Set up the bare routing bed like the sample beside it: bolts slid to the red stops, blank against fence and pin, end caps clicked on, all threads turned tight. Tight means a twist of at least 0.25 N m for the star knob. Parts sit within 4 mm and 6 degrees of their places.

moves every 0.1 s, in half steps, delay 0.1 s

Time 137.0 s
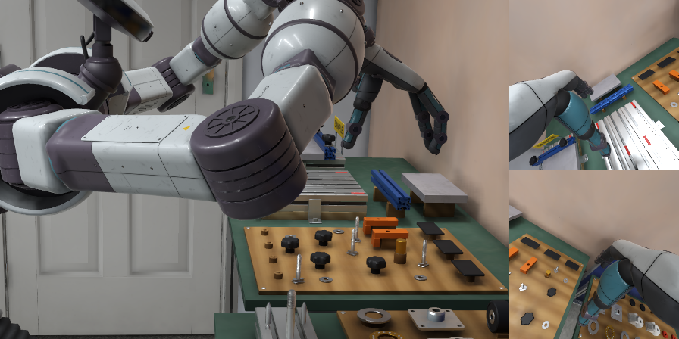C513 R560566606501600500600499504119t521486652i530630654m506630655e500553502 L545563747500600500400500495119t522514652i530370654m506370654e446573806

hold
B500501500
B499503501
B498507502
B497511502
B496515503
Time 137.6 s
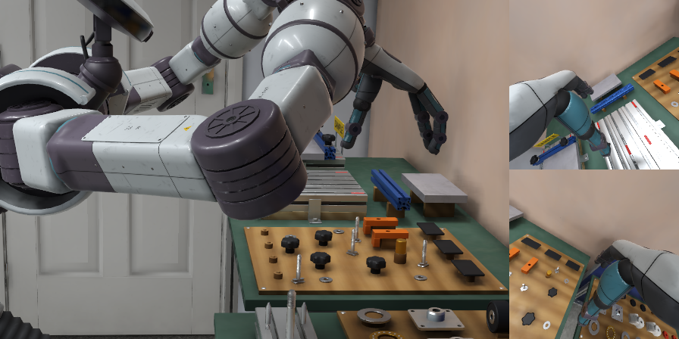C513 R560566607501600500600499504119t521486652i530630654m506630655e500553503 L544563748499600500400499495119t522514652i530370654m506370654e445573807

B495518504
B494521505
B493523505
B492526505
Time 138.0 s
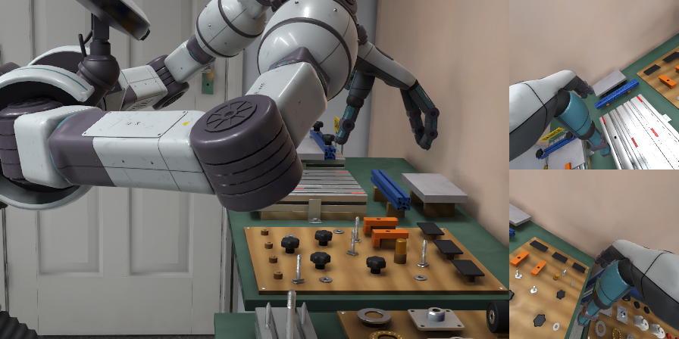C513 R557566617501600500600499505119t521486652i530630654m506630655e499553512 L541563758500600500400500494119t522514652i530370654m506370654e441573815

B491529506
B490532507
B490534507
B490535507
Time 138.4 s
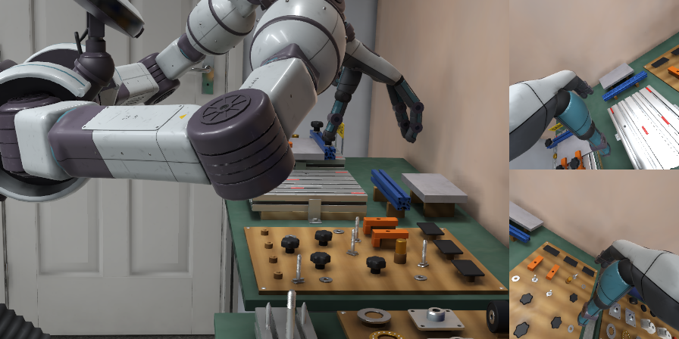C513 R553566632501600500600499507119t521486652i530630654m506630655e497553526 L534563772500600500400500492119t522514652i530370654m506370654e433573828

B489536508
B489537508
B488539508
B488539508
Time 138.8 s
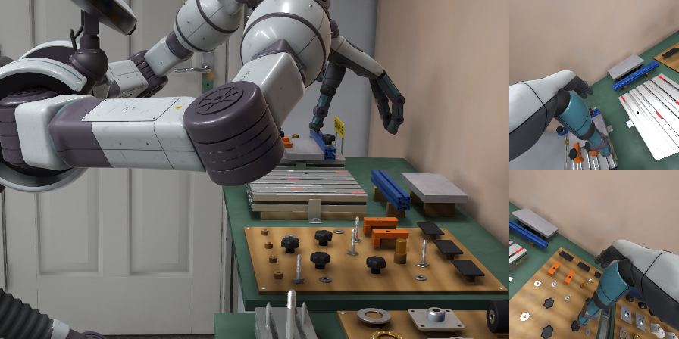C513 R548566651501600500600499509119t521486652i530630654m506630655e494553544 L526563791500600500401500490119t522514652i530370654m506370654e424573844

B488539509
B489539509
B489539508
B489538508
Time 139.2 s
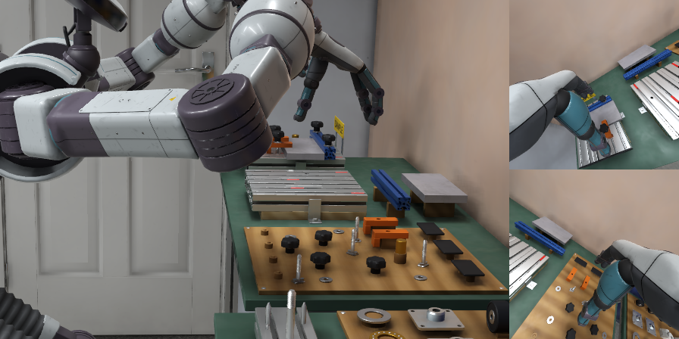C513 R542566672501600500599499512119t521486652i530630654m506630655e491553564 L516563811500600499401500487119t522514652i530370654m506370654e412573862

B489537508
B489535508
B490533507
B491531507
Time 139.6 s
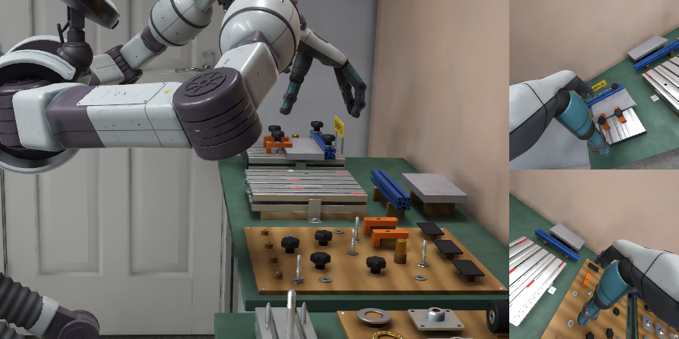C513 R536566692501600500599499514119t521486652i530630654m506630655e487553582 L506563830500600499401500485119t522514652i530370654m506370654e402573878

B491529506
B492527505
B493524505
B494520505
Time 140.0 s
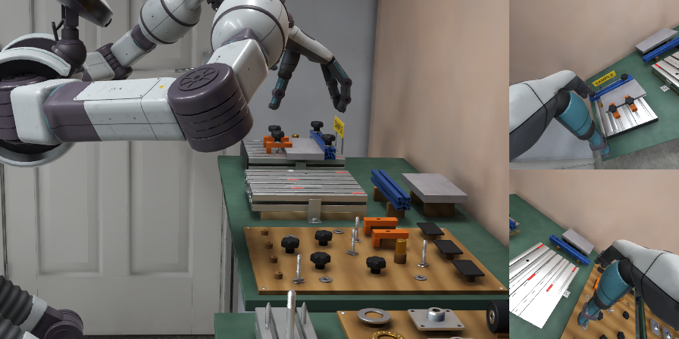C513 R530566707501600500599499516119t521486652i530630654m506630655e484553596 L498563845500600499401500483119t522514652i530370654m506370654e393573891

B495517504
B496514503
B497511502
B498507502
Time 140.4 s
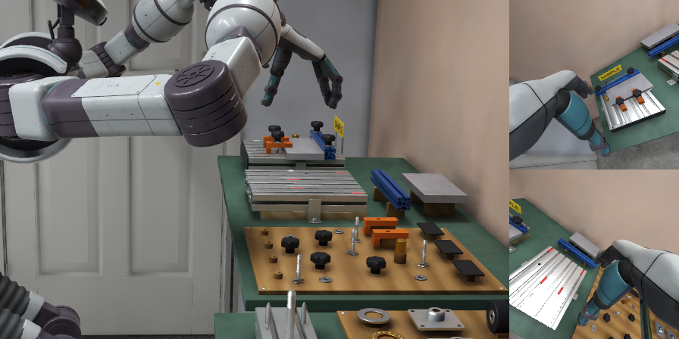C513 R527566717501600500599499517119t521486652i530630654m506630655e482553605 L493563854500600499402500482119t522514652i530370654m506370654e387573899

B499504501
hold
hold
hold
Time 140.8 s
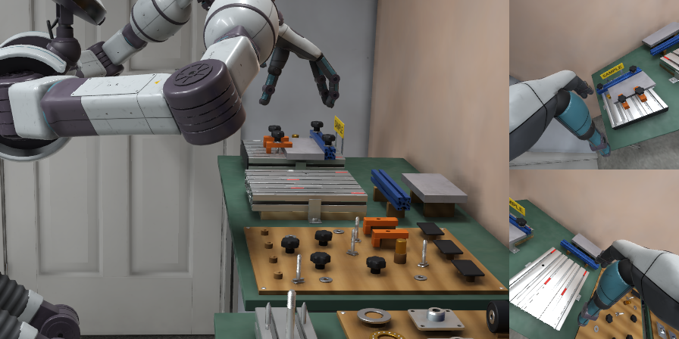C513 R526566719501600500598499517119t521486652i530630654m506630655e481553607 L492563856500600499402500482119t522514652i530370654m506370654e386573901

hold
hold
R500498500 L500498500
R500490500e506512508 L500490500e507502498
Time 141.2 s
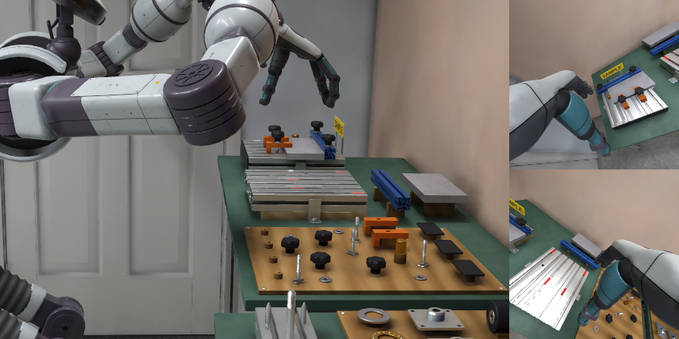C513 R526566719501600500598499517119t521486652i530630654m506630655e481553607 L492563856500600499402500482119t522514652i530370654m506370654e386573901

R498476499e513518516 L498476499e514498496
R498464499e514512520 L497466500e515488495
R498454499e514506523 L499454502500500500500e523486491
R499448502e512494523 L500448500e521478491
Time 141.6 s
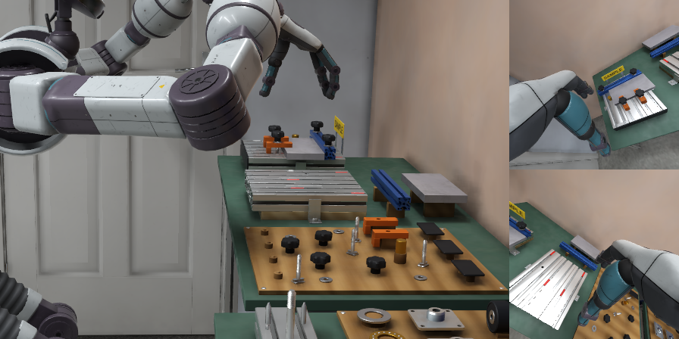C513 R526560719501600500598499517119t521486652i530630654m506630655e483556610 L491557856500600499402500482119t522514652i530370654m506370654e388572900

R500450500498500499500e507484519 L500450500e518472492
R500456500e504480514 L500454500e511468494
R500456500e504478514 L500456500e510468495
R500460500500500500500e502480513 L500460500e508472494
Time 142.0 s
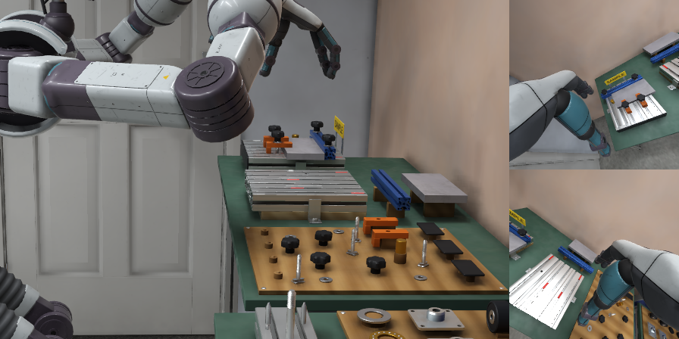C513 R526549719501600500598499517119t521486652i530630654m506630655e485553614 L491546856500600499402500482119t522514652i530370654m506370654e392566898

R502460501e502480513 L500458500e508470494
R502456501e504476514 L500456500e508466494
R500460500e502478513 L500458500e507468495
R500462500e502480513 L500462500e507472495
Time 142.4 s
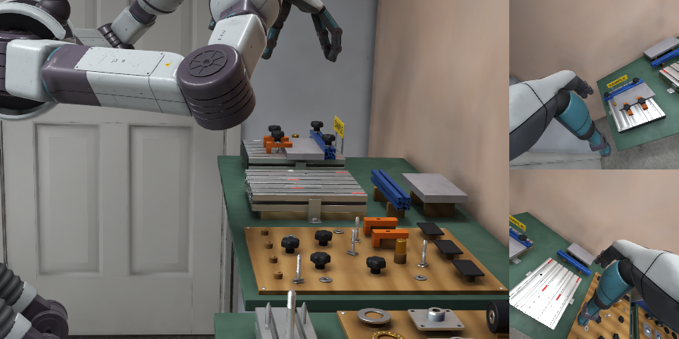C513 R526539719501600500598499518119t521486652i530630654m506630655e485548617 L491536856500600499402500482119t522514652i530370654m506370654e394559897

R500466500e502482513 L500464500e505472494
R500466500e503484515 L503466500e505472494
R502472501e501490517 L503472500e502474494
R502484501e500500516 L503484500e500484494
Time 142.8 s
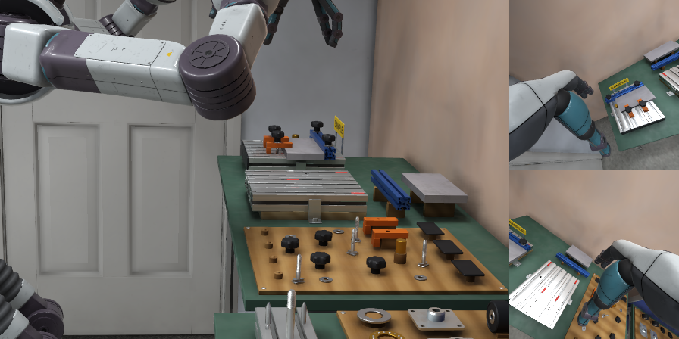C513 R526531719501600500598498518119t521486652i530630654m506630655e486544620 L492528856500600499402500482119t522514652i530370654m506370654e396553896

R502498501499500502500e501512514 L502496501e503496497
hold
hold
hold
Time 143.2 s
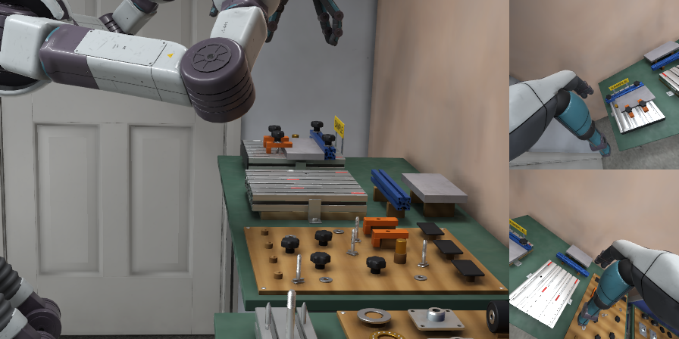C513 R526531719501600500598499518119t521486652i530630654m506630655e486546623 L492528856500600499402500482119t522514652i530370654m506370654e396552895

hold
L498498499
Ri498500500m500488500
Ri495500500m500458491
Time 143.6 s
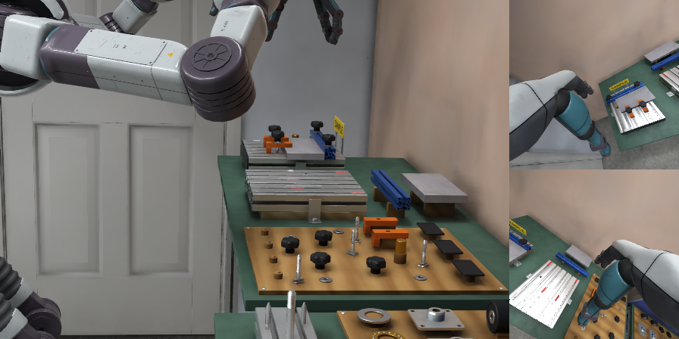C513 R526531719501600500598499518119t521486652i530630654m506630655e486545623 L492527856500600500402500482119t522514652i530370654m506370654e396552895

Ri493500499m501433464
Ri494500499m503442446
Rm501470456
Rm501492475
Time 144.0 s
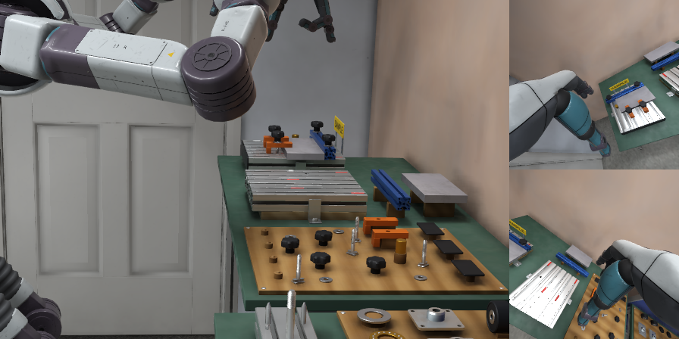C513 R526531719501600500598499517087t521486652i523629653m507557610e486545623 L492527856500600499402500482119t522514652i530370654m506370654e396552895

Rm501499489
L500500500
Rm500500498
hold
hold
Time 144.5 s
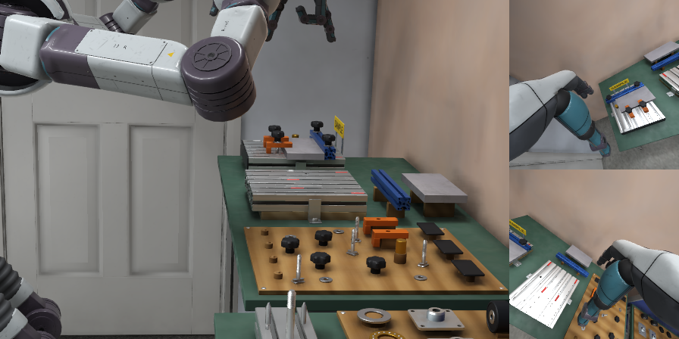C513 R526531719501600500598499518085t521486652i522629653m508555593e486545623 L492527856500600499402500482119t522514652i530370654m506370654e396552895

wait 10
R500510484t500503501i500490502e487494473 L505508485500502497500t500497501i500503501m500503500e485494505
R499522467500502500500t500507501i500486502e471484445 L509518471498506493500t500494501i500507501m500507500e474490509
R497530452t500509501i500485501e456476422 L511526457498508490500t500491501i500510501m500510500e475502507
R494536442501502498500t500510500i500488500e444472412 L513532448498510487500t500490500i500510500m500511500
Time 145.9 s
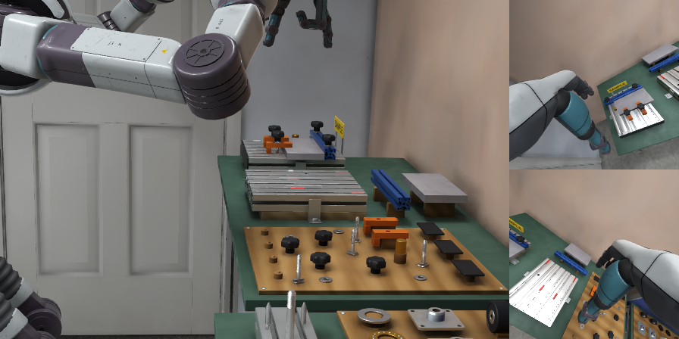C513 R526534715501600499599499517074t522491653i522617655m508555593e483544617 L493530852503600499401503484113t522509653i530376655m506375654e393550896

R497540439502502501500t500510500i500490500e440480414 L515534446496510486500t500490500i500509500m500511500
R499540441502504501500t500511500i500490500e445500429 L515534446496510486500t500489500i500509500m500511500
R499542441t500511500i500489500e447514439 L516536448495510488500t500489500i500510500m500510500
R499542441500502500500t500511500i500489500 L517538446495510488500t500489500i500511500m500510500e505542491
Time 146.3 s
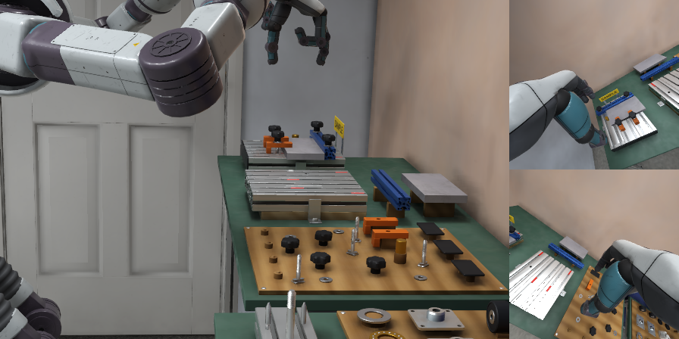C513 R525543702501600500599499515054t522505653i522603654m508555593e472540600 L497537840513599496401512492086t522496653i530389655m506389654e391554896

R497540439500502500500t500511500i500489500 L517536446496510486500t500489500i500511500m500511500e508546488
R497542439500504500500t500511500i501489500 L517536446496510486500t500489500i500510500m500511500
R497540439t500511500i501489500 L516534448496510486500t500490500i500510500m500511500
R496540441500502500500t500510500i501489500 L515536446496510486500t500491500i500511500m500511500
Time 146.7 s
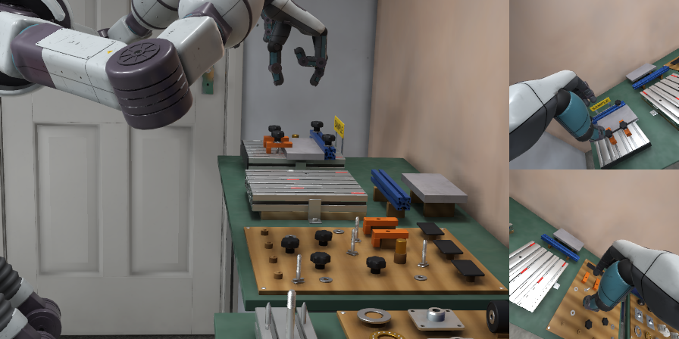C513 R525551689501600500599499512033t522518653i522589655m508554593e460543588 L501545829522597492402522499059t522482653i530403655m506403655e391563894

R497540442500502500500t500510500i500496500 L516536445496510486500t500491500i500511500m500511500
R499542441500504500500t500510500i500496500 L517536446496510486500t500491500i500511500m500511500
R499542441t500510500i500497500 L517536446498510487500t500491500i500511500m500511500
R497542442500502500500t500502499i500495499 L517536446498512487500t500490500i500511500m500511500
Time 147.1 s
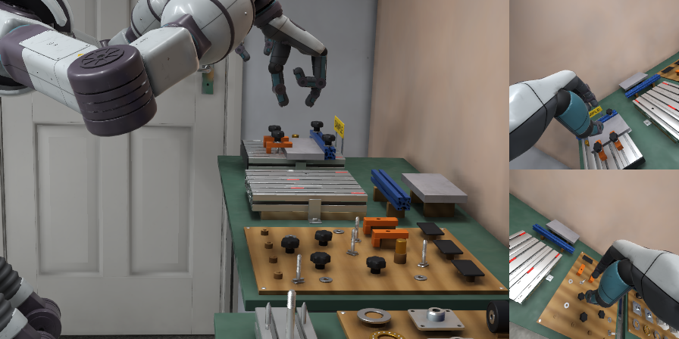C513 R524560676501600500599499511017t522531653i523582655m508554593e447545578 L505553817531594488405532505034t522471653i530417655m506417655e392571892

R496540441500504500500t501514496i503482495m500500497 L516536448496512486500t500490500i500507500m500505500
R497540439t500501500i500500501m501500500 L516536448496510486500i500503500
R499540441500502500500t499500501i499505502m500500501 L516536448496510486500t500492498i500509498m500504499
R499542441500502500500t500501500i500501500m500500501 L517536446496510486500t499500500i500502500m500502500
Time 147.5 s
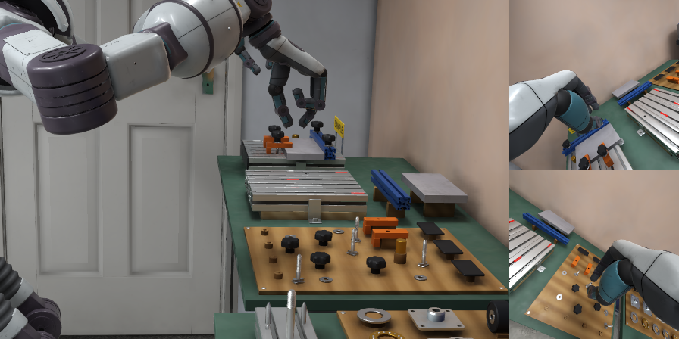C513 R524569663501600500600499509006t522538652i524574654m509554592e433544570 L509560805539591483410541512015t522460653i530425655m506424655e393579888

R499542441500504500500t500500501i500503500m500500501 L517536446496510486500t499498500m500502500
R496540441 L517536446496510486500t500493498i500503498m500502499
R496540441500502500500 L516536448498510487500t502481494i500512495m500506497
R496540441501502498500 L516536448498510487500t500501500i500498500m500500501
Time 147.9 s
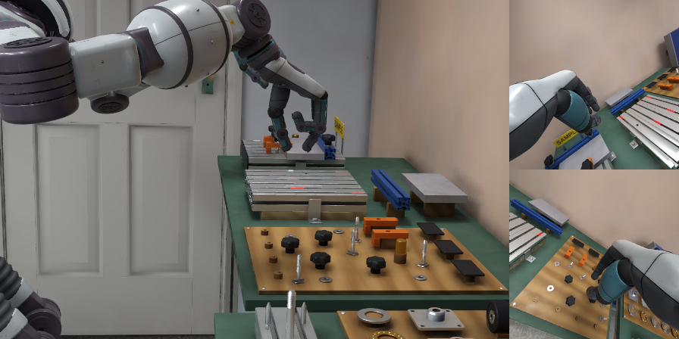C513 R523578651500600500600500507009t522537653i524579654m509554593e421540564 L513568793546586478415550518004t522454652i530431653m506428654e395590883

R499540441501504498500 L517536446496510486500t500501501i500499501m500500501
R497542439 L517536446496510486500t499508503i500494502m500497501
R497542439500502500500 L519538448496510486500
R497540442500504500500 L519538448496510486500
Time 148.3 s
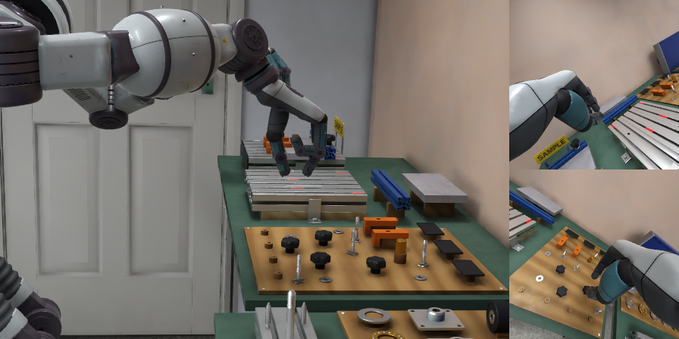C513 R523587638501600500600499505010t521537653i524579655m509554593e409535561 L516575781552581473422558523006t521455653i530429654m506428654e397600876

R497540442 L518536449496510486500
R497542439500502500500 L516536448496510486500e502538470
R497542439500502500500 L517536446496510486500e503536469
R497540439500504500500 L517538446498510487500e503538463
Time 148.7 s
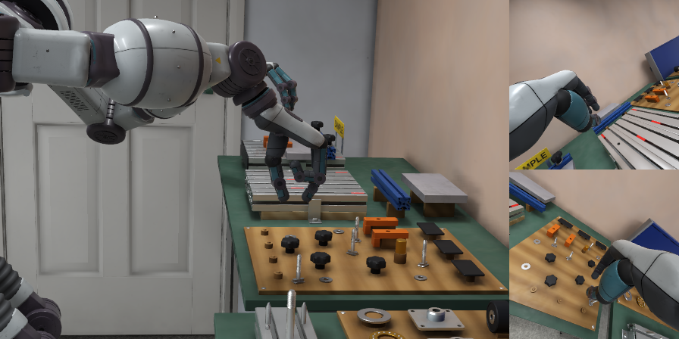C513 R522596625500600500600500503010t521537653i524579655m509554593e401530559 L520583770558574466430567527010t521457653i530427654m506427654e397610868

R499540441 L517536446496510486500
R499542443500502500500 L519536448496510486500
R498542451500502500500 L519538448496510486500
R499540462 L519536448496512486500
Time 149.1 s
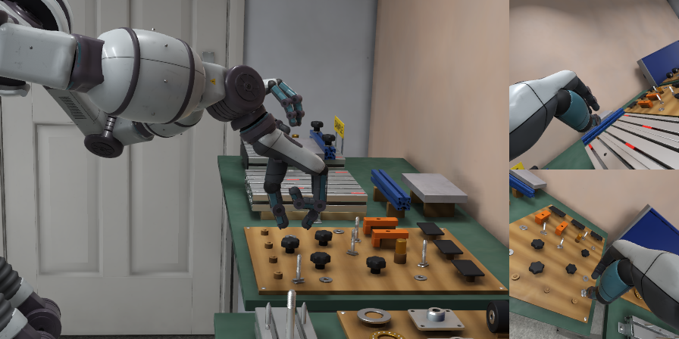C513 R522605612500600500600500501010t521537653i524579655m509554593e396526559 L524591758562567460439574530010t521457653i530427654m506427654e398618860

R501534480498502499500 L519536448498510487500
R502528494 L518536449498510487500
R503520500 L515540449496510486500
R503512503 L517540456496508489500
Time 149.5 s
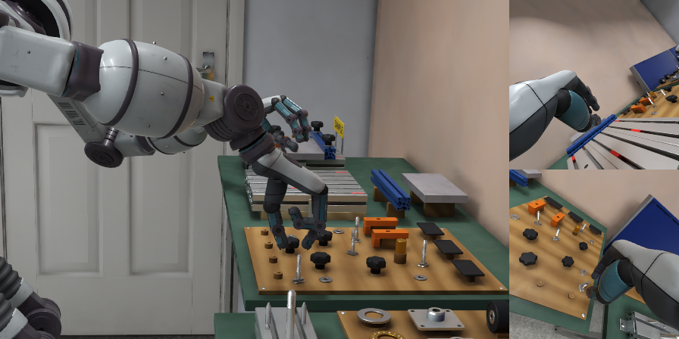C513 R522612609500600500600500500010t521537653i524579655m509554593e396526559 L528598746565560454450580533010t521457653i530427654m506427654e400623853

R502504501 L512540468498506493500
L507536482498504496500
L502532491
L500526497
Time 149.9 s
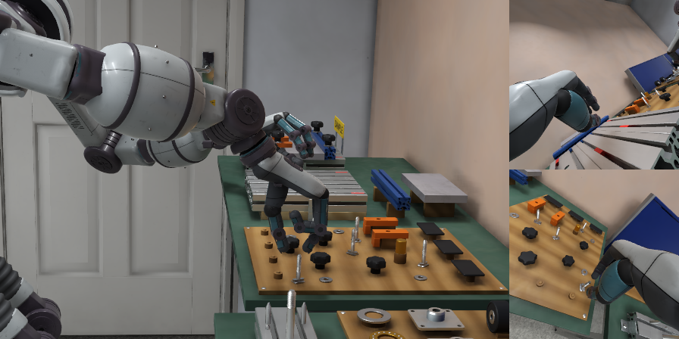C513 R522613609500600500600500500010t521537653i524579655m509554593e397526559 L531606740566556450455583534010t521457653i530427654m506427654e401626849

L500518500
L500510500
L500504500
hold
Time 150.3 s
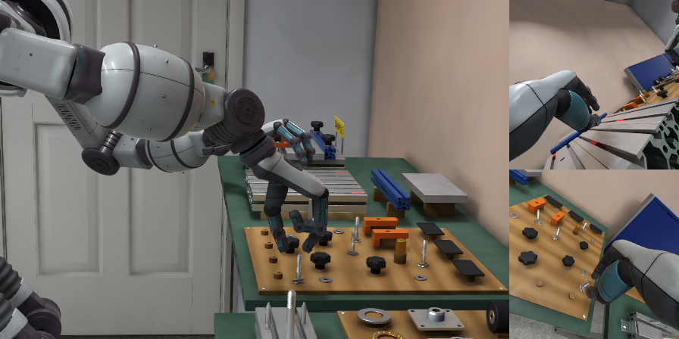C513 R522613609500600500600500500010t521537653i524579655m509554593e397526559 L530610740566556450455583534010t521457653i530427654m506427654e400627848

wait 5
R506506502
R509512505
R507526504
R506536502
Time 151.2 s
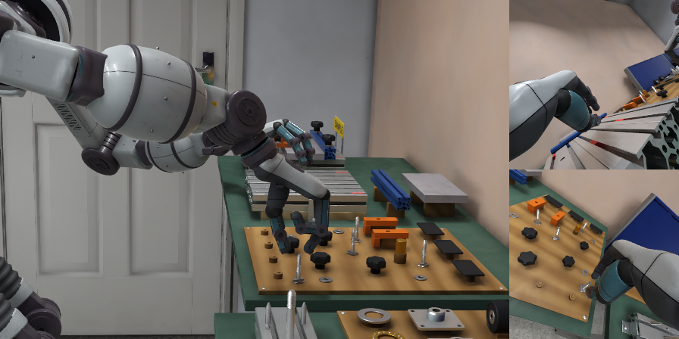C513 R523614609500600500600500500010t521537653i524579655m509554593e398527559 L530610740566556450455583534010t521457653i530427654m506427654e400627848

R503536503
R500530500
R498520499501500498500
R500512500
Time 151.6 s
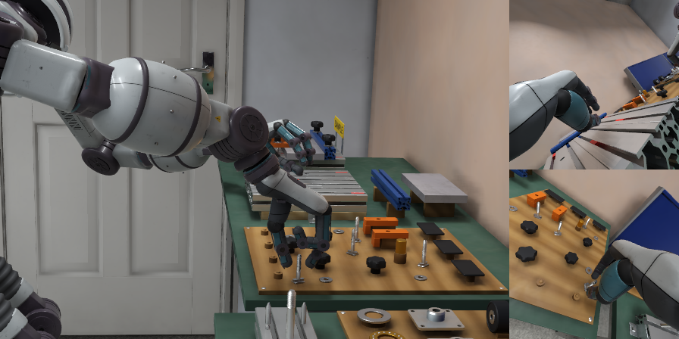C513 R524621610500600500600500500010t521537653i524579655m509554593e401530559 L531610740566556450455583534010t521457653i530427654m506427654e400627848

hold
R500502500
Rt500503500
Rt500506500i500496500
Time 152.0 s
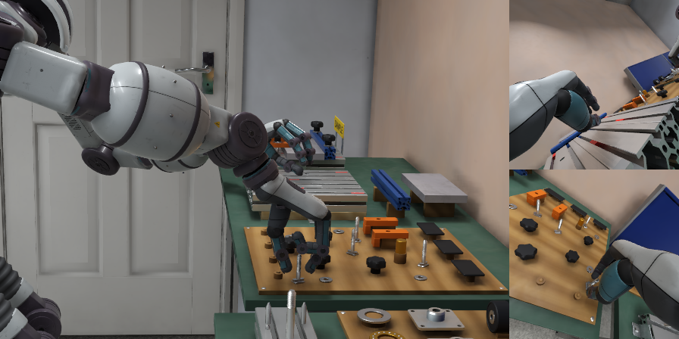C513 R524623610501600501600499500009t521537653i524579655m509554593e401530559 L530610740566556450455583534010t521457653i530427654m506427654e400627848

hold
Rt500505500i500496500
Rt500505500i501496500
Rt500505500i501496501
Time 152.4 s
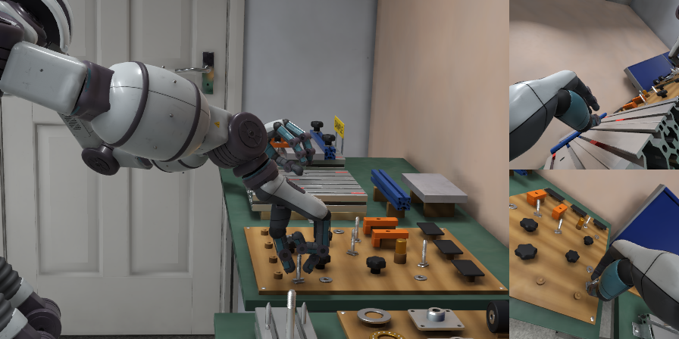C513 R524623610501600501600499500001t522543653i524575655m509554593e401530559 L530610740566556450455583534010t521457653i530427654m506427654e400627848

Rt499505500i500496501
Rt500505500i500495500
Rt500502499i500496499
Rt501506497i501492497m500500498
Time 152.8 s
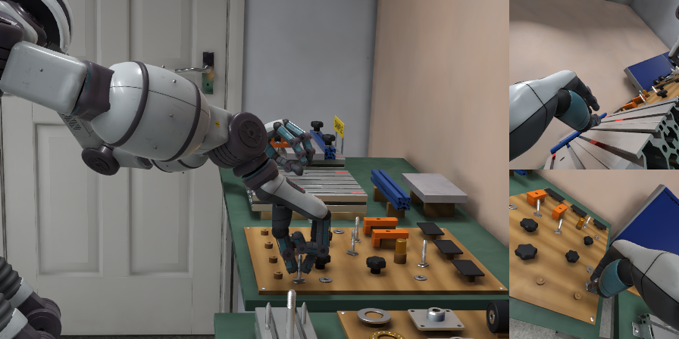C513 R524623610501600501600499500000t521548654i524572656m509554593e401530559 L530610740566556450455583534010t521457653i530427654m506427654e400627848

Rt501511495i502487495m500499496
Rt501514495i502487495
Rt502513496m500500496
Rm500500496
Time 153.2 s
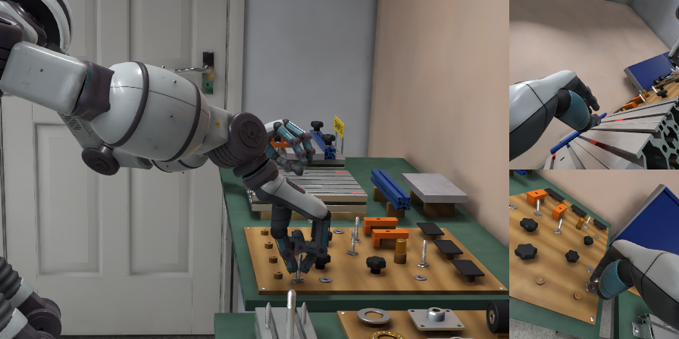C513 R524623609501600501600499500000t521548653i524570655m509554589e401530559 L530610740566556450455583534010t521457653i530427654m506427654e400627848

Rm500500496
Rm500500496
hold
R500498500m500500496
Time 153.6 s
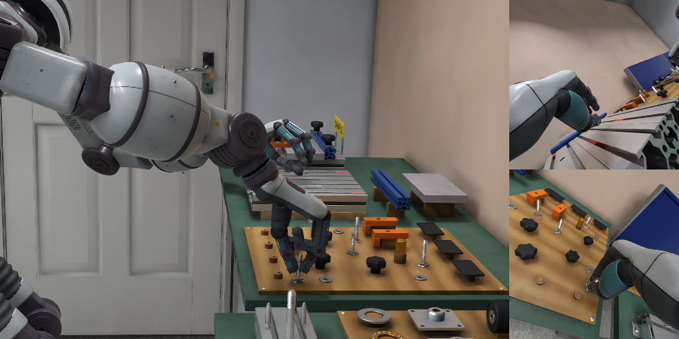C513 R524623610501600501600499500000t521548653i524570655m509554584e401530559 L530610740566556450455583534010t521457653i530427654m506427654e400627848

R500488500
R499474504m500500497
R493456523m500501498
R486446546500504500500e491498498
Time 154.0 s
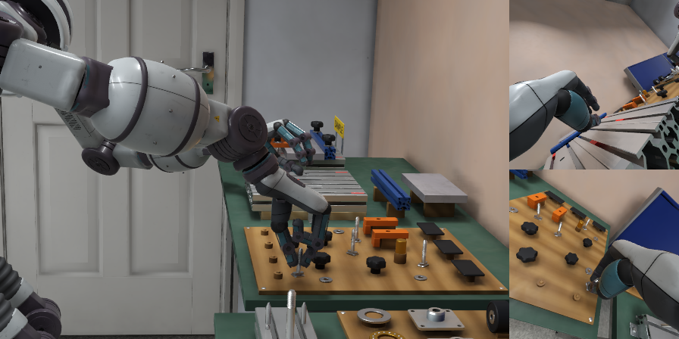C513 R524619610501600501600499500000t521548653i524570655m509554581e400529559 L531610740566556450455583534010t521457653i530427654m506427654e400627848

R480456572500506500500m500502498e503508500
R475478590500508500500e520522501
R472494597500510500500
R473498598498510499500
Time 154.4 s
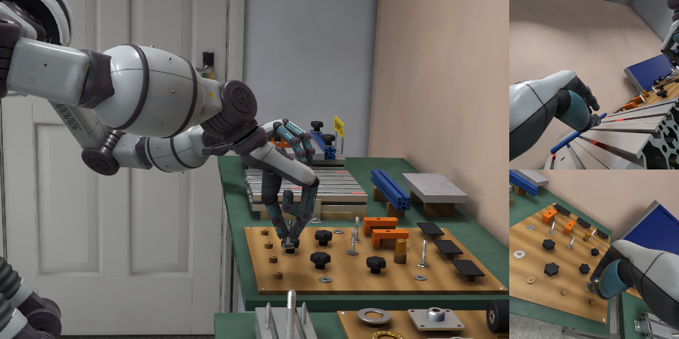C513 R519612627502600501600498495000t521548653i524570655m509556578e401531559 L530610740566556450455583534010t521457653i530427654m506427654e400627848

R470502599498510499500
R470500599500510500500
R470500599500510500500
R472502600500510500500
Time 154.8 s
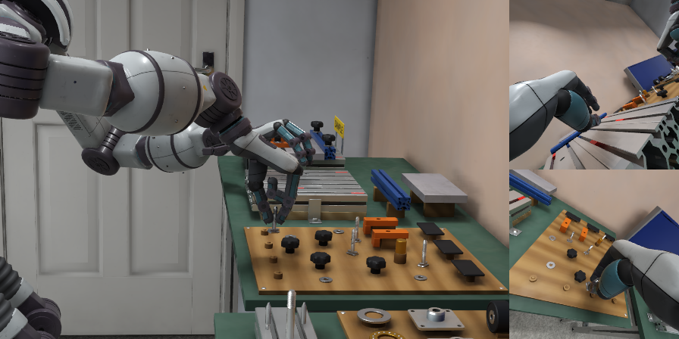C513 R513611648503600500599497487000t521548653i524570655m509556578e410538561 L530610740566556450455583534010t521457653i530427654m506427654e400627848

R473502598498510499500
R472500597498510499500
R470500599500510500500
R472500600500510500500e594568560
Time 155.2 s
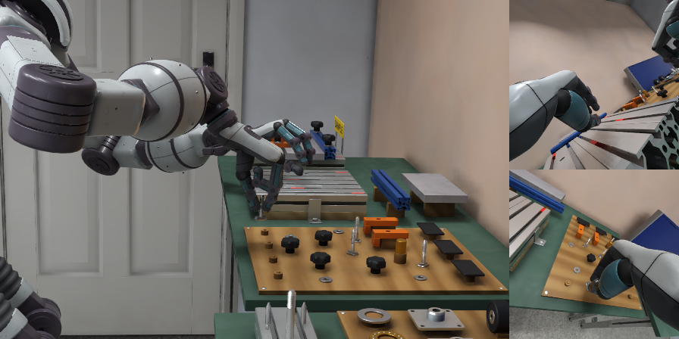C513 R507611669504600500598496479000t521548653i524570655m509556578e426551568 L531610740566556450455583534010t521457653i530427654m506427654e400627848

R472502600498510499500e599568569
R473500598498510499500
R472500600498510499500
R473500596497510500500
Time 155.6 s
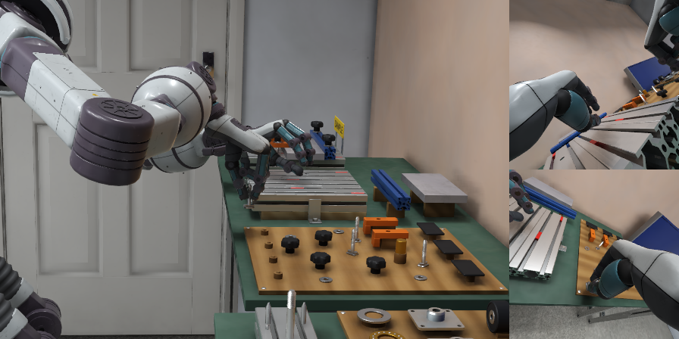C513 R500611690506600500596495472000t521548653i524570655m509556578e446566582 L531610740566556450455583534010t521457653i530427654m506427654e400628848

R477502578499508502500e571550586
R483502559500506500500e552530569
R485500548500504500500e547510556
R485500548500504500500e558474553
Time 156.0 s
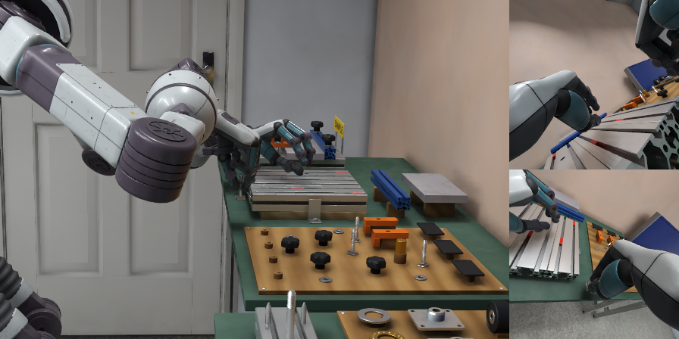C513 R496611705506600499594494466000t521548653i524570655m509556578e461577600 L531610740566556450455583534010t521457653i530427654m506427654e400627848

R489502549500506500500e566442552
R495502549e562434554
R501502533499502502500e542450537
R506502511e519468514
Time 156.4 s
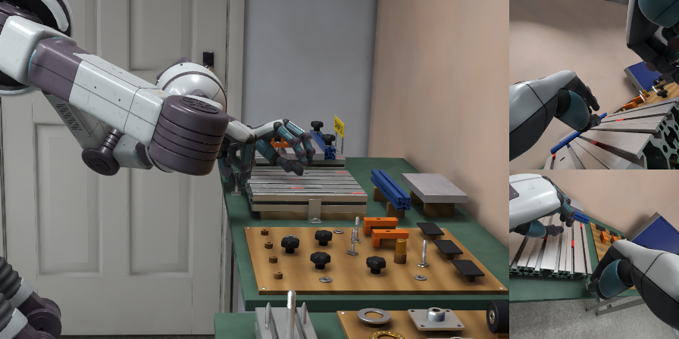C513 R494612715506600498593493463000t521548653i524570655m509556578e474568611 L531610740566556450455583533010t521457653i530427654m506427654e400627848

R506502500e506484500
hold
hold
hold
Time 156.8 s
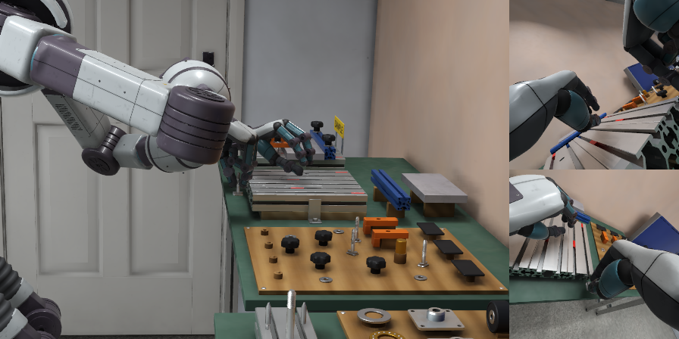C513 R495612716506600498593494463000t521548653i524570655m509556578e477564613 L530610739566556450455583534010t521457653i530427654m506427654e400628848

hold
hold
hold
R506500500e502490501
R510500501500502500500e505482497
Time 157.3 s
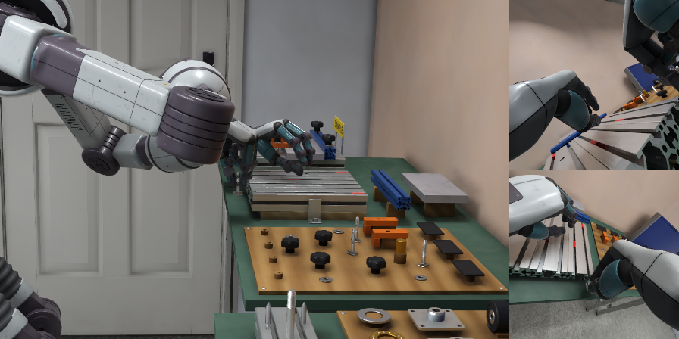C513 R495612716506600498593494463000t521548653i524570655m509556578e477564613 L530610740566556450455583534010t521457653i530427654m506427654e400627848

R514500502503502500500e504478501
R514500502e504478501
R513498500e504476498
R508500499e504476501
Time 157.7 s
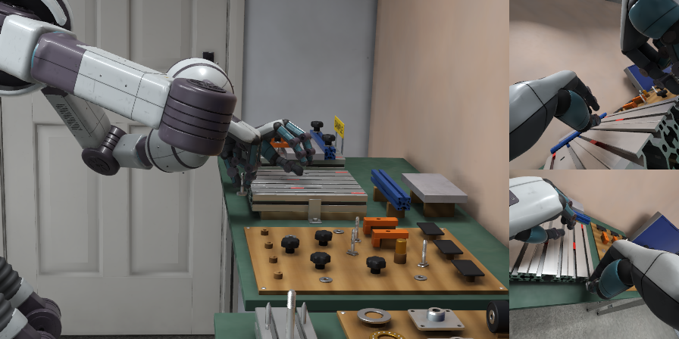C513 R498612716506600499592494462000t521548653i524570655m509556578e478560612 L530610740566556450455583534010t521457653i530427654m506427654e400627848

R506500500e504478501
Re504480501
hold
hold
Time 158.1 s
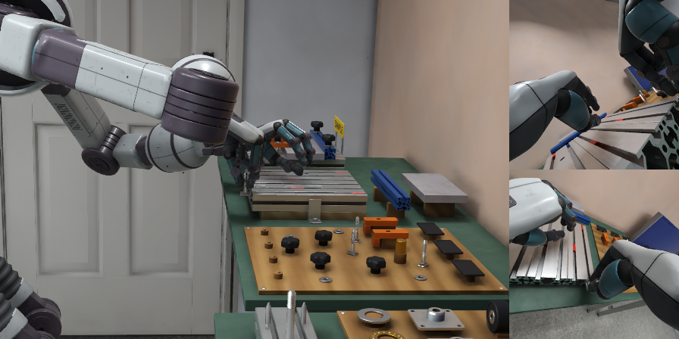C513 R499612716506600499592494462000t521548653i524570655m509556578e479555612 L530610740566556450455583534010t521457653i530427654m506427654e400627848

R500500500
hold
hold
R503500500500502500500t503512496
R506500500
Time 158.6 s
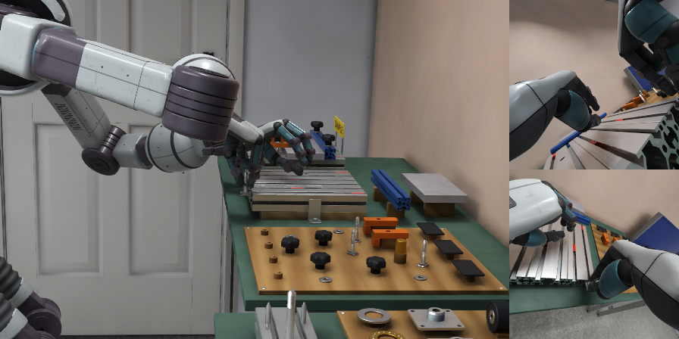C513 R499612716506600499592494462000t521548653i524570655m509556578e479555612 L530610740566556450455583534010t521457653i530427654m506427654e400627848

R507500501
R510500501
R510500501
R508500499
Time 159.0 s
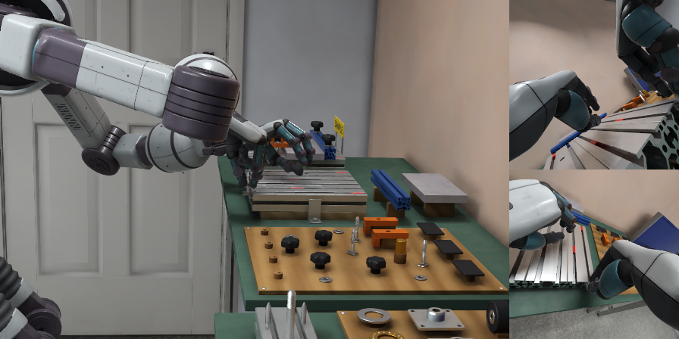C513 R501612716506600499592494461000t522548653i524570655m509556578e479555613 L530610740566556450455583534010t521457653i530427654m506427654e400627848

R506500500
hold
R502500501
hold
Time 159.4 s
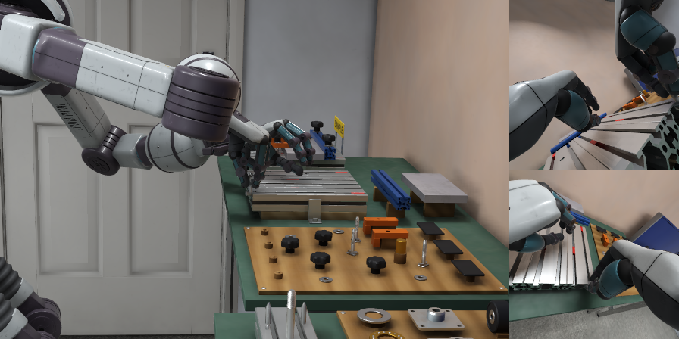C513 R502612716506600499592494461000t522548653i524570655m509556578e479554612 L530610740566556450455583534010t521457653i530427654m506427654e400627848

hold
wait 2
R507500501
R517498502
R524498503
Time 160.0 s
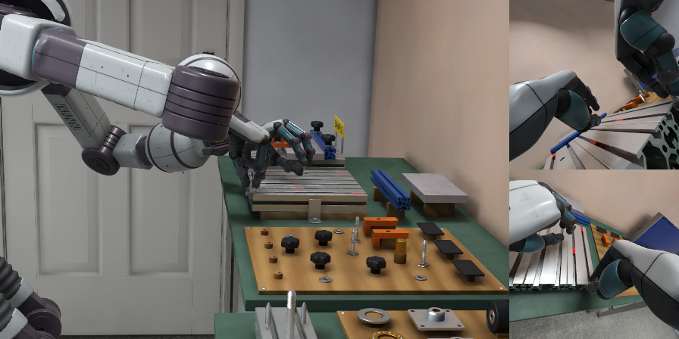C513 R502612716506600499592494461000t522548653i524570655m509556578e479555613 L530610740566556450455583534010t521457653i530427654m506427654e400627848

R530500502498500499500e505490504
R539498504e506488505
R543498505e505492504
R547498504500500500500e503496503
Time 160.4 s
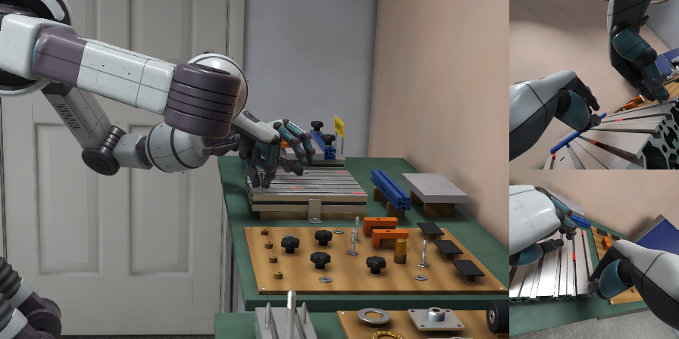C513 R509612717506600498592494461000t521548653i524570655m509556578e480553613 L530610740566556450455583534010t521457653i530427654m506427654e400627848

R547498504e505494504
R547500504e505492507
R547498504
R547498504
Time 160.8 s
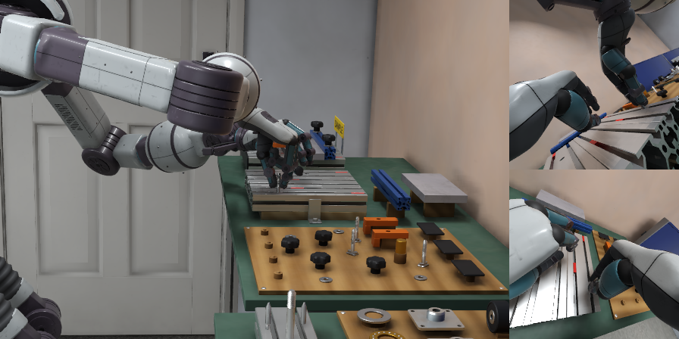C513 R519612718506600498592494461000t521548653i524570655m509556578e481552615 L531610740566556450455583534010t521457653i530427654m506427654e400628848

R546498505
R546498505
R546498505e506494508
R547498504e506492508
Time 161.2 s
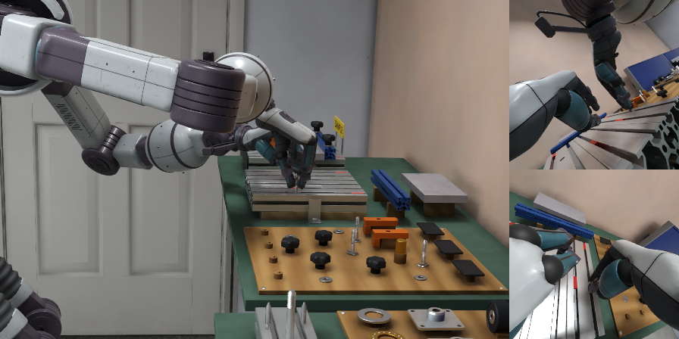C513 R529612719505600498592494461000t521548653i524570655m509556578e482552616 L530610740566556450455583534010t521457653i530427654m506427654e400627848

R547498504e506494511
R549498505e508496512
R547498507
R546498505
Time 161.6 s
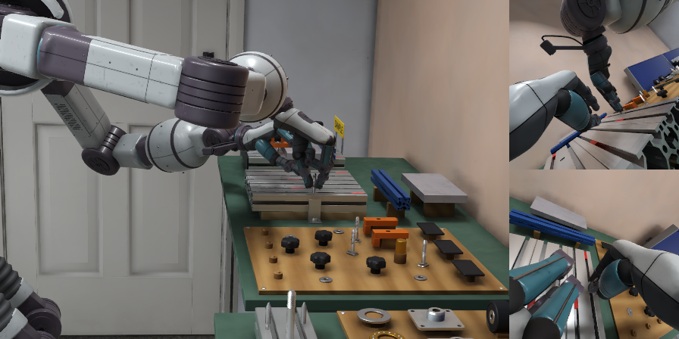C513 R539612719506600498592494461000t521548653i524570655m509556578e483550619 L530610740566556450455583534010t521457653i530427654m506427654e400627848

R546498505
R547498504
R546498505e508494515
R536500505e506492511
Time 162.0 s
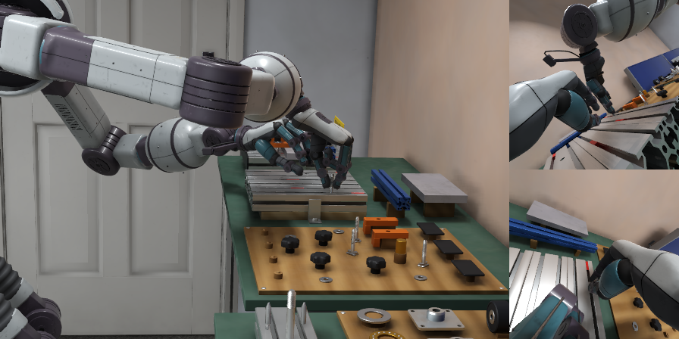C513 R549612720505600498592494461000t521548653i524570655m509556578e485551622 L530610740566556450455583534010t521457653i530427654m506427654e400628848

R524498503
R517498502
R514500502
R509500502
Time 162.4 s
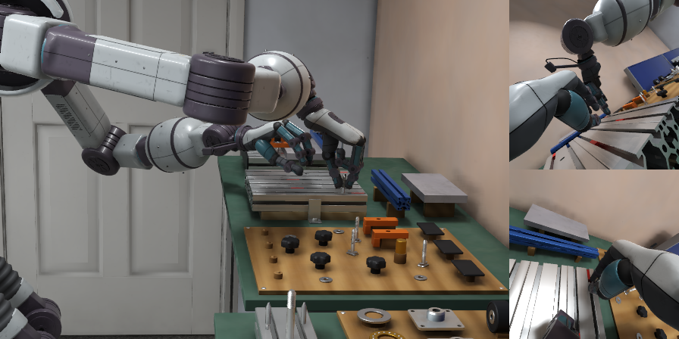C513 R555612721506600498592494461000t521548653i524570655m509556578e486550624 L530610740566556450455583534010t521457653i530427654m506427654e400627848

R504498501
Rt505513496i502489496
hold
R500500500t503510497i501492497
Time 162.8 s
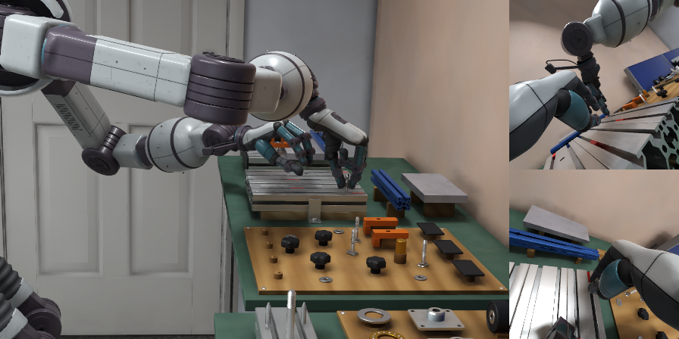C513 R557612721506600498592494461000t521548653i524570655m509556578e487550624 L530610740566556450455583534010t521457653i530427654m506427654e400627848

Rt501503499i500497499
Rt499500500i500501500
Rt500499500
Rt500499500
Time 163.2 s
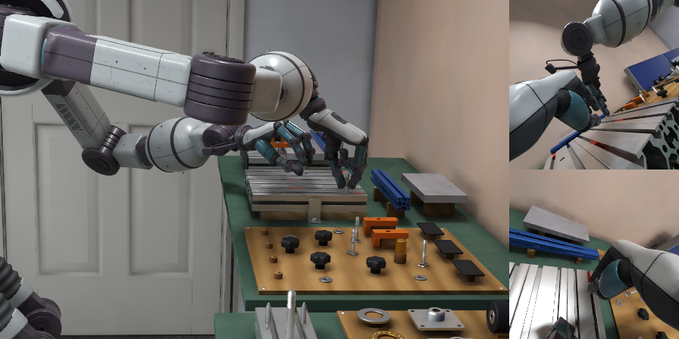C513 R557612721506600498592494461000t521547653i524571655m509556578e487550624 L530610740566556450455583534010t521457653i530427654m506427654e400627848

Rt500499500i500501500
Rt500497500i499503500
Rt501492500i499507500m500498503
Rt501492500i499507500m500499504
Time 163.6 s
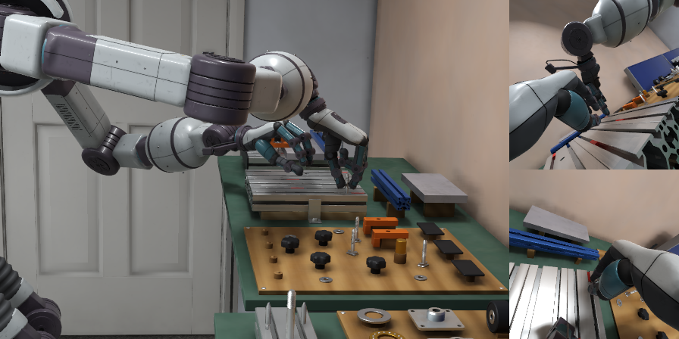C513 R557612721506600498592494461000t520545653i524573655m509556578e487550624 L530610740566556450455583534010t521457653i530427654m506427654e400627848

Rm500499509
Rm500500505
Rm500497506
Rm500498505
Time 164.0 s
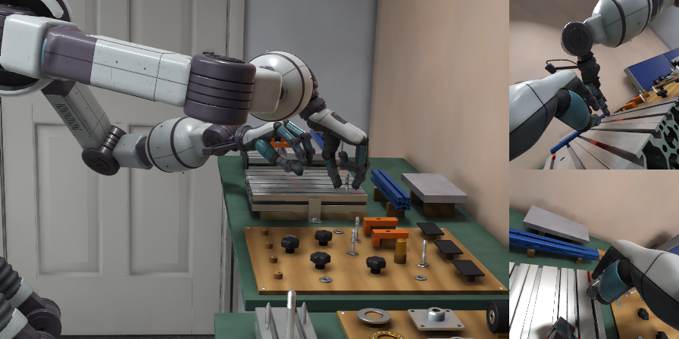C513 R557612721506600498592494461009t521537653i523580655m509555586e487550624 L530610740566556450455583534010t521457653i530427654m506427654e400627848

hold
hold
R500482500m499501502 L498504517
R500464497 L497508531500502500500
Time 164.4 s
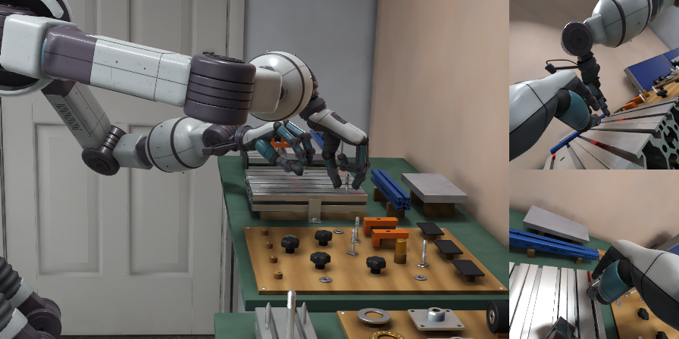C513 R557612721506600498592494461008t521537653i523580655m509553591e486550624 L530610740566556450455583534010t521457653i530427654m506427654e400627848

R506452478500494500500m500501501 L494510540
R513454458500486503500m500501501e478470452 L494510537500502500500
R522468429500478503500e464472432 L496508526
R529488409502472501500e450484417 L500504513
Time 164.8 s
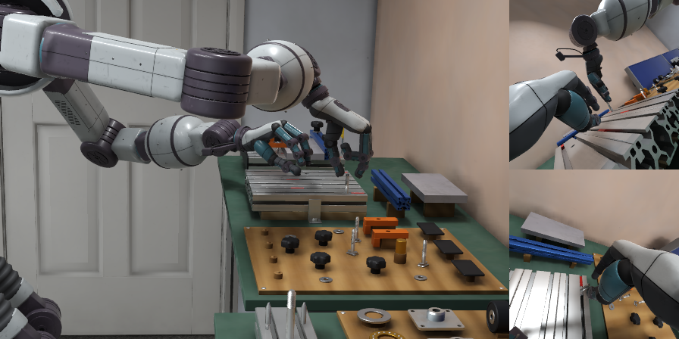C513 R558603717506600498594494466009t521537653i523580655m509554592e484546619 L529612747566556449455583534010t521457653i530427654m506427654e397623855

R531500400502470501500e441490412 L500504506
R531502400502470501500
R531502403502470501500
R530504404502470501500
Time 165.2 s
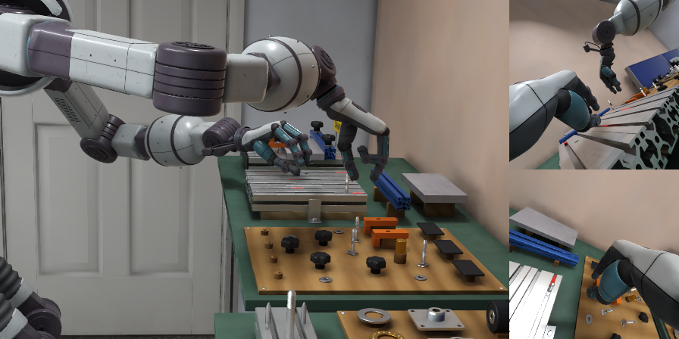C513 R564602697504600499599495487009t521537653i523580655m508554593e473543602 L529612749565556449455583534010t521457653i530427654m506427654e397621858

R530502401500470500500e448492444
R530504401500470500500e451486450
R530502401502470501500
R531502403502470501500
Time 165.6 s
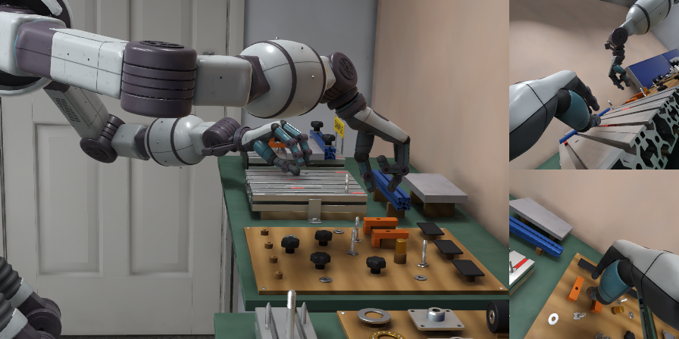C513 R571602676504600499600496509009t521537653i523580655m508554593e462541590 L529612749565556449455583534010t521457653i530427654m506427654e397621858

R531502403502470501500
R531504403500470503500
R530504401499472502500e485496487
R529506406500472500500
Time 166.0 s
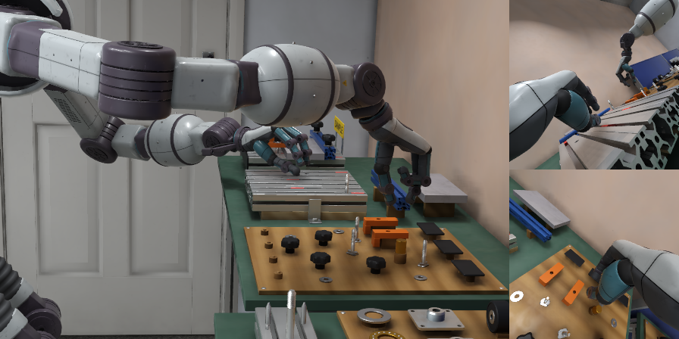C513 R577603655502600500595498531009t521537653i523580655m508554593e455542584 L529612749565556449455583534010t521457653i530427654m506427654e397621858

R526516412500474500500
R526530424500478500500
R517538456
R508538488
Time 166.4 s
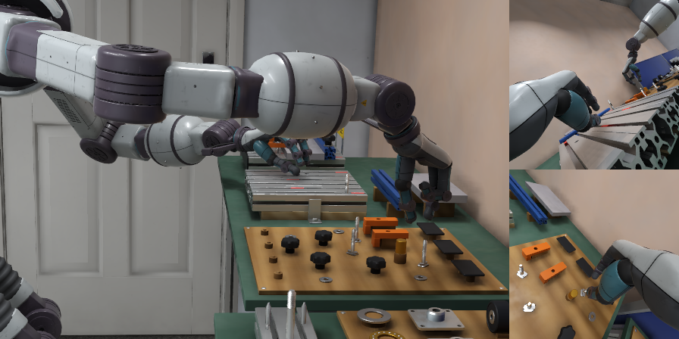C513 R583606636501600501587499549009t521537653i523580655m508554593e454544583 L529612749565556449455583534010t521457653i530427654m506427654e397621858

R503526503
R500514503
R499506502
hold
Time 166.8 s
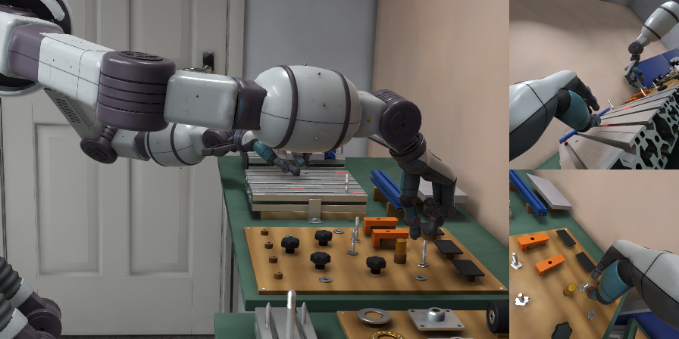C513 R584612635501600500587499550009t521537653i523580655m508554593e455546584 L529612749565556449455583534010t521457653i530427654m506427654e397621858

hold
hold
hold
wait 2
R505506504500498503500
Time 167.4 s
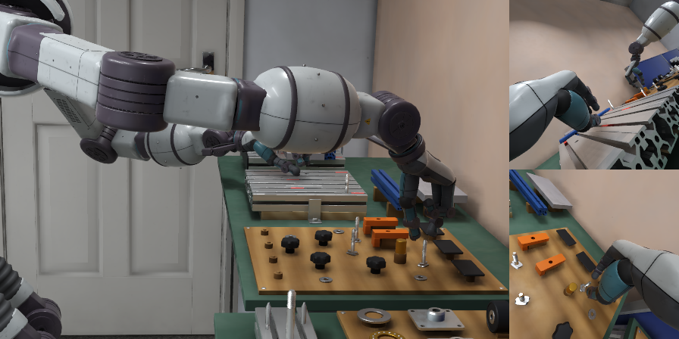C513 R584613635502600500587499550009t521537653i523580655m508554593e455546584 L529612749565556449455583534010t521457653i530427654m506427654e397621858

R508514507
R510528506 L500500500
R506536502e511508509
R502536501e508506507
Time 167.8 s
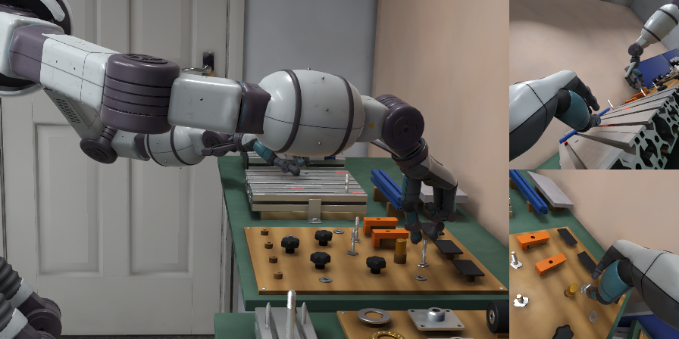C513 R585616636500600500586500550009t521537653i523580655m508554593e457547586 L529612749565556449455583534010t521457653i530427654m506427654e397621858

R500530500
R500522500
R500512500
R500504500
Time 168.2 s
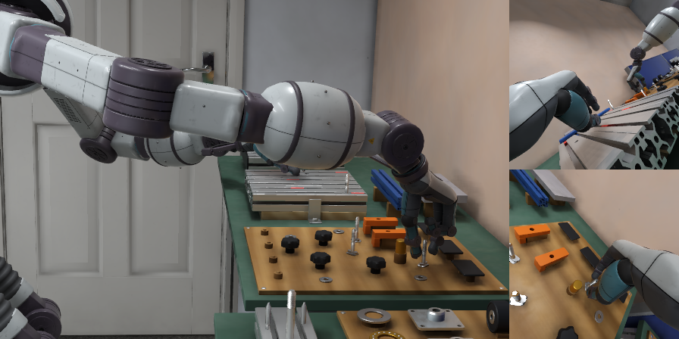C513 R586622636500600500586500550009t521537653i523580655m508554593e458549587 L529612749565556449455583534010t521457653i530427654m506427654e396621857

R500502500
Rt500501500i500498500
Rt500504500i500495500
hold
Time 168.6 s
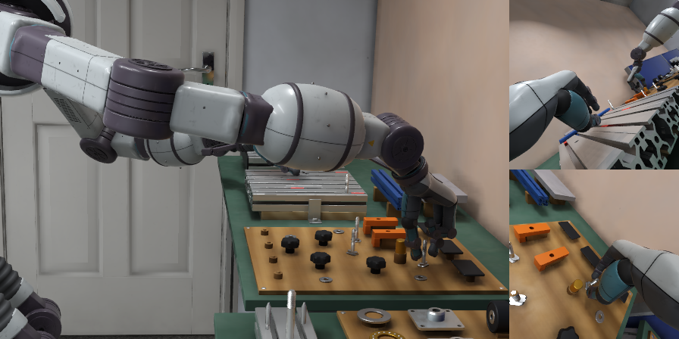C513 R586623636500600500586500550008t521538653i523579655m508554593e458549587 L529612749565556449455583534010t521457653i530427654m506427654e396621858

Rt500504500i501495500
Rt500504500i501495500
Rt500504500i501495500
Rt500504500i501495500
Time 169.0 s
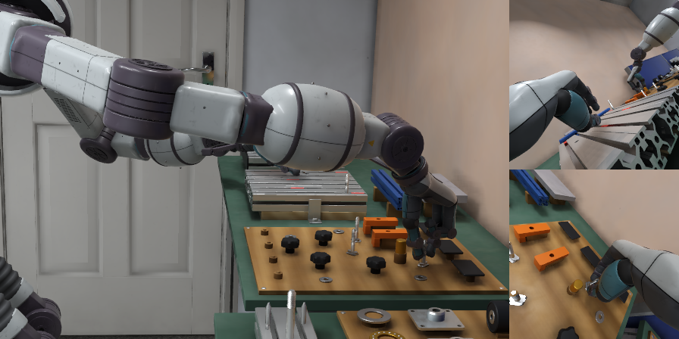C513 R586623636500600500586500550000t522543653i524572655m508554593e458549587 L529612749565556449455583534010t521457653i530427654m506427654e396621858

Rt500504500i501495500
Rt499500500i500498500
Rt500504498i500495498m500500499
Rt501509497i501490496m500500496
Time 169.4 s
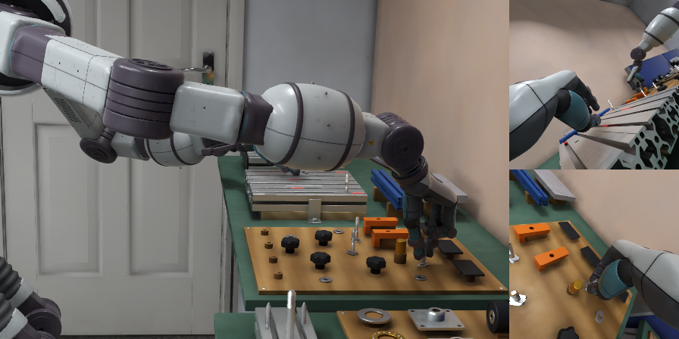C513 R586623636500600500586500550000t521544654i525569656m508554593e458549587 L529612749565556449455583534010t521457653i530427654m506427654e396621858

Rt502513495i502488495
Rt502512496m500500496
Rt502513496m500500496
Rt502512497m500500496
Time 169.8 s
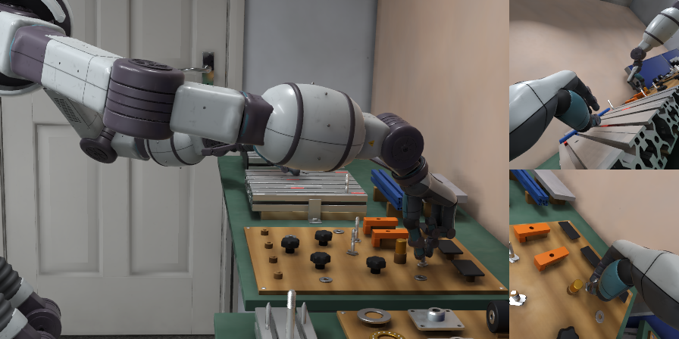C513 R586623636500600500586500550000t521546652i525568654m508554588e458549587 L529612749565556449455583534010t521457653i530427654m506427654e396621858

Rm500500496
hold
R500498500m500500496
R499488502
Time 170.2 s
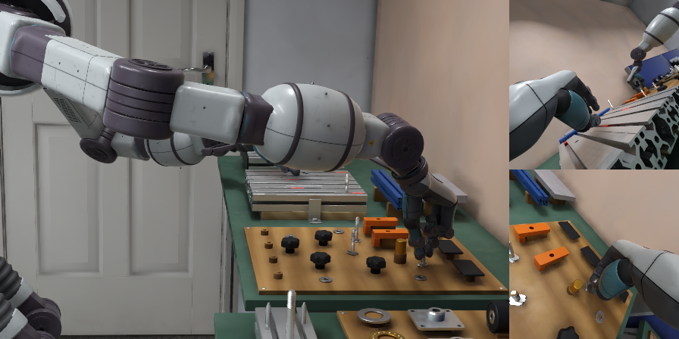C513 R586623636500600500586500550000t521546653i525568655m508554584e458549587 L529612749565556449455583534010t521457653i530427654m506427654e396621858

R497472503m500500497
R487446512m500501497
R473426525
R457428540500504500500e476466476
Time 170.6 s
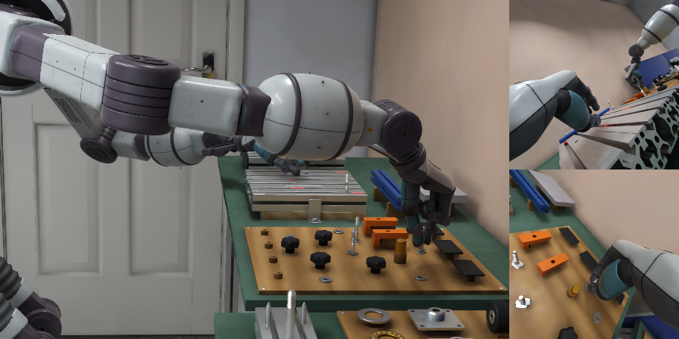C513 R584615638501600500586499550000t521546653i525568655m508555579e457547586 L529612749565556449455583534010t521457653i530427654m506427654e396621858

R443442554500510500500
R434466564500514500500
R427486569500516500500
R426496571501518498500
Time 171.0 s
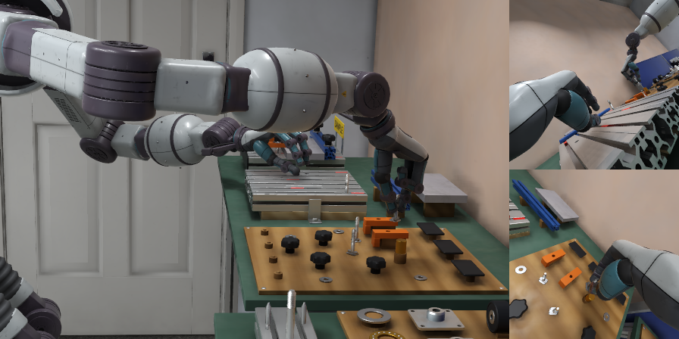C513 R571604650501600500590499543000t521546653i525568655m508555579e450542580 L529612749565556449455583534010t521457653i530427654m506427654e396621858

R426498573501520498500
R424500572502520501500e488496492
R426500573502520501500e495494496
R427500572501520498500
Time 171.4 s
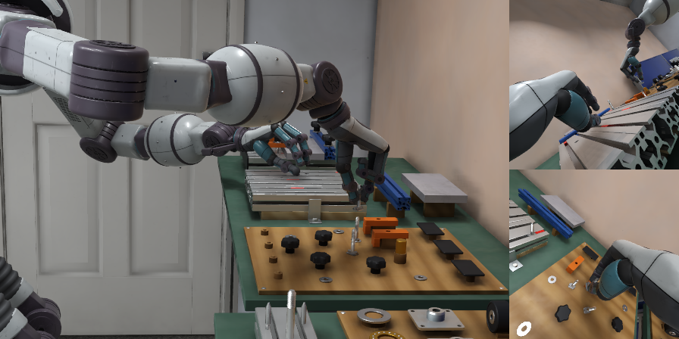C513 R555604665502600501596497530000t521546653i525568655m508555579e446541577 L529612749565556449455583534010t521457653i530427654m506427654e396621858

R424502572500518500500
R424498572500518500500
R424502572500520500500
R426502573500520500500e534504524
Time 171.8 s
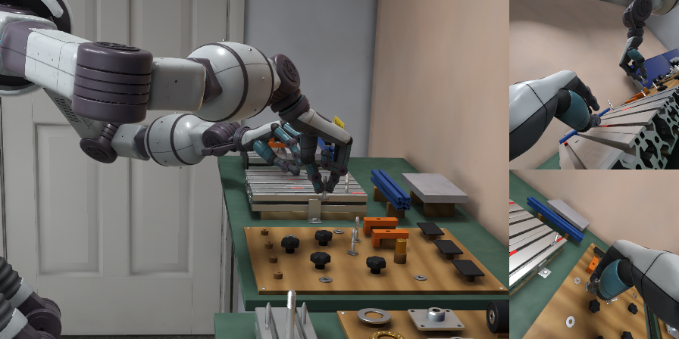C513 R538604681504600501599496515000t521546653i525568655m508555579e447542578 L529612749565556449455583534010t521457653i530427654m506427654e397621858

R426502573500518500500e539506528
R426500573500518500500e545508534
R424500572500520500500e554514547
R424502572500520500500e561514555
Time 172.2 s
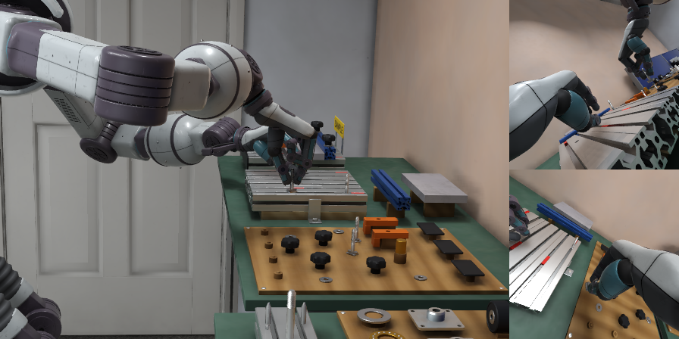C513 R522604696505600501600495501000t521546653i525568655m508555579e455544584 L529612749565556449455583534010t521457653i530427654m506427654e396621858

R426502573500520500500e567516566
R426502573499518502500e571520574
R425504575499518502500e574522588
R426510573499518502500e574526598
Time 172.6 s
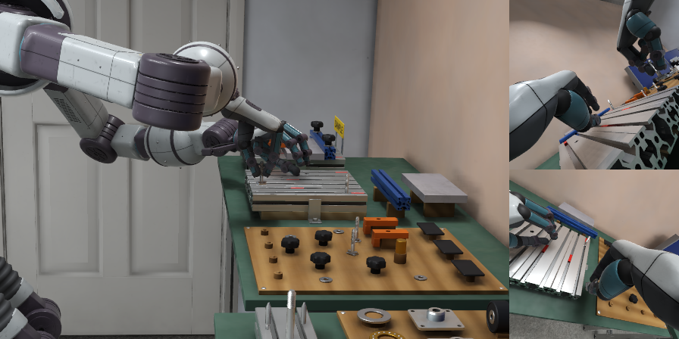C513 R506605711506600501599494486000t521546653i525568655m508555579e468548597 L529612749565556449455583534010t521457653i530427654m506427654e396621857

R433520569497516500500e568534601 L500500500
R453534552499510502500e545536579
R478540531499504502500e523530544
R498530511
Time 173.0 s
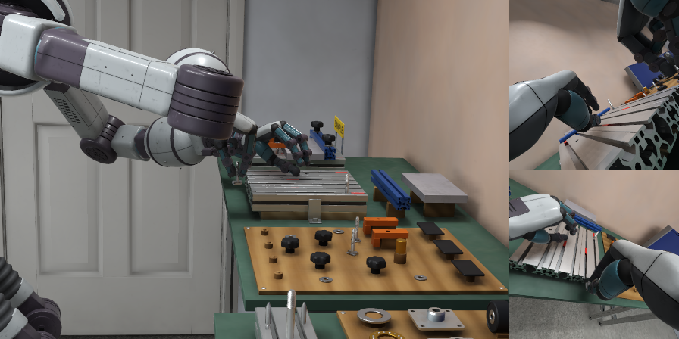C513 R494609724507600500597493477000t521546653i525568655m508555579e481554615 L529613749565556449455583534010t521457653i530427654m506427654e396621857

R506514502
hold
R503500500
hold
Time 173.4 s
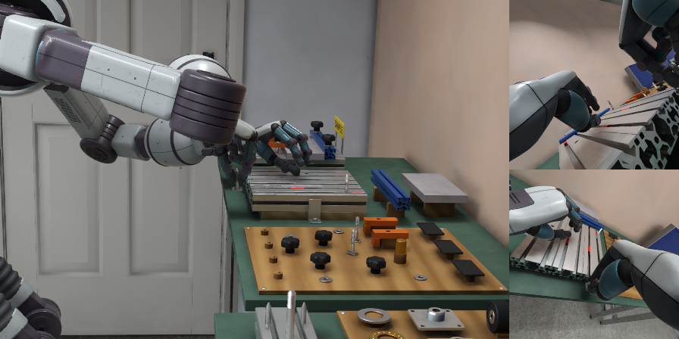C513 R495612725506600500597494477000t521546653i525568655m508555579e482557618 L529612749565556449455583534010t521457653i530427654m506427654e397621857

hold
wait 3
R504500501500502500500
R510502501502504501500
R513502500502504501500
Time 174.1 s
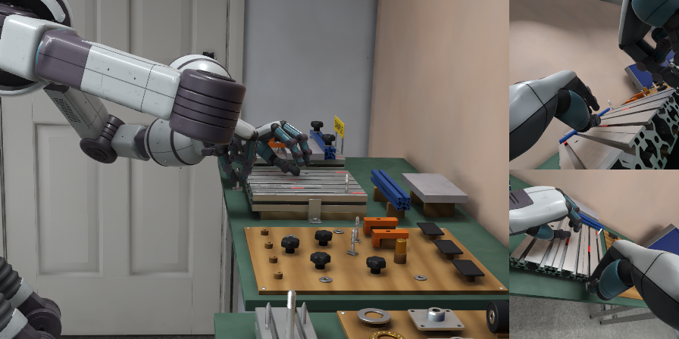C513 R495612725506600500597494476000t521546653i525568655m508555579e482557618 L529612749565556449455583534010t521457653i530427654m506427654e397621857

R514502502
R511500502500502500500
R507500501
R504500501
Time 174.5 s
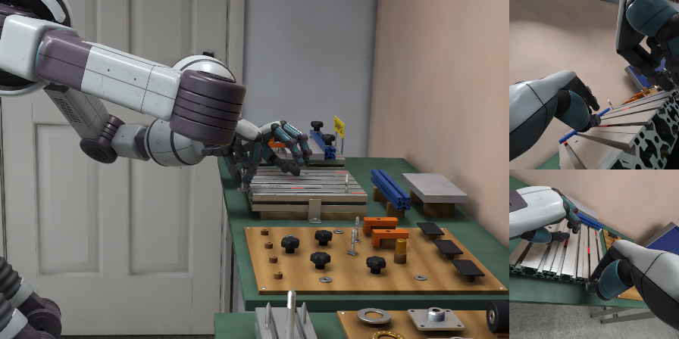C513 R498613725506600500596495474000t521546653i525568655m508555579e482557618 L529612749565556449455583534010t521457653i530427654m506427654e397621857

R503500500
hold
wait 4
R503498500
R506498502
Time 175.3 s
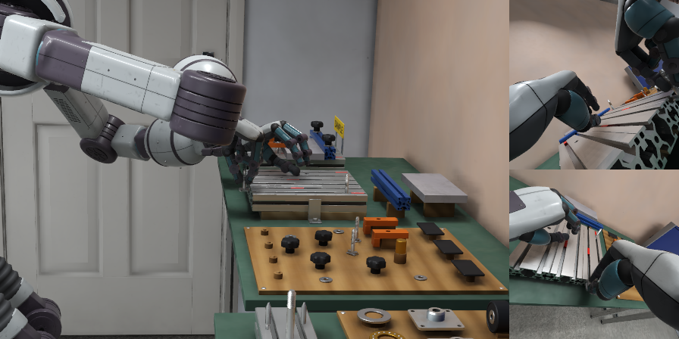C513 R499613725506600500596494474000t521546653i525568655m508555579e482557618 L529612749565556449455583534010t521457653i530427654m506427654e397621857

R509498502
R510500501
R510500501
R507500501
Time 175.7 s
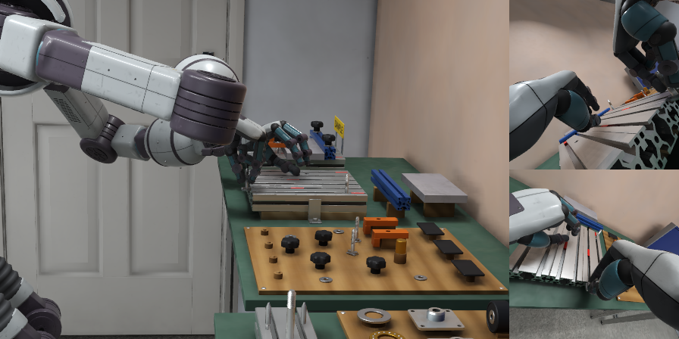C513 R500612726506600500596494474000t521546653i525568655m508555579e482557618 L529612749565556449455583534010t521457653i530427654m506427654e397621857

R504500501
R504500501
hold
hold
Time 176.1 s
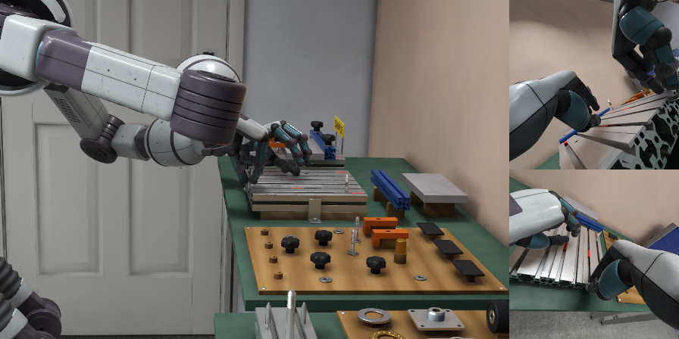C513 R501613726506600500596495474000t521546653i525568655m508555579e482557618 L529612749565556449455583534010t521457653i530427654m506427654e397621857

hold
hold
Rt503512496
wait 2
R508498499e502492501
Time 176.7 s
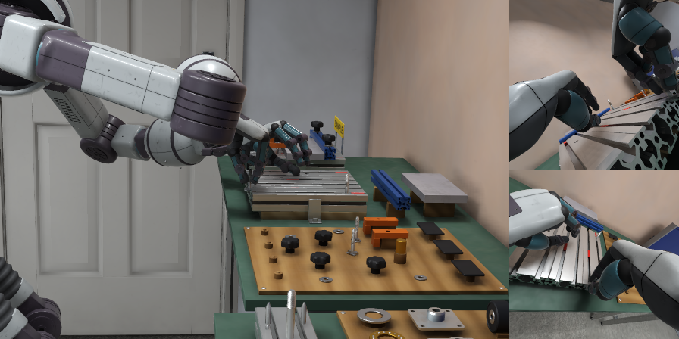C513 R502613726506600500596494474000t522547653i525569655m508555579e482557618 L529612749565556449455583534010t521457653i530427654m506427654e397621857

R518498500500502500500e503490500
R529498504e503492503
R536498505e502494501
R541498504e502494501
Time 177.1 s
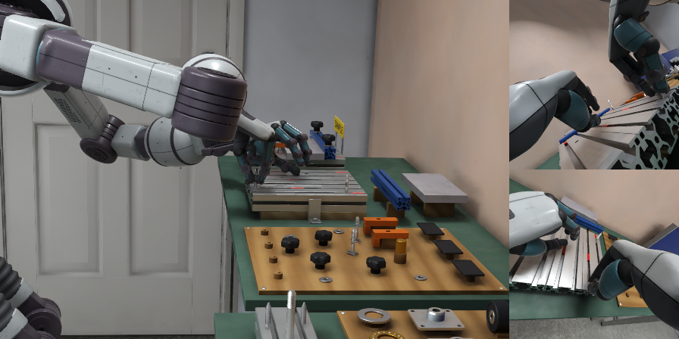C513 R506613726506600500596495473000t522546653i525569655m508555579e482555618 L529612749565556449455583534010t521457653i530427654m506427654e397621857

R547498504e502494501
R550498504e502496504
R549498505e503494503
R539498504
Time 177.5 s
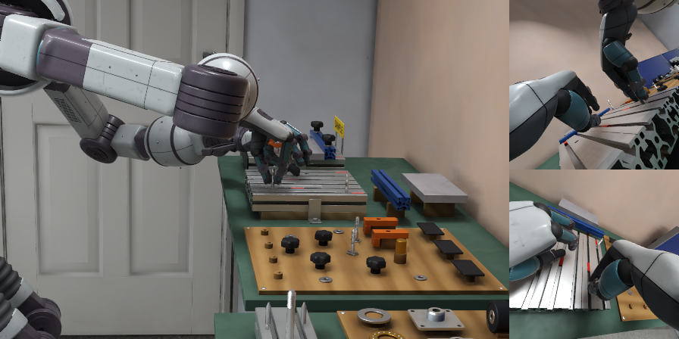C513 R516612727505600500596495473000t522546653i525569655m508555579e483554619 L529612749565556449455583534010t521457653i530427654m506427654e396621857

R530496502
R523498501
R517498502
hold
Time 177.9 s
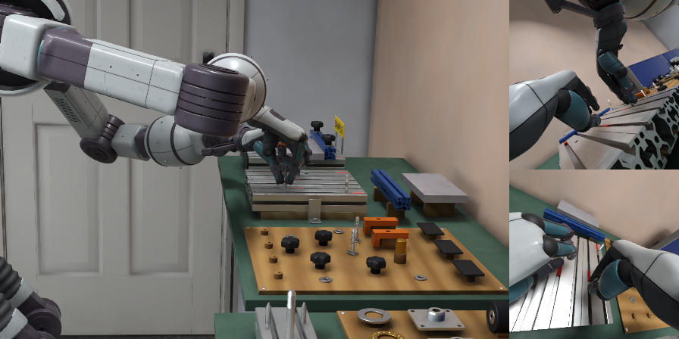C513 R522612727505600500596495473000t522546653i525569655m508555579e483554619 L529612749565556449455583534010t521457653i530427654m506427654e396621857

hold
R502498501
hold
Rt502509497i501492497
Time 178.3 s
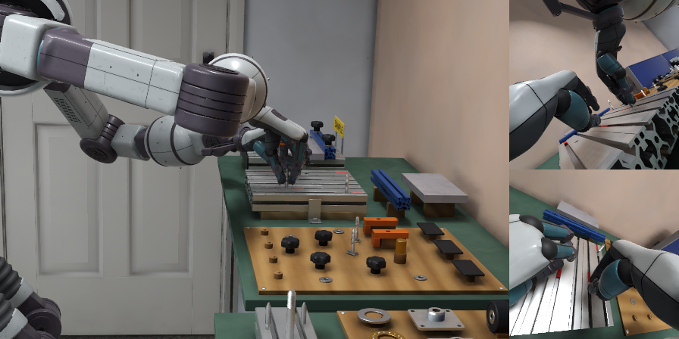C513 R523612727506600500596495473000t522546653i525568655m508555579e483554620 L529612749565556449455583534010t521457653i530427654m506427654e397621857

Rt501503499i501497499
Rt501500500i500501500
Rt501500500
Rt501500500i499501500
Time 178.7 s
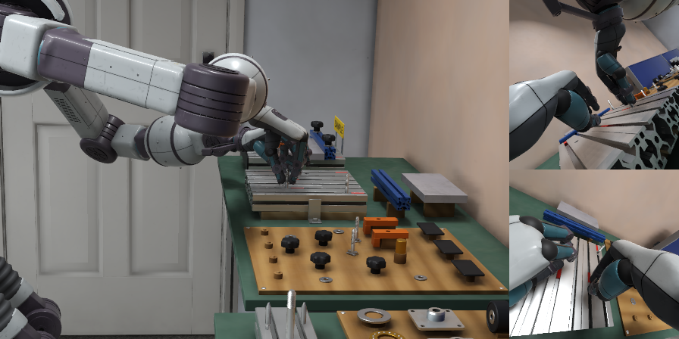C513 R523612727506600500596494473000t521544653i525570655m508555579e483554620 L529612749565556449455583534010t521457653i530427654m506427654e397621857

Rt500499500i500501500
Rt500497500i500503500
Rt500493500i499508500m500499503
Rt500493500i499508500m500500505
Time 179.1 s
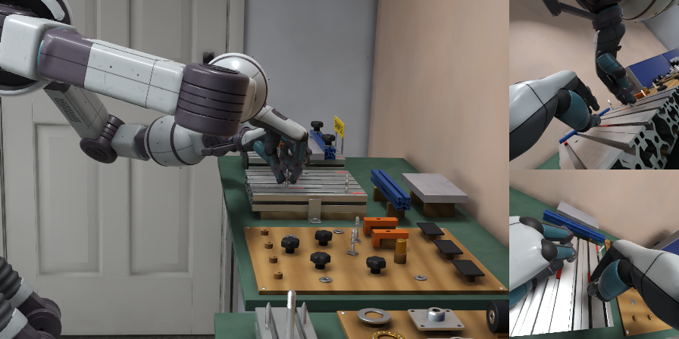C513 R523612728506600500596494473001t522542653i525572655m508555579e483554620 L529612749565556449455583534010t521457653i530427654m506427654e396621857

Rt500496500m500497507
Rm500500508
hold
Rm500501505
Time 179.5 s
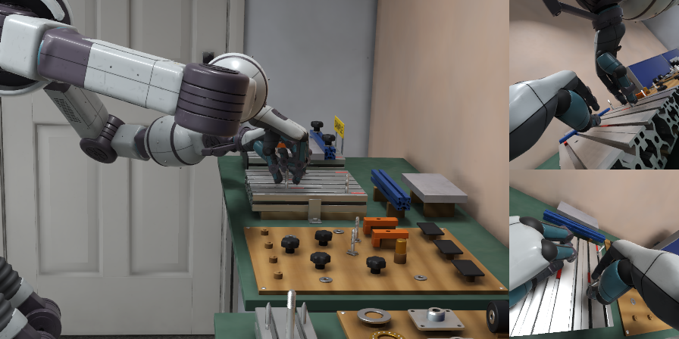C513 R523612727506600500596494473009t522537653i524579655m509554588e483554620 L529612749565556449455583534010t521457653i530427654m506427654e396621857

hold
Rm500500503
hold
hold
R500482500 L500500513
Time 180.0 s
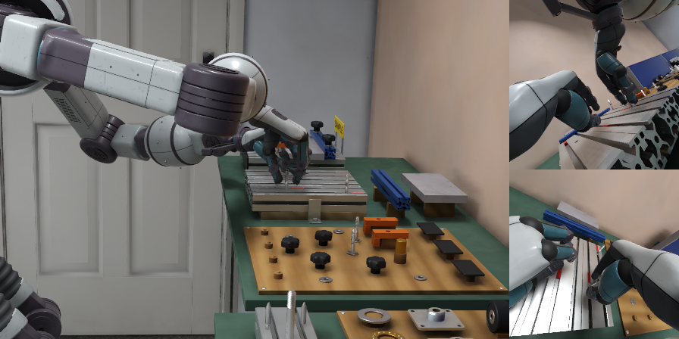C513 R523612727506600500596494473009t522537653i524579655m509554592e483554620 L529612749565556449455583534010t521457653i530427654m506427654e396621857

R501464496 L496500529
R507452480500508500500e498472487 L496498544
R514456456500516500500e490470472 L495500551
R525472432500522500500e479480460 L495500554
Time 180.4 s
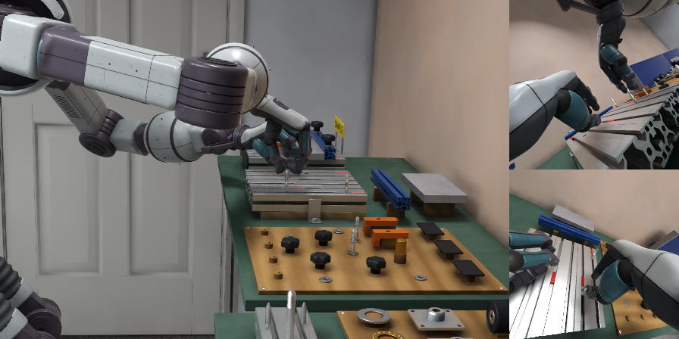C513 R524605725506600500595494469009t522537653i524579655m509554592e483551618 L529612756566556449455583534010t521457653i530427654m506427654e395618862

R532490411500528503500e471492451 L495500551
R536500404500532503500e470496453 L497500543
R536502404500532503500e468498454 L500500534
R534502405502532501500e467498456 L500500524
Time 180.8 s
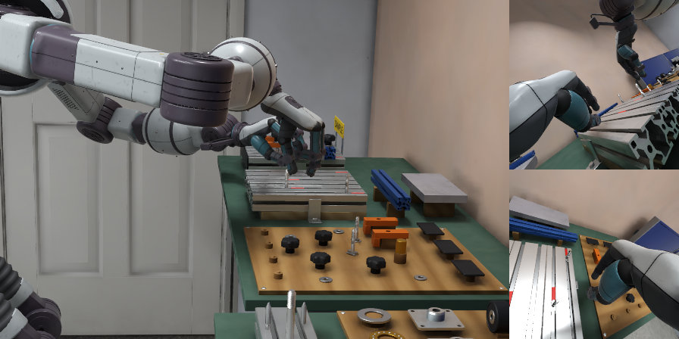C513 R531602706505600500587496450009t522537653i524579655m509554592e477548609 L528612766566556449455583534010t521457653i530427654m506427654e391610871

R533504404500532500500e469498460 L498502514
R534502405500532500500e472494465
R536502404499532502500e474498469
R536502404499532502500e474496469
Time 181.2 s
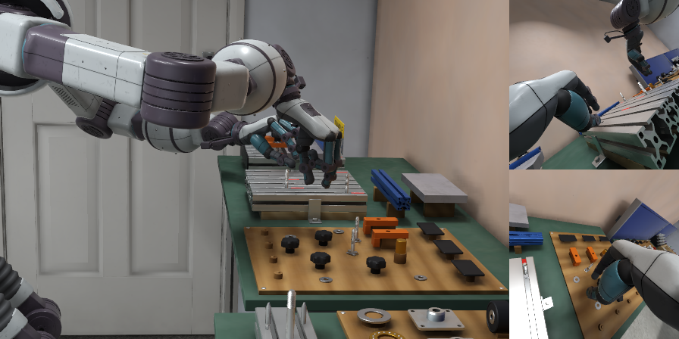C513 R538603685504600500572498431009t522537653i524579655m509554592e470547600 L527612769565556449455583534010t521457653i530427654m506427654e390607873

R534504405502532501500e475496473
R534502405500532500500e477496475
R533506407499530502500e480500480
R531518413499526502500e482502481
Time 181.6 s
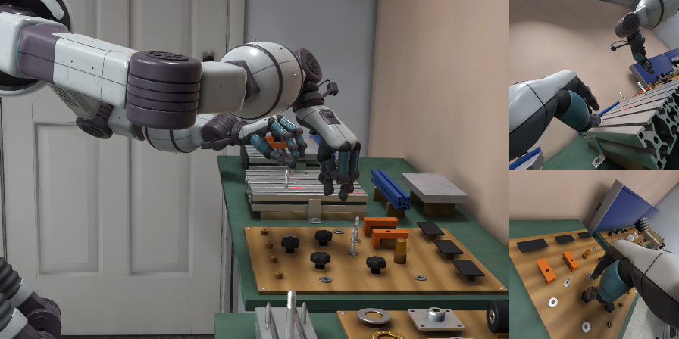C513 R546603665502600500554499416009t522537653i524579655m509554592e465547593 L527612769565556449455583534010t521457653i530427654m506427654e390607873

R529530424500522500500e485508487
R519536453e489508491
R509534481498504499500
R503526497
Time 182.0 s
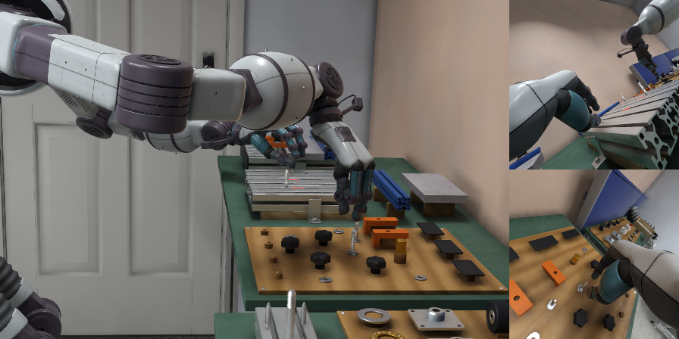C513 R551610651501600500543500410009t522537653i524579655m509554592e462548590 L528612769565556449455583534010t521457653i530427654m506427654e390607873

R502516501
hold
hold
hold
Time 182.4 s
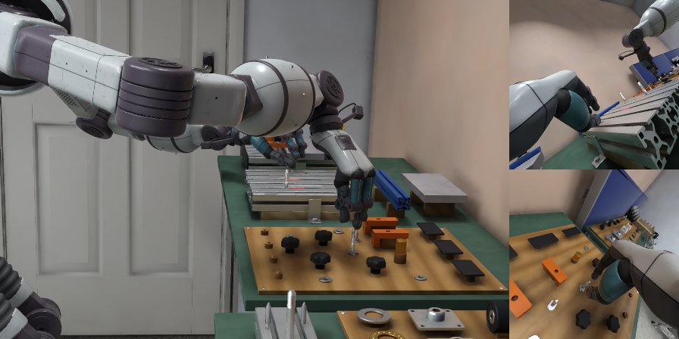C513 R551613651502600500542499409009t522537653i524579655m509554592e462549591 L528612769565556449455583534010t521457653i530427654m506427654e390607873

hold
R500500500
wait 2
R504506495
R507514492502500501500
R508526494
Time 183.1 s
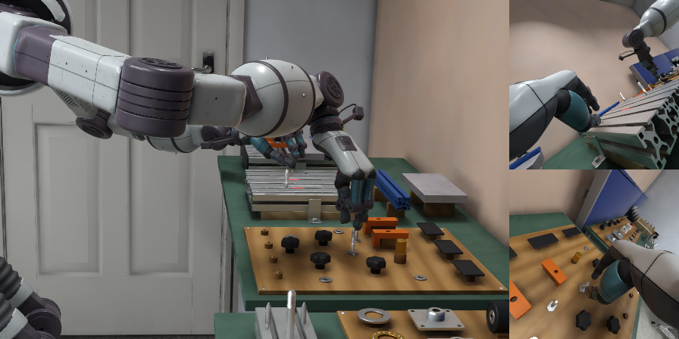C513 R552614650502600500542499409009t522537653i524579655m509554592e462549591 L527612769565556449455583534010t521457653i530427654m506427654e390607873

R507536495
R501536498
R500532500
R500520500
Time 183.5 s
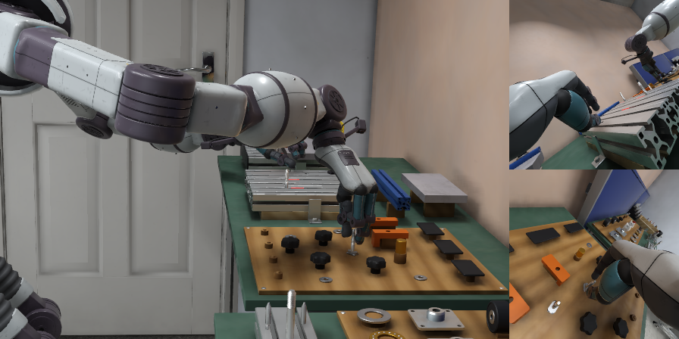C513 R553621650501600500542500409009t522537653i524579655m509554592e462552591 L528612769565556449455583534010t521457653i530427654m506427654e390607873

R500512500
hold
hold
R500500500t500501500i500499500
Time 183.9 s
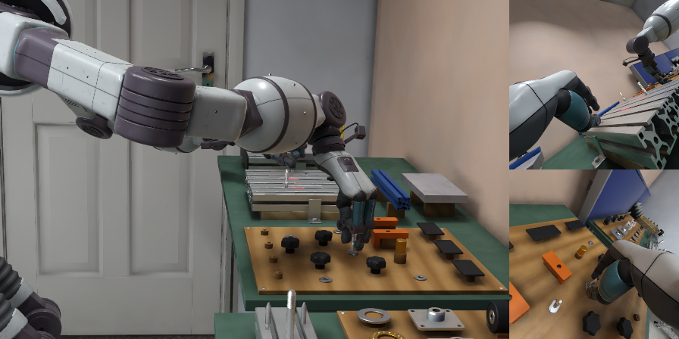C513 R553623650501600500542500409009t522537653i524579655m509554592e462553591 L528612769565556449455583534010t521457653i530427654m506427654e390607873

Rt500505500i500496500
hold
Rt499504500i500496500
Rt500504500i501496500
Rt500504500i501496500
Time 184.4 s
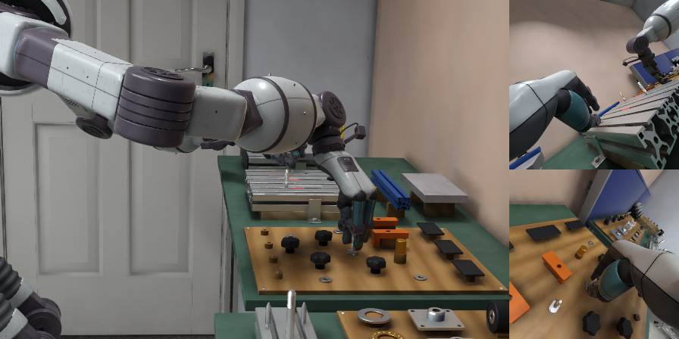C513 R553623650501600500542500409002t521542653i524575655m509554592e462553591 L528612769565556449455583534010t521457653i530427654m506427654e390607873

Rt500504500i500496500
Rt500504500i500496500
Rt500504500i500496500
Rt500503499i500497499
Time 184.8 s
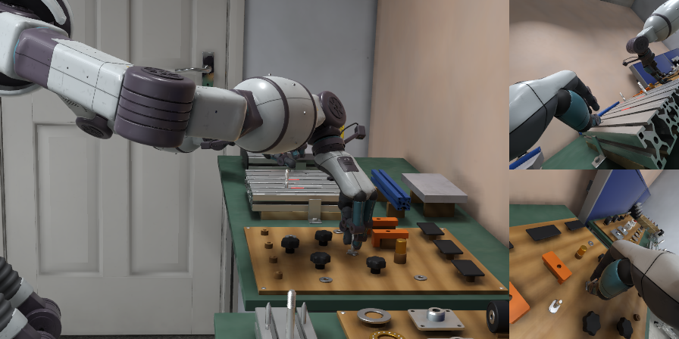C513 R553623650501600500542500409000t521546654i524571655m509554592e462553591 L528612769565556449455583534010t521457653i530427654m506427654e390607873

Rt500507497i501493497m500500497
Rt501512495i502488495m500499496
Rm500500496
Rm500500496
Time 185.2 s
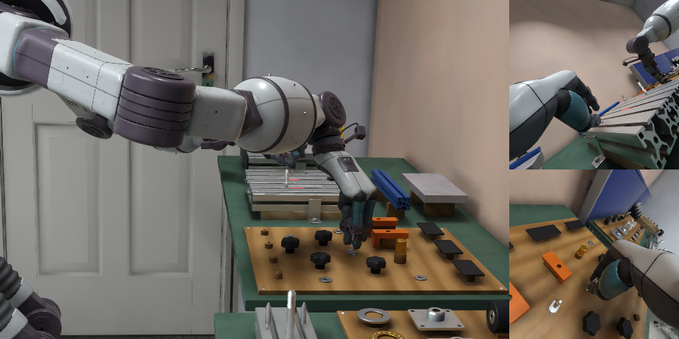C513 R553623650501600500542500409000t521547653i524569654m509554589e462553591 L528612769565556449455583534010t521457653i530427654m506427654e390607873

Rm500500496
Rt502511497m500500496
Rm500500496
R500498500
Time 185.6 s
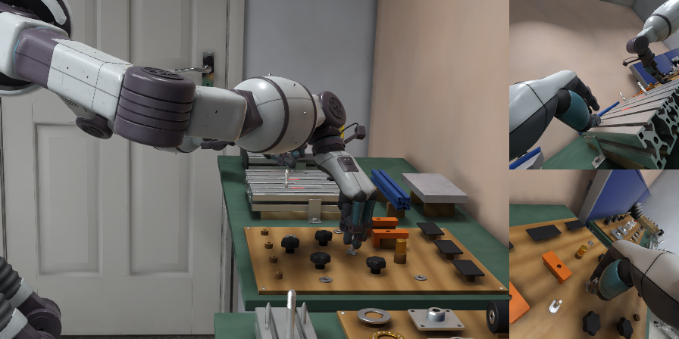C513 R553623650501600500542500409000t521547653i525569654m509554584e462553591 L528612769565556449455583534010t521457653i530427654m506427654e390607873

R500488500m500500496
R497472503
R488444516e501474496
R478422534500498500500m500502498
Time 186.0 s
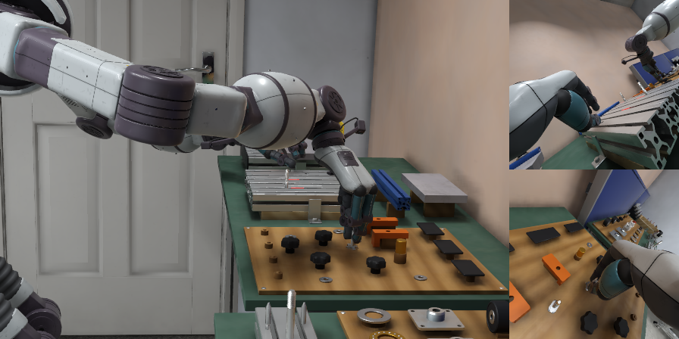C513 R552619650501600500542500409000t521547653i525569654m509554580e462552591 L528612769565556449455583534010t521457653i530427654m506427654e390607873

R464424556500492500500
R451446574500484500500
R444472586499478502500e514494512
R441488592499476502500e521496521
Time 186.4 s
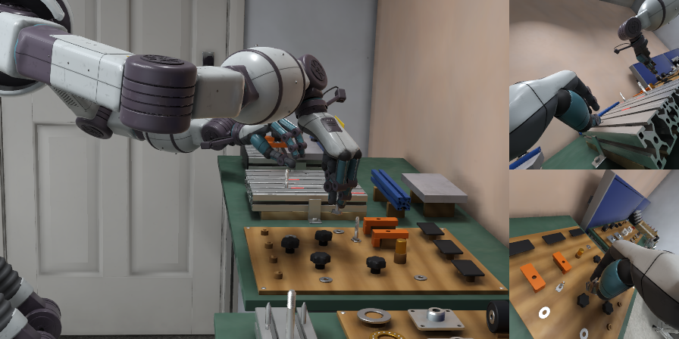C513 R544605663502600500550499413000t521547653i525569654m509556578e463548592 L527612769565556449455583534010t521457653i530427654m506427654e390607873

R440496594498474499500e523502525
R440500594498472499500e523506525
R440502594500472500500e526508531
R439500592500474500500e530508536
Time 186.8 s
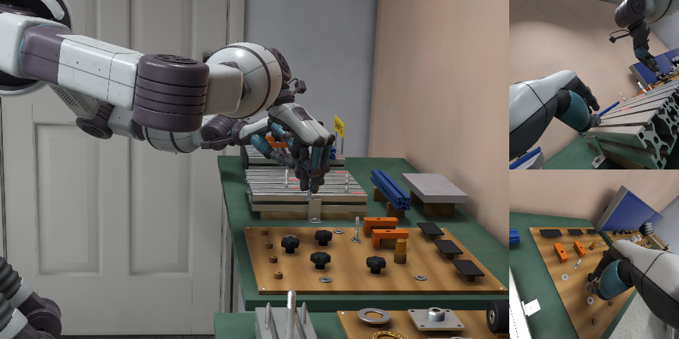C513 R531604683504600499566497425000t521547653i525569654m509556578e468548596 L528612769565556449455583534010t521457653i530427654m506427654e390607873

R439500592500474500500e533504539
R441500592500474500500e539478544
R441502592499472502500e545452552
R440498594500472500500e547440562
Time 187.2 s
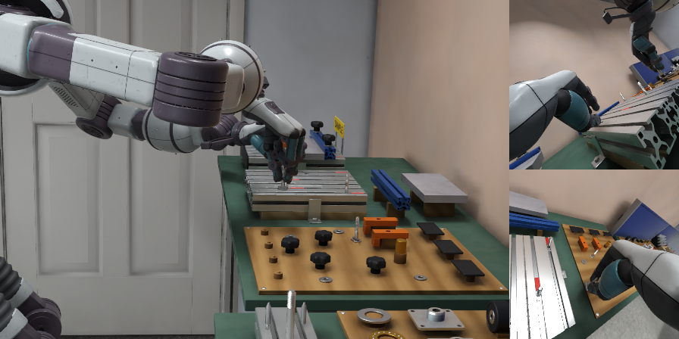C513 R518605703505600499579496439000t521547653i525569654m509556578e475547605 L528612769565556449455583534010t521457653i530427654m506427654e390607873

R439500592500474500500e546448566
R440498591500474500500e545444576
R440500591500474500500e543460582
R441500592500474500500e540466588
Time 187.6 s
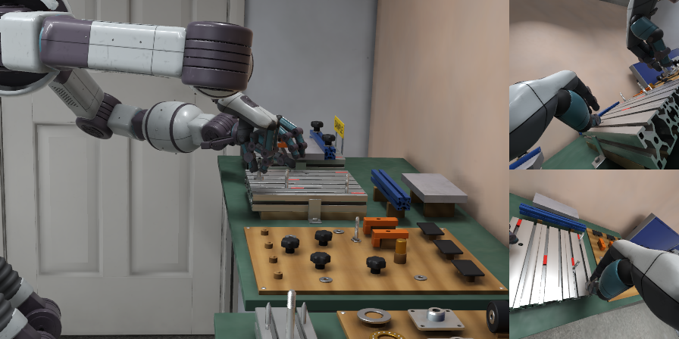C513 R505605723506600499590494456000t521547653i525569654m509556578e485535620 L528612769565556449455583534010t521457653i530427654m506427654e390607873

R441508592499474502500e539464592
R444516586499476502500e534484593
R462530562500486500500e523512568
R483538535500494500500
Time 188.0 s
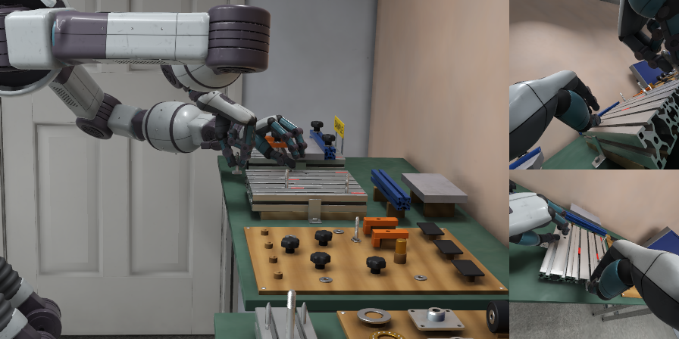C513 R493607741506600499596493473000t521547653i525569654m509556578e494529640 L527612769565556449455583534010t521457653i530427654m506427654e390607873

R501530514502498501500
R509514502t503512496
R508502499
hold
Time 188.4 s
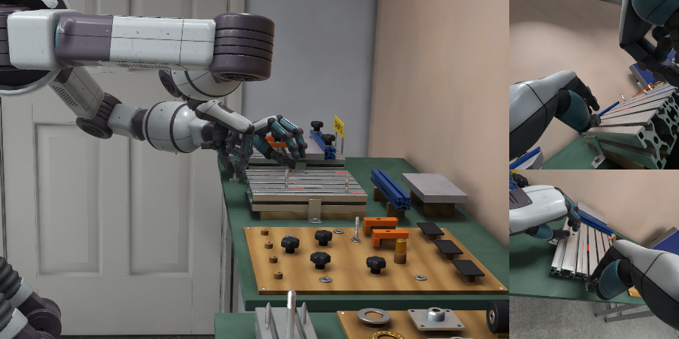C513 R493612744506600499596494474000t521547653i525569654m509556578e495533646 L528612769565556449455583534010t521457653i530427654m506427654e390607873

hold
hold
hold
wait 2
R504502501
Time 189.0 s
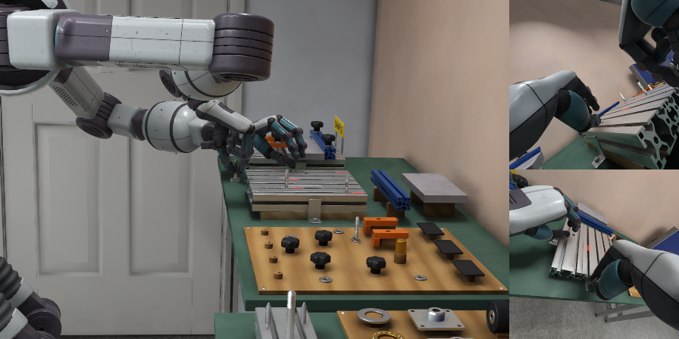C513 R493612744506600499596494474000t522547653i524569654m509556578e495533645 L528612769565556449455583534010t521457653i530427654m506427654e390607873

R509502502500502500500
R513502500
R513502500498502499500
R510502501
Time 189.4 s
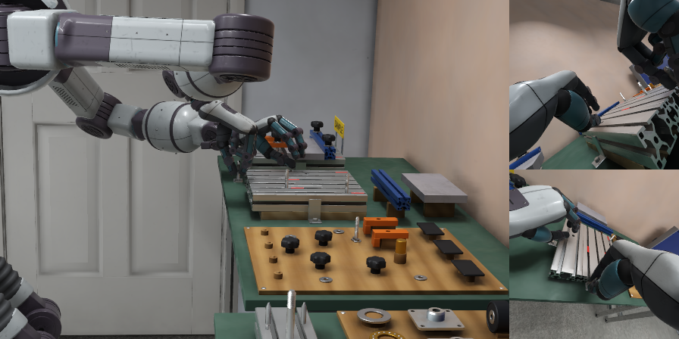C513 R495613745506600499596494473000t522547653i524569654m509556578e495534645 L528612769565556449455583534010t521457653i530427654m506427654e390607873

R507500501
R506498500
hold
R502500501
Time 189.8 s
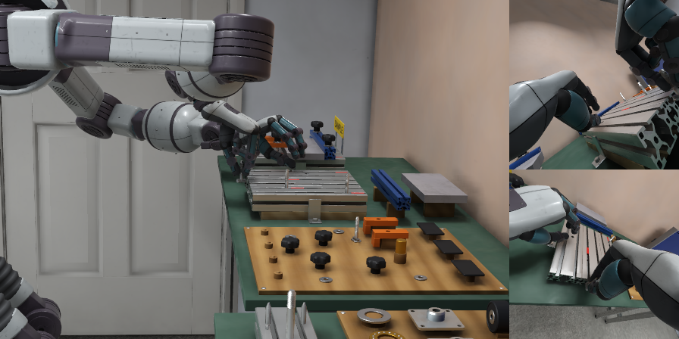C513 R496613745507600499596493473000t522547653i524569654m509556578e495534645 L528612769565556449455583534010t521457653i530427654m506427654e390607873

hold
hold
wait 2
R501500498
R506500500
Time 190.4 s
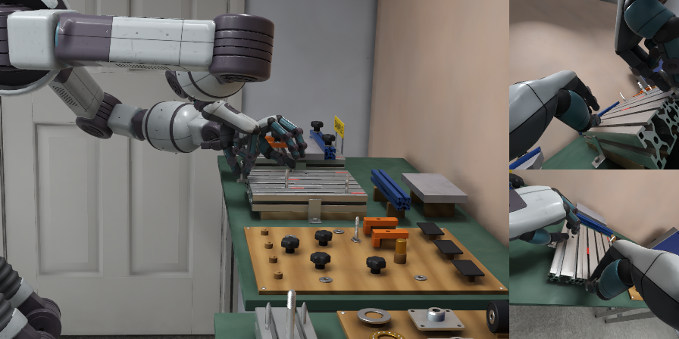C513 R497613745507600499596493473000t522547653i524569654m509556578e495534646 L528612769565556449455583534010t521457653i530427654m506427654e390607873

R510500501
R510500501e500496497
R510500501e500496497
R508500499e500494497
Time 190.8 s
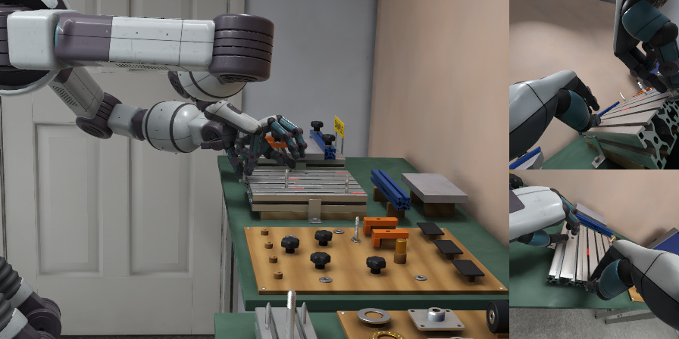C513 R498613745507600499596493473000t522547653i524569654m509556578e495533645 L528612769565556449455583534010t521457653i530427654m506427654e390607873

R506500500
hold
R502500501
R502500501
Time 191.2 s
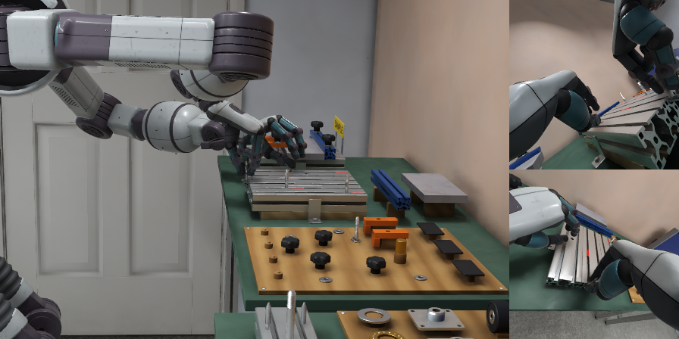C513 R499613745507600499596493473000t522547653i524569654m509556578e495533645 L527612769565556449455583534010t521457653i530427654m506427654e390607873

hold
hold
hold
R507500501
R516500503502502501500
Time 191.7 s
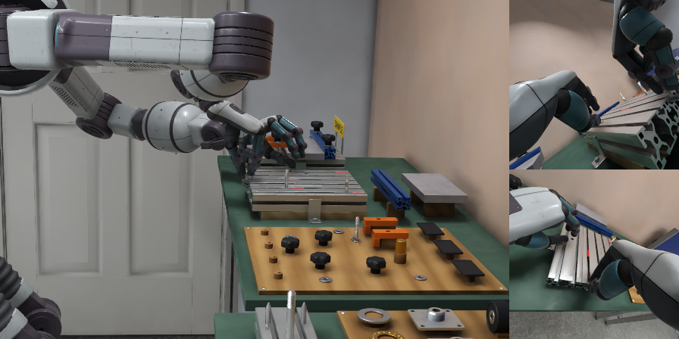C513 R500613745507600499596493473000t522547653i524569654m509556578e495533645 L528612769565556449455583534010t521457653i530427654m506427654e390607873

R521498503
R524498503
R533500502
R540500503e498492499
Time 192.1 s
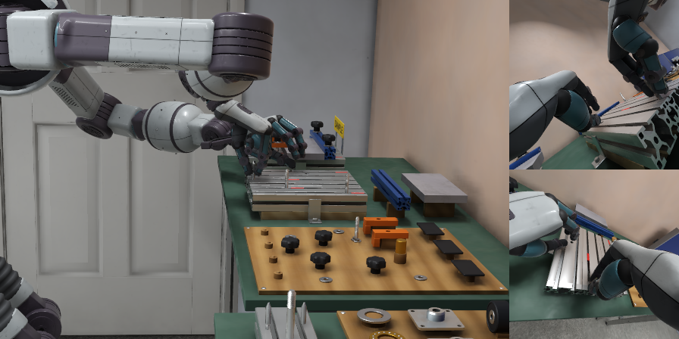C513 R505613746506600499596494472000t522547653i524569654m509556578e495533644 L528612769565556449455583534010t521457653i530427654m506427654e390607873

R541500504501500498500e499490502
R544498504
R544500504
R543500503
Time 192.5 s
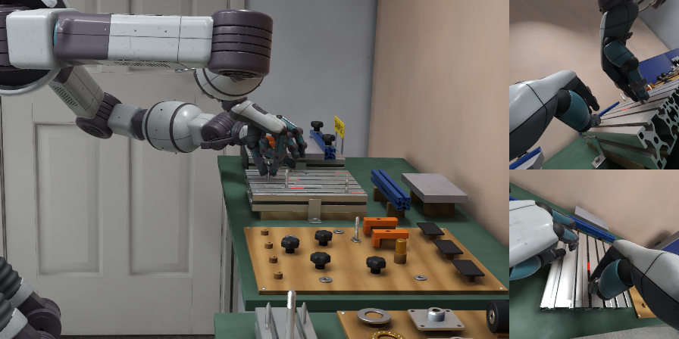C513 R514613746506600499596494472000t522547653i524569654m509556578e495532644 L527612769565556449455583534010t521457653i530427654m506427654e390607873

R531498503
R520498501
R514500502
R511500502e500494506
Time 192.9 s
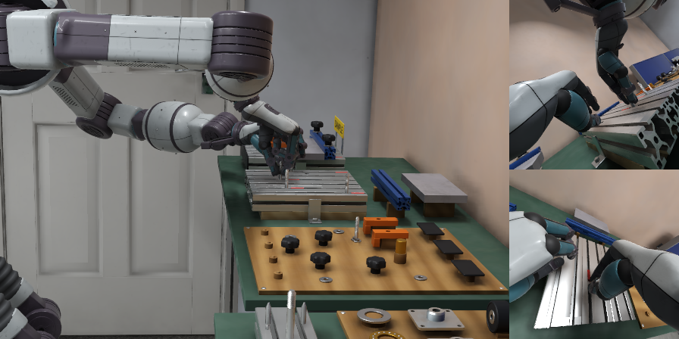C513 R520613747506600499596494472000t522547653i524569654m509556578e495532643 L528612769565556449455583534010t521457653i530427654m506427654e390607873

R507500501
hold
hold
hold
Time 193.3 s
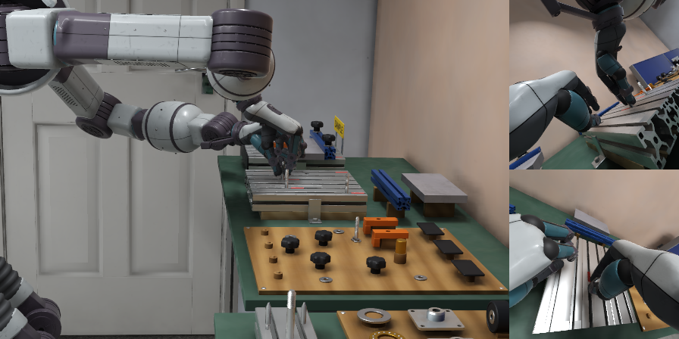C513 R521613747506600499596494472000t522547653i524569654m509556578e495531643 L527612769565556449455583534010t521457653i530427654m506427654e390606873

Rt502506498i501494498
Rt500501500i500500501
Rt500499500i500501500
hold
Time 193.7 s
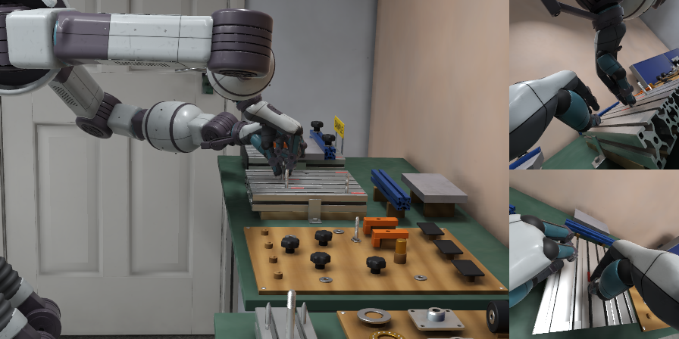C513 R521612747507600500596494472000t521546653i524571655m509556578e495531643 L527612769565556449455583534010t521457653i530427654m506427654e390606873

Rt500499500i500501499
hold
Rt500495500i499505500m500500501
Rt501491500i499507501m500500502
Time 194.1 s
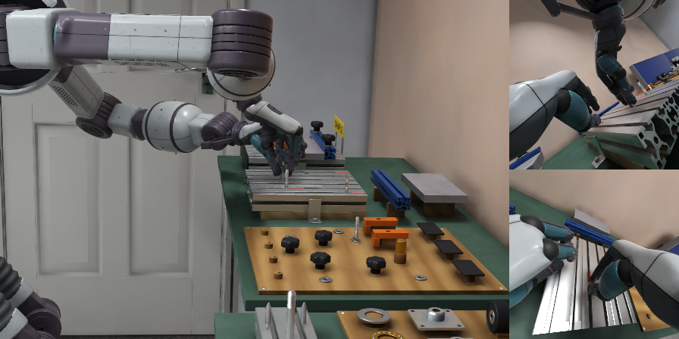C513 R521613747507600500596494472000t521544653i524572654m509556578e495531643 L528612769565556449455583534010t521457653i530427654m506427654e390606873

Rt500493500m500498508
Ri499504500m500498510
Ri500502500m500500506
Rm500502504
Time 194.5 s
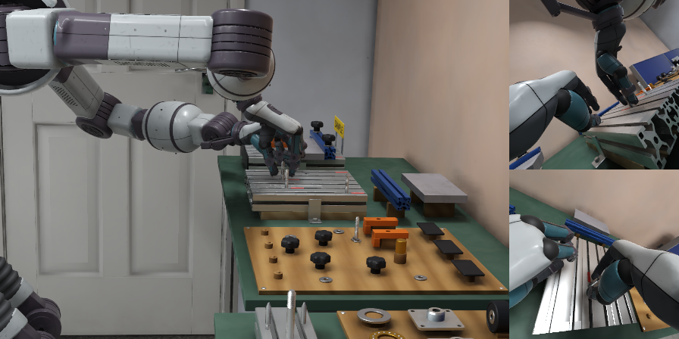C513 R521613747507600500596494472009t521537653i523579655m509554587e495531643 L528612769565556449455583534010t521457653i530427654m506427654e390606873

Rm500500503
Rm500500503
Rm500500502
Rm500500502
hold
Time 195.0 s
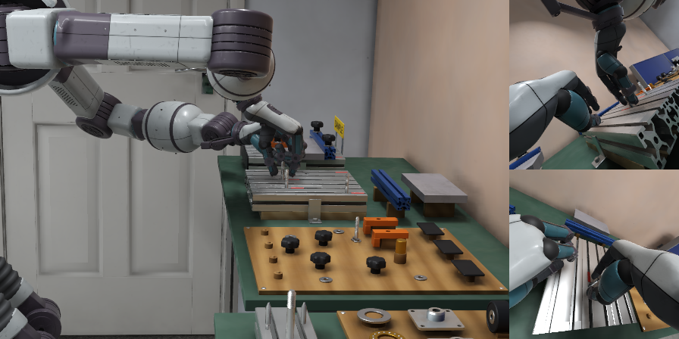C513 R521613747507600500596494472010t521537653i524579655m509555591e495531643 L528612769565556449455583534010t521457653i530427654m506427654e390606873

R500488500 L501500508
R500470500 L499500520
R502452494500502500500 L497500534
R506442484500506500500e493466486 L496498547
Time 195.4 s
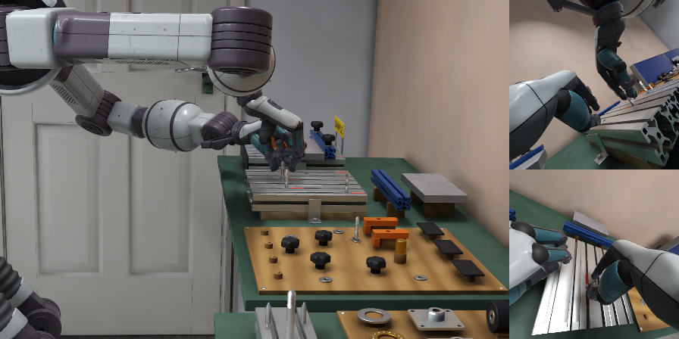C513 R522608747507600500596493472010t521537653i524579655m509555592e495530643 L527612772565556449455583534010t521457653i530427654m506427654e390605874

R518450460499518502500e491472477 L495498554
R533472428500536503500e487488463 L495500554
R543494408502548501500e486504458 L498502548
R548498402502552501500e484506457 L500500540
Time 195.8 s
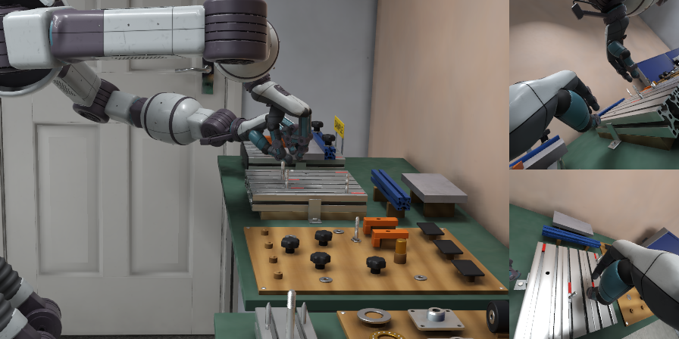C513 R526600736506600499589495454010t521537653i524579655m509555592e493525637 L526612784566556449455583534010t521457653i530427654m506427654e387597881

R547500400502552501500e483502459 L499500528
R545500402502552501500e483478467 L499500520
R545502402500552500500e485472474 L498502509
R547500403499552502500e487468481
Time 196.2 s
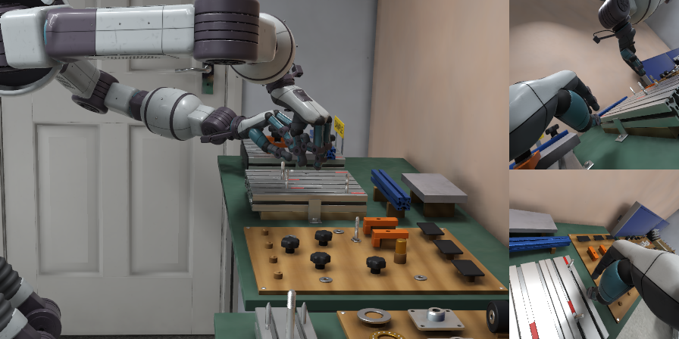C513 R536600715504600500565497424010t521537653i524579655m509555592e489524628 L526612789565556449455583534010t521457653i530427654m506427654e385591885

R547500400500554503500e486474477
R545500402502554501500e485486474 L500502500
R545502402500552500500e489482482
R545504402499550502500e490486484 L500500500
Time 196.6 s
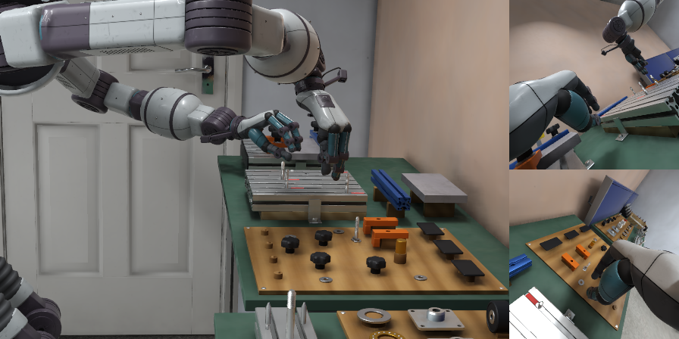C513 R546600693503600500530499405010t521537653i524579655m509555592e485520622 L526613789565556449455583534010t521457653i530427654m506427654e385590885

R543516410500544500500e493506486
R536542422500532500500e496524486
R526554443500518500500
R515548471
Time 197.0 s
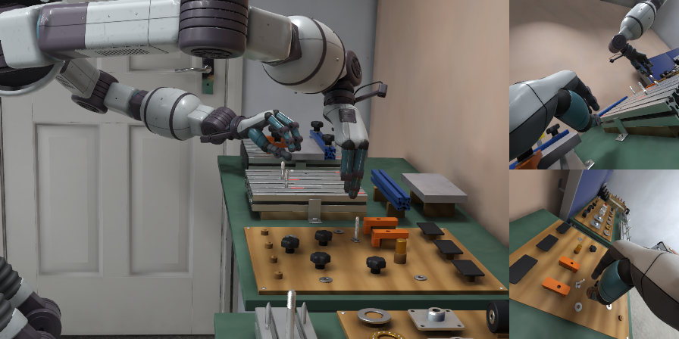C513 R554606675502600500502500400010t521537653i524579655m509555592e484520619 L526612789565556449455583534010t521457653i530427654m506427654e385590885

R506532490
R501520498498500499500
R500512500
hold
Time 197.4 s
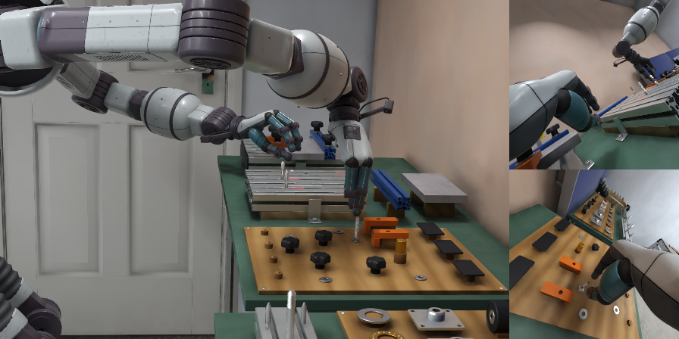C513 R556612672502600500500500400010t521537653i524579655m509555592e484525618 L526612789565556449455583534010t521457653i530427654m506427654e385591885

hold
hold
hold
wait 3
R503506497
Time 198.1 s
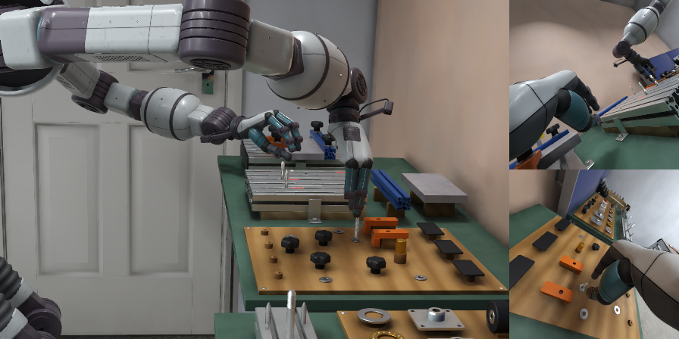C513 R556613672502600500500500400010t521537653i524579655m509555592e484525619 L526612789565556449455583534010t521457653i530427654m506427654e385591885

R504514493502500501500
R504528493
R504536495
R503536497e505512507
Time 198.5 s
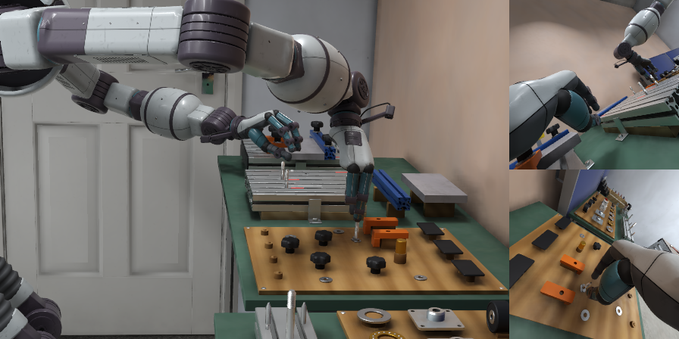C513 R557616671501600500500500400010t521537653i524579655m509555592e484527618 L526612789565556449455583534010t521457653i530427654m506427654e385591885

R501530498e503506505
R500518500
R497512500
hold
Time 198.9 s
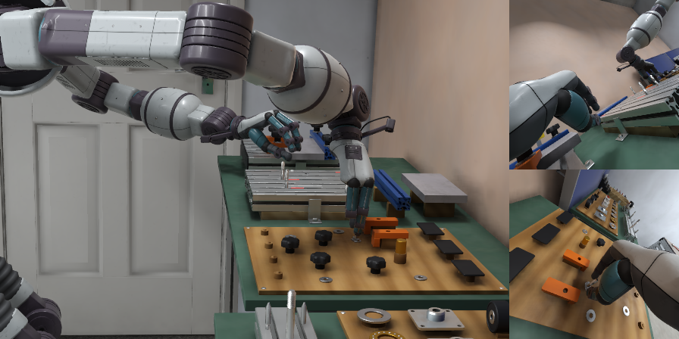C513 R557622671501600500500500400010t521537653i524579655m509555592e485529619 L526612789565556449455583534010t521457653i530427654m506427654e385590885

R500502500
Rt500501500i500498500
Rt500504500i500495500
Ri500494500
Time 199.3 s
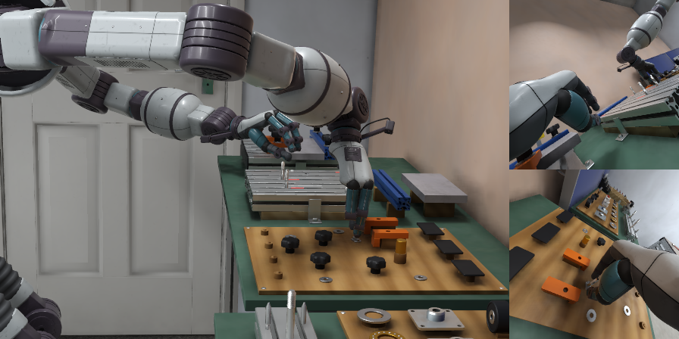C513 R557623671502600500500500400009t521537653i524578655m509555592e485529620 L526612789565556449455583534010t521457653i530427654m506427654e385590885

Rt500504500i500494500
Rt500504500i501494500
Rt500504500i501494500
Rt500504500i501494500
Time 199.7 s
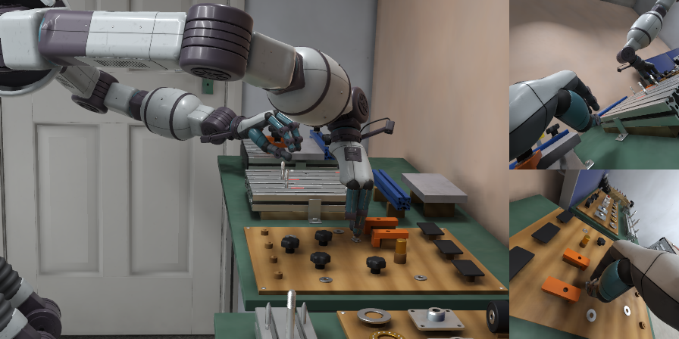C513 R557623671502600500500500400000t521542653i524571655m509555592e485529620 L526612789565556449455583534010t521457653i530427654m506427654e385590885

Rt500504500i501495500
Rt500502499i500496498
Rt501507498i501491497m500499497
Rt501512496i502488495m500499496
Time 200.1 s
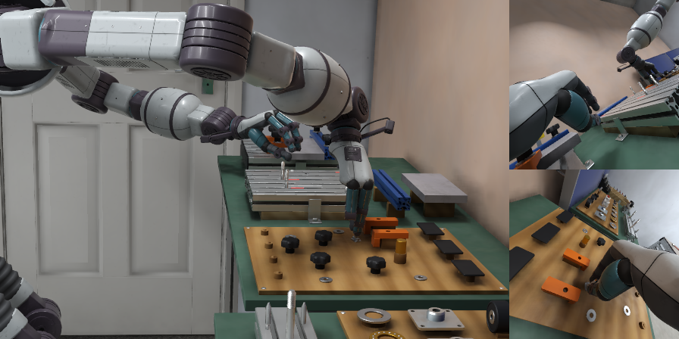C513 R557623671502600500500500400000t521543653i525568655m509555592e485529619 L526612789565556449455583534010t521457653i530427654m506427654e385590885

Ri502488495
Rt501513496i502487495m500500496
Rt502513496m500500496
Rm500500496
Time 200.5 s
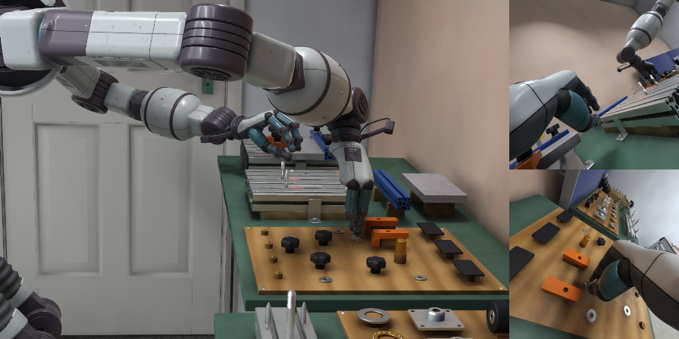C513 R557623671502600500500500400000t520545653i525567655m509554587e485529620 L526612789565556449455583534010t521457653i530427654m506427654e385590885

Rm500500496
hold
R500498500m500500496
R500488500
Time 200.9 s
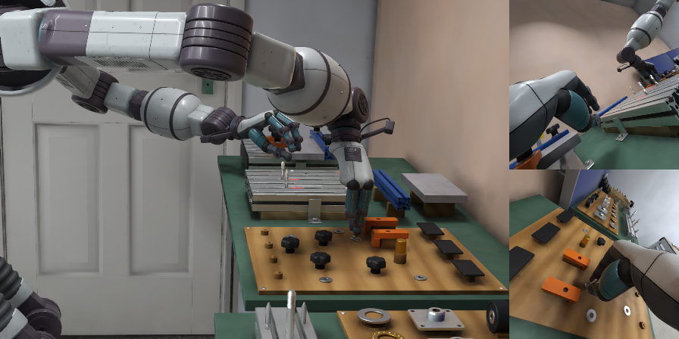C513 R557623671502600500500500400000t520545653i525567655m509554582e485529620 L526612789565556449455583534010t521457653i530427654m506427654e385590885

R497472503
R490444515m500501498
R479420530500498500500e496460499
R469410542500496500500e496454502
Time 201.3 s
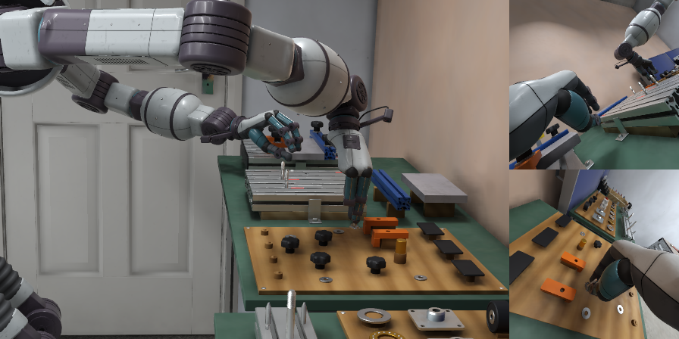C513 R555614673502600501500501400000t520545653i525567655m509555579e484527619 L526612789565556449455583534010t521457653i530427654m506427654e385591885

R463416552499492502500e498456506
R454438566499482502500e503450518 Le500504500
R446458578499472502500e503440527
R439478585497464500500e506456529
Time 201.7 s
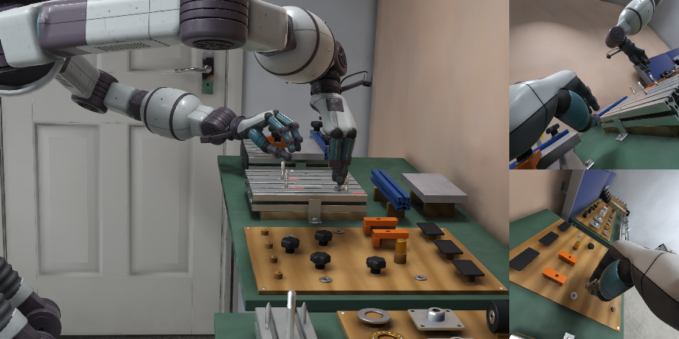C513 R546599685502600500511500401000t520545653i525567655m509555579e484517620 L526613789565556449455583534010t521457653i530427654m506427654e385590885

R437490588498460499500e509476529
R435500587500458500500e510486528
R438498587500458500500t504512497m500501500e512488532
R438502587499458502500e516492540
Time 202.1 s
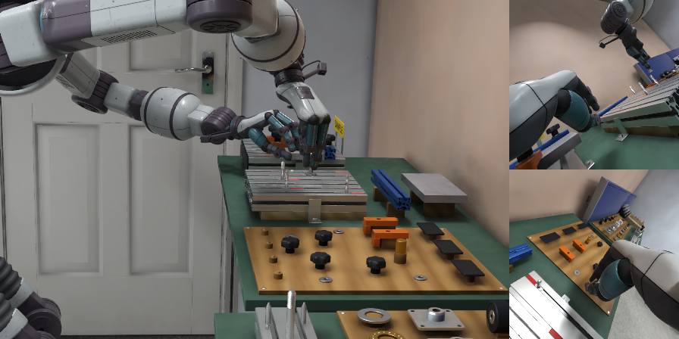C513 R533597704503600499540498408000t520545653i525567655m509555579e485510627 L526612789565556449455583534010t521457653i530427654m506427654e385591885

R437502588499458502500e516490543
R437498588500458500500e515486547
R435500587500458500500t503511497i502489497e515488550
R437500585501458498500t503512496i502488496e515494553
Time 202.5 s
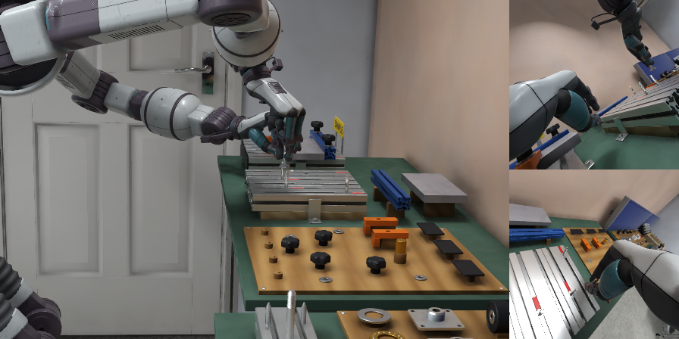C513 R519597723504600498566496425000t521545653i525567655m509556579e489507636 L526612789565556449455583534010t521457653i530427654m506427654e385590885

R438500587500458500500i502486495e515494556
R438500587500458500500t503512496e513490564
R435504587498458499500e514494563
R438504587498460499500e513496567
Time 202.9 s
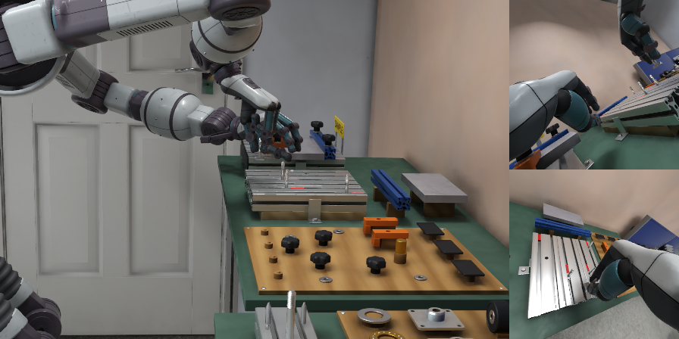C513 R505597742506600498586494449000t521545653i525567655m509556579e492505649 L526613789565556449455583534010t521457653i530427654m506427654e385591885

R439516585500462500500e514504570
R445538576502470501500e514516573
R456558563503482500500
R473564543503492500500
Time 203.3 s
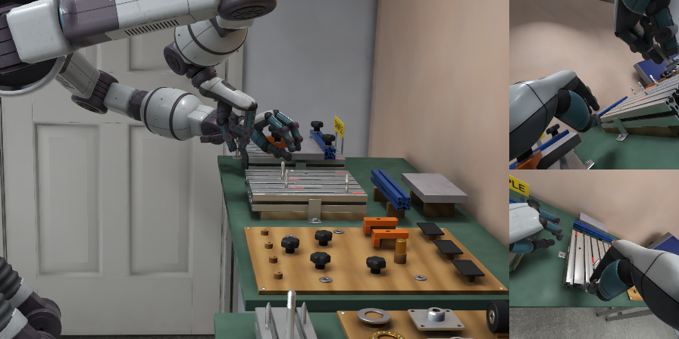C513 R493603759507600499596493472000t521545653i525567655m509556579e495506665 L526612789565556449455583534010t521457653i530427654m506427654e385591885

R491554526
R501532511
R507512504500500500500t503509497i502491497
Rt503507498i501493498e500496500
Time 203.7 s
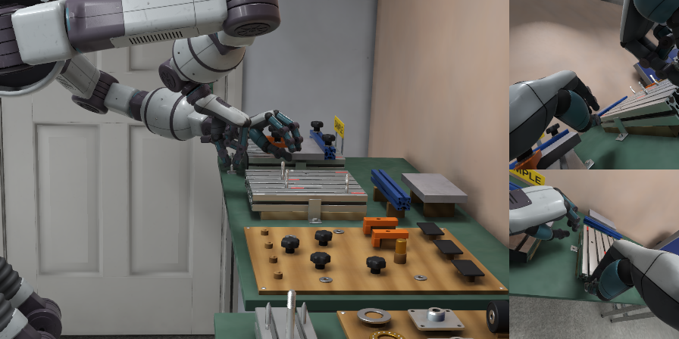C513 R491612764507600499596493474000t521545653i525567655m509556579e498514674 L526612789565556449455583534010t521457653i530427654m506427654e385591885

R503500500t503506498i501495498
Rt502506499m500500501
Ri501494498
Rm500499502
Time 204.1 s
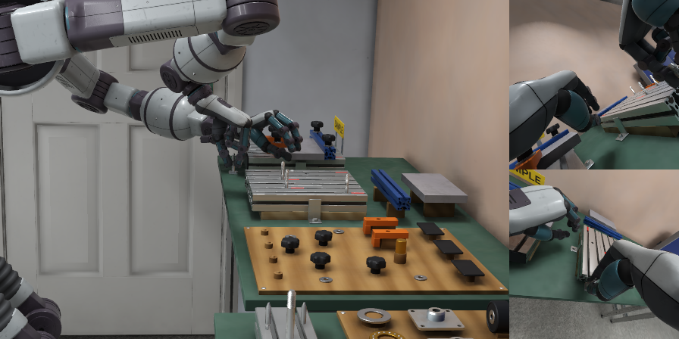C513 R492613764507600499596493474000t523545653i525568655m509556579e498514674 L526612789565556449455583534010t521457653i530427654m506427654e385591885

hold
hold
R504500498501498498500
R508500499503498497500
R511500499
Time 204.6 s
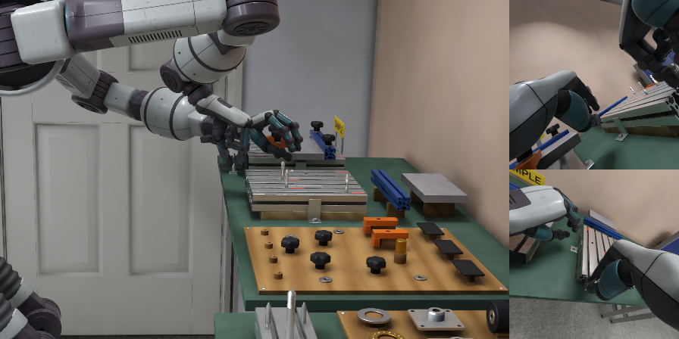C513 R492613764507600500597493475000t523545653i525568655m509555581e498514674 L526612789565556449455583534010t521457653i530427654m506427654e385591885

R511500502501500498500
R510500501
R507500501
R504500501
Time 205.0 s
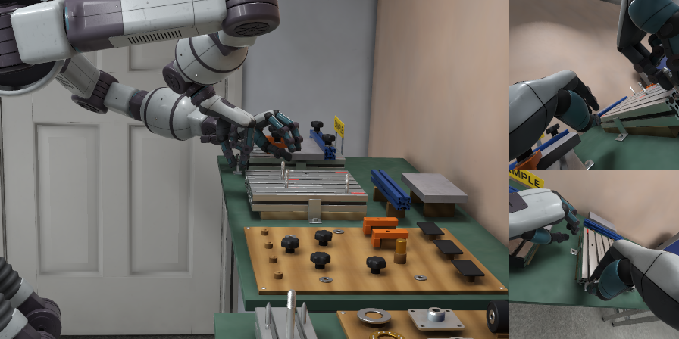C513 R495612764508600501597492475000t523545653i525568655m509555581e498514672 L526612789565556449455583534010t521457653i530427654m506427654e385591885

hold
hold
R500500500
Rt500505498i501493498
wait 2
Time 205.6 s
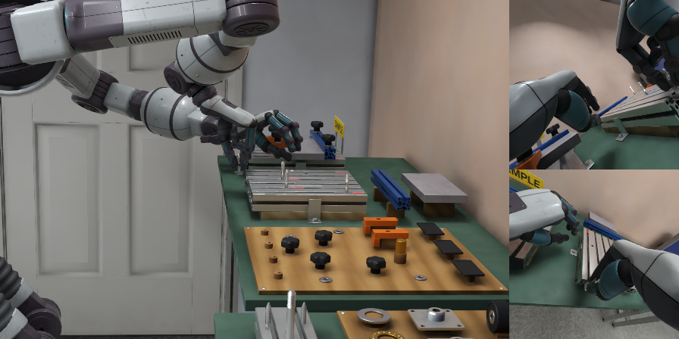C513 R495613764509600501597492475000t523545653i525568655m509555581e498514672 L526612789565556449455583534010t521457653i530427654m506427654e385591885

R503500500
R504498501
R507498501
R511500502501498498500e498492499
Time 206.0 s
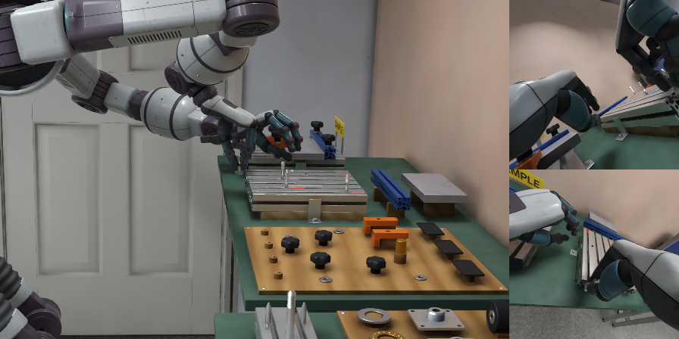C513 R496612764508600501597492475000t522544653i525568655m509555581e498514672 L526612789565556449455583534010t521457653i530427654m506427654e385591885

R513500500
R508500499
R506500500
hold
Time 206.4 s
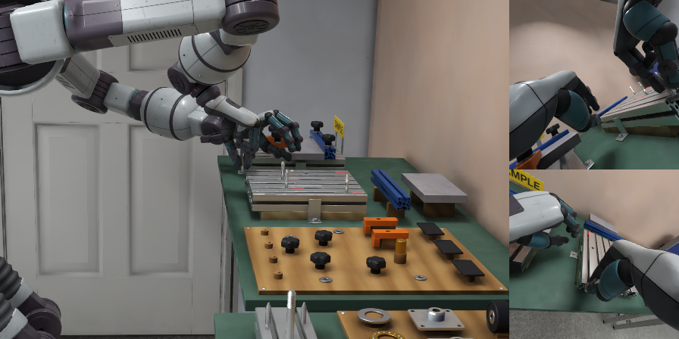C513 R498612765509600501597491476000t522544653i525568655m509555581e497513672 L526612789565556449455583534010t521457653i530427654m506427654e385590885

hold
hold
hold
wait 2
R509500502
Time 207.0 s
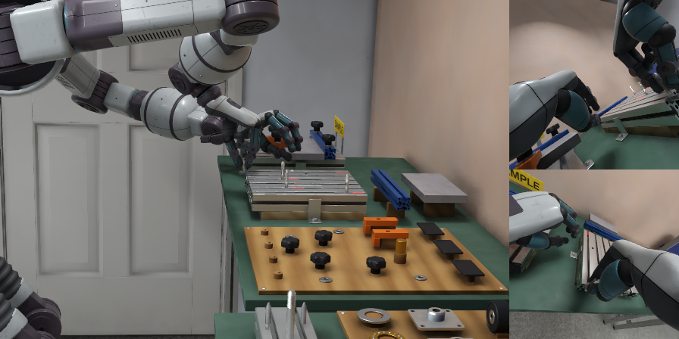C513 R498612765509600501597491476000t522544653i525568655m509555581e497513671 L526612789565556449455583534010t521457653i530427654m506427654e385590885

R517500502497502500500
R524500503
R529498504
R539498504e499496492
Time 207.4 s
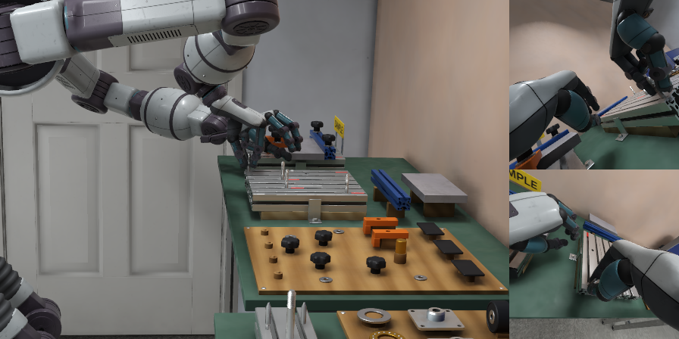C513 R502612765509600500596491475000t522544653i525568655m509555581e498513671 L526612789565556449455583534010t521457653i530427654m506427654e385590885

R544498504e499498492
R547498504t500507498i501492497m500500499e499498492
R547500504t501509498i502491497e501502490
R547498504e499498492
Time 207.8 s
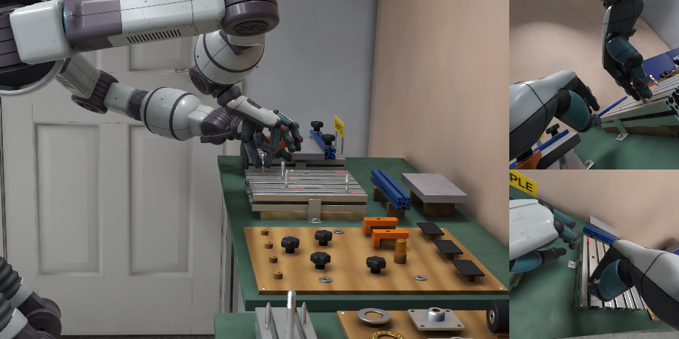C513 R512612766509600500596491475000t521544653i525567655m509555580e497513670 L526612789565556449455583534010t521457653i530427654m506427654e385590885

R547498504t501510497i501490497m500501499e500498494
R547498504t501511496i501489496e500500497
R546498505t502512496i502487495e501504496
R546498505t502513496e501504496
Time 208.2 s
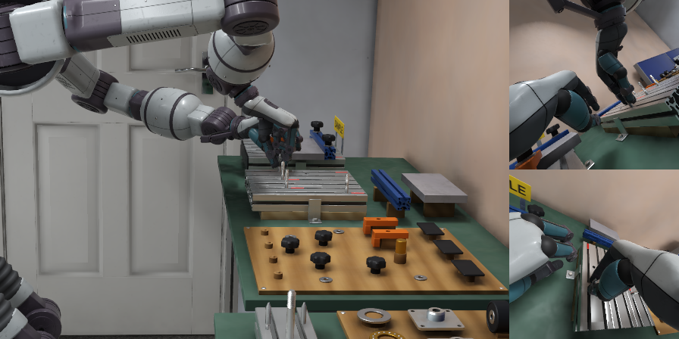C513 R522612767509600500596492475000t521545653i525567655m509556579e497513669 L526612789565556449455583534010t521457653i530427654m506427654e385590885

R547498504e501502498
R547498504
R547498504
R546498505e500500503
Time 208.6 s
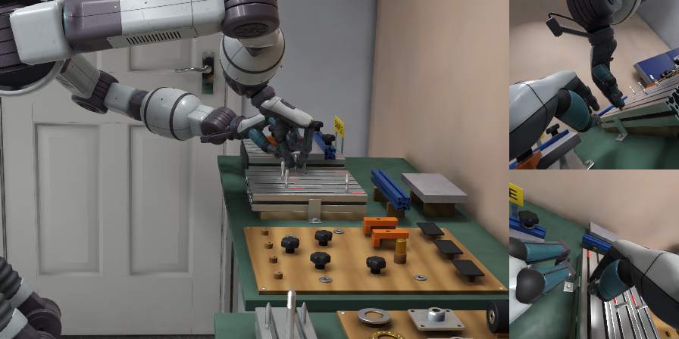C513 R532612768509600500597492475000t521545653i525567655m509556579e498514669 L526612789565556449455583534010t521457653i530427654m506427654e385591885

R546498505e500500506
R546498505e500500503
R547498504
R549498505
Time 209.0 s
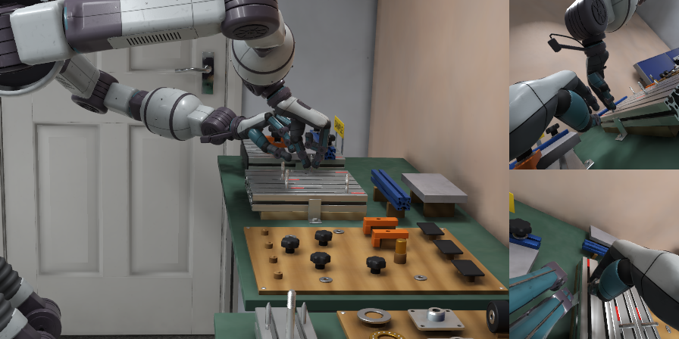C513 R542612768509600500596492475000t521545653i525566655m509556579e498515670 L526612789565556449455583534010t521457653i530427654m506427654e385591885

R546498505
R537498503
R524498503e500500506
R517498502e499494504
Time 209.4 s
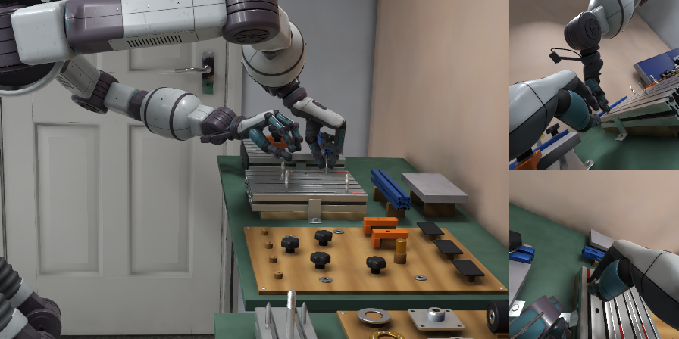C513 R551612769509600500596492475000t521545653i525567655m509556579e498517671 L526612789565556449455583534010t521457653i530427654m506427654e385590885

R514498502
hold
hold
hold
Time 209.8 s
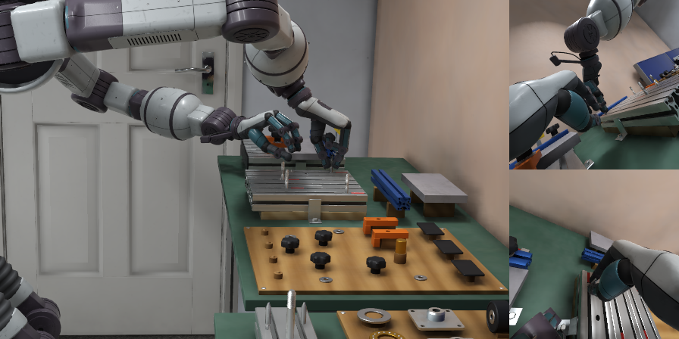C513 R553612769509600500596491475000t521545653i525566655m509556579e498517672 L526613789565556449455583534010t521457653i530427654m506427654e385590885

hold
Rt502507498i501494498
Rt500499500i500499500
Ri500501500
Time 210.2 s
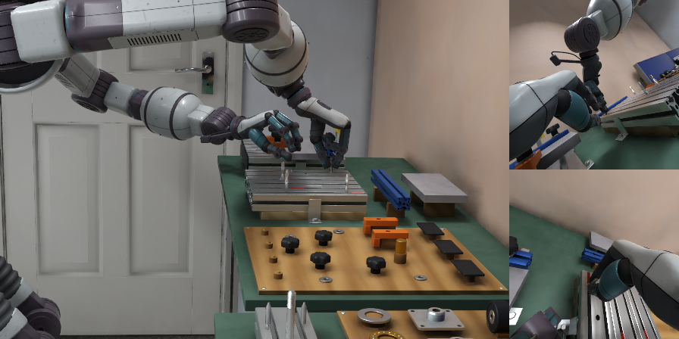C513 R553612769509600500596491475000t521544653i525567655m509556579e498517672 L526612789565556449455583534010t521457653i530427654m506427654e385590885

Rt500499500
R500500500i500501500
Rt500499500
Rt500495500i499505500m500500501
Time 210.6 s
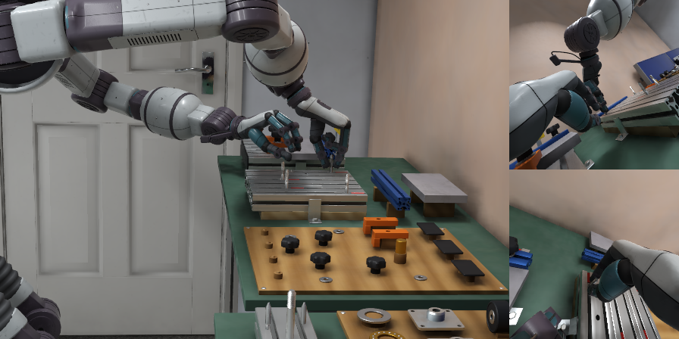C513 R553612770509600500596491475000t521542653i525569655m509556579e498516672 L526612789565556449455583534010t521457653i530427654m506427654e385590885

Rt501491500i499511499m500499506
Rt501494500m500498509
Rt500498500i499506500m500500506
Rt500501500m500502504
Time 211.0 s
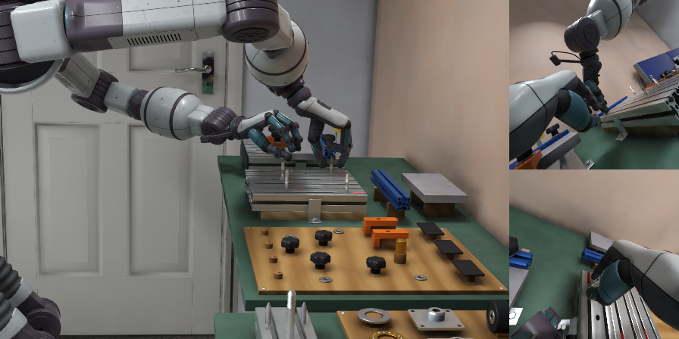C513 R553612769509600500596491475011t521535653i524578654m509554586e498516672 L526612789565556449455583534010t521457653i530427654m506427654e385590885

Rm500500503
Rm500500503
hold
Rm500500502
hold
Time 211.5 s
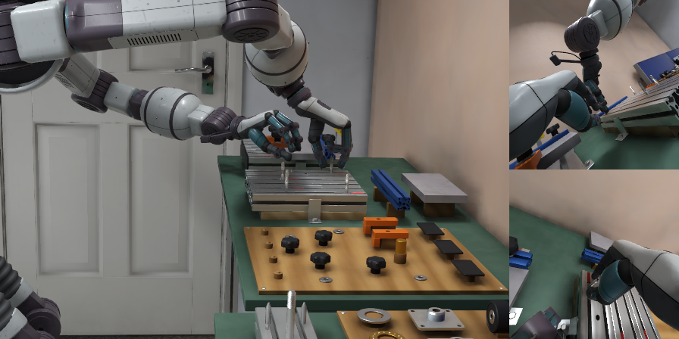C513 R553612769509600500596491475010t521536653i523579655m509555591e498516672 L526612789565556449455583534010t521457653i530427654m506427654e385590885

Rm500499502
R500490500
R500470500
R501448493t500497500i499504500
R501434480t500494500i499506500e491458474 Le500500500
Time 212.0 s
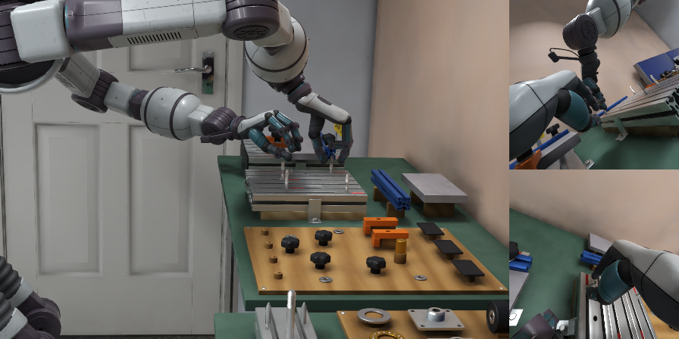C513 R553608770509600500596491475010t521536653i523579655m509554593e498515671 L526612789565556449455583534010t521457653i530427654m506427654e385590885

R506442450t500495500e488460450
R513466418500502503500e486474427
R518490394e484488409
R517500388500502503500e480496404
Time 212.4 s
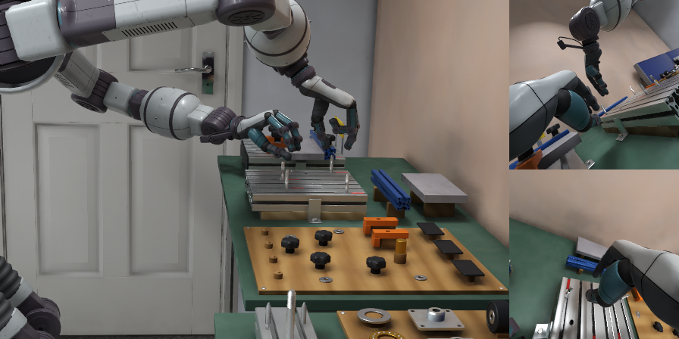C513 R555598757509600500596492474018t521531653i522585655m509554593e495508661 L526612789565556449455583534010t521457653i530427654m506427654e385590885

R516498390500502503500e476496405
R516500390500504503500e474502408
R516500390e469500410
R515502391500502503500e467504413
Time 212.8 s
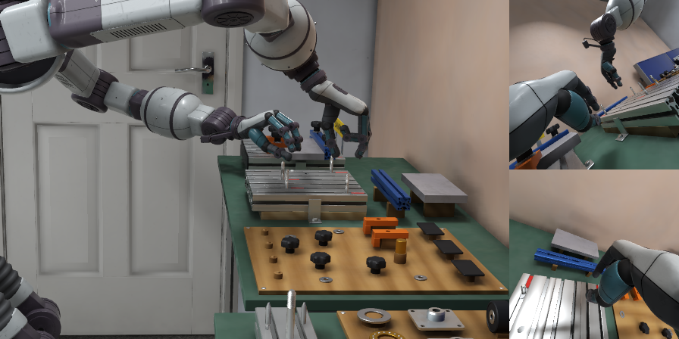C513 R558598733507600500596493472018t521531653i522585655m509554593e490507640 L526613789565556449455583534010t521457653i530427654m506427654e385590885

R516498390500502503500e463502415
R515502388500504503500e462506419
R516498390499504502500e459506422
R516500390e456506425
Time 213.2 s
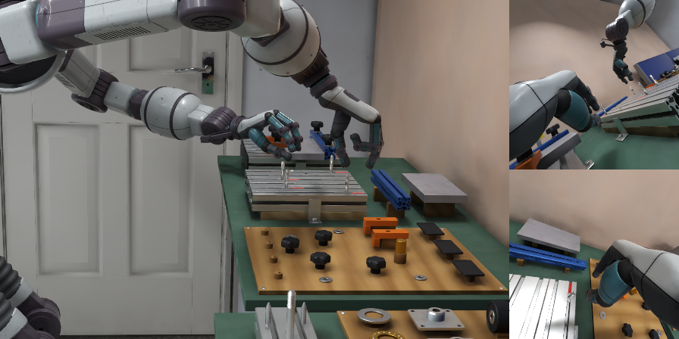C513 R561598709505600501595495471018t521531653i522585655m509554593e482508621 L526612789565556449455583534010t521457653i530427654m506427654e385590885

R516502390500502503500e457510431
R518498391e452510430
R516500390499504502500e454514437
R513500390499504502500e455512442
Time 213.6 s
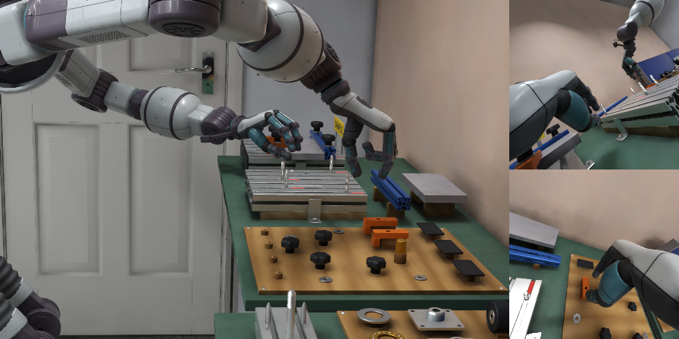C513 R565598685504600501595496469018t521531653i522585655m509554593e473510605 L526612789565556449455583534010t521457653i530427654m506427654e385590885

R515500391e452512442
R518498391502502501500
R516506390500504503500e452534445
R515514391e457540452
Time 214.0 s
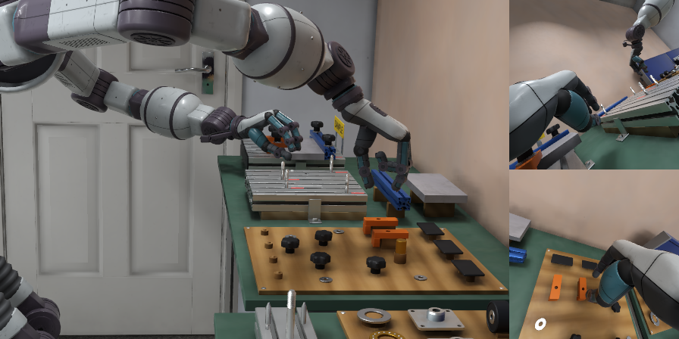C513 R568598662502600501594498467018t521531653i522585655m509554593e462513593 L526612789565556449455583534010t521457653i530427654m506427654e385589885

R514534401499502502500e468536464
R514556422e479526479
R511568451e494520492
R508558475
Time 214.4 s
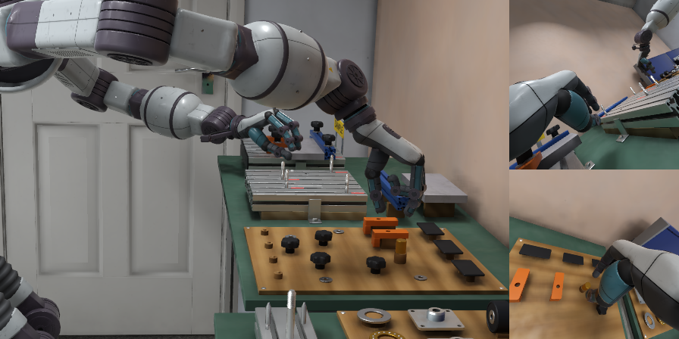C513 R571607642501600500594499466018t521531653i522585655m509554593e455520585 L526613789565556449455583534010t521457653i530427654m506427654e385589885

R509532492
R505522497
R501512498
R500504500
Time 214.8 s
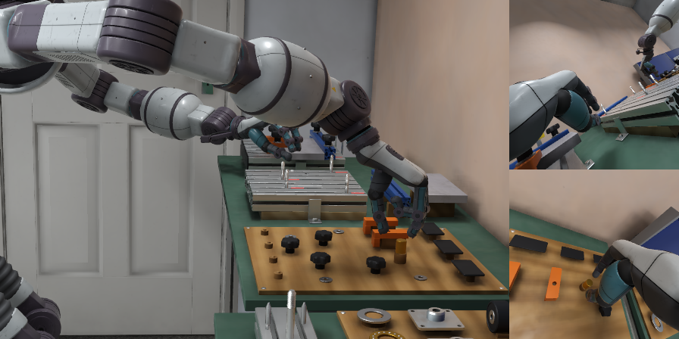C513 R573614640501600500594499466018t521531653i522585655m509554593e456523586 L526612789565556449455583534010t521457653i530427654m506427654e385590885

hold
hold
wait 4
R508506499
R514512499
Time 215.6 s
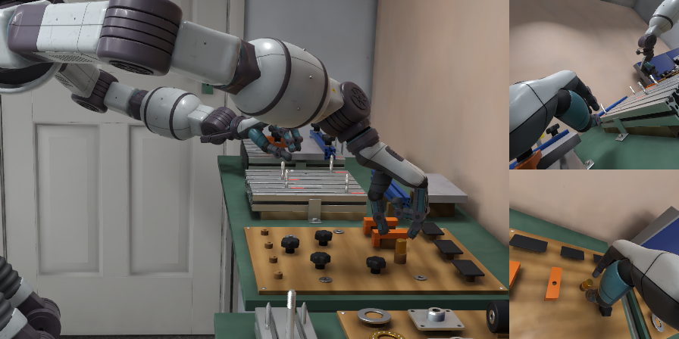C513 R573614640502600500594499466018t521531653i522585655m509554593e456524586 L526612789565556449455583534010t521457653i530427654m506427654e385590885

R511522499502500501500
R506528500
R503526500
R501514498
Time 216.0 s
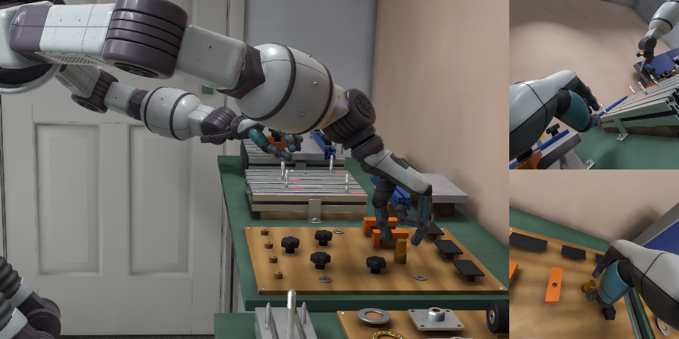C513 R575618640501600501594500466018t521531653i522585655m509554593e459525587 L526612789565556449455583534010t521457653i530427654m506427654e385590885

R500504500
hold
hold
Rt500502500i500498500
Rt500505500i501494500
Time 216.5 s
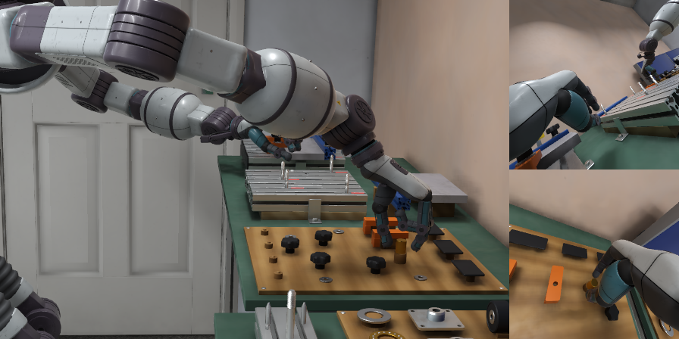C513 R575620640501600501594499466018t521531653i522585655m509554593e459526588 L526612789565556449455583534010t521457653i530427654m506427654e385590885

Rt500505500
Rt500504500i501494500
Rt500504500i500495500
Rt500504500i500495500
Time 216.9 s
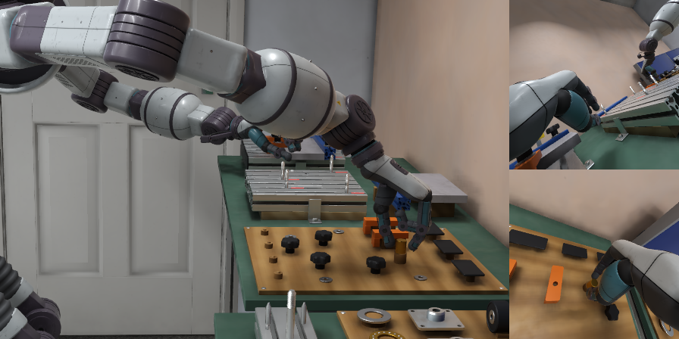C513 R575620640501600501594499466010t521536653i523579655m509554593e459526588 L526612789565556449455583534010t521457653i530427654m506427654e385590885

Rt500504500i501495500
Rt500500499i500499500
Rt501505499i501494498m500500499
Rt501510497i502489496m500499496
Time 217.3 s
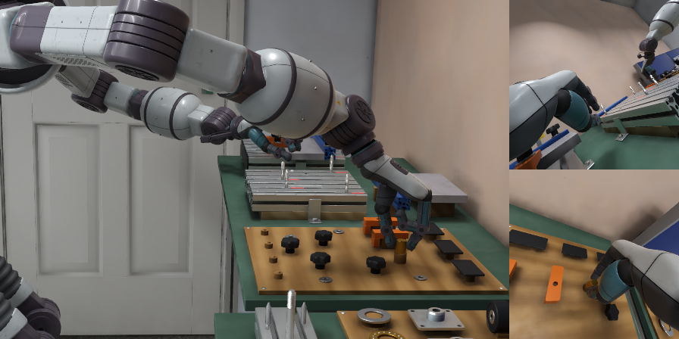C513 R575620640501600501594499466006t521538653i524575656m509554593e459526588 L526612789565556449455583534010t521457653i530427654m506427654e385590885

Rt501514496i502486495
R500500500i502488496m500500496
Rt501514496i502488496m500500496
Rm500500496
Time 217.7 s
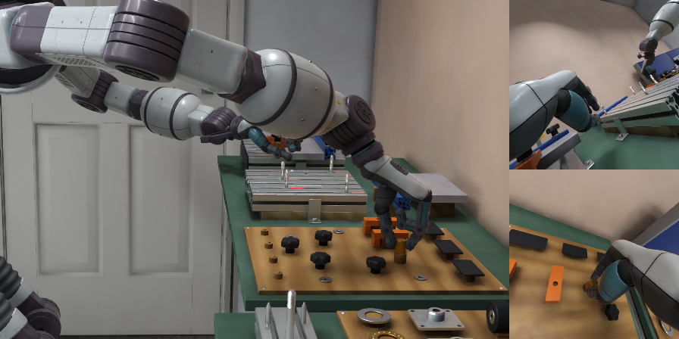C513 R575620640501600501594499466004t521539653i524574654m509554589e459526588 L526612789565556449455583534010t521457653i530427654m506427654e385590885

Ri502487496m500500496
R500498500
R500488500m500500496
R499472502e498484499
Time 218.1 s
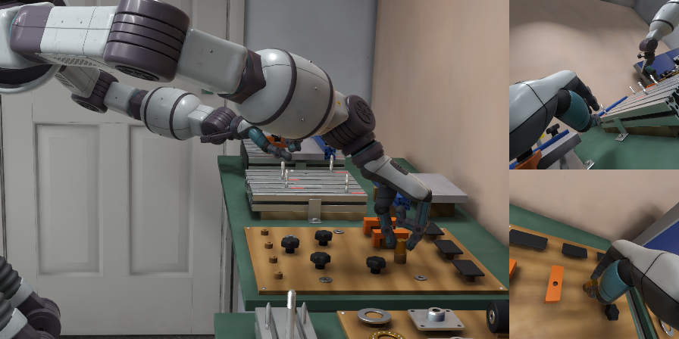C513 R575620640501600501594499466004t521539653i524574655m509554584e459526588 L526612789565556449455583534010t521457653i530427654m506427654e385590885

R496448510
R493430523m500501498
R486422546
R479430567e508466512
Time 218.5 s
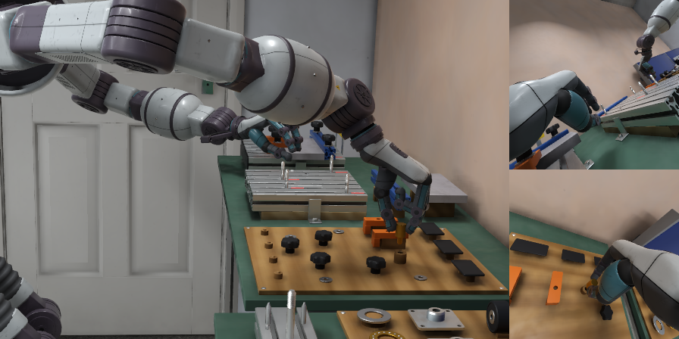C513 R574610642501600501594499466004t521539653i524574655m509554580e457523587 L526612789565556449455583534010t521457653i530427654m506427654e385590885

R475452587t502513497m500501499
R472474600
R468498604e537490537
R469496606e538484541
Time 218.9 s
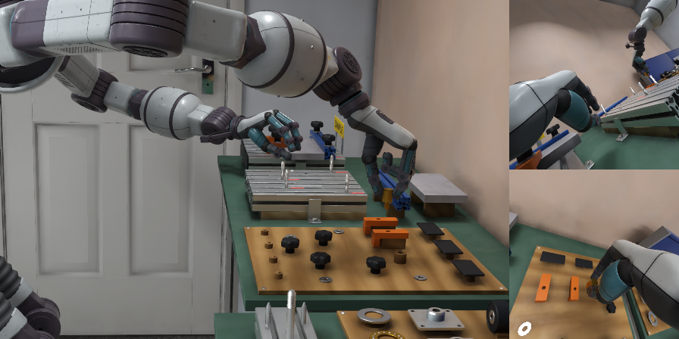C513 R569600660501600501594499466005t522540653i524574655m509556579e461518591 L526613789565556449455583534010t521457653i530427654m506427654e385590885

R466498606e540486545
R466500606e544484554
R468502604e545488558
R469496606e544488559
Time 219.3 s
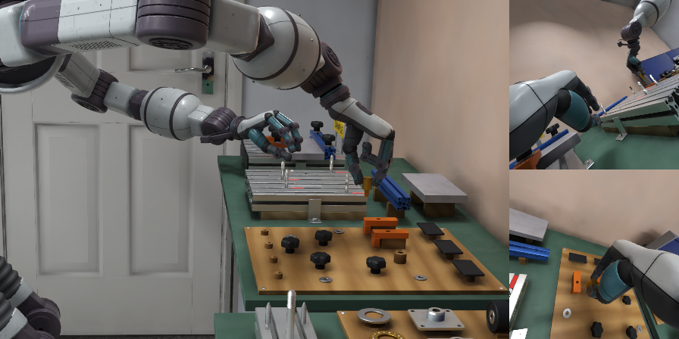C513 R562600682501600501594499466005t522540653i524574655m509556579e470515600 L526613789565556449455583534010t521457653i530427654m506427654e385590885

R466500606e546490566
R466502606e545494568
R468500607e543494572
R466502606e541490575
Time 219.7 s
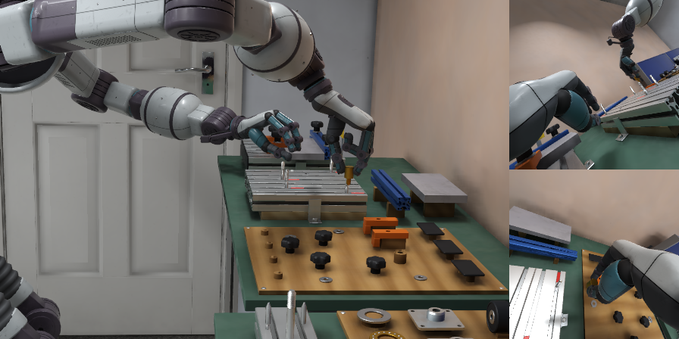C513 R555599705501600501594499466005t522540653i524574655m509556579e479512614 L526612789565556449455583534010t521457653i530427654m506427654e385590885

R468498604e538488578
R468498604e537494582
R468500604e534498583
R466502606e532498588
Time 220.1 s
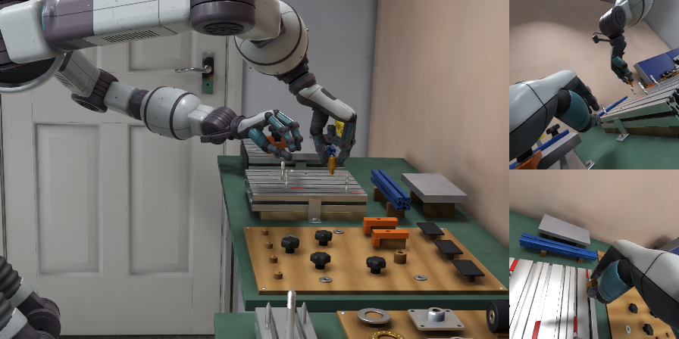C513 R548599728501600501594499466005t522540653i524574655m509556579e488510631 L526612789566556449455583534010t521457653i530427654m506427654e385590885

R469498606e529500591
R468500604e525502593
R469504600501500498500e521502592
R471516591e519514582
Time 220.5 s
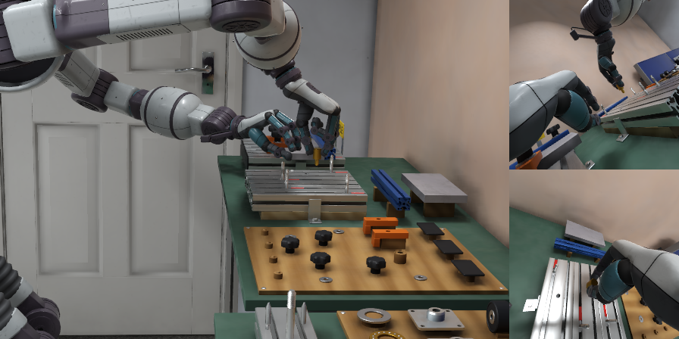C513 R541599750501600501594499466005t522540653i524574655m509556579e494510651 L526612789566556449455583534010t521457653i530427654m506427654e385589885

R484520558e511516555
R491534519e507518522
R500528497
R501518496
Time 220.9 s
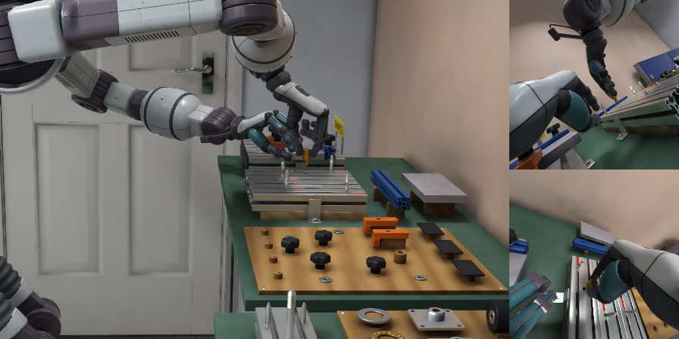C513 R537605763502600501594499466005t522540653i524574655m509556579e497514664 L526613790565556449455583534010t521457653i530427654m506427654e385590885

hold
hold
hold
hold
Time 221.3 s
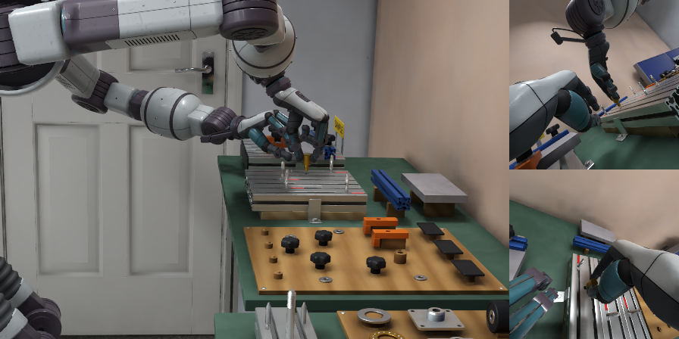C513 R537607763502600501594499466005t522540653i524574655m509556579e497515663 L526612789565556449455583534010t521457653i530427654m506427654e385590885

hold
hold
hold
hold
R502502501496500502500
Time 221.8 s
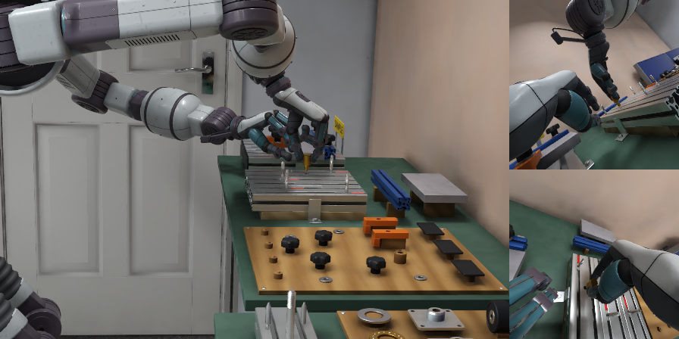C513 R537607763502600501594499466005t522540653i524574655m509556579e497515663 L526612789565556449455583534010t521457653i530427654m506427654e385590885

R502506504492500503500
R503512505490500505500
R503514505492500503500
R502516501
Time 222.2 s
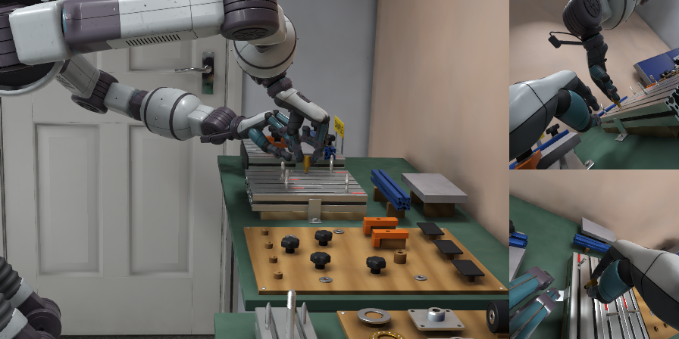C513 R537608763500600496594499466005t522540653i524574655m509556579e498515667 L526612789565556449455583534010t521457653i530427654m506427654e385590885

R500518500
R498516499
R500512500
R500506500
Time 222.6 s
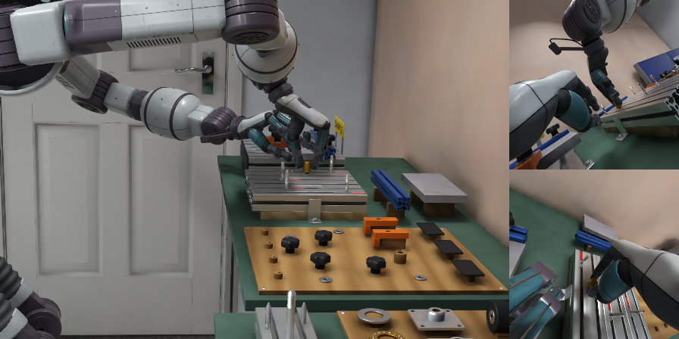C513 R537612763499600495594499466005t522540653i524574655m509556579e498518668 L526612789565556449455583534010t521457653i530427654m506427654e385590885

R500504500
hold
hold
Rt501507498i501493498
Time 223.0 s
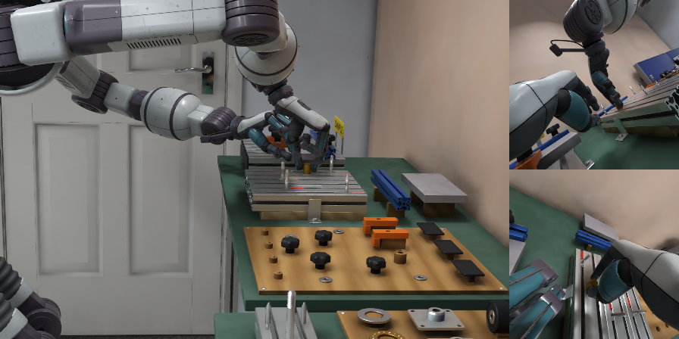C513 R537613764499600495594499466005t522540653i524574655m509556579e498518669 L526612789565556449455583534010t521457653i530427654m506427654e385590885

R500502500t499500500i500499500
Rt500499500i500501500
hold
Rt501500500i500501500
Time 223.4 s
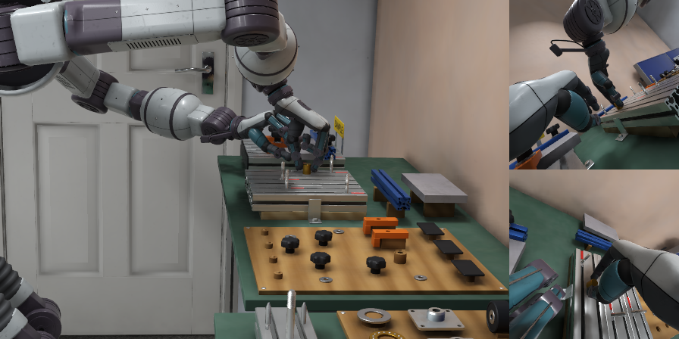C513 R537613763499600495594499466007t521538653i524575655m509556579e498518668 L526612789565556449455583534010t521457653i530427654m506427654e385590885

Rt501499500i500501500
Rt500495500i499505500m500500501
Rt500492500i499509500m500500502
Rt500495500i499507500m500499508
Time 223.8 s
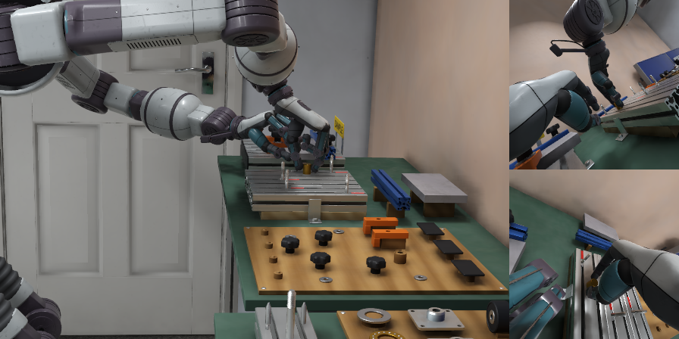C513 R537613763499600495594499466010t522536653i524577655m509556579e498518669 L526612789565556449455583534010t521457653i530427654m506427654e385590885

Rt500498500m500500507
Rm499500508
Rm500500503
Rm500500503
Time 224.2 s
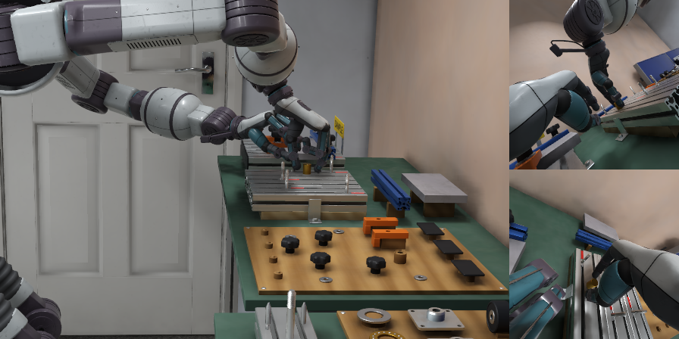C513 R537613763499600495594499466018t522531653i523584655m509555587e498518669 L526612789565556449455583534010t521457653i530427654m506427654e385590885

Rm500500503
hold
Rm500500502
Rm500500502
R500494500
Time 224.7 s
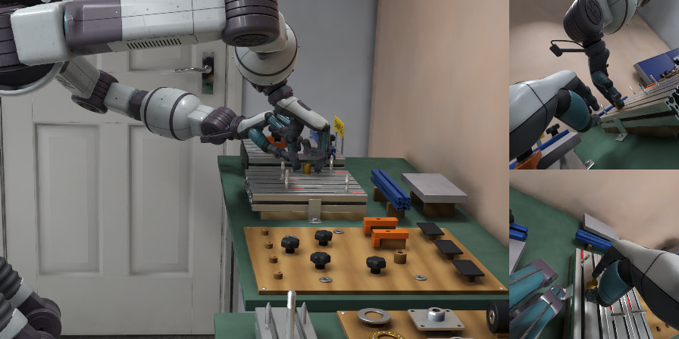C513 R537613763499600495594499466018t522531653i523584655m509555592e498518669 L526612789565556449455583534010t521457653i530427654m506427654e385590885

R500486500
R503476500t499497500i499503500e497480495
R507468498500498500500t500494500i499507500e495474496
R518468494500496500500t500491500i499509500
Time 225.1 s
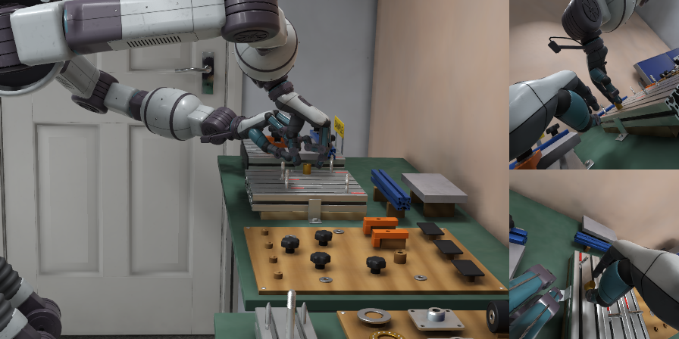C513 R538609763499600495594499466020t521530653i522586655m509555593e498517668 L526613789565556449455583534010t521457653i530427654m506427654e385591885

R535476490500494500500t500489500i499510500
R547490488502492501500t500489500i499511500
R555496489503492500500t500489500i500511500
R555500489501492498500t500489500i500511500e499502486
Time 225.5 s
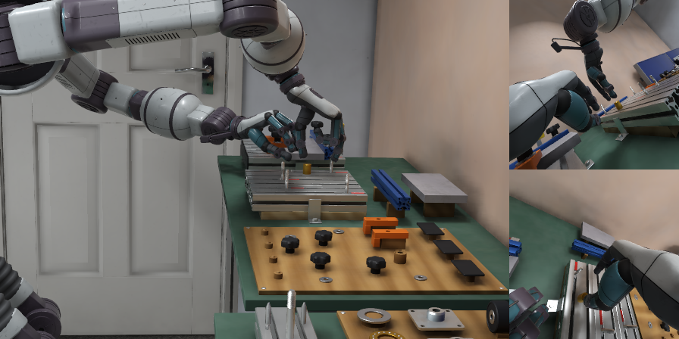C513 R546605761499600495596500471040t521517653i521599655m509555593e497514665 L526612789565556449455583534010t521457653i530427654m506427654e385590885

R553500488501490498500t500489500i500511500e499504489
R553500488501490498500t500488500i500511500e499504486
R554500486503492500500t500489500i500511500e499506486
R553502488503492500500t500489500i500510500e499508486
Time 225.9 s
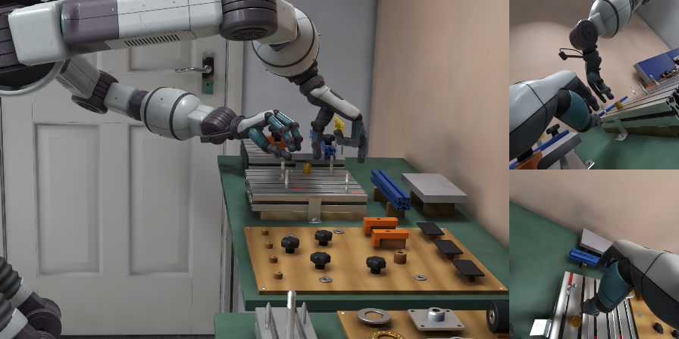C513 R557605759500600495597499478061t521503653i521614655m509555593e497515663 L526612789565556449455583534010t521457653i530427654m506427654e385591885

R553500488503490497500t500489500i500510499e501510490
R553502488501490498500e501512493
R553502488501492498500e501510496
R553498488504492498500e501510493
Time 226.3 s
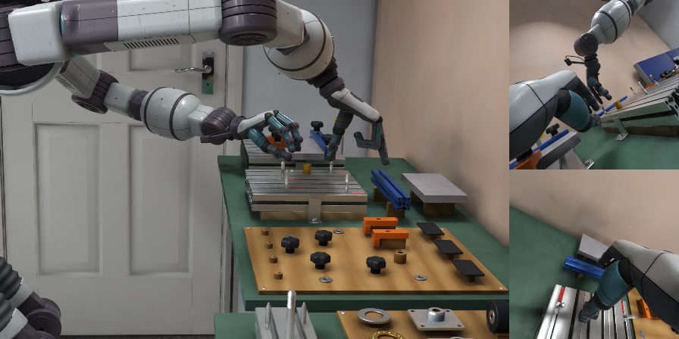C513 R569605756500600496599500484079t521490653i521624654m509555593e497517661 L526612789565556449455583534010t521457653i530427654m506427654e385590885

R551504486503490500500e503514497
R556498487501490498500e502508501
R553500488503492497500
R551504486501492498500
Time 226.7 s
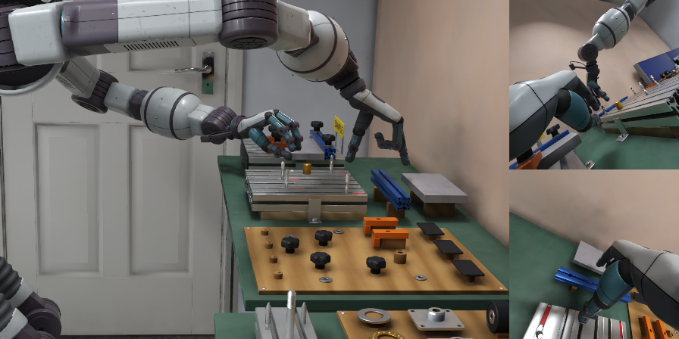C513 R581605754500600497600500491079t521490653i521624655m509555593e497519661 L526612789565556449455583534010t521457653i530427654m506427654e385590885

R553500488501490498500
R555500489503490500500
R553502488503492500500e502510510
R553502488503492497500
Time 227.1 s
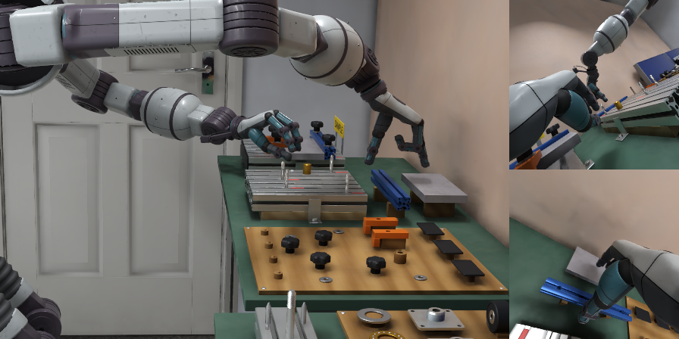C513 R592605751500600499600500498079t521490653i521624655m509555593e498523661 L526612789565556449455583534010t521457653i530427654m506427654e385590885

R553500488503492497500
R553502488501492498500
R553502488501490498500
R547508488501492498500
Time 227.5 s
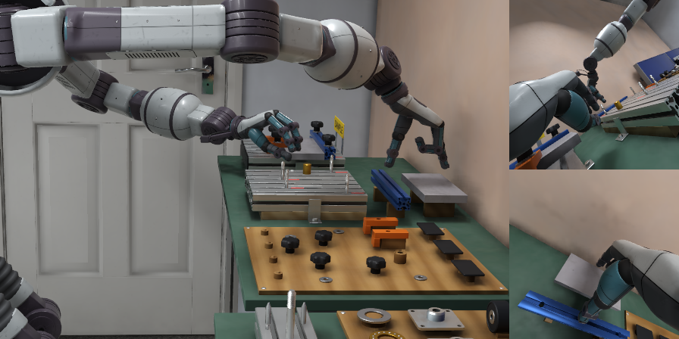C513 R604605749501600500600499504079t521490653i521624655m509555593e499527665 L526612789565556449455583534010t521457653i530427654m506427654e385590885

R536516492501494498500
R522520496
R508522497e500508506
R501516498
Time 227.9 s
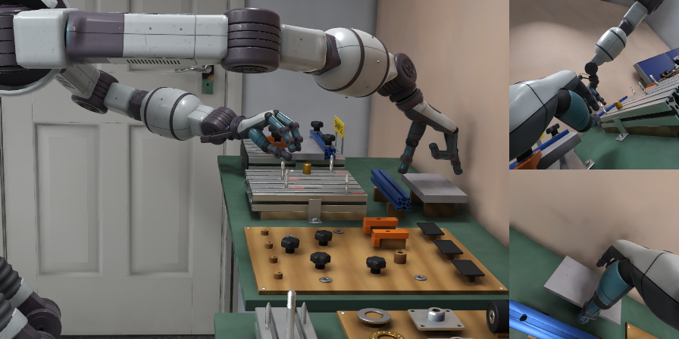C513 R611609747501600500600499508079t521490653i521624655m509555593e499532668 L526612789565556449455583534010t521457653i530427654m506427654e385590885

R500510500
hold
hold
hold
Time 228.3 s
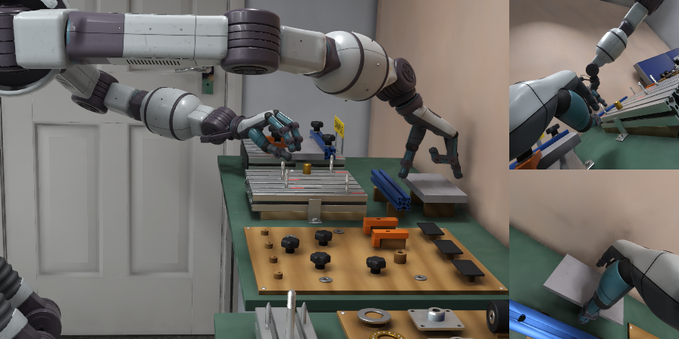C513 R611611747501600500600499508079t521490653i521624655m509555593e499533669 L526612789565556449455583534010t521457653i530427654m506427654e385591885

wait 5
R502510501500498500500
R505518504
R503526503
R502528501
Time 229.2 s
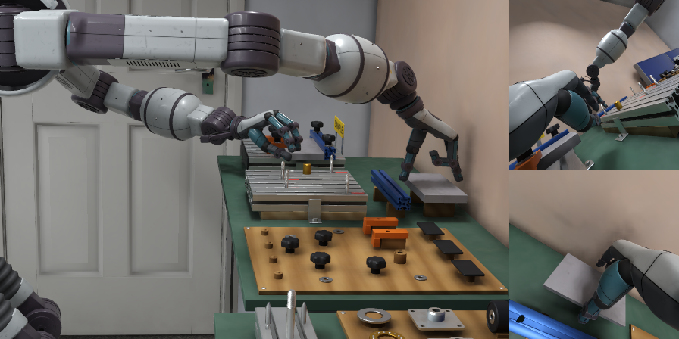C513 R611613748501600500600499509079t521490653i521624655m509555593e499534670 L526612789565556449455583534010t521457653i530427654m506427654e385591885

R500522500
R500512500
hold
hold
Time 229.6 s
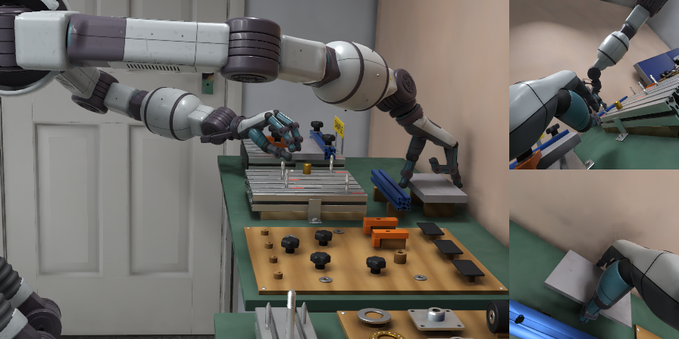C513 R611617748501600500600499509079t521490653i521624655m509555593e500537670 L526612789565556449455583534010t521457653i530427654m506427654e385591885

Rt500503500i500499500
Rt500506500i500495500
Rt500509500i500493500
Rt500510500i500503499
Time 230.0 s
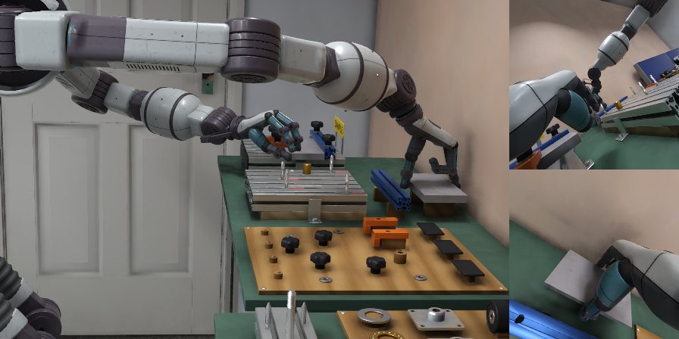C513 R611617748501600500600499509071t521495653i521618656m509555593e500537670 L526612789565556449455583534010t521457653i530427654m506427654e385591885

Rt500502500i500506498
Rt500513502i500492502m500499498
Rt501527501i501472504m500499496
Rt502542497i503458500
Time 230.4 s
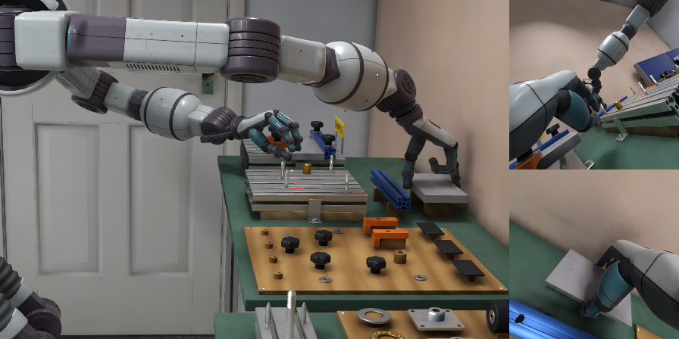C513 R611617748501600500600499509064t521502654i521619656m509554592e500537670 L526612789565556449455583534010t521457653i530427654m506427654e385591885

Rm500500496
Rm500500496
Rt502541496m500500496
Rm500500496
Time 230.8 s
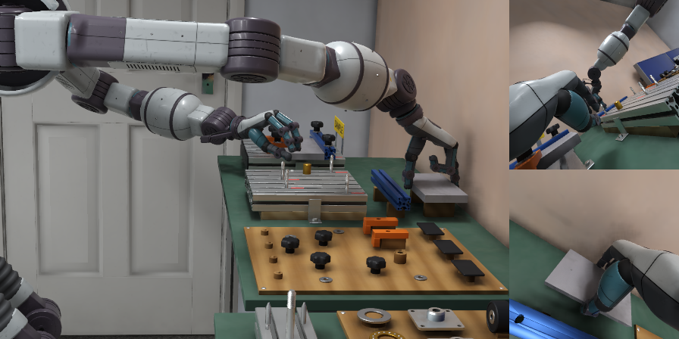C513 R611617748501600500600499509062t522503654i522616656m509554586e500537670 L526612789565556449455583534010t521457653i530427654m506427654e385591885

Rm500500496
R500498500
R500488500m500500496
R497472500
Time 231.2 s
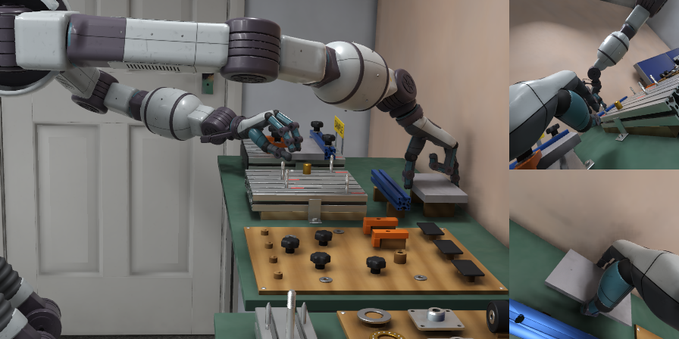C513 R611617748501600500600499509062t522503654i522616656m509554582e500537671 L526612789565556449455583534010t521457653i530427654m506427654e385591885

R487444497e497460476
R469426489m500502499e496442459
R440428480e489440430
R417448471e482444411
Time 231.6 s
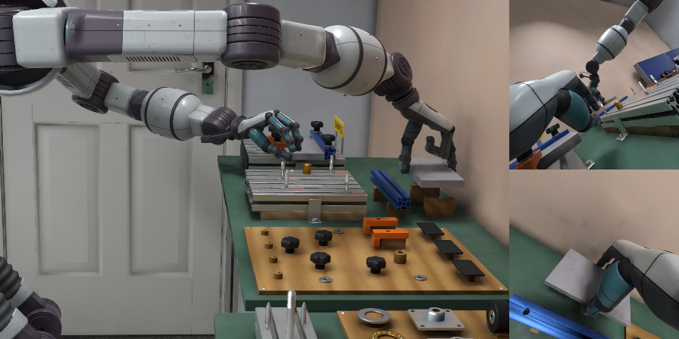C513 R607605746502600500600498509062t522503654i522616656m509555579e499530665 L526612789565556449455583534010t521457653i530427654m506427654e385590885

R404472464e477458404
R400486463e475466410
R395494465e473472415
R395494465e472476423
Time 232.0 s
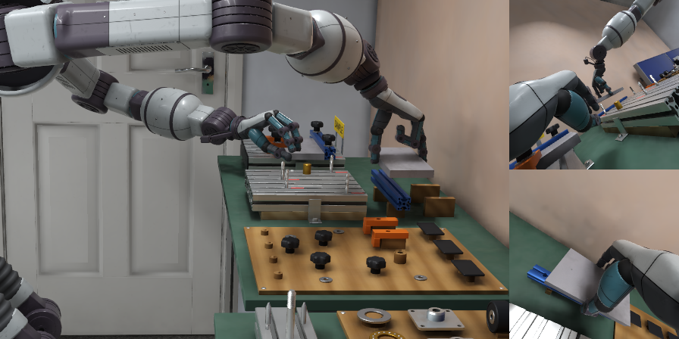C513 R586600739502600501600497509063t522503654i522616656m509556579e494520646 L526612789565556449455583534010t521457653i530427654m506427654e385591885

R395494465e470480424
R395496465e468488427
R395496465e468492433
R397494463e467490437
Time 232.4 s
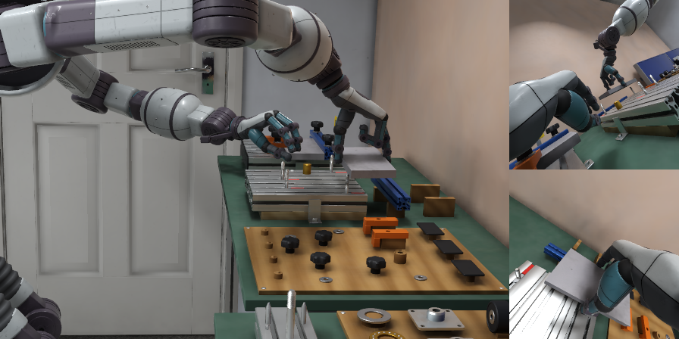C513 R564600731502600501600497509063t522503654i522616656m509556579e488516629 L526612789565556449455583534010t521457653i530427654m506427654e385590885

R397496463e466492439
R400496466e468494446
R422506474e476496461
R451514484e485502474
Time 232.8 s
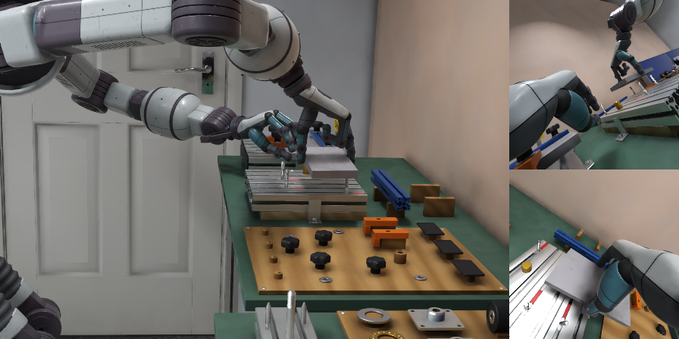C513 R542599724502600501600498509063t522503654i522616656m509556579e481515615 L526612789565556449455583534010t521457653i530427654m506427654e385590885

R477520490e495508490
R494512498e500506497
R499508502e502500501
hold
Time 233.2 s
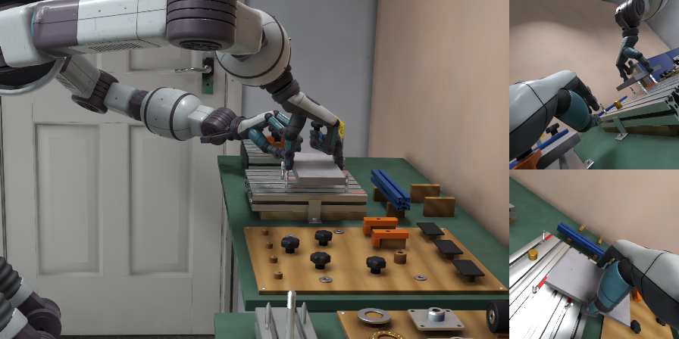C513 R538602722501600501600499509063t522503654i522616656m509556579e479516612 L526612789565556449455583534010t521457653i530427654m506427654e385590885

hold
hold
hold
hold
hold
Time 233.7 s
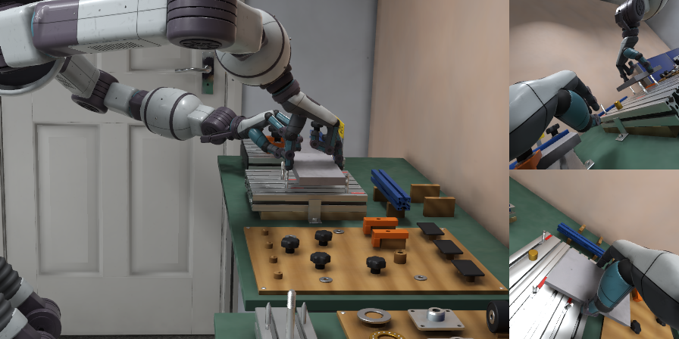C513 R538603723501600501600499509063t522503654i522616656m509556579e479516613 L526612789565556449455583534010t521457653i530427654m506427654e385590885

R502500501
R500504503496500499500
R500512503494498500500
R502518504
R502524501
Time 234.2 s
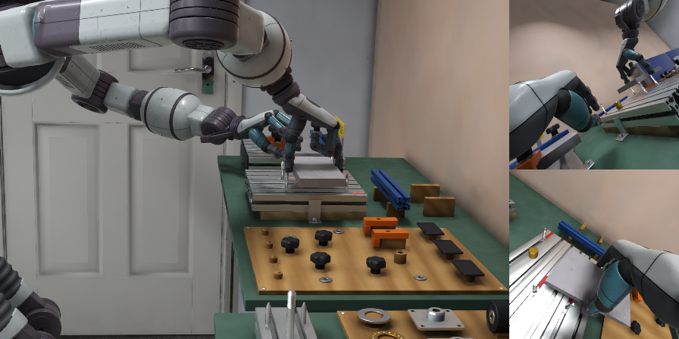C513 R538605723501600498600499510063t522503654i522616656m509556579e480516614 L526612789565556449455583534010t521457653i530427654m506427654e385590885

R500526500498500499500
R500526500
R500524500e505508504
R500520500e503504505
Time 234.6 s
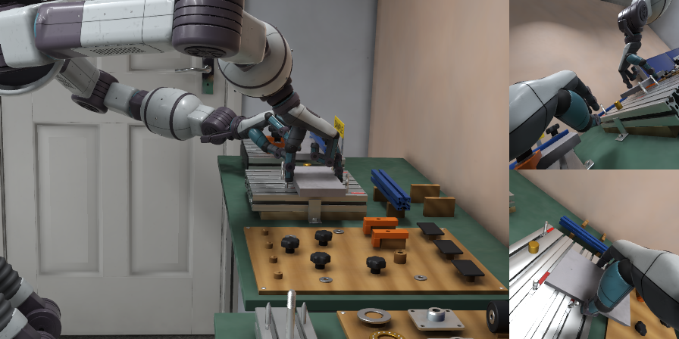C513 R538611723501600498600499510063t522503654i522616656m509556579e481519615 L526612789565556449455583534010t521457653i530427654m506427654e385590885

R500516500
R500508500
R498510499
hold
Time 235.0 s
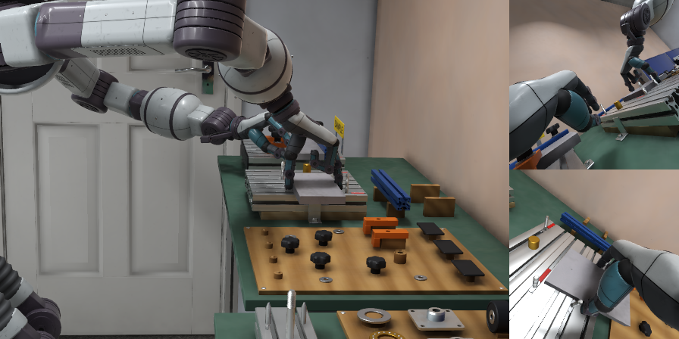C513 R538614723501600497600499510063t522503654i522616656m509556579e482521616 L526613789565556449455583534010t521457653i530427654m506427654e385590885

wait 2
R500502500t501521500i501481501
Rt500501500i500499500
Rt500499500i500501500
hold
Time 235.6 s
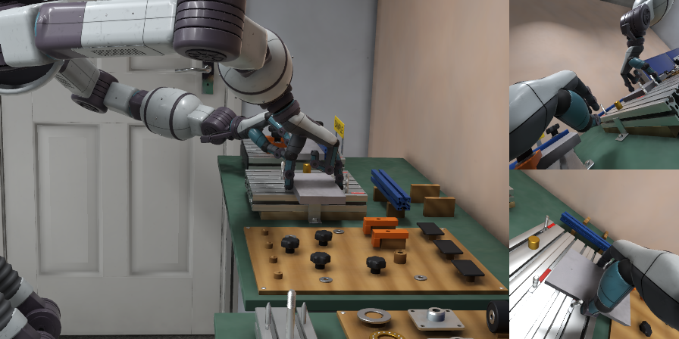C513 R538614723501600498600499510065t522501653i522618655m509556579e482521616 L526612789565556449455583534010t521457653i530427654m506427654e385590885

Rt500500501i500500501
Rt500500501
Rt500497500i500502500
hold
hold
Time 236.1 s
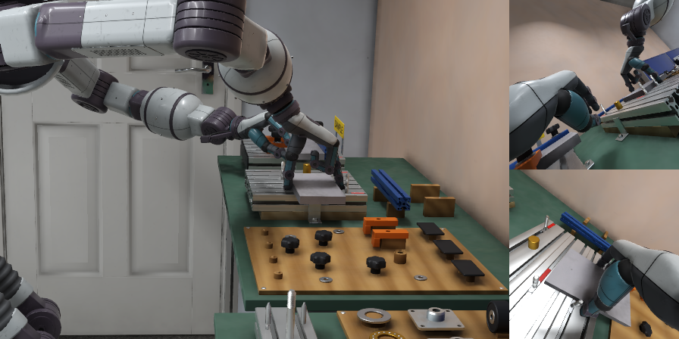C513 R538614723501600497600499510070t521498654i521621655m509556579e482521616 L526612789565556449455583534010t521457653i530427654m506427654e385590885

hold
R499478502
R497458500
R500446500t500499500i500501500m500499503e491470492 Le502500501
R500452500t500496500i500502500m500499507e493470496
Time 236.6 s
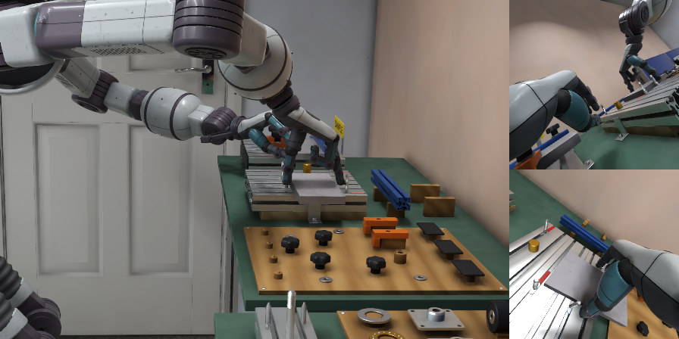C513 R538610723501600498600499510071t521497654i521621655m509556579e481519615 L526612789565556449455583534010t521457653i530427654m506427654e385590885

R500464500i500502500m500500507e494478498
R500478500t500497500m500500508
Rm500500506
Rm500499505
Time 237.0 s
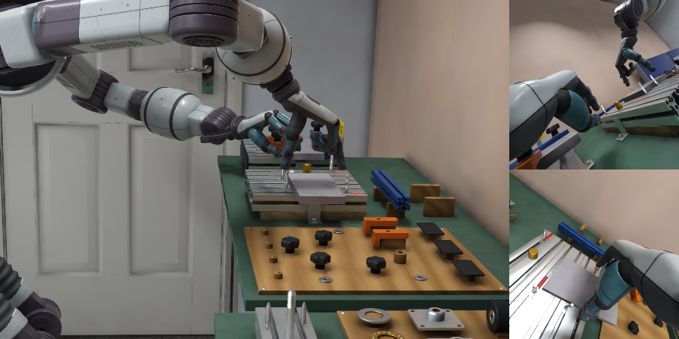C513 R538602723501600498600499510075t521493654i521622655m509555587e480515614 L526612789565556449455583534010t521457653i530427654m506427654e385590885

R500500500m500499503
hold
hold
Ri502501500m499500506
Rt500498499i505504500m499503525
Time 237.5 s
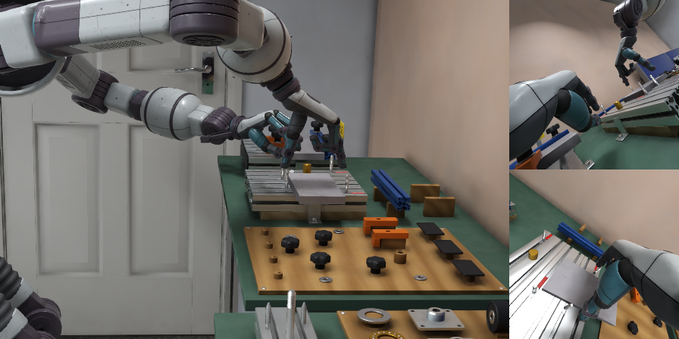C513 R538602723501600497600499510075t521492654i521623655m509554592e480515614 L526612789565556449455583534010t521457653i530427654m506427654e385590885

Rt500495499i508506499m498528550
Rt500494498i508506499m500567552
Ri507503500m502563533
Ri504501500m503543510
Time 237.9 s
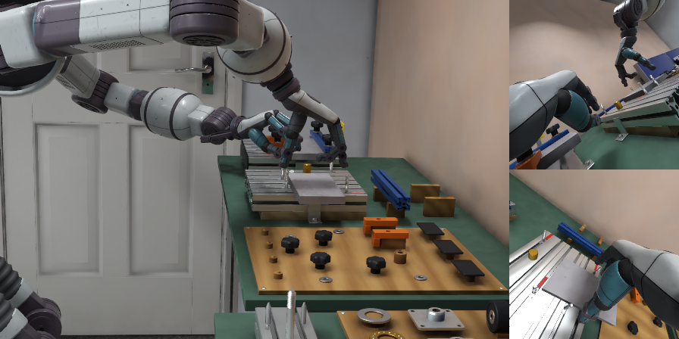C513 R538602723501600497600499510097t521488652i530629654m506583645e480515614 L526612789565556449455583534010t521457653i530427654m506427654e385590885

Rm501520500
Rm500510499
hold
hold
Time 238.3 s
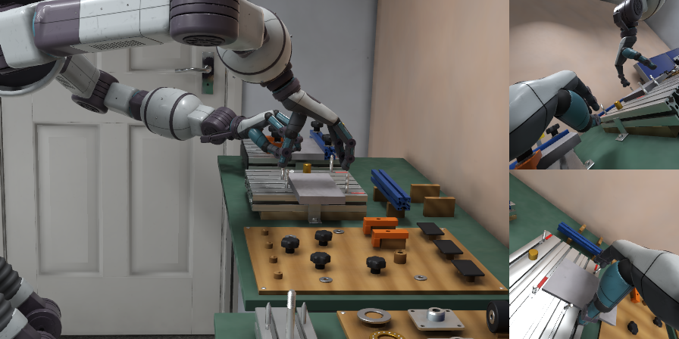C513 R538602723501600497600499510119t521486652i533630654m509629655e480515614 L526612789565556449455583534010t521457653i530427654m506427654e385590885

hold
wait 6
R509500505t500509502i500498501m500497500
R521502510t500512502i500494501m500494500
R529504515t500514501i500491500m500491500
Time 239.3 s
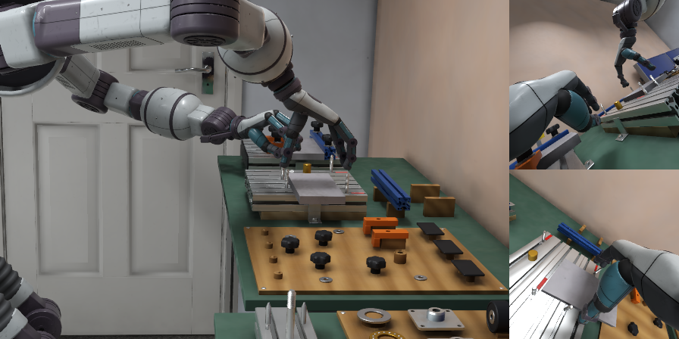C513 R539602724501600497600499510117t521491653i533628654m509629654e480515615 L526612789565556449455583534010t521457653i530427654m506427654e385590885

R535504520t500512500i500491500m500490500
R537502521503502500500t500511500i500491500m500489500e515500526
R535502520t500510500i500490500m500489500e513496525
R535502520t500511500i500489500m500489500
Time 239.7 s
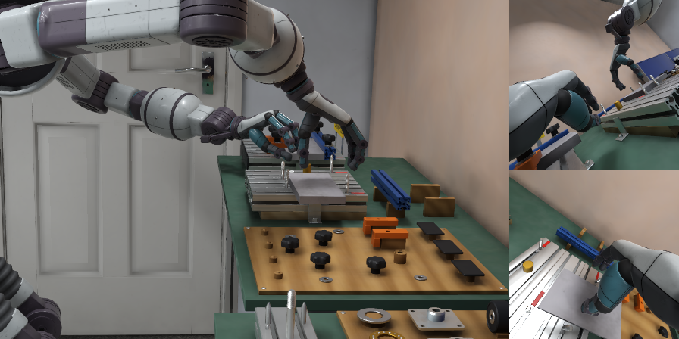C513 R547602728501600498600499509088t521507653i533615655m509615654e483515620 L526612789565556449455583534010t521457653i530427654m506427654e385590885

R535504520t500511500i500490500m500489500
R537504521t500511500i500490500m500489500
R538504520t500508500i500490500m500489500
R535504520501500498500t500501500i500489500m500489500
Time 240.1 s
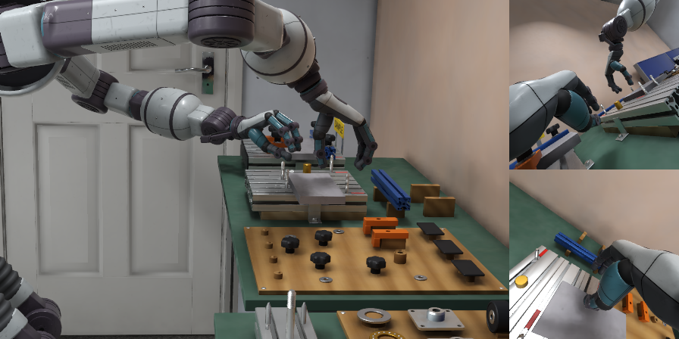C513 R555603732501600498600499509061t521520653i533602655m509601654e486516626 L526612789565556449455583534010t521457653i530427654m506427654e385590885

R534504519t500501500i500495500m500495500e512502526
R535502520t500502500i500496500m500496500e512498529
R538502520m500499500
R535504520t501512498i500493499m500494499
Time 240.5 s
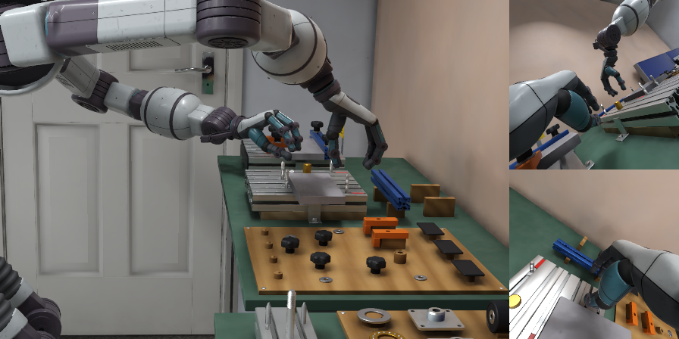C513 R562604736501600499600499509050t521523653i533594655m509593654e489517632 L526612789565556449455583534010t521457653i530427654m506427654e385590885

R535502520t500501500i500499500m501500500
R535502520501500498500
R535504520m500502501e512508532
R537504519e511506530
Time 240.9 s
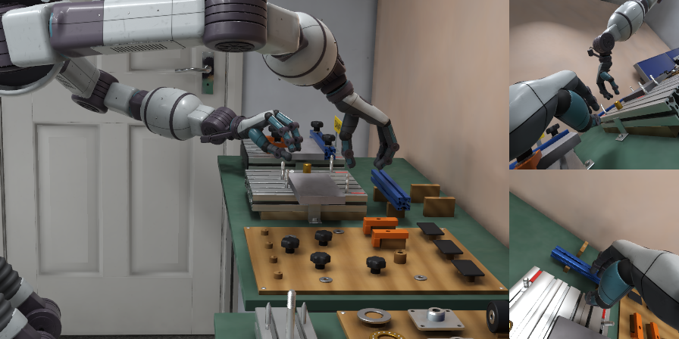C513 R570604741501600499600499509046t521525653i533592655m509592654e492519638 L526612789565556449455583534010t521457653i530427654m506427654e385590885

R537502521501500498500t500499500e509504529
R537504521e509508529
R535504520e509506532
R534506519501502498500
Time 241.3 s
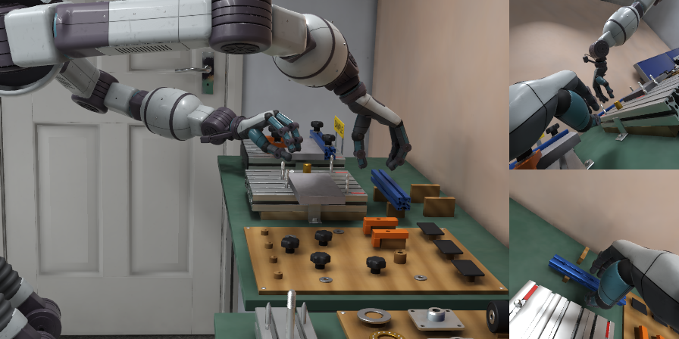C513 R578605745501600500600499509048t521524653i533592655m509592655e494520645 L526613789565556449455583534010t521457653i530427654m506427654e385590885

R528510516
R521518510
R512520505
R503520503
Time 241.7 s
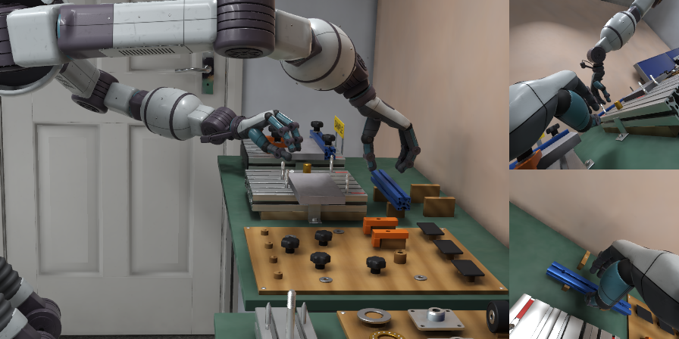C513 R584608748501600500600499508048t521524653i533592655m509592655e496523651 L526612789565556449455583534010t521457653i530427654m506427654e385590885

R500516500
R501510498
R501506498
hold
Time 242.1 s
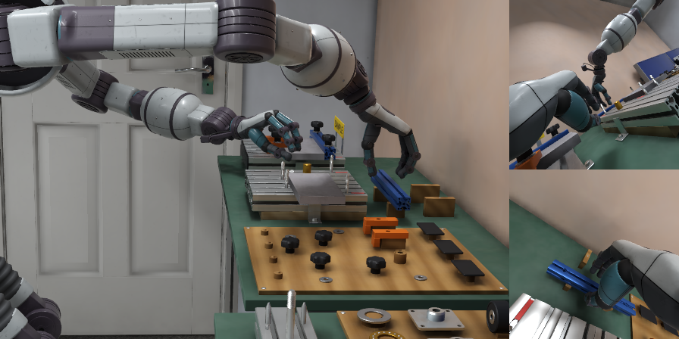C513 R584611749502600500600498508048t521524653i533592655m509592655e497525652 L526612789565556449455583534010t521457653i530427654m506427654e385590885

hold
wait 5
R503516503502498501500
R505530504e505514512
R504532501
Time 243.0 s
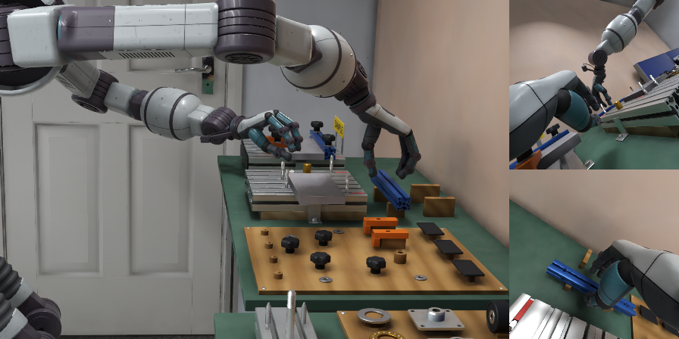C513 R584612749501600501600499509048t521524653i533592655m509592655e497526652 L526612789565556449455583534010t521457653i530427654m506427654e385590885

R502520501
R500508500500500500500
hold
hold
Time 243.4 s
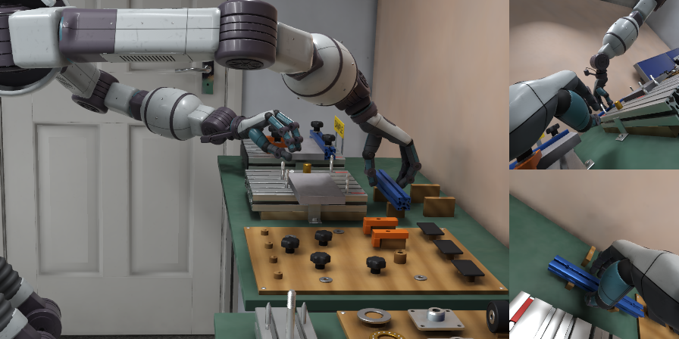C513 R585617749501600501600499509048t521524653i533592655m509592655e497528653 L526612789565556449455583534010t521457653i530427654m506427654e385590885

Rt500502500i500498500m500498500
Rt500505500i500495500m500495500
Rt500505500m500495500
Rt500505500i500495500m500495500
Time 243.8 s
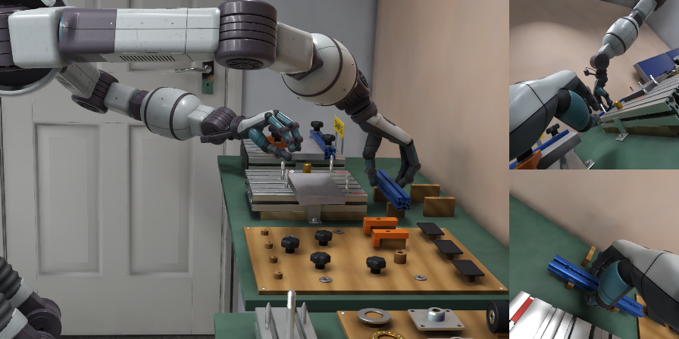C513 R585617749501600501600499509041t521527653i533589655m509589655e497528653 L526612789565556449455583534010t521457653i530427654m506427654e385590885

Rt500504500i500495500m500495500
Rt500504500i500495500m500494500
Rt500504500i500495500m500494500
Rt500504500i500495500m500494500
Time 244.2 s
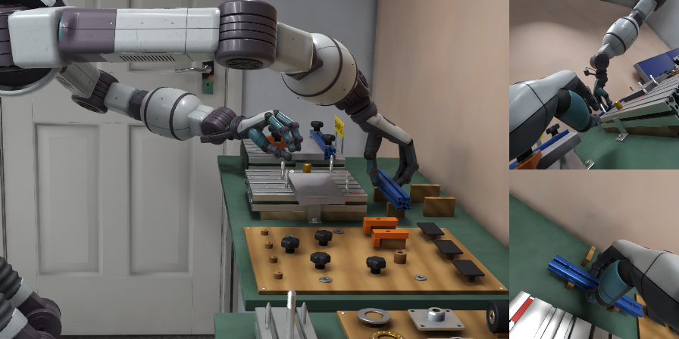C513 R585617749501600501600499509030t522532653i533583655m509582655e497528653 L526612789565556449455583534010t521457653i530427654m506427654e385590885

Rt500501500i500495500m500500499
Rt500506498i500497499m500496498
Rt502521494i499492497m500490496
Rt503533489i498485495m499484494
Rt504536487i498483494m499483493
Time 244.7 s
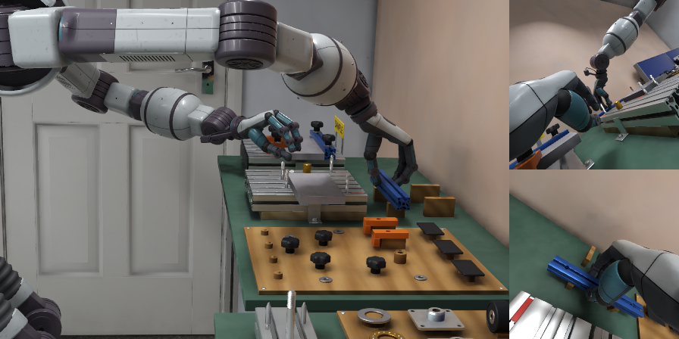C513 R585617749501600501600499509025t522534653i533579654m509579654e497528653 L526612789565556449455583534010t521457653i530427654m506427654e385590885

Rt504536487i498483494m499483493
hold
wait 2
R500488500
R496474502
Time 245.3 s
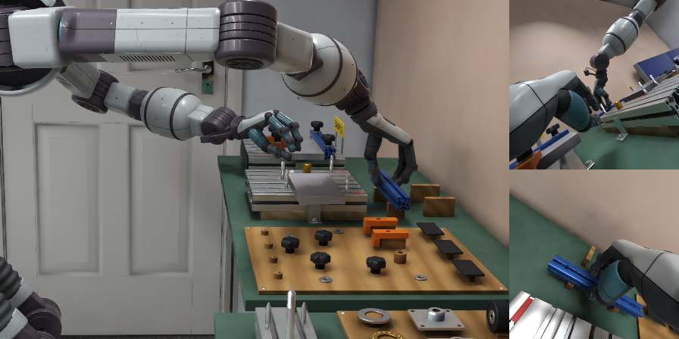C513 R585617749501600501600499509024t522535653i534579654m510579654e497528653 L526612789565556449455583534010t521457653i530427654m506427654e385590885

R473456503
R446446504e490458472
R425440504e486454464
R411440505e486456467
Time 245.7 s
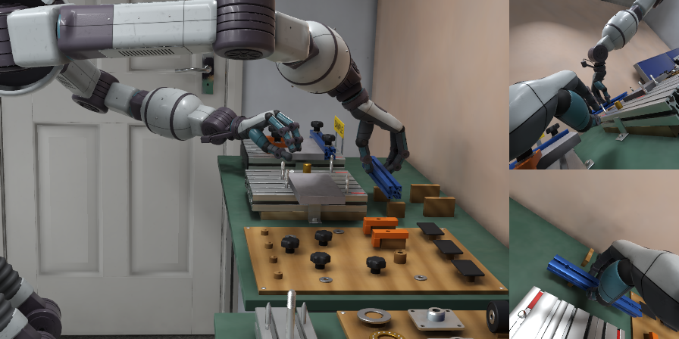C513 R577607750501600501600498509024t522535653i534579654m510579654e496523650 L526612789565556449455583534010t521457653i530427654m506427654e385590885

R408444505e485458466
R413448506e485460474
R431466504e489472480
R452484503499498502500e494484489
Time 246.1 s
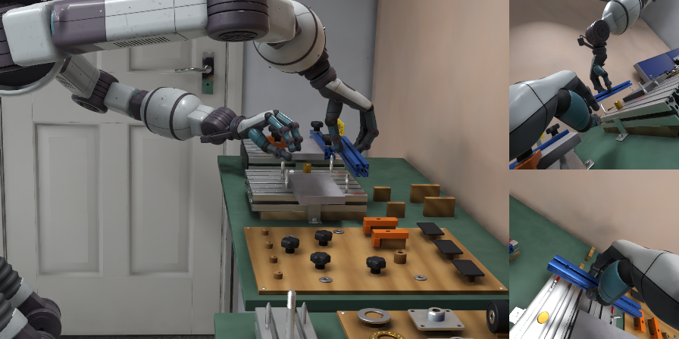C513 R558596751502600501600498509024t522535653i534579654m510579654e493515642 L526612789565556449455583534010t521457653i530427654m506427654e385590885

R475504502e498498496
R493508502e500500500
R500508500
hold
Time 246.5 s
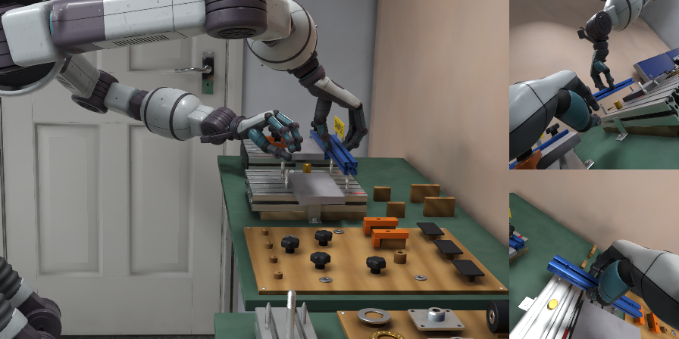C513 R554597751501600501600499510024t522535653i534579654m510579654e492513641 L526613789565556449455583534010t521457653i530427654m506427654e385590885

hold
hold
hold
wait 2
R500502500498502499500
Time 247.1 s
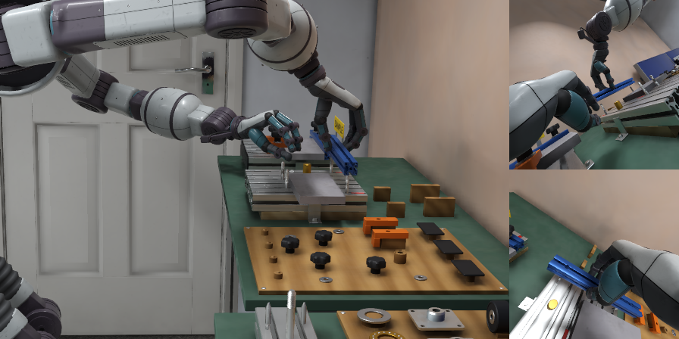C513 R554597751501600501600499510024t522535653i534579654m510579654e492513641 L526612789565556449455583534010t521457653i530427654m506427654e385590885

R500506500496504499500
R499512502494504500500
R499516502
R499520502497502500500
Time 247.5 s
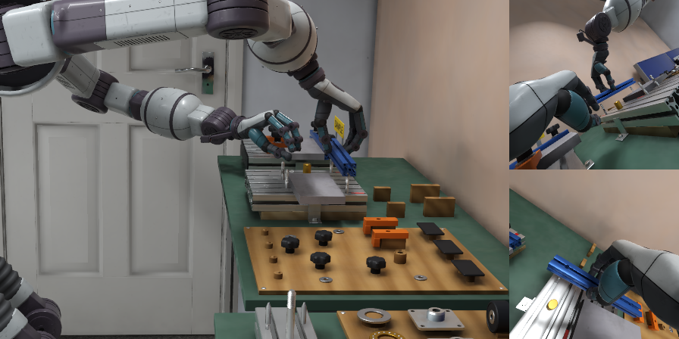C513 R554599751501600498600499507024t522535653i534579654m510579654e493513643 L526612789565556449455583534010t521457653i530427654m506427654e385590885

R500524500
R499526502
R500526500e503510505
R500528497e501510498
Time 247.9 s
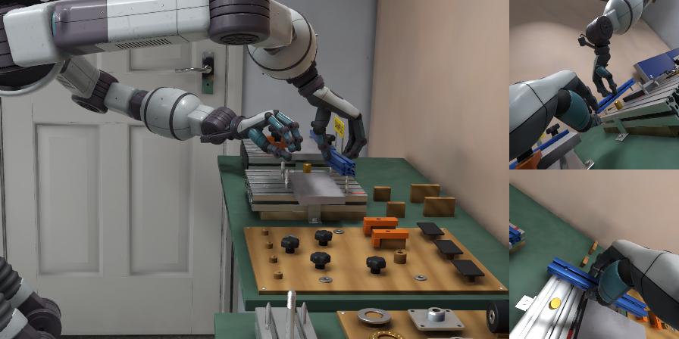C513 R554604752501600497600499507023t522535653i534579654m510579654e494516645 L526612789565556449455583534010t521457653i530427654m506427654e385590885

R501534496e503518500
R501536493e503520500
R502538491e503516503
R502540491
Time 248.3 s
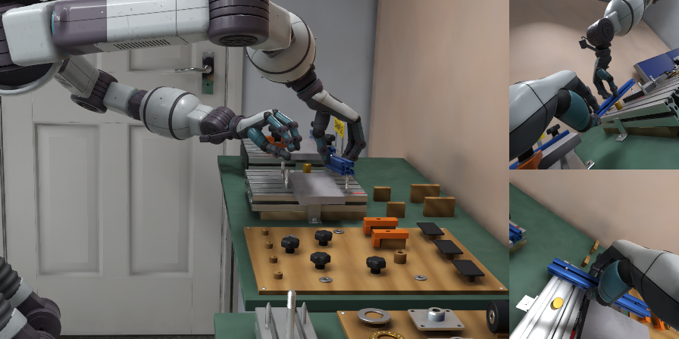C513 R554605752502600498600498507023t522535653i534579654m510579653e494517645 L525612789566556449456583534010t521457653i530427654m506427654e385590885

R501540493
hold
R501532493
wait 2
R500522494
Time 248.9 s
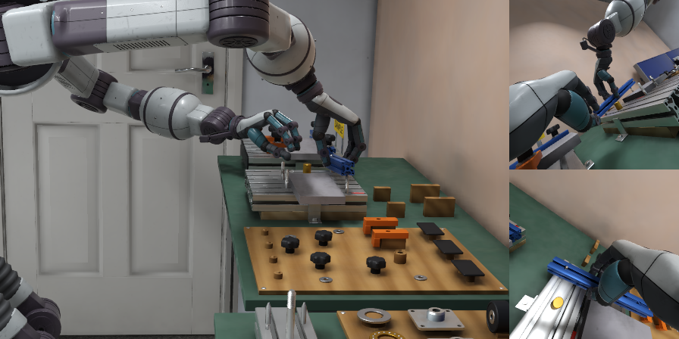C513 R554607752502600498600498507023t522535653i534578654m510578653e494518645 L525612789566556449455583534010t521457653i530427654m506427654e385590885

R498512496499500502500
R498502496503500500500
R498490496506500502500
R500482494509500502500
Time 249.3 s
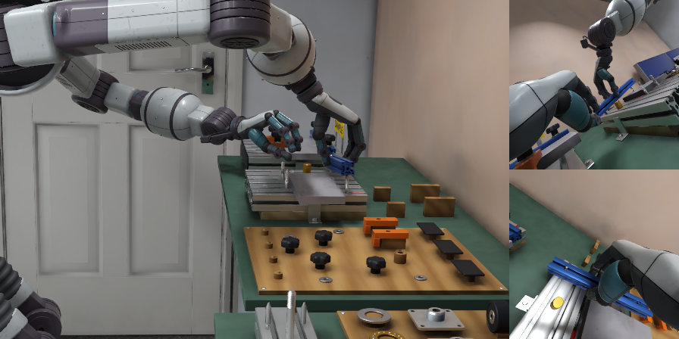C513 R554606752502600499600498507024t523535653i534579654m510579654e494518644 L526613789565556449455583534010t521457653i530427654m506427654e385590885

R501476493510498504500
R504472493510498504500e491492477
R504472493510500504500e491488479
R502472494507500501500
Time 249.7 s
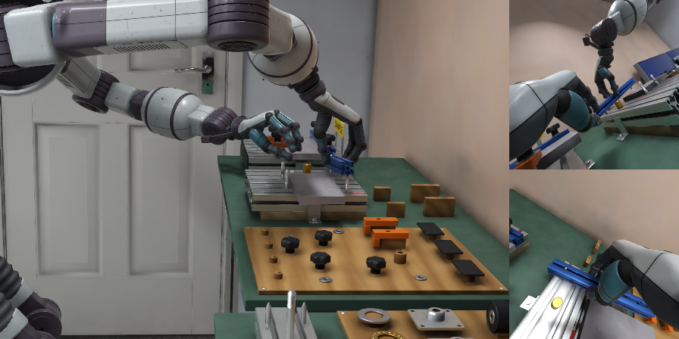C513 R554605752499600505600500508024t523535653i534579654m510579654e493519640 L526612790565556449455583534010t521457653i530427654m506427654e385590885

R501476496504500501500
hold
hold
hold
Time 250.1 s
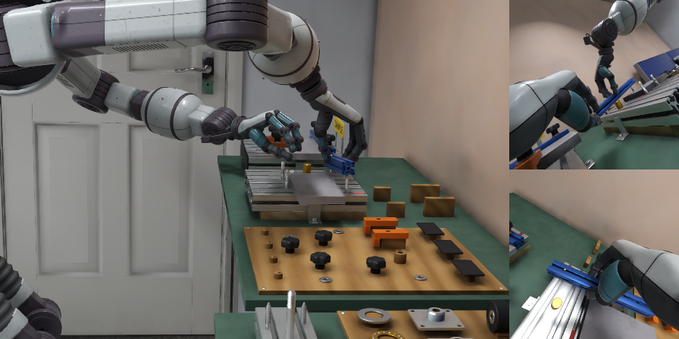C513 R554605751498600508600501508024t523535653i534579654m510579655e492518639 L526613789565556449455583534010t521457653i530427654m506427654e385590885

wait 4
R501488496
R501498496501500498500
R503500497
R504502495500498500500
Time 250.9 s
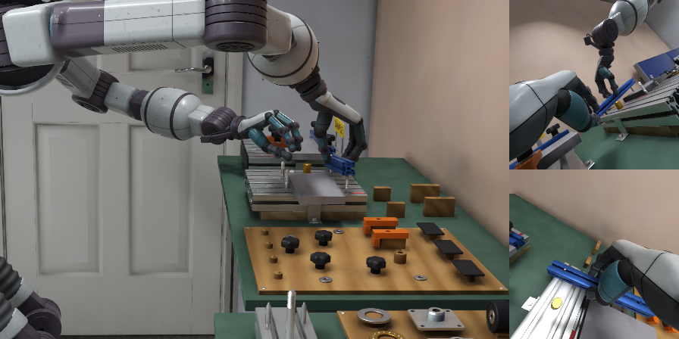C513 R554605751499600508600500508024t523535653i534579654m510579654e492519638 L526612789565556449455583534010t521457653i530427654m506427654e385590885

R505502497500496500500
hold
hold
hold
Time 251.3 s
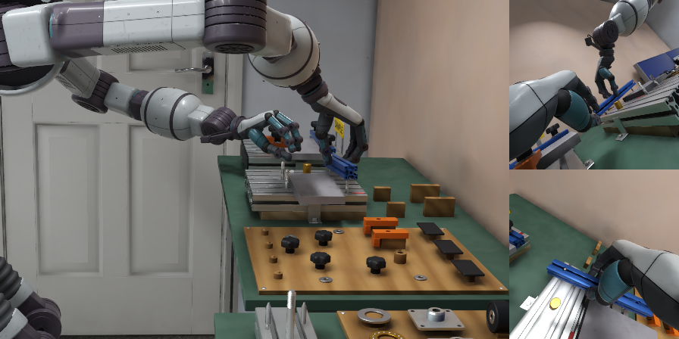C513 R555606751499600508599500510024t523535653i534579654m510579655e492520638 L526613789565556449455583534010t521457653i530427654m506427654e385590885

hold
hold
R501498498
hold
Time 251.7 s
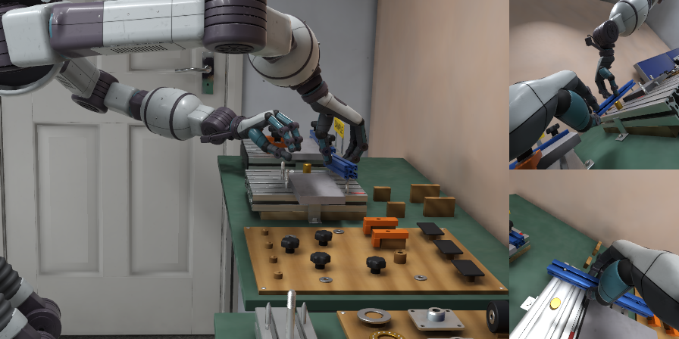C513 R555605751499600508599500510024t523535653i534579654m510579655e492520638 L526612789565556449455583534010t521457653i530427654m506427654e385590885

hold
hold
hold
R500500497502500501500
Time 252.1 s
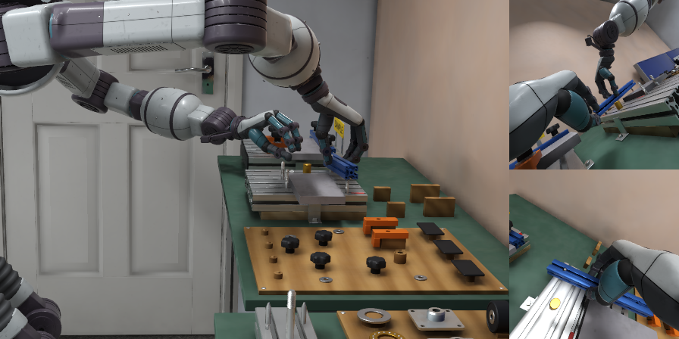C513 R555606751499600508599500510024t523535653i534579654m510579655e492520638 L526612789565556449455583534010t521457653i530427654m506427654e385590885

R500502497503500503500
R500502497504500501500
R500502497507500501500
R500504497507500501500
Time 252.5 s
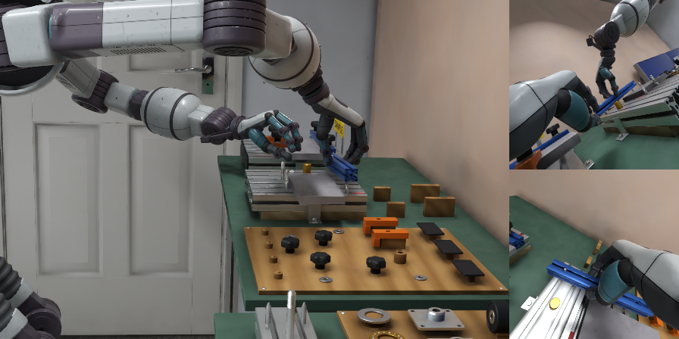C513 R555606751498599511599501510024t523535653i534579654m510579655e492521637 L526612789565556449455583534010t521457653i530427654m506427654e385590885

R500506497506500502500
R500508497506502502500
R500510497506502502500
R498512499504500501500
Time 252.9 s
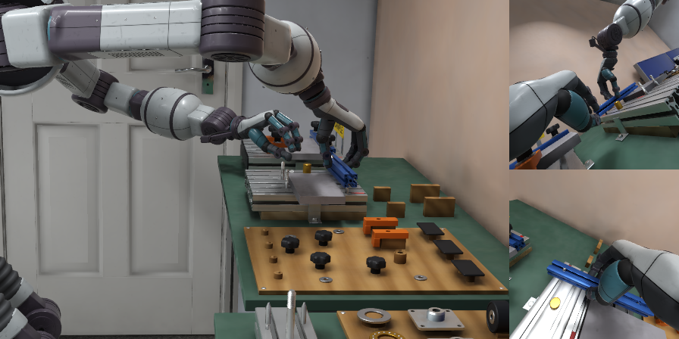C513 R555608750496599516600502509024t523535653i534579654m510579655e491523634 L526612789565556449455583534010t521457653i530427654m506427654e385590885

R498512499503500500500
R498510499e500500500
R500508500
R500504500
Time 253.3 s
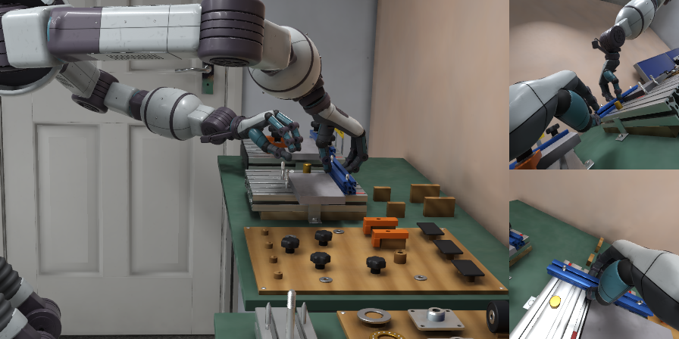C513 R555610750496598518600502510024t523535653i534579654m510579655e491525633 L526612789565556449455583534010t521457653i530427654m506427654e385590885

R500504500500500500500
hold
hold
hold
hold
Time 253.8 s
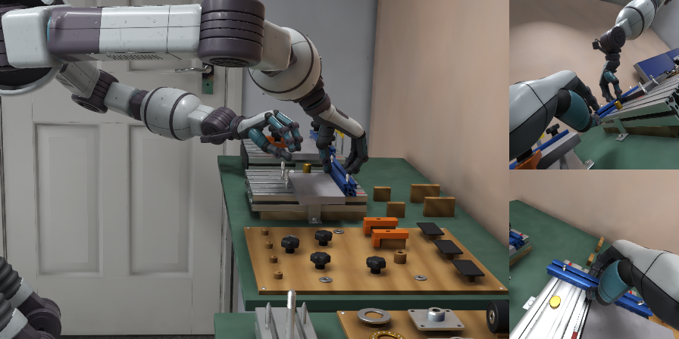C513 R555611750496598519600502510024t523535653i534579654m510579655e491525633 L526612789565556449455583534010t521457653i530427654m506427654e385590885

hold
Rt501519495i499491498m499491497
Rt501500500i500499500m500499500
Rt500499500i500501500m500501500
hold
Rt500500499i500501500
Ri500501500m500501500
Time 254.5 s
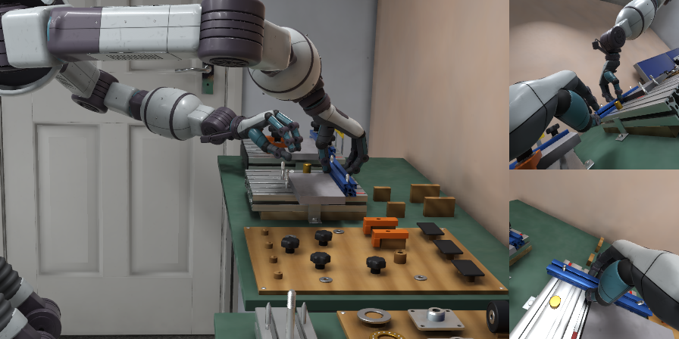C513 R555611750496598518600502510028t523532653i534581654m510581655e491525633 L526612789565556449455583534010t521457653i530427654m506427654e385590885

Rt500496500i500505500m500505500
Rt499493500i500509500m499509499
Rt499494500i500507500m499507499
Rt499498500i500502500m499503500
Rt499501500
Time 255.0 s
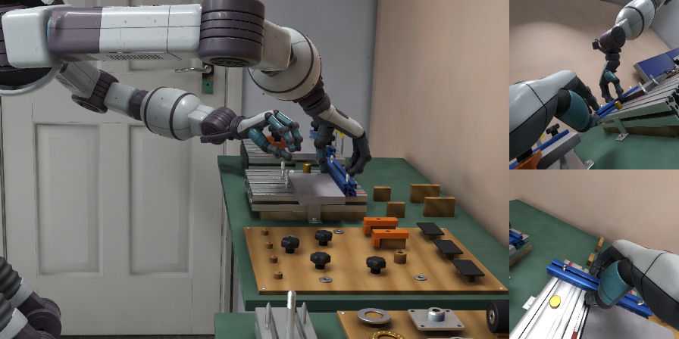C513 R555611750496598518600502510041t522527653i534588654m509589655e491525633 L526612789565556449455583534010t521457653i530427654m506427654e385590885

Rm500499500
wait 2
R500482500
R498464496500502500500t500498500i500503500m500502500
R488452477500512500500t500497500m500503500
R475458452496524502500e484468470
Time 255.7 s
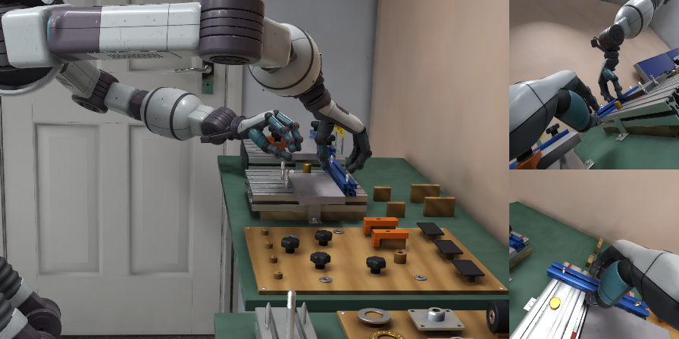C513 R555607750496598518600502509041t521527653i534589654m509589654e490524632 L526612789565556449455583534010t521457653i530427654m506427654e385590885

R467472429493538502500e482470469
R457488415490546502500e482478469
R455498408489550504500e482484466
R455500408489550504500e484488470
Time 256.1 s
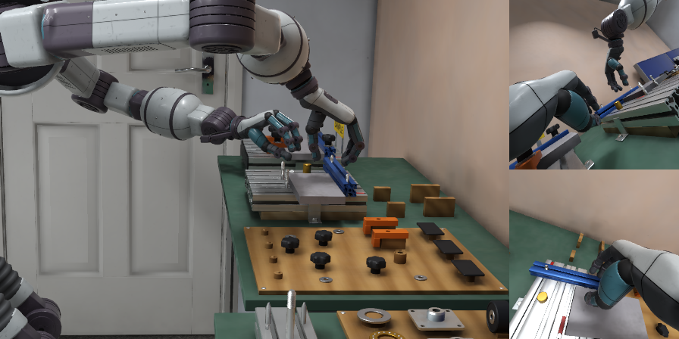C513 R548601736500599515599502484046t521525653i534591654m509591654e486518625 L526612789565556449455583534010t521457653i530427654m506427654e385590885

R456500407489550504500e484490473 Le499500502
R456502407489550504500e484488476
R455504405489552504500e486496477
R457500410489552504500e486494477
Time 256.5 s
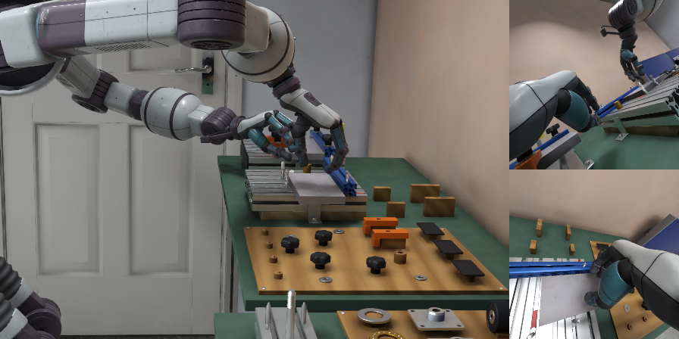C513 R538601716503600509586502449046t521525653i534591654m509591654e482517618 L526613789565556449455583534010t521457653i530427654m506427654e385590885

R458504411489550506500
R462512419490544505500
R475522447492530503500
R488530477
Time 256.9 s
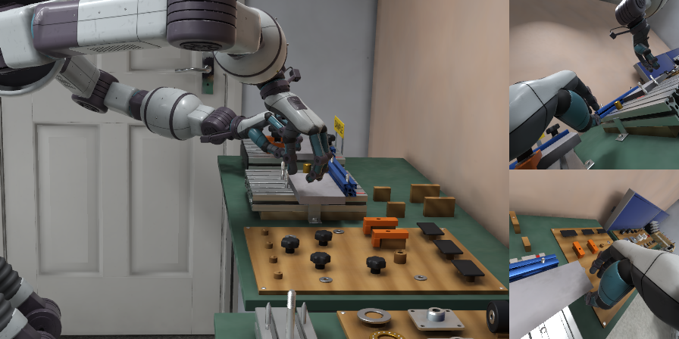C513 R530602697503600503562500422046t521525653i534591654m509591654e479517612 L526612789565556449455583534010t521457653i530427654m506427654e385590885

R497528495496504502500
R500518500
R500508500
hold
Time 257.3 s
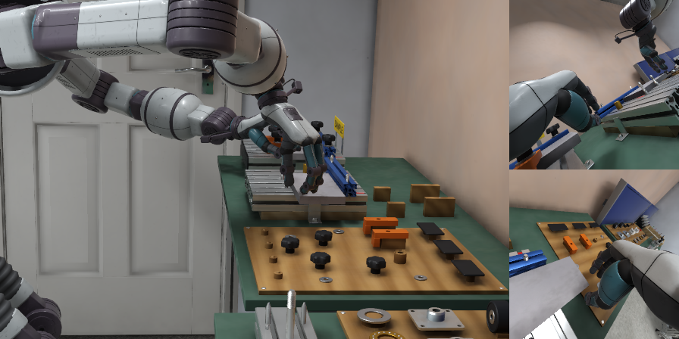C513 R528607694502600500557499418046t521525653i534591654m509591654e479520612 L526612789565556449455583534010t521457653i530427654m506427654e385590885

hold
hold
hold
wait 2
R505520504502500501500e505500507
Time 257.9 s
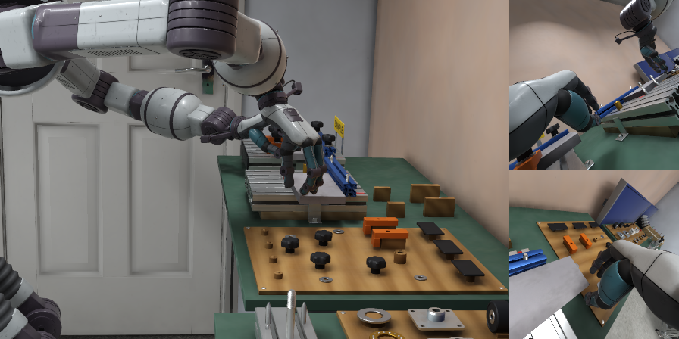C513 R528607694502600500557499418046t521525653i534591654m509591654e479520612 L526612789565556449455583534010t521457653i530427654m506427654e385590885

R509538511
R511530518
R510514522
R505502531
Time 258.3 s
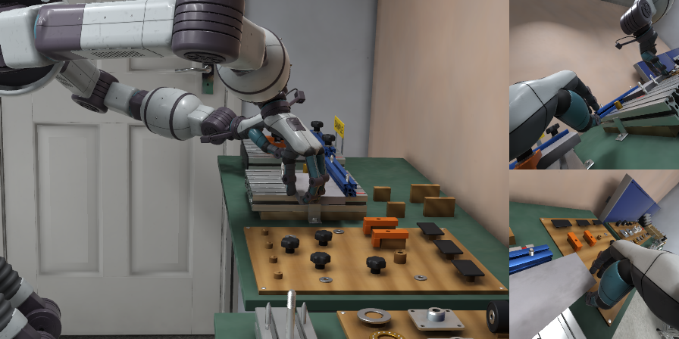C513 R530613696501600501557500418046t521525653i534591654m509591654e481522615 L526613789565556449455583534010t521457653i530427654m506427654e385590885

R501500538
R503498542
R503500542i499499500e520496538
R503500539
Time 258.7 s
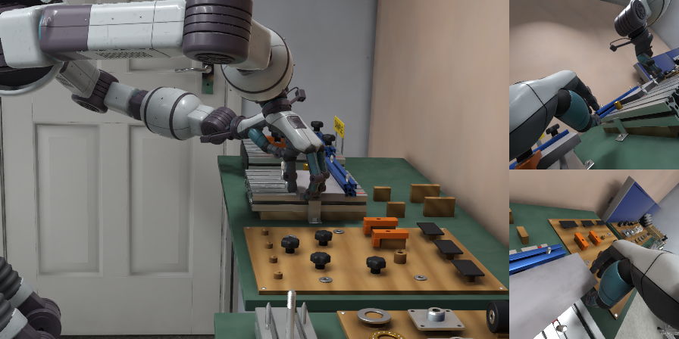C513 R531613704502600501557500418047t521524653i534592655m509591654e485523621 L526612789565556449455583534010t521457653i530427654m506427654e385590885

R501500535
R501498527i500498500
R501500517
R501500508t500501500
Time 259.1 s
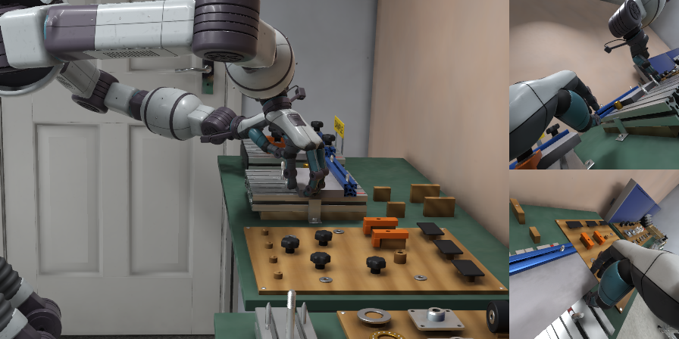C513 R531613711502600500557499418047t521524653i533592655m509591654e489523628 L526612789565556449455583534010t521457653i530427654m506427654e385590885

hold
hold
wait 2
R495486496i501498500
R495470488i501499500m500498500
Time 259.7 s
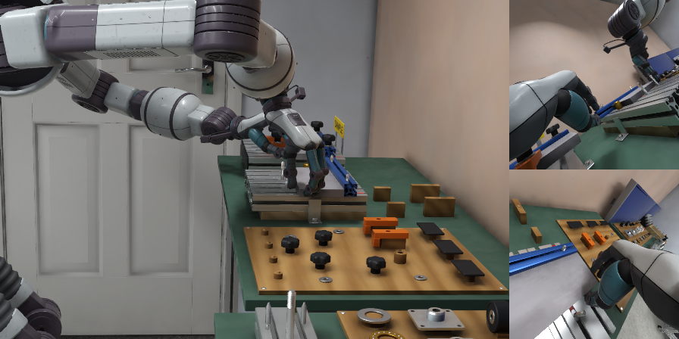C513 R531613712502600501557500418046t521525653i533592655m509591654e489523629 L526612789565556449455583534010t521457653i530427654m506427654e385590885

R514466472500508500500t500505500i500498500e489480482
R538474456500518500500t501513498i499494499m500494499e491486487
R560490449500526500500t500501500i500499500m500499500e493498486
R573508447499528502500i500501500e500508497
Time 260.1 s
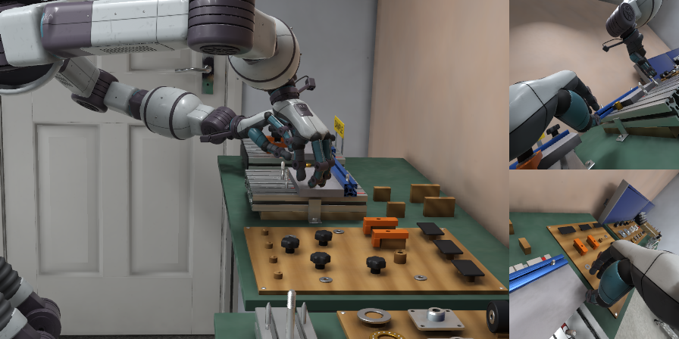C513 R536606705502600501550500413034t522533652i533587654m509587654e487519625 L526612789566556449455583534010t521457653i530427654m506427654e385590885

R578514446499530502500e503512503
R580508450500530497500e505510507
R576510449500530497500
R576510449498530499500
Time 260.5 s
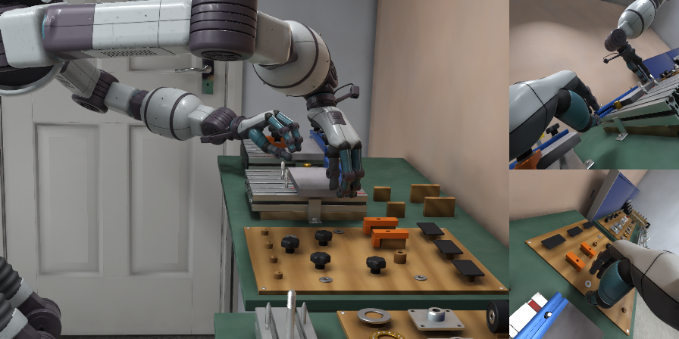C513 R552609693501600500529500404041t521527653i534589655m509589654e487522626 L526613789565556449455583534010t521457653i530427654m506427654e385590885

R576512449498528499500
R567520453498524499500
R545526470500516497500e510514519
R518530489500508497500
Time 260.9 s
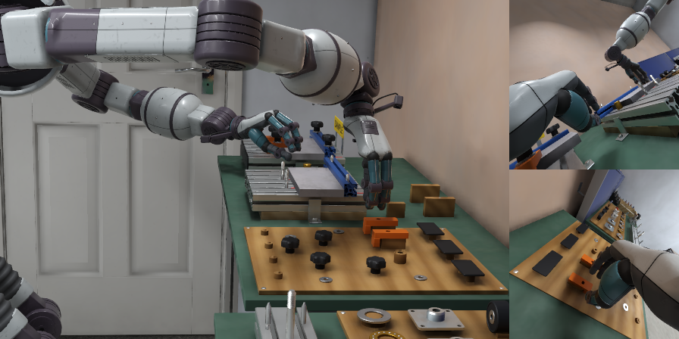C513 R568612683501600500510500401041t521527653i534589655m509589654e489526629 L526612789565556450455583534010t521457653i530427654m506427654e385590885

R503522497
R498514499
R500506500
hold
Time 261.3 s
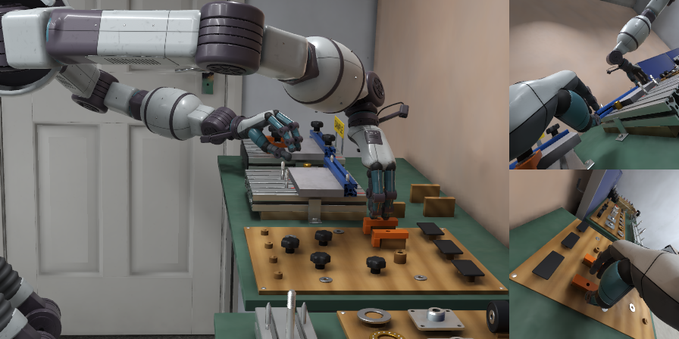C513 R569616682502600500508500400041t521527653i534589655m509589654e490528631 L526612789565556449455583534010t521457653i530427654m506427654e385590885

hold
hold
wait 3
R502518501
R503534503499498502500
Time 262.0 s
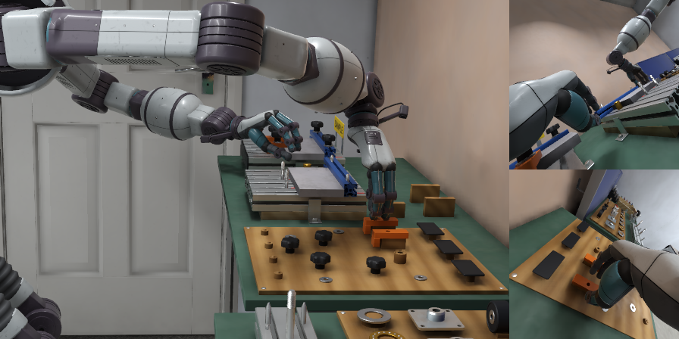C513 R569616682502600500508500400041t521527653i534589655m509589654e490529631 L526612789565556449455583534010t521457653i530427654m506427654e385590885

R503534503
R502518501
R500508500
hold
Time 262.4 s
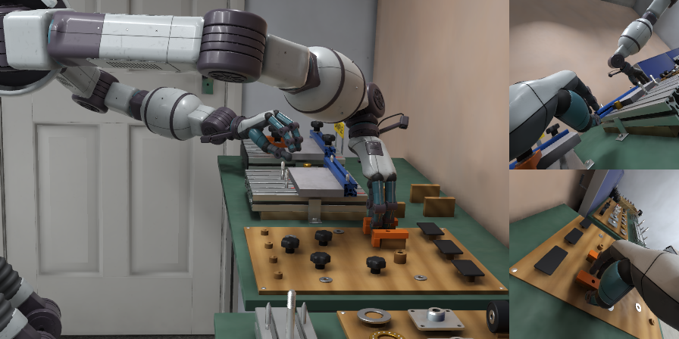C513 R569622683501600499509499400041t521527653i534589655m509589654e491532633 L526613789565556449455583534010t521457653i530427654m506427654e385590885

hold
Rt500502500i500499500m500499500
Rt500505500i500495500m500495500
hold
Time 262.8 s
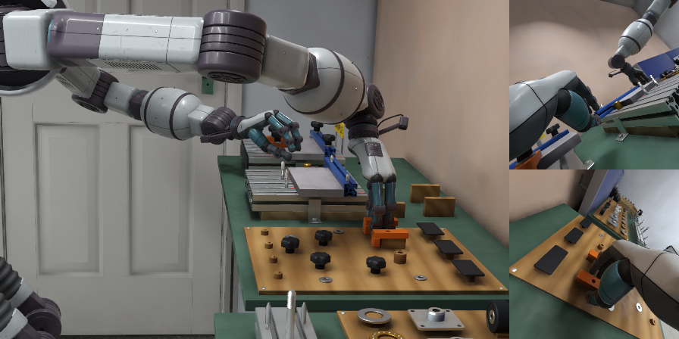C513 R569622683501600499509499400040t521528653i534589655m509588654e491532633 L526612789565556449455583534010t521457653i530427654m506427654e385590885

Rt500504500i500495500m500495500
Rt500503500i500495500m500495500
Rt500503500i500495500m500495500
Rt500504500i500495500m500495500
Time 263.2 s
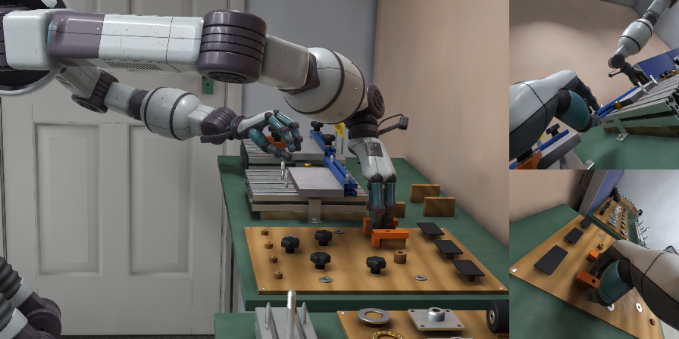C513 R569622683501600499509499400028t521533653i534582655m509581654e491532633 L526612789565556449455583534010t521457653i530427654m506427654e385590885

Rt500504500i500495500m500495500
Rt500504500i500495500m500495500
Rt500503499i500498499m500499499
Rt501512497i499495498m500496498
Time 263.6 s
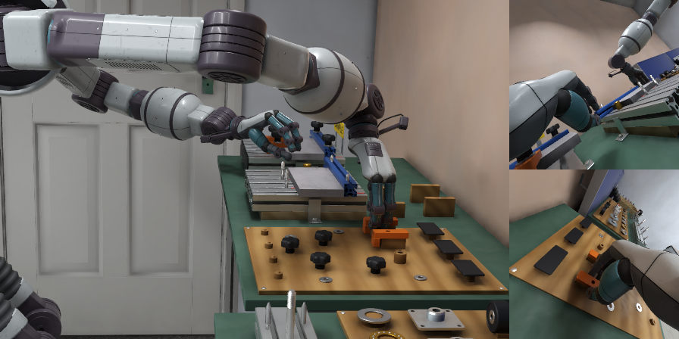C513 R569622683501600499509499400021t521535654i534577655m509577655e491532633 L526612789565556449455583534010t521457653i530427654m506427654e385590885

Rt502521494i498492497m499492496
Rt502523493i498490497m499490496
Ri498488497m499489496
hold
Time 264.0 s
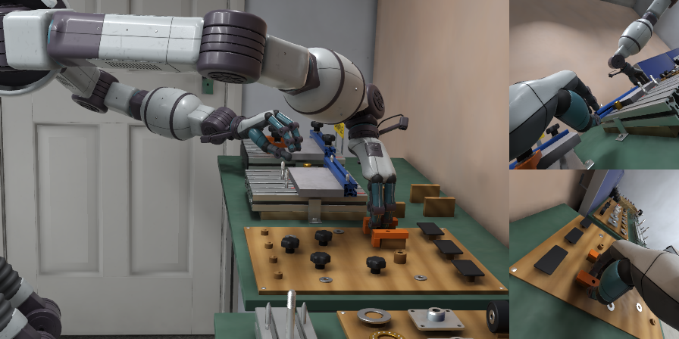C513 R569622683501600499509499400018t521538653i533577654m509577654e491532633 L526612789565556449455583534010t521457653i530427654m506427654e385590885

hold
hold
R499488502
R497472503
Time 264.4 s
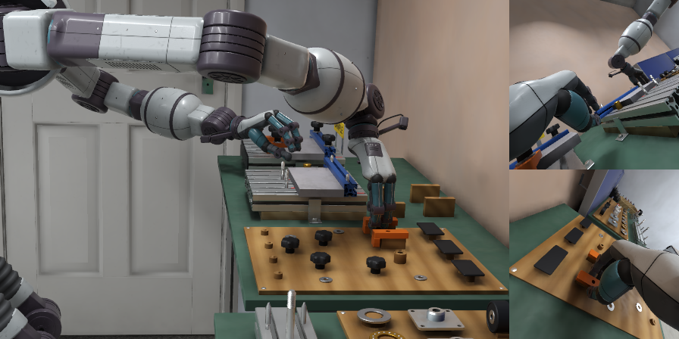C513 R569622683501600499509499400018t521538653i533577655m509576654e491532633 L526612789565556449455583534010t521457653i530427654m506427654e385590885

R491448511e495470493
R482432521e495460496
R470424540e497460503
R459432557e501466511
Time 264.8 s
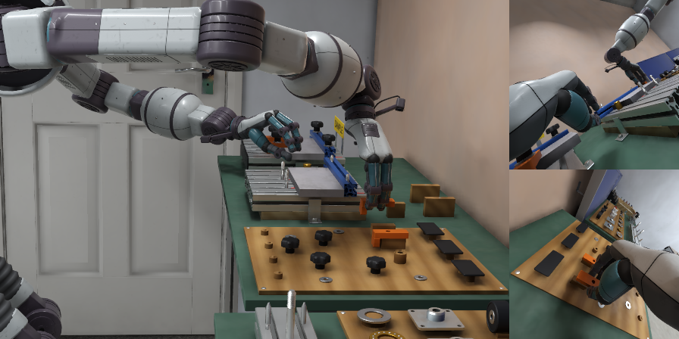C513 R566610686502600500509499400018t521538653i533577655m509576654e490527632 L526612789565556449455583534010t521457653i530427654m506427654e385590885

R448452572e506458529
R441472581e510454543
R437482585e512452550
R434490586e510456556 Le502498501
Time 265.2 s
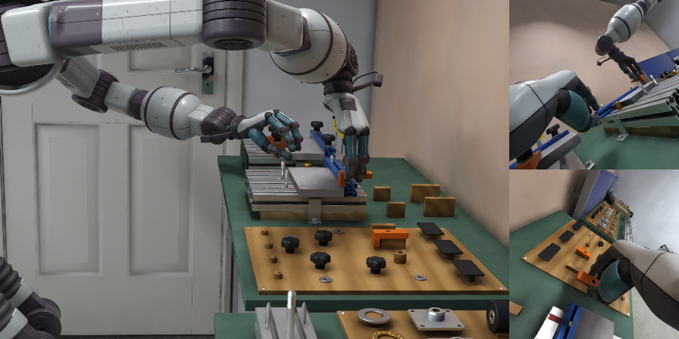C513 R555601701502600499509499400018t521538653i533577655m509576654e491518637 L526612789565556449455583534010t521457653i530427654m506427654e385590885

R435490587e511466560
R435492587e509460566
R437492585e508462568 Le500500500
R435490587e504458569
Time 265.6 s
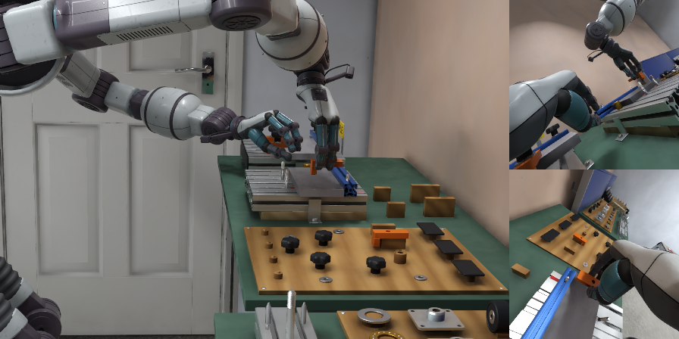C513 R541599720502600499509499400018t521538653i533577655m509576654e494509649 L526612789566556449455583534010t521457653i530427654m506427654e385590885

R434494586e501458578
R437488585500498500500e501468575
R435496584e499472578
R442500576e495468583
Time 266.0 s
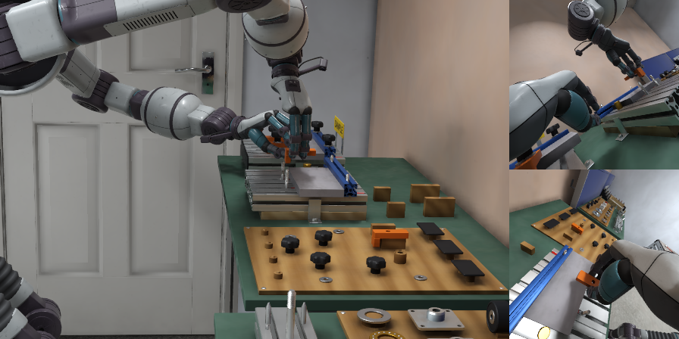C513 R527598738502600499510499401018t521538653i533577655m509576654e494501665 L526612789565556449455583534010t521457653i530427654m506427654e385590885

R464512551e498488557
R485526524e503508527
R497528503
R503518497
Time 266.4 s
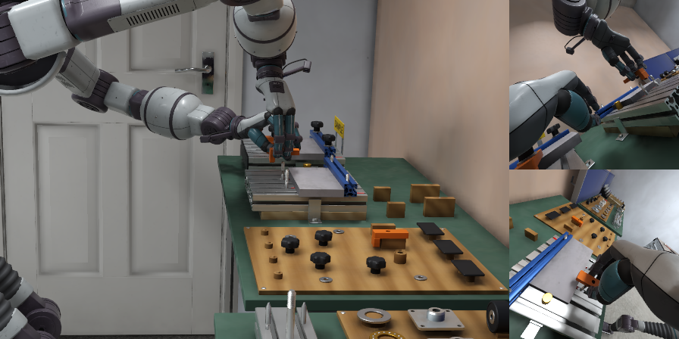C513 R520601747502600499510498401018t521538653i533577655m509576654e494498678 L526612790565556449455583534010t521457653i530427654m506427654e385590885

hold
R499500502
hold
hold
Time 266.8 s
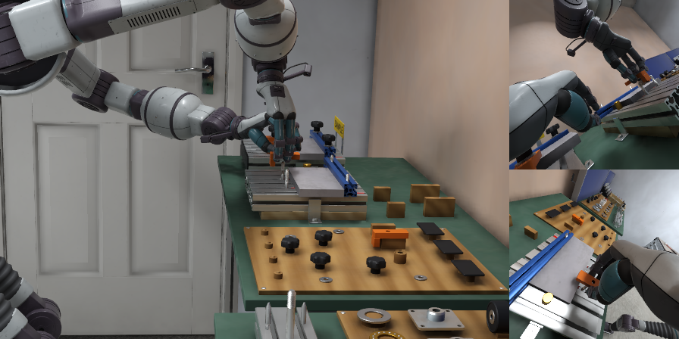C513 R520603747502600499510499401018t521538653i533577655m509576654e494500678 L526612789565556449455583534010t521457653i530427654m506427654e385590885

hold
hold
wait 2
R501502498
R501508498503500500500
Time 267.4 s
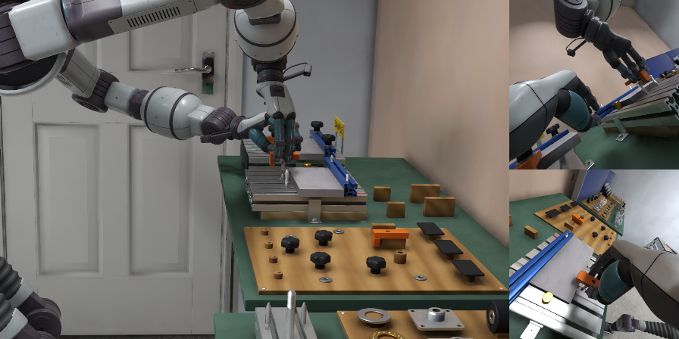C513 R520603747502600499510499401018t521538653i533577655m509576654e494500678 L526612789565556449455583534010t521457653i530427654m506427654e385590885

R501514498
R501520498
R501524498501500498500
R500526500
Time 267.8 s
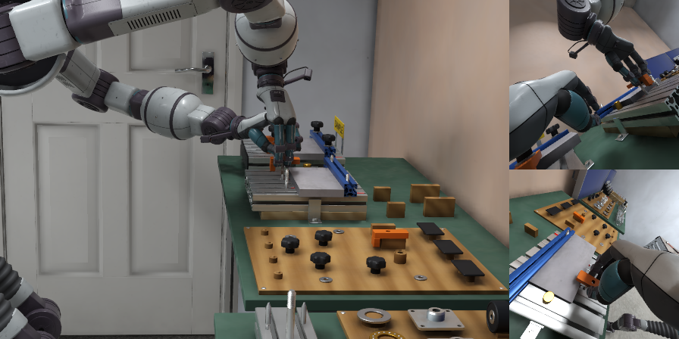C513 R521606747502600500510500400018t521538653i533577655m509576654e495502677 L526612789565556449455583534010t521457653i530427654m506427654e385590885

R500522500
R500518500
R500512500
R500506500
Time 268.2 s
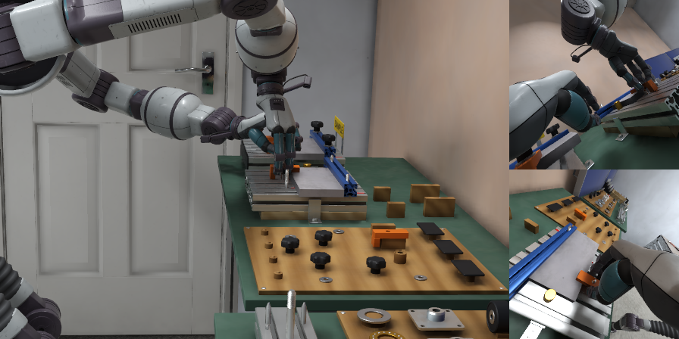C513 R521611747502600501510501401018t521538653i533577655m509576654e496505678 L526612789565556449455583534010t521457653i530427654m506427654e385590885

hold
hold
R500502500t501516495i499491497m500492497
Rt500506499i500497499m500497499
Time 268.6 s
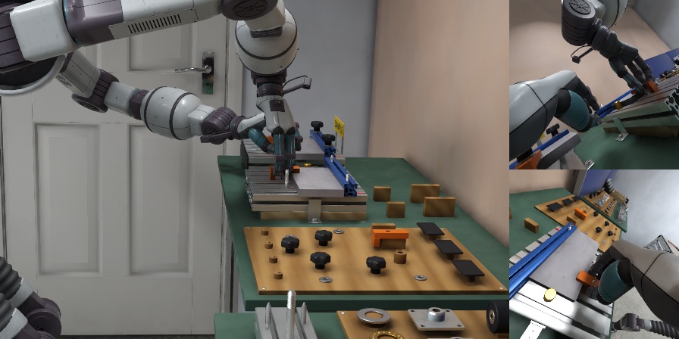C513 R521611747503600501510501401018t521538653i533577655m509576654e496505678 L526612789565556449455583534010t521457653i530427654m506427654e385590885

Rt500499500i500501500m500501500
hold
Ri500501500m500501500
Rt500500499i500501500m500501500
Rt500498500i500503500m500503500
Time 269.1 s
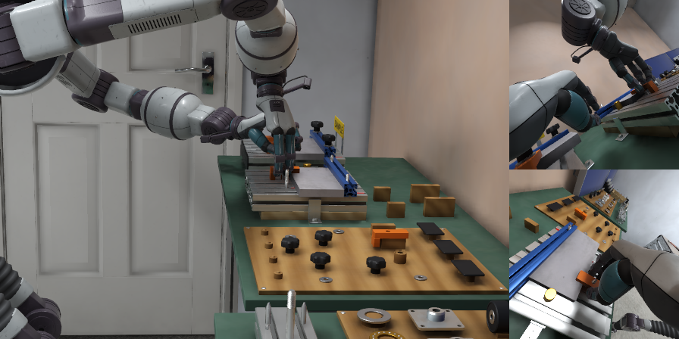C513 R521612747503600501510501401022t521535653i533578655m509578655e496505678 L526612789565556449455583534010t521457653i530427654m506427654e385590885

Rt500493500i500508500m500508500
Rt500493500m500508500
Rt500496500m500505500
hold
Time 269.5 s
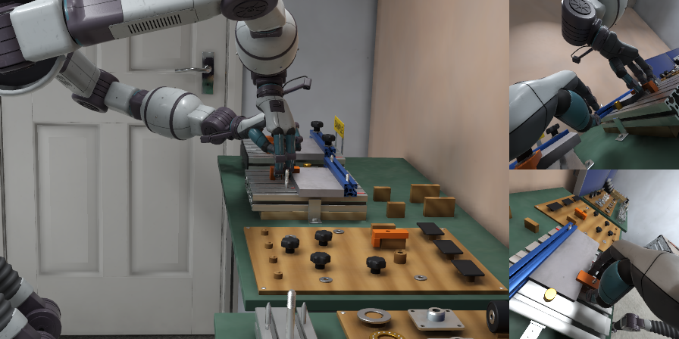C513 R521612747503600501510501401036t521529653i533586655m509586655e496505678 L526612789565556449455583534010t521457653i530427654m506427654e385590885

hold
Rt500501500
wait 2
R500482500
R501462498t500498501i500502500m500502500e492472493
R508446488t500497501i500503500m500503500
R515444473t500498500
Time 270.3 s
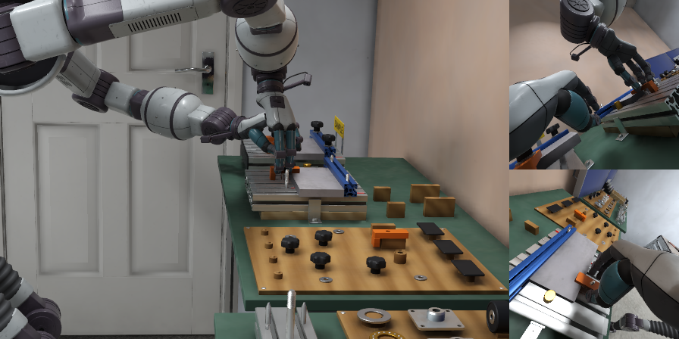C513 R521608747503600501510501401037t521529653i533587655m509587655e495503677 L526612789565556449455583534010t521457653i530427654m506427654e385590885

R532464445
R547488421499502502500e493490438
R553502408e492498432
R553500408e489496430
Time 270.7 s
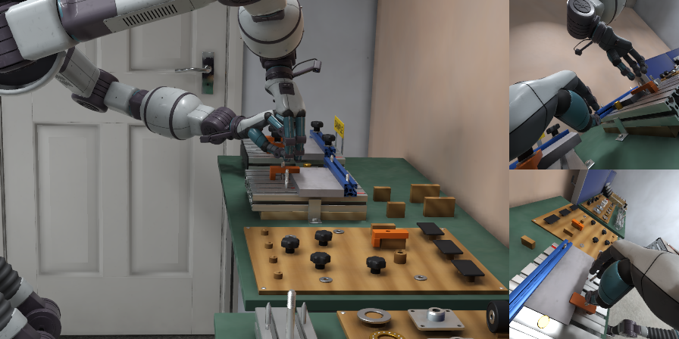C513 R527600736502600501509501400042t521527653i533589655m509589655e493498667 L526612789565556449455583534010t521457653i530427654m506427654e385590885

R552498410e488498431
R550498411e487498436
R552502410e486500437
R554500410
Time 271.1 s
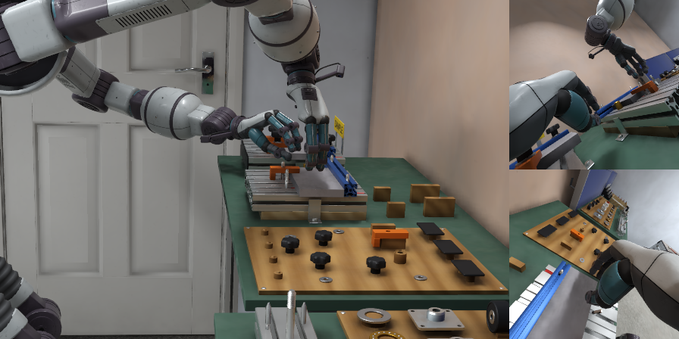C513 R538600716502600501509501400042t521527653i533589655m509589655e491498652 L526612789565556449455583534010t521457653i530427654m506427654e385590885

R552500410
R552498410498502499500e485504450
R552498410e485502456
R552500413e485510453
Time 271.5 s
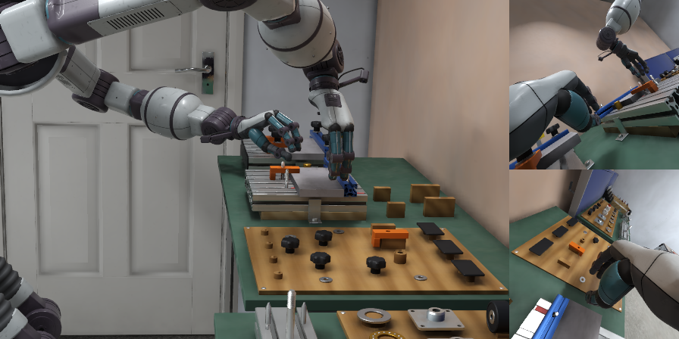C513 R550600697501600501509500400042t521527653i533589655m509589655e488499639 L526612789565556449455583534010t521457653i530427654m506427654e385590885

R552500410e487532444
R551506407e487538444
R552510410498500499500e487524457
R548522417e492534464
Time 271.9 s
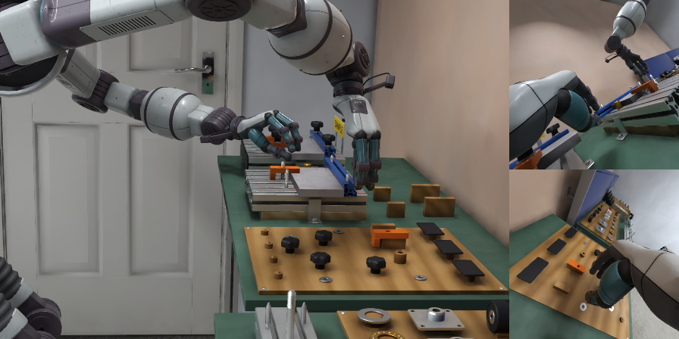C513 R561600677501600500508500400042t521527653i533589655m509589655e485504628 L526612789565556449455583534010t521457653i530427654m506427654e385590886

R539548433e501556472
R529568451
R517564475
R507546492
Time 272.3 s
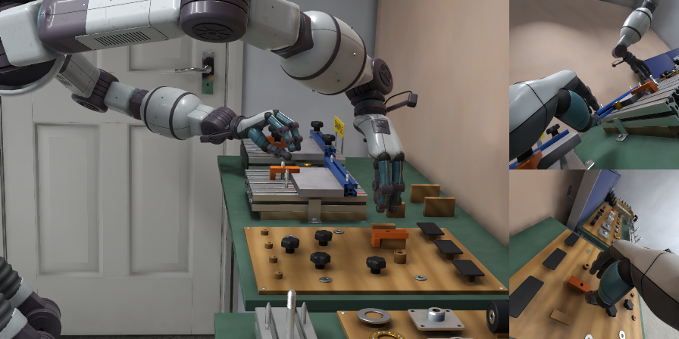C513 R569609662501600500508500400042t521527653i533589655m509589655e484514622 L526612789565556449455583534010t521457653i530427654m506427654e385590885

R500528500
R499516502
R499506502
hold
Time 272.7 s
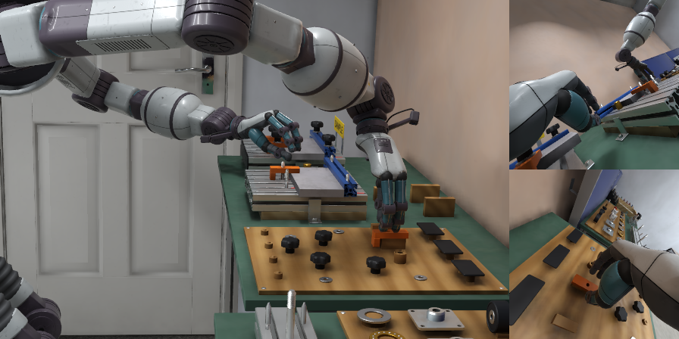C513 R570616661502600500508500400042t521527653i533589655m509589655e485518623 L526612789565556449455583534010t521457653i530427654m506427654e385590885

R500502500
hold
hold
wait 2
R502518501e503520500
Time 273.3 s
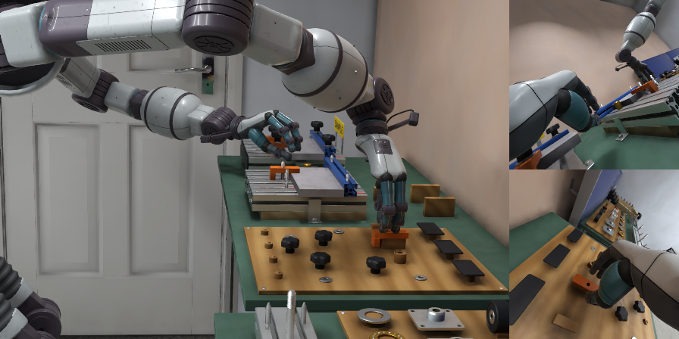C513 R570616661502600500508500400042t521527653i533589655m509589655e485518623 L526612789565556449455583534010t521457653i530427654m506427654e385590885

R503532503e504536498
R504534501e503536497
R503520500e501520498
Re502504501
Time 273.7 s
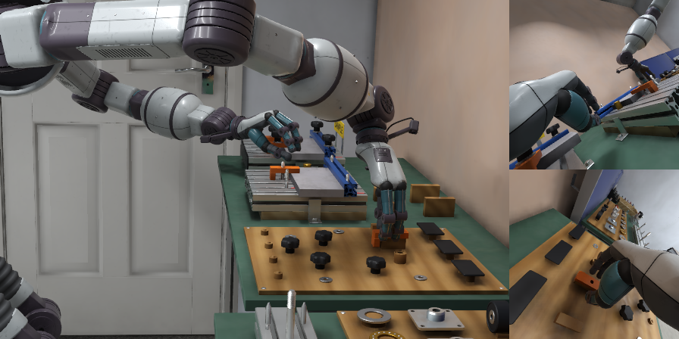C513 R571621661502600500508500400042t521527653i533589655m509589655e486523623 L526612789565556449455583534010t521457653i530427654m506427654e385590885

hold
hold
Rt500502500i500497500m500498500
Rt500506500i500494500m500495500
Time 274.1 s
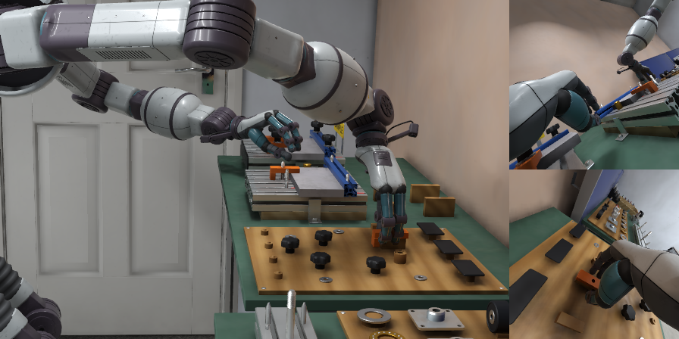C513 R571622662502600500509499400042t521527653i533589655m509589655e486524623 L526612789565556449455583534010t521457653i530427654m506427654e385590886

Ri500494500m500495500
Rt500505500i500494500m500495500
R500500500t500504500i500494500m500495500
Rt500504500i500494500m500495500
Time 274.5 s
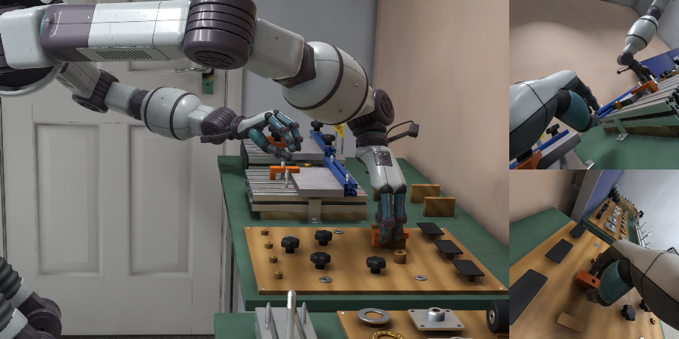C513 R571622661502600500508500400030t521533653i533583655m509584655e486524623 L526612789565556449455583534010t521457653i530427654m506427654e385590886

Rt500504500i500493500m500495500
Rt500504500i500493500m500495500
Rt500499500i500499499m500494500
Rt501509498i499495498m500497498
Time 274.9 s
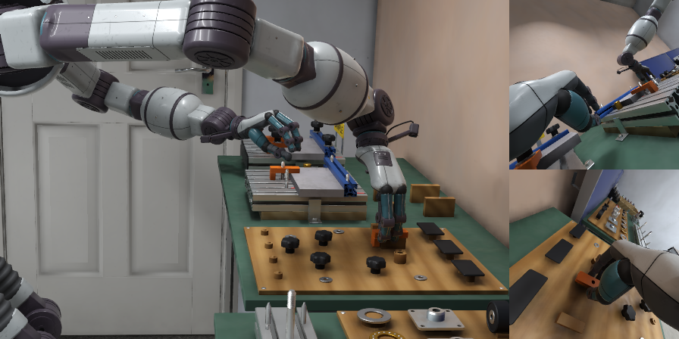C513 R571622661502600500508500400021t521536654i534576656m509578655e486524623 L526612789565556449455583534010t521457653i530427654m506427654e385590886

Rt502518495i499492497m499494497
Rt503526492i498488496m499492495
Rm499490496
Ri498487496
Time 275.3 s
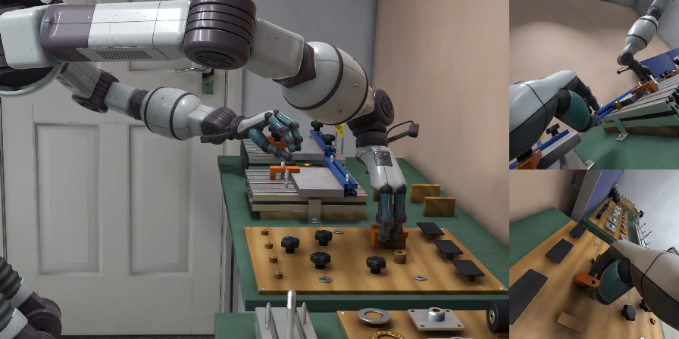C513 R571622661502600500508500400019t521537653i534576655m509577654e486524623 L526612789565556449455583534010t521457653i530427654m506427654e385590886

hold
hold
R500488500
R497474503
R487458518
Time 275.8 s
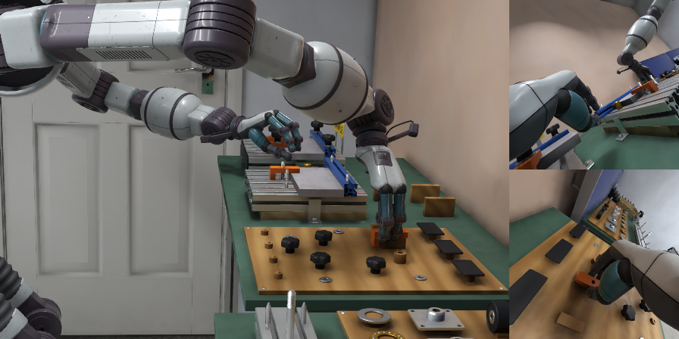C513 R571622661502600500508499400018t521537653i534575655m509577654e486524622 L526612789565556449455583534010t521457653i530427654m506427654e385590886

R474450536
R457456558e501472508
R446468575500502500500e505474515
R441476581e509484523
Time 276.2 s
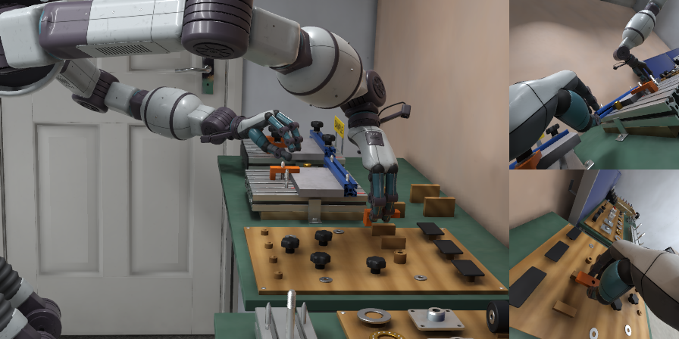C513 R565612668502600500508500400018t521537653i534575655m509577654e485519622 L526612789565556449455583534010t521457653i530427654m506427654e385590885

R439480580500502503500e512490523
R441478581500502503500e512486532 Le500502500
R439478582500504503500e514486536
R438480581e514488539
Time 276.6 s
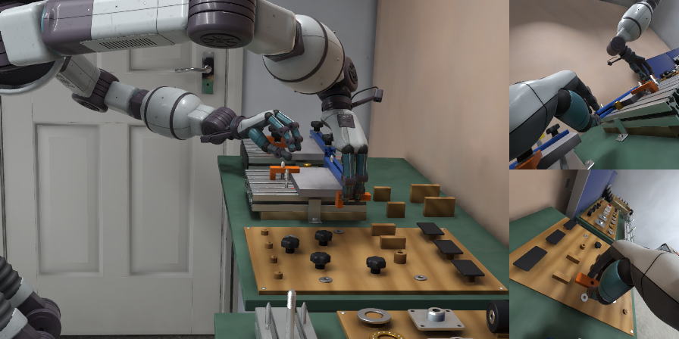C513 R553607686503600500507500400018t521537653i534575655m509577654e487515627 L526612789565556449455583534010t521457653i530427654m506427654e385590885

R439478582e514484542
R438480581499502502500
R442472582500504500500e514472554
R438484581e512458566
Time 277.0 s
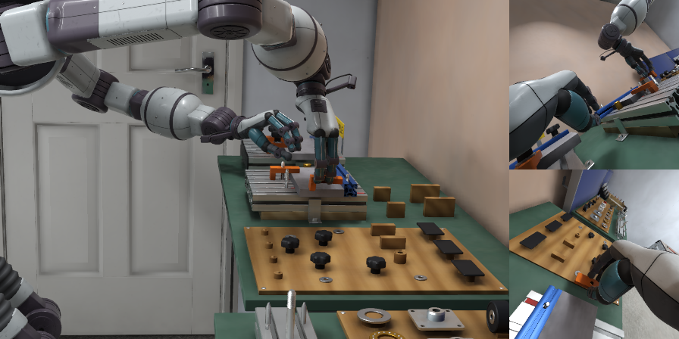C513 R540602703503600499505499400018t521537653i534575655m509577654e490512636 L526612789566556449455583534010t521457653i530427654m506427654e385590885

R442478582e508444576
R441482581500502503500e507452575
R444488573e506468566
R464508548502502501500
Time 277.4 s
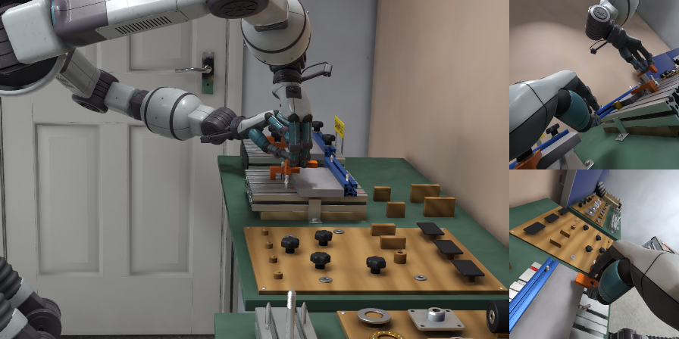C513 R527599720503600499503499400018t521537653i534575655m509577654e492502651 L526612789565556449455583534010t521457653i530427654m506427654e385590885

R486524522
R499524504e503506508
R501516498e501496511
R500506500e498488506
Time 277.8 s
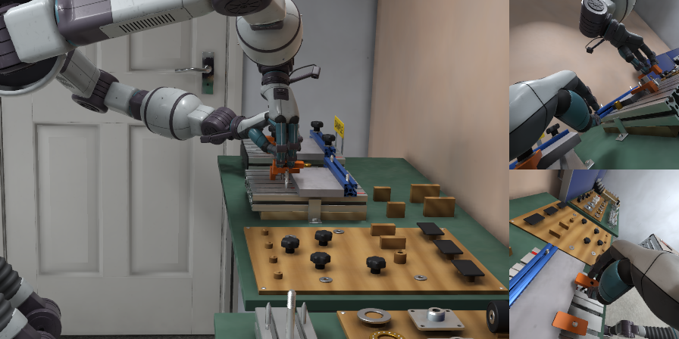C513 R522602727502600499503499400018t521537653i534575655m509577654e493502657 L526612789565556449455583534010t521457653i530427654m506427654e385590885

Re499494504
hold
hold
hold
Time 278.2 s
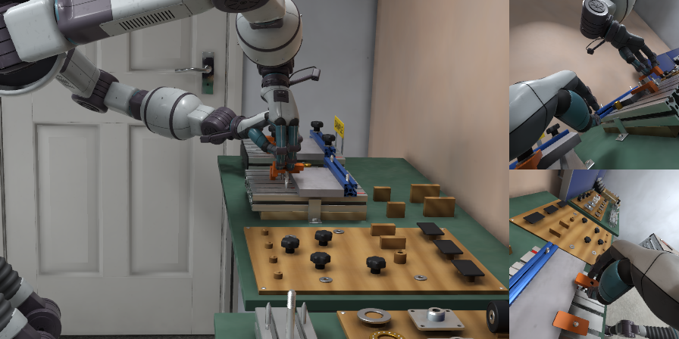C513 R522603727502600499503499400018t521537653i534575655m509577654e493501658 L526612789565556449455583534010t521457653i530427654m506427654e385590885

hold
hold
R492506512501496496500e484432549
R496510507502498491500e458362601
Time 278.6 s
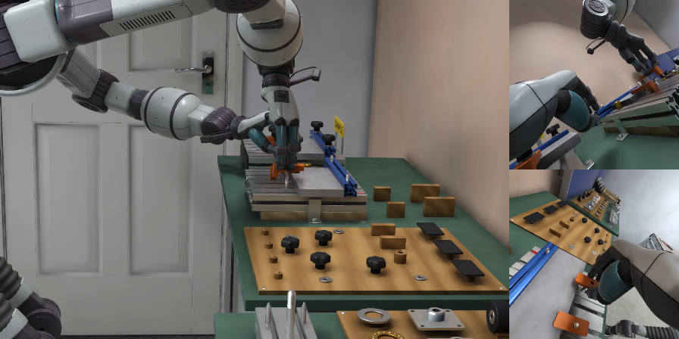C513 R522603727502600499503499400018t521537653i534575655m509577654e493501658 L526612789565556449455583534010t521457653i530427654m506427654e385590885

R503508497502502491500e456378594
R505520494501502496500e481456552
R505524494e497494524
R504526495e502504523
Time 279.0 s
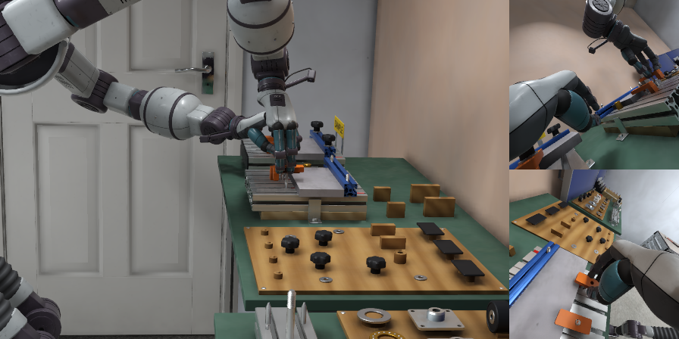C513 R522605727507600501503500400018t521538653i534576655m509577654e486480674 L526612790566556449455583534010t521457653i530427654m506427654e385590885

R501514498e499498520
R497508503e500500513
hold
hold
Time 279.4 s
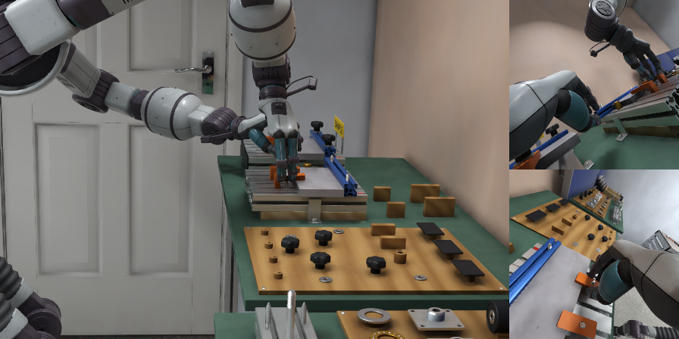C513 R522610727507600501503501400018t521538653i534576655m509577654e486480678 L526612789565556449455583534010t521457653i530427654m506427654e385590885

hold
hold
Rt502522493
Rt501511497i499494498m500495498
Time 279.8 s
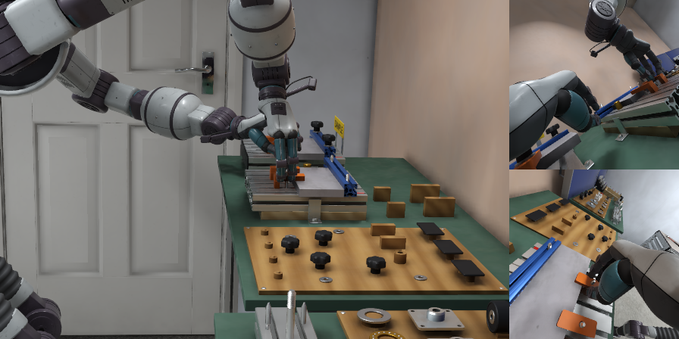C513 R522610727507600501503501400018t521538653i534576655m509577654e486480678 L526612789565556449455583534010t521457653i530427654m506427654e385590885

Rt501500500i500501500m500499500
Rt500499500m500501500
Ri500501500
Rt500500499m500501500
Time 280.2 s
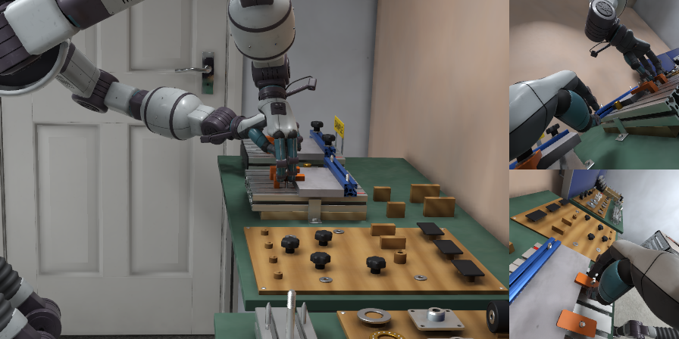C513 R522610727507600501503500400022t521535653i534577655m509578655e486480678 L526612789565556449455583534010t521457653i530427654m506427654e385590885

Rt500499500i500501500m500502500
Rt500495500i500506500m500506500
Rt500492500i500510499m500508500
Rt500495500i500507499m500506500
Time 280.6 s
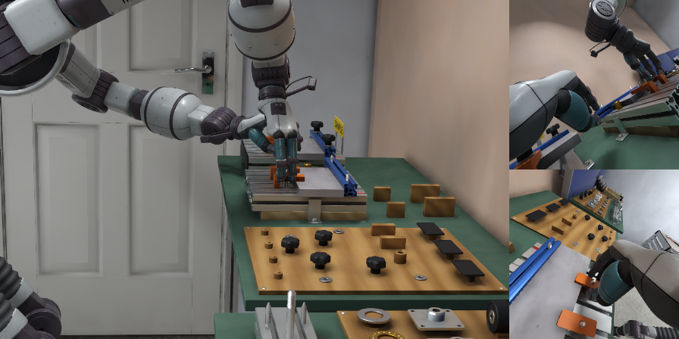C513 R522610727507600501503501400029t521532653i534581655m509582655e486480678 L526612789565556449455583534010t521457653i530427654m506427654e385590885

Rt500499500
hold
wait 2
R500472500e502504473
R500448500e503508447
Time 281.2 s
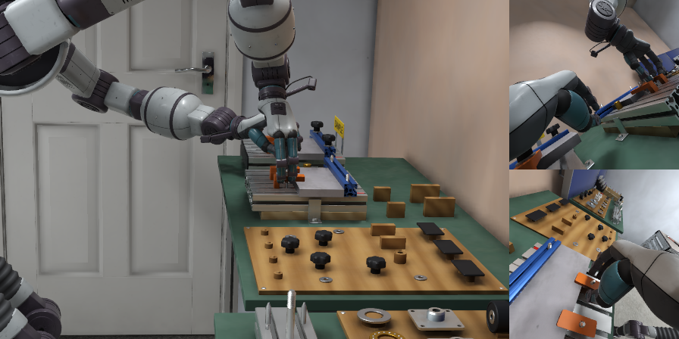C513 R522610727507600501503501400036t521529653i534586654m509587655e486480678 L526612789565556449455583534010t521457653i530427654m506427654e385590885

R498452499500500500500e504510450
R498474499e504512471
R502488501e502506486
hold
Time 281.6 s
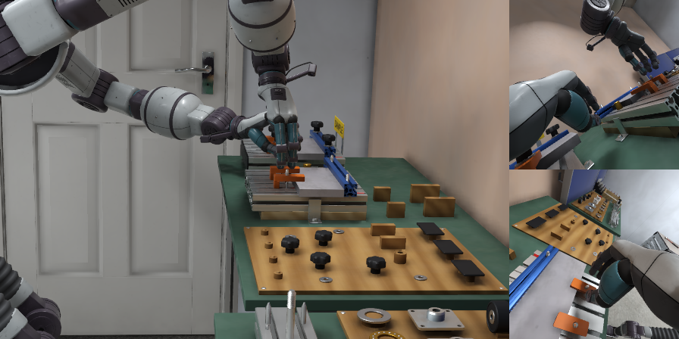C513 R522601726507600501503500400036t521530653i534586654m509587655e487482669 L526612789565556449455583534010t521457653i530427654m506427654e385590885

hold
hold
hold
hold
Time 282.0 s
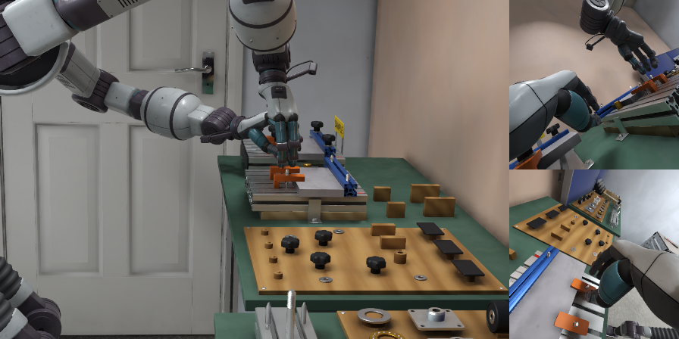C513 R522600727507600500503500400036t521530653i534586654m509587655e487482668 L526612789565556449455583534010t521457653i530427654m506427654e385590885

R500500500t500499500i499502501m500499499
Rt500490502i498513503m499489493
Rt500475502i496525502m498474474
Rt500464499i491531499m499473456
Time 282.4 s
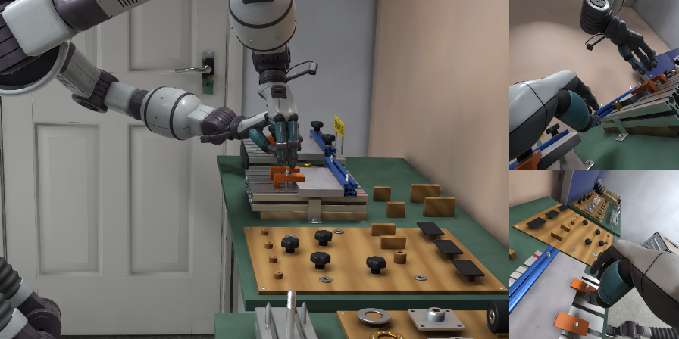C513 R522600727507600500503500400043t521524654i532595657m508579649e487482668 L526612789565556449455583534010t521457653i530427654m506427654e385590885

Rt500469497i492528496m502481452
Rt500480497i492518496m501494468
hold
Ri498502499m500500495
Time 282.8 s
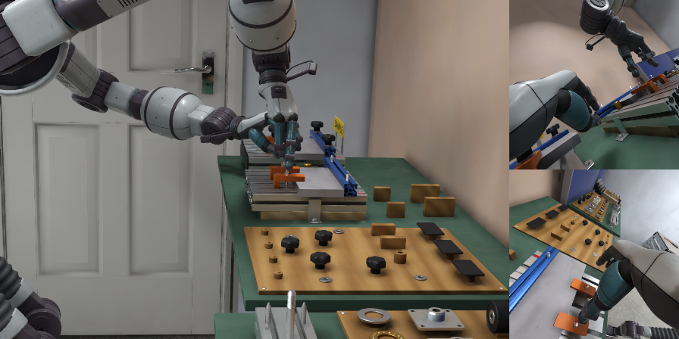C513 R522600727507600500503500400084t521487652i522629653m508554596e487482668 L526612789565556449455583534010t521457653i530427654m506427654e385590885

hold
R505488497t500503501i500497501e502508483
R513466491t500506502i500494502e501512462
R534456476500500494500t500509501i500491501e495502456
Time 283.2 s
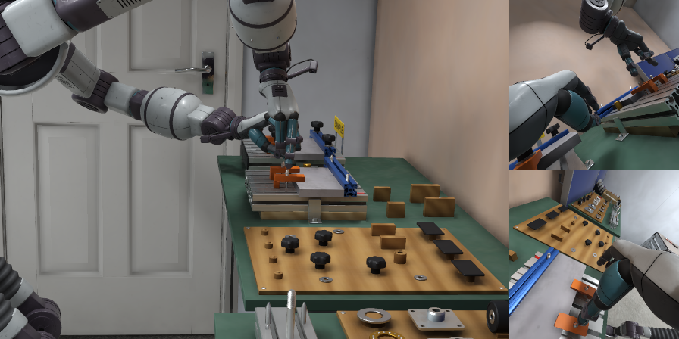C513 R523599726507600500503500400083t521488652i521628653m508554593e487483667 L526613789565556449455583534010t521457653i530427654m506427654e385590885

R556460463502498486500t500511501i500490501e495506448
R569474454501498477500t500511500i500490500e499518441
R577488448501498472500t500510500i500491500e502532436
R576500449501498472500t500509500i500490500e511572420
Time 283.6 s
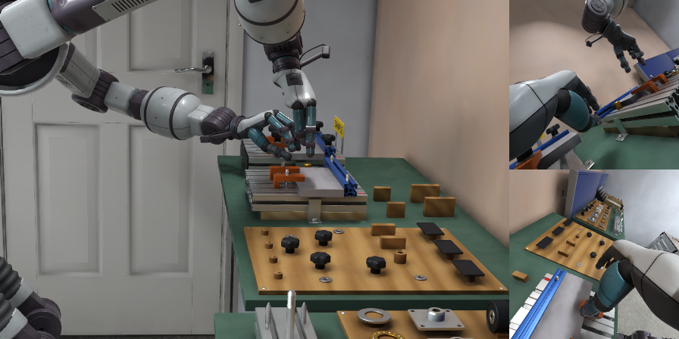C513 R535591718519598501504500400062t521502654i521614655m508554593e487485656 L526612789565556449455583534010t521457653i530427654m506427654e385590885

R574504451502498473500t500510500i500490500e514598414
R573504449501500472500t500509500i500490500e508588427
R576502449501500469500t500508500i500495500e498564438
R576502449502498467500t500502500i500496500e496556449
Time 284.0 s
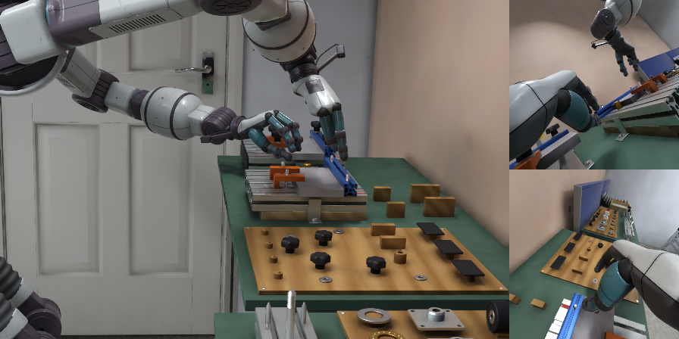C513 R552591707537593502505500400044t521513654i522601655m508554593e488501639 L526612789565556449455583534010t521457653i530427654m506427654e385590885

R579502449502496467500t500502500e494556449
R580506447502498467500i500497500m500500499e494558455
R581508446501498469500t500498500i500499500e494556458
R580514447501498469500t500501500e493558462 Le500498500
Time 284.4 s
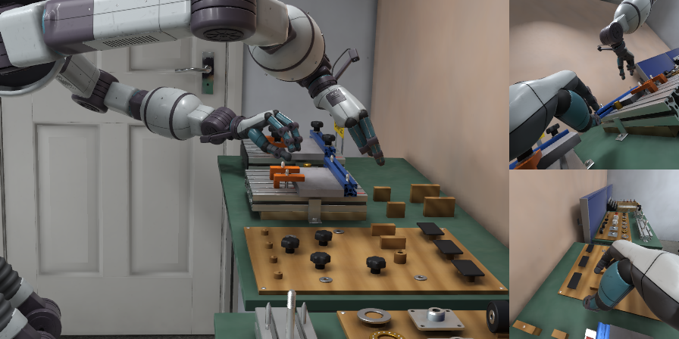C513 R570591696557582504506500400041t521515654i522598655m508554593e487513629 L526612789565556449455583534010t521457653i530427654m506427654e385590886

R574528451501498472500i500501500e493566468
R569546457501498477500e495576475
R561566463502498486500e496594480
R549580471501498490500e495610488
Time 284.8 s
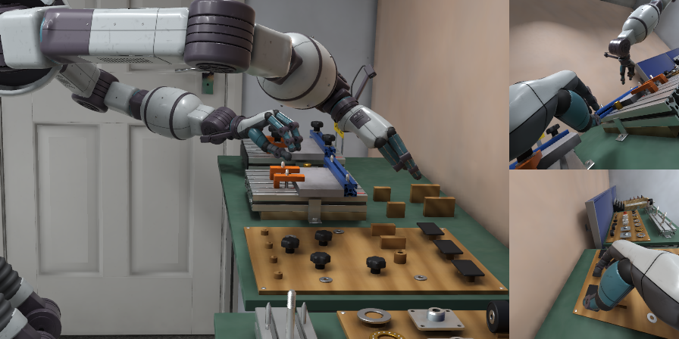C513 R587597686570572505508500400040t521516654i522599655m508554593e486527622 L526612789565556449455583534010t521457653i530427654m506427654e385590885

R539586476e492614493
R530582481e490606499
R516564490e489584501
R506540500e490558502
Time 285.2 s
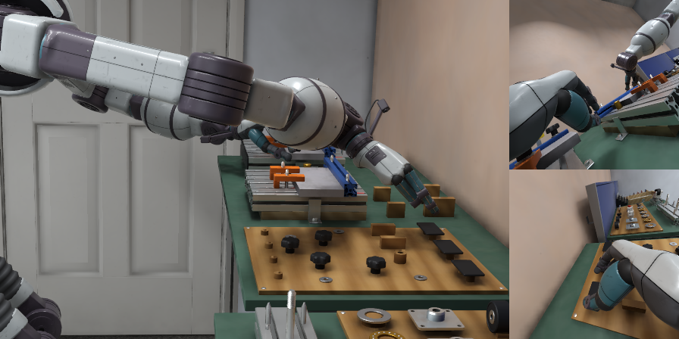C513 R595614681571570505508500400040t521516654i522599655m508554593e485550621 L526612789565556450455583534010t521457653i530427654m506427654e385590885

R499526502e493540502
R499516502e496528502
hold
hold
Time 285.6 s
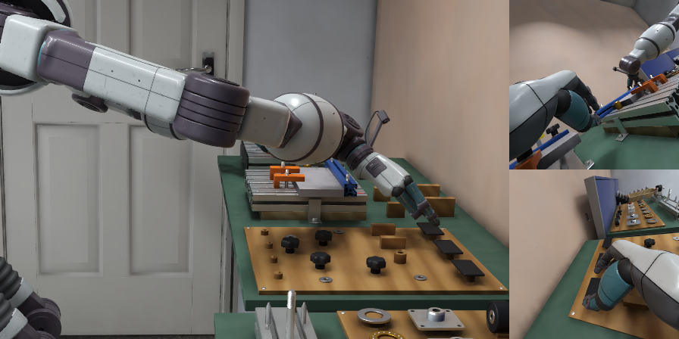C513 R595618682572570506508500400040t521516654i522599655m508554593e483559621 L526612789565556449455583534010t521457653i530427654m506427654e385590885

hold
hold
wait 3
R502508501
R502516501502500501500e497520503
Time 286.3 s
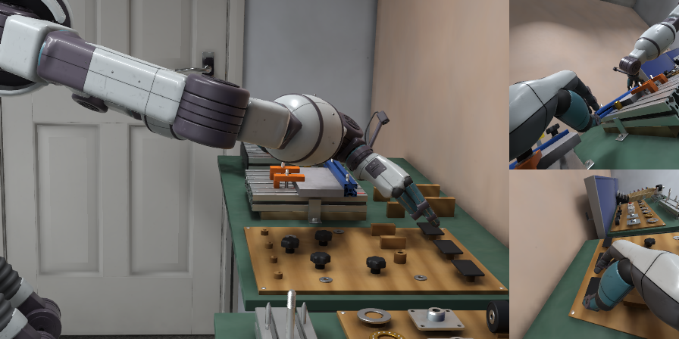C513 R595618682572569506508500400040t521516654i522599655m508554593e483559621 L526612789565556449455583534010t521457653i530427654m506427654e385590885

R502518501e495528503
R500516500e495526503
R499510502e496524505
R499508502e496520502
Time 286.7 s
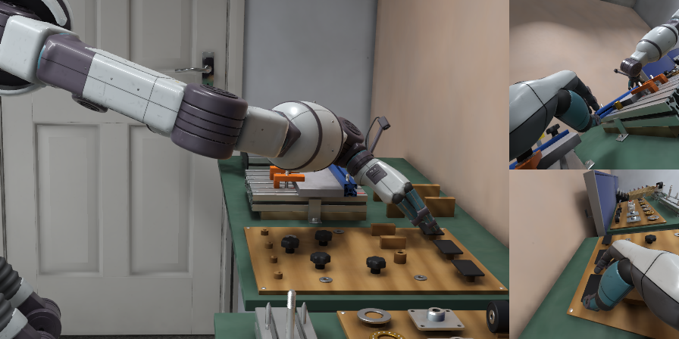C513 R595622682571570506508500400040t521516654i522599655m508554593e482564622 L526612789565556449455583534010t521457653i530427654m506427654e385590885

Re497512500
hold
Rt500501499
Ri500498500
Rt500505500i500495500
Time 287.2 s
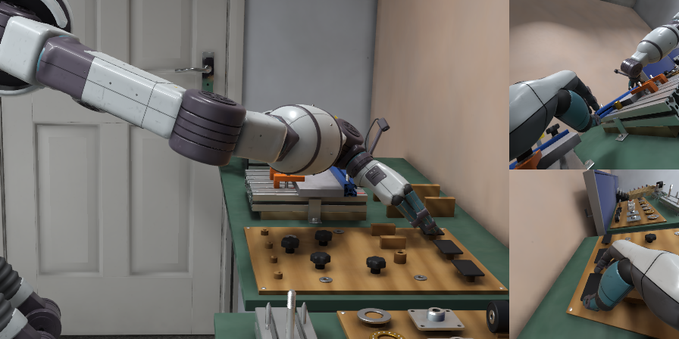C513 R595622682571570506508500400040t522517653i522599655m508554593e482567622 L526612789565556449455583534010t521457653i530427654m506427654e385590885

hold
Rt500505500i500495500
Rt499504500i500495500
Rt500501500i500497500
Rt500507499i501492499m500500498
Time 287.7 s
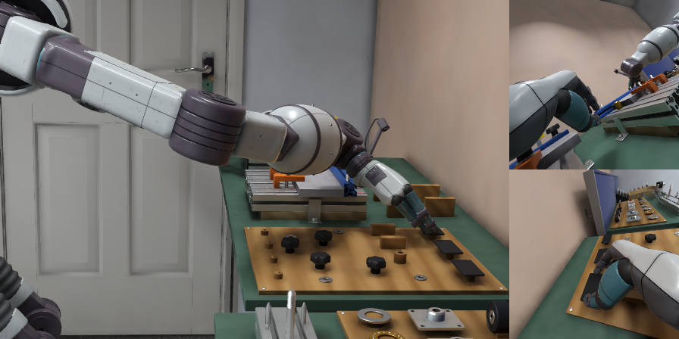C513 R595622682572570506508500400034t522520654i522595655m508554592e482567622 L526612789565556449455583534010t521457653i530427654m506427654e385590885

Rt500512498i501487498m500500496
Rt500514498i501486498
Rm500500496
Ri502486498m500500496
Rm500500496
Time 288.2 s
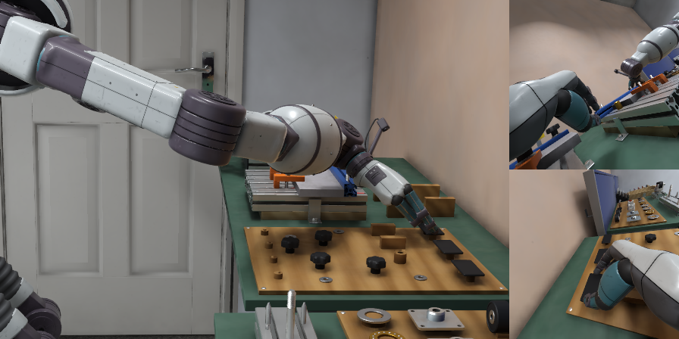C513 R595622682572570506508500400034t522520653i521594655m508554587e482566622 L526612789565556449455583534010t521457653i530427654m506427654e385590885

Rm501500496
hold
R500494500m500500496
R500486500
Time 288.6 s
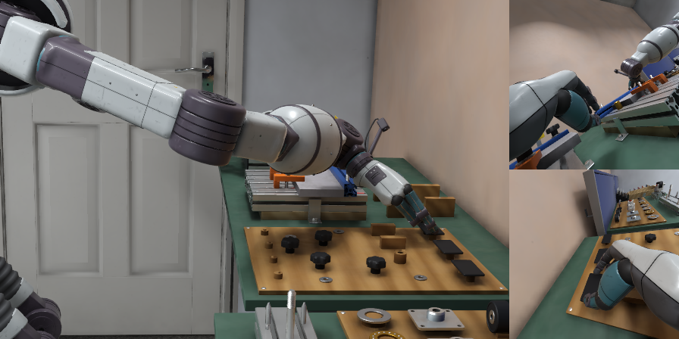C513 R595622682571570506508500400034t522520653i522594655m509554583e482567622 L526612789565556449455583534010t521457653i530427654m506427654e385590885

R500478500
R496470502m500501498
R485444511e504476493
R473420522e504466490
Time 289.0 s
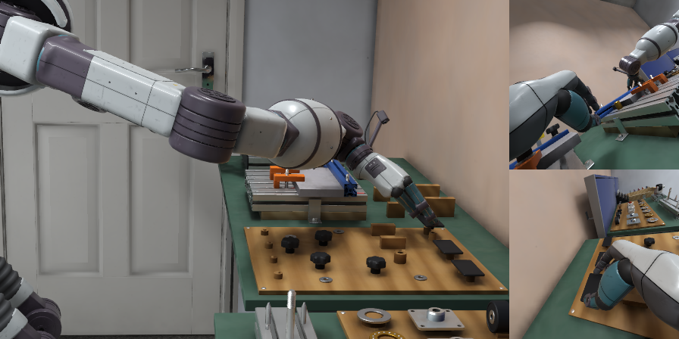C513 R594617682571570506508500400034t521520653i522594655m509555579e481565621 L526612789565556449455583534010t521457653i530427654m506427654e385590885

R461406530497498500500e504462490
R454408534492492501500e502462489
R442424542480480499500e500464487
R434442552469470497500e499464486
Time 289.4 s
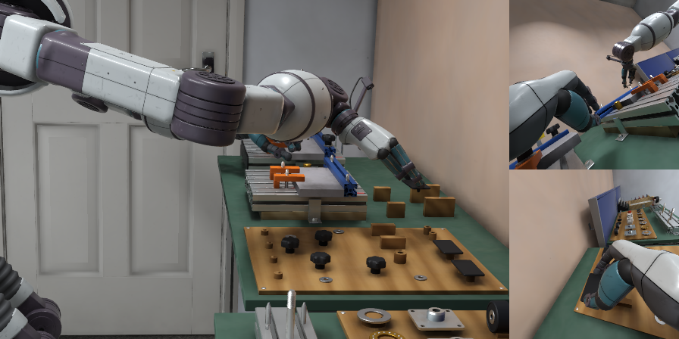C513 R585598689572570506513496401034t521520653i522594655m509555579e482558619 L526612789565556449455583534010t521457653i530427654m506427654e385590885

R431466552460462497500e496468483
R433484550456456496500e493472481
R434496549456454496500e493476483
R437500548456454496500e493476483
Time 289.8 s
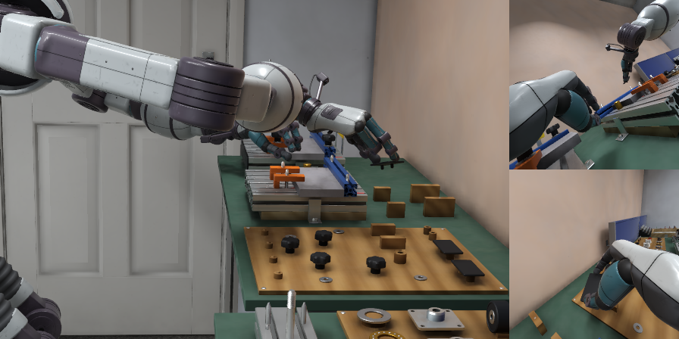C513 R570592700572569506540467415034t521520653i522594655m509555579e481551615 L526612789565556449455583534010t521457653i530427654m506427654e385590885

R438500547456454496500e492476482
R438502547456454496500e493472486
R435502547456456496500e495470488
R435500547456456496500e495468488
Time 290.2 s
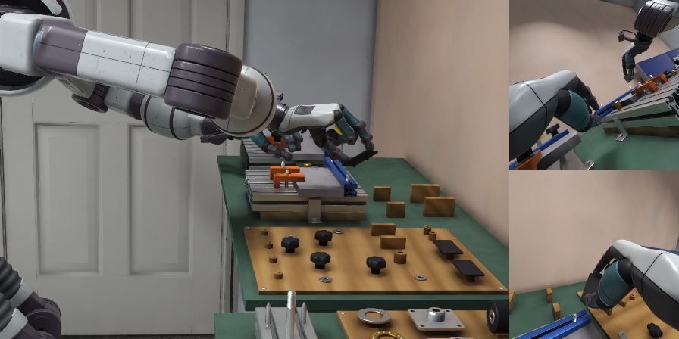C513 R557592710572569506562441448034t521520653i522594655m509555579e480545612 L526612789565556449455583534010t521457653i530427654m506427654e385590885

R437500548456454499500
R438502547456454499500
R438502547456454496500e493464486
R438502547456454496500e495460490
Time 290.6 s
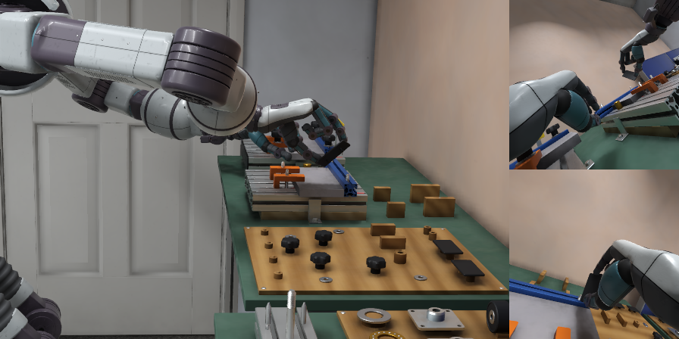C513 R543592720571570506570429492034t521520653i522594655m509555579e479539610 L526612789565556449455583534010t521457653i530427654m506427654e385590885

R437500548456454499500e495456493
R437500548456454499500e497450497
R437500548457454497500e499448502
R438502547456454499500e496462499
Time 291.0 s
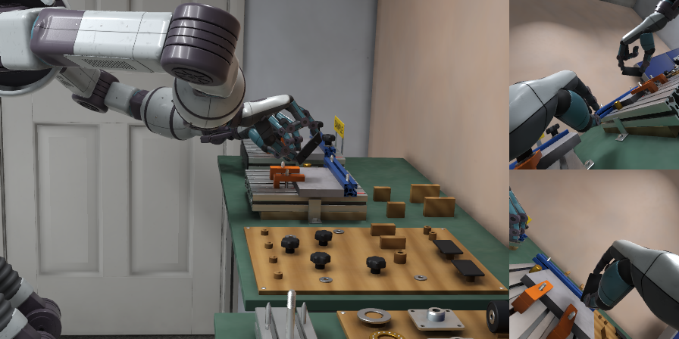C513 R529592731572570506563432539034t521520653i522594655m509555579e479530610 L526612789565556449455583534010t521457653i530427654m506427654e385590885

R438500547454454498500e495470496
R437498548456454499500
R437500548456454499500e505456515
R438500550456454499500e506454524
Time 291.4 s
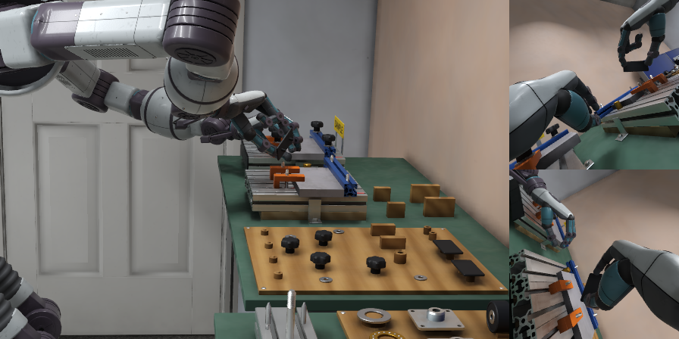C513 R516592741572570506542451576034t521520653i522594655m509555579e479522611 L526612789565556449455583534010t521457653i530427654m506427654e385590885

R437502548456454499500
R437502548454454498500e515428550
R433508553454454498500e520430565
R432522555457458500500
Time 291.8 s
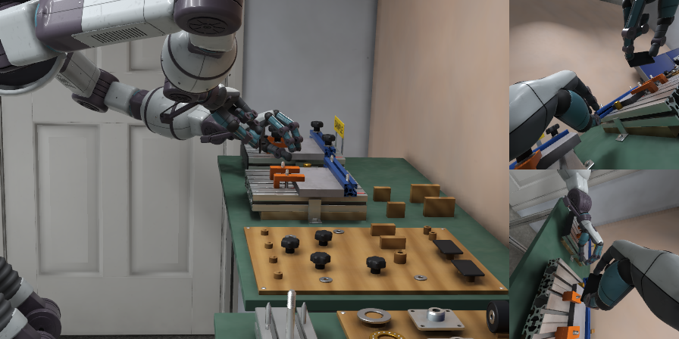C513 R502593751572569506511480597034t521520653i522594655m509555579e482509619 L526612789565556449455583534010t521457653i530427654m506427654e385590885

R441546547470470501500
R457566534485484503500e534514574
R477566517495494503500 Le500502500
R492546506
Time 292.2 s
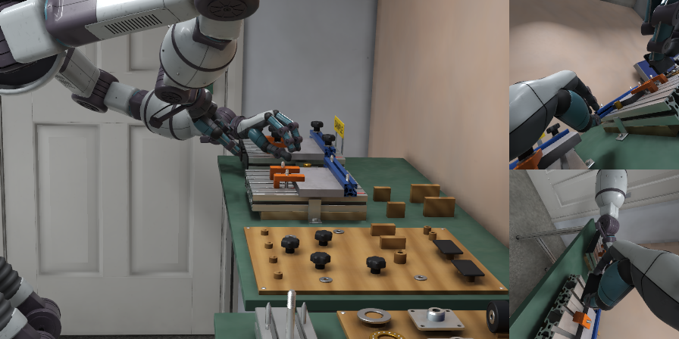C513 R491604760571570506492500600034t521520653i522594655m509555579e488504637 L526612790565556449455583534010t521457653i530427654m506427654e385590885

R497528500500500500500
R498516499
hold
hold
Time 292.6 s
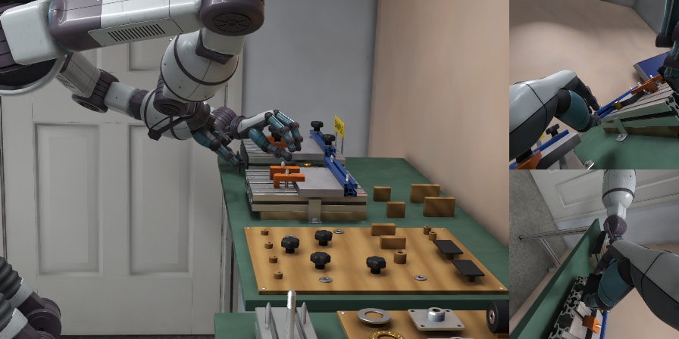C513 R490610760571570506492500600034t521520653i522594655m509555579e491510640 L526612789565556449455583534010t521457653i530427654m506427654e385590885

R502500501
hold
hold
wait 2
R500510500
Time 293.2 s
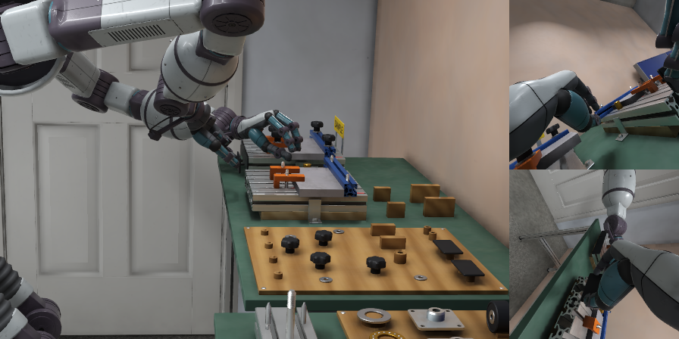C513 R490610760571570506492500600034t521520653i522594655m509555579e491510640 L526612789565556449455583534010t521457653i530427654m506427654e385590885

R500522500
R500534500e507550492 Le499500502
R502538501e506568484
R502542501503500500500e505566485
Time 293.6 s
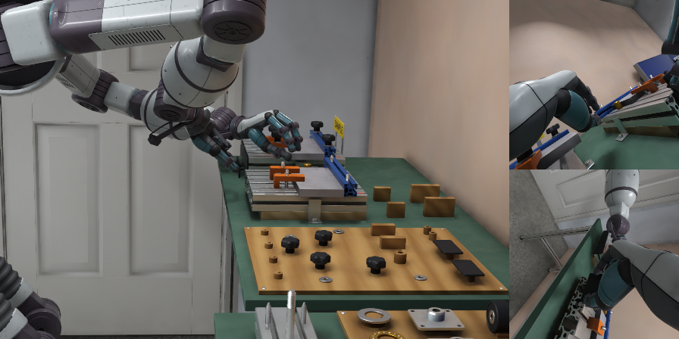C513 R490614760571570506492500600034t521520653i522594655m509555579e492516639 L526612789565556449455583534010t521457653i530427654m506427654e385590885

R502538501
R503524500
R504510501
R504500501
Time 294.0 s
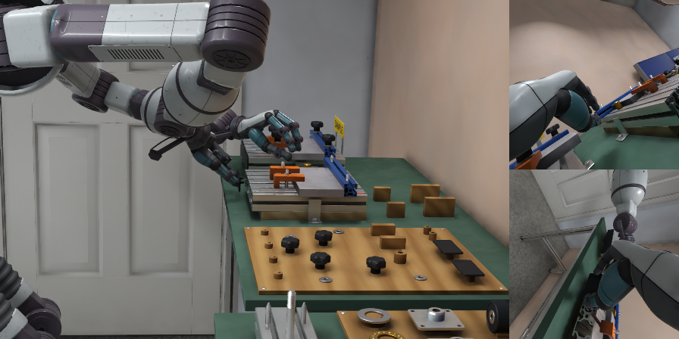C513 R491622760571570507492499600034t521520653i522594655m509555579e493526638 L526612789565556449455583534010t521457653i530427654m506427654e385590885

R503500500
hold
hold
hold
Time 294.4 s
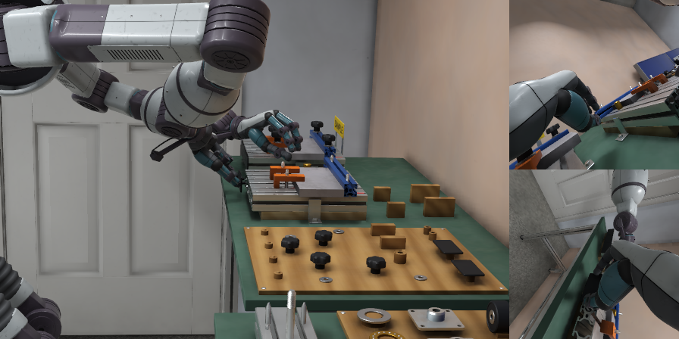C513 R491622760571570507492498600034t521520653i522594655m509555579e493526637 L526612789565556449455583534010t521457653i530427654m506427654e385590885

R502500501
R504498501
R507498501
R510500501499500502500
R510500501
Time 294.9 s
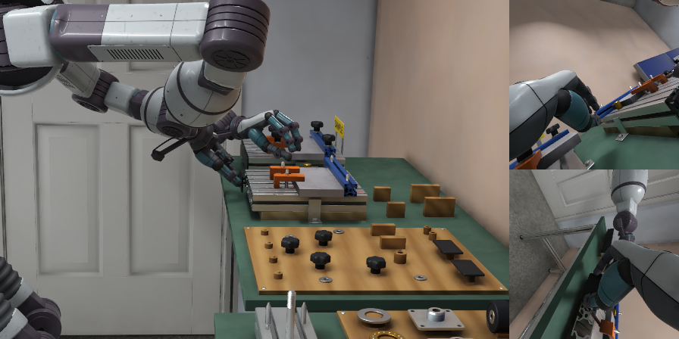C513 R492622761571570507492498600034t521520653i522594655m509555579e493526637 L526612789565556449455583534010t521457653i530427654m506427654e385590885

R509500502
R506500502
hold
hold
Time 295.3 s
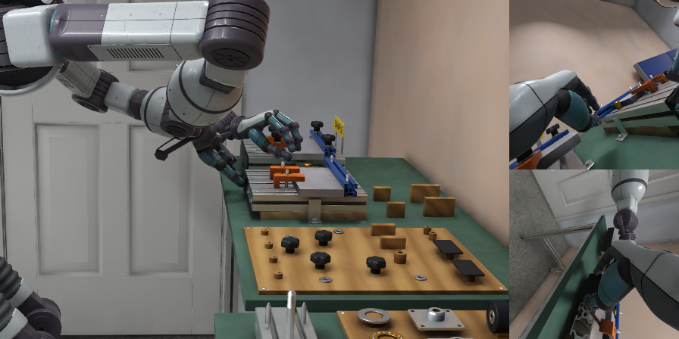C513 R494622761570571507492499600034t521520653i522594655m509555579e492525637 L526612789565556449455583534010t521457653i530427654m506427654e385590885

hold
R499500502
Rt501510499i501491499m500500503
Rt500501500i500501500m500498508
Rt500495500i499507500m500499509
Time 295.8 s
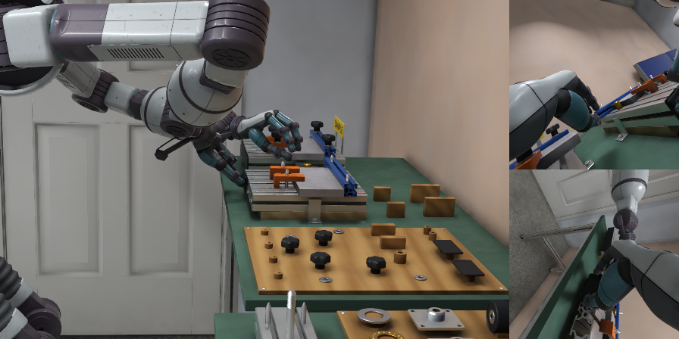C513 R494622761570571506492499600035t521520653i522594655m509555581e493525638 L526612789565556449455583534010t521457653i530427654m506427654e385590885

Rt500494500i499508500m500500508
Rm500501507
Rt500498500
hold
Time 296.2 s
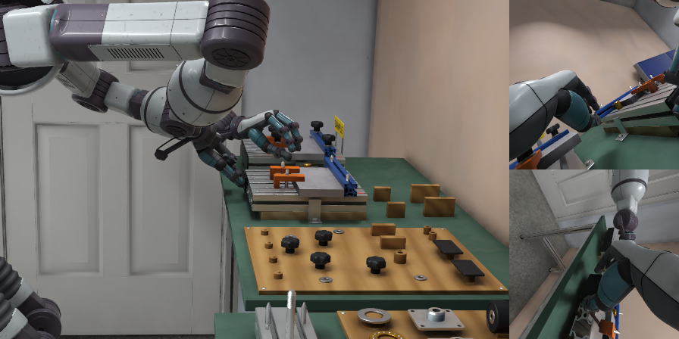C513 R494622761570571507492499600043t521514654i521601655m509554591e493525638 L526612789565556449455583534010t521457653i530427654m506427654e385590885

R498500499
R494506498
R491510498501500498500
R494508498
hold
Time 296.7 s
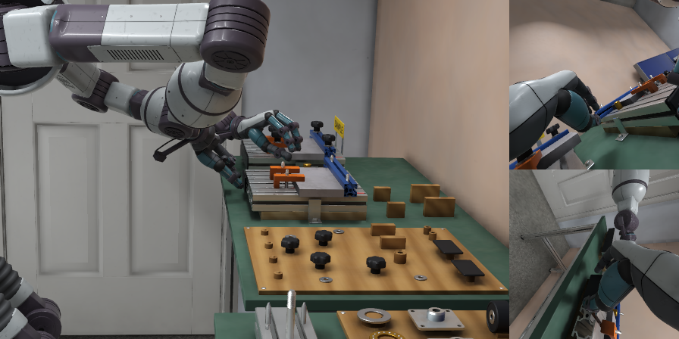C513 R493623761571570507492499600044t521514653i521602655m509555593e493527637 L526612789565556449455583534010t521457653i530427654m506427654e385590885

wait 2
Rt500504500i500497500
Rt500507500i500494500
Rt500510500i501491500
Rt500510500i501490500
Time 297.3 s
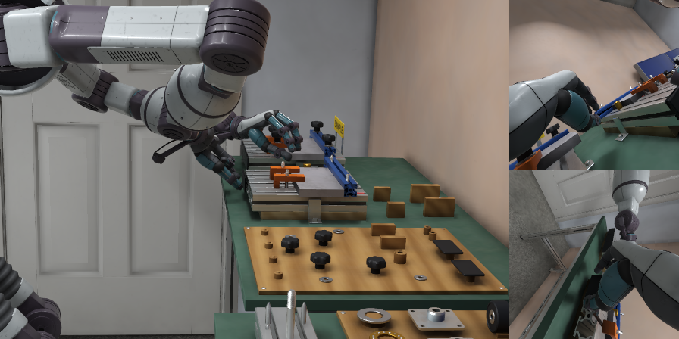C513 R493623761571570507492498600039t521517654i521599655m509555593e493528637 L526612789565556449455583534010t521457653i530427654m506427654e385590885

Rt500503500i501494500
Rt500503500i500496500
Rt500500499i500497499
Rt501506499i501492499m500500498
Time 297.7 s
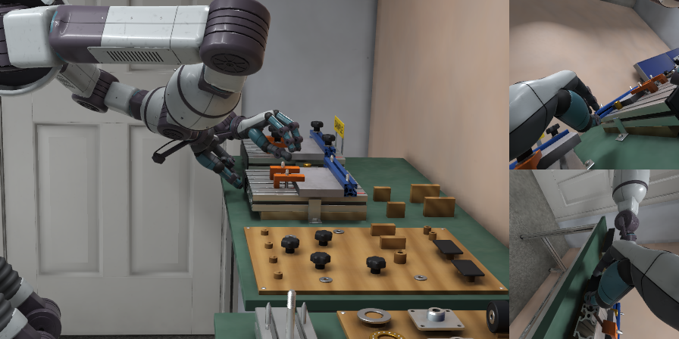C513 R493623761571570507492498600026t521525654i522589655m509555593e493528637 L526612789565556449455583534010t521457653i530427654m506427654e385590885

R502500501t500502500i500499500m500499500
R507500501t500503500i500497500
R513500500t499499500i499503500m500500501e500488503
R514500502t500499500e502486501
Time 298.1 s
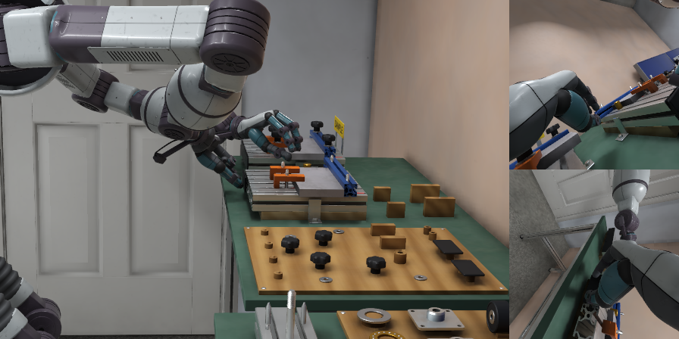C513 R493623761571570507492498600020t522529653i523585655m509554593e493528637 L526612789565556449455583534010t521457653i530427654m506427654e385590885

R514500502e500494500
R518502500i500503501
R523502501500500500500t497499501i499504501
R527504502
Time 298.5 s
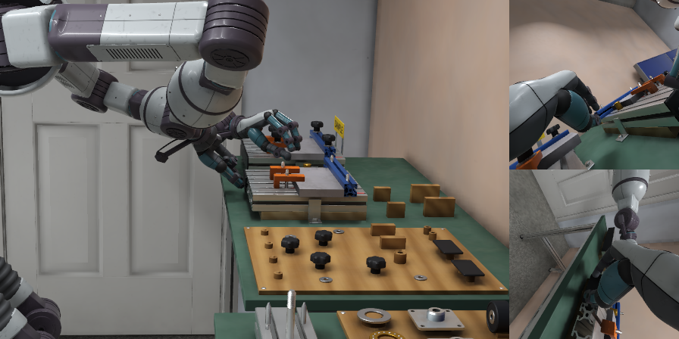C513 R494623761570571507491499600021t524529653i523586654m509554593e493526638 L526612789566556449455583534010t521457653i530427654m506427654e385590885

R527504502t495498501i498505501
Rt494498500i498506501
hold
Rt493498500i497507501
Rt492498500i497508501
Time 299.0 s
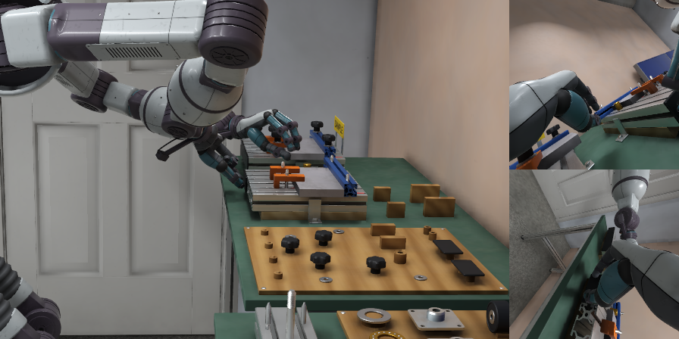C513 R494622761570571507491499600021t525528653i524585655m509554593e493525638 L525612789566556449455583534010t521457653i530427654m506427654e385590885

R520504501t491498500
R504500498500500500500i497509500
R490492496t490495499i496511500
R478480494t491490499i496513499
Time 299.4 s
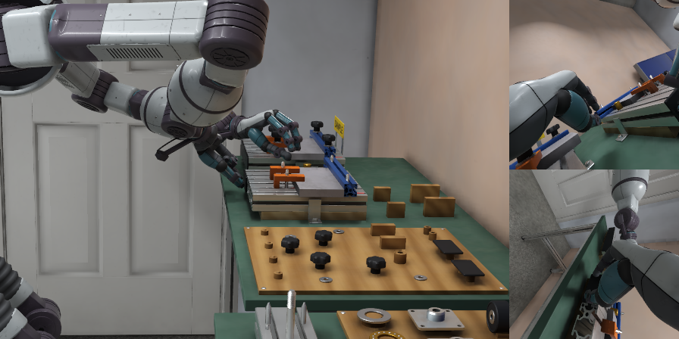C513 R494622761569572507492499600024t522528654i522592655m509554593e492525637 L526612789565556449455583534010t521457653i530427654m506427654e385590885

R483458486t494486499i499506500e490466484
R504426474t503491500i500503500e477430462
R530412462504504501500t506497501i501499500e461426432
R545418451513512503500e451452413 Le500502500
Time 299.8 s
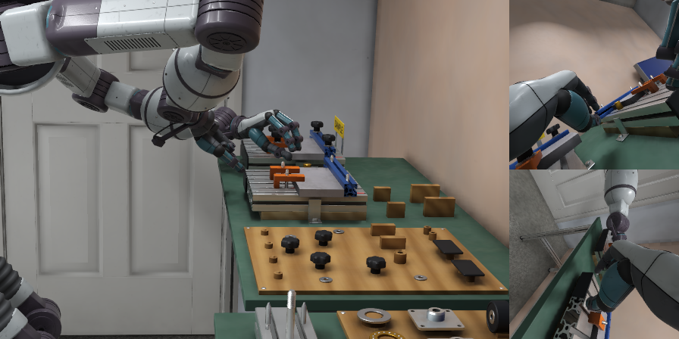C513 R493611757570571507492498600041t517516653i521600655m509554593e490518633 L526612789565556449455583534010t521457653i530427654m506427654e385590885

R560436440524524503500t503501500e446498398
R566460433534536503500
R570478428540542503500t501500500
R569494430543544503500e447594409
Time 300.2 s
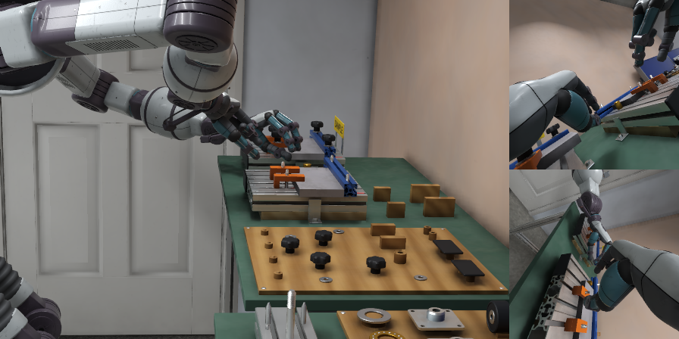C513 R505598744569572507512479597040t521517653i522599655m509554593e479516612 L526612789565556449455583534010t521457653i530427654m506427654e385590885

R567500431544546501500e451590428
R566502433544546501500e456578446
R566502433544546501500e462566459
R566504433546546502500e468558470
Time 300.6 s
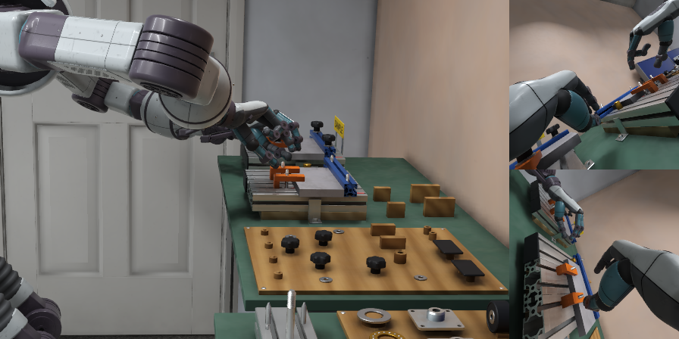C513 R520598729569572507542451576040t521516653i522599655m509554593e468534596 L526612789565556449455583534010t521457653i530427654m506427654e385590885

R566504433546546502500e476548479
R566504433544546501500e484542488
R568500434544548501500e491536495
R568502434544548501500e497532500
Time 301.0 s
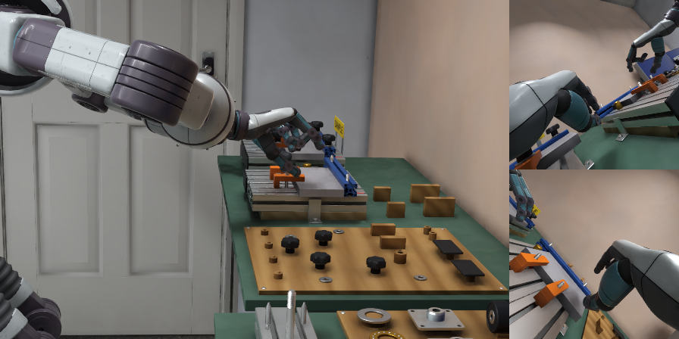C513 R534598715570571508564433538040t521516653i522599655m509554593e462544590 L526612789565556449455583534010t521457653i530427654m506427654e385590885

R568502434544546501500e500530506
R565502434543546503500e503526508
R565502434543546503500e508522512
R566502436543548503500e512520513
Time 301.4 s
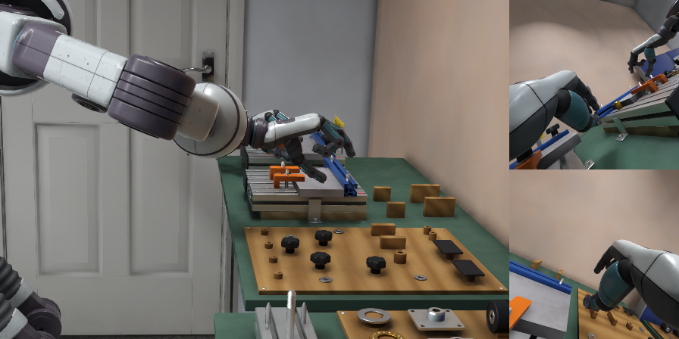C513 R548597701570571508571430492040t521516653i522599655m509554593e461549590 L526612789565556449455583534010t521457653i530427654m506427654e385590885

R566502436544548504500e514520517
R565502434544546504500e511518515
R565502434543546503500e514516517
R565502434543548503500e517516520
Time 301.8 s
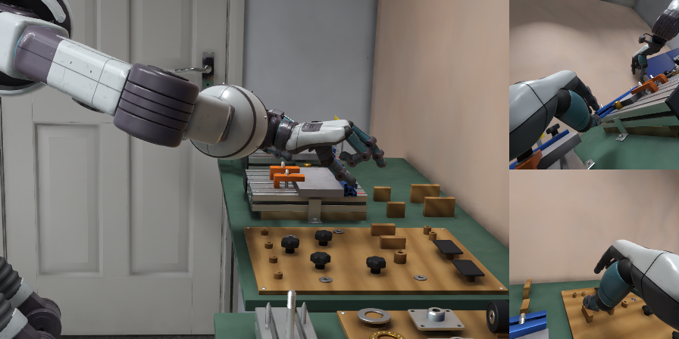C513 R563597686571570508563443448040t521516653i522599655m509554593e462553592 L526612789565556449455583534010t521457653i530427654m506427654e385590885

R566502436544548504500e519514521
R568502434544546504500e517510520
R566504436544546504500
R568504434544546504500
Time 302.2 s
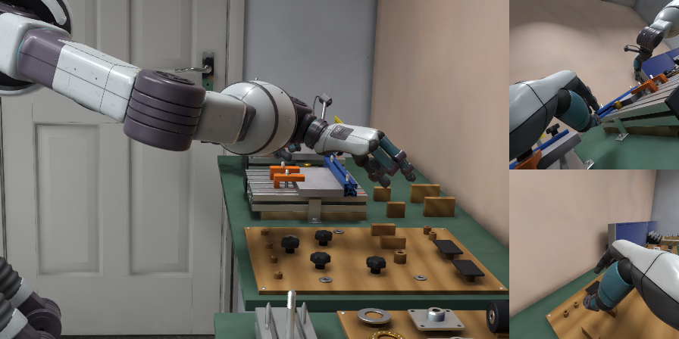C513 R577597672572569508541468415040t521516653i522599655m509554593e465555595 L526612789565556449455583534010t521457653i530427654m506427654e385590885

R566516433541544504500
R568532434536540505500e520516528
R560556440526530504500e517518526
R546576456513516500500e510524519
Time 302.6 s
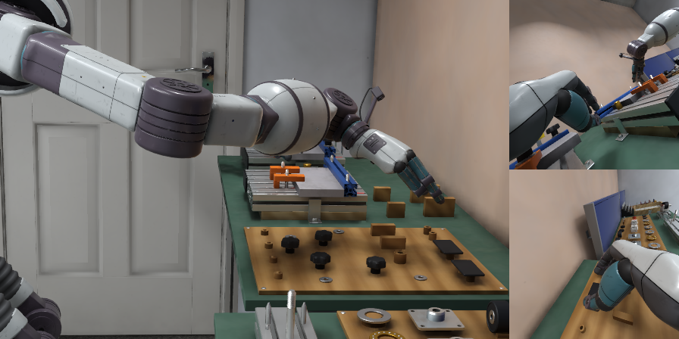C513 R592602657572570507513496401040t521516653i522599655m509554593e469559600 L526612789565556450455583534010t521457653i530427654m506427654e385590885

R526580473
R513562488
R504538498500500500500
R499524502
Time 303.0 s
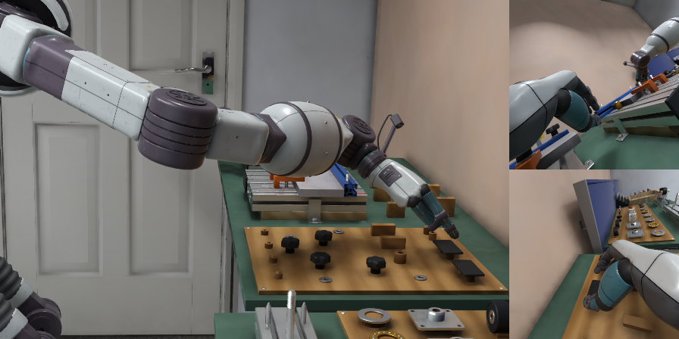C513 R597616652572569506509500400040t521516653i522599655m509554593e470564603 L526612789565556449455583534010t521457653i530427654m506427654e385590885

R499512502
R500506500
hold
hold
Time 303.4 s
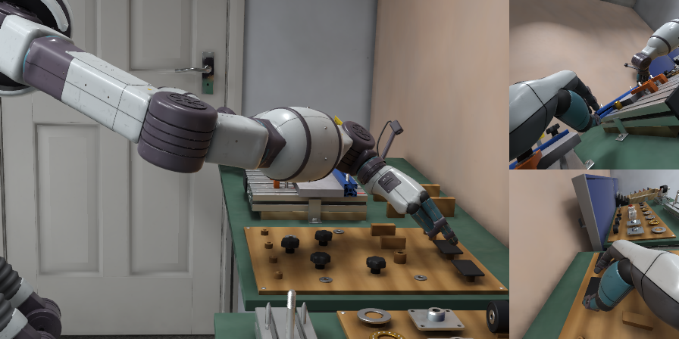C513 R597618652572570506509500400040t521516653i522599655m509554593e470566604 L526612789565556449455583534010t521457653i530427654m506427654e385590885

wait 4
R502508501
R502516501
R502518501
R502516501
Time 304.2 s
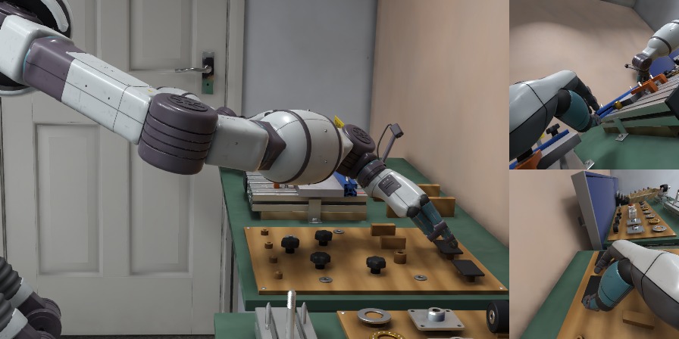C513 R597620652571570506509500400040t521516653i522599655m509554593e470566604 L526612789565556449455583534010t521457653i530427654m506427654e385590885

R500510500
R500506500
hold
hold
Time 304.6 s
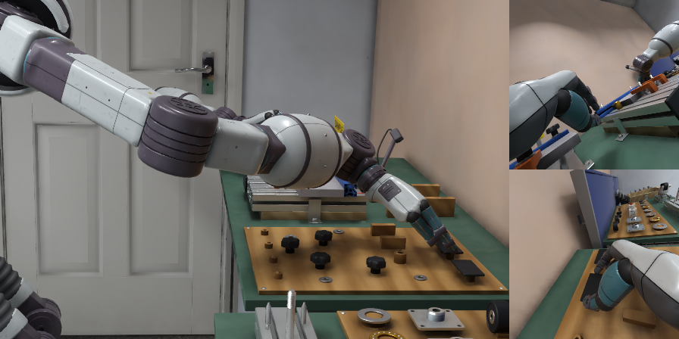C513 R598622652572570506509500400040t521516653i522599655m509554593e470568605 L526612789565556449455583534010t521457653i530427654m506427654e385590885

Rt500502500i500498500
Rt500505500i500495500
hold
Rt500504500i500495500
Rt499504500i500495500
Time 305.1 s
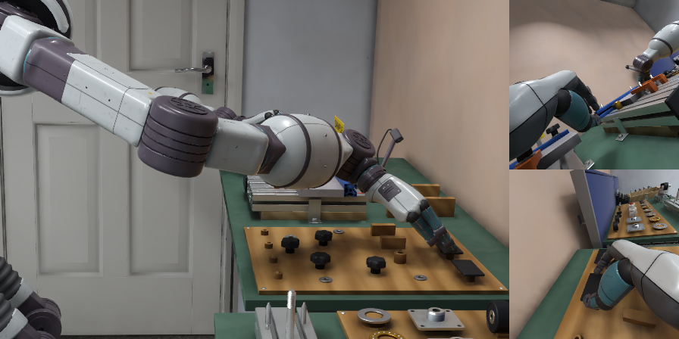C513 R598622652572570506509500400034t522520653i522595655m509554593e470568605 L526612789565556449455583534010t521457653i530427654m506427654e385590885

Rt500502500i500497500
Rt500508499i501492499m500500497
Rt501513498i502487498m500499496
Rt501514498i502486498m500500496
Rm500500496
Rm500500496
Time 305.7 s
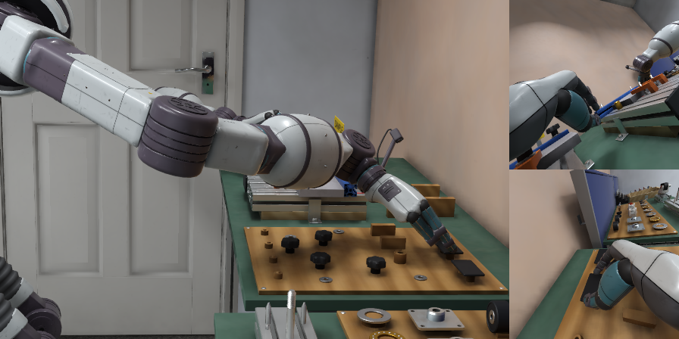C513 R598622652572570506509500400034t522520654i522594655m509554588e470568605 L526612789565556449455583534010t521457653i530427654m506427654e385590885

Rm500500496
Rm500500496
hold
R500494500m500500496
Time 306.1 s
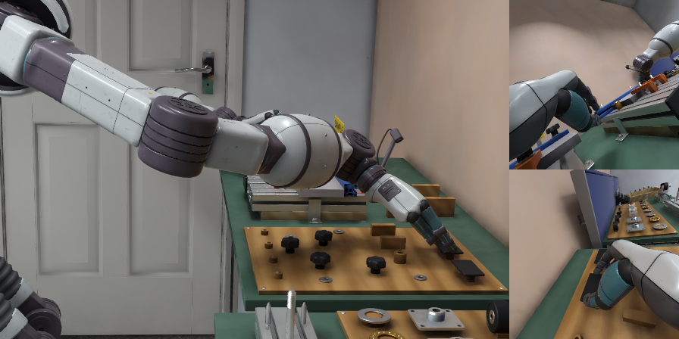C513 R598622652572570506509500400034t522520654i522594655m509554583e470568605 L526612789565556449455583534010t521457653i530427654m506427654e385590885

R499486502e501488498
R499478502
R496470502m500501498
R479454509497498500500
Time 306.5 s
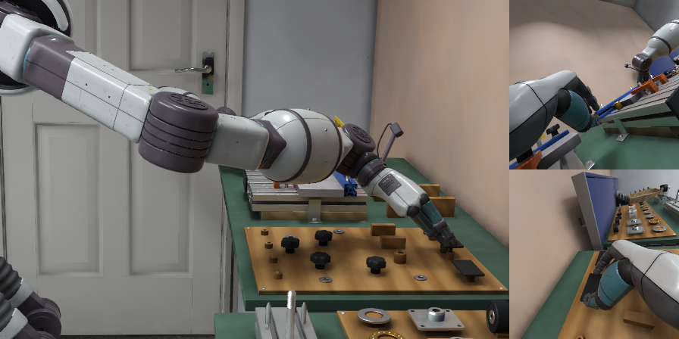C513 R597619652572570506509500400034t522520654i522594655m509554580e470566605 L526612789565556449455583534010t521457653i530427654m506427654e385590885

R464434517493492499500e488472474
R447444525480480499500e479470463
R436466532467468498500e472476460
R431486533460460497500e466482457
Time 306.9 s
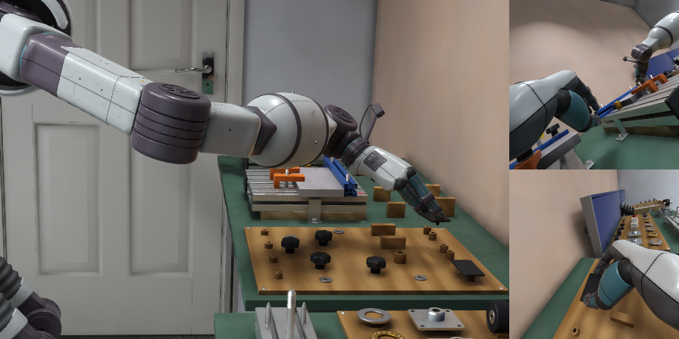C513 R588608657572570506519489402034t522520654i522594655m509555579e467561599 L526612789565556449455583534010t521457653i530427654m506427654e385590885

R433494535456456496500e463482457
R431502533456454496500
R431502533456454496500
R431502533456454496500
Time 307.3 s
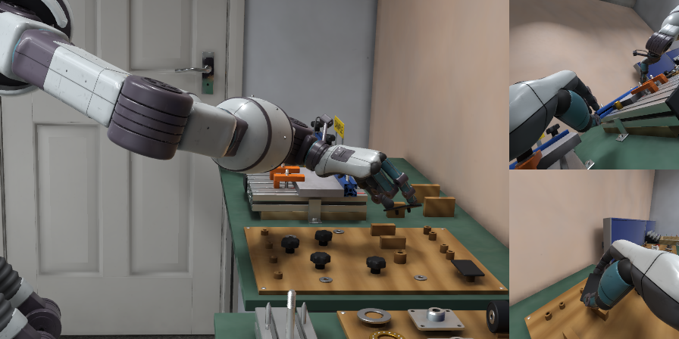C513 R574606664572569506546459422034t522520654i522594655m509555579e460557591 L526612789565556449455583534010t521457653i530427654m506427654e385590885

R433502535456454496500
R433504535457454497500e459476462
R433504532457454497500
R433500532456454496500
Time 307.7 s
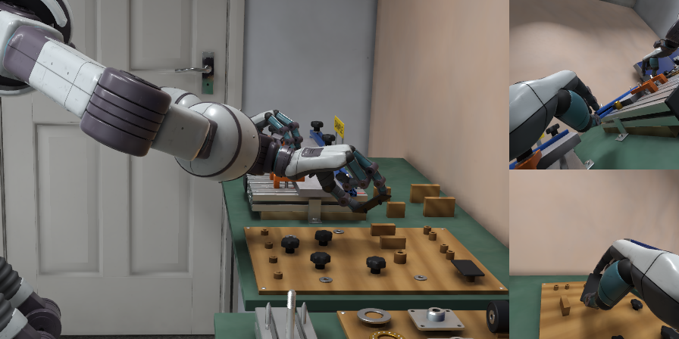C513 R559607671571570506565437458034t522520654i522594655m509555579e451554583 L526612789565556449455583534010t521457653i530427654m506427654e385590885

R431502533456454496500
R431502533457454497500
R433502532457452497500
R434502533456452496500e454474471
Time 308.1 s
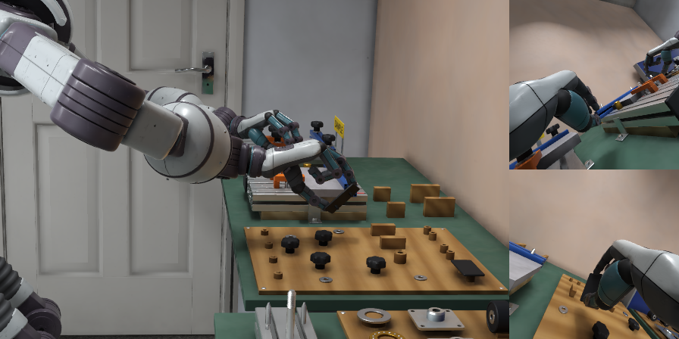C513 R544607678571570506570428504034t522520654i522594655m509555579e442551576 L526612789565556449455583534010t521457653i530427654m506427654e385590885

R434502533456454496500
R434500533457454497500
R431502533456454499500
R431502533456454499500
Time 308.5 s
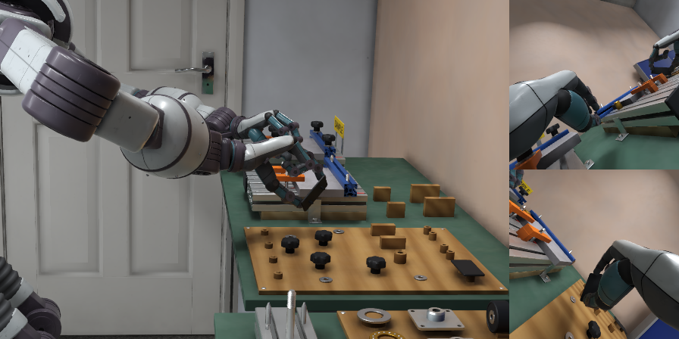C513 R530607686571570506559435549034t522520654i522594655m509555579e433546570 L526612789565556449455583534010t521457653i530427654m506427654e385590885

R433500532457452497500
R434500533457452497500
R434500533454454498500
R434502533456456499500
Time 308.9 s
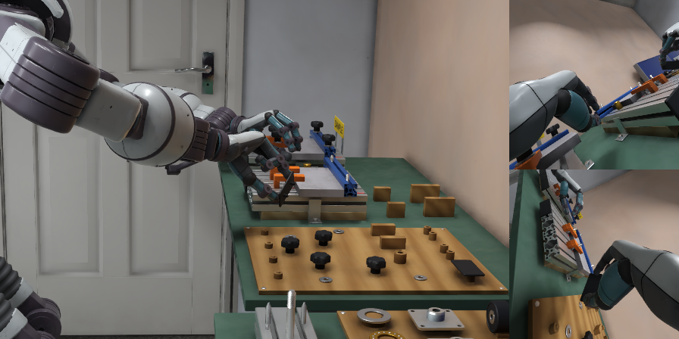C513 R515607693571570507534457583034t522520654i522594655m509555579e426542567 L526612789565556449455583534010t521457653i530427654m506427654e385590885

R434502533457456497500e506472500
R433504535457454497500e519466506
R433508537456454499500e534468513
R444520547467466501500e554484526
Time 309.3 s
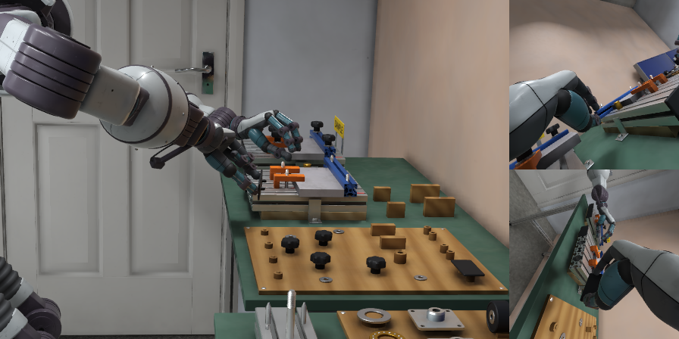C513 R501608700572569507503486599034t522520654i522594655m509555579e427537567 L526612789565556449455583534010t521457653i530427654m506427654e385590885

R464532556482482503500
R483532562490492502500
R492522564
R494512556
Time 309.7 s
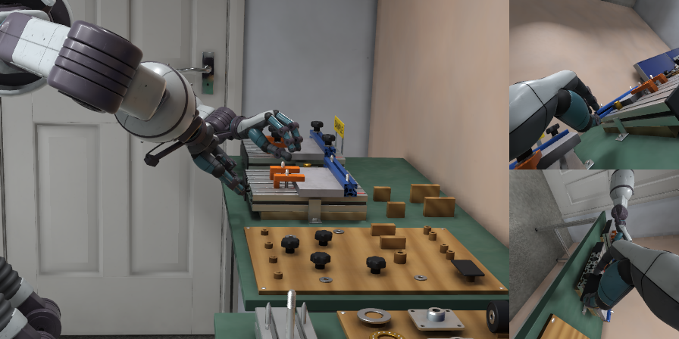C513 R494614712571570507491499600034t522520654i522594655m509555579e441536574 L526612789565556450455583534010t521457653i530427654m506427654e385590885

R496508544
R499504528
R498502517
R499500507
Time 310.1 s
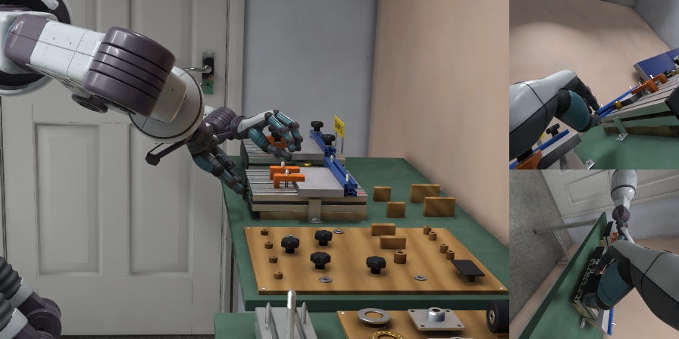C513 R493615720570571507491499600034t522520654i522594655m509555579e453539582 L526612789565556449455583534010t521457653i530427654m506427654e385590885

hold
hold
hold
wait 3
R502518501501500498500
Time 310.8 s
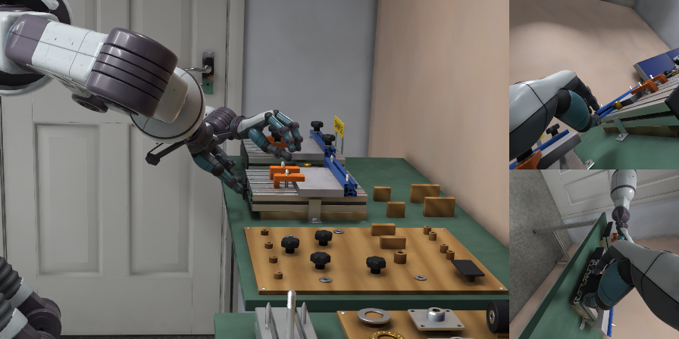C513 R493615721570571507491499600034t522520654i522594655m509555579e454539583 L526612789565556449455583534010t521457653i530427654m506427654e385590885

R502534501
R503534503e509516508
R504522501
R504510501
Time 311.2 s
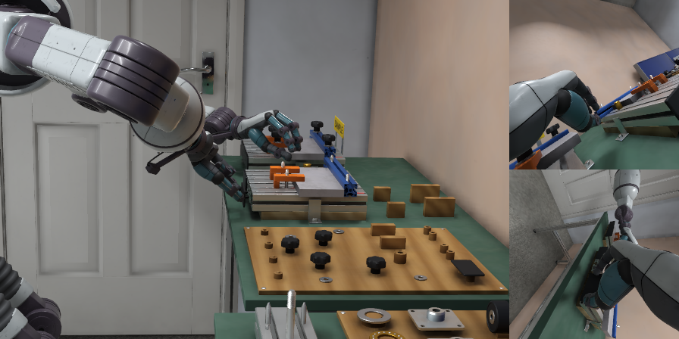C513 R494620721571570507491499600034t522520654i522594655m509555579e455542584 L526612789565556449455583534010t521457653i530427654m506427654e385590885

R504502501
hold
hold
hold
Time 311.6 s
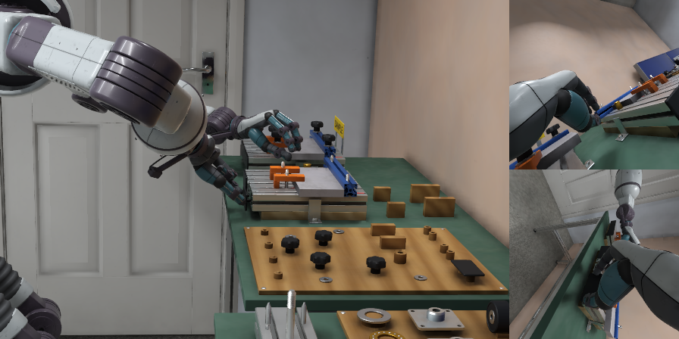C513 R495622721571570507491499600034t522520654i522594655m509555579e455542584 L526612789565556449455583534010t521457653i530427654m506427654e385590885

R502500501
R504500501
R507498501
R508498499
R508500499
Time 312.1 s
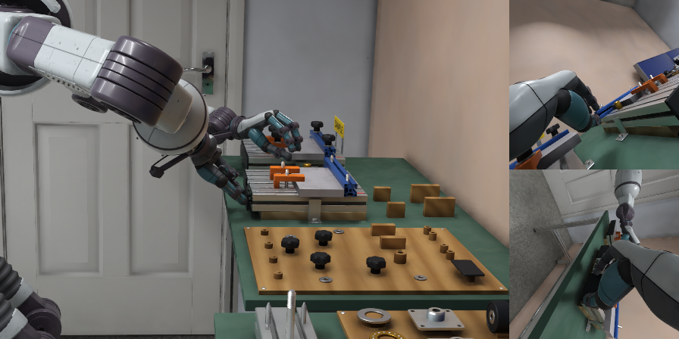C513 R496621721571570507491499600034t522520654i522594655m509555579e456542584 L526612789565556449455583534010t521457653i530427654m506427654e385590885

R508500499
R507500501
hold
hold
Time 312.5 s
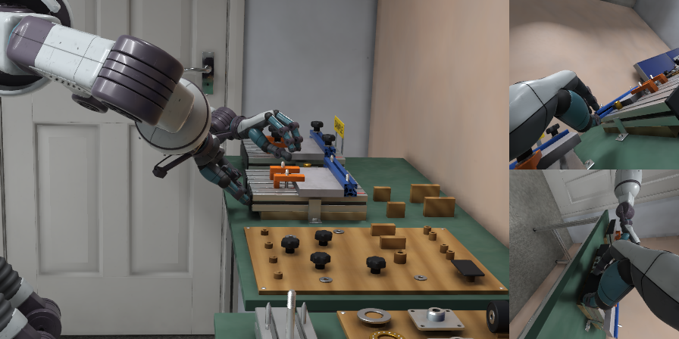C513 R497621721571570507491499600034t522520654i522594655m509555579e456542585 L526612789565556449455583534010t521457653i530427654m506427654e385590885

hold
Rt500513498i501488498m500500501
Rt499505499i500496499m500499506
Rt499497500i500504500m500500507
Rt499494500i499507500m500498510
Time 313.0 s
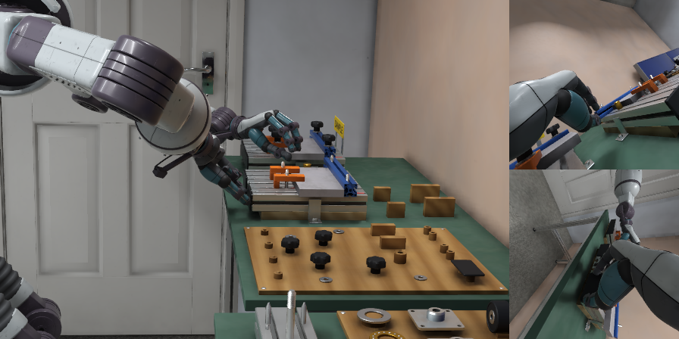C513 R497622721571570507491499600034t522520653i522594655m509554582e456542585 L526612789565556449455583534010t521457653i530427654m506427654e385590885

Rt499493500i499508500m500500509
Rt500496500i500504500
hold
hold
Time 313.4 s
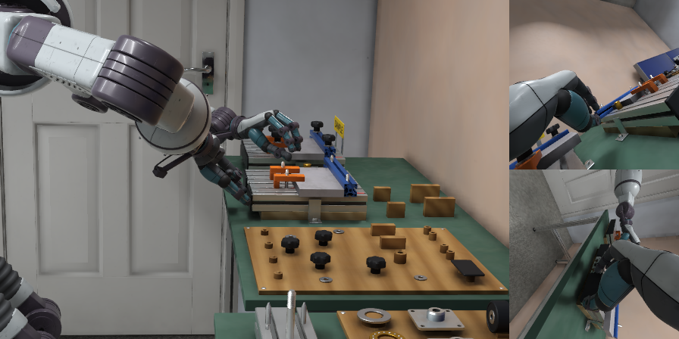C513 R497621721571570507491499600044t521514653i521602655m509554592e456542585 L526612789565556449455583534010t521457653i530427654m506427654e385590885

R497504500
R490508499
R489510498
hold
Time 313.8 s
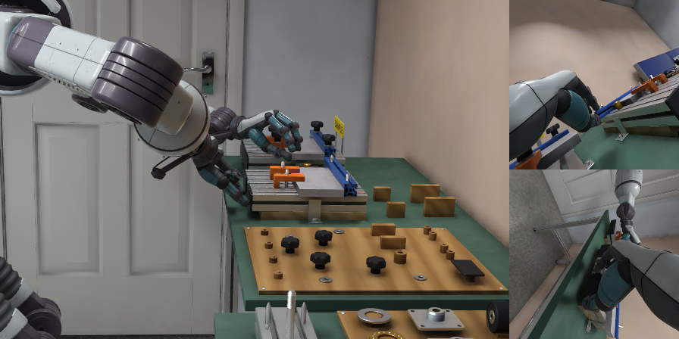C513 R496622721571570507491499600044t522514653i522602655m509554593e456543585 L526612789565556449455583534010t521457653i530427654m506427654e385590885

hold
hold
Rt500505500i500497500
Rt500508500i500493500
Rt500511500i500490500
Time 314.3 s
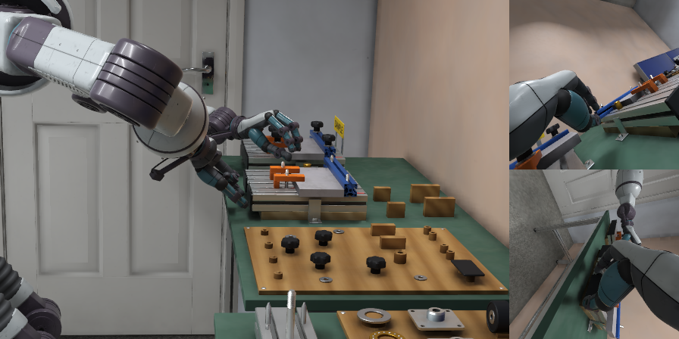C513 R496623721571570507491499600041t522516654i522600655m509554593e455543584 L526612789565556449455583534010t521457653i530427654m506427654e385590885

Rt500510500i501490500
Rt500503499i500496499
Rt500498500i500498500
Rt499500500i500498500
Rt500501500i500499500
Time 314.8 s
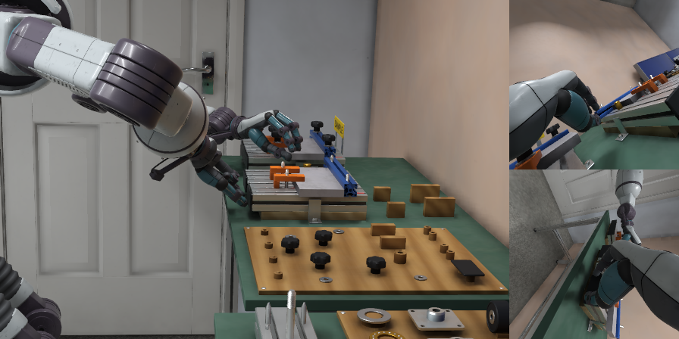C513 R496623721571570507491499600028t522524653i522590655m509554593e455543584 L526612789565556449455583534010t521457653i530427654m506427654e385590885

Rt500509499i501492499m500500498
Rt500503500i500499500m500500501
R503500500t500504500i500497500m499500500
R509500502t500498500i500503500m500500501
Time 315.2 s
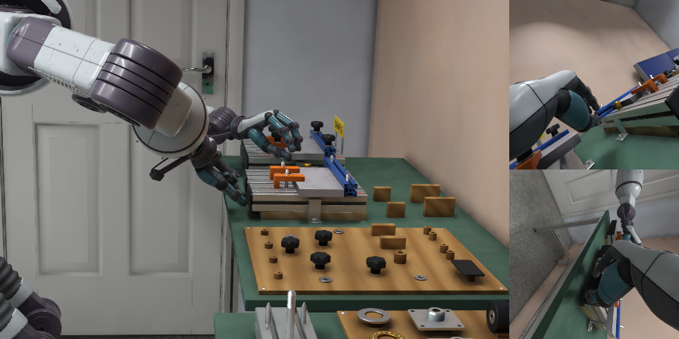C513 R496623721571570507491499600021t521529653i522586654m509554592e455543584 L526612789565556449455583534010t521457653i530427654m506427654e385590885

R511500502i500502500
R513500500t500498500
R516500500
R518502500
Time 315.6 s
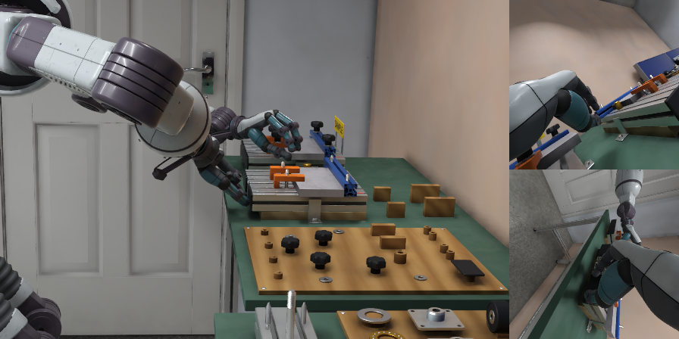C513 R497623721571570507491499600022t523529653i523588654m509554593e456543585 L526612789565556449455583534010t521457653i530427654m506427654e385590885

R523502501t497498501
R527504499i498501501
R527504499t495498501i498502501
Rt494498500
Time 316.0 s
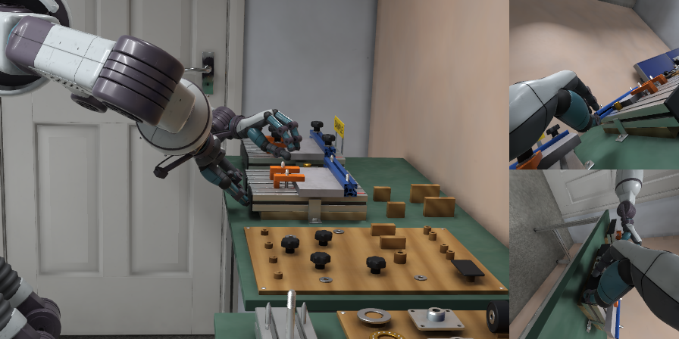C513 R497622722570571507491499600022t525528653i524587655m509554593e457542585 L525612789566556449455583534010t521457653i530427654m506427654e385590885

R528506498t493498500i497503500
Rt492498500i497504500
hold
R520504499t491498500i496504500
R507500498501500498500t490497500
R493490496502500501500t490494500i496507500e491492492
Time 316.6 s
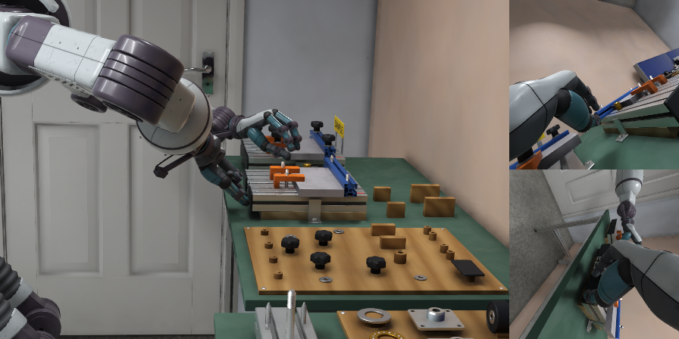C513 R497622721570571507491499600022t524529653i523587655m509554593e457542585 L525612789566556449455583534010t521457653i530427654m506427654e385590885

R480478493t490489500i496511500e485488487
R487462481504502498500t493485499i498509499e470482477
R513442466510508501500t501489499i500505499
R545442451520520501500t505497500
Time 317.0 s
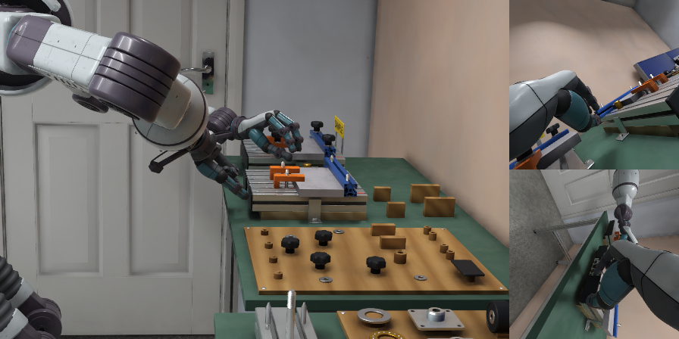C513 R495618720570571507492498600037t515519653i521598655m509554593e453540582 L526613789565556449455583534010t521457653i530427654m506427654e385590885

R566464439534534503500t506502500
R576486431541542504500
R576496428544544504500t502502500
R573500431546546502500e452526477
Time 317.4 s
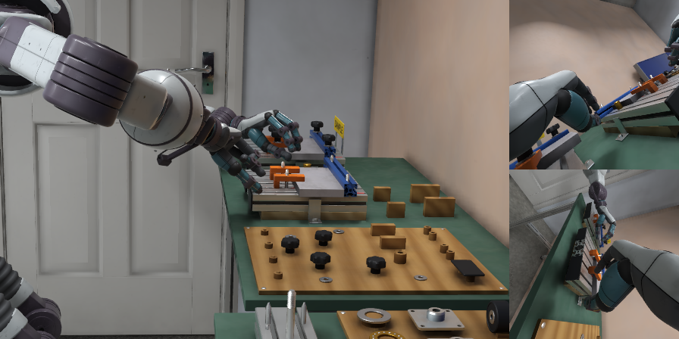C513 R507609708569572508514476596041t520516653i521599654m509554593e438542572 L526612789565556449455583534010t521457653i530427654m506427654e385590885

R572502432547546501500e466522487
R572500435545546500500e480520493
R572502432544548501500e491518498
R572502432546548502500
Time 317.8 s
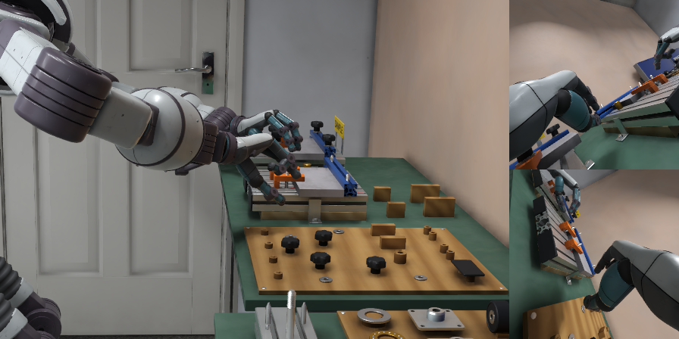C513 R523609693570571508544448573039t521517653i521599654m509554593e430547569 L526612789565556449455583534010t521457653i530427654m506427654e385590885

R572502435546546502500
R572502435546546502500
R573502434546548502500
R573502434546548502500
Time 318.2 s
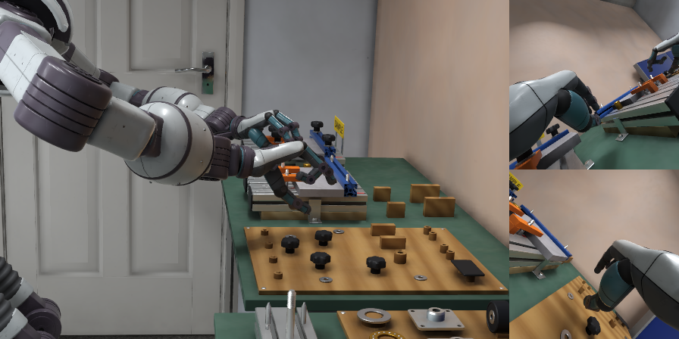C513 R538609679570571509565431534039t521517653i521599654m509554593e430550569 L526612789565556449455583534010t521457653i530427654m506427654e385590885

R572502435543548503500e532512518
R570500434543548503500
R572500435544548504500
R572502432544548504500
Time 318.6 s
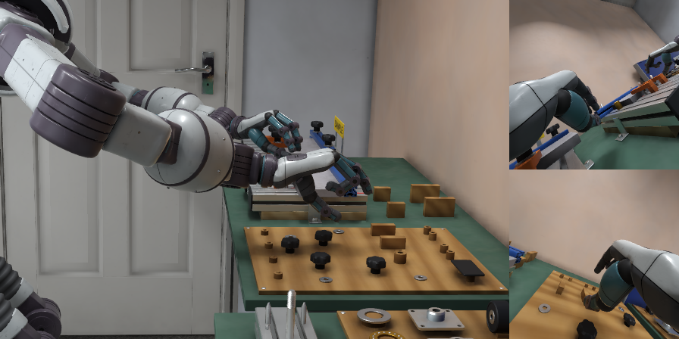C513 R554608665571570508570430487039t521517653i521599654m509554593e436553572 L526612789565556449455583534010t521457653i530427654m506427654e385590885

R573502434544548504500
R573502434544548504500
R572502435544548504500e542510528
R570502434544548504500
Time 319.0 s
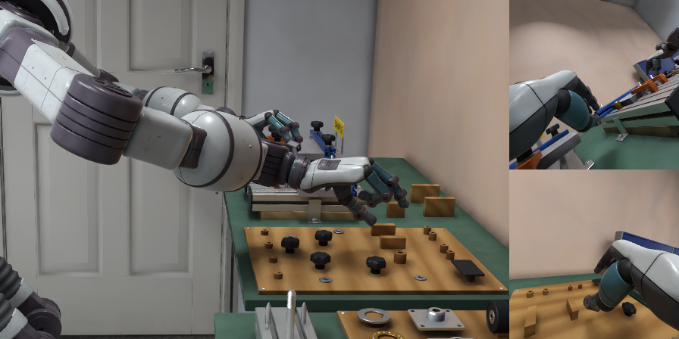C513 R570608650571570508560445443039t521517653i521599654m509554593e442557577 L526612789565556450455583534010t521457653i530427654m506427654e385590885

R572500435544548504500
R572502435544548504500
R570502434544548504500e548510539
R570512434541546504500
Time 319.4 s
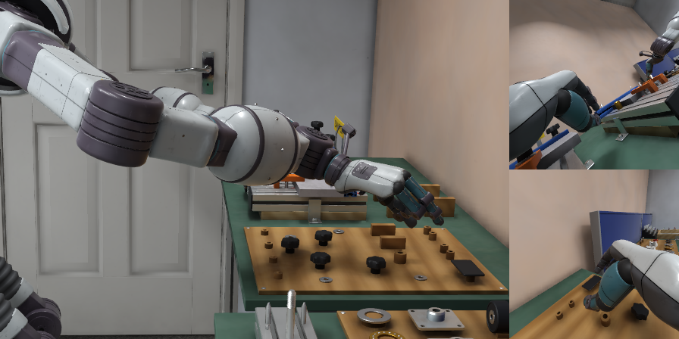C513 R585608636572569507536472411039t521517653i521599654m509554593e450559583 L526612789565556450455583534010t521457653i530427654m506427654e385590885

R569524438539540504500
R552538452527530505500
R527542475511516502500
R508536494
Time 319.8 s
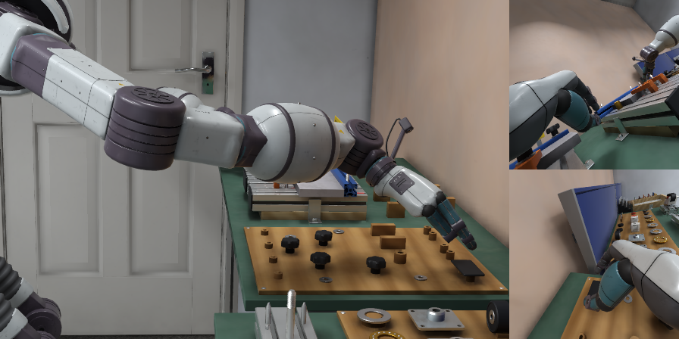C513 R599612623571570507510499401039t521517653i521599654m509554593e459562591 L526612789565556450455583534010t521457653i530427654m506427654e385590885

R499524502
R499512502
R500508500
hold
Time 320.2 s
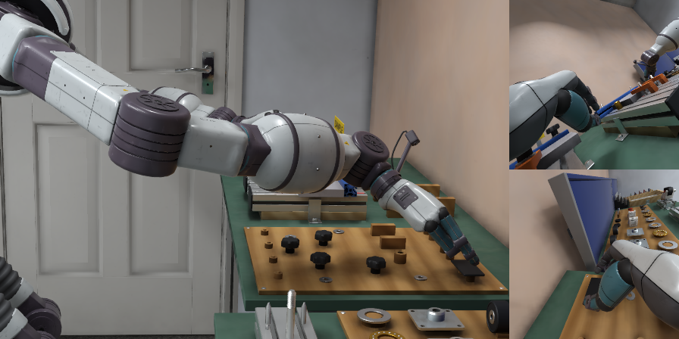C513 R600618622572569506508500400039t521517653i521599654m509554593e460565593 L526612789565556449455583534010t521457653i530427654m506427654e385590885

hold
hold
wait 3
R502508501
R500516503502498501500
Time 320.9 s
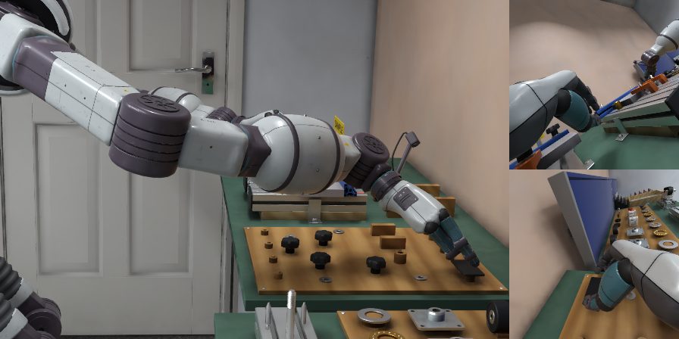C513 R600618622572570505508499400039t521517653i521599654m509554593e460565593 L526612789565556449455583534010t521457653i530427654m506427654e385590885

R499518502e502498501
R500514500
R501510498
R500510500
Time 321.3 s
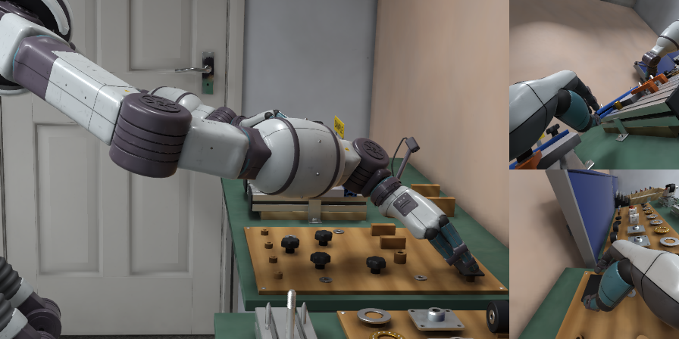C513 R600621622571570506509500400039t521517653i521599654m509554593e460565593 L526612789565556449455583534010t521457653i530427654m506427654e385590885

hold
hold
Rt500503500i500497500
Rt500505500i500495500
hold
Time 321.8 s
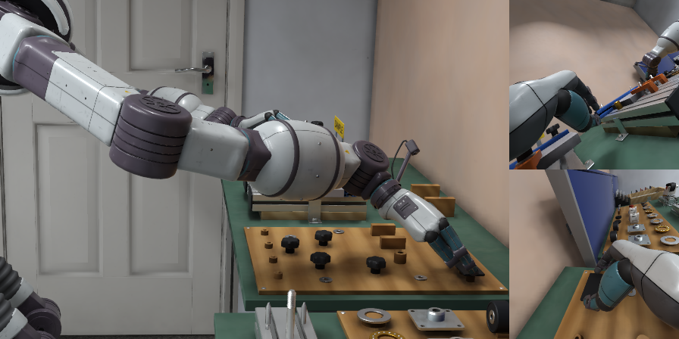C513 R600623622571570507509500400037t521518653i521598654m509554593e460566593 L526612789565556449455583534010t521457653i530427654m506427654e385590885

Rt500504500i500496500
Rt500499500i500499500
Rt501505500i501494500m500500499
Rt501510499i502489499m500499496
Rt501514498i502486498
Rm500500496
Rm500500496
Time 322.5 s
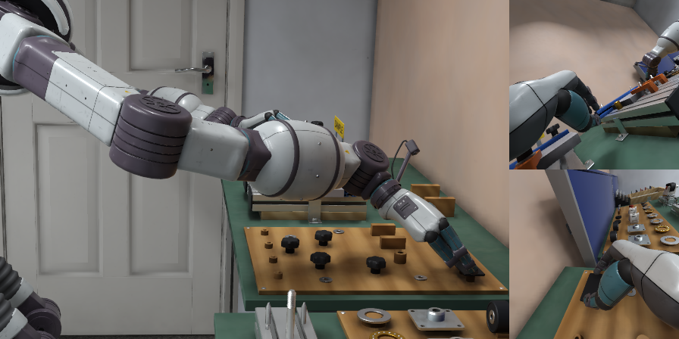C513 R600623622571570506509500400034t522520653i522595655m509554589e460566593 L526612789565556449455583534010t521457653i530427654m506427654e385590885

Rm500500496
Rm500500496
Rm500500496
R500498500
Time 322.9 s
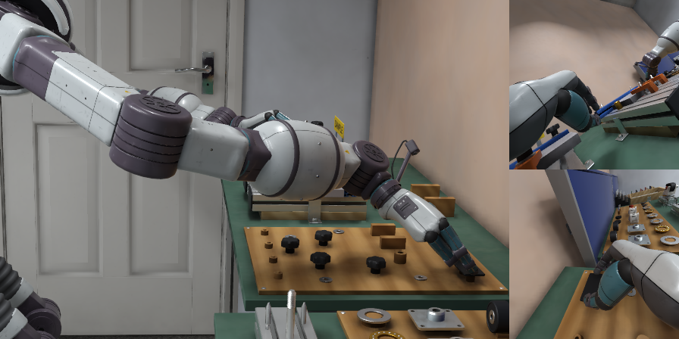C513 R600623622571570506509500400034t522520653i522595655m509554584e460566593 L526612789565556449455583534010t521457653i530427654m506427654e385590885

R500490500m500500497
R500482500
R499476502m500501498
R492458509
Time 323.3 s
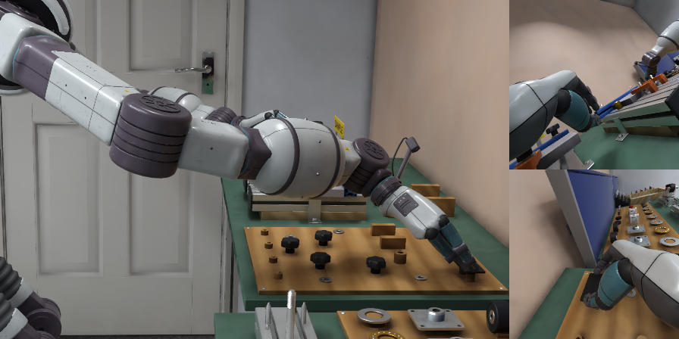C513 R600621622571570506509500400034t522520653i522595655m509554581e460565593 L526612789565556449455583534010t521457653i530427654m506427654e385590885

R482432521m500502498
R467418535496496499500e490468481
R454422550487488500500e486466477
R444440565476476497500e478474473
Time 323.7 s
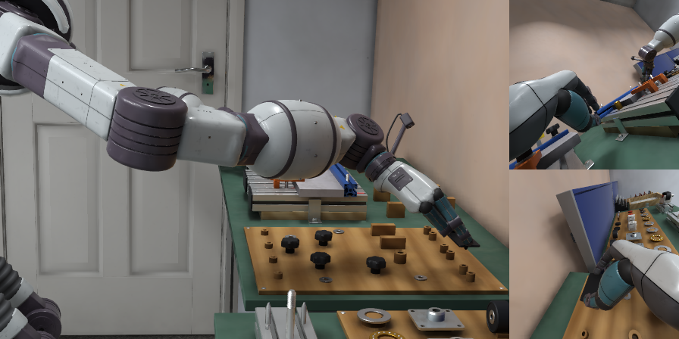C513 R596608627571570506510499401035t522520653i522595655m509556578e458561590 L526612789565556449455583534010t521457653i530427654m506427654e385590885

R437466575466464497500e473486474
R432488579457458497500e470492474
R431496580456454496500e470492474
R429502579456454496500e471492475
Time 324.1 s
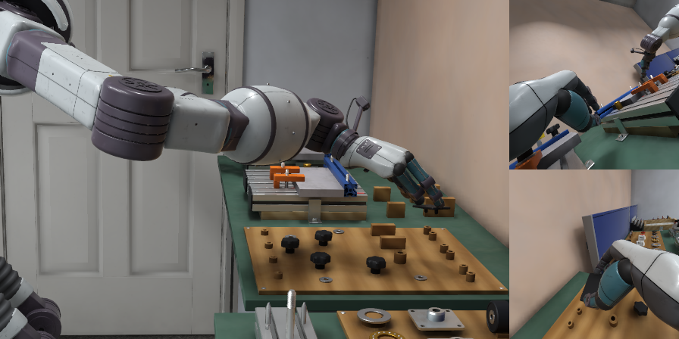C513 R583599642571570506532475408035t522520653i522595655m509556578e453557585 L526612789565556449455583534010t521457653i530427654m506427654e385590885

R431502580456454496500e473490476
R431502580454452495500
R431504580454452495500
R430504577456452496500
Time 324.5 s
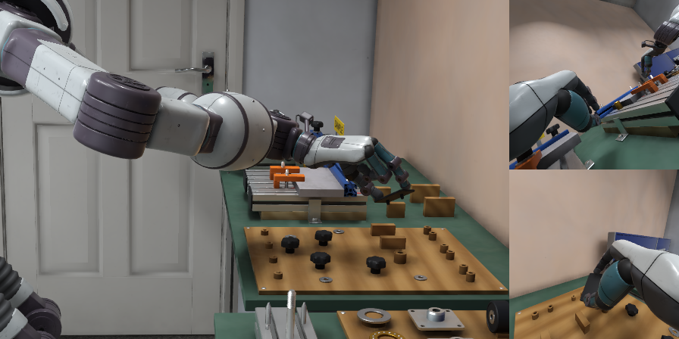C513 R568599659572569506557447437035t522520653i522595655m509556578e448555580 L526612789565556449455583534010t521457653i530427654m506427654e385590885

R431504580454452498500e479488484
R431502580454454498500e485486487
R431502580456454496500e486488488
R431504580456452496500e485488487
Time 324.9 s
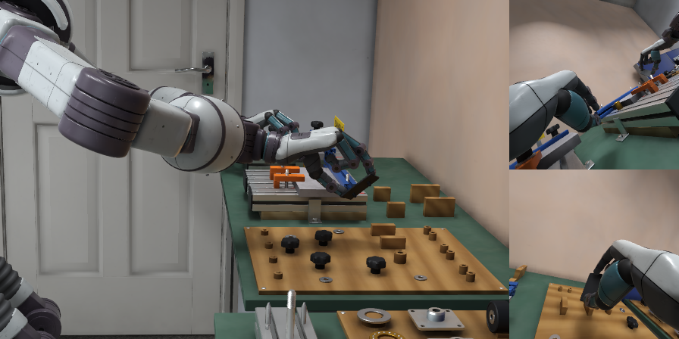C513 R553599675572570506569431480035t522520653i522595655m509556578e444553577 L526612789565556449455583534010t521457653i530427654m506427654e385590885

R431502580454452498500e489486491
R430502577454452498500e494486495
R429502579456452499500e498486496
R429502579456452499500e504486501
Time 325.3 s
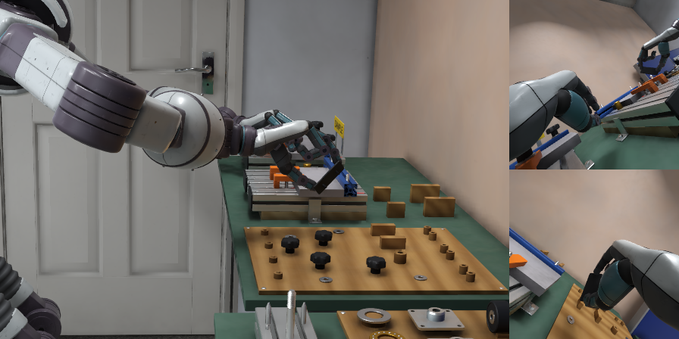C513 R538599692572570506566430528035t522520653i522595655m509556578e442551576 L526612789565556449455583534010t521457653i530427654m506427654e385590885

R431502580454452498500e515484507
R432502579454452498500e525476514
R431502580456452499500e534472519
R431500580456452499500e543468527
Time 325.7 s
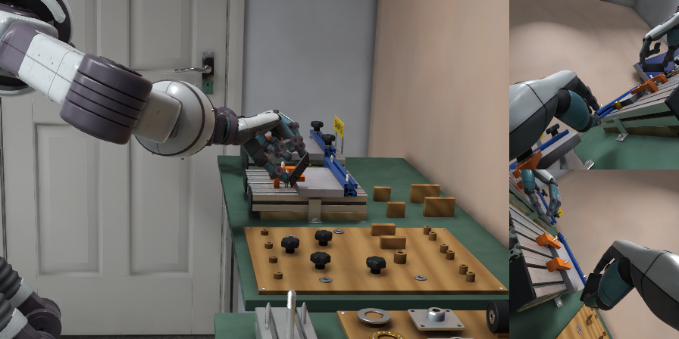C513 R523600709571570506548445569035t522520653i522595655m509556578e446548578 L526612789565556449455583534010t521457653i530427654m506427654e385590885

R431502580454454498500e558462540
R429502582454454498500e572446552
R429502582454454498500
R432508576457458500500
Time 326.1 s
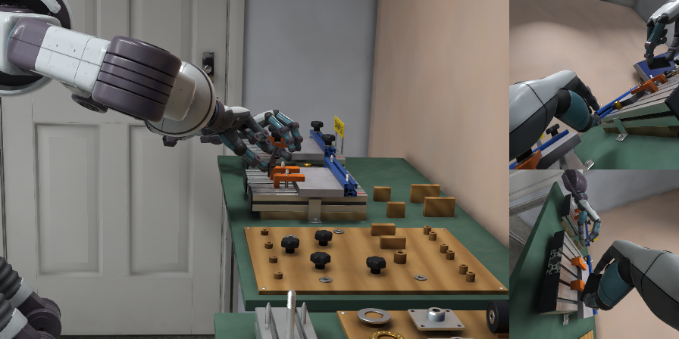C513 R508600726571570506519472594035t522520653i522595655m509556578e458540586 L526612789565556449455583534010t521457653i530427654m506427654e385590885

R435524568465464501500
R450534549476474500500e559470569
R468538522489488501500e533496539
R482532503e509518511
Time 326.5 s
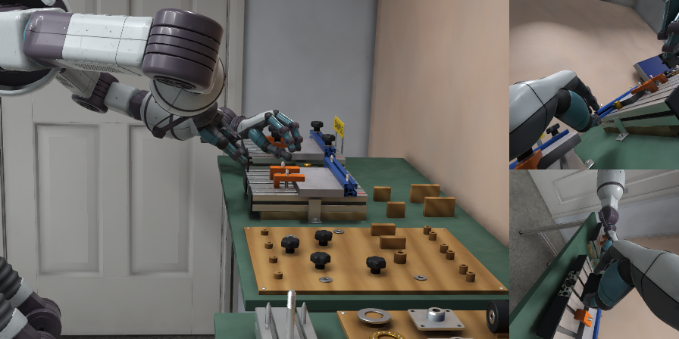C513 R495604740571570506493498600035t522520653i522595655m509556578e473531602 L526613790565556449455583534010t521457653i530427654m506427654e385590885

R489522498
R494510498
R499504502
hold
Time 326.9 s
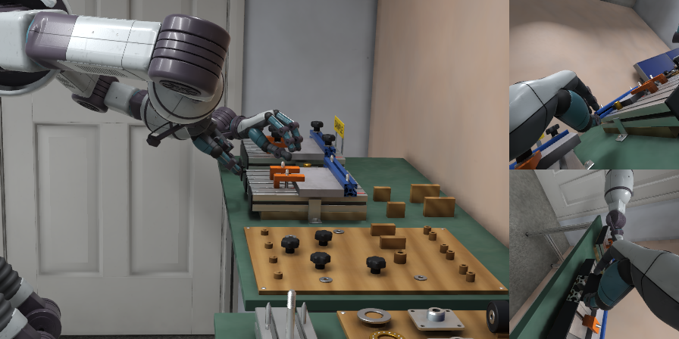C513 R492609740571570506492499600035t522520653i522595655m509556578e474534604 L526612789565556449455583534010t521457653i530427654m506427654e385590885

hold
hold
hold
hold
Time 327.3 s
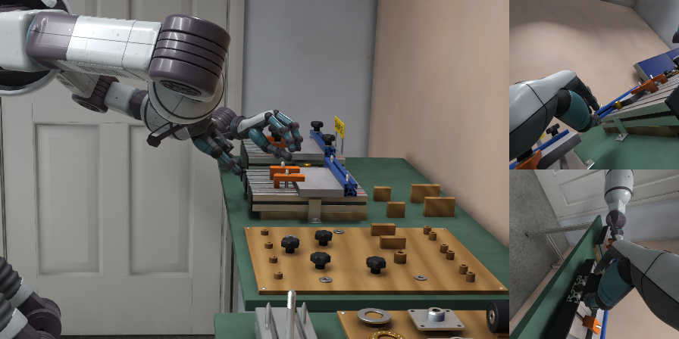C513 R492609740571571506492499600035t522520653i522595655m509556578e475534604 L526612789565556449455583534010t521457653i530427654m506427654e385590885

hold
R500510500
R500522500
R500534500
R500538500497500500500
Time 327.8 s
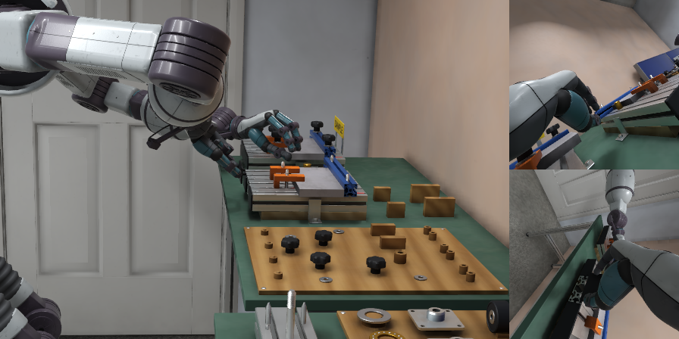C513 R492612740570571506492499600035t522520653i522595655m509556578e475536604 L526612789565556449455583534010t521457653i530427654m506427654e385590885

R502542501e508522509
R502538501e505522510
R503524500e502514507
R506508500
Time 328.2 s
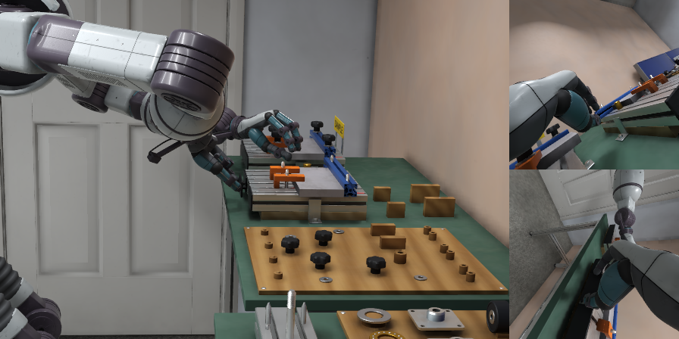C513 R492620740570571505492501600035t522520653i522595655m509556578e476541606 L526612789565556449455583534010t521457653i530427654m506427654e385590885

hold
R504500501
hold
hold
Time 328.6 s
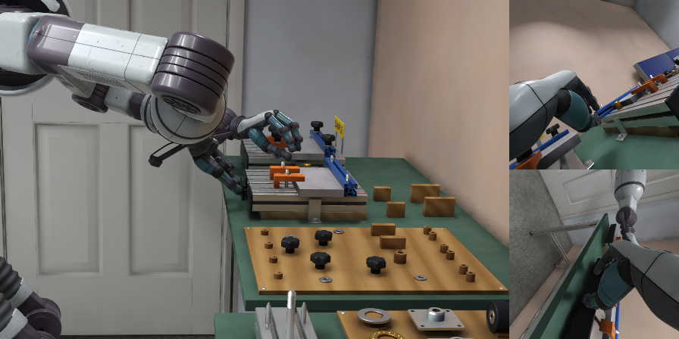C513 R493621740570571506492501600035t522520653i522595655m509556578e476541606 L526612789565556449455583534010t521457653i530427654m506427654e385590885

hold
R502498501
R506498502500502500500
R510500501
R510500501
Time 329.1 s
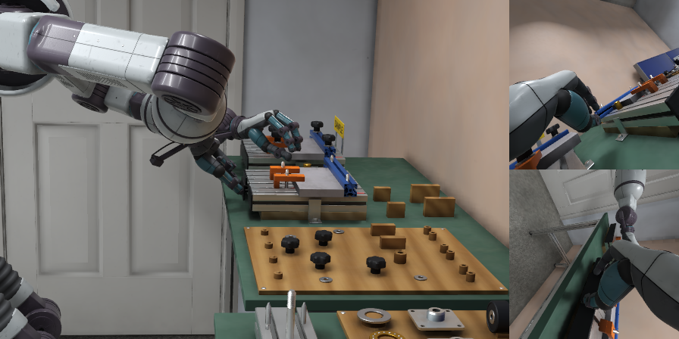C513 R494621741570571505492501600035t522520653i522595655m509556578e476541606 L526612789565556449455583534010t521457653i530427654m506427654e385590885

R507500501
R504500501
hold
hold
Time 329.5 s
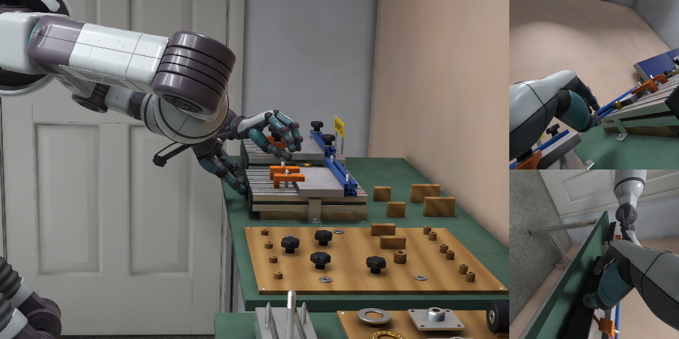C513 R495621741570571505493501600035t522520653i522595655m509556578e476541606 L526612789565556449455583534010t521457653i530427654m506427654e385590885

hold
Rt500512498i501488498m500499502
Rt499505499i500496499m500499506
Rt499497500i499504500m500499510
Rt499494500i499507500m499501509
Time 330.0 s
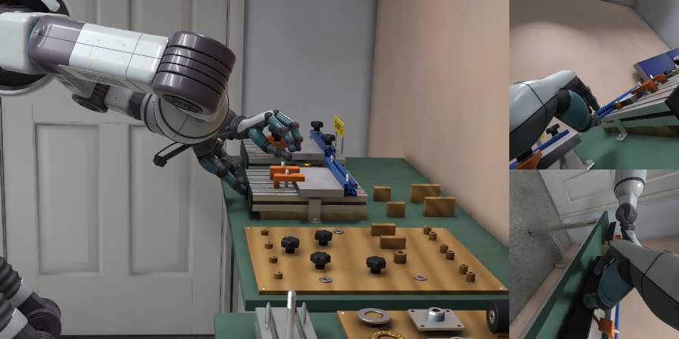C513 R495621741570571505493501600034t522520653i522595654m509555582e476541606 L526612789565556449455583534010t521457653i530427654m506427654e385590885

Rt500493500i500507500m499500508
Rt500496500i500505500m500499505
hold
Ri500500501
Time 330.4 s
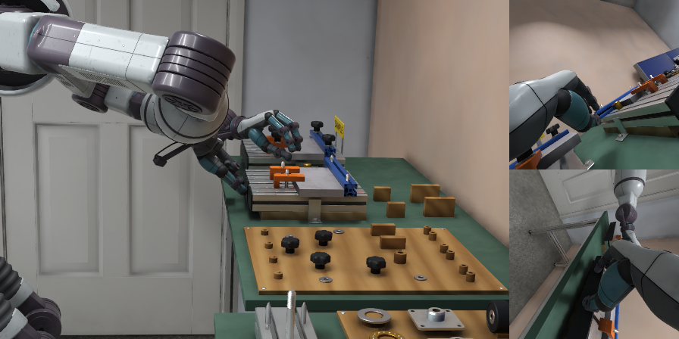C513 R495621741570571505493501600044t522514653i521602654m509554592e476541606 L526612789565556449455583534010t521457653i530427654m506427654e385590885

R496502499i500499500
R490510499
R489512498502498501500
hold
hold
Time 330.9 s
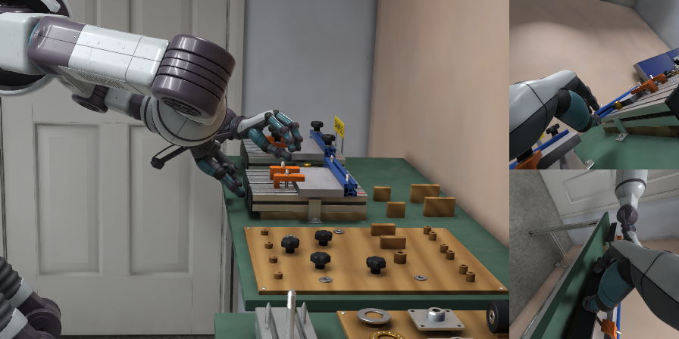C513 R494623741570571506492500600043t522514653i521601654m509554593e476543606 L526612789565556449455583534010t521457653i530427654m506427654e385590885

hold
Rt500502500i500498500
Rt500505500i500495500
Rt500509500i500491500
Rt500511500i501490500
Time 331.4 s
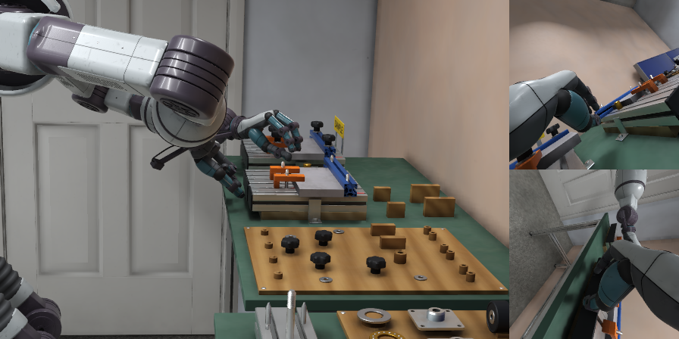C513 R494623741570571506492500600038t522517653i521598654m509554593e476543605 L526612789565556449455583534010t521457653i530427654m506427654e385590885

Rt500501500i500498500
Rt500505499i500494499m500500498
Rt499500500i500498500m500500501
Rt500503500i500497500m500500501
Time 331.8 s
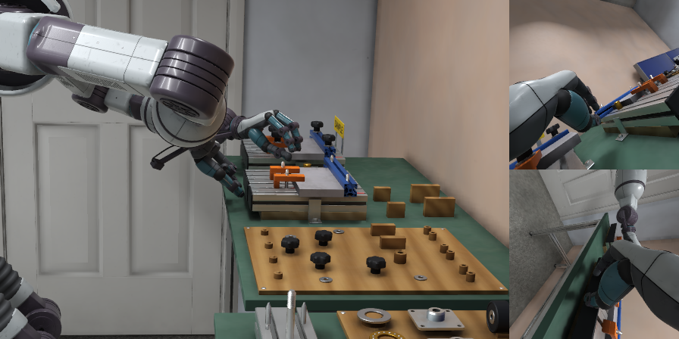C513 R494623741570571506492500600027t521524653i522590654m509554592e476543605 L526612789565556449455583534010t521457653i530427654m506427654e385590885

Rt500500501i500501500
Rt501506499i501495499m500500498
Rt500501500i500500501m500501500
Rt500502500i500500501
Rt500506499i500496499m500500499
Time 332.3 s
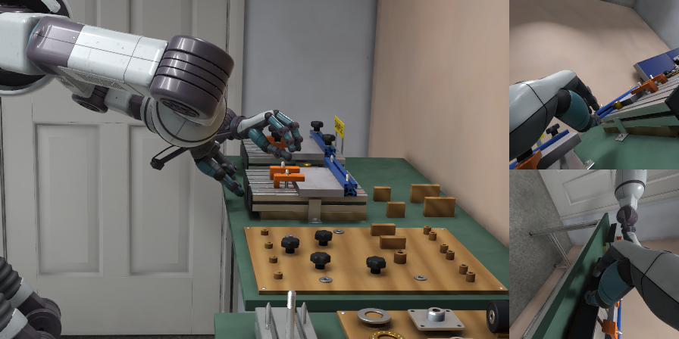C513 R494623741570571506492500600023t522528653i522588655m509554592e476543605 L526612789565556449455583534010t521457653i530427654m506427654e385590885

R507500501t500501500i500498500m500500501
R511500502498502499500t500499500i500501500
R514500502
R514502502
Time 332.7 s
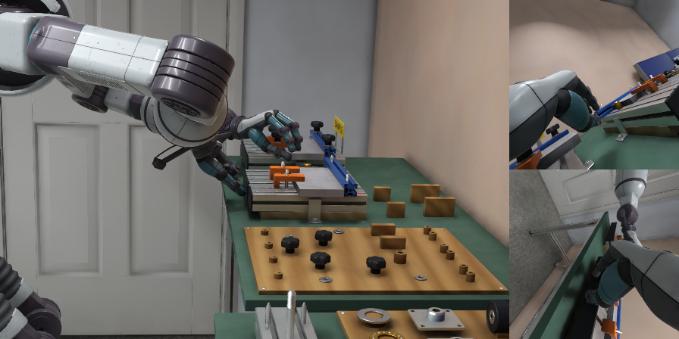C513 R495623741570571505492500600022t522529653i522588655m509554593e476543606 L526612789565556449455583534010t521457653i530427654m506427654e385590885

R516500500
R521502500t498499500
R526502501i499501500
R528504501t496498501
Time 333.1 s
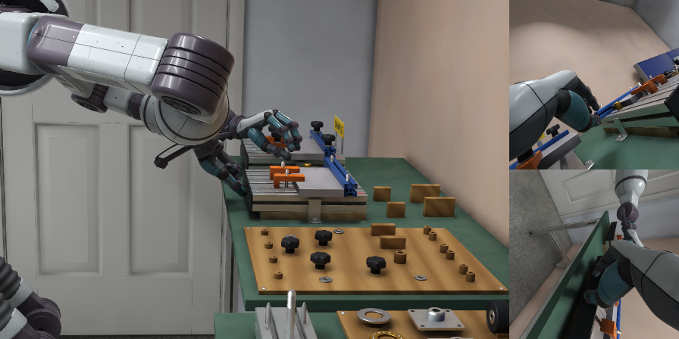C513 R496622741570571505492501600022t524528653i524587654m509555593e476542606 L526612789566556449455583534010t521457653i530427654m506427654e385590885

Ri498502501
Rt496501500i498500500m500500499
Rt497506499i499495499m500500497
Rt497507499i499494499m500499496
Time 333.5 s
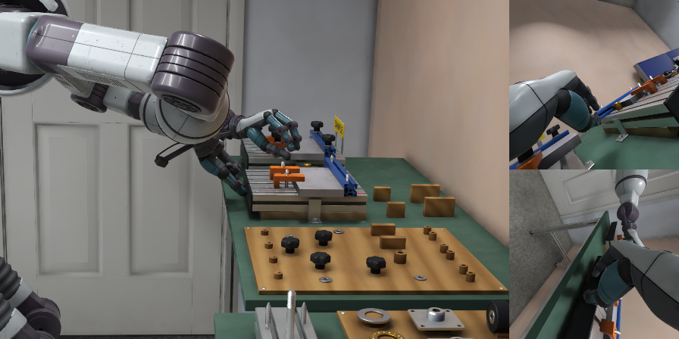C513 R496622741570572505492501600022t525528653i524586654m509555593e477541607 L525612789566556449455583534010t521457653i530427654m506427654e385590885

R525506498t497505499i499497499m500500496
R517504496t496503499i498498500m500500496e498498499
R507504495i498499500m500500496
R491500495501500498500t496500500i498499500m500500498
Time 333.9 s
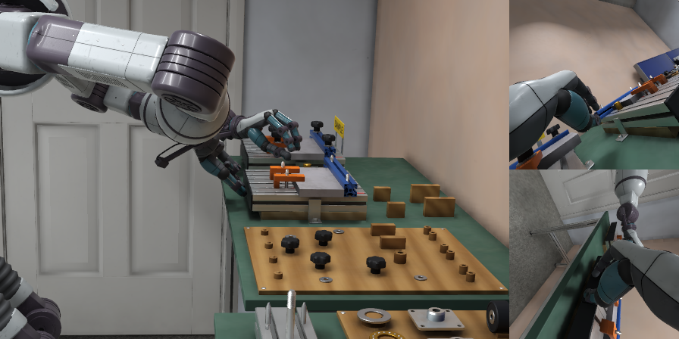C513 R496622741570571505492501600020t525531653i524587654m509555587e477541607 L526612789566556449455583534010t521457653i530427654m506427654e385590885

R480492493
R478468494i500501500m500500502
R486446498t500497500i500502500m500500507e497466495
R494446500e498460496
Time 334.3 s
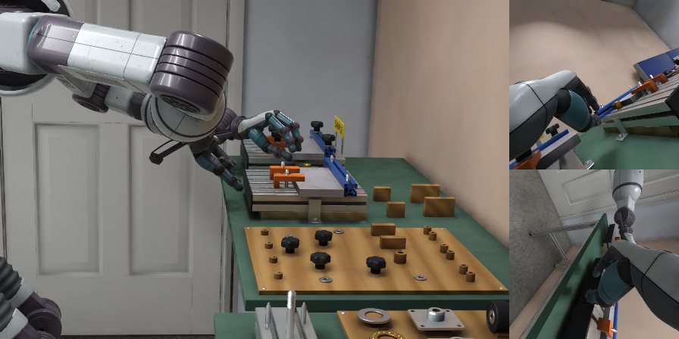C513 R493618740570571506492500600020t521530653i522586654m509554587e475541605 L526612789565556449455583534010t521457653i530427654m506427654e385590885

R497458500m500500503e498466496
R501472498m500500501e498474499
R501482498
R500492500
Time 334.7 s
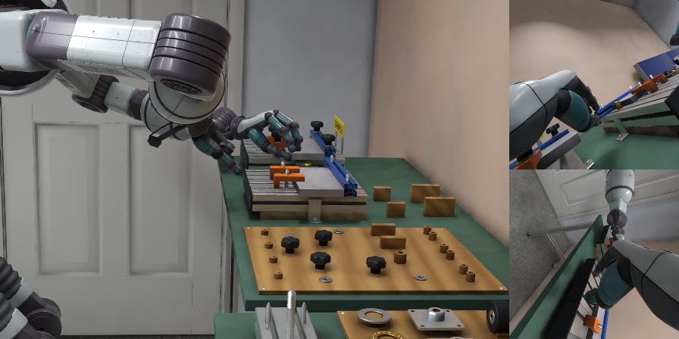C513 R492610740570571506492500600023t521528653i522588654m509554592e475533604 L526612789565556449455583534010t521457653i530427654m506427654e385590885

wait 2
Ri500501500
Rt500496502i499506502
Rt500483503i499517503
Rt500475502i499532500
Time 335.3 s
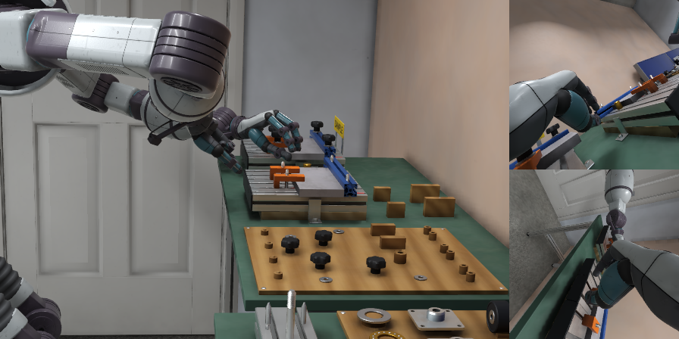C513 R492609740570571506492500600025t521526653i522590655m509554592e475532604 L526612789565556449455583534010t521457653i530427654m506427654e385590885

Rt500467498i500532497
Rt500475496i500522495
Rt500485496
Rt500494498
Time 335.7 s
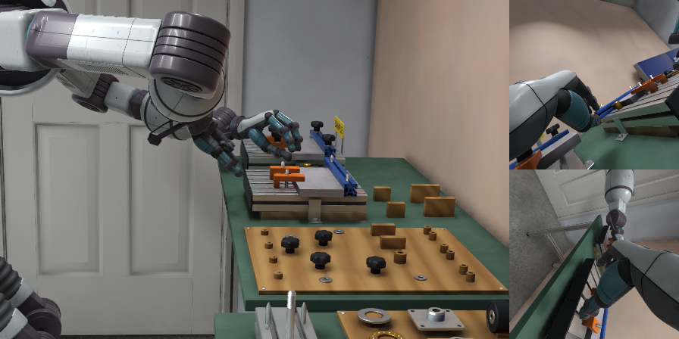C513 R492609740570571506492500600077t521492654i521625654m509554592e475532604 L526612789565556449455583534010t521457653i530427654m506427654e385590885

hold
hold
hold
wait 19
R507482492502502501500t500508501i500498500
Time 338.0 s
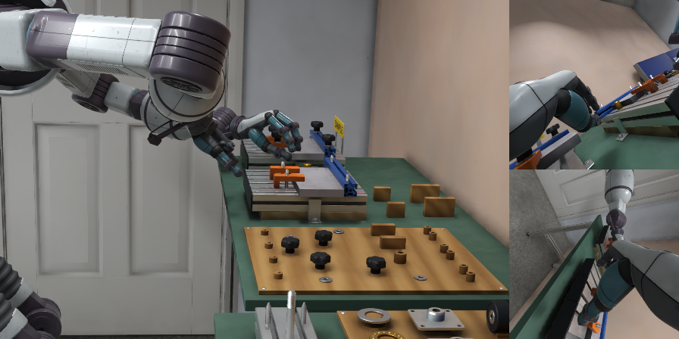C513 R492609740570571506492500600082t521486652i521624654m509554592e475532604 L526612789565556449455583534010t521457653i530427654m506427654e385590885

R516466485503506503500t500511501i500494500
R522468477509514505500t500513501i500492500
R528480474515522510500t500511501i500492499
R535488469521532516500t500511500i500492499
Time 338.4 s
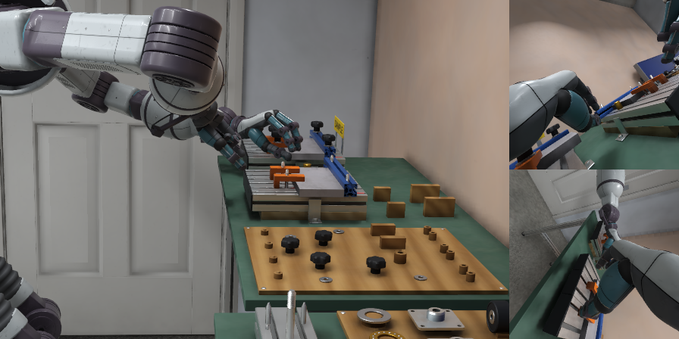C513 R496604736568573504499495600065t522499653i522615655m509554592e471530600 L526612789565556449455583534010t521457653i530427654m506427654e385590885

R537492466524538515500t500511500i500491500e472520468
R536494465525540517500t500510497i500490496e472520471
R537494466525540517500t501510491i501490490
R537498466525540517500t502511483i502490485
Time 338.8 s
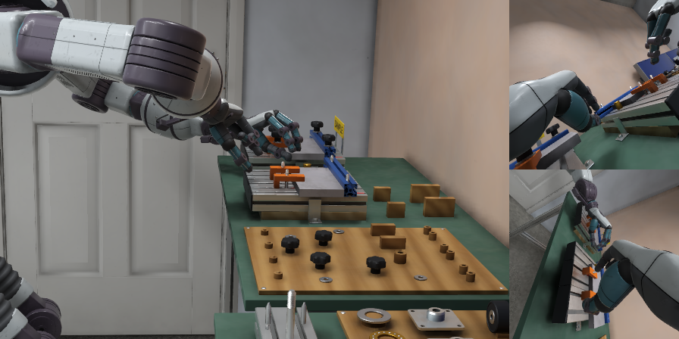C513 R503602729559581500528479594045t522513652i522602652m509554592e465534593 L526612789565556449455583534010t521457653i530427654m506427654e385590885

R537500466524540515500t502509483i502491485
R536498465521540516500t501506489i502491491
R536498465521542516500t501507496i502491496
R537498466521544516500t500505499i501494499e495506496
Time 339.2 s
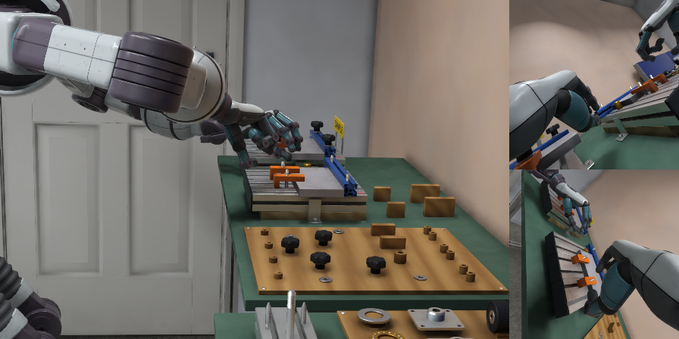C513 R510602722547588499557470576027t524524634i525589636m509554592e461539589 L526612789565556449455583534010t521457653i530427654m506427654e385590885

R537500466518544516500t500507500i501495500e500502497
R536498468517544514500t500497501i500499499e505502504
R537500466514544515500t500500499i500495499m500500498e508504507
R536498465514544515500t500501500i500499500m500500501e509502511
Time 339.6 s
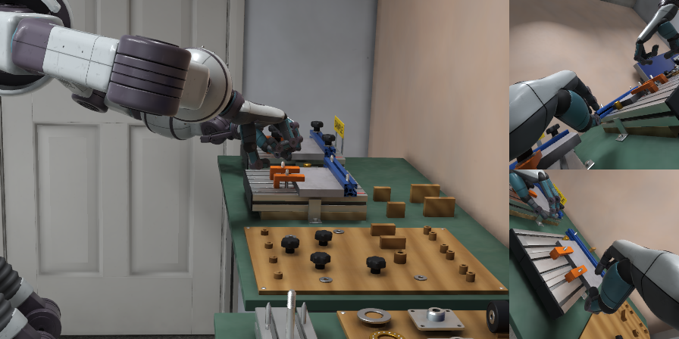C513 R518602714536593499582469548020t524528634i526584635m509554592e460540588 L526612789565556449455583534010t521457653i530427654m506427654e385590885

R536500465513546516500t500504500e514496512
R536498468510546516500t500503500
R536498468508546515500t500502499i500498499m500500499
R536502468507546517500t500501500i500501500m499500500
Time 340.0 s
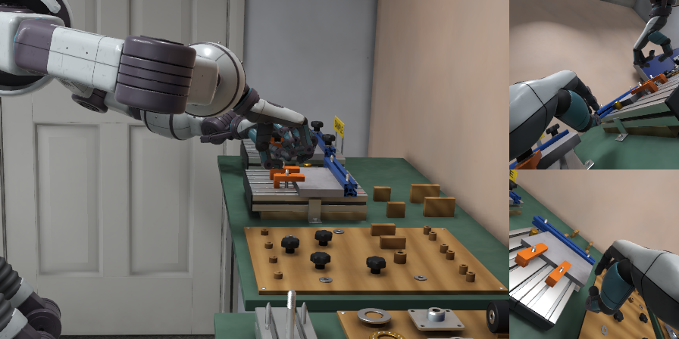C513 R525602707523597498596477515016t524532633i526582635m509554593e462540590 L526612789565556449455583534010t521457653i530427654m506427654e385590885

R539504465507548517500t500501500
R540508463507548517500e521498521
R543516460505546515500e520498520
R545530457504542514500e515506516
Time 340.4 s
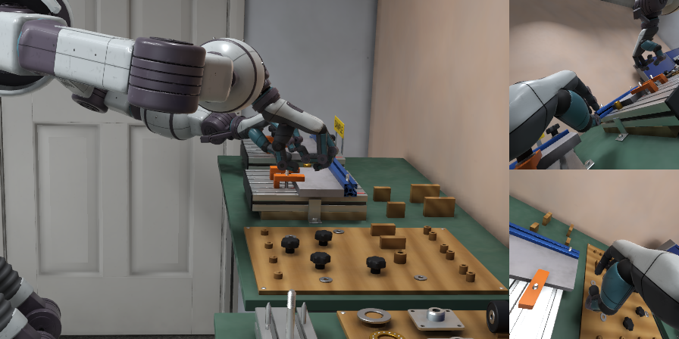C513 R533603699510599499597490479015t524533633i526583635m508554593e466541594 L526612789565556449455583534010t521457653i530427654m506427654e385590885

R545548457504536514500e511516512
R540562460503524508500e503522505
R533572465e497526500
R528570471498502499500e497524500
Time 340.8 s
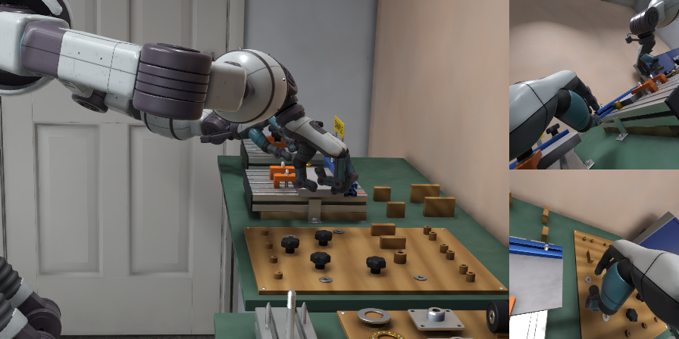C513 R542614690501600501591499458015t524533633i526583635m508554593e468543597 L526613789565556449455583534010t521457653i530427654m506427654e385590885

R522564477
R519550484
R513536491
R510520495
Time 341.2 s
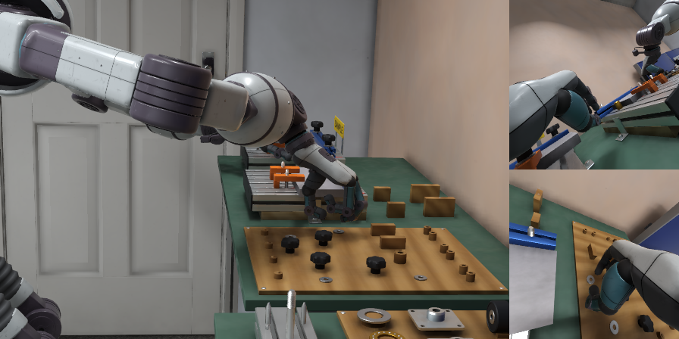C513 R547627686502600500591498458015t524533633i526583635m508554593e468548597 L526612789565556449455583534010t521457653i530427654m506427654e385590885

R504512498
hold
hold
hold
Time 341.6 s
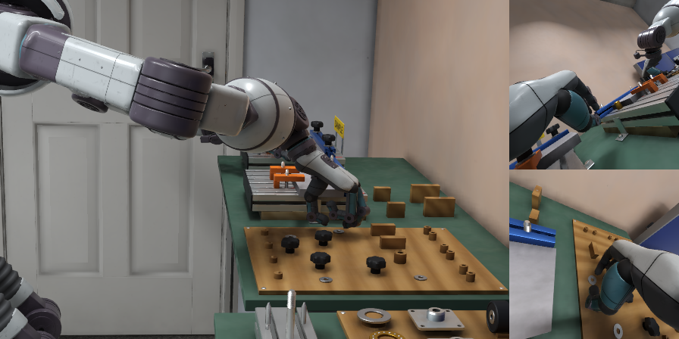C513 R548629685502600500591498458015t524533633i526583635m508554593e468550597 L526612789565556449455583534010t521457653i530427654m506427654e385590885

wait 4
R507506498502500501500
R514512496
R513516498
R506514500
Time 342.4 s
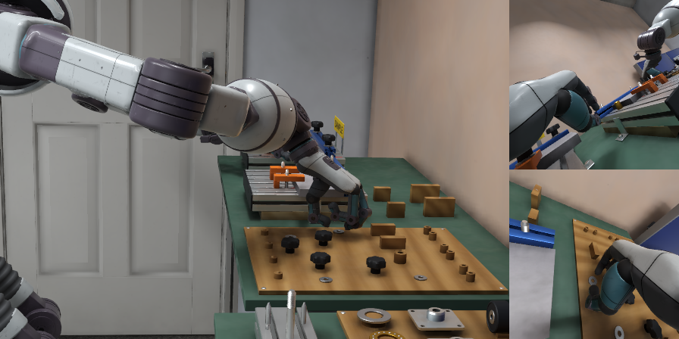C513 R549630685501600501591499458015t524533633i526583635m508554593e468550597 L526612789565556449455583534010t521457653i530427654m506427654e385590885

R502510501500500500500
R500506500
hold
hold
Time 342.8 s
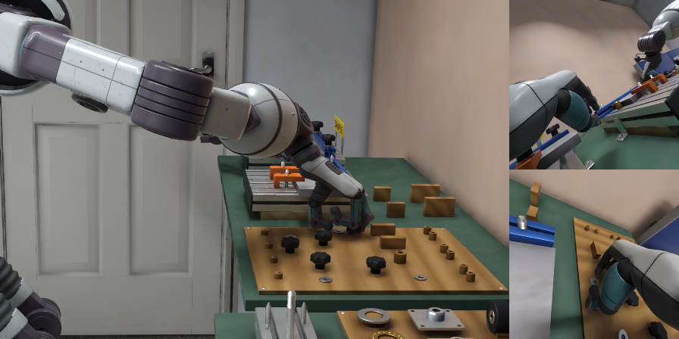C513 R550632685502600501591499458015t524533633i526583635m508554593e468551598 L526612789565556449455583534010t521457653i530427654m506427654e385590885

Rt500502500i500499501
Rt500505500i500496501
hold
Ri500496500
Ri501495500
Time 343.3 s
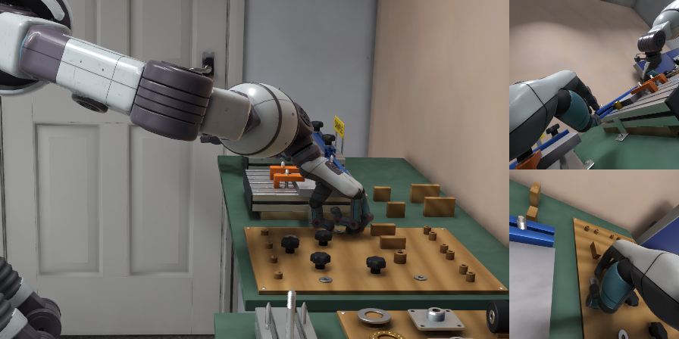C513 R550632685502600501591499458010t524537633i526580635m508554593e468551598 L526612789565556449455583534010t521457653i530427654m506427654e385590885

Rt500501500
Rt500502500i501496501
Rt500498500i500501501
Rt500500499i500499500m501500499
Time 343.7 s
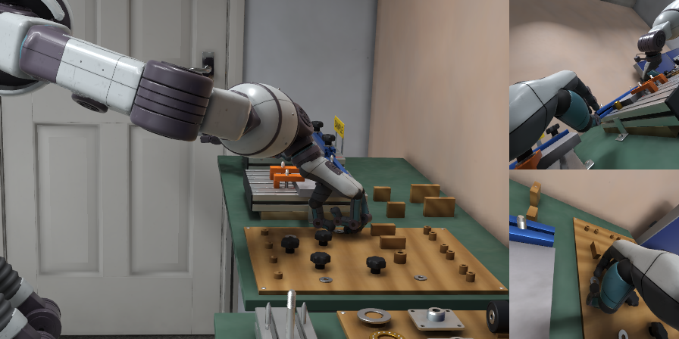C513 R550632685502600501591499458006t524538633i527576635m508554593e468551598 L526612789565556449455583534010t521457653i530427654m506427654e385590885

Rt500503499i500496499m501499496
Rt500503499
Rt500503499m500500496
Rm500500496
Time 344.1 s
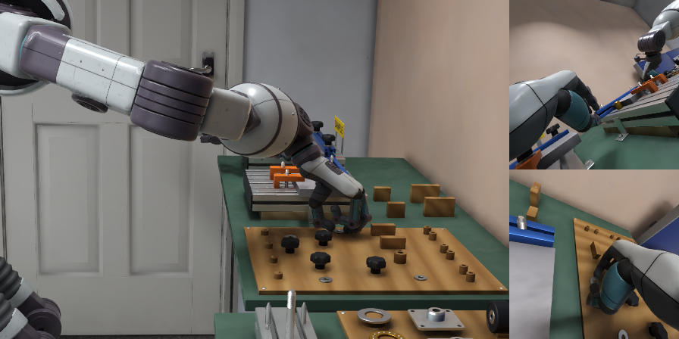C513 R550632685502600501591499458006t524538633i527576635m509553589e468551598 L526612789565556449455583534010t521457653i530427654m506427654e385590885

Rm500500496
Rm500500496
hold
Rm500501497
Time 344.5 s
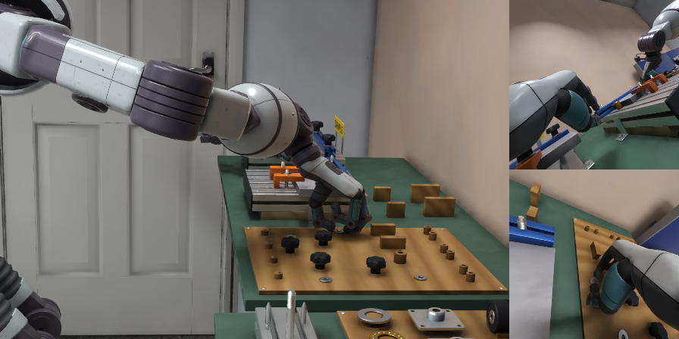C513 R550632685502600501591499458006t524538633i527576635m509554584e468551598 L526612789565556449455583534010t521457653i530427654m506427654e385590885

hold
R500500500
R500496500m500501498
R500490500e501488498
R500484500
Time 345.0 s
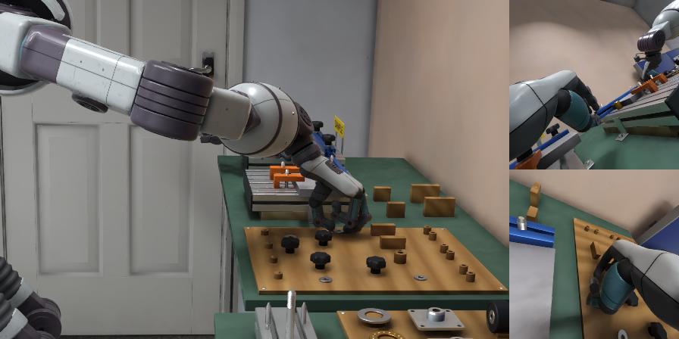C513 R550632685501600501591499458007t524538633i526575635m509555581e468551598 L526612789565556449455583534010t521457653i530427654m506427654e385590885

R499482502t500502499i500498499m500500502
R499480504m500499503
R503462515m500499503
R506442529m500500502
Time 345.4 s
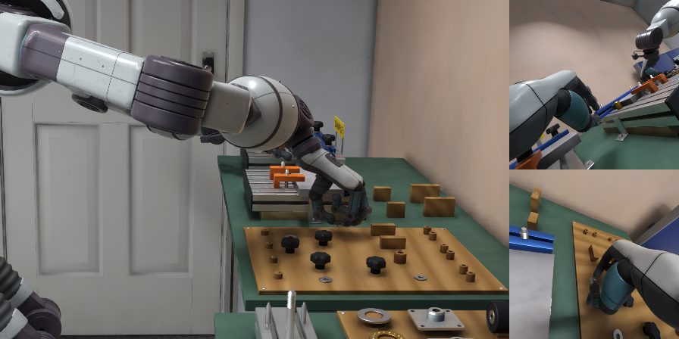C513 R550627685501600501591499458007t524538633i526575635m509555583e468549597 L526612789565556449455583534010t521457653i530427654m506427654e385590885

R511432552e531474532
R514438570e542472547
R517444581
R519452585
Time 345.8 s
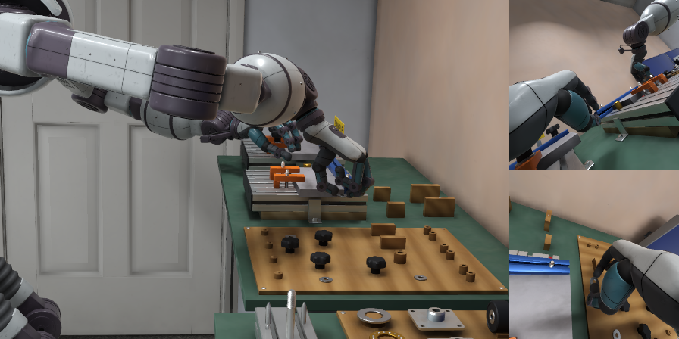C513 R552614697502600501591499458007t524538633i526575635m509555584e474544604 L526612789566556449455583534010t521457653i530427654m506427654e385590885

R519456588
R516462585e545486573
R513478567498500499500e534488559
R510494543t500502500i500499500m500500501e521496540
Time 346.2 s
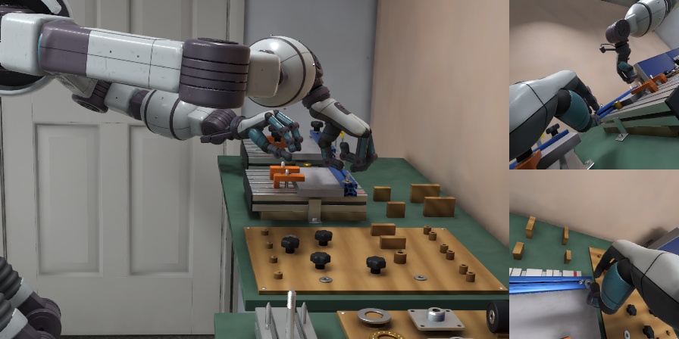C513 R556605715501600500591499458004t524539632i527574635m509555584e484542618 L526612789565556449455583534010t521457653i530427654m506427654e385590885

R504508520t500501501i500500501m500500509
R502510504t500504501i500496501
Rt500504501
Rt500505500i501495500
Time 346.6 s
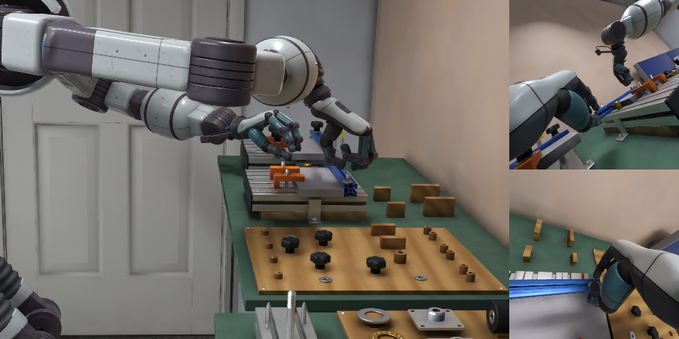C513 R557606719502600500591498458001t524542633i527572636m509555592e487542624 L526612789565556449455583534010t521457653i530427654m506427654e385590885

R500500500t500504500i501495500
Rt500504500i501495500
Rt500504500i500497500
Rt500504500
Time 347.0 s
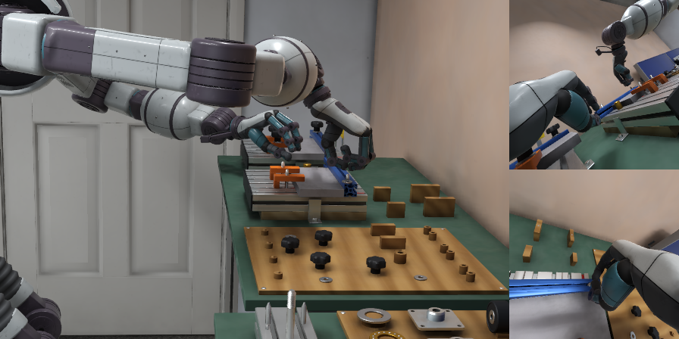C513 R557606719502600500591498458000t524547634i528566636m509555593e487542624 L526612789565556449455583534010t521457653i530427654m506427654e385590885

R491504489500496500500t500498500i499506500
R477510469500486500500t500493499i499509499
R461516448500478500500t500490499i499511499
R447520430500470500500t500488501i499511500
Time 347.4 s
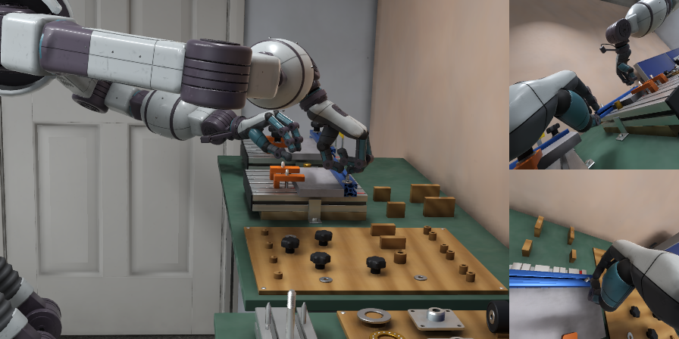C513 R554608715502600500593498464000t524544633i527572635m509555593e485543620 L526613790565556449455583534010t521457653i530427654m506427654e385590885

R439524421502466501500t500491501i499509500e426498393
R436526418502466501500t500495500e416496393
R436526418502464501500t500498499e407496396
R436528418500464503500
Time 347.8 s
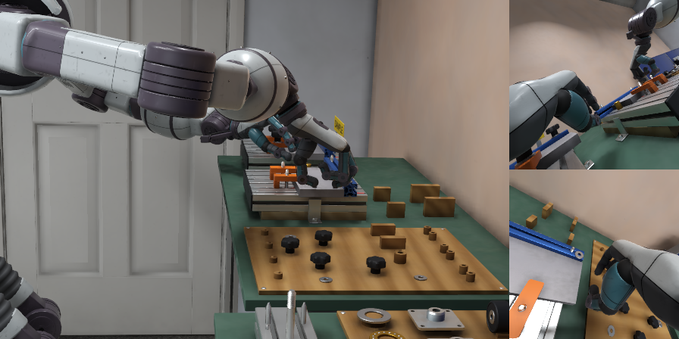C513 R541613699502600500599498488014t524534634i526583635m509555593e470543598 L526612789565556449455583534010t521457653i530427654m506427654e385590885

R437526417500466503500
R439524418502466501500
R441532422502468501500
R445542426502470501500
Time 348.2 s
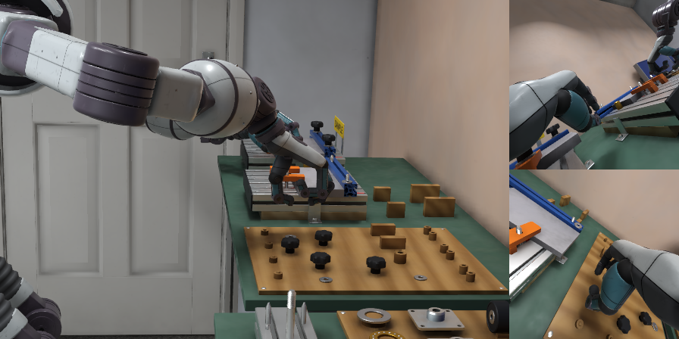C513 R527618681502600500599498514015t524534633i526583635m509555593e448543579 L526612789565556449455583534010t521457653i530427654m506427654e385590885

R463546444502480501500
R490542475
R508532497500498503500
R510522504e515498507
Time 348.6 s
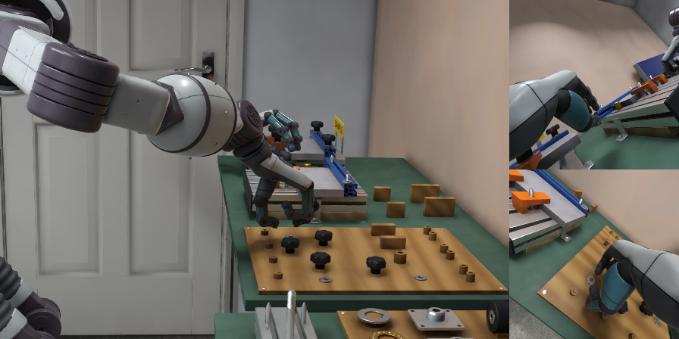C513 R521627672501600500597499526015t524533633i526583635m509555593e434543570 L526612789565556449455583534010t521457653i530427654m506427654e385590885

R506512502500500500500
hold
hold
hold
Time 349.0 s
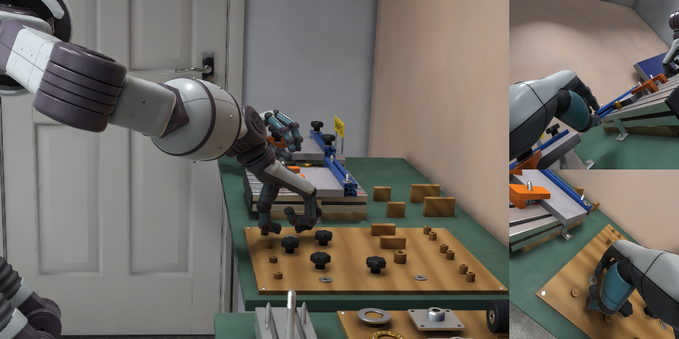C513 R522629672501600500597499526015t524533633i526583635m509555593e436543571 L526612789565556449455583534010t521457653i530427654m506427654e385590885

hold
hold
hold
hold
R507504501
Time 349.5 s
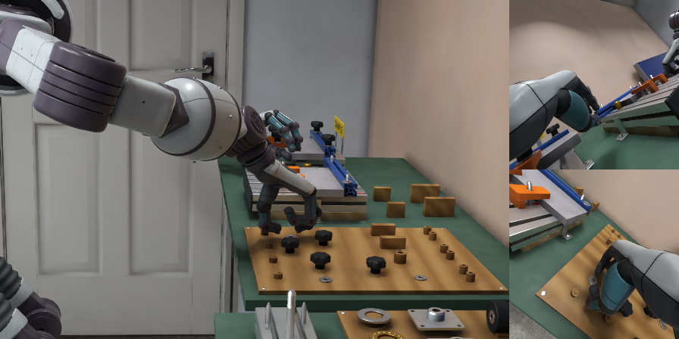C513 R522629672501600500597499526015t524533633i526583635m509555593e436543571 L526612789565556449455583534010t521457653i530427654m506427654e385590885

R513510503
R513514503
R507516501
R500512500
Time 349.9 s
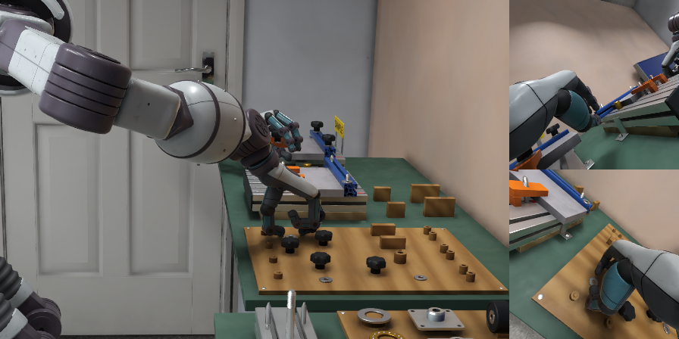C513 R525632673501600500597499526015t524533633i526583635m509555593e438544572 L526612789565556449455583534010t521457653i530427654m506427654e385590885

R500506500
hold
hold
Rt500501500i500499501
R497504500t500505500i500496501
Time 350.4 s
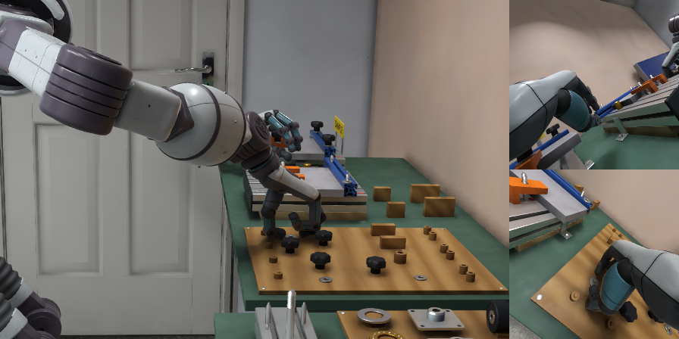C513 R525632673501600500597499526015t524534633i526583634m509555593e438544573 L526612789565556449455583534010t521457653i530427654m506427654e385590885

hold
Ri500496500
Ri501496500
Rt500501500i501496501
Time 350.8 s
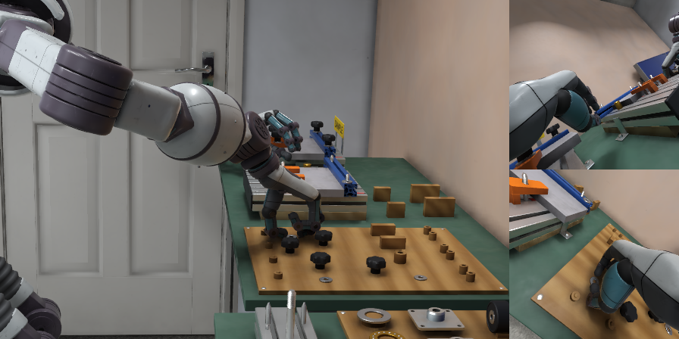C513 R525632673501600500597499526008t524538633i526578634m509555593e438545573 L526612789565556449455583534010t521457653i530427654m506427654e385590885

Rt500501500i500496501
Rt500503500i500496501
Rt500500499i499500500m500500499
Rt500502498i500498499m500499496
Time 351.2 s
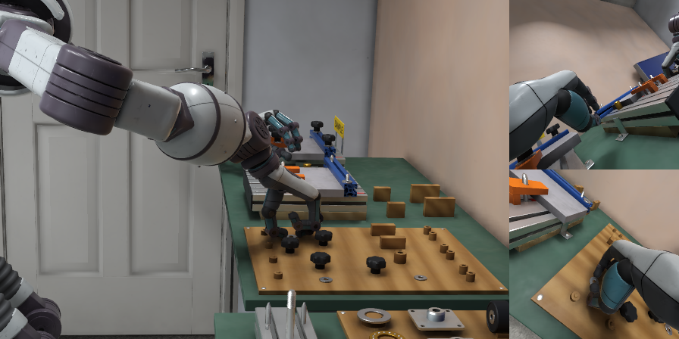C513 R525632673501600500597499526006t524538634i527575635m509555593e438544573 L526612789565556449455583534010t521457653i530427654m506427654e385590885

hold
R498504499t500504499i500497499m500500496
Rm500500496
Rm500500496
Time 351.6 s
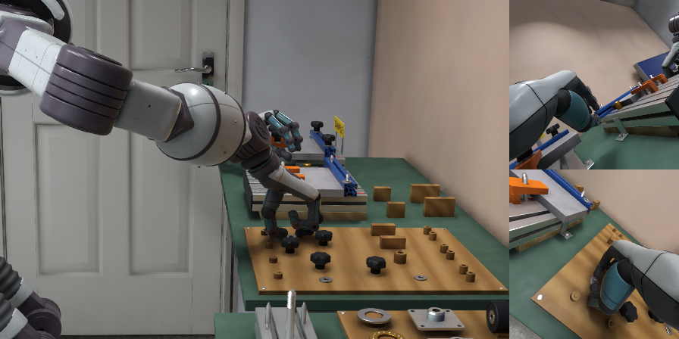C513 R525632673501600500597499526006t524538633i527575634m509554588e438545573 L526612789565556449455583534010t521457653i530427654m506427654e385590885

Rm500500496
hold
R498500499m500500496
R498494499
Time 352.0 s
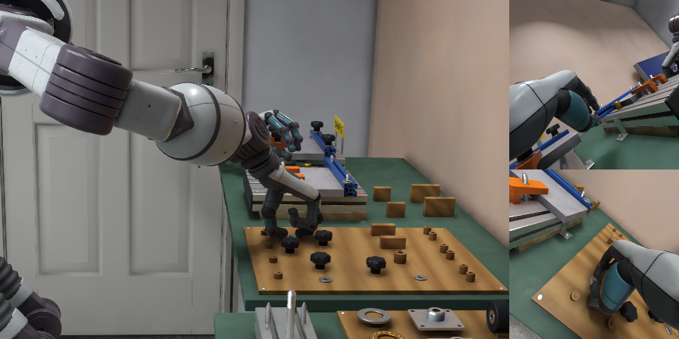C513 R525632673501600500597499526006t524539633i527575635m509554584e438544573 L526612789565556449455583534010t521457653i530427654m506427654e385590885

R500488500
R500484500t500502499i500497499m500501500
R502482501i500498499m500501502
R502476507
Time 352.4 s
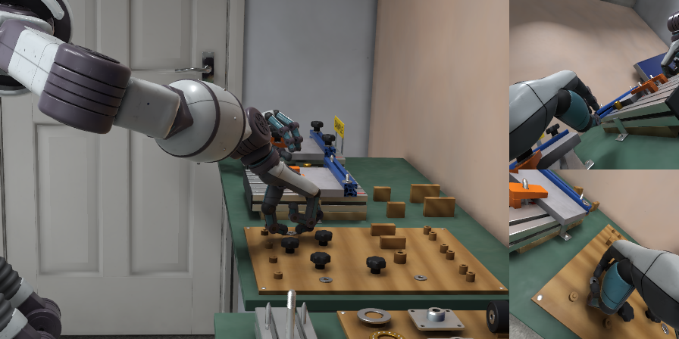C513 R524630673501600500597499526006t524539633i527575635m509555582e437544572 L526612789565556449455583534010t521457653i530427654m506427654e385590885

R506450521m500500503
R513426540
R519426564e550480528
R524444582499504502500
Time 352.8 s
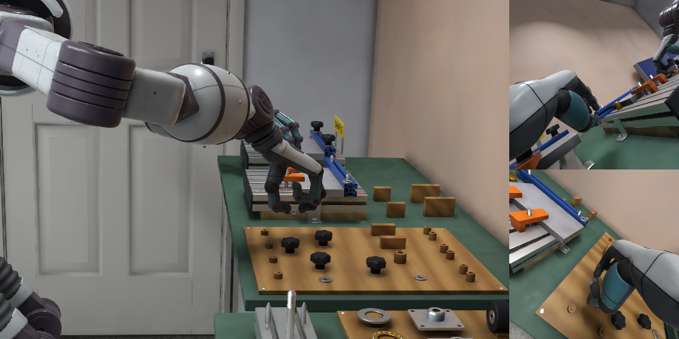C513 R526618679501600501597499526006t524539633i527576635m509555585e440542573 L526612789565556449455583534010t521457653i530427654m506427654e385590885

R529464594499506502500
R531478601500506500500
R530488603e586504575
R530488603498504499500e585500582
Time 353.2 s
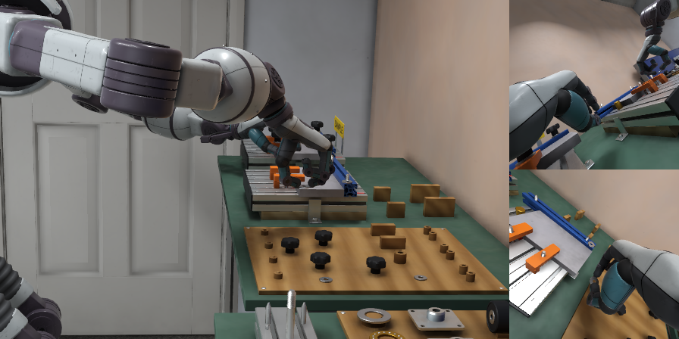C513 R532611699500600500598500522006t524539633i527576635m509555585e457541585 L526612789565556449455583534010t521457653i530427654m506427654e385590885

R532486604498506499500e583496588
R530490606501506498500e574504588
R530490603501506498500e567504590
R530490600500506500500e563498592
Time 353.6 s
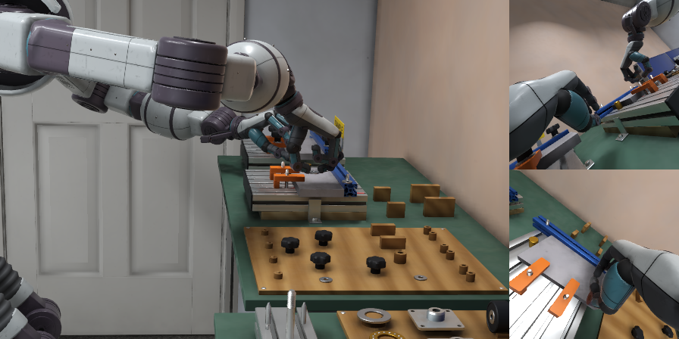C513 R539608722500600500598500518006t524539633i527576635m509555585e475541604 L526612789565556450455583534010t521457653i530427654m506427654e385590885

R530486603501506498500e559496596
R530488603500506497500e552500595
R530488603500506497500e547502599
R530488603500504500500e541500599
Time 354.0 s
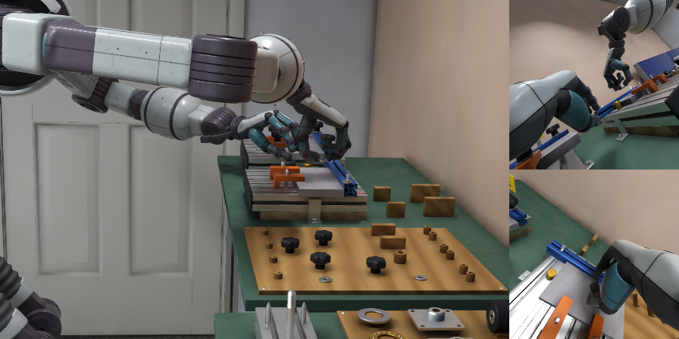C513 R546606744501600500599499514006t524539633i527576635m509555585e488541625 L526612789566556450455583534010t521457653i530427654m506427654e385590885

R529490601500506500500e537498604
R528490599500506497500i500497499e530498597
R522500575500504497500t500503499m500500499e520502575
R515508547
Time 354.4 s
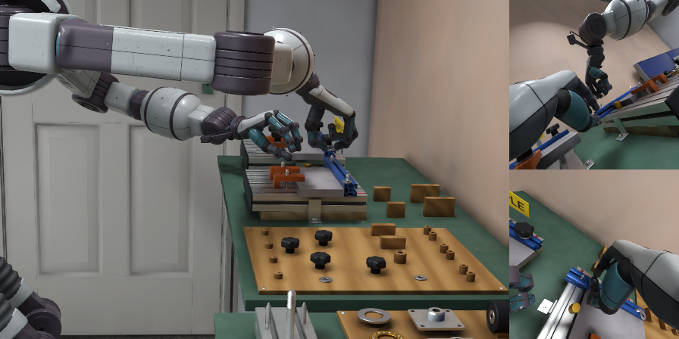C513 R552604765501600500600499510006t524539633i527575635m509555585e496540647 L526612789565556450455583534010t521457653i530427654m506427654e385590885

R506514521i501496499m500500498
R503512505m500500498
R501508498t500502499i500497499m500500499
Rm500500501
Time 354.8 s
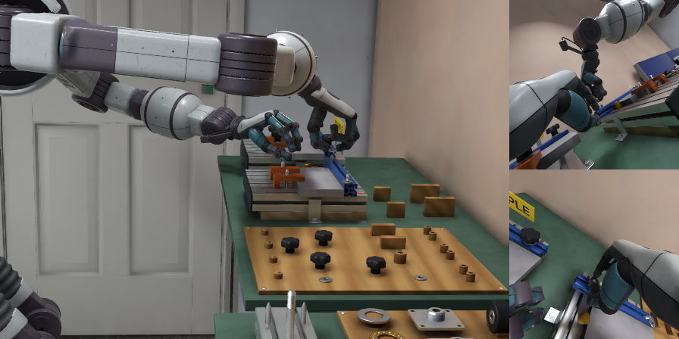C513 R553606769501600500600499509006t524539633i527575636m509555583e497542654 L526612789565556449455583534010t521457653i530427654m506427654e385590885

hold
Rm500500502
hold
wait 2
R499504502
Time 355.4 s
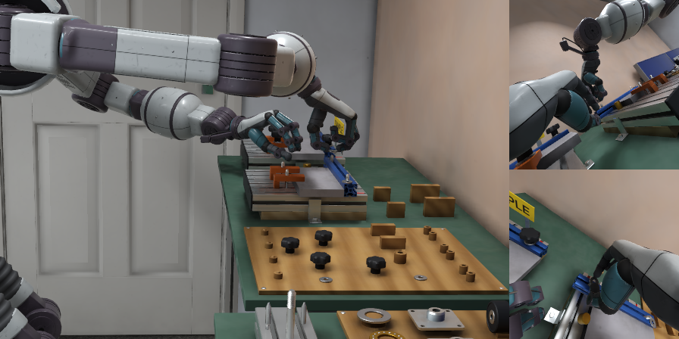C513 R553606769501600500600499509006t524538633i527575635m509555585e497542654 L526612789565556449455583534010t521457653i530427654m506427654e385590885

R499506502
R499510502500502500500
R500512500
R500514500
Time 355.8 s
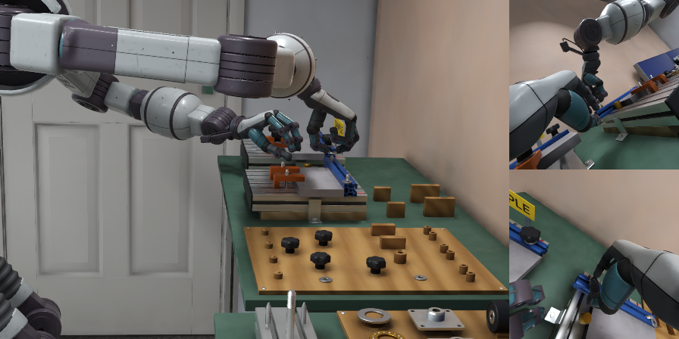C513 R553607769501600500600499509006t524538633i527575635m509555585e497543654 L526612789565556449455583534010t521457653i530427654m506427654e385590885

R500514500
R500512500
R500510500
R500506500
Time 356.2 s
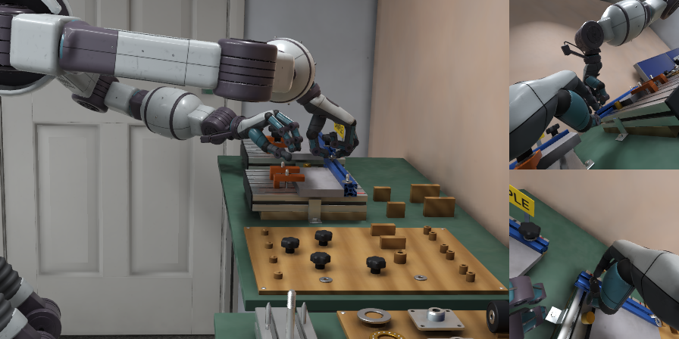C513 R553610769501600500600499509006t524538633i527575635m509555585e497545655 L526612789565556449455583534010t521457653i530427654m506427654e385590885

R500504500
hold
hold
hold
Rt500501500i500499499
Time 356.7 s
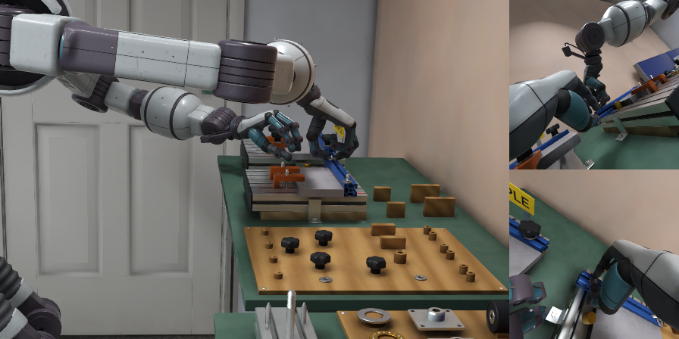C513 R553611769501600500600499509006t524538633i527575635m509555585e497545655 L526612789565556449455583534010t521457653i530427654m506427654e385590885

Rt500499500i500499500
Ri500501500
Rt500499500
Rt500498500i500503500m500500501
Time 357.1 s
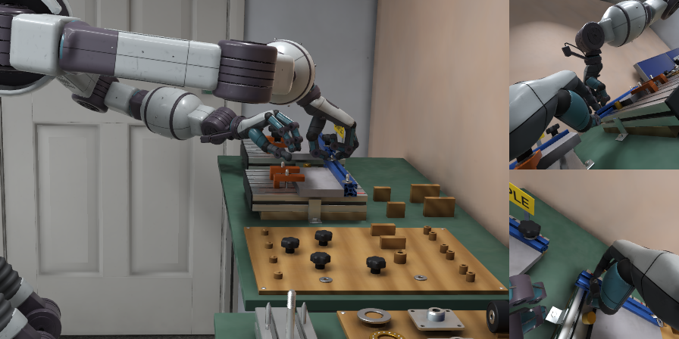C513 R553611769501600500600499509007t524538633i527575635m509555585e497545655 L526612789565556449455583534010t521457653i530427654m506427654e385590885

Rt500495500i499506500m500499504
Rt500496500i499507500m500499506
Rt500498500m500500506
Ri500502500
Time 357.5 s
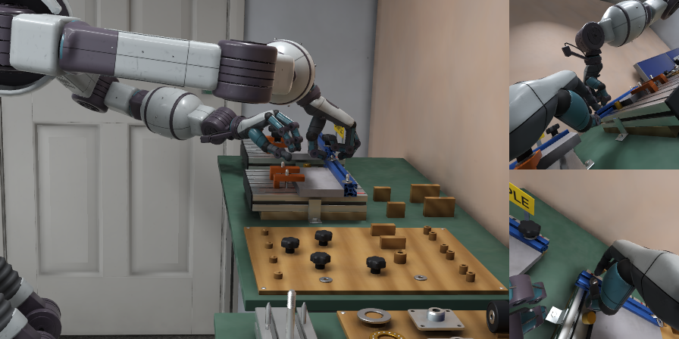C513 R553611769501600500600499509014t524534633i526582635m509554590e497545655 L526612789565556449455583534010t521457653i530427654m506427654e385590885

hold
hold
Rm500500501
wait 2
R500482500
R500466494500502500500e501478496
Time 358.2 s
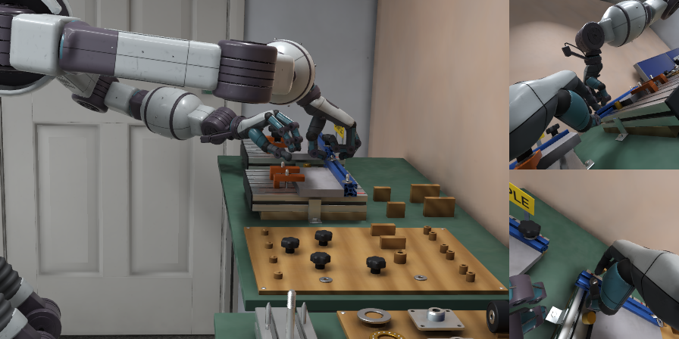C513 R553611769501600500600499509015t524534633i526583635m509555593e497545655 L526612789565556449455583534010t521457653i530427654m506427654e385590885

R499462465500516500500t500502499i500497499m500500499e497474476
R499470433500532500500t500501500i500499500m499500500e493482462
R501482411500544500500e490494454
R500492402500548500500e488496453
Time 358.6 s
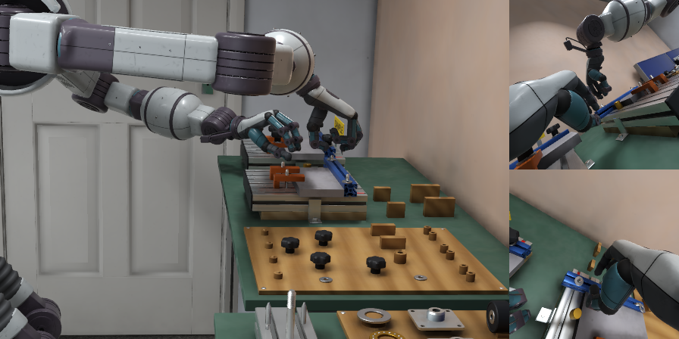C513 R553604760502600500600498493013t524535633i526581635m508555593e496541650 L526612789565556449455583534010t521457653i530427654m506427654e385590885

R501498398500550500500e488498458
R500498399499552502500e487500457
R500498399499552502500e487502460
R500498399499550502500e486500458
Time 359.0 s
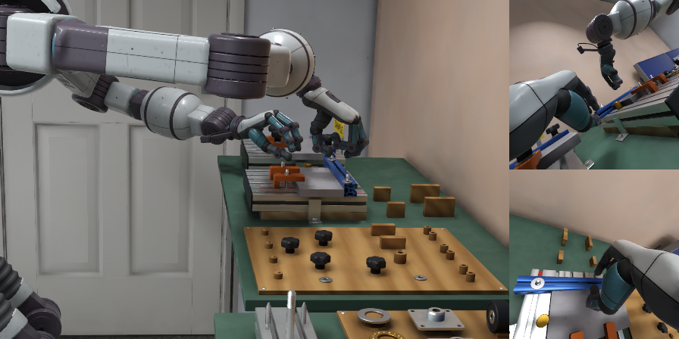C513 R553603738502600501590499457013t524534633i526582635m508555593e494541640 L526612789565556449455583534010t521457653i530427654m506427654e385590885

R501500401499548502500
R503504408499544502500
R504518435497530503500
R506524466497514500500
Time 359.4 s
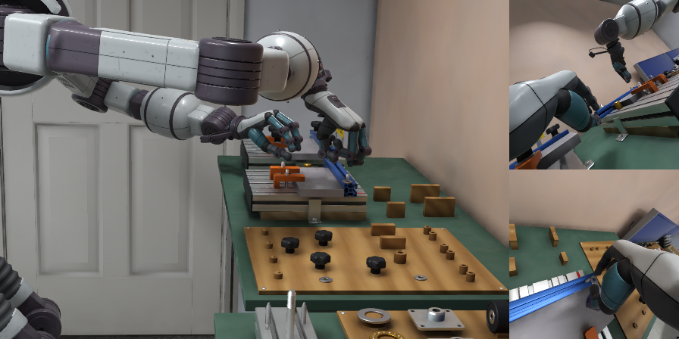C513 R553603718502600502571500430013t524535633i526582635m508555593e490543631 L526612789565556449455583534010t521457653i530427654m506427654e385590885

R506522487
R504516495
hold
hold
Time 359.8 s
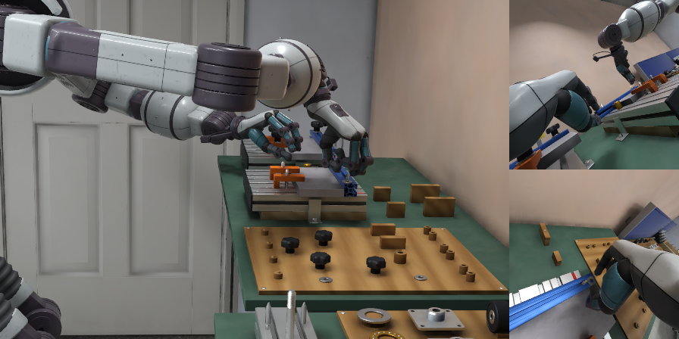C513 R554607715502600500569499427013t524535633i526582635m508555593e489545629 L526612789565556449455583534010t521457653i530427654m506427654e385590885

hold
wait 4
R501502498500506500500i500499500m501500500e503496508
R505506497500514500500t500502499i500497499m501500498e505498512
R508508497500518500500t501500500i500499500m501500500
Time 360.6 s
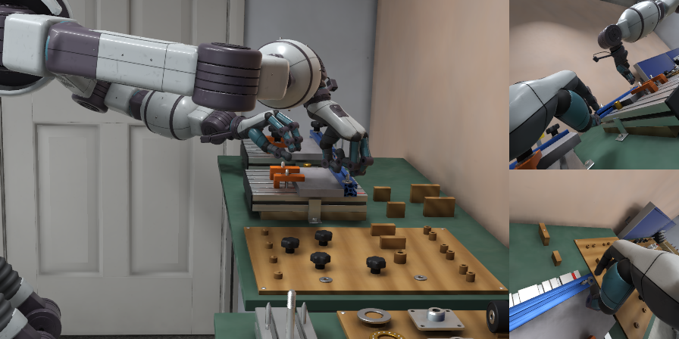C513 R555608715502600500568499426013t524535633i526582635m508555593e490545630 L526612789565556449455583534010t521457653i530427654m506427654e385590885

R508512497500518503500t500501499i500498499m500500499
R505512497500514500500t500501500i500501500m500500501
R503512497500508500500
R500512500t500500501
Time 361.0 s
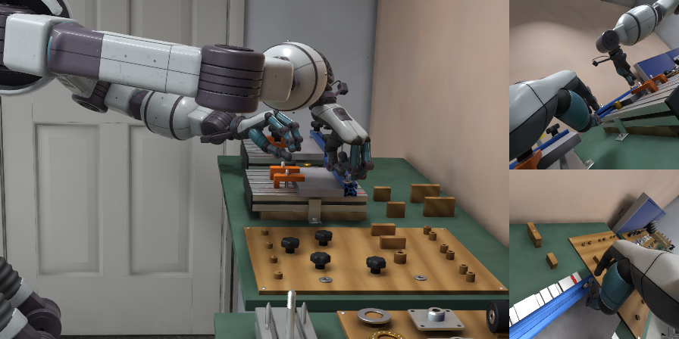C513 R556610714501600501558500419011t524536632i526580635m509555592e491546633 L526612789565556449455583534010t521457653i530427654m506427654e385590885

R500508500
R500506500
R500504500
Rt500501500i500499500
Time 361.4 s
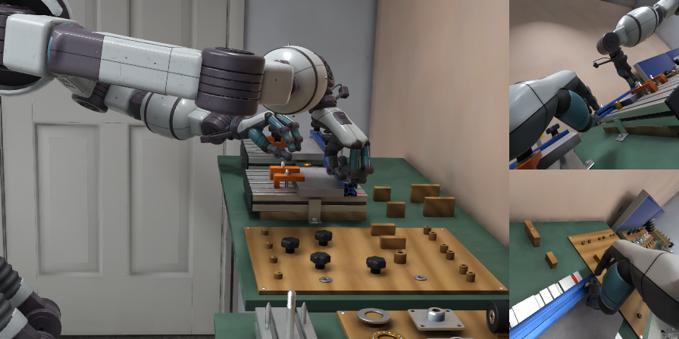C513 R556612714501600500557500418011t524536633i526581635m509555593e491547633 L526612789565556449455583534010t521457653i530427654m506427654e385590885

Rt500505500i500496501
hold
Rt500503500i500496501
Rt500502500i501495500
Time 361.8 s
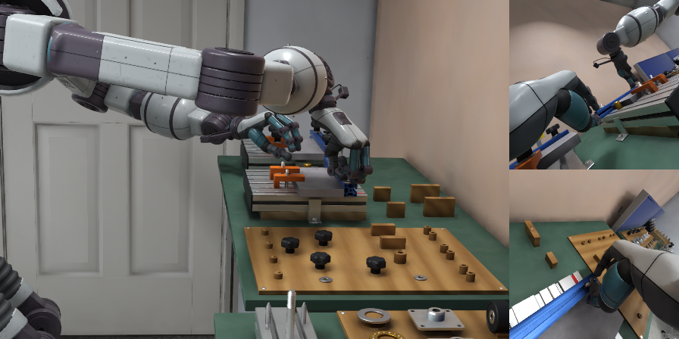C513 R556612714501600500557500418006t524540633i526577635m509555593e491548633 L526612789565556449455583534010t521457653i530427654m506427654e385590885

Rt500498499i500499499
Rt500501498i500497498m500500497
Rm500499496
Rt500504499
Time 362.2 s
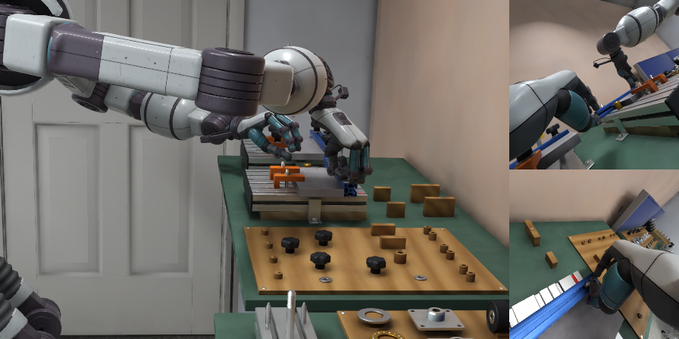C513 R556612714501600500557500418006t524539633i527576635m509555591e491548633 L526612789565556449455583534010t521457653i530427654m506427654e385590885

Ri500497500m500500496
Rm500500496
Rm500500496
Rm500500496
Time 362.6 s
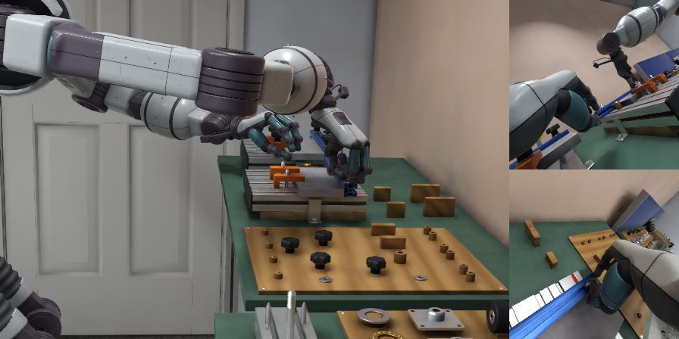C513 R556612714501600500557500418006t524539633i526576635m509554586e491548633 L526612789565556449455583534010t521457653i530427654m506427654e385590885

hold
R500498500m500501497
R500494500
R500488500
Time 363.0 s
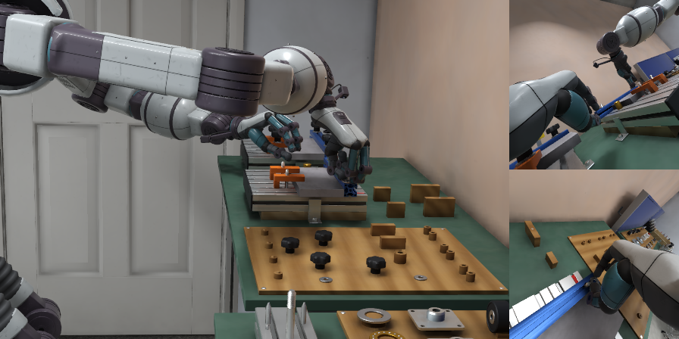C513 R556611714501600500557500418006t524539633i526576636m509555582e491548633 L526612789565556449455583534010t521457653i530427654m506427654e385590885

R500484500t501504499
R500482503t501503499m500500501e503480503
R502484507m500500502e506470508
R503486515m500500503e508472515
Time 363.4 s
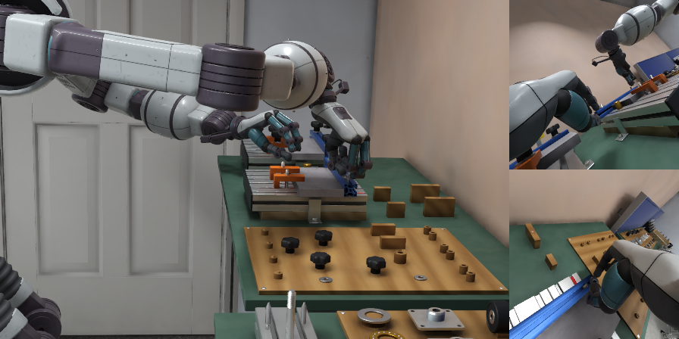C513 R556608715501600501557500418006t524539634i526576636m509555582e491545633 L526612789565556449455583534010t521457653i530427654m506427654e385590885

R501490520e508478518
R503492518e507486517
R503498515
R501498511
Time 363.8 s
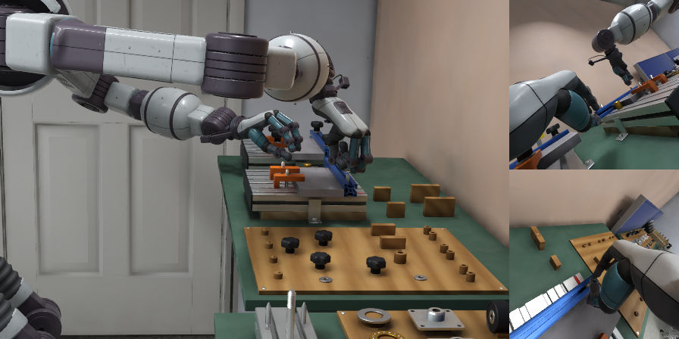C513 R557606718501600500557500418006t524539634i526576636m509555584e493541637 L526612789565556449455583534010t521457653i530427654m506427654e385590885

R500498506
hold
hold
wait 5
R500504500
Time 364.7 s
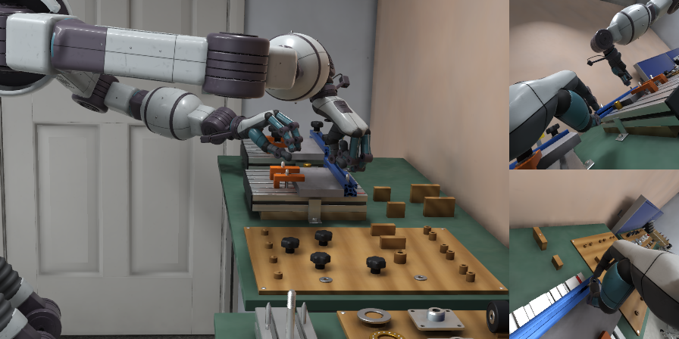C513 R557606720501600500557500418006t524539634i526576636m509555584e493541638 L526612789565556449455583534010t521457653i530427654m506427654e385590885

R502506501
R502510501
R500512500500500497500
R500516500
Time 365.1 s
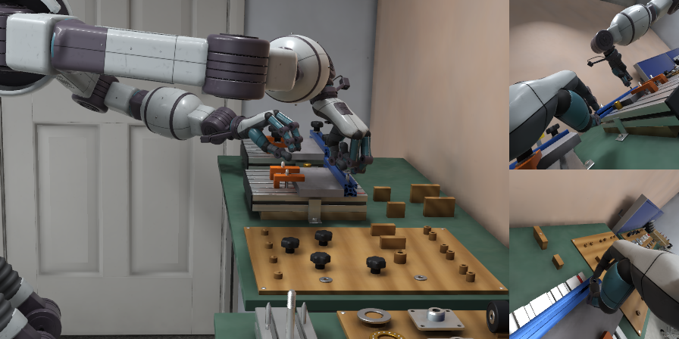C513 R557607720501600500557500418006t524539634i526576636m509555584e493541638 L526612789565556449455583534010t521457653i530427654m506427654e385590885

R500516500500500500500
R500512500
R500510500
R500506500
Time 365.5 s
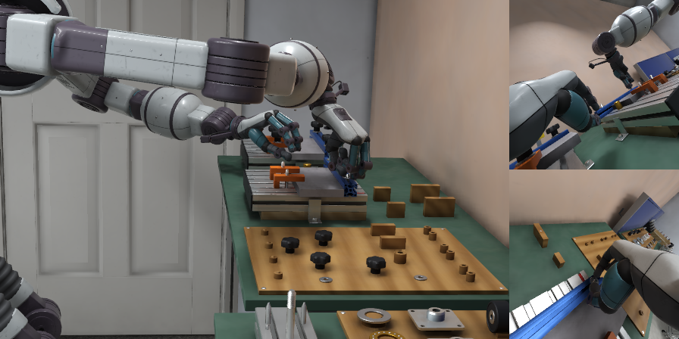C513 R557610720502600500557499418006t524539634i526576636m509555584e493543638 L526612789565556449455583534010t521457653i530427654m506427654e385590885

R500504500
hold
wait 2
Rt500501499i500498499
Rt501500500i500499500
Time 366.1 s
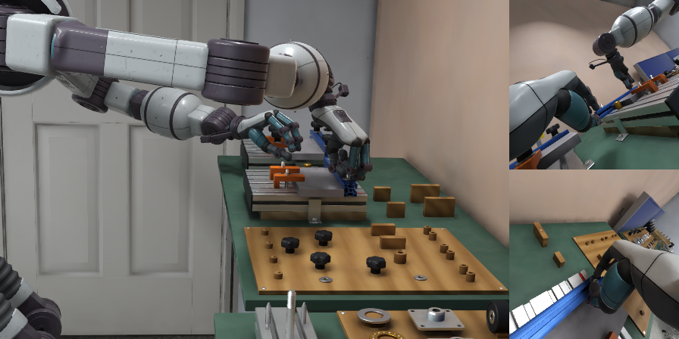C513 R557611720502600500557499418006t524539634i526576636m509555584e493544639 L526612789565556449455583534010t521457653i530427654m506427654e385590885

Rt500499500i500501500
Rt500499500
Rt500498500i500502500
Rt499496500i499505500m500499504
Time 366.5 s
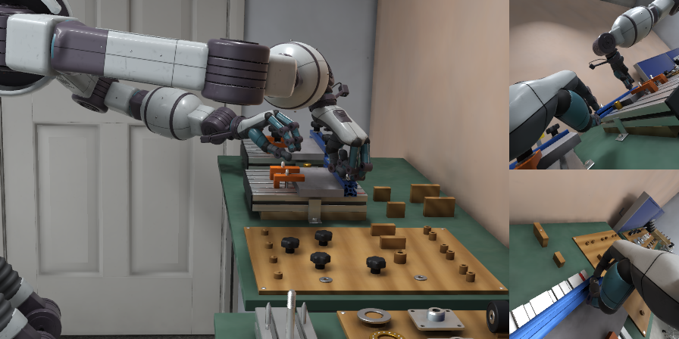C513 R557611720502600500557499418007t525538633i526577636m509555584e493544639 L526612789565556449455583534010t521457653i530427654m506427654e385590885

Rt499495500i499506500m500499506
Rt500497500m500500506
Ri500502499m500500504
Rm500500503
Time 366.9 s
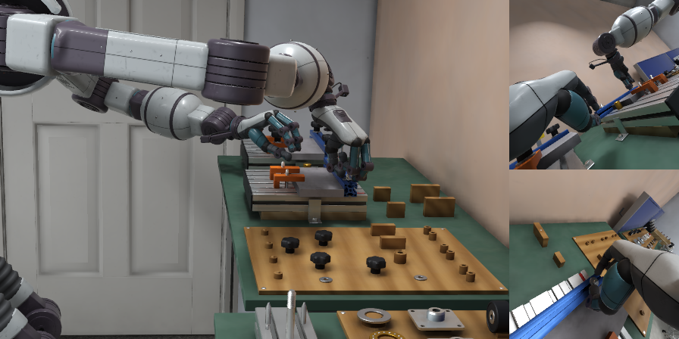C513 R557611720502600500557499418014t524534633i526583636m509554590e493544639 L526612789565556449455583534010t521457653i530427654m506427654e385590885

hold
hold
R498482499
R498466493e498478490
R493468462500494500500e486476458
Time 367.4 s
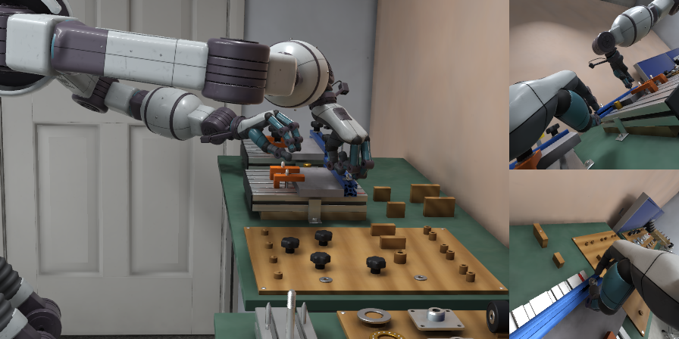C513 R557609720502600500557499418014t524534633i526583635m509554593e493543638 L526612789565556449455583534010t521457653i530427654m506427654e385590885

R485486429500490500500t500499500e470484424
R478504407500488500500e459494407
R477514401500486500500e450498399
R479520399500486500500e446498403
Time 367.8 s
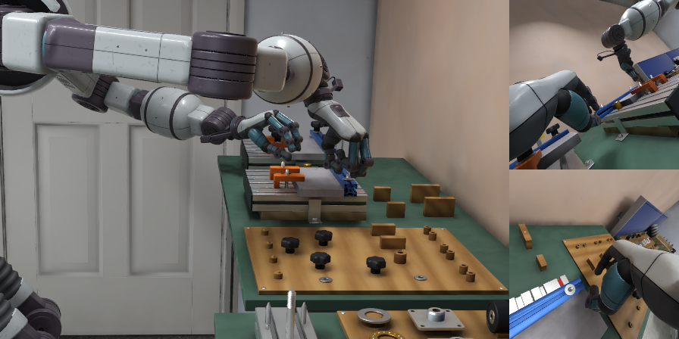C513 R553607704502600500563499422015t524533633i526583635m509554593e488539625 L526612789565556449455583534010t521457653i530427654m506427654e385590885

R477520401500486500500
R476518402500486503500
R477520401500486503500
R479520399500486500500e427498416
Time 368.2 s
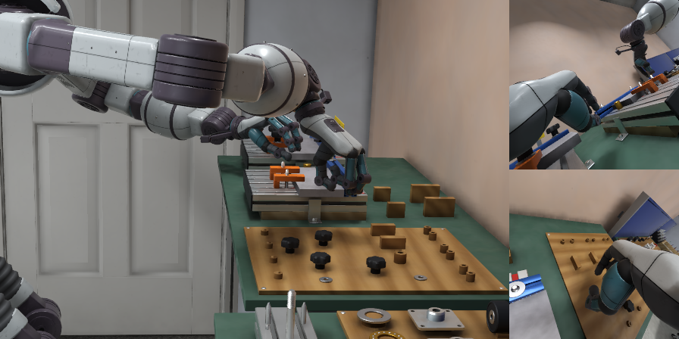C513 R548611683501600500571499430015t524533633i526583635m509554593e475540604 L526612789565556449455583534010t521457653i530427654m506427654e385590886

R479520399500486500500e425496422
R477518401500486500500e419494422
R477520401500486500500
R477518401500486500500
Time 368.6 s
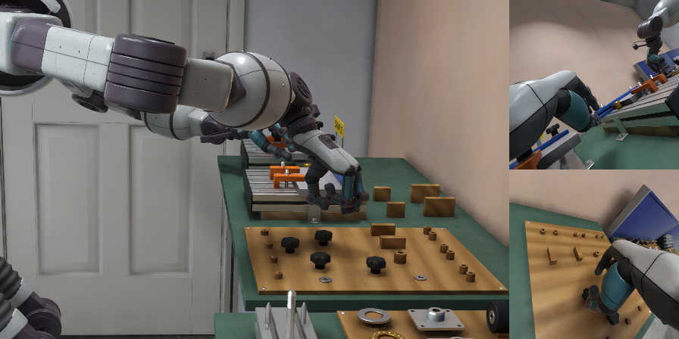C513 R544615661501600500578499438015t524533633i526583635m509554593e459539587 L526613789565556449455583534010t521457653i530427654m506427654e385590885

R479518399500486500500
R477520401500486500500
R477520401500486500500
R477518401500486500500e410492454
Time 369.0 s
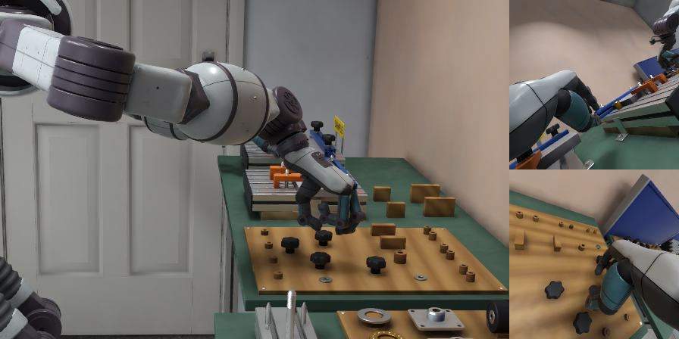C513 R539620640501600500585499447015t524533633i526583635m509554593e440540573 L526612789565556449455583534010t521457653i530427654m506427654e385590886

R477518401500486500500
R480520404501488498500
R482528411502488501500
R494526437500492500500
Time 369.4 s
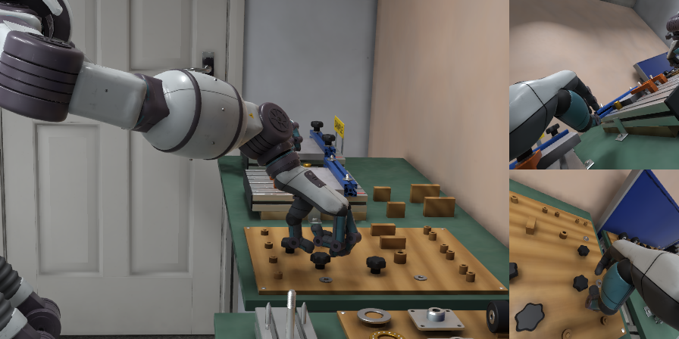C513 R534624619501600500589499455015t524533633i526583635m509554593e422539565 L526612789565556449455583534010t521457653i530427654m506427654e385589885

R505528467
R509522489
R507514498500500500500
R503506500
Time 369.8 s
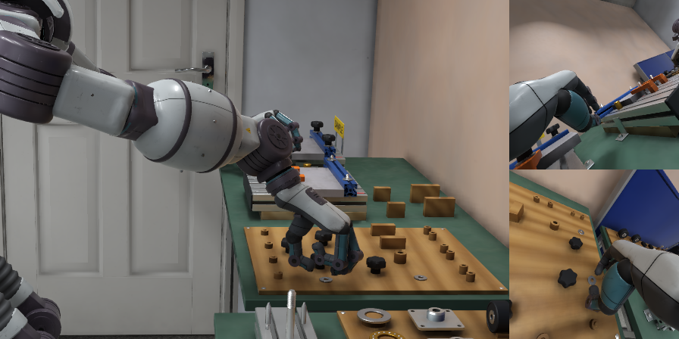C513 R535629613501600500591499458015t524533633i526583635m509554593e417539563 L526612789565556449455583534010t521457653i530427654m506427654e385589885

hold
hold
hold
hold
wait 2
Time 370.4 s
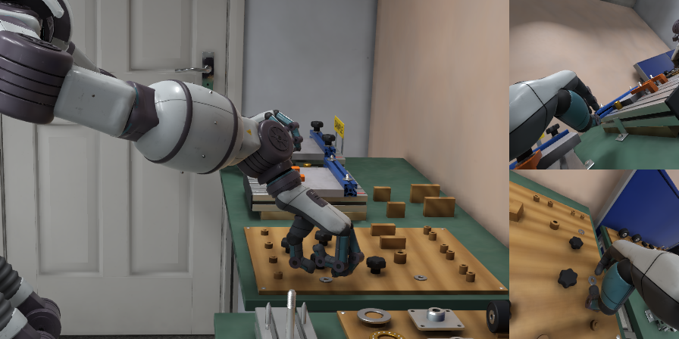C513 R535630612501600500591499458015t524533633i526583635m509554593e418539563 L526612789565556449455583534010t521457653i530427654m506427654e385589885

R506506500
R510512498501498498500
R510514498
R506514500
R502510501
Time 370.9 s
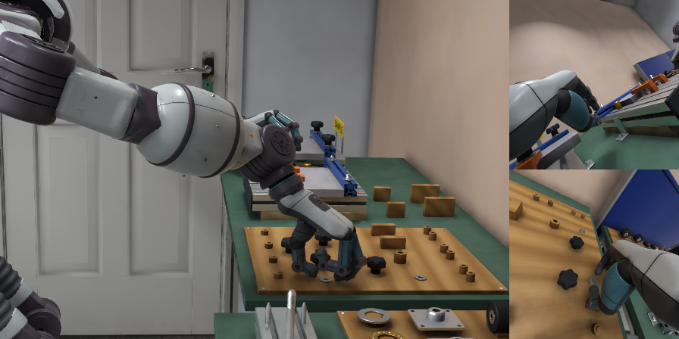C513 R537632612501600501591499458015t524533633i526583635m509554593e419540564 L526612789565556449455583534010t521457653i530427654m506427654e385589885

R500506500
Ri500501501
hold
Rt500503500i500498501
Rt500505500i500496501
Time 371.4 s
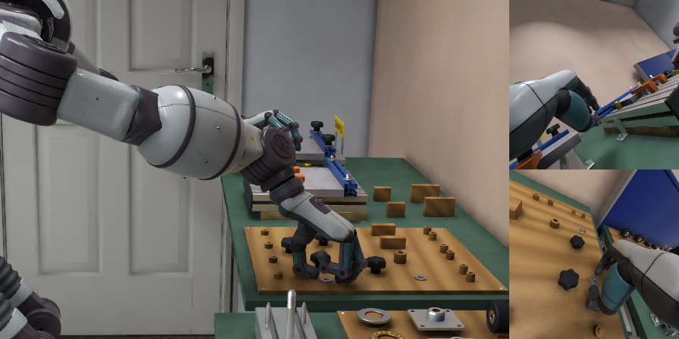C513 R537632612502600501591499458015t524533633i526583634m509554593e419540564 L526612789565556449455583534010t521457653i530427654m506427654e385589885

hold
Ri501496501
Ri501496501
Rt500501500i501496501
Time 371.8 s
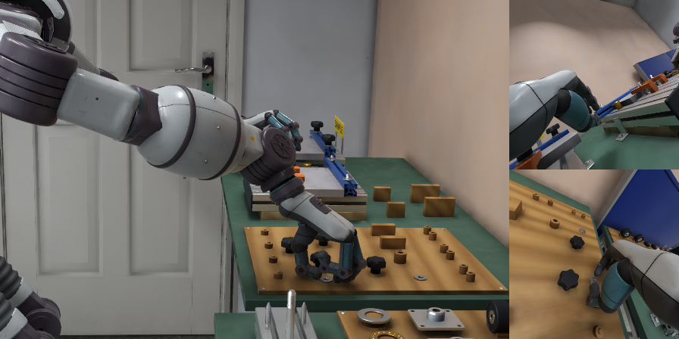C513 R537632612502600501591499458008t524538633i527578635m509554593e419540564 L526612789565556449455583534010t521457653i530427654m506427654e385589885

Rt500502500i500496501
Rt500503500i500496501
Rt500500499i500499499
Rt500502498i500498498m500500496
hold
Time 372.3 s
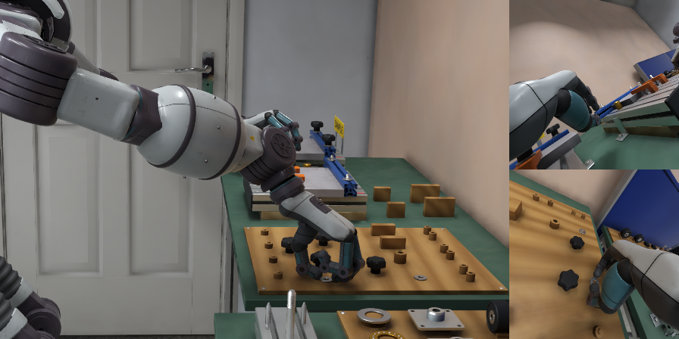C513 R537632612502600501591499458006t524538634i527575635m509554593e419540564 L526612789565556449455583534010t521457653i530427654m506427654e385589885

Rt500504499i500496500m500500496
Rm500500496
hold
Rm500500496
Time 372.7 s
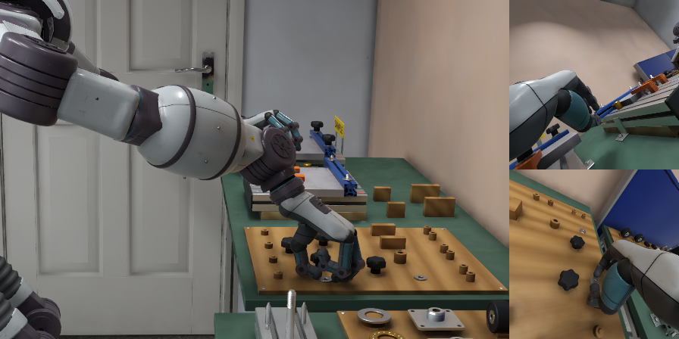C513 R537632612502600501591499458006t524538633i527575635m509554587e419540564 L526612789565556449455583534010t521457653i530427654m506427654e385589885

R498504499
R498498499m500500496
R498494499
R500488500
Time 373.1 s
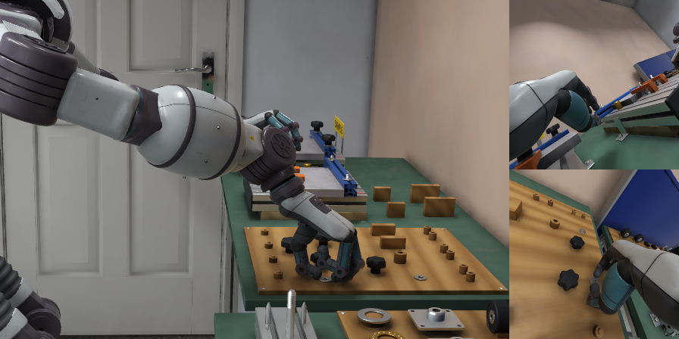C513 R537632612502600501591499458006t524538633i527575636m509554583e419540564 L526612789565556449455583534010t521457653i530427654m506427654e385589885

R500482503
R499478504
R497468521
R495450549
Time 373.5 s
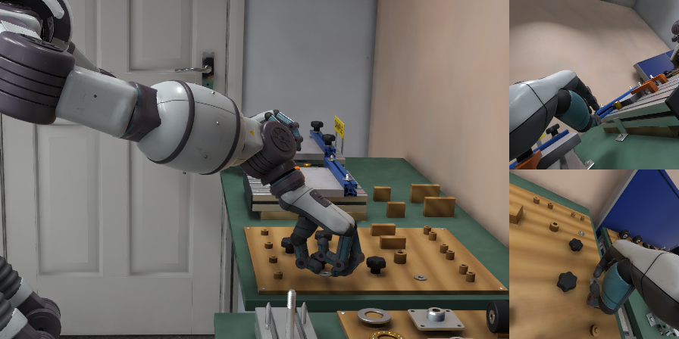C513 R537629612501600501591499459006t524538633i526575636m509554581e418539564 L526612789565556449455583534010t521457653i530427654m506427654e385589885

R493446576
R490462594e539498513
R489476604e554494520
R488480606
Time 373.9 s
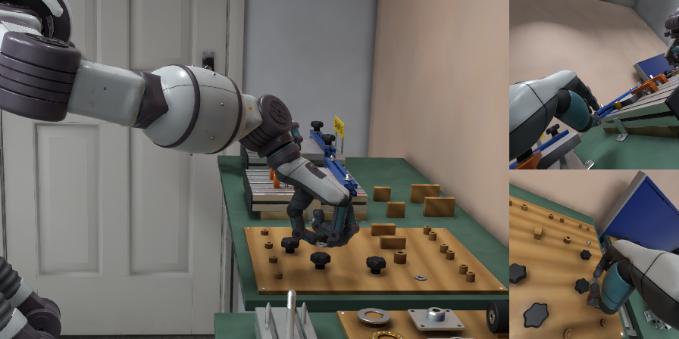C513 R535619627502600501591499459006t524538633i526575636m509554581e422539565 L526612789565556449455583534010t521457653i530427654m506427654e385590885

R488482606
R488486606500500503500
R488486606
R488484606e572498542
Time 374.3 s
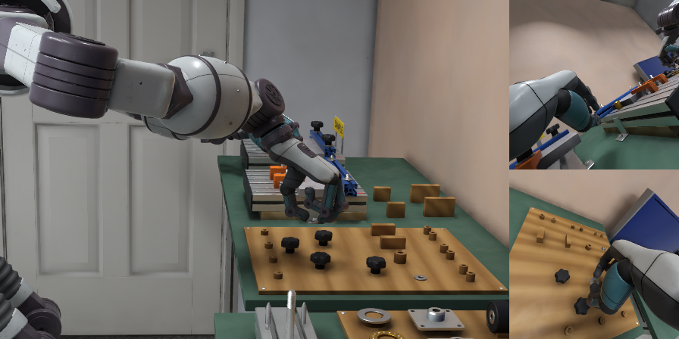C513 R532615650502600500591499458006t524538633i526575636m509554581e436539571 L526612789565556449455583534010t521457653i530427654m506427654e385590885

R488484606e576498550
R488484606e576498553
R488484606e578498560
R486484604e577498564
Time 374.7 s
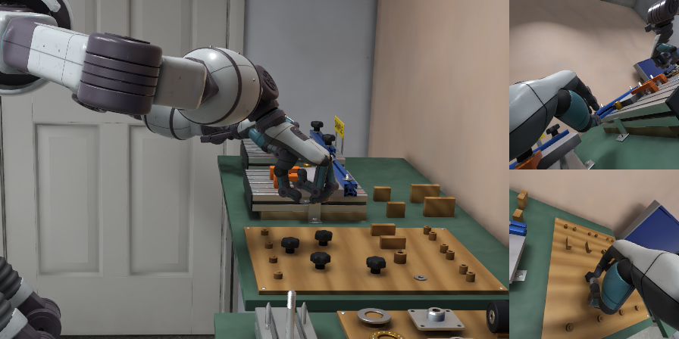C513 R530612672501600501591499458006t524538633i526575636m509554581e452539581 L526612789566556449455583534010t521457653i530427654m506427654e385590885

R488482606e574500567
R488484606e575498575
R488486606e572498578
R488484606e570498587
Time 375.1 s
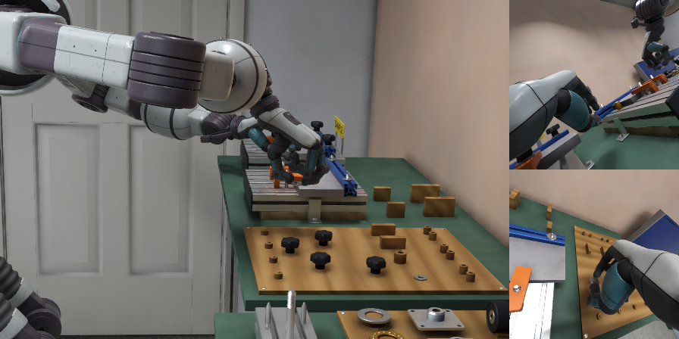C513 R527608695501600501591499458006t524538633i526575636m509554581e468538596 L526612789566556449455583534010t521457653i530427654m506427654e385590885

R488482606i501496497m500501499e566498592
R488482606e560498589
R488492590e548502579
R492502564e532504557
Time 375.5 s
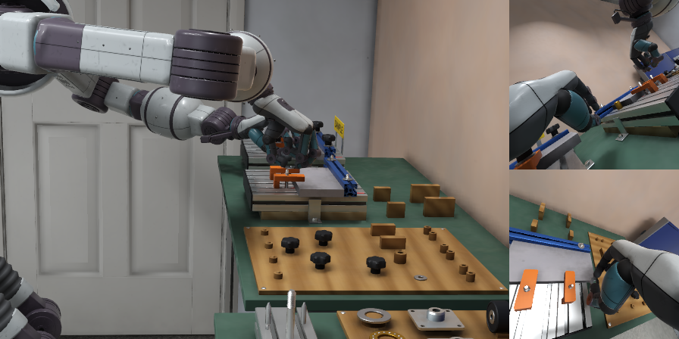C513 R524604718501600500591499458006t524538633i527575635m509555581e482538615 L526612789565556450455583534010t521457653i530427654m506427654e385590885

R495512536
R498514511
R500510500
hold
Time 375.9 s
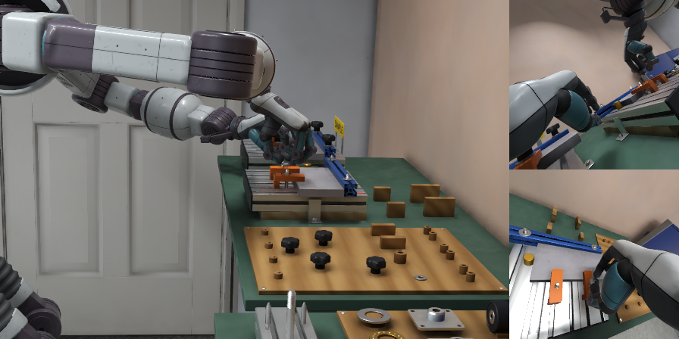C513 R523606727501600500591499458007t524538634i527575635m509555580e487539624 L526612789565556449455583534010t521457653i530427654m506427654e385590885

R500500500
hold
hold
hold
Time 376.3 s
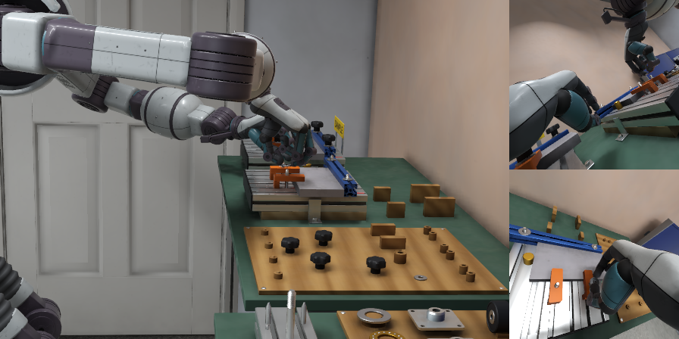C513 R523607727501600500591499458007t524538634i527575635m509555580e487540624 L526612789565556449455583534010t521457653i530427654m506427654e385590885

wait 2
R500504500
R500508500
R500514500
R500518500
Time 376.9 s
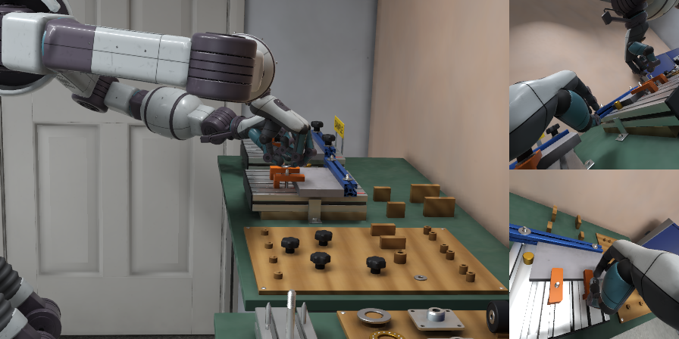C513 R523607727501600500591499458007t524538634i527575635m509555580e487540624 L526612789565556449455583534010t521457653i530427654m506427654e385590885

R498518499
R500514500
R500510500500498497500
R500506500
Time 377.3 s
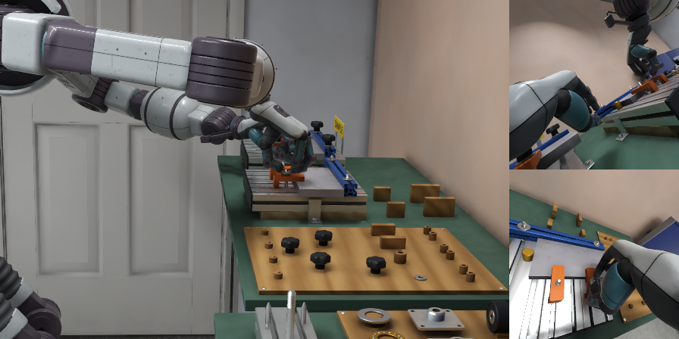C513 R523611727501600500591499458007t524538634i527575635m509555580e487542624 L526612789565556449455583534010t521457653i530427654m506427654e385590885

R498502499500500500500
R500500500
hold
hold
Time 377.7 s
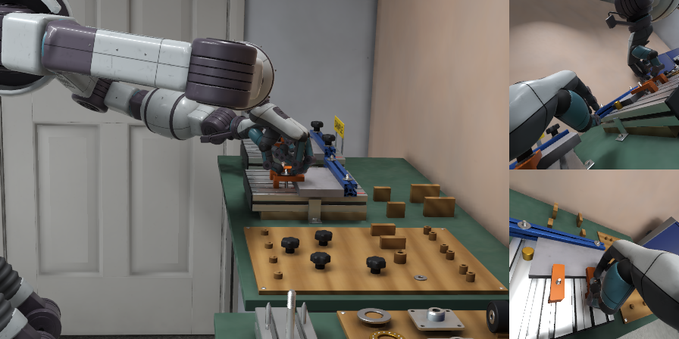C513 R523611727502600500591499459007t524538634i527575635m509555580e487543624 L526612789565556449455583534010t521457653i530427654m506427654e385590885

Rt501503499i501497499
Rt500501500i500499500
Rt500499500i500501500
hold
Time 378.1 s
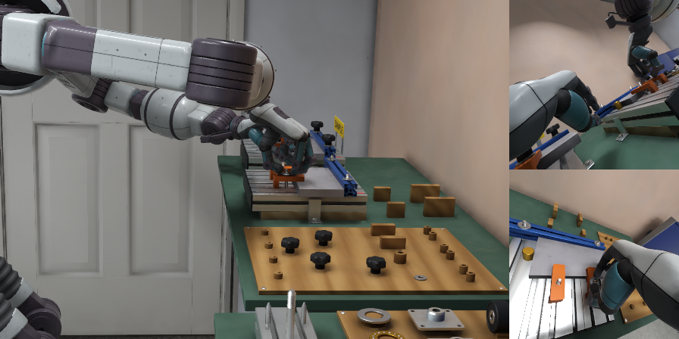C513 R523611727502600500591499459007t524538634i527575635m509555580e487543624 L526612789565556449455583534010t521457653i530427654m506427654e385590885

Rt500498500i500502500
Rt500497500i499504500m500499503
Rt500495500i499507500m500499507
Rt500497500m500500507
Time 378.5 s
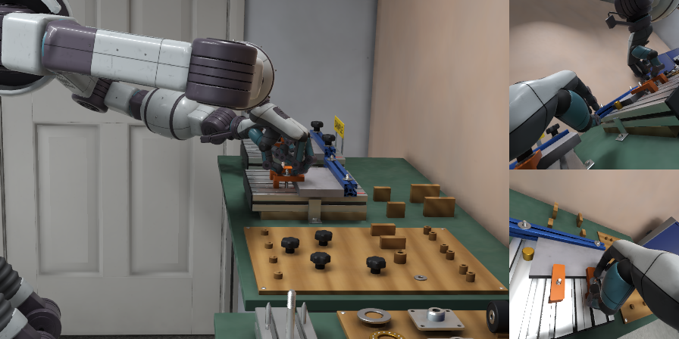C513 R523611727502600500591499459009t524536634i527577635m509555581e487543624 L526612789565556449455583534010t521457653i530427654m506427654e385590885

Rt500499500m500500508
hold
Rm499500504
hold
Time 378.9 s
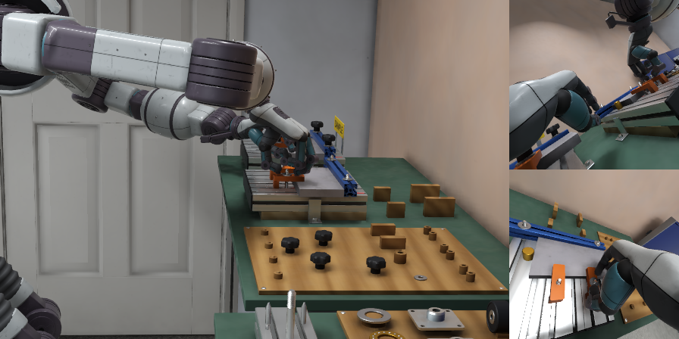C513 R523611727502600500591499459014t524533634i526583635m509554591e487543624 L526612789565556449455583534010t521457653i530427654m506427654e385590885

hold
R500482500
R502466494e498478493
R517468465500504500500e487476473
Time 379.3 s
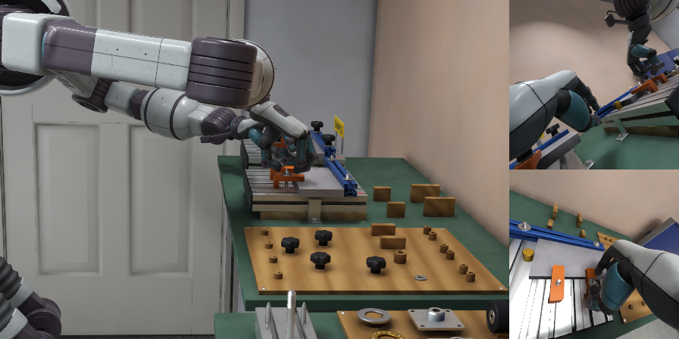C513 R523609727502600500591499459015t524533634i526583635m508554592e487542624 L526612789565556449455583534010t521457653i530427654m506427654e385590885

R532484435500508500500e474486451
R544502416500508500500e464494437
R546514410500508500500e461500438
R546518407500508500500e459504438
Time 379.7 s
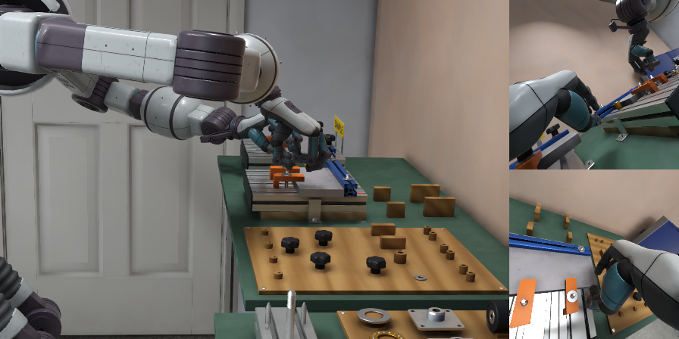C513 R530607713502600500589499454015t524533634i526583635m508554592e482539615 L526612789565556449455583534010t521457653i530427654m506427654e385590885

R546518410500508500500e459502441
R546516410500508500500e459504446
R546516410500510500500e463506454
R544518409501510498500e463502457
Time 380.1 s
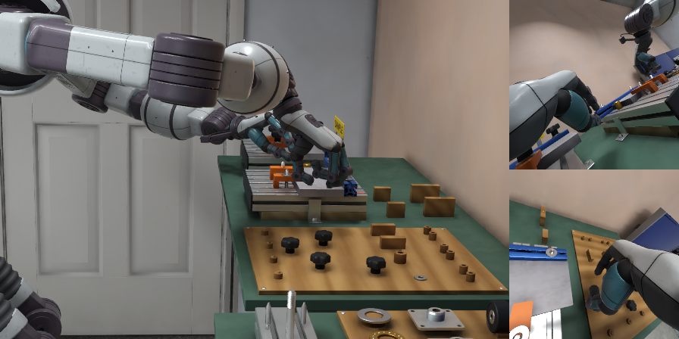C513 R540610693501600500586499449015t524533634i526583635m508554592e473539602 L526612789565556449455583534010t521457653i530427654m506427654e385590885

R547518409500508497500e466500463
R547516409498508499500e466500463
R546516410500510500500e469504468
R546518410500510500500e473506474
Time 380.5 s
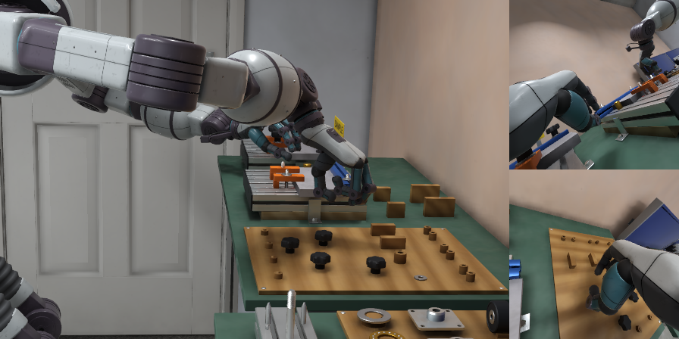C513 R550614674501600500582499443015t524533634i526583635m508554592e466540594 L526612789565556449455583534010t521457653i530427654m506427654e385590885

R546516410498508499500e474504475
R544516409500508497500e476500476
R544518409500508497500
R546516410500510500500
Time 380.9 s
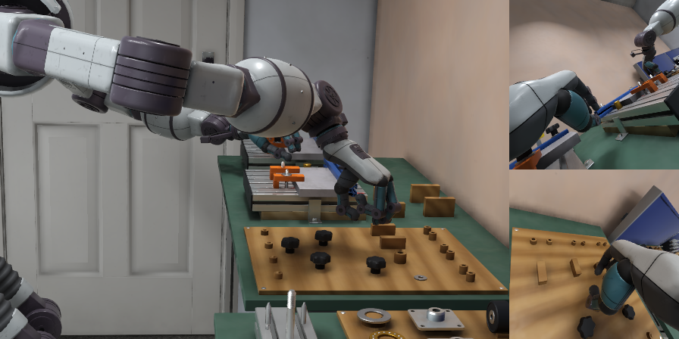C513 R560618654501600500578499438015t524533634i526583635m508554592e460540589 L526613789565556449455583534010t521457653i530427654m506427654e385590885

R546516410500510500500
R545518412498508499500e492500493
R545518412500508497500
R543518413500508497500
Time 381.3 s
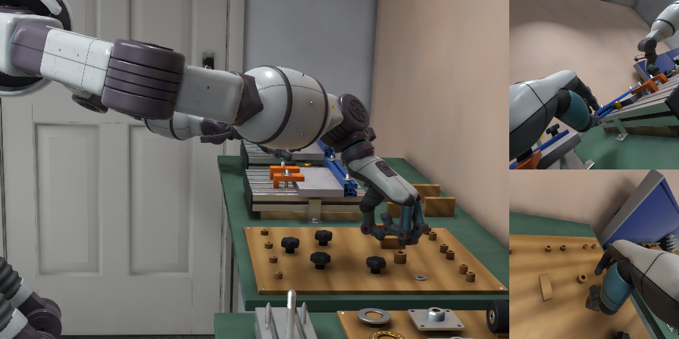C513 R570622635500600500574500433015t524533634i526583635m508554592e458542586 L526612789565556449455583534010t521457653i530427654m506427654e385590886

R541522419498508499500
R531526442
R521528470
R511520491e509502508
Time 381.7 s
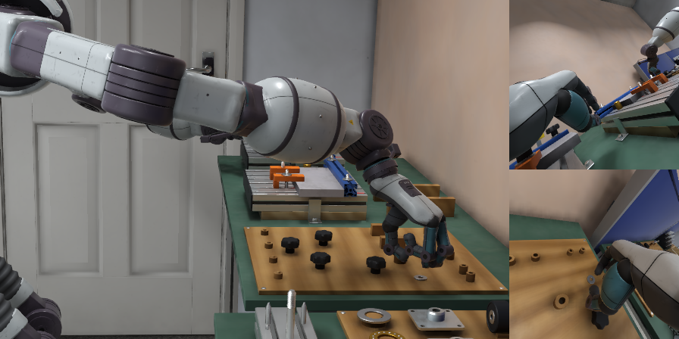C513 R578627620500600500571500430015t524533634i526583635m508554592e458544586 L526612789565556449455583534010t521457653i530427654m506427654e385590886

R504512498
R501506498
R500504500500502500500
hold
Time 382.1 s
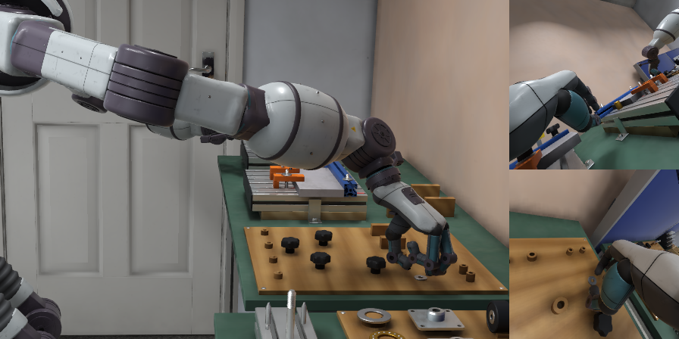C513 R579629619501600500571499430015t524533634i526583635m508554592e459544587 L526612789565556449455583534010t521457653i530427654m506427654e385590885

hold
hold
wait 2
R504506495
R508512494
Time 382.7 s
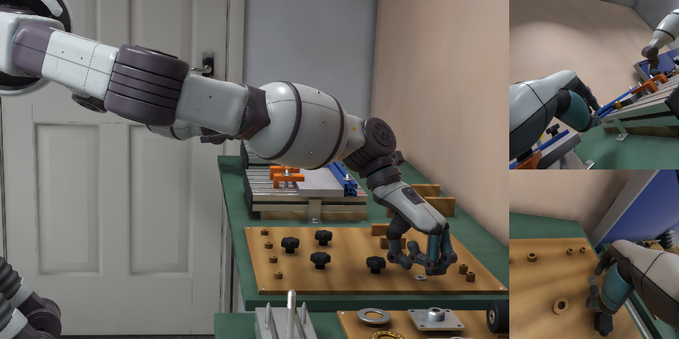C513 R579629619501600500571499429015t524533634i526583635m508554592e459544588 L526612789565556449455583534010t521457653i530427654m506427654e385590885

R507516495501498498500
R503514497
R500508497
R500504500
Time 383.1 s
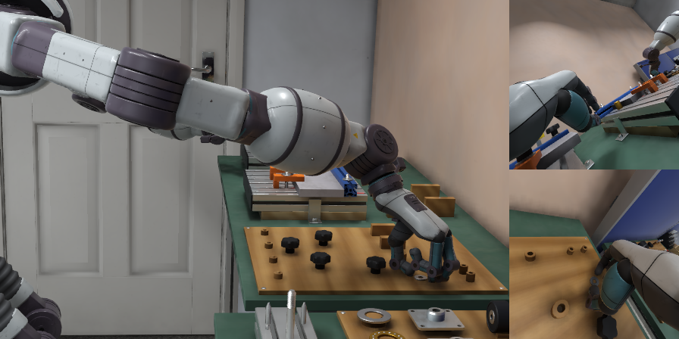C513 R580632618502600501571499430015t524533634i526582635m508554592e459545588 L526612789565556449455583534010t521457653i530427654m506427654e385590885

Ri499501501
R500504500
Rt501502500i500499501
Rt500505500i500496501
hold
Ri501495500
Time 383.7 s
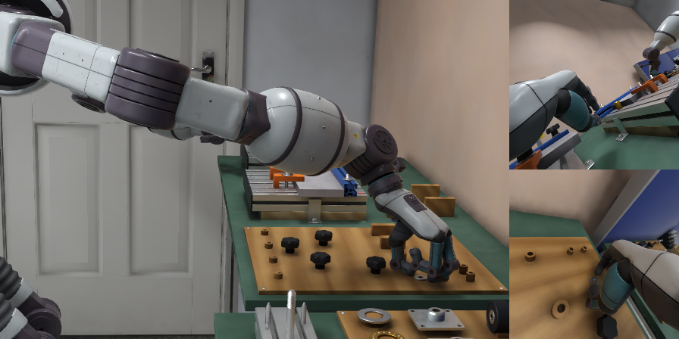C513 R580632618502600500571499430012t524535634i526581635m508554592e459546588 L526612789565556449455583534010t521457653i530427654m506427654e385590885

Ri500495500
Rt500501500i500495501
R500504500t500502500i500496501
Rt500499499i500499500
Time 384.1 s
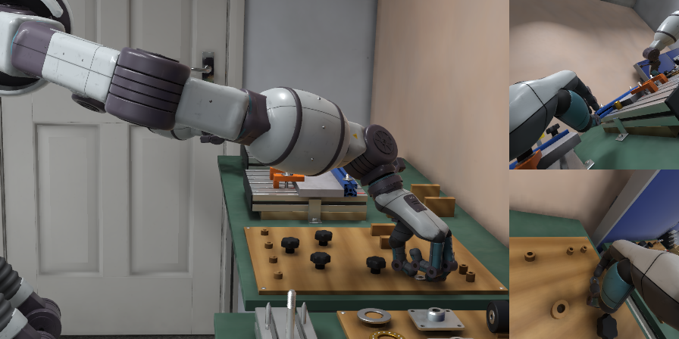C513 R580632618502600500571499430007t524538634i526576635m508554592e459546588 L526612789565556449455583534010t521457653i530427654m506427654e385590885

Rt501501498i501498498m501500497
Rm501500496
Rt501504498i501496499m500500496
Rt500505499m500500496
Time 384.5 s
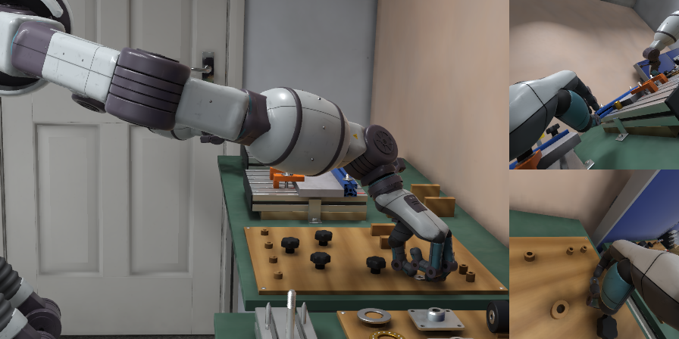C513 R580632618502600500571499430007t524537633i527575634m509554590e459546588 L526612789565556449455583534010t521457653i530427654m506427654e385590885

Rm500500496
Rt500504499m500500496
hold
Rm500500497
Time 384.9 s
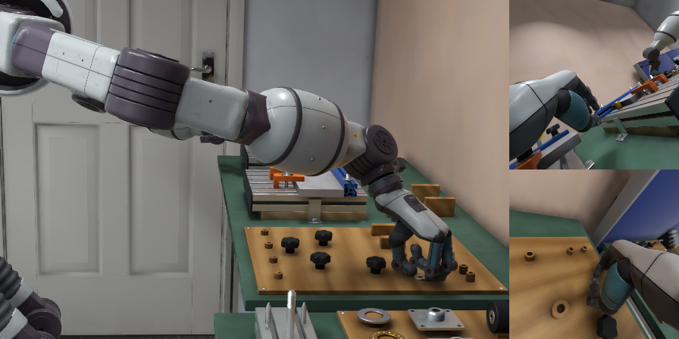C513 R580632618502600500571499430007t524538633i527575635m509554585e459546588 L526612789565556449455583534010t521457653i530427654m506427654e385590885

R500500500
R500494500m500501497
R500488500
R500482500
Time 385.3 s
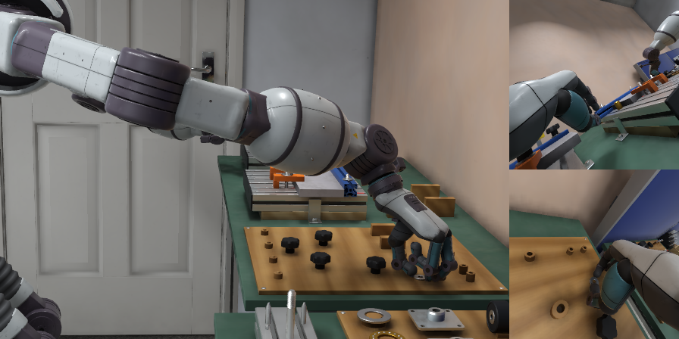C513 R580632618502600501571499430007t524538633i527575635m509555582e459546588 L526612789565556449455583534010t521457653i530427654m506427654e385590885

R499480502
R495476509
R487460534
R473446561e503478500
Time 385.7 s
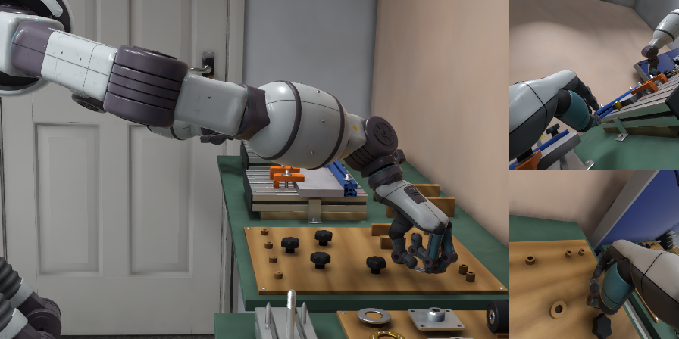C513 R580627619502600500571499430007t524538633i527575635m509555580e459544587 L526612789565556449455583534010t521457653i530427654m506427654e385590885

R463454582e507478504
R459470594e511488509
R456484600e517494514
R456486600
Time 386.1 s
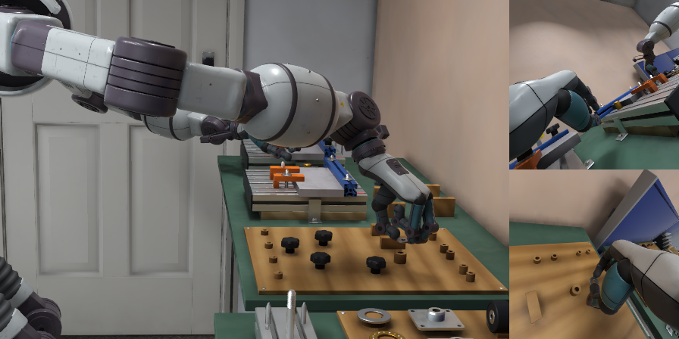C513 R573618634502600500571499430007t524538633i527575635m509555580e459541587 L526613789565556449455583534010t521457653i530427654m506427654e385590885

R453492600
R455486598
R455488601500500503500e534498534
R455488601e534494534
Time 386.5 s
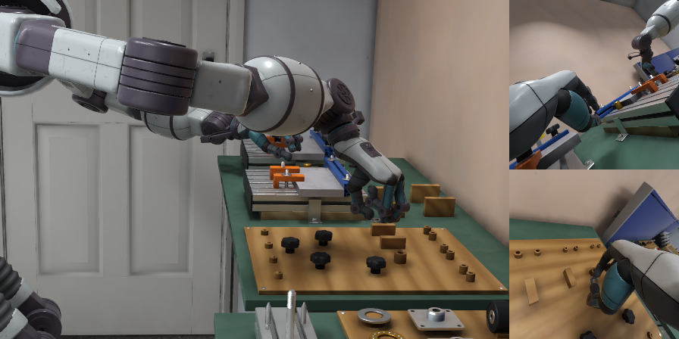C513 R563615655503600500571498430007t524538633i527575635m509555580e464541591 L526612789565556449455583534010t521457653i530427654m506427654e385590885

R455488601e537496540
R455490598e539500544
R457486598e540498548
R456486600e541502551
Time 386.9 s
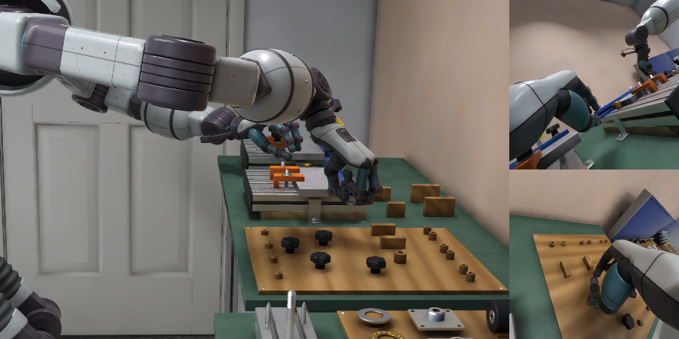C513 R553613677502600500571499430007t524538633i527575635m509555580e471540599 L526612789565556449455583534010t521457653i530427654m506427654e385590885

R456486600e542502558
R455488598e543498561
R455488598e542502565
R455488598e540504567
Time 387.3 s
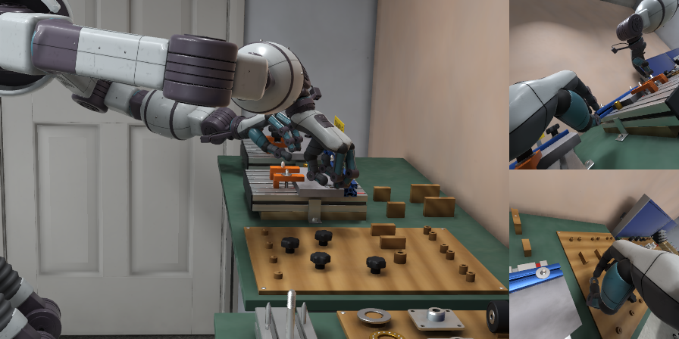C513 R544610698502600500571499430007t524538633i527575635m509555580e480540611 L526612789565556449455583534010t521457653i530427654m506427654e385590885

R456486600e541496572
R456488600e543466582
R456486600e542432595
R455484598e537414604
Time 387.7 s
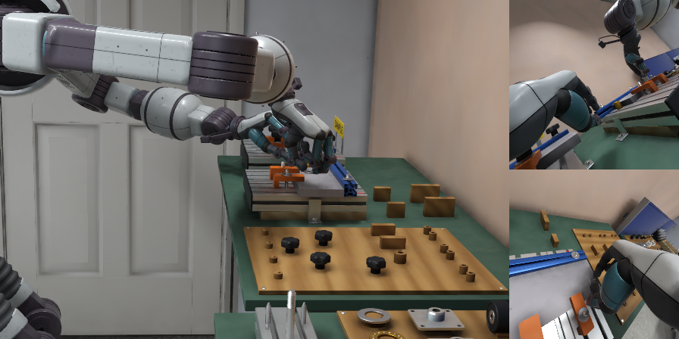C513 R534607719502600501571499430007t524538633i527575635m509555580e489538627 L526612789565556449455583534010t521457653i530427654m506427654e385590885

R455484598e529412604
R457488592e523442599
R468498570e517482573
R478512547e511494549
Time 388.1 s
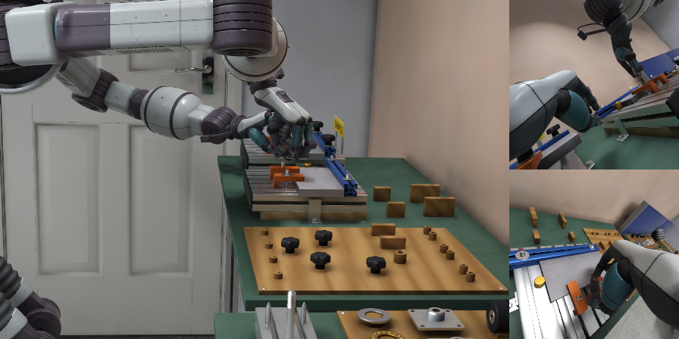C513 R524604740502600500571498430007t524538633i527575635m509555580e496521649 L526612790566556449456583534010t521457653i530427654m506427654e385589885

R493508523e504482530
R498508506t501504499i500496498e500480516
R500510497e499490504
R500502500
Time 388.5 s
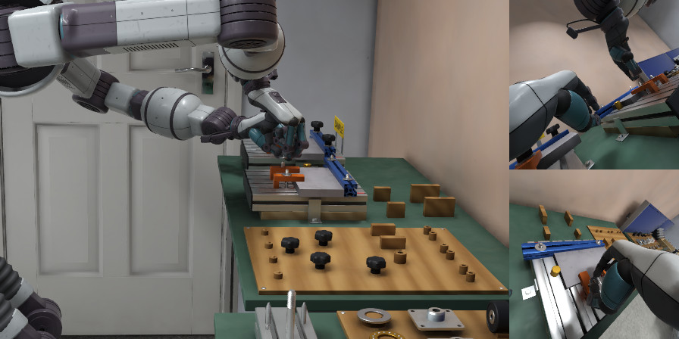C513 R521606746502600500571499430007t524538633i527575635m509555580e497519657 L526612789565556449455583534010t521457653i530427654m506427654e385590886

hold
hold
hold
Rt501503499i501497499m500500501
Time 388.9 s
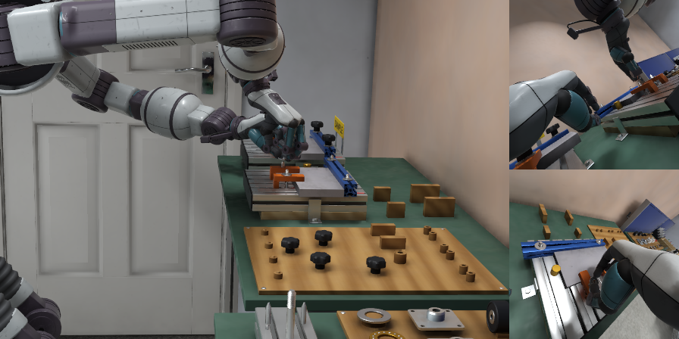C513 R521607746501600500571499430007t524538634i527575635m509555580e497518657 L526612789565556449455583534010t521457653i530427654m506427654e385590885

Ri500498499m500499503
hold
Rm500500503
Rm500500502
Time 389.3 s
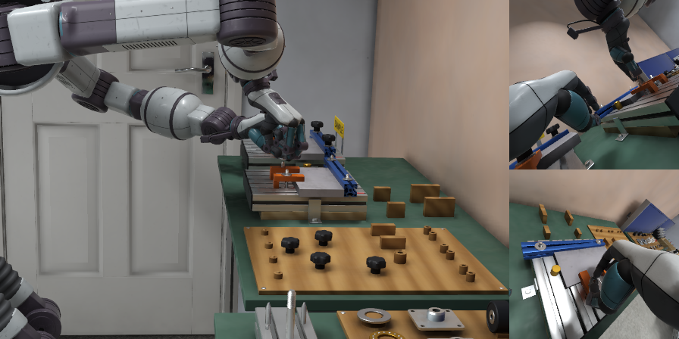C513 R521607746501600500571499430007t525538634i527575635m509555583e497518657 L526612789565556449455583534010t521457653i530427654m506427654e385590885

hold
R500504500
R500508500
R500514500
R500518500
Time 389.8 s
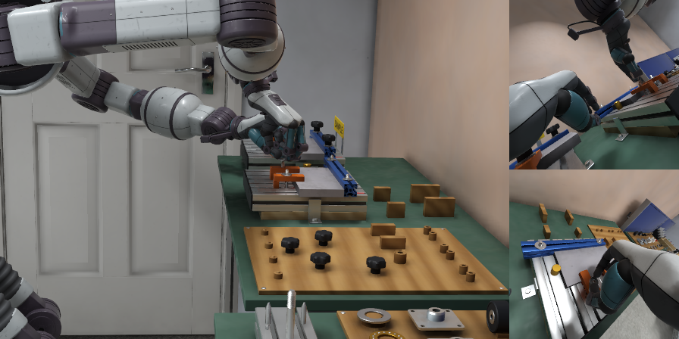C513 R521608746501600500571499430007t525538634i527575635m509554585e497519657 L526612789565556449455583534010t521457653i530427654m506427654e385590885

R498518499
R498514499
R500508500
R500504500
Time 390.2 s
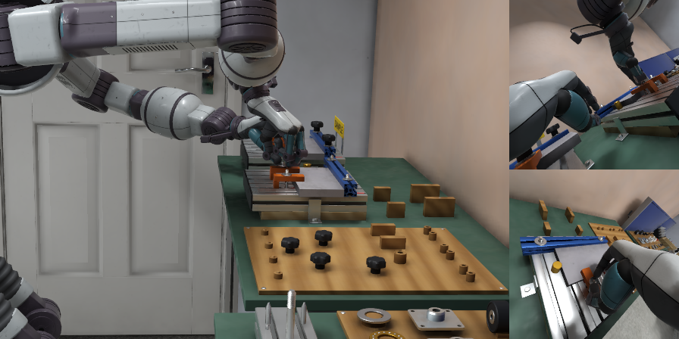C513 R521611746501600500571499430007t525538634i527575635m509554585e497521658 L526612789565556449455583534010t521457653i530427654m506427654e385590885

hold
hold
hold
Rt499501499i500499499
Rt500501500i500499500
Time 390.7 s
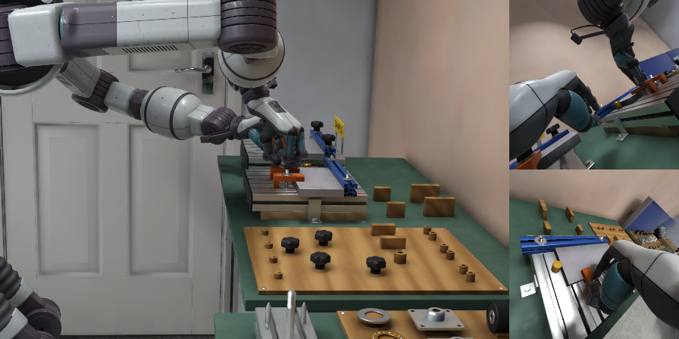C513 R521612746501600500571499430007t525538634i527575635m509554585e497521658 L526612789565556449455583534010t521457653i530427654m506427654e385590885

Rt500499500i500501500
hold
Rt500498500i500502500
Rt500496500i499506500m500500504
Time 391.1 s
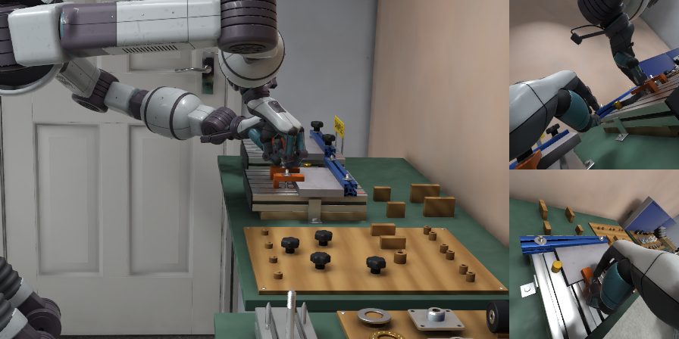C513 R521612746501600500571499430008t525537634i527576635m509555585e497521658 L526612789565556449455583534010t521457653i530427654m506427654e385590885

Ri499506500m500500506
Rm500500506
Ri500502500m500500504
hold
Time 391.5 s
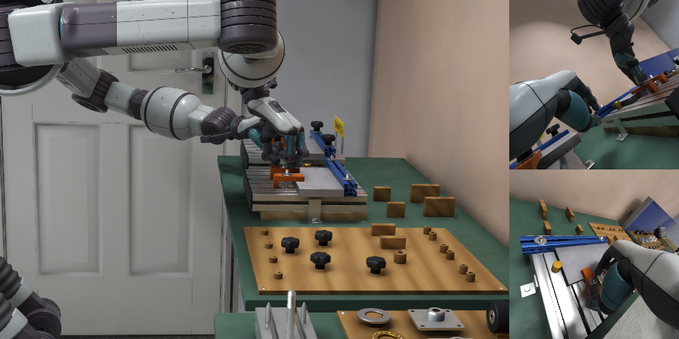C513 R521612746501600500571499430014t525534634i526582635m509554591e497521658 L526612789565556449455583534010t521457653i530427654m506427654e385590885

hold
Rm500500501
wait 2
R500478500
R500458500e496472499
R500460500
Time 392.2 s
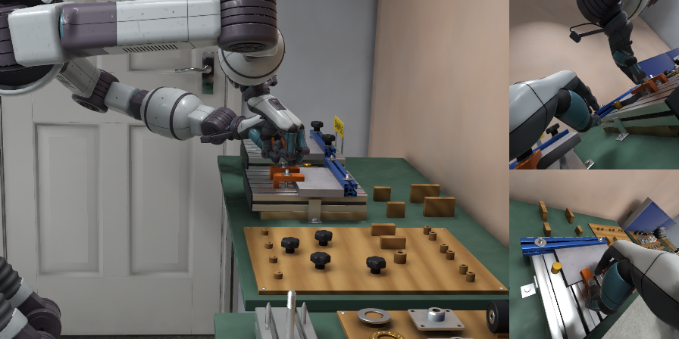C513 R521608746501600500571499430015t525533634i526583635m509554593e497521657 L526612789565556449455583534010t521457653i530427654m506427654e385590885

R500478500
hold
hold
R500500500
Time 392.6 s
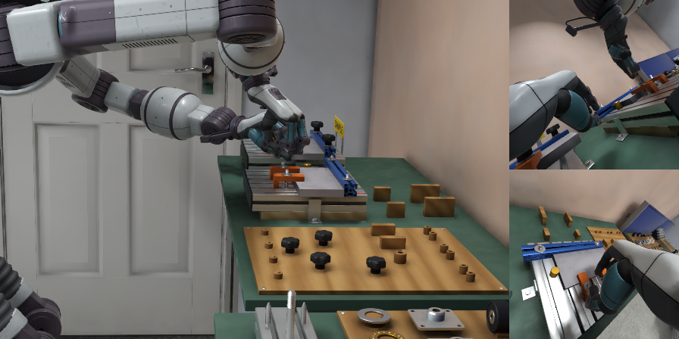C513 R521604746501600500571499430015t525533634i526583635m509554593e496517657 L526612789565556449455583534010t521457653i530427654m506427654e385590885

hold
hold
hold
Rt500500501i500502502m500500501
Rt500492510i499511512m499501514
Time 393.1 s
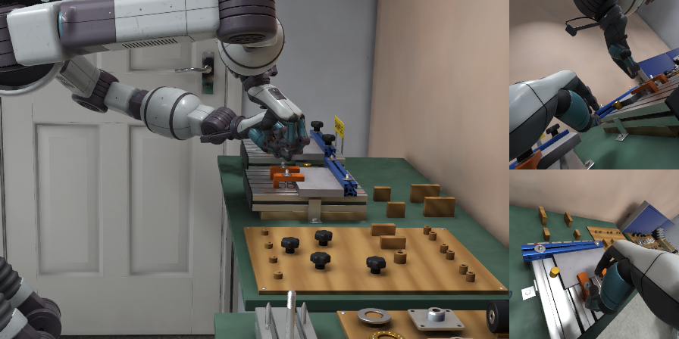C513 R521604746501600500571499430015t525533634i526583635m509554593e496517657 L526612789565556449455583534010t521457653i530427654m506427654e385590885

Rt500476518i501529519m498517540
Rt501464517i506538515m499553556
Rt498465508i506532504m501569543
Rt497477500i507516498m502551517
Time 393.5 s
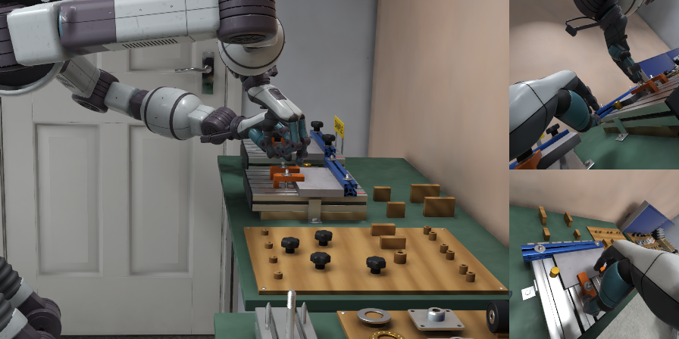C513 R521604746501600500571499430063t525510652i527613655m507572636e496517657 L526612789565556449455583534010t521457653i530427654m506427654e385590885

Rt497489498m502529502
hold
hold
hold
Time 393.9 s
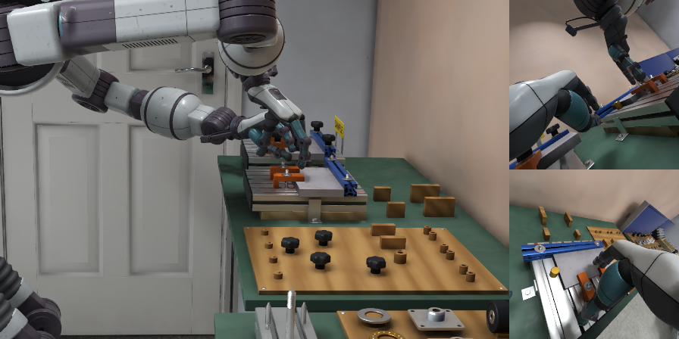C513 R521604746501600500571499430119t522486652i533624655m509629655e496517657 L526612789565556449455583534010t521457653i530427654m506427654e385590885

hold
R503502481500486500500t500503501i500500499m500497500
R508502460500470500500t500507501i500497499m500493500
R512502437500458500500t500510501i500495499m500490500e475488407
R514502425500450500500t500510500i501494498m500489500e463484384
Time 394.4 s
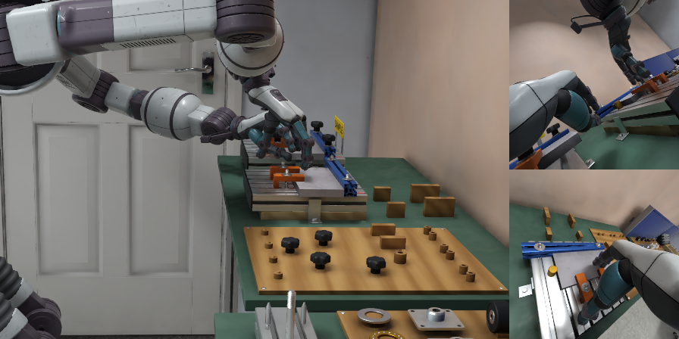C513 R522604742501600500578499438114t522489653i533622656m509627655e495516650 L526613790565556449455583534010t521457653i530427654m506427654e385590885

R516500421500446500500t499510500i501493499m500489500e452486372
R514502422500444500500t499510500i500492500m500490500e444496367
R514500422501444498500t500511500i500491500m500490500e434502366
R516502421503444500500t500511500i500490500m500489500e426508372
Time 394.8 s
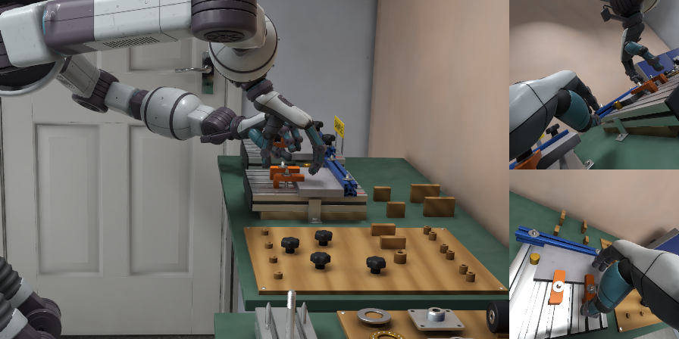C513 R525605726501600499596499473089t521503653i534612655m509613654e486514625 L526612789565556449455583534010t521457653i530427654m506427654e385590885

R516502421502444501500t500511500i500489500m500489500e420512378
R516504421500444500500t500511500i500489500m500489500e417512388
R516502421500444500500t500510500i500495500m500495500e416512401
R516504421502446501500t500502500i500495500m500495500e415514408
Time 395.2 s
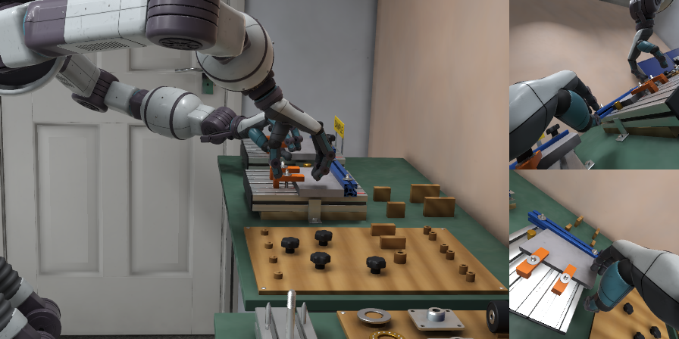C513 R529605710501600499599499514062t521516653i534599655m509599655e470515600 L526612789566556449455583534010t521457653i530427654m506427654e385590885

R517498422503446500500t500502500i500496500m500496500e421512423
R516504424502448501500t500499500i500499500m500499500e430510437
R516500429502452501500i500499500m500499500e444506454
R515502437502456501500t500502500i500499500e458504469
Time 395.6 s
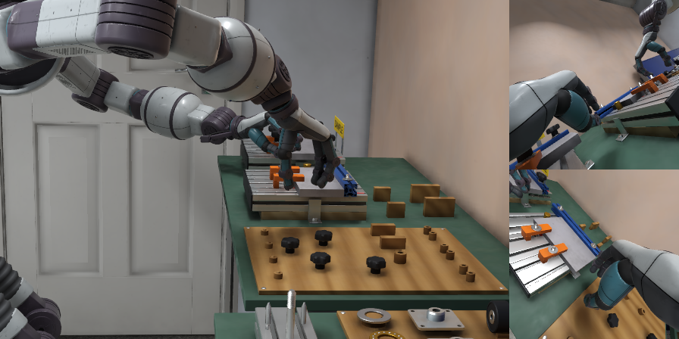C513 R531606693501600499585499552053t521521653i534594655m509594655e454518584 L526612789565556449455583534010t521457653i530427654m506427654e385590885

R514500441502458501500t500503500i500498500m500498500e464512471
R513502442500458500500t500502500i500499500m500499500e470532474
R514500441500458500500e476534479
R511510435499456502500e483544483
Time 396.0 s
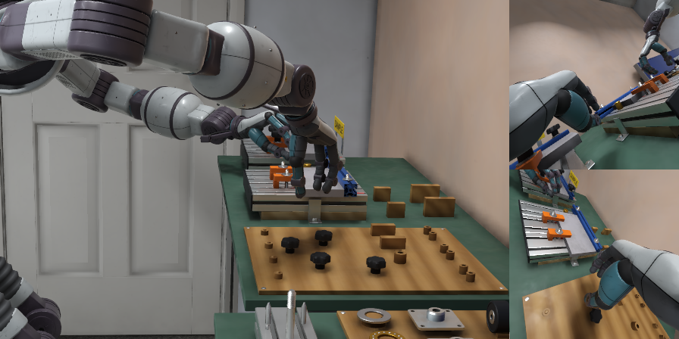C513 R534606681501600500564499577050t521522653i534593655m509593655e445521578 L526612790566556449456583534010t521457653i530427654m506427654e385589885

R515508431500452500500e488548490 Le500502500
R515520431502456501500e492542493
R513542440502466501500
R511554457499480502500
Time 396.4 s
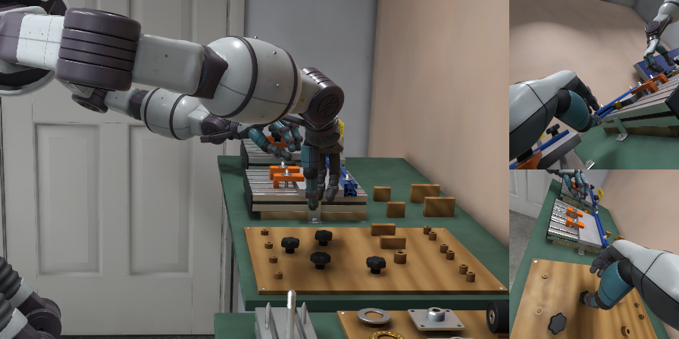C513 R537608666501600500536499593050t521522653i534593655m509593655e442531575 L526612789565556449455583534010t521457653i530427654m506427654e385590885

R507550482497490500500
R504532501
R502518507
R499510504
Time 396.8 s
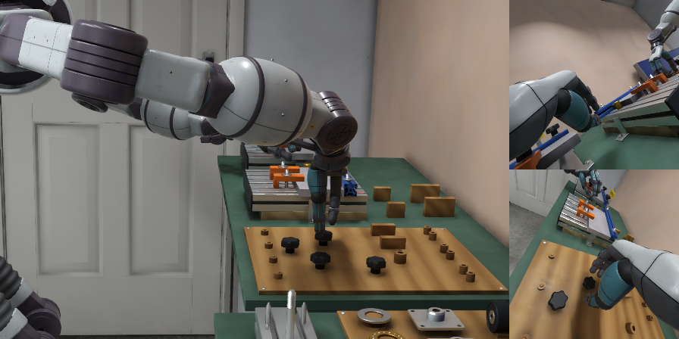C513 R539618661501600500526500596050t521522653i534593655m509593655e444534576 L526612789565556449455583534010t521457653i530427654m506427654e385590885

hold
hold
hold
hold
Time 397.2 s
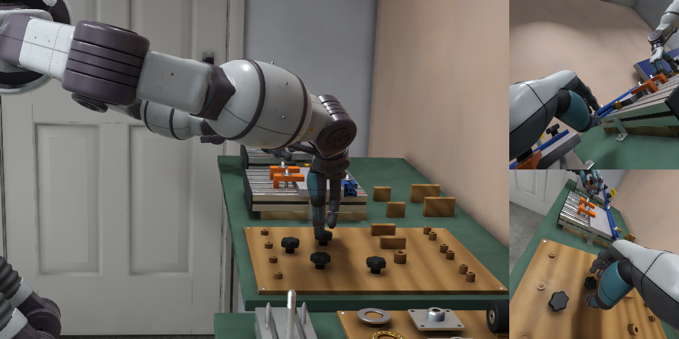C513 R539620661501600500527500596050t521522653i534593655m509593655e445535576 L526612789565556449455583534010t521457653i530427654m506427654e385589885

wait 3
R505504507
R505510512502500501500
R504520511
R503526505
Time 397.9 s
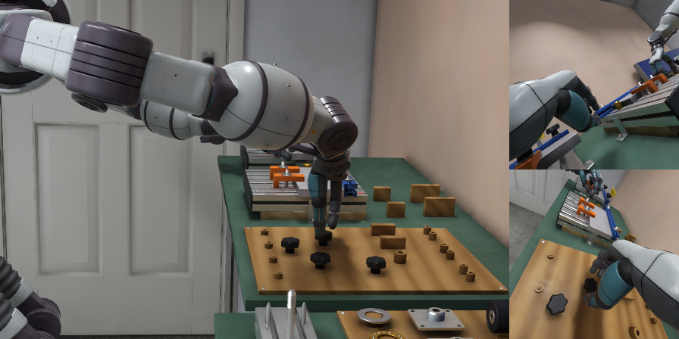C513 R539621663500600500527500596050t521522653i534593655m509593655e446535577 L526612789565556449455583534010t521457653i530427654m506427654e385589885

R502522501
R500512500
hold
hold
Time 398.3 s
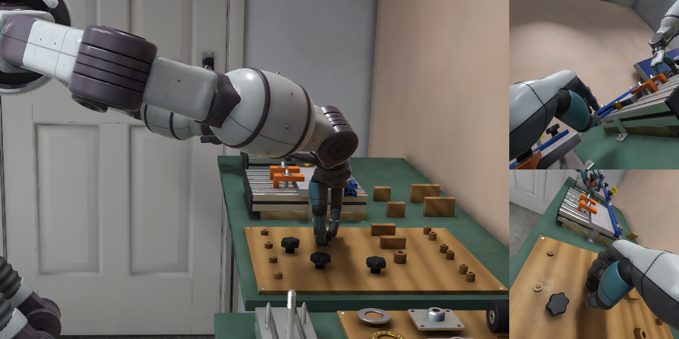C513 R540625663500600500527499596050t521522653i534593655m509593655e447537578 L526612789565556449455583534010t521457653i530427654m506427654e385589885

Rt500501500i500498500m500498500
R500502500t500505500i500495500m500495500
Ri500495500m500495500
Rt500505500i500495500m500495500
Rt500504500i500495500m500495500
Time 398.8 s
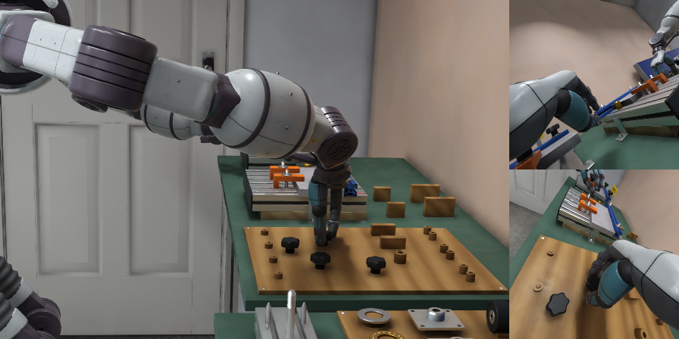C513 R540625663500600500527499596041t521526653i534588655m509588655e447537578 L526612789565556449455583534010t521457653i530427654m506427654e385589885

Rt500504500i500495500m500495500
Rt500504500i500495500m500495500
Rt500504500i500495500m500495500
Rt500505500i500495500m500495500
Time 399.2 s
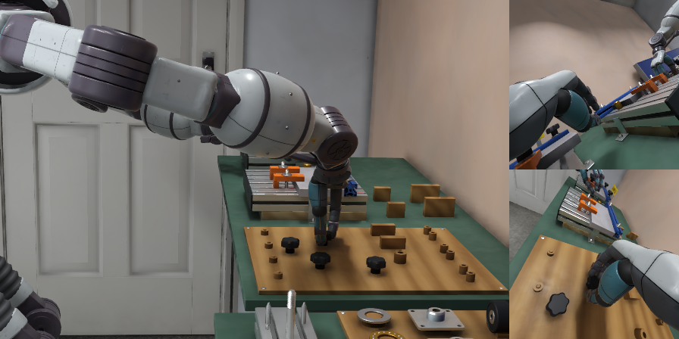C513 R540625664500600500527499596031t522531653i534582655m509582655e447537578 L526612789565556449455583534010t521457653i530427654m506427654e385589885

Rt500501500i500499500m500499500
Rt501510498i499496499m500497498
Rt501519495i499492497m500493496
Rt502524493i498489497m499489496
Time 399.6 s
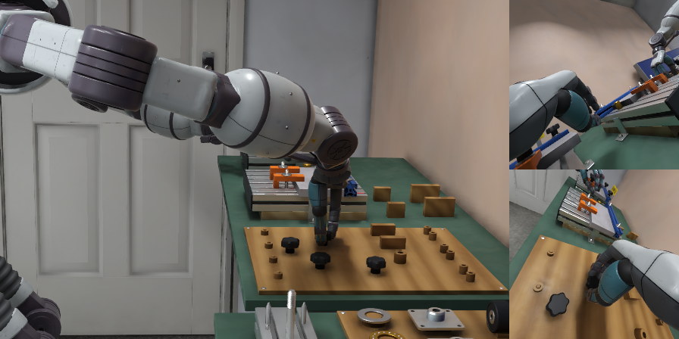C513 R540625664500600500527500596028t522532653i534580655m509581654e447537578 L526612789565556449455583534010t521457653i530427654m506427654e385589885

hold
Rt502523494i498488497m499488496
hold
hold
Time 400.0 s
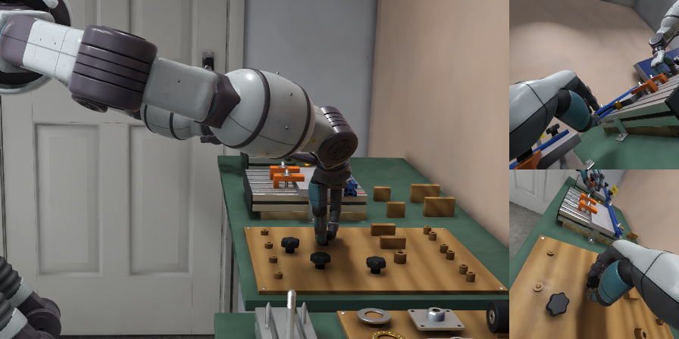C513 R540625663500600500527499596026t521534653i533579655m508580654e447537578 L526612789565556449455583534010t521457653i530427654m506427654e385589885

R502488501500498500500e500488500
R500476506500492500500
R507468522500472500500
R511470539499452502500
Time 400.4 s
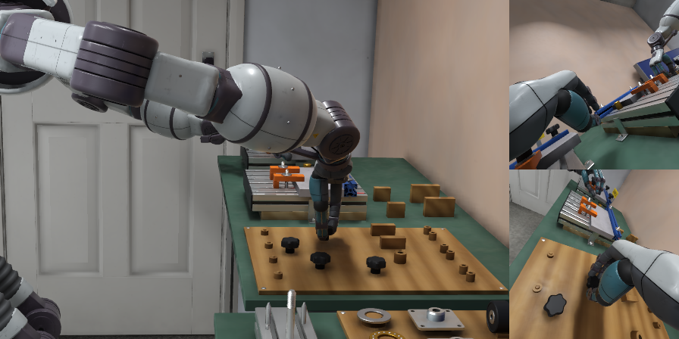C513 R540622664500600500522499598026t521534653i533579655m508580654e448535578 L526612789565556449455583534010t521457653i530427654m506427654e385589885

R516472548500442500500e566496552
R518476550500440500500e574498561
R516476548499438502500e576500568
R513476549499438502500e570496572
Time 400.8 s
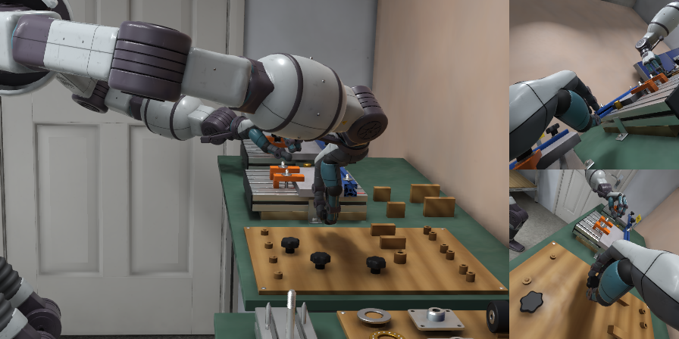C513 R543616674501600500480500598026t521534653i533579655m508580654e460535588 L526613789565556449455583534010t521457653i530427654m506427654e385590885

R515474550500438500500e569494576
R518474550500438500500e567494582
R515480550499438502500e566498586
R518474550497438500500e560490589
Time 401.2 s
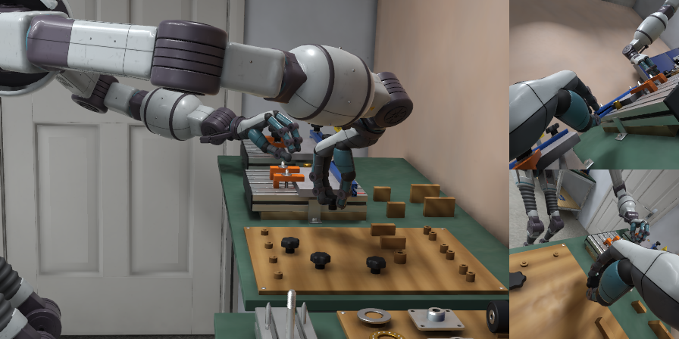C513 R546611684501600501438500579025t521534653i533579655m508580654e474535604 L526612789566556450455583534010t521457653i530427654m506427654e385590885

R513480549497438500500e556490591
R516474551498438499500
R515478550497438500500
R515478550497438500500e542492592
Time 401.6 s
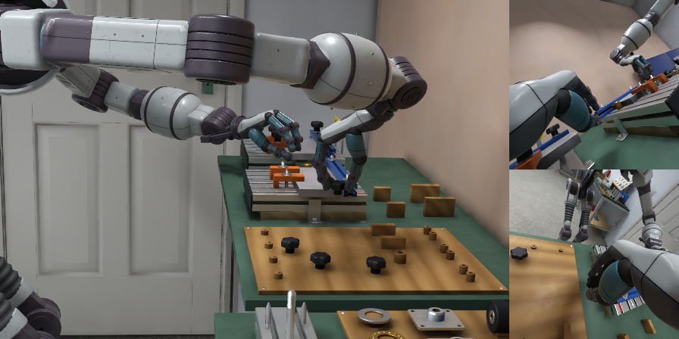C513 R549605694501600501410501543025t521534653i533579655m508580654e486532622 L526612789565556449455583534010t521457653i530427654m506427654e385590885

R515478550497438500500e536482592
R515478550497438500500e531482590
R515474550498438499500e528480587
R515478550498438499500
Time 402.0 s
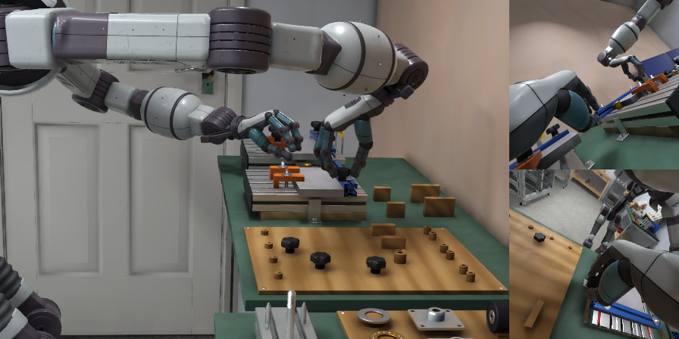C513 R553601705501600500400501499025t521534653i533579655m508580654e494530641 L526612789565556449455583534010t521457653i530427654m506427654e385590885

R516474548498438499500
R513478549498440499500e514476573
R515482547498442499500e509462572
R513488543498446499500e507466565
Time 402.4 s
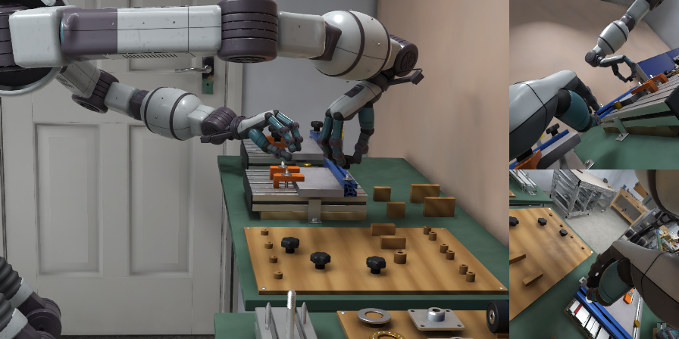C513 R556596715501600501410501455025t521534653i533579655m508580654e498526657 L526612789565556449455583534010t521457653i530427654m506427654e385590885

R508506531498464499500e503486539
R504522514498482499500
R503524503
R503516500
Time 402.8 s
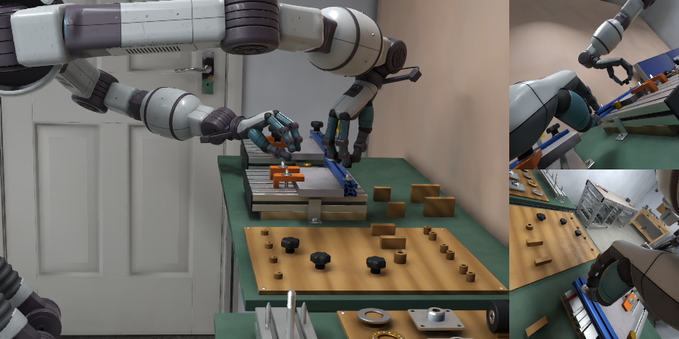C513 R557598720501600499423500436025t521534653i533579655m508580654e499523666 L526612789565556449455583534010t521457653i530427654m506427654e385590885

hold
hold
hold
R500500500500498500500
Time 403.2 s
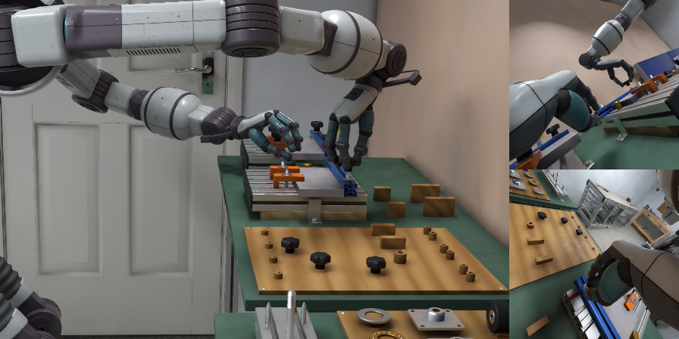C513 R558599720501600499423500436025t521534653i533579655m508580654e499524666 L526612789565556449455583534010t521457653i530427654m506427654e385590885

hold
hold
hold
R498502499
R498506499
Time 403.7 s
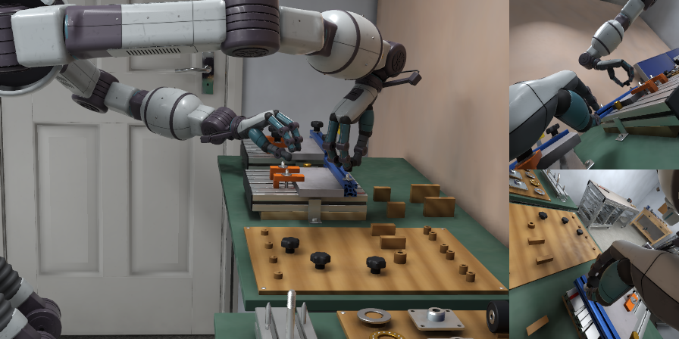C513 R558599720501600499424500435025t521534653i533579655m508580654e499524666 L526612789565556449455583534010t521457653i530427654m506427654e385590885

R498512499
R500514500
R500512500
R500510500
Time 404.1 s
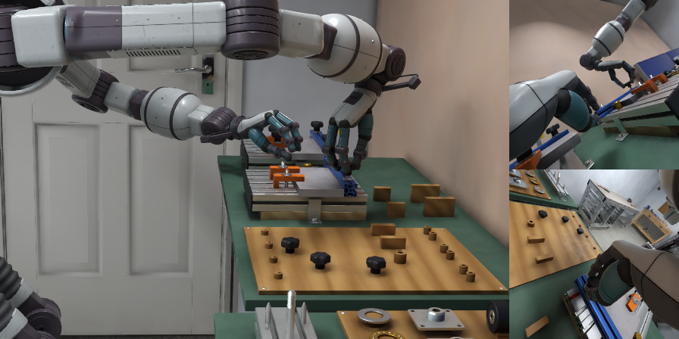C513 R557602720501600499424500435025t521534653i533579655m508580654e499525666 L526612789565556449455583534010t521457653i530427654m506427654e385590885

R500506500t503523493m500489496
R500504500
hold
hold
R500502500500530500500e500506500
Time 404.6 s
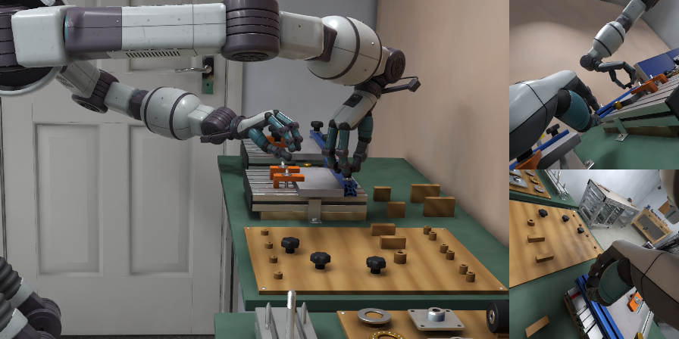C513 R557603720501600499424500435025t521534653i534579655m509580654e499526666 L526612789565556449455583534010t521457653i530427654m506427654e385590885

R500502500500564500500
R501502498503588500500e500522476
R501502498503602500500
R501502498502608501500e489518433
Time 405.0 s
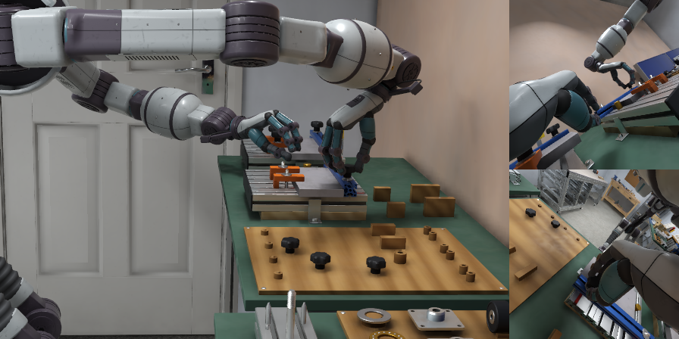C513 R557603720501600499402501480025t521534653i534579655m509580654e499529664 L526612789565556449455583534010t521457653i530427654m506427654e385590885

R501502498502610501500
R501502498501610498500e477504393
R501502498504610498500e469494380
R501502498504610498500
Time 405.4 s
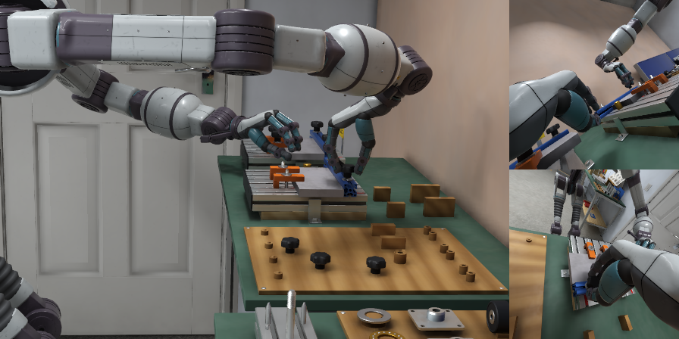C513 R557603720501600498418502557025t521534653i534579655m509580654e496531648 L526612789565556449455583534010t521457653i530427654m506427654e385590885

R500502497504608498500e455480381
R498502499504602498500
R500502500504598498500e453460411
R500502500503588497500
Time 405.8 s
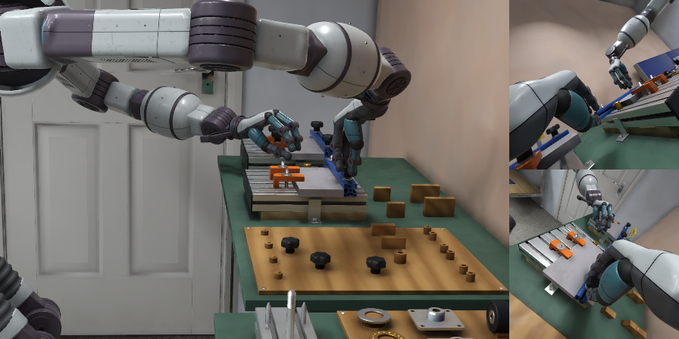C513 R557603720500600498481502598025t521534653i534579655m509580654e487527625 L526612789565556449455583534010t521457653i530427654m506427654e385590885

R498502499503574497500
R497502500503568497500e474438475
R500502500501560498500
R499502502501548498500
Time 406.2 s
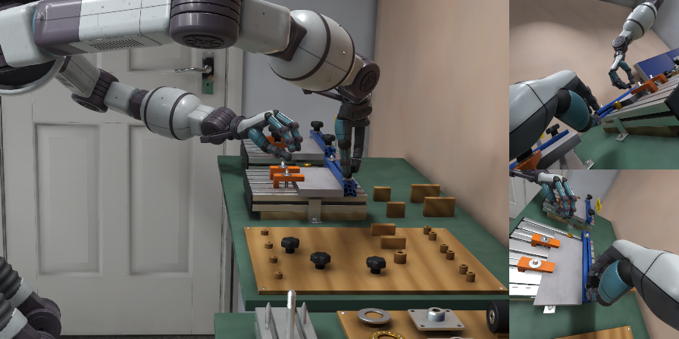C513 R557603720500600499536501593025t521534653i534579655m509580655e480515615 L526612789565556449455583534010t521457653i530427654m506427654e385590885

R500502500500540497500e490424521
R498502499500538497500t505523494i498488496
R500502500500536500500e497410553
R500502500500536500500e497414558
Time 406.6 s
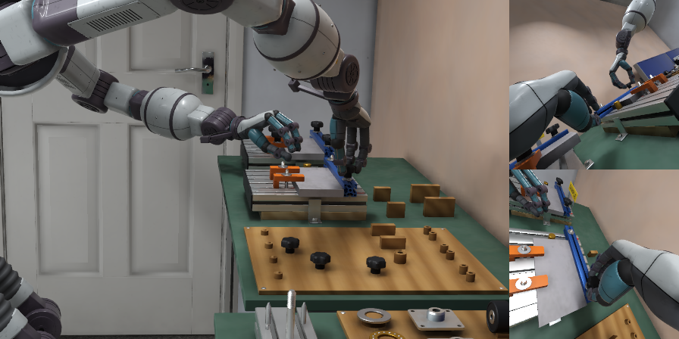C513 R557603720501600500563499578025t521534653i534579655m509580654e478500619 L526612789565556449455583534010t521457653i530427654m506427654e385590885

R500502500498536499500e496436547
R498502499498536499500t504521494i498490497m500490496e499470526
R501502498500538500500t504523493i498489496m500489496e502502501
R500502500500538500500e506528487
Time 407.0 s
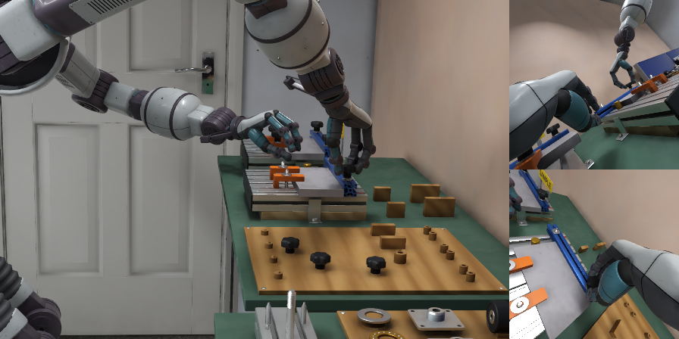C513 R557603720501600500581499559026t522533653i533579655m509580654e478487628 L526612790565556449455583534010t521457653i530427654m506427654e385590885

R500502500498538499500e507542477
R500502500498540499500m499489496e510548479
R500502500500554500500e515546492
R500502500500574500500
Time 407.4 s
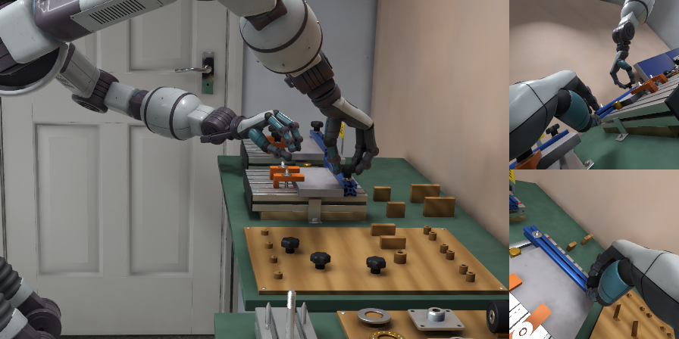C513 R557603720501600500595499532025t522534653i533579654m509580654e479494624 L526612789565556449455583534010t521457653i530427654m506427654e385590885

R502502501500590500500e531508559
R500500503499600502500
R500500503497606500500
R502500501497610500500e543532590
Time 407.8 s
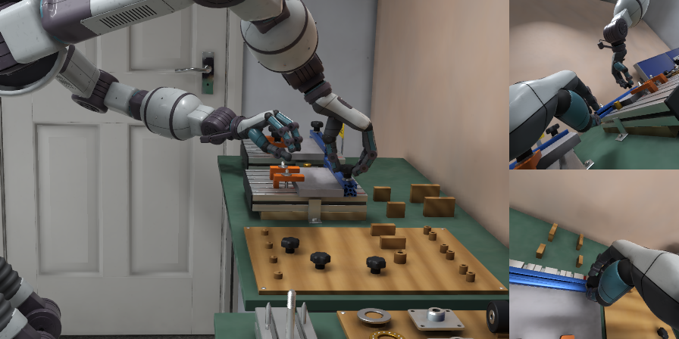C513 R557603720501600502594500466025t522534653i533579654m509580654e485497633 L526612789565556449455583534010t521457653i530427654m506427654e385590885

R502500501499610502500
R500500500497610503500e535536594
R499500502497610503500
R500500503497608503500e523530586
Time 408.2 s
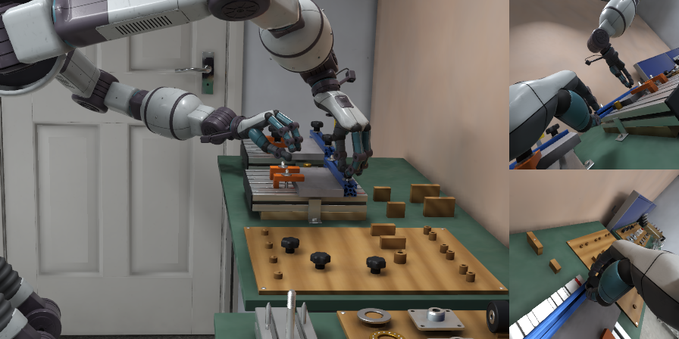C513 R557603720502600501540501408025t522534653i533579654m509580654e493504651 L526612789565556450455583534010t521457653i530427654m506427654e385590885

R502500501497600503500e517524575
R499500502497578503500
R499500502499560502500
R497500500500554503500e507522525
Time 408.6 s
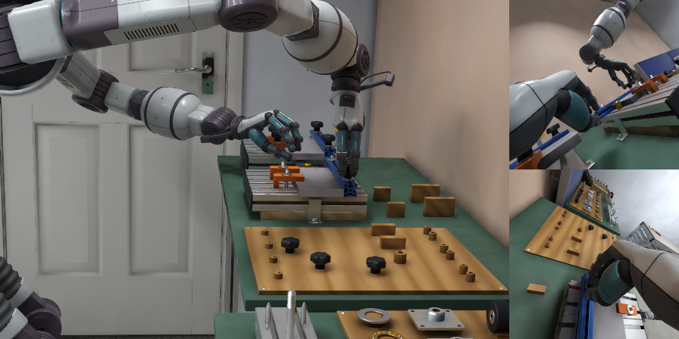C513 R557603720502600500476500403025t522534653i533579654m509580654e496510665 L526612789565556449455583534010t521457653i530427654m506427654e385590885

R497502500500550503500t502516496i499492498m500492497e498476548 Le502496501
R499502502500542503500t501505499i500498499m500498499e489432580
R500500503500534500500t500499500i500501500m500501500e482424591
R502498501500522500500e486452565
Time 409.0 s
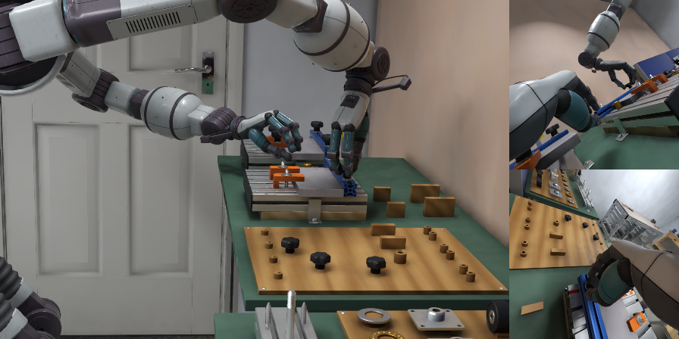C513 R557603720501600500444500417027t522533653i534579654m509581654e496506675 L526612789566556450455583534010t521457653i530427654m506427654e385590885

R501498498500510500500i500501500m500501500
Rt500499500i500501500
R501500498500498500500t500497500i500504500m500503500
R499500502500476500500t500493500i500508500m500508500e502502483
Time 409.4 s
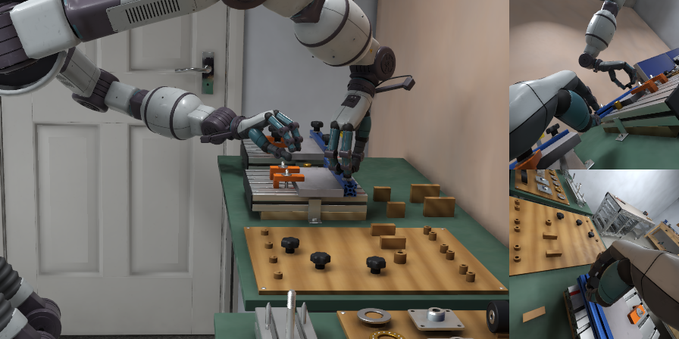C513 R558603720501600500438501421030t521531653i534581654m509582655e494499683 L526612789565556449455583534010t521457653i530427654m506427654e385589886

R497500503500444500500i500508500m500508500e505510451
R498500499500416500500t500497500m500505500e499494441
R500498497500398500500m500501500
R497498500500390500500t500501500
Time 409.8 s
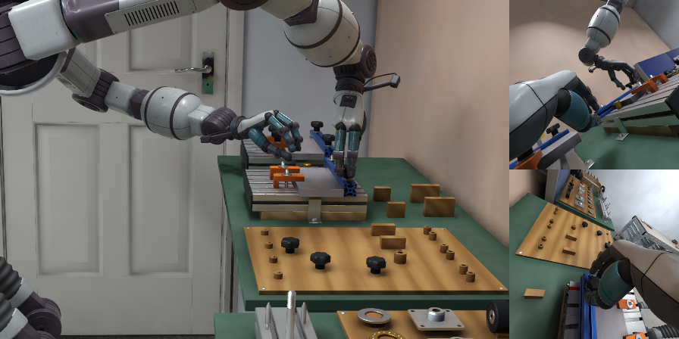C513 R557603720501600500480500402044t521525653i534589654m509590655e494499675 L526612789565556449455583534010t521457653i530427654m506427654e385589886

R496498502501388498500
R497500500501388498500e480478404
R498500499501388498500
R500502497501388498500e471484393
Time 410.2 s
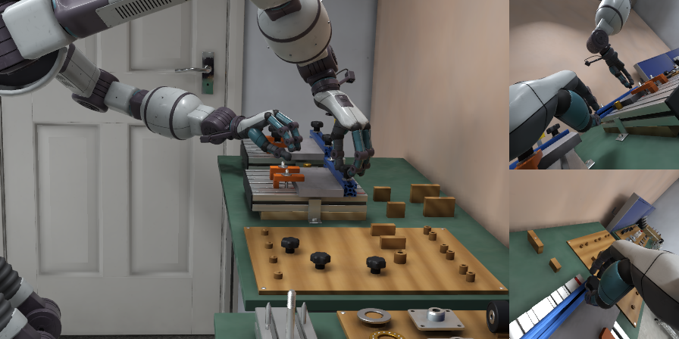C513 R557603720500600499559499419043t521526653i534590654m509590655e490492660 L526612790565556449455583534010t521457653i530427654m506427654e385589886

R498500499501386498500e465486393
R497500500501386498500e462496391
R497502500503390500500
R500500497503402500500e468510414
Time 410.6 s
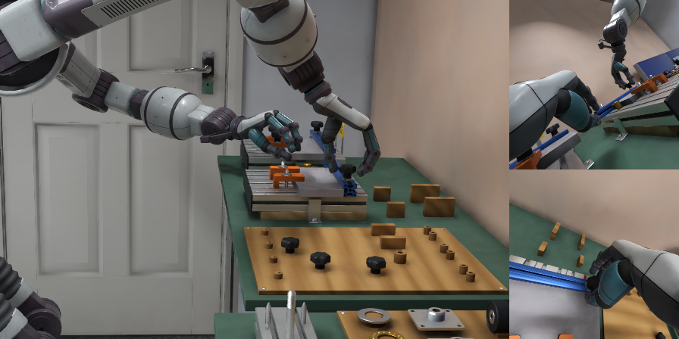C513 R557603720501600498599499489043t521526653i534590654m509590655e484490639 L526612789565556449455583534010t521457653i530427654m506427654e385590886

R501500496503424500500
R501498498504440501500e483498467
R500502500503444503500
R501500498502446501500
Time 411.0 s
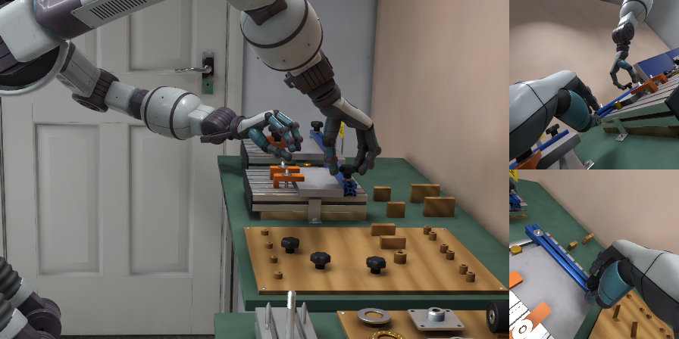C513 R556603720501600499590500543043t521526653i534590654m509590655e479490627 L526612789565556449455583534010t521457653i530427654m506427654e385589886

R503500497502454501500e496512483
R503498500503458500500e499546462
R503500500503460500500e502584443
R501500498502460501500e500600439
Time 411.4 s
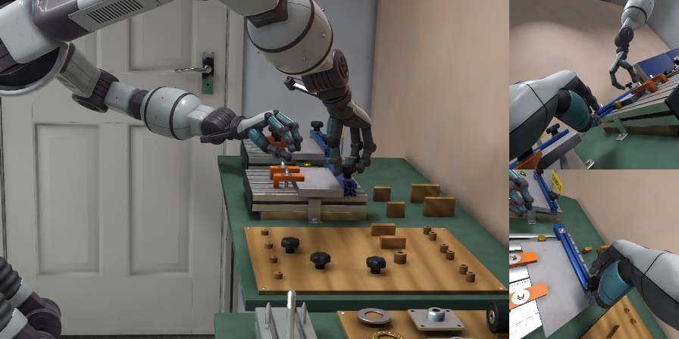C513 R556603720501600499570500571043t521526653i534590654m509590655e478494623 L526612789565556449455583534010t521457653i530427654m506427654e385590886

R503502497502460501500e502604452
R501502498502454501500
R501500498502448501500
R500500500500444500500
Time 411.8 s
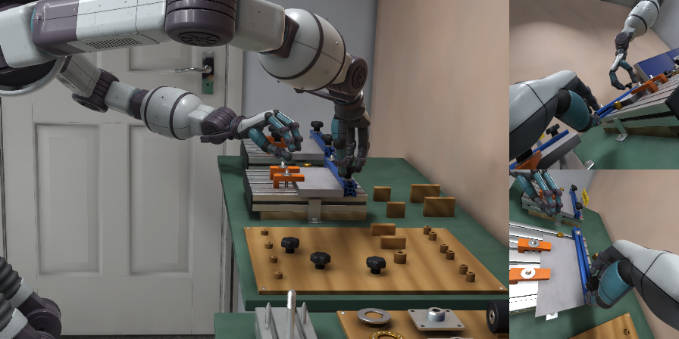C513 R557603720501600500543500590043t521526653i534590654m509590655e479514613 L526612789565556450455583534010t521457653i530427654m506427654e385590886

R502502501500442500500e517556514
R502502501500432500500
R502502501499420502500e535544554
R502502501499410502500
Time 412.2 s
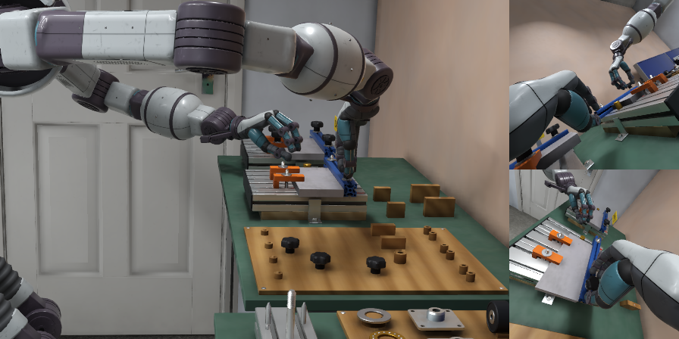C513 R557603720502600500497500600043t521526653i534590654m509590655e482527615 L526612789565556450455583534010t521457653i530427654m506427654e385590886

R503500503499400502500e550526599
R502504501499392502500
R500500503497388500500e547508626
R500502503494388500500e541490633
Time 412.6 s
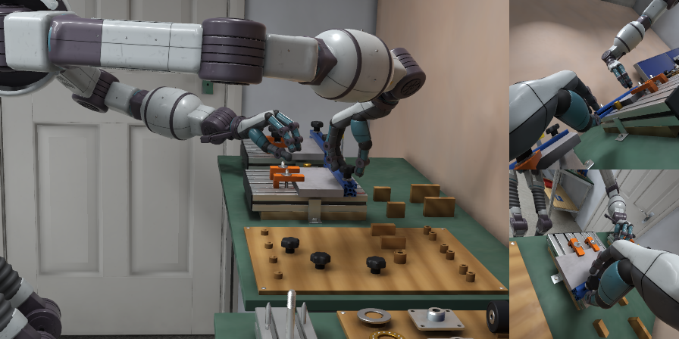C513 R557603720501600502429499571043t521526653i534590654m509590655e491534633 L526612789565556450455583534010t521457653i530427654m506427654e385590886

R503498503493388499500e532480628
R502498501493388499500e524482613
R500500500494386498500
R502498501496392499500t500502500i500499500m500498500e507474565
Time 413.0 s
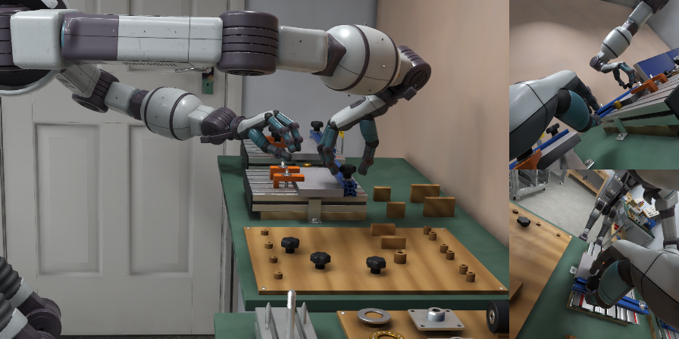C513 R557603720501600502400501495043t521526653i534590654m509590655e498532657 L526612789565556449455583534010t521457653i530427654m506427654e385590885

R500498500494420498500t500505500i500496500m500495500
R502496501494450498500m500495500
R501500498496476499500t500504500i500496500m500495500
Rt500504500i500496500m500495500
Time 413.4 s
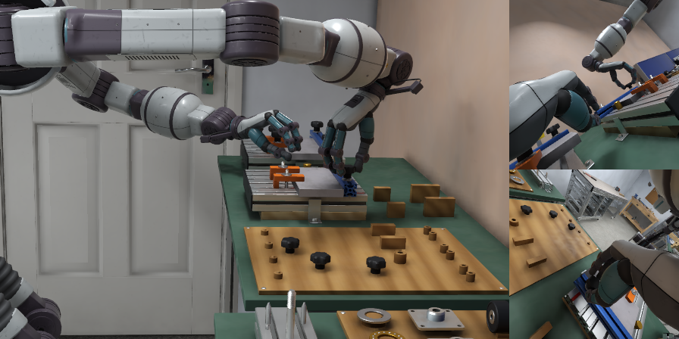C513 R557603720500600501416501446034t522531653i534586654m509585655e499529665 L526612789565556449455583534010t521457653i530427654m506427654e385590885

Ri500496500m500495500
R500498500498500499500t500499500i500496500m501500500
Ri500496501m500501500
R500500500498508499500t500505499i500499500m500497499
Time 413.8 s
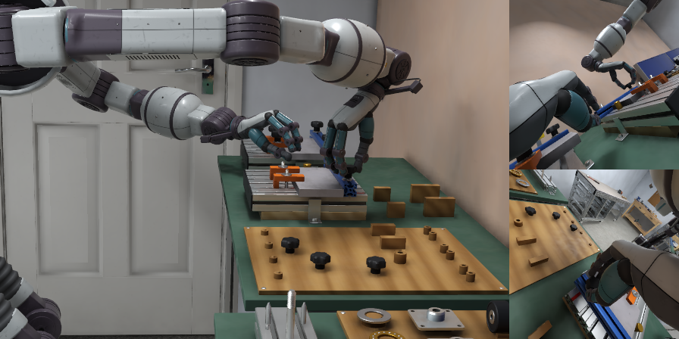C513 R557603720501600500417500445031t521531653i534582654m509583655e499528666 L526612789565556449455583534010t521457653i530427654m506427654e385590886

R500500500500536500500t501516497i499496499m499492498
R501502498500568500500t502519496i499495498m499491497e497514482
R501502498500592500500i499493498m500491497
R501500498500608500500t502519495i499491497m500489496e491516440
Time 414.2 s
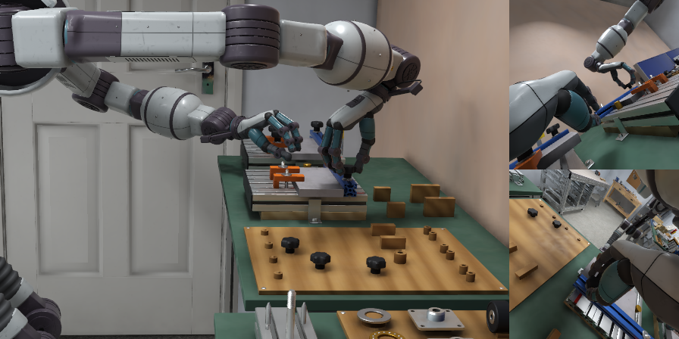C513 R557603720501600499403501476027t521534653i534582655m509582655e499530664 L526612789565556449455583534010t521457653i530427654m506427654e385590886

R500500497503614500500t502521494i498490497m500488496
R501500496503616500500t503522493m499488495e475502388
R500500497503616500500
R498500499503616500500e458492371
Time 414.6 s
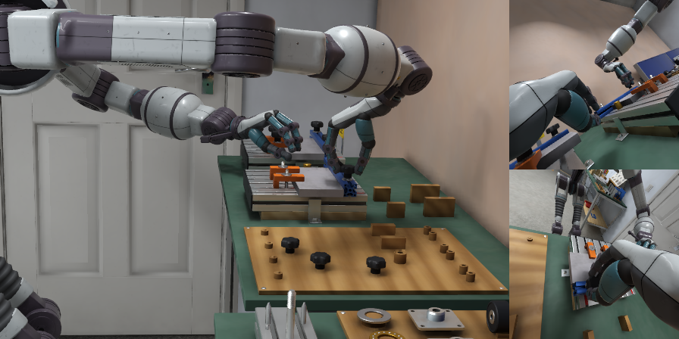C513 R557603720501600498417502556026t521535653i533581654m509582654e496532648 L526612789565556449455583534010t521457653i530427654m506427654e385589886

R498500499504612498500e450480375
R498498499504608498500
R498498499504596498500e451470407
R498500499504584498500e460456433
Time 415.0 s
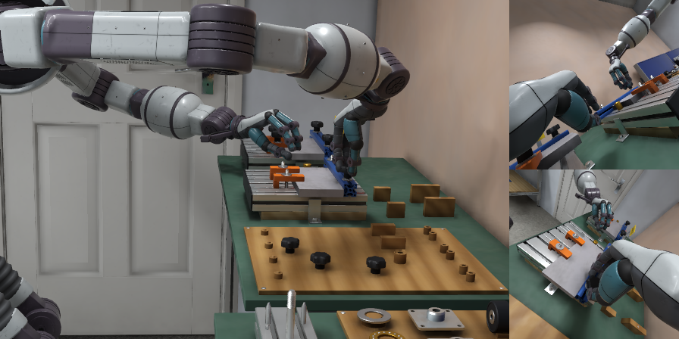C513 R557603720500600498484502599026t521535653i533581654m508581654e487528624 L526612789565556449455583534010t521457653i530427654m506427654e385589885

R500500500504576498500
R500498500503566497500
R497500500503556497500e481440486
R497498500503552497500
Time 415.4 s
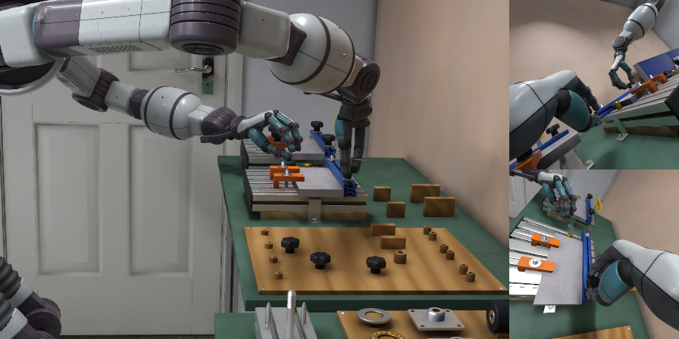C513 R557603720500600499536501593026t521535653i533581654m508581654e480518614 L526612789565556449455583534010t521457653i530427654m506427654e385589885

R499498502501550498500e490414521
R500498500500548500500e494420529
R498498499500546500500e494448519
R499500502498544499500e498482506
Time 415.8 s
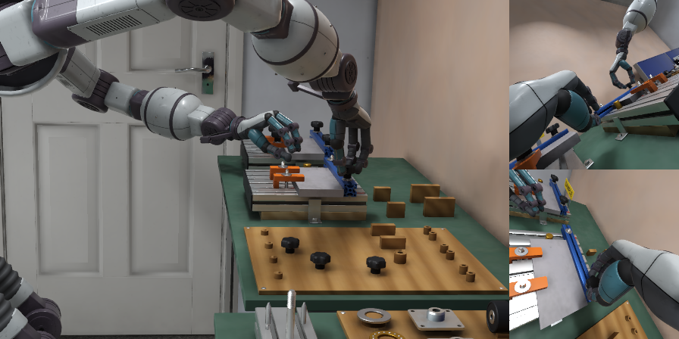C513 R557603720500600500567500574026t521535653i533581654m508581654e478503617 L526612789565556449455583534010t521457653i530427654m506427654e385590886

R498500499498542499500e499512492
R500500497498542499500e503534487
R500500500501548498500e504548483
R499500502500564500500e512566489
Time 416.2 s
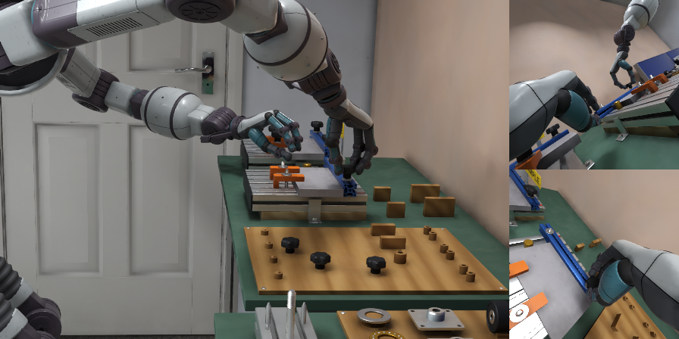C513 R557603720500600500587500550026t521535653i533581654m508581654e478503616 L526612789565556449455583534010t521457653i530427654m506427654e385590886

R500500500498580499500
R500500500498592499500
R500498503498604499500e543500579
R500500503497612500500
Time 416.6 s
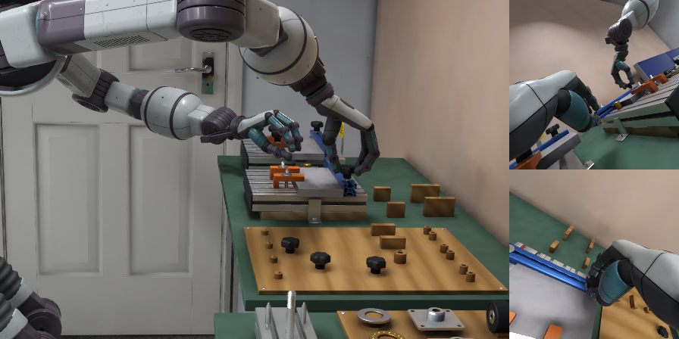C513 R557603720501600501600499491026t521535653i533581654m508581654e482513619 L526612789565556450455583534010t521457653i530427654m506427654e385590886

R502498501497614500500e548502610
R502498501497616500500e544502617
R502498501497616503500e537504614
R502498501497614503500
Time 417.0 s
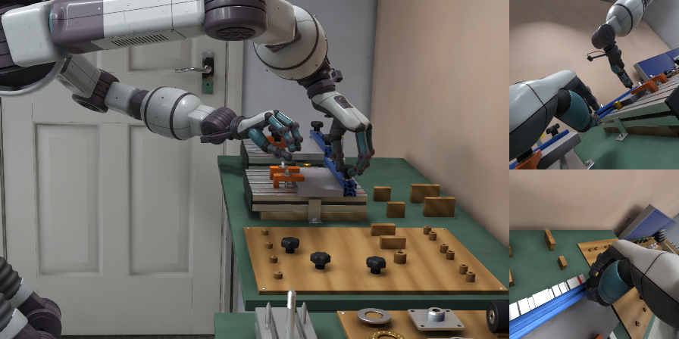C513 R557603720502600502559500419026t521535653i533581654m508581654e492513640 L526612789566556450455583534010t521457653i530427654m506427654e385590886

R500500500496614502500e525522596
R499498502497596503500e516494588
R499498502497564503500e507478565
R500496500499542502500e504484541
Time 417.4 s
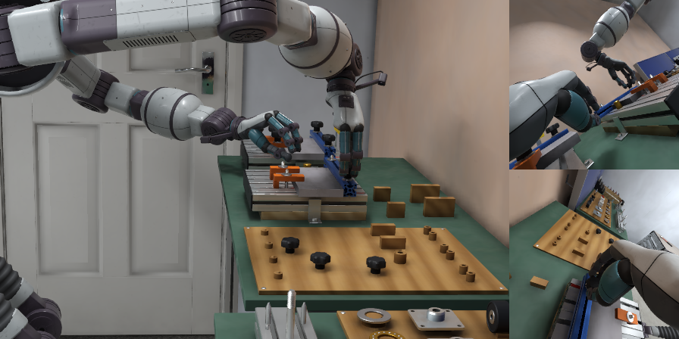C513 R557603720502600501489501401026t521535653i533581654m508581654e497516659 L526612789565556449455583534010t521457653i530427654m506427654e385590886

R500498500499534502500
R500498500499532502500
R500498500500530503500
R499500502502530501500e501482527
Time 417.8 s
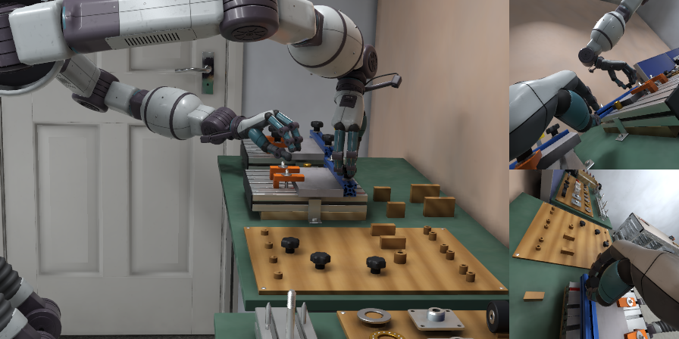C513 R557603720501600500464500407026t521535653i533581654m508581654e497515665 L526612789565556449455583534010t521457653i530427654m506427654e385590886

R497500503500532500500t501512497i499494498m500494498e490432560 Le500500500
R499498502500532500500t500501500i500499500m500499500e482406588
R500498500500530500500t500499500i500501500m500501500e481422589
R503496500500520500500
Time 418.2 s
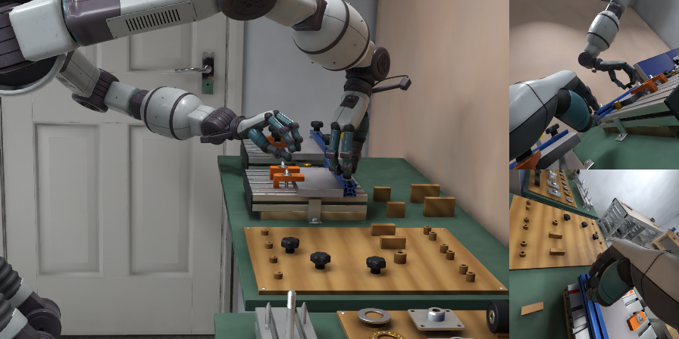C513 R557603720501600500443501418029t521533653i533582654m508582655e496504676 L526612789565556449455583534010t521457653i530427654m506427654e385590885

Rt501500500i500501500m500501500e497490521
Rt500499500i500501500m500501500
R500500500500494500500t500496500i500505500m500504500
R499500502500466500500t501493500i500506500m500506500e505510467
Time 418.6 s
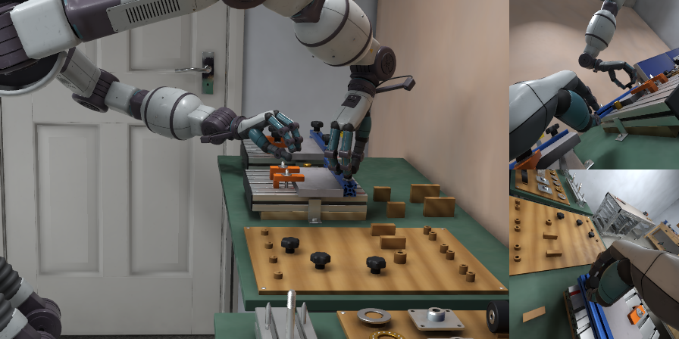C513 R558603720501600500439501421031t521532653i533584655m508583654e494499683 L526612789565556449455583534010t521457653i530427654m506427654e385590885

R499498502500434500500t501495500m500506500e503504447
R500500497500410500500
R498498499501396498500e483450456
R496498502500392497500m501500500
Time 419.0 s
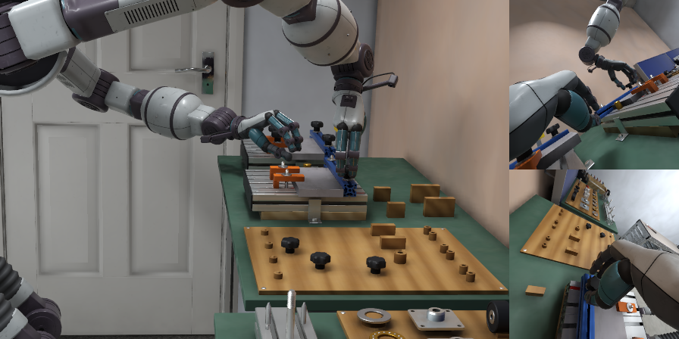C513 R558603720500600500486500401043t521527653i533589655m508590654e494498676 L526612789565556449455583534010t521457653i530427654m506427654e385589886

R496498502498392499500e480464425
R498500499500392500500
R500502497501390498500
R498502499501386498500e470482392
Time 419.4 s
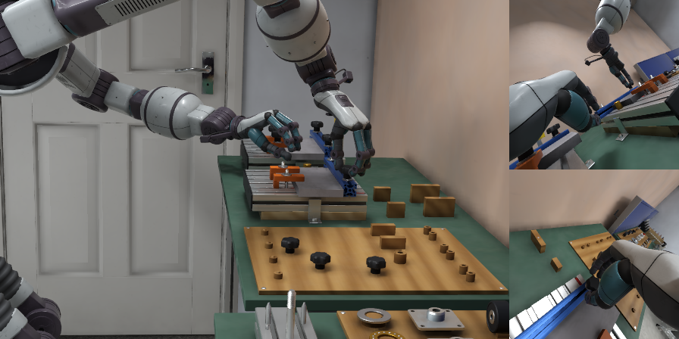C513 R557603720500600499562499421043t522526653i533589655m509590654e490490661 L526612790565556449455583534010t521457653i530427654m506427654e385589886

R496500499501386498500e467490389
R496500499503388500500e465502388
R498500499503390500500e466510396
R500502497503408500500
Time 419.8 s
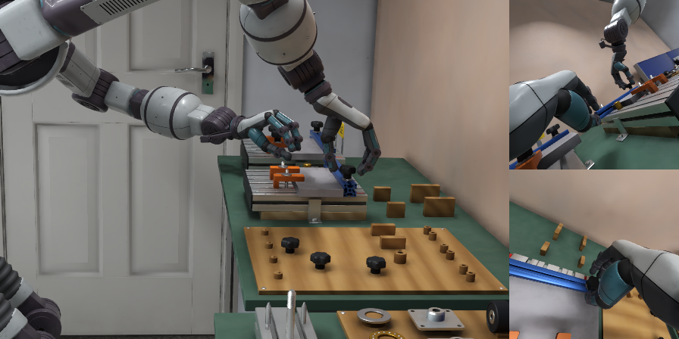C513 R557603720501600499600499493043t522526653i533589655m509590654e483488640 L526612789565556449455583534010t521457653i530427654m506427654e385589886

R501500496503430500500e479504450
R501502498503442503500
R500500500503444503500
R500500500502448501500
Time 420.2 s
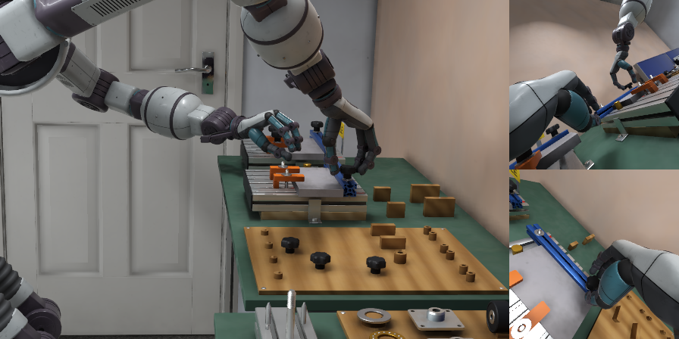C513 R557603720501600499590500545043t522526653i533589655m509590654e479488629 L526612789565556449455583534010t521457653i530427654m506427654e385589886

R504498498503456500500e497524473
R503500500503460500500e501562450
R503502497502460501500e501590435
R501500498502460501500e501598440
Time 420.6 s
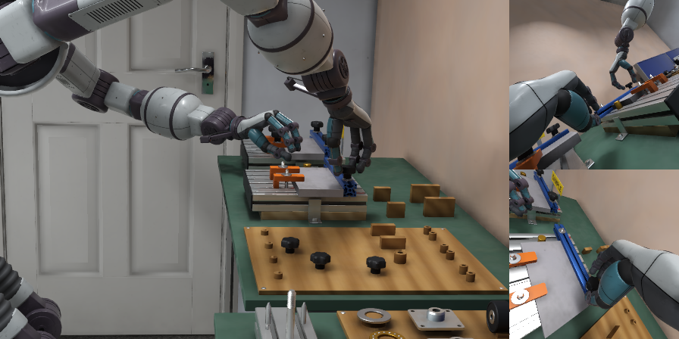C513 R557603720501600499570500572043t522526653i533589655m509590654e478493623 L526612789565556449455583534010t521457653i530427654m506427654e385590886

R501502498502460501500e502602452
R500502500502456501500e505606464
R501500498502448501500
R501500498500444500500
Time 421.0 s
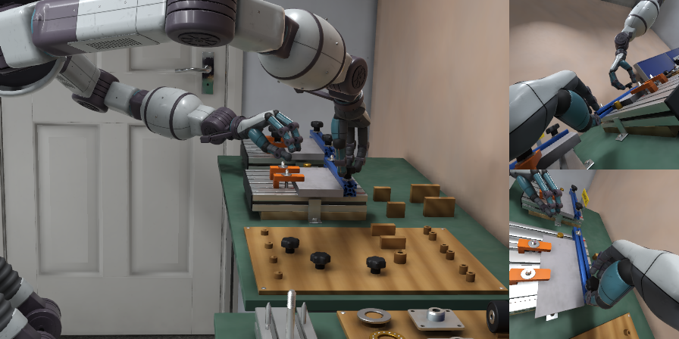C513 R557603720501600500543500590043t522526653i533589655m509590654e479514613 L526612789565556449455583534010t521457653i530427654m506427654e385590886

R500502500500442500500
R502502501500432500500e525550532
R502502501499420502500
R502502501499412502500e542534574
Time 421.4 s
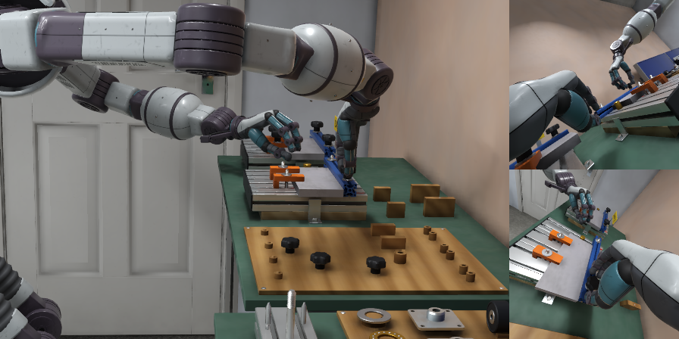C513 R557603720501600500497500600043t522526653i533589655m509590654e482528615 L526612789565556450455583534010t521457653i530427654m506427654e385590886

R502502501499400502500
R502500501499390502500e550518617
R500502503497388500500
R503500503496390499500e542486632
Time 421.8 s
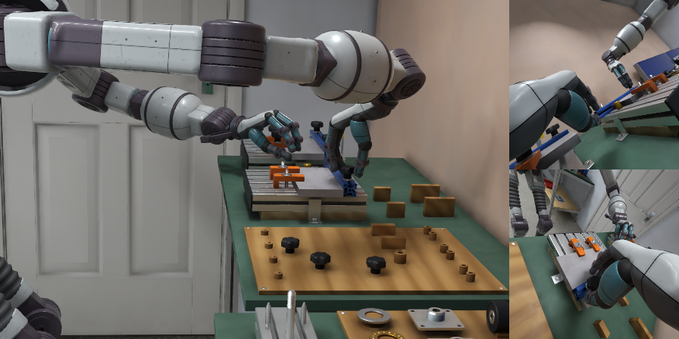C513 R557603720501600502429499570043t522526653i533589655m509590654e491535633 L526612789566556450455583534010t521457653i530427654m506427654e385590886

R500502503494388500500
R502496501493386499500e522478612
R500502500494386498500
R502498501494394498500t500501500i500498500m500498500e507474562
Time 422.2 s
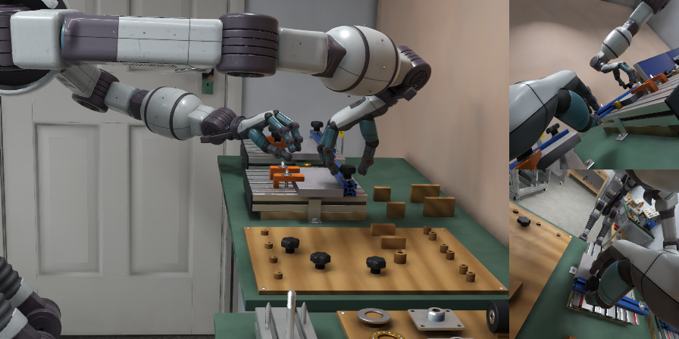C513 R557603720501600502400501495043t522526653i533589655m509590654e498533657 L526613789565556449455583534010t521457653i530427654m506427654e385590885

R502498501494420498500t500504500i500495500m500495500
R503496500494448498500
R501498498496476499500t500504500i500495500m500495500
Rt500503500i500495500m500495500
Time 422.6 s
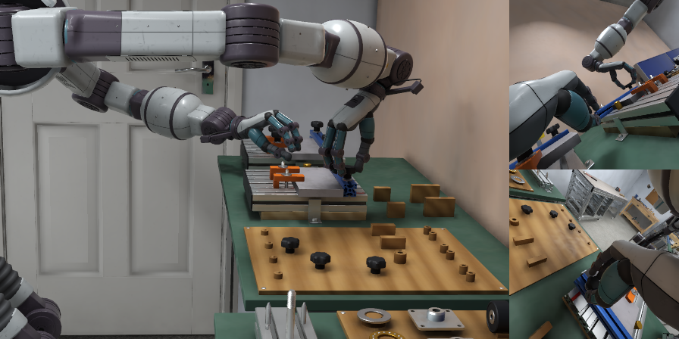C513 R557603720500600501416501446035t522530653i533585655m509585654e499530665 L526612789565556449455583534010t521457653i530427654m506427654e385590885

Rt500503500i500495500m500495500
R500500500498500499500t500499500i500495500m500498500
Ri500495500m500501500
R500500500498508499500t500507499i500498499m499497499
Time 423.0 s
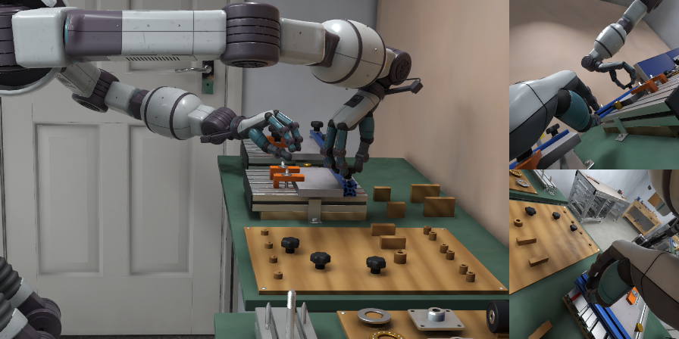C513 R557603720501600500417500445030t522530653i534580655m509581655e499529665 L526612789565556449455583534010t521457653i530427654m506427654e385590885

R500502500500536500500t501517496i499495498m499493497e501504498
R501502498500568500500t501515497i499496498
R501500498501594498500t502514497i499494499m500493498e499518462
R501500498501608498500t503516496i499493498m500491497
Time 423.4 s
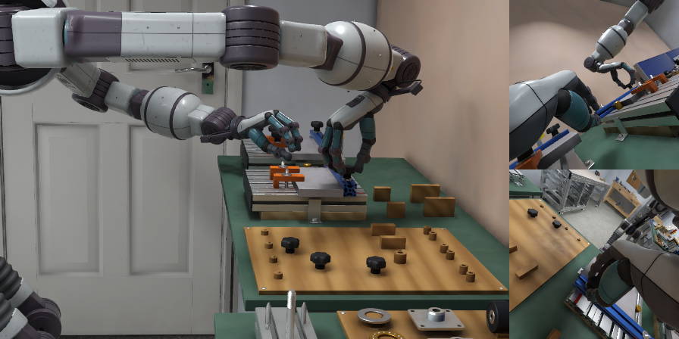C513 R557603720501600499403501477027t521533653i534579654m509581654e499531664 L526612790565556449455583534010t521457653i530427654m506427654e385589886

R500500497503614500500t503518496i499492498e487512412
R500500497503616500500t503520495i498490497m499489496
R501500498503616500500t503521494e467498379
R501500498503614500500
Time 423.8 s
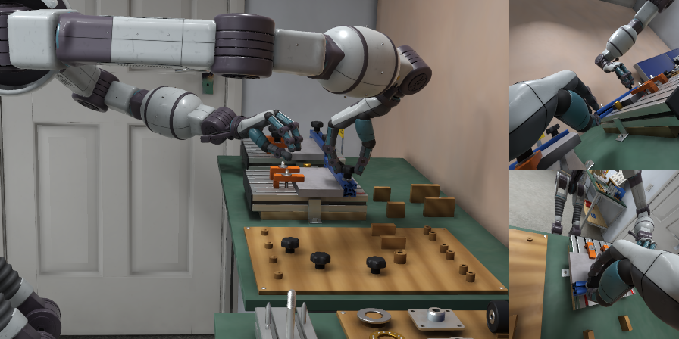C513 R557603720501600498417502556026t521533653i534579654m509581654e496533647 L526612789565556449455583534010t521457653i530427654m506427654e385589885

R500500497504612498500e451482376
R498500499504610498500
R498500499504598498500e452470408
R500500500505584497500e461458435
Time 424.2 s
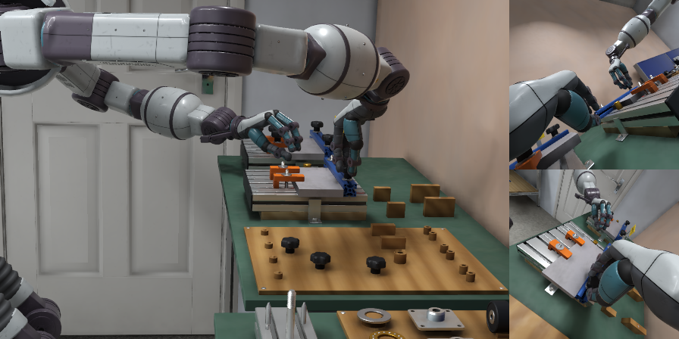C513 R557603720500600498484502599026t521534653i533579654m508581654e487529623 L526612789565556449455583534010t521457653i530427654m506427654e385589886

R500500500505576497500
R500500500504566498500
R500500500501554498500e484440488 Le499500502
R500500500501548498500
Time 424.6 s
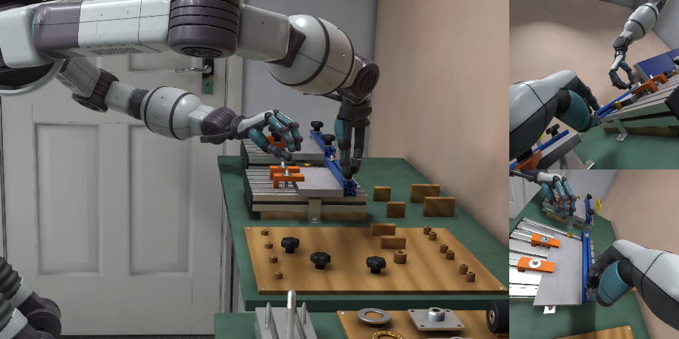C513 R557603720500600500536500593025t521534653i533579654m508581654e480519613 L526612789565556449455583534010t521457653i530427654m506427654e385589886

R499500502501548498500
R498500499501548498500
R498500499498546499500e496448517
R499500502498544499500e499484507
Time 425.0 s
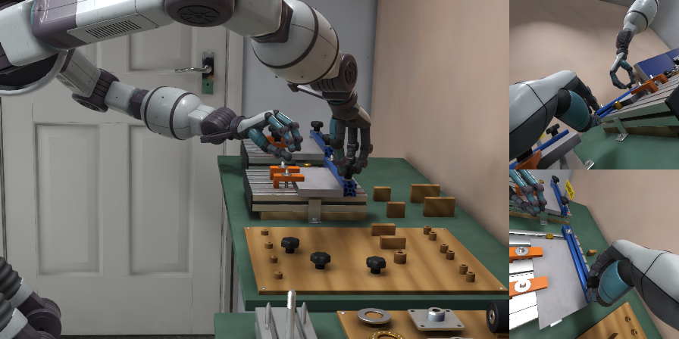C513 R557603720501600500566499575025t521534653i533579654m508581654e478505615 L526612789565556449455583534010t521457653i530427654m506427654e385589886

R499502502500544500500e503516497
R501502498500544500500e502534486
R501502498500548500500e506550487
R500502500498564499500e514570493
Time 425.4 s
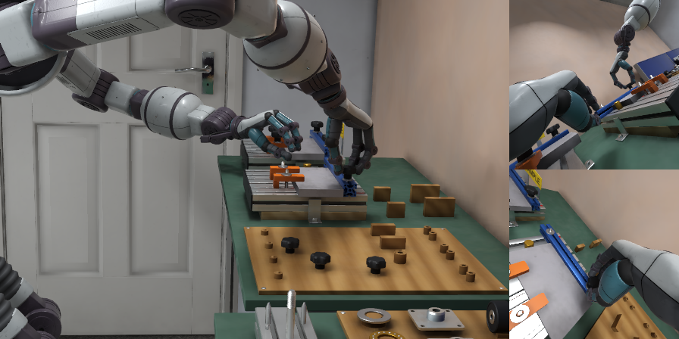C513 R557603720501600500587500550025t521534653i533579654m508581654e478506615 L526612789566556449455583534010t521457653i530427654m506427654e385589886

R500502500498580499500
R500502500500594500500
R500502503500606500500e544502580
R500500503497612500500
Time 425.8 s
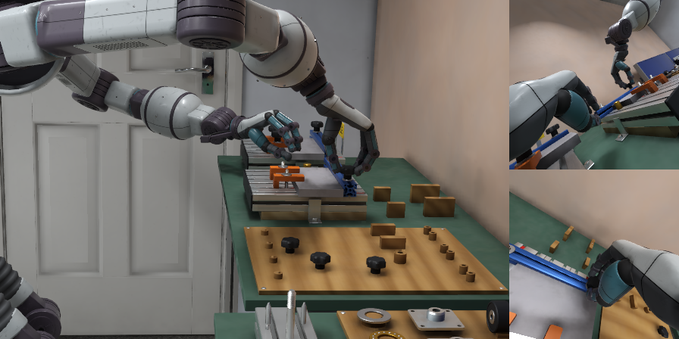C513 R557603720501600502600499490025t521534653i533579654m508581654e483516618 L526612789565556450455583534010t521457653i530427654m506427654e385589885

R502500501497614500500e549502611
R502500501496614502500e544494617
R500500500497614503500e538502615
R499500502497614503500e532514607
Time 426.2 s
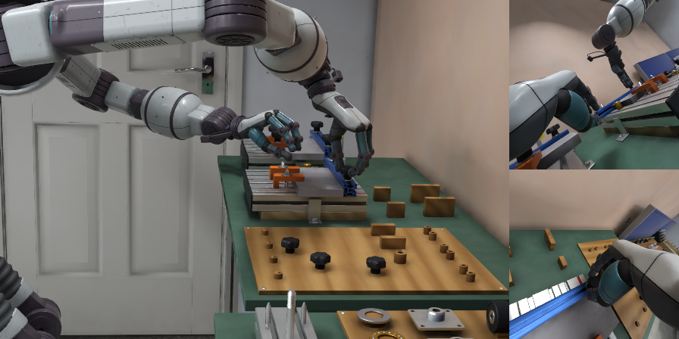C513 R557603720502600502559500420025t521534652i533579654m508581654e492516639 L526612789565556449455583534010t521457653i530427654m506427654e385589886

R500500503497614503500e523494607
R500500503497598503500e515480595
R500500503497568503500
R499498502497546503500e505508534
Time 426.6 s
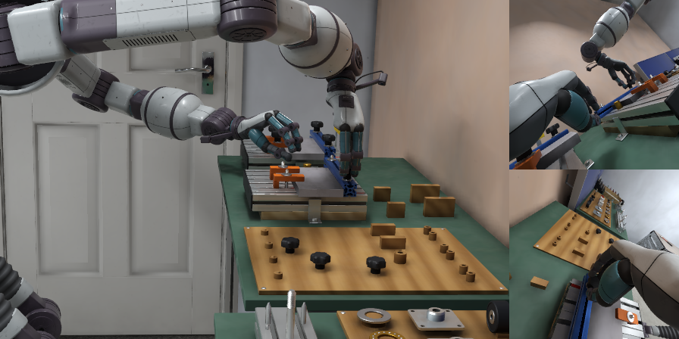C513 R558603720502600500488501401025t521534652i533579654m508581654e497515659 L526613789565556449455583534010t521457653i530427654m506427654e385590885

R498500499499540502500e504500530
R500500500500538500500t504517495i499491497m500490496e502488531
R499500502502536501500t504513497i499493498m500492497e499474538 Le498502499
R497502503500536503500t502507499i499497499m500496499e492438562 Le498504499
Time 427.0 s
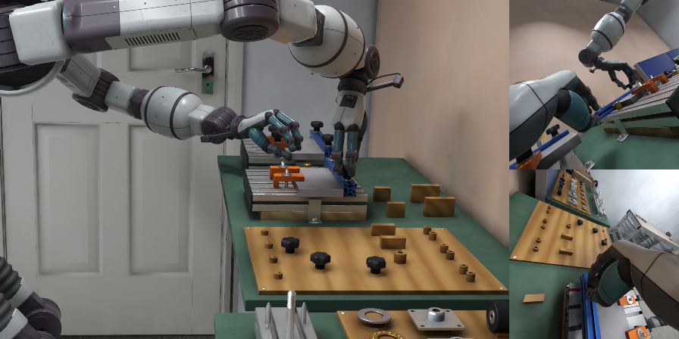C513 R557603720502600500459500409025t521534652i533578654m509580654e497515666 L526613789565556449455583534010t521457653i530427654m506427654e385589886

R500500503499534502500t499500500i500501500m500500501e482416585
R502498501500530500500m500501500e481426586
R502498501500518500500t499500500i500501500m500501500
Ri500501500m500501499e494488516
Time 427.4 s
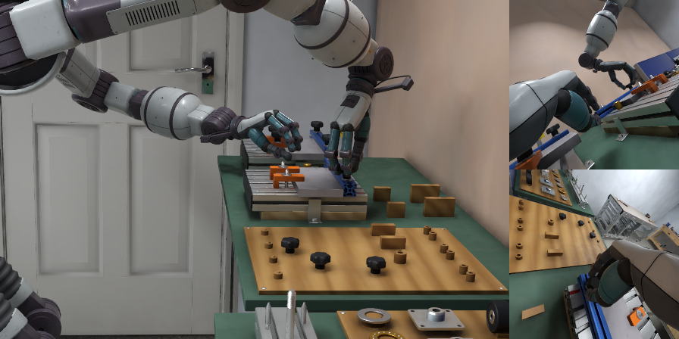C513 R557603720501600499439500421028t521532653i534580654m509582655e495501681 L526612790565556449455583534010t521457653i530427654m506427654e385590885

Rt499499500i500502500m500501500
R500500497500494500500t499495500i500506500m500505500
R498500499500468500500t500492500i500509500m500507500e502504470
R499500502500436500500t500494500e504510443
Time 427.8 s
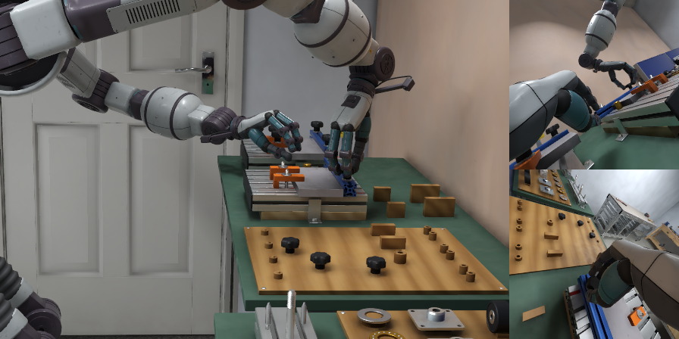C513 R558603720501600499442500419035t521529653i534584654m509586654e494499683 L526612789565556449455583534010t521457653i530427654m506427654e385590885

R500500500500410500500t501498500
R500498500501394498500
R497498500501388498500
R494498500500390500500e481468418
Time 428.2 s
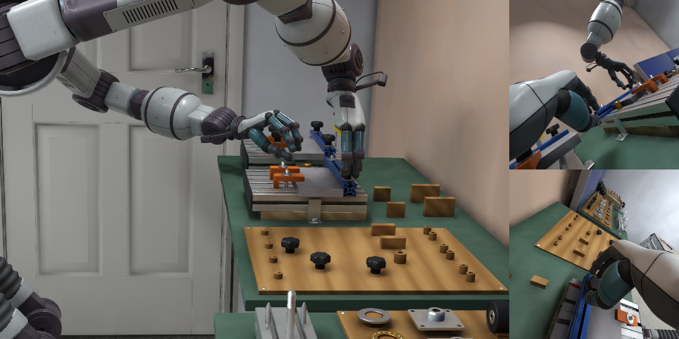C513 R558603720501600500507500400044t521526653i534589654m509590654e493497672 L526612789565556449455583534010t521457653i530427654m506427654e385590885

R497500500501390498500
R501502498501388498500
R498502499501386498500e468482393
R498500499501386498500
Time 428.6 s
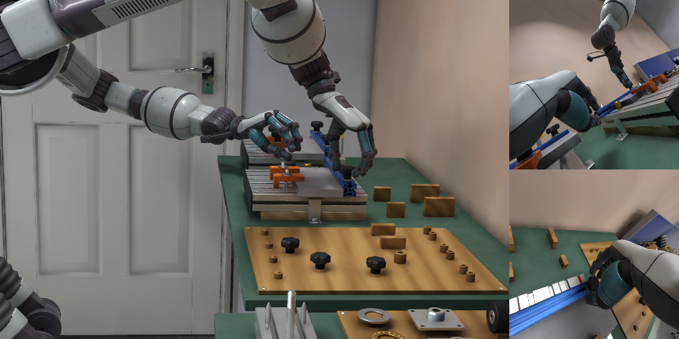C513 R557604720500600499578499438044t521526653i534590654m509590654e489491654 L526612789565556449455583534010t521457653i530427654m506427654e385590885

R497498500503388500500e464502389
R497500497503392500500e463506399
R500500497503408500500
R501502496503430500500e478502452
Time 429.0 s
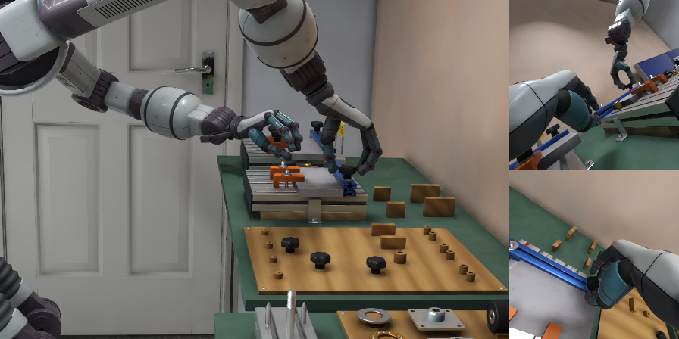C513 R556603720501600498599499513044t521526653i534590654m509590654e482490633 L526612789565556449455583534010t521457653i530427654m506427654e385590885

R501500498504442501500
R500500500503444503500
R501500498502450501500
R504498498503456500500e497518479
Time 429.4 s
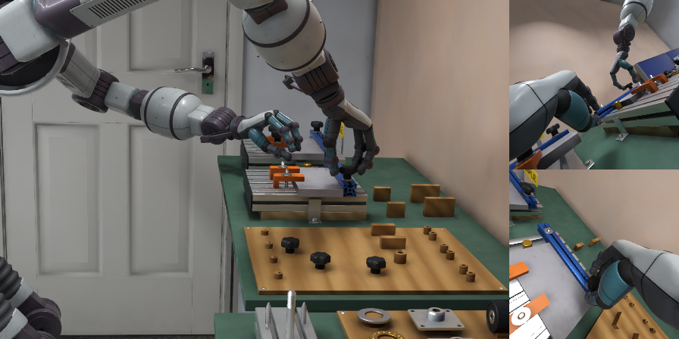C513 R556604720501600499584500555044t521526653i534590654m509590654e478490626 L526612789565556449455583534010t521457653i530427654m506427654e385590885

R503500500503460500500e500556455
R504502498502460501500e500588439
R503502497502460501500e502602443
R501500498502460501500e501602453
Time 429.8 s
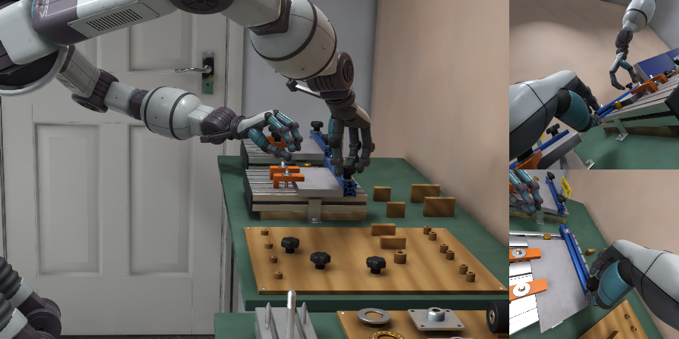C513 R557603720501600499563500578044t521526653i534590654m509590654e478500619 L526612789565556449455583534010t521457653i530427654m506427654e385590885

R501500498502454501500
R500502500500446500500
R500500500500442500500e515560507
R502502501500440500500
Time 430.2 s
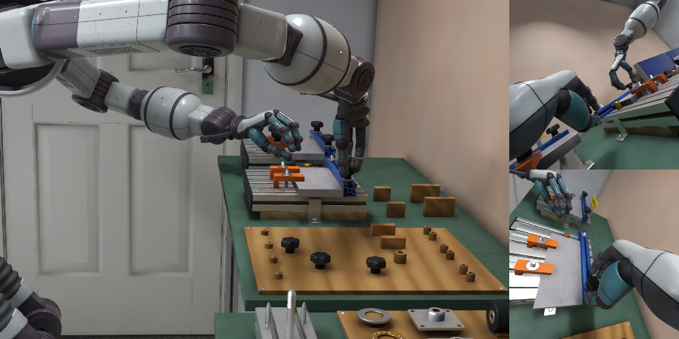C513 R557603720501600500531500595044t521526653i534590654m509590654e479519612 L526612789565556449455583534010t521457653i530427654m506427654e385590885

R502502501500432500500
R500506500499420502500e535548554
R503500500499408502500e544534578
R503500503499396502500e552522605
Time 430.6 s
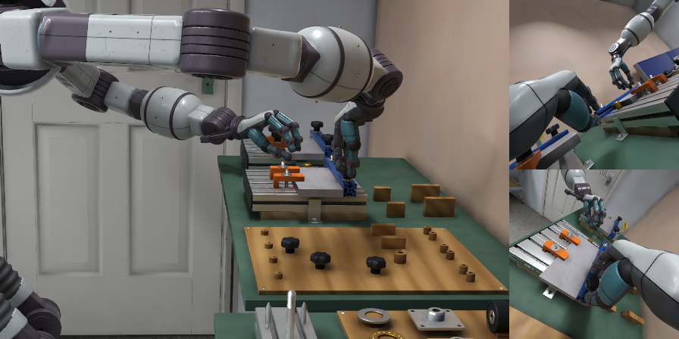C513 R557603720502600500478500597044t521526653i534590654m509590654e484530619 L526613789565556450455583534010t521457653i530427654m506427654e385590885

R502500504497390503500
R502500504496390502500e546508630
R500504500494390500500e539492629
R502498501496388499500e528480620
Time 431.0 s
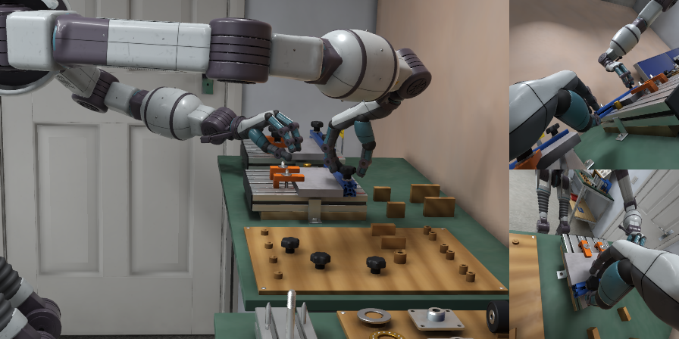C513 R557604720501600502414500552044t521526653i534590654m509590654e494535641 L526613789565556450455583534010t521457653i530427654m506427654e385590885

R500496503496386499500
R499500502494386498500e513480583
R502498501494396498500t500503500i500498500m500498500
R503498500494424498500t500505500i500496500m500495500
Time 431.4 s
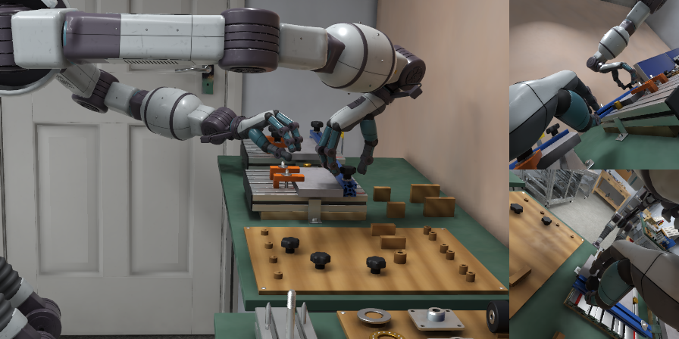C513 R557603720500600502404501471044t521526653i534590654m509590654e499532661 L526612789565556449455583534010t521457653i530427654m506427654e385590885

R501500498494456498500e500482516
R501500498494480498500t500504500i500496500m500495500
Rt500503500i500496500m500495500
R502500501498500499500t500503500i500496500m500495500
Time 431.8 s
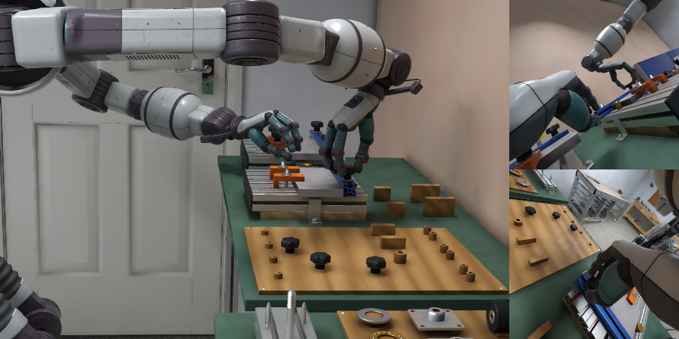C513 R557603720500600500417500445033t522531653i534585654m509584654e499528666 L526612789565556449455583534010t521457653i530427654m506427654e385590885

Rt500503500i500496500m501500500
Rt500499500i500496500m500501500
R501500498500512500500t500502500i499500500m500498500
R500500500500542500500t501512498i499496499m500493498
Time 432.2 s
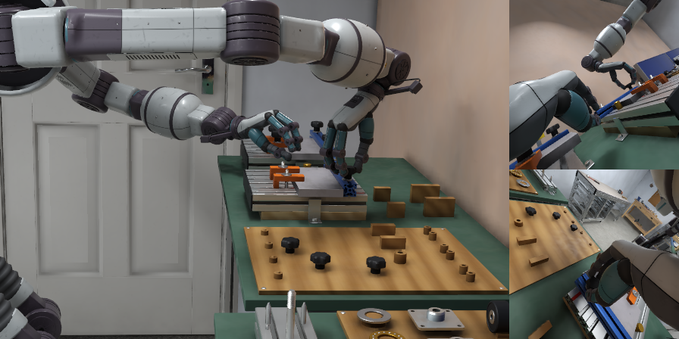C513 R557603720501600500416500446031t521531653i534581655m509583655e499528666 L526612789565556449455583534010t521457653i530427654m506427654e385590885

R500500500500574500500t502518496i499494498m500491497e497520476
R501502498500598500500t502518495i499492498m499491497e494516458
R501500496500610500500t502519495i499491498m499491497
R500500497503614500500t503520494i499489497e483508406
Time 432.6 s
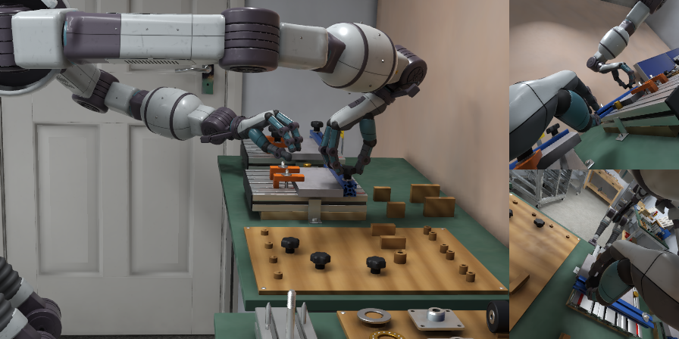C513 R557603720501600498400501501025t521535653i534582654m509580654e499531662 L526612789565556449455583534010t521457653i530427654m506427654e385590885

R500500497503616500500
R500500497503616500500e464498374
R498500499504614498500
R498500499504612498500e450482375
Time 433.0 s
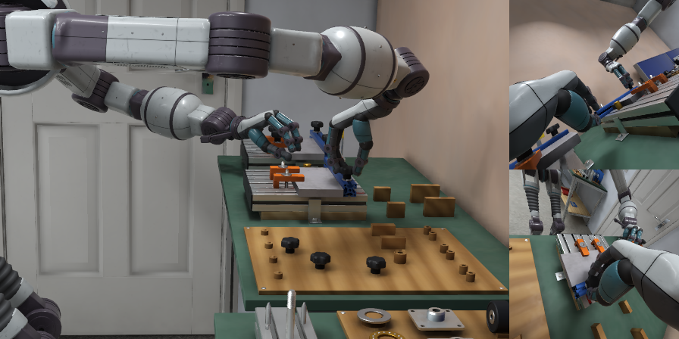C513 R557603720501600498434502575024t521536652i534581654m508580654e494532640 L526612789565556449455583534010t521457653i530427654m506427654e385590885

R498500499504606498500e448470392
R498500499504594498500
R497500500504582498500e458456435
R497500500504574498500
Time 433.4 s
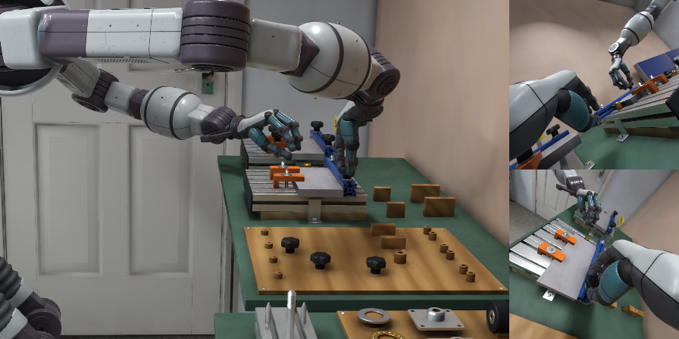C513 R557604720500600498502502600024t521536652i534581654m508580654e484526619 L526612789565556449455583534010t521457653i530427654m506427654e385590886

R497500500503562497500e476440476 Le500500500
R497500500503552497500
R499500502501548498500e488430505
R500500500501546498500
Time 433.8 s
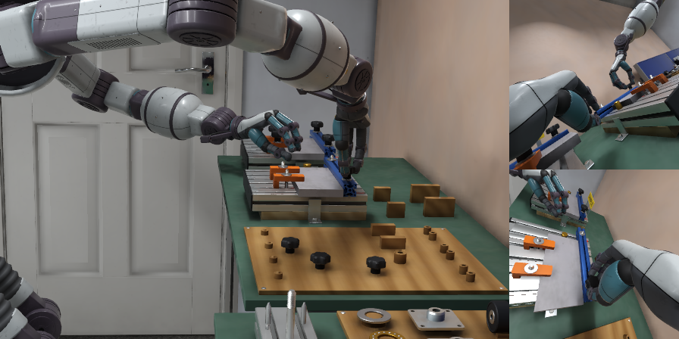C513 R557604720500600500545500589024t520536652i534581654m508580654e479514614 L526612789565556449455583534010t521457653i530427654m506427654e385590885

R500500500501546498500e494440519
R498500499500544500500t505519494i497488496e495466509
R497500500500544500500e499494502
R500502500498544499500e501516493
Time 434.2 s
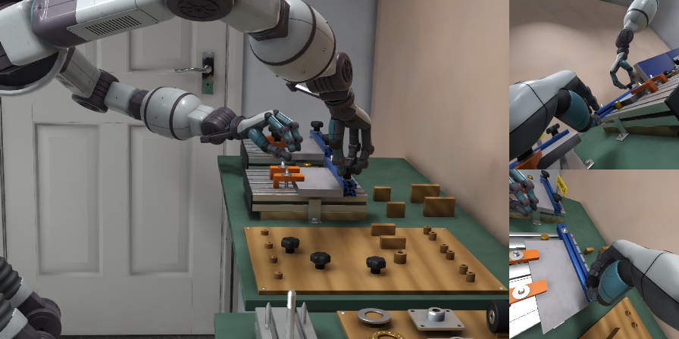C513 R557604720500600500572500569024t521536652i534582654m508579654e478503616 L526612789565556449455583534010t521457653i530427654m506427654e385590885

R500502500498544499500e505540488
R500500500498548499500e508554488
R500502500498564499500e514572493
R500500500498580499500e524564515
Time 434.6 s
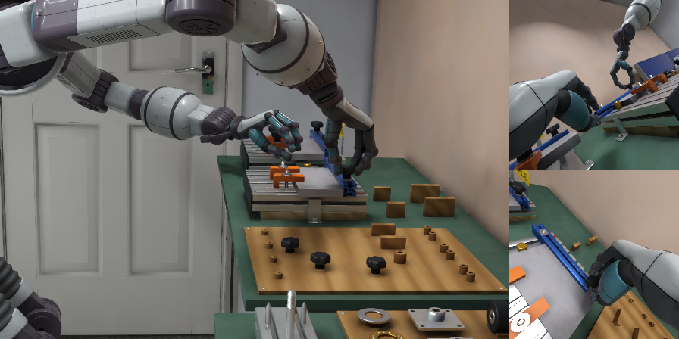C513 R557604720500600500592500540024t522536652i533582654m508579654e479509614 L526612789565556449455583534010t521457653i530427654m506427654e385590885

R500500500500592500500
R500500503498604499500e544506578
R500500503498612499500
R500500503497614500500e551504613
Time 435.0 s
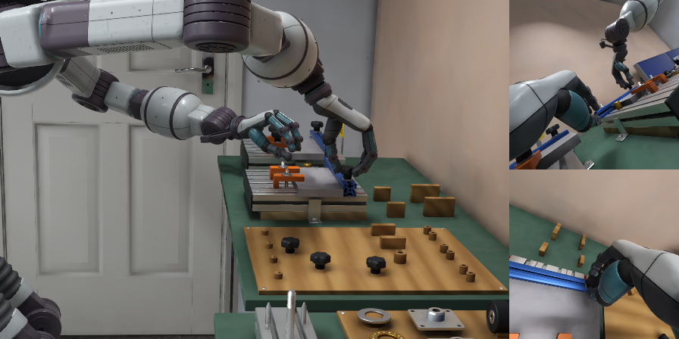C513 R557604720501600502596499470024t522536652i533582654m508579654e485518622 L526612789565556450455583534010t521457653i530427654m506427654e385590885

R502500501496614502500e545496619
R502500501496616502500e540506616
R502500501496616502500e530506608
R503500500497614503500e524486610
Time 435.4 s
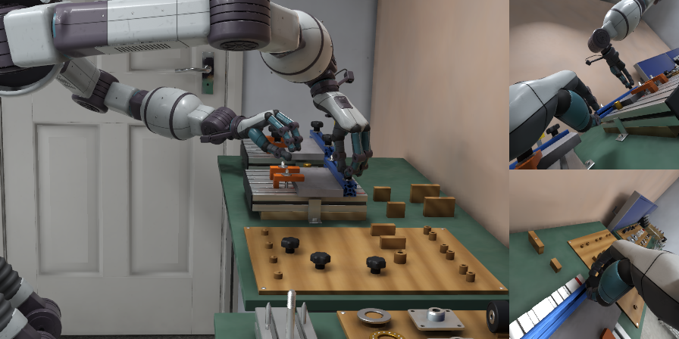C513 R557604720502600502541501409024t521535652i533581654m508579654e494519644 L526612789566556449455583534010t521457653i530427654m506427654e385590885

R502500501497594503500e515478592
R500498500497562503500e507480562
R501498498499536502500e504486538
R501498498499528502500
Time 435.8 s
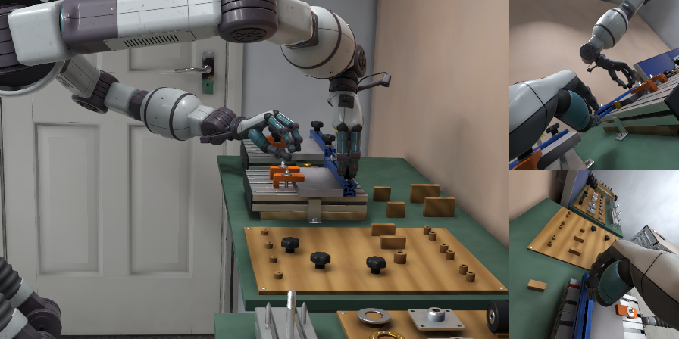C513 R557603720502600500483500401024t521535652i533581654m508579654e497516661 L526612790566556449455583534010t521457653i530427654m506427654e385590885

R501498498500528503500
R501498498500526503500
R501498498500526500500e502504513
R500500500500526500500e502490523
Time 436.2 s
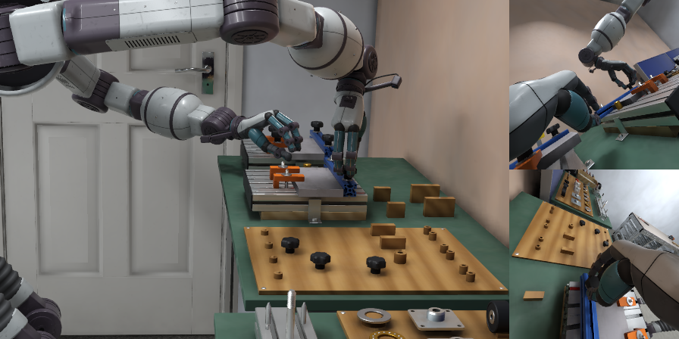C513 R557604720501600500464500407024t520535652i533581654m508579654e498517665 L526612789565556449455583534010t521457653i530427654m506427654e385590886

R499500502500528503500t504515496i499491498m500495498e494444550 Le500500500
R500500500500530503500t501505499i500497499m500498499e483410578
R500500500502534501500t499500500i500501500m500501500e480410596
R501498498502526501500t500499500e484444568
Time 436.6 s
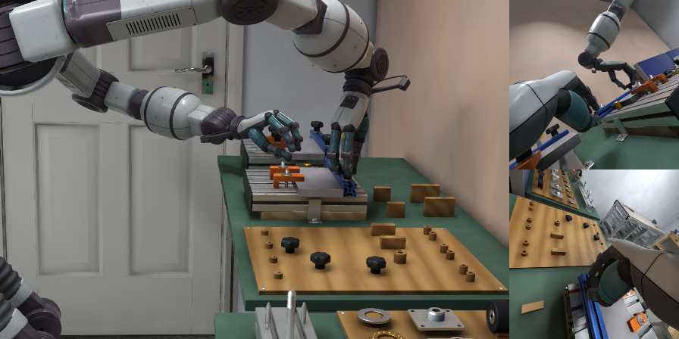C513 R557604720501600499445500416026t520534652i534581654m508579654e496507675 L526612789565556449455583534010t521457653i530427654m506427654e385590885

Rm500501500
R503500497t501499500i500501500m500501500
R501500498500498500500t501498500i500503500m500503500
R500500500500472500500t502494500i500507500m500509500e503504479
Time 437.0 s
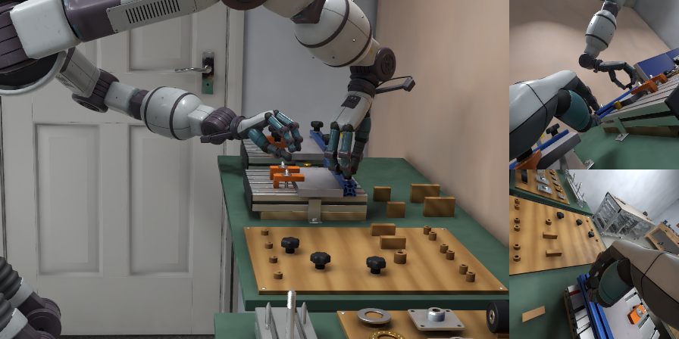C513 R557603720501600500438500421030t519532652i533583654m508581654e494500683 L526612789565556449455583534010t521457653i530427654m506427654e385590885

R499500502500440500500t502493500m501510500e502504452
R498500499500414500500m501507500
R498498499501396498500t501499501m501501501
R497496503500392497500e477440453
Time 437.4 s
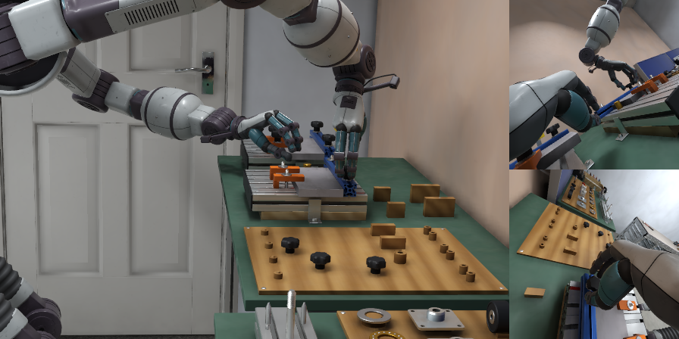C513 R558604720501600500482500402044t521525653i533590654m509591654e494499676 L526612789565556449455583534010t521457653i530427654m506427654e385590886

R496498502498394499500m500499500e480458435
R497500500500392500500e482480405
R498504499500390500500
R500502497501388498500e471480396
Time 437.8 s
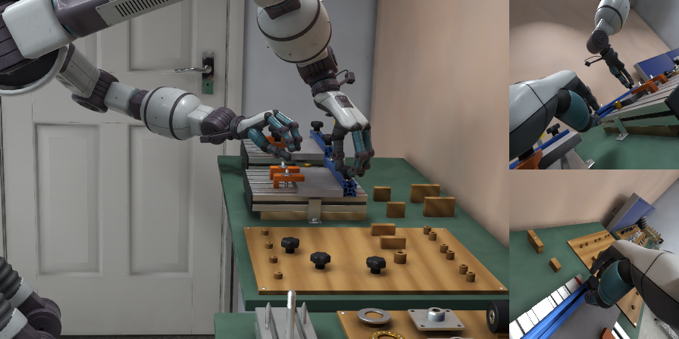C513 R557604720500600499559499419043t522526653i533590654m509590654e490491662 L526612790565556449455583534010t521457653i530427654m506427654e385590886

R498498499503386500500e465482393
R494498500503386500500
R496500499503388500500e464506392
R500502497503402500500
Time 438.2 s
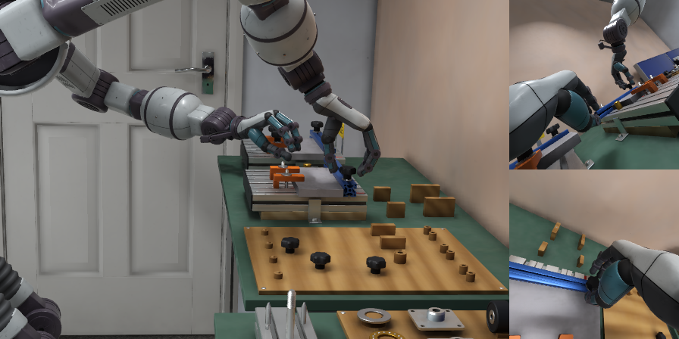C513 R556604720501600499599499489043t522526653i533590654m509590654e484488640 L526612789565556449455583534010t521457653i530427654m506427654e385590885

R503500497503424500500e478502446
R501502498503440500500
R500500500502444501500
R498500499503448503500
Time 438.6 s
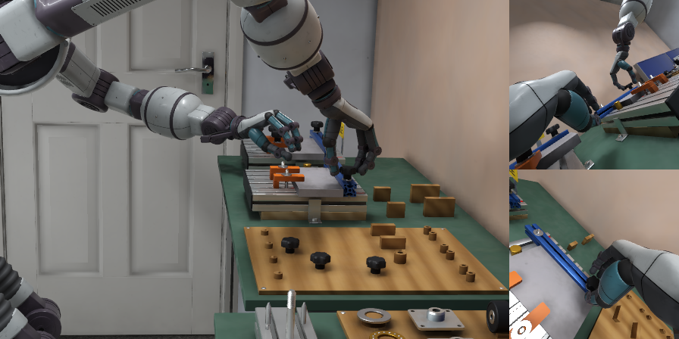C513 R557604720501600499590499543043t522526653i533590654m509590654e479488629 L526612789565556449455583534010t521457653i530427654m506427654e385590885

R503498500502454501500e497518479
R504500498502460501500e500554455
R503502497503462500500e501586438
R501500498503460500500e500598436
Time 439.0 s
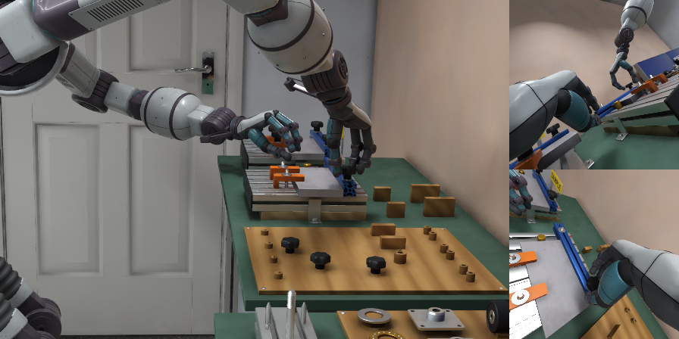C513 R557604720501600499571500571043t522526653i533590654m509590654e478492624 L526613789565556449455583534010t521457653i530427654m506427654e385590886

R501500498502460501500e502602449
R500500500502456501500e504606461
R502498501502450501500
R501502498502446501500
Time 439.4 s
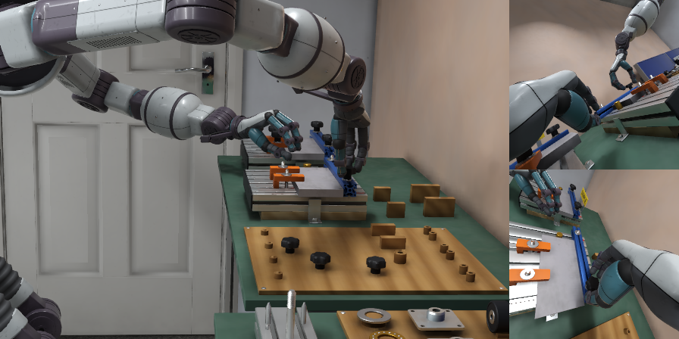C513 R557603720501600500545500589043t522526653i533590654m509590654e479513613 L526612789565556450455583534010t521457653i530427654m506427654e385590885

R503500500500442500500
R500502500500434500500e523550528
R500502503499424502500
R502502501499414502500e540538569
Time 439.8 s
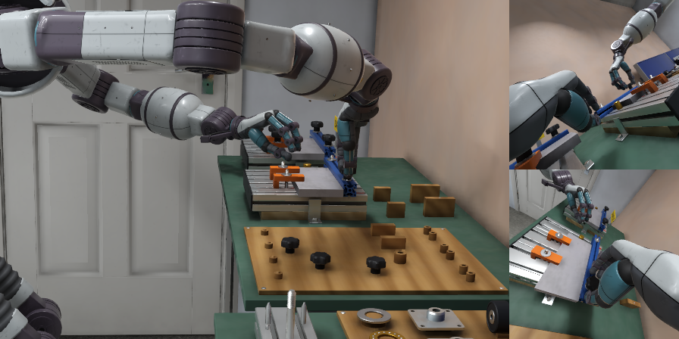C513 R557603720501600500500500600043t522526653i533590654m509590654e482527615 L526613789565556450455583534010t521457653i530427654m506427654e385590886

R503500503499402502500
R502502501499392502500e552518617
R500506503496388502500
R502498504496390499500e543492630
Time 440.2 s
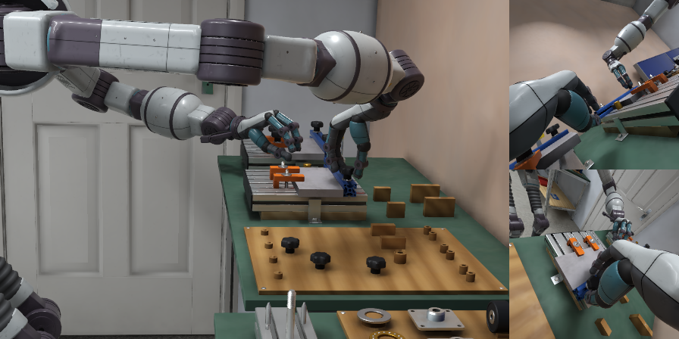C513 R557604720501600502432499574043t522526653i533590654m509590654e491534632 L526612789565556450455583534010t521457653i530427654m506427654e385590885

R500502503496388499500e535484625
R502498501496386499500
R502498501493386499500e515482595
R502498501494390498500t500502499m500499500
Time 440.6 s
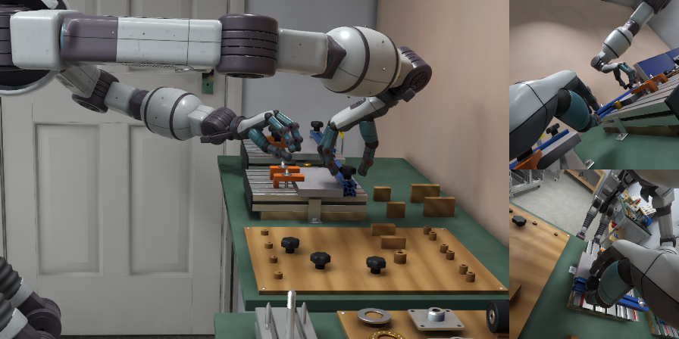C513 R557604720500600503400501499043t522526653i533590654m509590654e498534656 L526612789565556449455583534010t521457653i530427654m506427654e385590885

R500498503494414498500t500505499i500497500m500495500e505474544
R500498500494442498500t500505500
R501496498494470498500i500497500m500495500
Rt500502500i500497500m500495500
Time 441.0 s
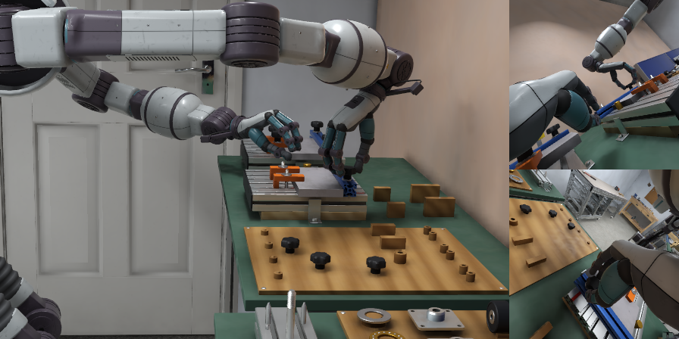C513 R557603720500600501416501446035t522531653i533587654m509586654e499529665 L526612789565556449455583534010t521457653i530427654m506427654e385590885

Rt500503500i500497500m500495500
Rt499504500i500497500m500495500
Rt499499500i500497500m500501500
R500500500500504500500i500497501m500501500
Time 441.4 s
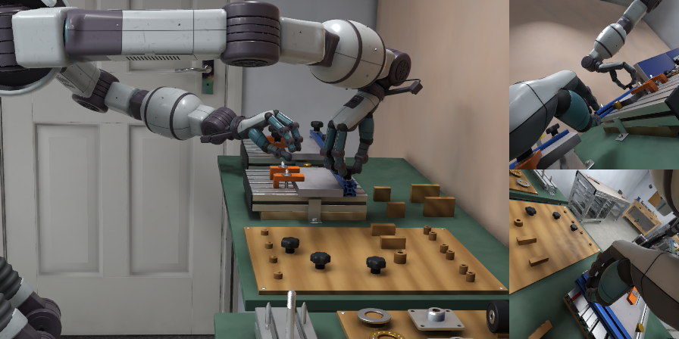C513 R557603720501600500417500445030t522532653i533584654m509582655e499529666 L526612789565556449455583534010t521457653i530427654m506427654e385590885

R500500500500528500500i500497501
R501500498500558500500i500496500e497516485
R501502498501584498500t500501500i500499500m500499500e498516469
R501502498501600498500t501512498i499495498m499494498
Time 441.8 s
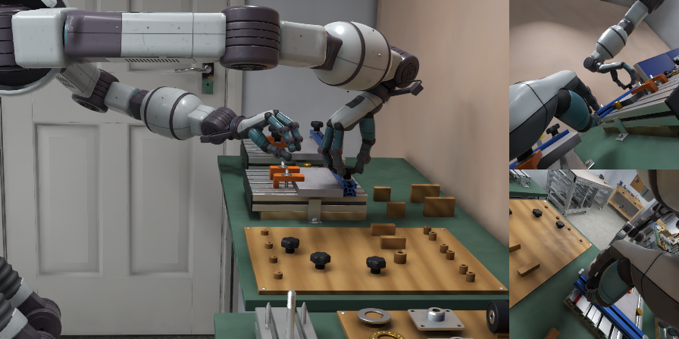C513 R557603720501600499404501471030t521531653i534580655m509583655e499531664 L526612789565556449455583534010t521457653i530427654m506427654e385590885

R500500500503606500500t502525493i498489496m499487495e489514424
R500502500503608500500t504535488i498482494m499481492
R502500501503610500500e472500389
R502500501503610500500i497482494m499481492
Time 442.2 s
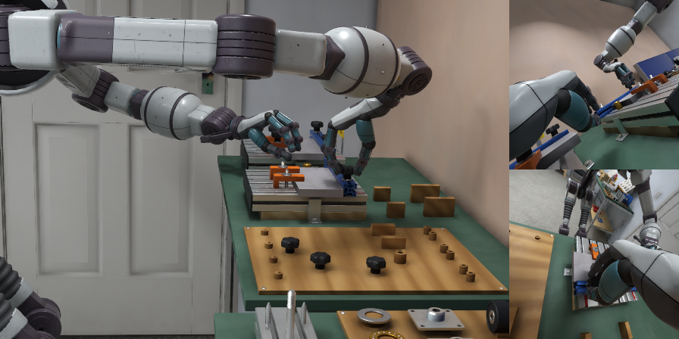C513 R557604720501600498412502548024t522536652i534578654m509582654e496533650 L526612789565556449455583534010t521457653i530427654m506427654e385590885

R502500501504608498500t502533487e457488381
R502500501504606498500
R502500501504600498500e452468403
R502500501504592498500
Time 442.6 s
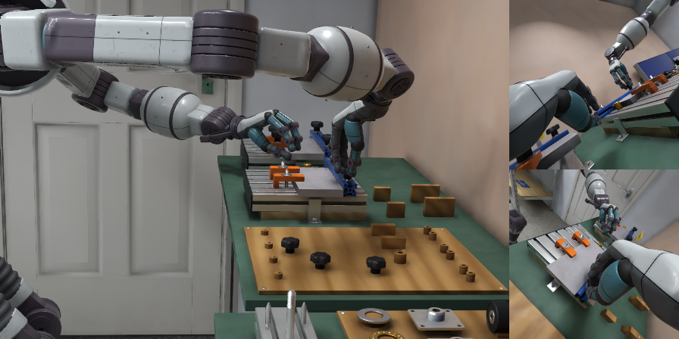C513 R557604720500600498472502596023t523537653i534578654m509582654e488531626 L526612789565556449455583534010t521457653i530427654m506427654e385590886

R503500503504582495500e463454442
R502500501504570495500
R504498501503560497500e479444479 Le502500501
R504500501501556498500
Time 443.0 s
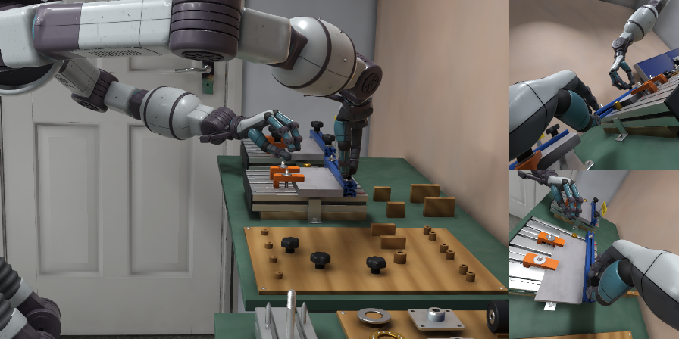C513 R556604720500600499529501596023t522536652i534578654m509582654e481521614 L526612789565556449455583534010t521457653i530427654m506427654e385590885

R503500500501552498500e489424509
R504500498500548497500
R504500498500544497500e496438523
R503500497500544497500e496470510
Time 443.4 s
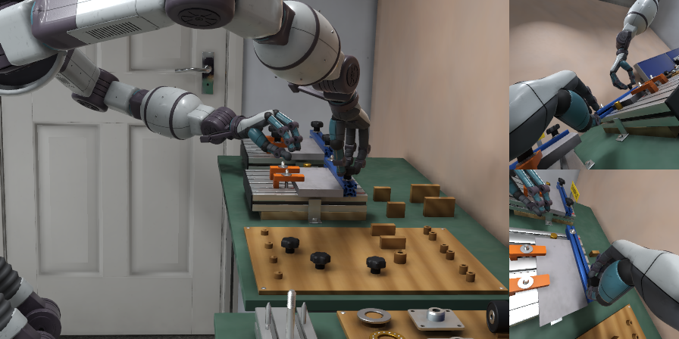C513 R556604721500600500562500578023t522536652i534578654m509582654e479506616 L526612789566556449455583534010t521457653i530427654m506427654e385589886

R503500497498544499500e498498499
R504500495498544499500e501520490
R504500495500540497500t502530489i498486495m499483493e503544484
R504500495500530497500t502533488i497484495m499481493e502538486
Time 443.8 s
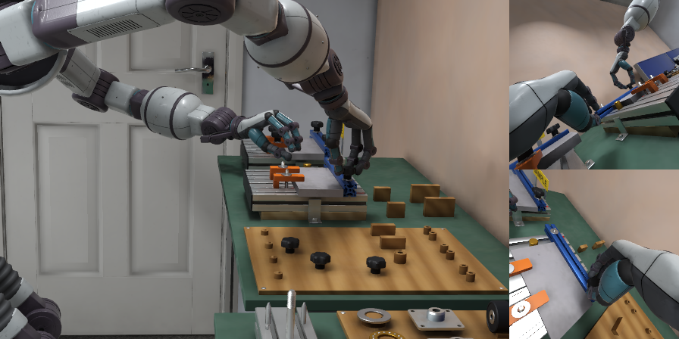C513 R556604721500600500583500555023t522536652i534578654m509582654e478505616 L526612790565556449455583534010t521457653i530427654m506427654e385589886

hold
hold
Ri497484494m499481492
hold
R502500494498514499500
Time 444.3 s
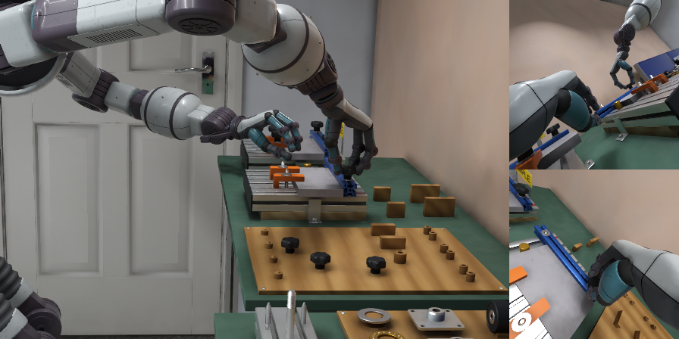C513 R556604721501600501588499547023t521536652i534578654m509582655e479509614 L526612790565556449455583534010t521457653i530427654m506427654e385590886

R503500497498536499500
R503500497498550499500
R501500496498552499500e516494530
R501500496498552499500
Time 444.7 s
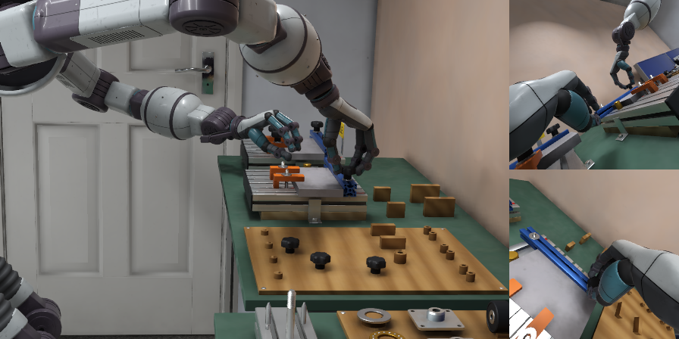C513 R556604721501600501596499527023t521536652i534577654m509582655e480510617 L526612789565556449455583534010t521457653i530427654m506427654e385590886

R501500496498554499500
R501500496497554500500
R500500494497554500500e522492548
R500498494497540500500
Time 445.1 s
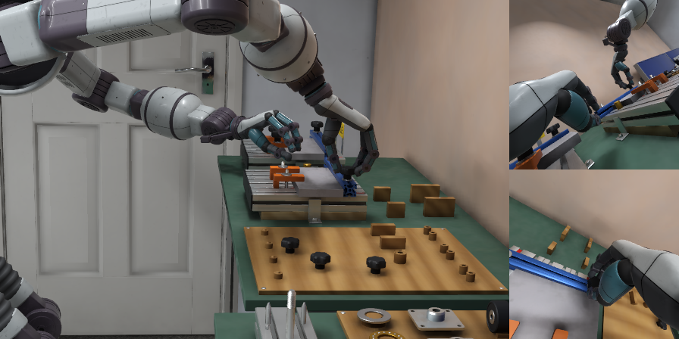C513 R557604721501600501599499489023t520536652i534577654m509583655e484510624 L526612790565556449455583534010t521457653i530427654m506427654e385589886

R498498493497520500500
Rt506533488m499480492
hold
hold
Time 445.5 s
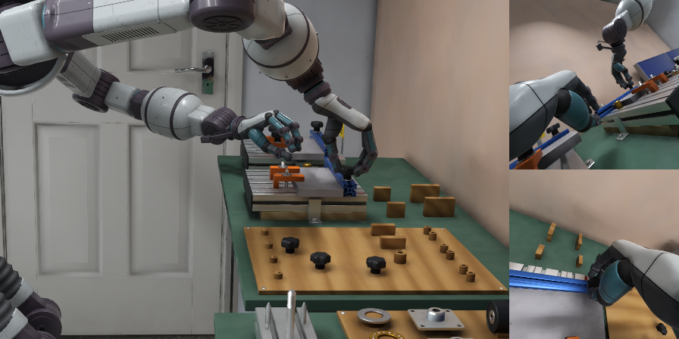C513 R557604721501600500596499471023t519536652i534577654m509583655e486509629 L526613790565556449455583534010t521457653i530427654m506427654e385589886

R498498493498506499500
R498498493500524500500
R498498493499542502500
R498498493499552502500t507533487m498479491e519500548
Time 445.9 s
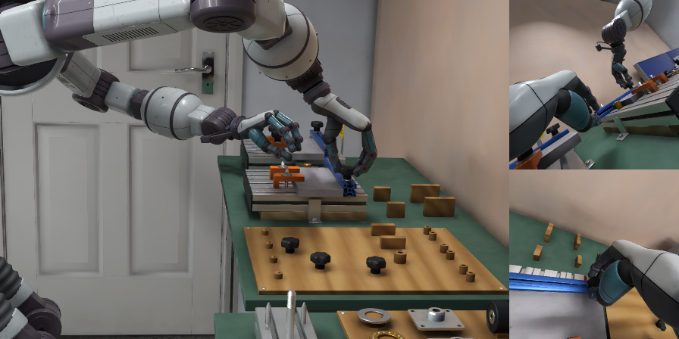C513 R557604721502600501594499465023t519536652i534577654m510583655e487509631 L526612790565556449455583534010t521457653i530427654m506427654e385589886

R498498493499556502500
R497498492499556502500t512533488i497487495e518502550
R495498490499556502500e516502548
R492498491499558502500t516534488m498477491e516508548
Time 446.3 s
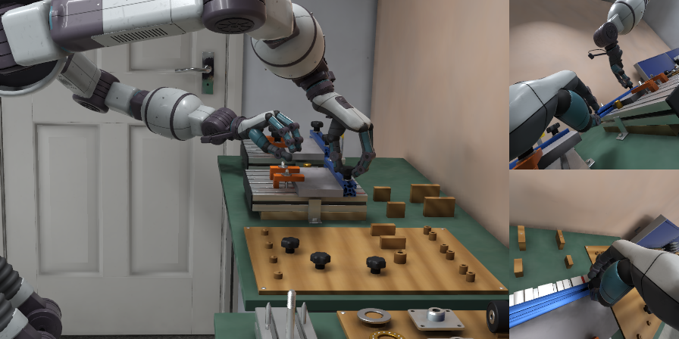C513 R558604722502600501575499434023t513536652i534575653m510585655e491510640 L526613790565556449455583534010t521457653i530427654m506427654e385590886

R492498491497554503500e515510544
R491498492497536503500e509508529
Rt514533489i497488496m497478492e504504511
hold
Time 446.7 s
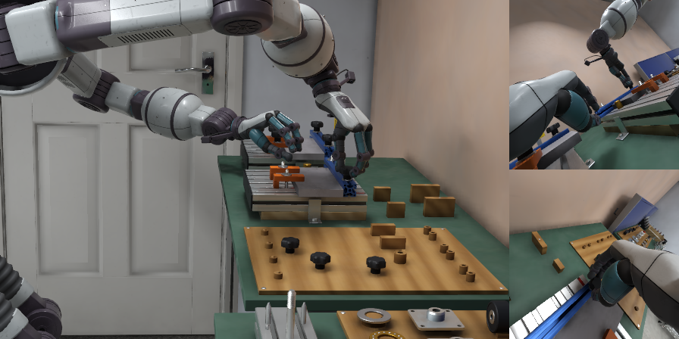C513 R558604722502600501550499414022t509537651i534573653m511586655e494511649 L527613790565556449455583534010t521457653i530427654m506427654e385590886

hold
Rt512525493i497492497m499483494
Rt504508499i498497499m501494499
Rt500499500i499500500m501500500
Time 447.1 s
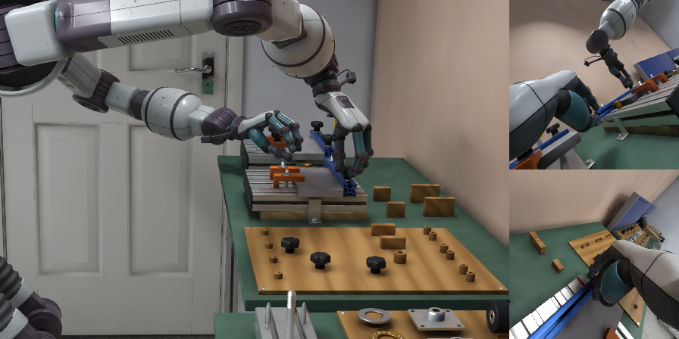C513 R558604722502600500549499413021t509537651i536573653m508585655e494512649 L526613790565556449455583534010t521457653i530427654m506427654e385590886

Rt500499500i499501500m501501500
Rt500499500
Ri499501500m500501500
Rt501497500i499504500m500503500
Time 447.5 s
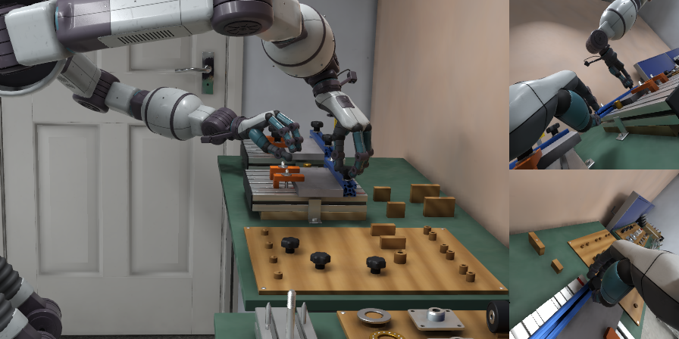C513 R558604722502600501548500412025t508535651i536574654m509588656e494512649 L526613790565556449455583534010t521457653i530427654m506427654e385590886

Rt505492500i499511500m500506499
R491498492499502502500t508490501i499517500m500508499
Rt509493502i497515500m500504499
Rt507497501i498507500m500500499
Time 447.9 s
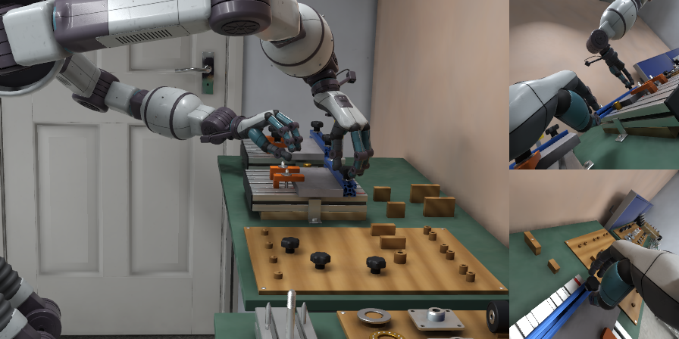C513 R557603720502600500547499412045t515527652i535588654m509595655e494512648 L526612789565556449455583534010t521457653i530427654m506427654e386590886

Ri499500501m500497500
R500502500t503500500m500497500
Rm500497500
hold
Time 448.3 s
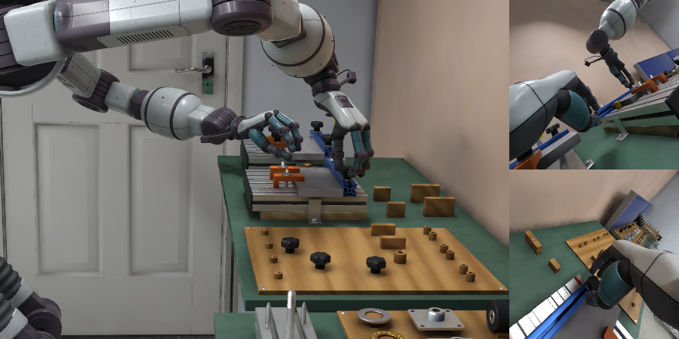C513 R557603720501600500547499412046t520525653i534591655m509592654e494512649 L526612789565556449455583534010t521457653i530427654m506427654e385590886

hold
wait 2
R501480498
R498464493500494500500
R487468473500474500500
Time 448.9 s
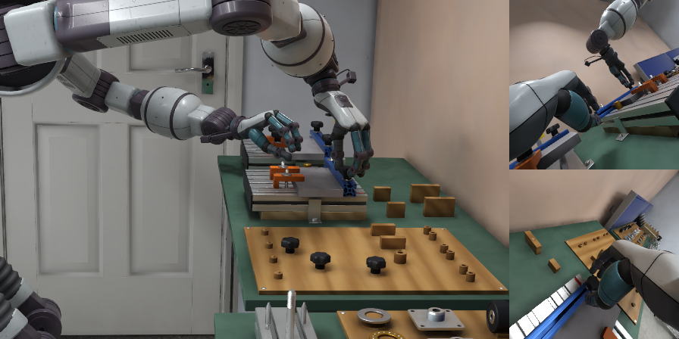C513 R557602720501600500547499412046t521525653i534591655m509591654e494511649 L526613789565556449455583534010t521457653i530427654m506427654e385590886

R475486449500454500500t500498500i500502499m500502500e465474409
R468502433500442500500e455486387
R467510429500438500500i500502500e446496376
R465520430502438501500e439506375
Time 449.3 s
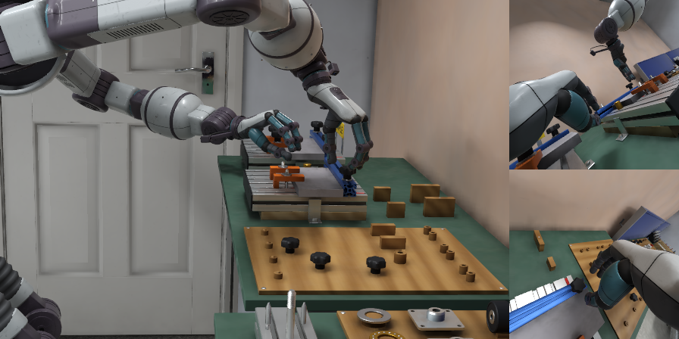C513 R553598711501600499571499429048t521524653i534592654m509593654e487506632 L526612789565556449455583534010t521457653i530427654m506427654e385589886

R468516433502438501500e430510376
R467518431500436500500e422518377
R465516430500436500500e415526381
R465518430502438501500e406546379
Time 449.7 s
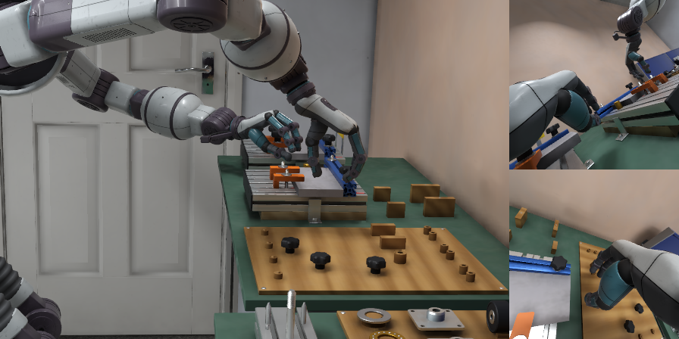C513 R546602697501600499595499469050t521523653i534593655m509593654e473509607 L526613789565556449455583534010t521457653i530427654m506427654e385589886

R468518430502438501500e399560384
R469518428503436500500e395566396
R468518430502438501500e399558412
R470514434502442501500
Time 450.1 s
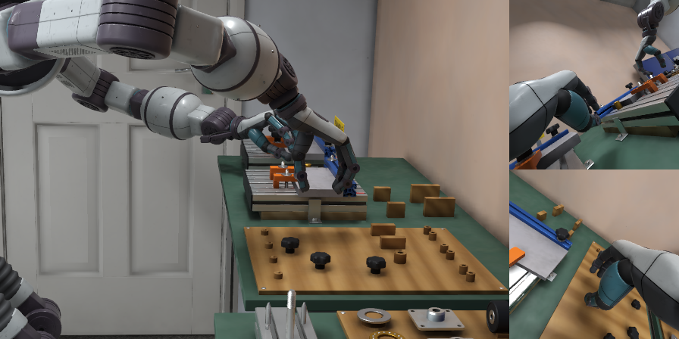C513 R538606682501600499599499516050t521523653i534593655m509593654e453520583 L526613789565556449455583534010t521457653i530427654m506427654e385589886

R470518437502444501500
R473516440502446501500
R476514442503450503500
R478514446503452503500
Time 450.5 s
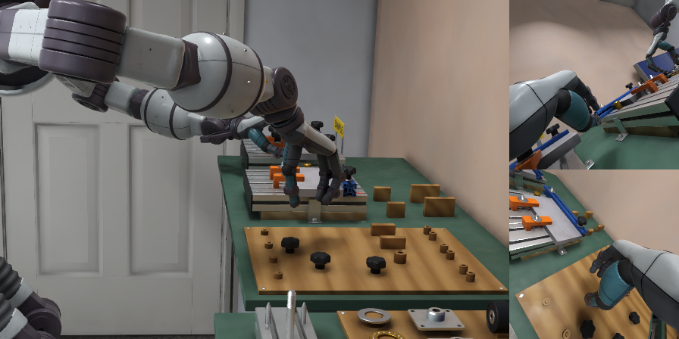C513 R531609669502600499583499556050t521523653i534593655m509593654e435527571 L526612789565556449455583534010t521457653i530427654m506427654e385589886

R478514446500452503500
R478514446500452503500e468526485 Le500500500
R476514445502450501500e475524489
R473518442500446503500e481520494
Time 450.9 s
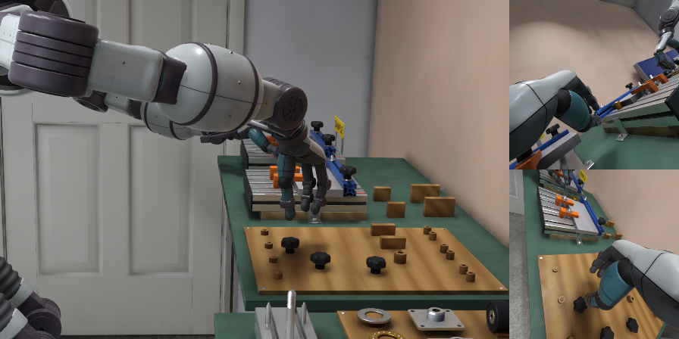C513 R526611658502600500558499581050t521523653i534593655m509593654e426532567 L526612789565556449455583534010t521457653i530427654m506427654e385589886

R475520449500450503500e494512498
R485530471500468503500e504504501
R495530490500484503500
R502522501
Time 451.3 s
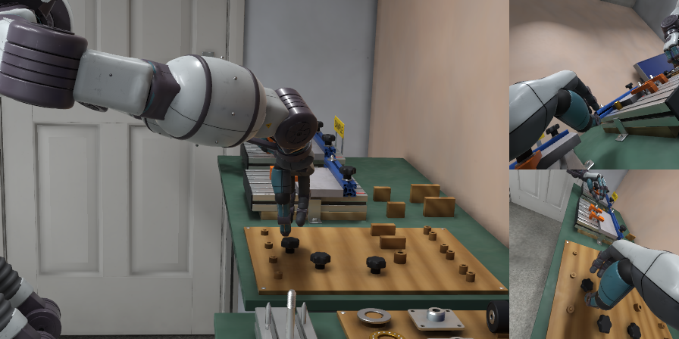C513 R521616648502600500528499596050t521523653i534593655m509593654e424535566 L526612789565556449455583534010t521457653i530427654m506427654e385589886

R502512504
R500506500
R498502499
hold
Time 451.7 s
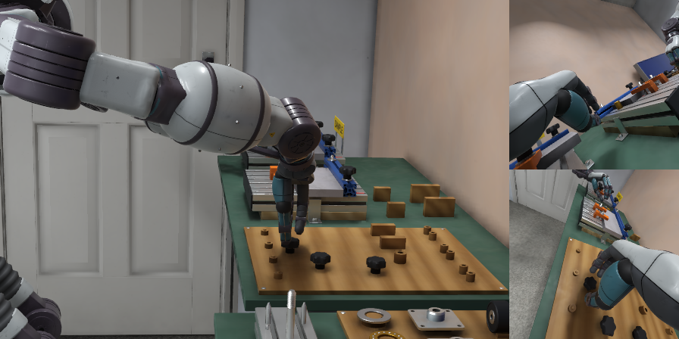C513 R522620648501600500526500597050t521523653i534593655m509593654e426535566 L526612789565556449455583534010t521457653i530427654m506427654e385589886

hold
hold
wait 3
R503504508
R504510514500498500500
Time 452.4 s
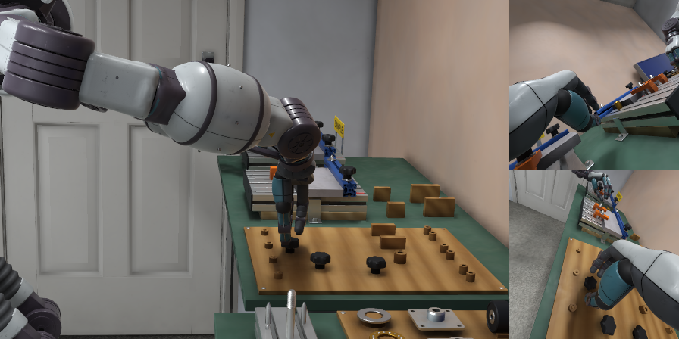C513 R521620648501600500526500597050t521523653i534593655m509593654e426535566 L526612789565556449455583534010t521457653i530427654m506427654e385589886

R504520511
R503526505
R500522503
R499512502
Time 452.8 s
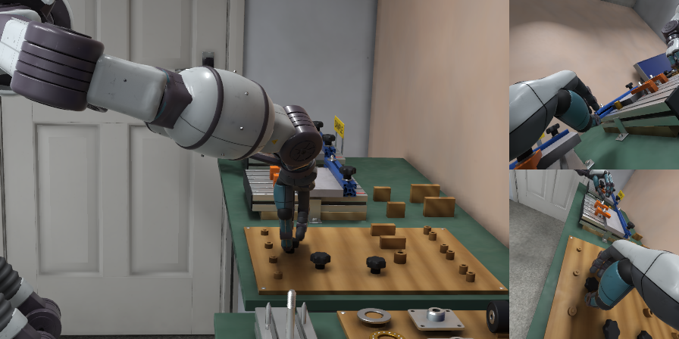C513 R522624650500600500525500597050t521523653i534593655m509593654e428535567 L526612789565556449455583534010t521457653i530427654m506427654e385589886

R500504500
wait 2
Rt500502500i500498500m500498500
Rt500505500i500495500m500495500
Ri500495500
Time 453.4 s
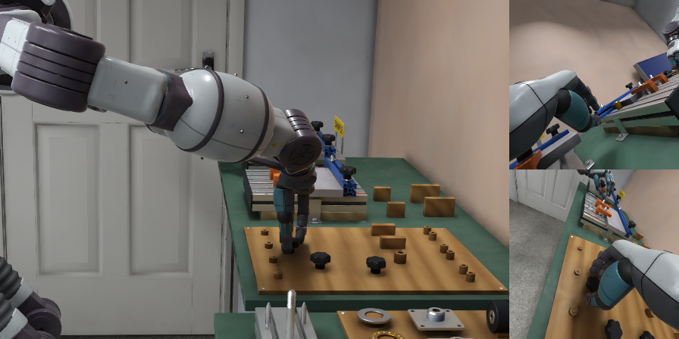C513 R522625650501600500525500597049t521523653i534593655m509593654e429536568 L526612789565556449455583534010t521457653i530427654m506427654e385589886

Rt500504500i500495500m500495500
Rt500503500i500495500m500495500
Rt500503500i500495500m500495500
Rt500503500i500495500m500495500
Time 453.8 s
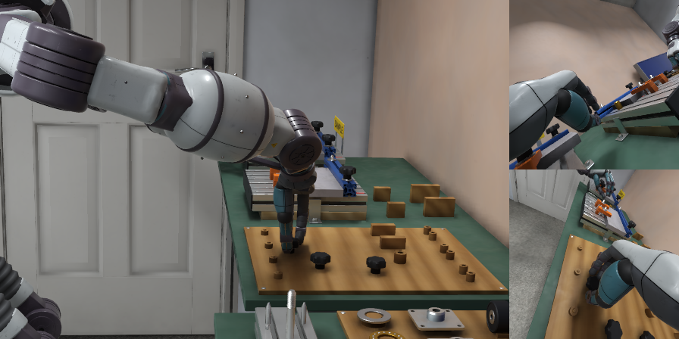C513 R522625650501600500525500597037t521529653i534586655m509586654e429536568 L526612789565556449455583534010t521457653i530427654m506427654e385589886

Rt500503500i500495500m500495500
Rt500504500i500495500m500495500
Rt500499500i500494500m500499500
Rt501508499i499496499m500497499
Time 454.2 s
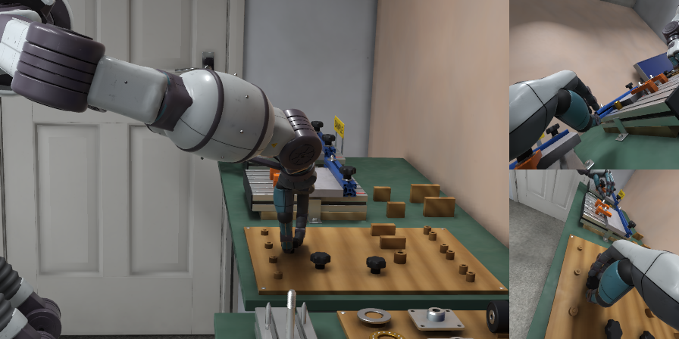C513 R522625650501600500525500597029t521531653i534580655m509581655e429536568 L526612789565556449455583534010t521457653i530427654m506427654e385589886

Rt502517496i499494498m500493497
Rt502519496
Rt501516496i499493497
Rt501517496i498491497m499491497
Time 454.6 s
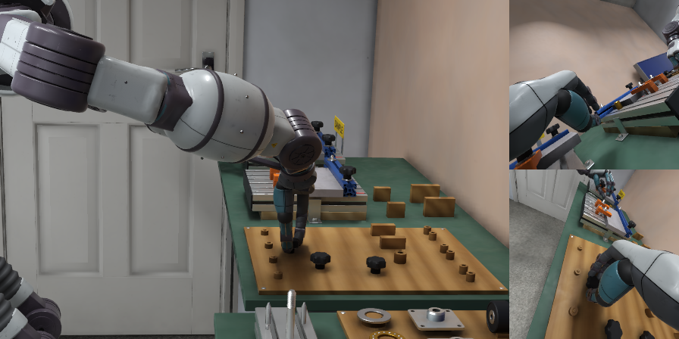C513 R522625650501600500525500597027t522533653i534579655m509580654e429536568 L526612789565556449455583534010t521457653i530427654m506427654e385589886

hold
hold
hold
R500488500
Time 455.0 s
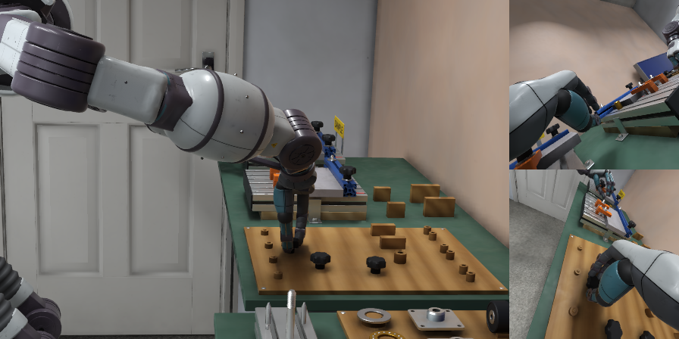C513 R522625650501600500525500597026t521533653i533579654m509580654e429536568 L526612789565556449455583534010t521457653i530427654m506427654e385589886

R500474506
R506454524500494500500
R510442543500484500500e532480515
R519450570500468500500t502518496i499491498
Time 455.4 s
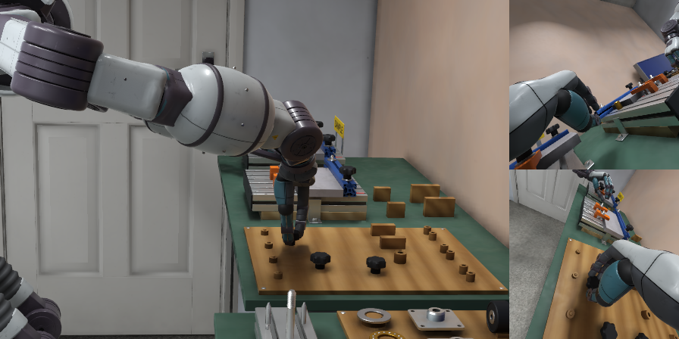C513 R523620652501600500523500597026t521533653i533579654m509580654e429535568 L526612789565556449455583534010t521457653i530427654m506427654e385589886

R525464588499452502500t502517496i499492498
R525478596499442502500t502519495i499491498m500490497
R527482597500440500500t502521494i499489497m500489496e610484577
R525484596500440500500t502524493m499488495e608484586
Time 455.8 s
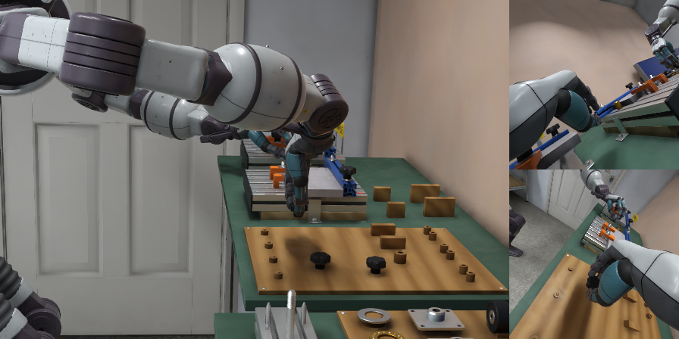C513 R527611669501600500491500600026t521533653i534579655m509580655e447531578 L526612789565556450455583534010t521457653i530427654m506427654e385589886

R524482598500442500500e603488592
R524482598500442500500e598494598
R525484596499440502500e593496607
R525482596499440502500e586494614
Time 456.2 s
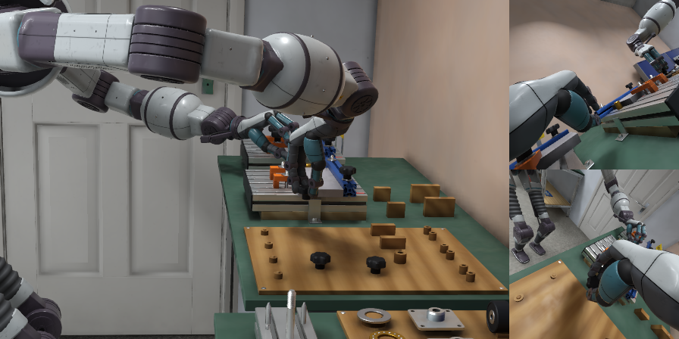C513 R532607690501600500449500586025t521533653i535578655m508580654e469529597 L526612789565556450455583534010t521457653i530427654m506427654e385590886

R525480596500442500500e581490623
R524486595498442499500e574496628
R524484598498440499500e563500629
R523486596498440499500e558498638
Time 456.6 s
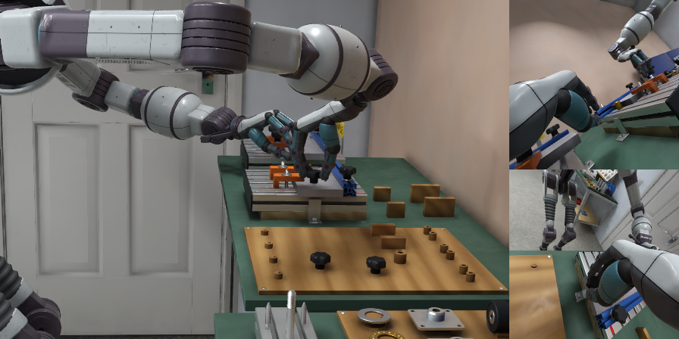C513 R538603710501600501417500555025t521533653i535578655m508580654e486527623 L526612789566556449455583534010t521457653i530427654m506427654e385589885

R525482596498440499500e547494641
R525480596498442499500e537494643
R524484595498442499500e529496647
R525484596498440499500e518496650
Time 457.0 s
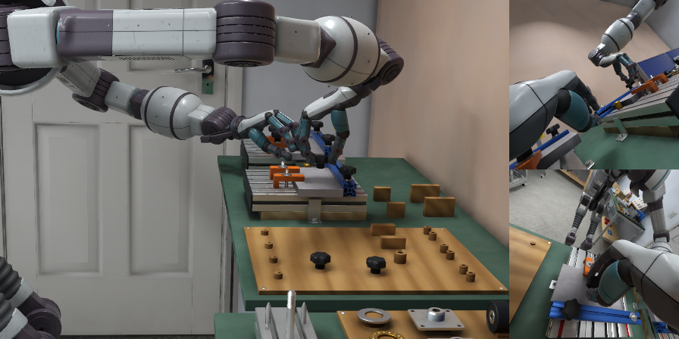C513 R543600731500600501401500514025t521533653i535578655m508580654e497527653 L526612789565556450455583534010t521457653i530427654m506427654e385589886

R525482596497440497500e508496653
R525484596498440496500e500496653
R527482595498440496500e487490653
R525488593498442496500e473474659
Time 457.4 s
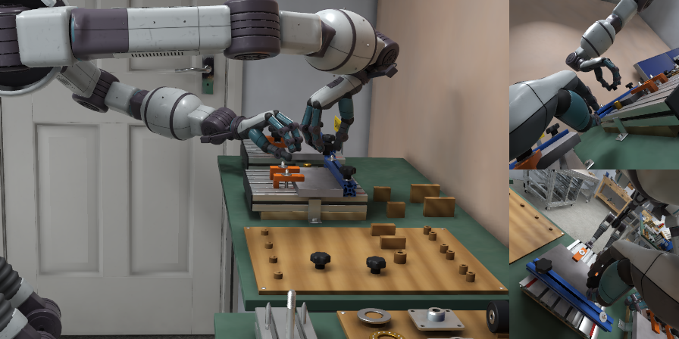C513 R548596752499600500405500469025t521533653i535578655m508580654e499527685 L526613789565556450455583534010t521457653i530427654m506427654e385590886

R523496586498448496500e461470654
R518506555498464496500t503523493i497489496
R510520522498484496500
R507526498500496497500
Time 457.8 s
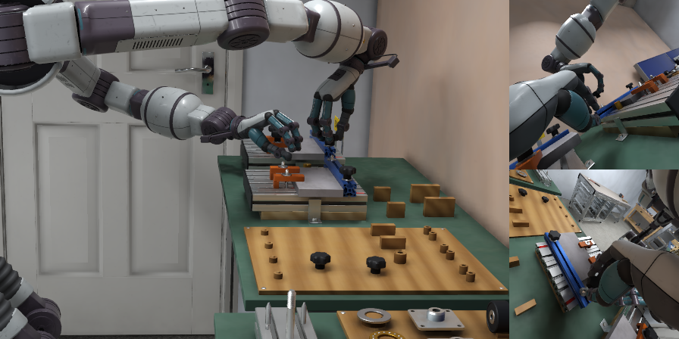C513 R552595770500600500423499437025t521533653i534578654m508580654e493524716 L526612790566556449455583534010t521457653i530427654m506427654e385589885

R507516495t503517496i499492498m500491497
R501508498t503516496
hold
Rt501516496
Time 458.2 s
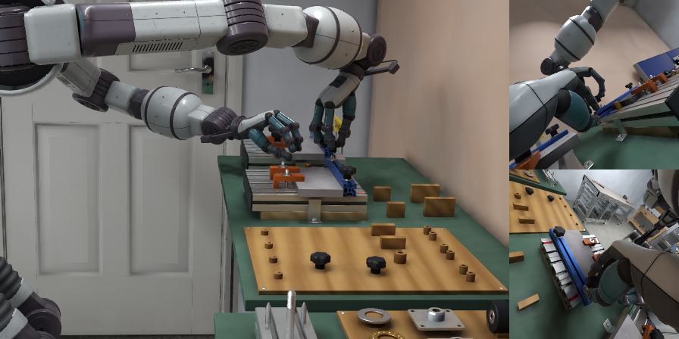C513 R553599769500600500424500435026t522533653i534579655m508580655e493527717 L526612789565556449455583534010t521457653i530427654m506427654e385589885

hold
hold
hold
hold
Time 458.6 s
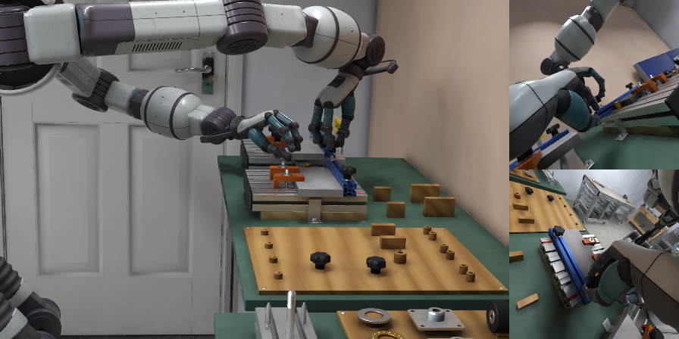C513 R553599770501600500424500435026t521533653i534579655m509580655e493526717 L526612789565556449455583534010t521457653i530427654m506427654e385589886

hold
R502502501
R502506501
R502512501
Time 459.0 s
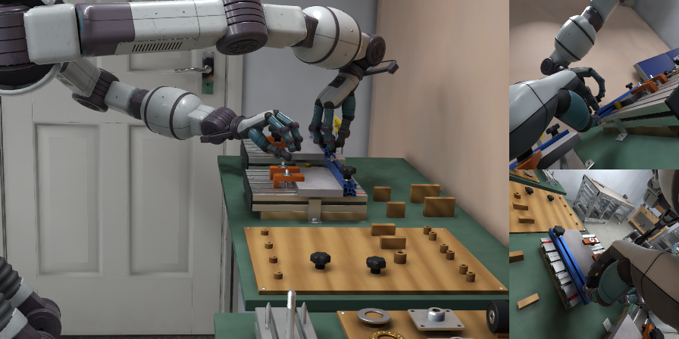C513 R553599770501600500424500435026t521533653i534579655m509580655e493527717 L526612789565556449455583534010t521457653i530427654m506427654e385589886

R502516501
R500514500e503516497
R500510500e502516494
R501506498e500506494
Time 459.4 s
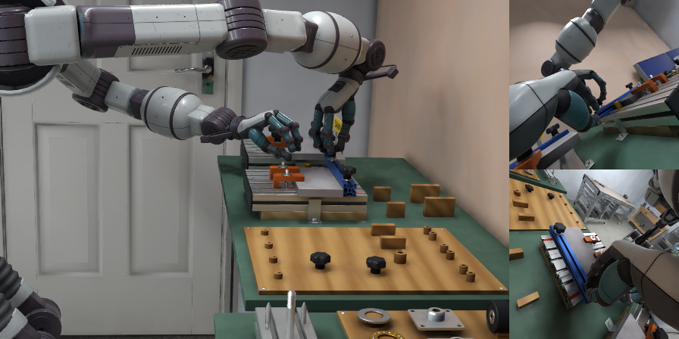C513 R553602770501600500424500435026t521533653i534579655m509580655e493529717 L526613789565556449455583534010t521457653i530427654m506427654e385589886

R500504500
hold
Rt502518496
Rt501516496
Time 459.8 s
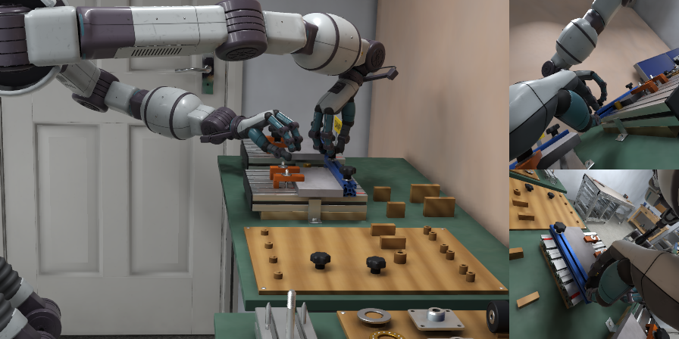C513 R553602770501600500424500435026t521533653i534579655m509580655e493530717 L526612789565556449455583534010t521457653i530427654m506427654e385589886

Rt501518496
R501502498500506500500t502521494i498490497m500489496
R500502500500534500500t502524493i498489496m500488495
R500502500501566498500t502521494i498490497m500489496
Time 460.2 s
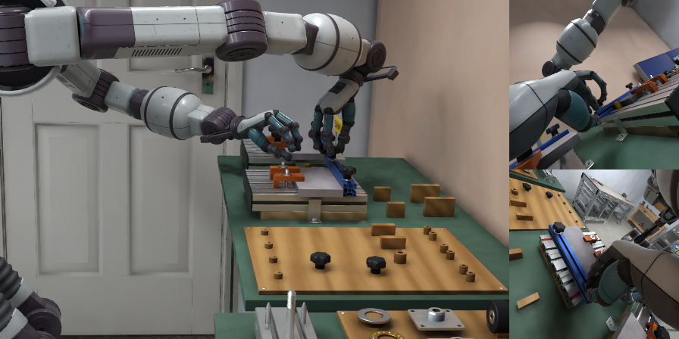C513 R553602770501600500421500439026t521533653i534578655m509580655e493531717 L526612789565556449455583534010t521457653i530427654m506427654e385589886

R501502498501592498500t503522494i498490497
R503502497500608500500t503524493i498490497m499488495
R501502498502614501500e529502385
R501502498504616501500
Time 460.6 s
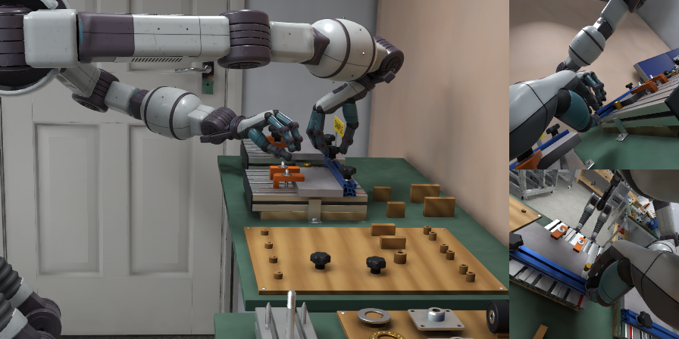C513 R553603770502600498400502504025t520533653i534578654m509580654e496535708 L526612789565556449455583534010t521457653i530427654m506427654e385589886

R501502498504616501500e518484333
R501500498504616501500e507470336
R500500500504612498500
R498500499504606498500e487456365
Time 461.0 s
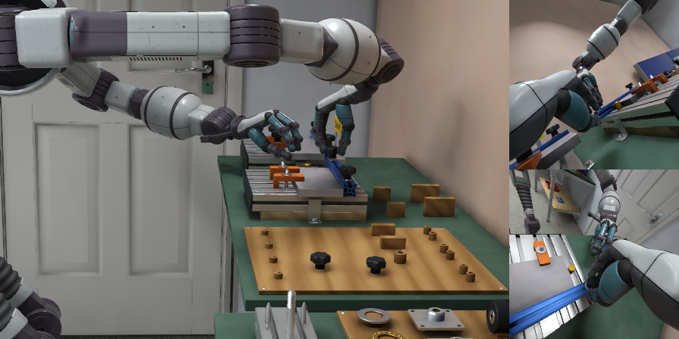C513 R553603770501600497437503578025t520533653i534578654m509580654e500530677 L526612789565556449455583534010t521457653i530427654m506427654e385589886

R498500499506596500500e483446395
R498502499506588500500e481426430
R500500500504580498500
R499500502503572497500
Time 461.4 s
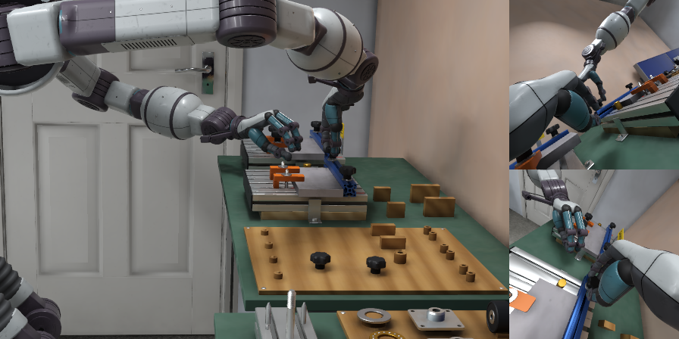C513 R553603770500600499502501600025t520533653i534578654m509580654e497518657 L526612789565556449455583534010t521457653i530427654m506427654e385589886

R497502500501564498500e475384529
R497502500501558498500
R499502502501556498500t505523494
R501500498500546497500e462392596
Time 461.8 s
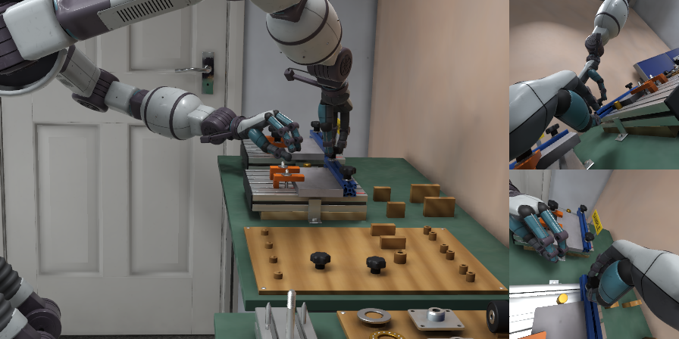C513 R553603770500600500547500588025t520533653i534578654m509580654e492494662 L526612789565556449455583534010t521457653i530427654m506427654e385589886

R503500497498532499500e475440560
R501502498500526500500e488474529
R503502497500526500500t503522494m500489496e493486518
R501502498498526499500e493486518
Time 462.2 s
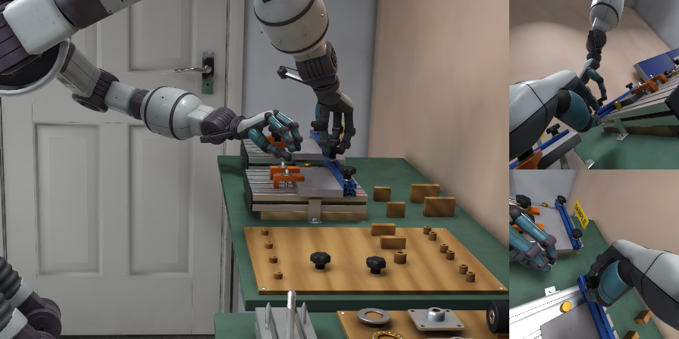C513 R553603770500600500567500574025t521533653i534578654m509579654e486480675 L526612789565556449455583534010t521457653i530427654m506427654e385589886

R500502500498526499500t504524493i498489497m500488495e494488516
R500502500498524499500e499498507
R500502500500524500500t503518496i499492498m499491497e504508495
R501502498500528500500e509518487
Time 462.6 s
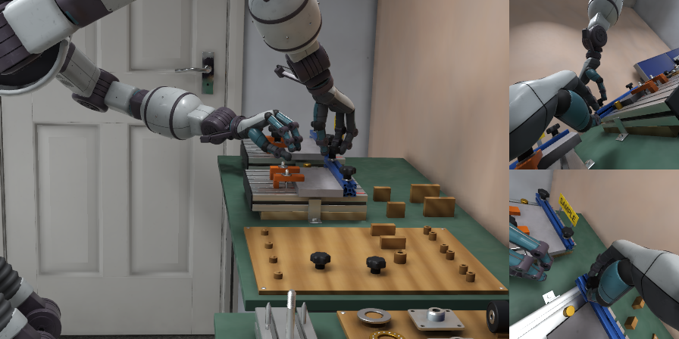C513 R553603770501600499580500561025t521533653i534578655m509580654e485478677 L526612790565556449455583534010t521457653i530427654m506427654e385589886

R503502497500546500500t503520494i498491497m499490496e512524492
R503502500500570500500t504523494i498490497m500488496
R502504501498586499500t504524493i498489497m500488495e500502561
R500502503498598499500e494496593
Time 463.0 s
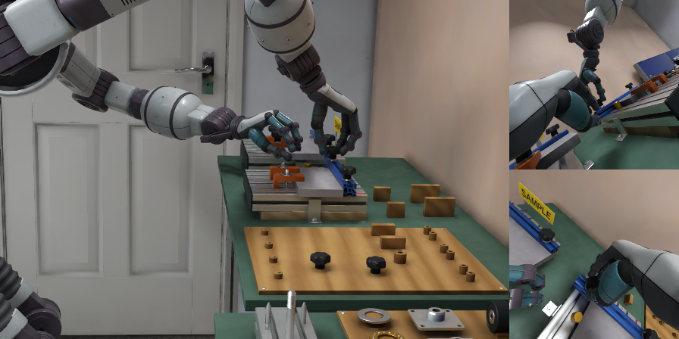C513 R553603769500600501597500524025t521533653i534578654m509580655e487482677 L526612789565556450455583534010t521457653i530427654m506427654e385589886

R500502503498608499500
R500502503497608500500e496522605
R499500504497604500500e514556570
R499498504497604500500e539610531
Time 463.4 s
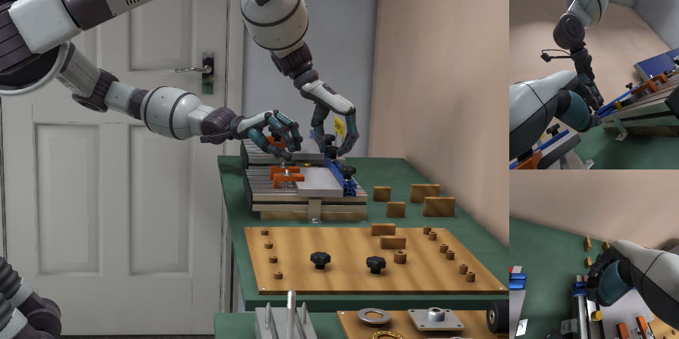C513 R553603770501600501587500450025t521533653i534578655m509580655e486483695 L526612789565556449455583534010t521457653i530427654m506427654e385589886

R501500498499608502500e543632524
R501500498499612502500
R499500502499614502500
R498498506499614502500e508616552
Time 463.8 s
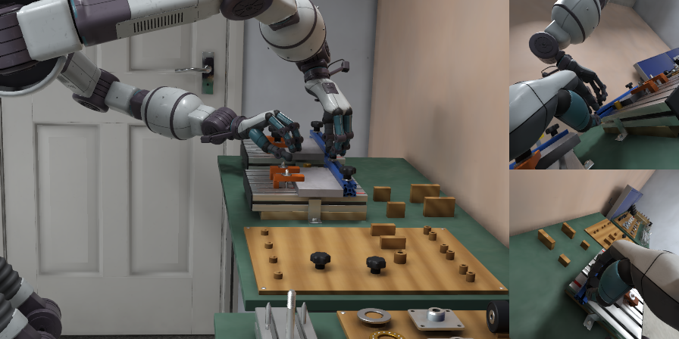C513 R554603770502600501524500403025t521533653i534578655m509580654e493506703 L526612789565556450455583534010t521457653i530427654m506427654e385590886

R497500503500614503500t503521494i498491497m499489496e510634538
R498504496499586504500t501509498i499495499m500494498e495566543
R497504497499548504500t499499500i500499500m500499500e482486551
R496500505502526501500t499499500i500501500m501500500e478450553
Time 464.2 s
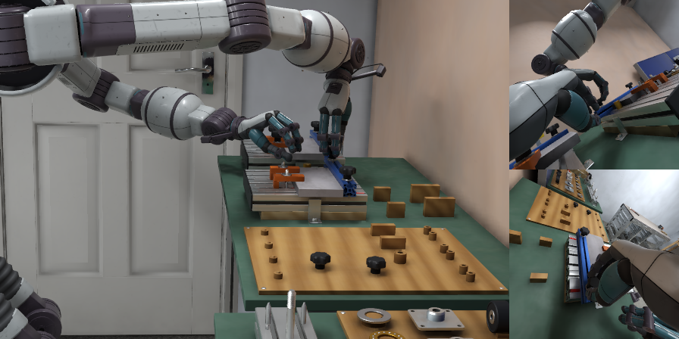C513 R554603770501600499456500410025t522533653i534578655m509580654e494526712 L526613789565556450455583534010t521457653i530427654m506427654e385589886

R499500504502520501500t500499500i500502500m500501500e475456547
R503498503500514500500t500499500i500502500e484478534
R502500501500508500500t500498500i500502500m500501500
R500500500t500495500i500507500m500505499
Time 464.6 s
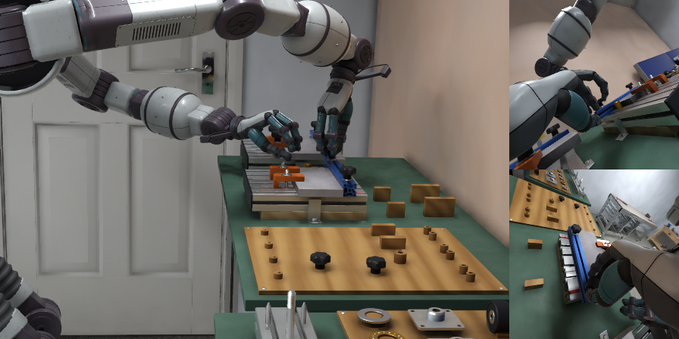C513 R554603770501600499444500417029t521531653i534580655m509583655e490518722 L526613789565556449455583534010t521457653i530427654m506427654e385590886

Rt500493500i499513499m500509499
R500500500500482500500t500496500i500509499
R500502500500450500500i500504500m500503500e509484468 Le498500499
R498500499500422500500i500499500e521488436 Le500500497
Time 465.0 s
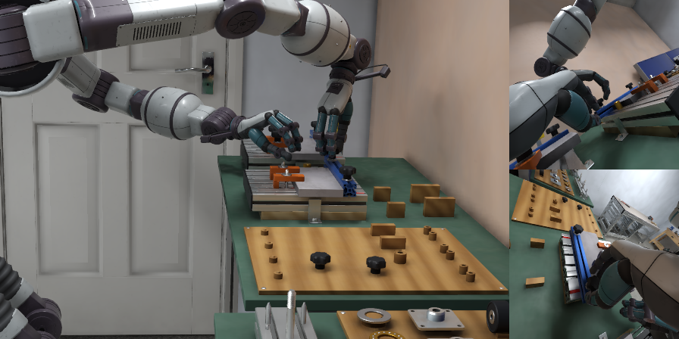C513 R554603770501600499452500412045t521526653i534591654m509591654e490517722 L526612789565556449455583534010t521457653i530427654m506427654e385590886

R500500497500404500500e528492413 Le498500499
R500498500500394500500i500499500e522476411
R499498502501388498500
R497498500501386498500e511458399
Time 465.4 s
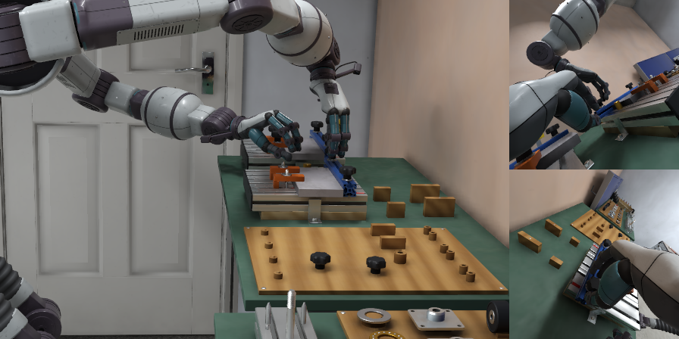C513 R554603770501600499522499403044t521526653i534590654m509590654e494514706 L526612789565556449455583534010t521457653i530427654m506427654e385590885

R496500499500386500500e513482381
R498500499502386501500e514504374
R501502496503386500500
R501502496503386500500e498496374
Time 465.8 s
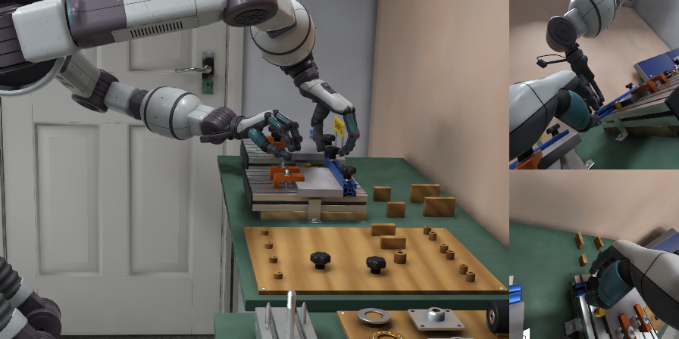C513 R553603770501600499588499452044t521526653i534590654m509590654e497509684 L526612789565556449455583534010t521457653i530427654m506427654e385590886

R497502497502386501500
R496500499502394501500e490504396
R500500497504410501500
R501500498504422501500e491512437
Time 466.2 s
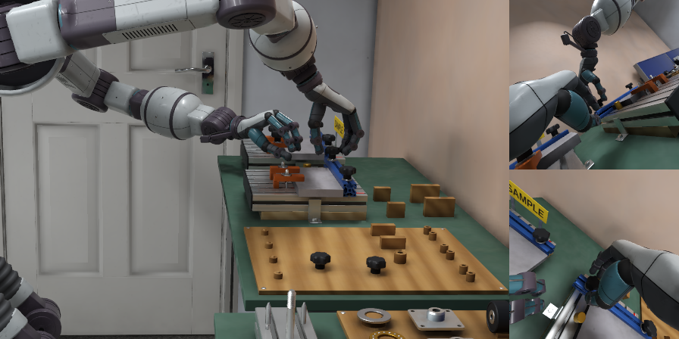C513 R553603770501600498595499530044t521526653i534590654m509590654e496509661 L526612789565556449455583534010t521457653i530427654m506427654e385590885

R501504498503428503500
R501502498503438503500e495510466
R503496500504444501500
R501498498502446501500
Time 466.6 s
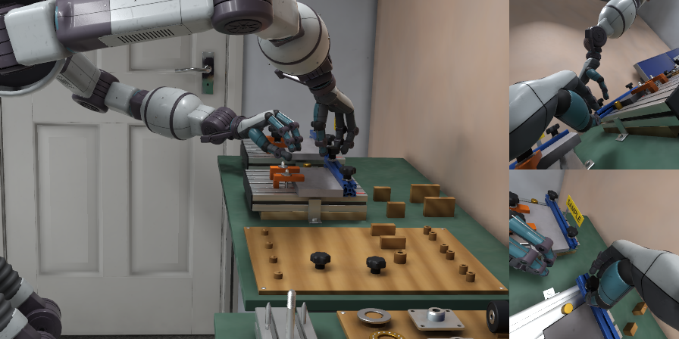C513 R553603770501600499569500572044t521526653i534590654m509590654e494511651 L526612789566556449455583534010t521457653i530427654m506427654e385590886

R501506498502448501500
R504502501503446503500e507574485
R503502500500444503500
R500502500500444503500
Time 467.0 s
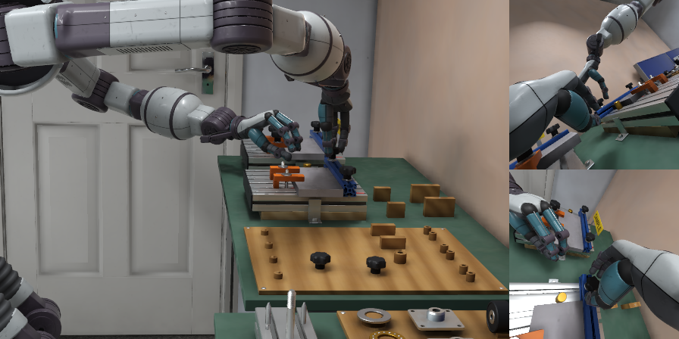C513 R553603770501600499535500594044t521526653i534590654m509590654e495521647 L526613789565556449455583534010t521457653i530427654m506427654e385590885

R499500502502442501500
R500502500502434501500
R503502500499426502500e511550557
R503502500499420502500
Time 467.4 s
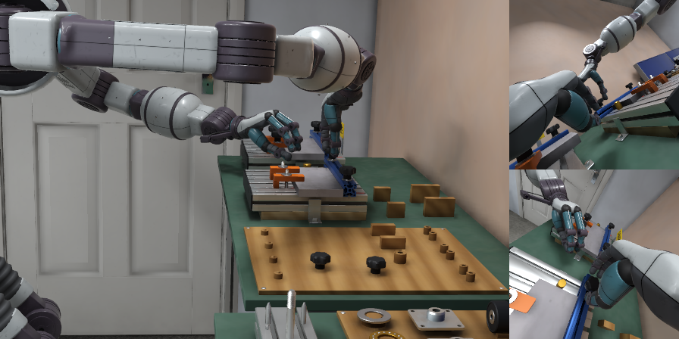C513 R553603770502600500489500599044t521526653i534590654m509590654e497536650 L526612789565556450455583534010t521457653i530427654m506427654e385590885

R502500501499410502500e513524601
R502502501499402502500
R500500503497394500500e505502650
R500502503496390499500
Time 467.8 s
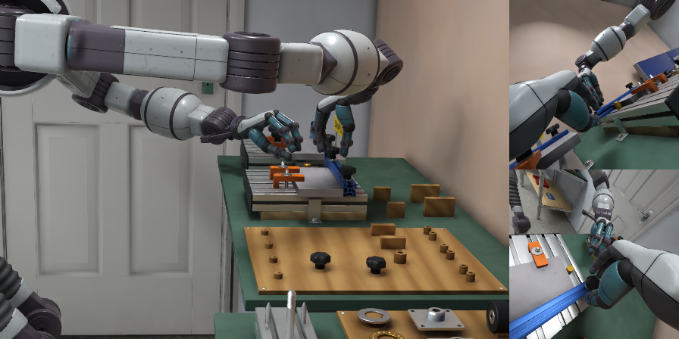C513 R553603770501600502428500570044t521526653i534590654m509590654e499542670 L526612789565556450455583534010t521457653i530427654m506427654e385590885

R500500503496388499500
R499500502494392500500e476484659
R499498502493408499500
R500496500494426498500e478462589
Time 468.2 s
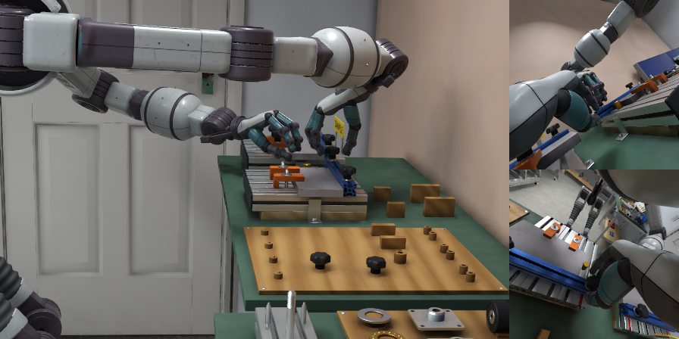C513 R554603770500600503400500497044t521526653i534590654m509590654e497541702 L526613789565556449455583534010t521457653i530427654m506427654e385590885

R501498498494436498500e479452567
R503496497495440496500t501502500i500498500m500499500e486454544
R500500500497448497500t501505500i500496500m500496500
R501498498497460497500i500496500
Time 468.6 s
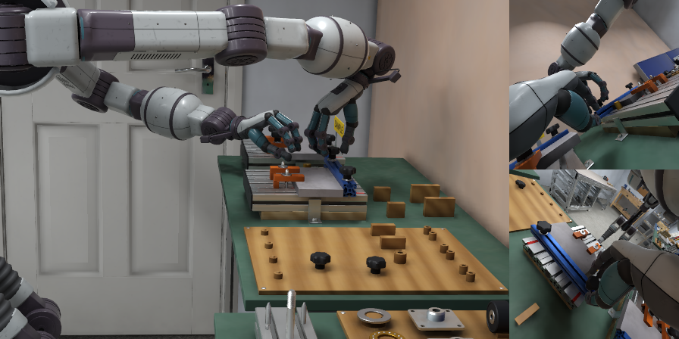C513 R553603770501600501413501451042t521526653i534588654m509590654e493533716 L526612789565556449455583534010t521457653i530427654m506427654e385590885

R501500498497478500500t500504500i500496500m500496500
Rt500503500i500496500m500496500
Rt500503500i500496500m500496500
Rt500504500i500495500m500496500
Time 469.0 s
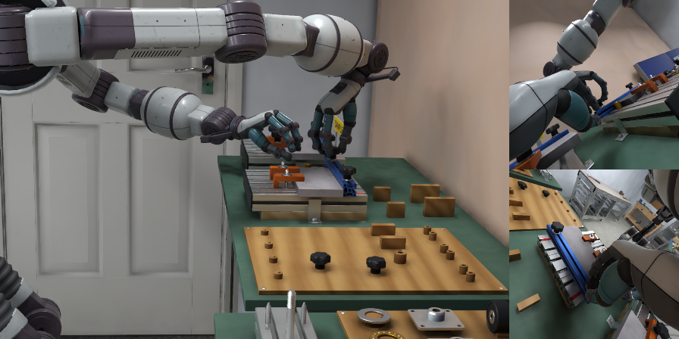C513 R554603770501600500420500439032t522531653i534583654m509585654e493532717 L526612789565556449455583534010t521457653i530427654m506427654e385590885

Rt500499500i500495500m500501500
Rt500502500i499500500m500499500
Rt501511498i499497499m499495499
R500502500500508500500t501518496i499494498m499492498
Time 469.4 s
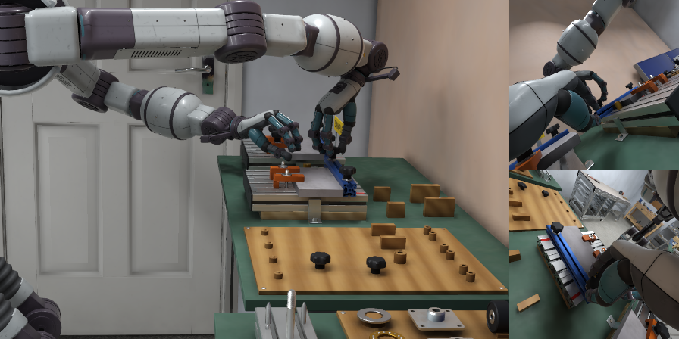C513 R554602770501600500420500440031t522531653i534581655m509584654e493532717 L526612789565556449455583534010t521457653i530427654m506427654e385590885

R500500500501536498500t501514497m500494498
R500500500501566498500t501515496i499493498m500493497
R501502498500588500500t502516496i499492498m500492497
R501502498502600501500t502520494i499491497m499490496
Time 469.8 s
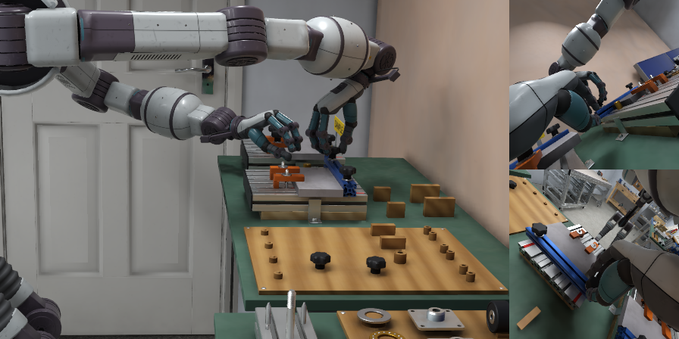C513 R554603770502600499405502469028t521534653i534581654m509583654e493534715 L526612789565556449455583534010t521457653i530427654m506427654e385590885

R501502498503608500500t503521494i498490497m499489496
R500500497503614500500e528498342
R500500497504616501500i498489497
R500500500504614501500e507486336
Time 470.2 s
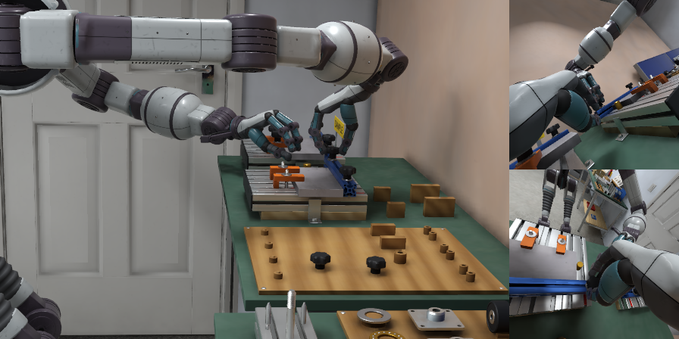C513 R553603770502600497412503547027t521535653i533581654m508583654e499535692 L526612789565556449455583534010t521457653i530427654m506427654e385590885

R500500500506610500500e498472350
R499500502506604500500e488458368
R498500499506594500500
R498500499506582500500e483440427
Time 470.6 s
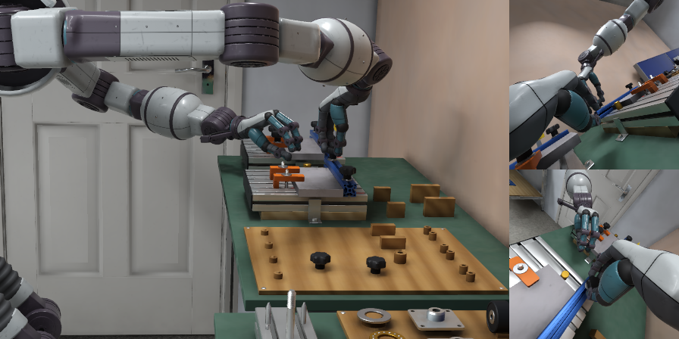C513 R553603770501600498471503596026t521535653i534581654m508582654e499529663 L526612789565556449455583534010t521457653i530427654m506427654e385590886

R499500502504576498500
R499500502503570497500
R497500500503562497500e481398507
R499500502501554498500
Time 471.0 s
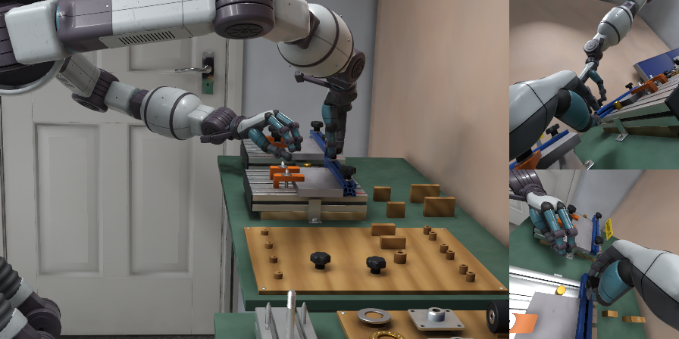C513 R553603770501600499525501597026t521535653i534581654m508582654e495513653 L526612789565556449455583534010t521457653i530427654m506427654e385589885

R499500502501552498500e471372570
R500500503501550498500
R500500500501540498500
R500500500500532500500e473434571
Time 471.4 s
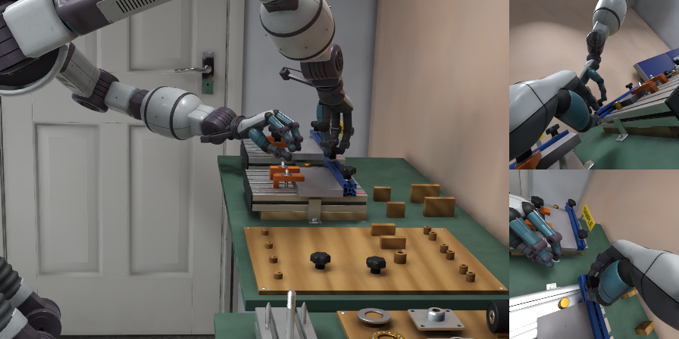C513 R553603770500600500559500581026t521535653i534581654m508582654e489488667 L526612789565556449455583534010t521457653i530427654m506427654e385590885

R503500500498528499500e484468537
R504500498498526499500e492484522
R503500500501526498500e493486518
R502500501501528498500e499498507
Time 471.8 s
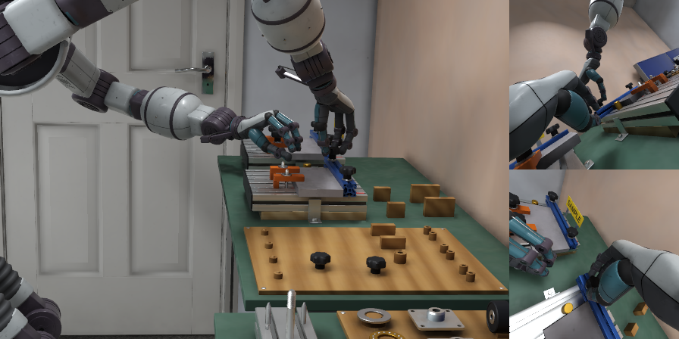C513 R553603769500600500574500567026t521535653i534581654m508582654e486479676 L526612789565556449455583534010t521457653i530427654m506427654e385590885

R502502501498528499500e505510494
R503502500498526499500e510520485
R504502498500542500500e512524489
R503502500500566500500
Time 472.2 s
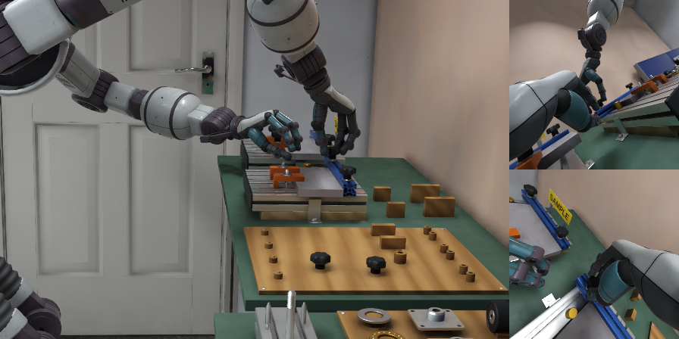C513 R553603770501600499586500550026t521535653i534581654m508582654e486480676 L526612789565556449455583534010t521457653i530427654m506427654e385590885

R502502501501580498500
R502502504500594497500e496500584
R503500503498606499500e492502607
R500500503497608500500
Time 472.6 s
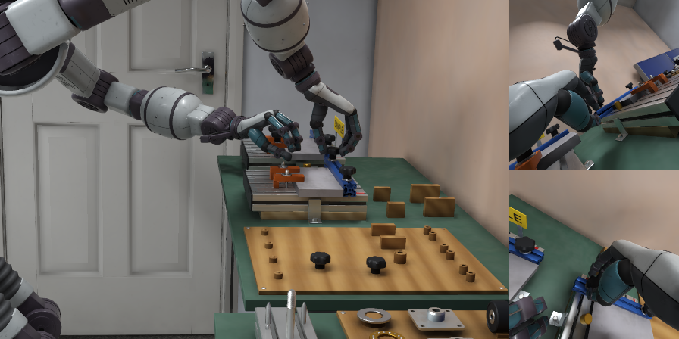C513 R553603770500600501599500489026t521535653i534581654m508582654e487482684 L526612789565556449455583534010t521457653i530427654m506427654e385590885

R499498504497604500500e517560565
R500498503497602500500e542614528
R501498498497606500500e539626526
R503498497497610500500
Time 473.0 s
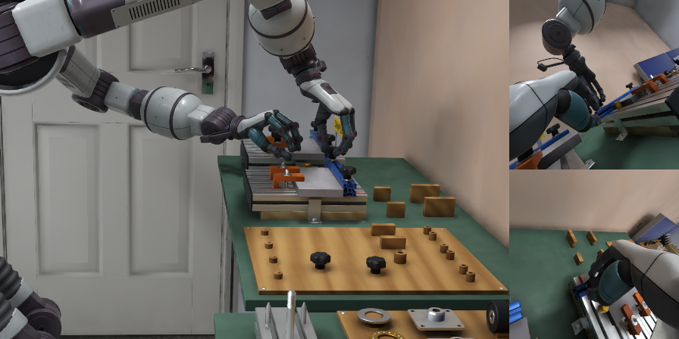C513 R553603770501600501563500423026t521535653i534581654m508582654e491495697 L526612789565556450455583534010t521457653i530427654m506427654e385590885

R500498503497612500500
R498498506499612502500e507608556
R499498502499614502500e507630541
R500502497499592504500t502510497i499494498m500495498e495578546
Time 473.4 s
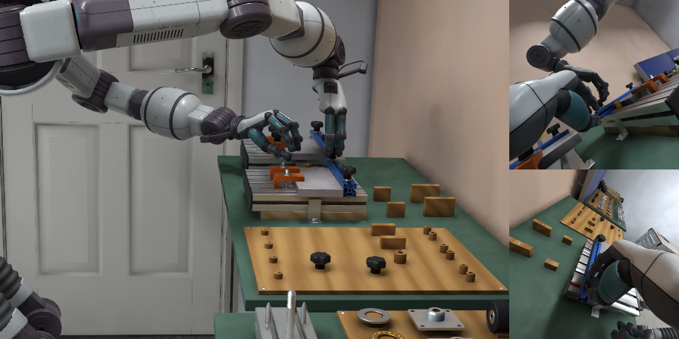C513 R554603771502600500486500401026t520535653i534581654m508582654e494517708 L526612790565556449455583534010t521457653i530427654m506427654e385590885

R498502499500556503500t501500500i500499500m500499500e482490551
R497500503500528500500t501500500i500501500m500501500e477450548
R497498503500520500500t501500500e478456547
R500498503502516501500i500502500m500502500e482470540
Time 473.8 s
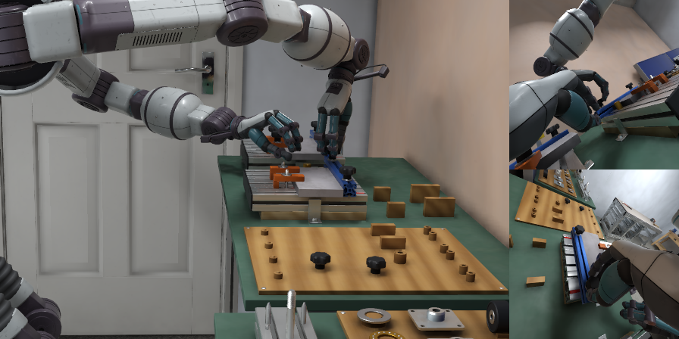C513 R553603770501600499449500414029t520533653i534582654m508582654e492521717 L526612789565556449455583534010t521457653i530427654m506427654e385590885

Rt500499500
R504500498500502500500t500495500i500505500m500505500
Rt501492500i500508500m500506500
R497500500500488500500t501495500i500506500
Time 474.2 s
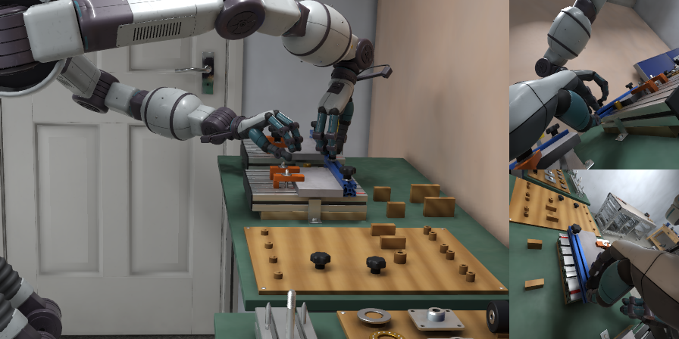C513 R554603770501600499444500417036t520530653i534586654m508586654e489518722 L526612789565556449455583534010t521457653i530427654m506427654e385590886

R497500500500458500500i500502500m501502500e511488469 Le498500499
R498500499500426500500e521490439 Le497500497
R500502497500406500500e527494417 Le500500497
R500498500500396500500e525480410
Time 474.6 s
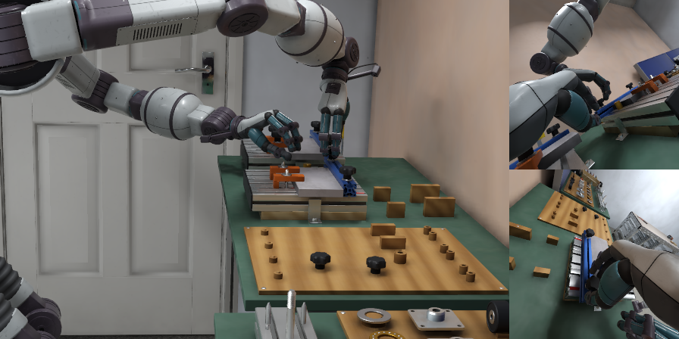C513 R554603770501600499479500402043t521526653i534590655m509589654e492516716 L526612790565556449455583534010t521457653i530427654m506427654e385590885

R499498502501390498500
R499498502501386498500
R497498500500386500500e510472387
R497500497502386501500e516508368
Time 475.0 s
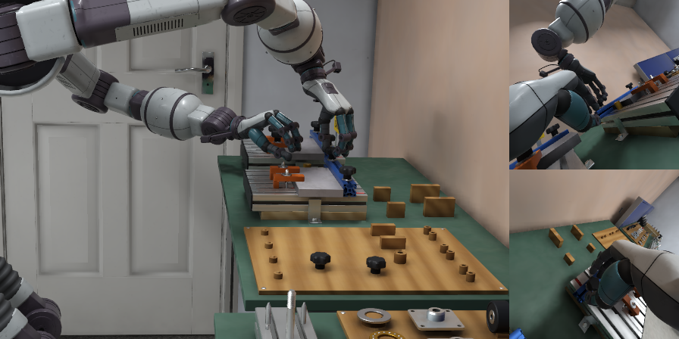C513 R554603770501600499557499418043t521526653i534589655m509589654e495509698 L526612789565556449455583534010t521457653i530427654m506427654e385590885

R500502494503386500500
R502500494503386500500e500496375
R497504497502386501500e491492382
R497502500503392500500
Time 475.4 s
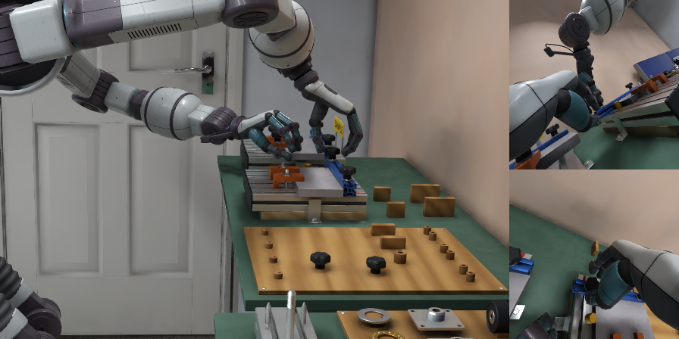C513 R553603770501600498599499489043t521526653i534589655m509589654e497509672 L526612789565556449455583534010t521457653i530427654m506427654e385590885

R498500499503406500500e489510409
R501502496503420503500
R503502497503428503500e492510451
R501502498503436503500
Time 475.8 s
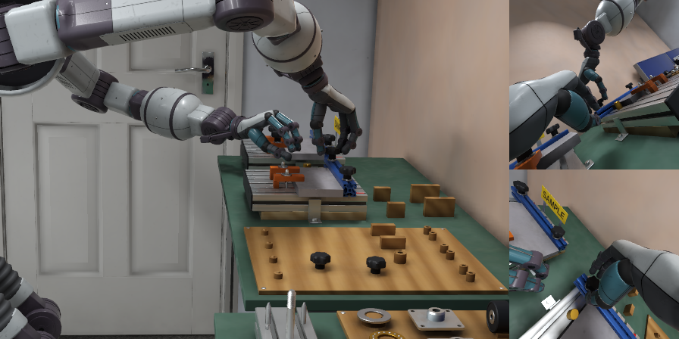C513 R553603770501600498585500553043t521526653i534589655m509589654e495510655 L526612789565556449455583534010t521457653i530427654m506427654e385590885

R501500498503444503500
R503500500502448501500e501528477
R503502500502448501500
R502500501502446501500
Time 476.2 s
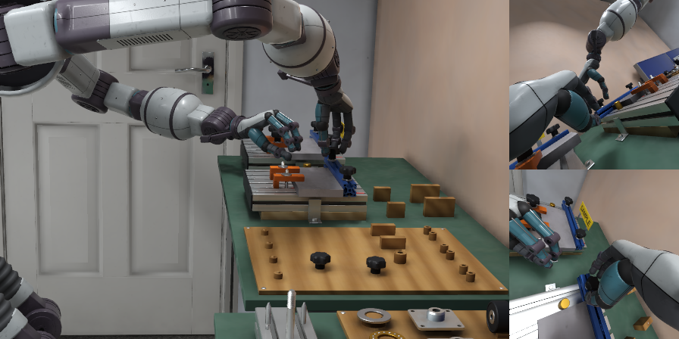C513 R553603770502600499555500584043t521526653i534589655m509589654e494514649 L526612789565556449455583534010t521457653i530427654m506427654e385590885

R501504498503444503500
R501502498502444501500
R501502498500442503500
R500502503499436502500
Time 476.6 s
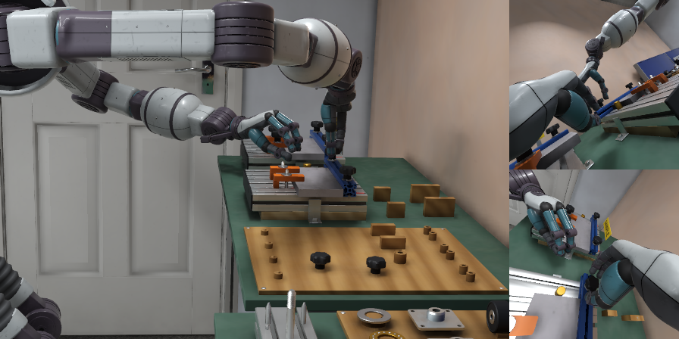C513 R553603770502600500517500599043t521526653i534589655m509589654e496528647 L526612789565556449455583534010t521457653i530427654m506427654e385590885

R500502503499428502500e511554552
R502502501499422502500
R502502501499412502500e514530600
R500502500499402502500
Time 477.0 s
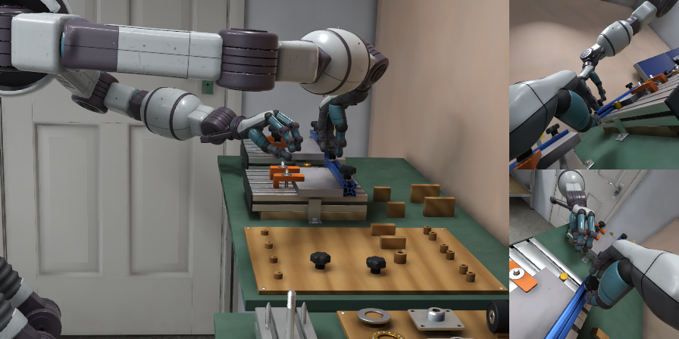C513 R553603770502600500462500593043t521526653i534589655m509589654e498540657 L526612789565556450455583534010t521457653i530427654m506427654e385590885

R502500501497394500500e508504650
R502504501496390502500
R500498503496388499500
R499500502494390498500e479482659
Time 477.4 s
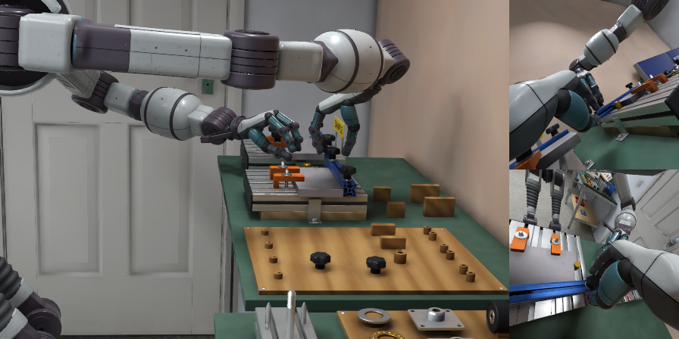C513 R554603770501600502408500538043t521526653i534589655m509589654e499543685 L526612789565556450455583534010t521457653i530427654m506427654e385590885

R500498500493404499500
R499496502493422499500e474466597
R500498500494434498500e479454564
R503496497495440496500t500501500i500499500e486452544
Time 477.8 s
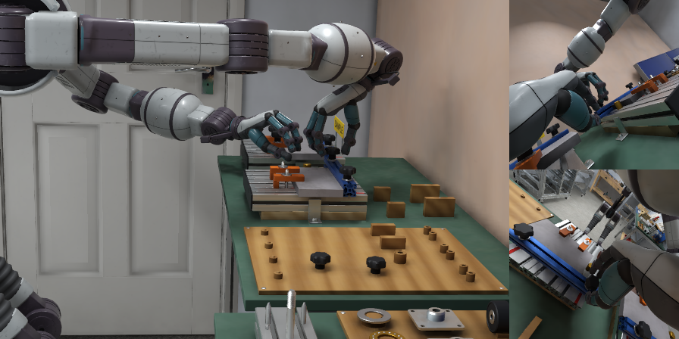C513 R553603770500600501404501473043t521526653i534589655m509589654e495539711 L526613789565556449455583534010t521457653i530427654m506427654e385590885

R501496498497448497500t500505500i500495500m500496500
R500500497497458500500
R501500498497474500500i500495500m500496500
Rt500503500i500495500m500496500
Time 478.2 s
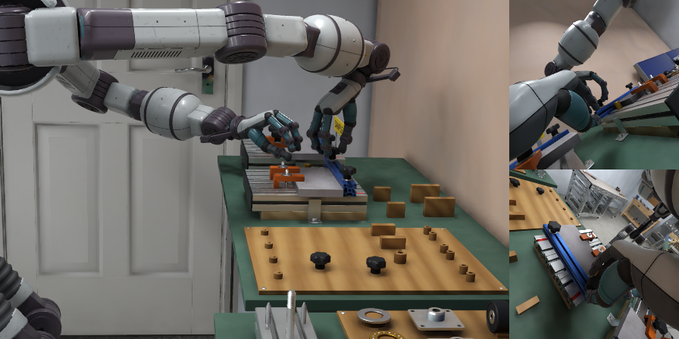C513 R554603770500600500419500441035t521530653i534585655m509586654e493532717 L526612789565556449455583534010t521457653i530427654m506427654e385590885

Rt500503500i500495500m500496500
Rt500503500i500495500m500496500
R500500500500504500500t500500501i500495500m500501500
R500500500501530498500i500499500m500501500
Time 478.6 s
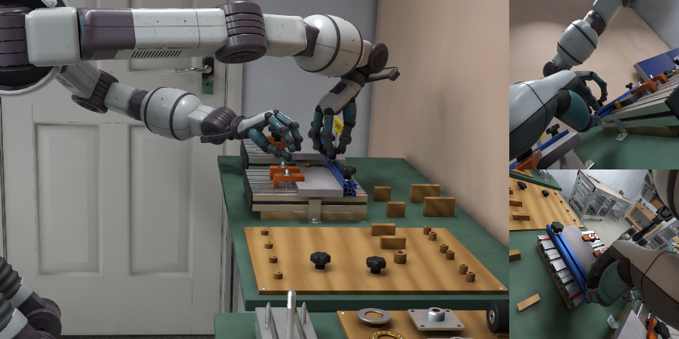C513 R554603770501600500420500440028t521532653i534579655m509582654e493532717 L526612789565556449455583534010t521457653i530427654m506427654e385590885

R499500502501562498500t501508498i499497499m500497499
R500502500500584500500t501516496i498494498m499492498
R501502498502596501500t502518495i498492497m499491497
R500502500502606501500t501515495
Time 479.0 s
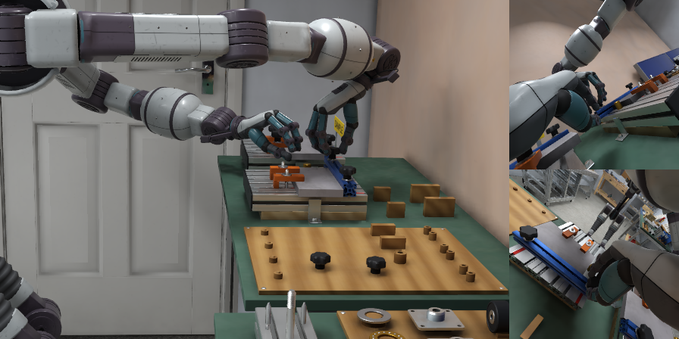C513 R554603770502600499401502484025t522535653i534578655m509582654e494535713 L526612789565556449455583534010t521457653i530427654m506427654e385590885

R500502500503612500500t501517495i499490497m500491497
R500500500503614500500t501519495i499489497m500490497e521492338
R500500500504614501500t501519495
R500500500506610500500e499474346
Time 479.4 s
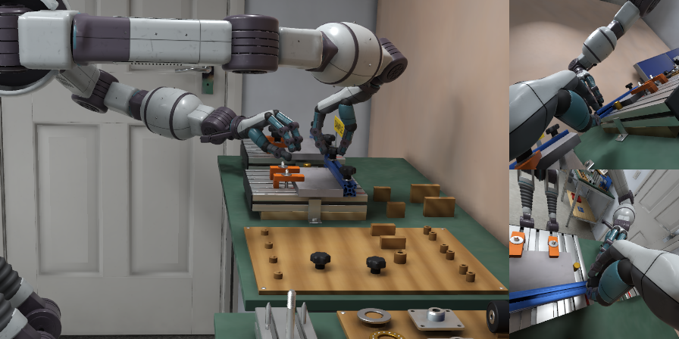C513 R553603770501600497421503562024t522536653i534578654m509582654e499535685 L526612789565556449455583534010t521457653i530427654m506427654e385590885

R500500500504604498500
R500500500504594498500e485450395
R500500500504584498500
R500500500504576498500e482426447
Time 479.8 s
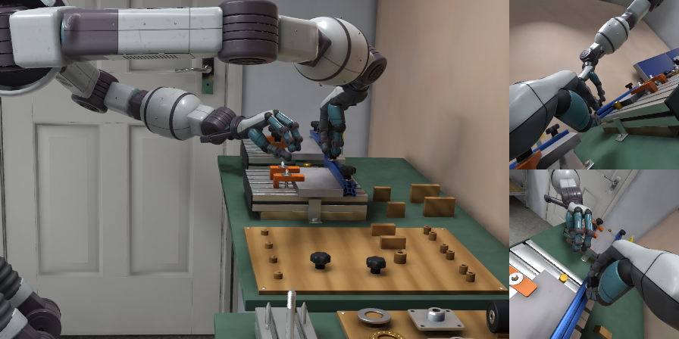C513 R553603770500600498484502599024t522536653i534577654m509582654e498527659 L526612789565556449455583534010t521457653i530427654m506427654e385590885

R499500502504570498500
R499500502503562497500
R499500502501556498500e481392534
R500502503501554498500
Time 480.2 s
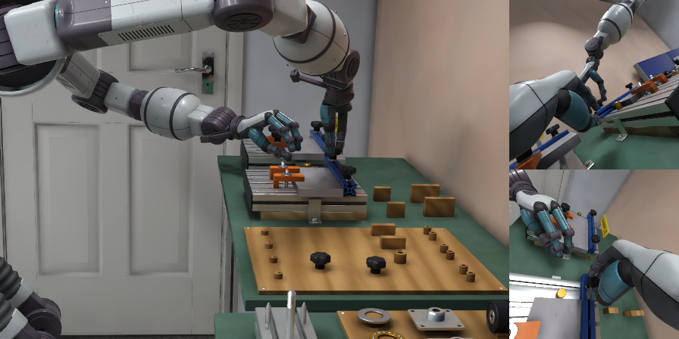C513 R553603770501600499533501594024t521536653i534577654m509582654e495509654 L526612789565556449455583534010t521457653i530427654m506427654e385590885

R500502503501550498500e463362598
R500502500500542500500
R501502498500534500500i498491497m499489495e470426580
R503502497498530499500e483464541
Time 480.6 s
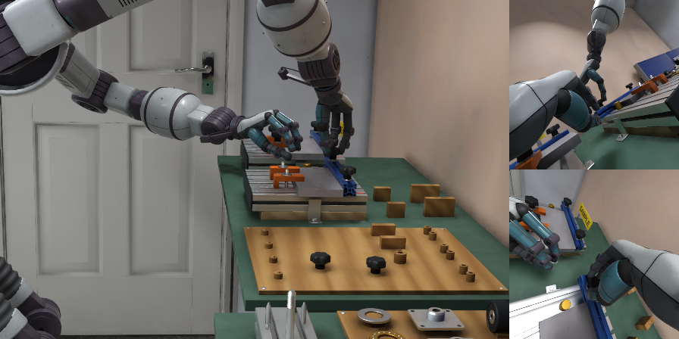C513 R553603770500600500563500578023t521536653i534577654m509582654e488484671 L526612789566556449455583534010t521457653i530427654m506427654e385590885

R503502497498528499500e491482526
R503502500500528500500e493486520
R503502500500530500500e500500506
R503502500498530499500e507512492
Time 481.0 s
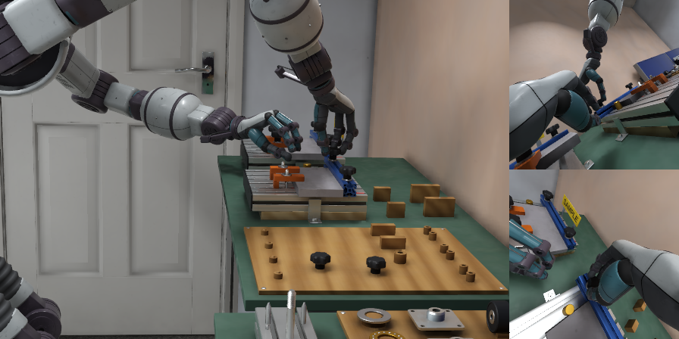C513 R553603770500600500577500563023t521536653i534577654m509582654e485478677 L526612789565556449455583534010t521457653i530427654m506427654e385590885

R503502500498532499500e512524484
R504502498500550500500e512524495
R504502498501570498500
R503502500500586497500e499500562
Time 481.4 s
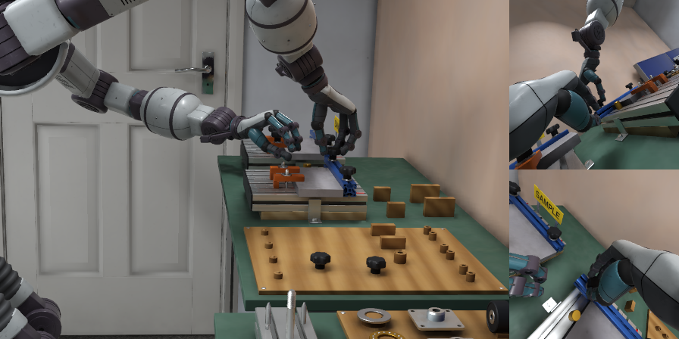C513 R553603770500600500593500536023t522535653i534577654m509582654e487482675 L526612789565556449455583534010t521457653i530427654m506427654e385590885

R503502500498600499500e494500593
R503502500498608499500e493508605
R502500501498606499500e504532590
R500500503497602500500e525576551
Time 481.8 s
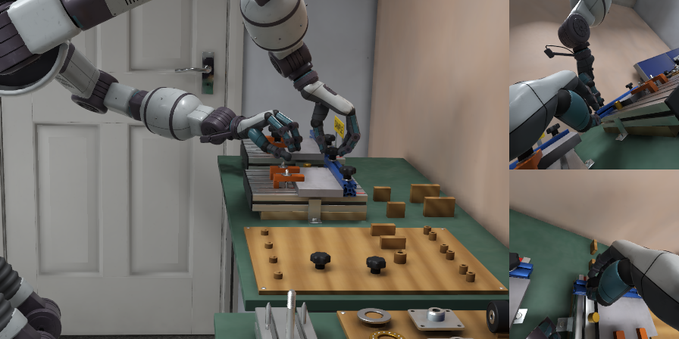C513 R553603770501600501593500463023t521535653i534577654m509582654e487483691 L526612790566556449455583534010t521457653i530427654m506427654e385590885

R499498502497602500500e543622521
R501500498499606502500e534620534
R501500498499610502500
R499498502499612502500e504588569 Le500500500
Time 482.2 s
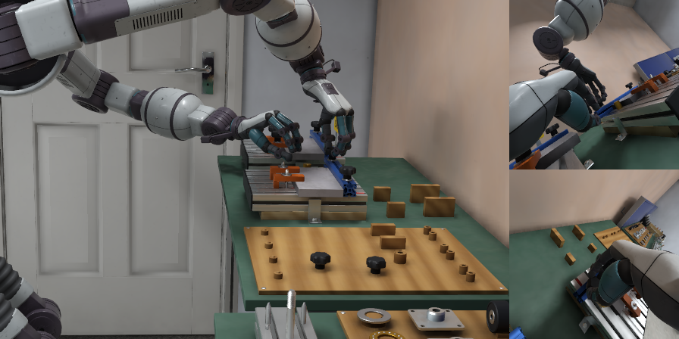C513 R554603770501600501541501409023t521535653i534577654m509582654e493503699 L526613789565556450455583534010t521457653i530427654m506427654e385590885

R499498504499612502500e509620550
R500500500499610502500t501517496i498493498m500491497e507626543
R497504497497582503500t500507498i499497499m500496499e489552546
R496502502499544502500t500499500i501500500m500500501e480474554
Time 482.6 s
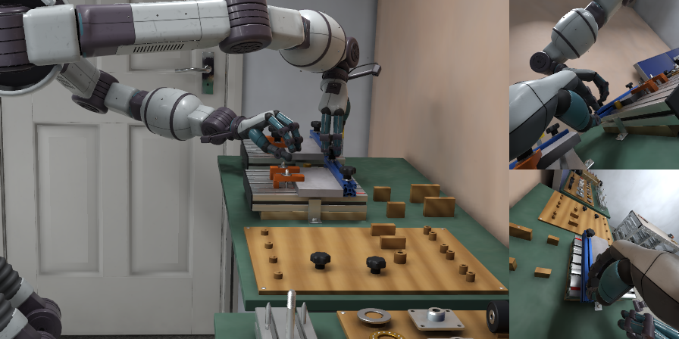C513 R554603770501600500462500407024t521535653i534577654m509582654e495526710 L526613789565556449455583534010t521457653i530427654m506427654e385590885

R497500503500524500500i500501500m500501500e477450548
R499500502500518500500i500501500e477460541
R502500501500514500500t500500499i499501500m500501499e482476530
Rt500499500i500502500m500502500
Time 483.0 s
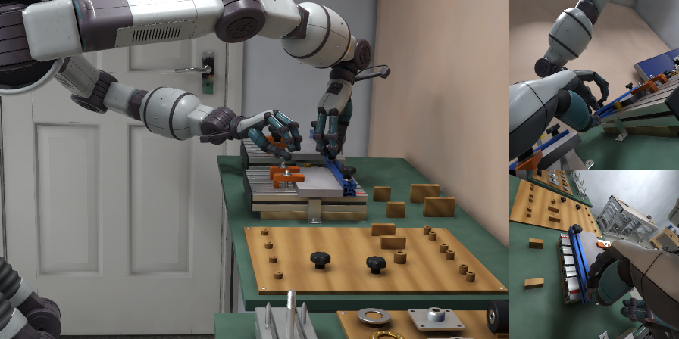C513 R554603770501600499445500416028t521533653i534579654m509583654e490519720 L526612789566556449455583534010t521457653i530427654m506427654e385590885

R500500500502502501500t500494500i500508500m500506500
Rt500492500i499512500m500508500
R500500500500484500500t500495500m500505500
R498502499500454500500i500504500m500501500e511484469
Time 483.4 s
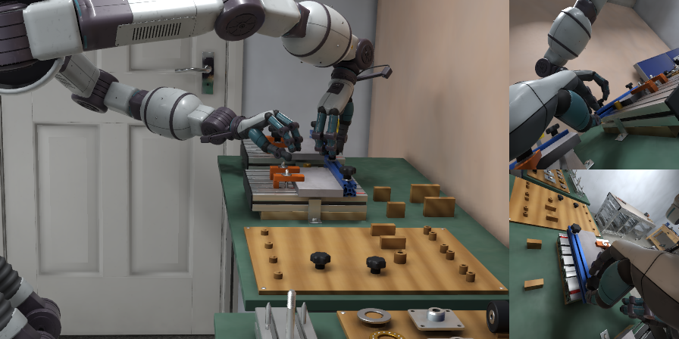C513 R554603770501600500445500417042t521527653i534589654m509590654e490518722 L526612789565556449455583534010t521457653i530427654m506427654e385590885

R498500499500424500500e521488436 Le502500504
R498500499500404500500i500499500e526492414 Le502496501
R503490500501396498500e521470412
R500500500501390498500e512454415
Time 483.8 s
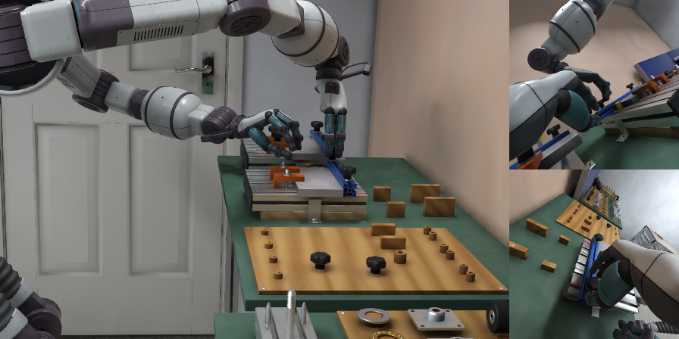C513 R554603770501600499501499400044t521526653i534590654m509590654e493515711 L526612789566556449455583534010t521457653i530427654m506427654e385590886

R499500502501388498500e512460404
R497500500500386500500e513480387
R498504496502386501500e515506367
R501500496503386500500
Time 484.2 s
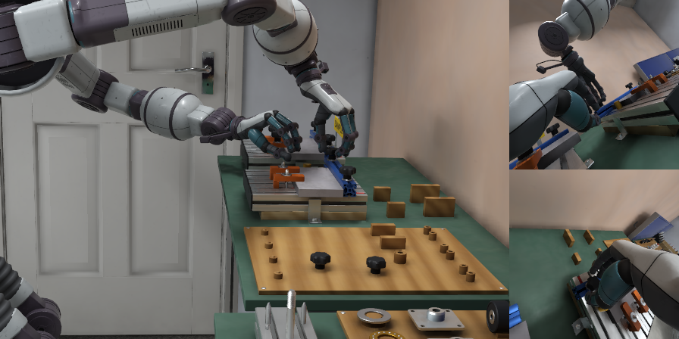C513 R553603771501600499575498434043t521526653i533590654m509590654e496509691 L526612790565556449455583534010t521457653i530427654m506427654e385590885

R500504494503388500500e500500375
R498500499503388500500e491494382
R498502499502392501500
R498504496502408501500e490508414
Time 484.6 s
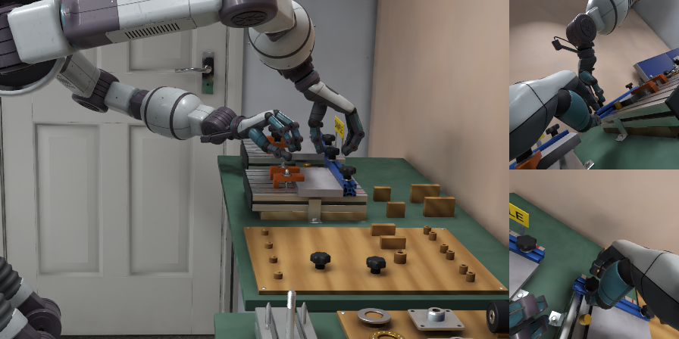C513 R553603770501600498599499511043t521526653i533590654m509590654e496509666 L526612789565556449455583534010t521457653i530427654m506427654e385590885

R501502496503422503500
R503502497503428503500e494514452
R504504498503436503500
R503502500503444503500e498520477
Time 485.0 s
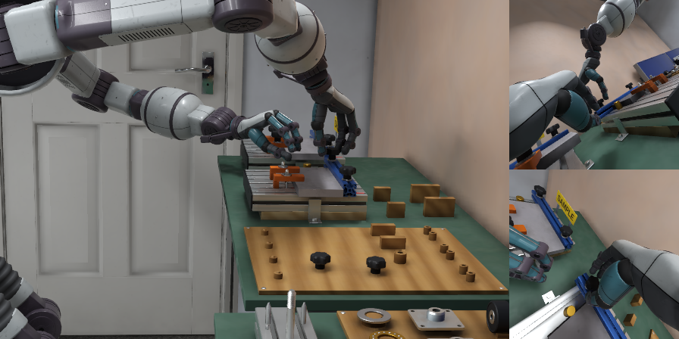C513 R553603770502600498576500565043t521526653i533590654m509590654e494510652 L526612789565556449455583534010t521457653i530427654m506427654e385590885

R501502498503448503500
R503500500503448503500
R503504500502446501500
R503504500502446501500
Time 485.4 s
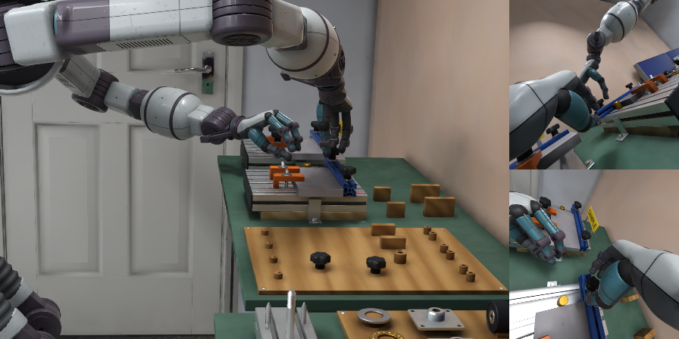C513 R553603770502600499545500589043t521526653i533590654m509590654e495517648 L526612789565556449455583534010t521457653i530427654m506427654e385590885

R501502498500444503500
R500502500500442503500
R502502501500436503500
R502502501499428502500
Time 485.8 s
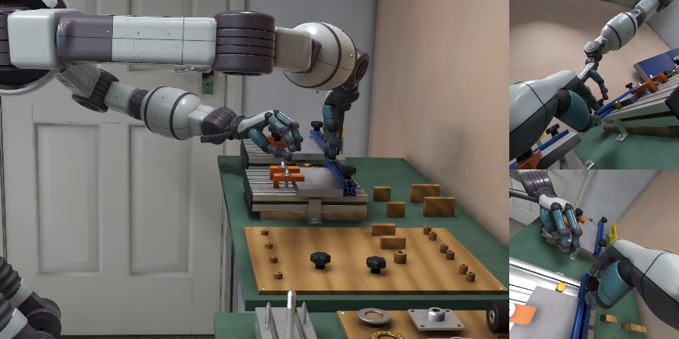C513 R553603770501600500504500600043t521526653i533590654m509590654e496532648 L526612789565556449455583534010t521457653i530427654m506427654e385590885

R502502501499422502500e514538576
R502502501499412502500
R502502501499402502500e512516627
R500502503497394500500
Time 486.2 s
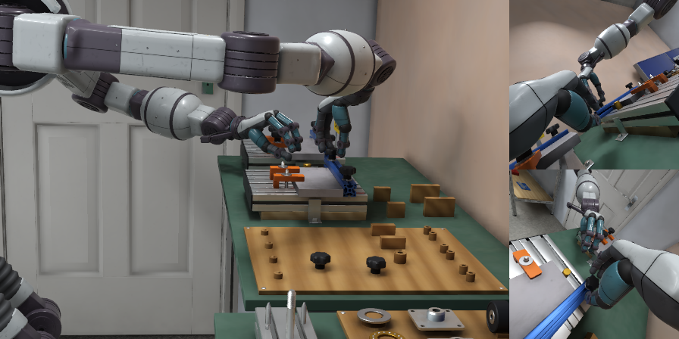C513 R553603770502600501445500583043t521526653i533590654m509590654e499542663 L526612789565556450455583534010t521457653i530427654m506427654e385590885

R500500503496388499500e498494667
R499502502494388500500
R502498501494390500500
R500498500494406498500e478478626
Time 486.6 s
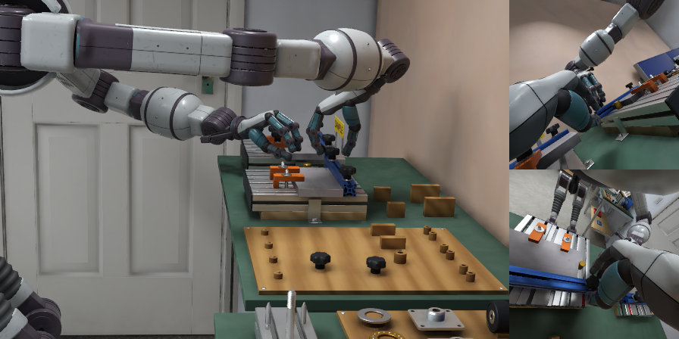C513 R554603770501600502401501517043t521526653i533590654m509590654e498542694 L526612789565556449455583534010t521457653i530427654m506427654e385590885

R499496502494424498500e479462588
R501496498494436498500e481456565
R501498498494440498500t500501500i500499500m500499500e484458549
R501498498495448496500t500504500i500496500m500496500
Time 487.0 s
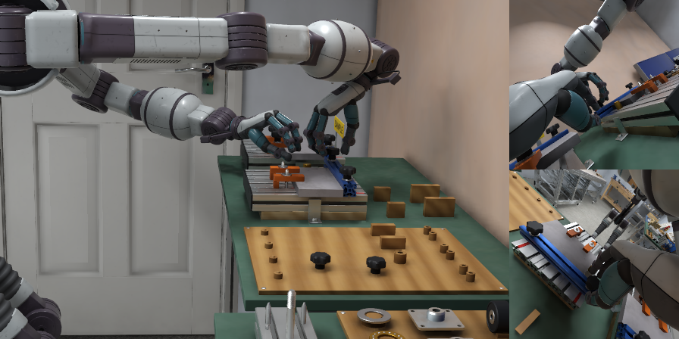C513 R554603770500600501408501462043t521526653i533590654m509590654e494536714 L526612789565556449455583534010t521457653i530427654m506427654e385590885

R501500498497460497500
R501500498498476499500t500503500i500496500m500496500
Rt500503500i500496500m500496500
Ri500496500m500496500
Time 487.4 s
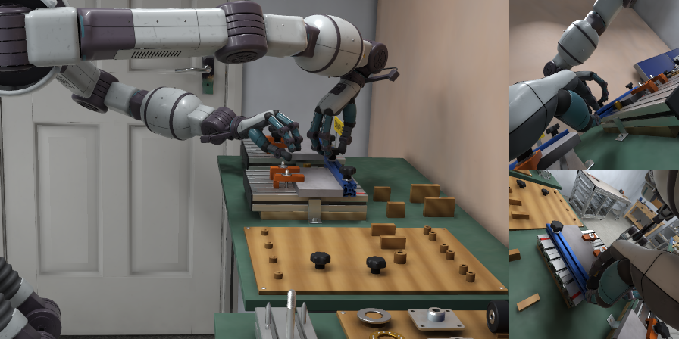C513 R554603770501600500420501439035t521530653i533585654m509586654e493532717 L526612789565556449455583534010t521457653i530427654m506427654e385590885

Rt500503500i500496500m500496500
R500500500500506500500t500503500i500496500m500501500
R500500500500534500500t500499500i500496500
R500500500500564500500t500503499i500499499m500498499
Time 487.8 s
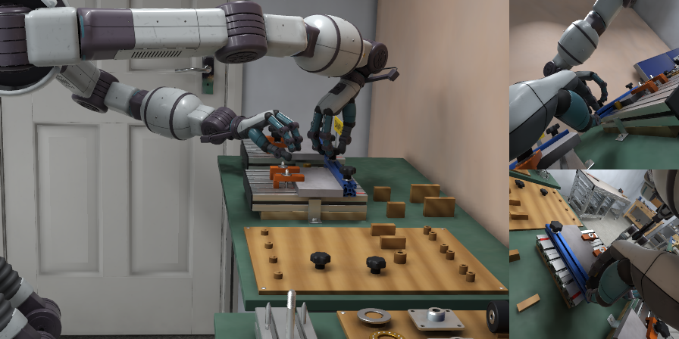C513 R554603770502600500418501443030t521532653i534581655m509584654e493532717 L526612789565556449455583534010t521457653i530427654m506427654e385590885

R501500498500586500500t502513497i499495498m500493498
R503502497502598501500t503522495i499492498m500489497
R501500498502606501500t503522494i498491498m500490497
R498500499503608500500i498490497m500489496
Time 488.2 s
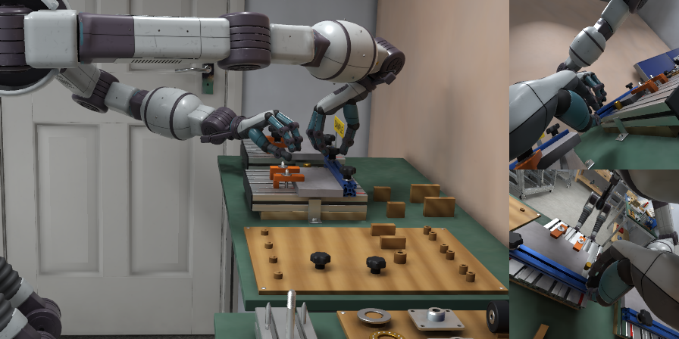C513 R554603770502600499400502505026t521535652i534580654m509583654e496536708 L526612789565556449455583534010t521457653i530427654m506427654e385590885

R498500499503610500500i498489497m499488496e519494337
R500500500504612501500e508484338
R499500502506610500500
R499500502506606500500e490468362
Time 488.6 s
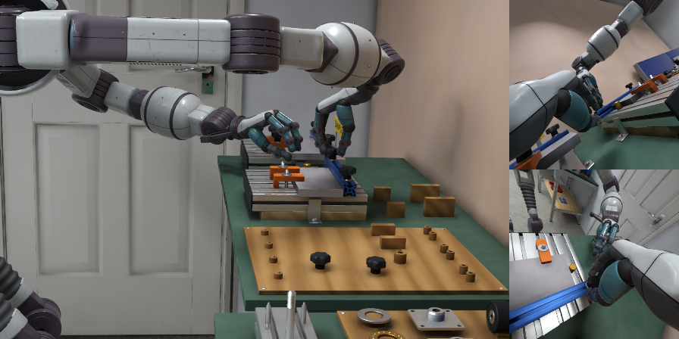C513 R553603770501600497435503576025t521535652i534580654m509582654e500534678 L526612789565556449455583534010t521457653i530427654m506427654e385590885

R499500502506596500500
R499500502504584498500e483438422
R499500502504578498500
R500500500504570498500e484412476
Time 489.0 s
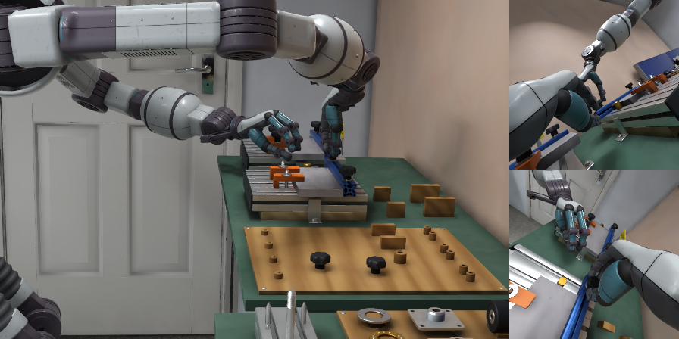C513 R553603770501600498498502600025t521534653i533579654m508581654e497524656 L526612789565556449455583534010t521457653i530427654m506427654e385590885

R499500502503560500500
R500500503501554498500
R500500503501552498500e477386554
R500500503501550498500
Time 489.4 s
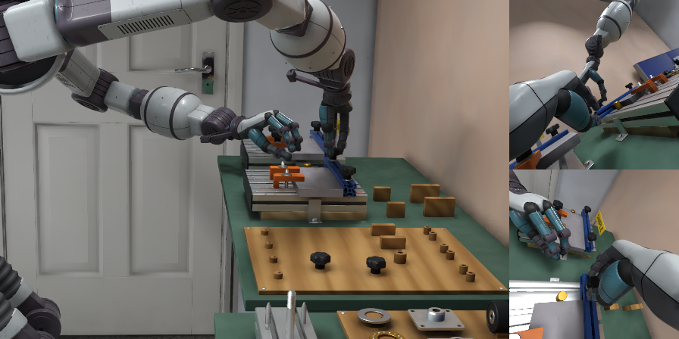C513 R553604770500600499541501591025t521534652i533579654m508581654e494505655 L526612789565556449455583534010t521457653i530427654m506427654e385589885

R500500500500544500500
R503500500500536500500e464406596
R503500500498532499500e476446564
R501500498498532499500e487474536
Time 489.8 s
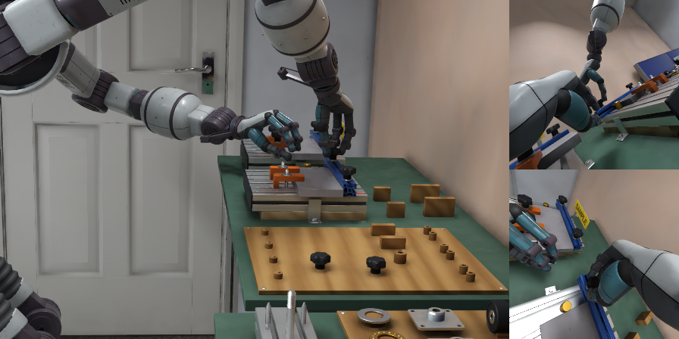C513 R553603770500600500567500575025t521535652i533578654m508581654e487482673 L526612790565556449455583534010t521457653i530427654m506427654e385590885

R501502498498534499500e494488519
R503502500500534500500t503519495i499492498m500490496e502502501
R503502500500532500500t502514497i499495499m500492498e509518487
R503502500498546499500e515530486
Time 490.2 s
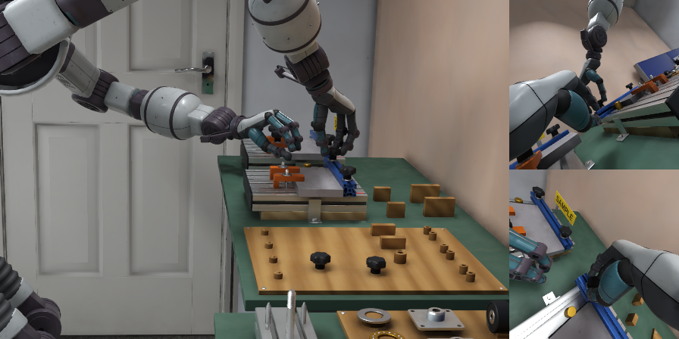C513 R553604770500600500583500556025t521535652i534579654m509581654e486479677 L526612789565556449455583534010t521457653i530427654m506427654e385590885

R504502498498570499500t503516496i499494498m500491497
R503502500501586498500t503520494i499492497m500489495e501504557
R502502501498598499500t502522494i499491497e494496590
R502502501498608499500t502523494i498490498m499488496e493506605
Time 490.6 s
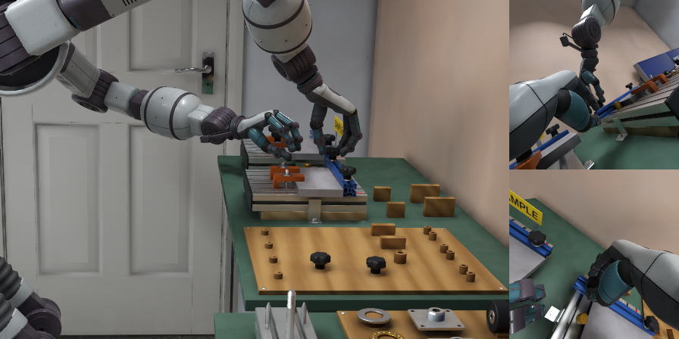C513 R553604770500600501600500507025t522534653i534578654m509581654e487482680 L526612789565556450455583534010t521457653i530427654m506427654e385590885

R502500501498608499500
R500498503497604500500e521568558
R500500503497602500500e543618524
R501500498499606502500e540630530
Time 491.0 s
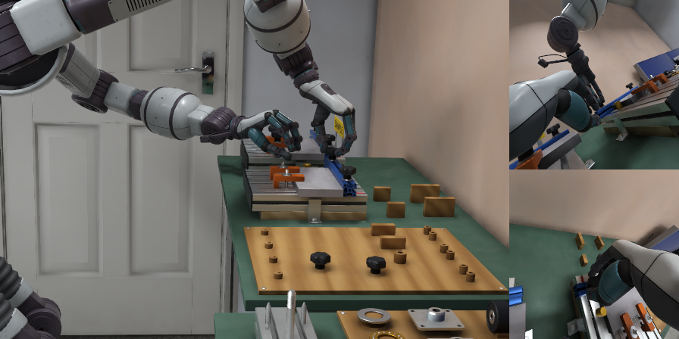C513 R553603770502600501576499435025t521535653i533578655m508581655e489489697 L526612790566556449455583534010t521457653i530427654m506427654e385590885

R500500497500610503500
R499500502499614502500
R497500503499614502500e507610559
R499500502500614503500t504522494i499491497e507630541
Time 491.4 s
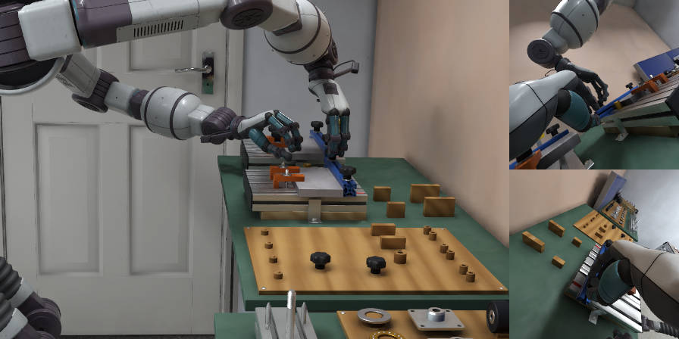C513 R554603770503600500505500400024t521535653i533578655m508581655e494511705 L526612789565556450455583534010t521457653i530427654m506427654e385590885

R497504497499590504500t501510498i499496499m500494498e495572546
R496504499499552504500t499499500i499500500m500499500e481486552
R496502505500526503500t499499500i500501500m500501500e477454551
R497500503502518501500t499499500i500502500e480460541
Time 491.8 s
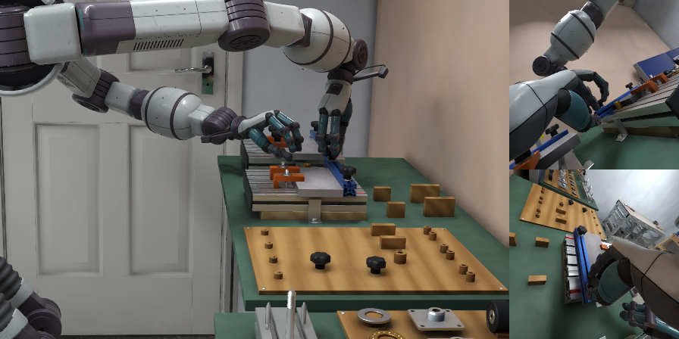C513 R554603770502600499452500412026t521533653i533578655m508582655e493524715 L526612789565556449455583534010t521457653i530427654m506427654e385590885

R500500503502516501500t500499500m500501500e481472534
Rt500498500i500502500m500501500
R502500501500502500500t500495500i500506500m500505500
R499500502t500493500i500512500m500508500
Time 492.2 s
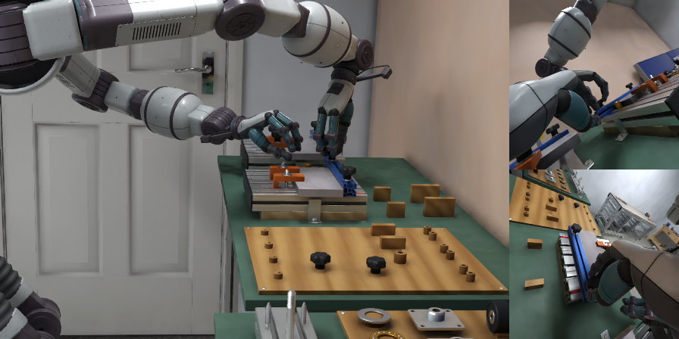C513 R554603770501600500444500417030t521532653i533581655m508584655e490518722 L526612789565556449455583534010t521457653i530427654m506427654e385589885

R499500502500492500500t501495500i500509500
R498500499500464500500i500504500m501502500e508486475
R498500499500434500500e517486446 Le502502501
R498500499502410501500i500499500e526490422 Le502500501
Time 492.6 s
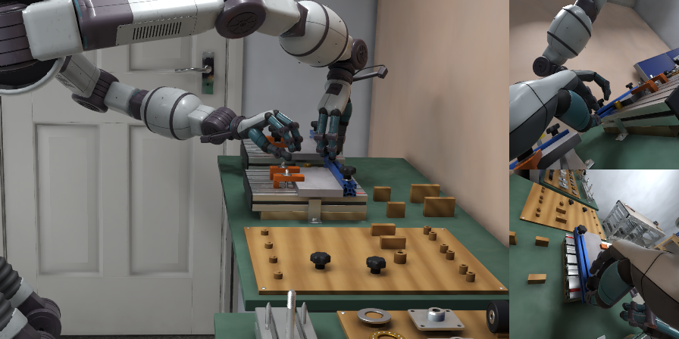C513 R554604770501600499460500408044t521526653i533591655m509591655e490517720 L526613790565556449455583534010t521457653i530427654m506427654e385590885

R501496498500398500500e523482412
R500496500501390498500
R499498502501388498500
R498496499501386498500e512468394
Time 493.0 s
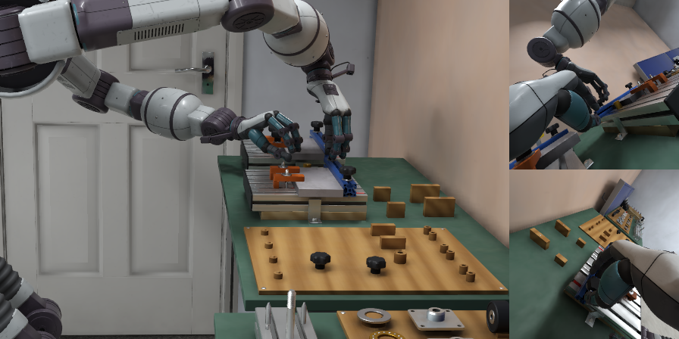C513 R554603770501600500535499406044t521526653i533590655m509590655e495513703 L526613789565556449455583534010t521457653i530427654m506427654e385590886

R497502497500386500500e516504374
R500502497503388500500
R500508494502388501500
R500500497502386501500e494496378
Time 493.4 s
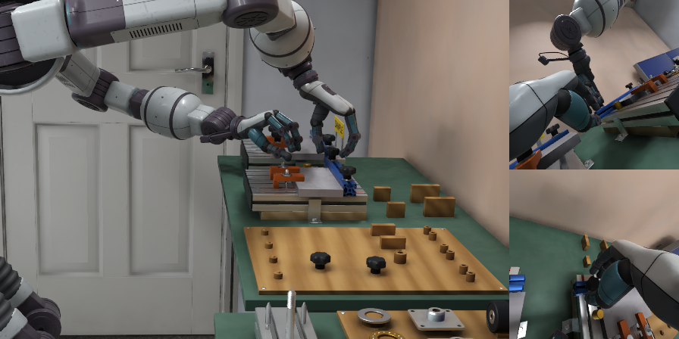C513 R553604770501600499593499464044t521526653i533590655m509590655e497510680 L526613789565556449455583534010t521457653i530427654m506427654e385589885

R498500499503388500500e491502389
R500500497504402501500
R501502496503418503500e491510431
R503502497503428503500
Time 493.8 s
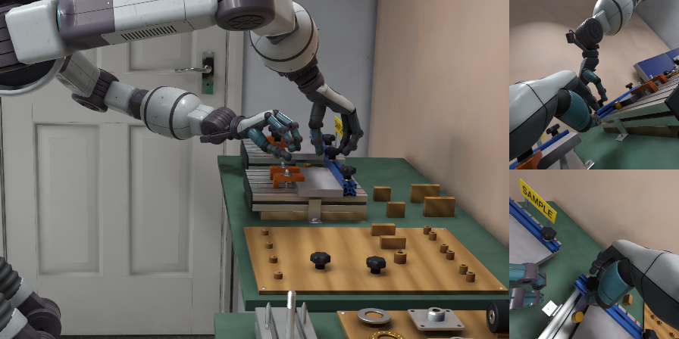C513 R553603770501600498592500539044t521526653i533590655m509590655e495510658 L526612789565556449455583534010t521457653i530427654m506427654e385589886

R501502498503436503500e495512464
R501504498503442503500
R503500500503446503500
R504498498502448501500e501536480
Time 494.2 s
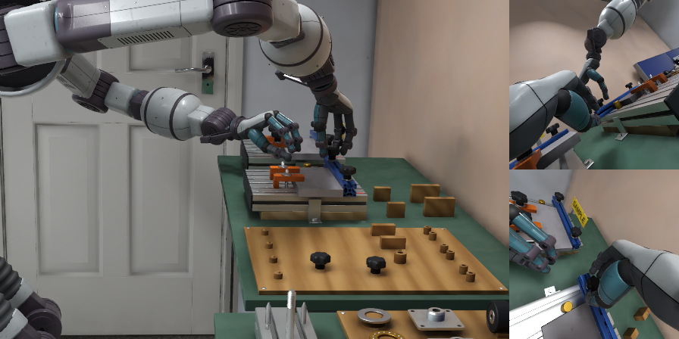C513 R552604770501600499564500577044t521526653i533590655m509590655e494512650 L526612789565556449455583534010t521457653i530427654m506427654e385590886

R503502500502448501500e504560483
R503502500502446501500
R501506498500444503500
R502502501500442503500
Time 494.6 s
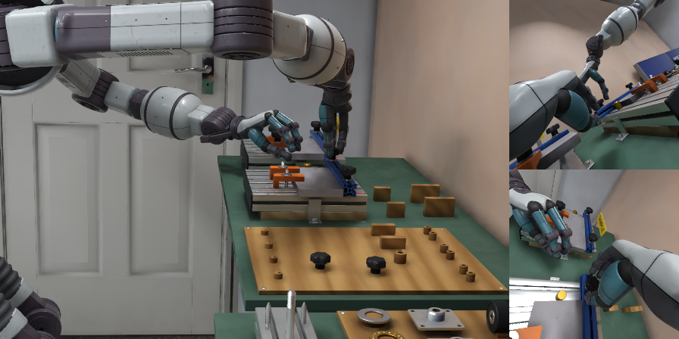C513 R553603770502600499529500596044t521526653i533590655m509590655e495524647 L526612789565556449455583534010t521457653i530427654m506427654e385590886

R502502501500438503500
R500502500500430500500e512552547
R500502500500424500500
R502500501499414502500e514532594
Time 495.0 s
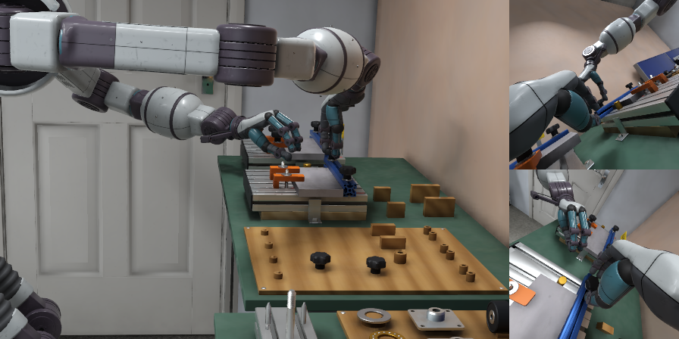C513 R553603770502600500480500598044t521526653i533590655m509590655e497537652 L526612789565556450455583534010t521457653i530427654m506427654e385590886

R503502500497404503500
R502500501497396500500e510506644
R500504503497390500500
R500498503496388499500e490486671
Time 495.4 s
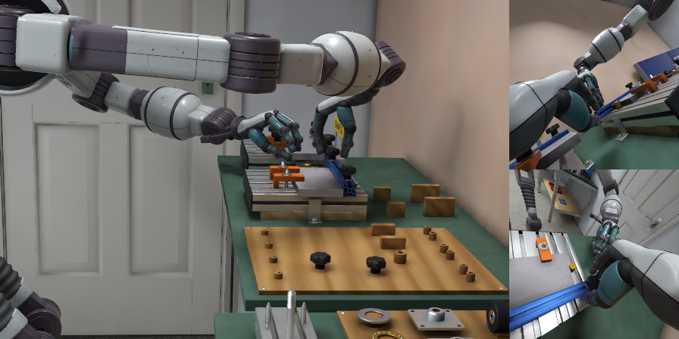C513 R554604770502600502420500560044t521526653i533590655m509590655e499543675 L526613789565556450455583534010t521457653i530427654m506427654e385590885

R499500502493390499500
R500496500494400498500
R499498502494418498500e479472601
R500496500494430498500e481454574
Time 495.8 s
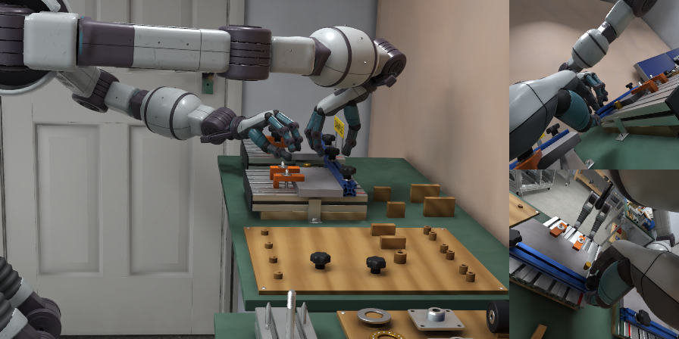C513 R553604770501600503401501488044t521526653i533590655m509590655e496541705 L526613790565556449455583534010t521457653i530427654m506427654e385590885

R503496497494436498500t500501500i500498500m500498500e483452557
R503498497494446498500t500505500i500495500m500494500
R503498500497456497500i500494500
R501498498498472499500t500505500i500494500m500494500
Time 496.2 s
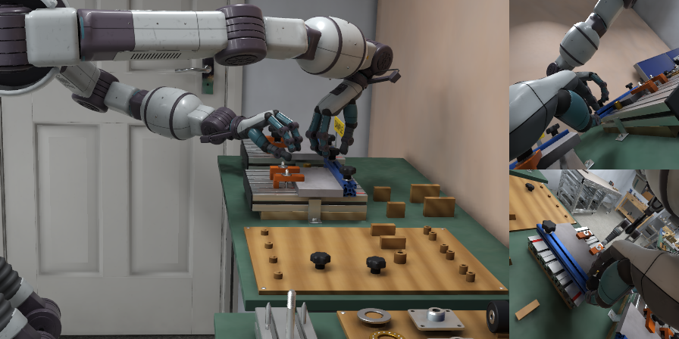C513 R554603770501600500415501447037t522529653i533586655m509586655e493533717 L526612789565556449455583534010t521457653i530427654m506427654e385590885

R501498498t500504500i500494500m500494500
Rt500504500i500494500m500499499
Rt499500500i500498500m500498499
Rt500507498i500496498m499494497
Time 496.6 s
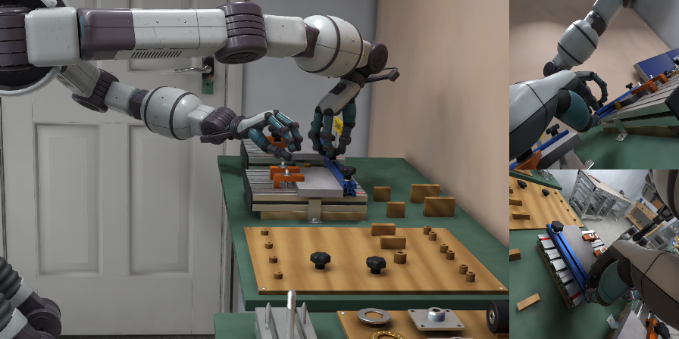C513 R554603770501600500420501440030t521532654i534581655m509584655e493532717 L526612789565556449455583534010t521457653i530427654m506427654e385590886

Rt501515496i499493497m499490497
Rt502519495i499490497m499489496
R500500500500502500500t502521494i498489497m500488496
R500500500500526500500t504532489i497483495m500483494
R500500500500556500500
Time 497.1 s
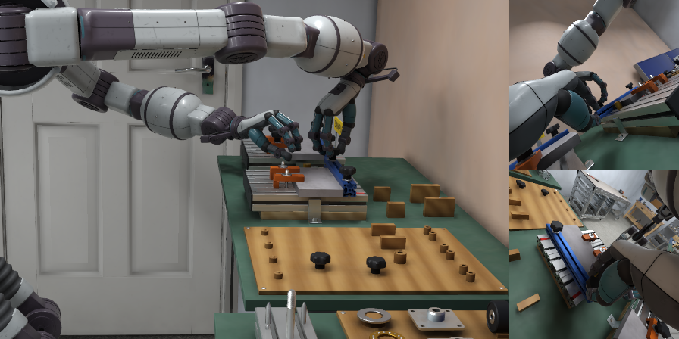C513 R554603770501600500419501442026t521534653i534580654m509581654e493532717 L526612789565556449455583534010t521457653i530427654m506427654e385590886

R501500498500584500500t503525492i498486496m499487495
R501500498501602498500t504529490i498485495m499485494
R501500498501610498500t504532488i498483494m499483493
R501500498503610500500t505533488i497481494
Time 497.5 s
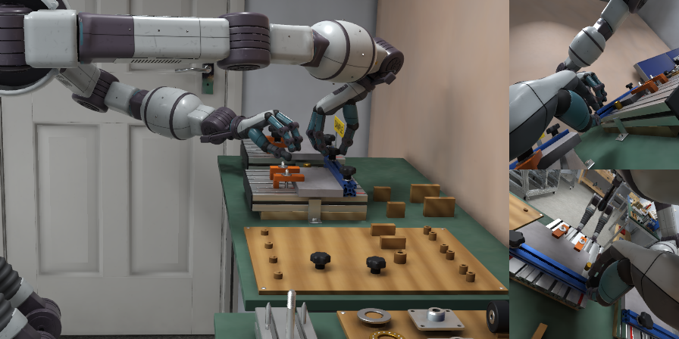C513 R553603770502600498400502502025t521535652i534580655m509581654e495536709 L526612789565556449455583534010t521457653i530427654m506427654e385590886

R501500498504612501500e520494340
R501500498504612501500
R500500500506610500500e500480344
R500500500506608500500e491464360
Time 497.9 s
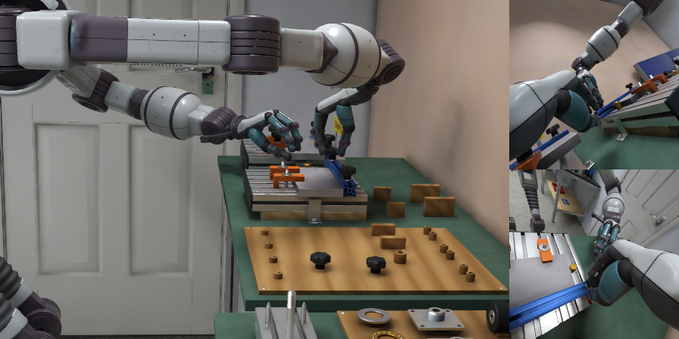C513 R553604770501600497433503574025t521535652i534580655m509580654e500535678 L526612789565556449455583534010t521457653i530427654m506427654e385590886

R500500500506598500500
R502500501504588498500e483444416
R502500501504580498500
R502500501504570498500e484414473
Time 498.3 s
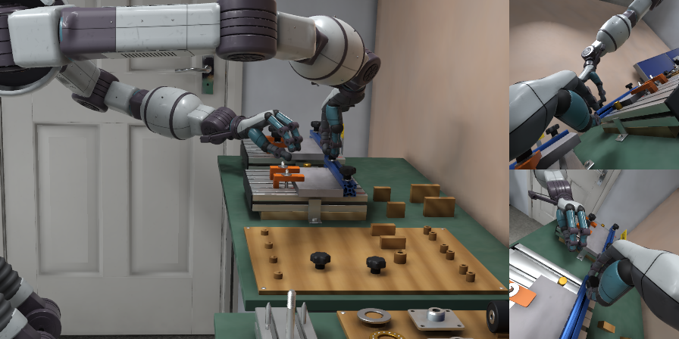C513 R553604770500600498497502600024t521535653i534580655m509580654e497525656 L526612789565556449455583534010t521457653i530427654m506427654e385590886

R500500503501562498500
R500500503501558498500
R500500503501554498500e476378556
R500500503501546498500
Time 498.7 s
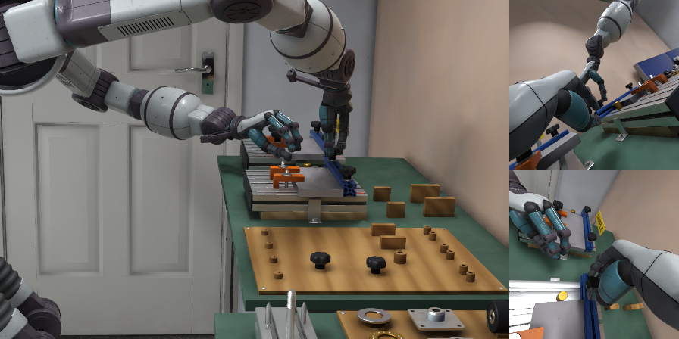C513 R553604770500600500542500591024t520535653i534579654m509580654e494505655 L526612789565556449455583534010t521457653i530427654m506427654e385589885

R500500503500538497500
R503500503498532499500t508534488e467408590
R503500500498532499500e474438573
R503502500498532499500e482464545
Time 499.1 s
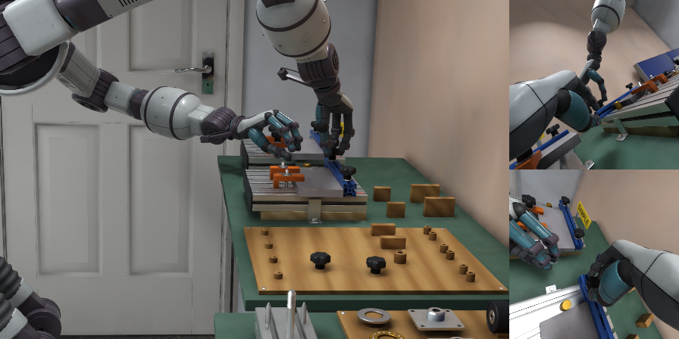C513 R553604770500600500564500576024t518535652i534579654m509580654e488483671 L526612789566556449455583534010t521457653i530427654m506427654e385590885

R503502500498532499500e489480531
R503502500498534499500e497494516
R503502500498536499500t510534487e507512492
R504502498498536499500e515530476
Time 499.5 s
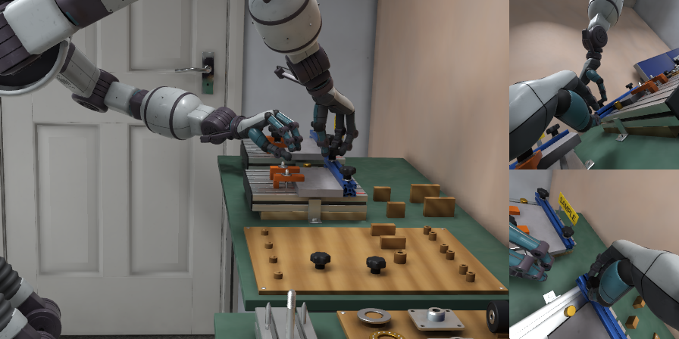C513 R553604770500600500581500559024t518535652i534579654m509580654e486479677 L526612789565556449455583534010t521457653i530427654m506427654e385590886

R504500498500526500500
R504500498
hold
Rt511534487i496482493
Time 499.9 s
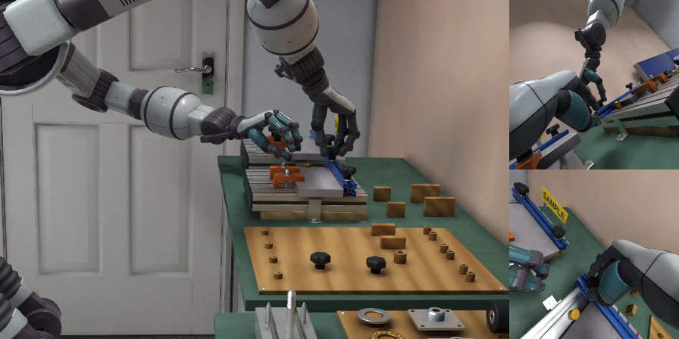C513 R553604770500600500588500548024t518535652i534579654m509580654e487483674 L526612789565556449455583534010t521457653i530427654m506427654e385590886

hold
hold
hold
R503500500498524499500e510524488
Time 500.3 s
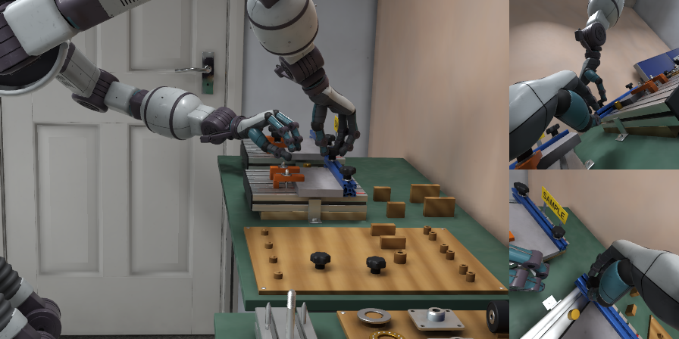C513 R553604770500600500588500548024t519535652i534579654m509580654e487483674 L526612789565556449455583534010t521457653i530427654m506427654e385590886

R503500500500546497500t512535487e520544483
R503500500501554498500e520548489
R503500500500554500500e521552500
R503498500500556500500e522558506
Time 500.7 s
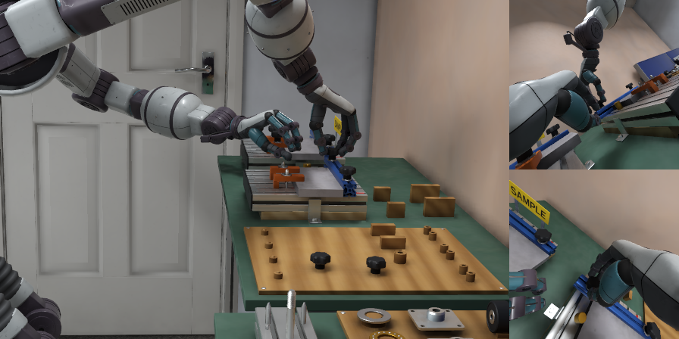C513 R553604770501600500598499520024t518535652i534579654m509580654e491490671 L526612789565556449455583534010t521457653i530427654m506427654e385589886

R503498500500556500500e516542522
R503498500500556500500
R503498500497552500500e509524542
R502498501497534500500t515535487m499485494
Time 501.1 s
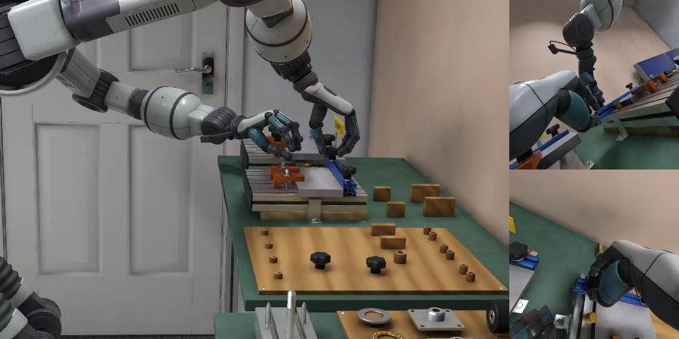C513 R553604770501600501598499481024t517535652i534578654m509579654e494498675 L526612789565556449455583534010t521457653i530427654m506427654e385590886

hold
R501498498t518535487
hold
hold
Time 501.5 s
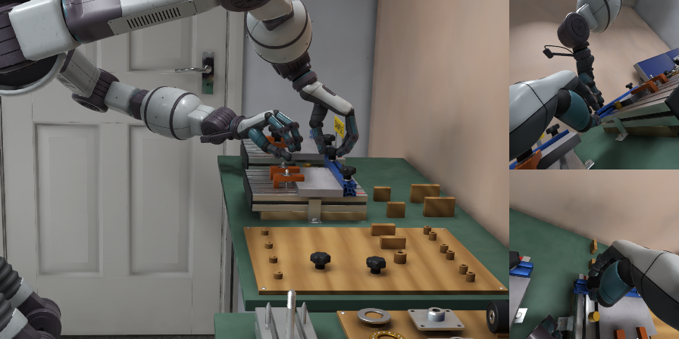C513 R553604770501600500596499473024t516535652i534578654m509580654e495501678 L526612789565556449455583534010t521457653i530427654m506427654e385590885

hold
R502498501500526500500t519535487e508528515
R502498501500548500500e516560522
R502498501500558500500e515564532
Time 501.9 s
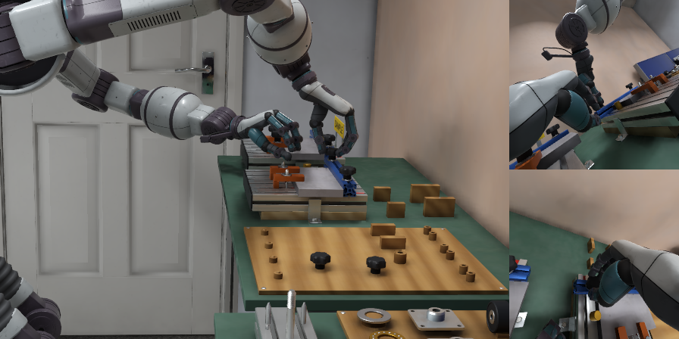C513 R553604770502600500593499462024t516535652i534578654m508579654e495503678 L526612789566556449455583534010t521457653i530427654m506427654e385589885

R502498501499560502500
R502498501499560502500t520536486i497482493
R502498501499556502500
R502498501499536502500t522536486
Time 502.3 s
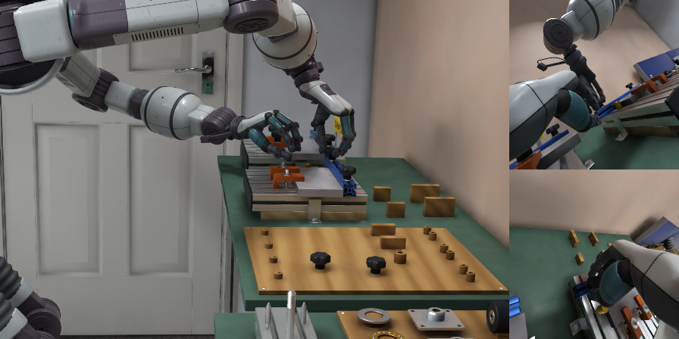C513 R553603770502600500571499429023t514535652i534578654m509580654e497513685 L526612789565556449455583534010t521457653i530427654m506427654e385589885

hold
R502498501500508500500t525536486i496482493m499484493
hold
hold
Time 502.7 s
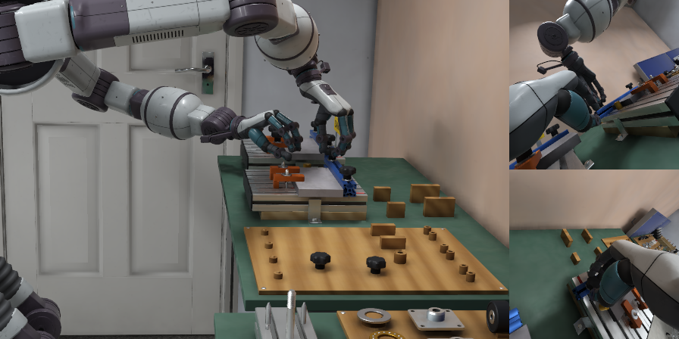C513 R553603770502600500564499423023t513535652i535577654m509580654e497515689 L526612789565556449455583534010t521457653i530427654m506427654e385589885

hold
hold
hold
hold
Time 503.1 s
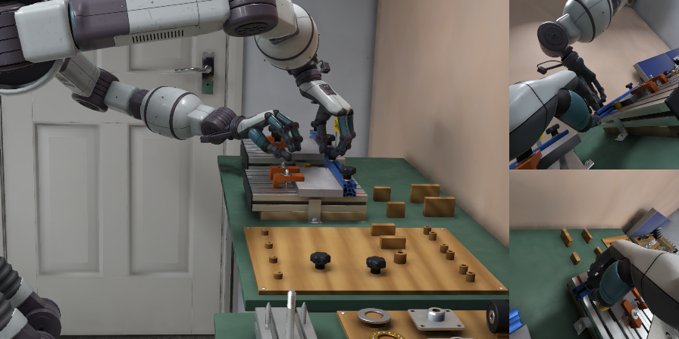C513 R553603770502600500564499423023t513535652i535577654m508580654e497515689 L526612789565556449455583534010t521457653i530427654m506427654e385589885

Rt515523494i497489496m500490496
Rt503504500i499498500m500498500
Rt500499500i500501500m500501500
hold
Rt502500500i500501500m500501500
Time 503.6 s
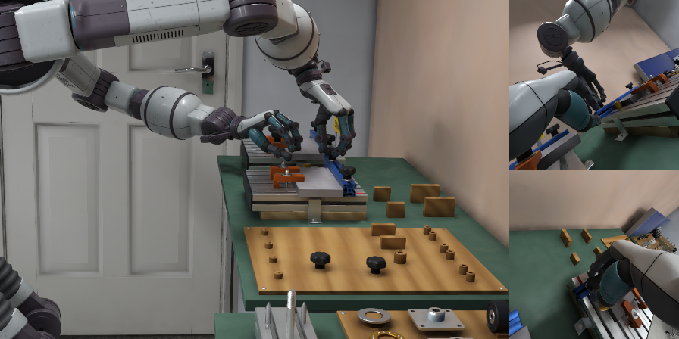C513 R553603770502600500563499422026t511533652i535578654m509581655e497515689 L526612789565556449455583534010t521457653i530427654m506427654e385589885

Rt502500500i500501500
Rt503497500i500504500m500504500
Rt506493500i500509500m500508499
Rt509491500i499510500m500510499
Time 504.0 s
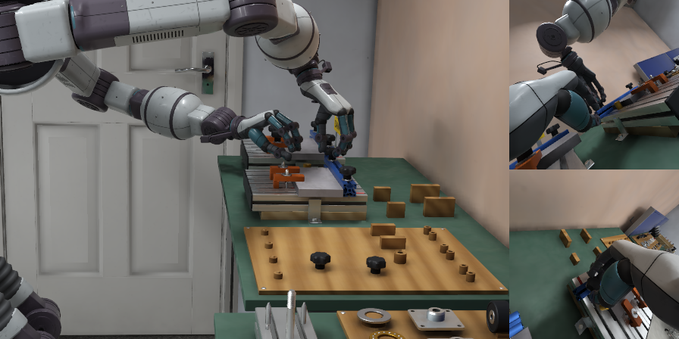C513 R553603770502600500562499422030t512531652i535580654m509583655e497515690 L526612789565556449455583534010t521457653i530427654m506427654e385589885

R498500499t506495501m500505500
Rt503499501
Rt501501501i500501501
hold
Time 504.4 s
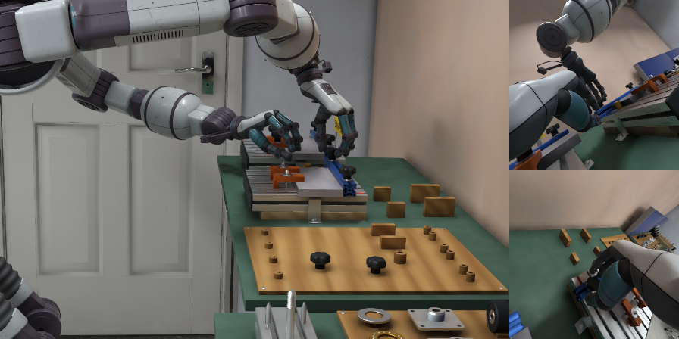C513 R553603770502600500562499422046t520524653i534590654m509591654e497515690 L526612789565556449455583534010t521457653i530427654m506427654e385589885

hold
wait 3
R500482500e498484499
R501464496500498500500t501499500i500502500m500501500e495472490
R497456476500486500500t501498500m500502500
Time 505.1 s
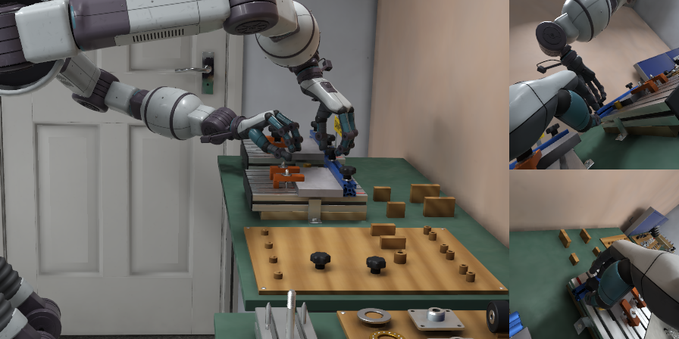C513 R553601770501600500562499422046t521525653i534591655m509591654e497514690 L526613789565556449455583534010t521457653i530427654m506427654e385590885

R495462451500474500500
R493480420500458500500t500499500e495468384
R491494400502444501500e485466352
R488500392502438501500e475476336
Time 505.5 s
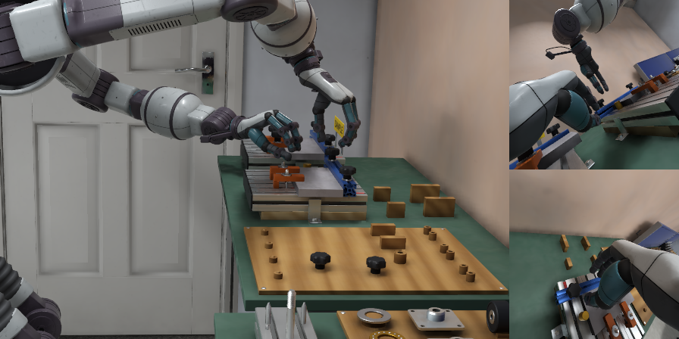C513 R552595758502600500579498439049t522523653i534592655m509593655e496507675 L526612790565556449455583534010t521457653i530427654m506427654e385589886

R485500392499438502500e467490336
R485500395499438502500e456494340
R487502393502438501500e445504341
R488502392502438501500e435514343
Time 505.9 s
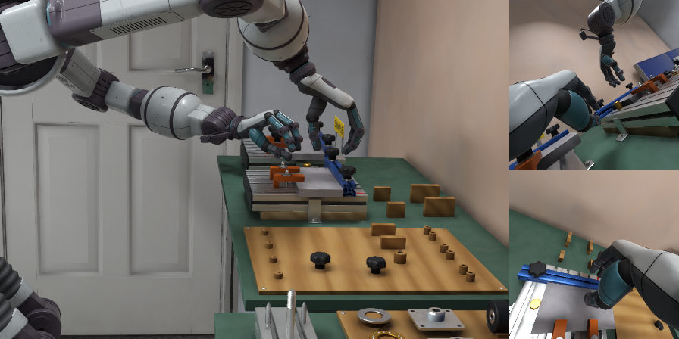C513 R549595735501600499598499481049t522523653i534593655m509593655e489503641 L526612789565556449455583534010t521457653i530427654m506427654e385589886

R489502390502440501500e425516351
R489498393502440501500e419522361
R488502395502440501500e414524373
R490500401502442501500e419520395
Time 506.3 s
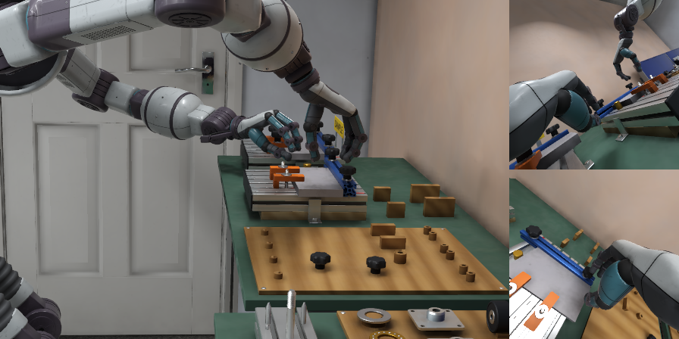C513 R546595712501600499596499526049t522523653i534593655m509593655e474506609 L526612789565556449455583534010t521457653i530427654m506427654e385589886

R492500408500448503500e429520417
R494500415500452503500e437520432
R494502421502454501500e443530440
R495500424502456501500e448548444
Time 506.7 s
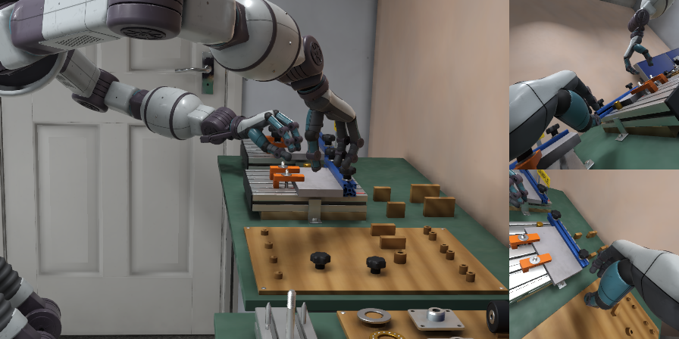C513 R544595693501600499579500561049t522523653i534593655m509593655e458511590 L526612789565556449455583534010t521457653i530427654m506427654e385590886

R494500421502456501500e454560452
R493502417500454503500e457566458
R494500415500452503500e465566467 Le500504500
R492500408500448503500e470558474 Le498500499
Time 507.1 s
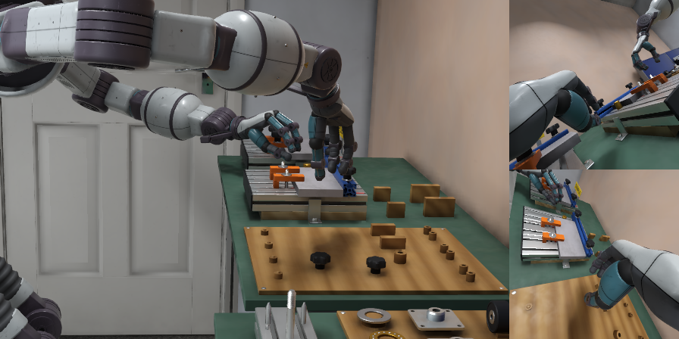C513 R542595676502600499554500584049t522523653i534593655m509593655e448522579 L526613789565556449455583534010t521457653i530427654m506427654e385590886

R490500401500442503500
R490502396500440503500
R490502396499440502500
R491506394499440502500
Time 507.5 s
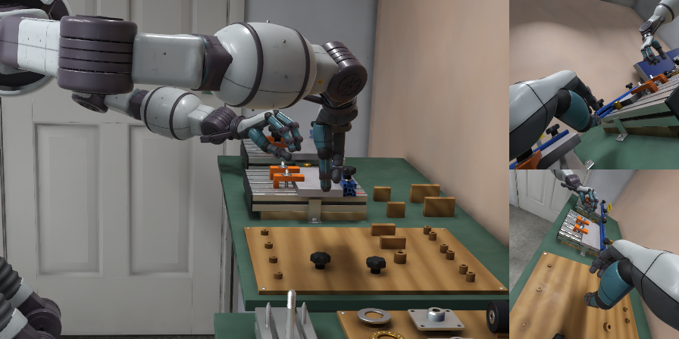C513 R540595655502600500514500599049t522523653i534593655m509593655e442531575 L526612789565556449455583534010t521457653i530427654m506427654e385590885

R490516396499442504500e512504508
R490536404499454504500e518504510
R493556417497466503500
R493578435497482503500
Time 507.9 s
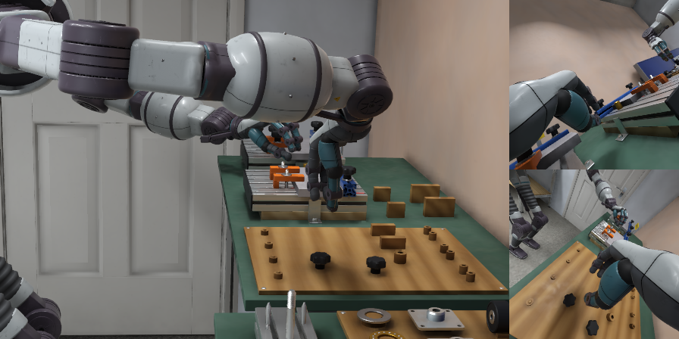C513 R537601634502600501477500597049t522523653i534593655m509593655e442533575 L526612789565556449455583534010t521457653i530427654m506427654e385590885

R495586454497494503500
R497572476
R498548496
R498528506e503498503
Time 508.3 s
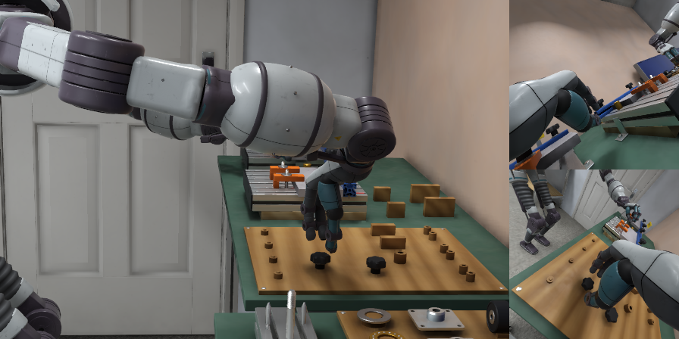C513 R536616626501600500471500596049t522523653i534593655m509593655e443538575 L526612789565556449455583534010t521457653i530427654m506427654e385590885

R498516506e502496501
hold
hold
hold
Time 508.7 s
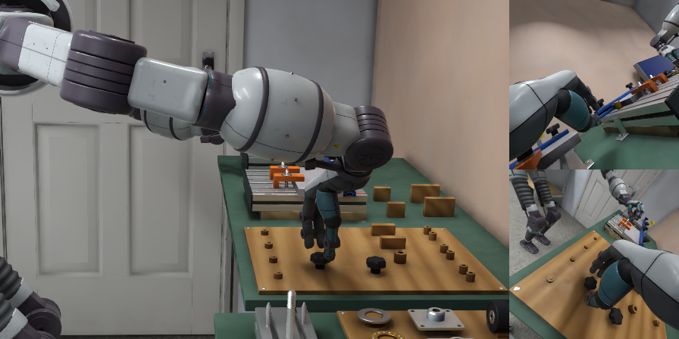C513 R536619627501600500472500596049t522523653i534593655m509593655e444538576 L526612789565556449455583534010t521457653i530427654m506427654e385590885

hold
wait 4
R498506509
R495512515500498500500
R498520511
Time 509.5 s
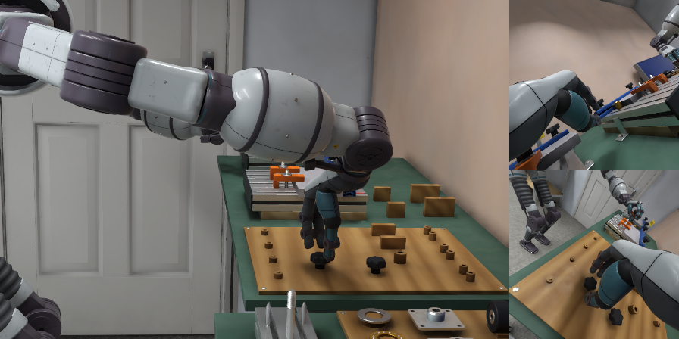C513 R536620628501600500471500596049t522523653i534593655m509593655e444538576 L526612789565556449455583534010t521457653i530427654m506427654e385590885

R500526506
R500522503
R500514500
hold
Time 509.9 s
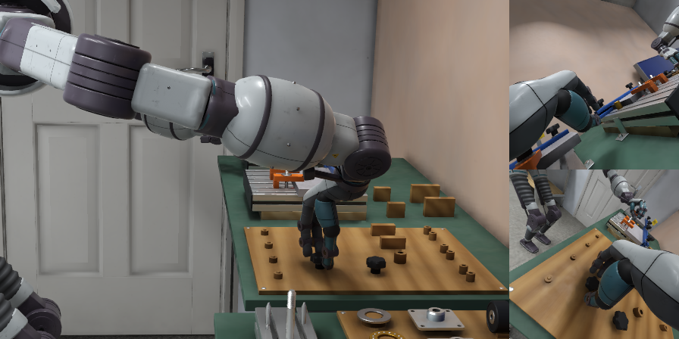C513 R536625629501600500471500596049t522523653i534593655m509593655e445540577 L526612789565556449455583534010t521457653i530427654m506427654e385590885

hold
Rt500502500i500497500m500498500
Rt500506500i500494500m500495500
Ri500494500
Rt500505500i500494500m500495500
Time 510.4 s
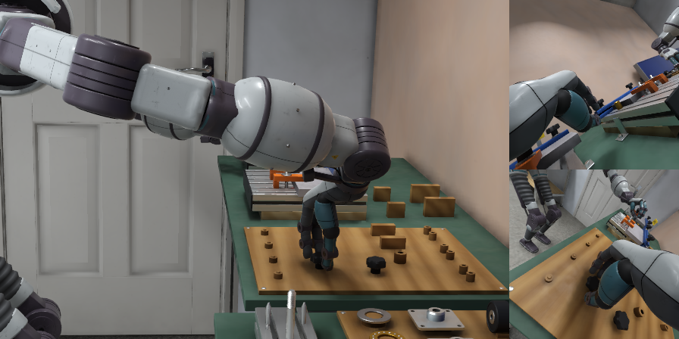C513 R536625629501600500471500596045t522525653i534590655m509591655e445540577 L526612789565556449455583534010t521457653i530427654m506427654e385590885

Rt500504500i500494500m500495500
Rt500504500i500494500m500495500
Rt500504500i500493500m500495500
Rt500504500i499493500m500495500
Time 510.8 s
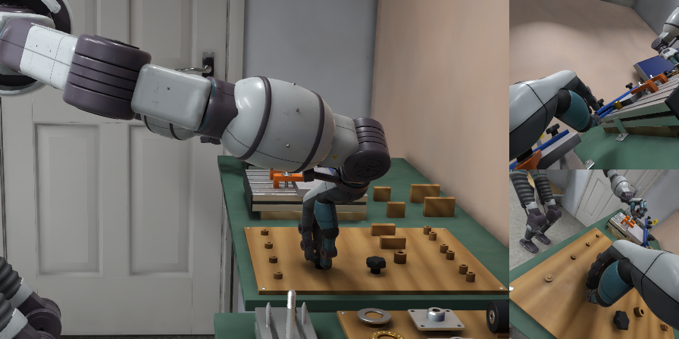C513 R536625629501600500471500596032t522531653i534582655m509584655e445540577 L526612789565556449455583534010t521457653i530427654m506427654e385590885

Rt500499500i499499499m500495500
Rt500501500i499497499m501500500
Rt501511497i499494498m500497498
Rt501519495i499490498m500494497
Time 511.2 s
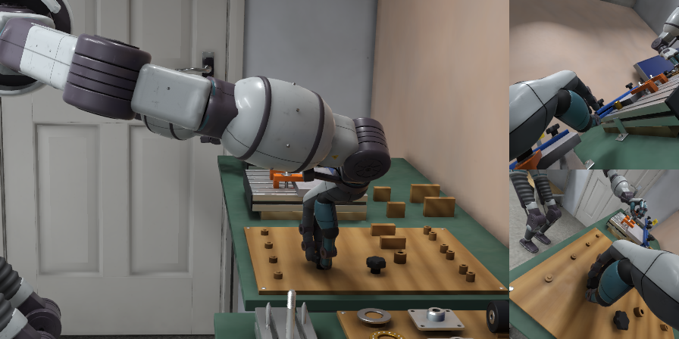C513 R536625629501600500471500596029t522530654i533578655m509580655e445540577 L526612789565556449455583534010t521457653i530427654m506427654e385590885

Rt501519495
Ri499490497m500493497
hold
hold
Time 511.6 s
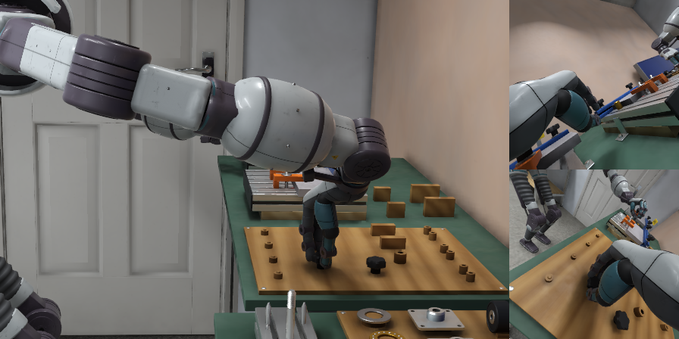C513 R536625629501600500471500596025t521534653i534577655m509581654e445540577 L526612789565556449455583534010t521457653i530427654m506427654e385590885

Rt502517496
hold
hold
hold
R499488502500498500500
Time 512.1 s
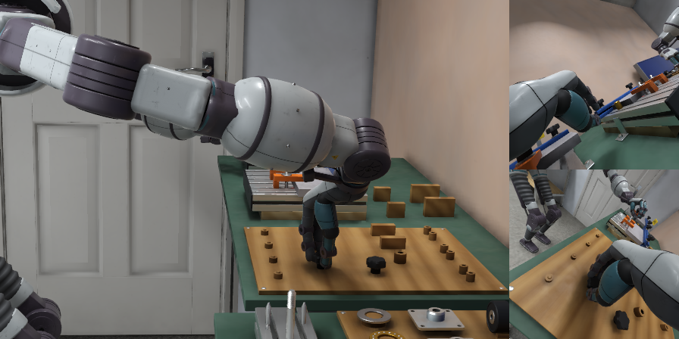C513 R536625629501600500471500596024t521533653i534576655m509580654e445540577 L526612789565556449455583534010t521457653i530427654m506427654e385590885

R498476509500494500500
R496470541500476500500
R491470574500456500500t503517496i498492498e545486531
R490472597499444502500t504518495i498491497m499492497
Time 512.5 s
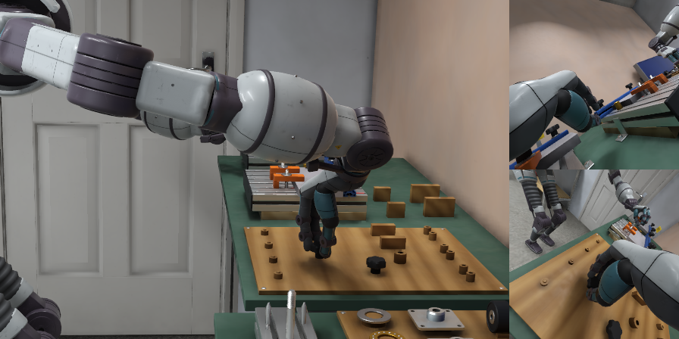C513 R534620634501600500459500591024t521533653i534576655m509580654e446539578 L526612789565556449455583534010t521457653i530427654m506427654e385590885

R490474603499440502500t504521495i498490497m499491497
R489478601499440502500t503523493i498488496m499490496e571492559
R487476600500440500500e567486560
R487476600500440500500t503523493e566488565
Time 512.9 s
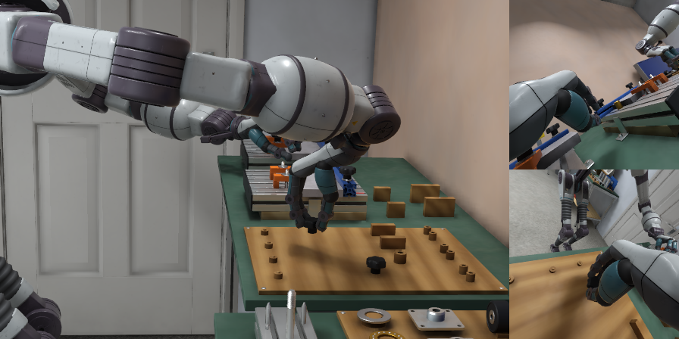C513 R532615656501600500424501565024t522534653i534577655m509580654e460537588 L526613789565556449455583534010t521457653i530427654m506427654e385590885

R489476601499440502500e566494570
R489476601499442502500e563494573
R490476600499442502500e563484581
R489476601500440500500e558484582
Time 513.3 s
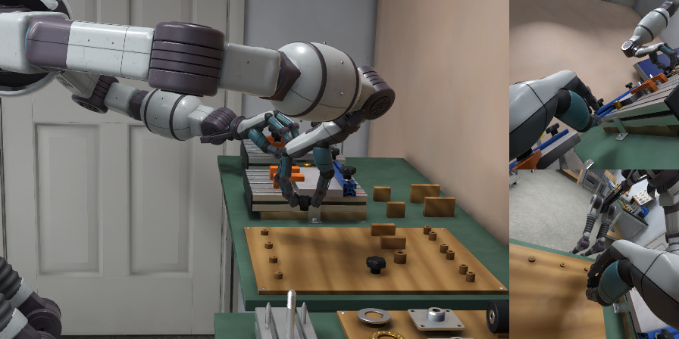C513 R530609677501600500403501526024t522534653i534577655m509580654e473535602 L526612789565556449455583534010t521457653i530427654m506427654e385590885

R487478600500440500500e554490584
R487478600499442502500e552488590
R490474600500442500500e549476596
R489476601500440500500e544454602
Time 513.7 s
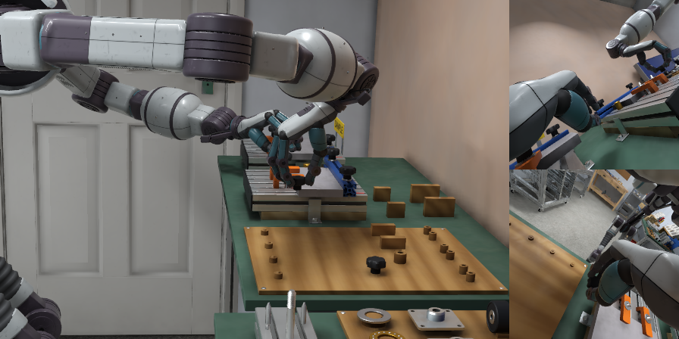C513 R527604699501600500402501481024t522534653i534577655m509580654e485532621 L526612789565556449455583534010t521457653i530427654m506427654e385590885

R487476600500440500500e539448605
R487474600500442500500e532438610
R486478599500442500500e524452603
R490474600500440500500e518446608
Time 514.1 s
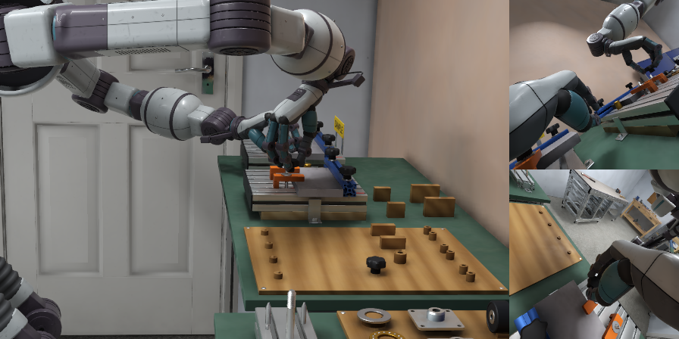C513 R525600720501600500419501441024t522534653i534577655m509580654e494521643 L526613789565556449455583534010t521457653i530427654m506427654e385590885

R489476599500440500500e511444610
R489480599500442497500e506458600
R488488590500448497500e505484583
R493508557500466500500e504502554
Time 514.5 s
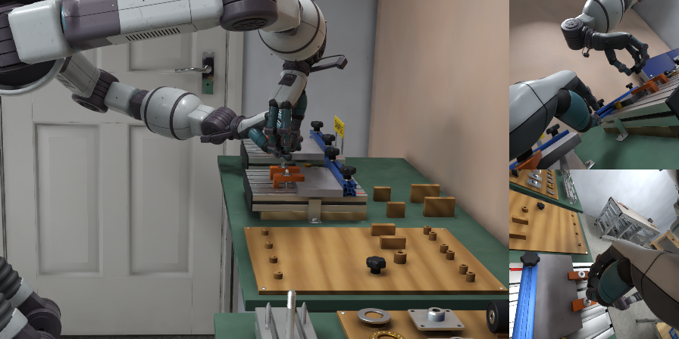C513 R522595742501600500453500412024t522534653i534577655m509580654e497511666 L526613789565556449455583534010t521457653i530427654m506427654e385590885

R499522526501484498500e503510524
R502526504e502510504
R500518497
hold
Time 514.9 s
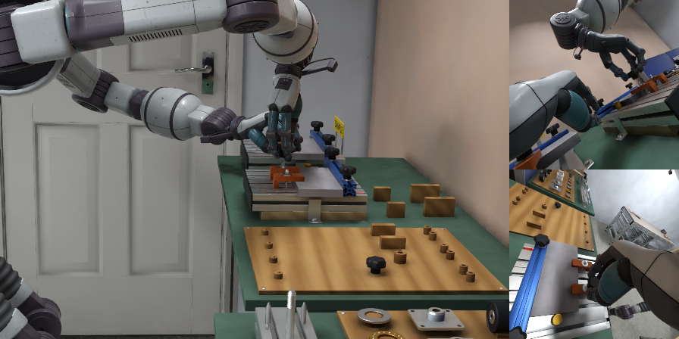C513 R522599747501600500463501407024t522534653i534577655m509580654e497512674 L526613789565556449455583534010t521457653i530427654m506427654e385590885

hold
hold
hold
hold
hold
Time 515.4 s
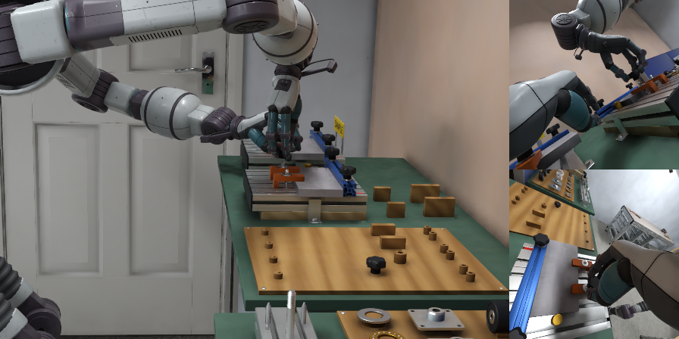C513 R522599747502600500463501407024t522534653i534577655m509580654e497513674 L526612789565556449455583534010t521457653i530427654m506427654e385590885

hold
R500504500
R500508503
R500512503
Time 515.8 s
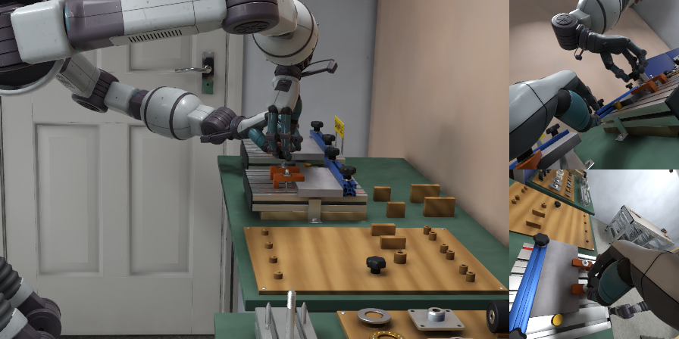C513 R522600747502600500463501407024t522534653i534577655m509580654e498513674 L526612789565556449455583534010t521457653i530427654m506427654e385590885

R502514501
R500514500
R500512500
R501514498
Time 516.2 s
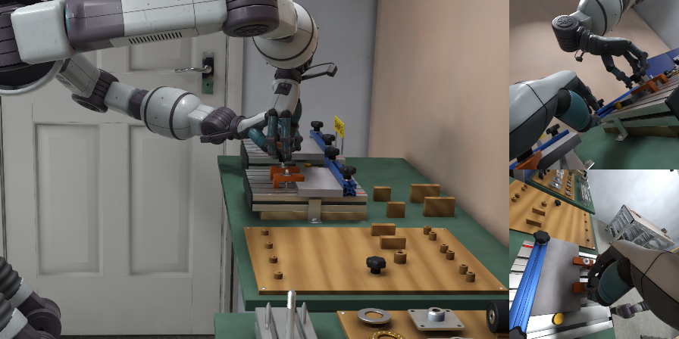C513 R522602747502600500463501407023t522534653i534576655m508580654e498514674 L526612789565556449455583534010t521457653i530427654m506427654e385590885

R501514498
hold
hold
hold
hold
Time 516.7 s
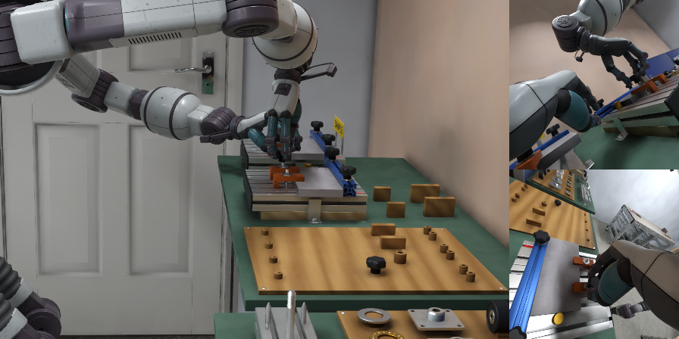C513 R522602747502600500463501407023t522534653i534576654m508580653e498515674 L526612789565556449455583534010t521457653i530427654m506427654e385590885

hold
R501508498
R501504498
R501498498
R501494498
R503494497
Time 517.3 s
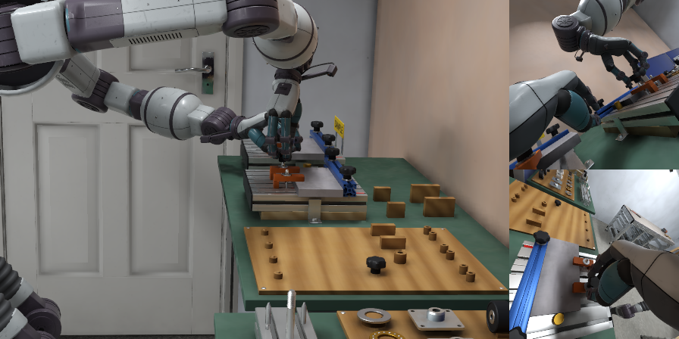C513 R522601747502600500463501407023t522534653i534576655m508580654e498515674 L526612789565556449455583534010t521457653i530427654m506427654e385590885

R503498497
R501506498
R500512500
R500512500e500500503
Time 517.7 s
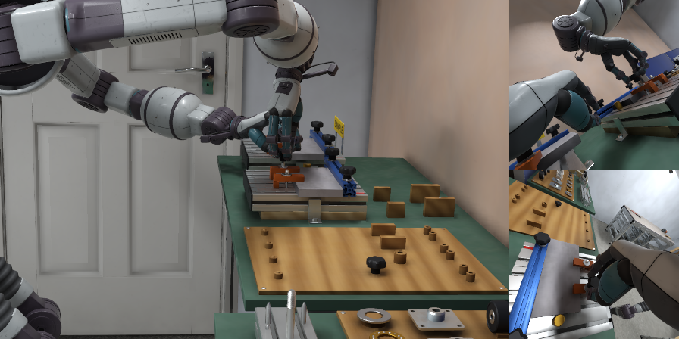C513 R522601747502600500463501407023t522534653i534576655m508580654e498515673 L526612789565556449455583534010t521457653i530427654m506427654e385590885

R500508500
R500504500
R500502500
hold
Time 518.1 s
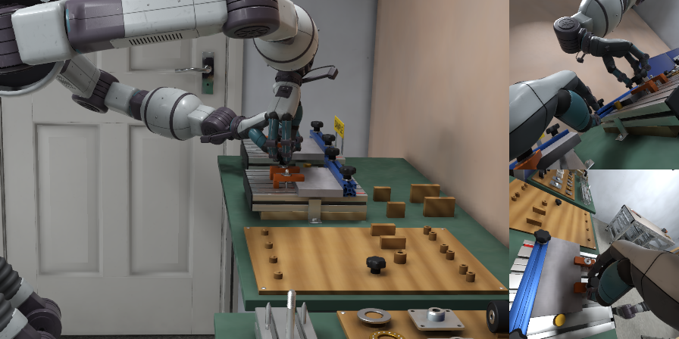C513 R522603747502600500463501407023t522534653i534576655m508580654e498515674 L526612789565556449455583534010t521457653i530427654m506427654e385590885

hold
R501502498500532500500
R500502497500568500500e504522490
R500502497502592501500e503520479
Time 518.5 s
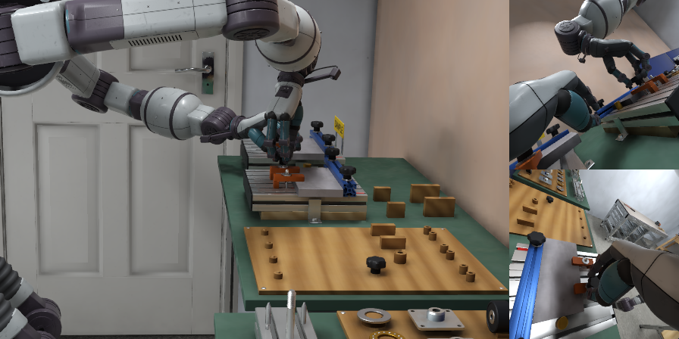C513 R522603747502600500449501414023t522534653i534576655m508580654e498516674 L526612789565556449455583534010t521457653i530427654m506427654e385590885

R500502497502604501500
R498502499502610501500e499522443
R498502499502612501500e493510428
R498502499502612501500
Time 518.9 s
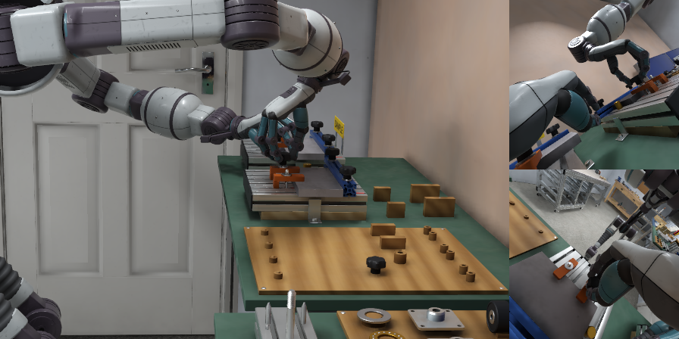C513 R522603747502600499404502473023t521534653i534576655m508580654e498520666 L526612789565556449455583534010t521457653i530427654m506427654e385590885

R500502500502612501500e481504399
R500502500504612501500e475492394
R499502502503612500500
R499502502503612500500e463476394
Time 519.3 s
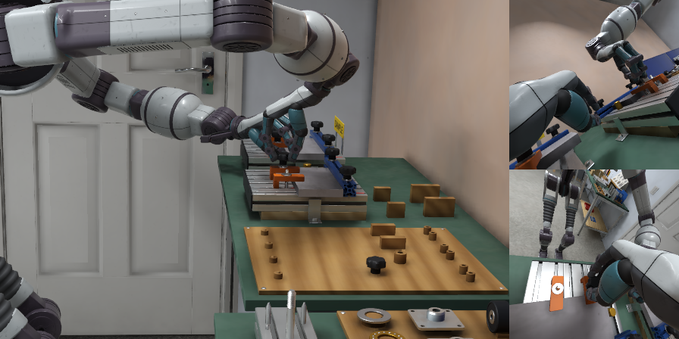C513 R521603747502600498415502553023t521534653i534576655m508580654e495520647 L526612789565556449455583534010t521457653i530427654m506427654e385590885

R499502502504610498500e458454408
R499502502506600500500e460438431
R500502500504590498500
R500502500503576500500
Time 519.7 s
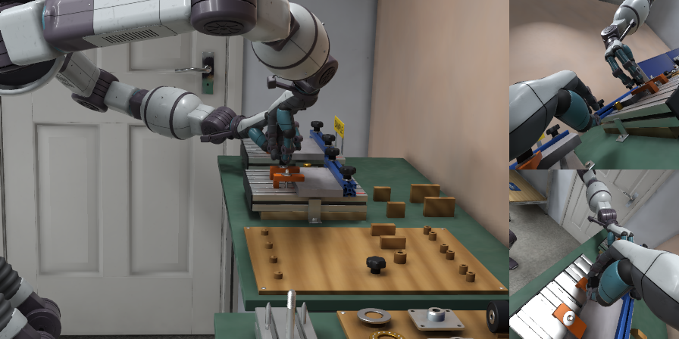C513 R521603747501600498476502597023t521534653i534576655m508580654e487510630 L526612789565556449455583534010t521457653i530427654m506427654e385589885

R499502502503550500500e481430507
R499502502501530498500
R500502500501522498500
R500502500501520498500
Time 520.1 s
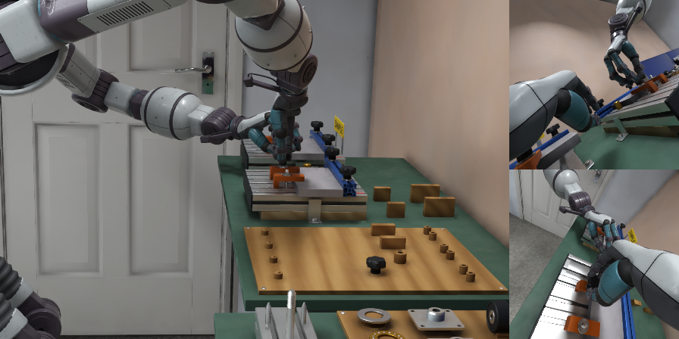C513 R520603747500600499510501599023t521534653i534576655m508580654e483495630 L526612789565556449455583534010t521457653i530427654m506427654e385590885

R500502500500520500500t503521494m500491497
R500502503500520500500t503519495i498490497m500492498
R502502501500520500500
R500502500498520499500t503521494m500491497e487442549
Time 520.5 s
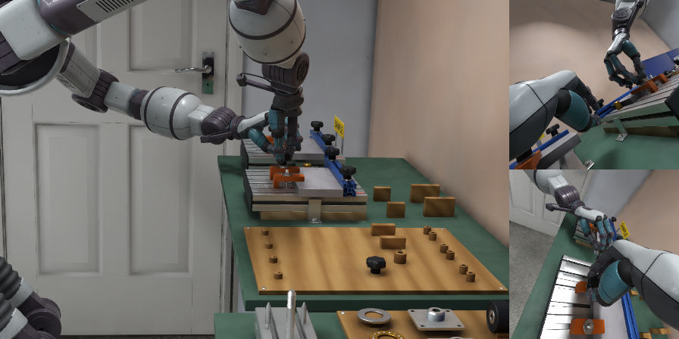C513 R521603748500600500525500597024t521534653i534576655m509580654e481485636 L526612789565556449455583534010t521457653i530427654m506427654e385590885

R500502500498520499500t503523493i498488496m500490496e489454541
R500502500500520500500e493474523
R501504498500520500500e495484512
R501504498500522500500t504520495i498489497m499491497e498492506
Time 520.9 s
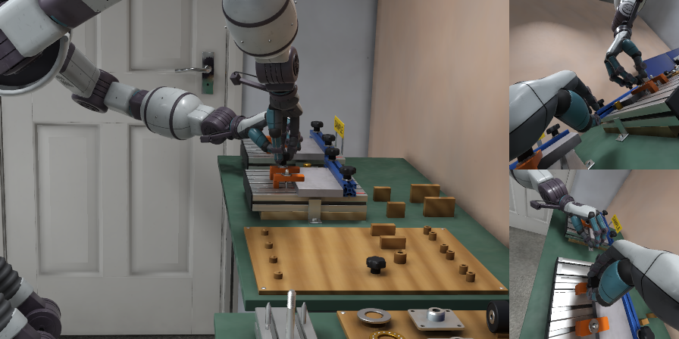C513 R521603748500600500539500592023t521534653i535576655m509581654e479476643 L526612789565556449455583534010t521457653i530427654m506427654e385590885

R500504500500524500500t504523494m499490497
R500502500498524499500i497488496
R501504498498524499500e512554452
R503504500500524500500m500489496e514560454
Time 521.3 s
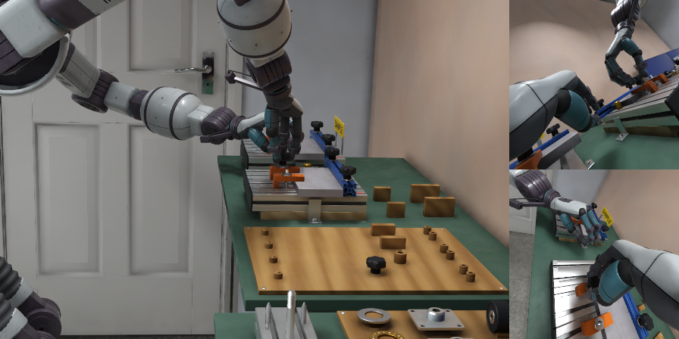C513 R520603748501600499554500584023t521535653i534576655m508581654e479478641 L526612790565556449455583534010t521457653i530427654m506427654e385590885

R504504498500524500500e511554459
R503504500500524500500e510552467
R501504498500524500500
R501504498500526500500
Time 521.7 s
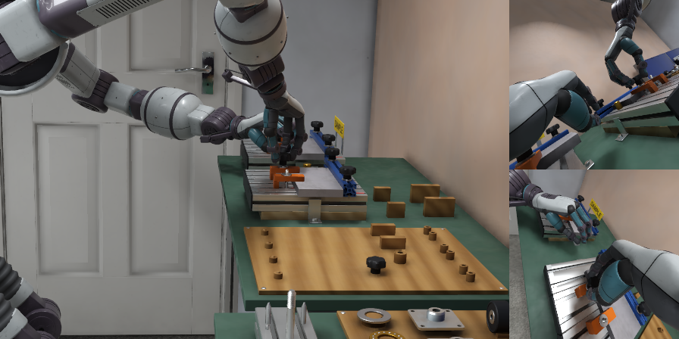C513 R521603748500600500568500573023t521534653i534576655m509580654e481489633 L526612789565556449455583534010t521457653i530427654m506427654e385590885

R504504498498550499500
R504504498498576499500e523526531
R506504500500594500500e530516560
R507504501498604499500e535508588
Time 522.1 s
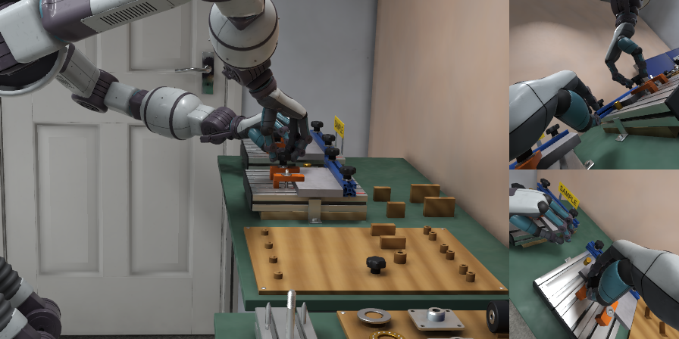C513 R521603747500600501592500538023t521534653i534576655m509580654e484495634 L526612789565556450455583534010t521457653i530427654m506427654e385590885

R506504500497610500500e535506610
R506504500497612500500e531506617
R504502498496612499500
R501500498496612499500e523520605
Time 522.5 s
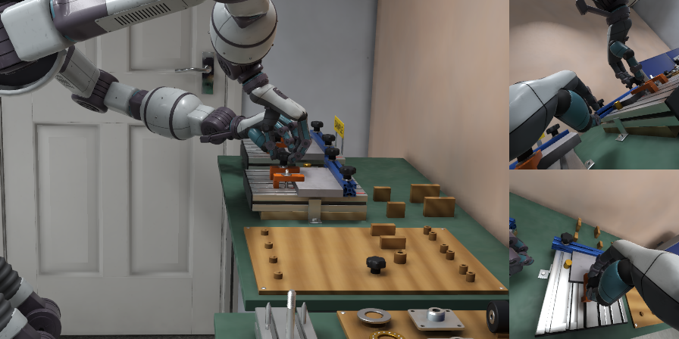C513 R522603748500600502592501460023t521534653i534576655m509580654e491496653 L526612789566556449455583534010t521457653i530427654m506427654e385590885

R501500498496612502500e516514598
R501500498496612502500e512516584
R500500500496592502500
R500500500496556502500
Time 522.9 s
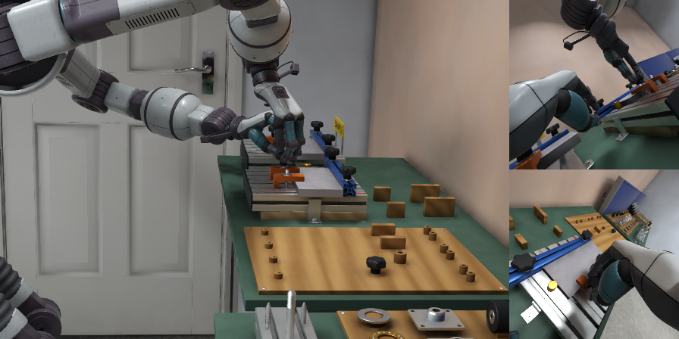C513 R523603747501600501534501406023t521534653i534576655m509580654e494500671 L526612789565556449455583534010t521457653i530427654m506427654e385590885

R498500499497532500500e503508518
R498500499499524502500
R498500499499522502500t505520494i498490497m499491497
R496502502499522502500t504518495i498491497m499492497e485452542
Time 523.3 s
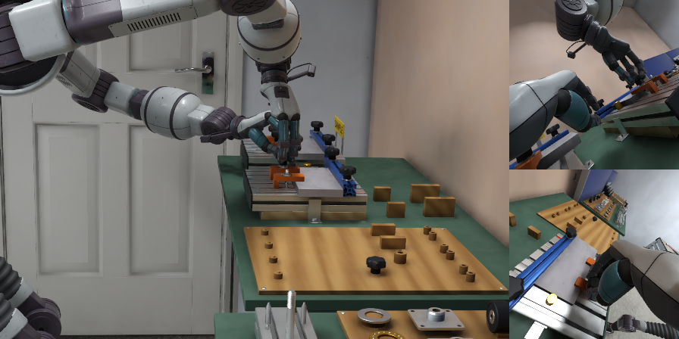C513 R523603747501600500509500400023t521534653i534576655m509580654e495503676 L526612789565556449455583534010t521457653i530427654m506427654e385590885

R499502502500522500500t504516496i498492498m500493498e461392582
R500500500500524500500t503517496i498491497e455396585
R500498500500524500500t503520495i498490497m500492498e464432569
R501500498500524500500t502517496i499491497m500493497e469452560
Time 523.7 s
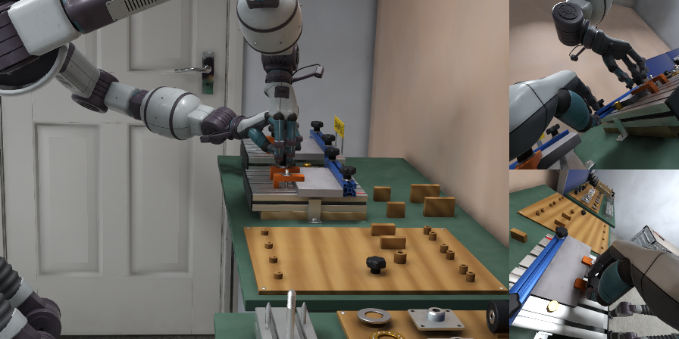C513 R522603747501600500491500400024t522534653i534576655m509580654e489488689 L526612790566556449455583534010t521457653i530427654m506427654e385590885

R504500498500528500500t501506499i499497499m500497499e464454569
R503500500500532500500t500499500i500501500m500501500e463460574
R502500501500524500500e475476550
Rt501499500i500501500m500501500
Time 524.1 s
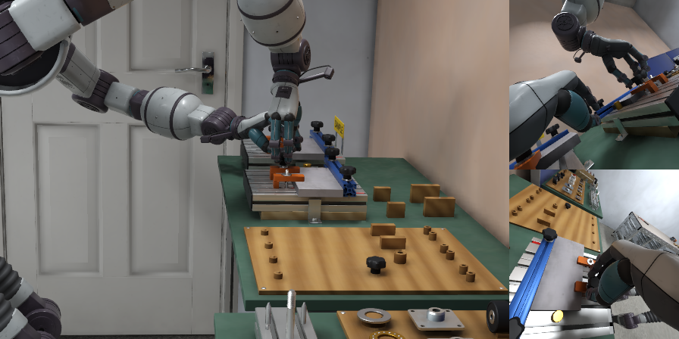C513 R523603747502600500471500404026t522533653i534577655m509582654e482478703 L526612789565556449455583534010t521457653i530427654m506427654e385590885

Ri500501500m500501500
R500502497500496500500t501498500i500503500m500502500
R497500500500470500500t500494500i500508500m500507500e512508471
R495500503499438502500t499492500i500512500m500508500e528522431
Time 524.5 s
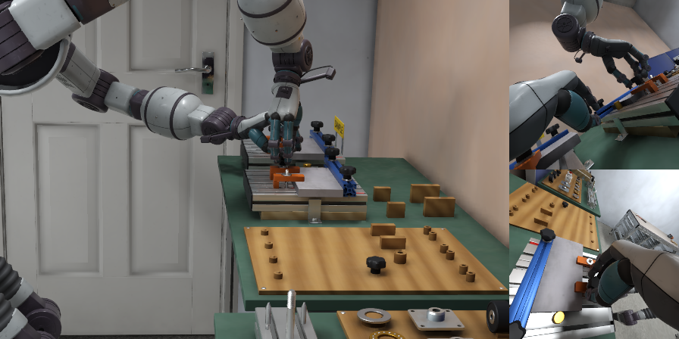C513 R523603746502600500472500404030t523531653i534580655m509584655e481477705 L526612789565556449455583534010t521457653i530427654m506427654e385590885

R496500502500414500500t499495500i500509500m500505500e527520420
R497500500501402498500t499499500e528528403
R497500500500396500500i500501500e539558372
R498500499501394498500e531558366
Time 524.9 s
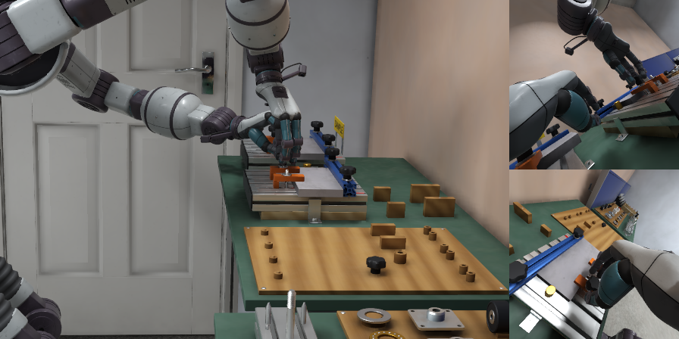C513 R522603747500600499536499407044t522525653i534590655m509590655e486481689 L526612789565556449455583534010t521457653i530427654m506427654e385590885

R501500498501390498500
R500498500501388498500e489490400
R496498502503386500500e480484392
R496500499503386500500e476492384
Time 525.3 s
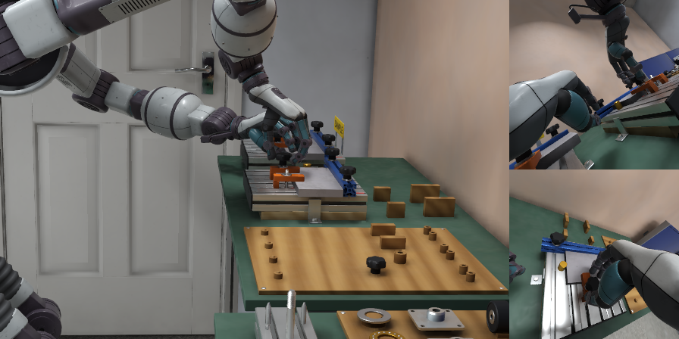C513 R522604747500600499592499462044t521526653i534590655m509590655e489487665 L526612789565556449455583534010t521457653i530427654m506427654e385590885

R498500499503386500500e473500384
R500502497502386501500e471502393
R500500497502394501500e471496417
R500498497504408501500e473478455
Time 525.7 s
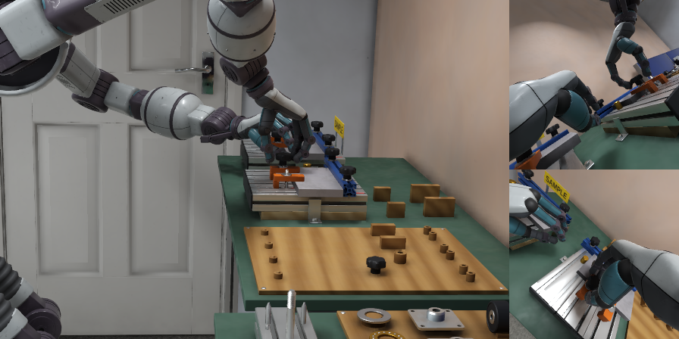C513 R521604747500600498590501543044t521526653i534590655m509590655e484486644 L526612789565556449455583534010t521457653i530427654m506427654e385590885

R500500500504418501500
R502498501502436501500
R504496501502460501500e487456534
R503498500502474501500e495486509
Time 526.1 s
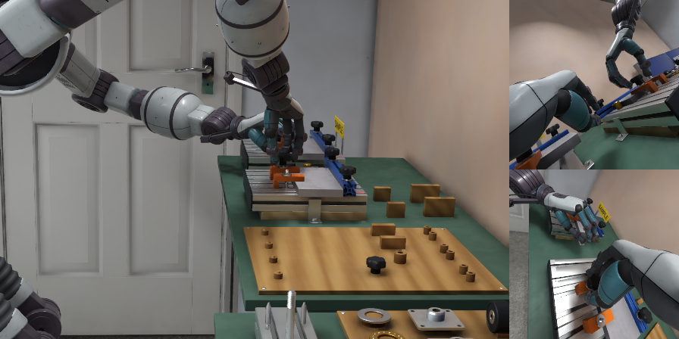C513 R521604747501600498555501583044t521526653i534590655m509590655e479477643 L526612789565556449455583534010t521457653i530427654m506427654e385590885

R500502497502476501500e502508494
R501500498502476501500e507526474
R503500500500476500500
R500502500500476500500
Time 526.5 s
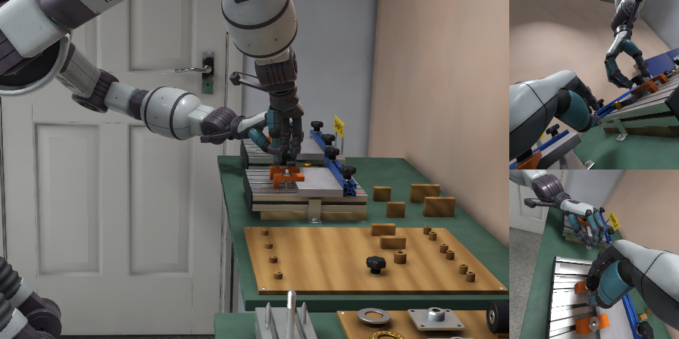C513 R521604747501600499539501592044t521526653i534590655m509590655e479477642 L526612789565556449455583534010t521457653i530427654m506427654e385590885

R501500498500476500500
R501500498502476501500
R500500500502472501500
R501500498500460500500
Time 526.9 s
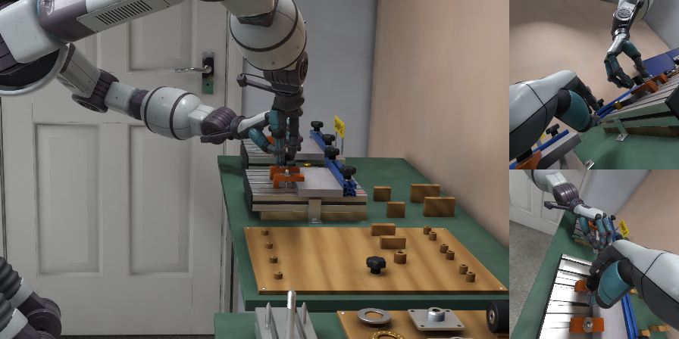C513 R521604747501600499522501598044t521526653i534590655m509590655e482494629 L526612789565556449455583534010t521457653i530427654m506427654e385590885

R501500498500448500500e515596473
R501502498502442501500
R502502501502436501500e521572513
R502502501499422502500
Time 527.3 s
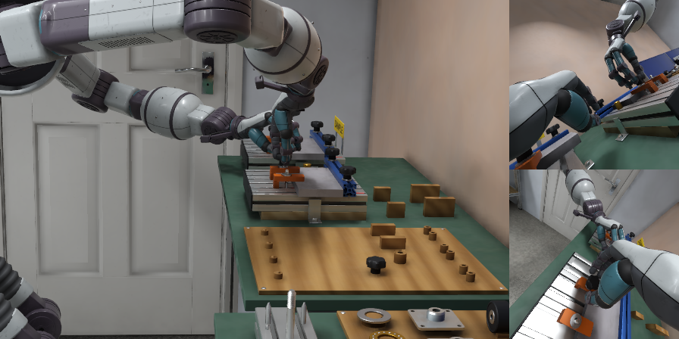C513 R521604747501600500483501599044t521526653i534590655m509590655e485514624 L526612789565556450455583534010t521457653i530427654m506427654e385590885

R500500503499410502500e534550561
R500500503499398502500
R502500504498390499500e539522602
R502504504497386500500
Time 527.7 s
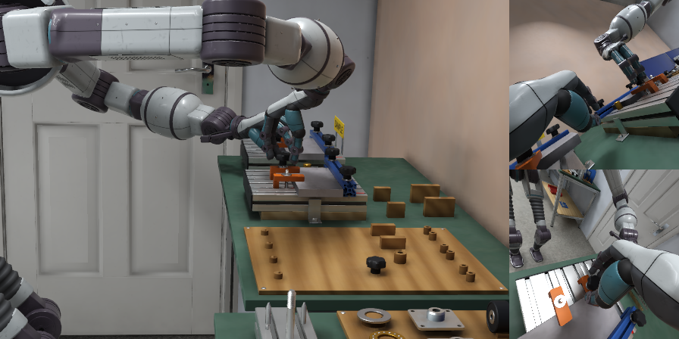C513 R521603746501600501424500565044t521526653i534590655m509590655e491526635 L526612789565556450455583534010t521457653i530427654m506427654e385590885

R502500504496386499500e531502620
R500502503496386499500e522482615
R500498503497386497500e515466605
R500500503495386496500
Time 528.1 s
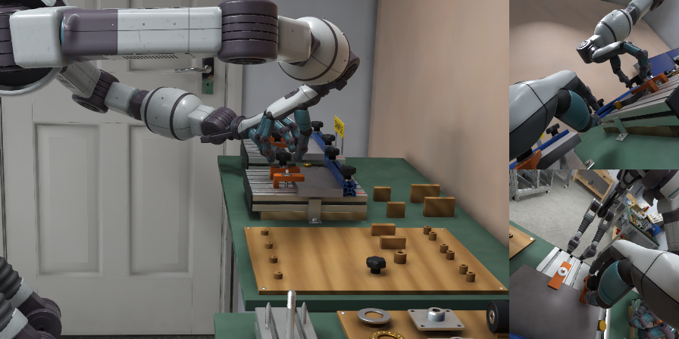C513 R522604747500600502401501486044t521526653i534590655m509590655e498527657 L526612789565556449455583534010t521457653i530427654m506427654e385590885

R502500501495390496500t500502500i500497500m500499500e505476573
R502500501494414498500t500505500i500494500m500495500
R502498501495444496500t500505500i500494500
R502500501495472496500t500505500i500493500m500495500
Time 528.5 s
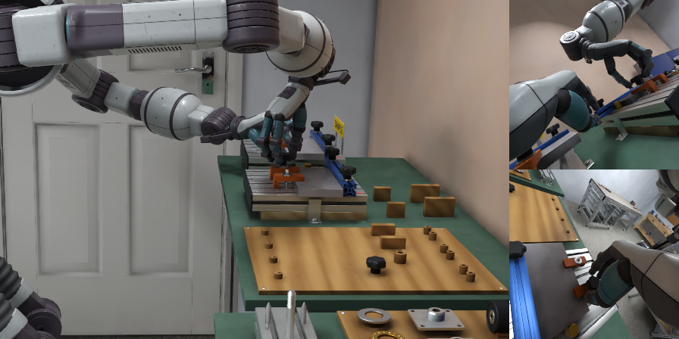C513 R522603747500600501433500425037t521529653i534586655m509587655e499523671 L526612789565556449455583534010t521457653i530427654m506427654e385590885

R501500498497490497500t500504500i500493500m500495500
Rt500504500i500493500m500495500
Rt500499500i499499500m500495500
Rt501508498i499495498m500497499
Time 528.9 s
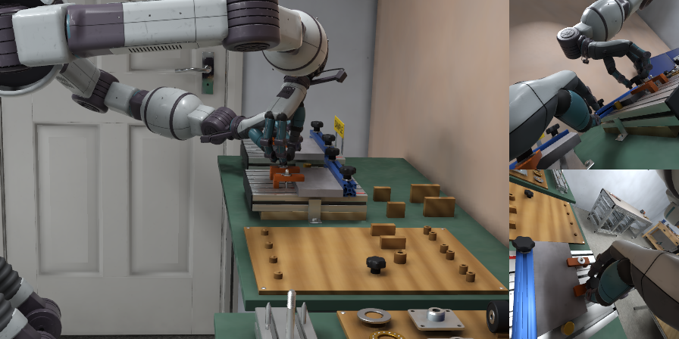C513 R522603747501600500440500420029t521531654i534580656m509582655e499522672 L526612789565556449455583534010t521457653i530427654m506427654e385590885

R502500501500504500500t501518495i498491497m500495497
R502500501501530498500t502521495i499490497m500494497e499500492
R499500502501560498500t502517496i499491498
R500500500501588498500t503517495i499490497m500493497e499512462
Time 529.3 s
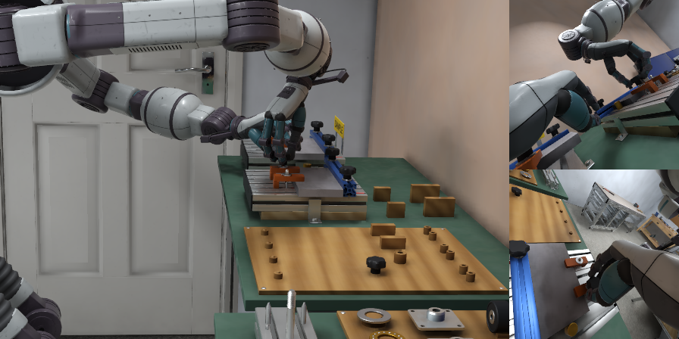C513 R522603747502600500429501430027t520533653i534580655m509582654e499522672 L526612789565556449455583534010t521457653i530427654m506427654e385590885

R501500498502606501500t503519495i498489497m500492497
R503500500502614501500t504521494i497487496m500491497e492516421
R501500498503616500500t504522494m499490497e486504406
R500500500503616500500t505522494
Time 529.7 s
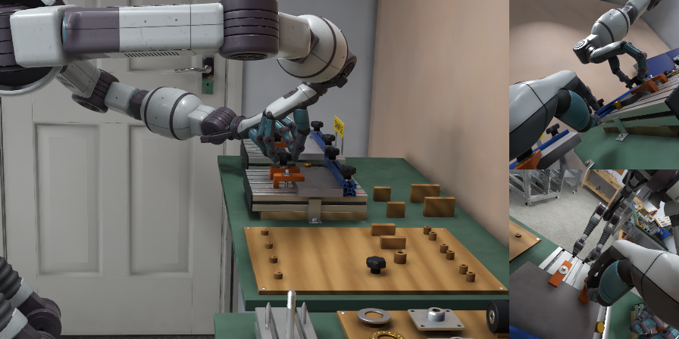C513 R522604747502600498400502500026t520534653i534580655m509581654e498525661 L526612789565556449455583534010t521457653i530427654m506427654e385590885

R500500500503614500500e470494384
R501500498504614498500e465478388
R501500498504614498500
R501500498504604498500e459460409
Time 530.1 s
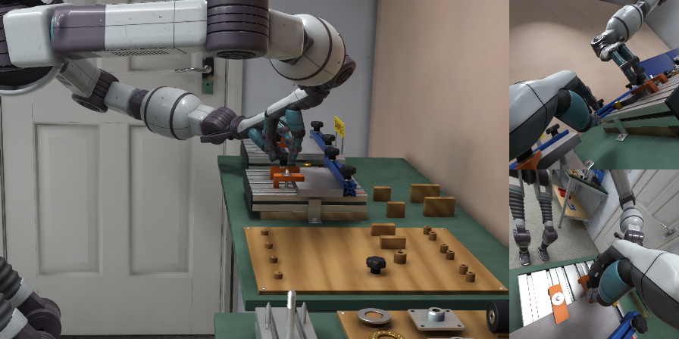C513 R521604747501600497433503574026t520534653i534580655m508580654e493523640 L526612789565556449455583534010t521457653i530427654m506427654e385590885

R501500498504592498500
R500500500504582498500e467430458
R498500499504568498500
R498498499503556497500e478412504
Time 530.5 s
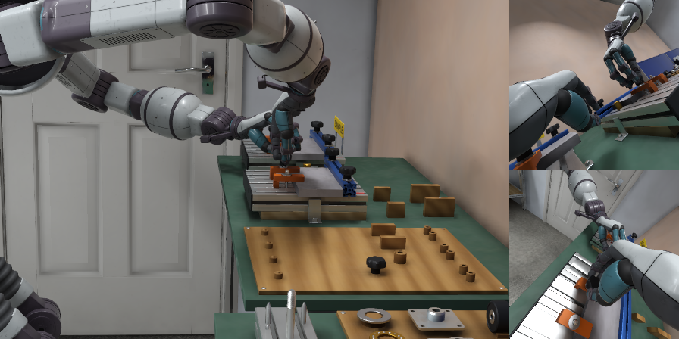C513 R521604747500600498493502600025t520534653i534580655m508580654e486512626 L526613789565556449455583534010t521457653i530427654m506427654e385590885

R500500500501552498500e481394534
R499500502501550498500e478366571
R500500500501542498500
R498500499498530499500e479400580
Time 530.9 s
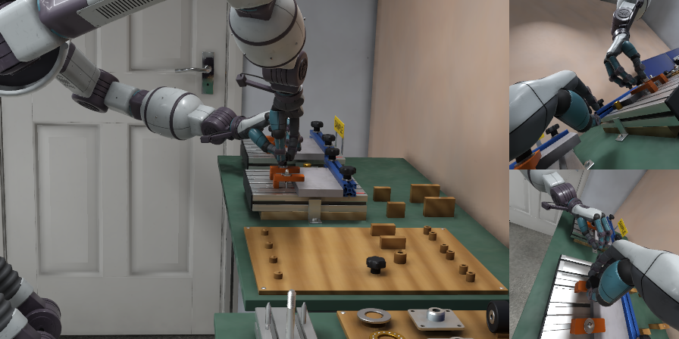C513 R521604747500600500530500595025t520534653i534580655m508580654e481489633 L526612789565556449455583534010t521457653i530427654m506427654e385590885

R500500497498524499500t505519495i498488496m501494497e486446544
R503500497500522500500t505515496i498490497m501495498e494480516
R501500498500522500500
R501500498500522500500
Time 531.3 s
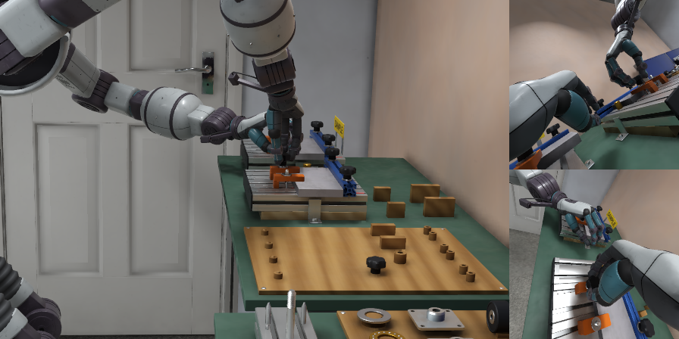C513 R521604747500600500547500588026t521534653i534580655m509581654e478476643 L526612789565556449455583534010t521457653i530427654m506427654e385590885

R501500498500522500500t504517496i498489497e511552451
R501500498500522500500t503516496i498490497e512560450
R501500498498522499500t503517496i498489497e510554458
R501500498498522499500e509548468
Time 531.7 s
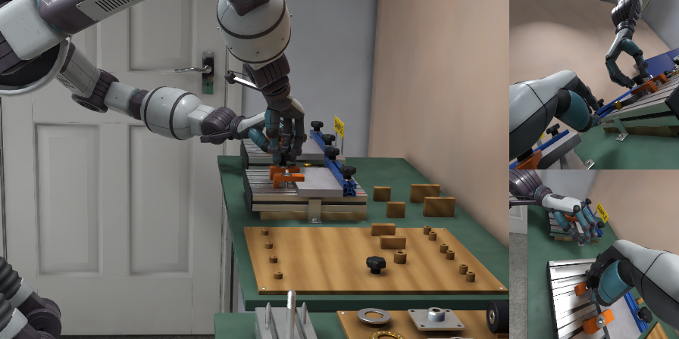C513 R521604747500600500561500580026t521534653i534580655m509581654e480484635 L526612789565556449455583534010t521457653i530427654m506427654e385590885

R500502500500528500500e511554469
R500502500500548500500t503516496i498490497
R501502498500568500500
R501502498498580499500t504519495i498488496m500493497
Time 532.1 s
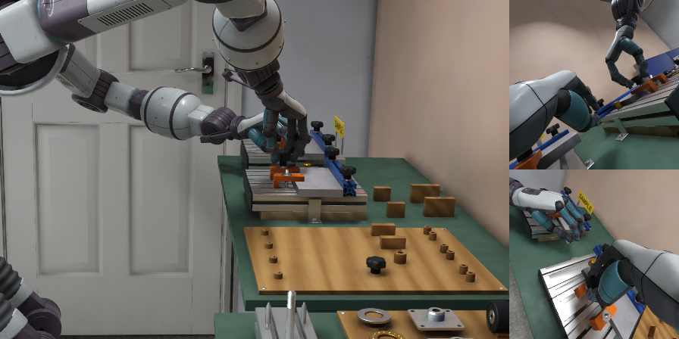C513 R521604747500600500581500559026t521534653i534580655m509581654e482495630 L526612789565556449455583534010t521457653i530427654m506427654e385590885

R502502501498596499500t504521494i498487496m499492497e532508573
R503500503498608499500t504523493i498486496e536500602
R503500503497614497500e535498618
R500500503496614499500e531504620
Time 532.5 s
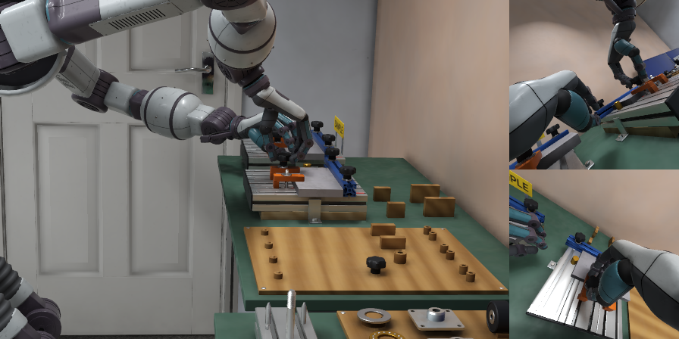C513 R522604747500600502599500490025t521534653i534580655m508580654e489499642 L526612789565556449455583534010t521457653i530427654m506427654e385590885

R500498503496614499500e527512613
R500498503497614500500e519510604
R500498503497614500500e513508596
R500496503496604502500
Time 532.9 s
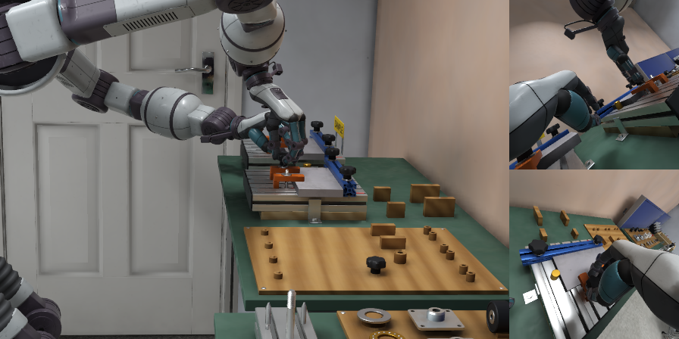C513 R522604747501600502558501419025t521535653i534580655m508580654e494502664 L526612789565556449455583534010t521457653i530427654m506427654e385590885

R500496503496574502500
R500498500497546500500e502504528
R499498502499534502500e493472539
R497498503499532502500e475420566
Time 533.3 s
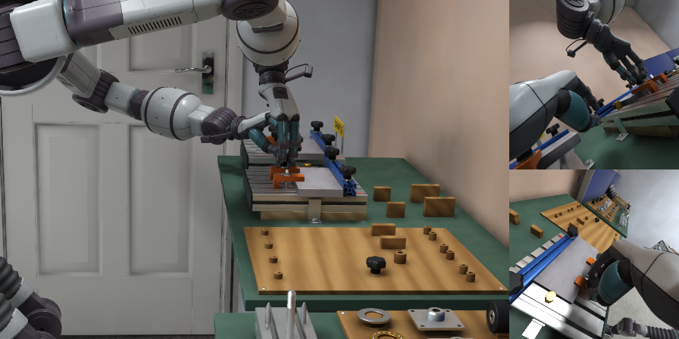C513 R522604747501600500512500401025t521535653i534580655m508580654e496505674 L526612789565556449455583534010t521457653i530427654m506427654e385590885

R497498503500532500500t505521494e455382598
R500498503500532500500t505520495e446388602
R502496501500532500500t503513497i498491497m500495498e450418594
R503496500500536500500t500503500i500498500m500499500e452440588
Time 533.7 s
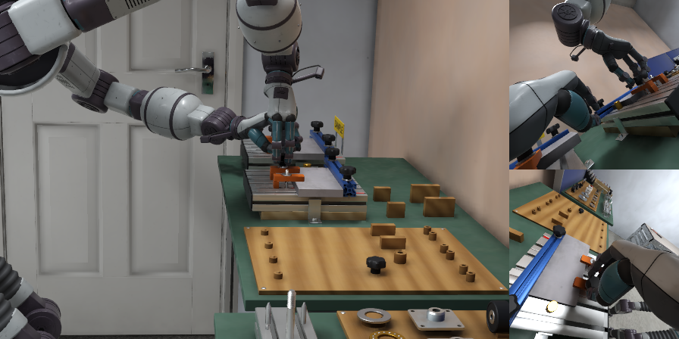C513 R521604747501600500488500401025t521534653i535580655m508580654e488486691 L526612790565556449455583534010t521457653i530427654m506427654e385590885

R503498500500534500500t499500500i500501500m500501500e459458578
R502498501500520500500
R502498501t501500500i500501500m500501500
Rt501499500i500501500m500501500
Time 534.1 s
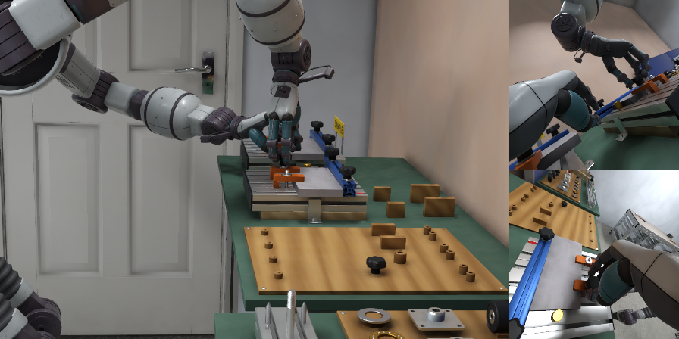C513 R522603747502600500469500405028t520533653i535582655m508581654e480476706 L526612790565556449455583534010t521457653i530427654m506427654e385590885

R501500498500490500500t501496500i500504500m500504500
R498500499499460502500t501492499i499509499m500508500e516510461
R497500500500430500500i499507499m501507500e531524424
R498502499500410500500t500497500e529522411
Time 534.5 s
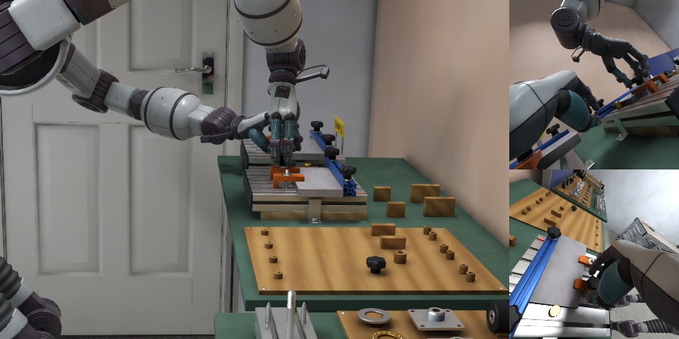C513 R522603747501600499488499401040t521527653i534588655m508587654e481477703 L526612790565556449455583534010t521457653i530427654m506427654e385590885

R500500497500400500500e533536391
R497500500500394500500e543568362
R500500500503392500500i500499500e536578351
R501502498504390498500
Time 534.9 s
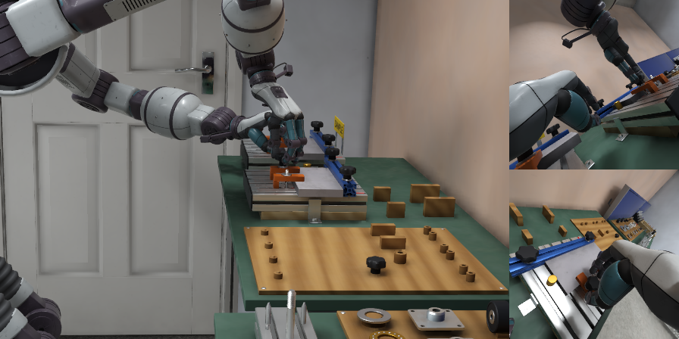C513 R521603747500600499559499419044t521526653i534590654m509590654e489486680 L526612789565556449455583534010t521457653i530427654m506427654e385590885

R500500500504388498500
R496498502501386498500e479492387
R496498499501386498500e472492386
R497500497503386500500
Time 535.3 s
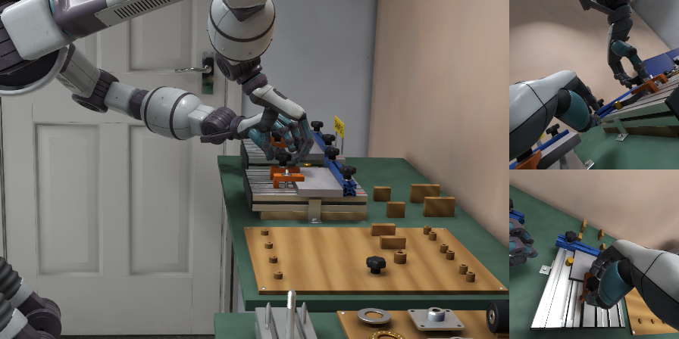C513 R521604747500600498599500489043t521526653i534589654m509590654e489491655 L526612789565556449455583534010t521457653i530427654m506427654e385590885

R500500497503390500500e469502399
R500502497503402500500
R500498500504418501500e474478459
R499500502503426503500
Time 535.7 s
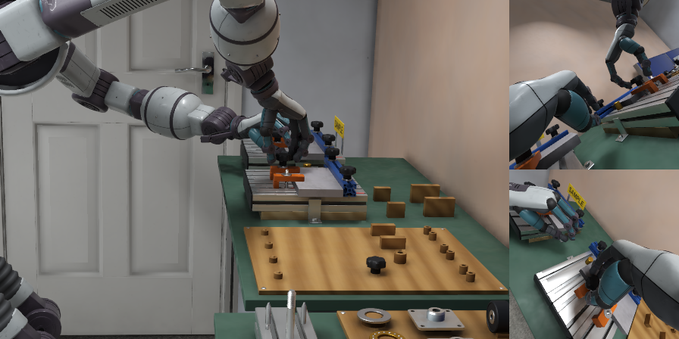C513 R521604747501600498580500560043t521526653i534589654m509590654e483489636 L526612789565556449455583534010t521457653i530427654m506427654e385590885

R500498503502440501500
R502498501502460501500
R501500498502472501500
R501500498502476501500e494472529
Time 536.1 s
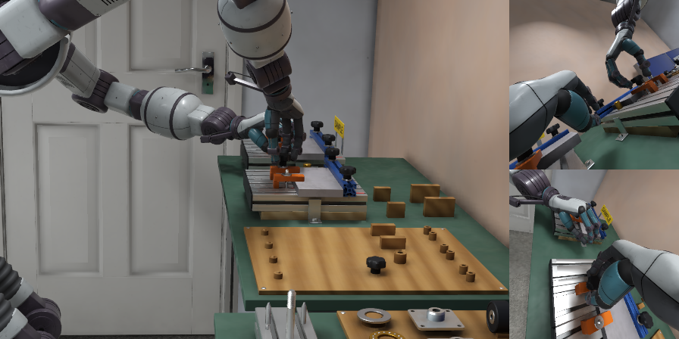C513 R521604747501600499551501586043t521526653i534589654m509590654e479480640 L526612789565556449455583534010t521457653i530427654m506427654e385590885

R502498501500478500500e504512490
R503500500500478500500
R501502498500476500500
R501502496502476501500
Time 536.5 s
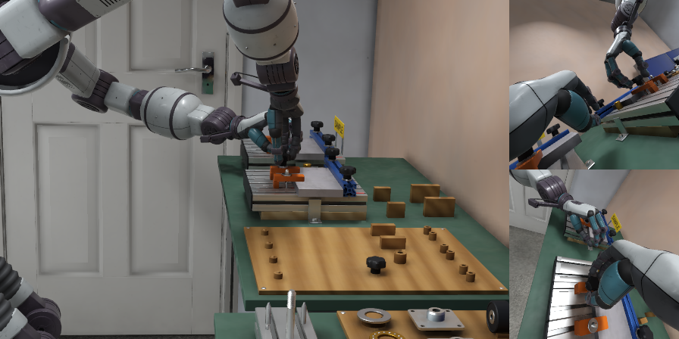C513 R521604747501600499536501593043t521526653i534589654m509590654e480481639 L526612790565556449455583534010t521457653i530427654m506427654e385590885

R501500498502476501500
R498500499500474500500
R500500500500462500500
R500500500500450500500e515594473
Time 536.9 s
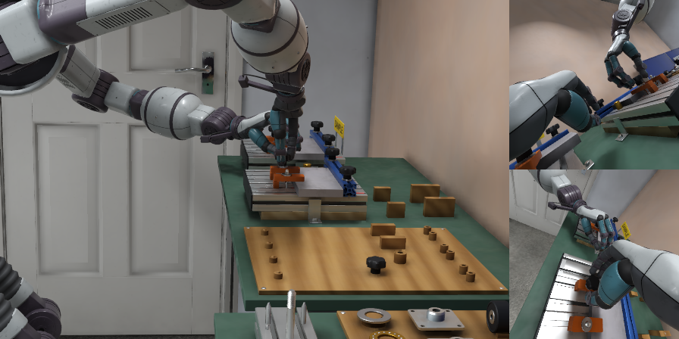C513 R521604747501600499517501599043t521526653i534589654m509590654e482498627 L526612789565556449455583534010t521457653i530427654m506427654e385590885

R503502497502444501500
R503500500500438503500e522572511
R502500501499424502500
R500500503500412500500e534558556
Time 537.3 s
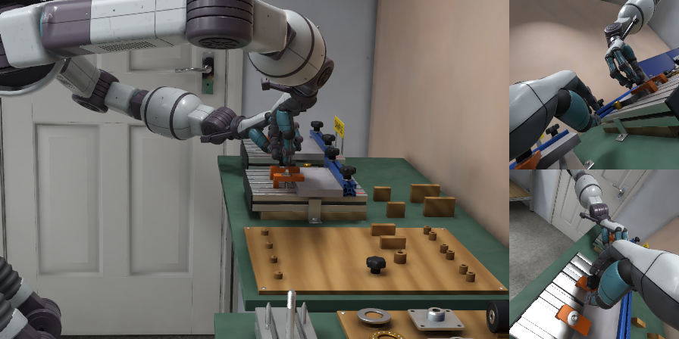C513 R522604746501600500473501596043t521526653i534589654m509590654e486516624 L526612789565556450455583534010t521457653i530427654m506427654e385590885

R500504503499400502500e538544581
R503502503497392500500e542528605
R502500504497388500500e538516615
R502502504497386500500e531504617
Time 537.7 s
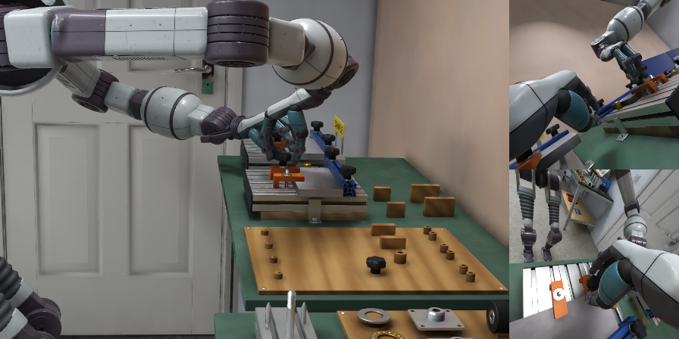C513 R522604746501600501414501551043t521526653i534589654m509590654e493526639 L526612789565556450455583534010t521457653i530427654m506427654e385590885

R500500506496386499500e524488616
R500500503494386498500e516478607
R500498503495386496500e511476594
R500500503495386496500e504470575
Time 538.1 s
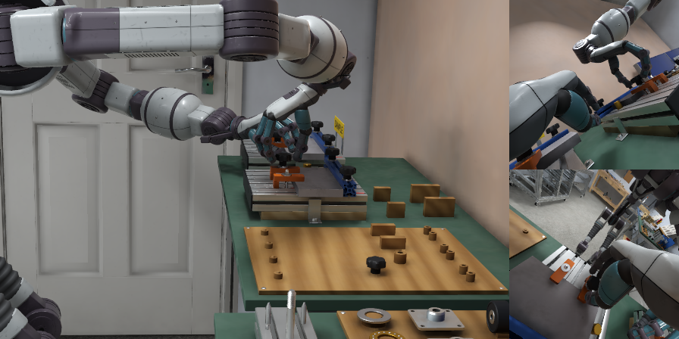C513 R522604747500600502405501470043t521526653i534589654m509590654e498526661 L526612789565556449455583534010t521457653i530427654m506427654e385590885

R502500501495408496500t500504500i500497500m500497500
R502498501495438496500i500496500m500496500
R500500500497466497500t500504500i500496500m500496500
Rt500504500i500496500m500496500
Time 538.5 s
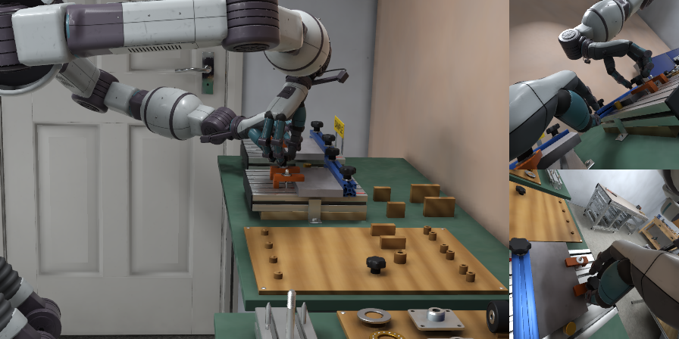C513 R522603747501600501438501422037t521529653i534586654m509587654e499522671 L526612789565556449455583534010t521457653i530427654m506427654e385590885

Ri500496500m500496500
R503500500498500499500t500503500i500496500m500496500
Rt500504500i500496500m500496500
R500500500t500499500i500496500m500501500
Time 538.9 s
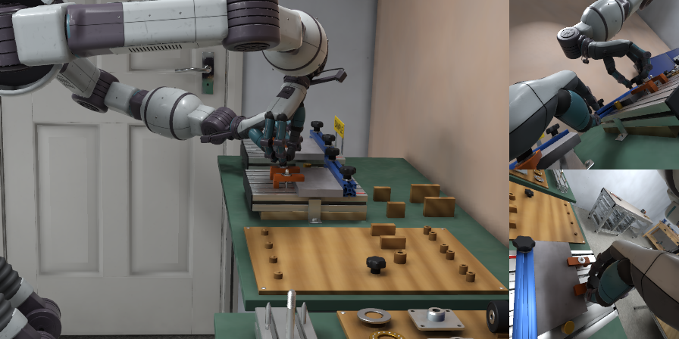C513 R522604747501600500440501420030t521532653i534582654m509582654e499522672 L526612789565556449455583534010t521457653i530427654m506427654e385590885

Rt500502500i499500500m500499500
Rt501511498i499496499m500495499
Rt502518496i499494498m500492498
R500500500500524500500t501514496m500494497e500498497
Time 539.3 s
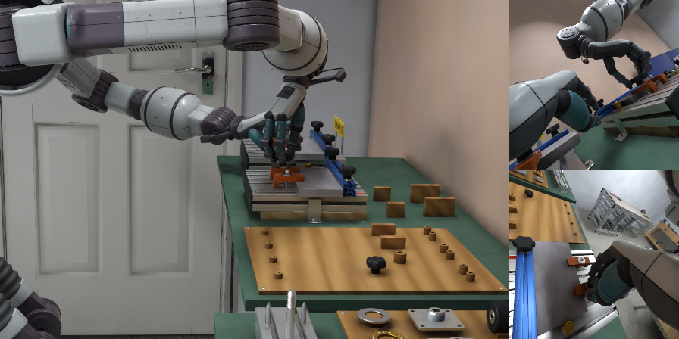C513 R522604747501600500440501420027t521533653i533581654m509582655e499522672 L526612789565556449455583534010t521457653i530427654m506427654e385590885

R500500500500556500500t501515496i499493498m500493497
R500500500500584500500t502516496i499493498m499491497e499516465
R501500498502602501500t503518495i499492498m499490497e497520445
R501500498503612500500t503521494i499491497m499489496e493512425
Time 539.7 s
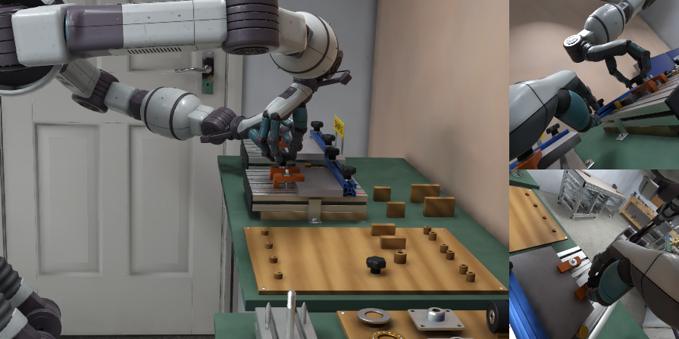C513 R522604747502600499411501455026t521535653i534580654m509582654e499523669 L526613789565556449455583534010t521457653i530427654m506427654e385590885

R501500498503616500500
R500500500503616500500t503522494i498489497m500488496e481504396
R501500498503614500500e474494390
R501500498503614500500e466486386
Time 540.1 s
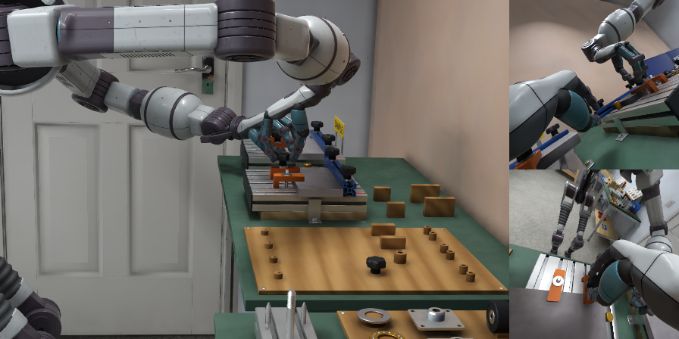C513 R522604747502600498407503537025t521535653i534579654m509582654e496525651 L526612789565556449455583534010t521457653i530427654m506427654e385590885

R501500498504614498500e461472392
R501500498504606498500
R500500500506594500500e462450430 Le500498500
R500500500506586500500
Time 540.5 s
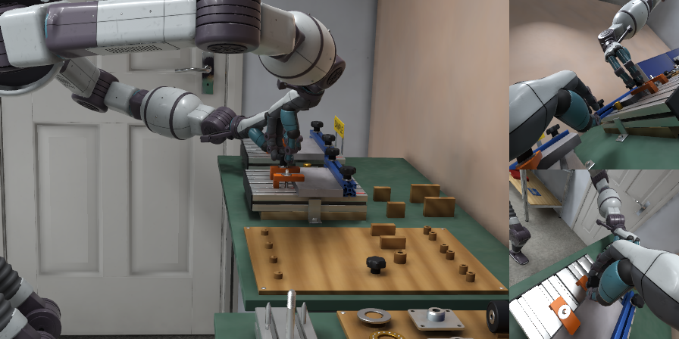C513 R521604747501600498462502592025t521535653i534579654m509582654e489519631 L526612789565556449455583534010t521457653i530427654m506427654e385590885

R498500499504572498500
R498500499501558498500e479416503
R499502502501550498500
R500502503501548498500e479370564
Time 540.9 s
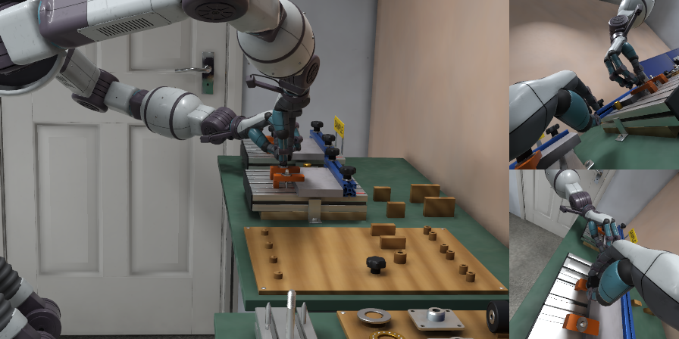C513 R521604747500600499511501599025t521535653i534579654m509582654e484504626 L526612789565556449455583534010t521457653i530427654m506427654e385590885

R499502502501544498500e477362591
R500500500498534499500e478390584
R500500500498524499500e485438554
R501502498498520499500e493474523
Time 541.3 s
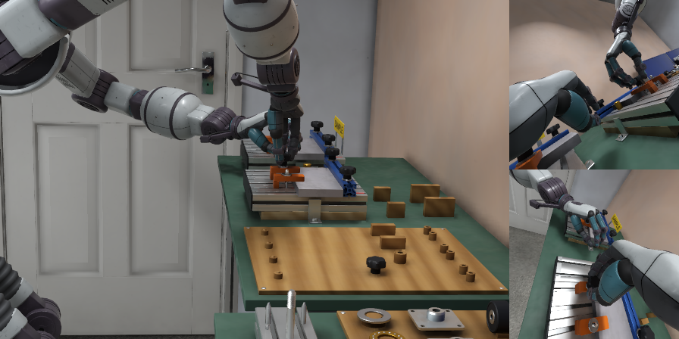C513 R521604747500600499539500592025t521535653i534579654m509582655e479479641 L526612790565556449455583534010t521457653i530427654m506427654e385590885

R500502497500522500500t504520495i499491498
R501502498500522500500t504522493m499487495
R502502501500522500500i498490497e511548454
R502502501500522500500e512558450
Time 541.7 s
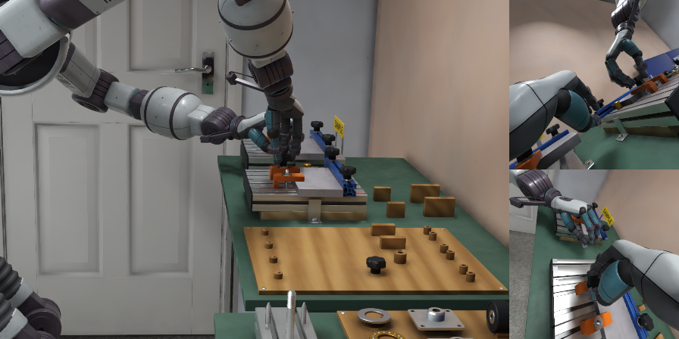C513 R521604747500600499553500585025t521535653i534579654m509581654e479478641 L526612789565556449455583534010t521457653i530427654m506427654e385590885

R501502498500522500500e511556457
R501500498500522500500e509550465
R501500498500524500500e509550471
R500502500498540499500t503517495i499493498m499490496e514558478
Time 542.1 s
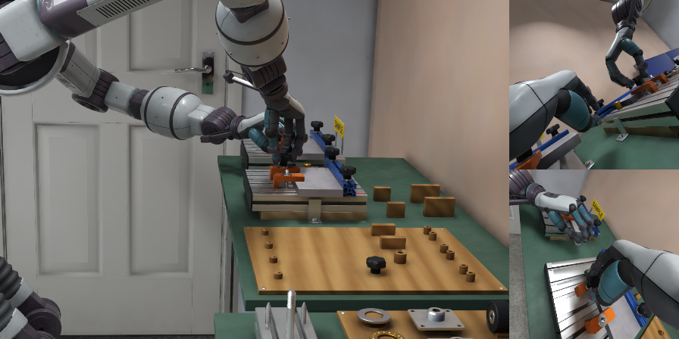C513 R521604747500600500566500575025t521535653i534579654m509581654e481489632 L526612789565556449455583534010t521457653i530427654m506427654e385590885

R500502500498562499500t503515496i499494498m499491496
R500500500501578498500t503518495i499493498m499490496e523530531
R499500502501592498500t503520495i499491498m499489496e529508565
R500500503498604499500t503523494i498490498m500488496
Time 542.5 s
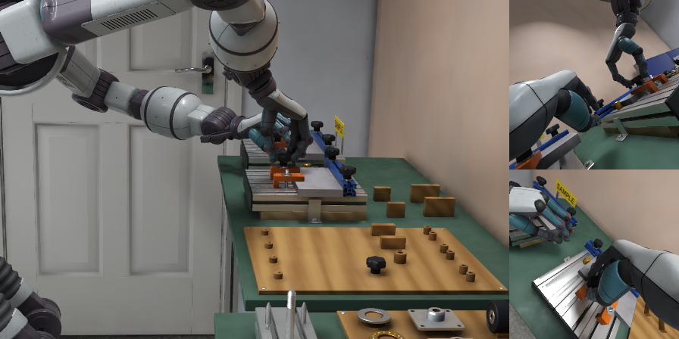C513 R521604747500600501593499536025t522534653i534579654m509581654e485499632 L526612789565556449455583534010t521457653i530427654m506427654e385590885

R500500503497612500500i498490497e535498615
R500500503497614500500
R500500503497614500500m499488495e528512614
R500500500496614502500e522514609
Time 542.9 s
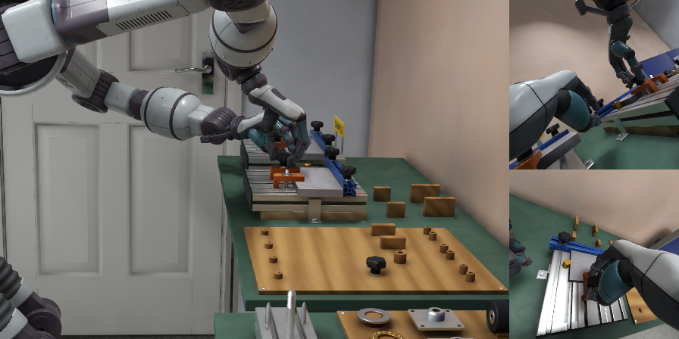C513 R522604747501600502590500456025t522535653i534579654m509581655e492500652 L526612789565556449455583534010t521457653i530427654m506427654e385590885

R500500500496614502500e514508602
R502500501496612502500
R500500503496584502500
R500500500496554502500e504510532
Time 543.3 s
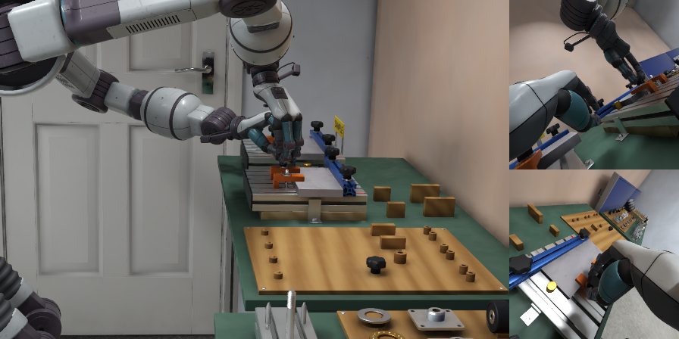C513 R522604747502600501529501404025t522535653i534579654m508581654e495504670 L526612790565556449455583534010t521457653i530427654m506427654e385590885

R498500499499536502500e497484534
R496500502499532502500e479428558
R497500503499532502500e455378598
R499500502499534502500t502517495i499493498m500491496e445382609
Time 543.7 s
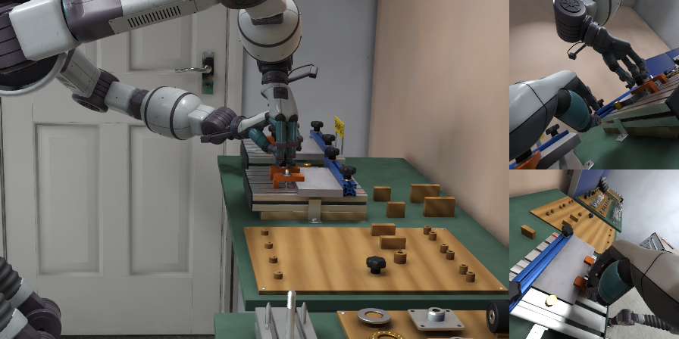C513 R522604747501600500502500400025t522535653i534579654m508581654e494499679 L526612789565556449455583534010t521457653i530427654m506427654e385590885

R502500501500534500500t501512497i499495499m500494498e449414596
R503498500500536500500t500503500i500499500m500498500e452438588
R503500497500534500500t500499500i499500500m499500500e460458577
R502500501500522500500i500501500e476480546
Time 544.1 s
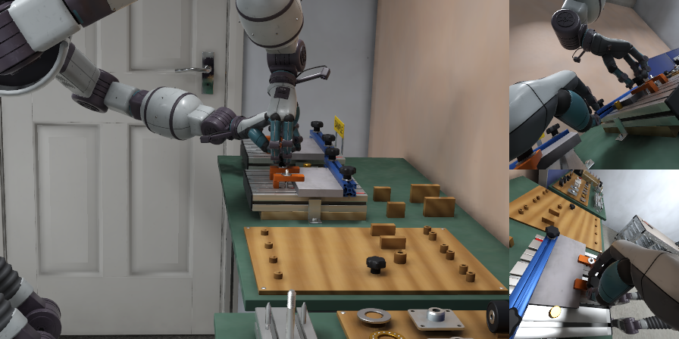C513 R522604747501600500475501403027t521533653i534579654m509582655e483479700 L526612789565556449455583534010t521457653i530427654m506427654e385590885

Rt501500500m500501500
R500500500t501500500i500502500
R500498497500492500500t500497500i500504500m501503500e504500493
R500500497499464502500t500493500i500508500m501508500e517510462
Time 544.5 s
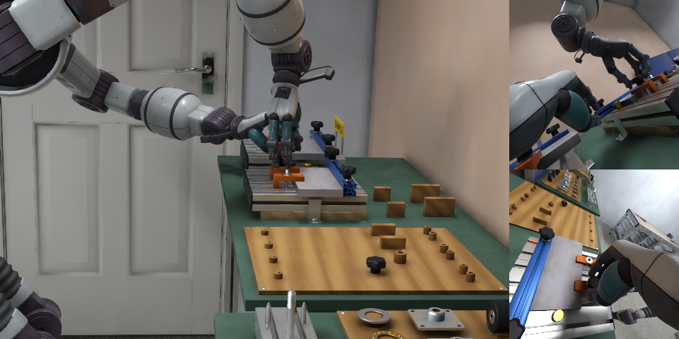C513 R522604747502600500470501405029t522532653i534581654m508583655e480477706 L526612789565556449455583534010t521457653i530427654m506427654e385590886

R498500499499432502500i500507500e530524428
R498502499500412500500t500497500i500505500m500504500e528522416
R500500500501400498500e531532397
R497500500501394498500e540560365
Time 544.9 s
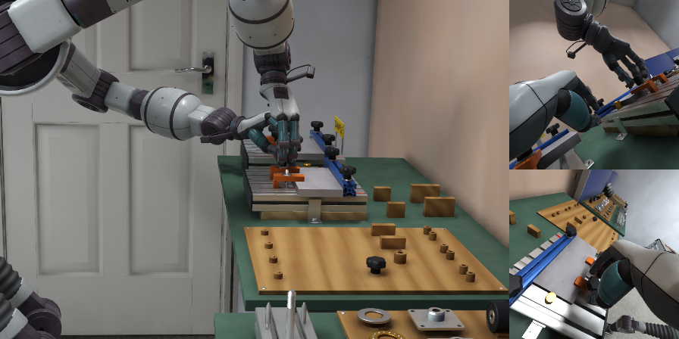C513 R522604747500600500521499402043t521526653i534589654m509590655e485480694 L526612789565556449455583534010t521457653i530427654m506427654e385590886

R498502499501392498500e539582351
R501502498501390498500
R500500500503388500500
R496496502503386500500e479492387
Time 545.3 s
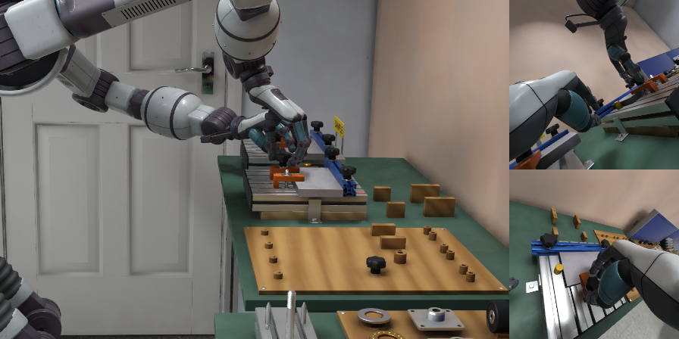C513 R522604747500600499585499447043t521526653i534589654m509590655e491491667 L526612789565556449455583534010t521457653i530427654m506427654e385590886

R496498499501386498500e473494384
R497500497503388500500e469500386
R500502497503390500500e468504396
R501500498503400500500
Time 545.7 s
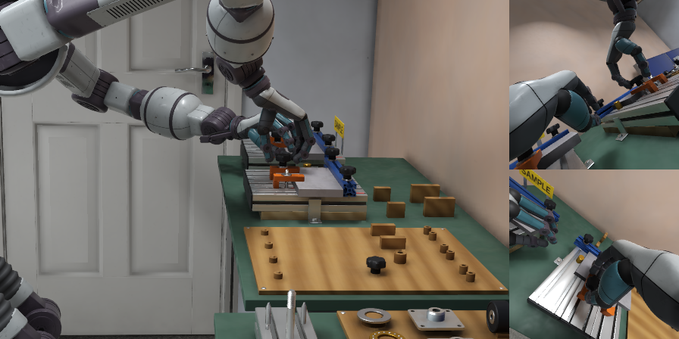C513 R521604747500600498596500527043t521526653i534589654m509590655e486490645 L526612789565556449455583534010t521457653i530427654m506427654e385590886

R501498498503416500500e475482455
R498500499503426503500
R499498502503438503500
R502500501502458501500
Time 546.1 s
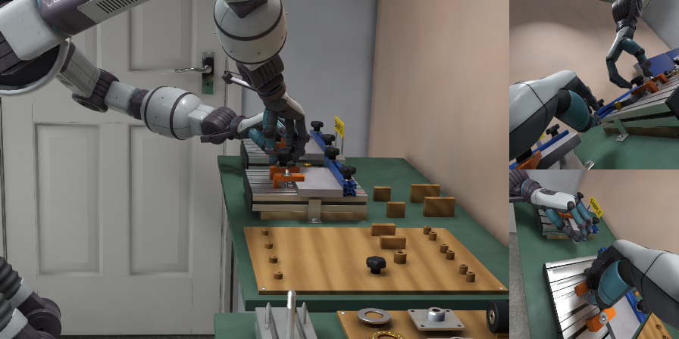C513 R521604747501600499563501578043t521526653i534589654m509590655e481486636 L526612789565556449455583534010t521457653i530427654m506427654e385590885

R503500500502472501500
R501500498502476501500e494470532
R502498501500478500500e501506496
R501500498500478500500
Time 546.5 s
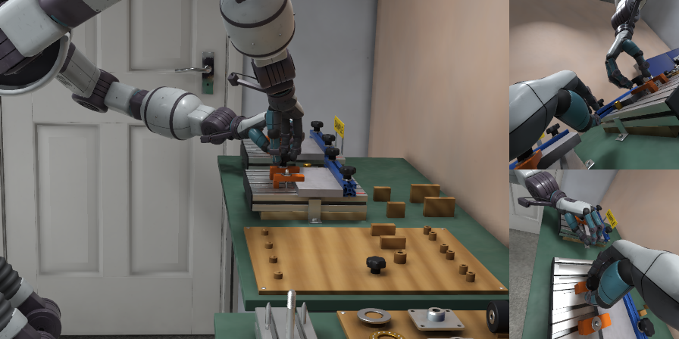C513 R521604747501600499544500590043t521526653i534589654m509590655e479476643 L526612790565556449455583534010t521457653i530427654m506427654e385590885

R501502498500476500500
R503500497500476500500
R500500497500476500500
R497500500502474501500
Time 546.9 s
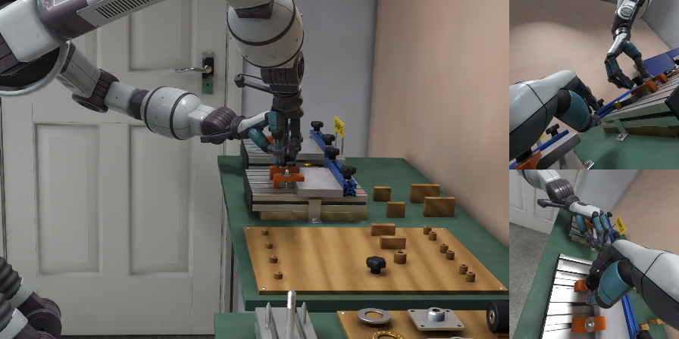C513 R522604747501600499528501596043t521526653i534589654m509590655e481489633 L526612789565556449455583534010t521457653i530427654m506427654e385590886

R500500500502464501500
R501500498500450500500e516600472
R503502497500442500500
R502502501500440503500e520572507
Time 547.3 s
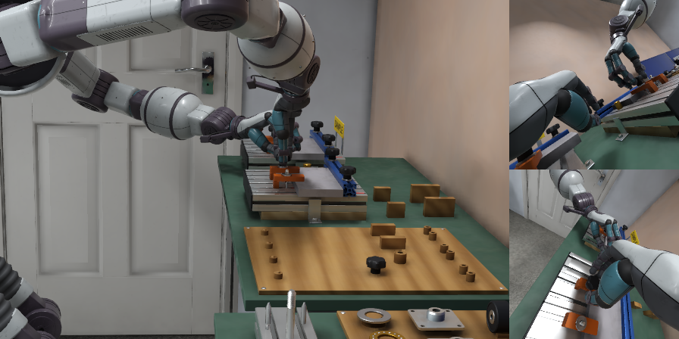C513 R521604747501600499498501600043t521526653i534589654m509590655e484508624 L526612789565556450455583534010t521457653i530427654m506427654e385590886

R502502501499428502500
R502500504500412500500e534558556
R502502501499400502500e538546578
R503500503499392502500e540526601
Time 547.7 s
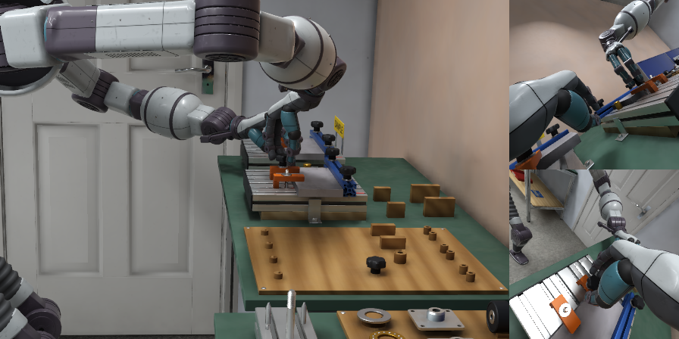C513 R521604746501600500443501582043t521526653i534589654m509590655e489523629 L526612789565556450455583534010t521457653i530427654m506427654e385590885

R502502504497388500500
R500500506496386499500e533508618
R499502504496386499500e525488617
R502498504496386499500e516472609
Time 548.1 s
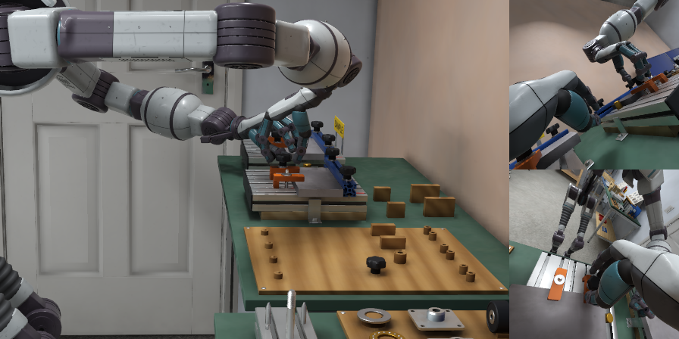C513 R522604747501600502401500514043t521526653i534589654m509590655e496528650 L526613789565556449455583534010t521457653i530427654m506427654e385590885

R502498501495386496500e511470597
R502500501495386496500t500502500m500499500e506474579
R502500501495404496500t500506500i500497500m500496500
R500498503495434496500t500506500i500496500m500495500e500478534
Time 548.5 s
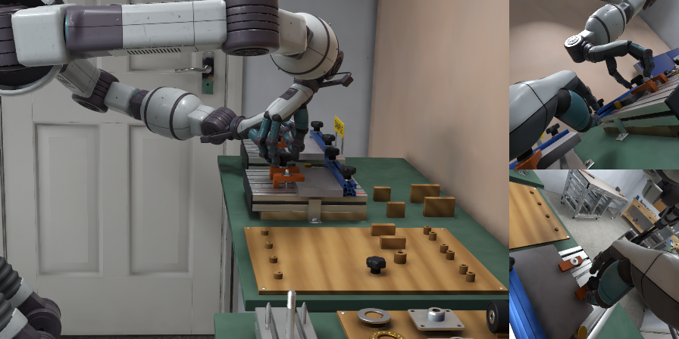C513 R522604747500600502423501436042t522527653i534589654m509590655e499524668 L526612789565556449455583534010t521457653i530427654m506427654e385590885

R500500500495464496500t500505500i500496500m500495500
R503500500497486497500t500505500i500496500m500495500
Ri500496500m500495500
Rt500499500i500496500m500500499
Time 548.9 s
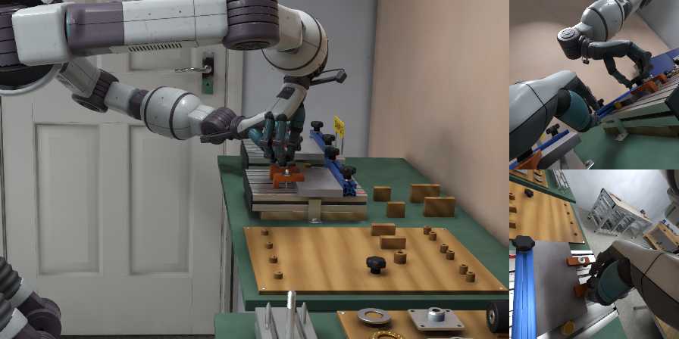C513 R522604747501600500440500420030t522533654i534584654m509584655e499521672 L526612789565556449455583534010t521457653i530427654m506427654e385590885

R500500500i500495500m500500499
Rt500507499i500498500m500496499
Rt501518496i499496499m500492498
Rt501520495i499495498m500491498
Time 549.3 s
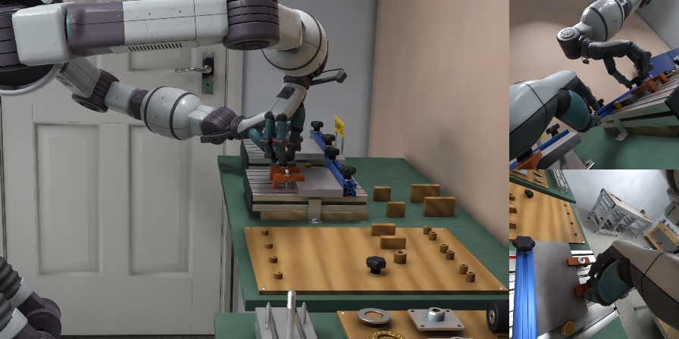C513 R522604747501600500440500420029t522533654i534582655m509583654e499521672 L526612789565556449455583534010t521457653i530427654m506427654e385590885

Rt501519495i499493498m500490497
Ri499492498
Rt501517496
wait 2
R500500500500520500500
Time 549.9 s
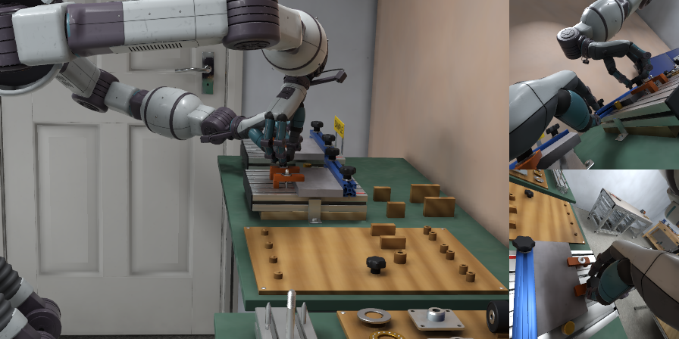C513 R522604747501600500440500420027t522535654i534582655m509583655e499521673 L526612789565556449455583534010t521457653i530427654m506427654e385590885

R500502500501552498500e502516483
R500502500501582498500t502519495e501516469
R501502498502602501500t502521494i499491498m499488496
R501502498502612501500t502523493i499490497m499487495e495518429
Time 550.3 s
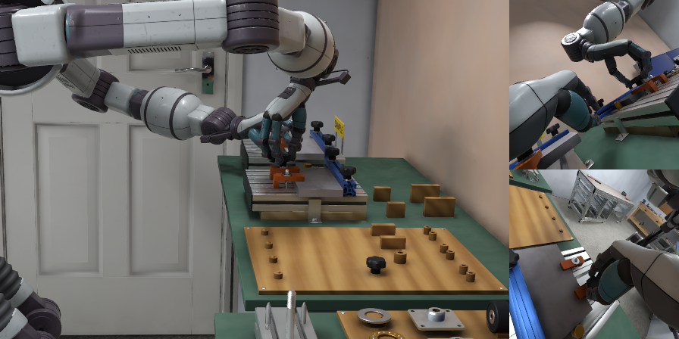C513 R522604747502600499416502445027t522535654i534582655m509583655e499523669 L526612789565556449455583534010t521457653i530427654m506427654e385590885

R501502498503614500500t502524492i498489497m499486495e490506414
R501502498503614500500e483502401
R501500498503614500500e473498387
R501500498503616500500e466488383
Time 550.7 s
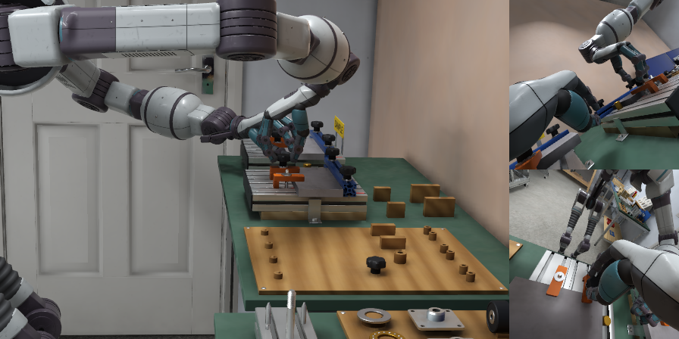C513 R522604747502600498403502525026t522535653i534581654m509583654e497525652 L526612789565556449455583534010t521457653i530427654m506427654e385590885

R501502498504616498500e461472389
R500502497504606498500
R500502497504594498500e463454426
R501502498504586498500e465432451
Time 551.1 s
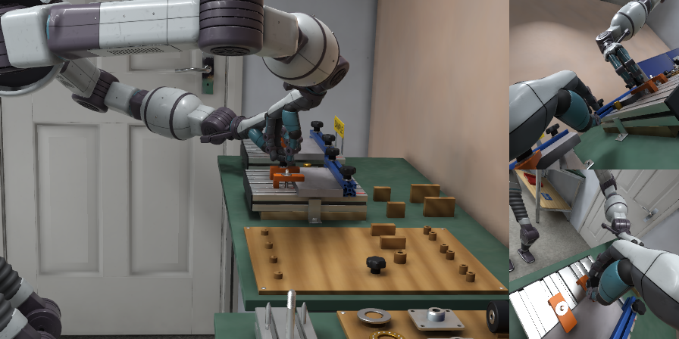C513 R521604747501600498453503588026t522535653i534581654m509583654e490520631 L526612789565556449455583534010t521457653i530427654m506427654e385590886

R501500498504572498500
R498500499503558500500
R498502499501550498500e482402527
R497502500500548497500
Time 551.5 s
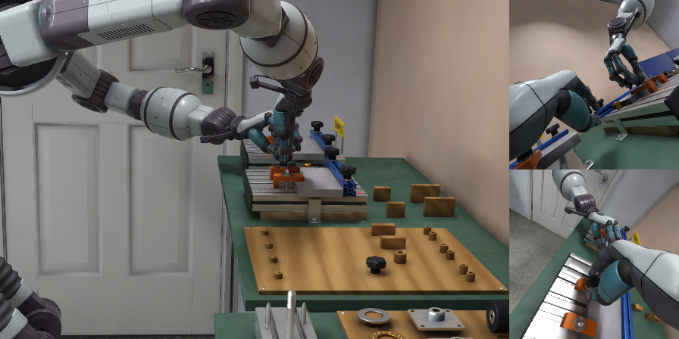C513 R521604747500600499505501600026t522535653i534581654m509583655e484505626 L526612789565556449455583534010t521457653i530427654m506427654e385590886

R499502502500544497500
R500502500500534500500e479390585
R500502497498526499500e484432558
R501502496498522499500e492470525
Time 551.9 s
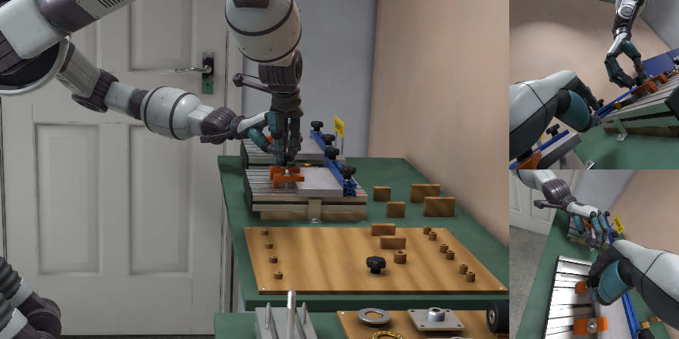C513 R521604747500600500536500593026t522535653i533581654m509583655e480480640 L526612789566556449455583534010t521457653i530427654m506427654e385590885

R503502497500522500500
R501502498500522500500
R501502498500522500500e510548455
R501502498500522500500e511558451
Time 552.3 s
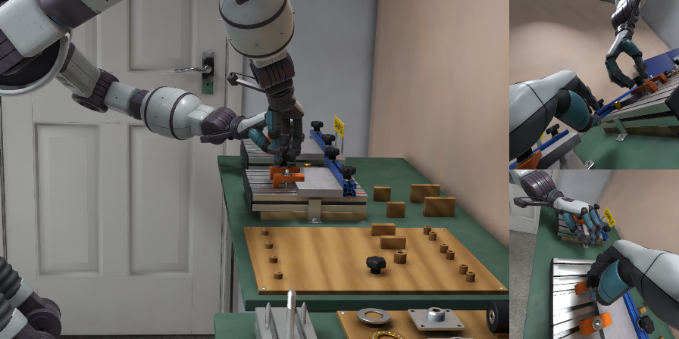C513 R521604747500600500550500586026t522535653i533581654m509583655e479478641 L526612789565556449455583534010t521457653i530427654m506427654e385590885

R501502498500522500500e511558457
R503502497498522499500e510552464
R501502498498524499500e509548471
R501504498500538500500e512558474
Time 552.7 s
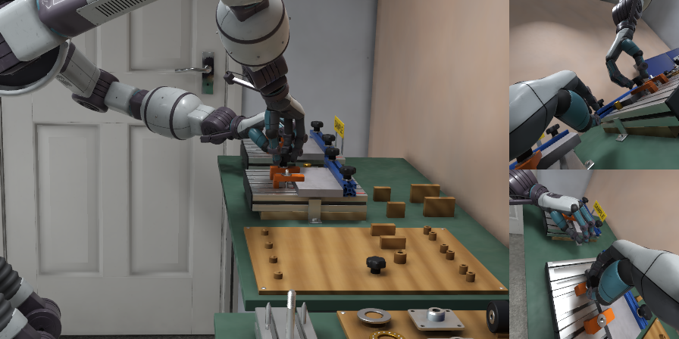C513 R521604747501600500564500577026t522535653i533581654m509583655e481489632 L526612789565556449455583534010t521457653i530427654m506427654e385590885

R503504497500560500500
R503502497500574500500
R503504500497588500500e530514557
R503504500497604500500e535500591
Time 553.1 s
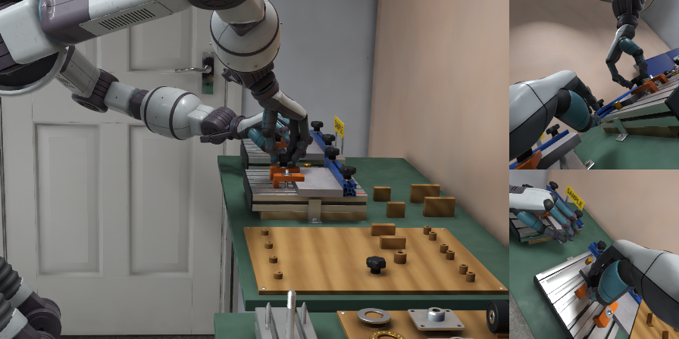C513 R521604747500600501588499547026t522535653i534582654m509583655e484499631 L526612789565556450455583534010t521457653i530427654m506427654e385590886

R503504500497614500500e536498611
R503502500497616500500
R501502498496614499500e530512616
R500500500496614499500
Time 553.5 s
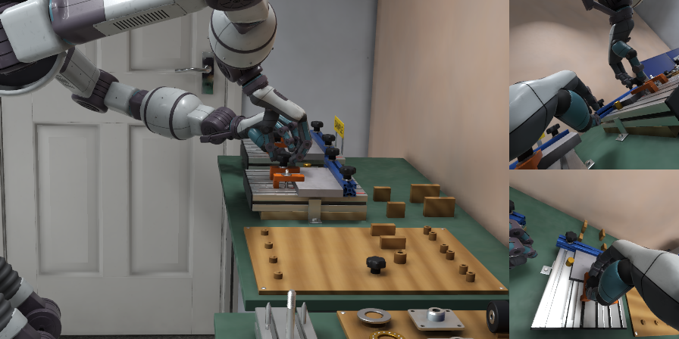C513 R522604747500600502595501469027t522535653i534581654m509582655e491501650 L526612790566556449455583534010t521457653i530427654m506427654e385590885

R499500502496614502500e516510604
R500500500496614502500
R499500502496590502500e510522559
R499498502497558503500e502500541
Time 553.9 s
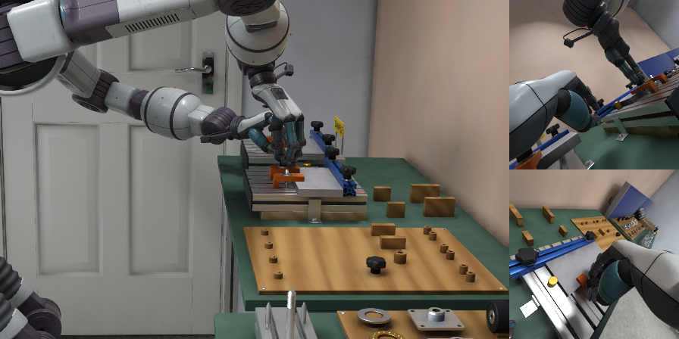C513 R522604747502600501540501408026t522534653i533581654m509582654e495504670 L526612789565556449455583534010t521457653i530427654m506427654e385590885

R498500499499540502500e494476540
R497500500499534502500e483442554
R497500503499532502500e461396588
R500500503499534502500e448386603
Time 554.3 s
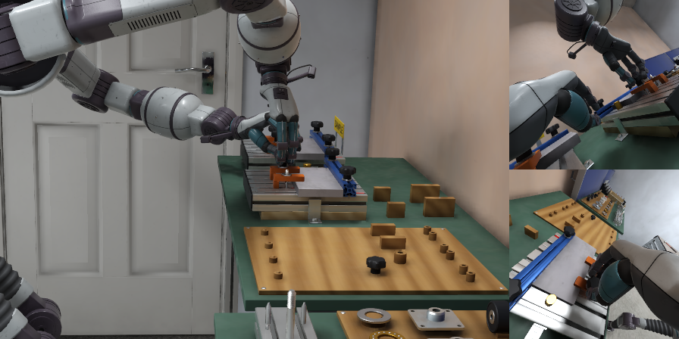C513 R522604747501600500505500400026t522534653i533581654m509582654e494499679 L526612789565556449455583534010t521457653i530427654m506427654e385590885

R499500502500536500500t502518495i499493498m500490496e449412599
R500500500500536500500t500506499i500497499m500496499e453436591
R503500500502536501500t500499500i500501500m499500500e458454580
R503500503502522501500m500501500
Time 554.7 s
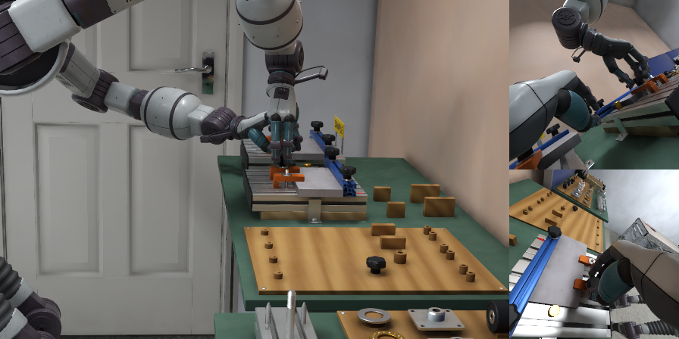C513 R522604747502600500479500402027t522534653i534581654m509582655e484480700 L526612789565556449455583534010t521457653i530427654m506427654e385590885

R502500501500508500500e493494515
Rt501500500i500501500m500501500e498498506
R500500500500494500500t501497500i500503500m500502500
R499500502499466502500t501493500i500507500m500506500e514510465
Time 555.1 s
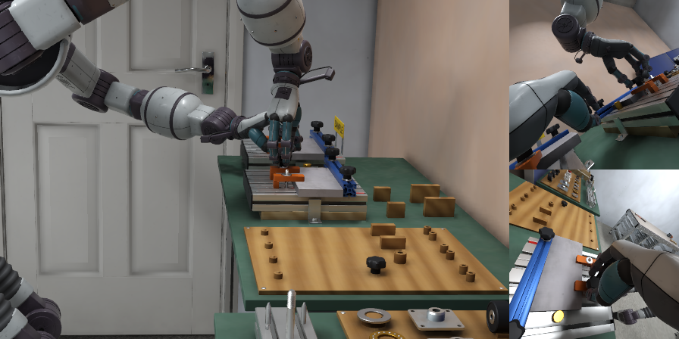C513 R522604747501600500469500405031t521532653i534583655m509584655e480477706 L526612789565556449455583534010t521457653i530427654m506427654e385590885

R498500499499436502500t500493500m500506500e532524427
R500502497500414500500t500496500m500503500e528520416
R500500497503402500500t500499500e530530399
R497500500501394498500e540560368
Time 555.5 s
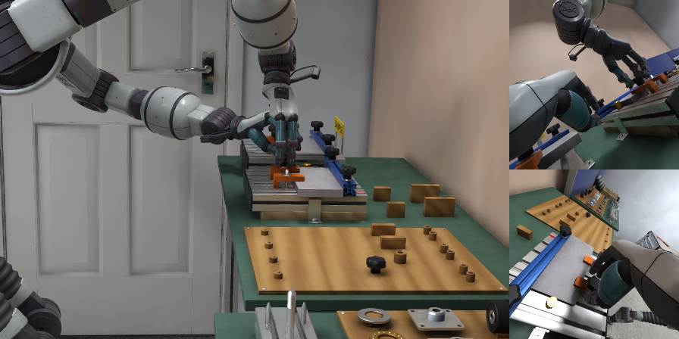C513 R522604747500600499510499400044t522526653i534590655m509590655e485480695 L526612789565556449455583534010t521457653i530427654m506427654e385590886

R497498500501392498500t500501500e539578348
R501500498501392498500e517552367
R501502498501388498500e493510386
R497498500503386500500e479490389
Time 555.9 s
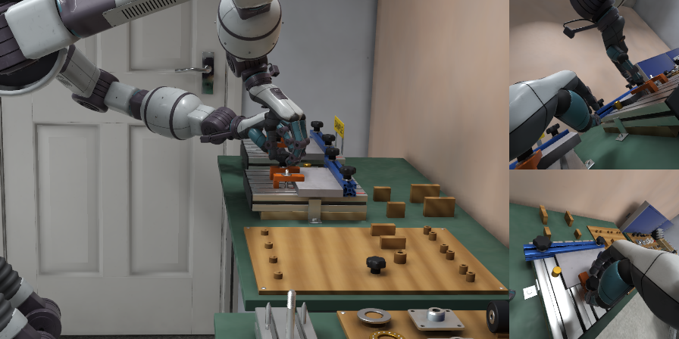C513 R522604747500600499578500437043t522526653i534590655m509590655e491492667 L526613789565556449455583534010t521457653i530427654m506427654e385590886

R494498500503386500500e473492384
R498500499503388500500e470500384
R500502497503388500500e468502396
R500500497503398500500
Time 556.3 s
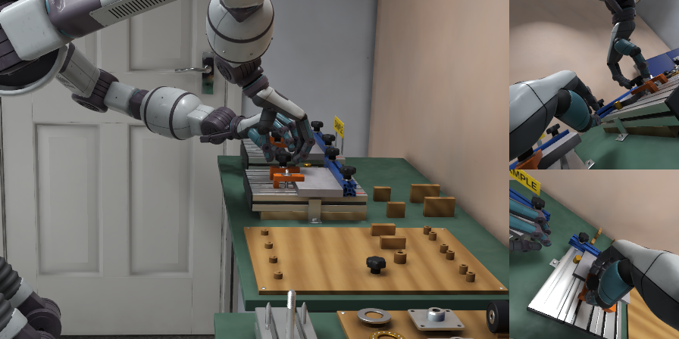C513 R521604747500600498599500516043t522526653i534590655m509590655e486490645 L526612789565556449455583534010t521457653i530427654m506427654e385590886

R500498497504414501500e474484451
R498502499503424503500
R500498503502438501500e482442527
R502498501502458501500
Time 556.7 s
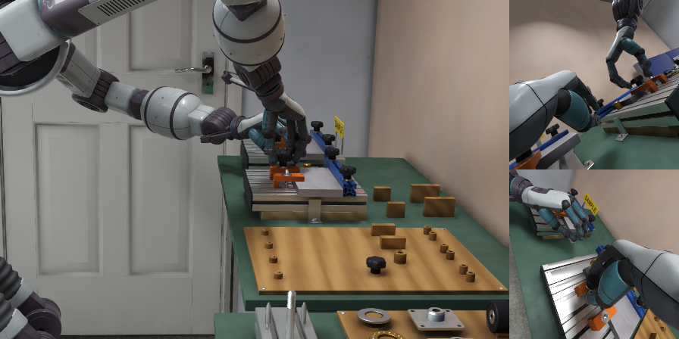C513 R521605747501600498568501574043t522526653i534590655m509590655e481486636 L526612789565556449455583534010t521457653i530427654m506427654e385590885

R503498500502470501500e489452543
R501500498502476501500e495476524
R503500500500478500500e502508494
R501502498500478500500
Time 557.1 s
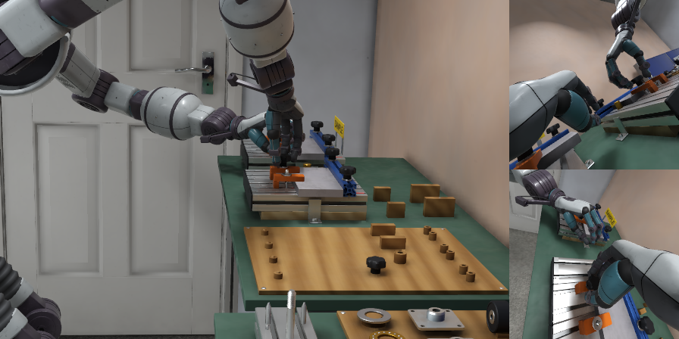C513 R521604747501600499546500589043t522526653i534590655m509590655e479477643 L526612790565556449455583534010t521457653i530427654m506427654e385590885

R500502497502476501500
R501500498502476501500
R503500497500476500500
R500500500500474500500
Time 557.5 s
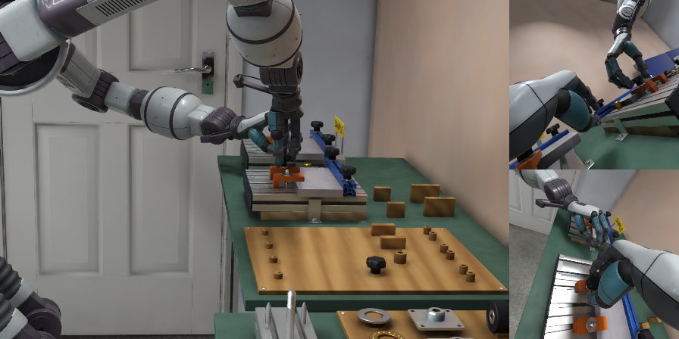C513 R521605747501600499530500595043t522526653i534590655m509590655e481490632 L526612789565556449455583534010t521457653i530427654m506427654e385590886

R500500500500464500500
R500500500500450500500e515596471
R501500498502444501500
R501500498500440503500e522574508
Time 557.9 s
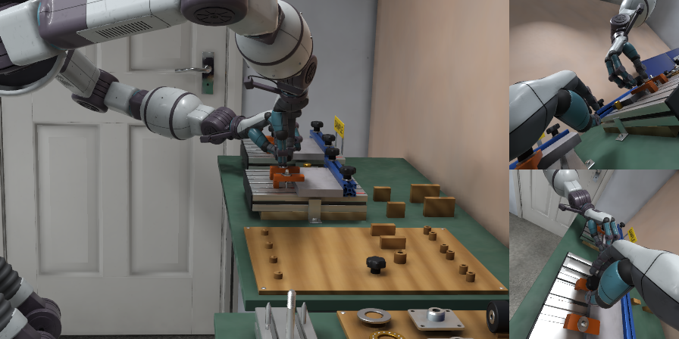C513 R521604747501600499503501600043t522526653i534590655m509590655e484508624 L526612789565556450455583534010t521457653i530427654m506427654e385590886

R503502500499426502500
R502500504500412500500e534558556
R500504503499402502500e537542577
R503502503497392500500e540528601
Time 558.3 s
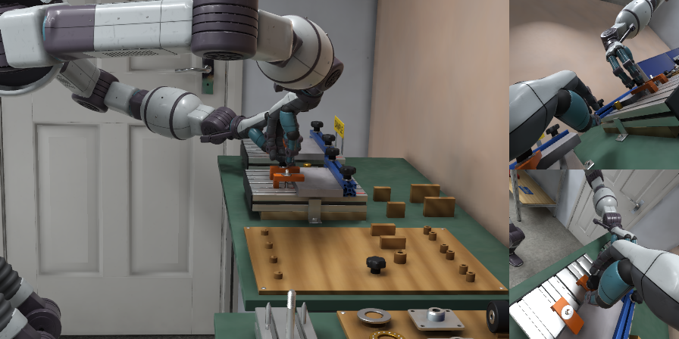C513 R521604746501600500451501587043t522526653i534590655m509590655e489523629 L526612789565556450455583534010t521457653i530427654m506427654e385590885

R502502504497386500500e536516611
R500500506497386500500
R500500503496386499500e524488613
R500500503494386498500e516470609
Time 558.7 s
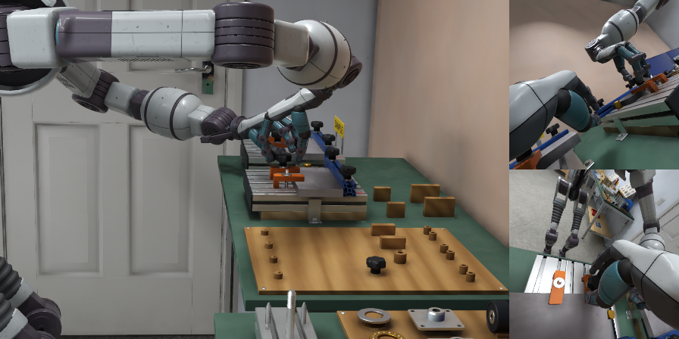C513 R522604747501600502403500524043t522526653i534590655m509590655e496529650 L526613789565556450455583534010t521457653i530427654m506427654e385590885

R502498504495386496500e511472597
R500500503495386496500m500499500e505476576
R502500501494406498500t500504500i500496500m500495500
R502498501494434498500t500505500i500495500m500494500e500478537
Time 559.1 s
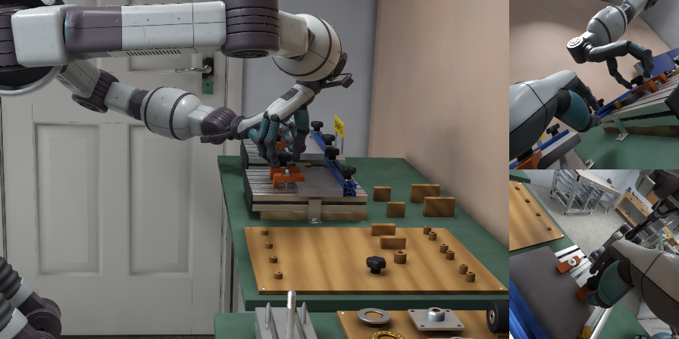C513 R522604747500600502418501443043t522526653i534590655m509590655e499524668 L526612789565556449455583534010t521457653i530427654m506427654e385590885

R502500501497464497500t500505500i500495500m500494500
R503500500498486496500t499504500i500495500m500494500
Rt499504500i500495500m500494500
Rt500499500i500495500m500499500
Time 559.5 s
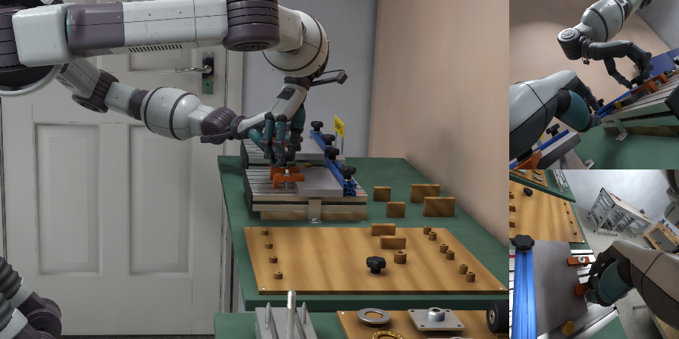C513 R522604747501600500440501420031t522531653i534584655m509583655e499522672 L526612789565556449455583534010t521457653i530427654m506427654e385590886

R500500500i500495500
Ri500495500
Rt500508498i500498499m500495498
Rt501517496i499496498m500492497
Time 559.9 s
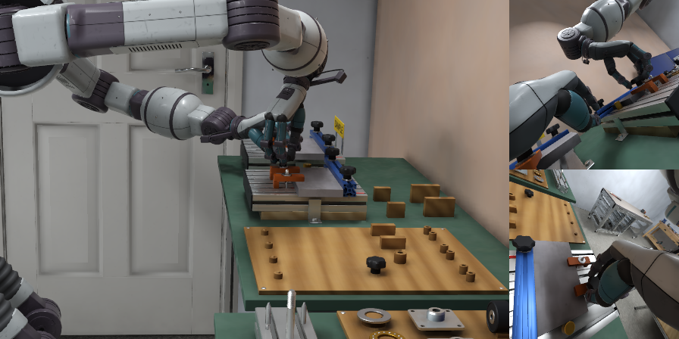C513 R522604747501600500440501420030t521530654i534578655m509582655e499521672 L526612789565556449455583534010t521457653i530427654m506427654e385590886

hold
Rt501517496i499494498m500492497
Rt501517496i499493498m500491497
R500498500500512500500t502523494i498490497m500488496
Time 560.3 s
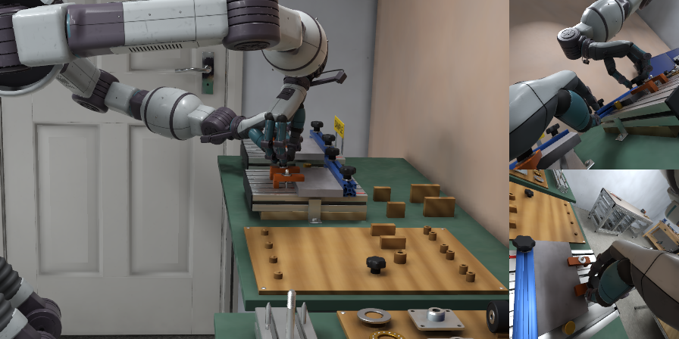C513 R522604747501600500440501420027t521533653i534579654m509581655e499521672 L526612789565556449455583534010t521457653i530427654m506427654e385590886

R500498500500540500500t502526493i498489497m499487495
R500500500500568500500t503526492i498488496m499486494e500514476
R500500500503590500500t503528491i498487496m499484494
R500500500503600500500t504531490i498485495m499483493e496512441
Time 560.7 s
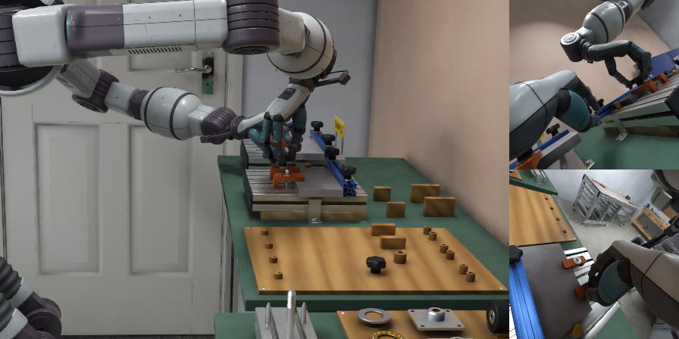C513 R522604747502600499420501440025t521534653i534578654m509581655e499523670 L526612789565556449455583534010t521457653i530427654m506427654e385590886

R501498498502602501500t504534488i498484495m499481492
R502500501502604501500t505536487i497483495m499480492e487508414
R502500501503604500500e482500405
R500500500504604498500i497483494e476494397
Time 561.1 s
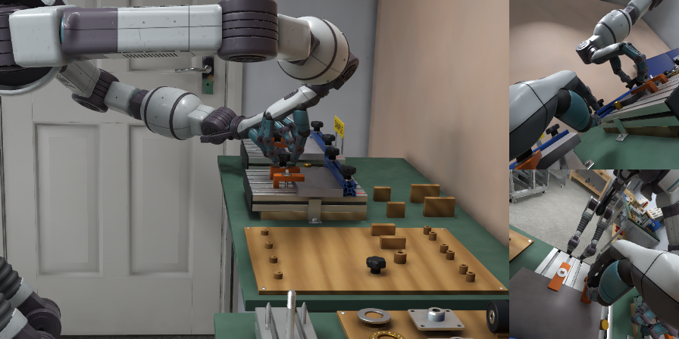C513 R522604747501600498401502510024t521535653i534578654m509581655e497526656 L526612789565556449455583534010t521457653i530427654m506427654e385590885

R502500501504604498500e470486397
R502500501504604498500
R502500501504604498500e461464408
R503500500504598498500
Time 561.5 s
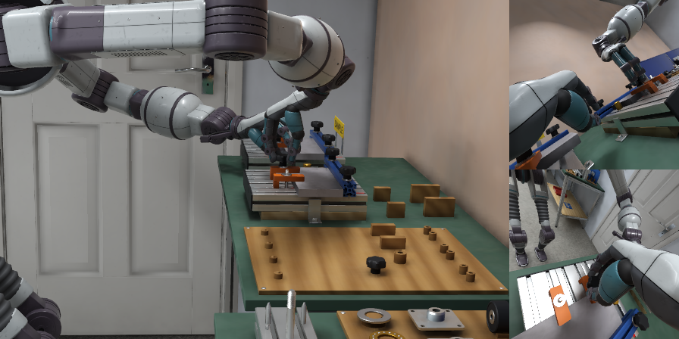C513 R521604747501600498436502576024t521534653i534577654m509581655e492523636 L526612789565556449455583534010t521457653i530427654m506427654e385590886

R504500501504584498500e467434453
R504500501503574497500
R503500500503562497500
R503500500501542498500e484428510
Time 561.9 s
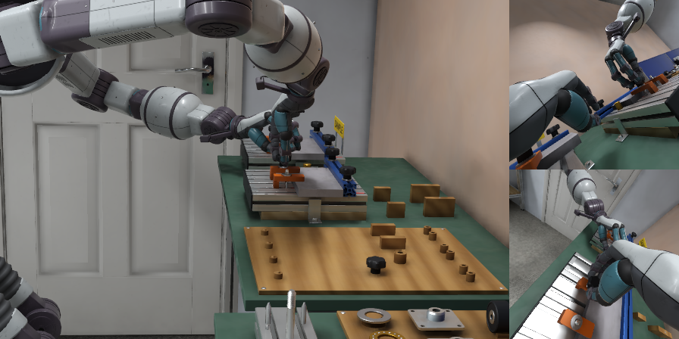C513 R521604747500600499495501600024t521534653i534577654m509580655e485509626 L526612789566556449455583534010t521457653i530427654m506427654e385590886

R503500500501526498500
R504500501500522497500
R504500498500522497500
R504500498500520497500e489432543
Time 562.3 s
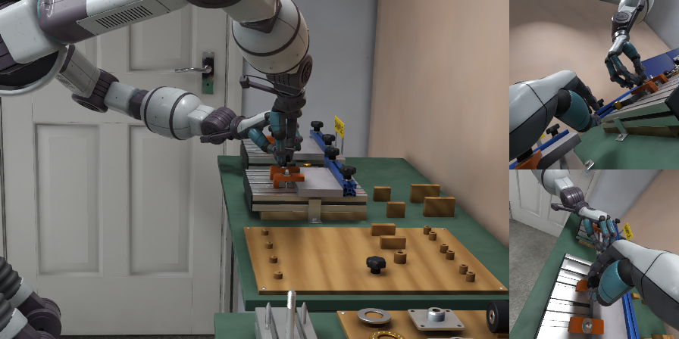C513 R521604747500600500520500598024t520534653i534577654m509580655e482496629 L526612789565556449455583534010t521457653i530427654m506427654e385590885

R504500498498520499500
R506500500498522499500e486422565
R504500498498522499500e486434556
R503500497498522499500e490460533
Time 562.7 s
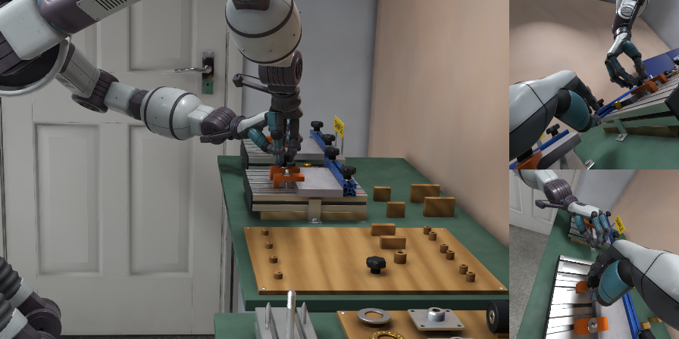C513 R521604747500600500535500594024t520534653i534577654m509580655e480482639 L526612789566556449455583534010t521457653i530427654m506427654e385590885

R503500497500524500500e495484512
R503502497500526500500
R504500498498524499500t508536487m499480491
R505500497500514497500
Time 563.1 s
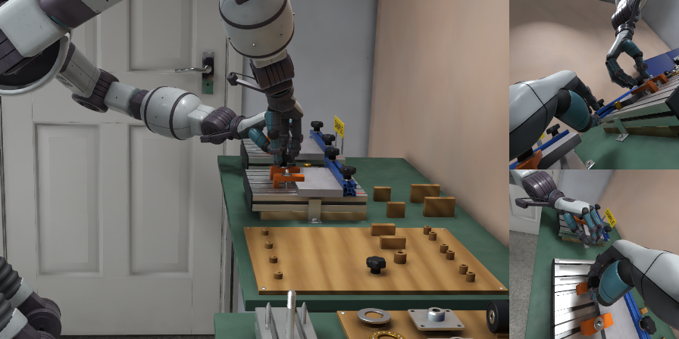C513 R520605747499600500550500586024t518534653i534576654m509581655e479478642 L526612790566556449455583534010t521457653i530427654m506427654e385590885

R507500495
R507500495498502499500
hold
hold
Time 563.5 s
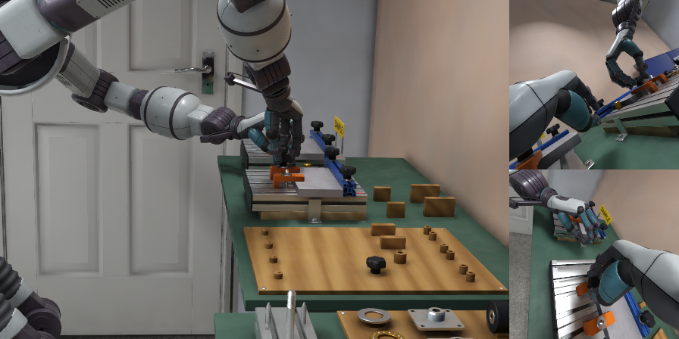C513 R520604748500600500555500583023t518535653i534576654m509581655e480482638 L526612789565556449455583534010t521457653i530427654m506427654e385590885

Rt510536487i497486495
R505500497498508499500e503518484
R505500497498528499500e511562454
R505500497498546499500e517592441
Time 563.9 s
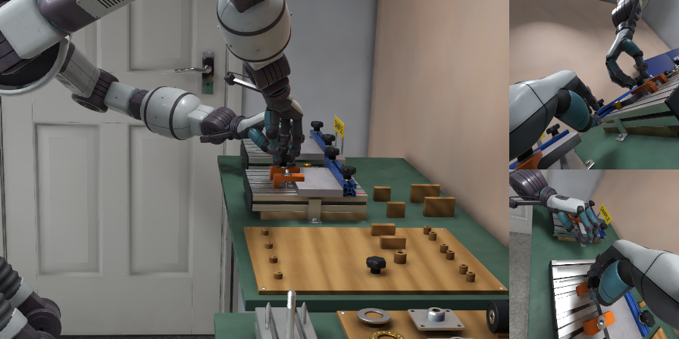C513 R520604748500600499557500582023t519535653i534575654m509581655e480483637 L526612789565556449455583534010t521457653i530427654m506427654e385590885

R505500494501554498500e518594452
R505500494500556497500e518576476
R505500494500556497500t510535487e517546504
R505500494498556499500e517520523
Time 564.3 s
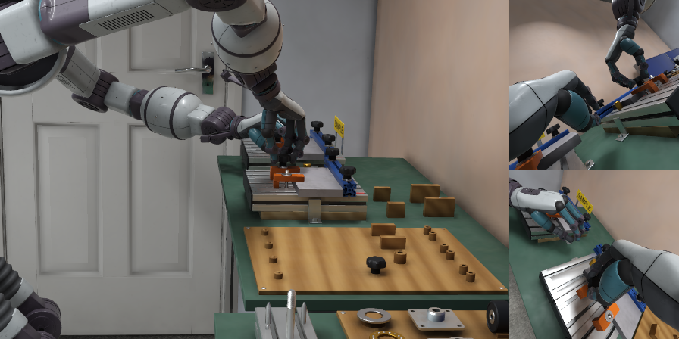C513 R520604748500600500581500558022t519536653i534575654m509581655e484501629 L526612789565556449455583534010t521457653i530427654m506427654e385590886

R505500494498556499500t512535487m499478490e518508534
R504498493498548499500e515502537
R504498493498530499500
hold
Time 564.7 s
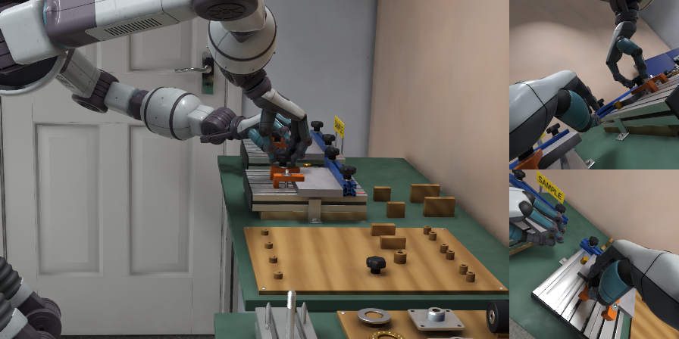C513 R521604748500600501597499525022t518536653i534574654m510582655e488504635 L526613790565556449455583534010t521457653i530427654m506427654e385590885

R504498490
Rt514535487i497489496m497477490
hold
hold
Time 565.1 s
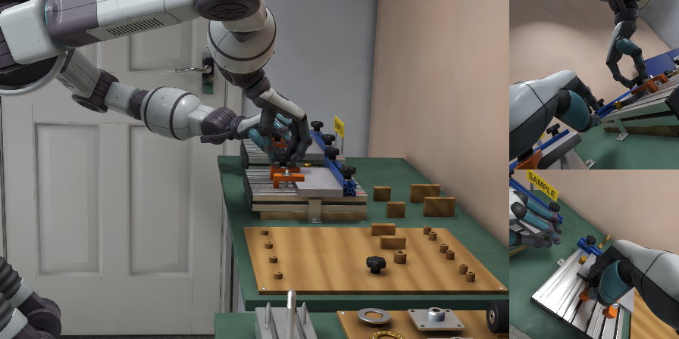C513 R521604749501600501598499521021t518536653i534573653m510582655e488504636 L526612790565556449455583534010t521457653i530427654m506427654e385590885

hold
Rt515535486i497489495m498476489
hold
hold
R504498490498518499500
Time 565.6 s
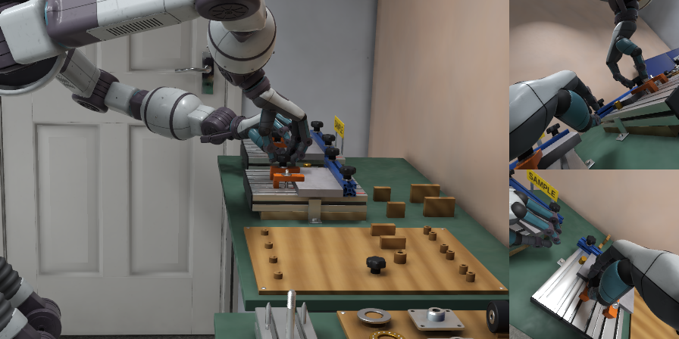C513 R521604749501600500598499521021t519536653i534574653m510582655e488504636 L526612790565556449455583534010t521457653i530427654m506427654e385590885

R504498490498538499500
R502498491500548500500t514534487e513496543
R502498491500550500500e513496549
R502498491497550500500e515500547
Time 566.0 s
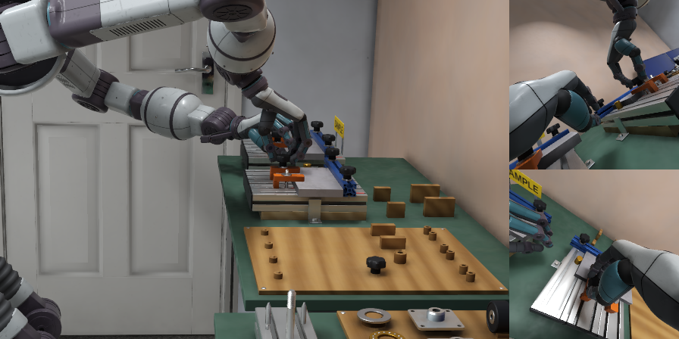C513 R521604749501600501600499502021t522537653i534574653m510582655e490504641 L526613790565556449455583534010t521457653i530427654m506427654e385590885

R502498491497550500500e514500551
R501498490497538500500
R499498489497520500500
hold
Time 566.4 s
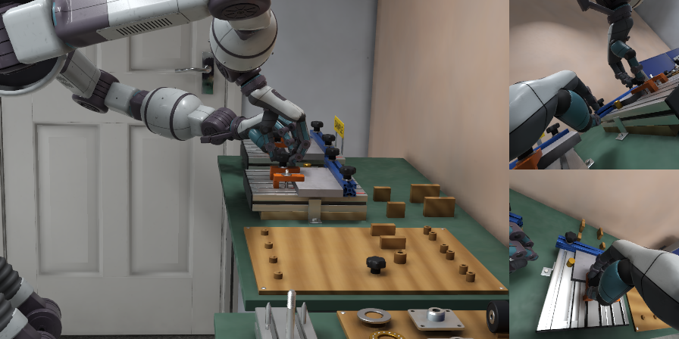C513 R521604749501600501596500472021t521536653i534574653m511583655e492504650 L526613790565556449455583534010t521457653i530427654m506427654e385590885

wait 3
Rt514534487i497489496m497474488
hold
hold
Rt513530489i497490496m497477489
Rt506514496i499496498m498489496
Rt500499500i500501500m500499500
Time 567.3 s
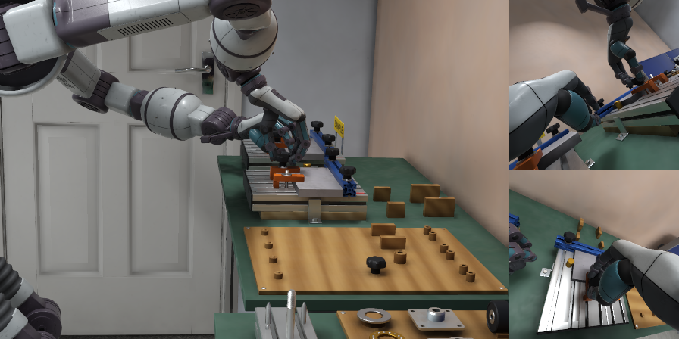C513 R521604749501600500596499471022t521536653i534574653m511583655e493504650 L526613790565556449455583534010t521457653i530427654m506427654e385590886

Rm501500500
Rm500501500
Rt500501500i499500500
Rt500500499i499501500m500501500
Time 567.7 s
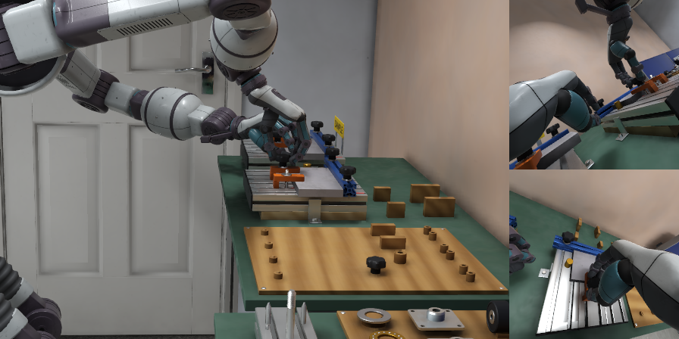C513 R522604748501600501595499469027t521533653i535576654m511585655e492504650 L526612789565556449455583534010t521457653i530427654m506427654e385590885

Rt500496500i499507500m500505500
R498500493t500492500i500513500m499508499
Rt501491500i499515500
Rt501495500i499510500m499502499
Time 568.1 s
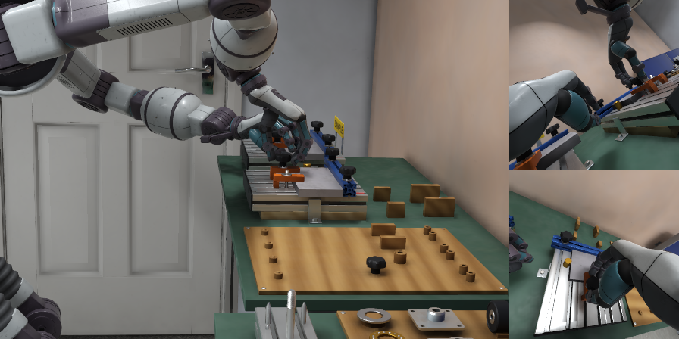C513 R521604747501600500595499468041t521528653i535586654m510591655e492504650 L526612789565556449455583534010t521457653i530427654m506427654e385590885

Ri499502500m499499500
Rt500501500
hold
hold
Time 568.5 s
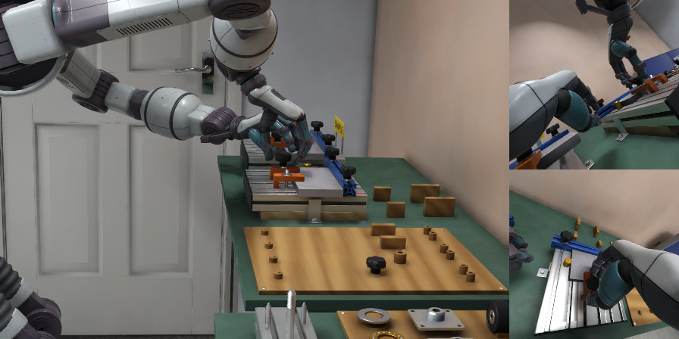C513 R521604747501600500595499469046t521525653i534591654m509591654e492504650 L526612789565556449455583534010t521457653i530427654m506427654e385590885

R501482498i500499501
R502466491500498500500t500497501i500502501m500502500
R510466464500486500500
R521480430500472500500t500498500e466488402
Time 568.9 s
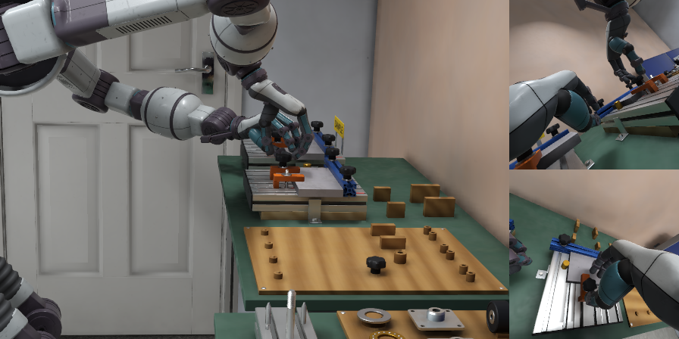C513 R522600746501600500596499470048t521524653i534592655m509592655e492503649 L526612790565556449455583534010t521457653i530427654m506427654e385590886

R529498409500464500500e456500377
R531508400501462498500e447512369
R530516399502462501500e440522371
R530514401502460501500e433524379
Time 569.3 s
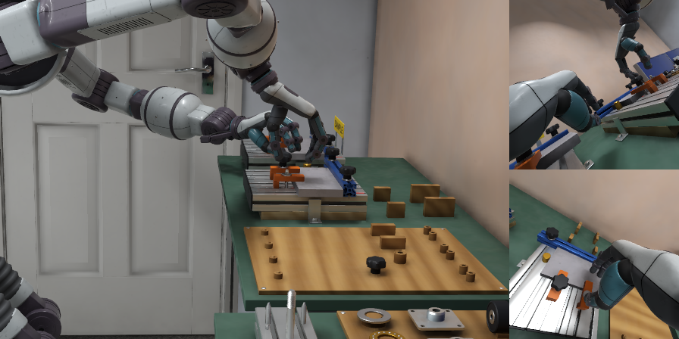C513 R528600727501600500600499496050t521523653i534593655m509593655e483503625 L526612789565556449455583534010t521457653i530427654m506427654e385590885

R531512403500460500500e429542378
R531512400500460500500e427558386
R530516399502462501500
R531514400503462500500e424554410
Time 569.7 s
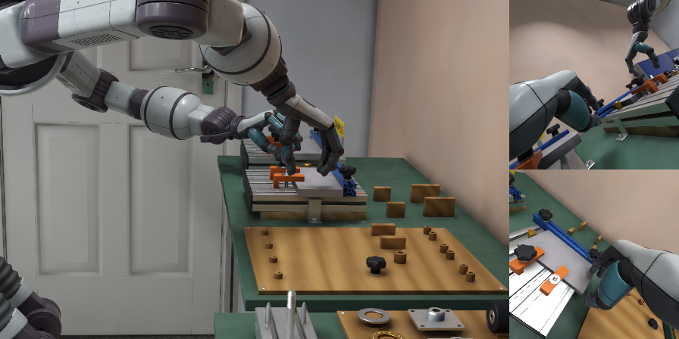C513 R534602706500600499596500526050t521523653i534593655m509593655e468511600 L526612789565556449455583534010t521457653i530427654m506427654e385590886

R531512403501460498500
R530514401500460500500
R530514404500462500500
R529514409500464500500
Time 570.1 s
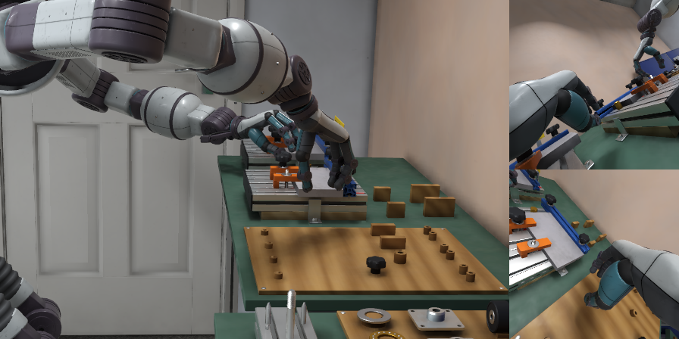C513 R540605685501600500585500553050t521523653i534593655m509593655e453519584 L526612789565556449455583534010t521457653i530427654m506427654e385590886

R529512411500464500500
R529512411500464500500e471536475
R529514409500462500500e477548480 Le500500500
R527514404499460502500
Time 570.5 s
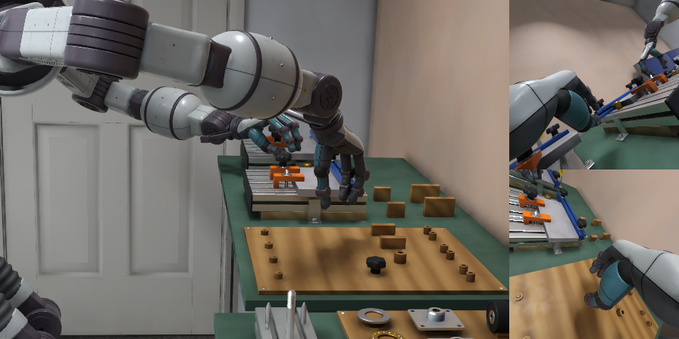C513 R547608666501600500568499574050t521523653i534593655m509593655e445525577 L526613789565556449455583534010t521457653i530427654m506427654e385590886

R530512401500460500500
R530514404500460500500
R531514406499460502500
R531514406497460500500e533514520
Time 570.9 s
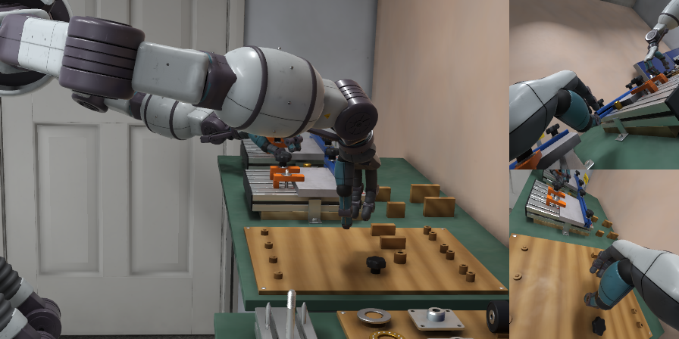C513 R553611644501600500543499590050t521523653i534593655m509593655e443533576 L526612789565556449455583534010t521457653i530427654m506427654e385590885

R531516406497460500500e540508527
R530518404499460502500e545510534
R523524430499468502500
R515530468497482500500
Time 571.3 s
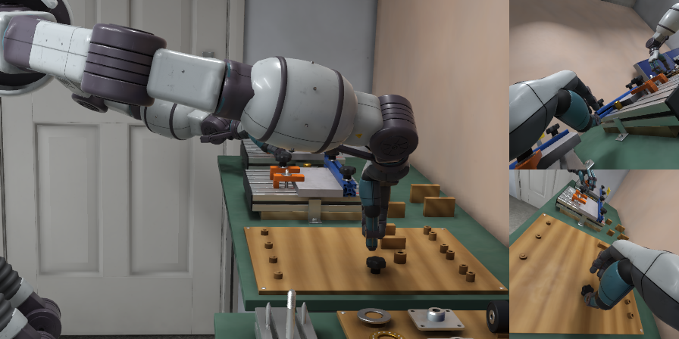C513 R559614624501600501516499599050t521523653i534593655m509593655e451536581 L526612789565556450455583534010t521457653i530427654m506427654e385590885

R507528495
R500518503
R499508504
hold
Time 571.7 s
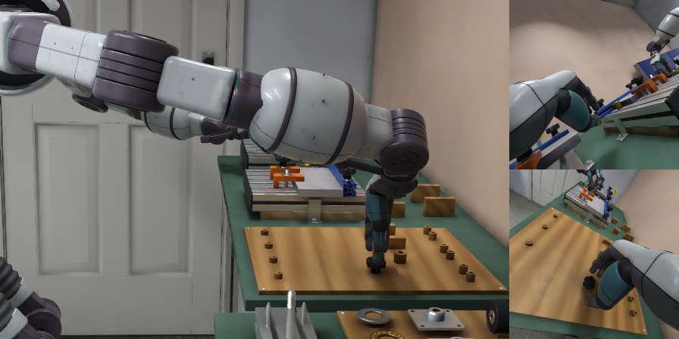C513 R561619622501600500511500599050t521523653i534593655m509593655e455538584 L526612789565556449455583534010t521457653i530427654m506427654e385590885

hold
hold
hold
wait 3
R500506506500498500500
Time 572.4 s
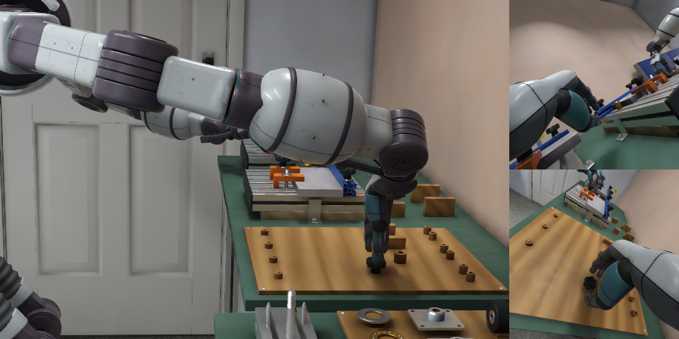C513 R561619623501600499511500599050t521523653i534593655m509593655e455538584 L526612789565556449455583534010t521457653i530427654m506427654e385590885

R500512513
R500520513500498500500
R500524506
R502522501
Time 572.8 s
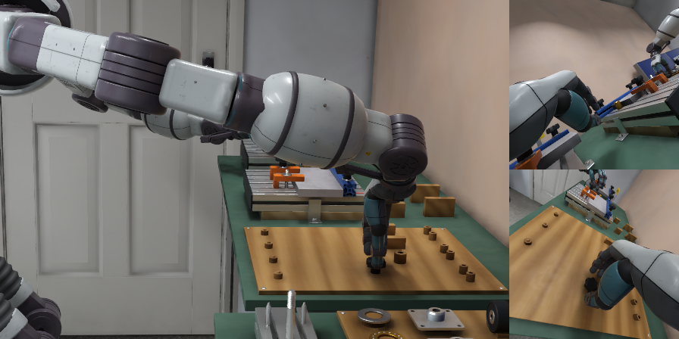C513 R561622625501600499509501600050t521523653i534593655m509593655e456539585 L526612789565556449455583534010t521457653i530427654m506427654e385590885

R502514501
hold
hold
Rt500502500i500497500m500498500
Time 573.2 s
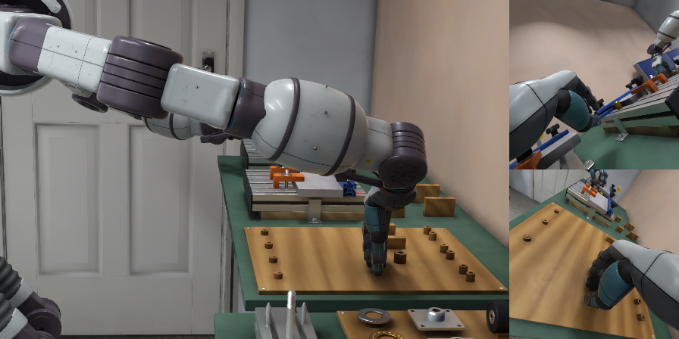C513 R561625625501600500509500600050t521523653i534593655m509593655e457541585 L526612789565556449455583534010t521457653i530427654m506427654e385590885

Rt500505500i500494500m500495500
Rt500505500i500494500m500495500
Rt500504500i500494500m500495500
Rt500504500i500494500m500495500
Ri500494500m500495500
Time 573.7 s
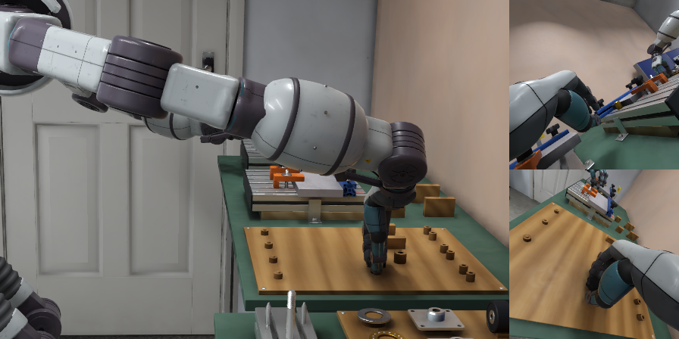C513 R561625625501600500509500600039t522527653i534586655m509588655e457541585 L526612789565556449455583534010t521457653i530427654m506427654e385590885

Rt500504500i500494500m500495500
Rt500504500i500494500m500495500
Rt500499500i500498500m500495500
Rm500495500
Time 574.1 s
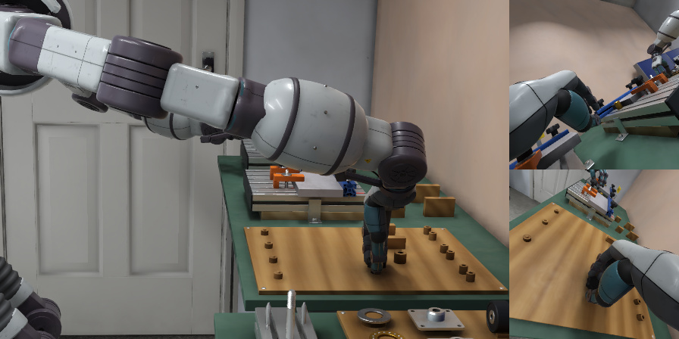C513 R561625625501600500509500600030t521530653i534580655m509581655e457541585 L526612789565556449455583534010t521457653i530427654m506427654e385590885

Rt500506499i499495499m500498499
Rt501516497i499492498m500496498
Rt501520495i499490497m499495497
Rt502518496m499494497
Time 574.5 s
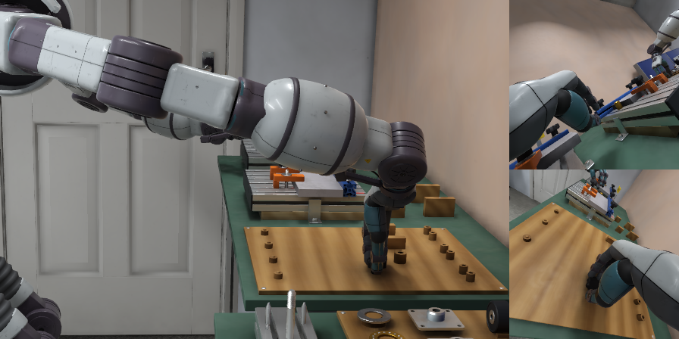C513 R561625625501600500509500600028t521531653i534578655m509579654e457541585 L526612789565556449455583534010t521457653i530427654m506427654e385590885

Rt502518496i498490497m499492497
Rt503518496i498490497
Rt503519496i498489497
hold
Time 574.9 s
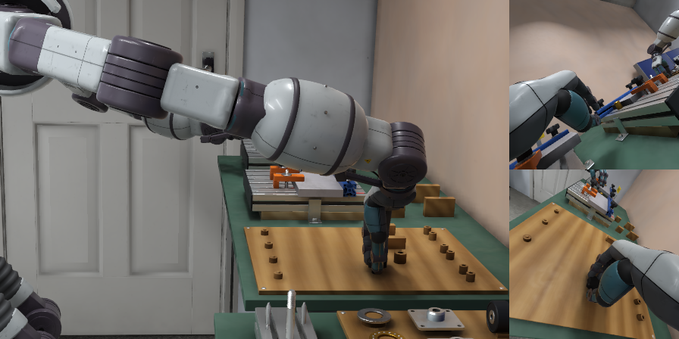C513 R561625625501600500509500600026t521532653i534577655m508579654e457541585 L526612789565556449455583534010t521457653i530427654m506427654e385590885

Rt503519495m500491497
Rt503520495
hold
Rt503521494i498488496
hold
Rt504522494m499490496
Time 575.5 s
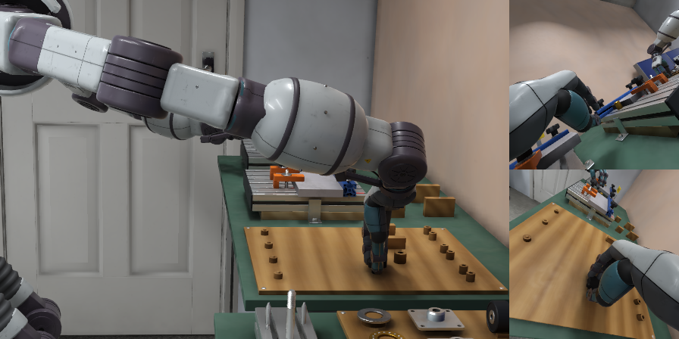C513 R561625625501600500509500600025t521532653i534577655m509579654e457541585 L526612789565556449455583534010t521457653i530427654m506427654e385590885

Ri498487496
hold
Rt504523494
Rm500489496
R500496500
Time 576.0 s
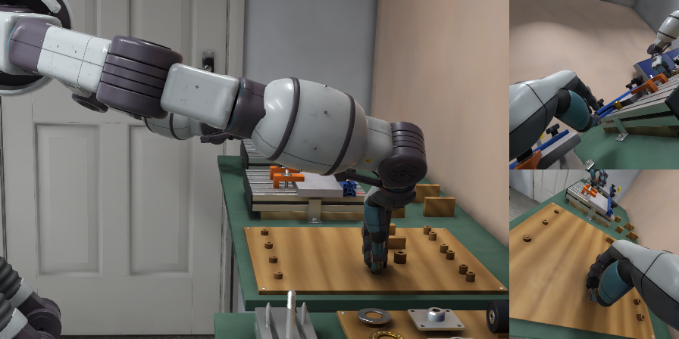C513 R561625625501600500509500600025t521533653i534577655m508579654e457541585 L526612789565556449455583534010t521457653i530427654m506427654e385590885

R499486502500498500500
R494476513500488500500e503486503
R486472541500468500500e517486514
R478470565500448500500e532486527
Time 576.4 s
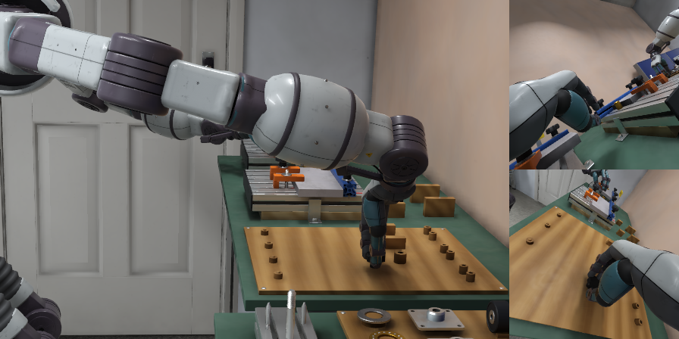C513 R560621627501600500503500600025t521532653i534577655m509579654e457539585 L526612789565556449455583534010t521457653i530427654m506427654e385590885

R473476577499440502500
R472478581499436502500
R470480580500436503500
R472478579500436503500e544490546
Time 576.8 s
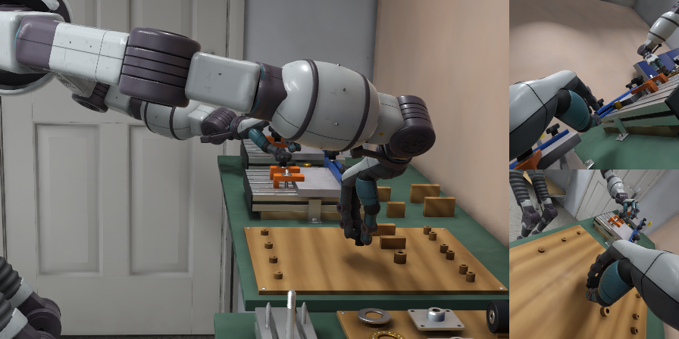C513 R554616643502600499459501591025t521532653i534577655m509579654e464537591 L526612789565556449455583534010t521457653i530427654m506427654e385590885

R472478581500436500500e546484548
R472476581500436500500e545484549
R472478581499438502500e541484551
R472478581499438502500e541486554
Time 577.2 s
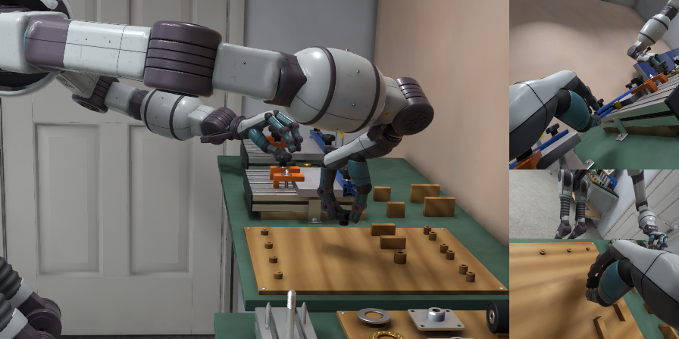C513 R548611660502600500422502563025t521532653i534577655m509579654e472535600 L526612789565556449455583534010t521457653i530427654m506427654e385590886

R470478580499436502500e538486554
R472478579499436502500e540484558
R473478580499438502500e538484560
R470480580499438502500e535484560
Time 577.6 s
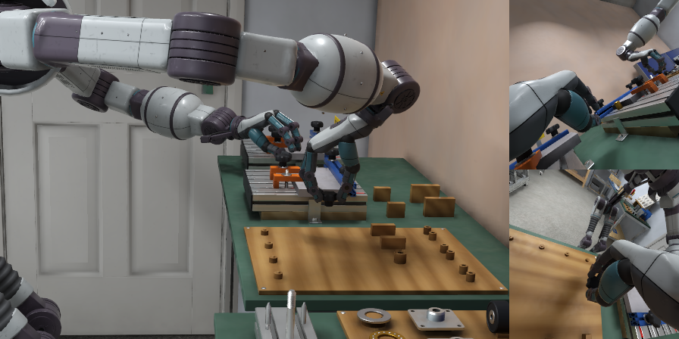C513 R542607677502600500402502520025t521532653i534577655m509579654e480531612 L526612789565556449455583534010t521457653i530427654m506427654e385589885

R470480580499438502500e533486560
R472476579500438500500e530484557
R472480579499438502500e527474560
R472478579499438502500e526456568
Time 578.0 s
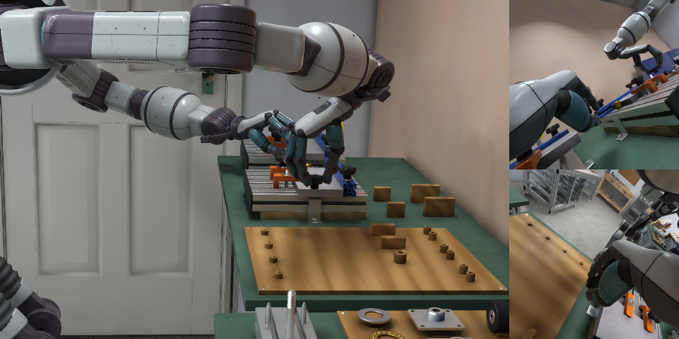C513 R535602694502600500404502474025t521532653i534577655m509579654e487528624 L526613789565556449455583534010t521457653i530427654m506427654e385589885

R472476581500438500500e525454572
R470478580500438500500e519442572
R470480577500438500500e517444575
R471478576500438500500e513460567
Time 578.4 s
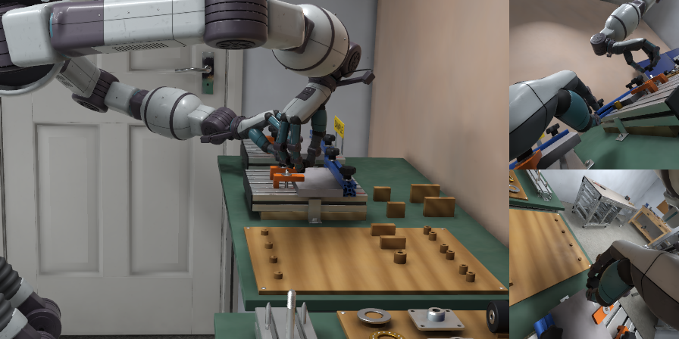C513 R529598711501600500426501433025t521532653i534577655m509579654e492518639 L526613789565556449455583534010t521457653i530427654m506427654e385590885

R473482577500440500500e511464567
R475492568500448500500e505452565
R485508542500466500500e503470548
R493522518500484500500e503496521
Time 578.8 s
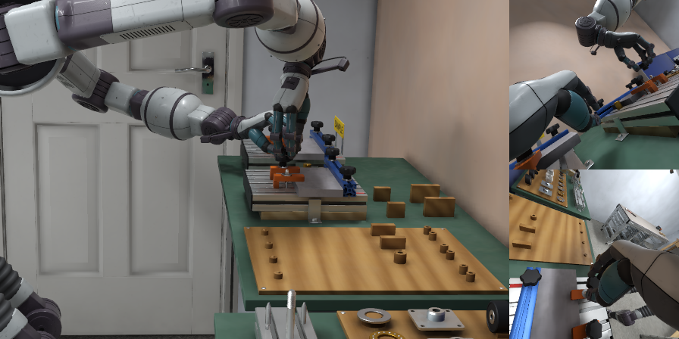C513 R524595726501600500459501409025t521532653i534577655m509579654e494508654 L526612789566556449455583534010t521457653i530427654m506427654e385590885

R499528502
R503514500
R500506500
hold
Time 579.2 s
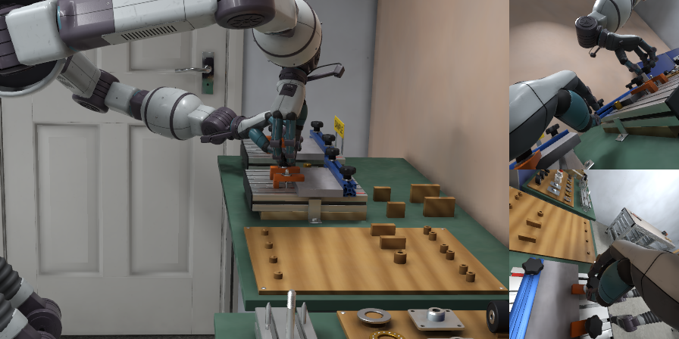C513 R523599727501600500463500407025t521532653i534577655m509579654e495509657 L526612789565556449455583534010t521457653i530427654m506427654e385590886

hold
hold
Rt503524493i498486495
hold
hold
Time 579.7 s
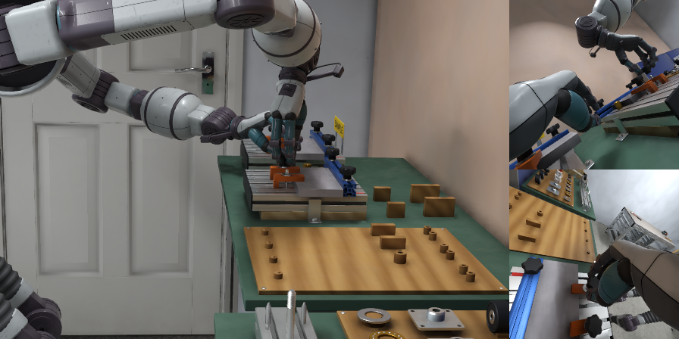C513 R523599727501600500463501407025t521532653i534577655m509579654e495509657 L526612789565556449455583534010t521457653i530427654m506427654e385590886

R500504500
R500506500
R501512498
R501514498
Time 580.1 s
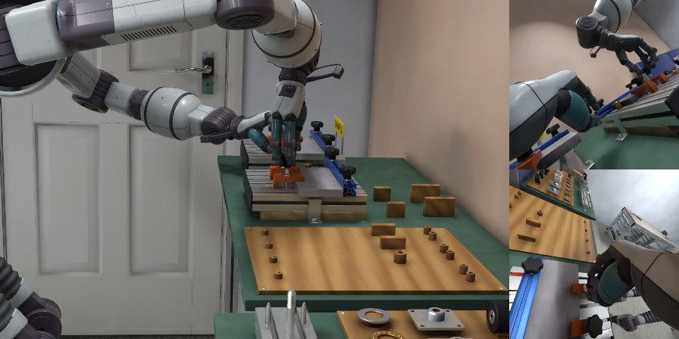C513 R523600727501600500463501407025t521532653i535577655m509579654e495509657 L526612789565556449455583534010t521457653i530427654m506427654e385590886

R500514500
R500510500
R500506500
R500504500
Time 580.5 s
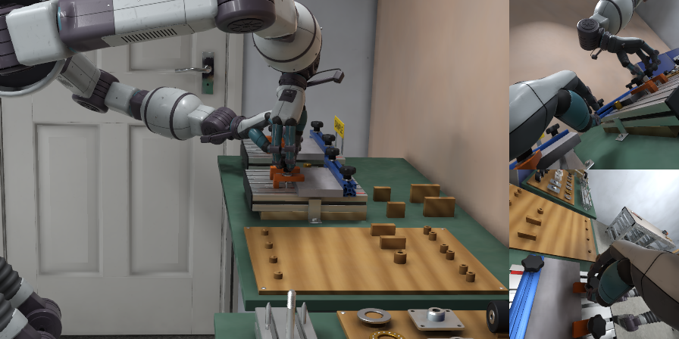C513 R523603727501600500463501407025t521532653i535577655m509579654e495511657 L526612789565556449455583534010t521457653i530427654m506427654e385590886

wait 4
Rt505524493
hold
R500502500500516500500e500500500
R500502500500548500500
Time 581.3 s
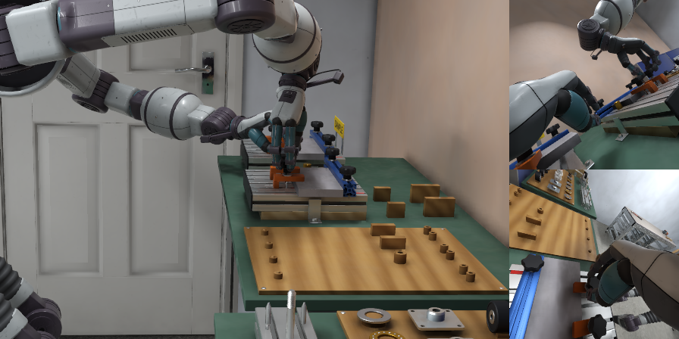C513 R523603727501600500463501407025t521532653i535577655m509579654e495511657 L526612789565556449455583534010t521457653i530427654m506427654e385590886

R500502500500576500500e503520487
R500502497500596500500e500520476
R500502497500608500500e494516458
R498502499502610501500
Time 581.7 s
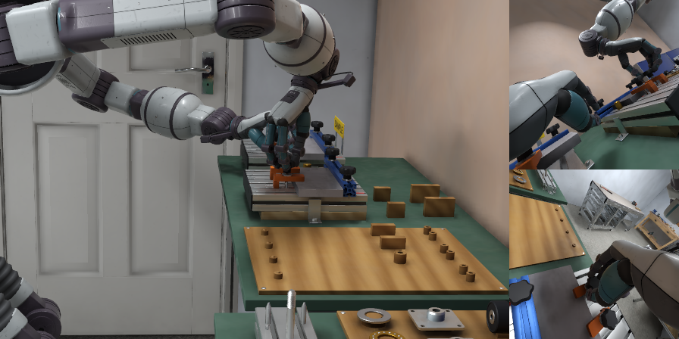C513 R523603727502600500423501437025t521532653i535577655m509579654e496514655 L526612789565556449455583534010t521457653i530427654m506427654e385590885

R500502500503610500500e485516429
R500502500503612500500e477506417
R500502500503612500500e469500407
R500502500503610500500e463498402
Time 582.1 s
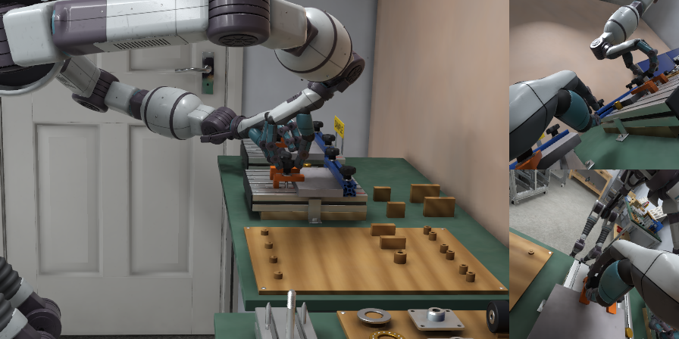C513 R523603727502600499401502513025t521532653i535576655m509579654e493517641 L526612789565556449455583534010t521457653i530427654m506427654e385590886

R500502500504610501500e455490400 Le499498502
R500502500504610501500
R500502500504606498500e446466413
R500502500504600498500
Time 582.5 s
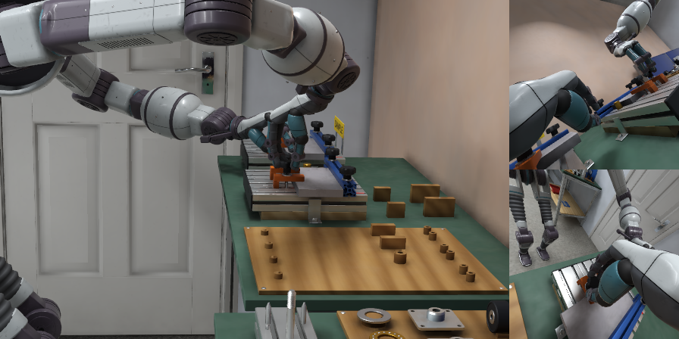C513 R523603728501600498441502581025t521532653i535576655m509579654e484514622 L526613789565556449455583534010t521457653i530427654m506427654e385589886

R500502500504588498500e457436461
R500502500503564500500
R500502500501542498500
R500502500501532498500
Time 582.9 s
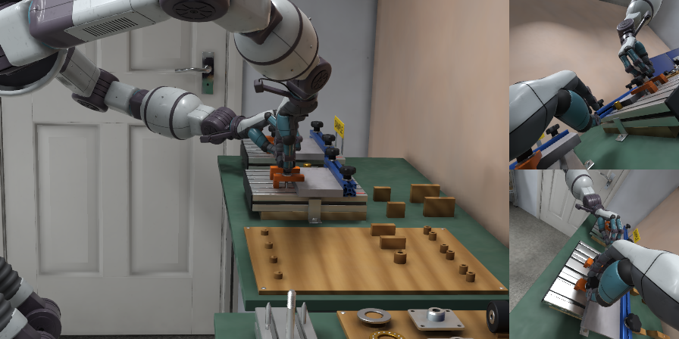C513 R523603728500600499500501600025t521532653i535576655m509579654e476502614 L526612789565556449455583534010t521457653i530427654m506427654e385589886

R499502502501530498500e490442521
R499502502500530500500
R500502500500528500500
R500502500500528500500e492450530
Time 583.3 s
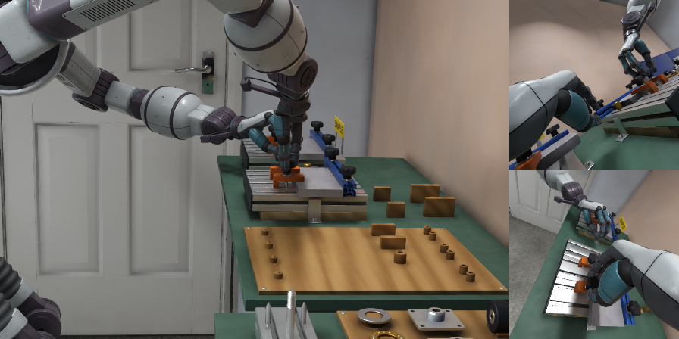C513 R523603728500600500524500597025t521532653i535576655m509579654e474490618 L526612789566556449455583534010t521457653i530427654m506427654e385589886

R498502499498530499500e492474512
R498502499498528499500e495488503
R501502498501528498500e497494500
R501502498500528500500e498502496
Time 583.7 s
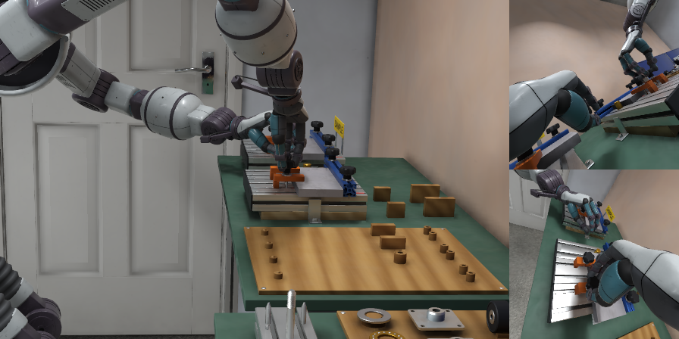C513 R523603728500600499544501590025t521532653i535576655m509579654e472483621 L526612789565556449455583534010t521457653i530427654m506427654e385590886

R500504500500528500500e500522482
R500504500500528500500e502544464
R501502498498528499500e504556461
R503504497498532499500e506562463
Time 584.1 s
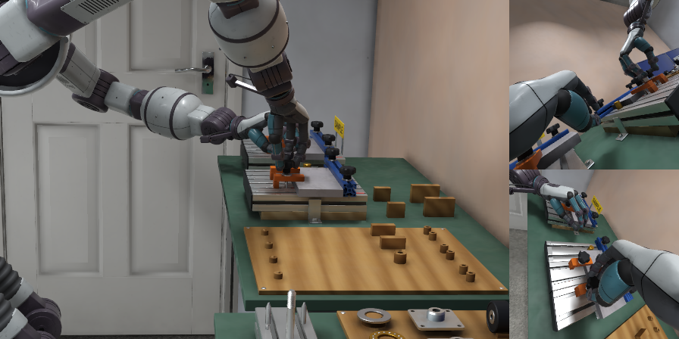C513 R522603728500600500561500579025t521532653i535576655m509579654e472487617 L526612790565556449455583534010t521457653i530427654m506427654e385590886

R501504498500550500500e512586465
R501504498500570500500e519598475
R504504495498586499500
R505504497498596499500e544526556
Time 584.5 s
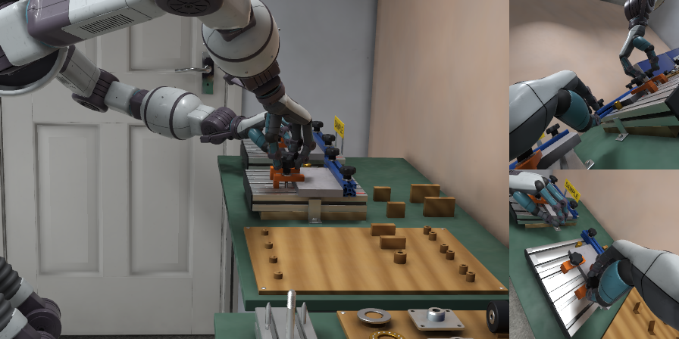C513 R523603728500600500585500552025t521532653i535576655m509579654e474503611 L526612789565556449455583534010t521457653i530427654m506427654e385590886

R504504501498604499500e553504586
R503504500498608499500e554498602
R503504500496610499500
R501502498496610499500e549506611
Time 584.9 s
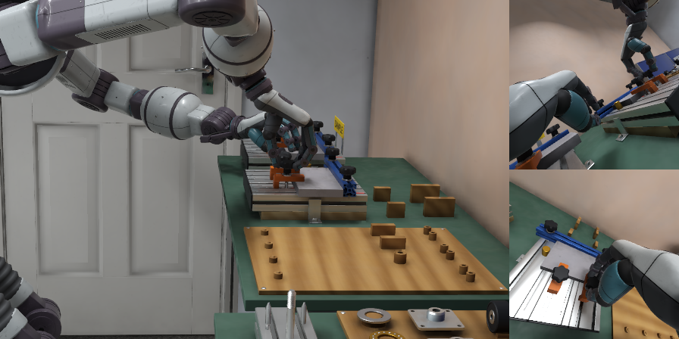C513 R524603727500600502598500480025t521532653i535576655m509579654e484506625 L526612789565556449455583534010t521457653i530427654m506427654e385590886

R501500498497610500500e539498611
R500500500496610502500e532506597
R497500500496600502500e525518578
R499500502496570502500e514500557
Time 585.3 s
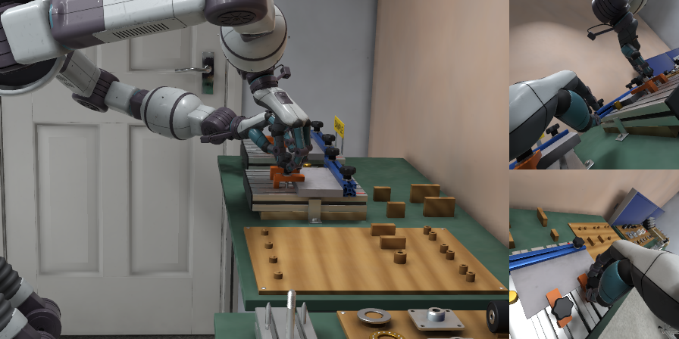C513 R524603727501600502553501415024t521532653i535576655m509579654e492508645 L526613789565556449455583534010t521457653i530427654m506427654e385589885

R500498500496544502500e504480541
R498498499499532502500
R498500499499530502500e501490520
R499500502499530502500e495452543
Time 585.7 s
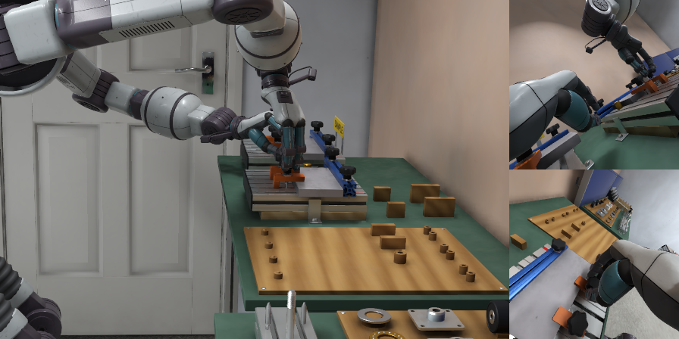C513 R524603727501600500515500401024t522532653i535576655m509579654e494507654 L526613789565556449455583534010t521457653i530427654m506427654e385590886

R499500504499530502500t505525493i496486495m500490496e479394580
R499500502499530502500t504519495i497490497m500493497e462366608
R500500500500534500500t501506499i499496499m500497499e455376617
R501498498500534500500t499500500i501500500m499500500e458410607
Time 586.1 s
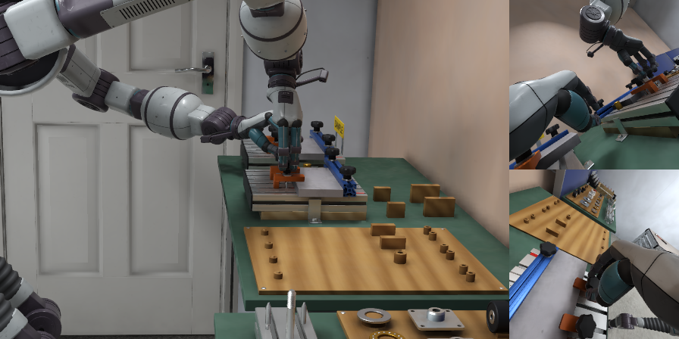C513 R523603727501600500493500400025t522532653i533577655m509579654e490488669 L526612789565556449455583534010t521457653i530427654m506427654e385590886

R503498500500522500500t500499500i501500500m500501500e473452564
Ri500501500
Rt500499500i500501500m500501500
R500500497500494500500t500497500i500504500m500503500
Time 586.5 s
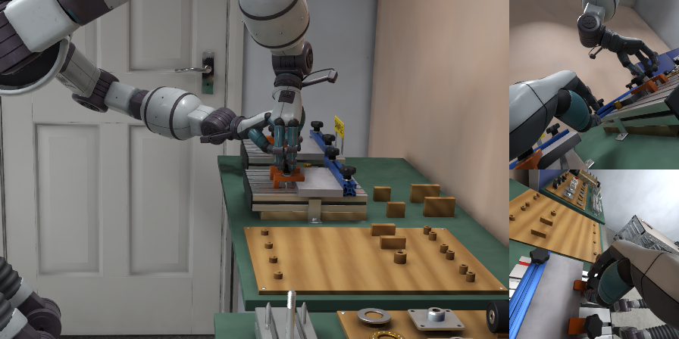C513 R524603727501600500476500403028t521530653i535577655m509581654e484476683 L526613789565556449455583534010t521457653i530427654m506427654e385589886

R499500502500468500500t500494500i500510500m500508500e511518462
R496500505499436502500t500494500i500511500m500509500e523542422
R499502502500410500500t500497500i499508500m500506500e516534414
R498502499501396498500t500501500e511538396
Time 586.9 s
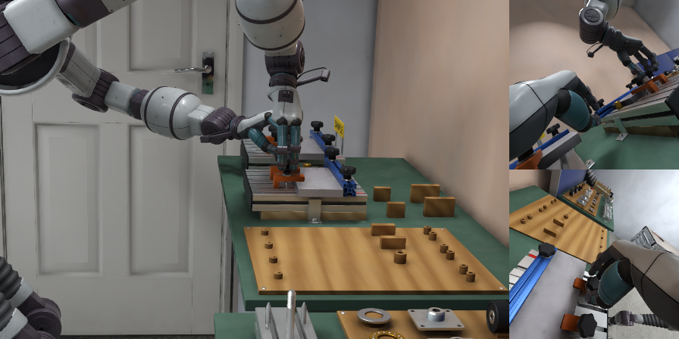C513 R523603727500600500499500400041t521525653i535586655m509588654e486480676 L526612790565556449455583534010t521457653i530427654m506427654e385589886

R497498500501392498500e512562367
R497502500501392498500e501554371
R500500500501390498500
R499500502501386498500e465496393
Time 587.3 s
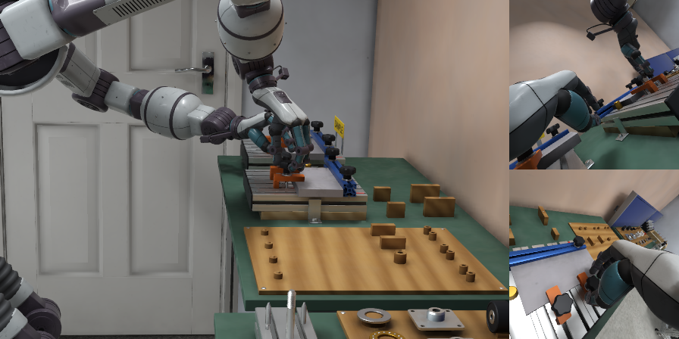C513 R523603727500600499570499428043t521526653i534590655m509590654e488490652 L526612789565556449455583534010t521457653i530427654m506427654e385589886

R497500500503386500500e456494385
R497498500503386500500e454506386
R498498499503390500500e453508393
R500500497503396500500e456500417
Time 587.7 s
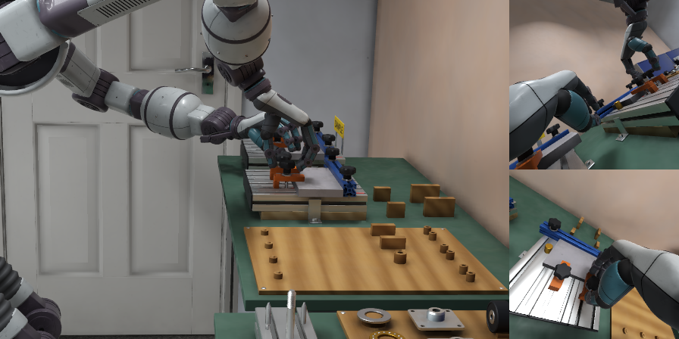C513 R523603728500600498600500504043t521526653i534590655m509590654e480489630 L526612790565556449455583534010t521457653i530427654m506427654e385589886

R500500497503414500500
R501498498503440500500e477482478
R500500500504458501500
R500500500502466501500
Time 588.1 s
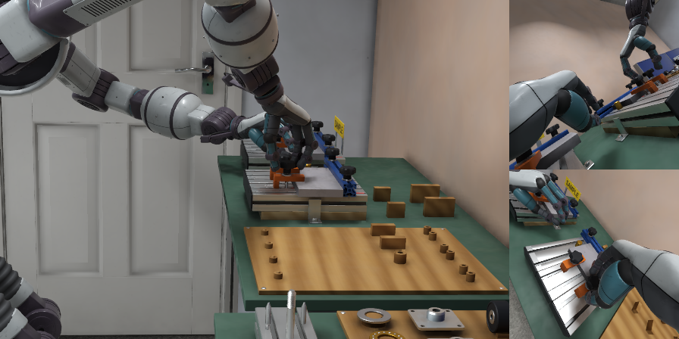C513 R523604727501600498579500562043t521526653i534590655m509590654e473487619 L526612789565556449455583534010t521457653i530427654m506427654e385589886

R501500498502468501500e494472516
R501500498502466501500e496486505
R501500498500466500500e500504494
R501500498500468500500e502518486
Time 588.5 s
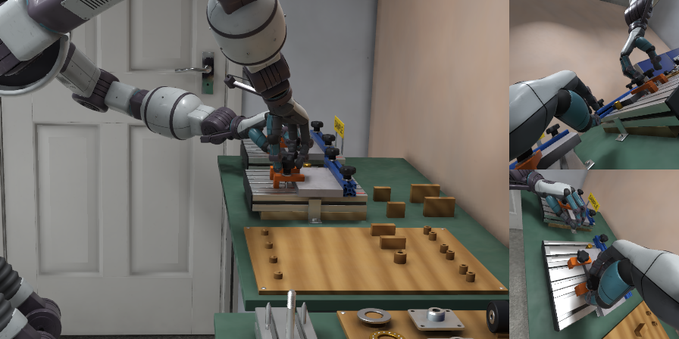C513 R522604727501600499560500580043t521526653i534590655m509590654e472482621 L526612789565556449455583534010t521457653i530427654m506427654e385589886

R503500500500468500500e504540471
R500500500500468500500e505574451
R498502499500470503500e504592443
R500500497502470501500
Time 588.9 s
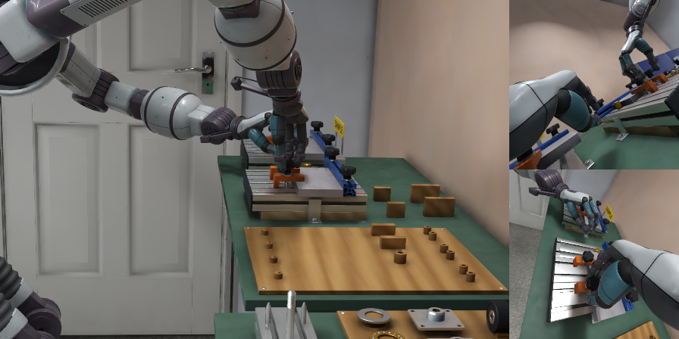C513 R523604727501600499540500592043t521526653i534590655m509590654e472491615 L526612789565556449455583534010t521457653i530427654m506427654e385589886

R501500498502468501500
R500500500500468500500
R500502500500460500500
R500500500500444500500e519564503
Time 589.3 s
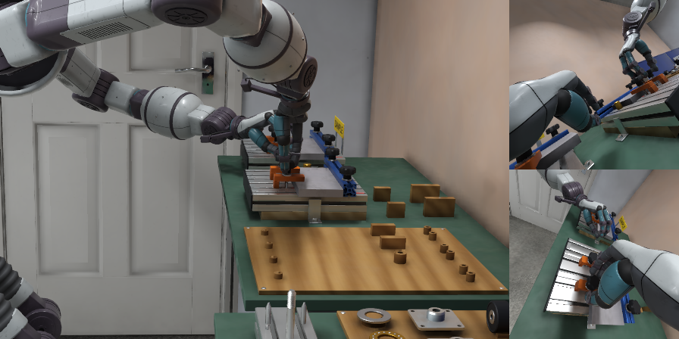C513 R523604727501600499518500598043t521526653i534590655m509590654e473506608 L526612789565556450455583534010t521457653i530427654m506427654e385589886

R501500498500432500500
R503500500500424500500e537550537
R503502503499410502500
R502500504499396502500e556532585
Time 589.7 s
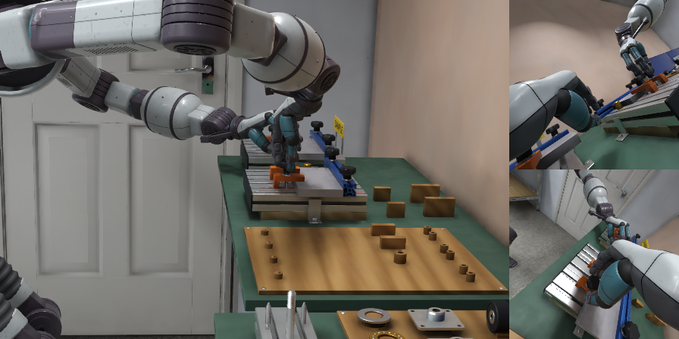C513 R523603726502600500470501596043t521526653i534590655m509590654e478519611 L526612789565556450455583534010t521457653i530427654m506427654e385590886

R502502504499388502500
R503500503497386500500e552508605
R502504501496386499500e546498609
R500500503496386499500e539478611
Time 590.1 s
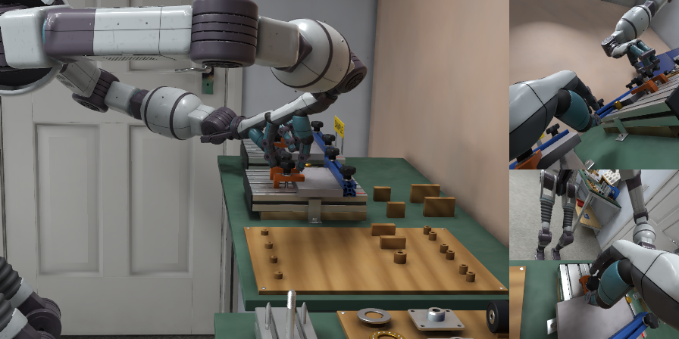C513 R523604727501600502411500545043t521526653i534590655m509590654e489525629 L526613789565556450455583534010t521457653i530427654m506427654e385589886

R500500503496386499500e532474604
R502498501494386498500e522474588
R502498501495386496500e515476571
R502500501495396496500t500503500i500497500m500497500
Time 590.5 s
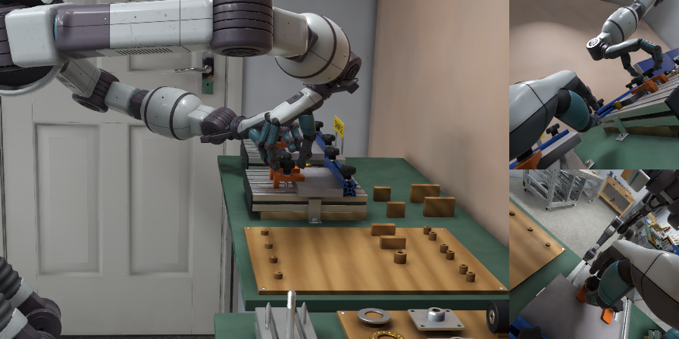C513 R523603727500600502407501463043t521526653i534590655m509590654e495521648 L526612789565556449455583534010t521457653i530427654m506427654e385589886

R502500501495422496500t500506500i500494500m500495500e504478532
R501500498495452496500i500494500m500495500
R501498498497478497500t500505500i500494500m500495500
R502500501t500504500i500494500m500495500
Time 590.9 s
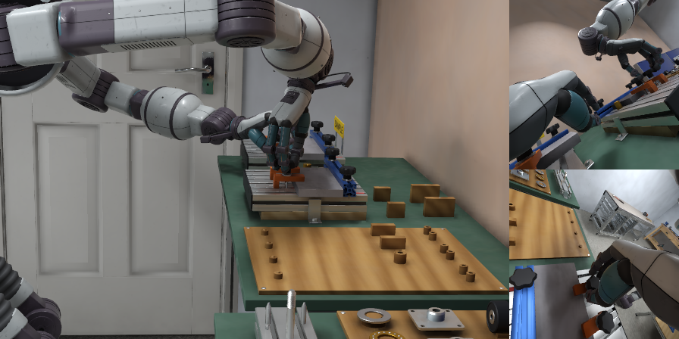C513 R523603727500600501443501418034t522531653i534585655m509586655e496518655 L526613789565556449455583534010t521457653i530427654m506427654e385590886

R502502501t500501500i500494500m500495500
Rt500505499i500497499m500498499
Rt501515496i499494498m500495498
Rt502524493i498491497m499492496
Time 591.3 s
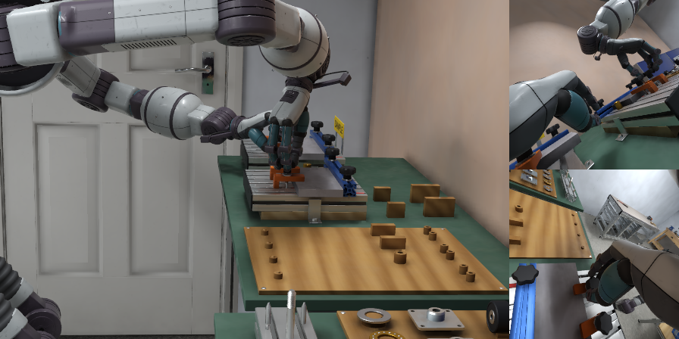C513 R523603727501600500446500416029t521531654i534580655m509582655e496518655 L526612789565556449455583534010t521457653i530427654m506427654e385589886

Rt502524493i498489497m499490496
Ri498487496m500489496
hold
hold
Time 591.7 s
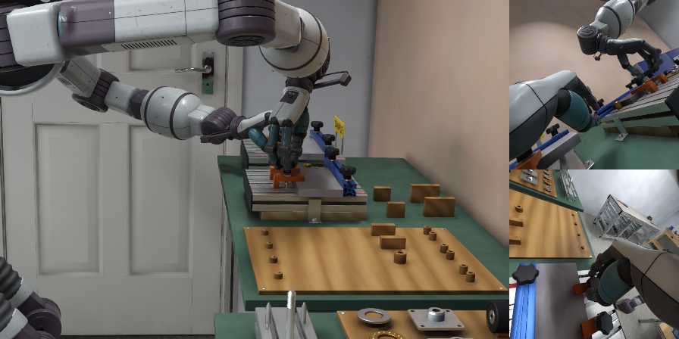C513 R524603727501600500445500416027t521534653i533581655m509582654e496518655 L526612789565556449455583534010t521457653i530427654m506427654e385589886

hold
hold
hold
R500500500500532500500
R500500500501568498500e499514483
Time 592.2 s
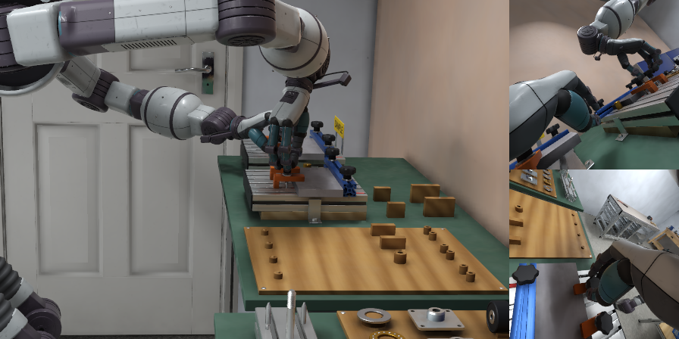C513 R523603727501600500443501418027t521534653i534580655m509582654e496518655 L526612789565556449455583534010t521457653i530427654m506427654e385589886

R501500498501592498500
R501500498502606501500e492520454
R501500498502614501500e485516434
R500500500503616500500e477510417
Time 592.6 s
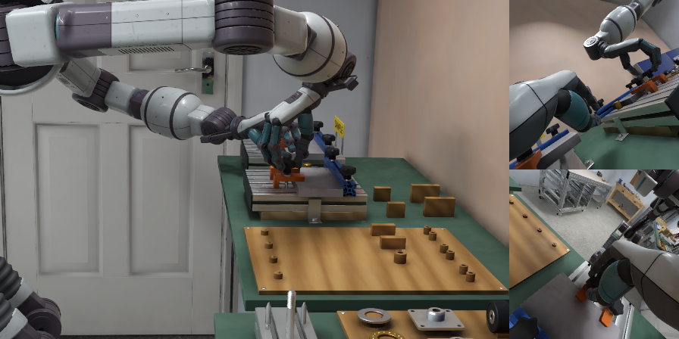C513 R523603727502600499404501474027t521534653i534580655m509582654e496521649 L526612789565556449455583534010t521457653i530427654m506427654e385589886

R500500500503616500500t504523493m499489496e469506404
R501500498503616500500e461502398
R500500497503614500500e453494393
R501500498504612498500e446482395
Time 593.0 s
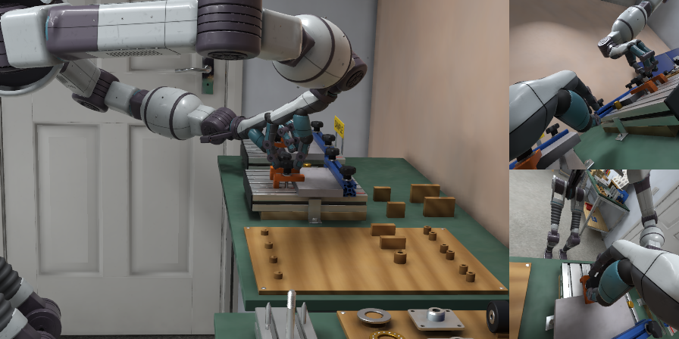C513 R523603727502600498417503555027t521534653i534580654m509582654e490522631 L526612789565556449455583534010t521457653i530427654m506427654e385589886

R501500498504608498500
R500500497504600498500e448466423 Le499500502
R498500499504586498500
R498500499504570498500e465444467
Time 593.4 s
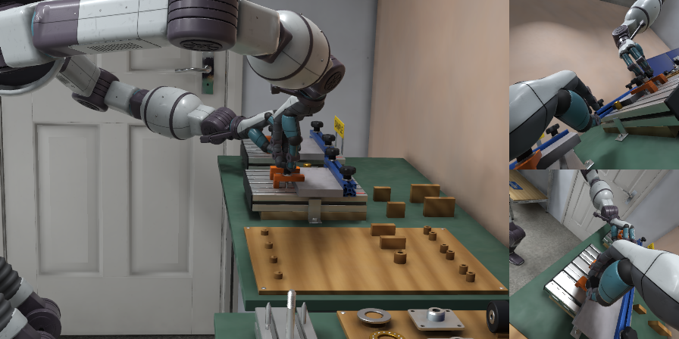C513 R523604727501600498478502598027t521534653i534580654m509582654e479517613 L526612789565556449455583534010t521457653i530427654m506427654e385589886

R500500500503560500500
R500500500501558498500
R498500499501550498500e485410524
R497500500501538498500
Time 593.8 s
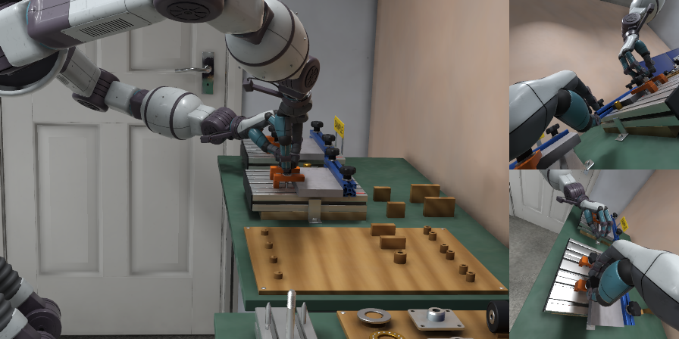C513 R523604727500600499523501597027t521534653i534580654m509582654e474503610 L526612789565556449455583534010t521457653i530427654m506427654e385589886

R499500502498532499500
R500500500498528499500e494420553
R500500500498528499500e495454530
R498500499500528500500e496488505
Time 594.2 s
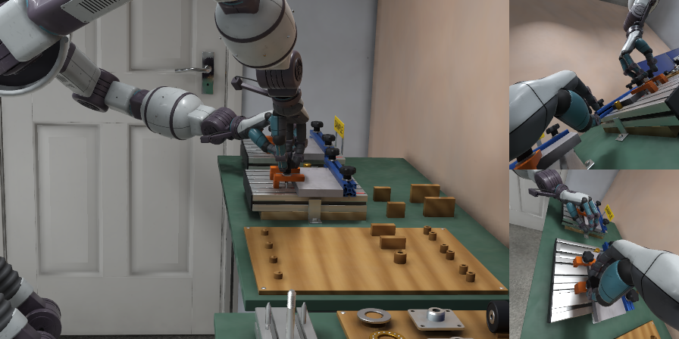C513 R523604727501600499545500589027t521534653i534580655m509582654e472485619 L526612789565556449455583534010t521457653i530427654m506427654e385589886

R500500497500530500500e499518483
R501500498500530500500e502546464
R500502500500544500500e506584447
R500502500500562500500e512614444
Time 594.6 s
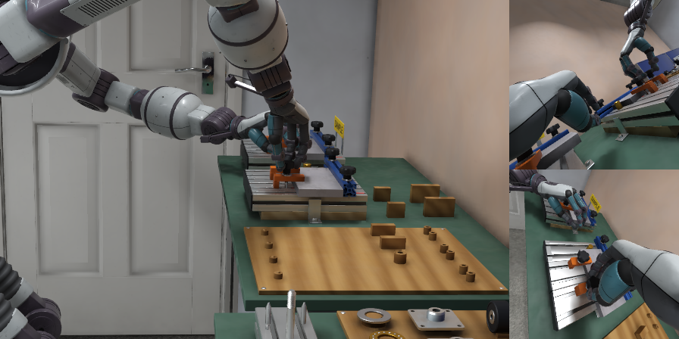C513 R523604727500600499564500577027t521534653i534580655m509582654e472488617 L526612789565556449455583534010t521457653i530427654m506427654e385589886

R501500498500574497500e519602472
R501500498500584497500
R500500503498592499500e542516555
R499500504498600499500e551498584
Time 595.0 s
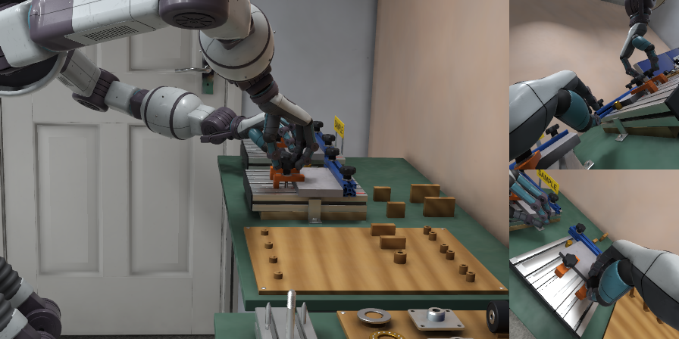C513 R523604727500600501595499530027t521534653i534580654m509582654e476506611 L526612789565556450455583534010t521457653i530427654m506427654e385589886

R499500504498608499500e557496608
R500500503497612500500e556502615
R502500501499614502500e549506614
R500500500497614503500t505523493e539498611
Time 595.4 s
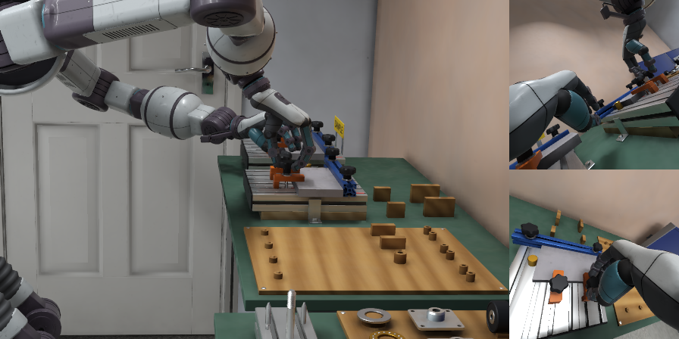C513 R523603728501600502588500453027t521534653i534580655m509582654e487507630 L526612789565556449455583534010t521457653i530427654m506427654e385589886

R500500500496614502500e533502603
R499498502496598502500
R499500502496562502500
R500500500497534503500e507498532
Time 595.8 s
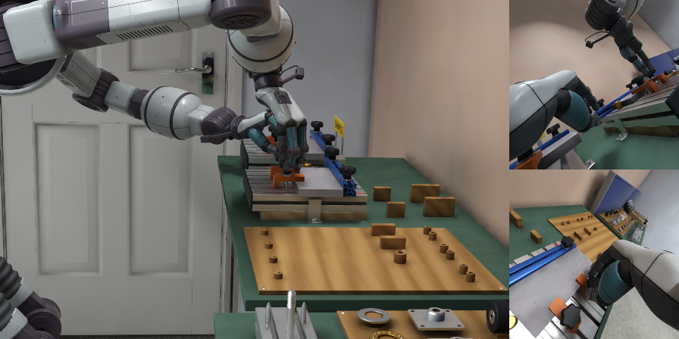C513 R523603728502600501532501405027t522534653i534581655m509582654e493509649 L526612790565556449455583534010t521457653i530427654m506427654e385589886

R497498500497524503500e502482528
R497498500499522502500e499476523
R500498500500522500500
R500500500500522500500e501494514
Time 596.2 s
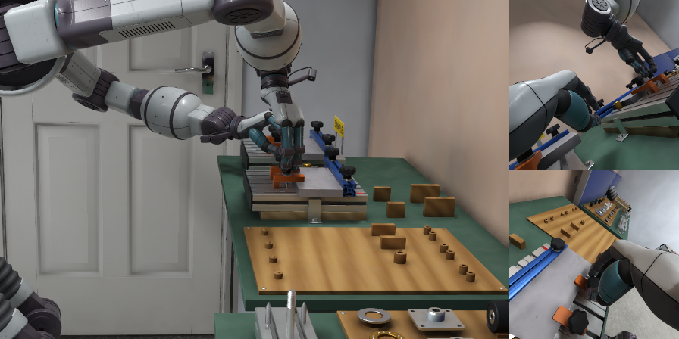C513 R523604727501600500514500401027t522534653i534581655m509582654e494507654 L526613789565556449455583534010t521457653i530427654m506427654e385589886

R500500500499520502500e497472524
R497502503500520503500e485416561
R497500503500522500500e471382583
R500498500500524500500t502516496i499491498m500493498e467394590
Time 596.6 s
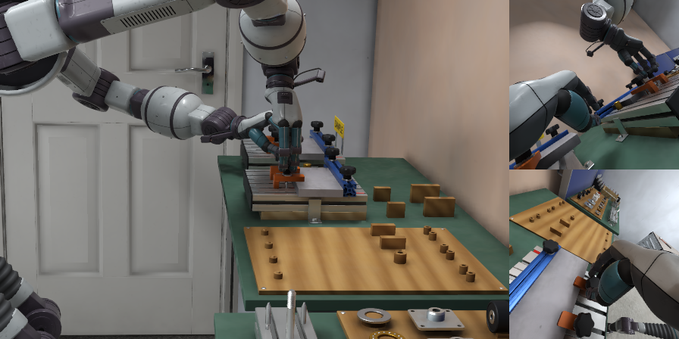C513 R523604727501600500499500400026t522534653i534581655m509582654e493498661 L526612789565556449455583534010t521457653i530427654m506427654e385589886

R502498501499530502500t500505499i500497499m500498499e460404601
R503498500500534500500t500499500i499500500m500501500e460422601
R502498501500522500500i499501500e476458561
Rt501500500
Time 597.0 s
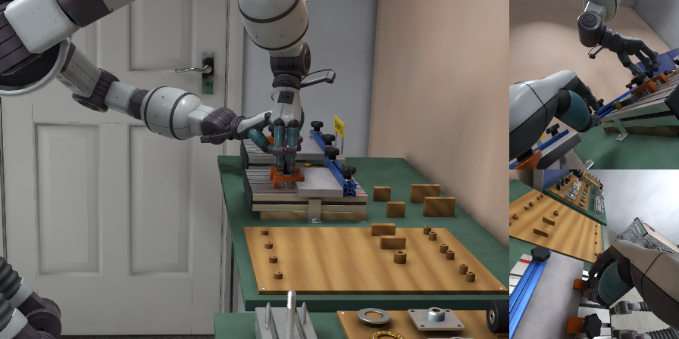C513 R523603727502600500477500403030t522532653i534582655m509583654e485478682 L526613789565556449455583534010t521457653i530427654m506427654e385589886

Rt501500500i500501500m500501500
R500502497500492500500t500497500i500503500m500503500
R500500500500464500500t500493500i500508500m500507500e511518457
R499500502500432500500e524542415
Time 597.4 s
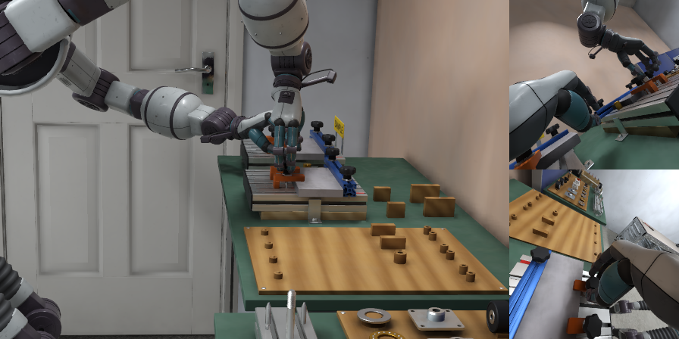C513 R524603727501600500481500402034t522530653i533585655m509586654e484476684 L526612789565556449455583534010t521457653i530427654m506427654e385589886

R500502497500410500500t500497500i500504500m500503500e516534408
R500500497500396500500e512542391
R496500502501392498500t499501500e512564367
R499500502503392497500
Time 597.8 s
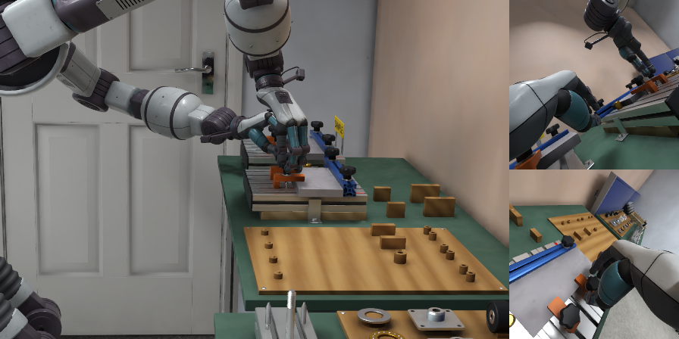C513 R523603727500600499548499412044t522526653i533590655m509590654e487484665 L526612789565556449455583534010t521457653i530427654m506427654e385589886

R500500500501390498500
R497500500501386498500e465496390
R497500500503386500500
R497498500503386500500e453506383
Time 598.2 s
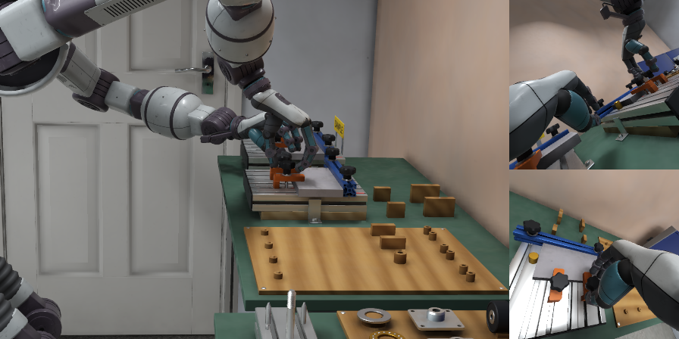C513 R523604728500600499597499475043t521526653i533590655m509590654e484488641 L526612789565556449455583534010t521457653i530427654m506427654e385589886

R500498497503390500500e452500400
R500498497503396500500
R498498499503416500500e467490450
R500500500503444500500
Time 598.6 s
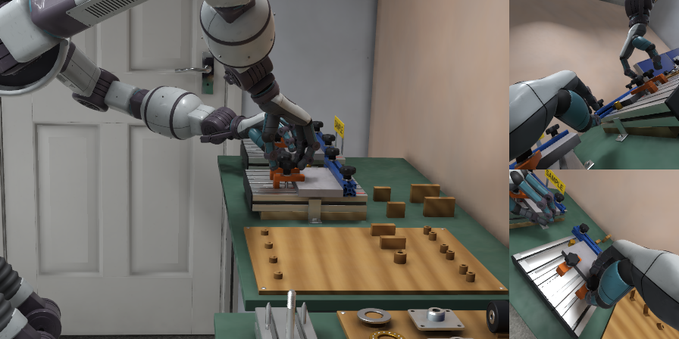C513 R522604727501600498587500550043t521526653i533590655m509590654e475488622 L526612789565556449455583534010t521457653i530427654m506427654e385589886

R502498501503460500500
R501500498502466501500
R503500497502466501500e492474512
R498500499502466501500e497492503
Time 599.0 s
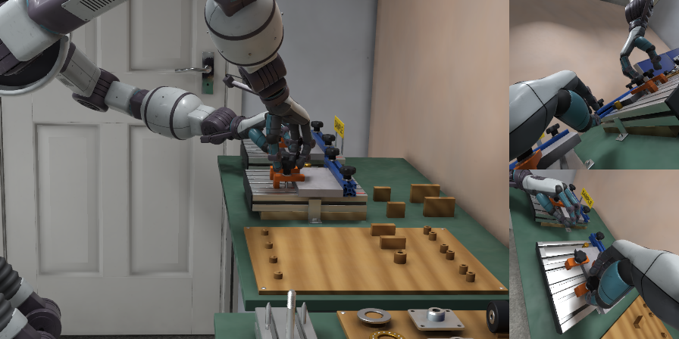C513 R523604727501600499567500574043t521526653i533590655m509590654e472483621 L526612789565556449455583534010t521457653i530427654m506427654e385589886

R501500498502468501500e500506494
R501500498500468500500e502520486
R501502498500468500500e503546466
R500500500500468500500e505572451
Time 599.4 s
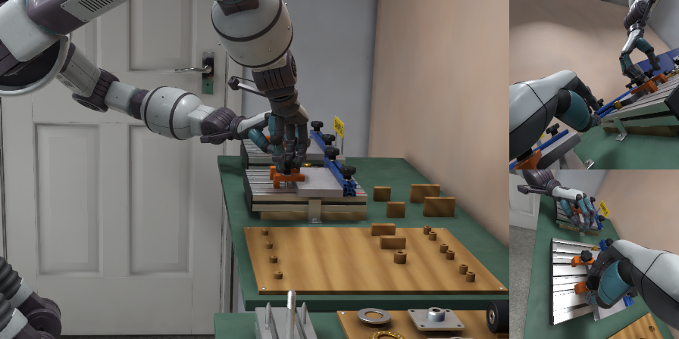C513 R523604727501600499547500588043t521526653i533590655m509590654e472484620 L526612789565556449455583534010t521457653i530427654m506427654e385589886

R501502498499470502500e506590447
R500502497500470503500
R500500497502468501500
R500498500503468500500
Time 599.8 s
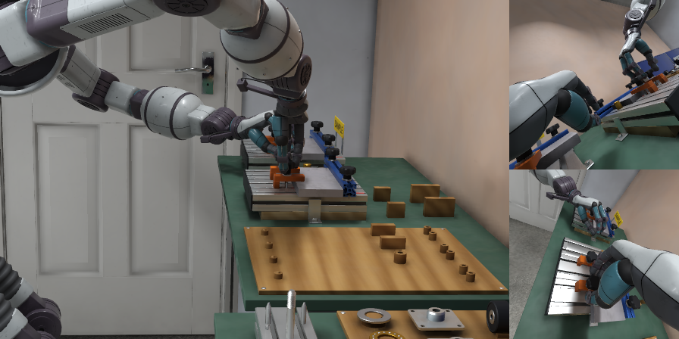C513 R523604727500600499526501597043t521526653i533590655m509590654e473500610 L526612789565556450455583534010t521457653i530427654m506427654e385589886

R502500501500458500500
R500502500500444500500e520560507
R502502501500434500500
R502500501499426502500e535546536
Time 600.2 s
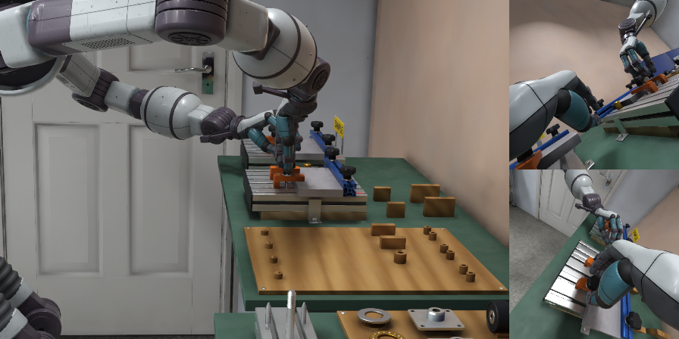C513 R523604727501600500491500600043t521526653i533590655m509590654e475514608 L526612789565556450455583534010t521457653i530427654m506427654e385589886

R502502501499410502500
R502500501499396502500e553534580
R503500503499390502500e555518598
R502500504497386500500e553506610
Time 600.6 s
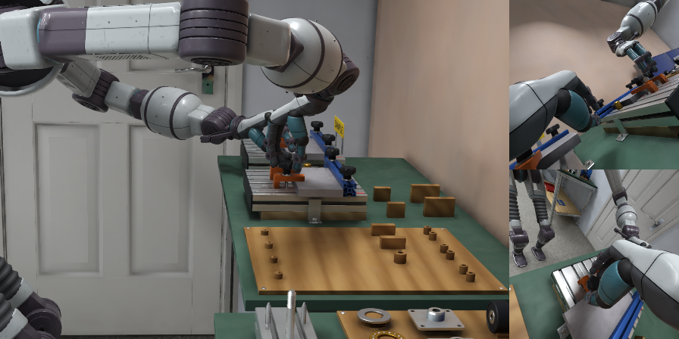C513 R523603727501600501429500571043t521526653i533590655m509590654e484524618 L526612789566556450455583534010t521457653i530427654m506427654e385590886

R502502504496386499500e546500609
R502502504496386499500e537484606
R502500501496386499500e530476600
R502500501494386498500e522476588
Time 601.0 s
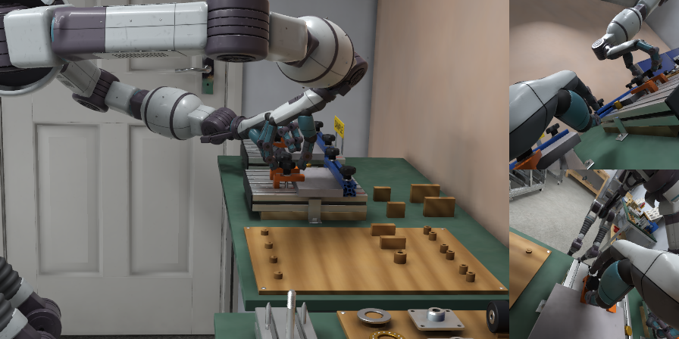C513 R523604727500600502400501494043t521526653i533590655m509590654e493524639 L526613789565556449455583534010t521457653i530427654m506427654e385589886

R502500501495386496500e515476571
R502498501495394496500t500502500i500496500m500498500
R500500500495422496500t500505500i500494500m500495500e504478532
R502500501497452497500i500494500
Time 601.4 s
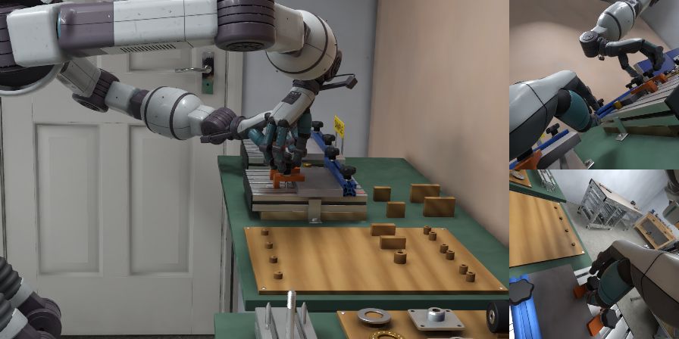C513 R523604727500600501434501425041t521528653i533588655m509589654e496520653 L526613789565556449455583534010t521457653i530427654m506427654e385589886

R503498500497478497500t500504500i500494500m500495500
Rt500504500i500494500m500495500
Rt500499500i500494500m500495500
R500500500i500498499m500495500
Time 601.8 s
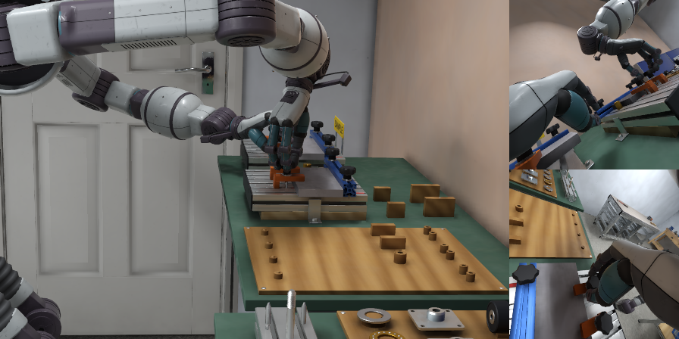C513 R524603727501600500446500416030t521531653i533581655m509583654e496518655 L526612789565556449455583534010t521457653i530427654m506427654e385589886

Rt501508498i500496498m500498499
Rt502519496i499493498m500496498
Rt502523494i499491498m500494497
Ri499490497m499492497
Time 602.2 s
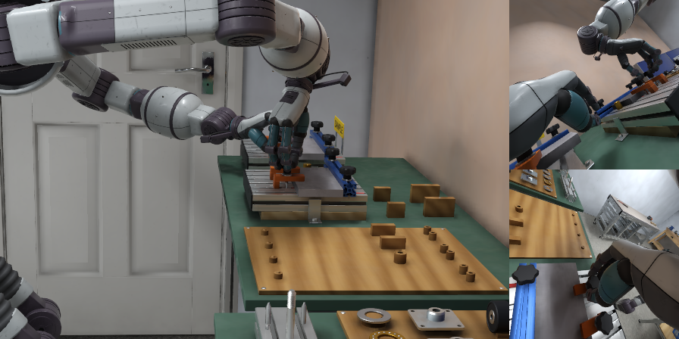C513 R523603727501600500446500416027t521533653i534580655m509581654e496518655 L526612789565556449455583534010t521457653i530427654m506427654e385589886

Rt502520495i498488497m499491497
hold
Rt502520495i498487497
hold
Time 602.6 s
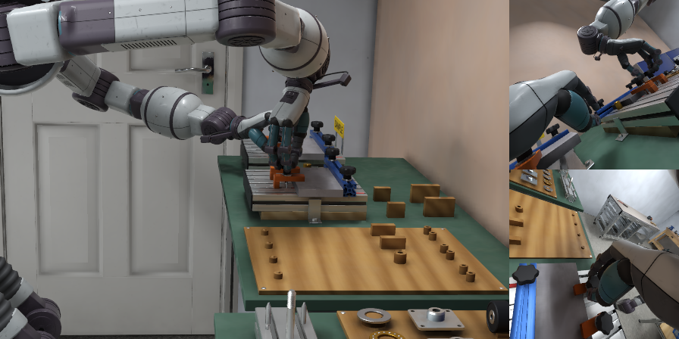C513 R524603727501600500446500416026t521534653i534580655m508581654e496518655 L526612789565556449455583534010t521457653i530427654m506427654e385589886

Rt503522494i498487496m500491496
R500500500500512500500m500490496
R500500500500542500500t503523494
R500500500501572498500e499516480
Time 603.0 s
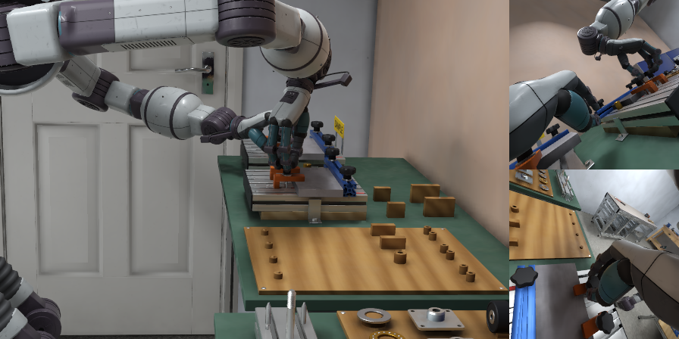C513 R523603727501600499440500420026t521533653i534580655m509581654e496518655 L526612789565556449455583534010t521457653i530427654m506427654e385589886

R500500500503596500500e495516464
R500500500502610501500e489516445
R501500498502614501500e484516430
R501500498503614500500e474508411
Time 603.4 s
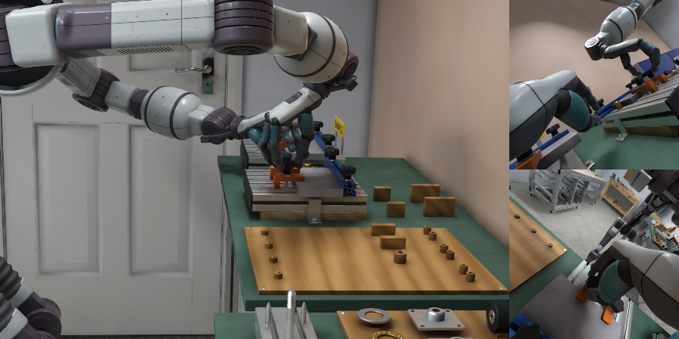C513 R523603727502600499402501481026t521534653i534579655m509581654e495521648 L526613789565556449455583534010t521457653i530427654m506427654e385589886

R500500500503614500500
R498500499503614500500e458498395
R500500497504614498500e451488394
R498500499504612498500e446482398
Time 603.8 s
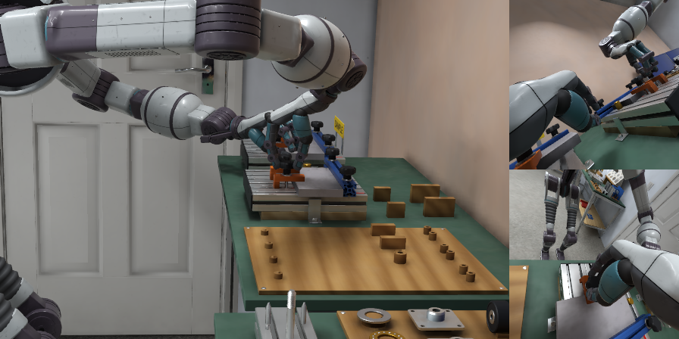C513 R523604727501600497420503560026t521534653i534580655m509581654e489522630 L526612789565556449455583534010t521457653i530427654m506427654e385589886

R498500499504604498500e445474410 Le500498500
R500500500504596498500e450458430
R500500500504582498500 Le497506497
R498500499504566498500
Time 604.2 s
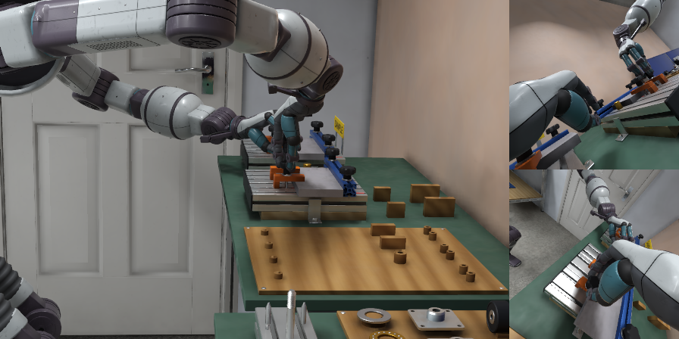C513 R523604727500600498483502598026t521534653i534580655m509581654e479515613 L526612789565556449455583534010t521457653i530427654m506427654e385589886

R498500499503558497500e475438489
R500500500503556497500
R499500502501546498500e488408532
R499500502500536500500
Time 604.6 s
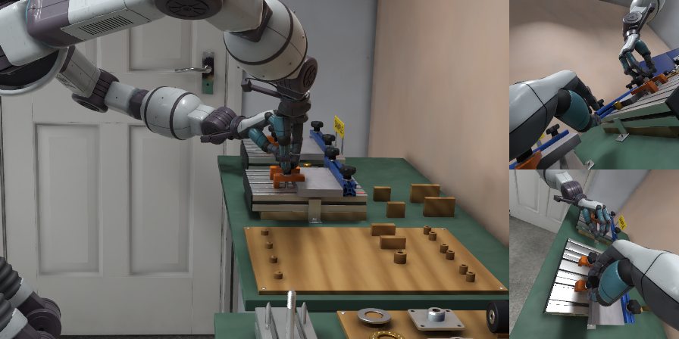C513 R523604727500600500526500597026t521533653i534579655m509581654e474502610 L526612789565556449455583534010t521457653i530427654m506427654e385590885

R502500501498530499500
R500500500498528499500e493428547
R498500499498528499500e494464522
R498502499500528500500e498500496
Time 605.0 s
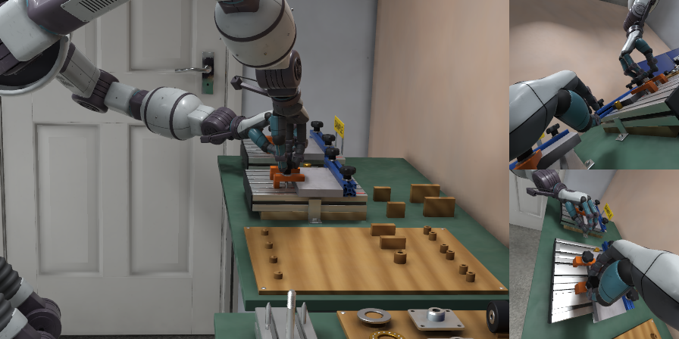C513 R523604727500600499547501589026t521534653i534579655m509581654e472485620 L526612789565556449455583534010t521457653i530427654m506427654e385590885

R501502498501530498500e500528476
R500502500501532498500e503558460
R500502500500548500500e507598443
R502502501500566500500e515620449
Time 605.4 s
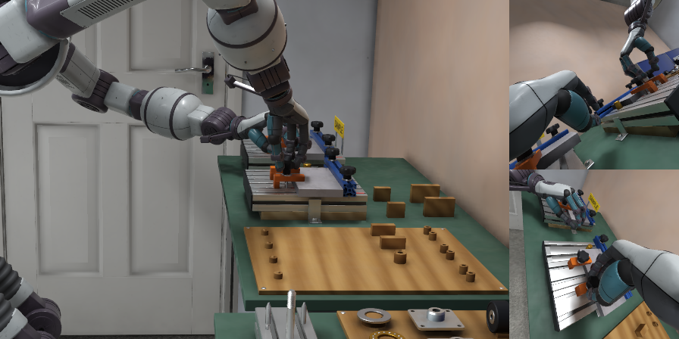C513 R522604727500600500566500575026t520534653i534579655m509581654e472489616 L526612789565556449455583534010t521457653i530427654m506427654e385590885

R504502498500578497500
R503502500500588497500
R499502504498596499500t505523493i498487496e547514567
R499502504497602500500e555502592
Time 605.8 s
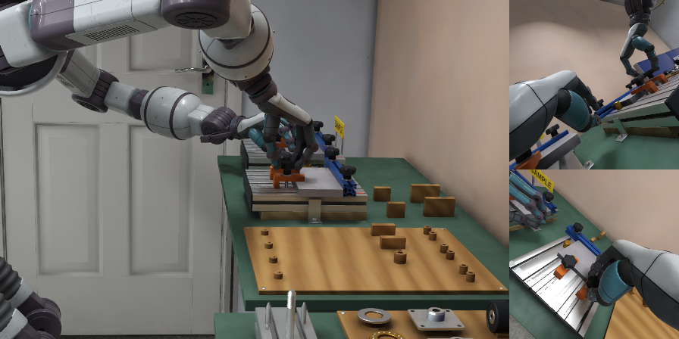C513 R523604727500600501597499525026t520534653i534579655m509581654e477506612 L526612789565556450455583534010t521457653i530427654m506427654e385590885

R500502503497608500500e556494609
R500500500497614500500
R500500500497616500500e546502614
R500500500497614500500e538498609
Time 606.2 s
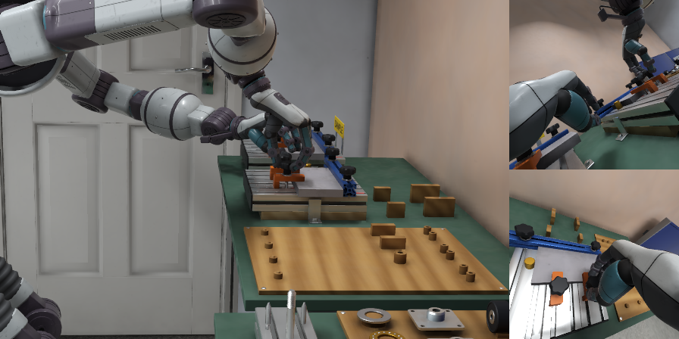C513 R523604728501600502585500447026t521534653i534580655m509580654e487508632 L526612789565556449455583534010t521457653i530427654m506427654e385590885

R500500500496612502500e531510593
R500500500495588503500
R500500500497550503500
R498500499499526502500e503492524
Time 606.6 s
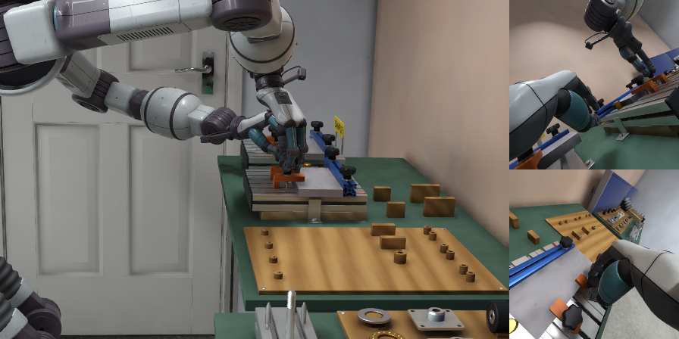C513 R524604728502600501530500405026t521533653i534579655m509580654e494510650 L526613790565556449455583534010t521457653i530427654m506427654e385590885

R498500499499520502500e500478524
R497500500499520502500e500480524
R500500500499520502500
R501500498499520502500e501494514
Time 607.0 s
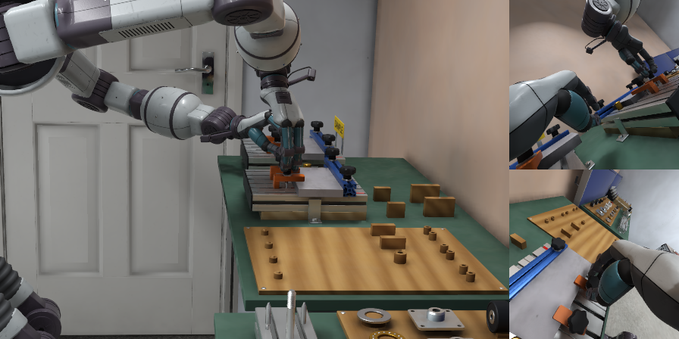C513 R523604728502600500515500401026t522533653i534580655m509580654e494507654 L526612789566556449455583534010t521457653i530427654m506427654e385590885

R500500500499520502500e500486518
R496502505500520503500e490440545
R497500503500520500500e474386578
R501500498500520500500e469390582
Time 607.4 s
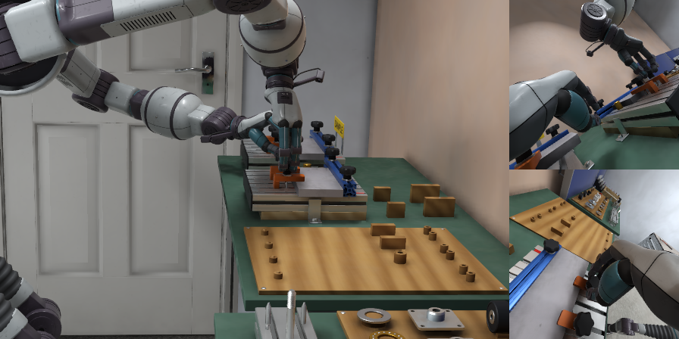C513 R523604728501600500500500400026t522534653i534580655m509580654e493501659 L526612789565556449455583534010t521457653i530427654m506427654e385590885

R500500500500524500500t502512497i499493498m500495498e467408587
R500500500499532502500t499500500i500499500m500499500e460414601
R503498500500530500500t500499500i500501500m500501500e467438587
R502498501500516500500
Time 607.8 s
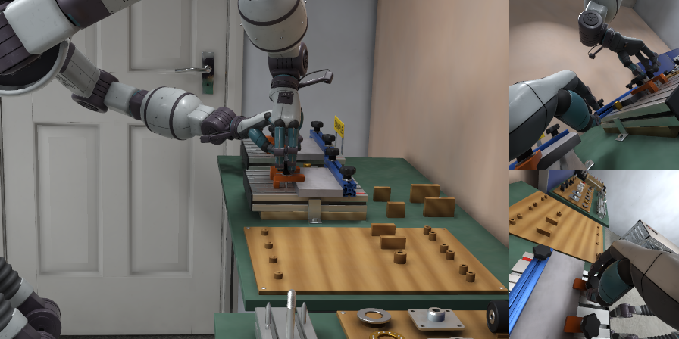C513 R523604727501600500480500402028t521532653i534580655m509581654e486479679 L526612789565556449455583534010t521457653i530427654m506427654e385590885

Rt501500500i500501500m500501500
Ri500501500m500501500
R501500498500482500500t501496500i500505500m500505500e506508481
R500500500499450502500t501493500i499510500m500508500e516524442
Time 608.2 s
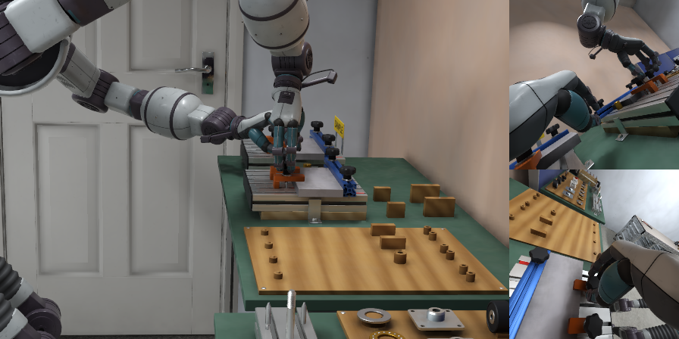C513 R523604727501600500477500403031t521531653i534582655m509583654e484476684 L526612789565556449455583534010t521457653i530427654m506427654e385590885

R498500499500422500500t500494500i499508500m500506500e519536414
R498502499500404500500t500498500i500504500e513532405
R497502500500394500500t500501500e516558381
R499500502501392498500i500499500e508560369
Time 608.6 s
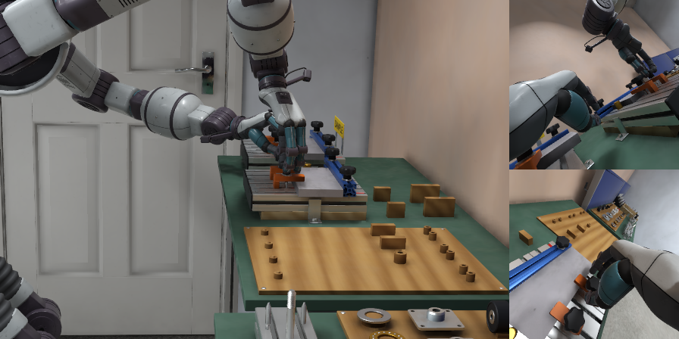C513 R523604727500600499536499407045t522525653i534590655m509590654e487482669 L526612789565556449455583534010t521457653i530427654m506427654e385590885

R500500500504390498500
R499500502503388500500e471498393
R496500502501386498500e463492394
R497498500501386498500e456500385
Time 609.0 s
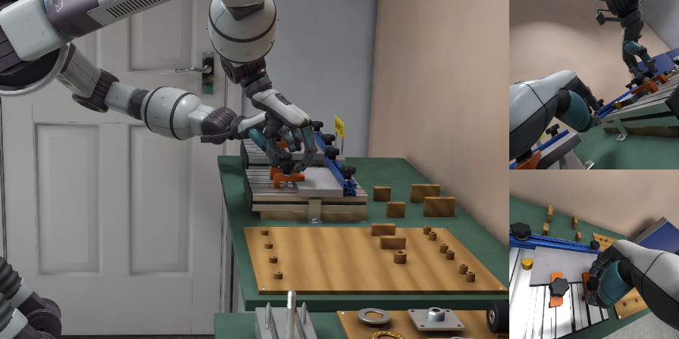C513 R523604728500600499593500463043t522526653i534590655m509590654e485489645 L526612789565556449455583534010t521457653i530427654m506427654e385590885

R497500497503388500500e452506387
R498500496503394500500e453504404
R500498497503402500500e460494433
R501498498503426500500
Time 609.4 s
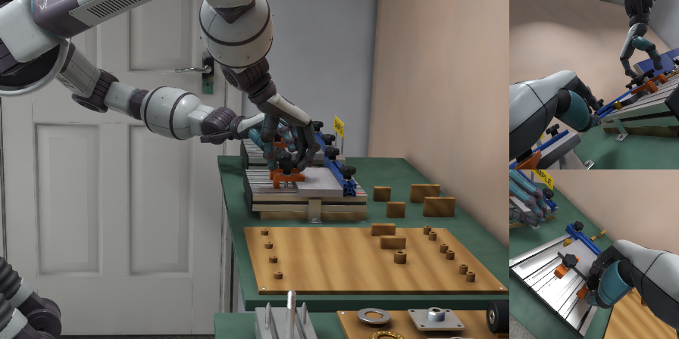C513 R522604727501600498591500541043t522526653i534590655m509590654e477488624 L526612789565556449455583534010t521457653i530427654m506427654e385590886

R503500500504450501500
R500500500503464503500e489472509
R501498498502466501500e493470515
R500498500500466500500e496488505
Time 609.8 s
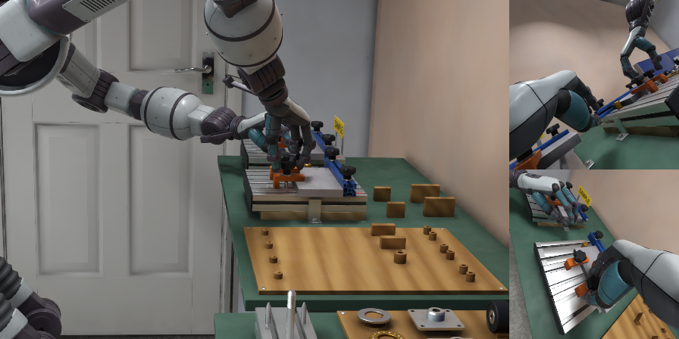C513 R523604727501600499570500572043t522526653i534590655m509590654e472484621 L526612789565556449455583534010t521457653i530427654m506427654e385590885

R501500498502466501500e498502496
R501502496502468501500e499512489
R503500500500468500500e503528479
R502500501500468500500e506558460
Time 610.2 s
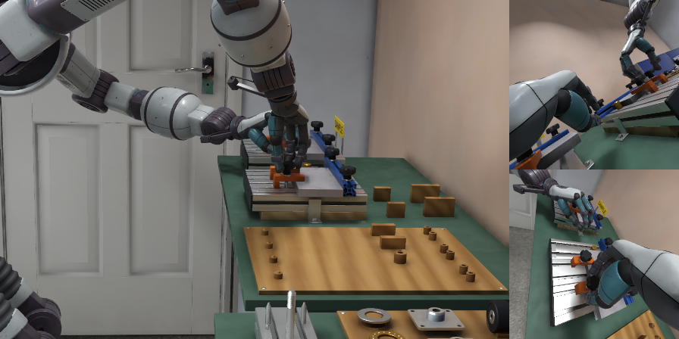C513 R523604727501600500550500587043t522526653i534590655m509590654e472483620 L526612789565556449455583534010t521457653i530427654m506427654e385590885

R499502502500470500500e506584447
R500502497500470500500
R500502497502468501500
R500498500502468501500
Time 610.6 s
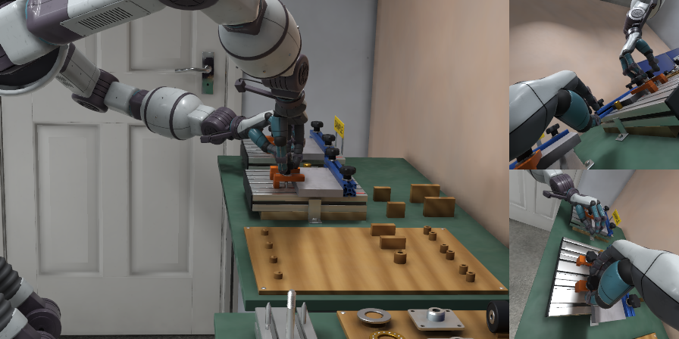C513 R523604727501600499529500596043t522526653i534590655m509590654e473498611 L526612789565556449455583534010t521457653i530427654m506427654e385590885

R500500500500466500500
R500500500500454500500
R501500498499440502500e522566508
R503502500499432502500e529552525
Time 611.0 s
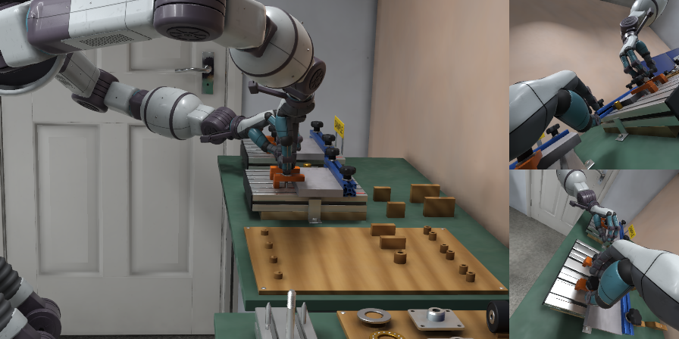C513 R522604727501600499498501600043t522526653i534590655m509590654e475512607 L526612789565556449455583534010t521457653i530427654m506427654e385590885

R503500503500420500500
R502500501499404502500e549538569
R502502501499392502500e555524590
R502502504499388502500
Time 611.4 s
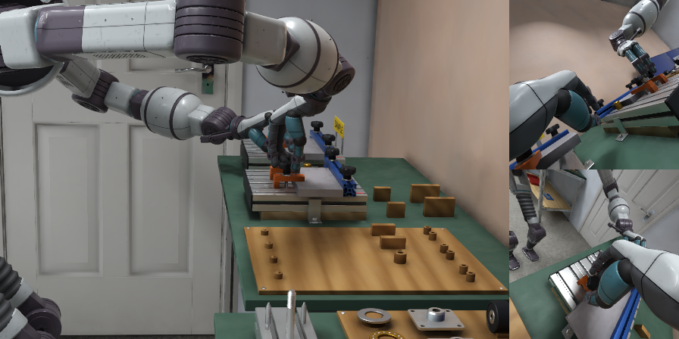C513 R523604727501600500439501579043t522526653i534590655m509590654e482522616 L526612789565556450455583534010t521457653i530427654m506427654e385590885

R502502504497386500500e552506611
R502502501496386499500
R503498503496386499500e535476607
R502500501494386498500e525466596
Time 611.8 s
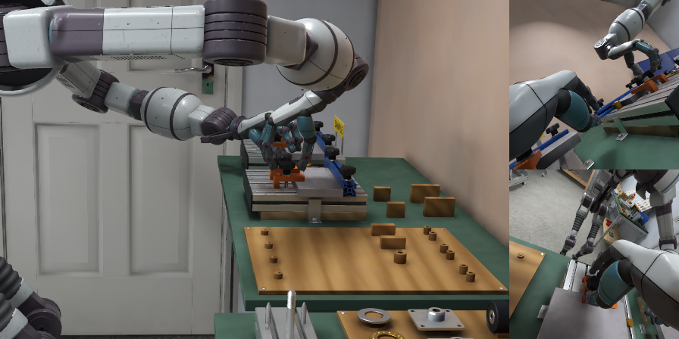C513 R523604727501600502400500507043t522526653i534590655m509590654e492525636 L526613789565556449455583534010t521457653i530427654m506427654e385590885

R503498503495386496500e519470582
R500502503495386496500i500498500e511478560
R502498501495404496500t500504500i500494500m500496500
R500500500494434498500t500505500i500493500m500495500e502478525
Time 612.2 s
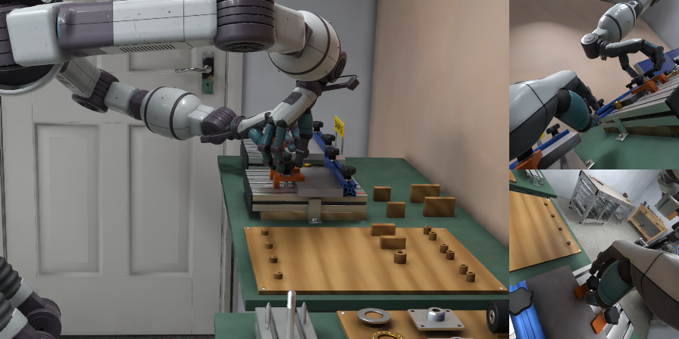C513 R523604728500600502428501431042t522526653i534588655m509590654e496520652 L526613789565556449455583534010t521457653i530427654m506427654e385590885

R501498498497464497500i500493500m500495500
Rt499504500i500493499m500495500
Rt499504500i500493499m500495500
R502500501498500499500t500501500i500497500m500495500
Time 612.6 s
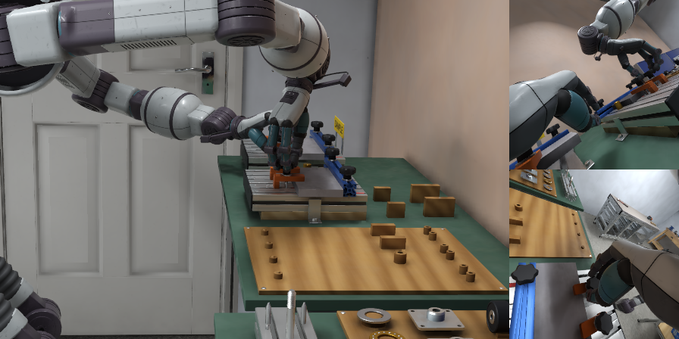C513 R523604727501600500446501416029t521531653i534580655m509583654e496518655 L526612789565556449455583534010t521457653i530427654m506427654e385590885

R502500501t500499500i500501500m500495500
Rt501507498i499497499m500498499
Rt502517496i499493498m500495498
Rt502519496i499492498m500494497
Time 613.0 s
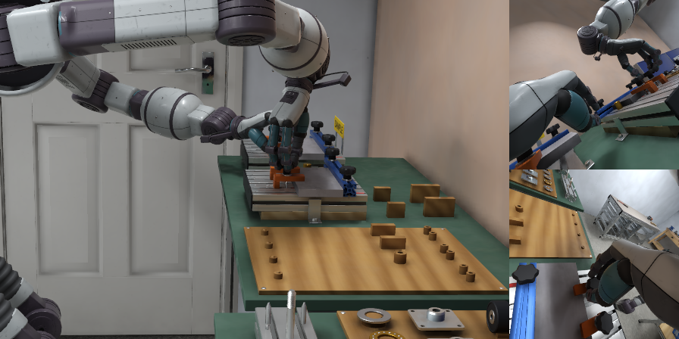C513 R523603727501600500446500416027t521532653i534578655m509581655e496517655 L526612789565556449455583534010t521457653i530427654m506427654e385590885

Rt501517496i499492498m500492497
Ri499491498
hold
hold
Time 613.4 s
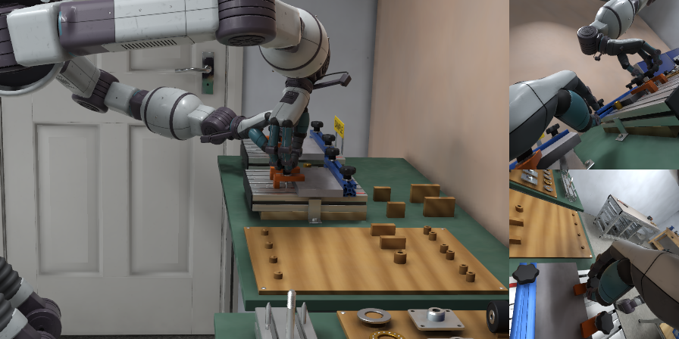C513 R524604727501600500446500416025t522534653i534577655m509581655e496517655 L526612789565556449455583534010t521457653i530427654m506427654e385590885

hold
hold
R500500500500532500500
R500500500500568500500e499516483
R501502498501594498500t502517495i498492497m499491496
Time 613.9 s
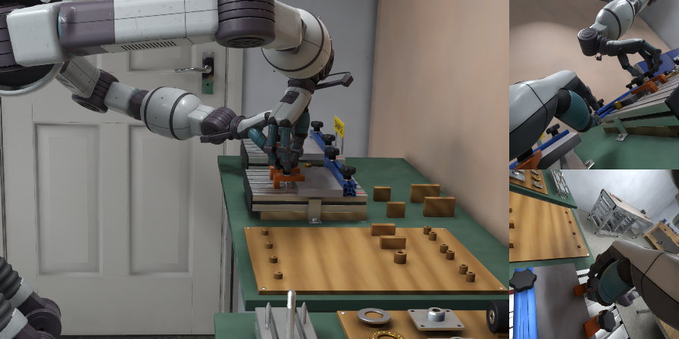C513 R523604727501600500433501426024t521534653i534577655m509581655e496518655 L526612789565556449455583534010t521457653i530427654m506427654e385590885

R500502500503606500500t502519495i498491497m499490496e491516450
R501500498502612501500t502521494i498490497m499489496
R500500500502614501500t503523494i498489497m499488496e477510419
R500500500503616500500
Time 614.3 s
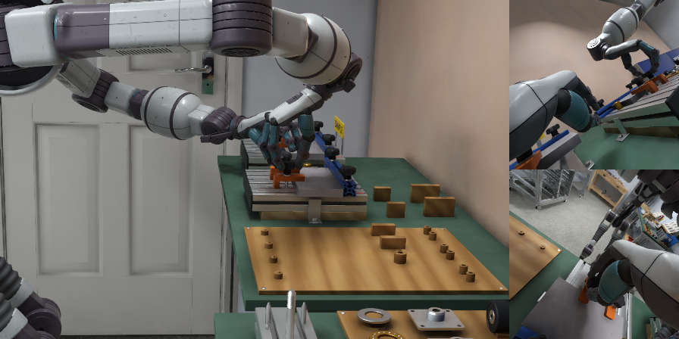C513 R523604727502600498400502495024t521535653i534577655m509581654e495522646 L526612789565556449455583534010t521457653i530427654m506427654e385590885

R500500500503616500500i498489496e461498398
R501502498504614501500
R500502500504612498500e447484396
R500500500504606498500
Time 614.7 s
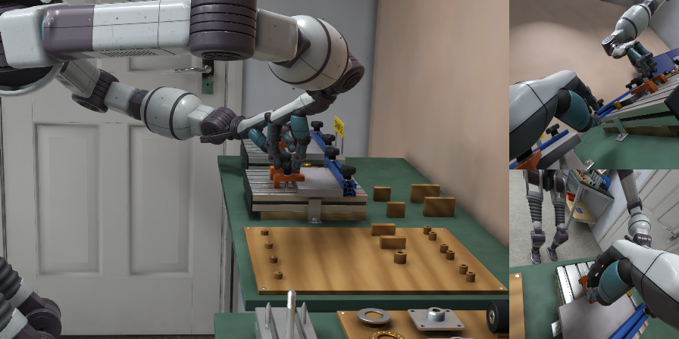C513 R523604727501600498430502571024t522535653i534577654m509581655e487522626 L526612789565556449455583534010t521457653i530427654m506427654e385590885

R500502500504600498500e448462426
R500500500504586498500
R500500500504570498500e468450470
R500502500504560498500
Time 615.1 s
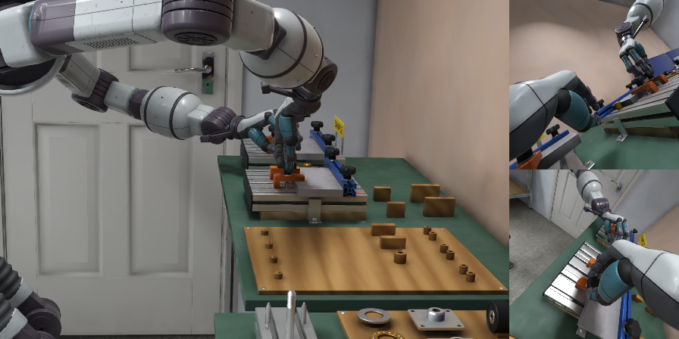C513 R523604727500600498491502600024t522535653i534577654m508581655e477514611 L526612789565556449455583534010t521457653i530427654m506427654e385590885

R500502500501558498500t501522493m500488495e479418506
R500502500501550498500
R500502503501538498500e491412537
R500502500501530498500
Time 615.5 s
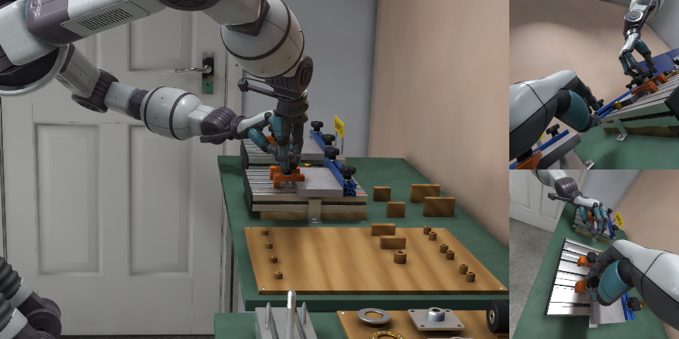C513 R523604727501600499530500595024t521535653i534577654m509581655e473498612 L526612789565556449455583534010t521457653i530427654m506427654e385590885

R500502500500528500500e494422550
R500500500500528500500t502515496i498493498m499491496e495454533
R500502500500528500500e498488506
R501502498500530500500e500522482
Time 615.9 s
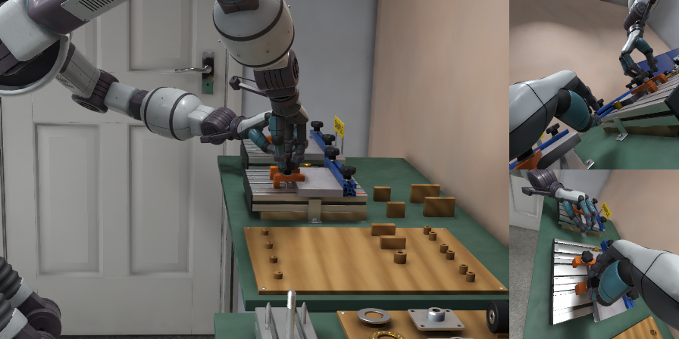C513 R522604727500600500550500587024t521535653i534577654m509581654e472484620 L526612790565556449455583534010t521457653i530427654m506427654e385590885

R501502498500530500500i499492498e501550462
R500502500500544500500e506590444
R500502500498562499500t502518495i499491497m500490496e513620445
R503502497500574497500t502521495i498490497m500489496e519602475
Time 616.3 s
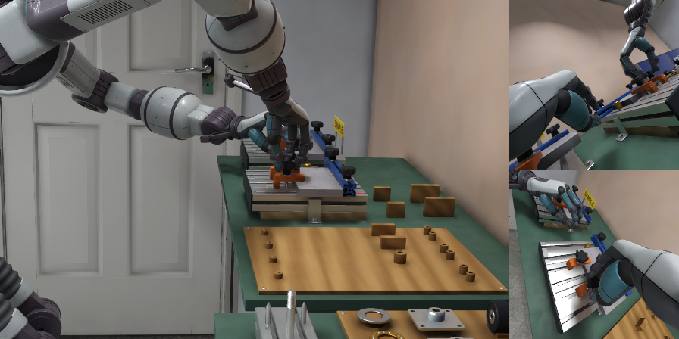C513 R522604728500600499572501569024t521535653i534577655m508581654e473493614 L526612789565556449455583534010t521457653i530427654m506427654e385590885

R501502498501584498500t502522494i498489497m500488496
R500502503501594498500e541516554
R500502503498602499500i498489496
R502502501497608500500m499487495e557502605
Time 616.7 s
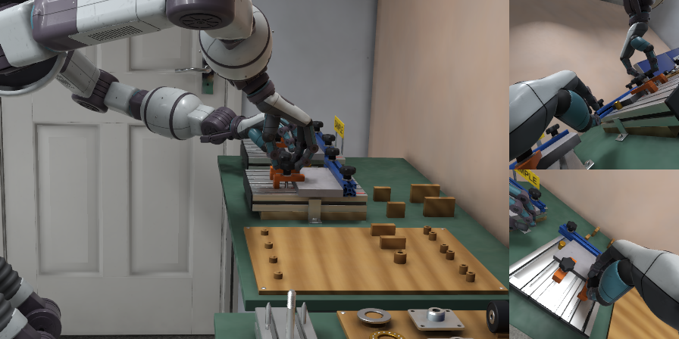C513 R523604728500600501599499512024t521535653i534577655m509581654e478507615 L526612789565556450455583534010t521457653i530427654m506427654e385590885

R500502500497612500500e555498614
R500502500497614500500e550500617
R500502500496614502500e541500612
R500500500496614502500
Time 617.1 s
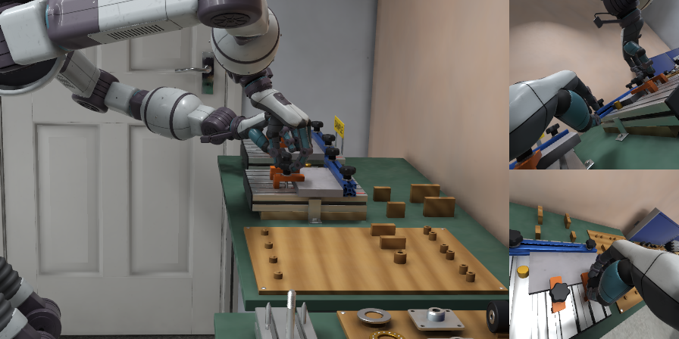C513 R523604728501600502576500435023t521535653i534577654m508581654e489507636 L526612789566556449455583534010t521457653i530427654m506427654e385590885

R498500499496598502500e525524569
R498500499497560503500
R497500497497530503500e505496525
R496500499499520502500t503519494i498491497m500488495e501486520
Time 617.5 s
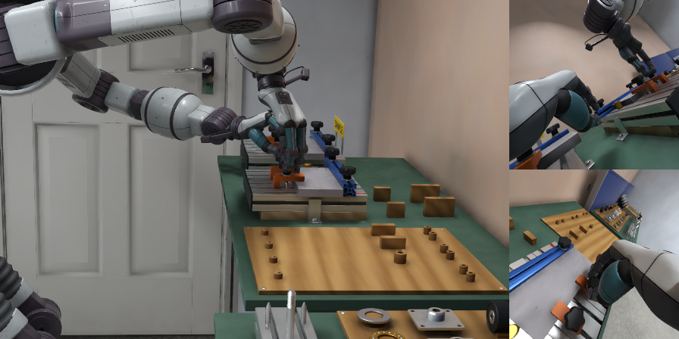C513 R524604728501600501528501404023t521535653i534576654m508581654e494511650 L526613789565556449455583534010t521457653i530427654m506427654e385590885

R497500500499518502500t502516496i498492498m500490496e500480521
R497500500499518502500t502518495i498491497m500489496
R497500500499518502500t502520494i498490497m500488495e501492514
R498500499499518502500t502522494i498489496
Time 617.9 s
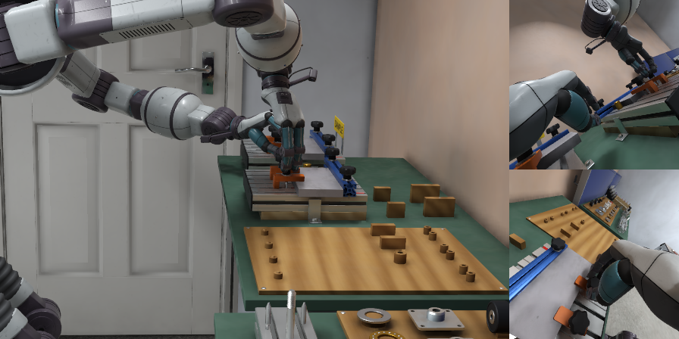C513 R524604727501600500514500401024t521535653i534577654m509581654e494508654 L526612789565556449455583534010t521457653i530427654m506427654e385590885

R497500500500520500500e500488516
R493504505499518502500e492444543
R495502503499518502500e476388580
R499500502500518500500e469386582
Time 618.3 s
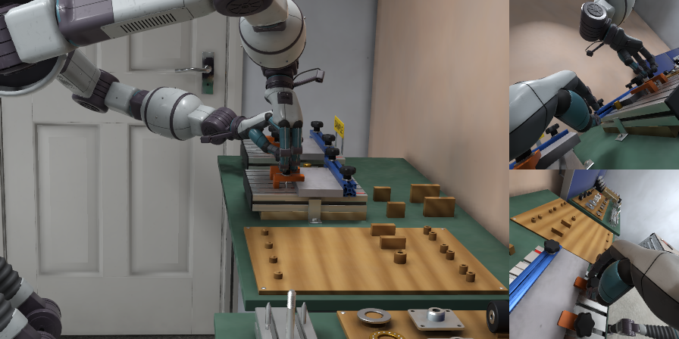C513 R523604727501600500501500400023t521535653i534577654m509581654e494502659 L526612789565556449455583534010t521457653i530427654m506427654e385590885

R497500500500520500500t501515496i499492498m500491497e471416573
R497500500500528503500t500504499i500498499m500497499e465420592
R499500502500534503500t500499500i499500500m499500500e462424599
R499500502500522500500i499501500m500501500
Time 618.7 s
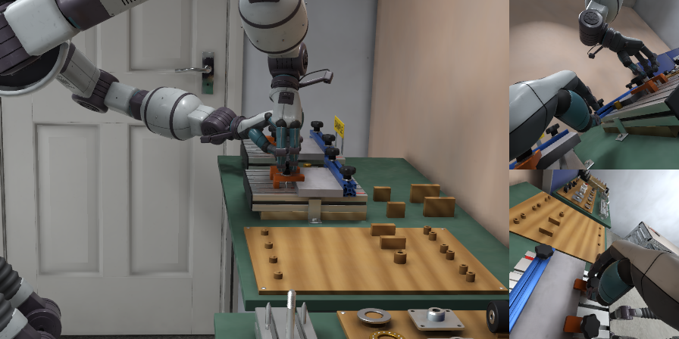C513 R524604727501600500482501402025t521534653i535577654m509582654e487481676 L526612789565556449455583534010t521457653i530427654m506427654e385590885

Rt500499500i499501500e492488522
Ri500501500m500500499
R497500500500492500500t500497500i500503500m500502500e501502496
R497500503500464500500t500493500i500510500m500507500e513518458
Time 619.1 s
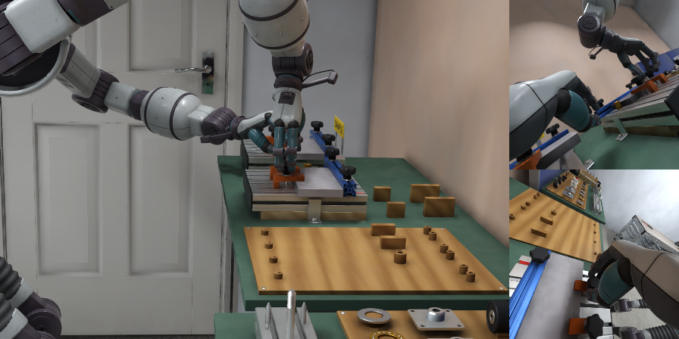C513 R524604727501600500477500403029t521533653i534580655m509584654e484476684 L526612789565556449455583534010t521457653i530427654m506427654e385590885

R497500500499434502500t500492500i499512499m500507500e523538419
R500500497500410500500t500496500i499508500m500504500e515530412
R500502497501396498500i500502500e512542391
R497500503501392498500e513566366
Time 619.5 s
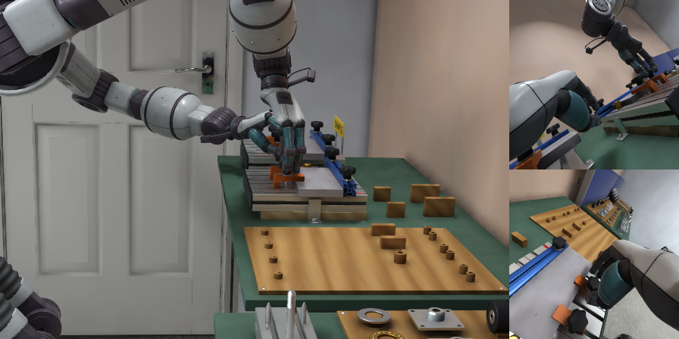C513 R523604727500600500529500404044t521526653i533591654m509590654e487481671 L526612789565556449455583534010t521457653i530427654m506427654e385590885

R499500502501392498500
R501500498501390498500i500499500
R497500500501386498500e465494393
R496500499501386498500e458496387
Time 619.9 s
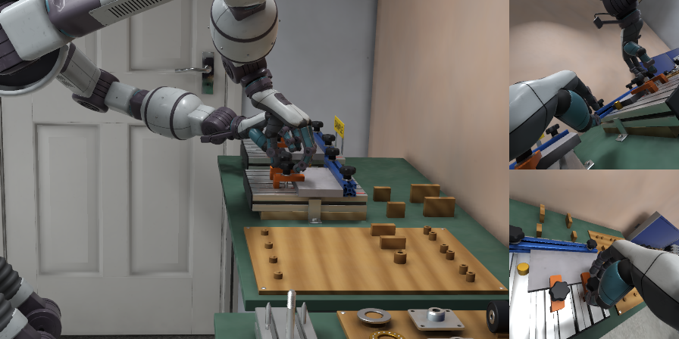C513 R523604728500600499589499455044t521526653i534590654m509590654e486489647 L526612789565556449455583534010t521457653i530427654m506427654e385590885

R497498500503386500500e454502386
R500500497502390501500e453506396
R501500496503396500500e456496420
R500500497503416500500
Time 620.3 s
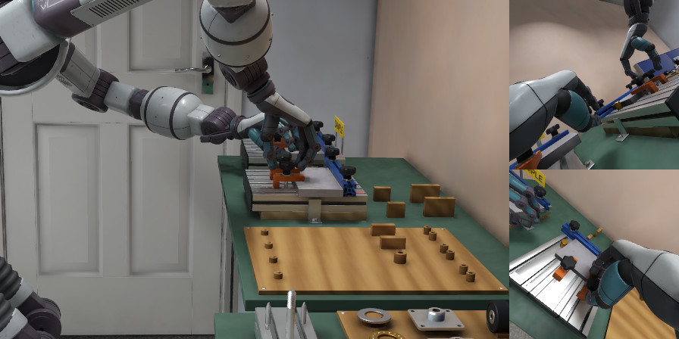C513 R523604728501600498594500535043t521526653i534590654m509590654e478488626 L526612789565556449455583534010t521457653i530427654m506427654e385590885

R500496500504444501500
R500500500503460503500
R501500498502464501500
R501500498500466500500e493482508
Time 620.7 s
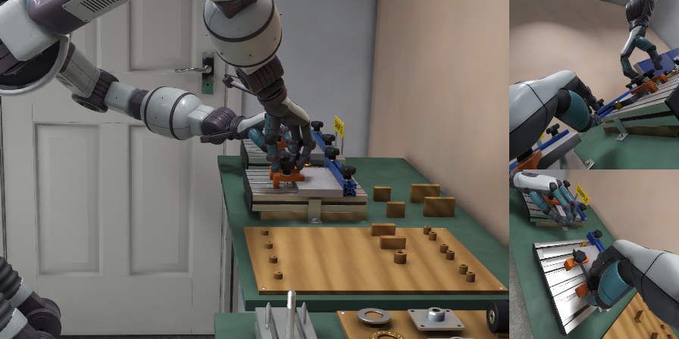C513 R522604727501600499572500570043t521526653i534590654m509590654e473484621 L526612789565556449455583534010t521457653i530427654m506427654e385590885

R501500498500468500500e497502495
R503500497502468501500e499510489
R501498498502468501500e502518486
R500502500500468500500e505542473
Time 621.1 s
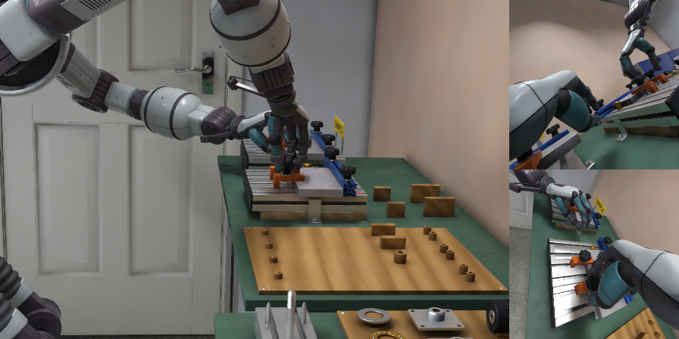C513 R523604727501600499552500585043t521526653i534590654m509590654e472483621 L526612789565556449455583534010t521457653i530427654m506427654e385590885

R500502500500468500500e505574451
R501500498500470500500e505590446
R500500497502470501500
R500500497502470501500
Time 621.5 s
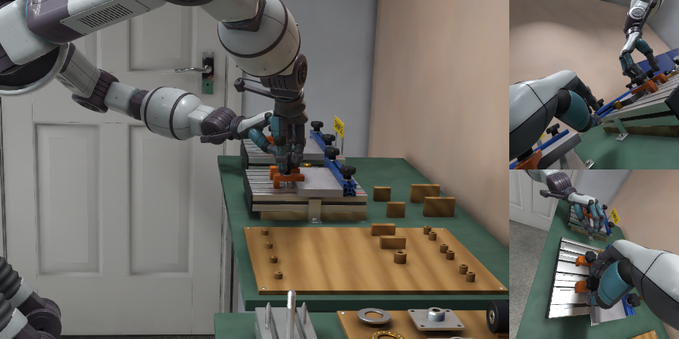C513 R523604727501600499532500595043t521526653i534590654m509590654e473496612 L526612789565556449455583534010t521457653i530427654m506427654e385590885

R500500500502468501500
R502500501500460500500
R502502501500446500500e517560502
R500502500500436500500
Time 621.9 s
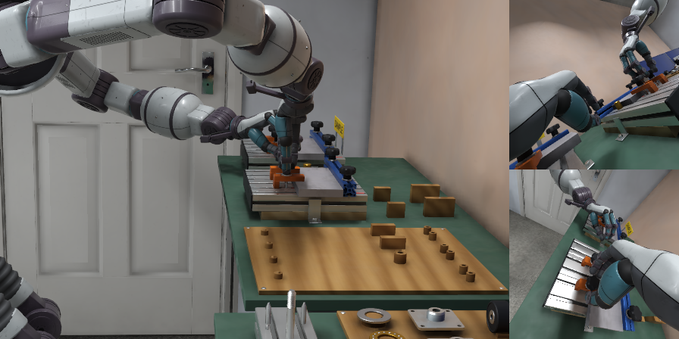C513 R523604727501600500504500600043t521526653i534590654m509590654e474510607 L526612789565556449455583534010t521457653i530427654m506427654e385590885

R502500501499426502500e532548533
R502502501499412502500
R503500503499398502500e553532580
R503500503497390500500
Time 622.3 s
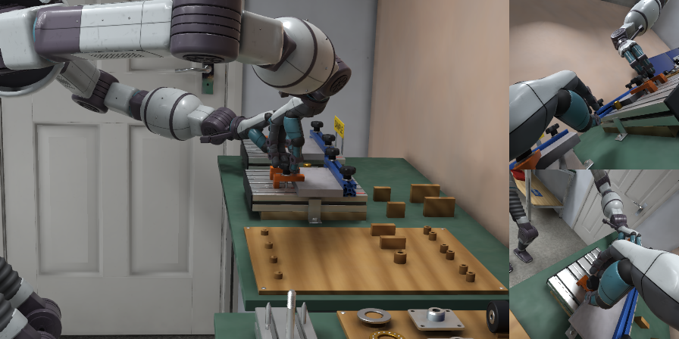C513 R523604727501600500447500585043t521526653i534590654m509590654e481522614 L526612789565556450455583534010t521457653i530427654m506427654e385590885

R502500504497386500500e553510607
R500504503497386500500e548502610
R503500503496386499500e539486608
R502500501496386499500e530474600
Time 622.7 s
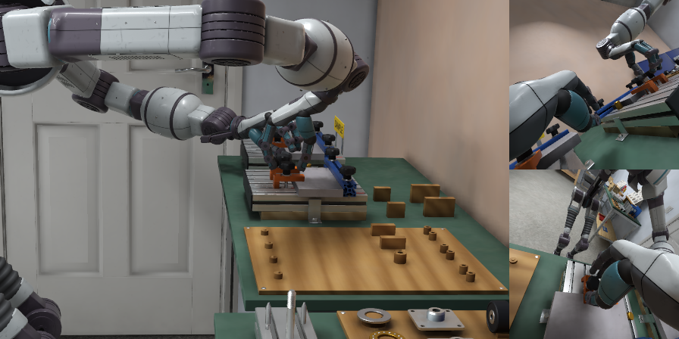C513 R523604727501600502402500518043t521526653i534590654m509590654e491525634 L526612789565556449455583534010t521457653i530427654m506427654e385590885

R500500503494386498500e524474592
R502500501495386496500e517476575
R502498501495392496500t500501500i500499500m500498500e510474556
R500500500495418496500t500504500i500496500m500495500
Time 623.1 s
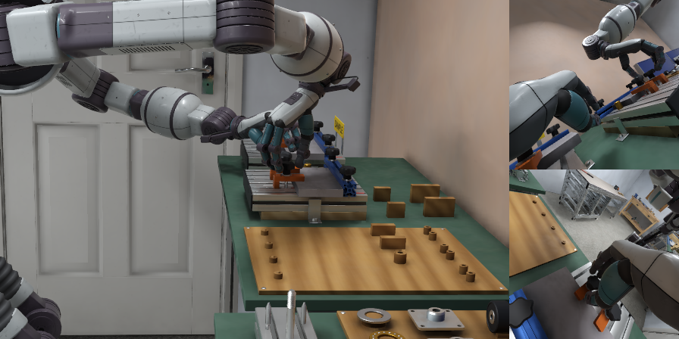C513 R523604727500600502421501438043t521526653i534590654m509590654e496521651 L526612789565556449455583534010t521457653i530427654m506427654e385590885

R500498500495450496500t500504500
R503500500497476497500t500504500i500496500m500495500
R503500500t500503500i500496500m500495500
Rt500503500i500496500m500495500
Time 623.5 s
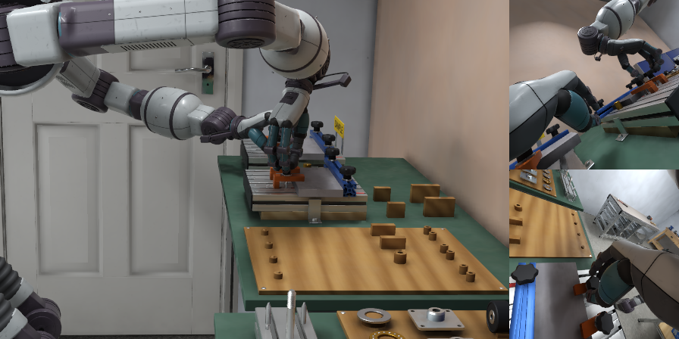C513 R523604727501600500446501416034t521531653i534585654m509585654e496519655 L526612789565556449455583534010t521457653i530427654m506427654e385590885

Rt500503500i500496500m500501500
Rt500499500i500496500
Rt500501500i500501500m500498499
Rt501509498i499497499m500493498
Rt501516496i499493498m500490497
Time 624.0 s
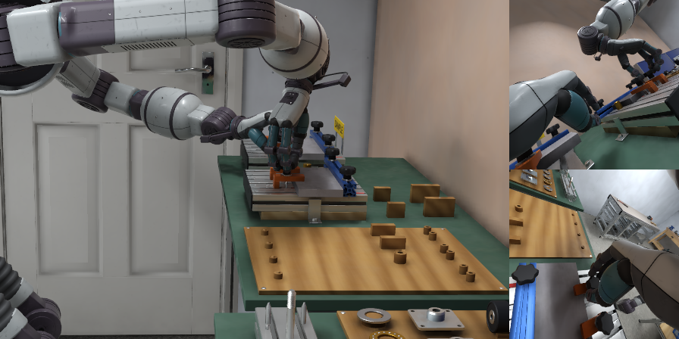C513 R523604727501600500445500416031t521532653i534582655m509584654e496519655 L526612789565556449455583534010t521457653i530427654m506427654e385590885

R500500500500522500500t502521494i499490497m499489496e500498500
R500500500500552500500t502524493i499488497m499487496
R502500501500578500500t503527492i498487496m499486495e497518476
R501500498503594500500t504530490i497485495m499485494e495514464
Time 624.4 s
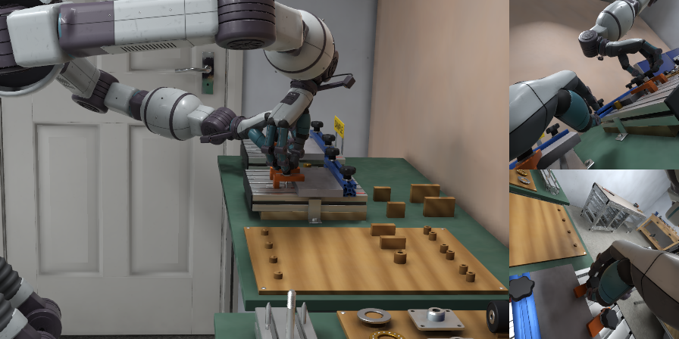C513 R523604727501600499426501433026t521535652i534580654m509581654e496519654 L526612789565556449455583534010t521457653i530427654m506427654e385590886

R501500498503602500500t505533488i497483494m499483493
R500500500502606501500e482516429
R500500500502606501500e477506422
R500500500503606500500
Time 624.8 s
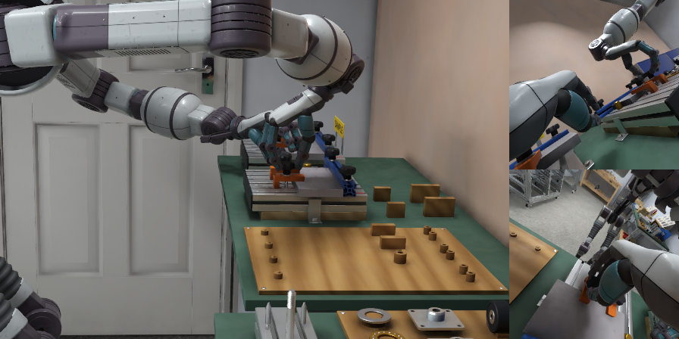C513 R523604727501600499400501502024t521536652i534581654m508581654e494522644 L526612789565556449455583534010t521457653i530427654m506427654e385590885

R500498500503606500500e462504401
R500500500503606500500e455494400
R499500502504606498500e451482404
R499500502504606498500
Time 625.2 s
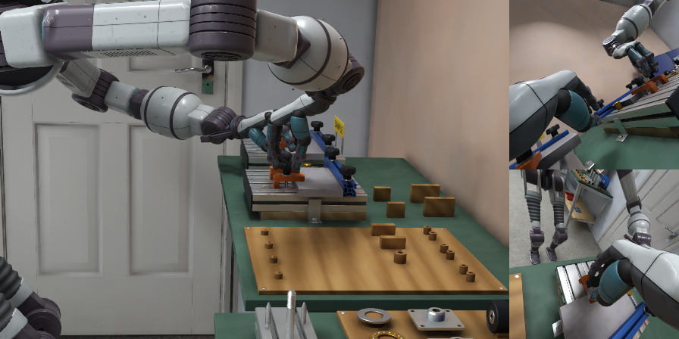C513 R523604727501600498431502572024t520536652i534580654m508580654e487522625 L526612789565556449455583534010t521457653i530427654m506427654e385590885

R500498503504598498500e449464427
R502498501504586498500
R500500503503578500500e465436470
R500498503503562500500
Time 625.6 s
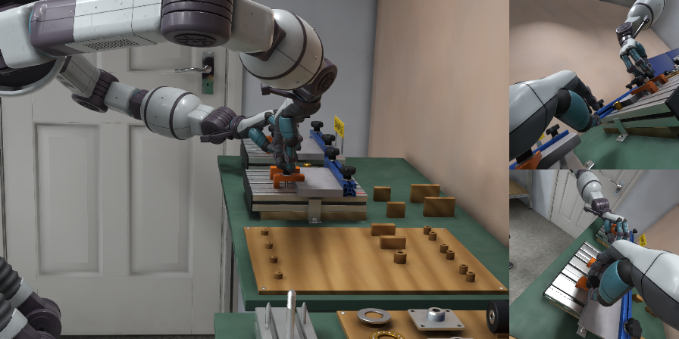C513 R523604727500600499492501600023t517536652i534579654m508580654e477514610 L526612789565556449455583534010t521457653i530427654m506427654e385590886

R502498504501548498500t511533488i497485495m500485494
R503500503500542497500e489426519
R503500503500540497500t514533488e491410537
R503500503500538500500
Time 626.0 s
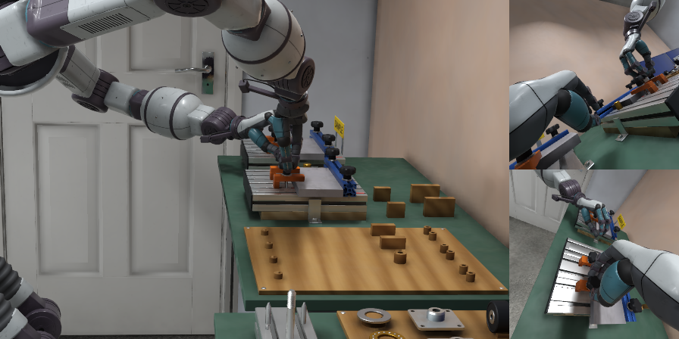C513 R522604727501600500527500596023t513536652i535578653m509580654e473501611 L526612789565556449455583534010t521457653i530427654m506427654e385590885

R503500500500538500500t516534488e493404563
R503500500498536499500e495434546
R503500500498532499500t518534487
R503498500498522499500t520534487m499484493
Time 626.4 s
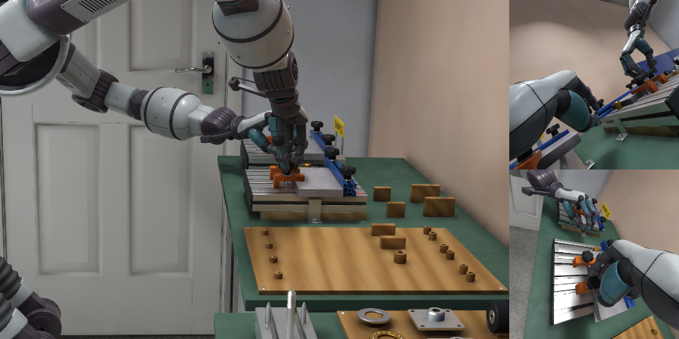C513 R522604727500600500550500587023t512536652i535577653m509581654e472485619 L526612789565556449455583534010t521457653i530427654m506427654e385590885

hold
hold
Rt522534487i496486495
R504500501499506502500
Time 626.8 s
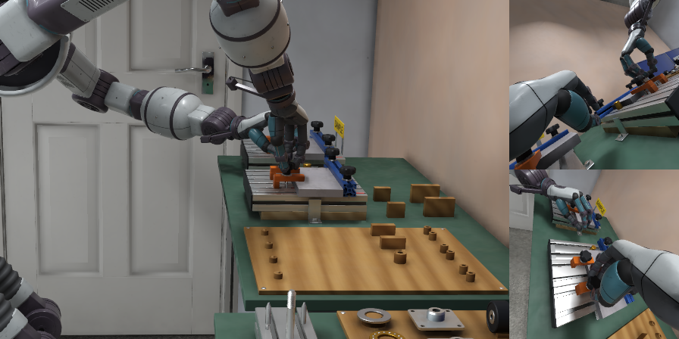C513 R522604727501600500555499584023t512536651i535577653m509581654e472484620 L526612789565556449455583534010t521457653i530427654m506427654e385590885

R502500501499524502500e503544469
R502500501497544500500t522535487e507588443
R502500501498556499500e510600445
R502500501500558497500t523535486e513592464
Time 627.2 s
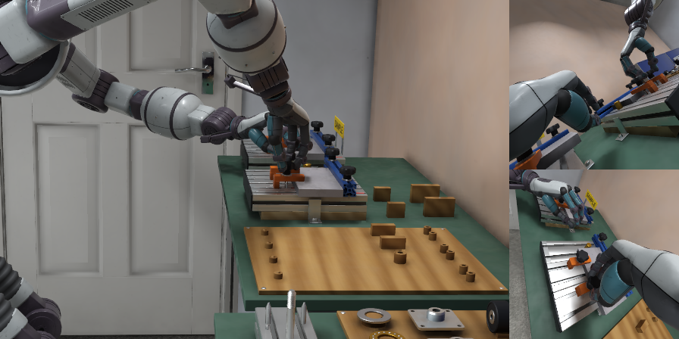C513 R522604727499600499569501572023t514536652i534578653m508580654e472492615 L526612789565556449455583534010t521457653i530427654m506427654e385590885

R502500501500560497500
R502500501500560497500t524535486i497484495
R503500503498542499500
R503500503498520499500
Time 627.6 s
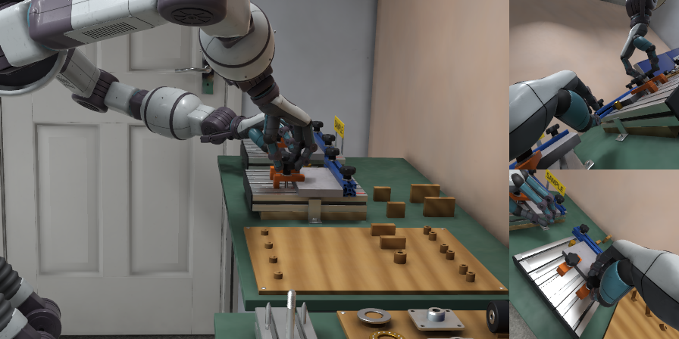C513 R522604727501600501591499540023t514536652i535578654m509580654e475505611 L526612789565556449455583534010t521457653i530427654m506427654e385590885

hold
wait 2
Rt515522494i497490497m499490496
Rt503504500i499498500m500498500
Rt500499500i500501500m500501500
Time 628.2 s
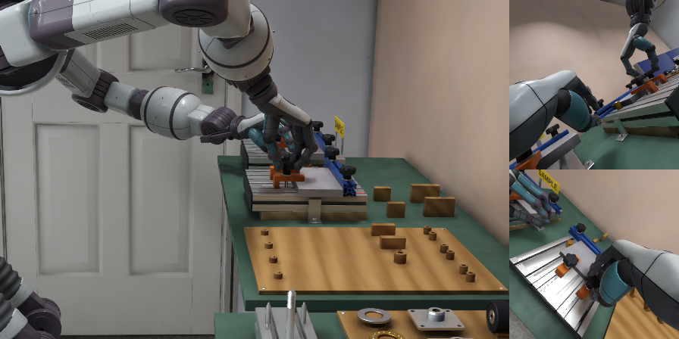C513 R522604727501600501592499538023t513535652i535578654m509580654e476506612 L526612789565556449455583534010t521457653i530427654m506427654e385590885

R502500501
Rt502500500i500502500m500501500
Rt503500500m500501500
Rt503497500i500505500m500504500
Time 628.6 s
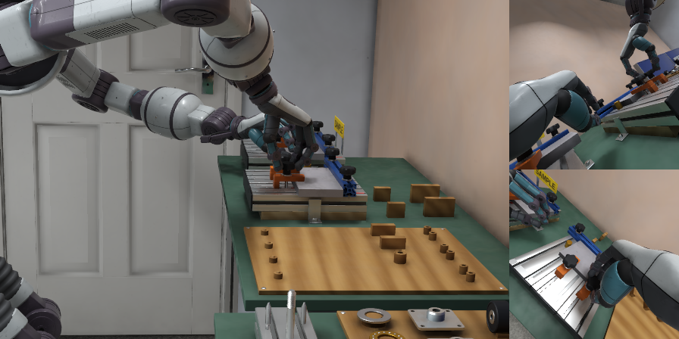C513 R523604728501600500593499536028t511533652i535580654m509582654e476505613 L526612789565556449455583534010t521457653i530427654m506427654e385590885

Rt507493500i500508500m500508500
Rt509491501i499509500m500509500
Rt507494501m500505500
Rt503499501
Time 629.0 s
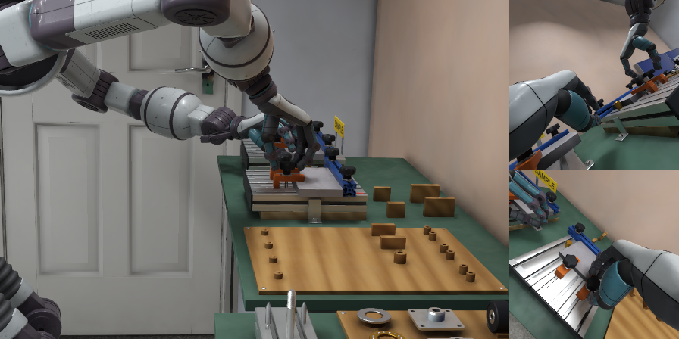C513 R523604728501600500593499536042t518526652i535588654m509589654e477505613 L526612789565556449455583534010t521457653i530427654m506427654e385590885

hold
hold
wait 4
R500484500 L487492500t501501500i500499500m500499500
R498466496500502500500t500498500i500503500m500502500 L476484497t501504500i500495500m500495500
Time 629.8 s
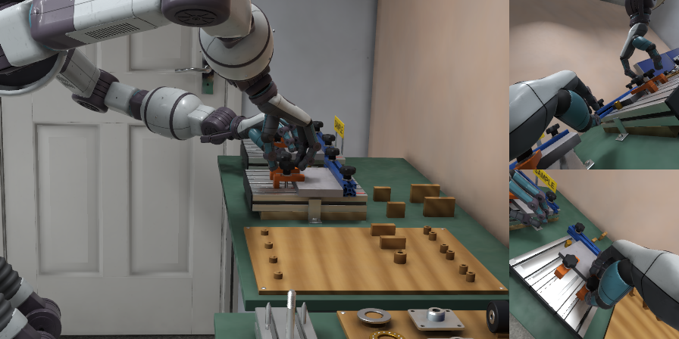C513 R523604728501600500593499536045t521525653i534590654m509591654e477505613 L526612789565556449455583534010t521457653i530427654m506427654e385590885

R488450477500510500500t500495500i500506500m500505500 L463476497t500508500i500492500m500492500
R480448453500522500500t500491500i500509500m500509500e468508454 L454472495t500510500i500490500m500490500
R474452432500530500500t500490500i500510500m500510500 L451468495t500511500i500489500m500489500
R470462421499534502500 L454470495t500511500i500489500m500489500
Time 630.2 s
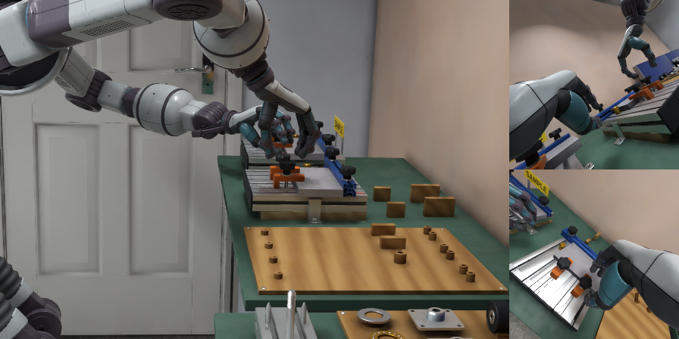C513 R521595723501600500596499528055t521520653i534596654m509596654e472504607 L519608789565556449455583534025t521464653i530420654m506419654e379589887

R469462420499536502500 L454470495t500509500i500491500m500491500
R467464419499538502500 L453472496t500506500
R467462419499538502500e452516448 L453472496
R467464422499538502500e455520451 L454472495
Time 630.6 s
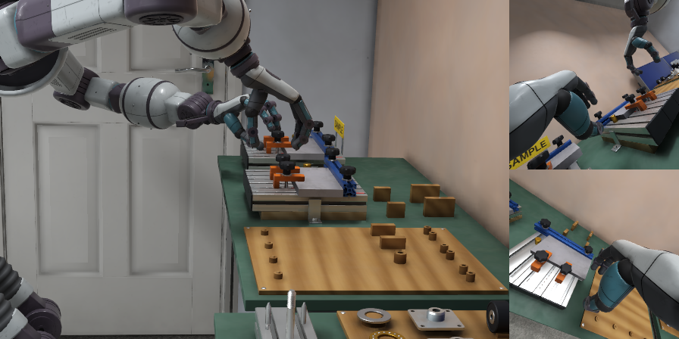C513 R514587706501600501600499502069t521513653i534603654m509603654e461505594 L509601788565556450455583534048t521476653i530408654m506407654e369589888

R472470431497532500500e462510462 L461476496
R481476446497524500500e468500473 L470480498
R488484465497516500500 L482488500
R493492481499510502500 L490494499
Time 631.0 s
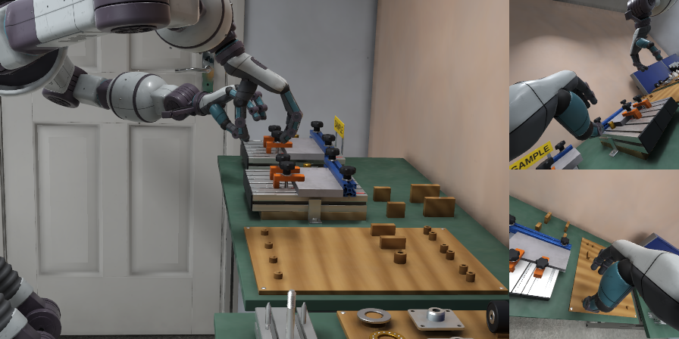C513 R508580691501600501598499479069t521513653i534603654m509603654e452508585 L500596787565556450455583534050t521477653i530407654m506407654e362587889

R498496490499506502500
L500500500
hold
hold
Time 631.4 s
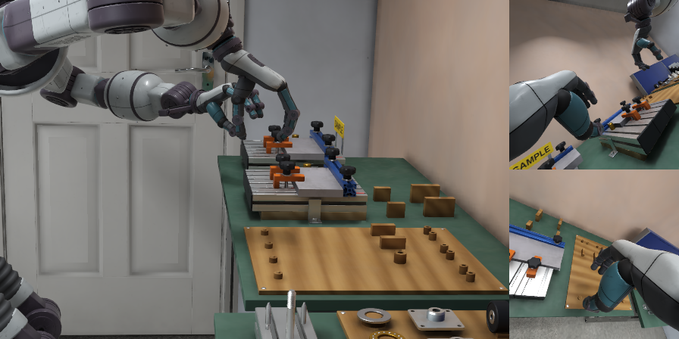C513 R507579688501600500597499474069t521513653i534603654m509603654e451509584 L499595787565556449455583534050t521477653i530407654m506407654e360587889

hold
hold
hold
hold
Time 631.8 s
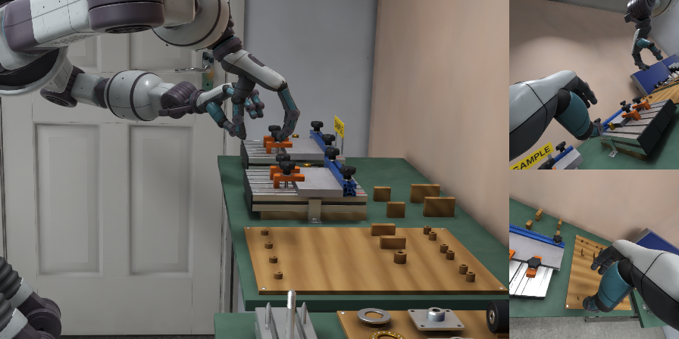C513 R507579688501600500597499474069t521513653i534603654m509603654e451508584 L499595787565556449455583534050t521477653i530407654m506407654e360587889

hold
hold
hold
hold
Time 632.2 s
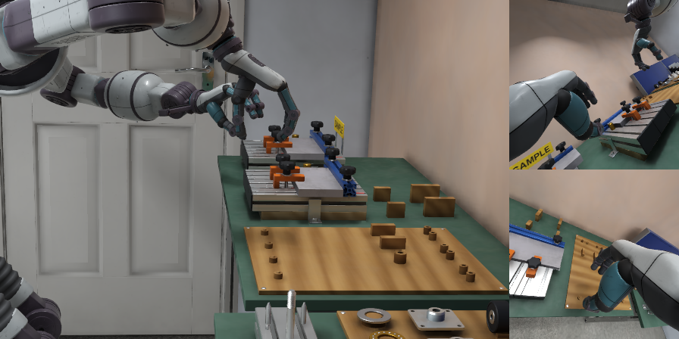C513 R507579688501600500597499474069t521513653i534603654m509603654e451508584 L499595787565556449455583534050t521477653i530407654m506407654e360587889

done
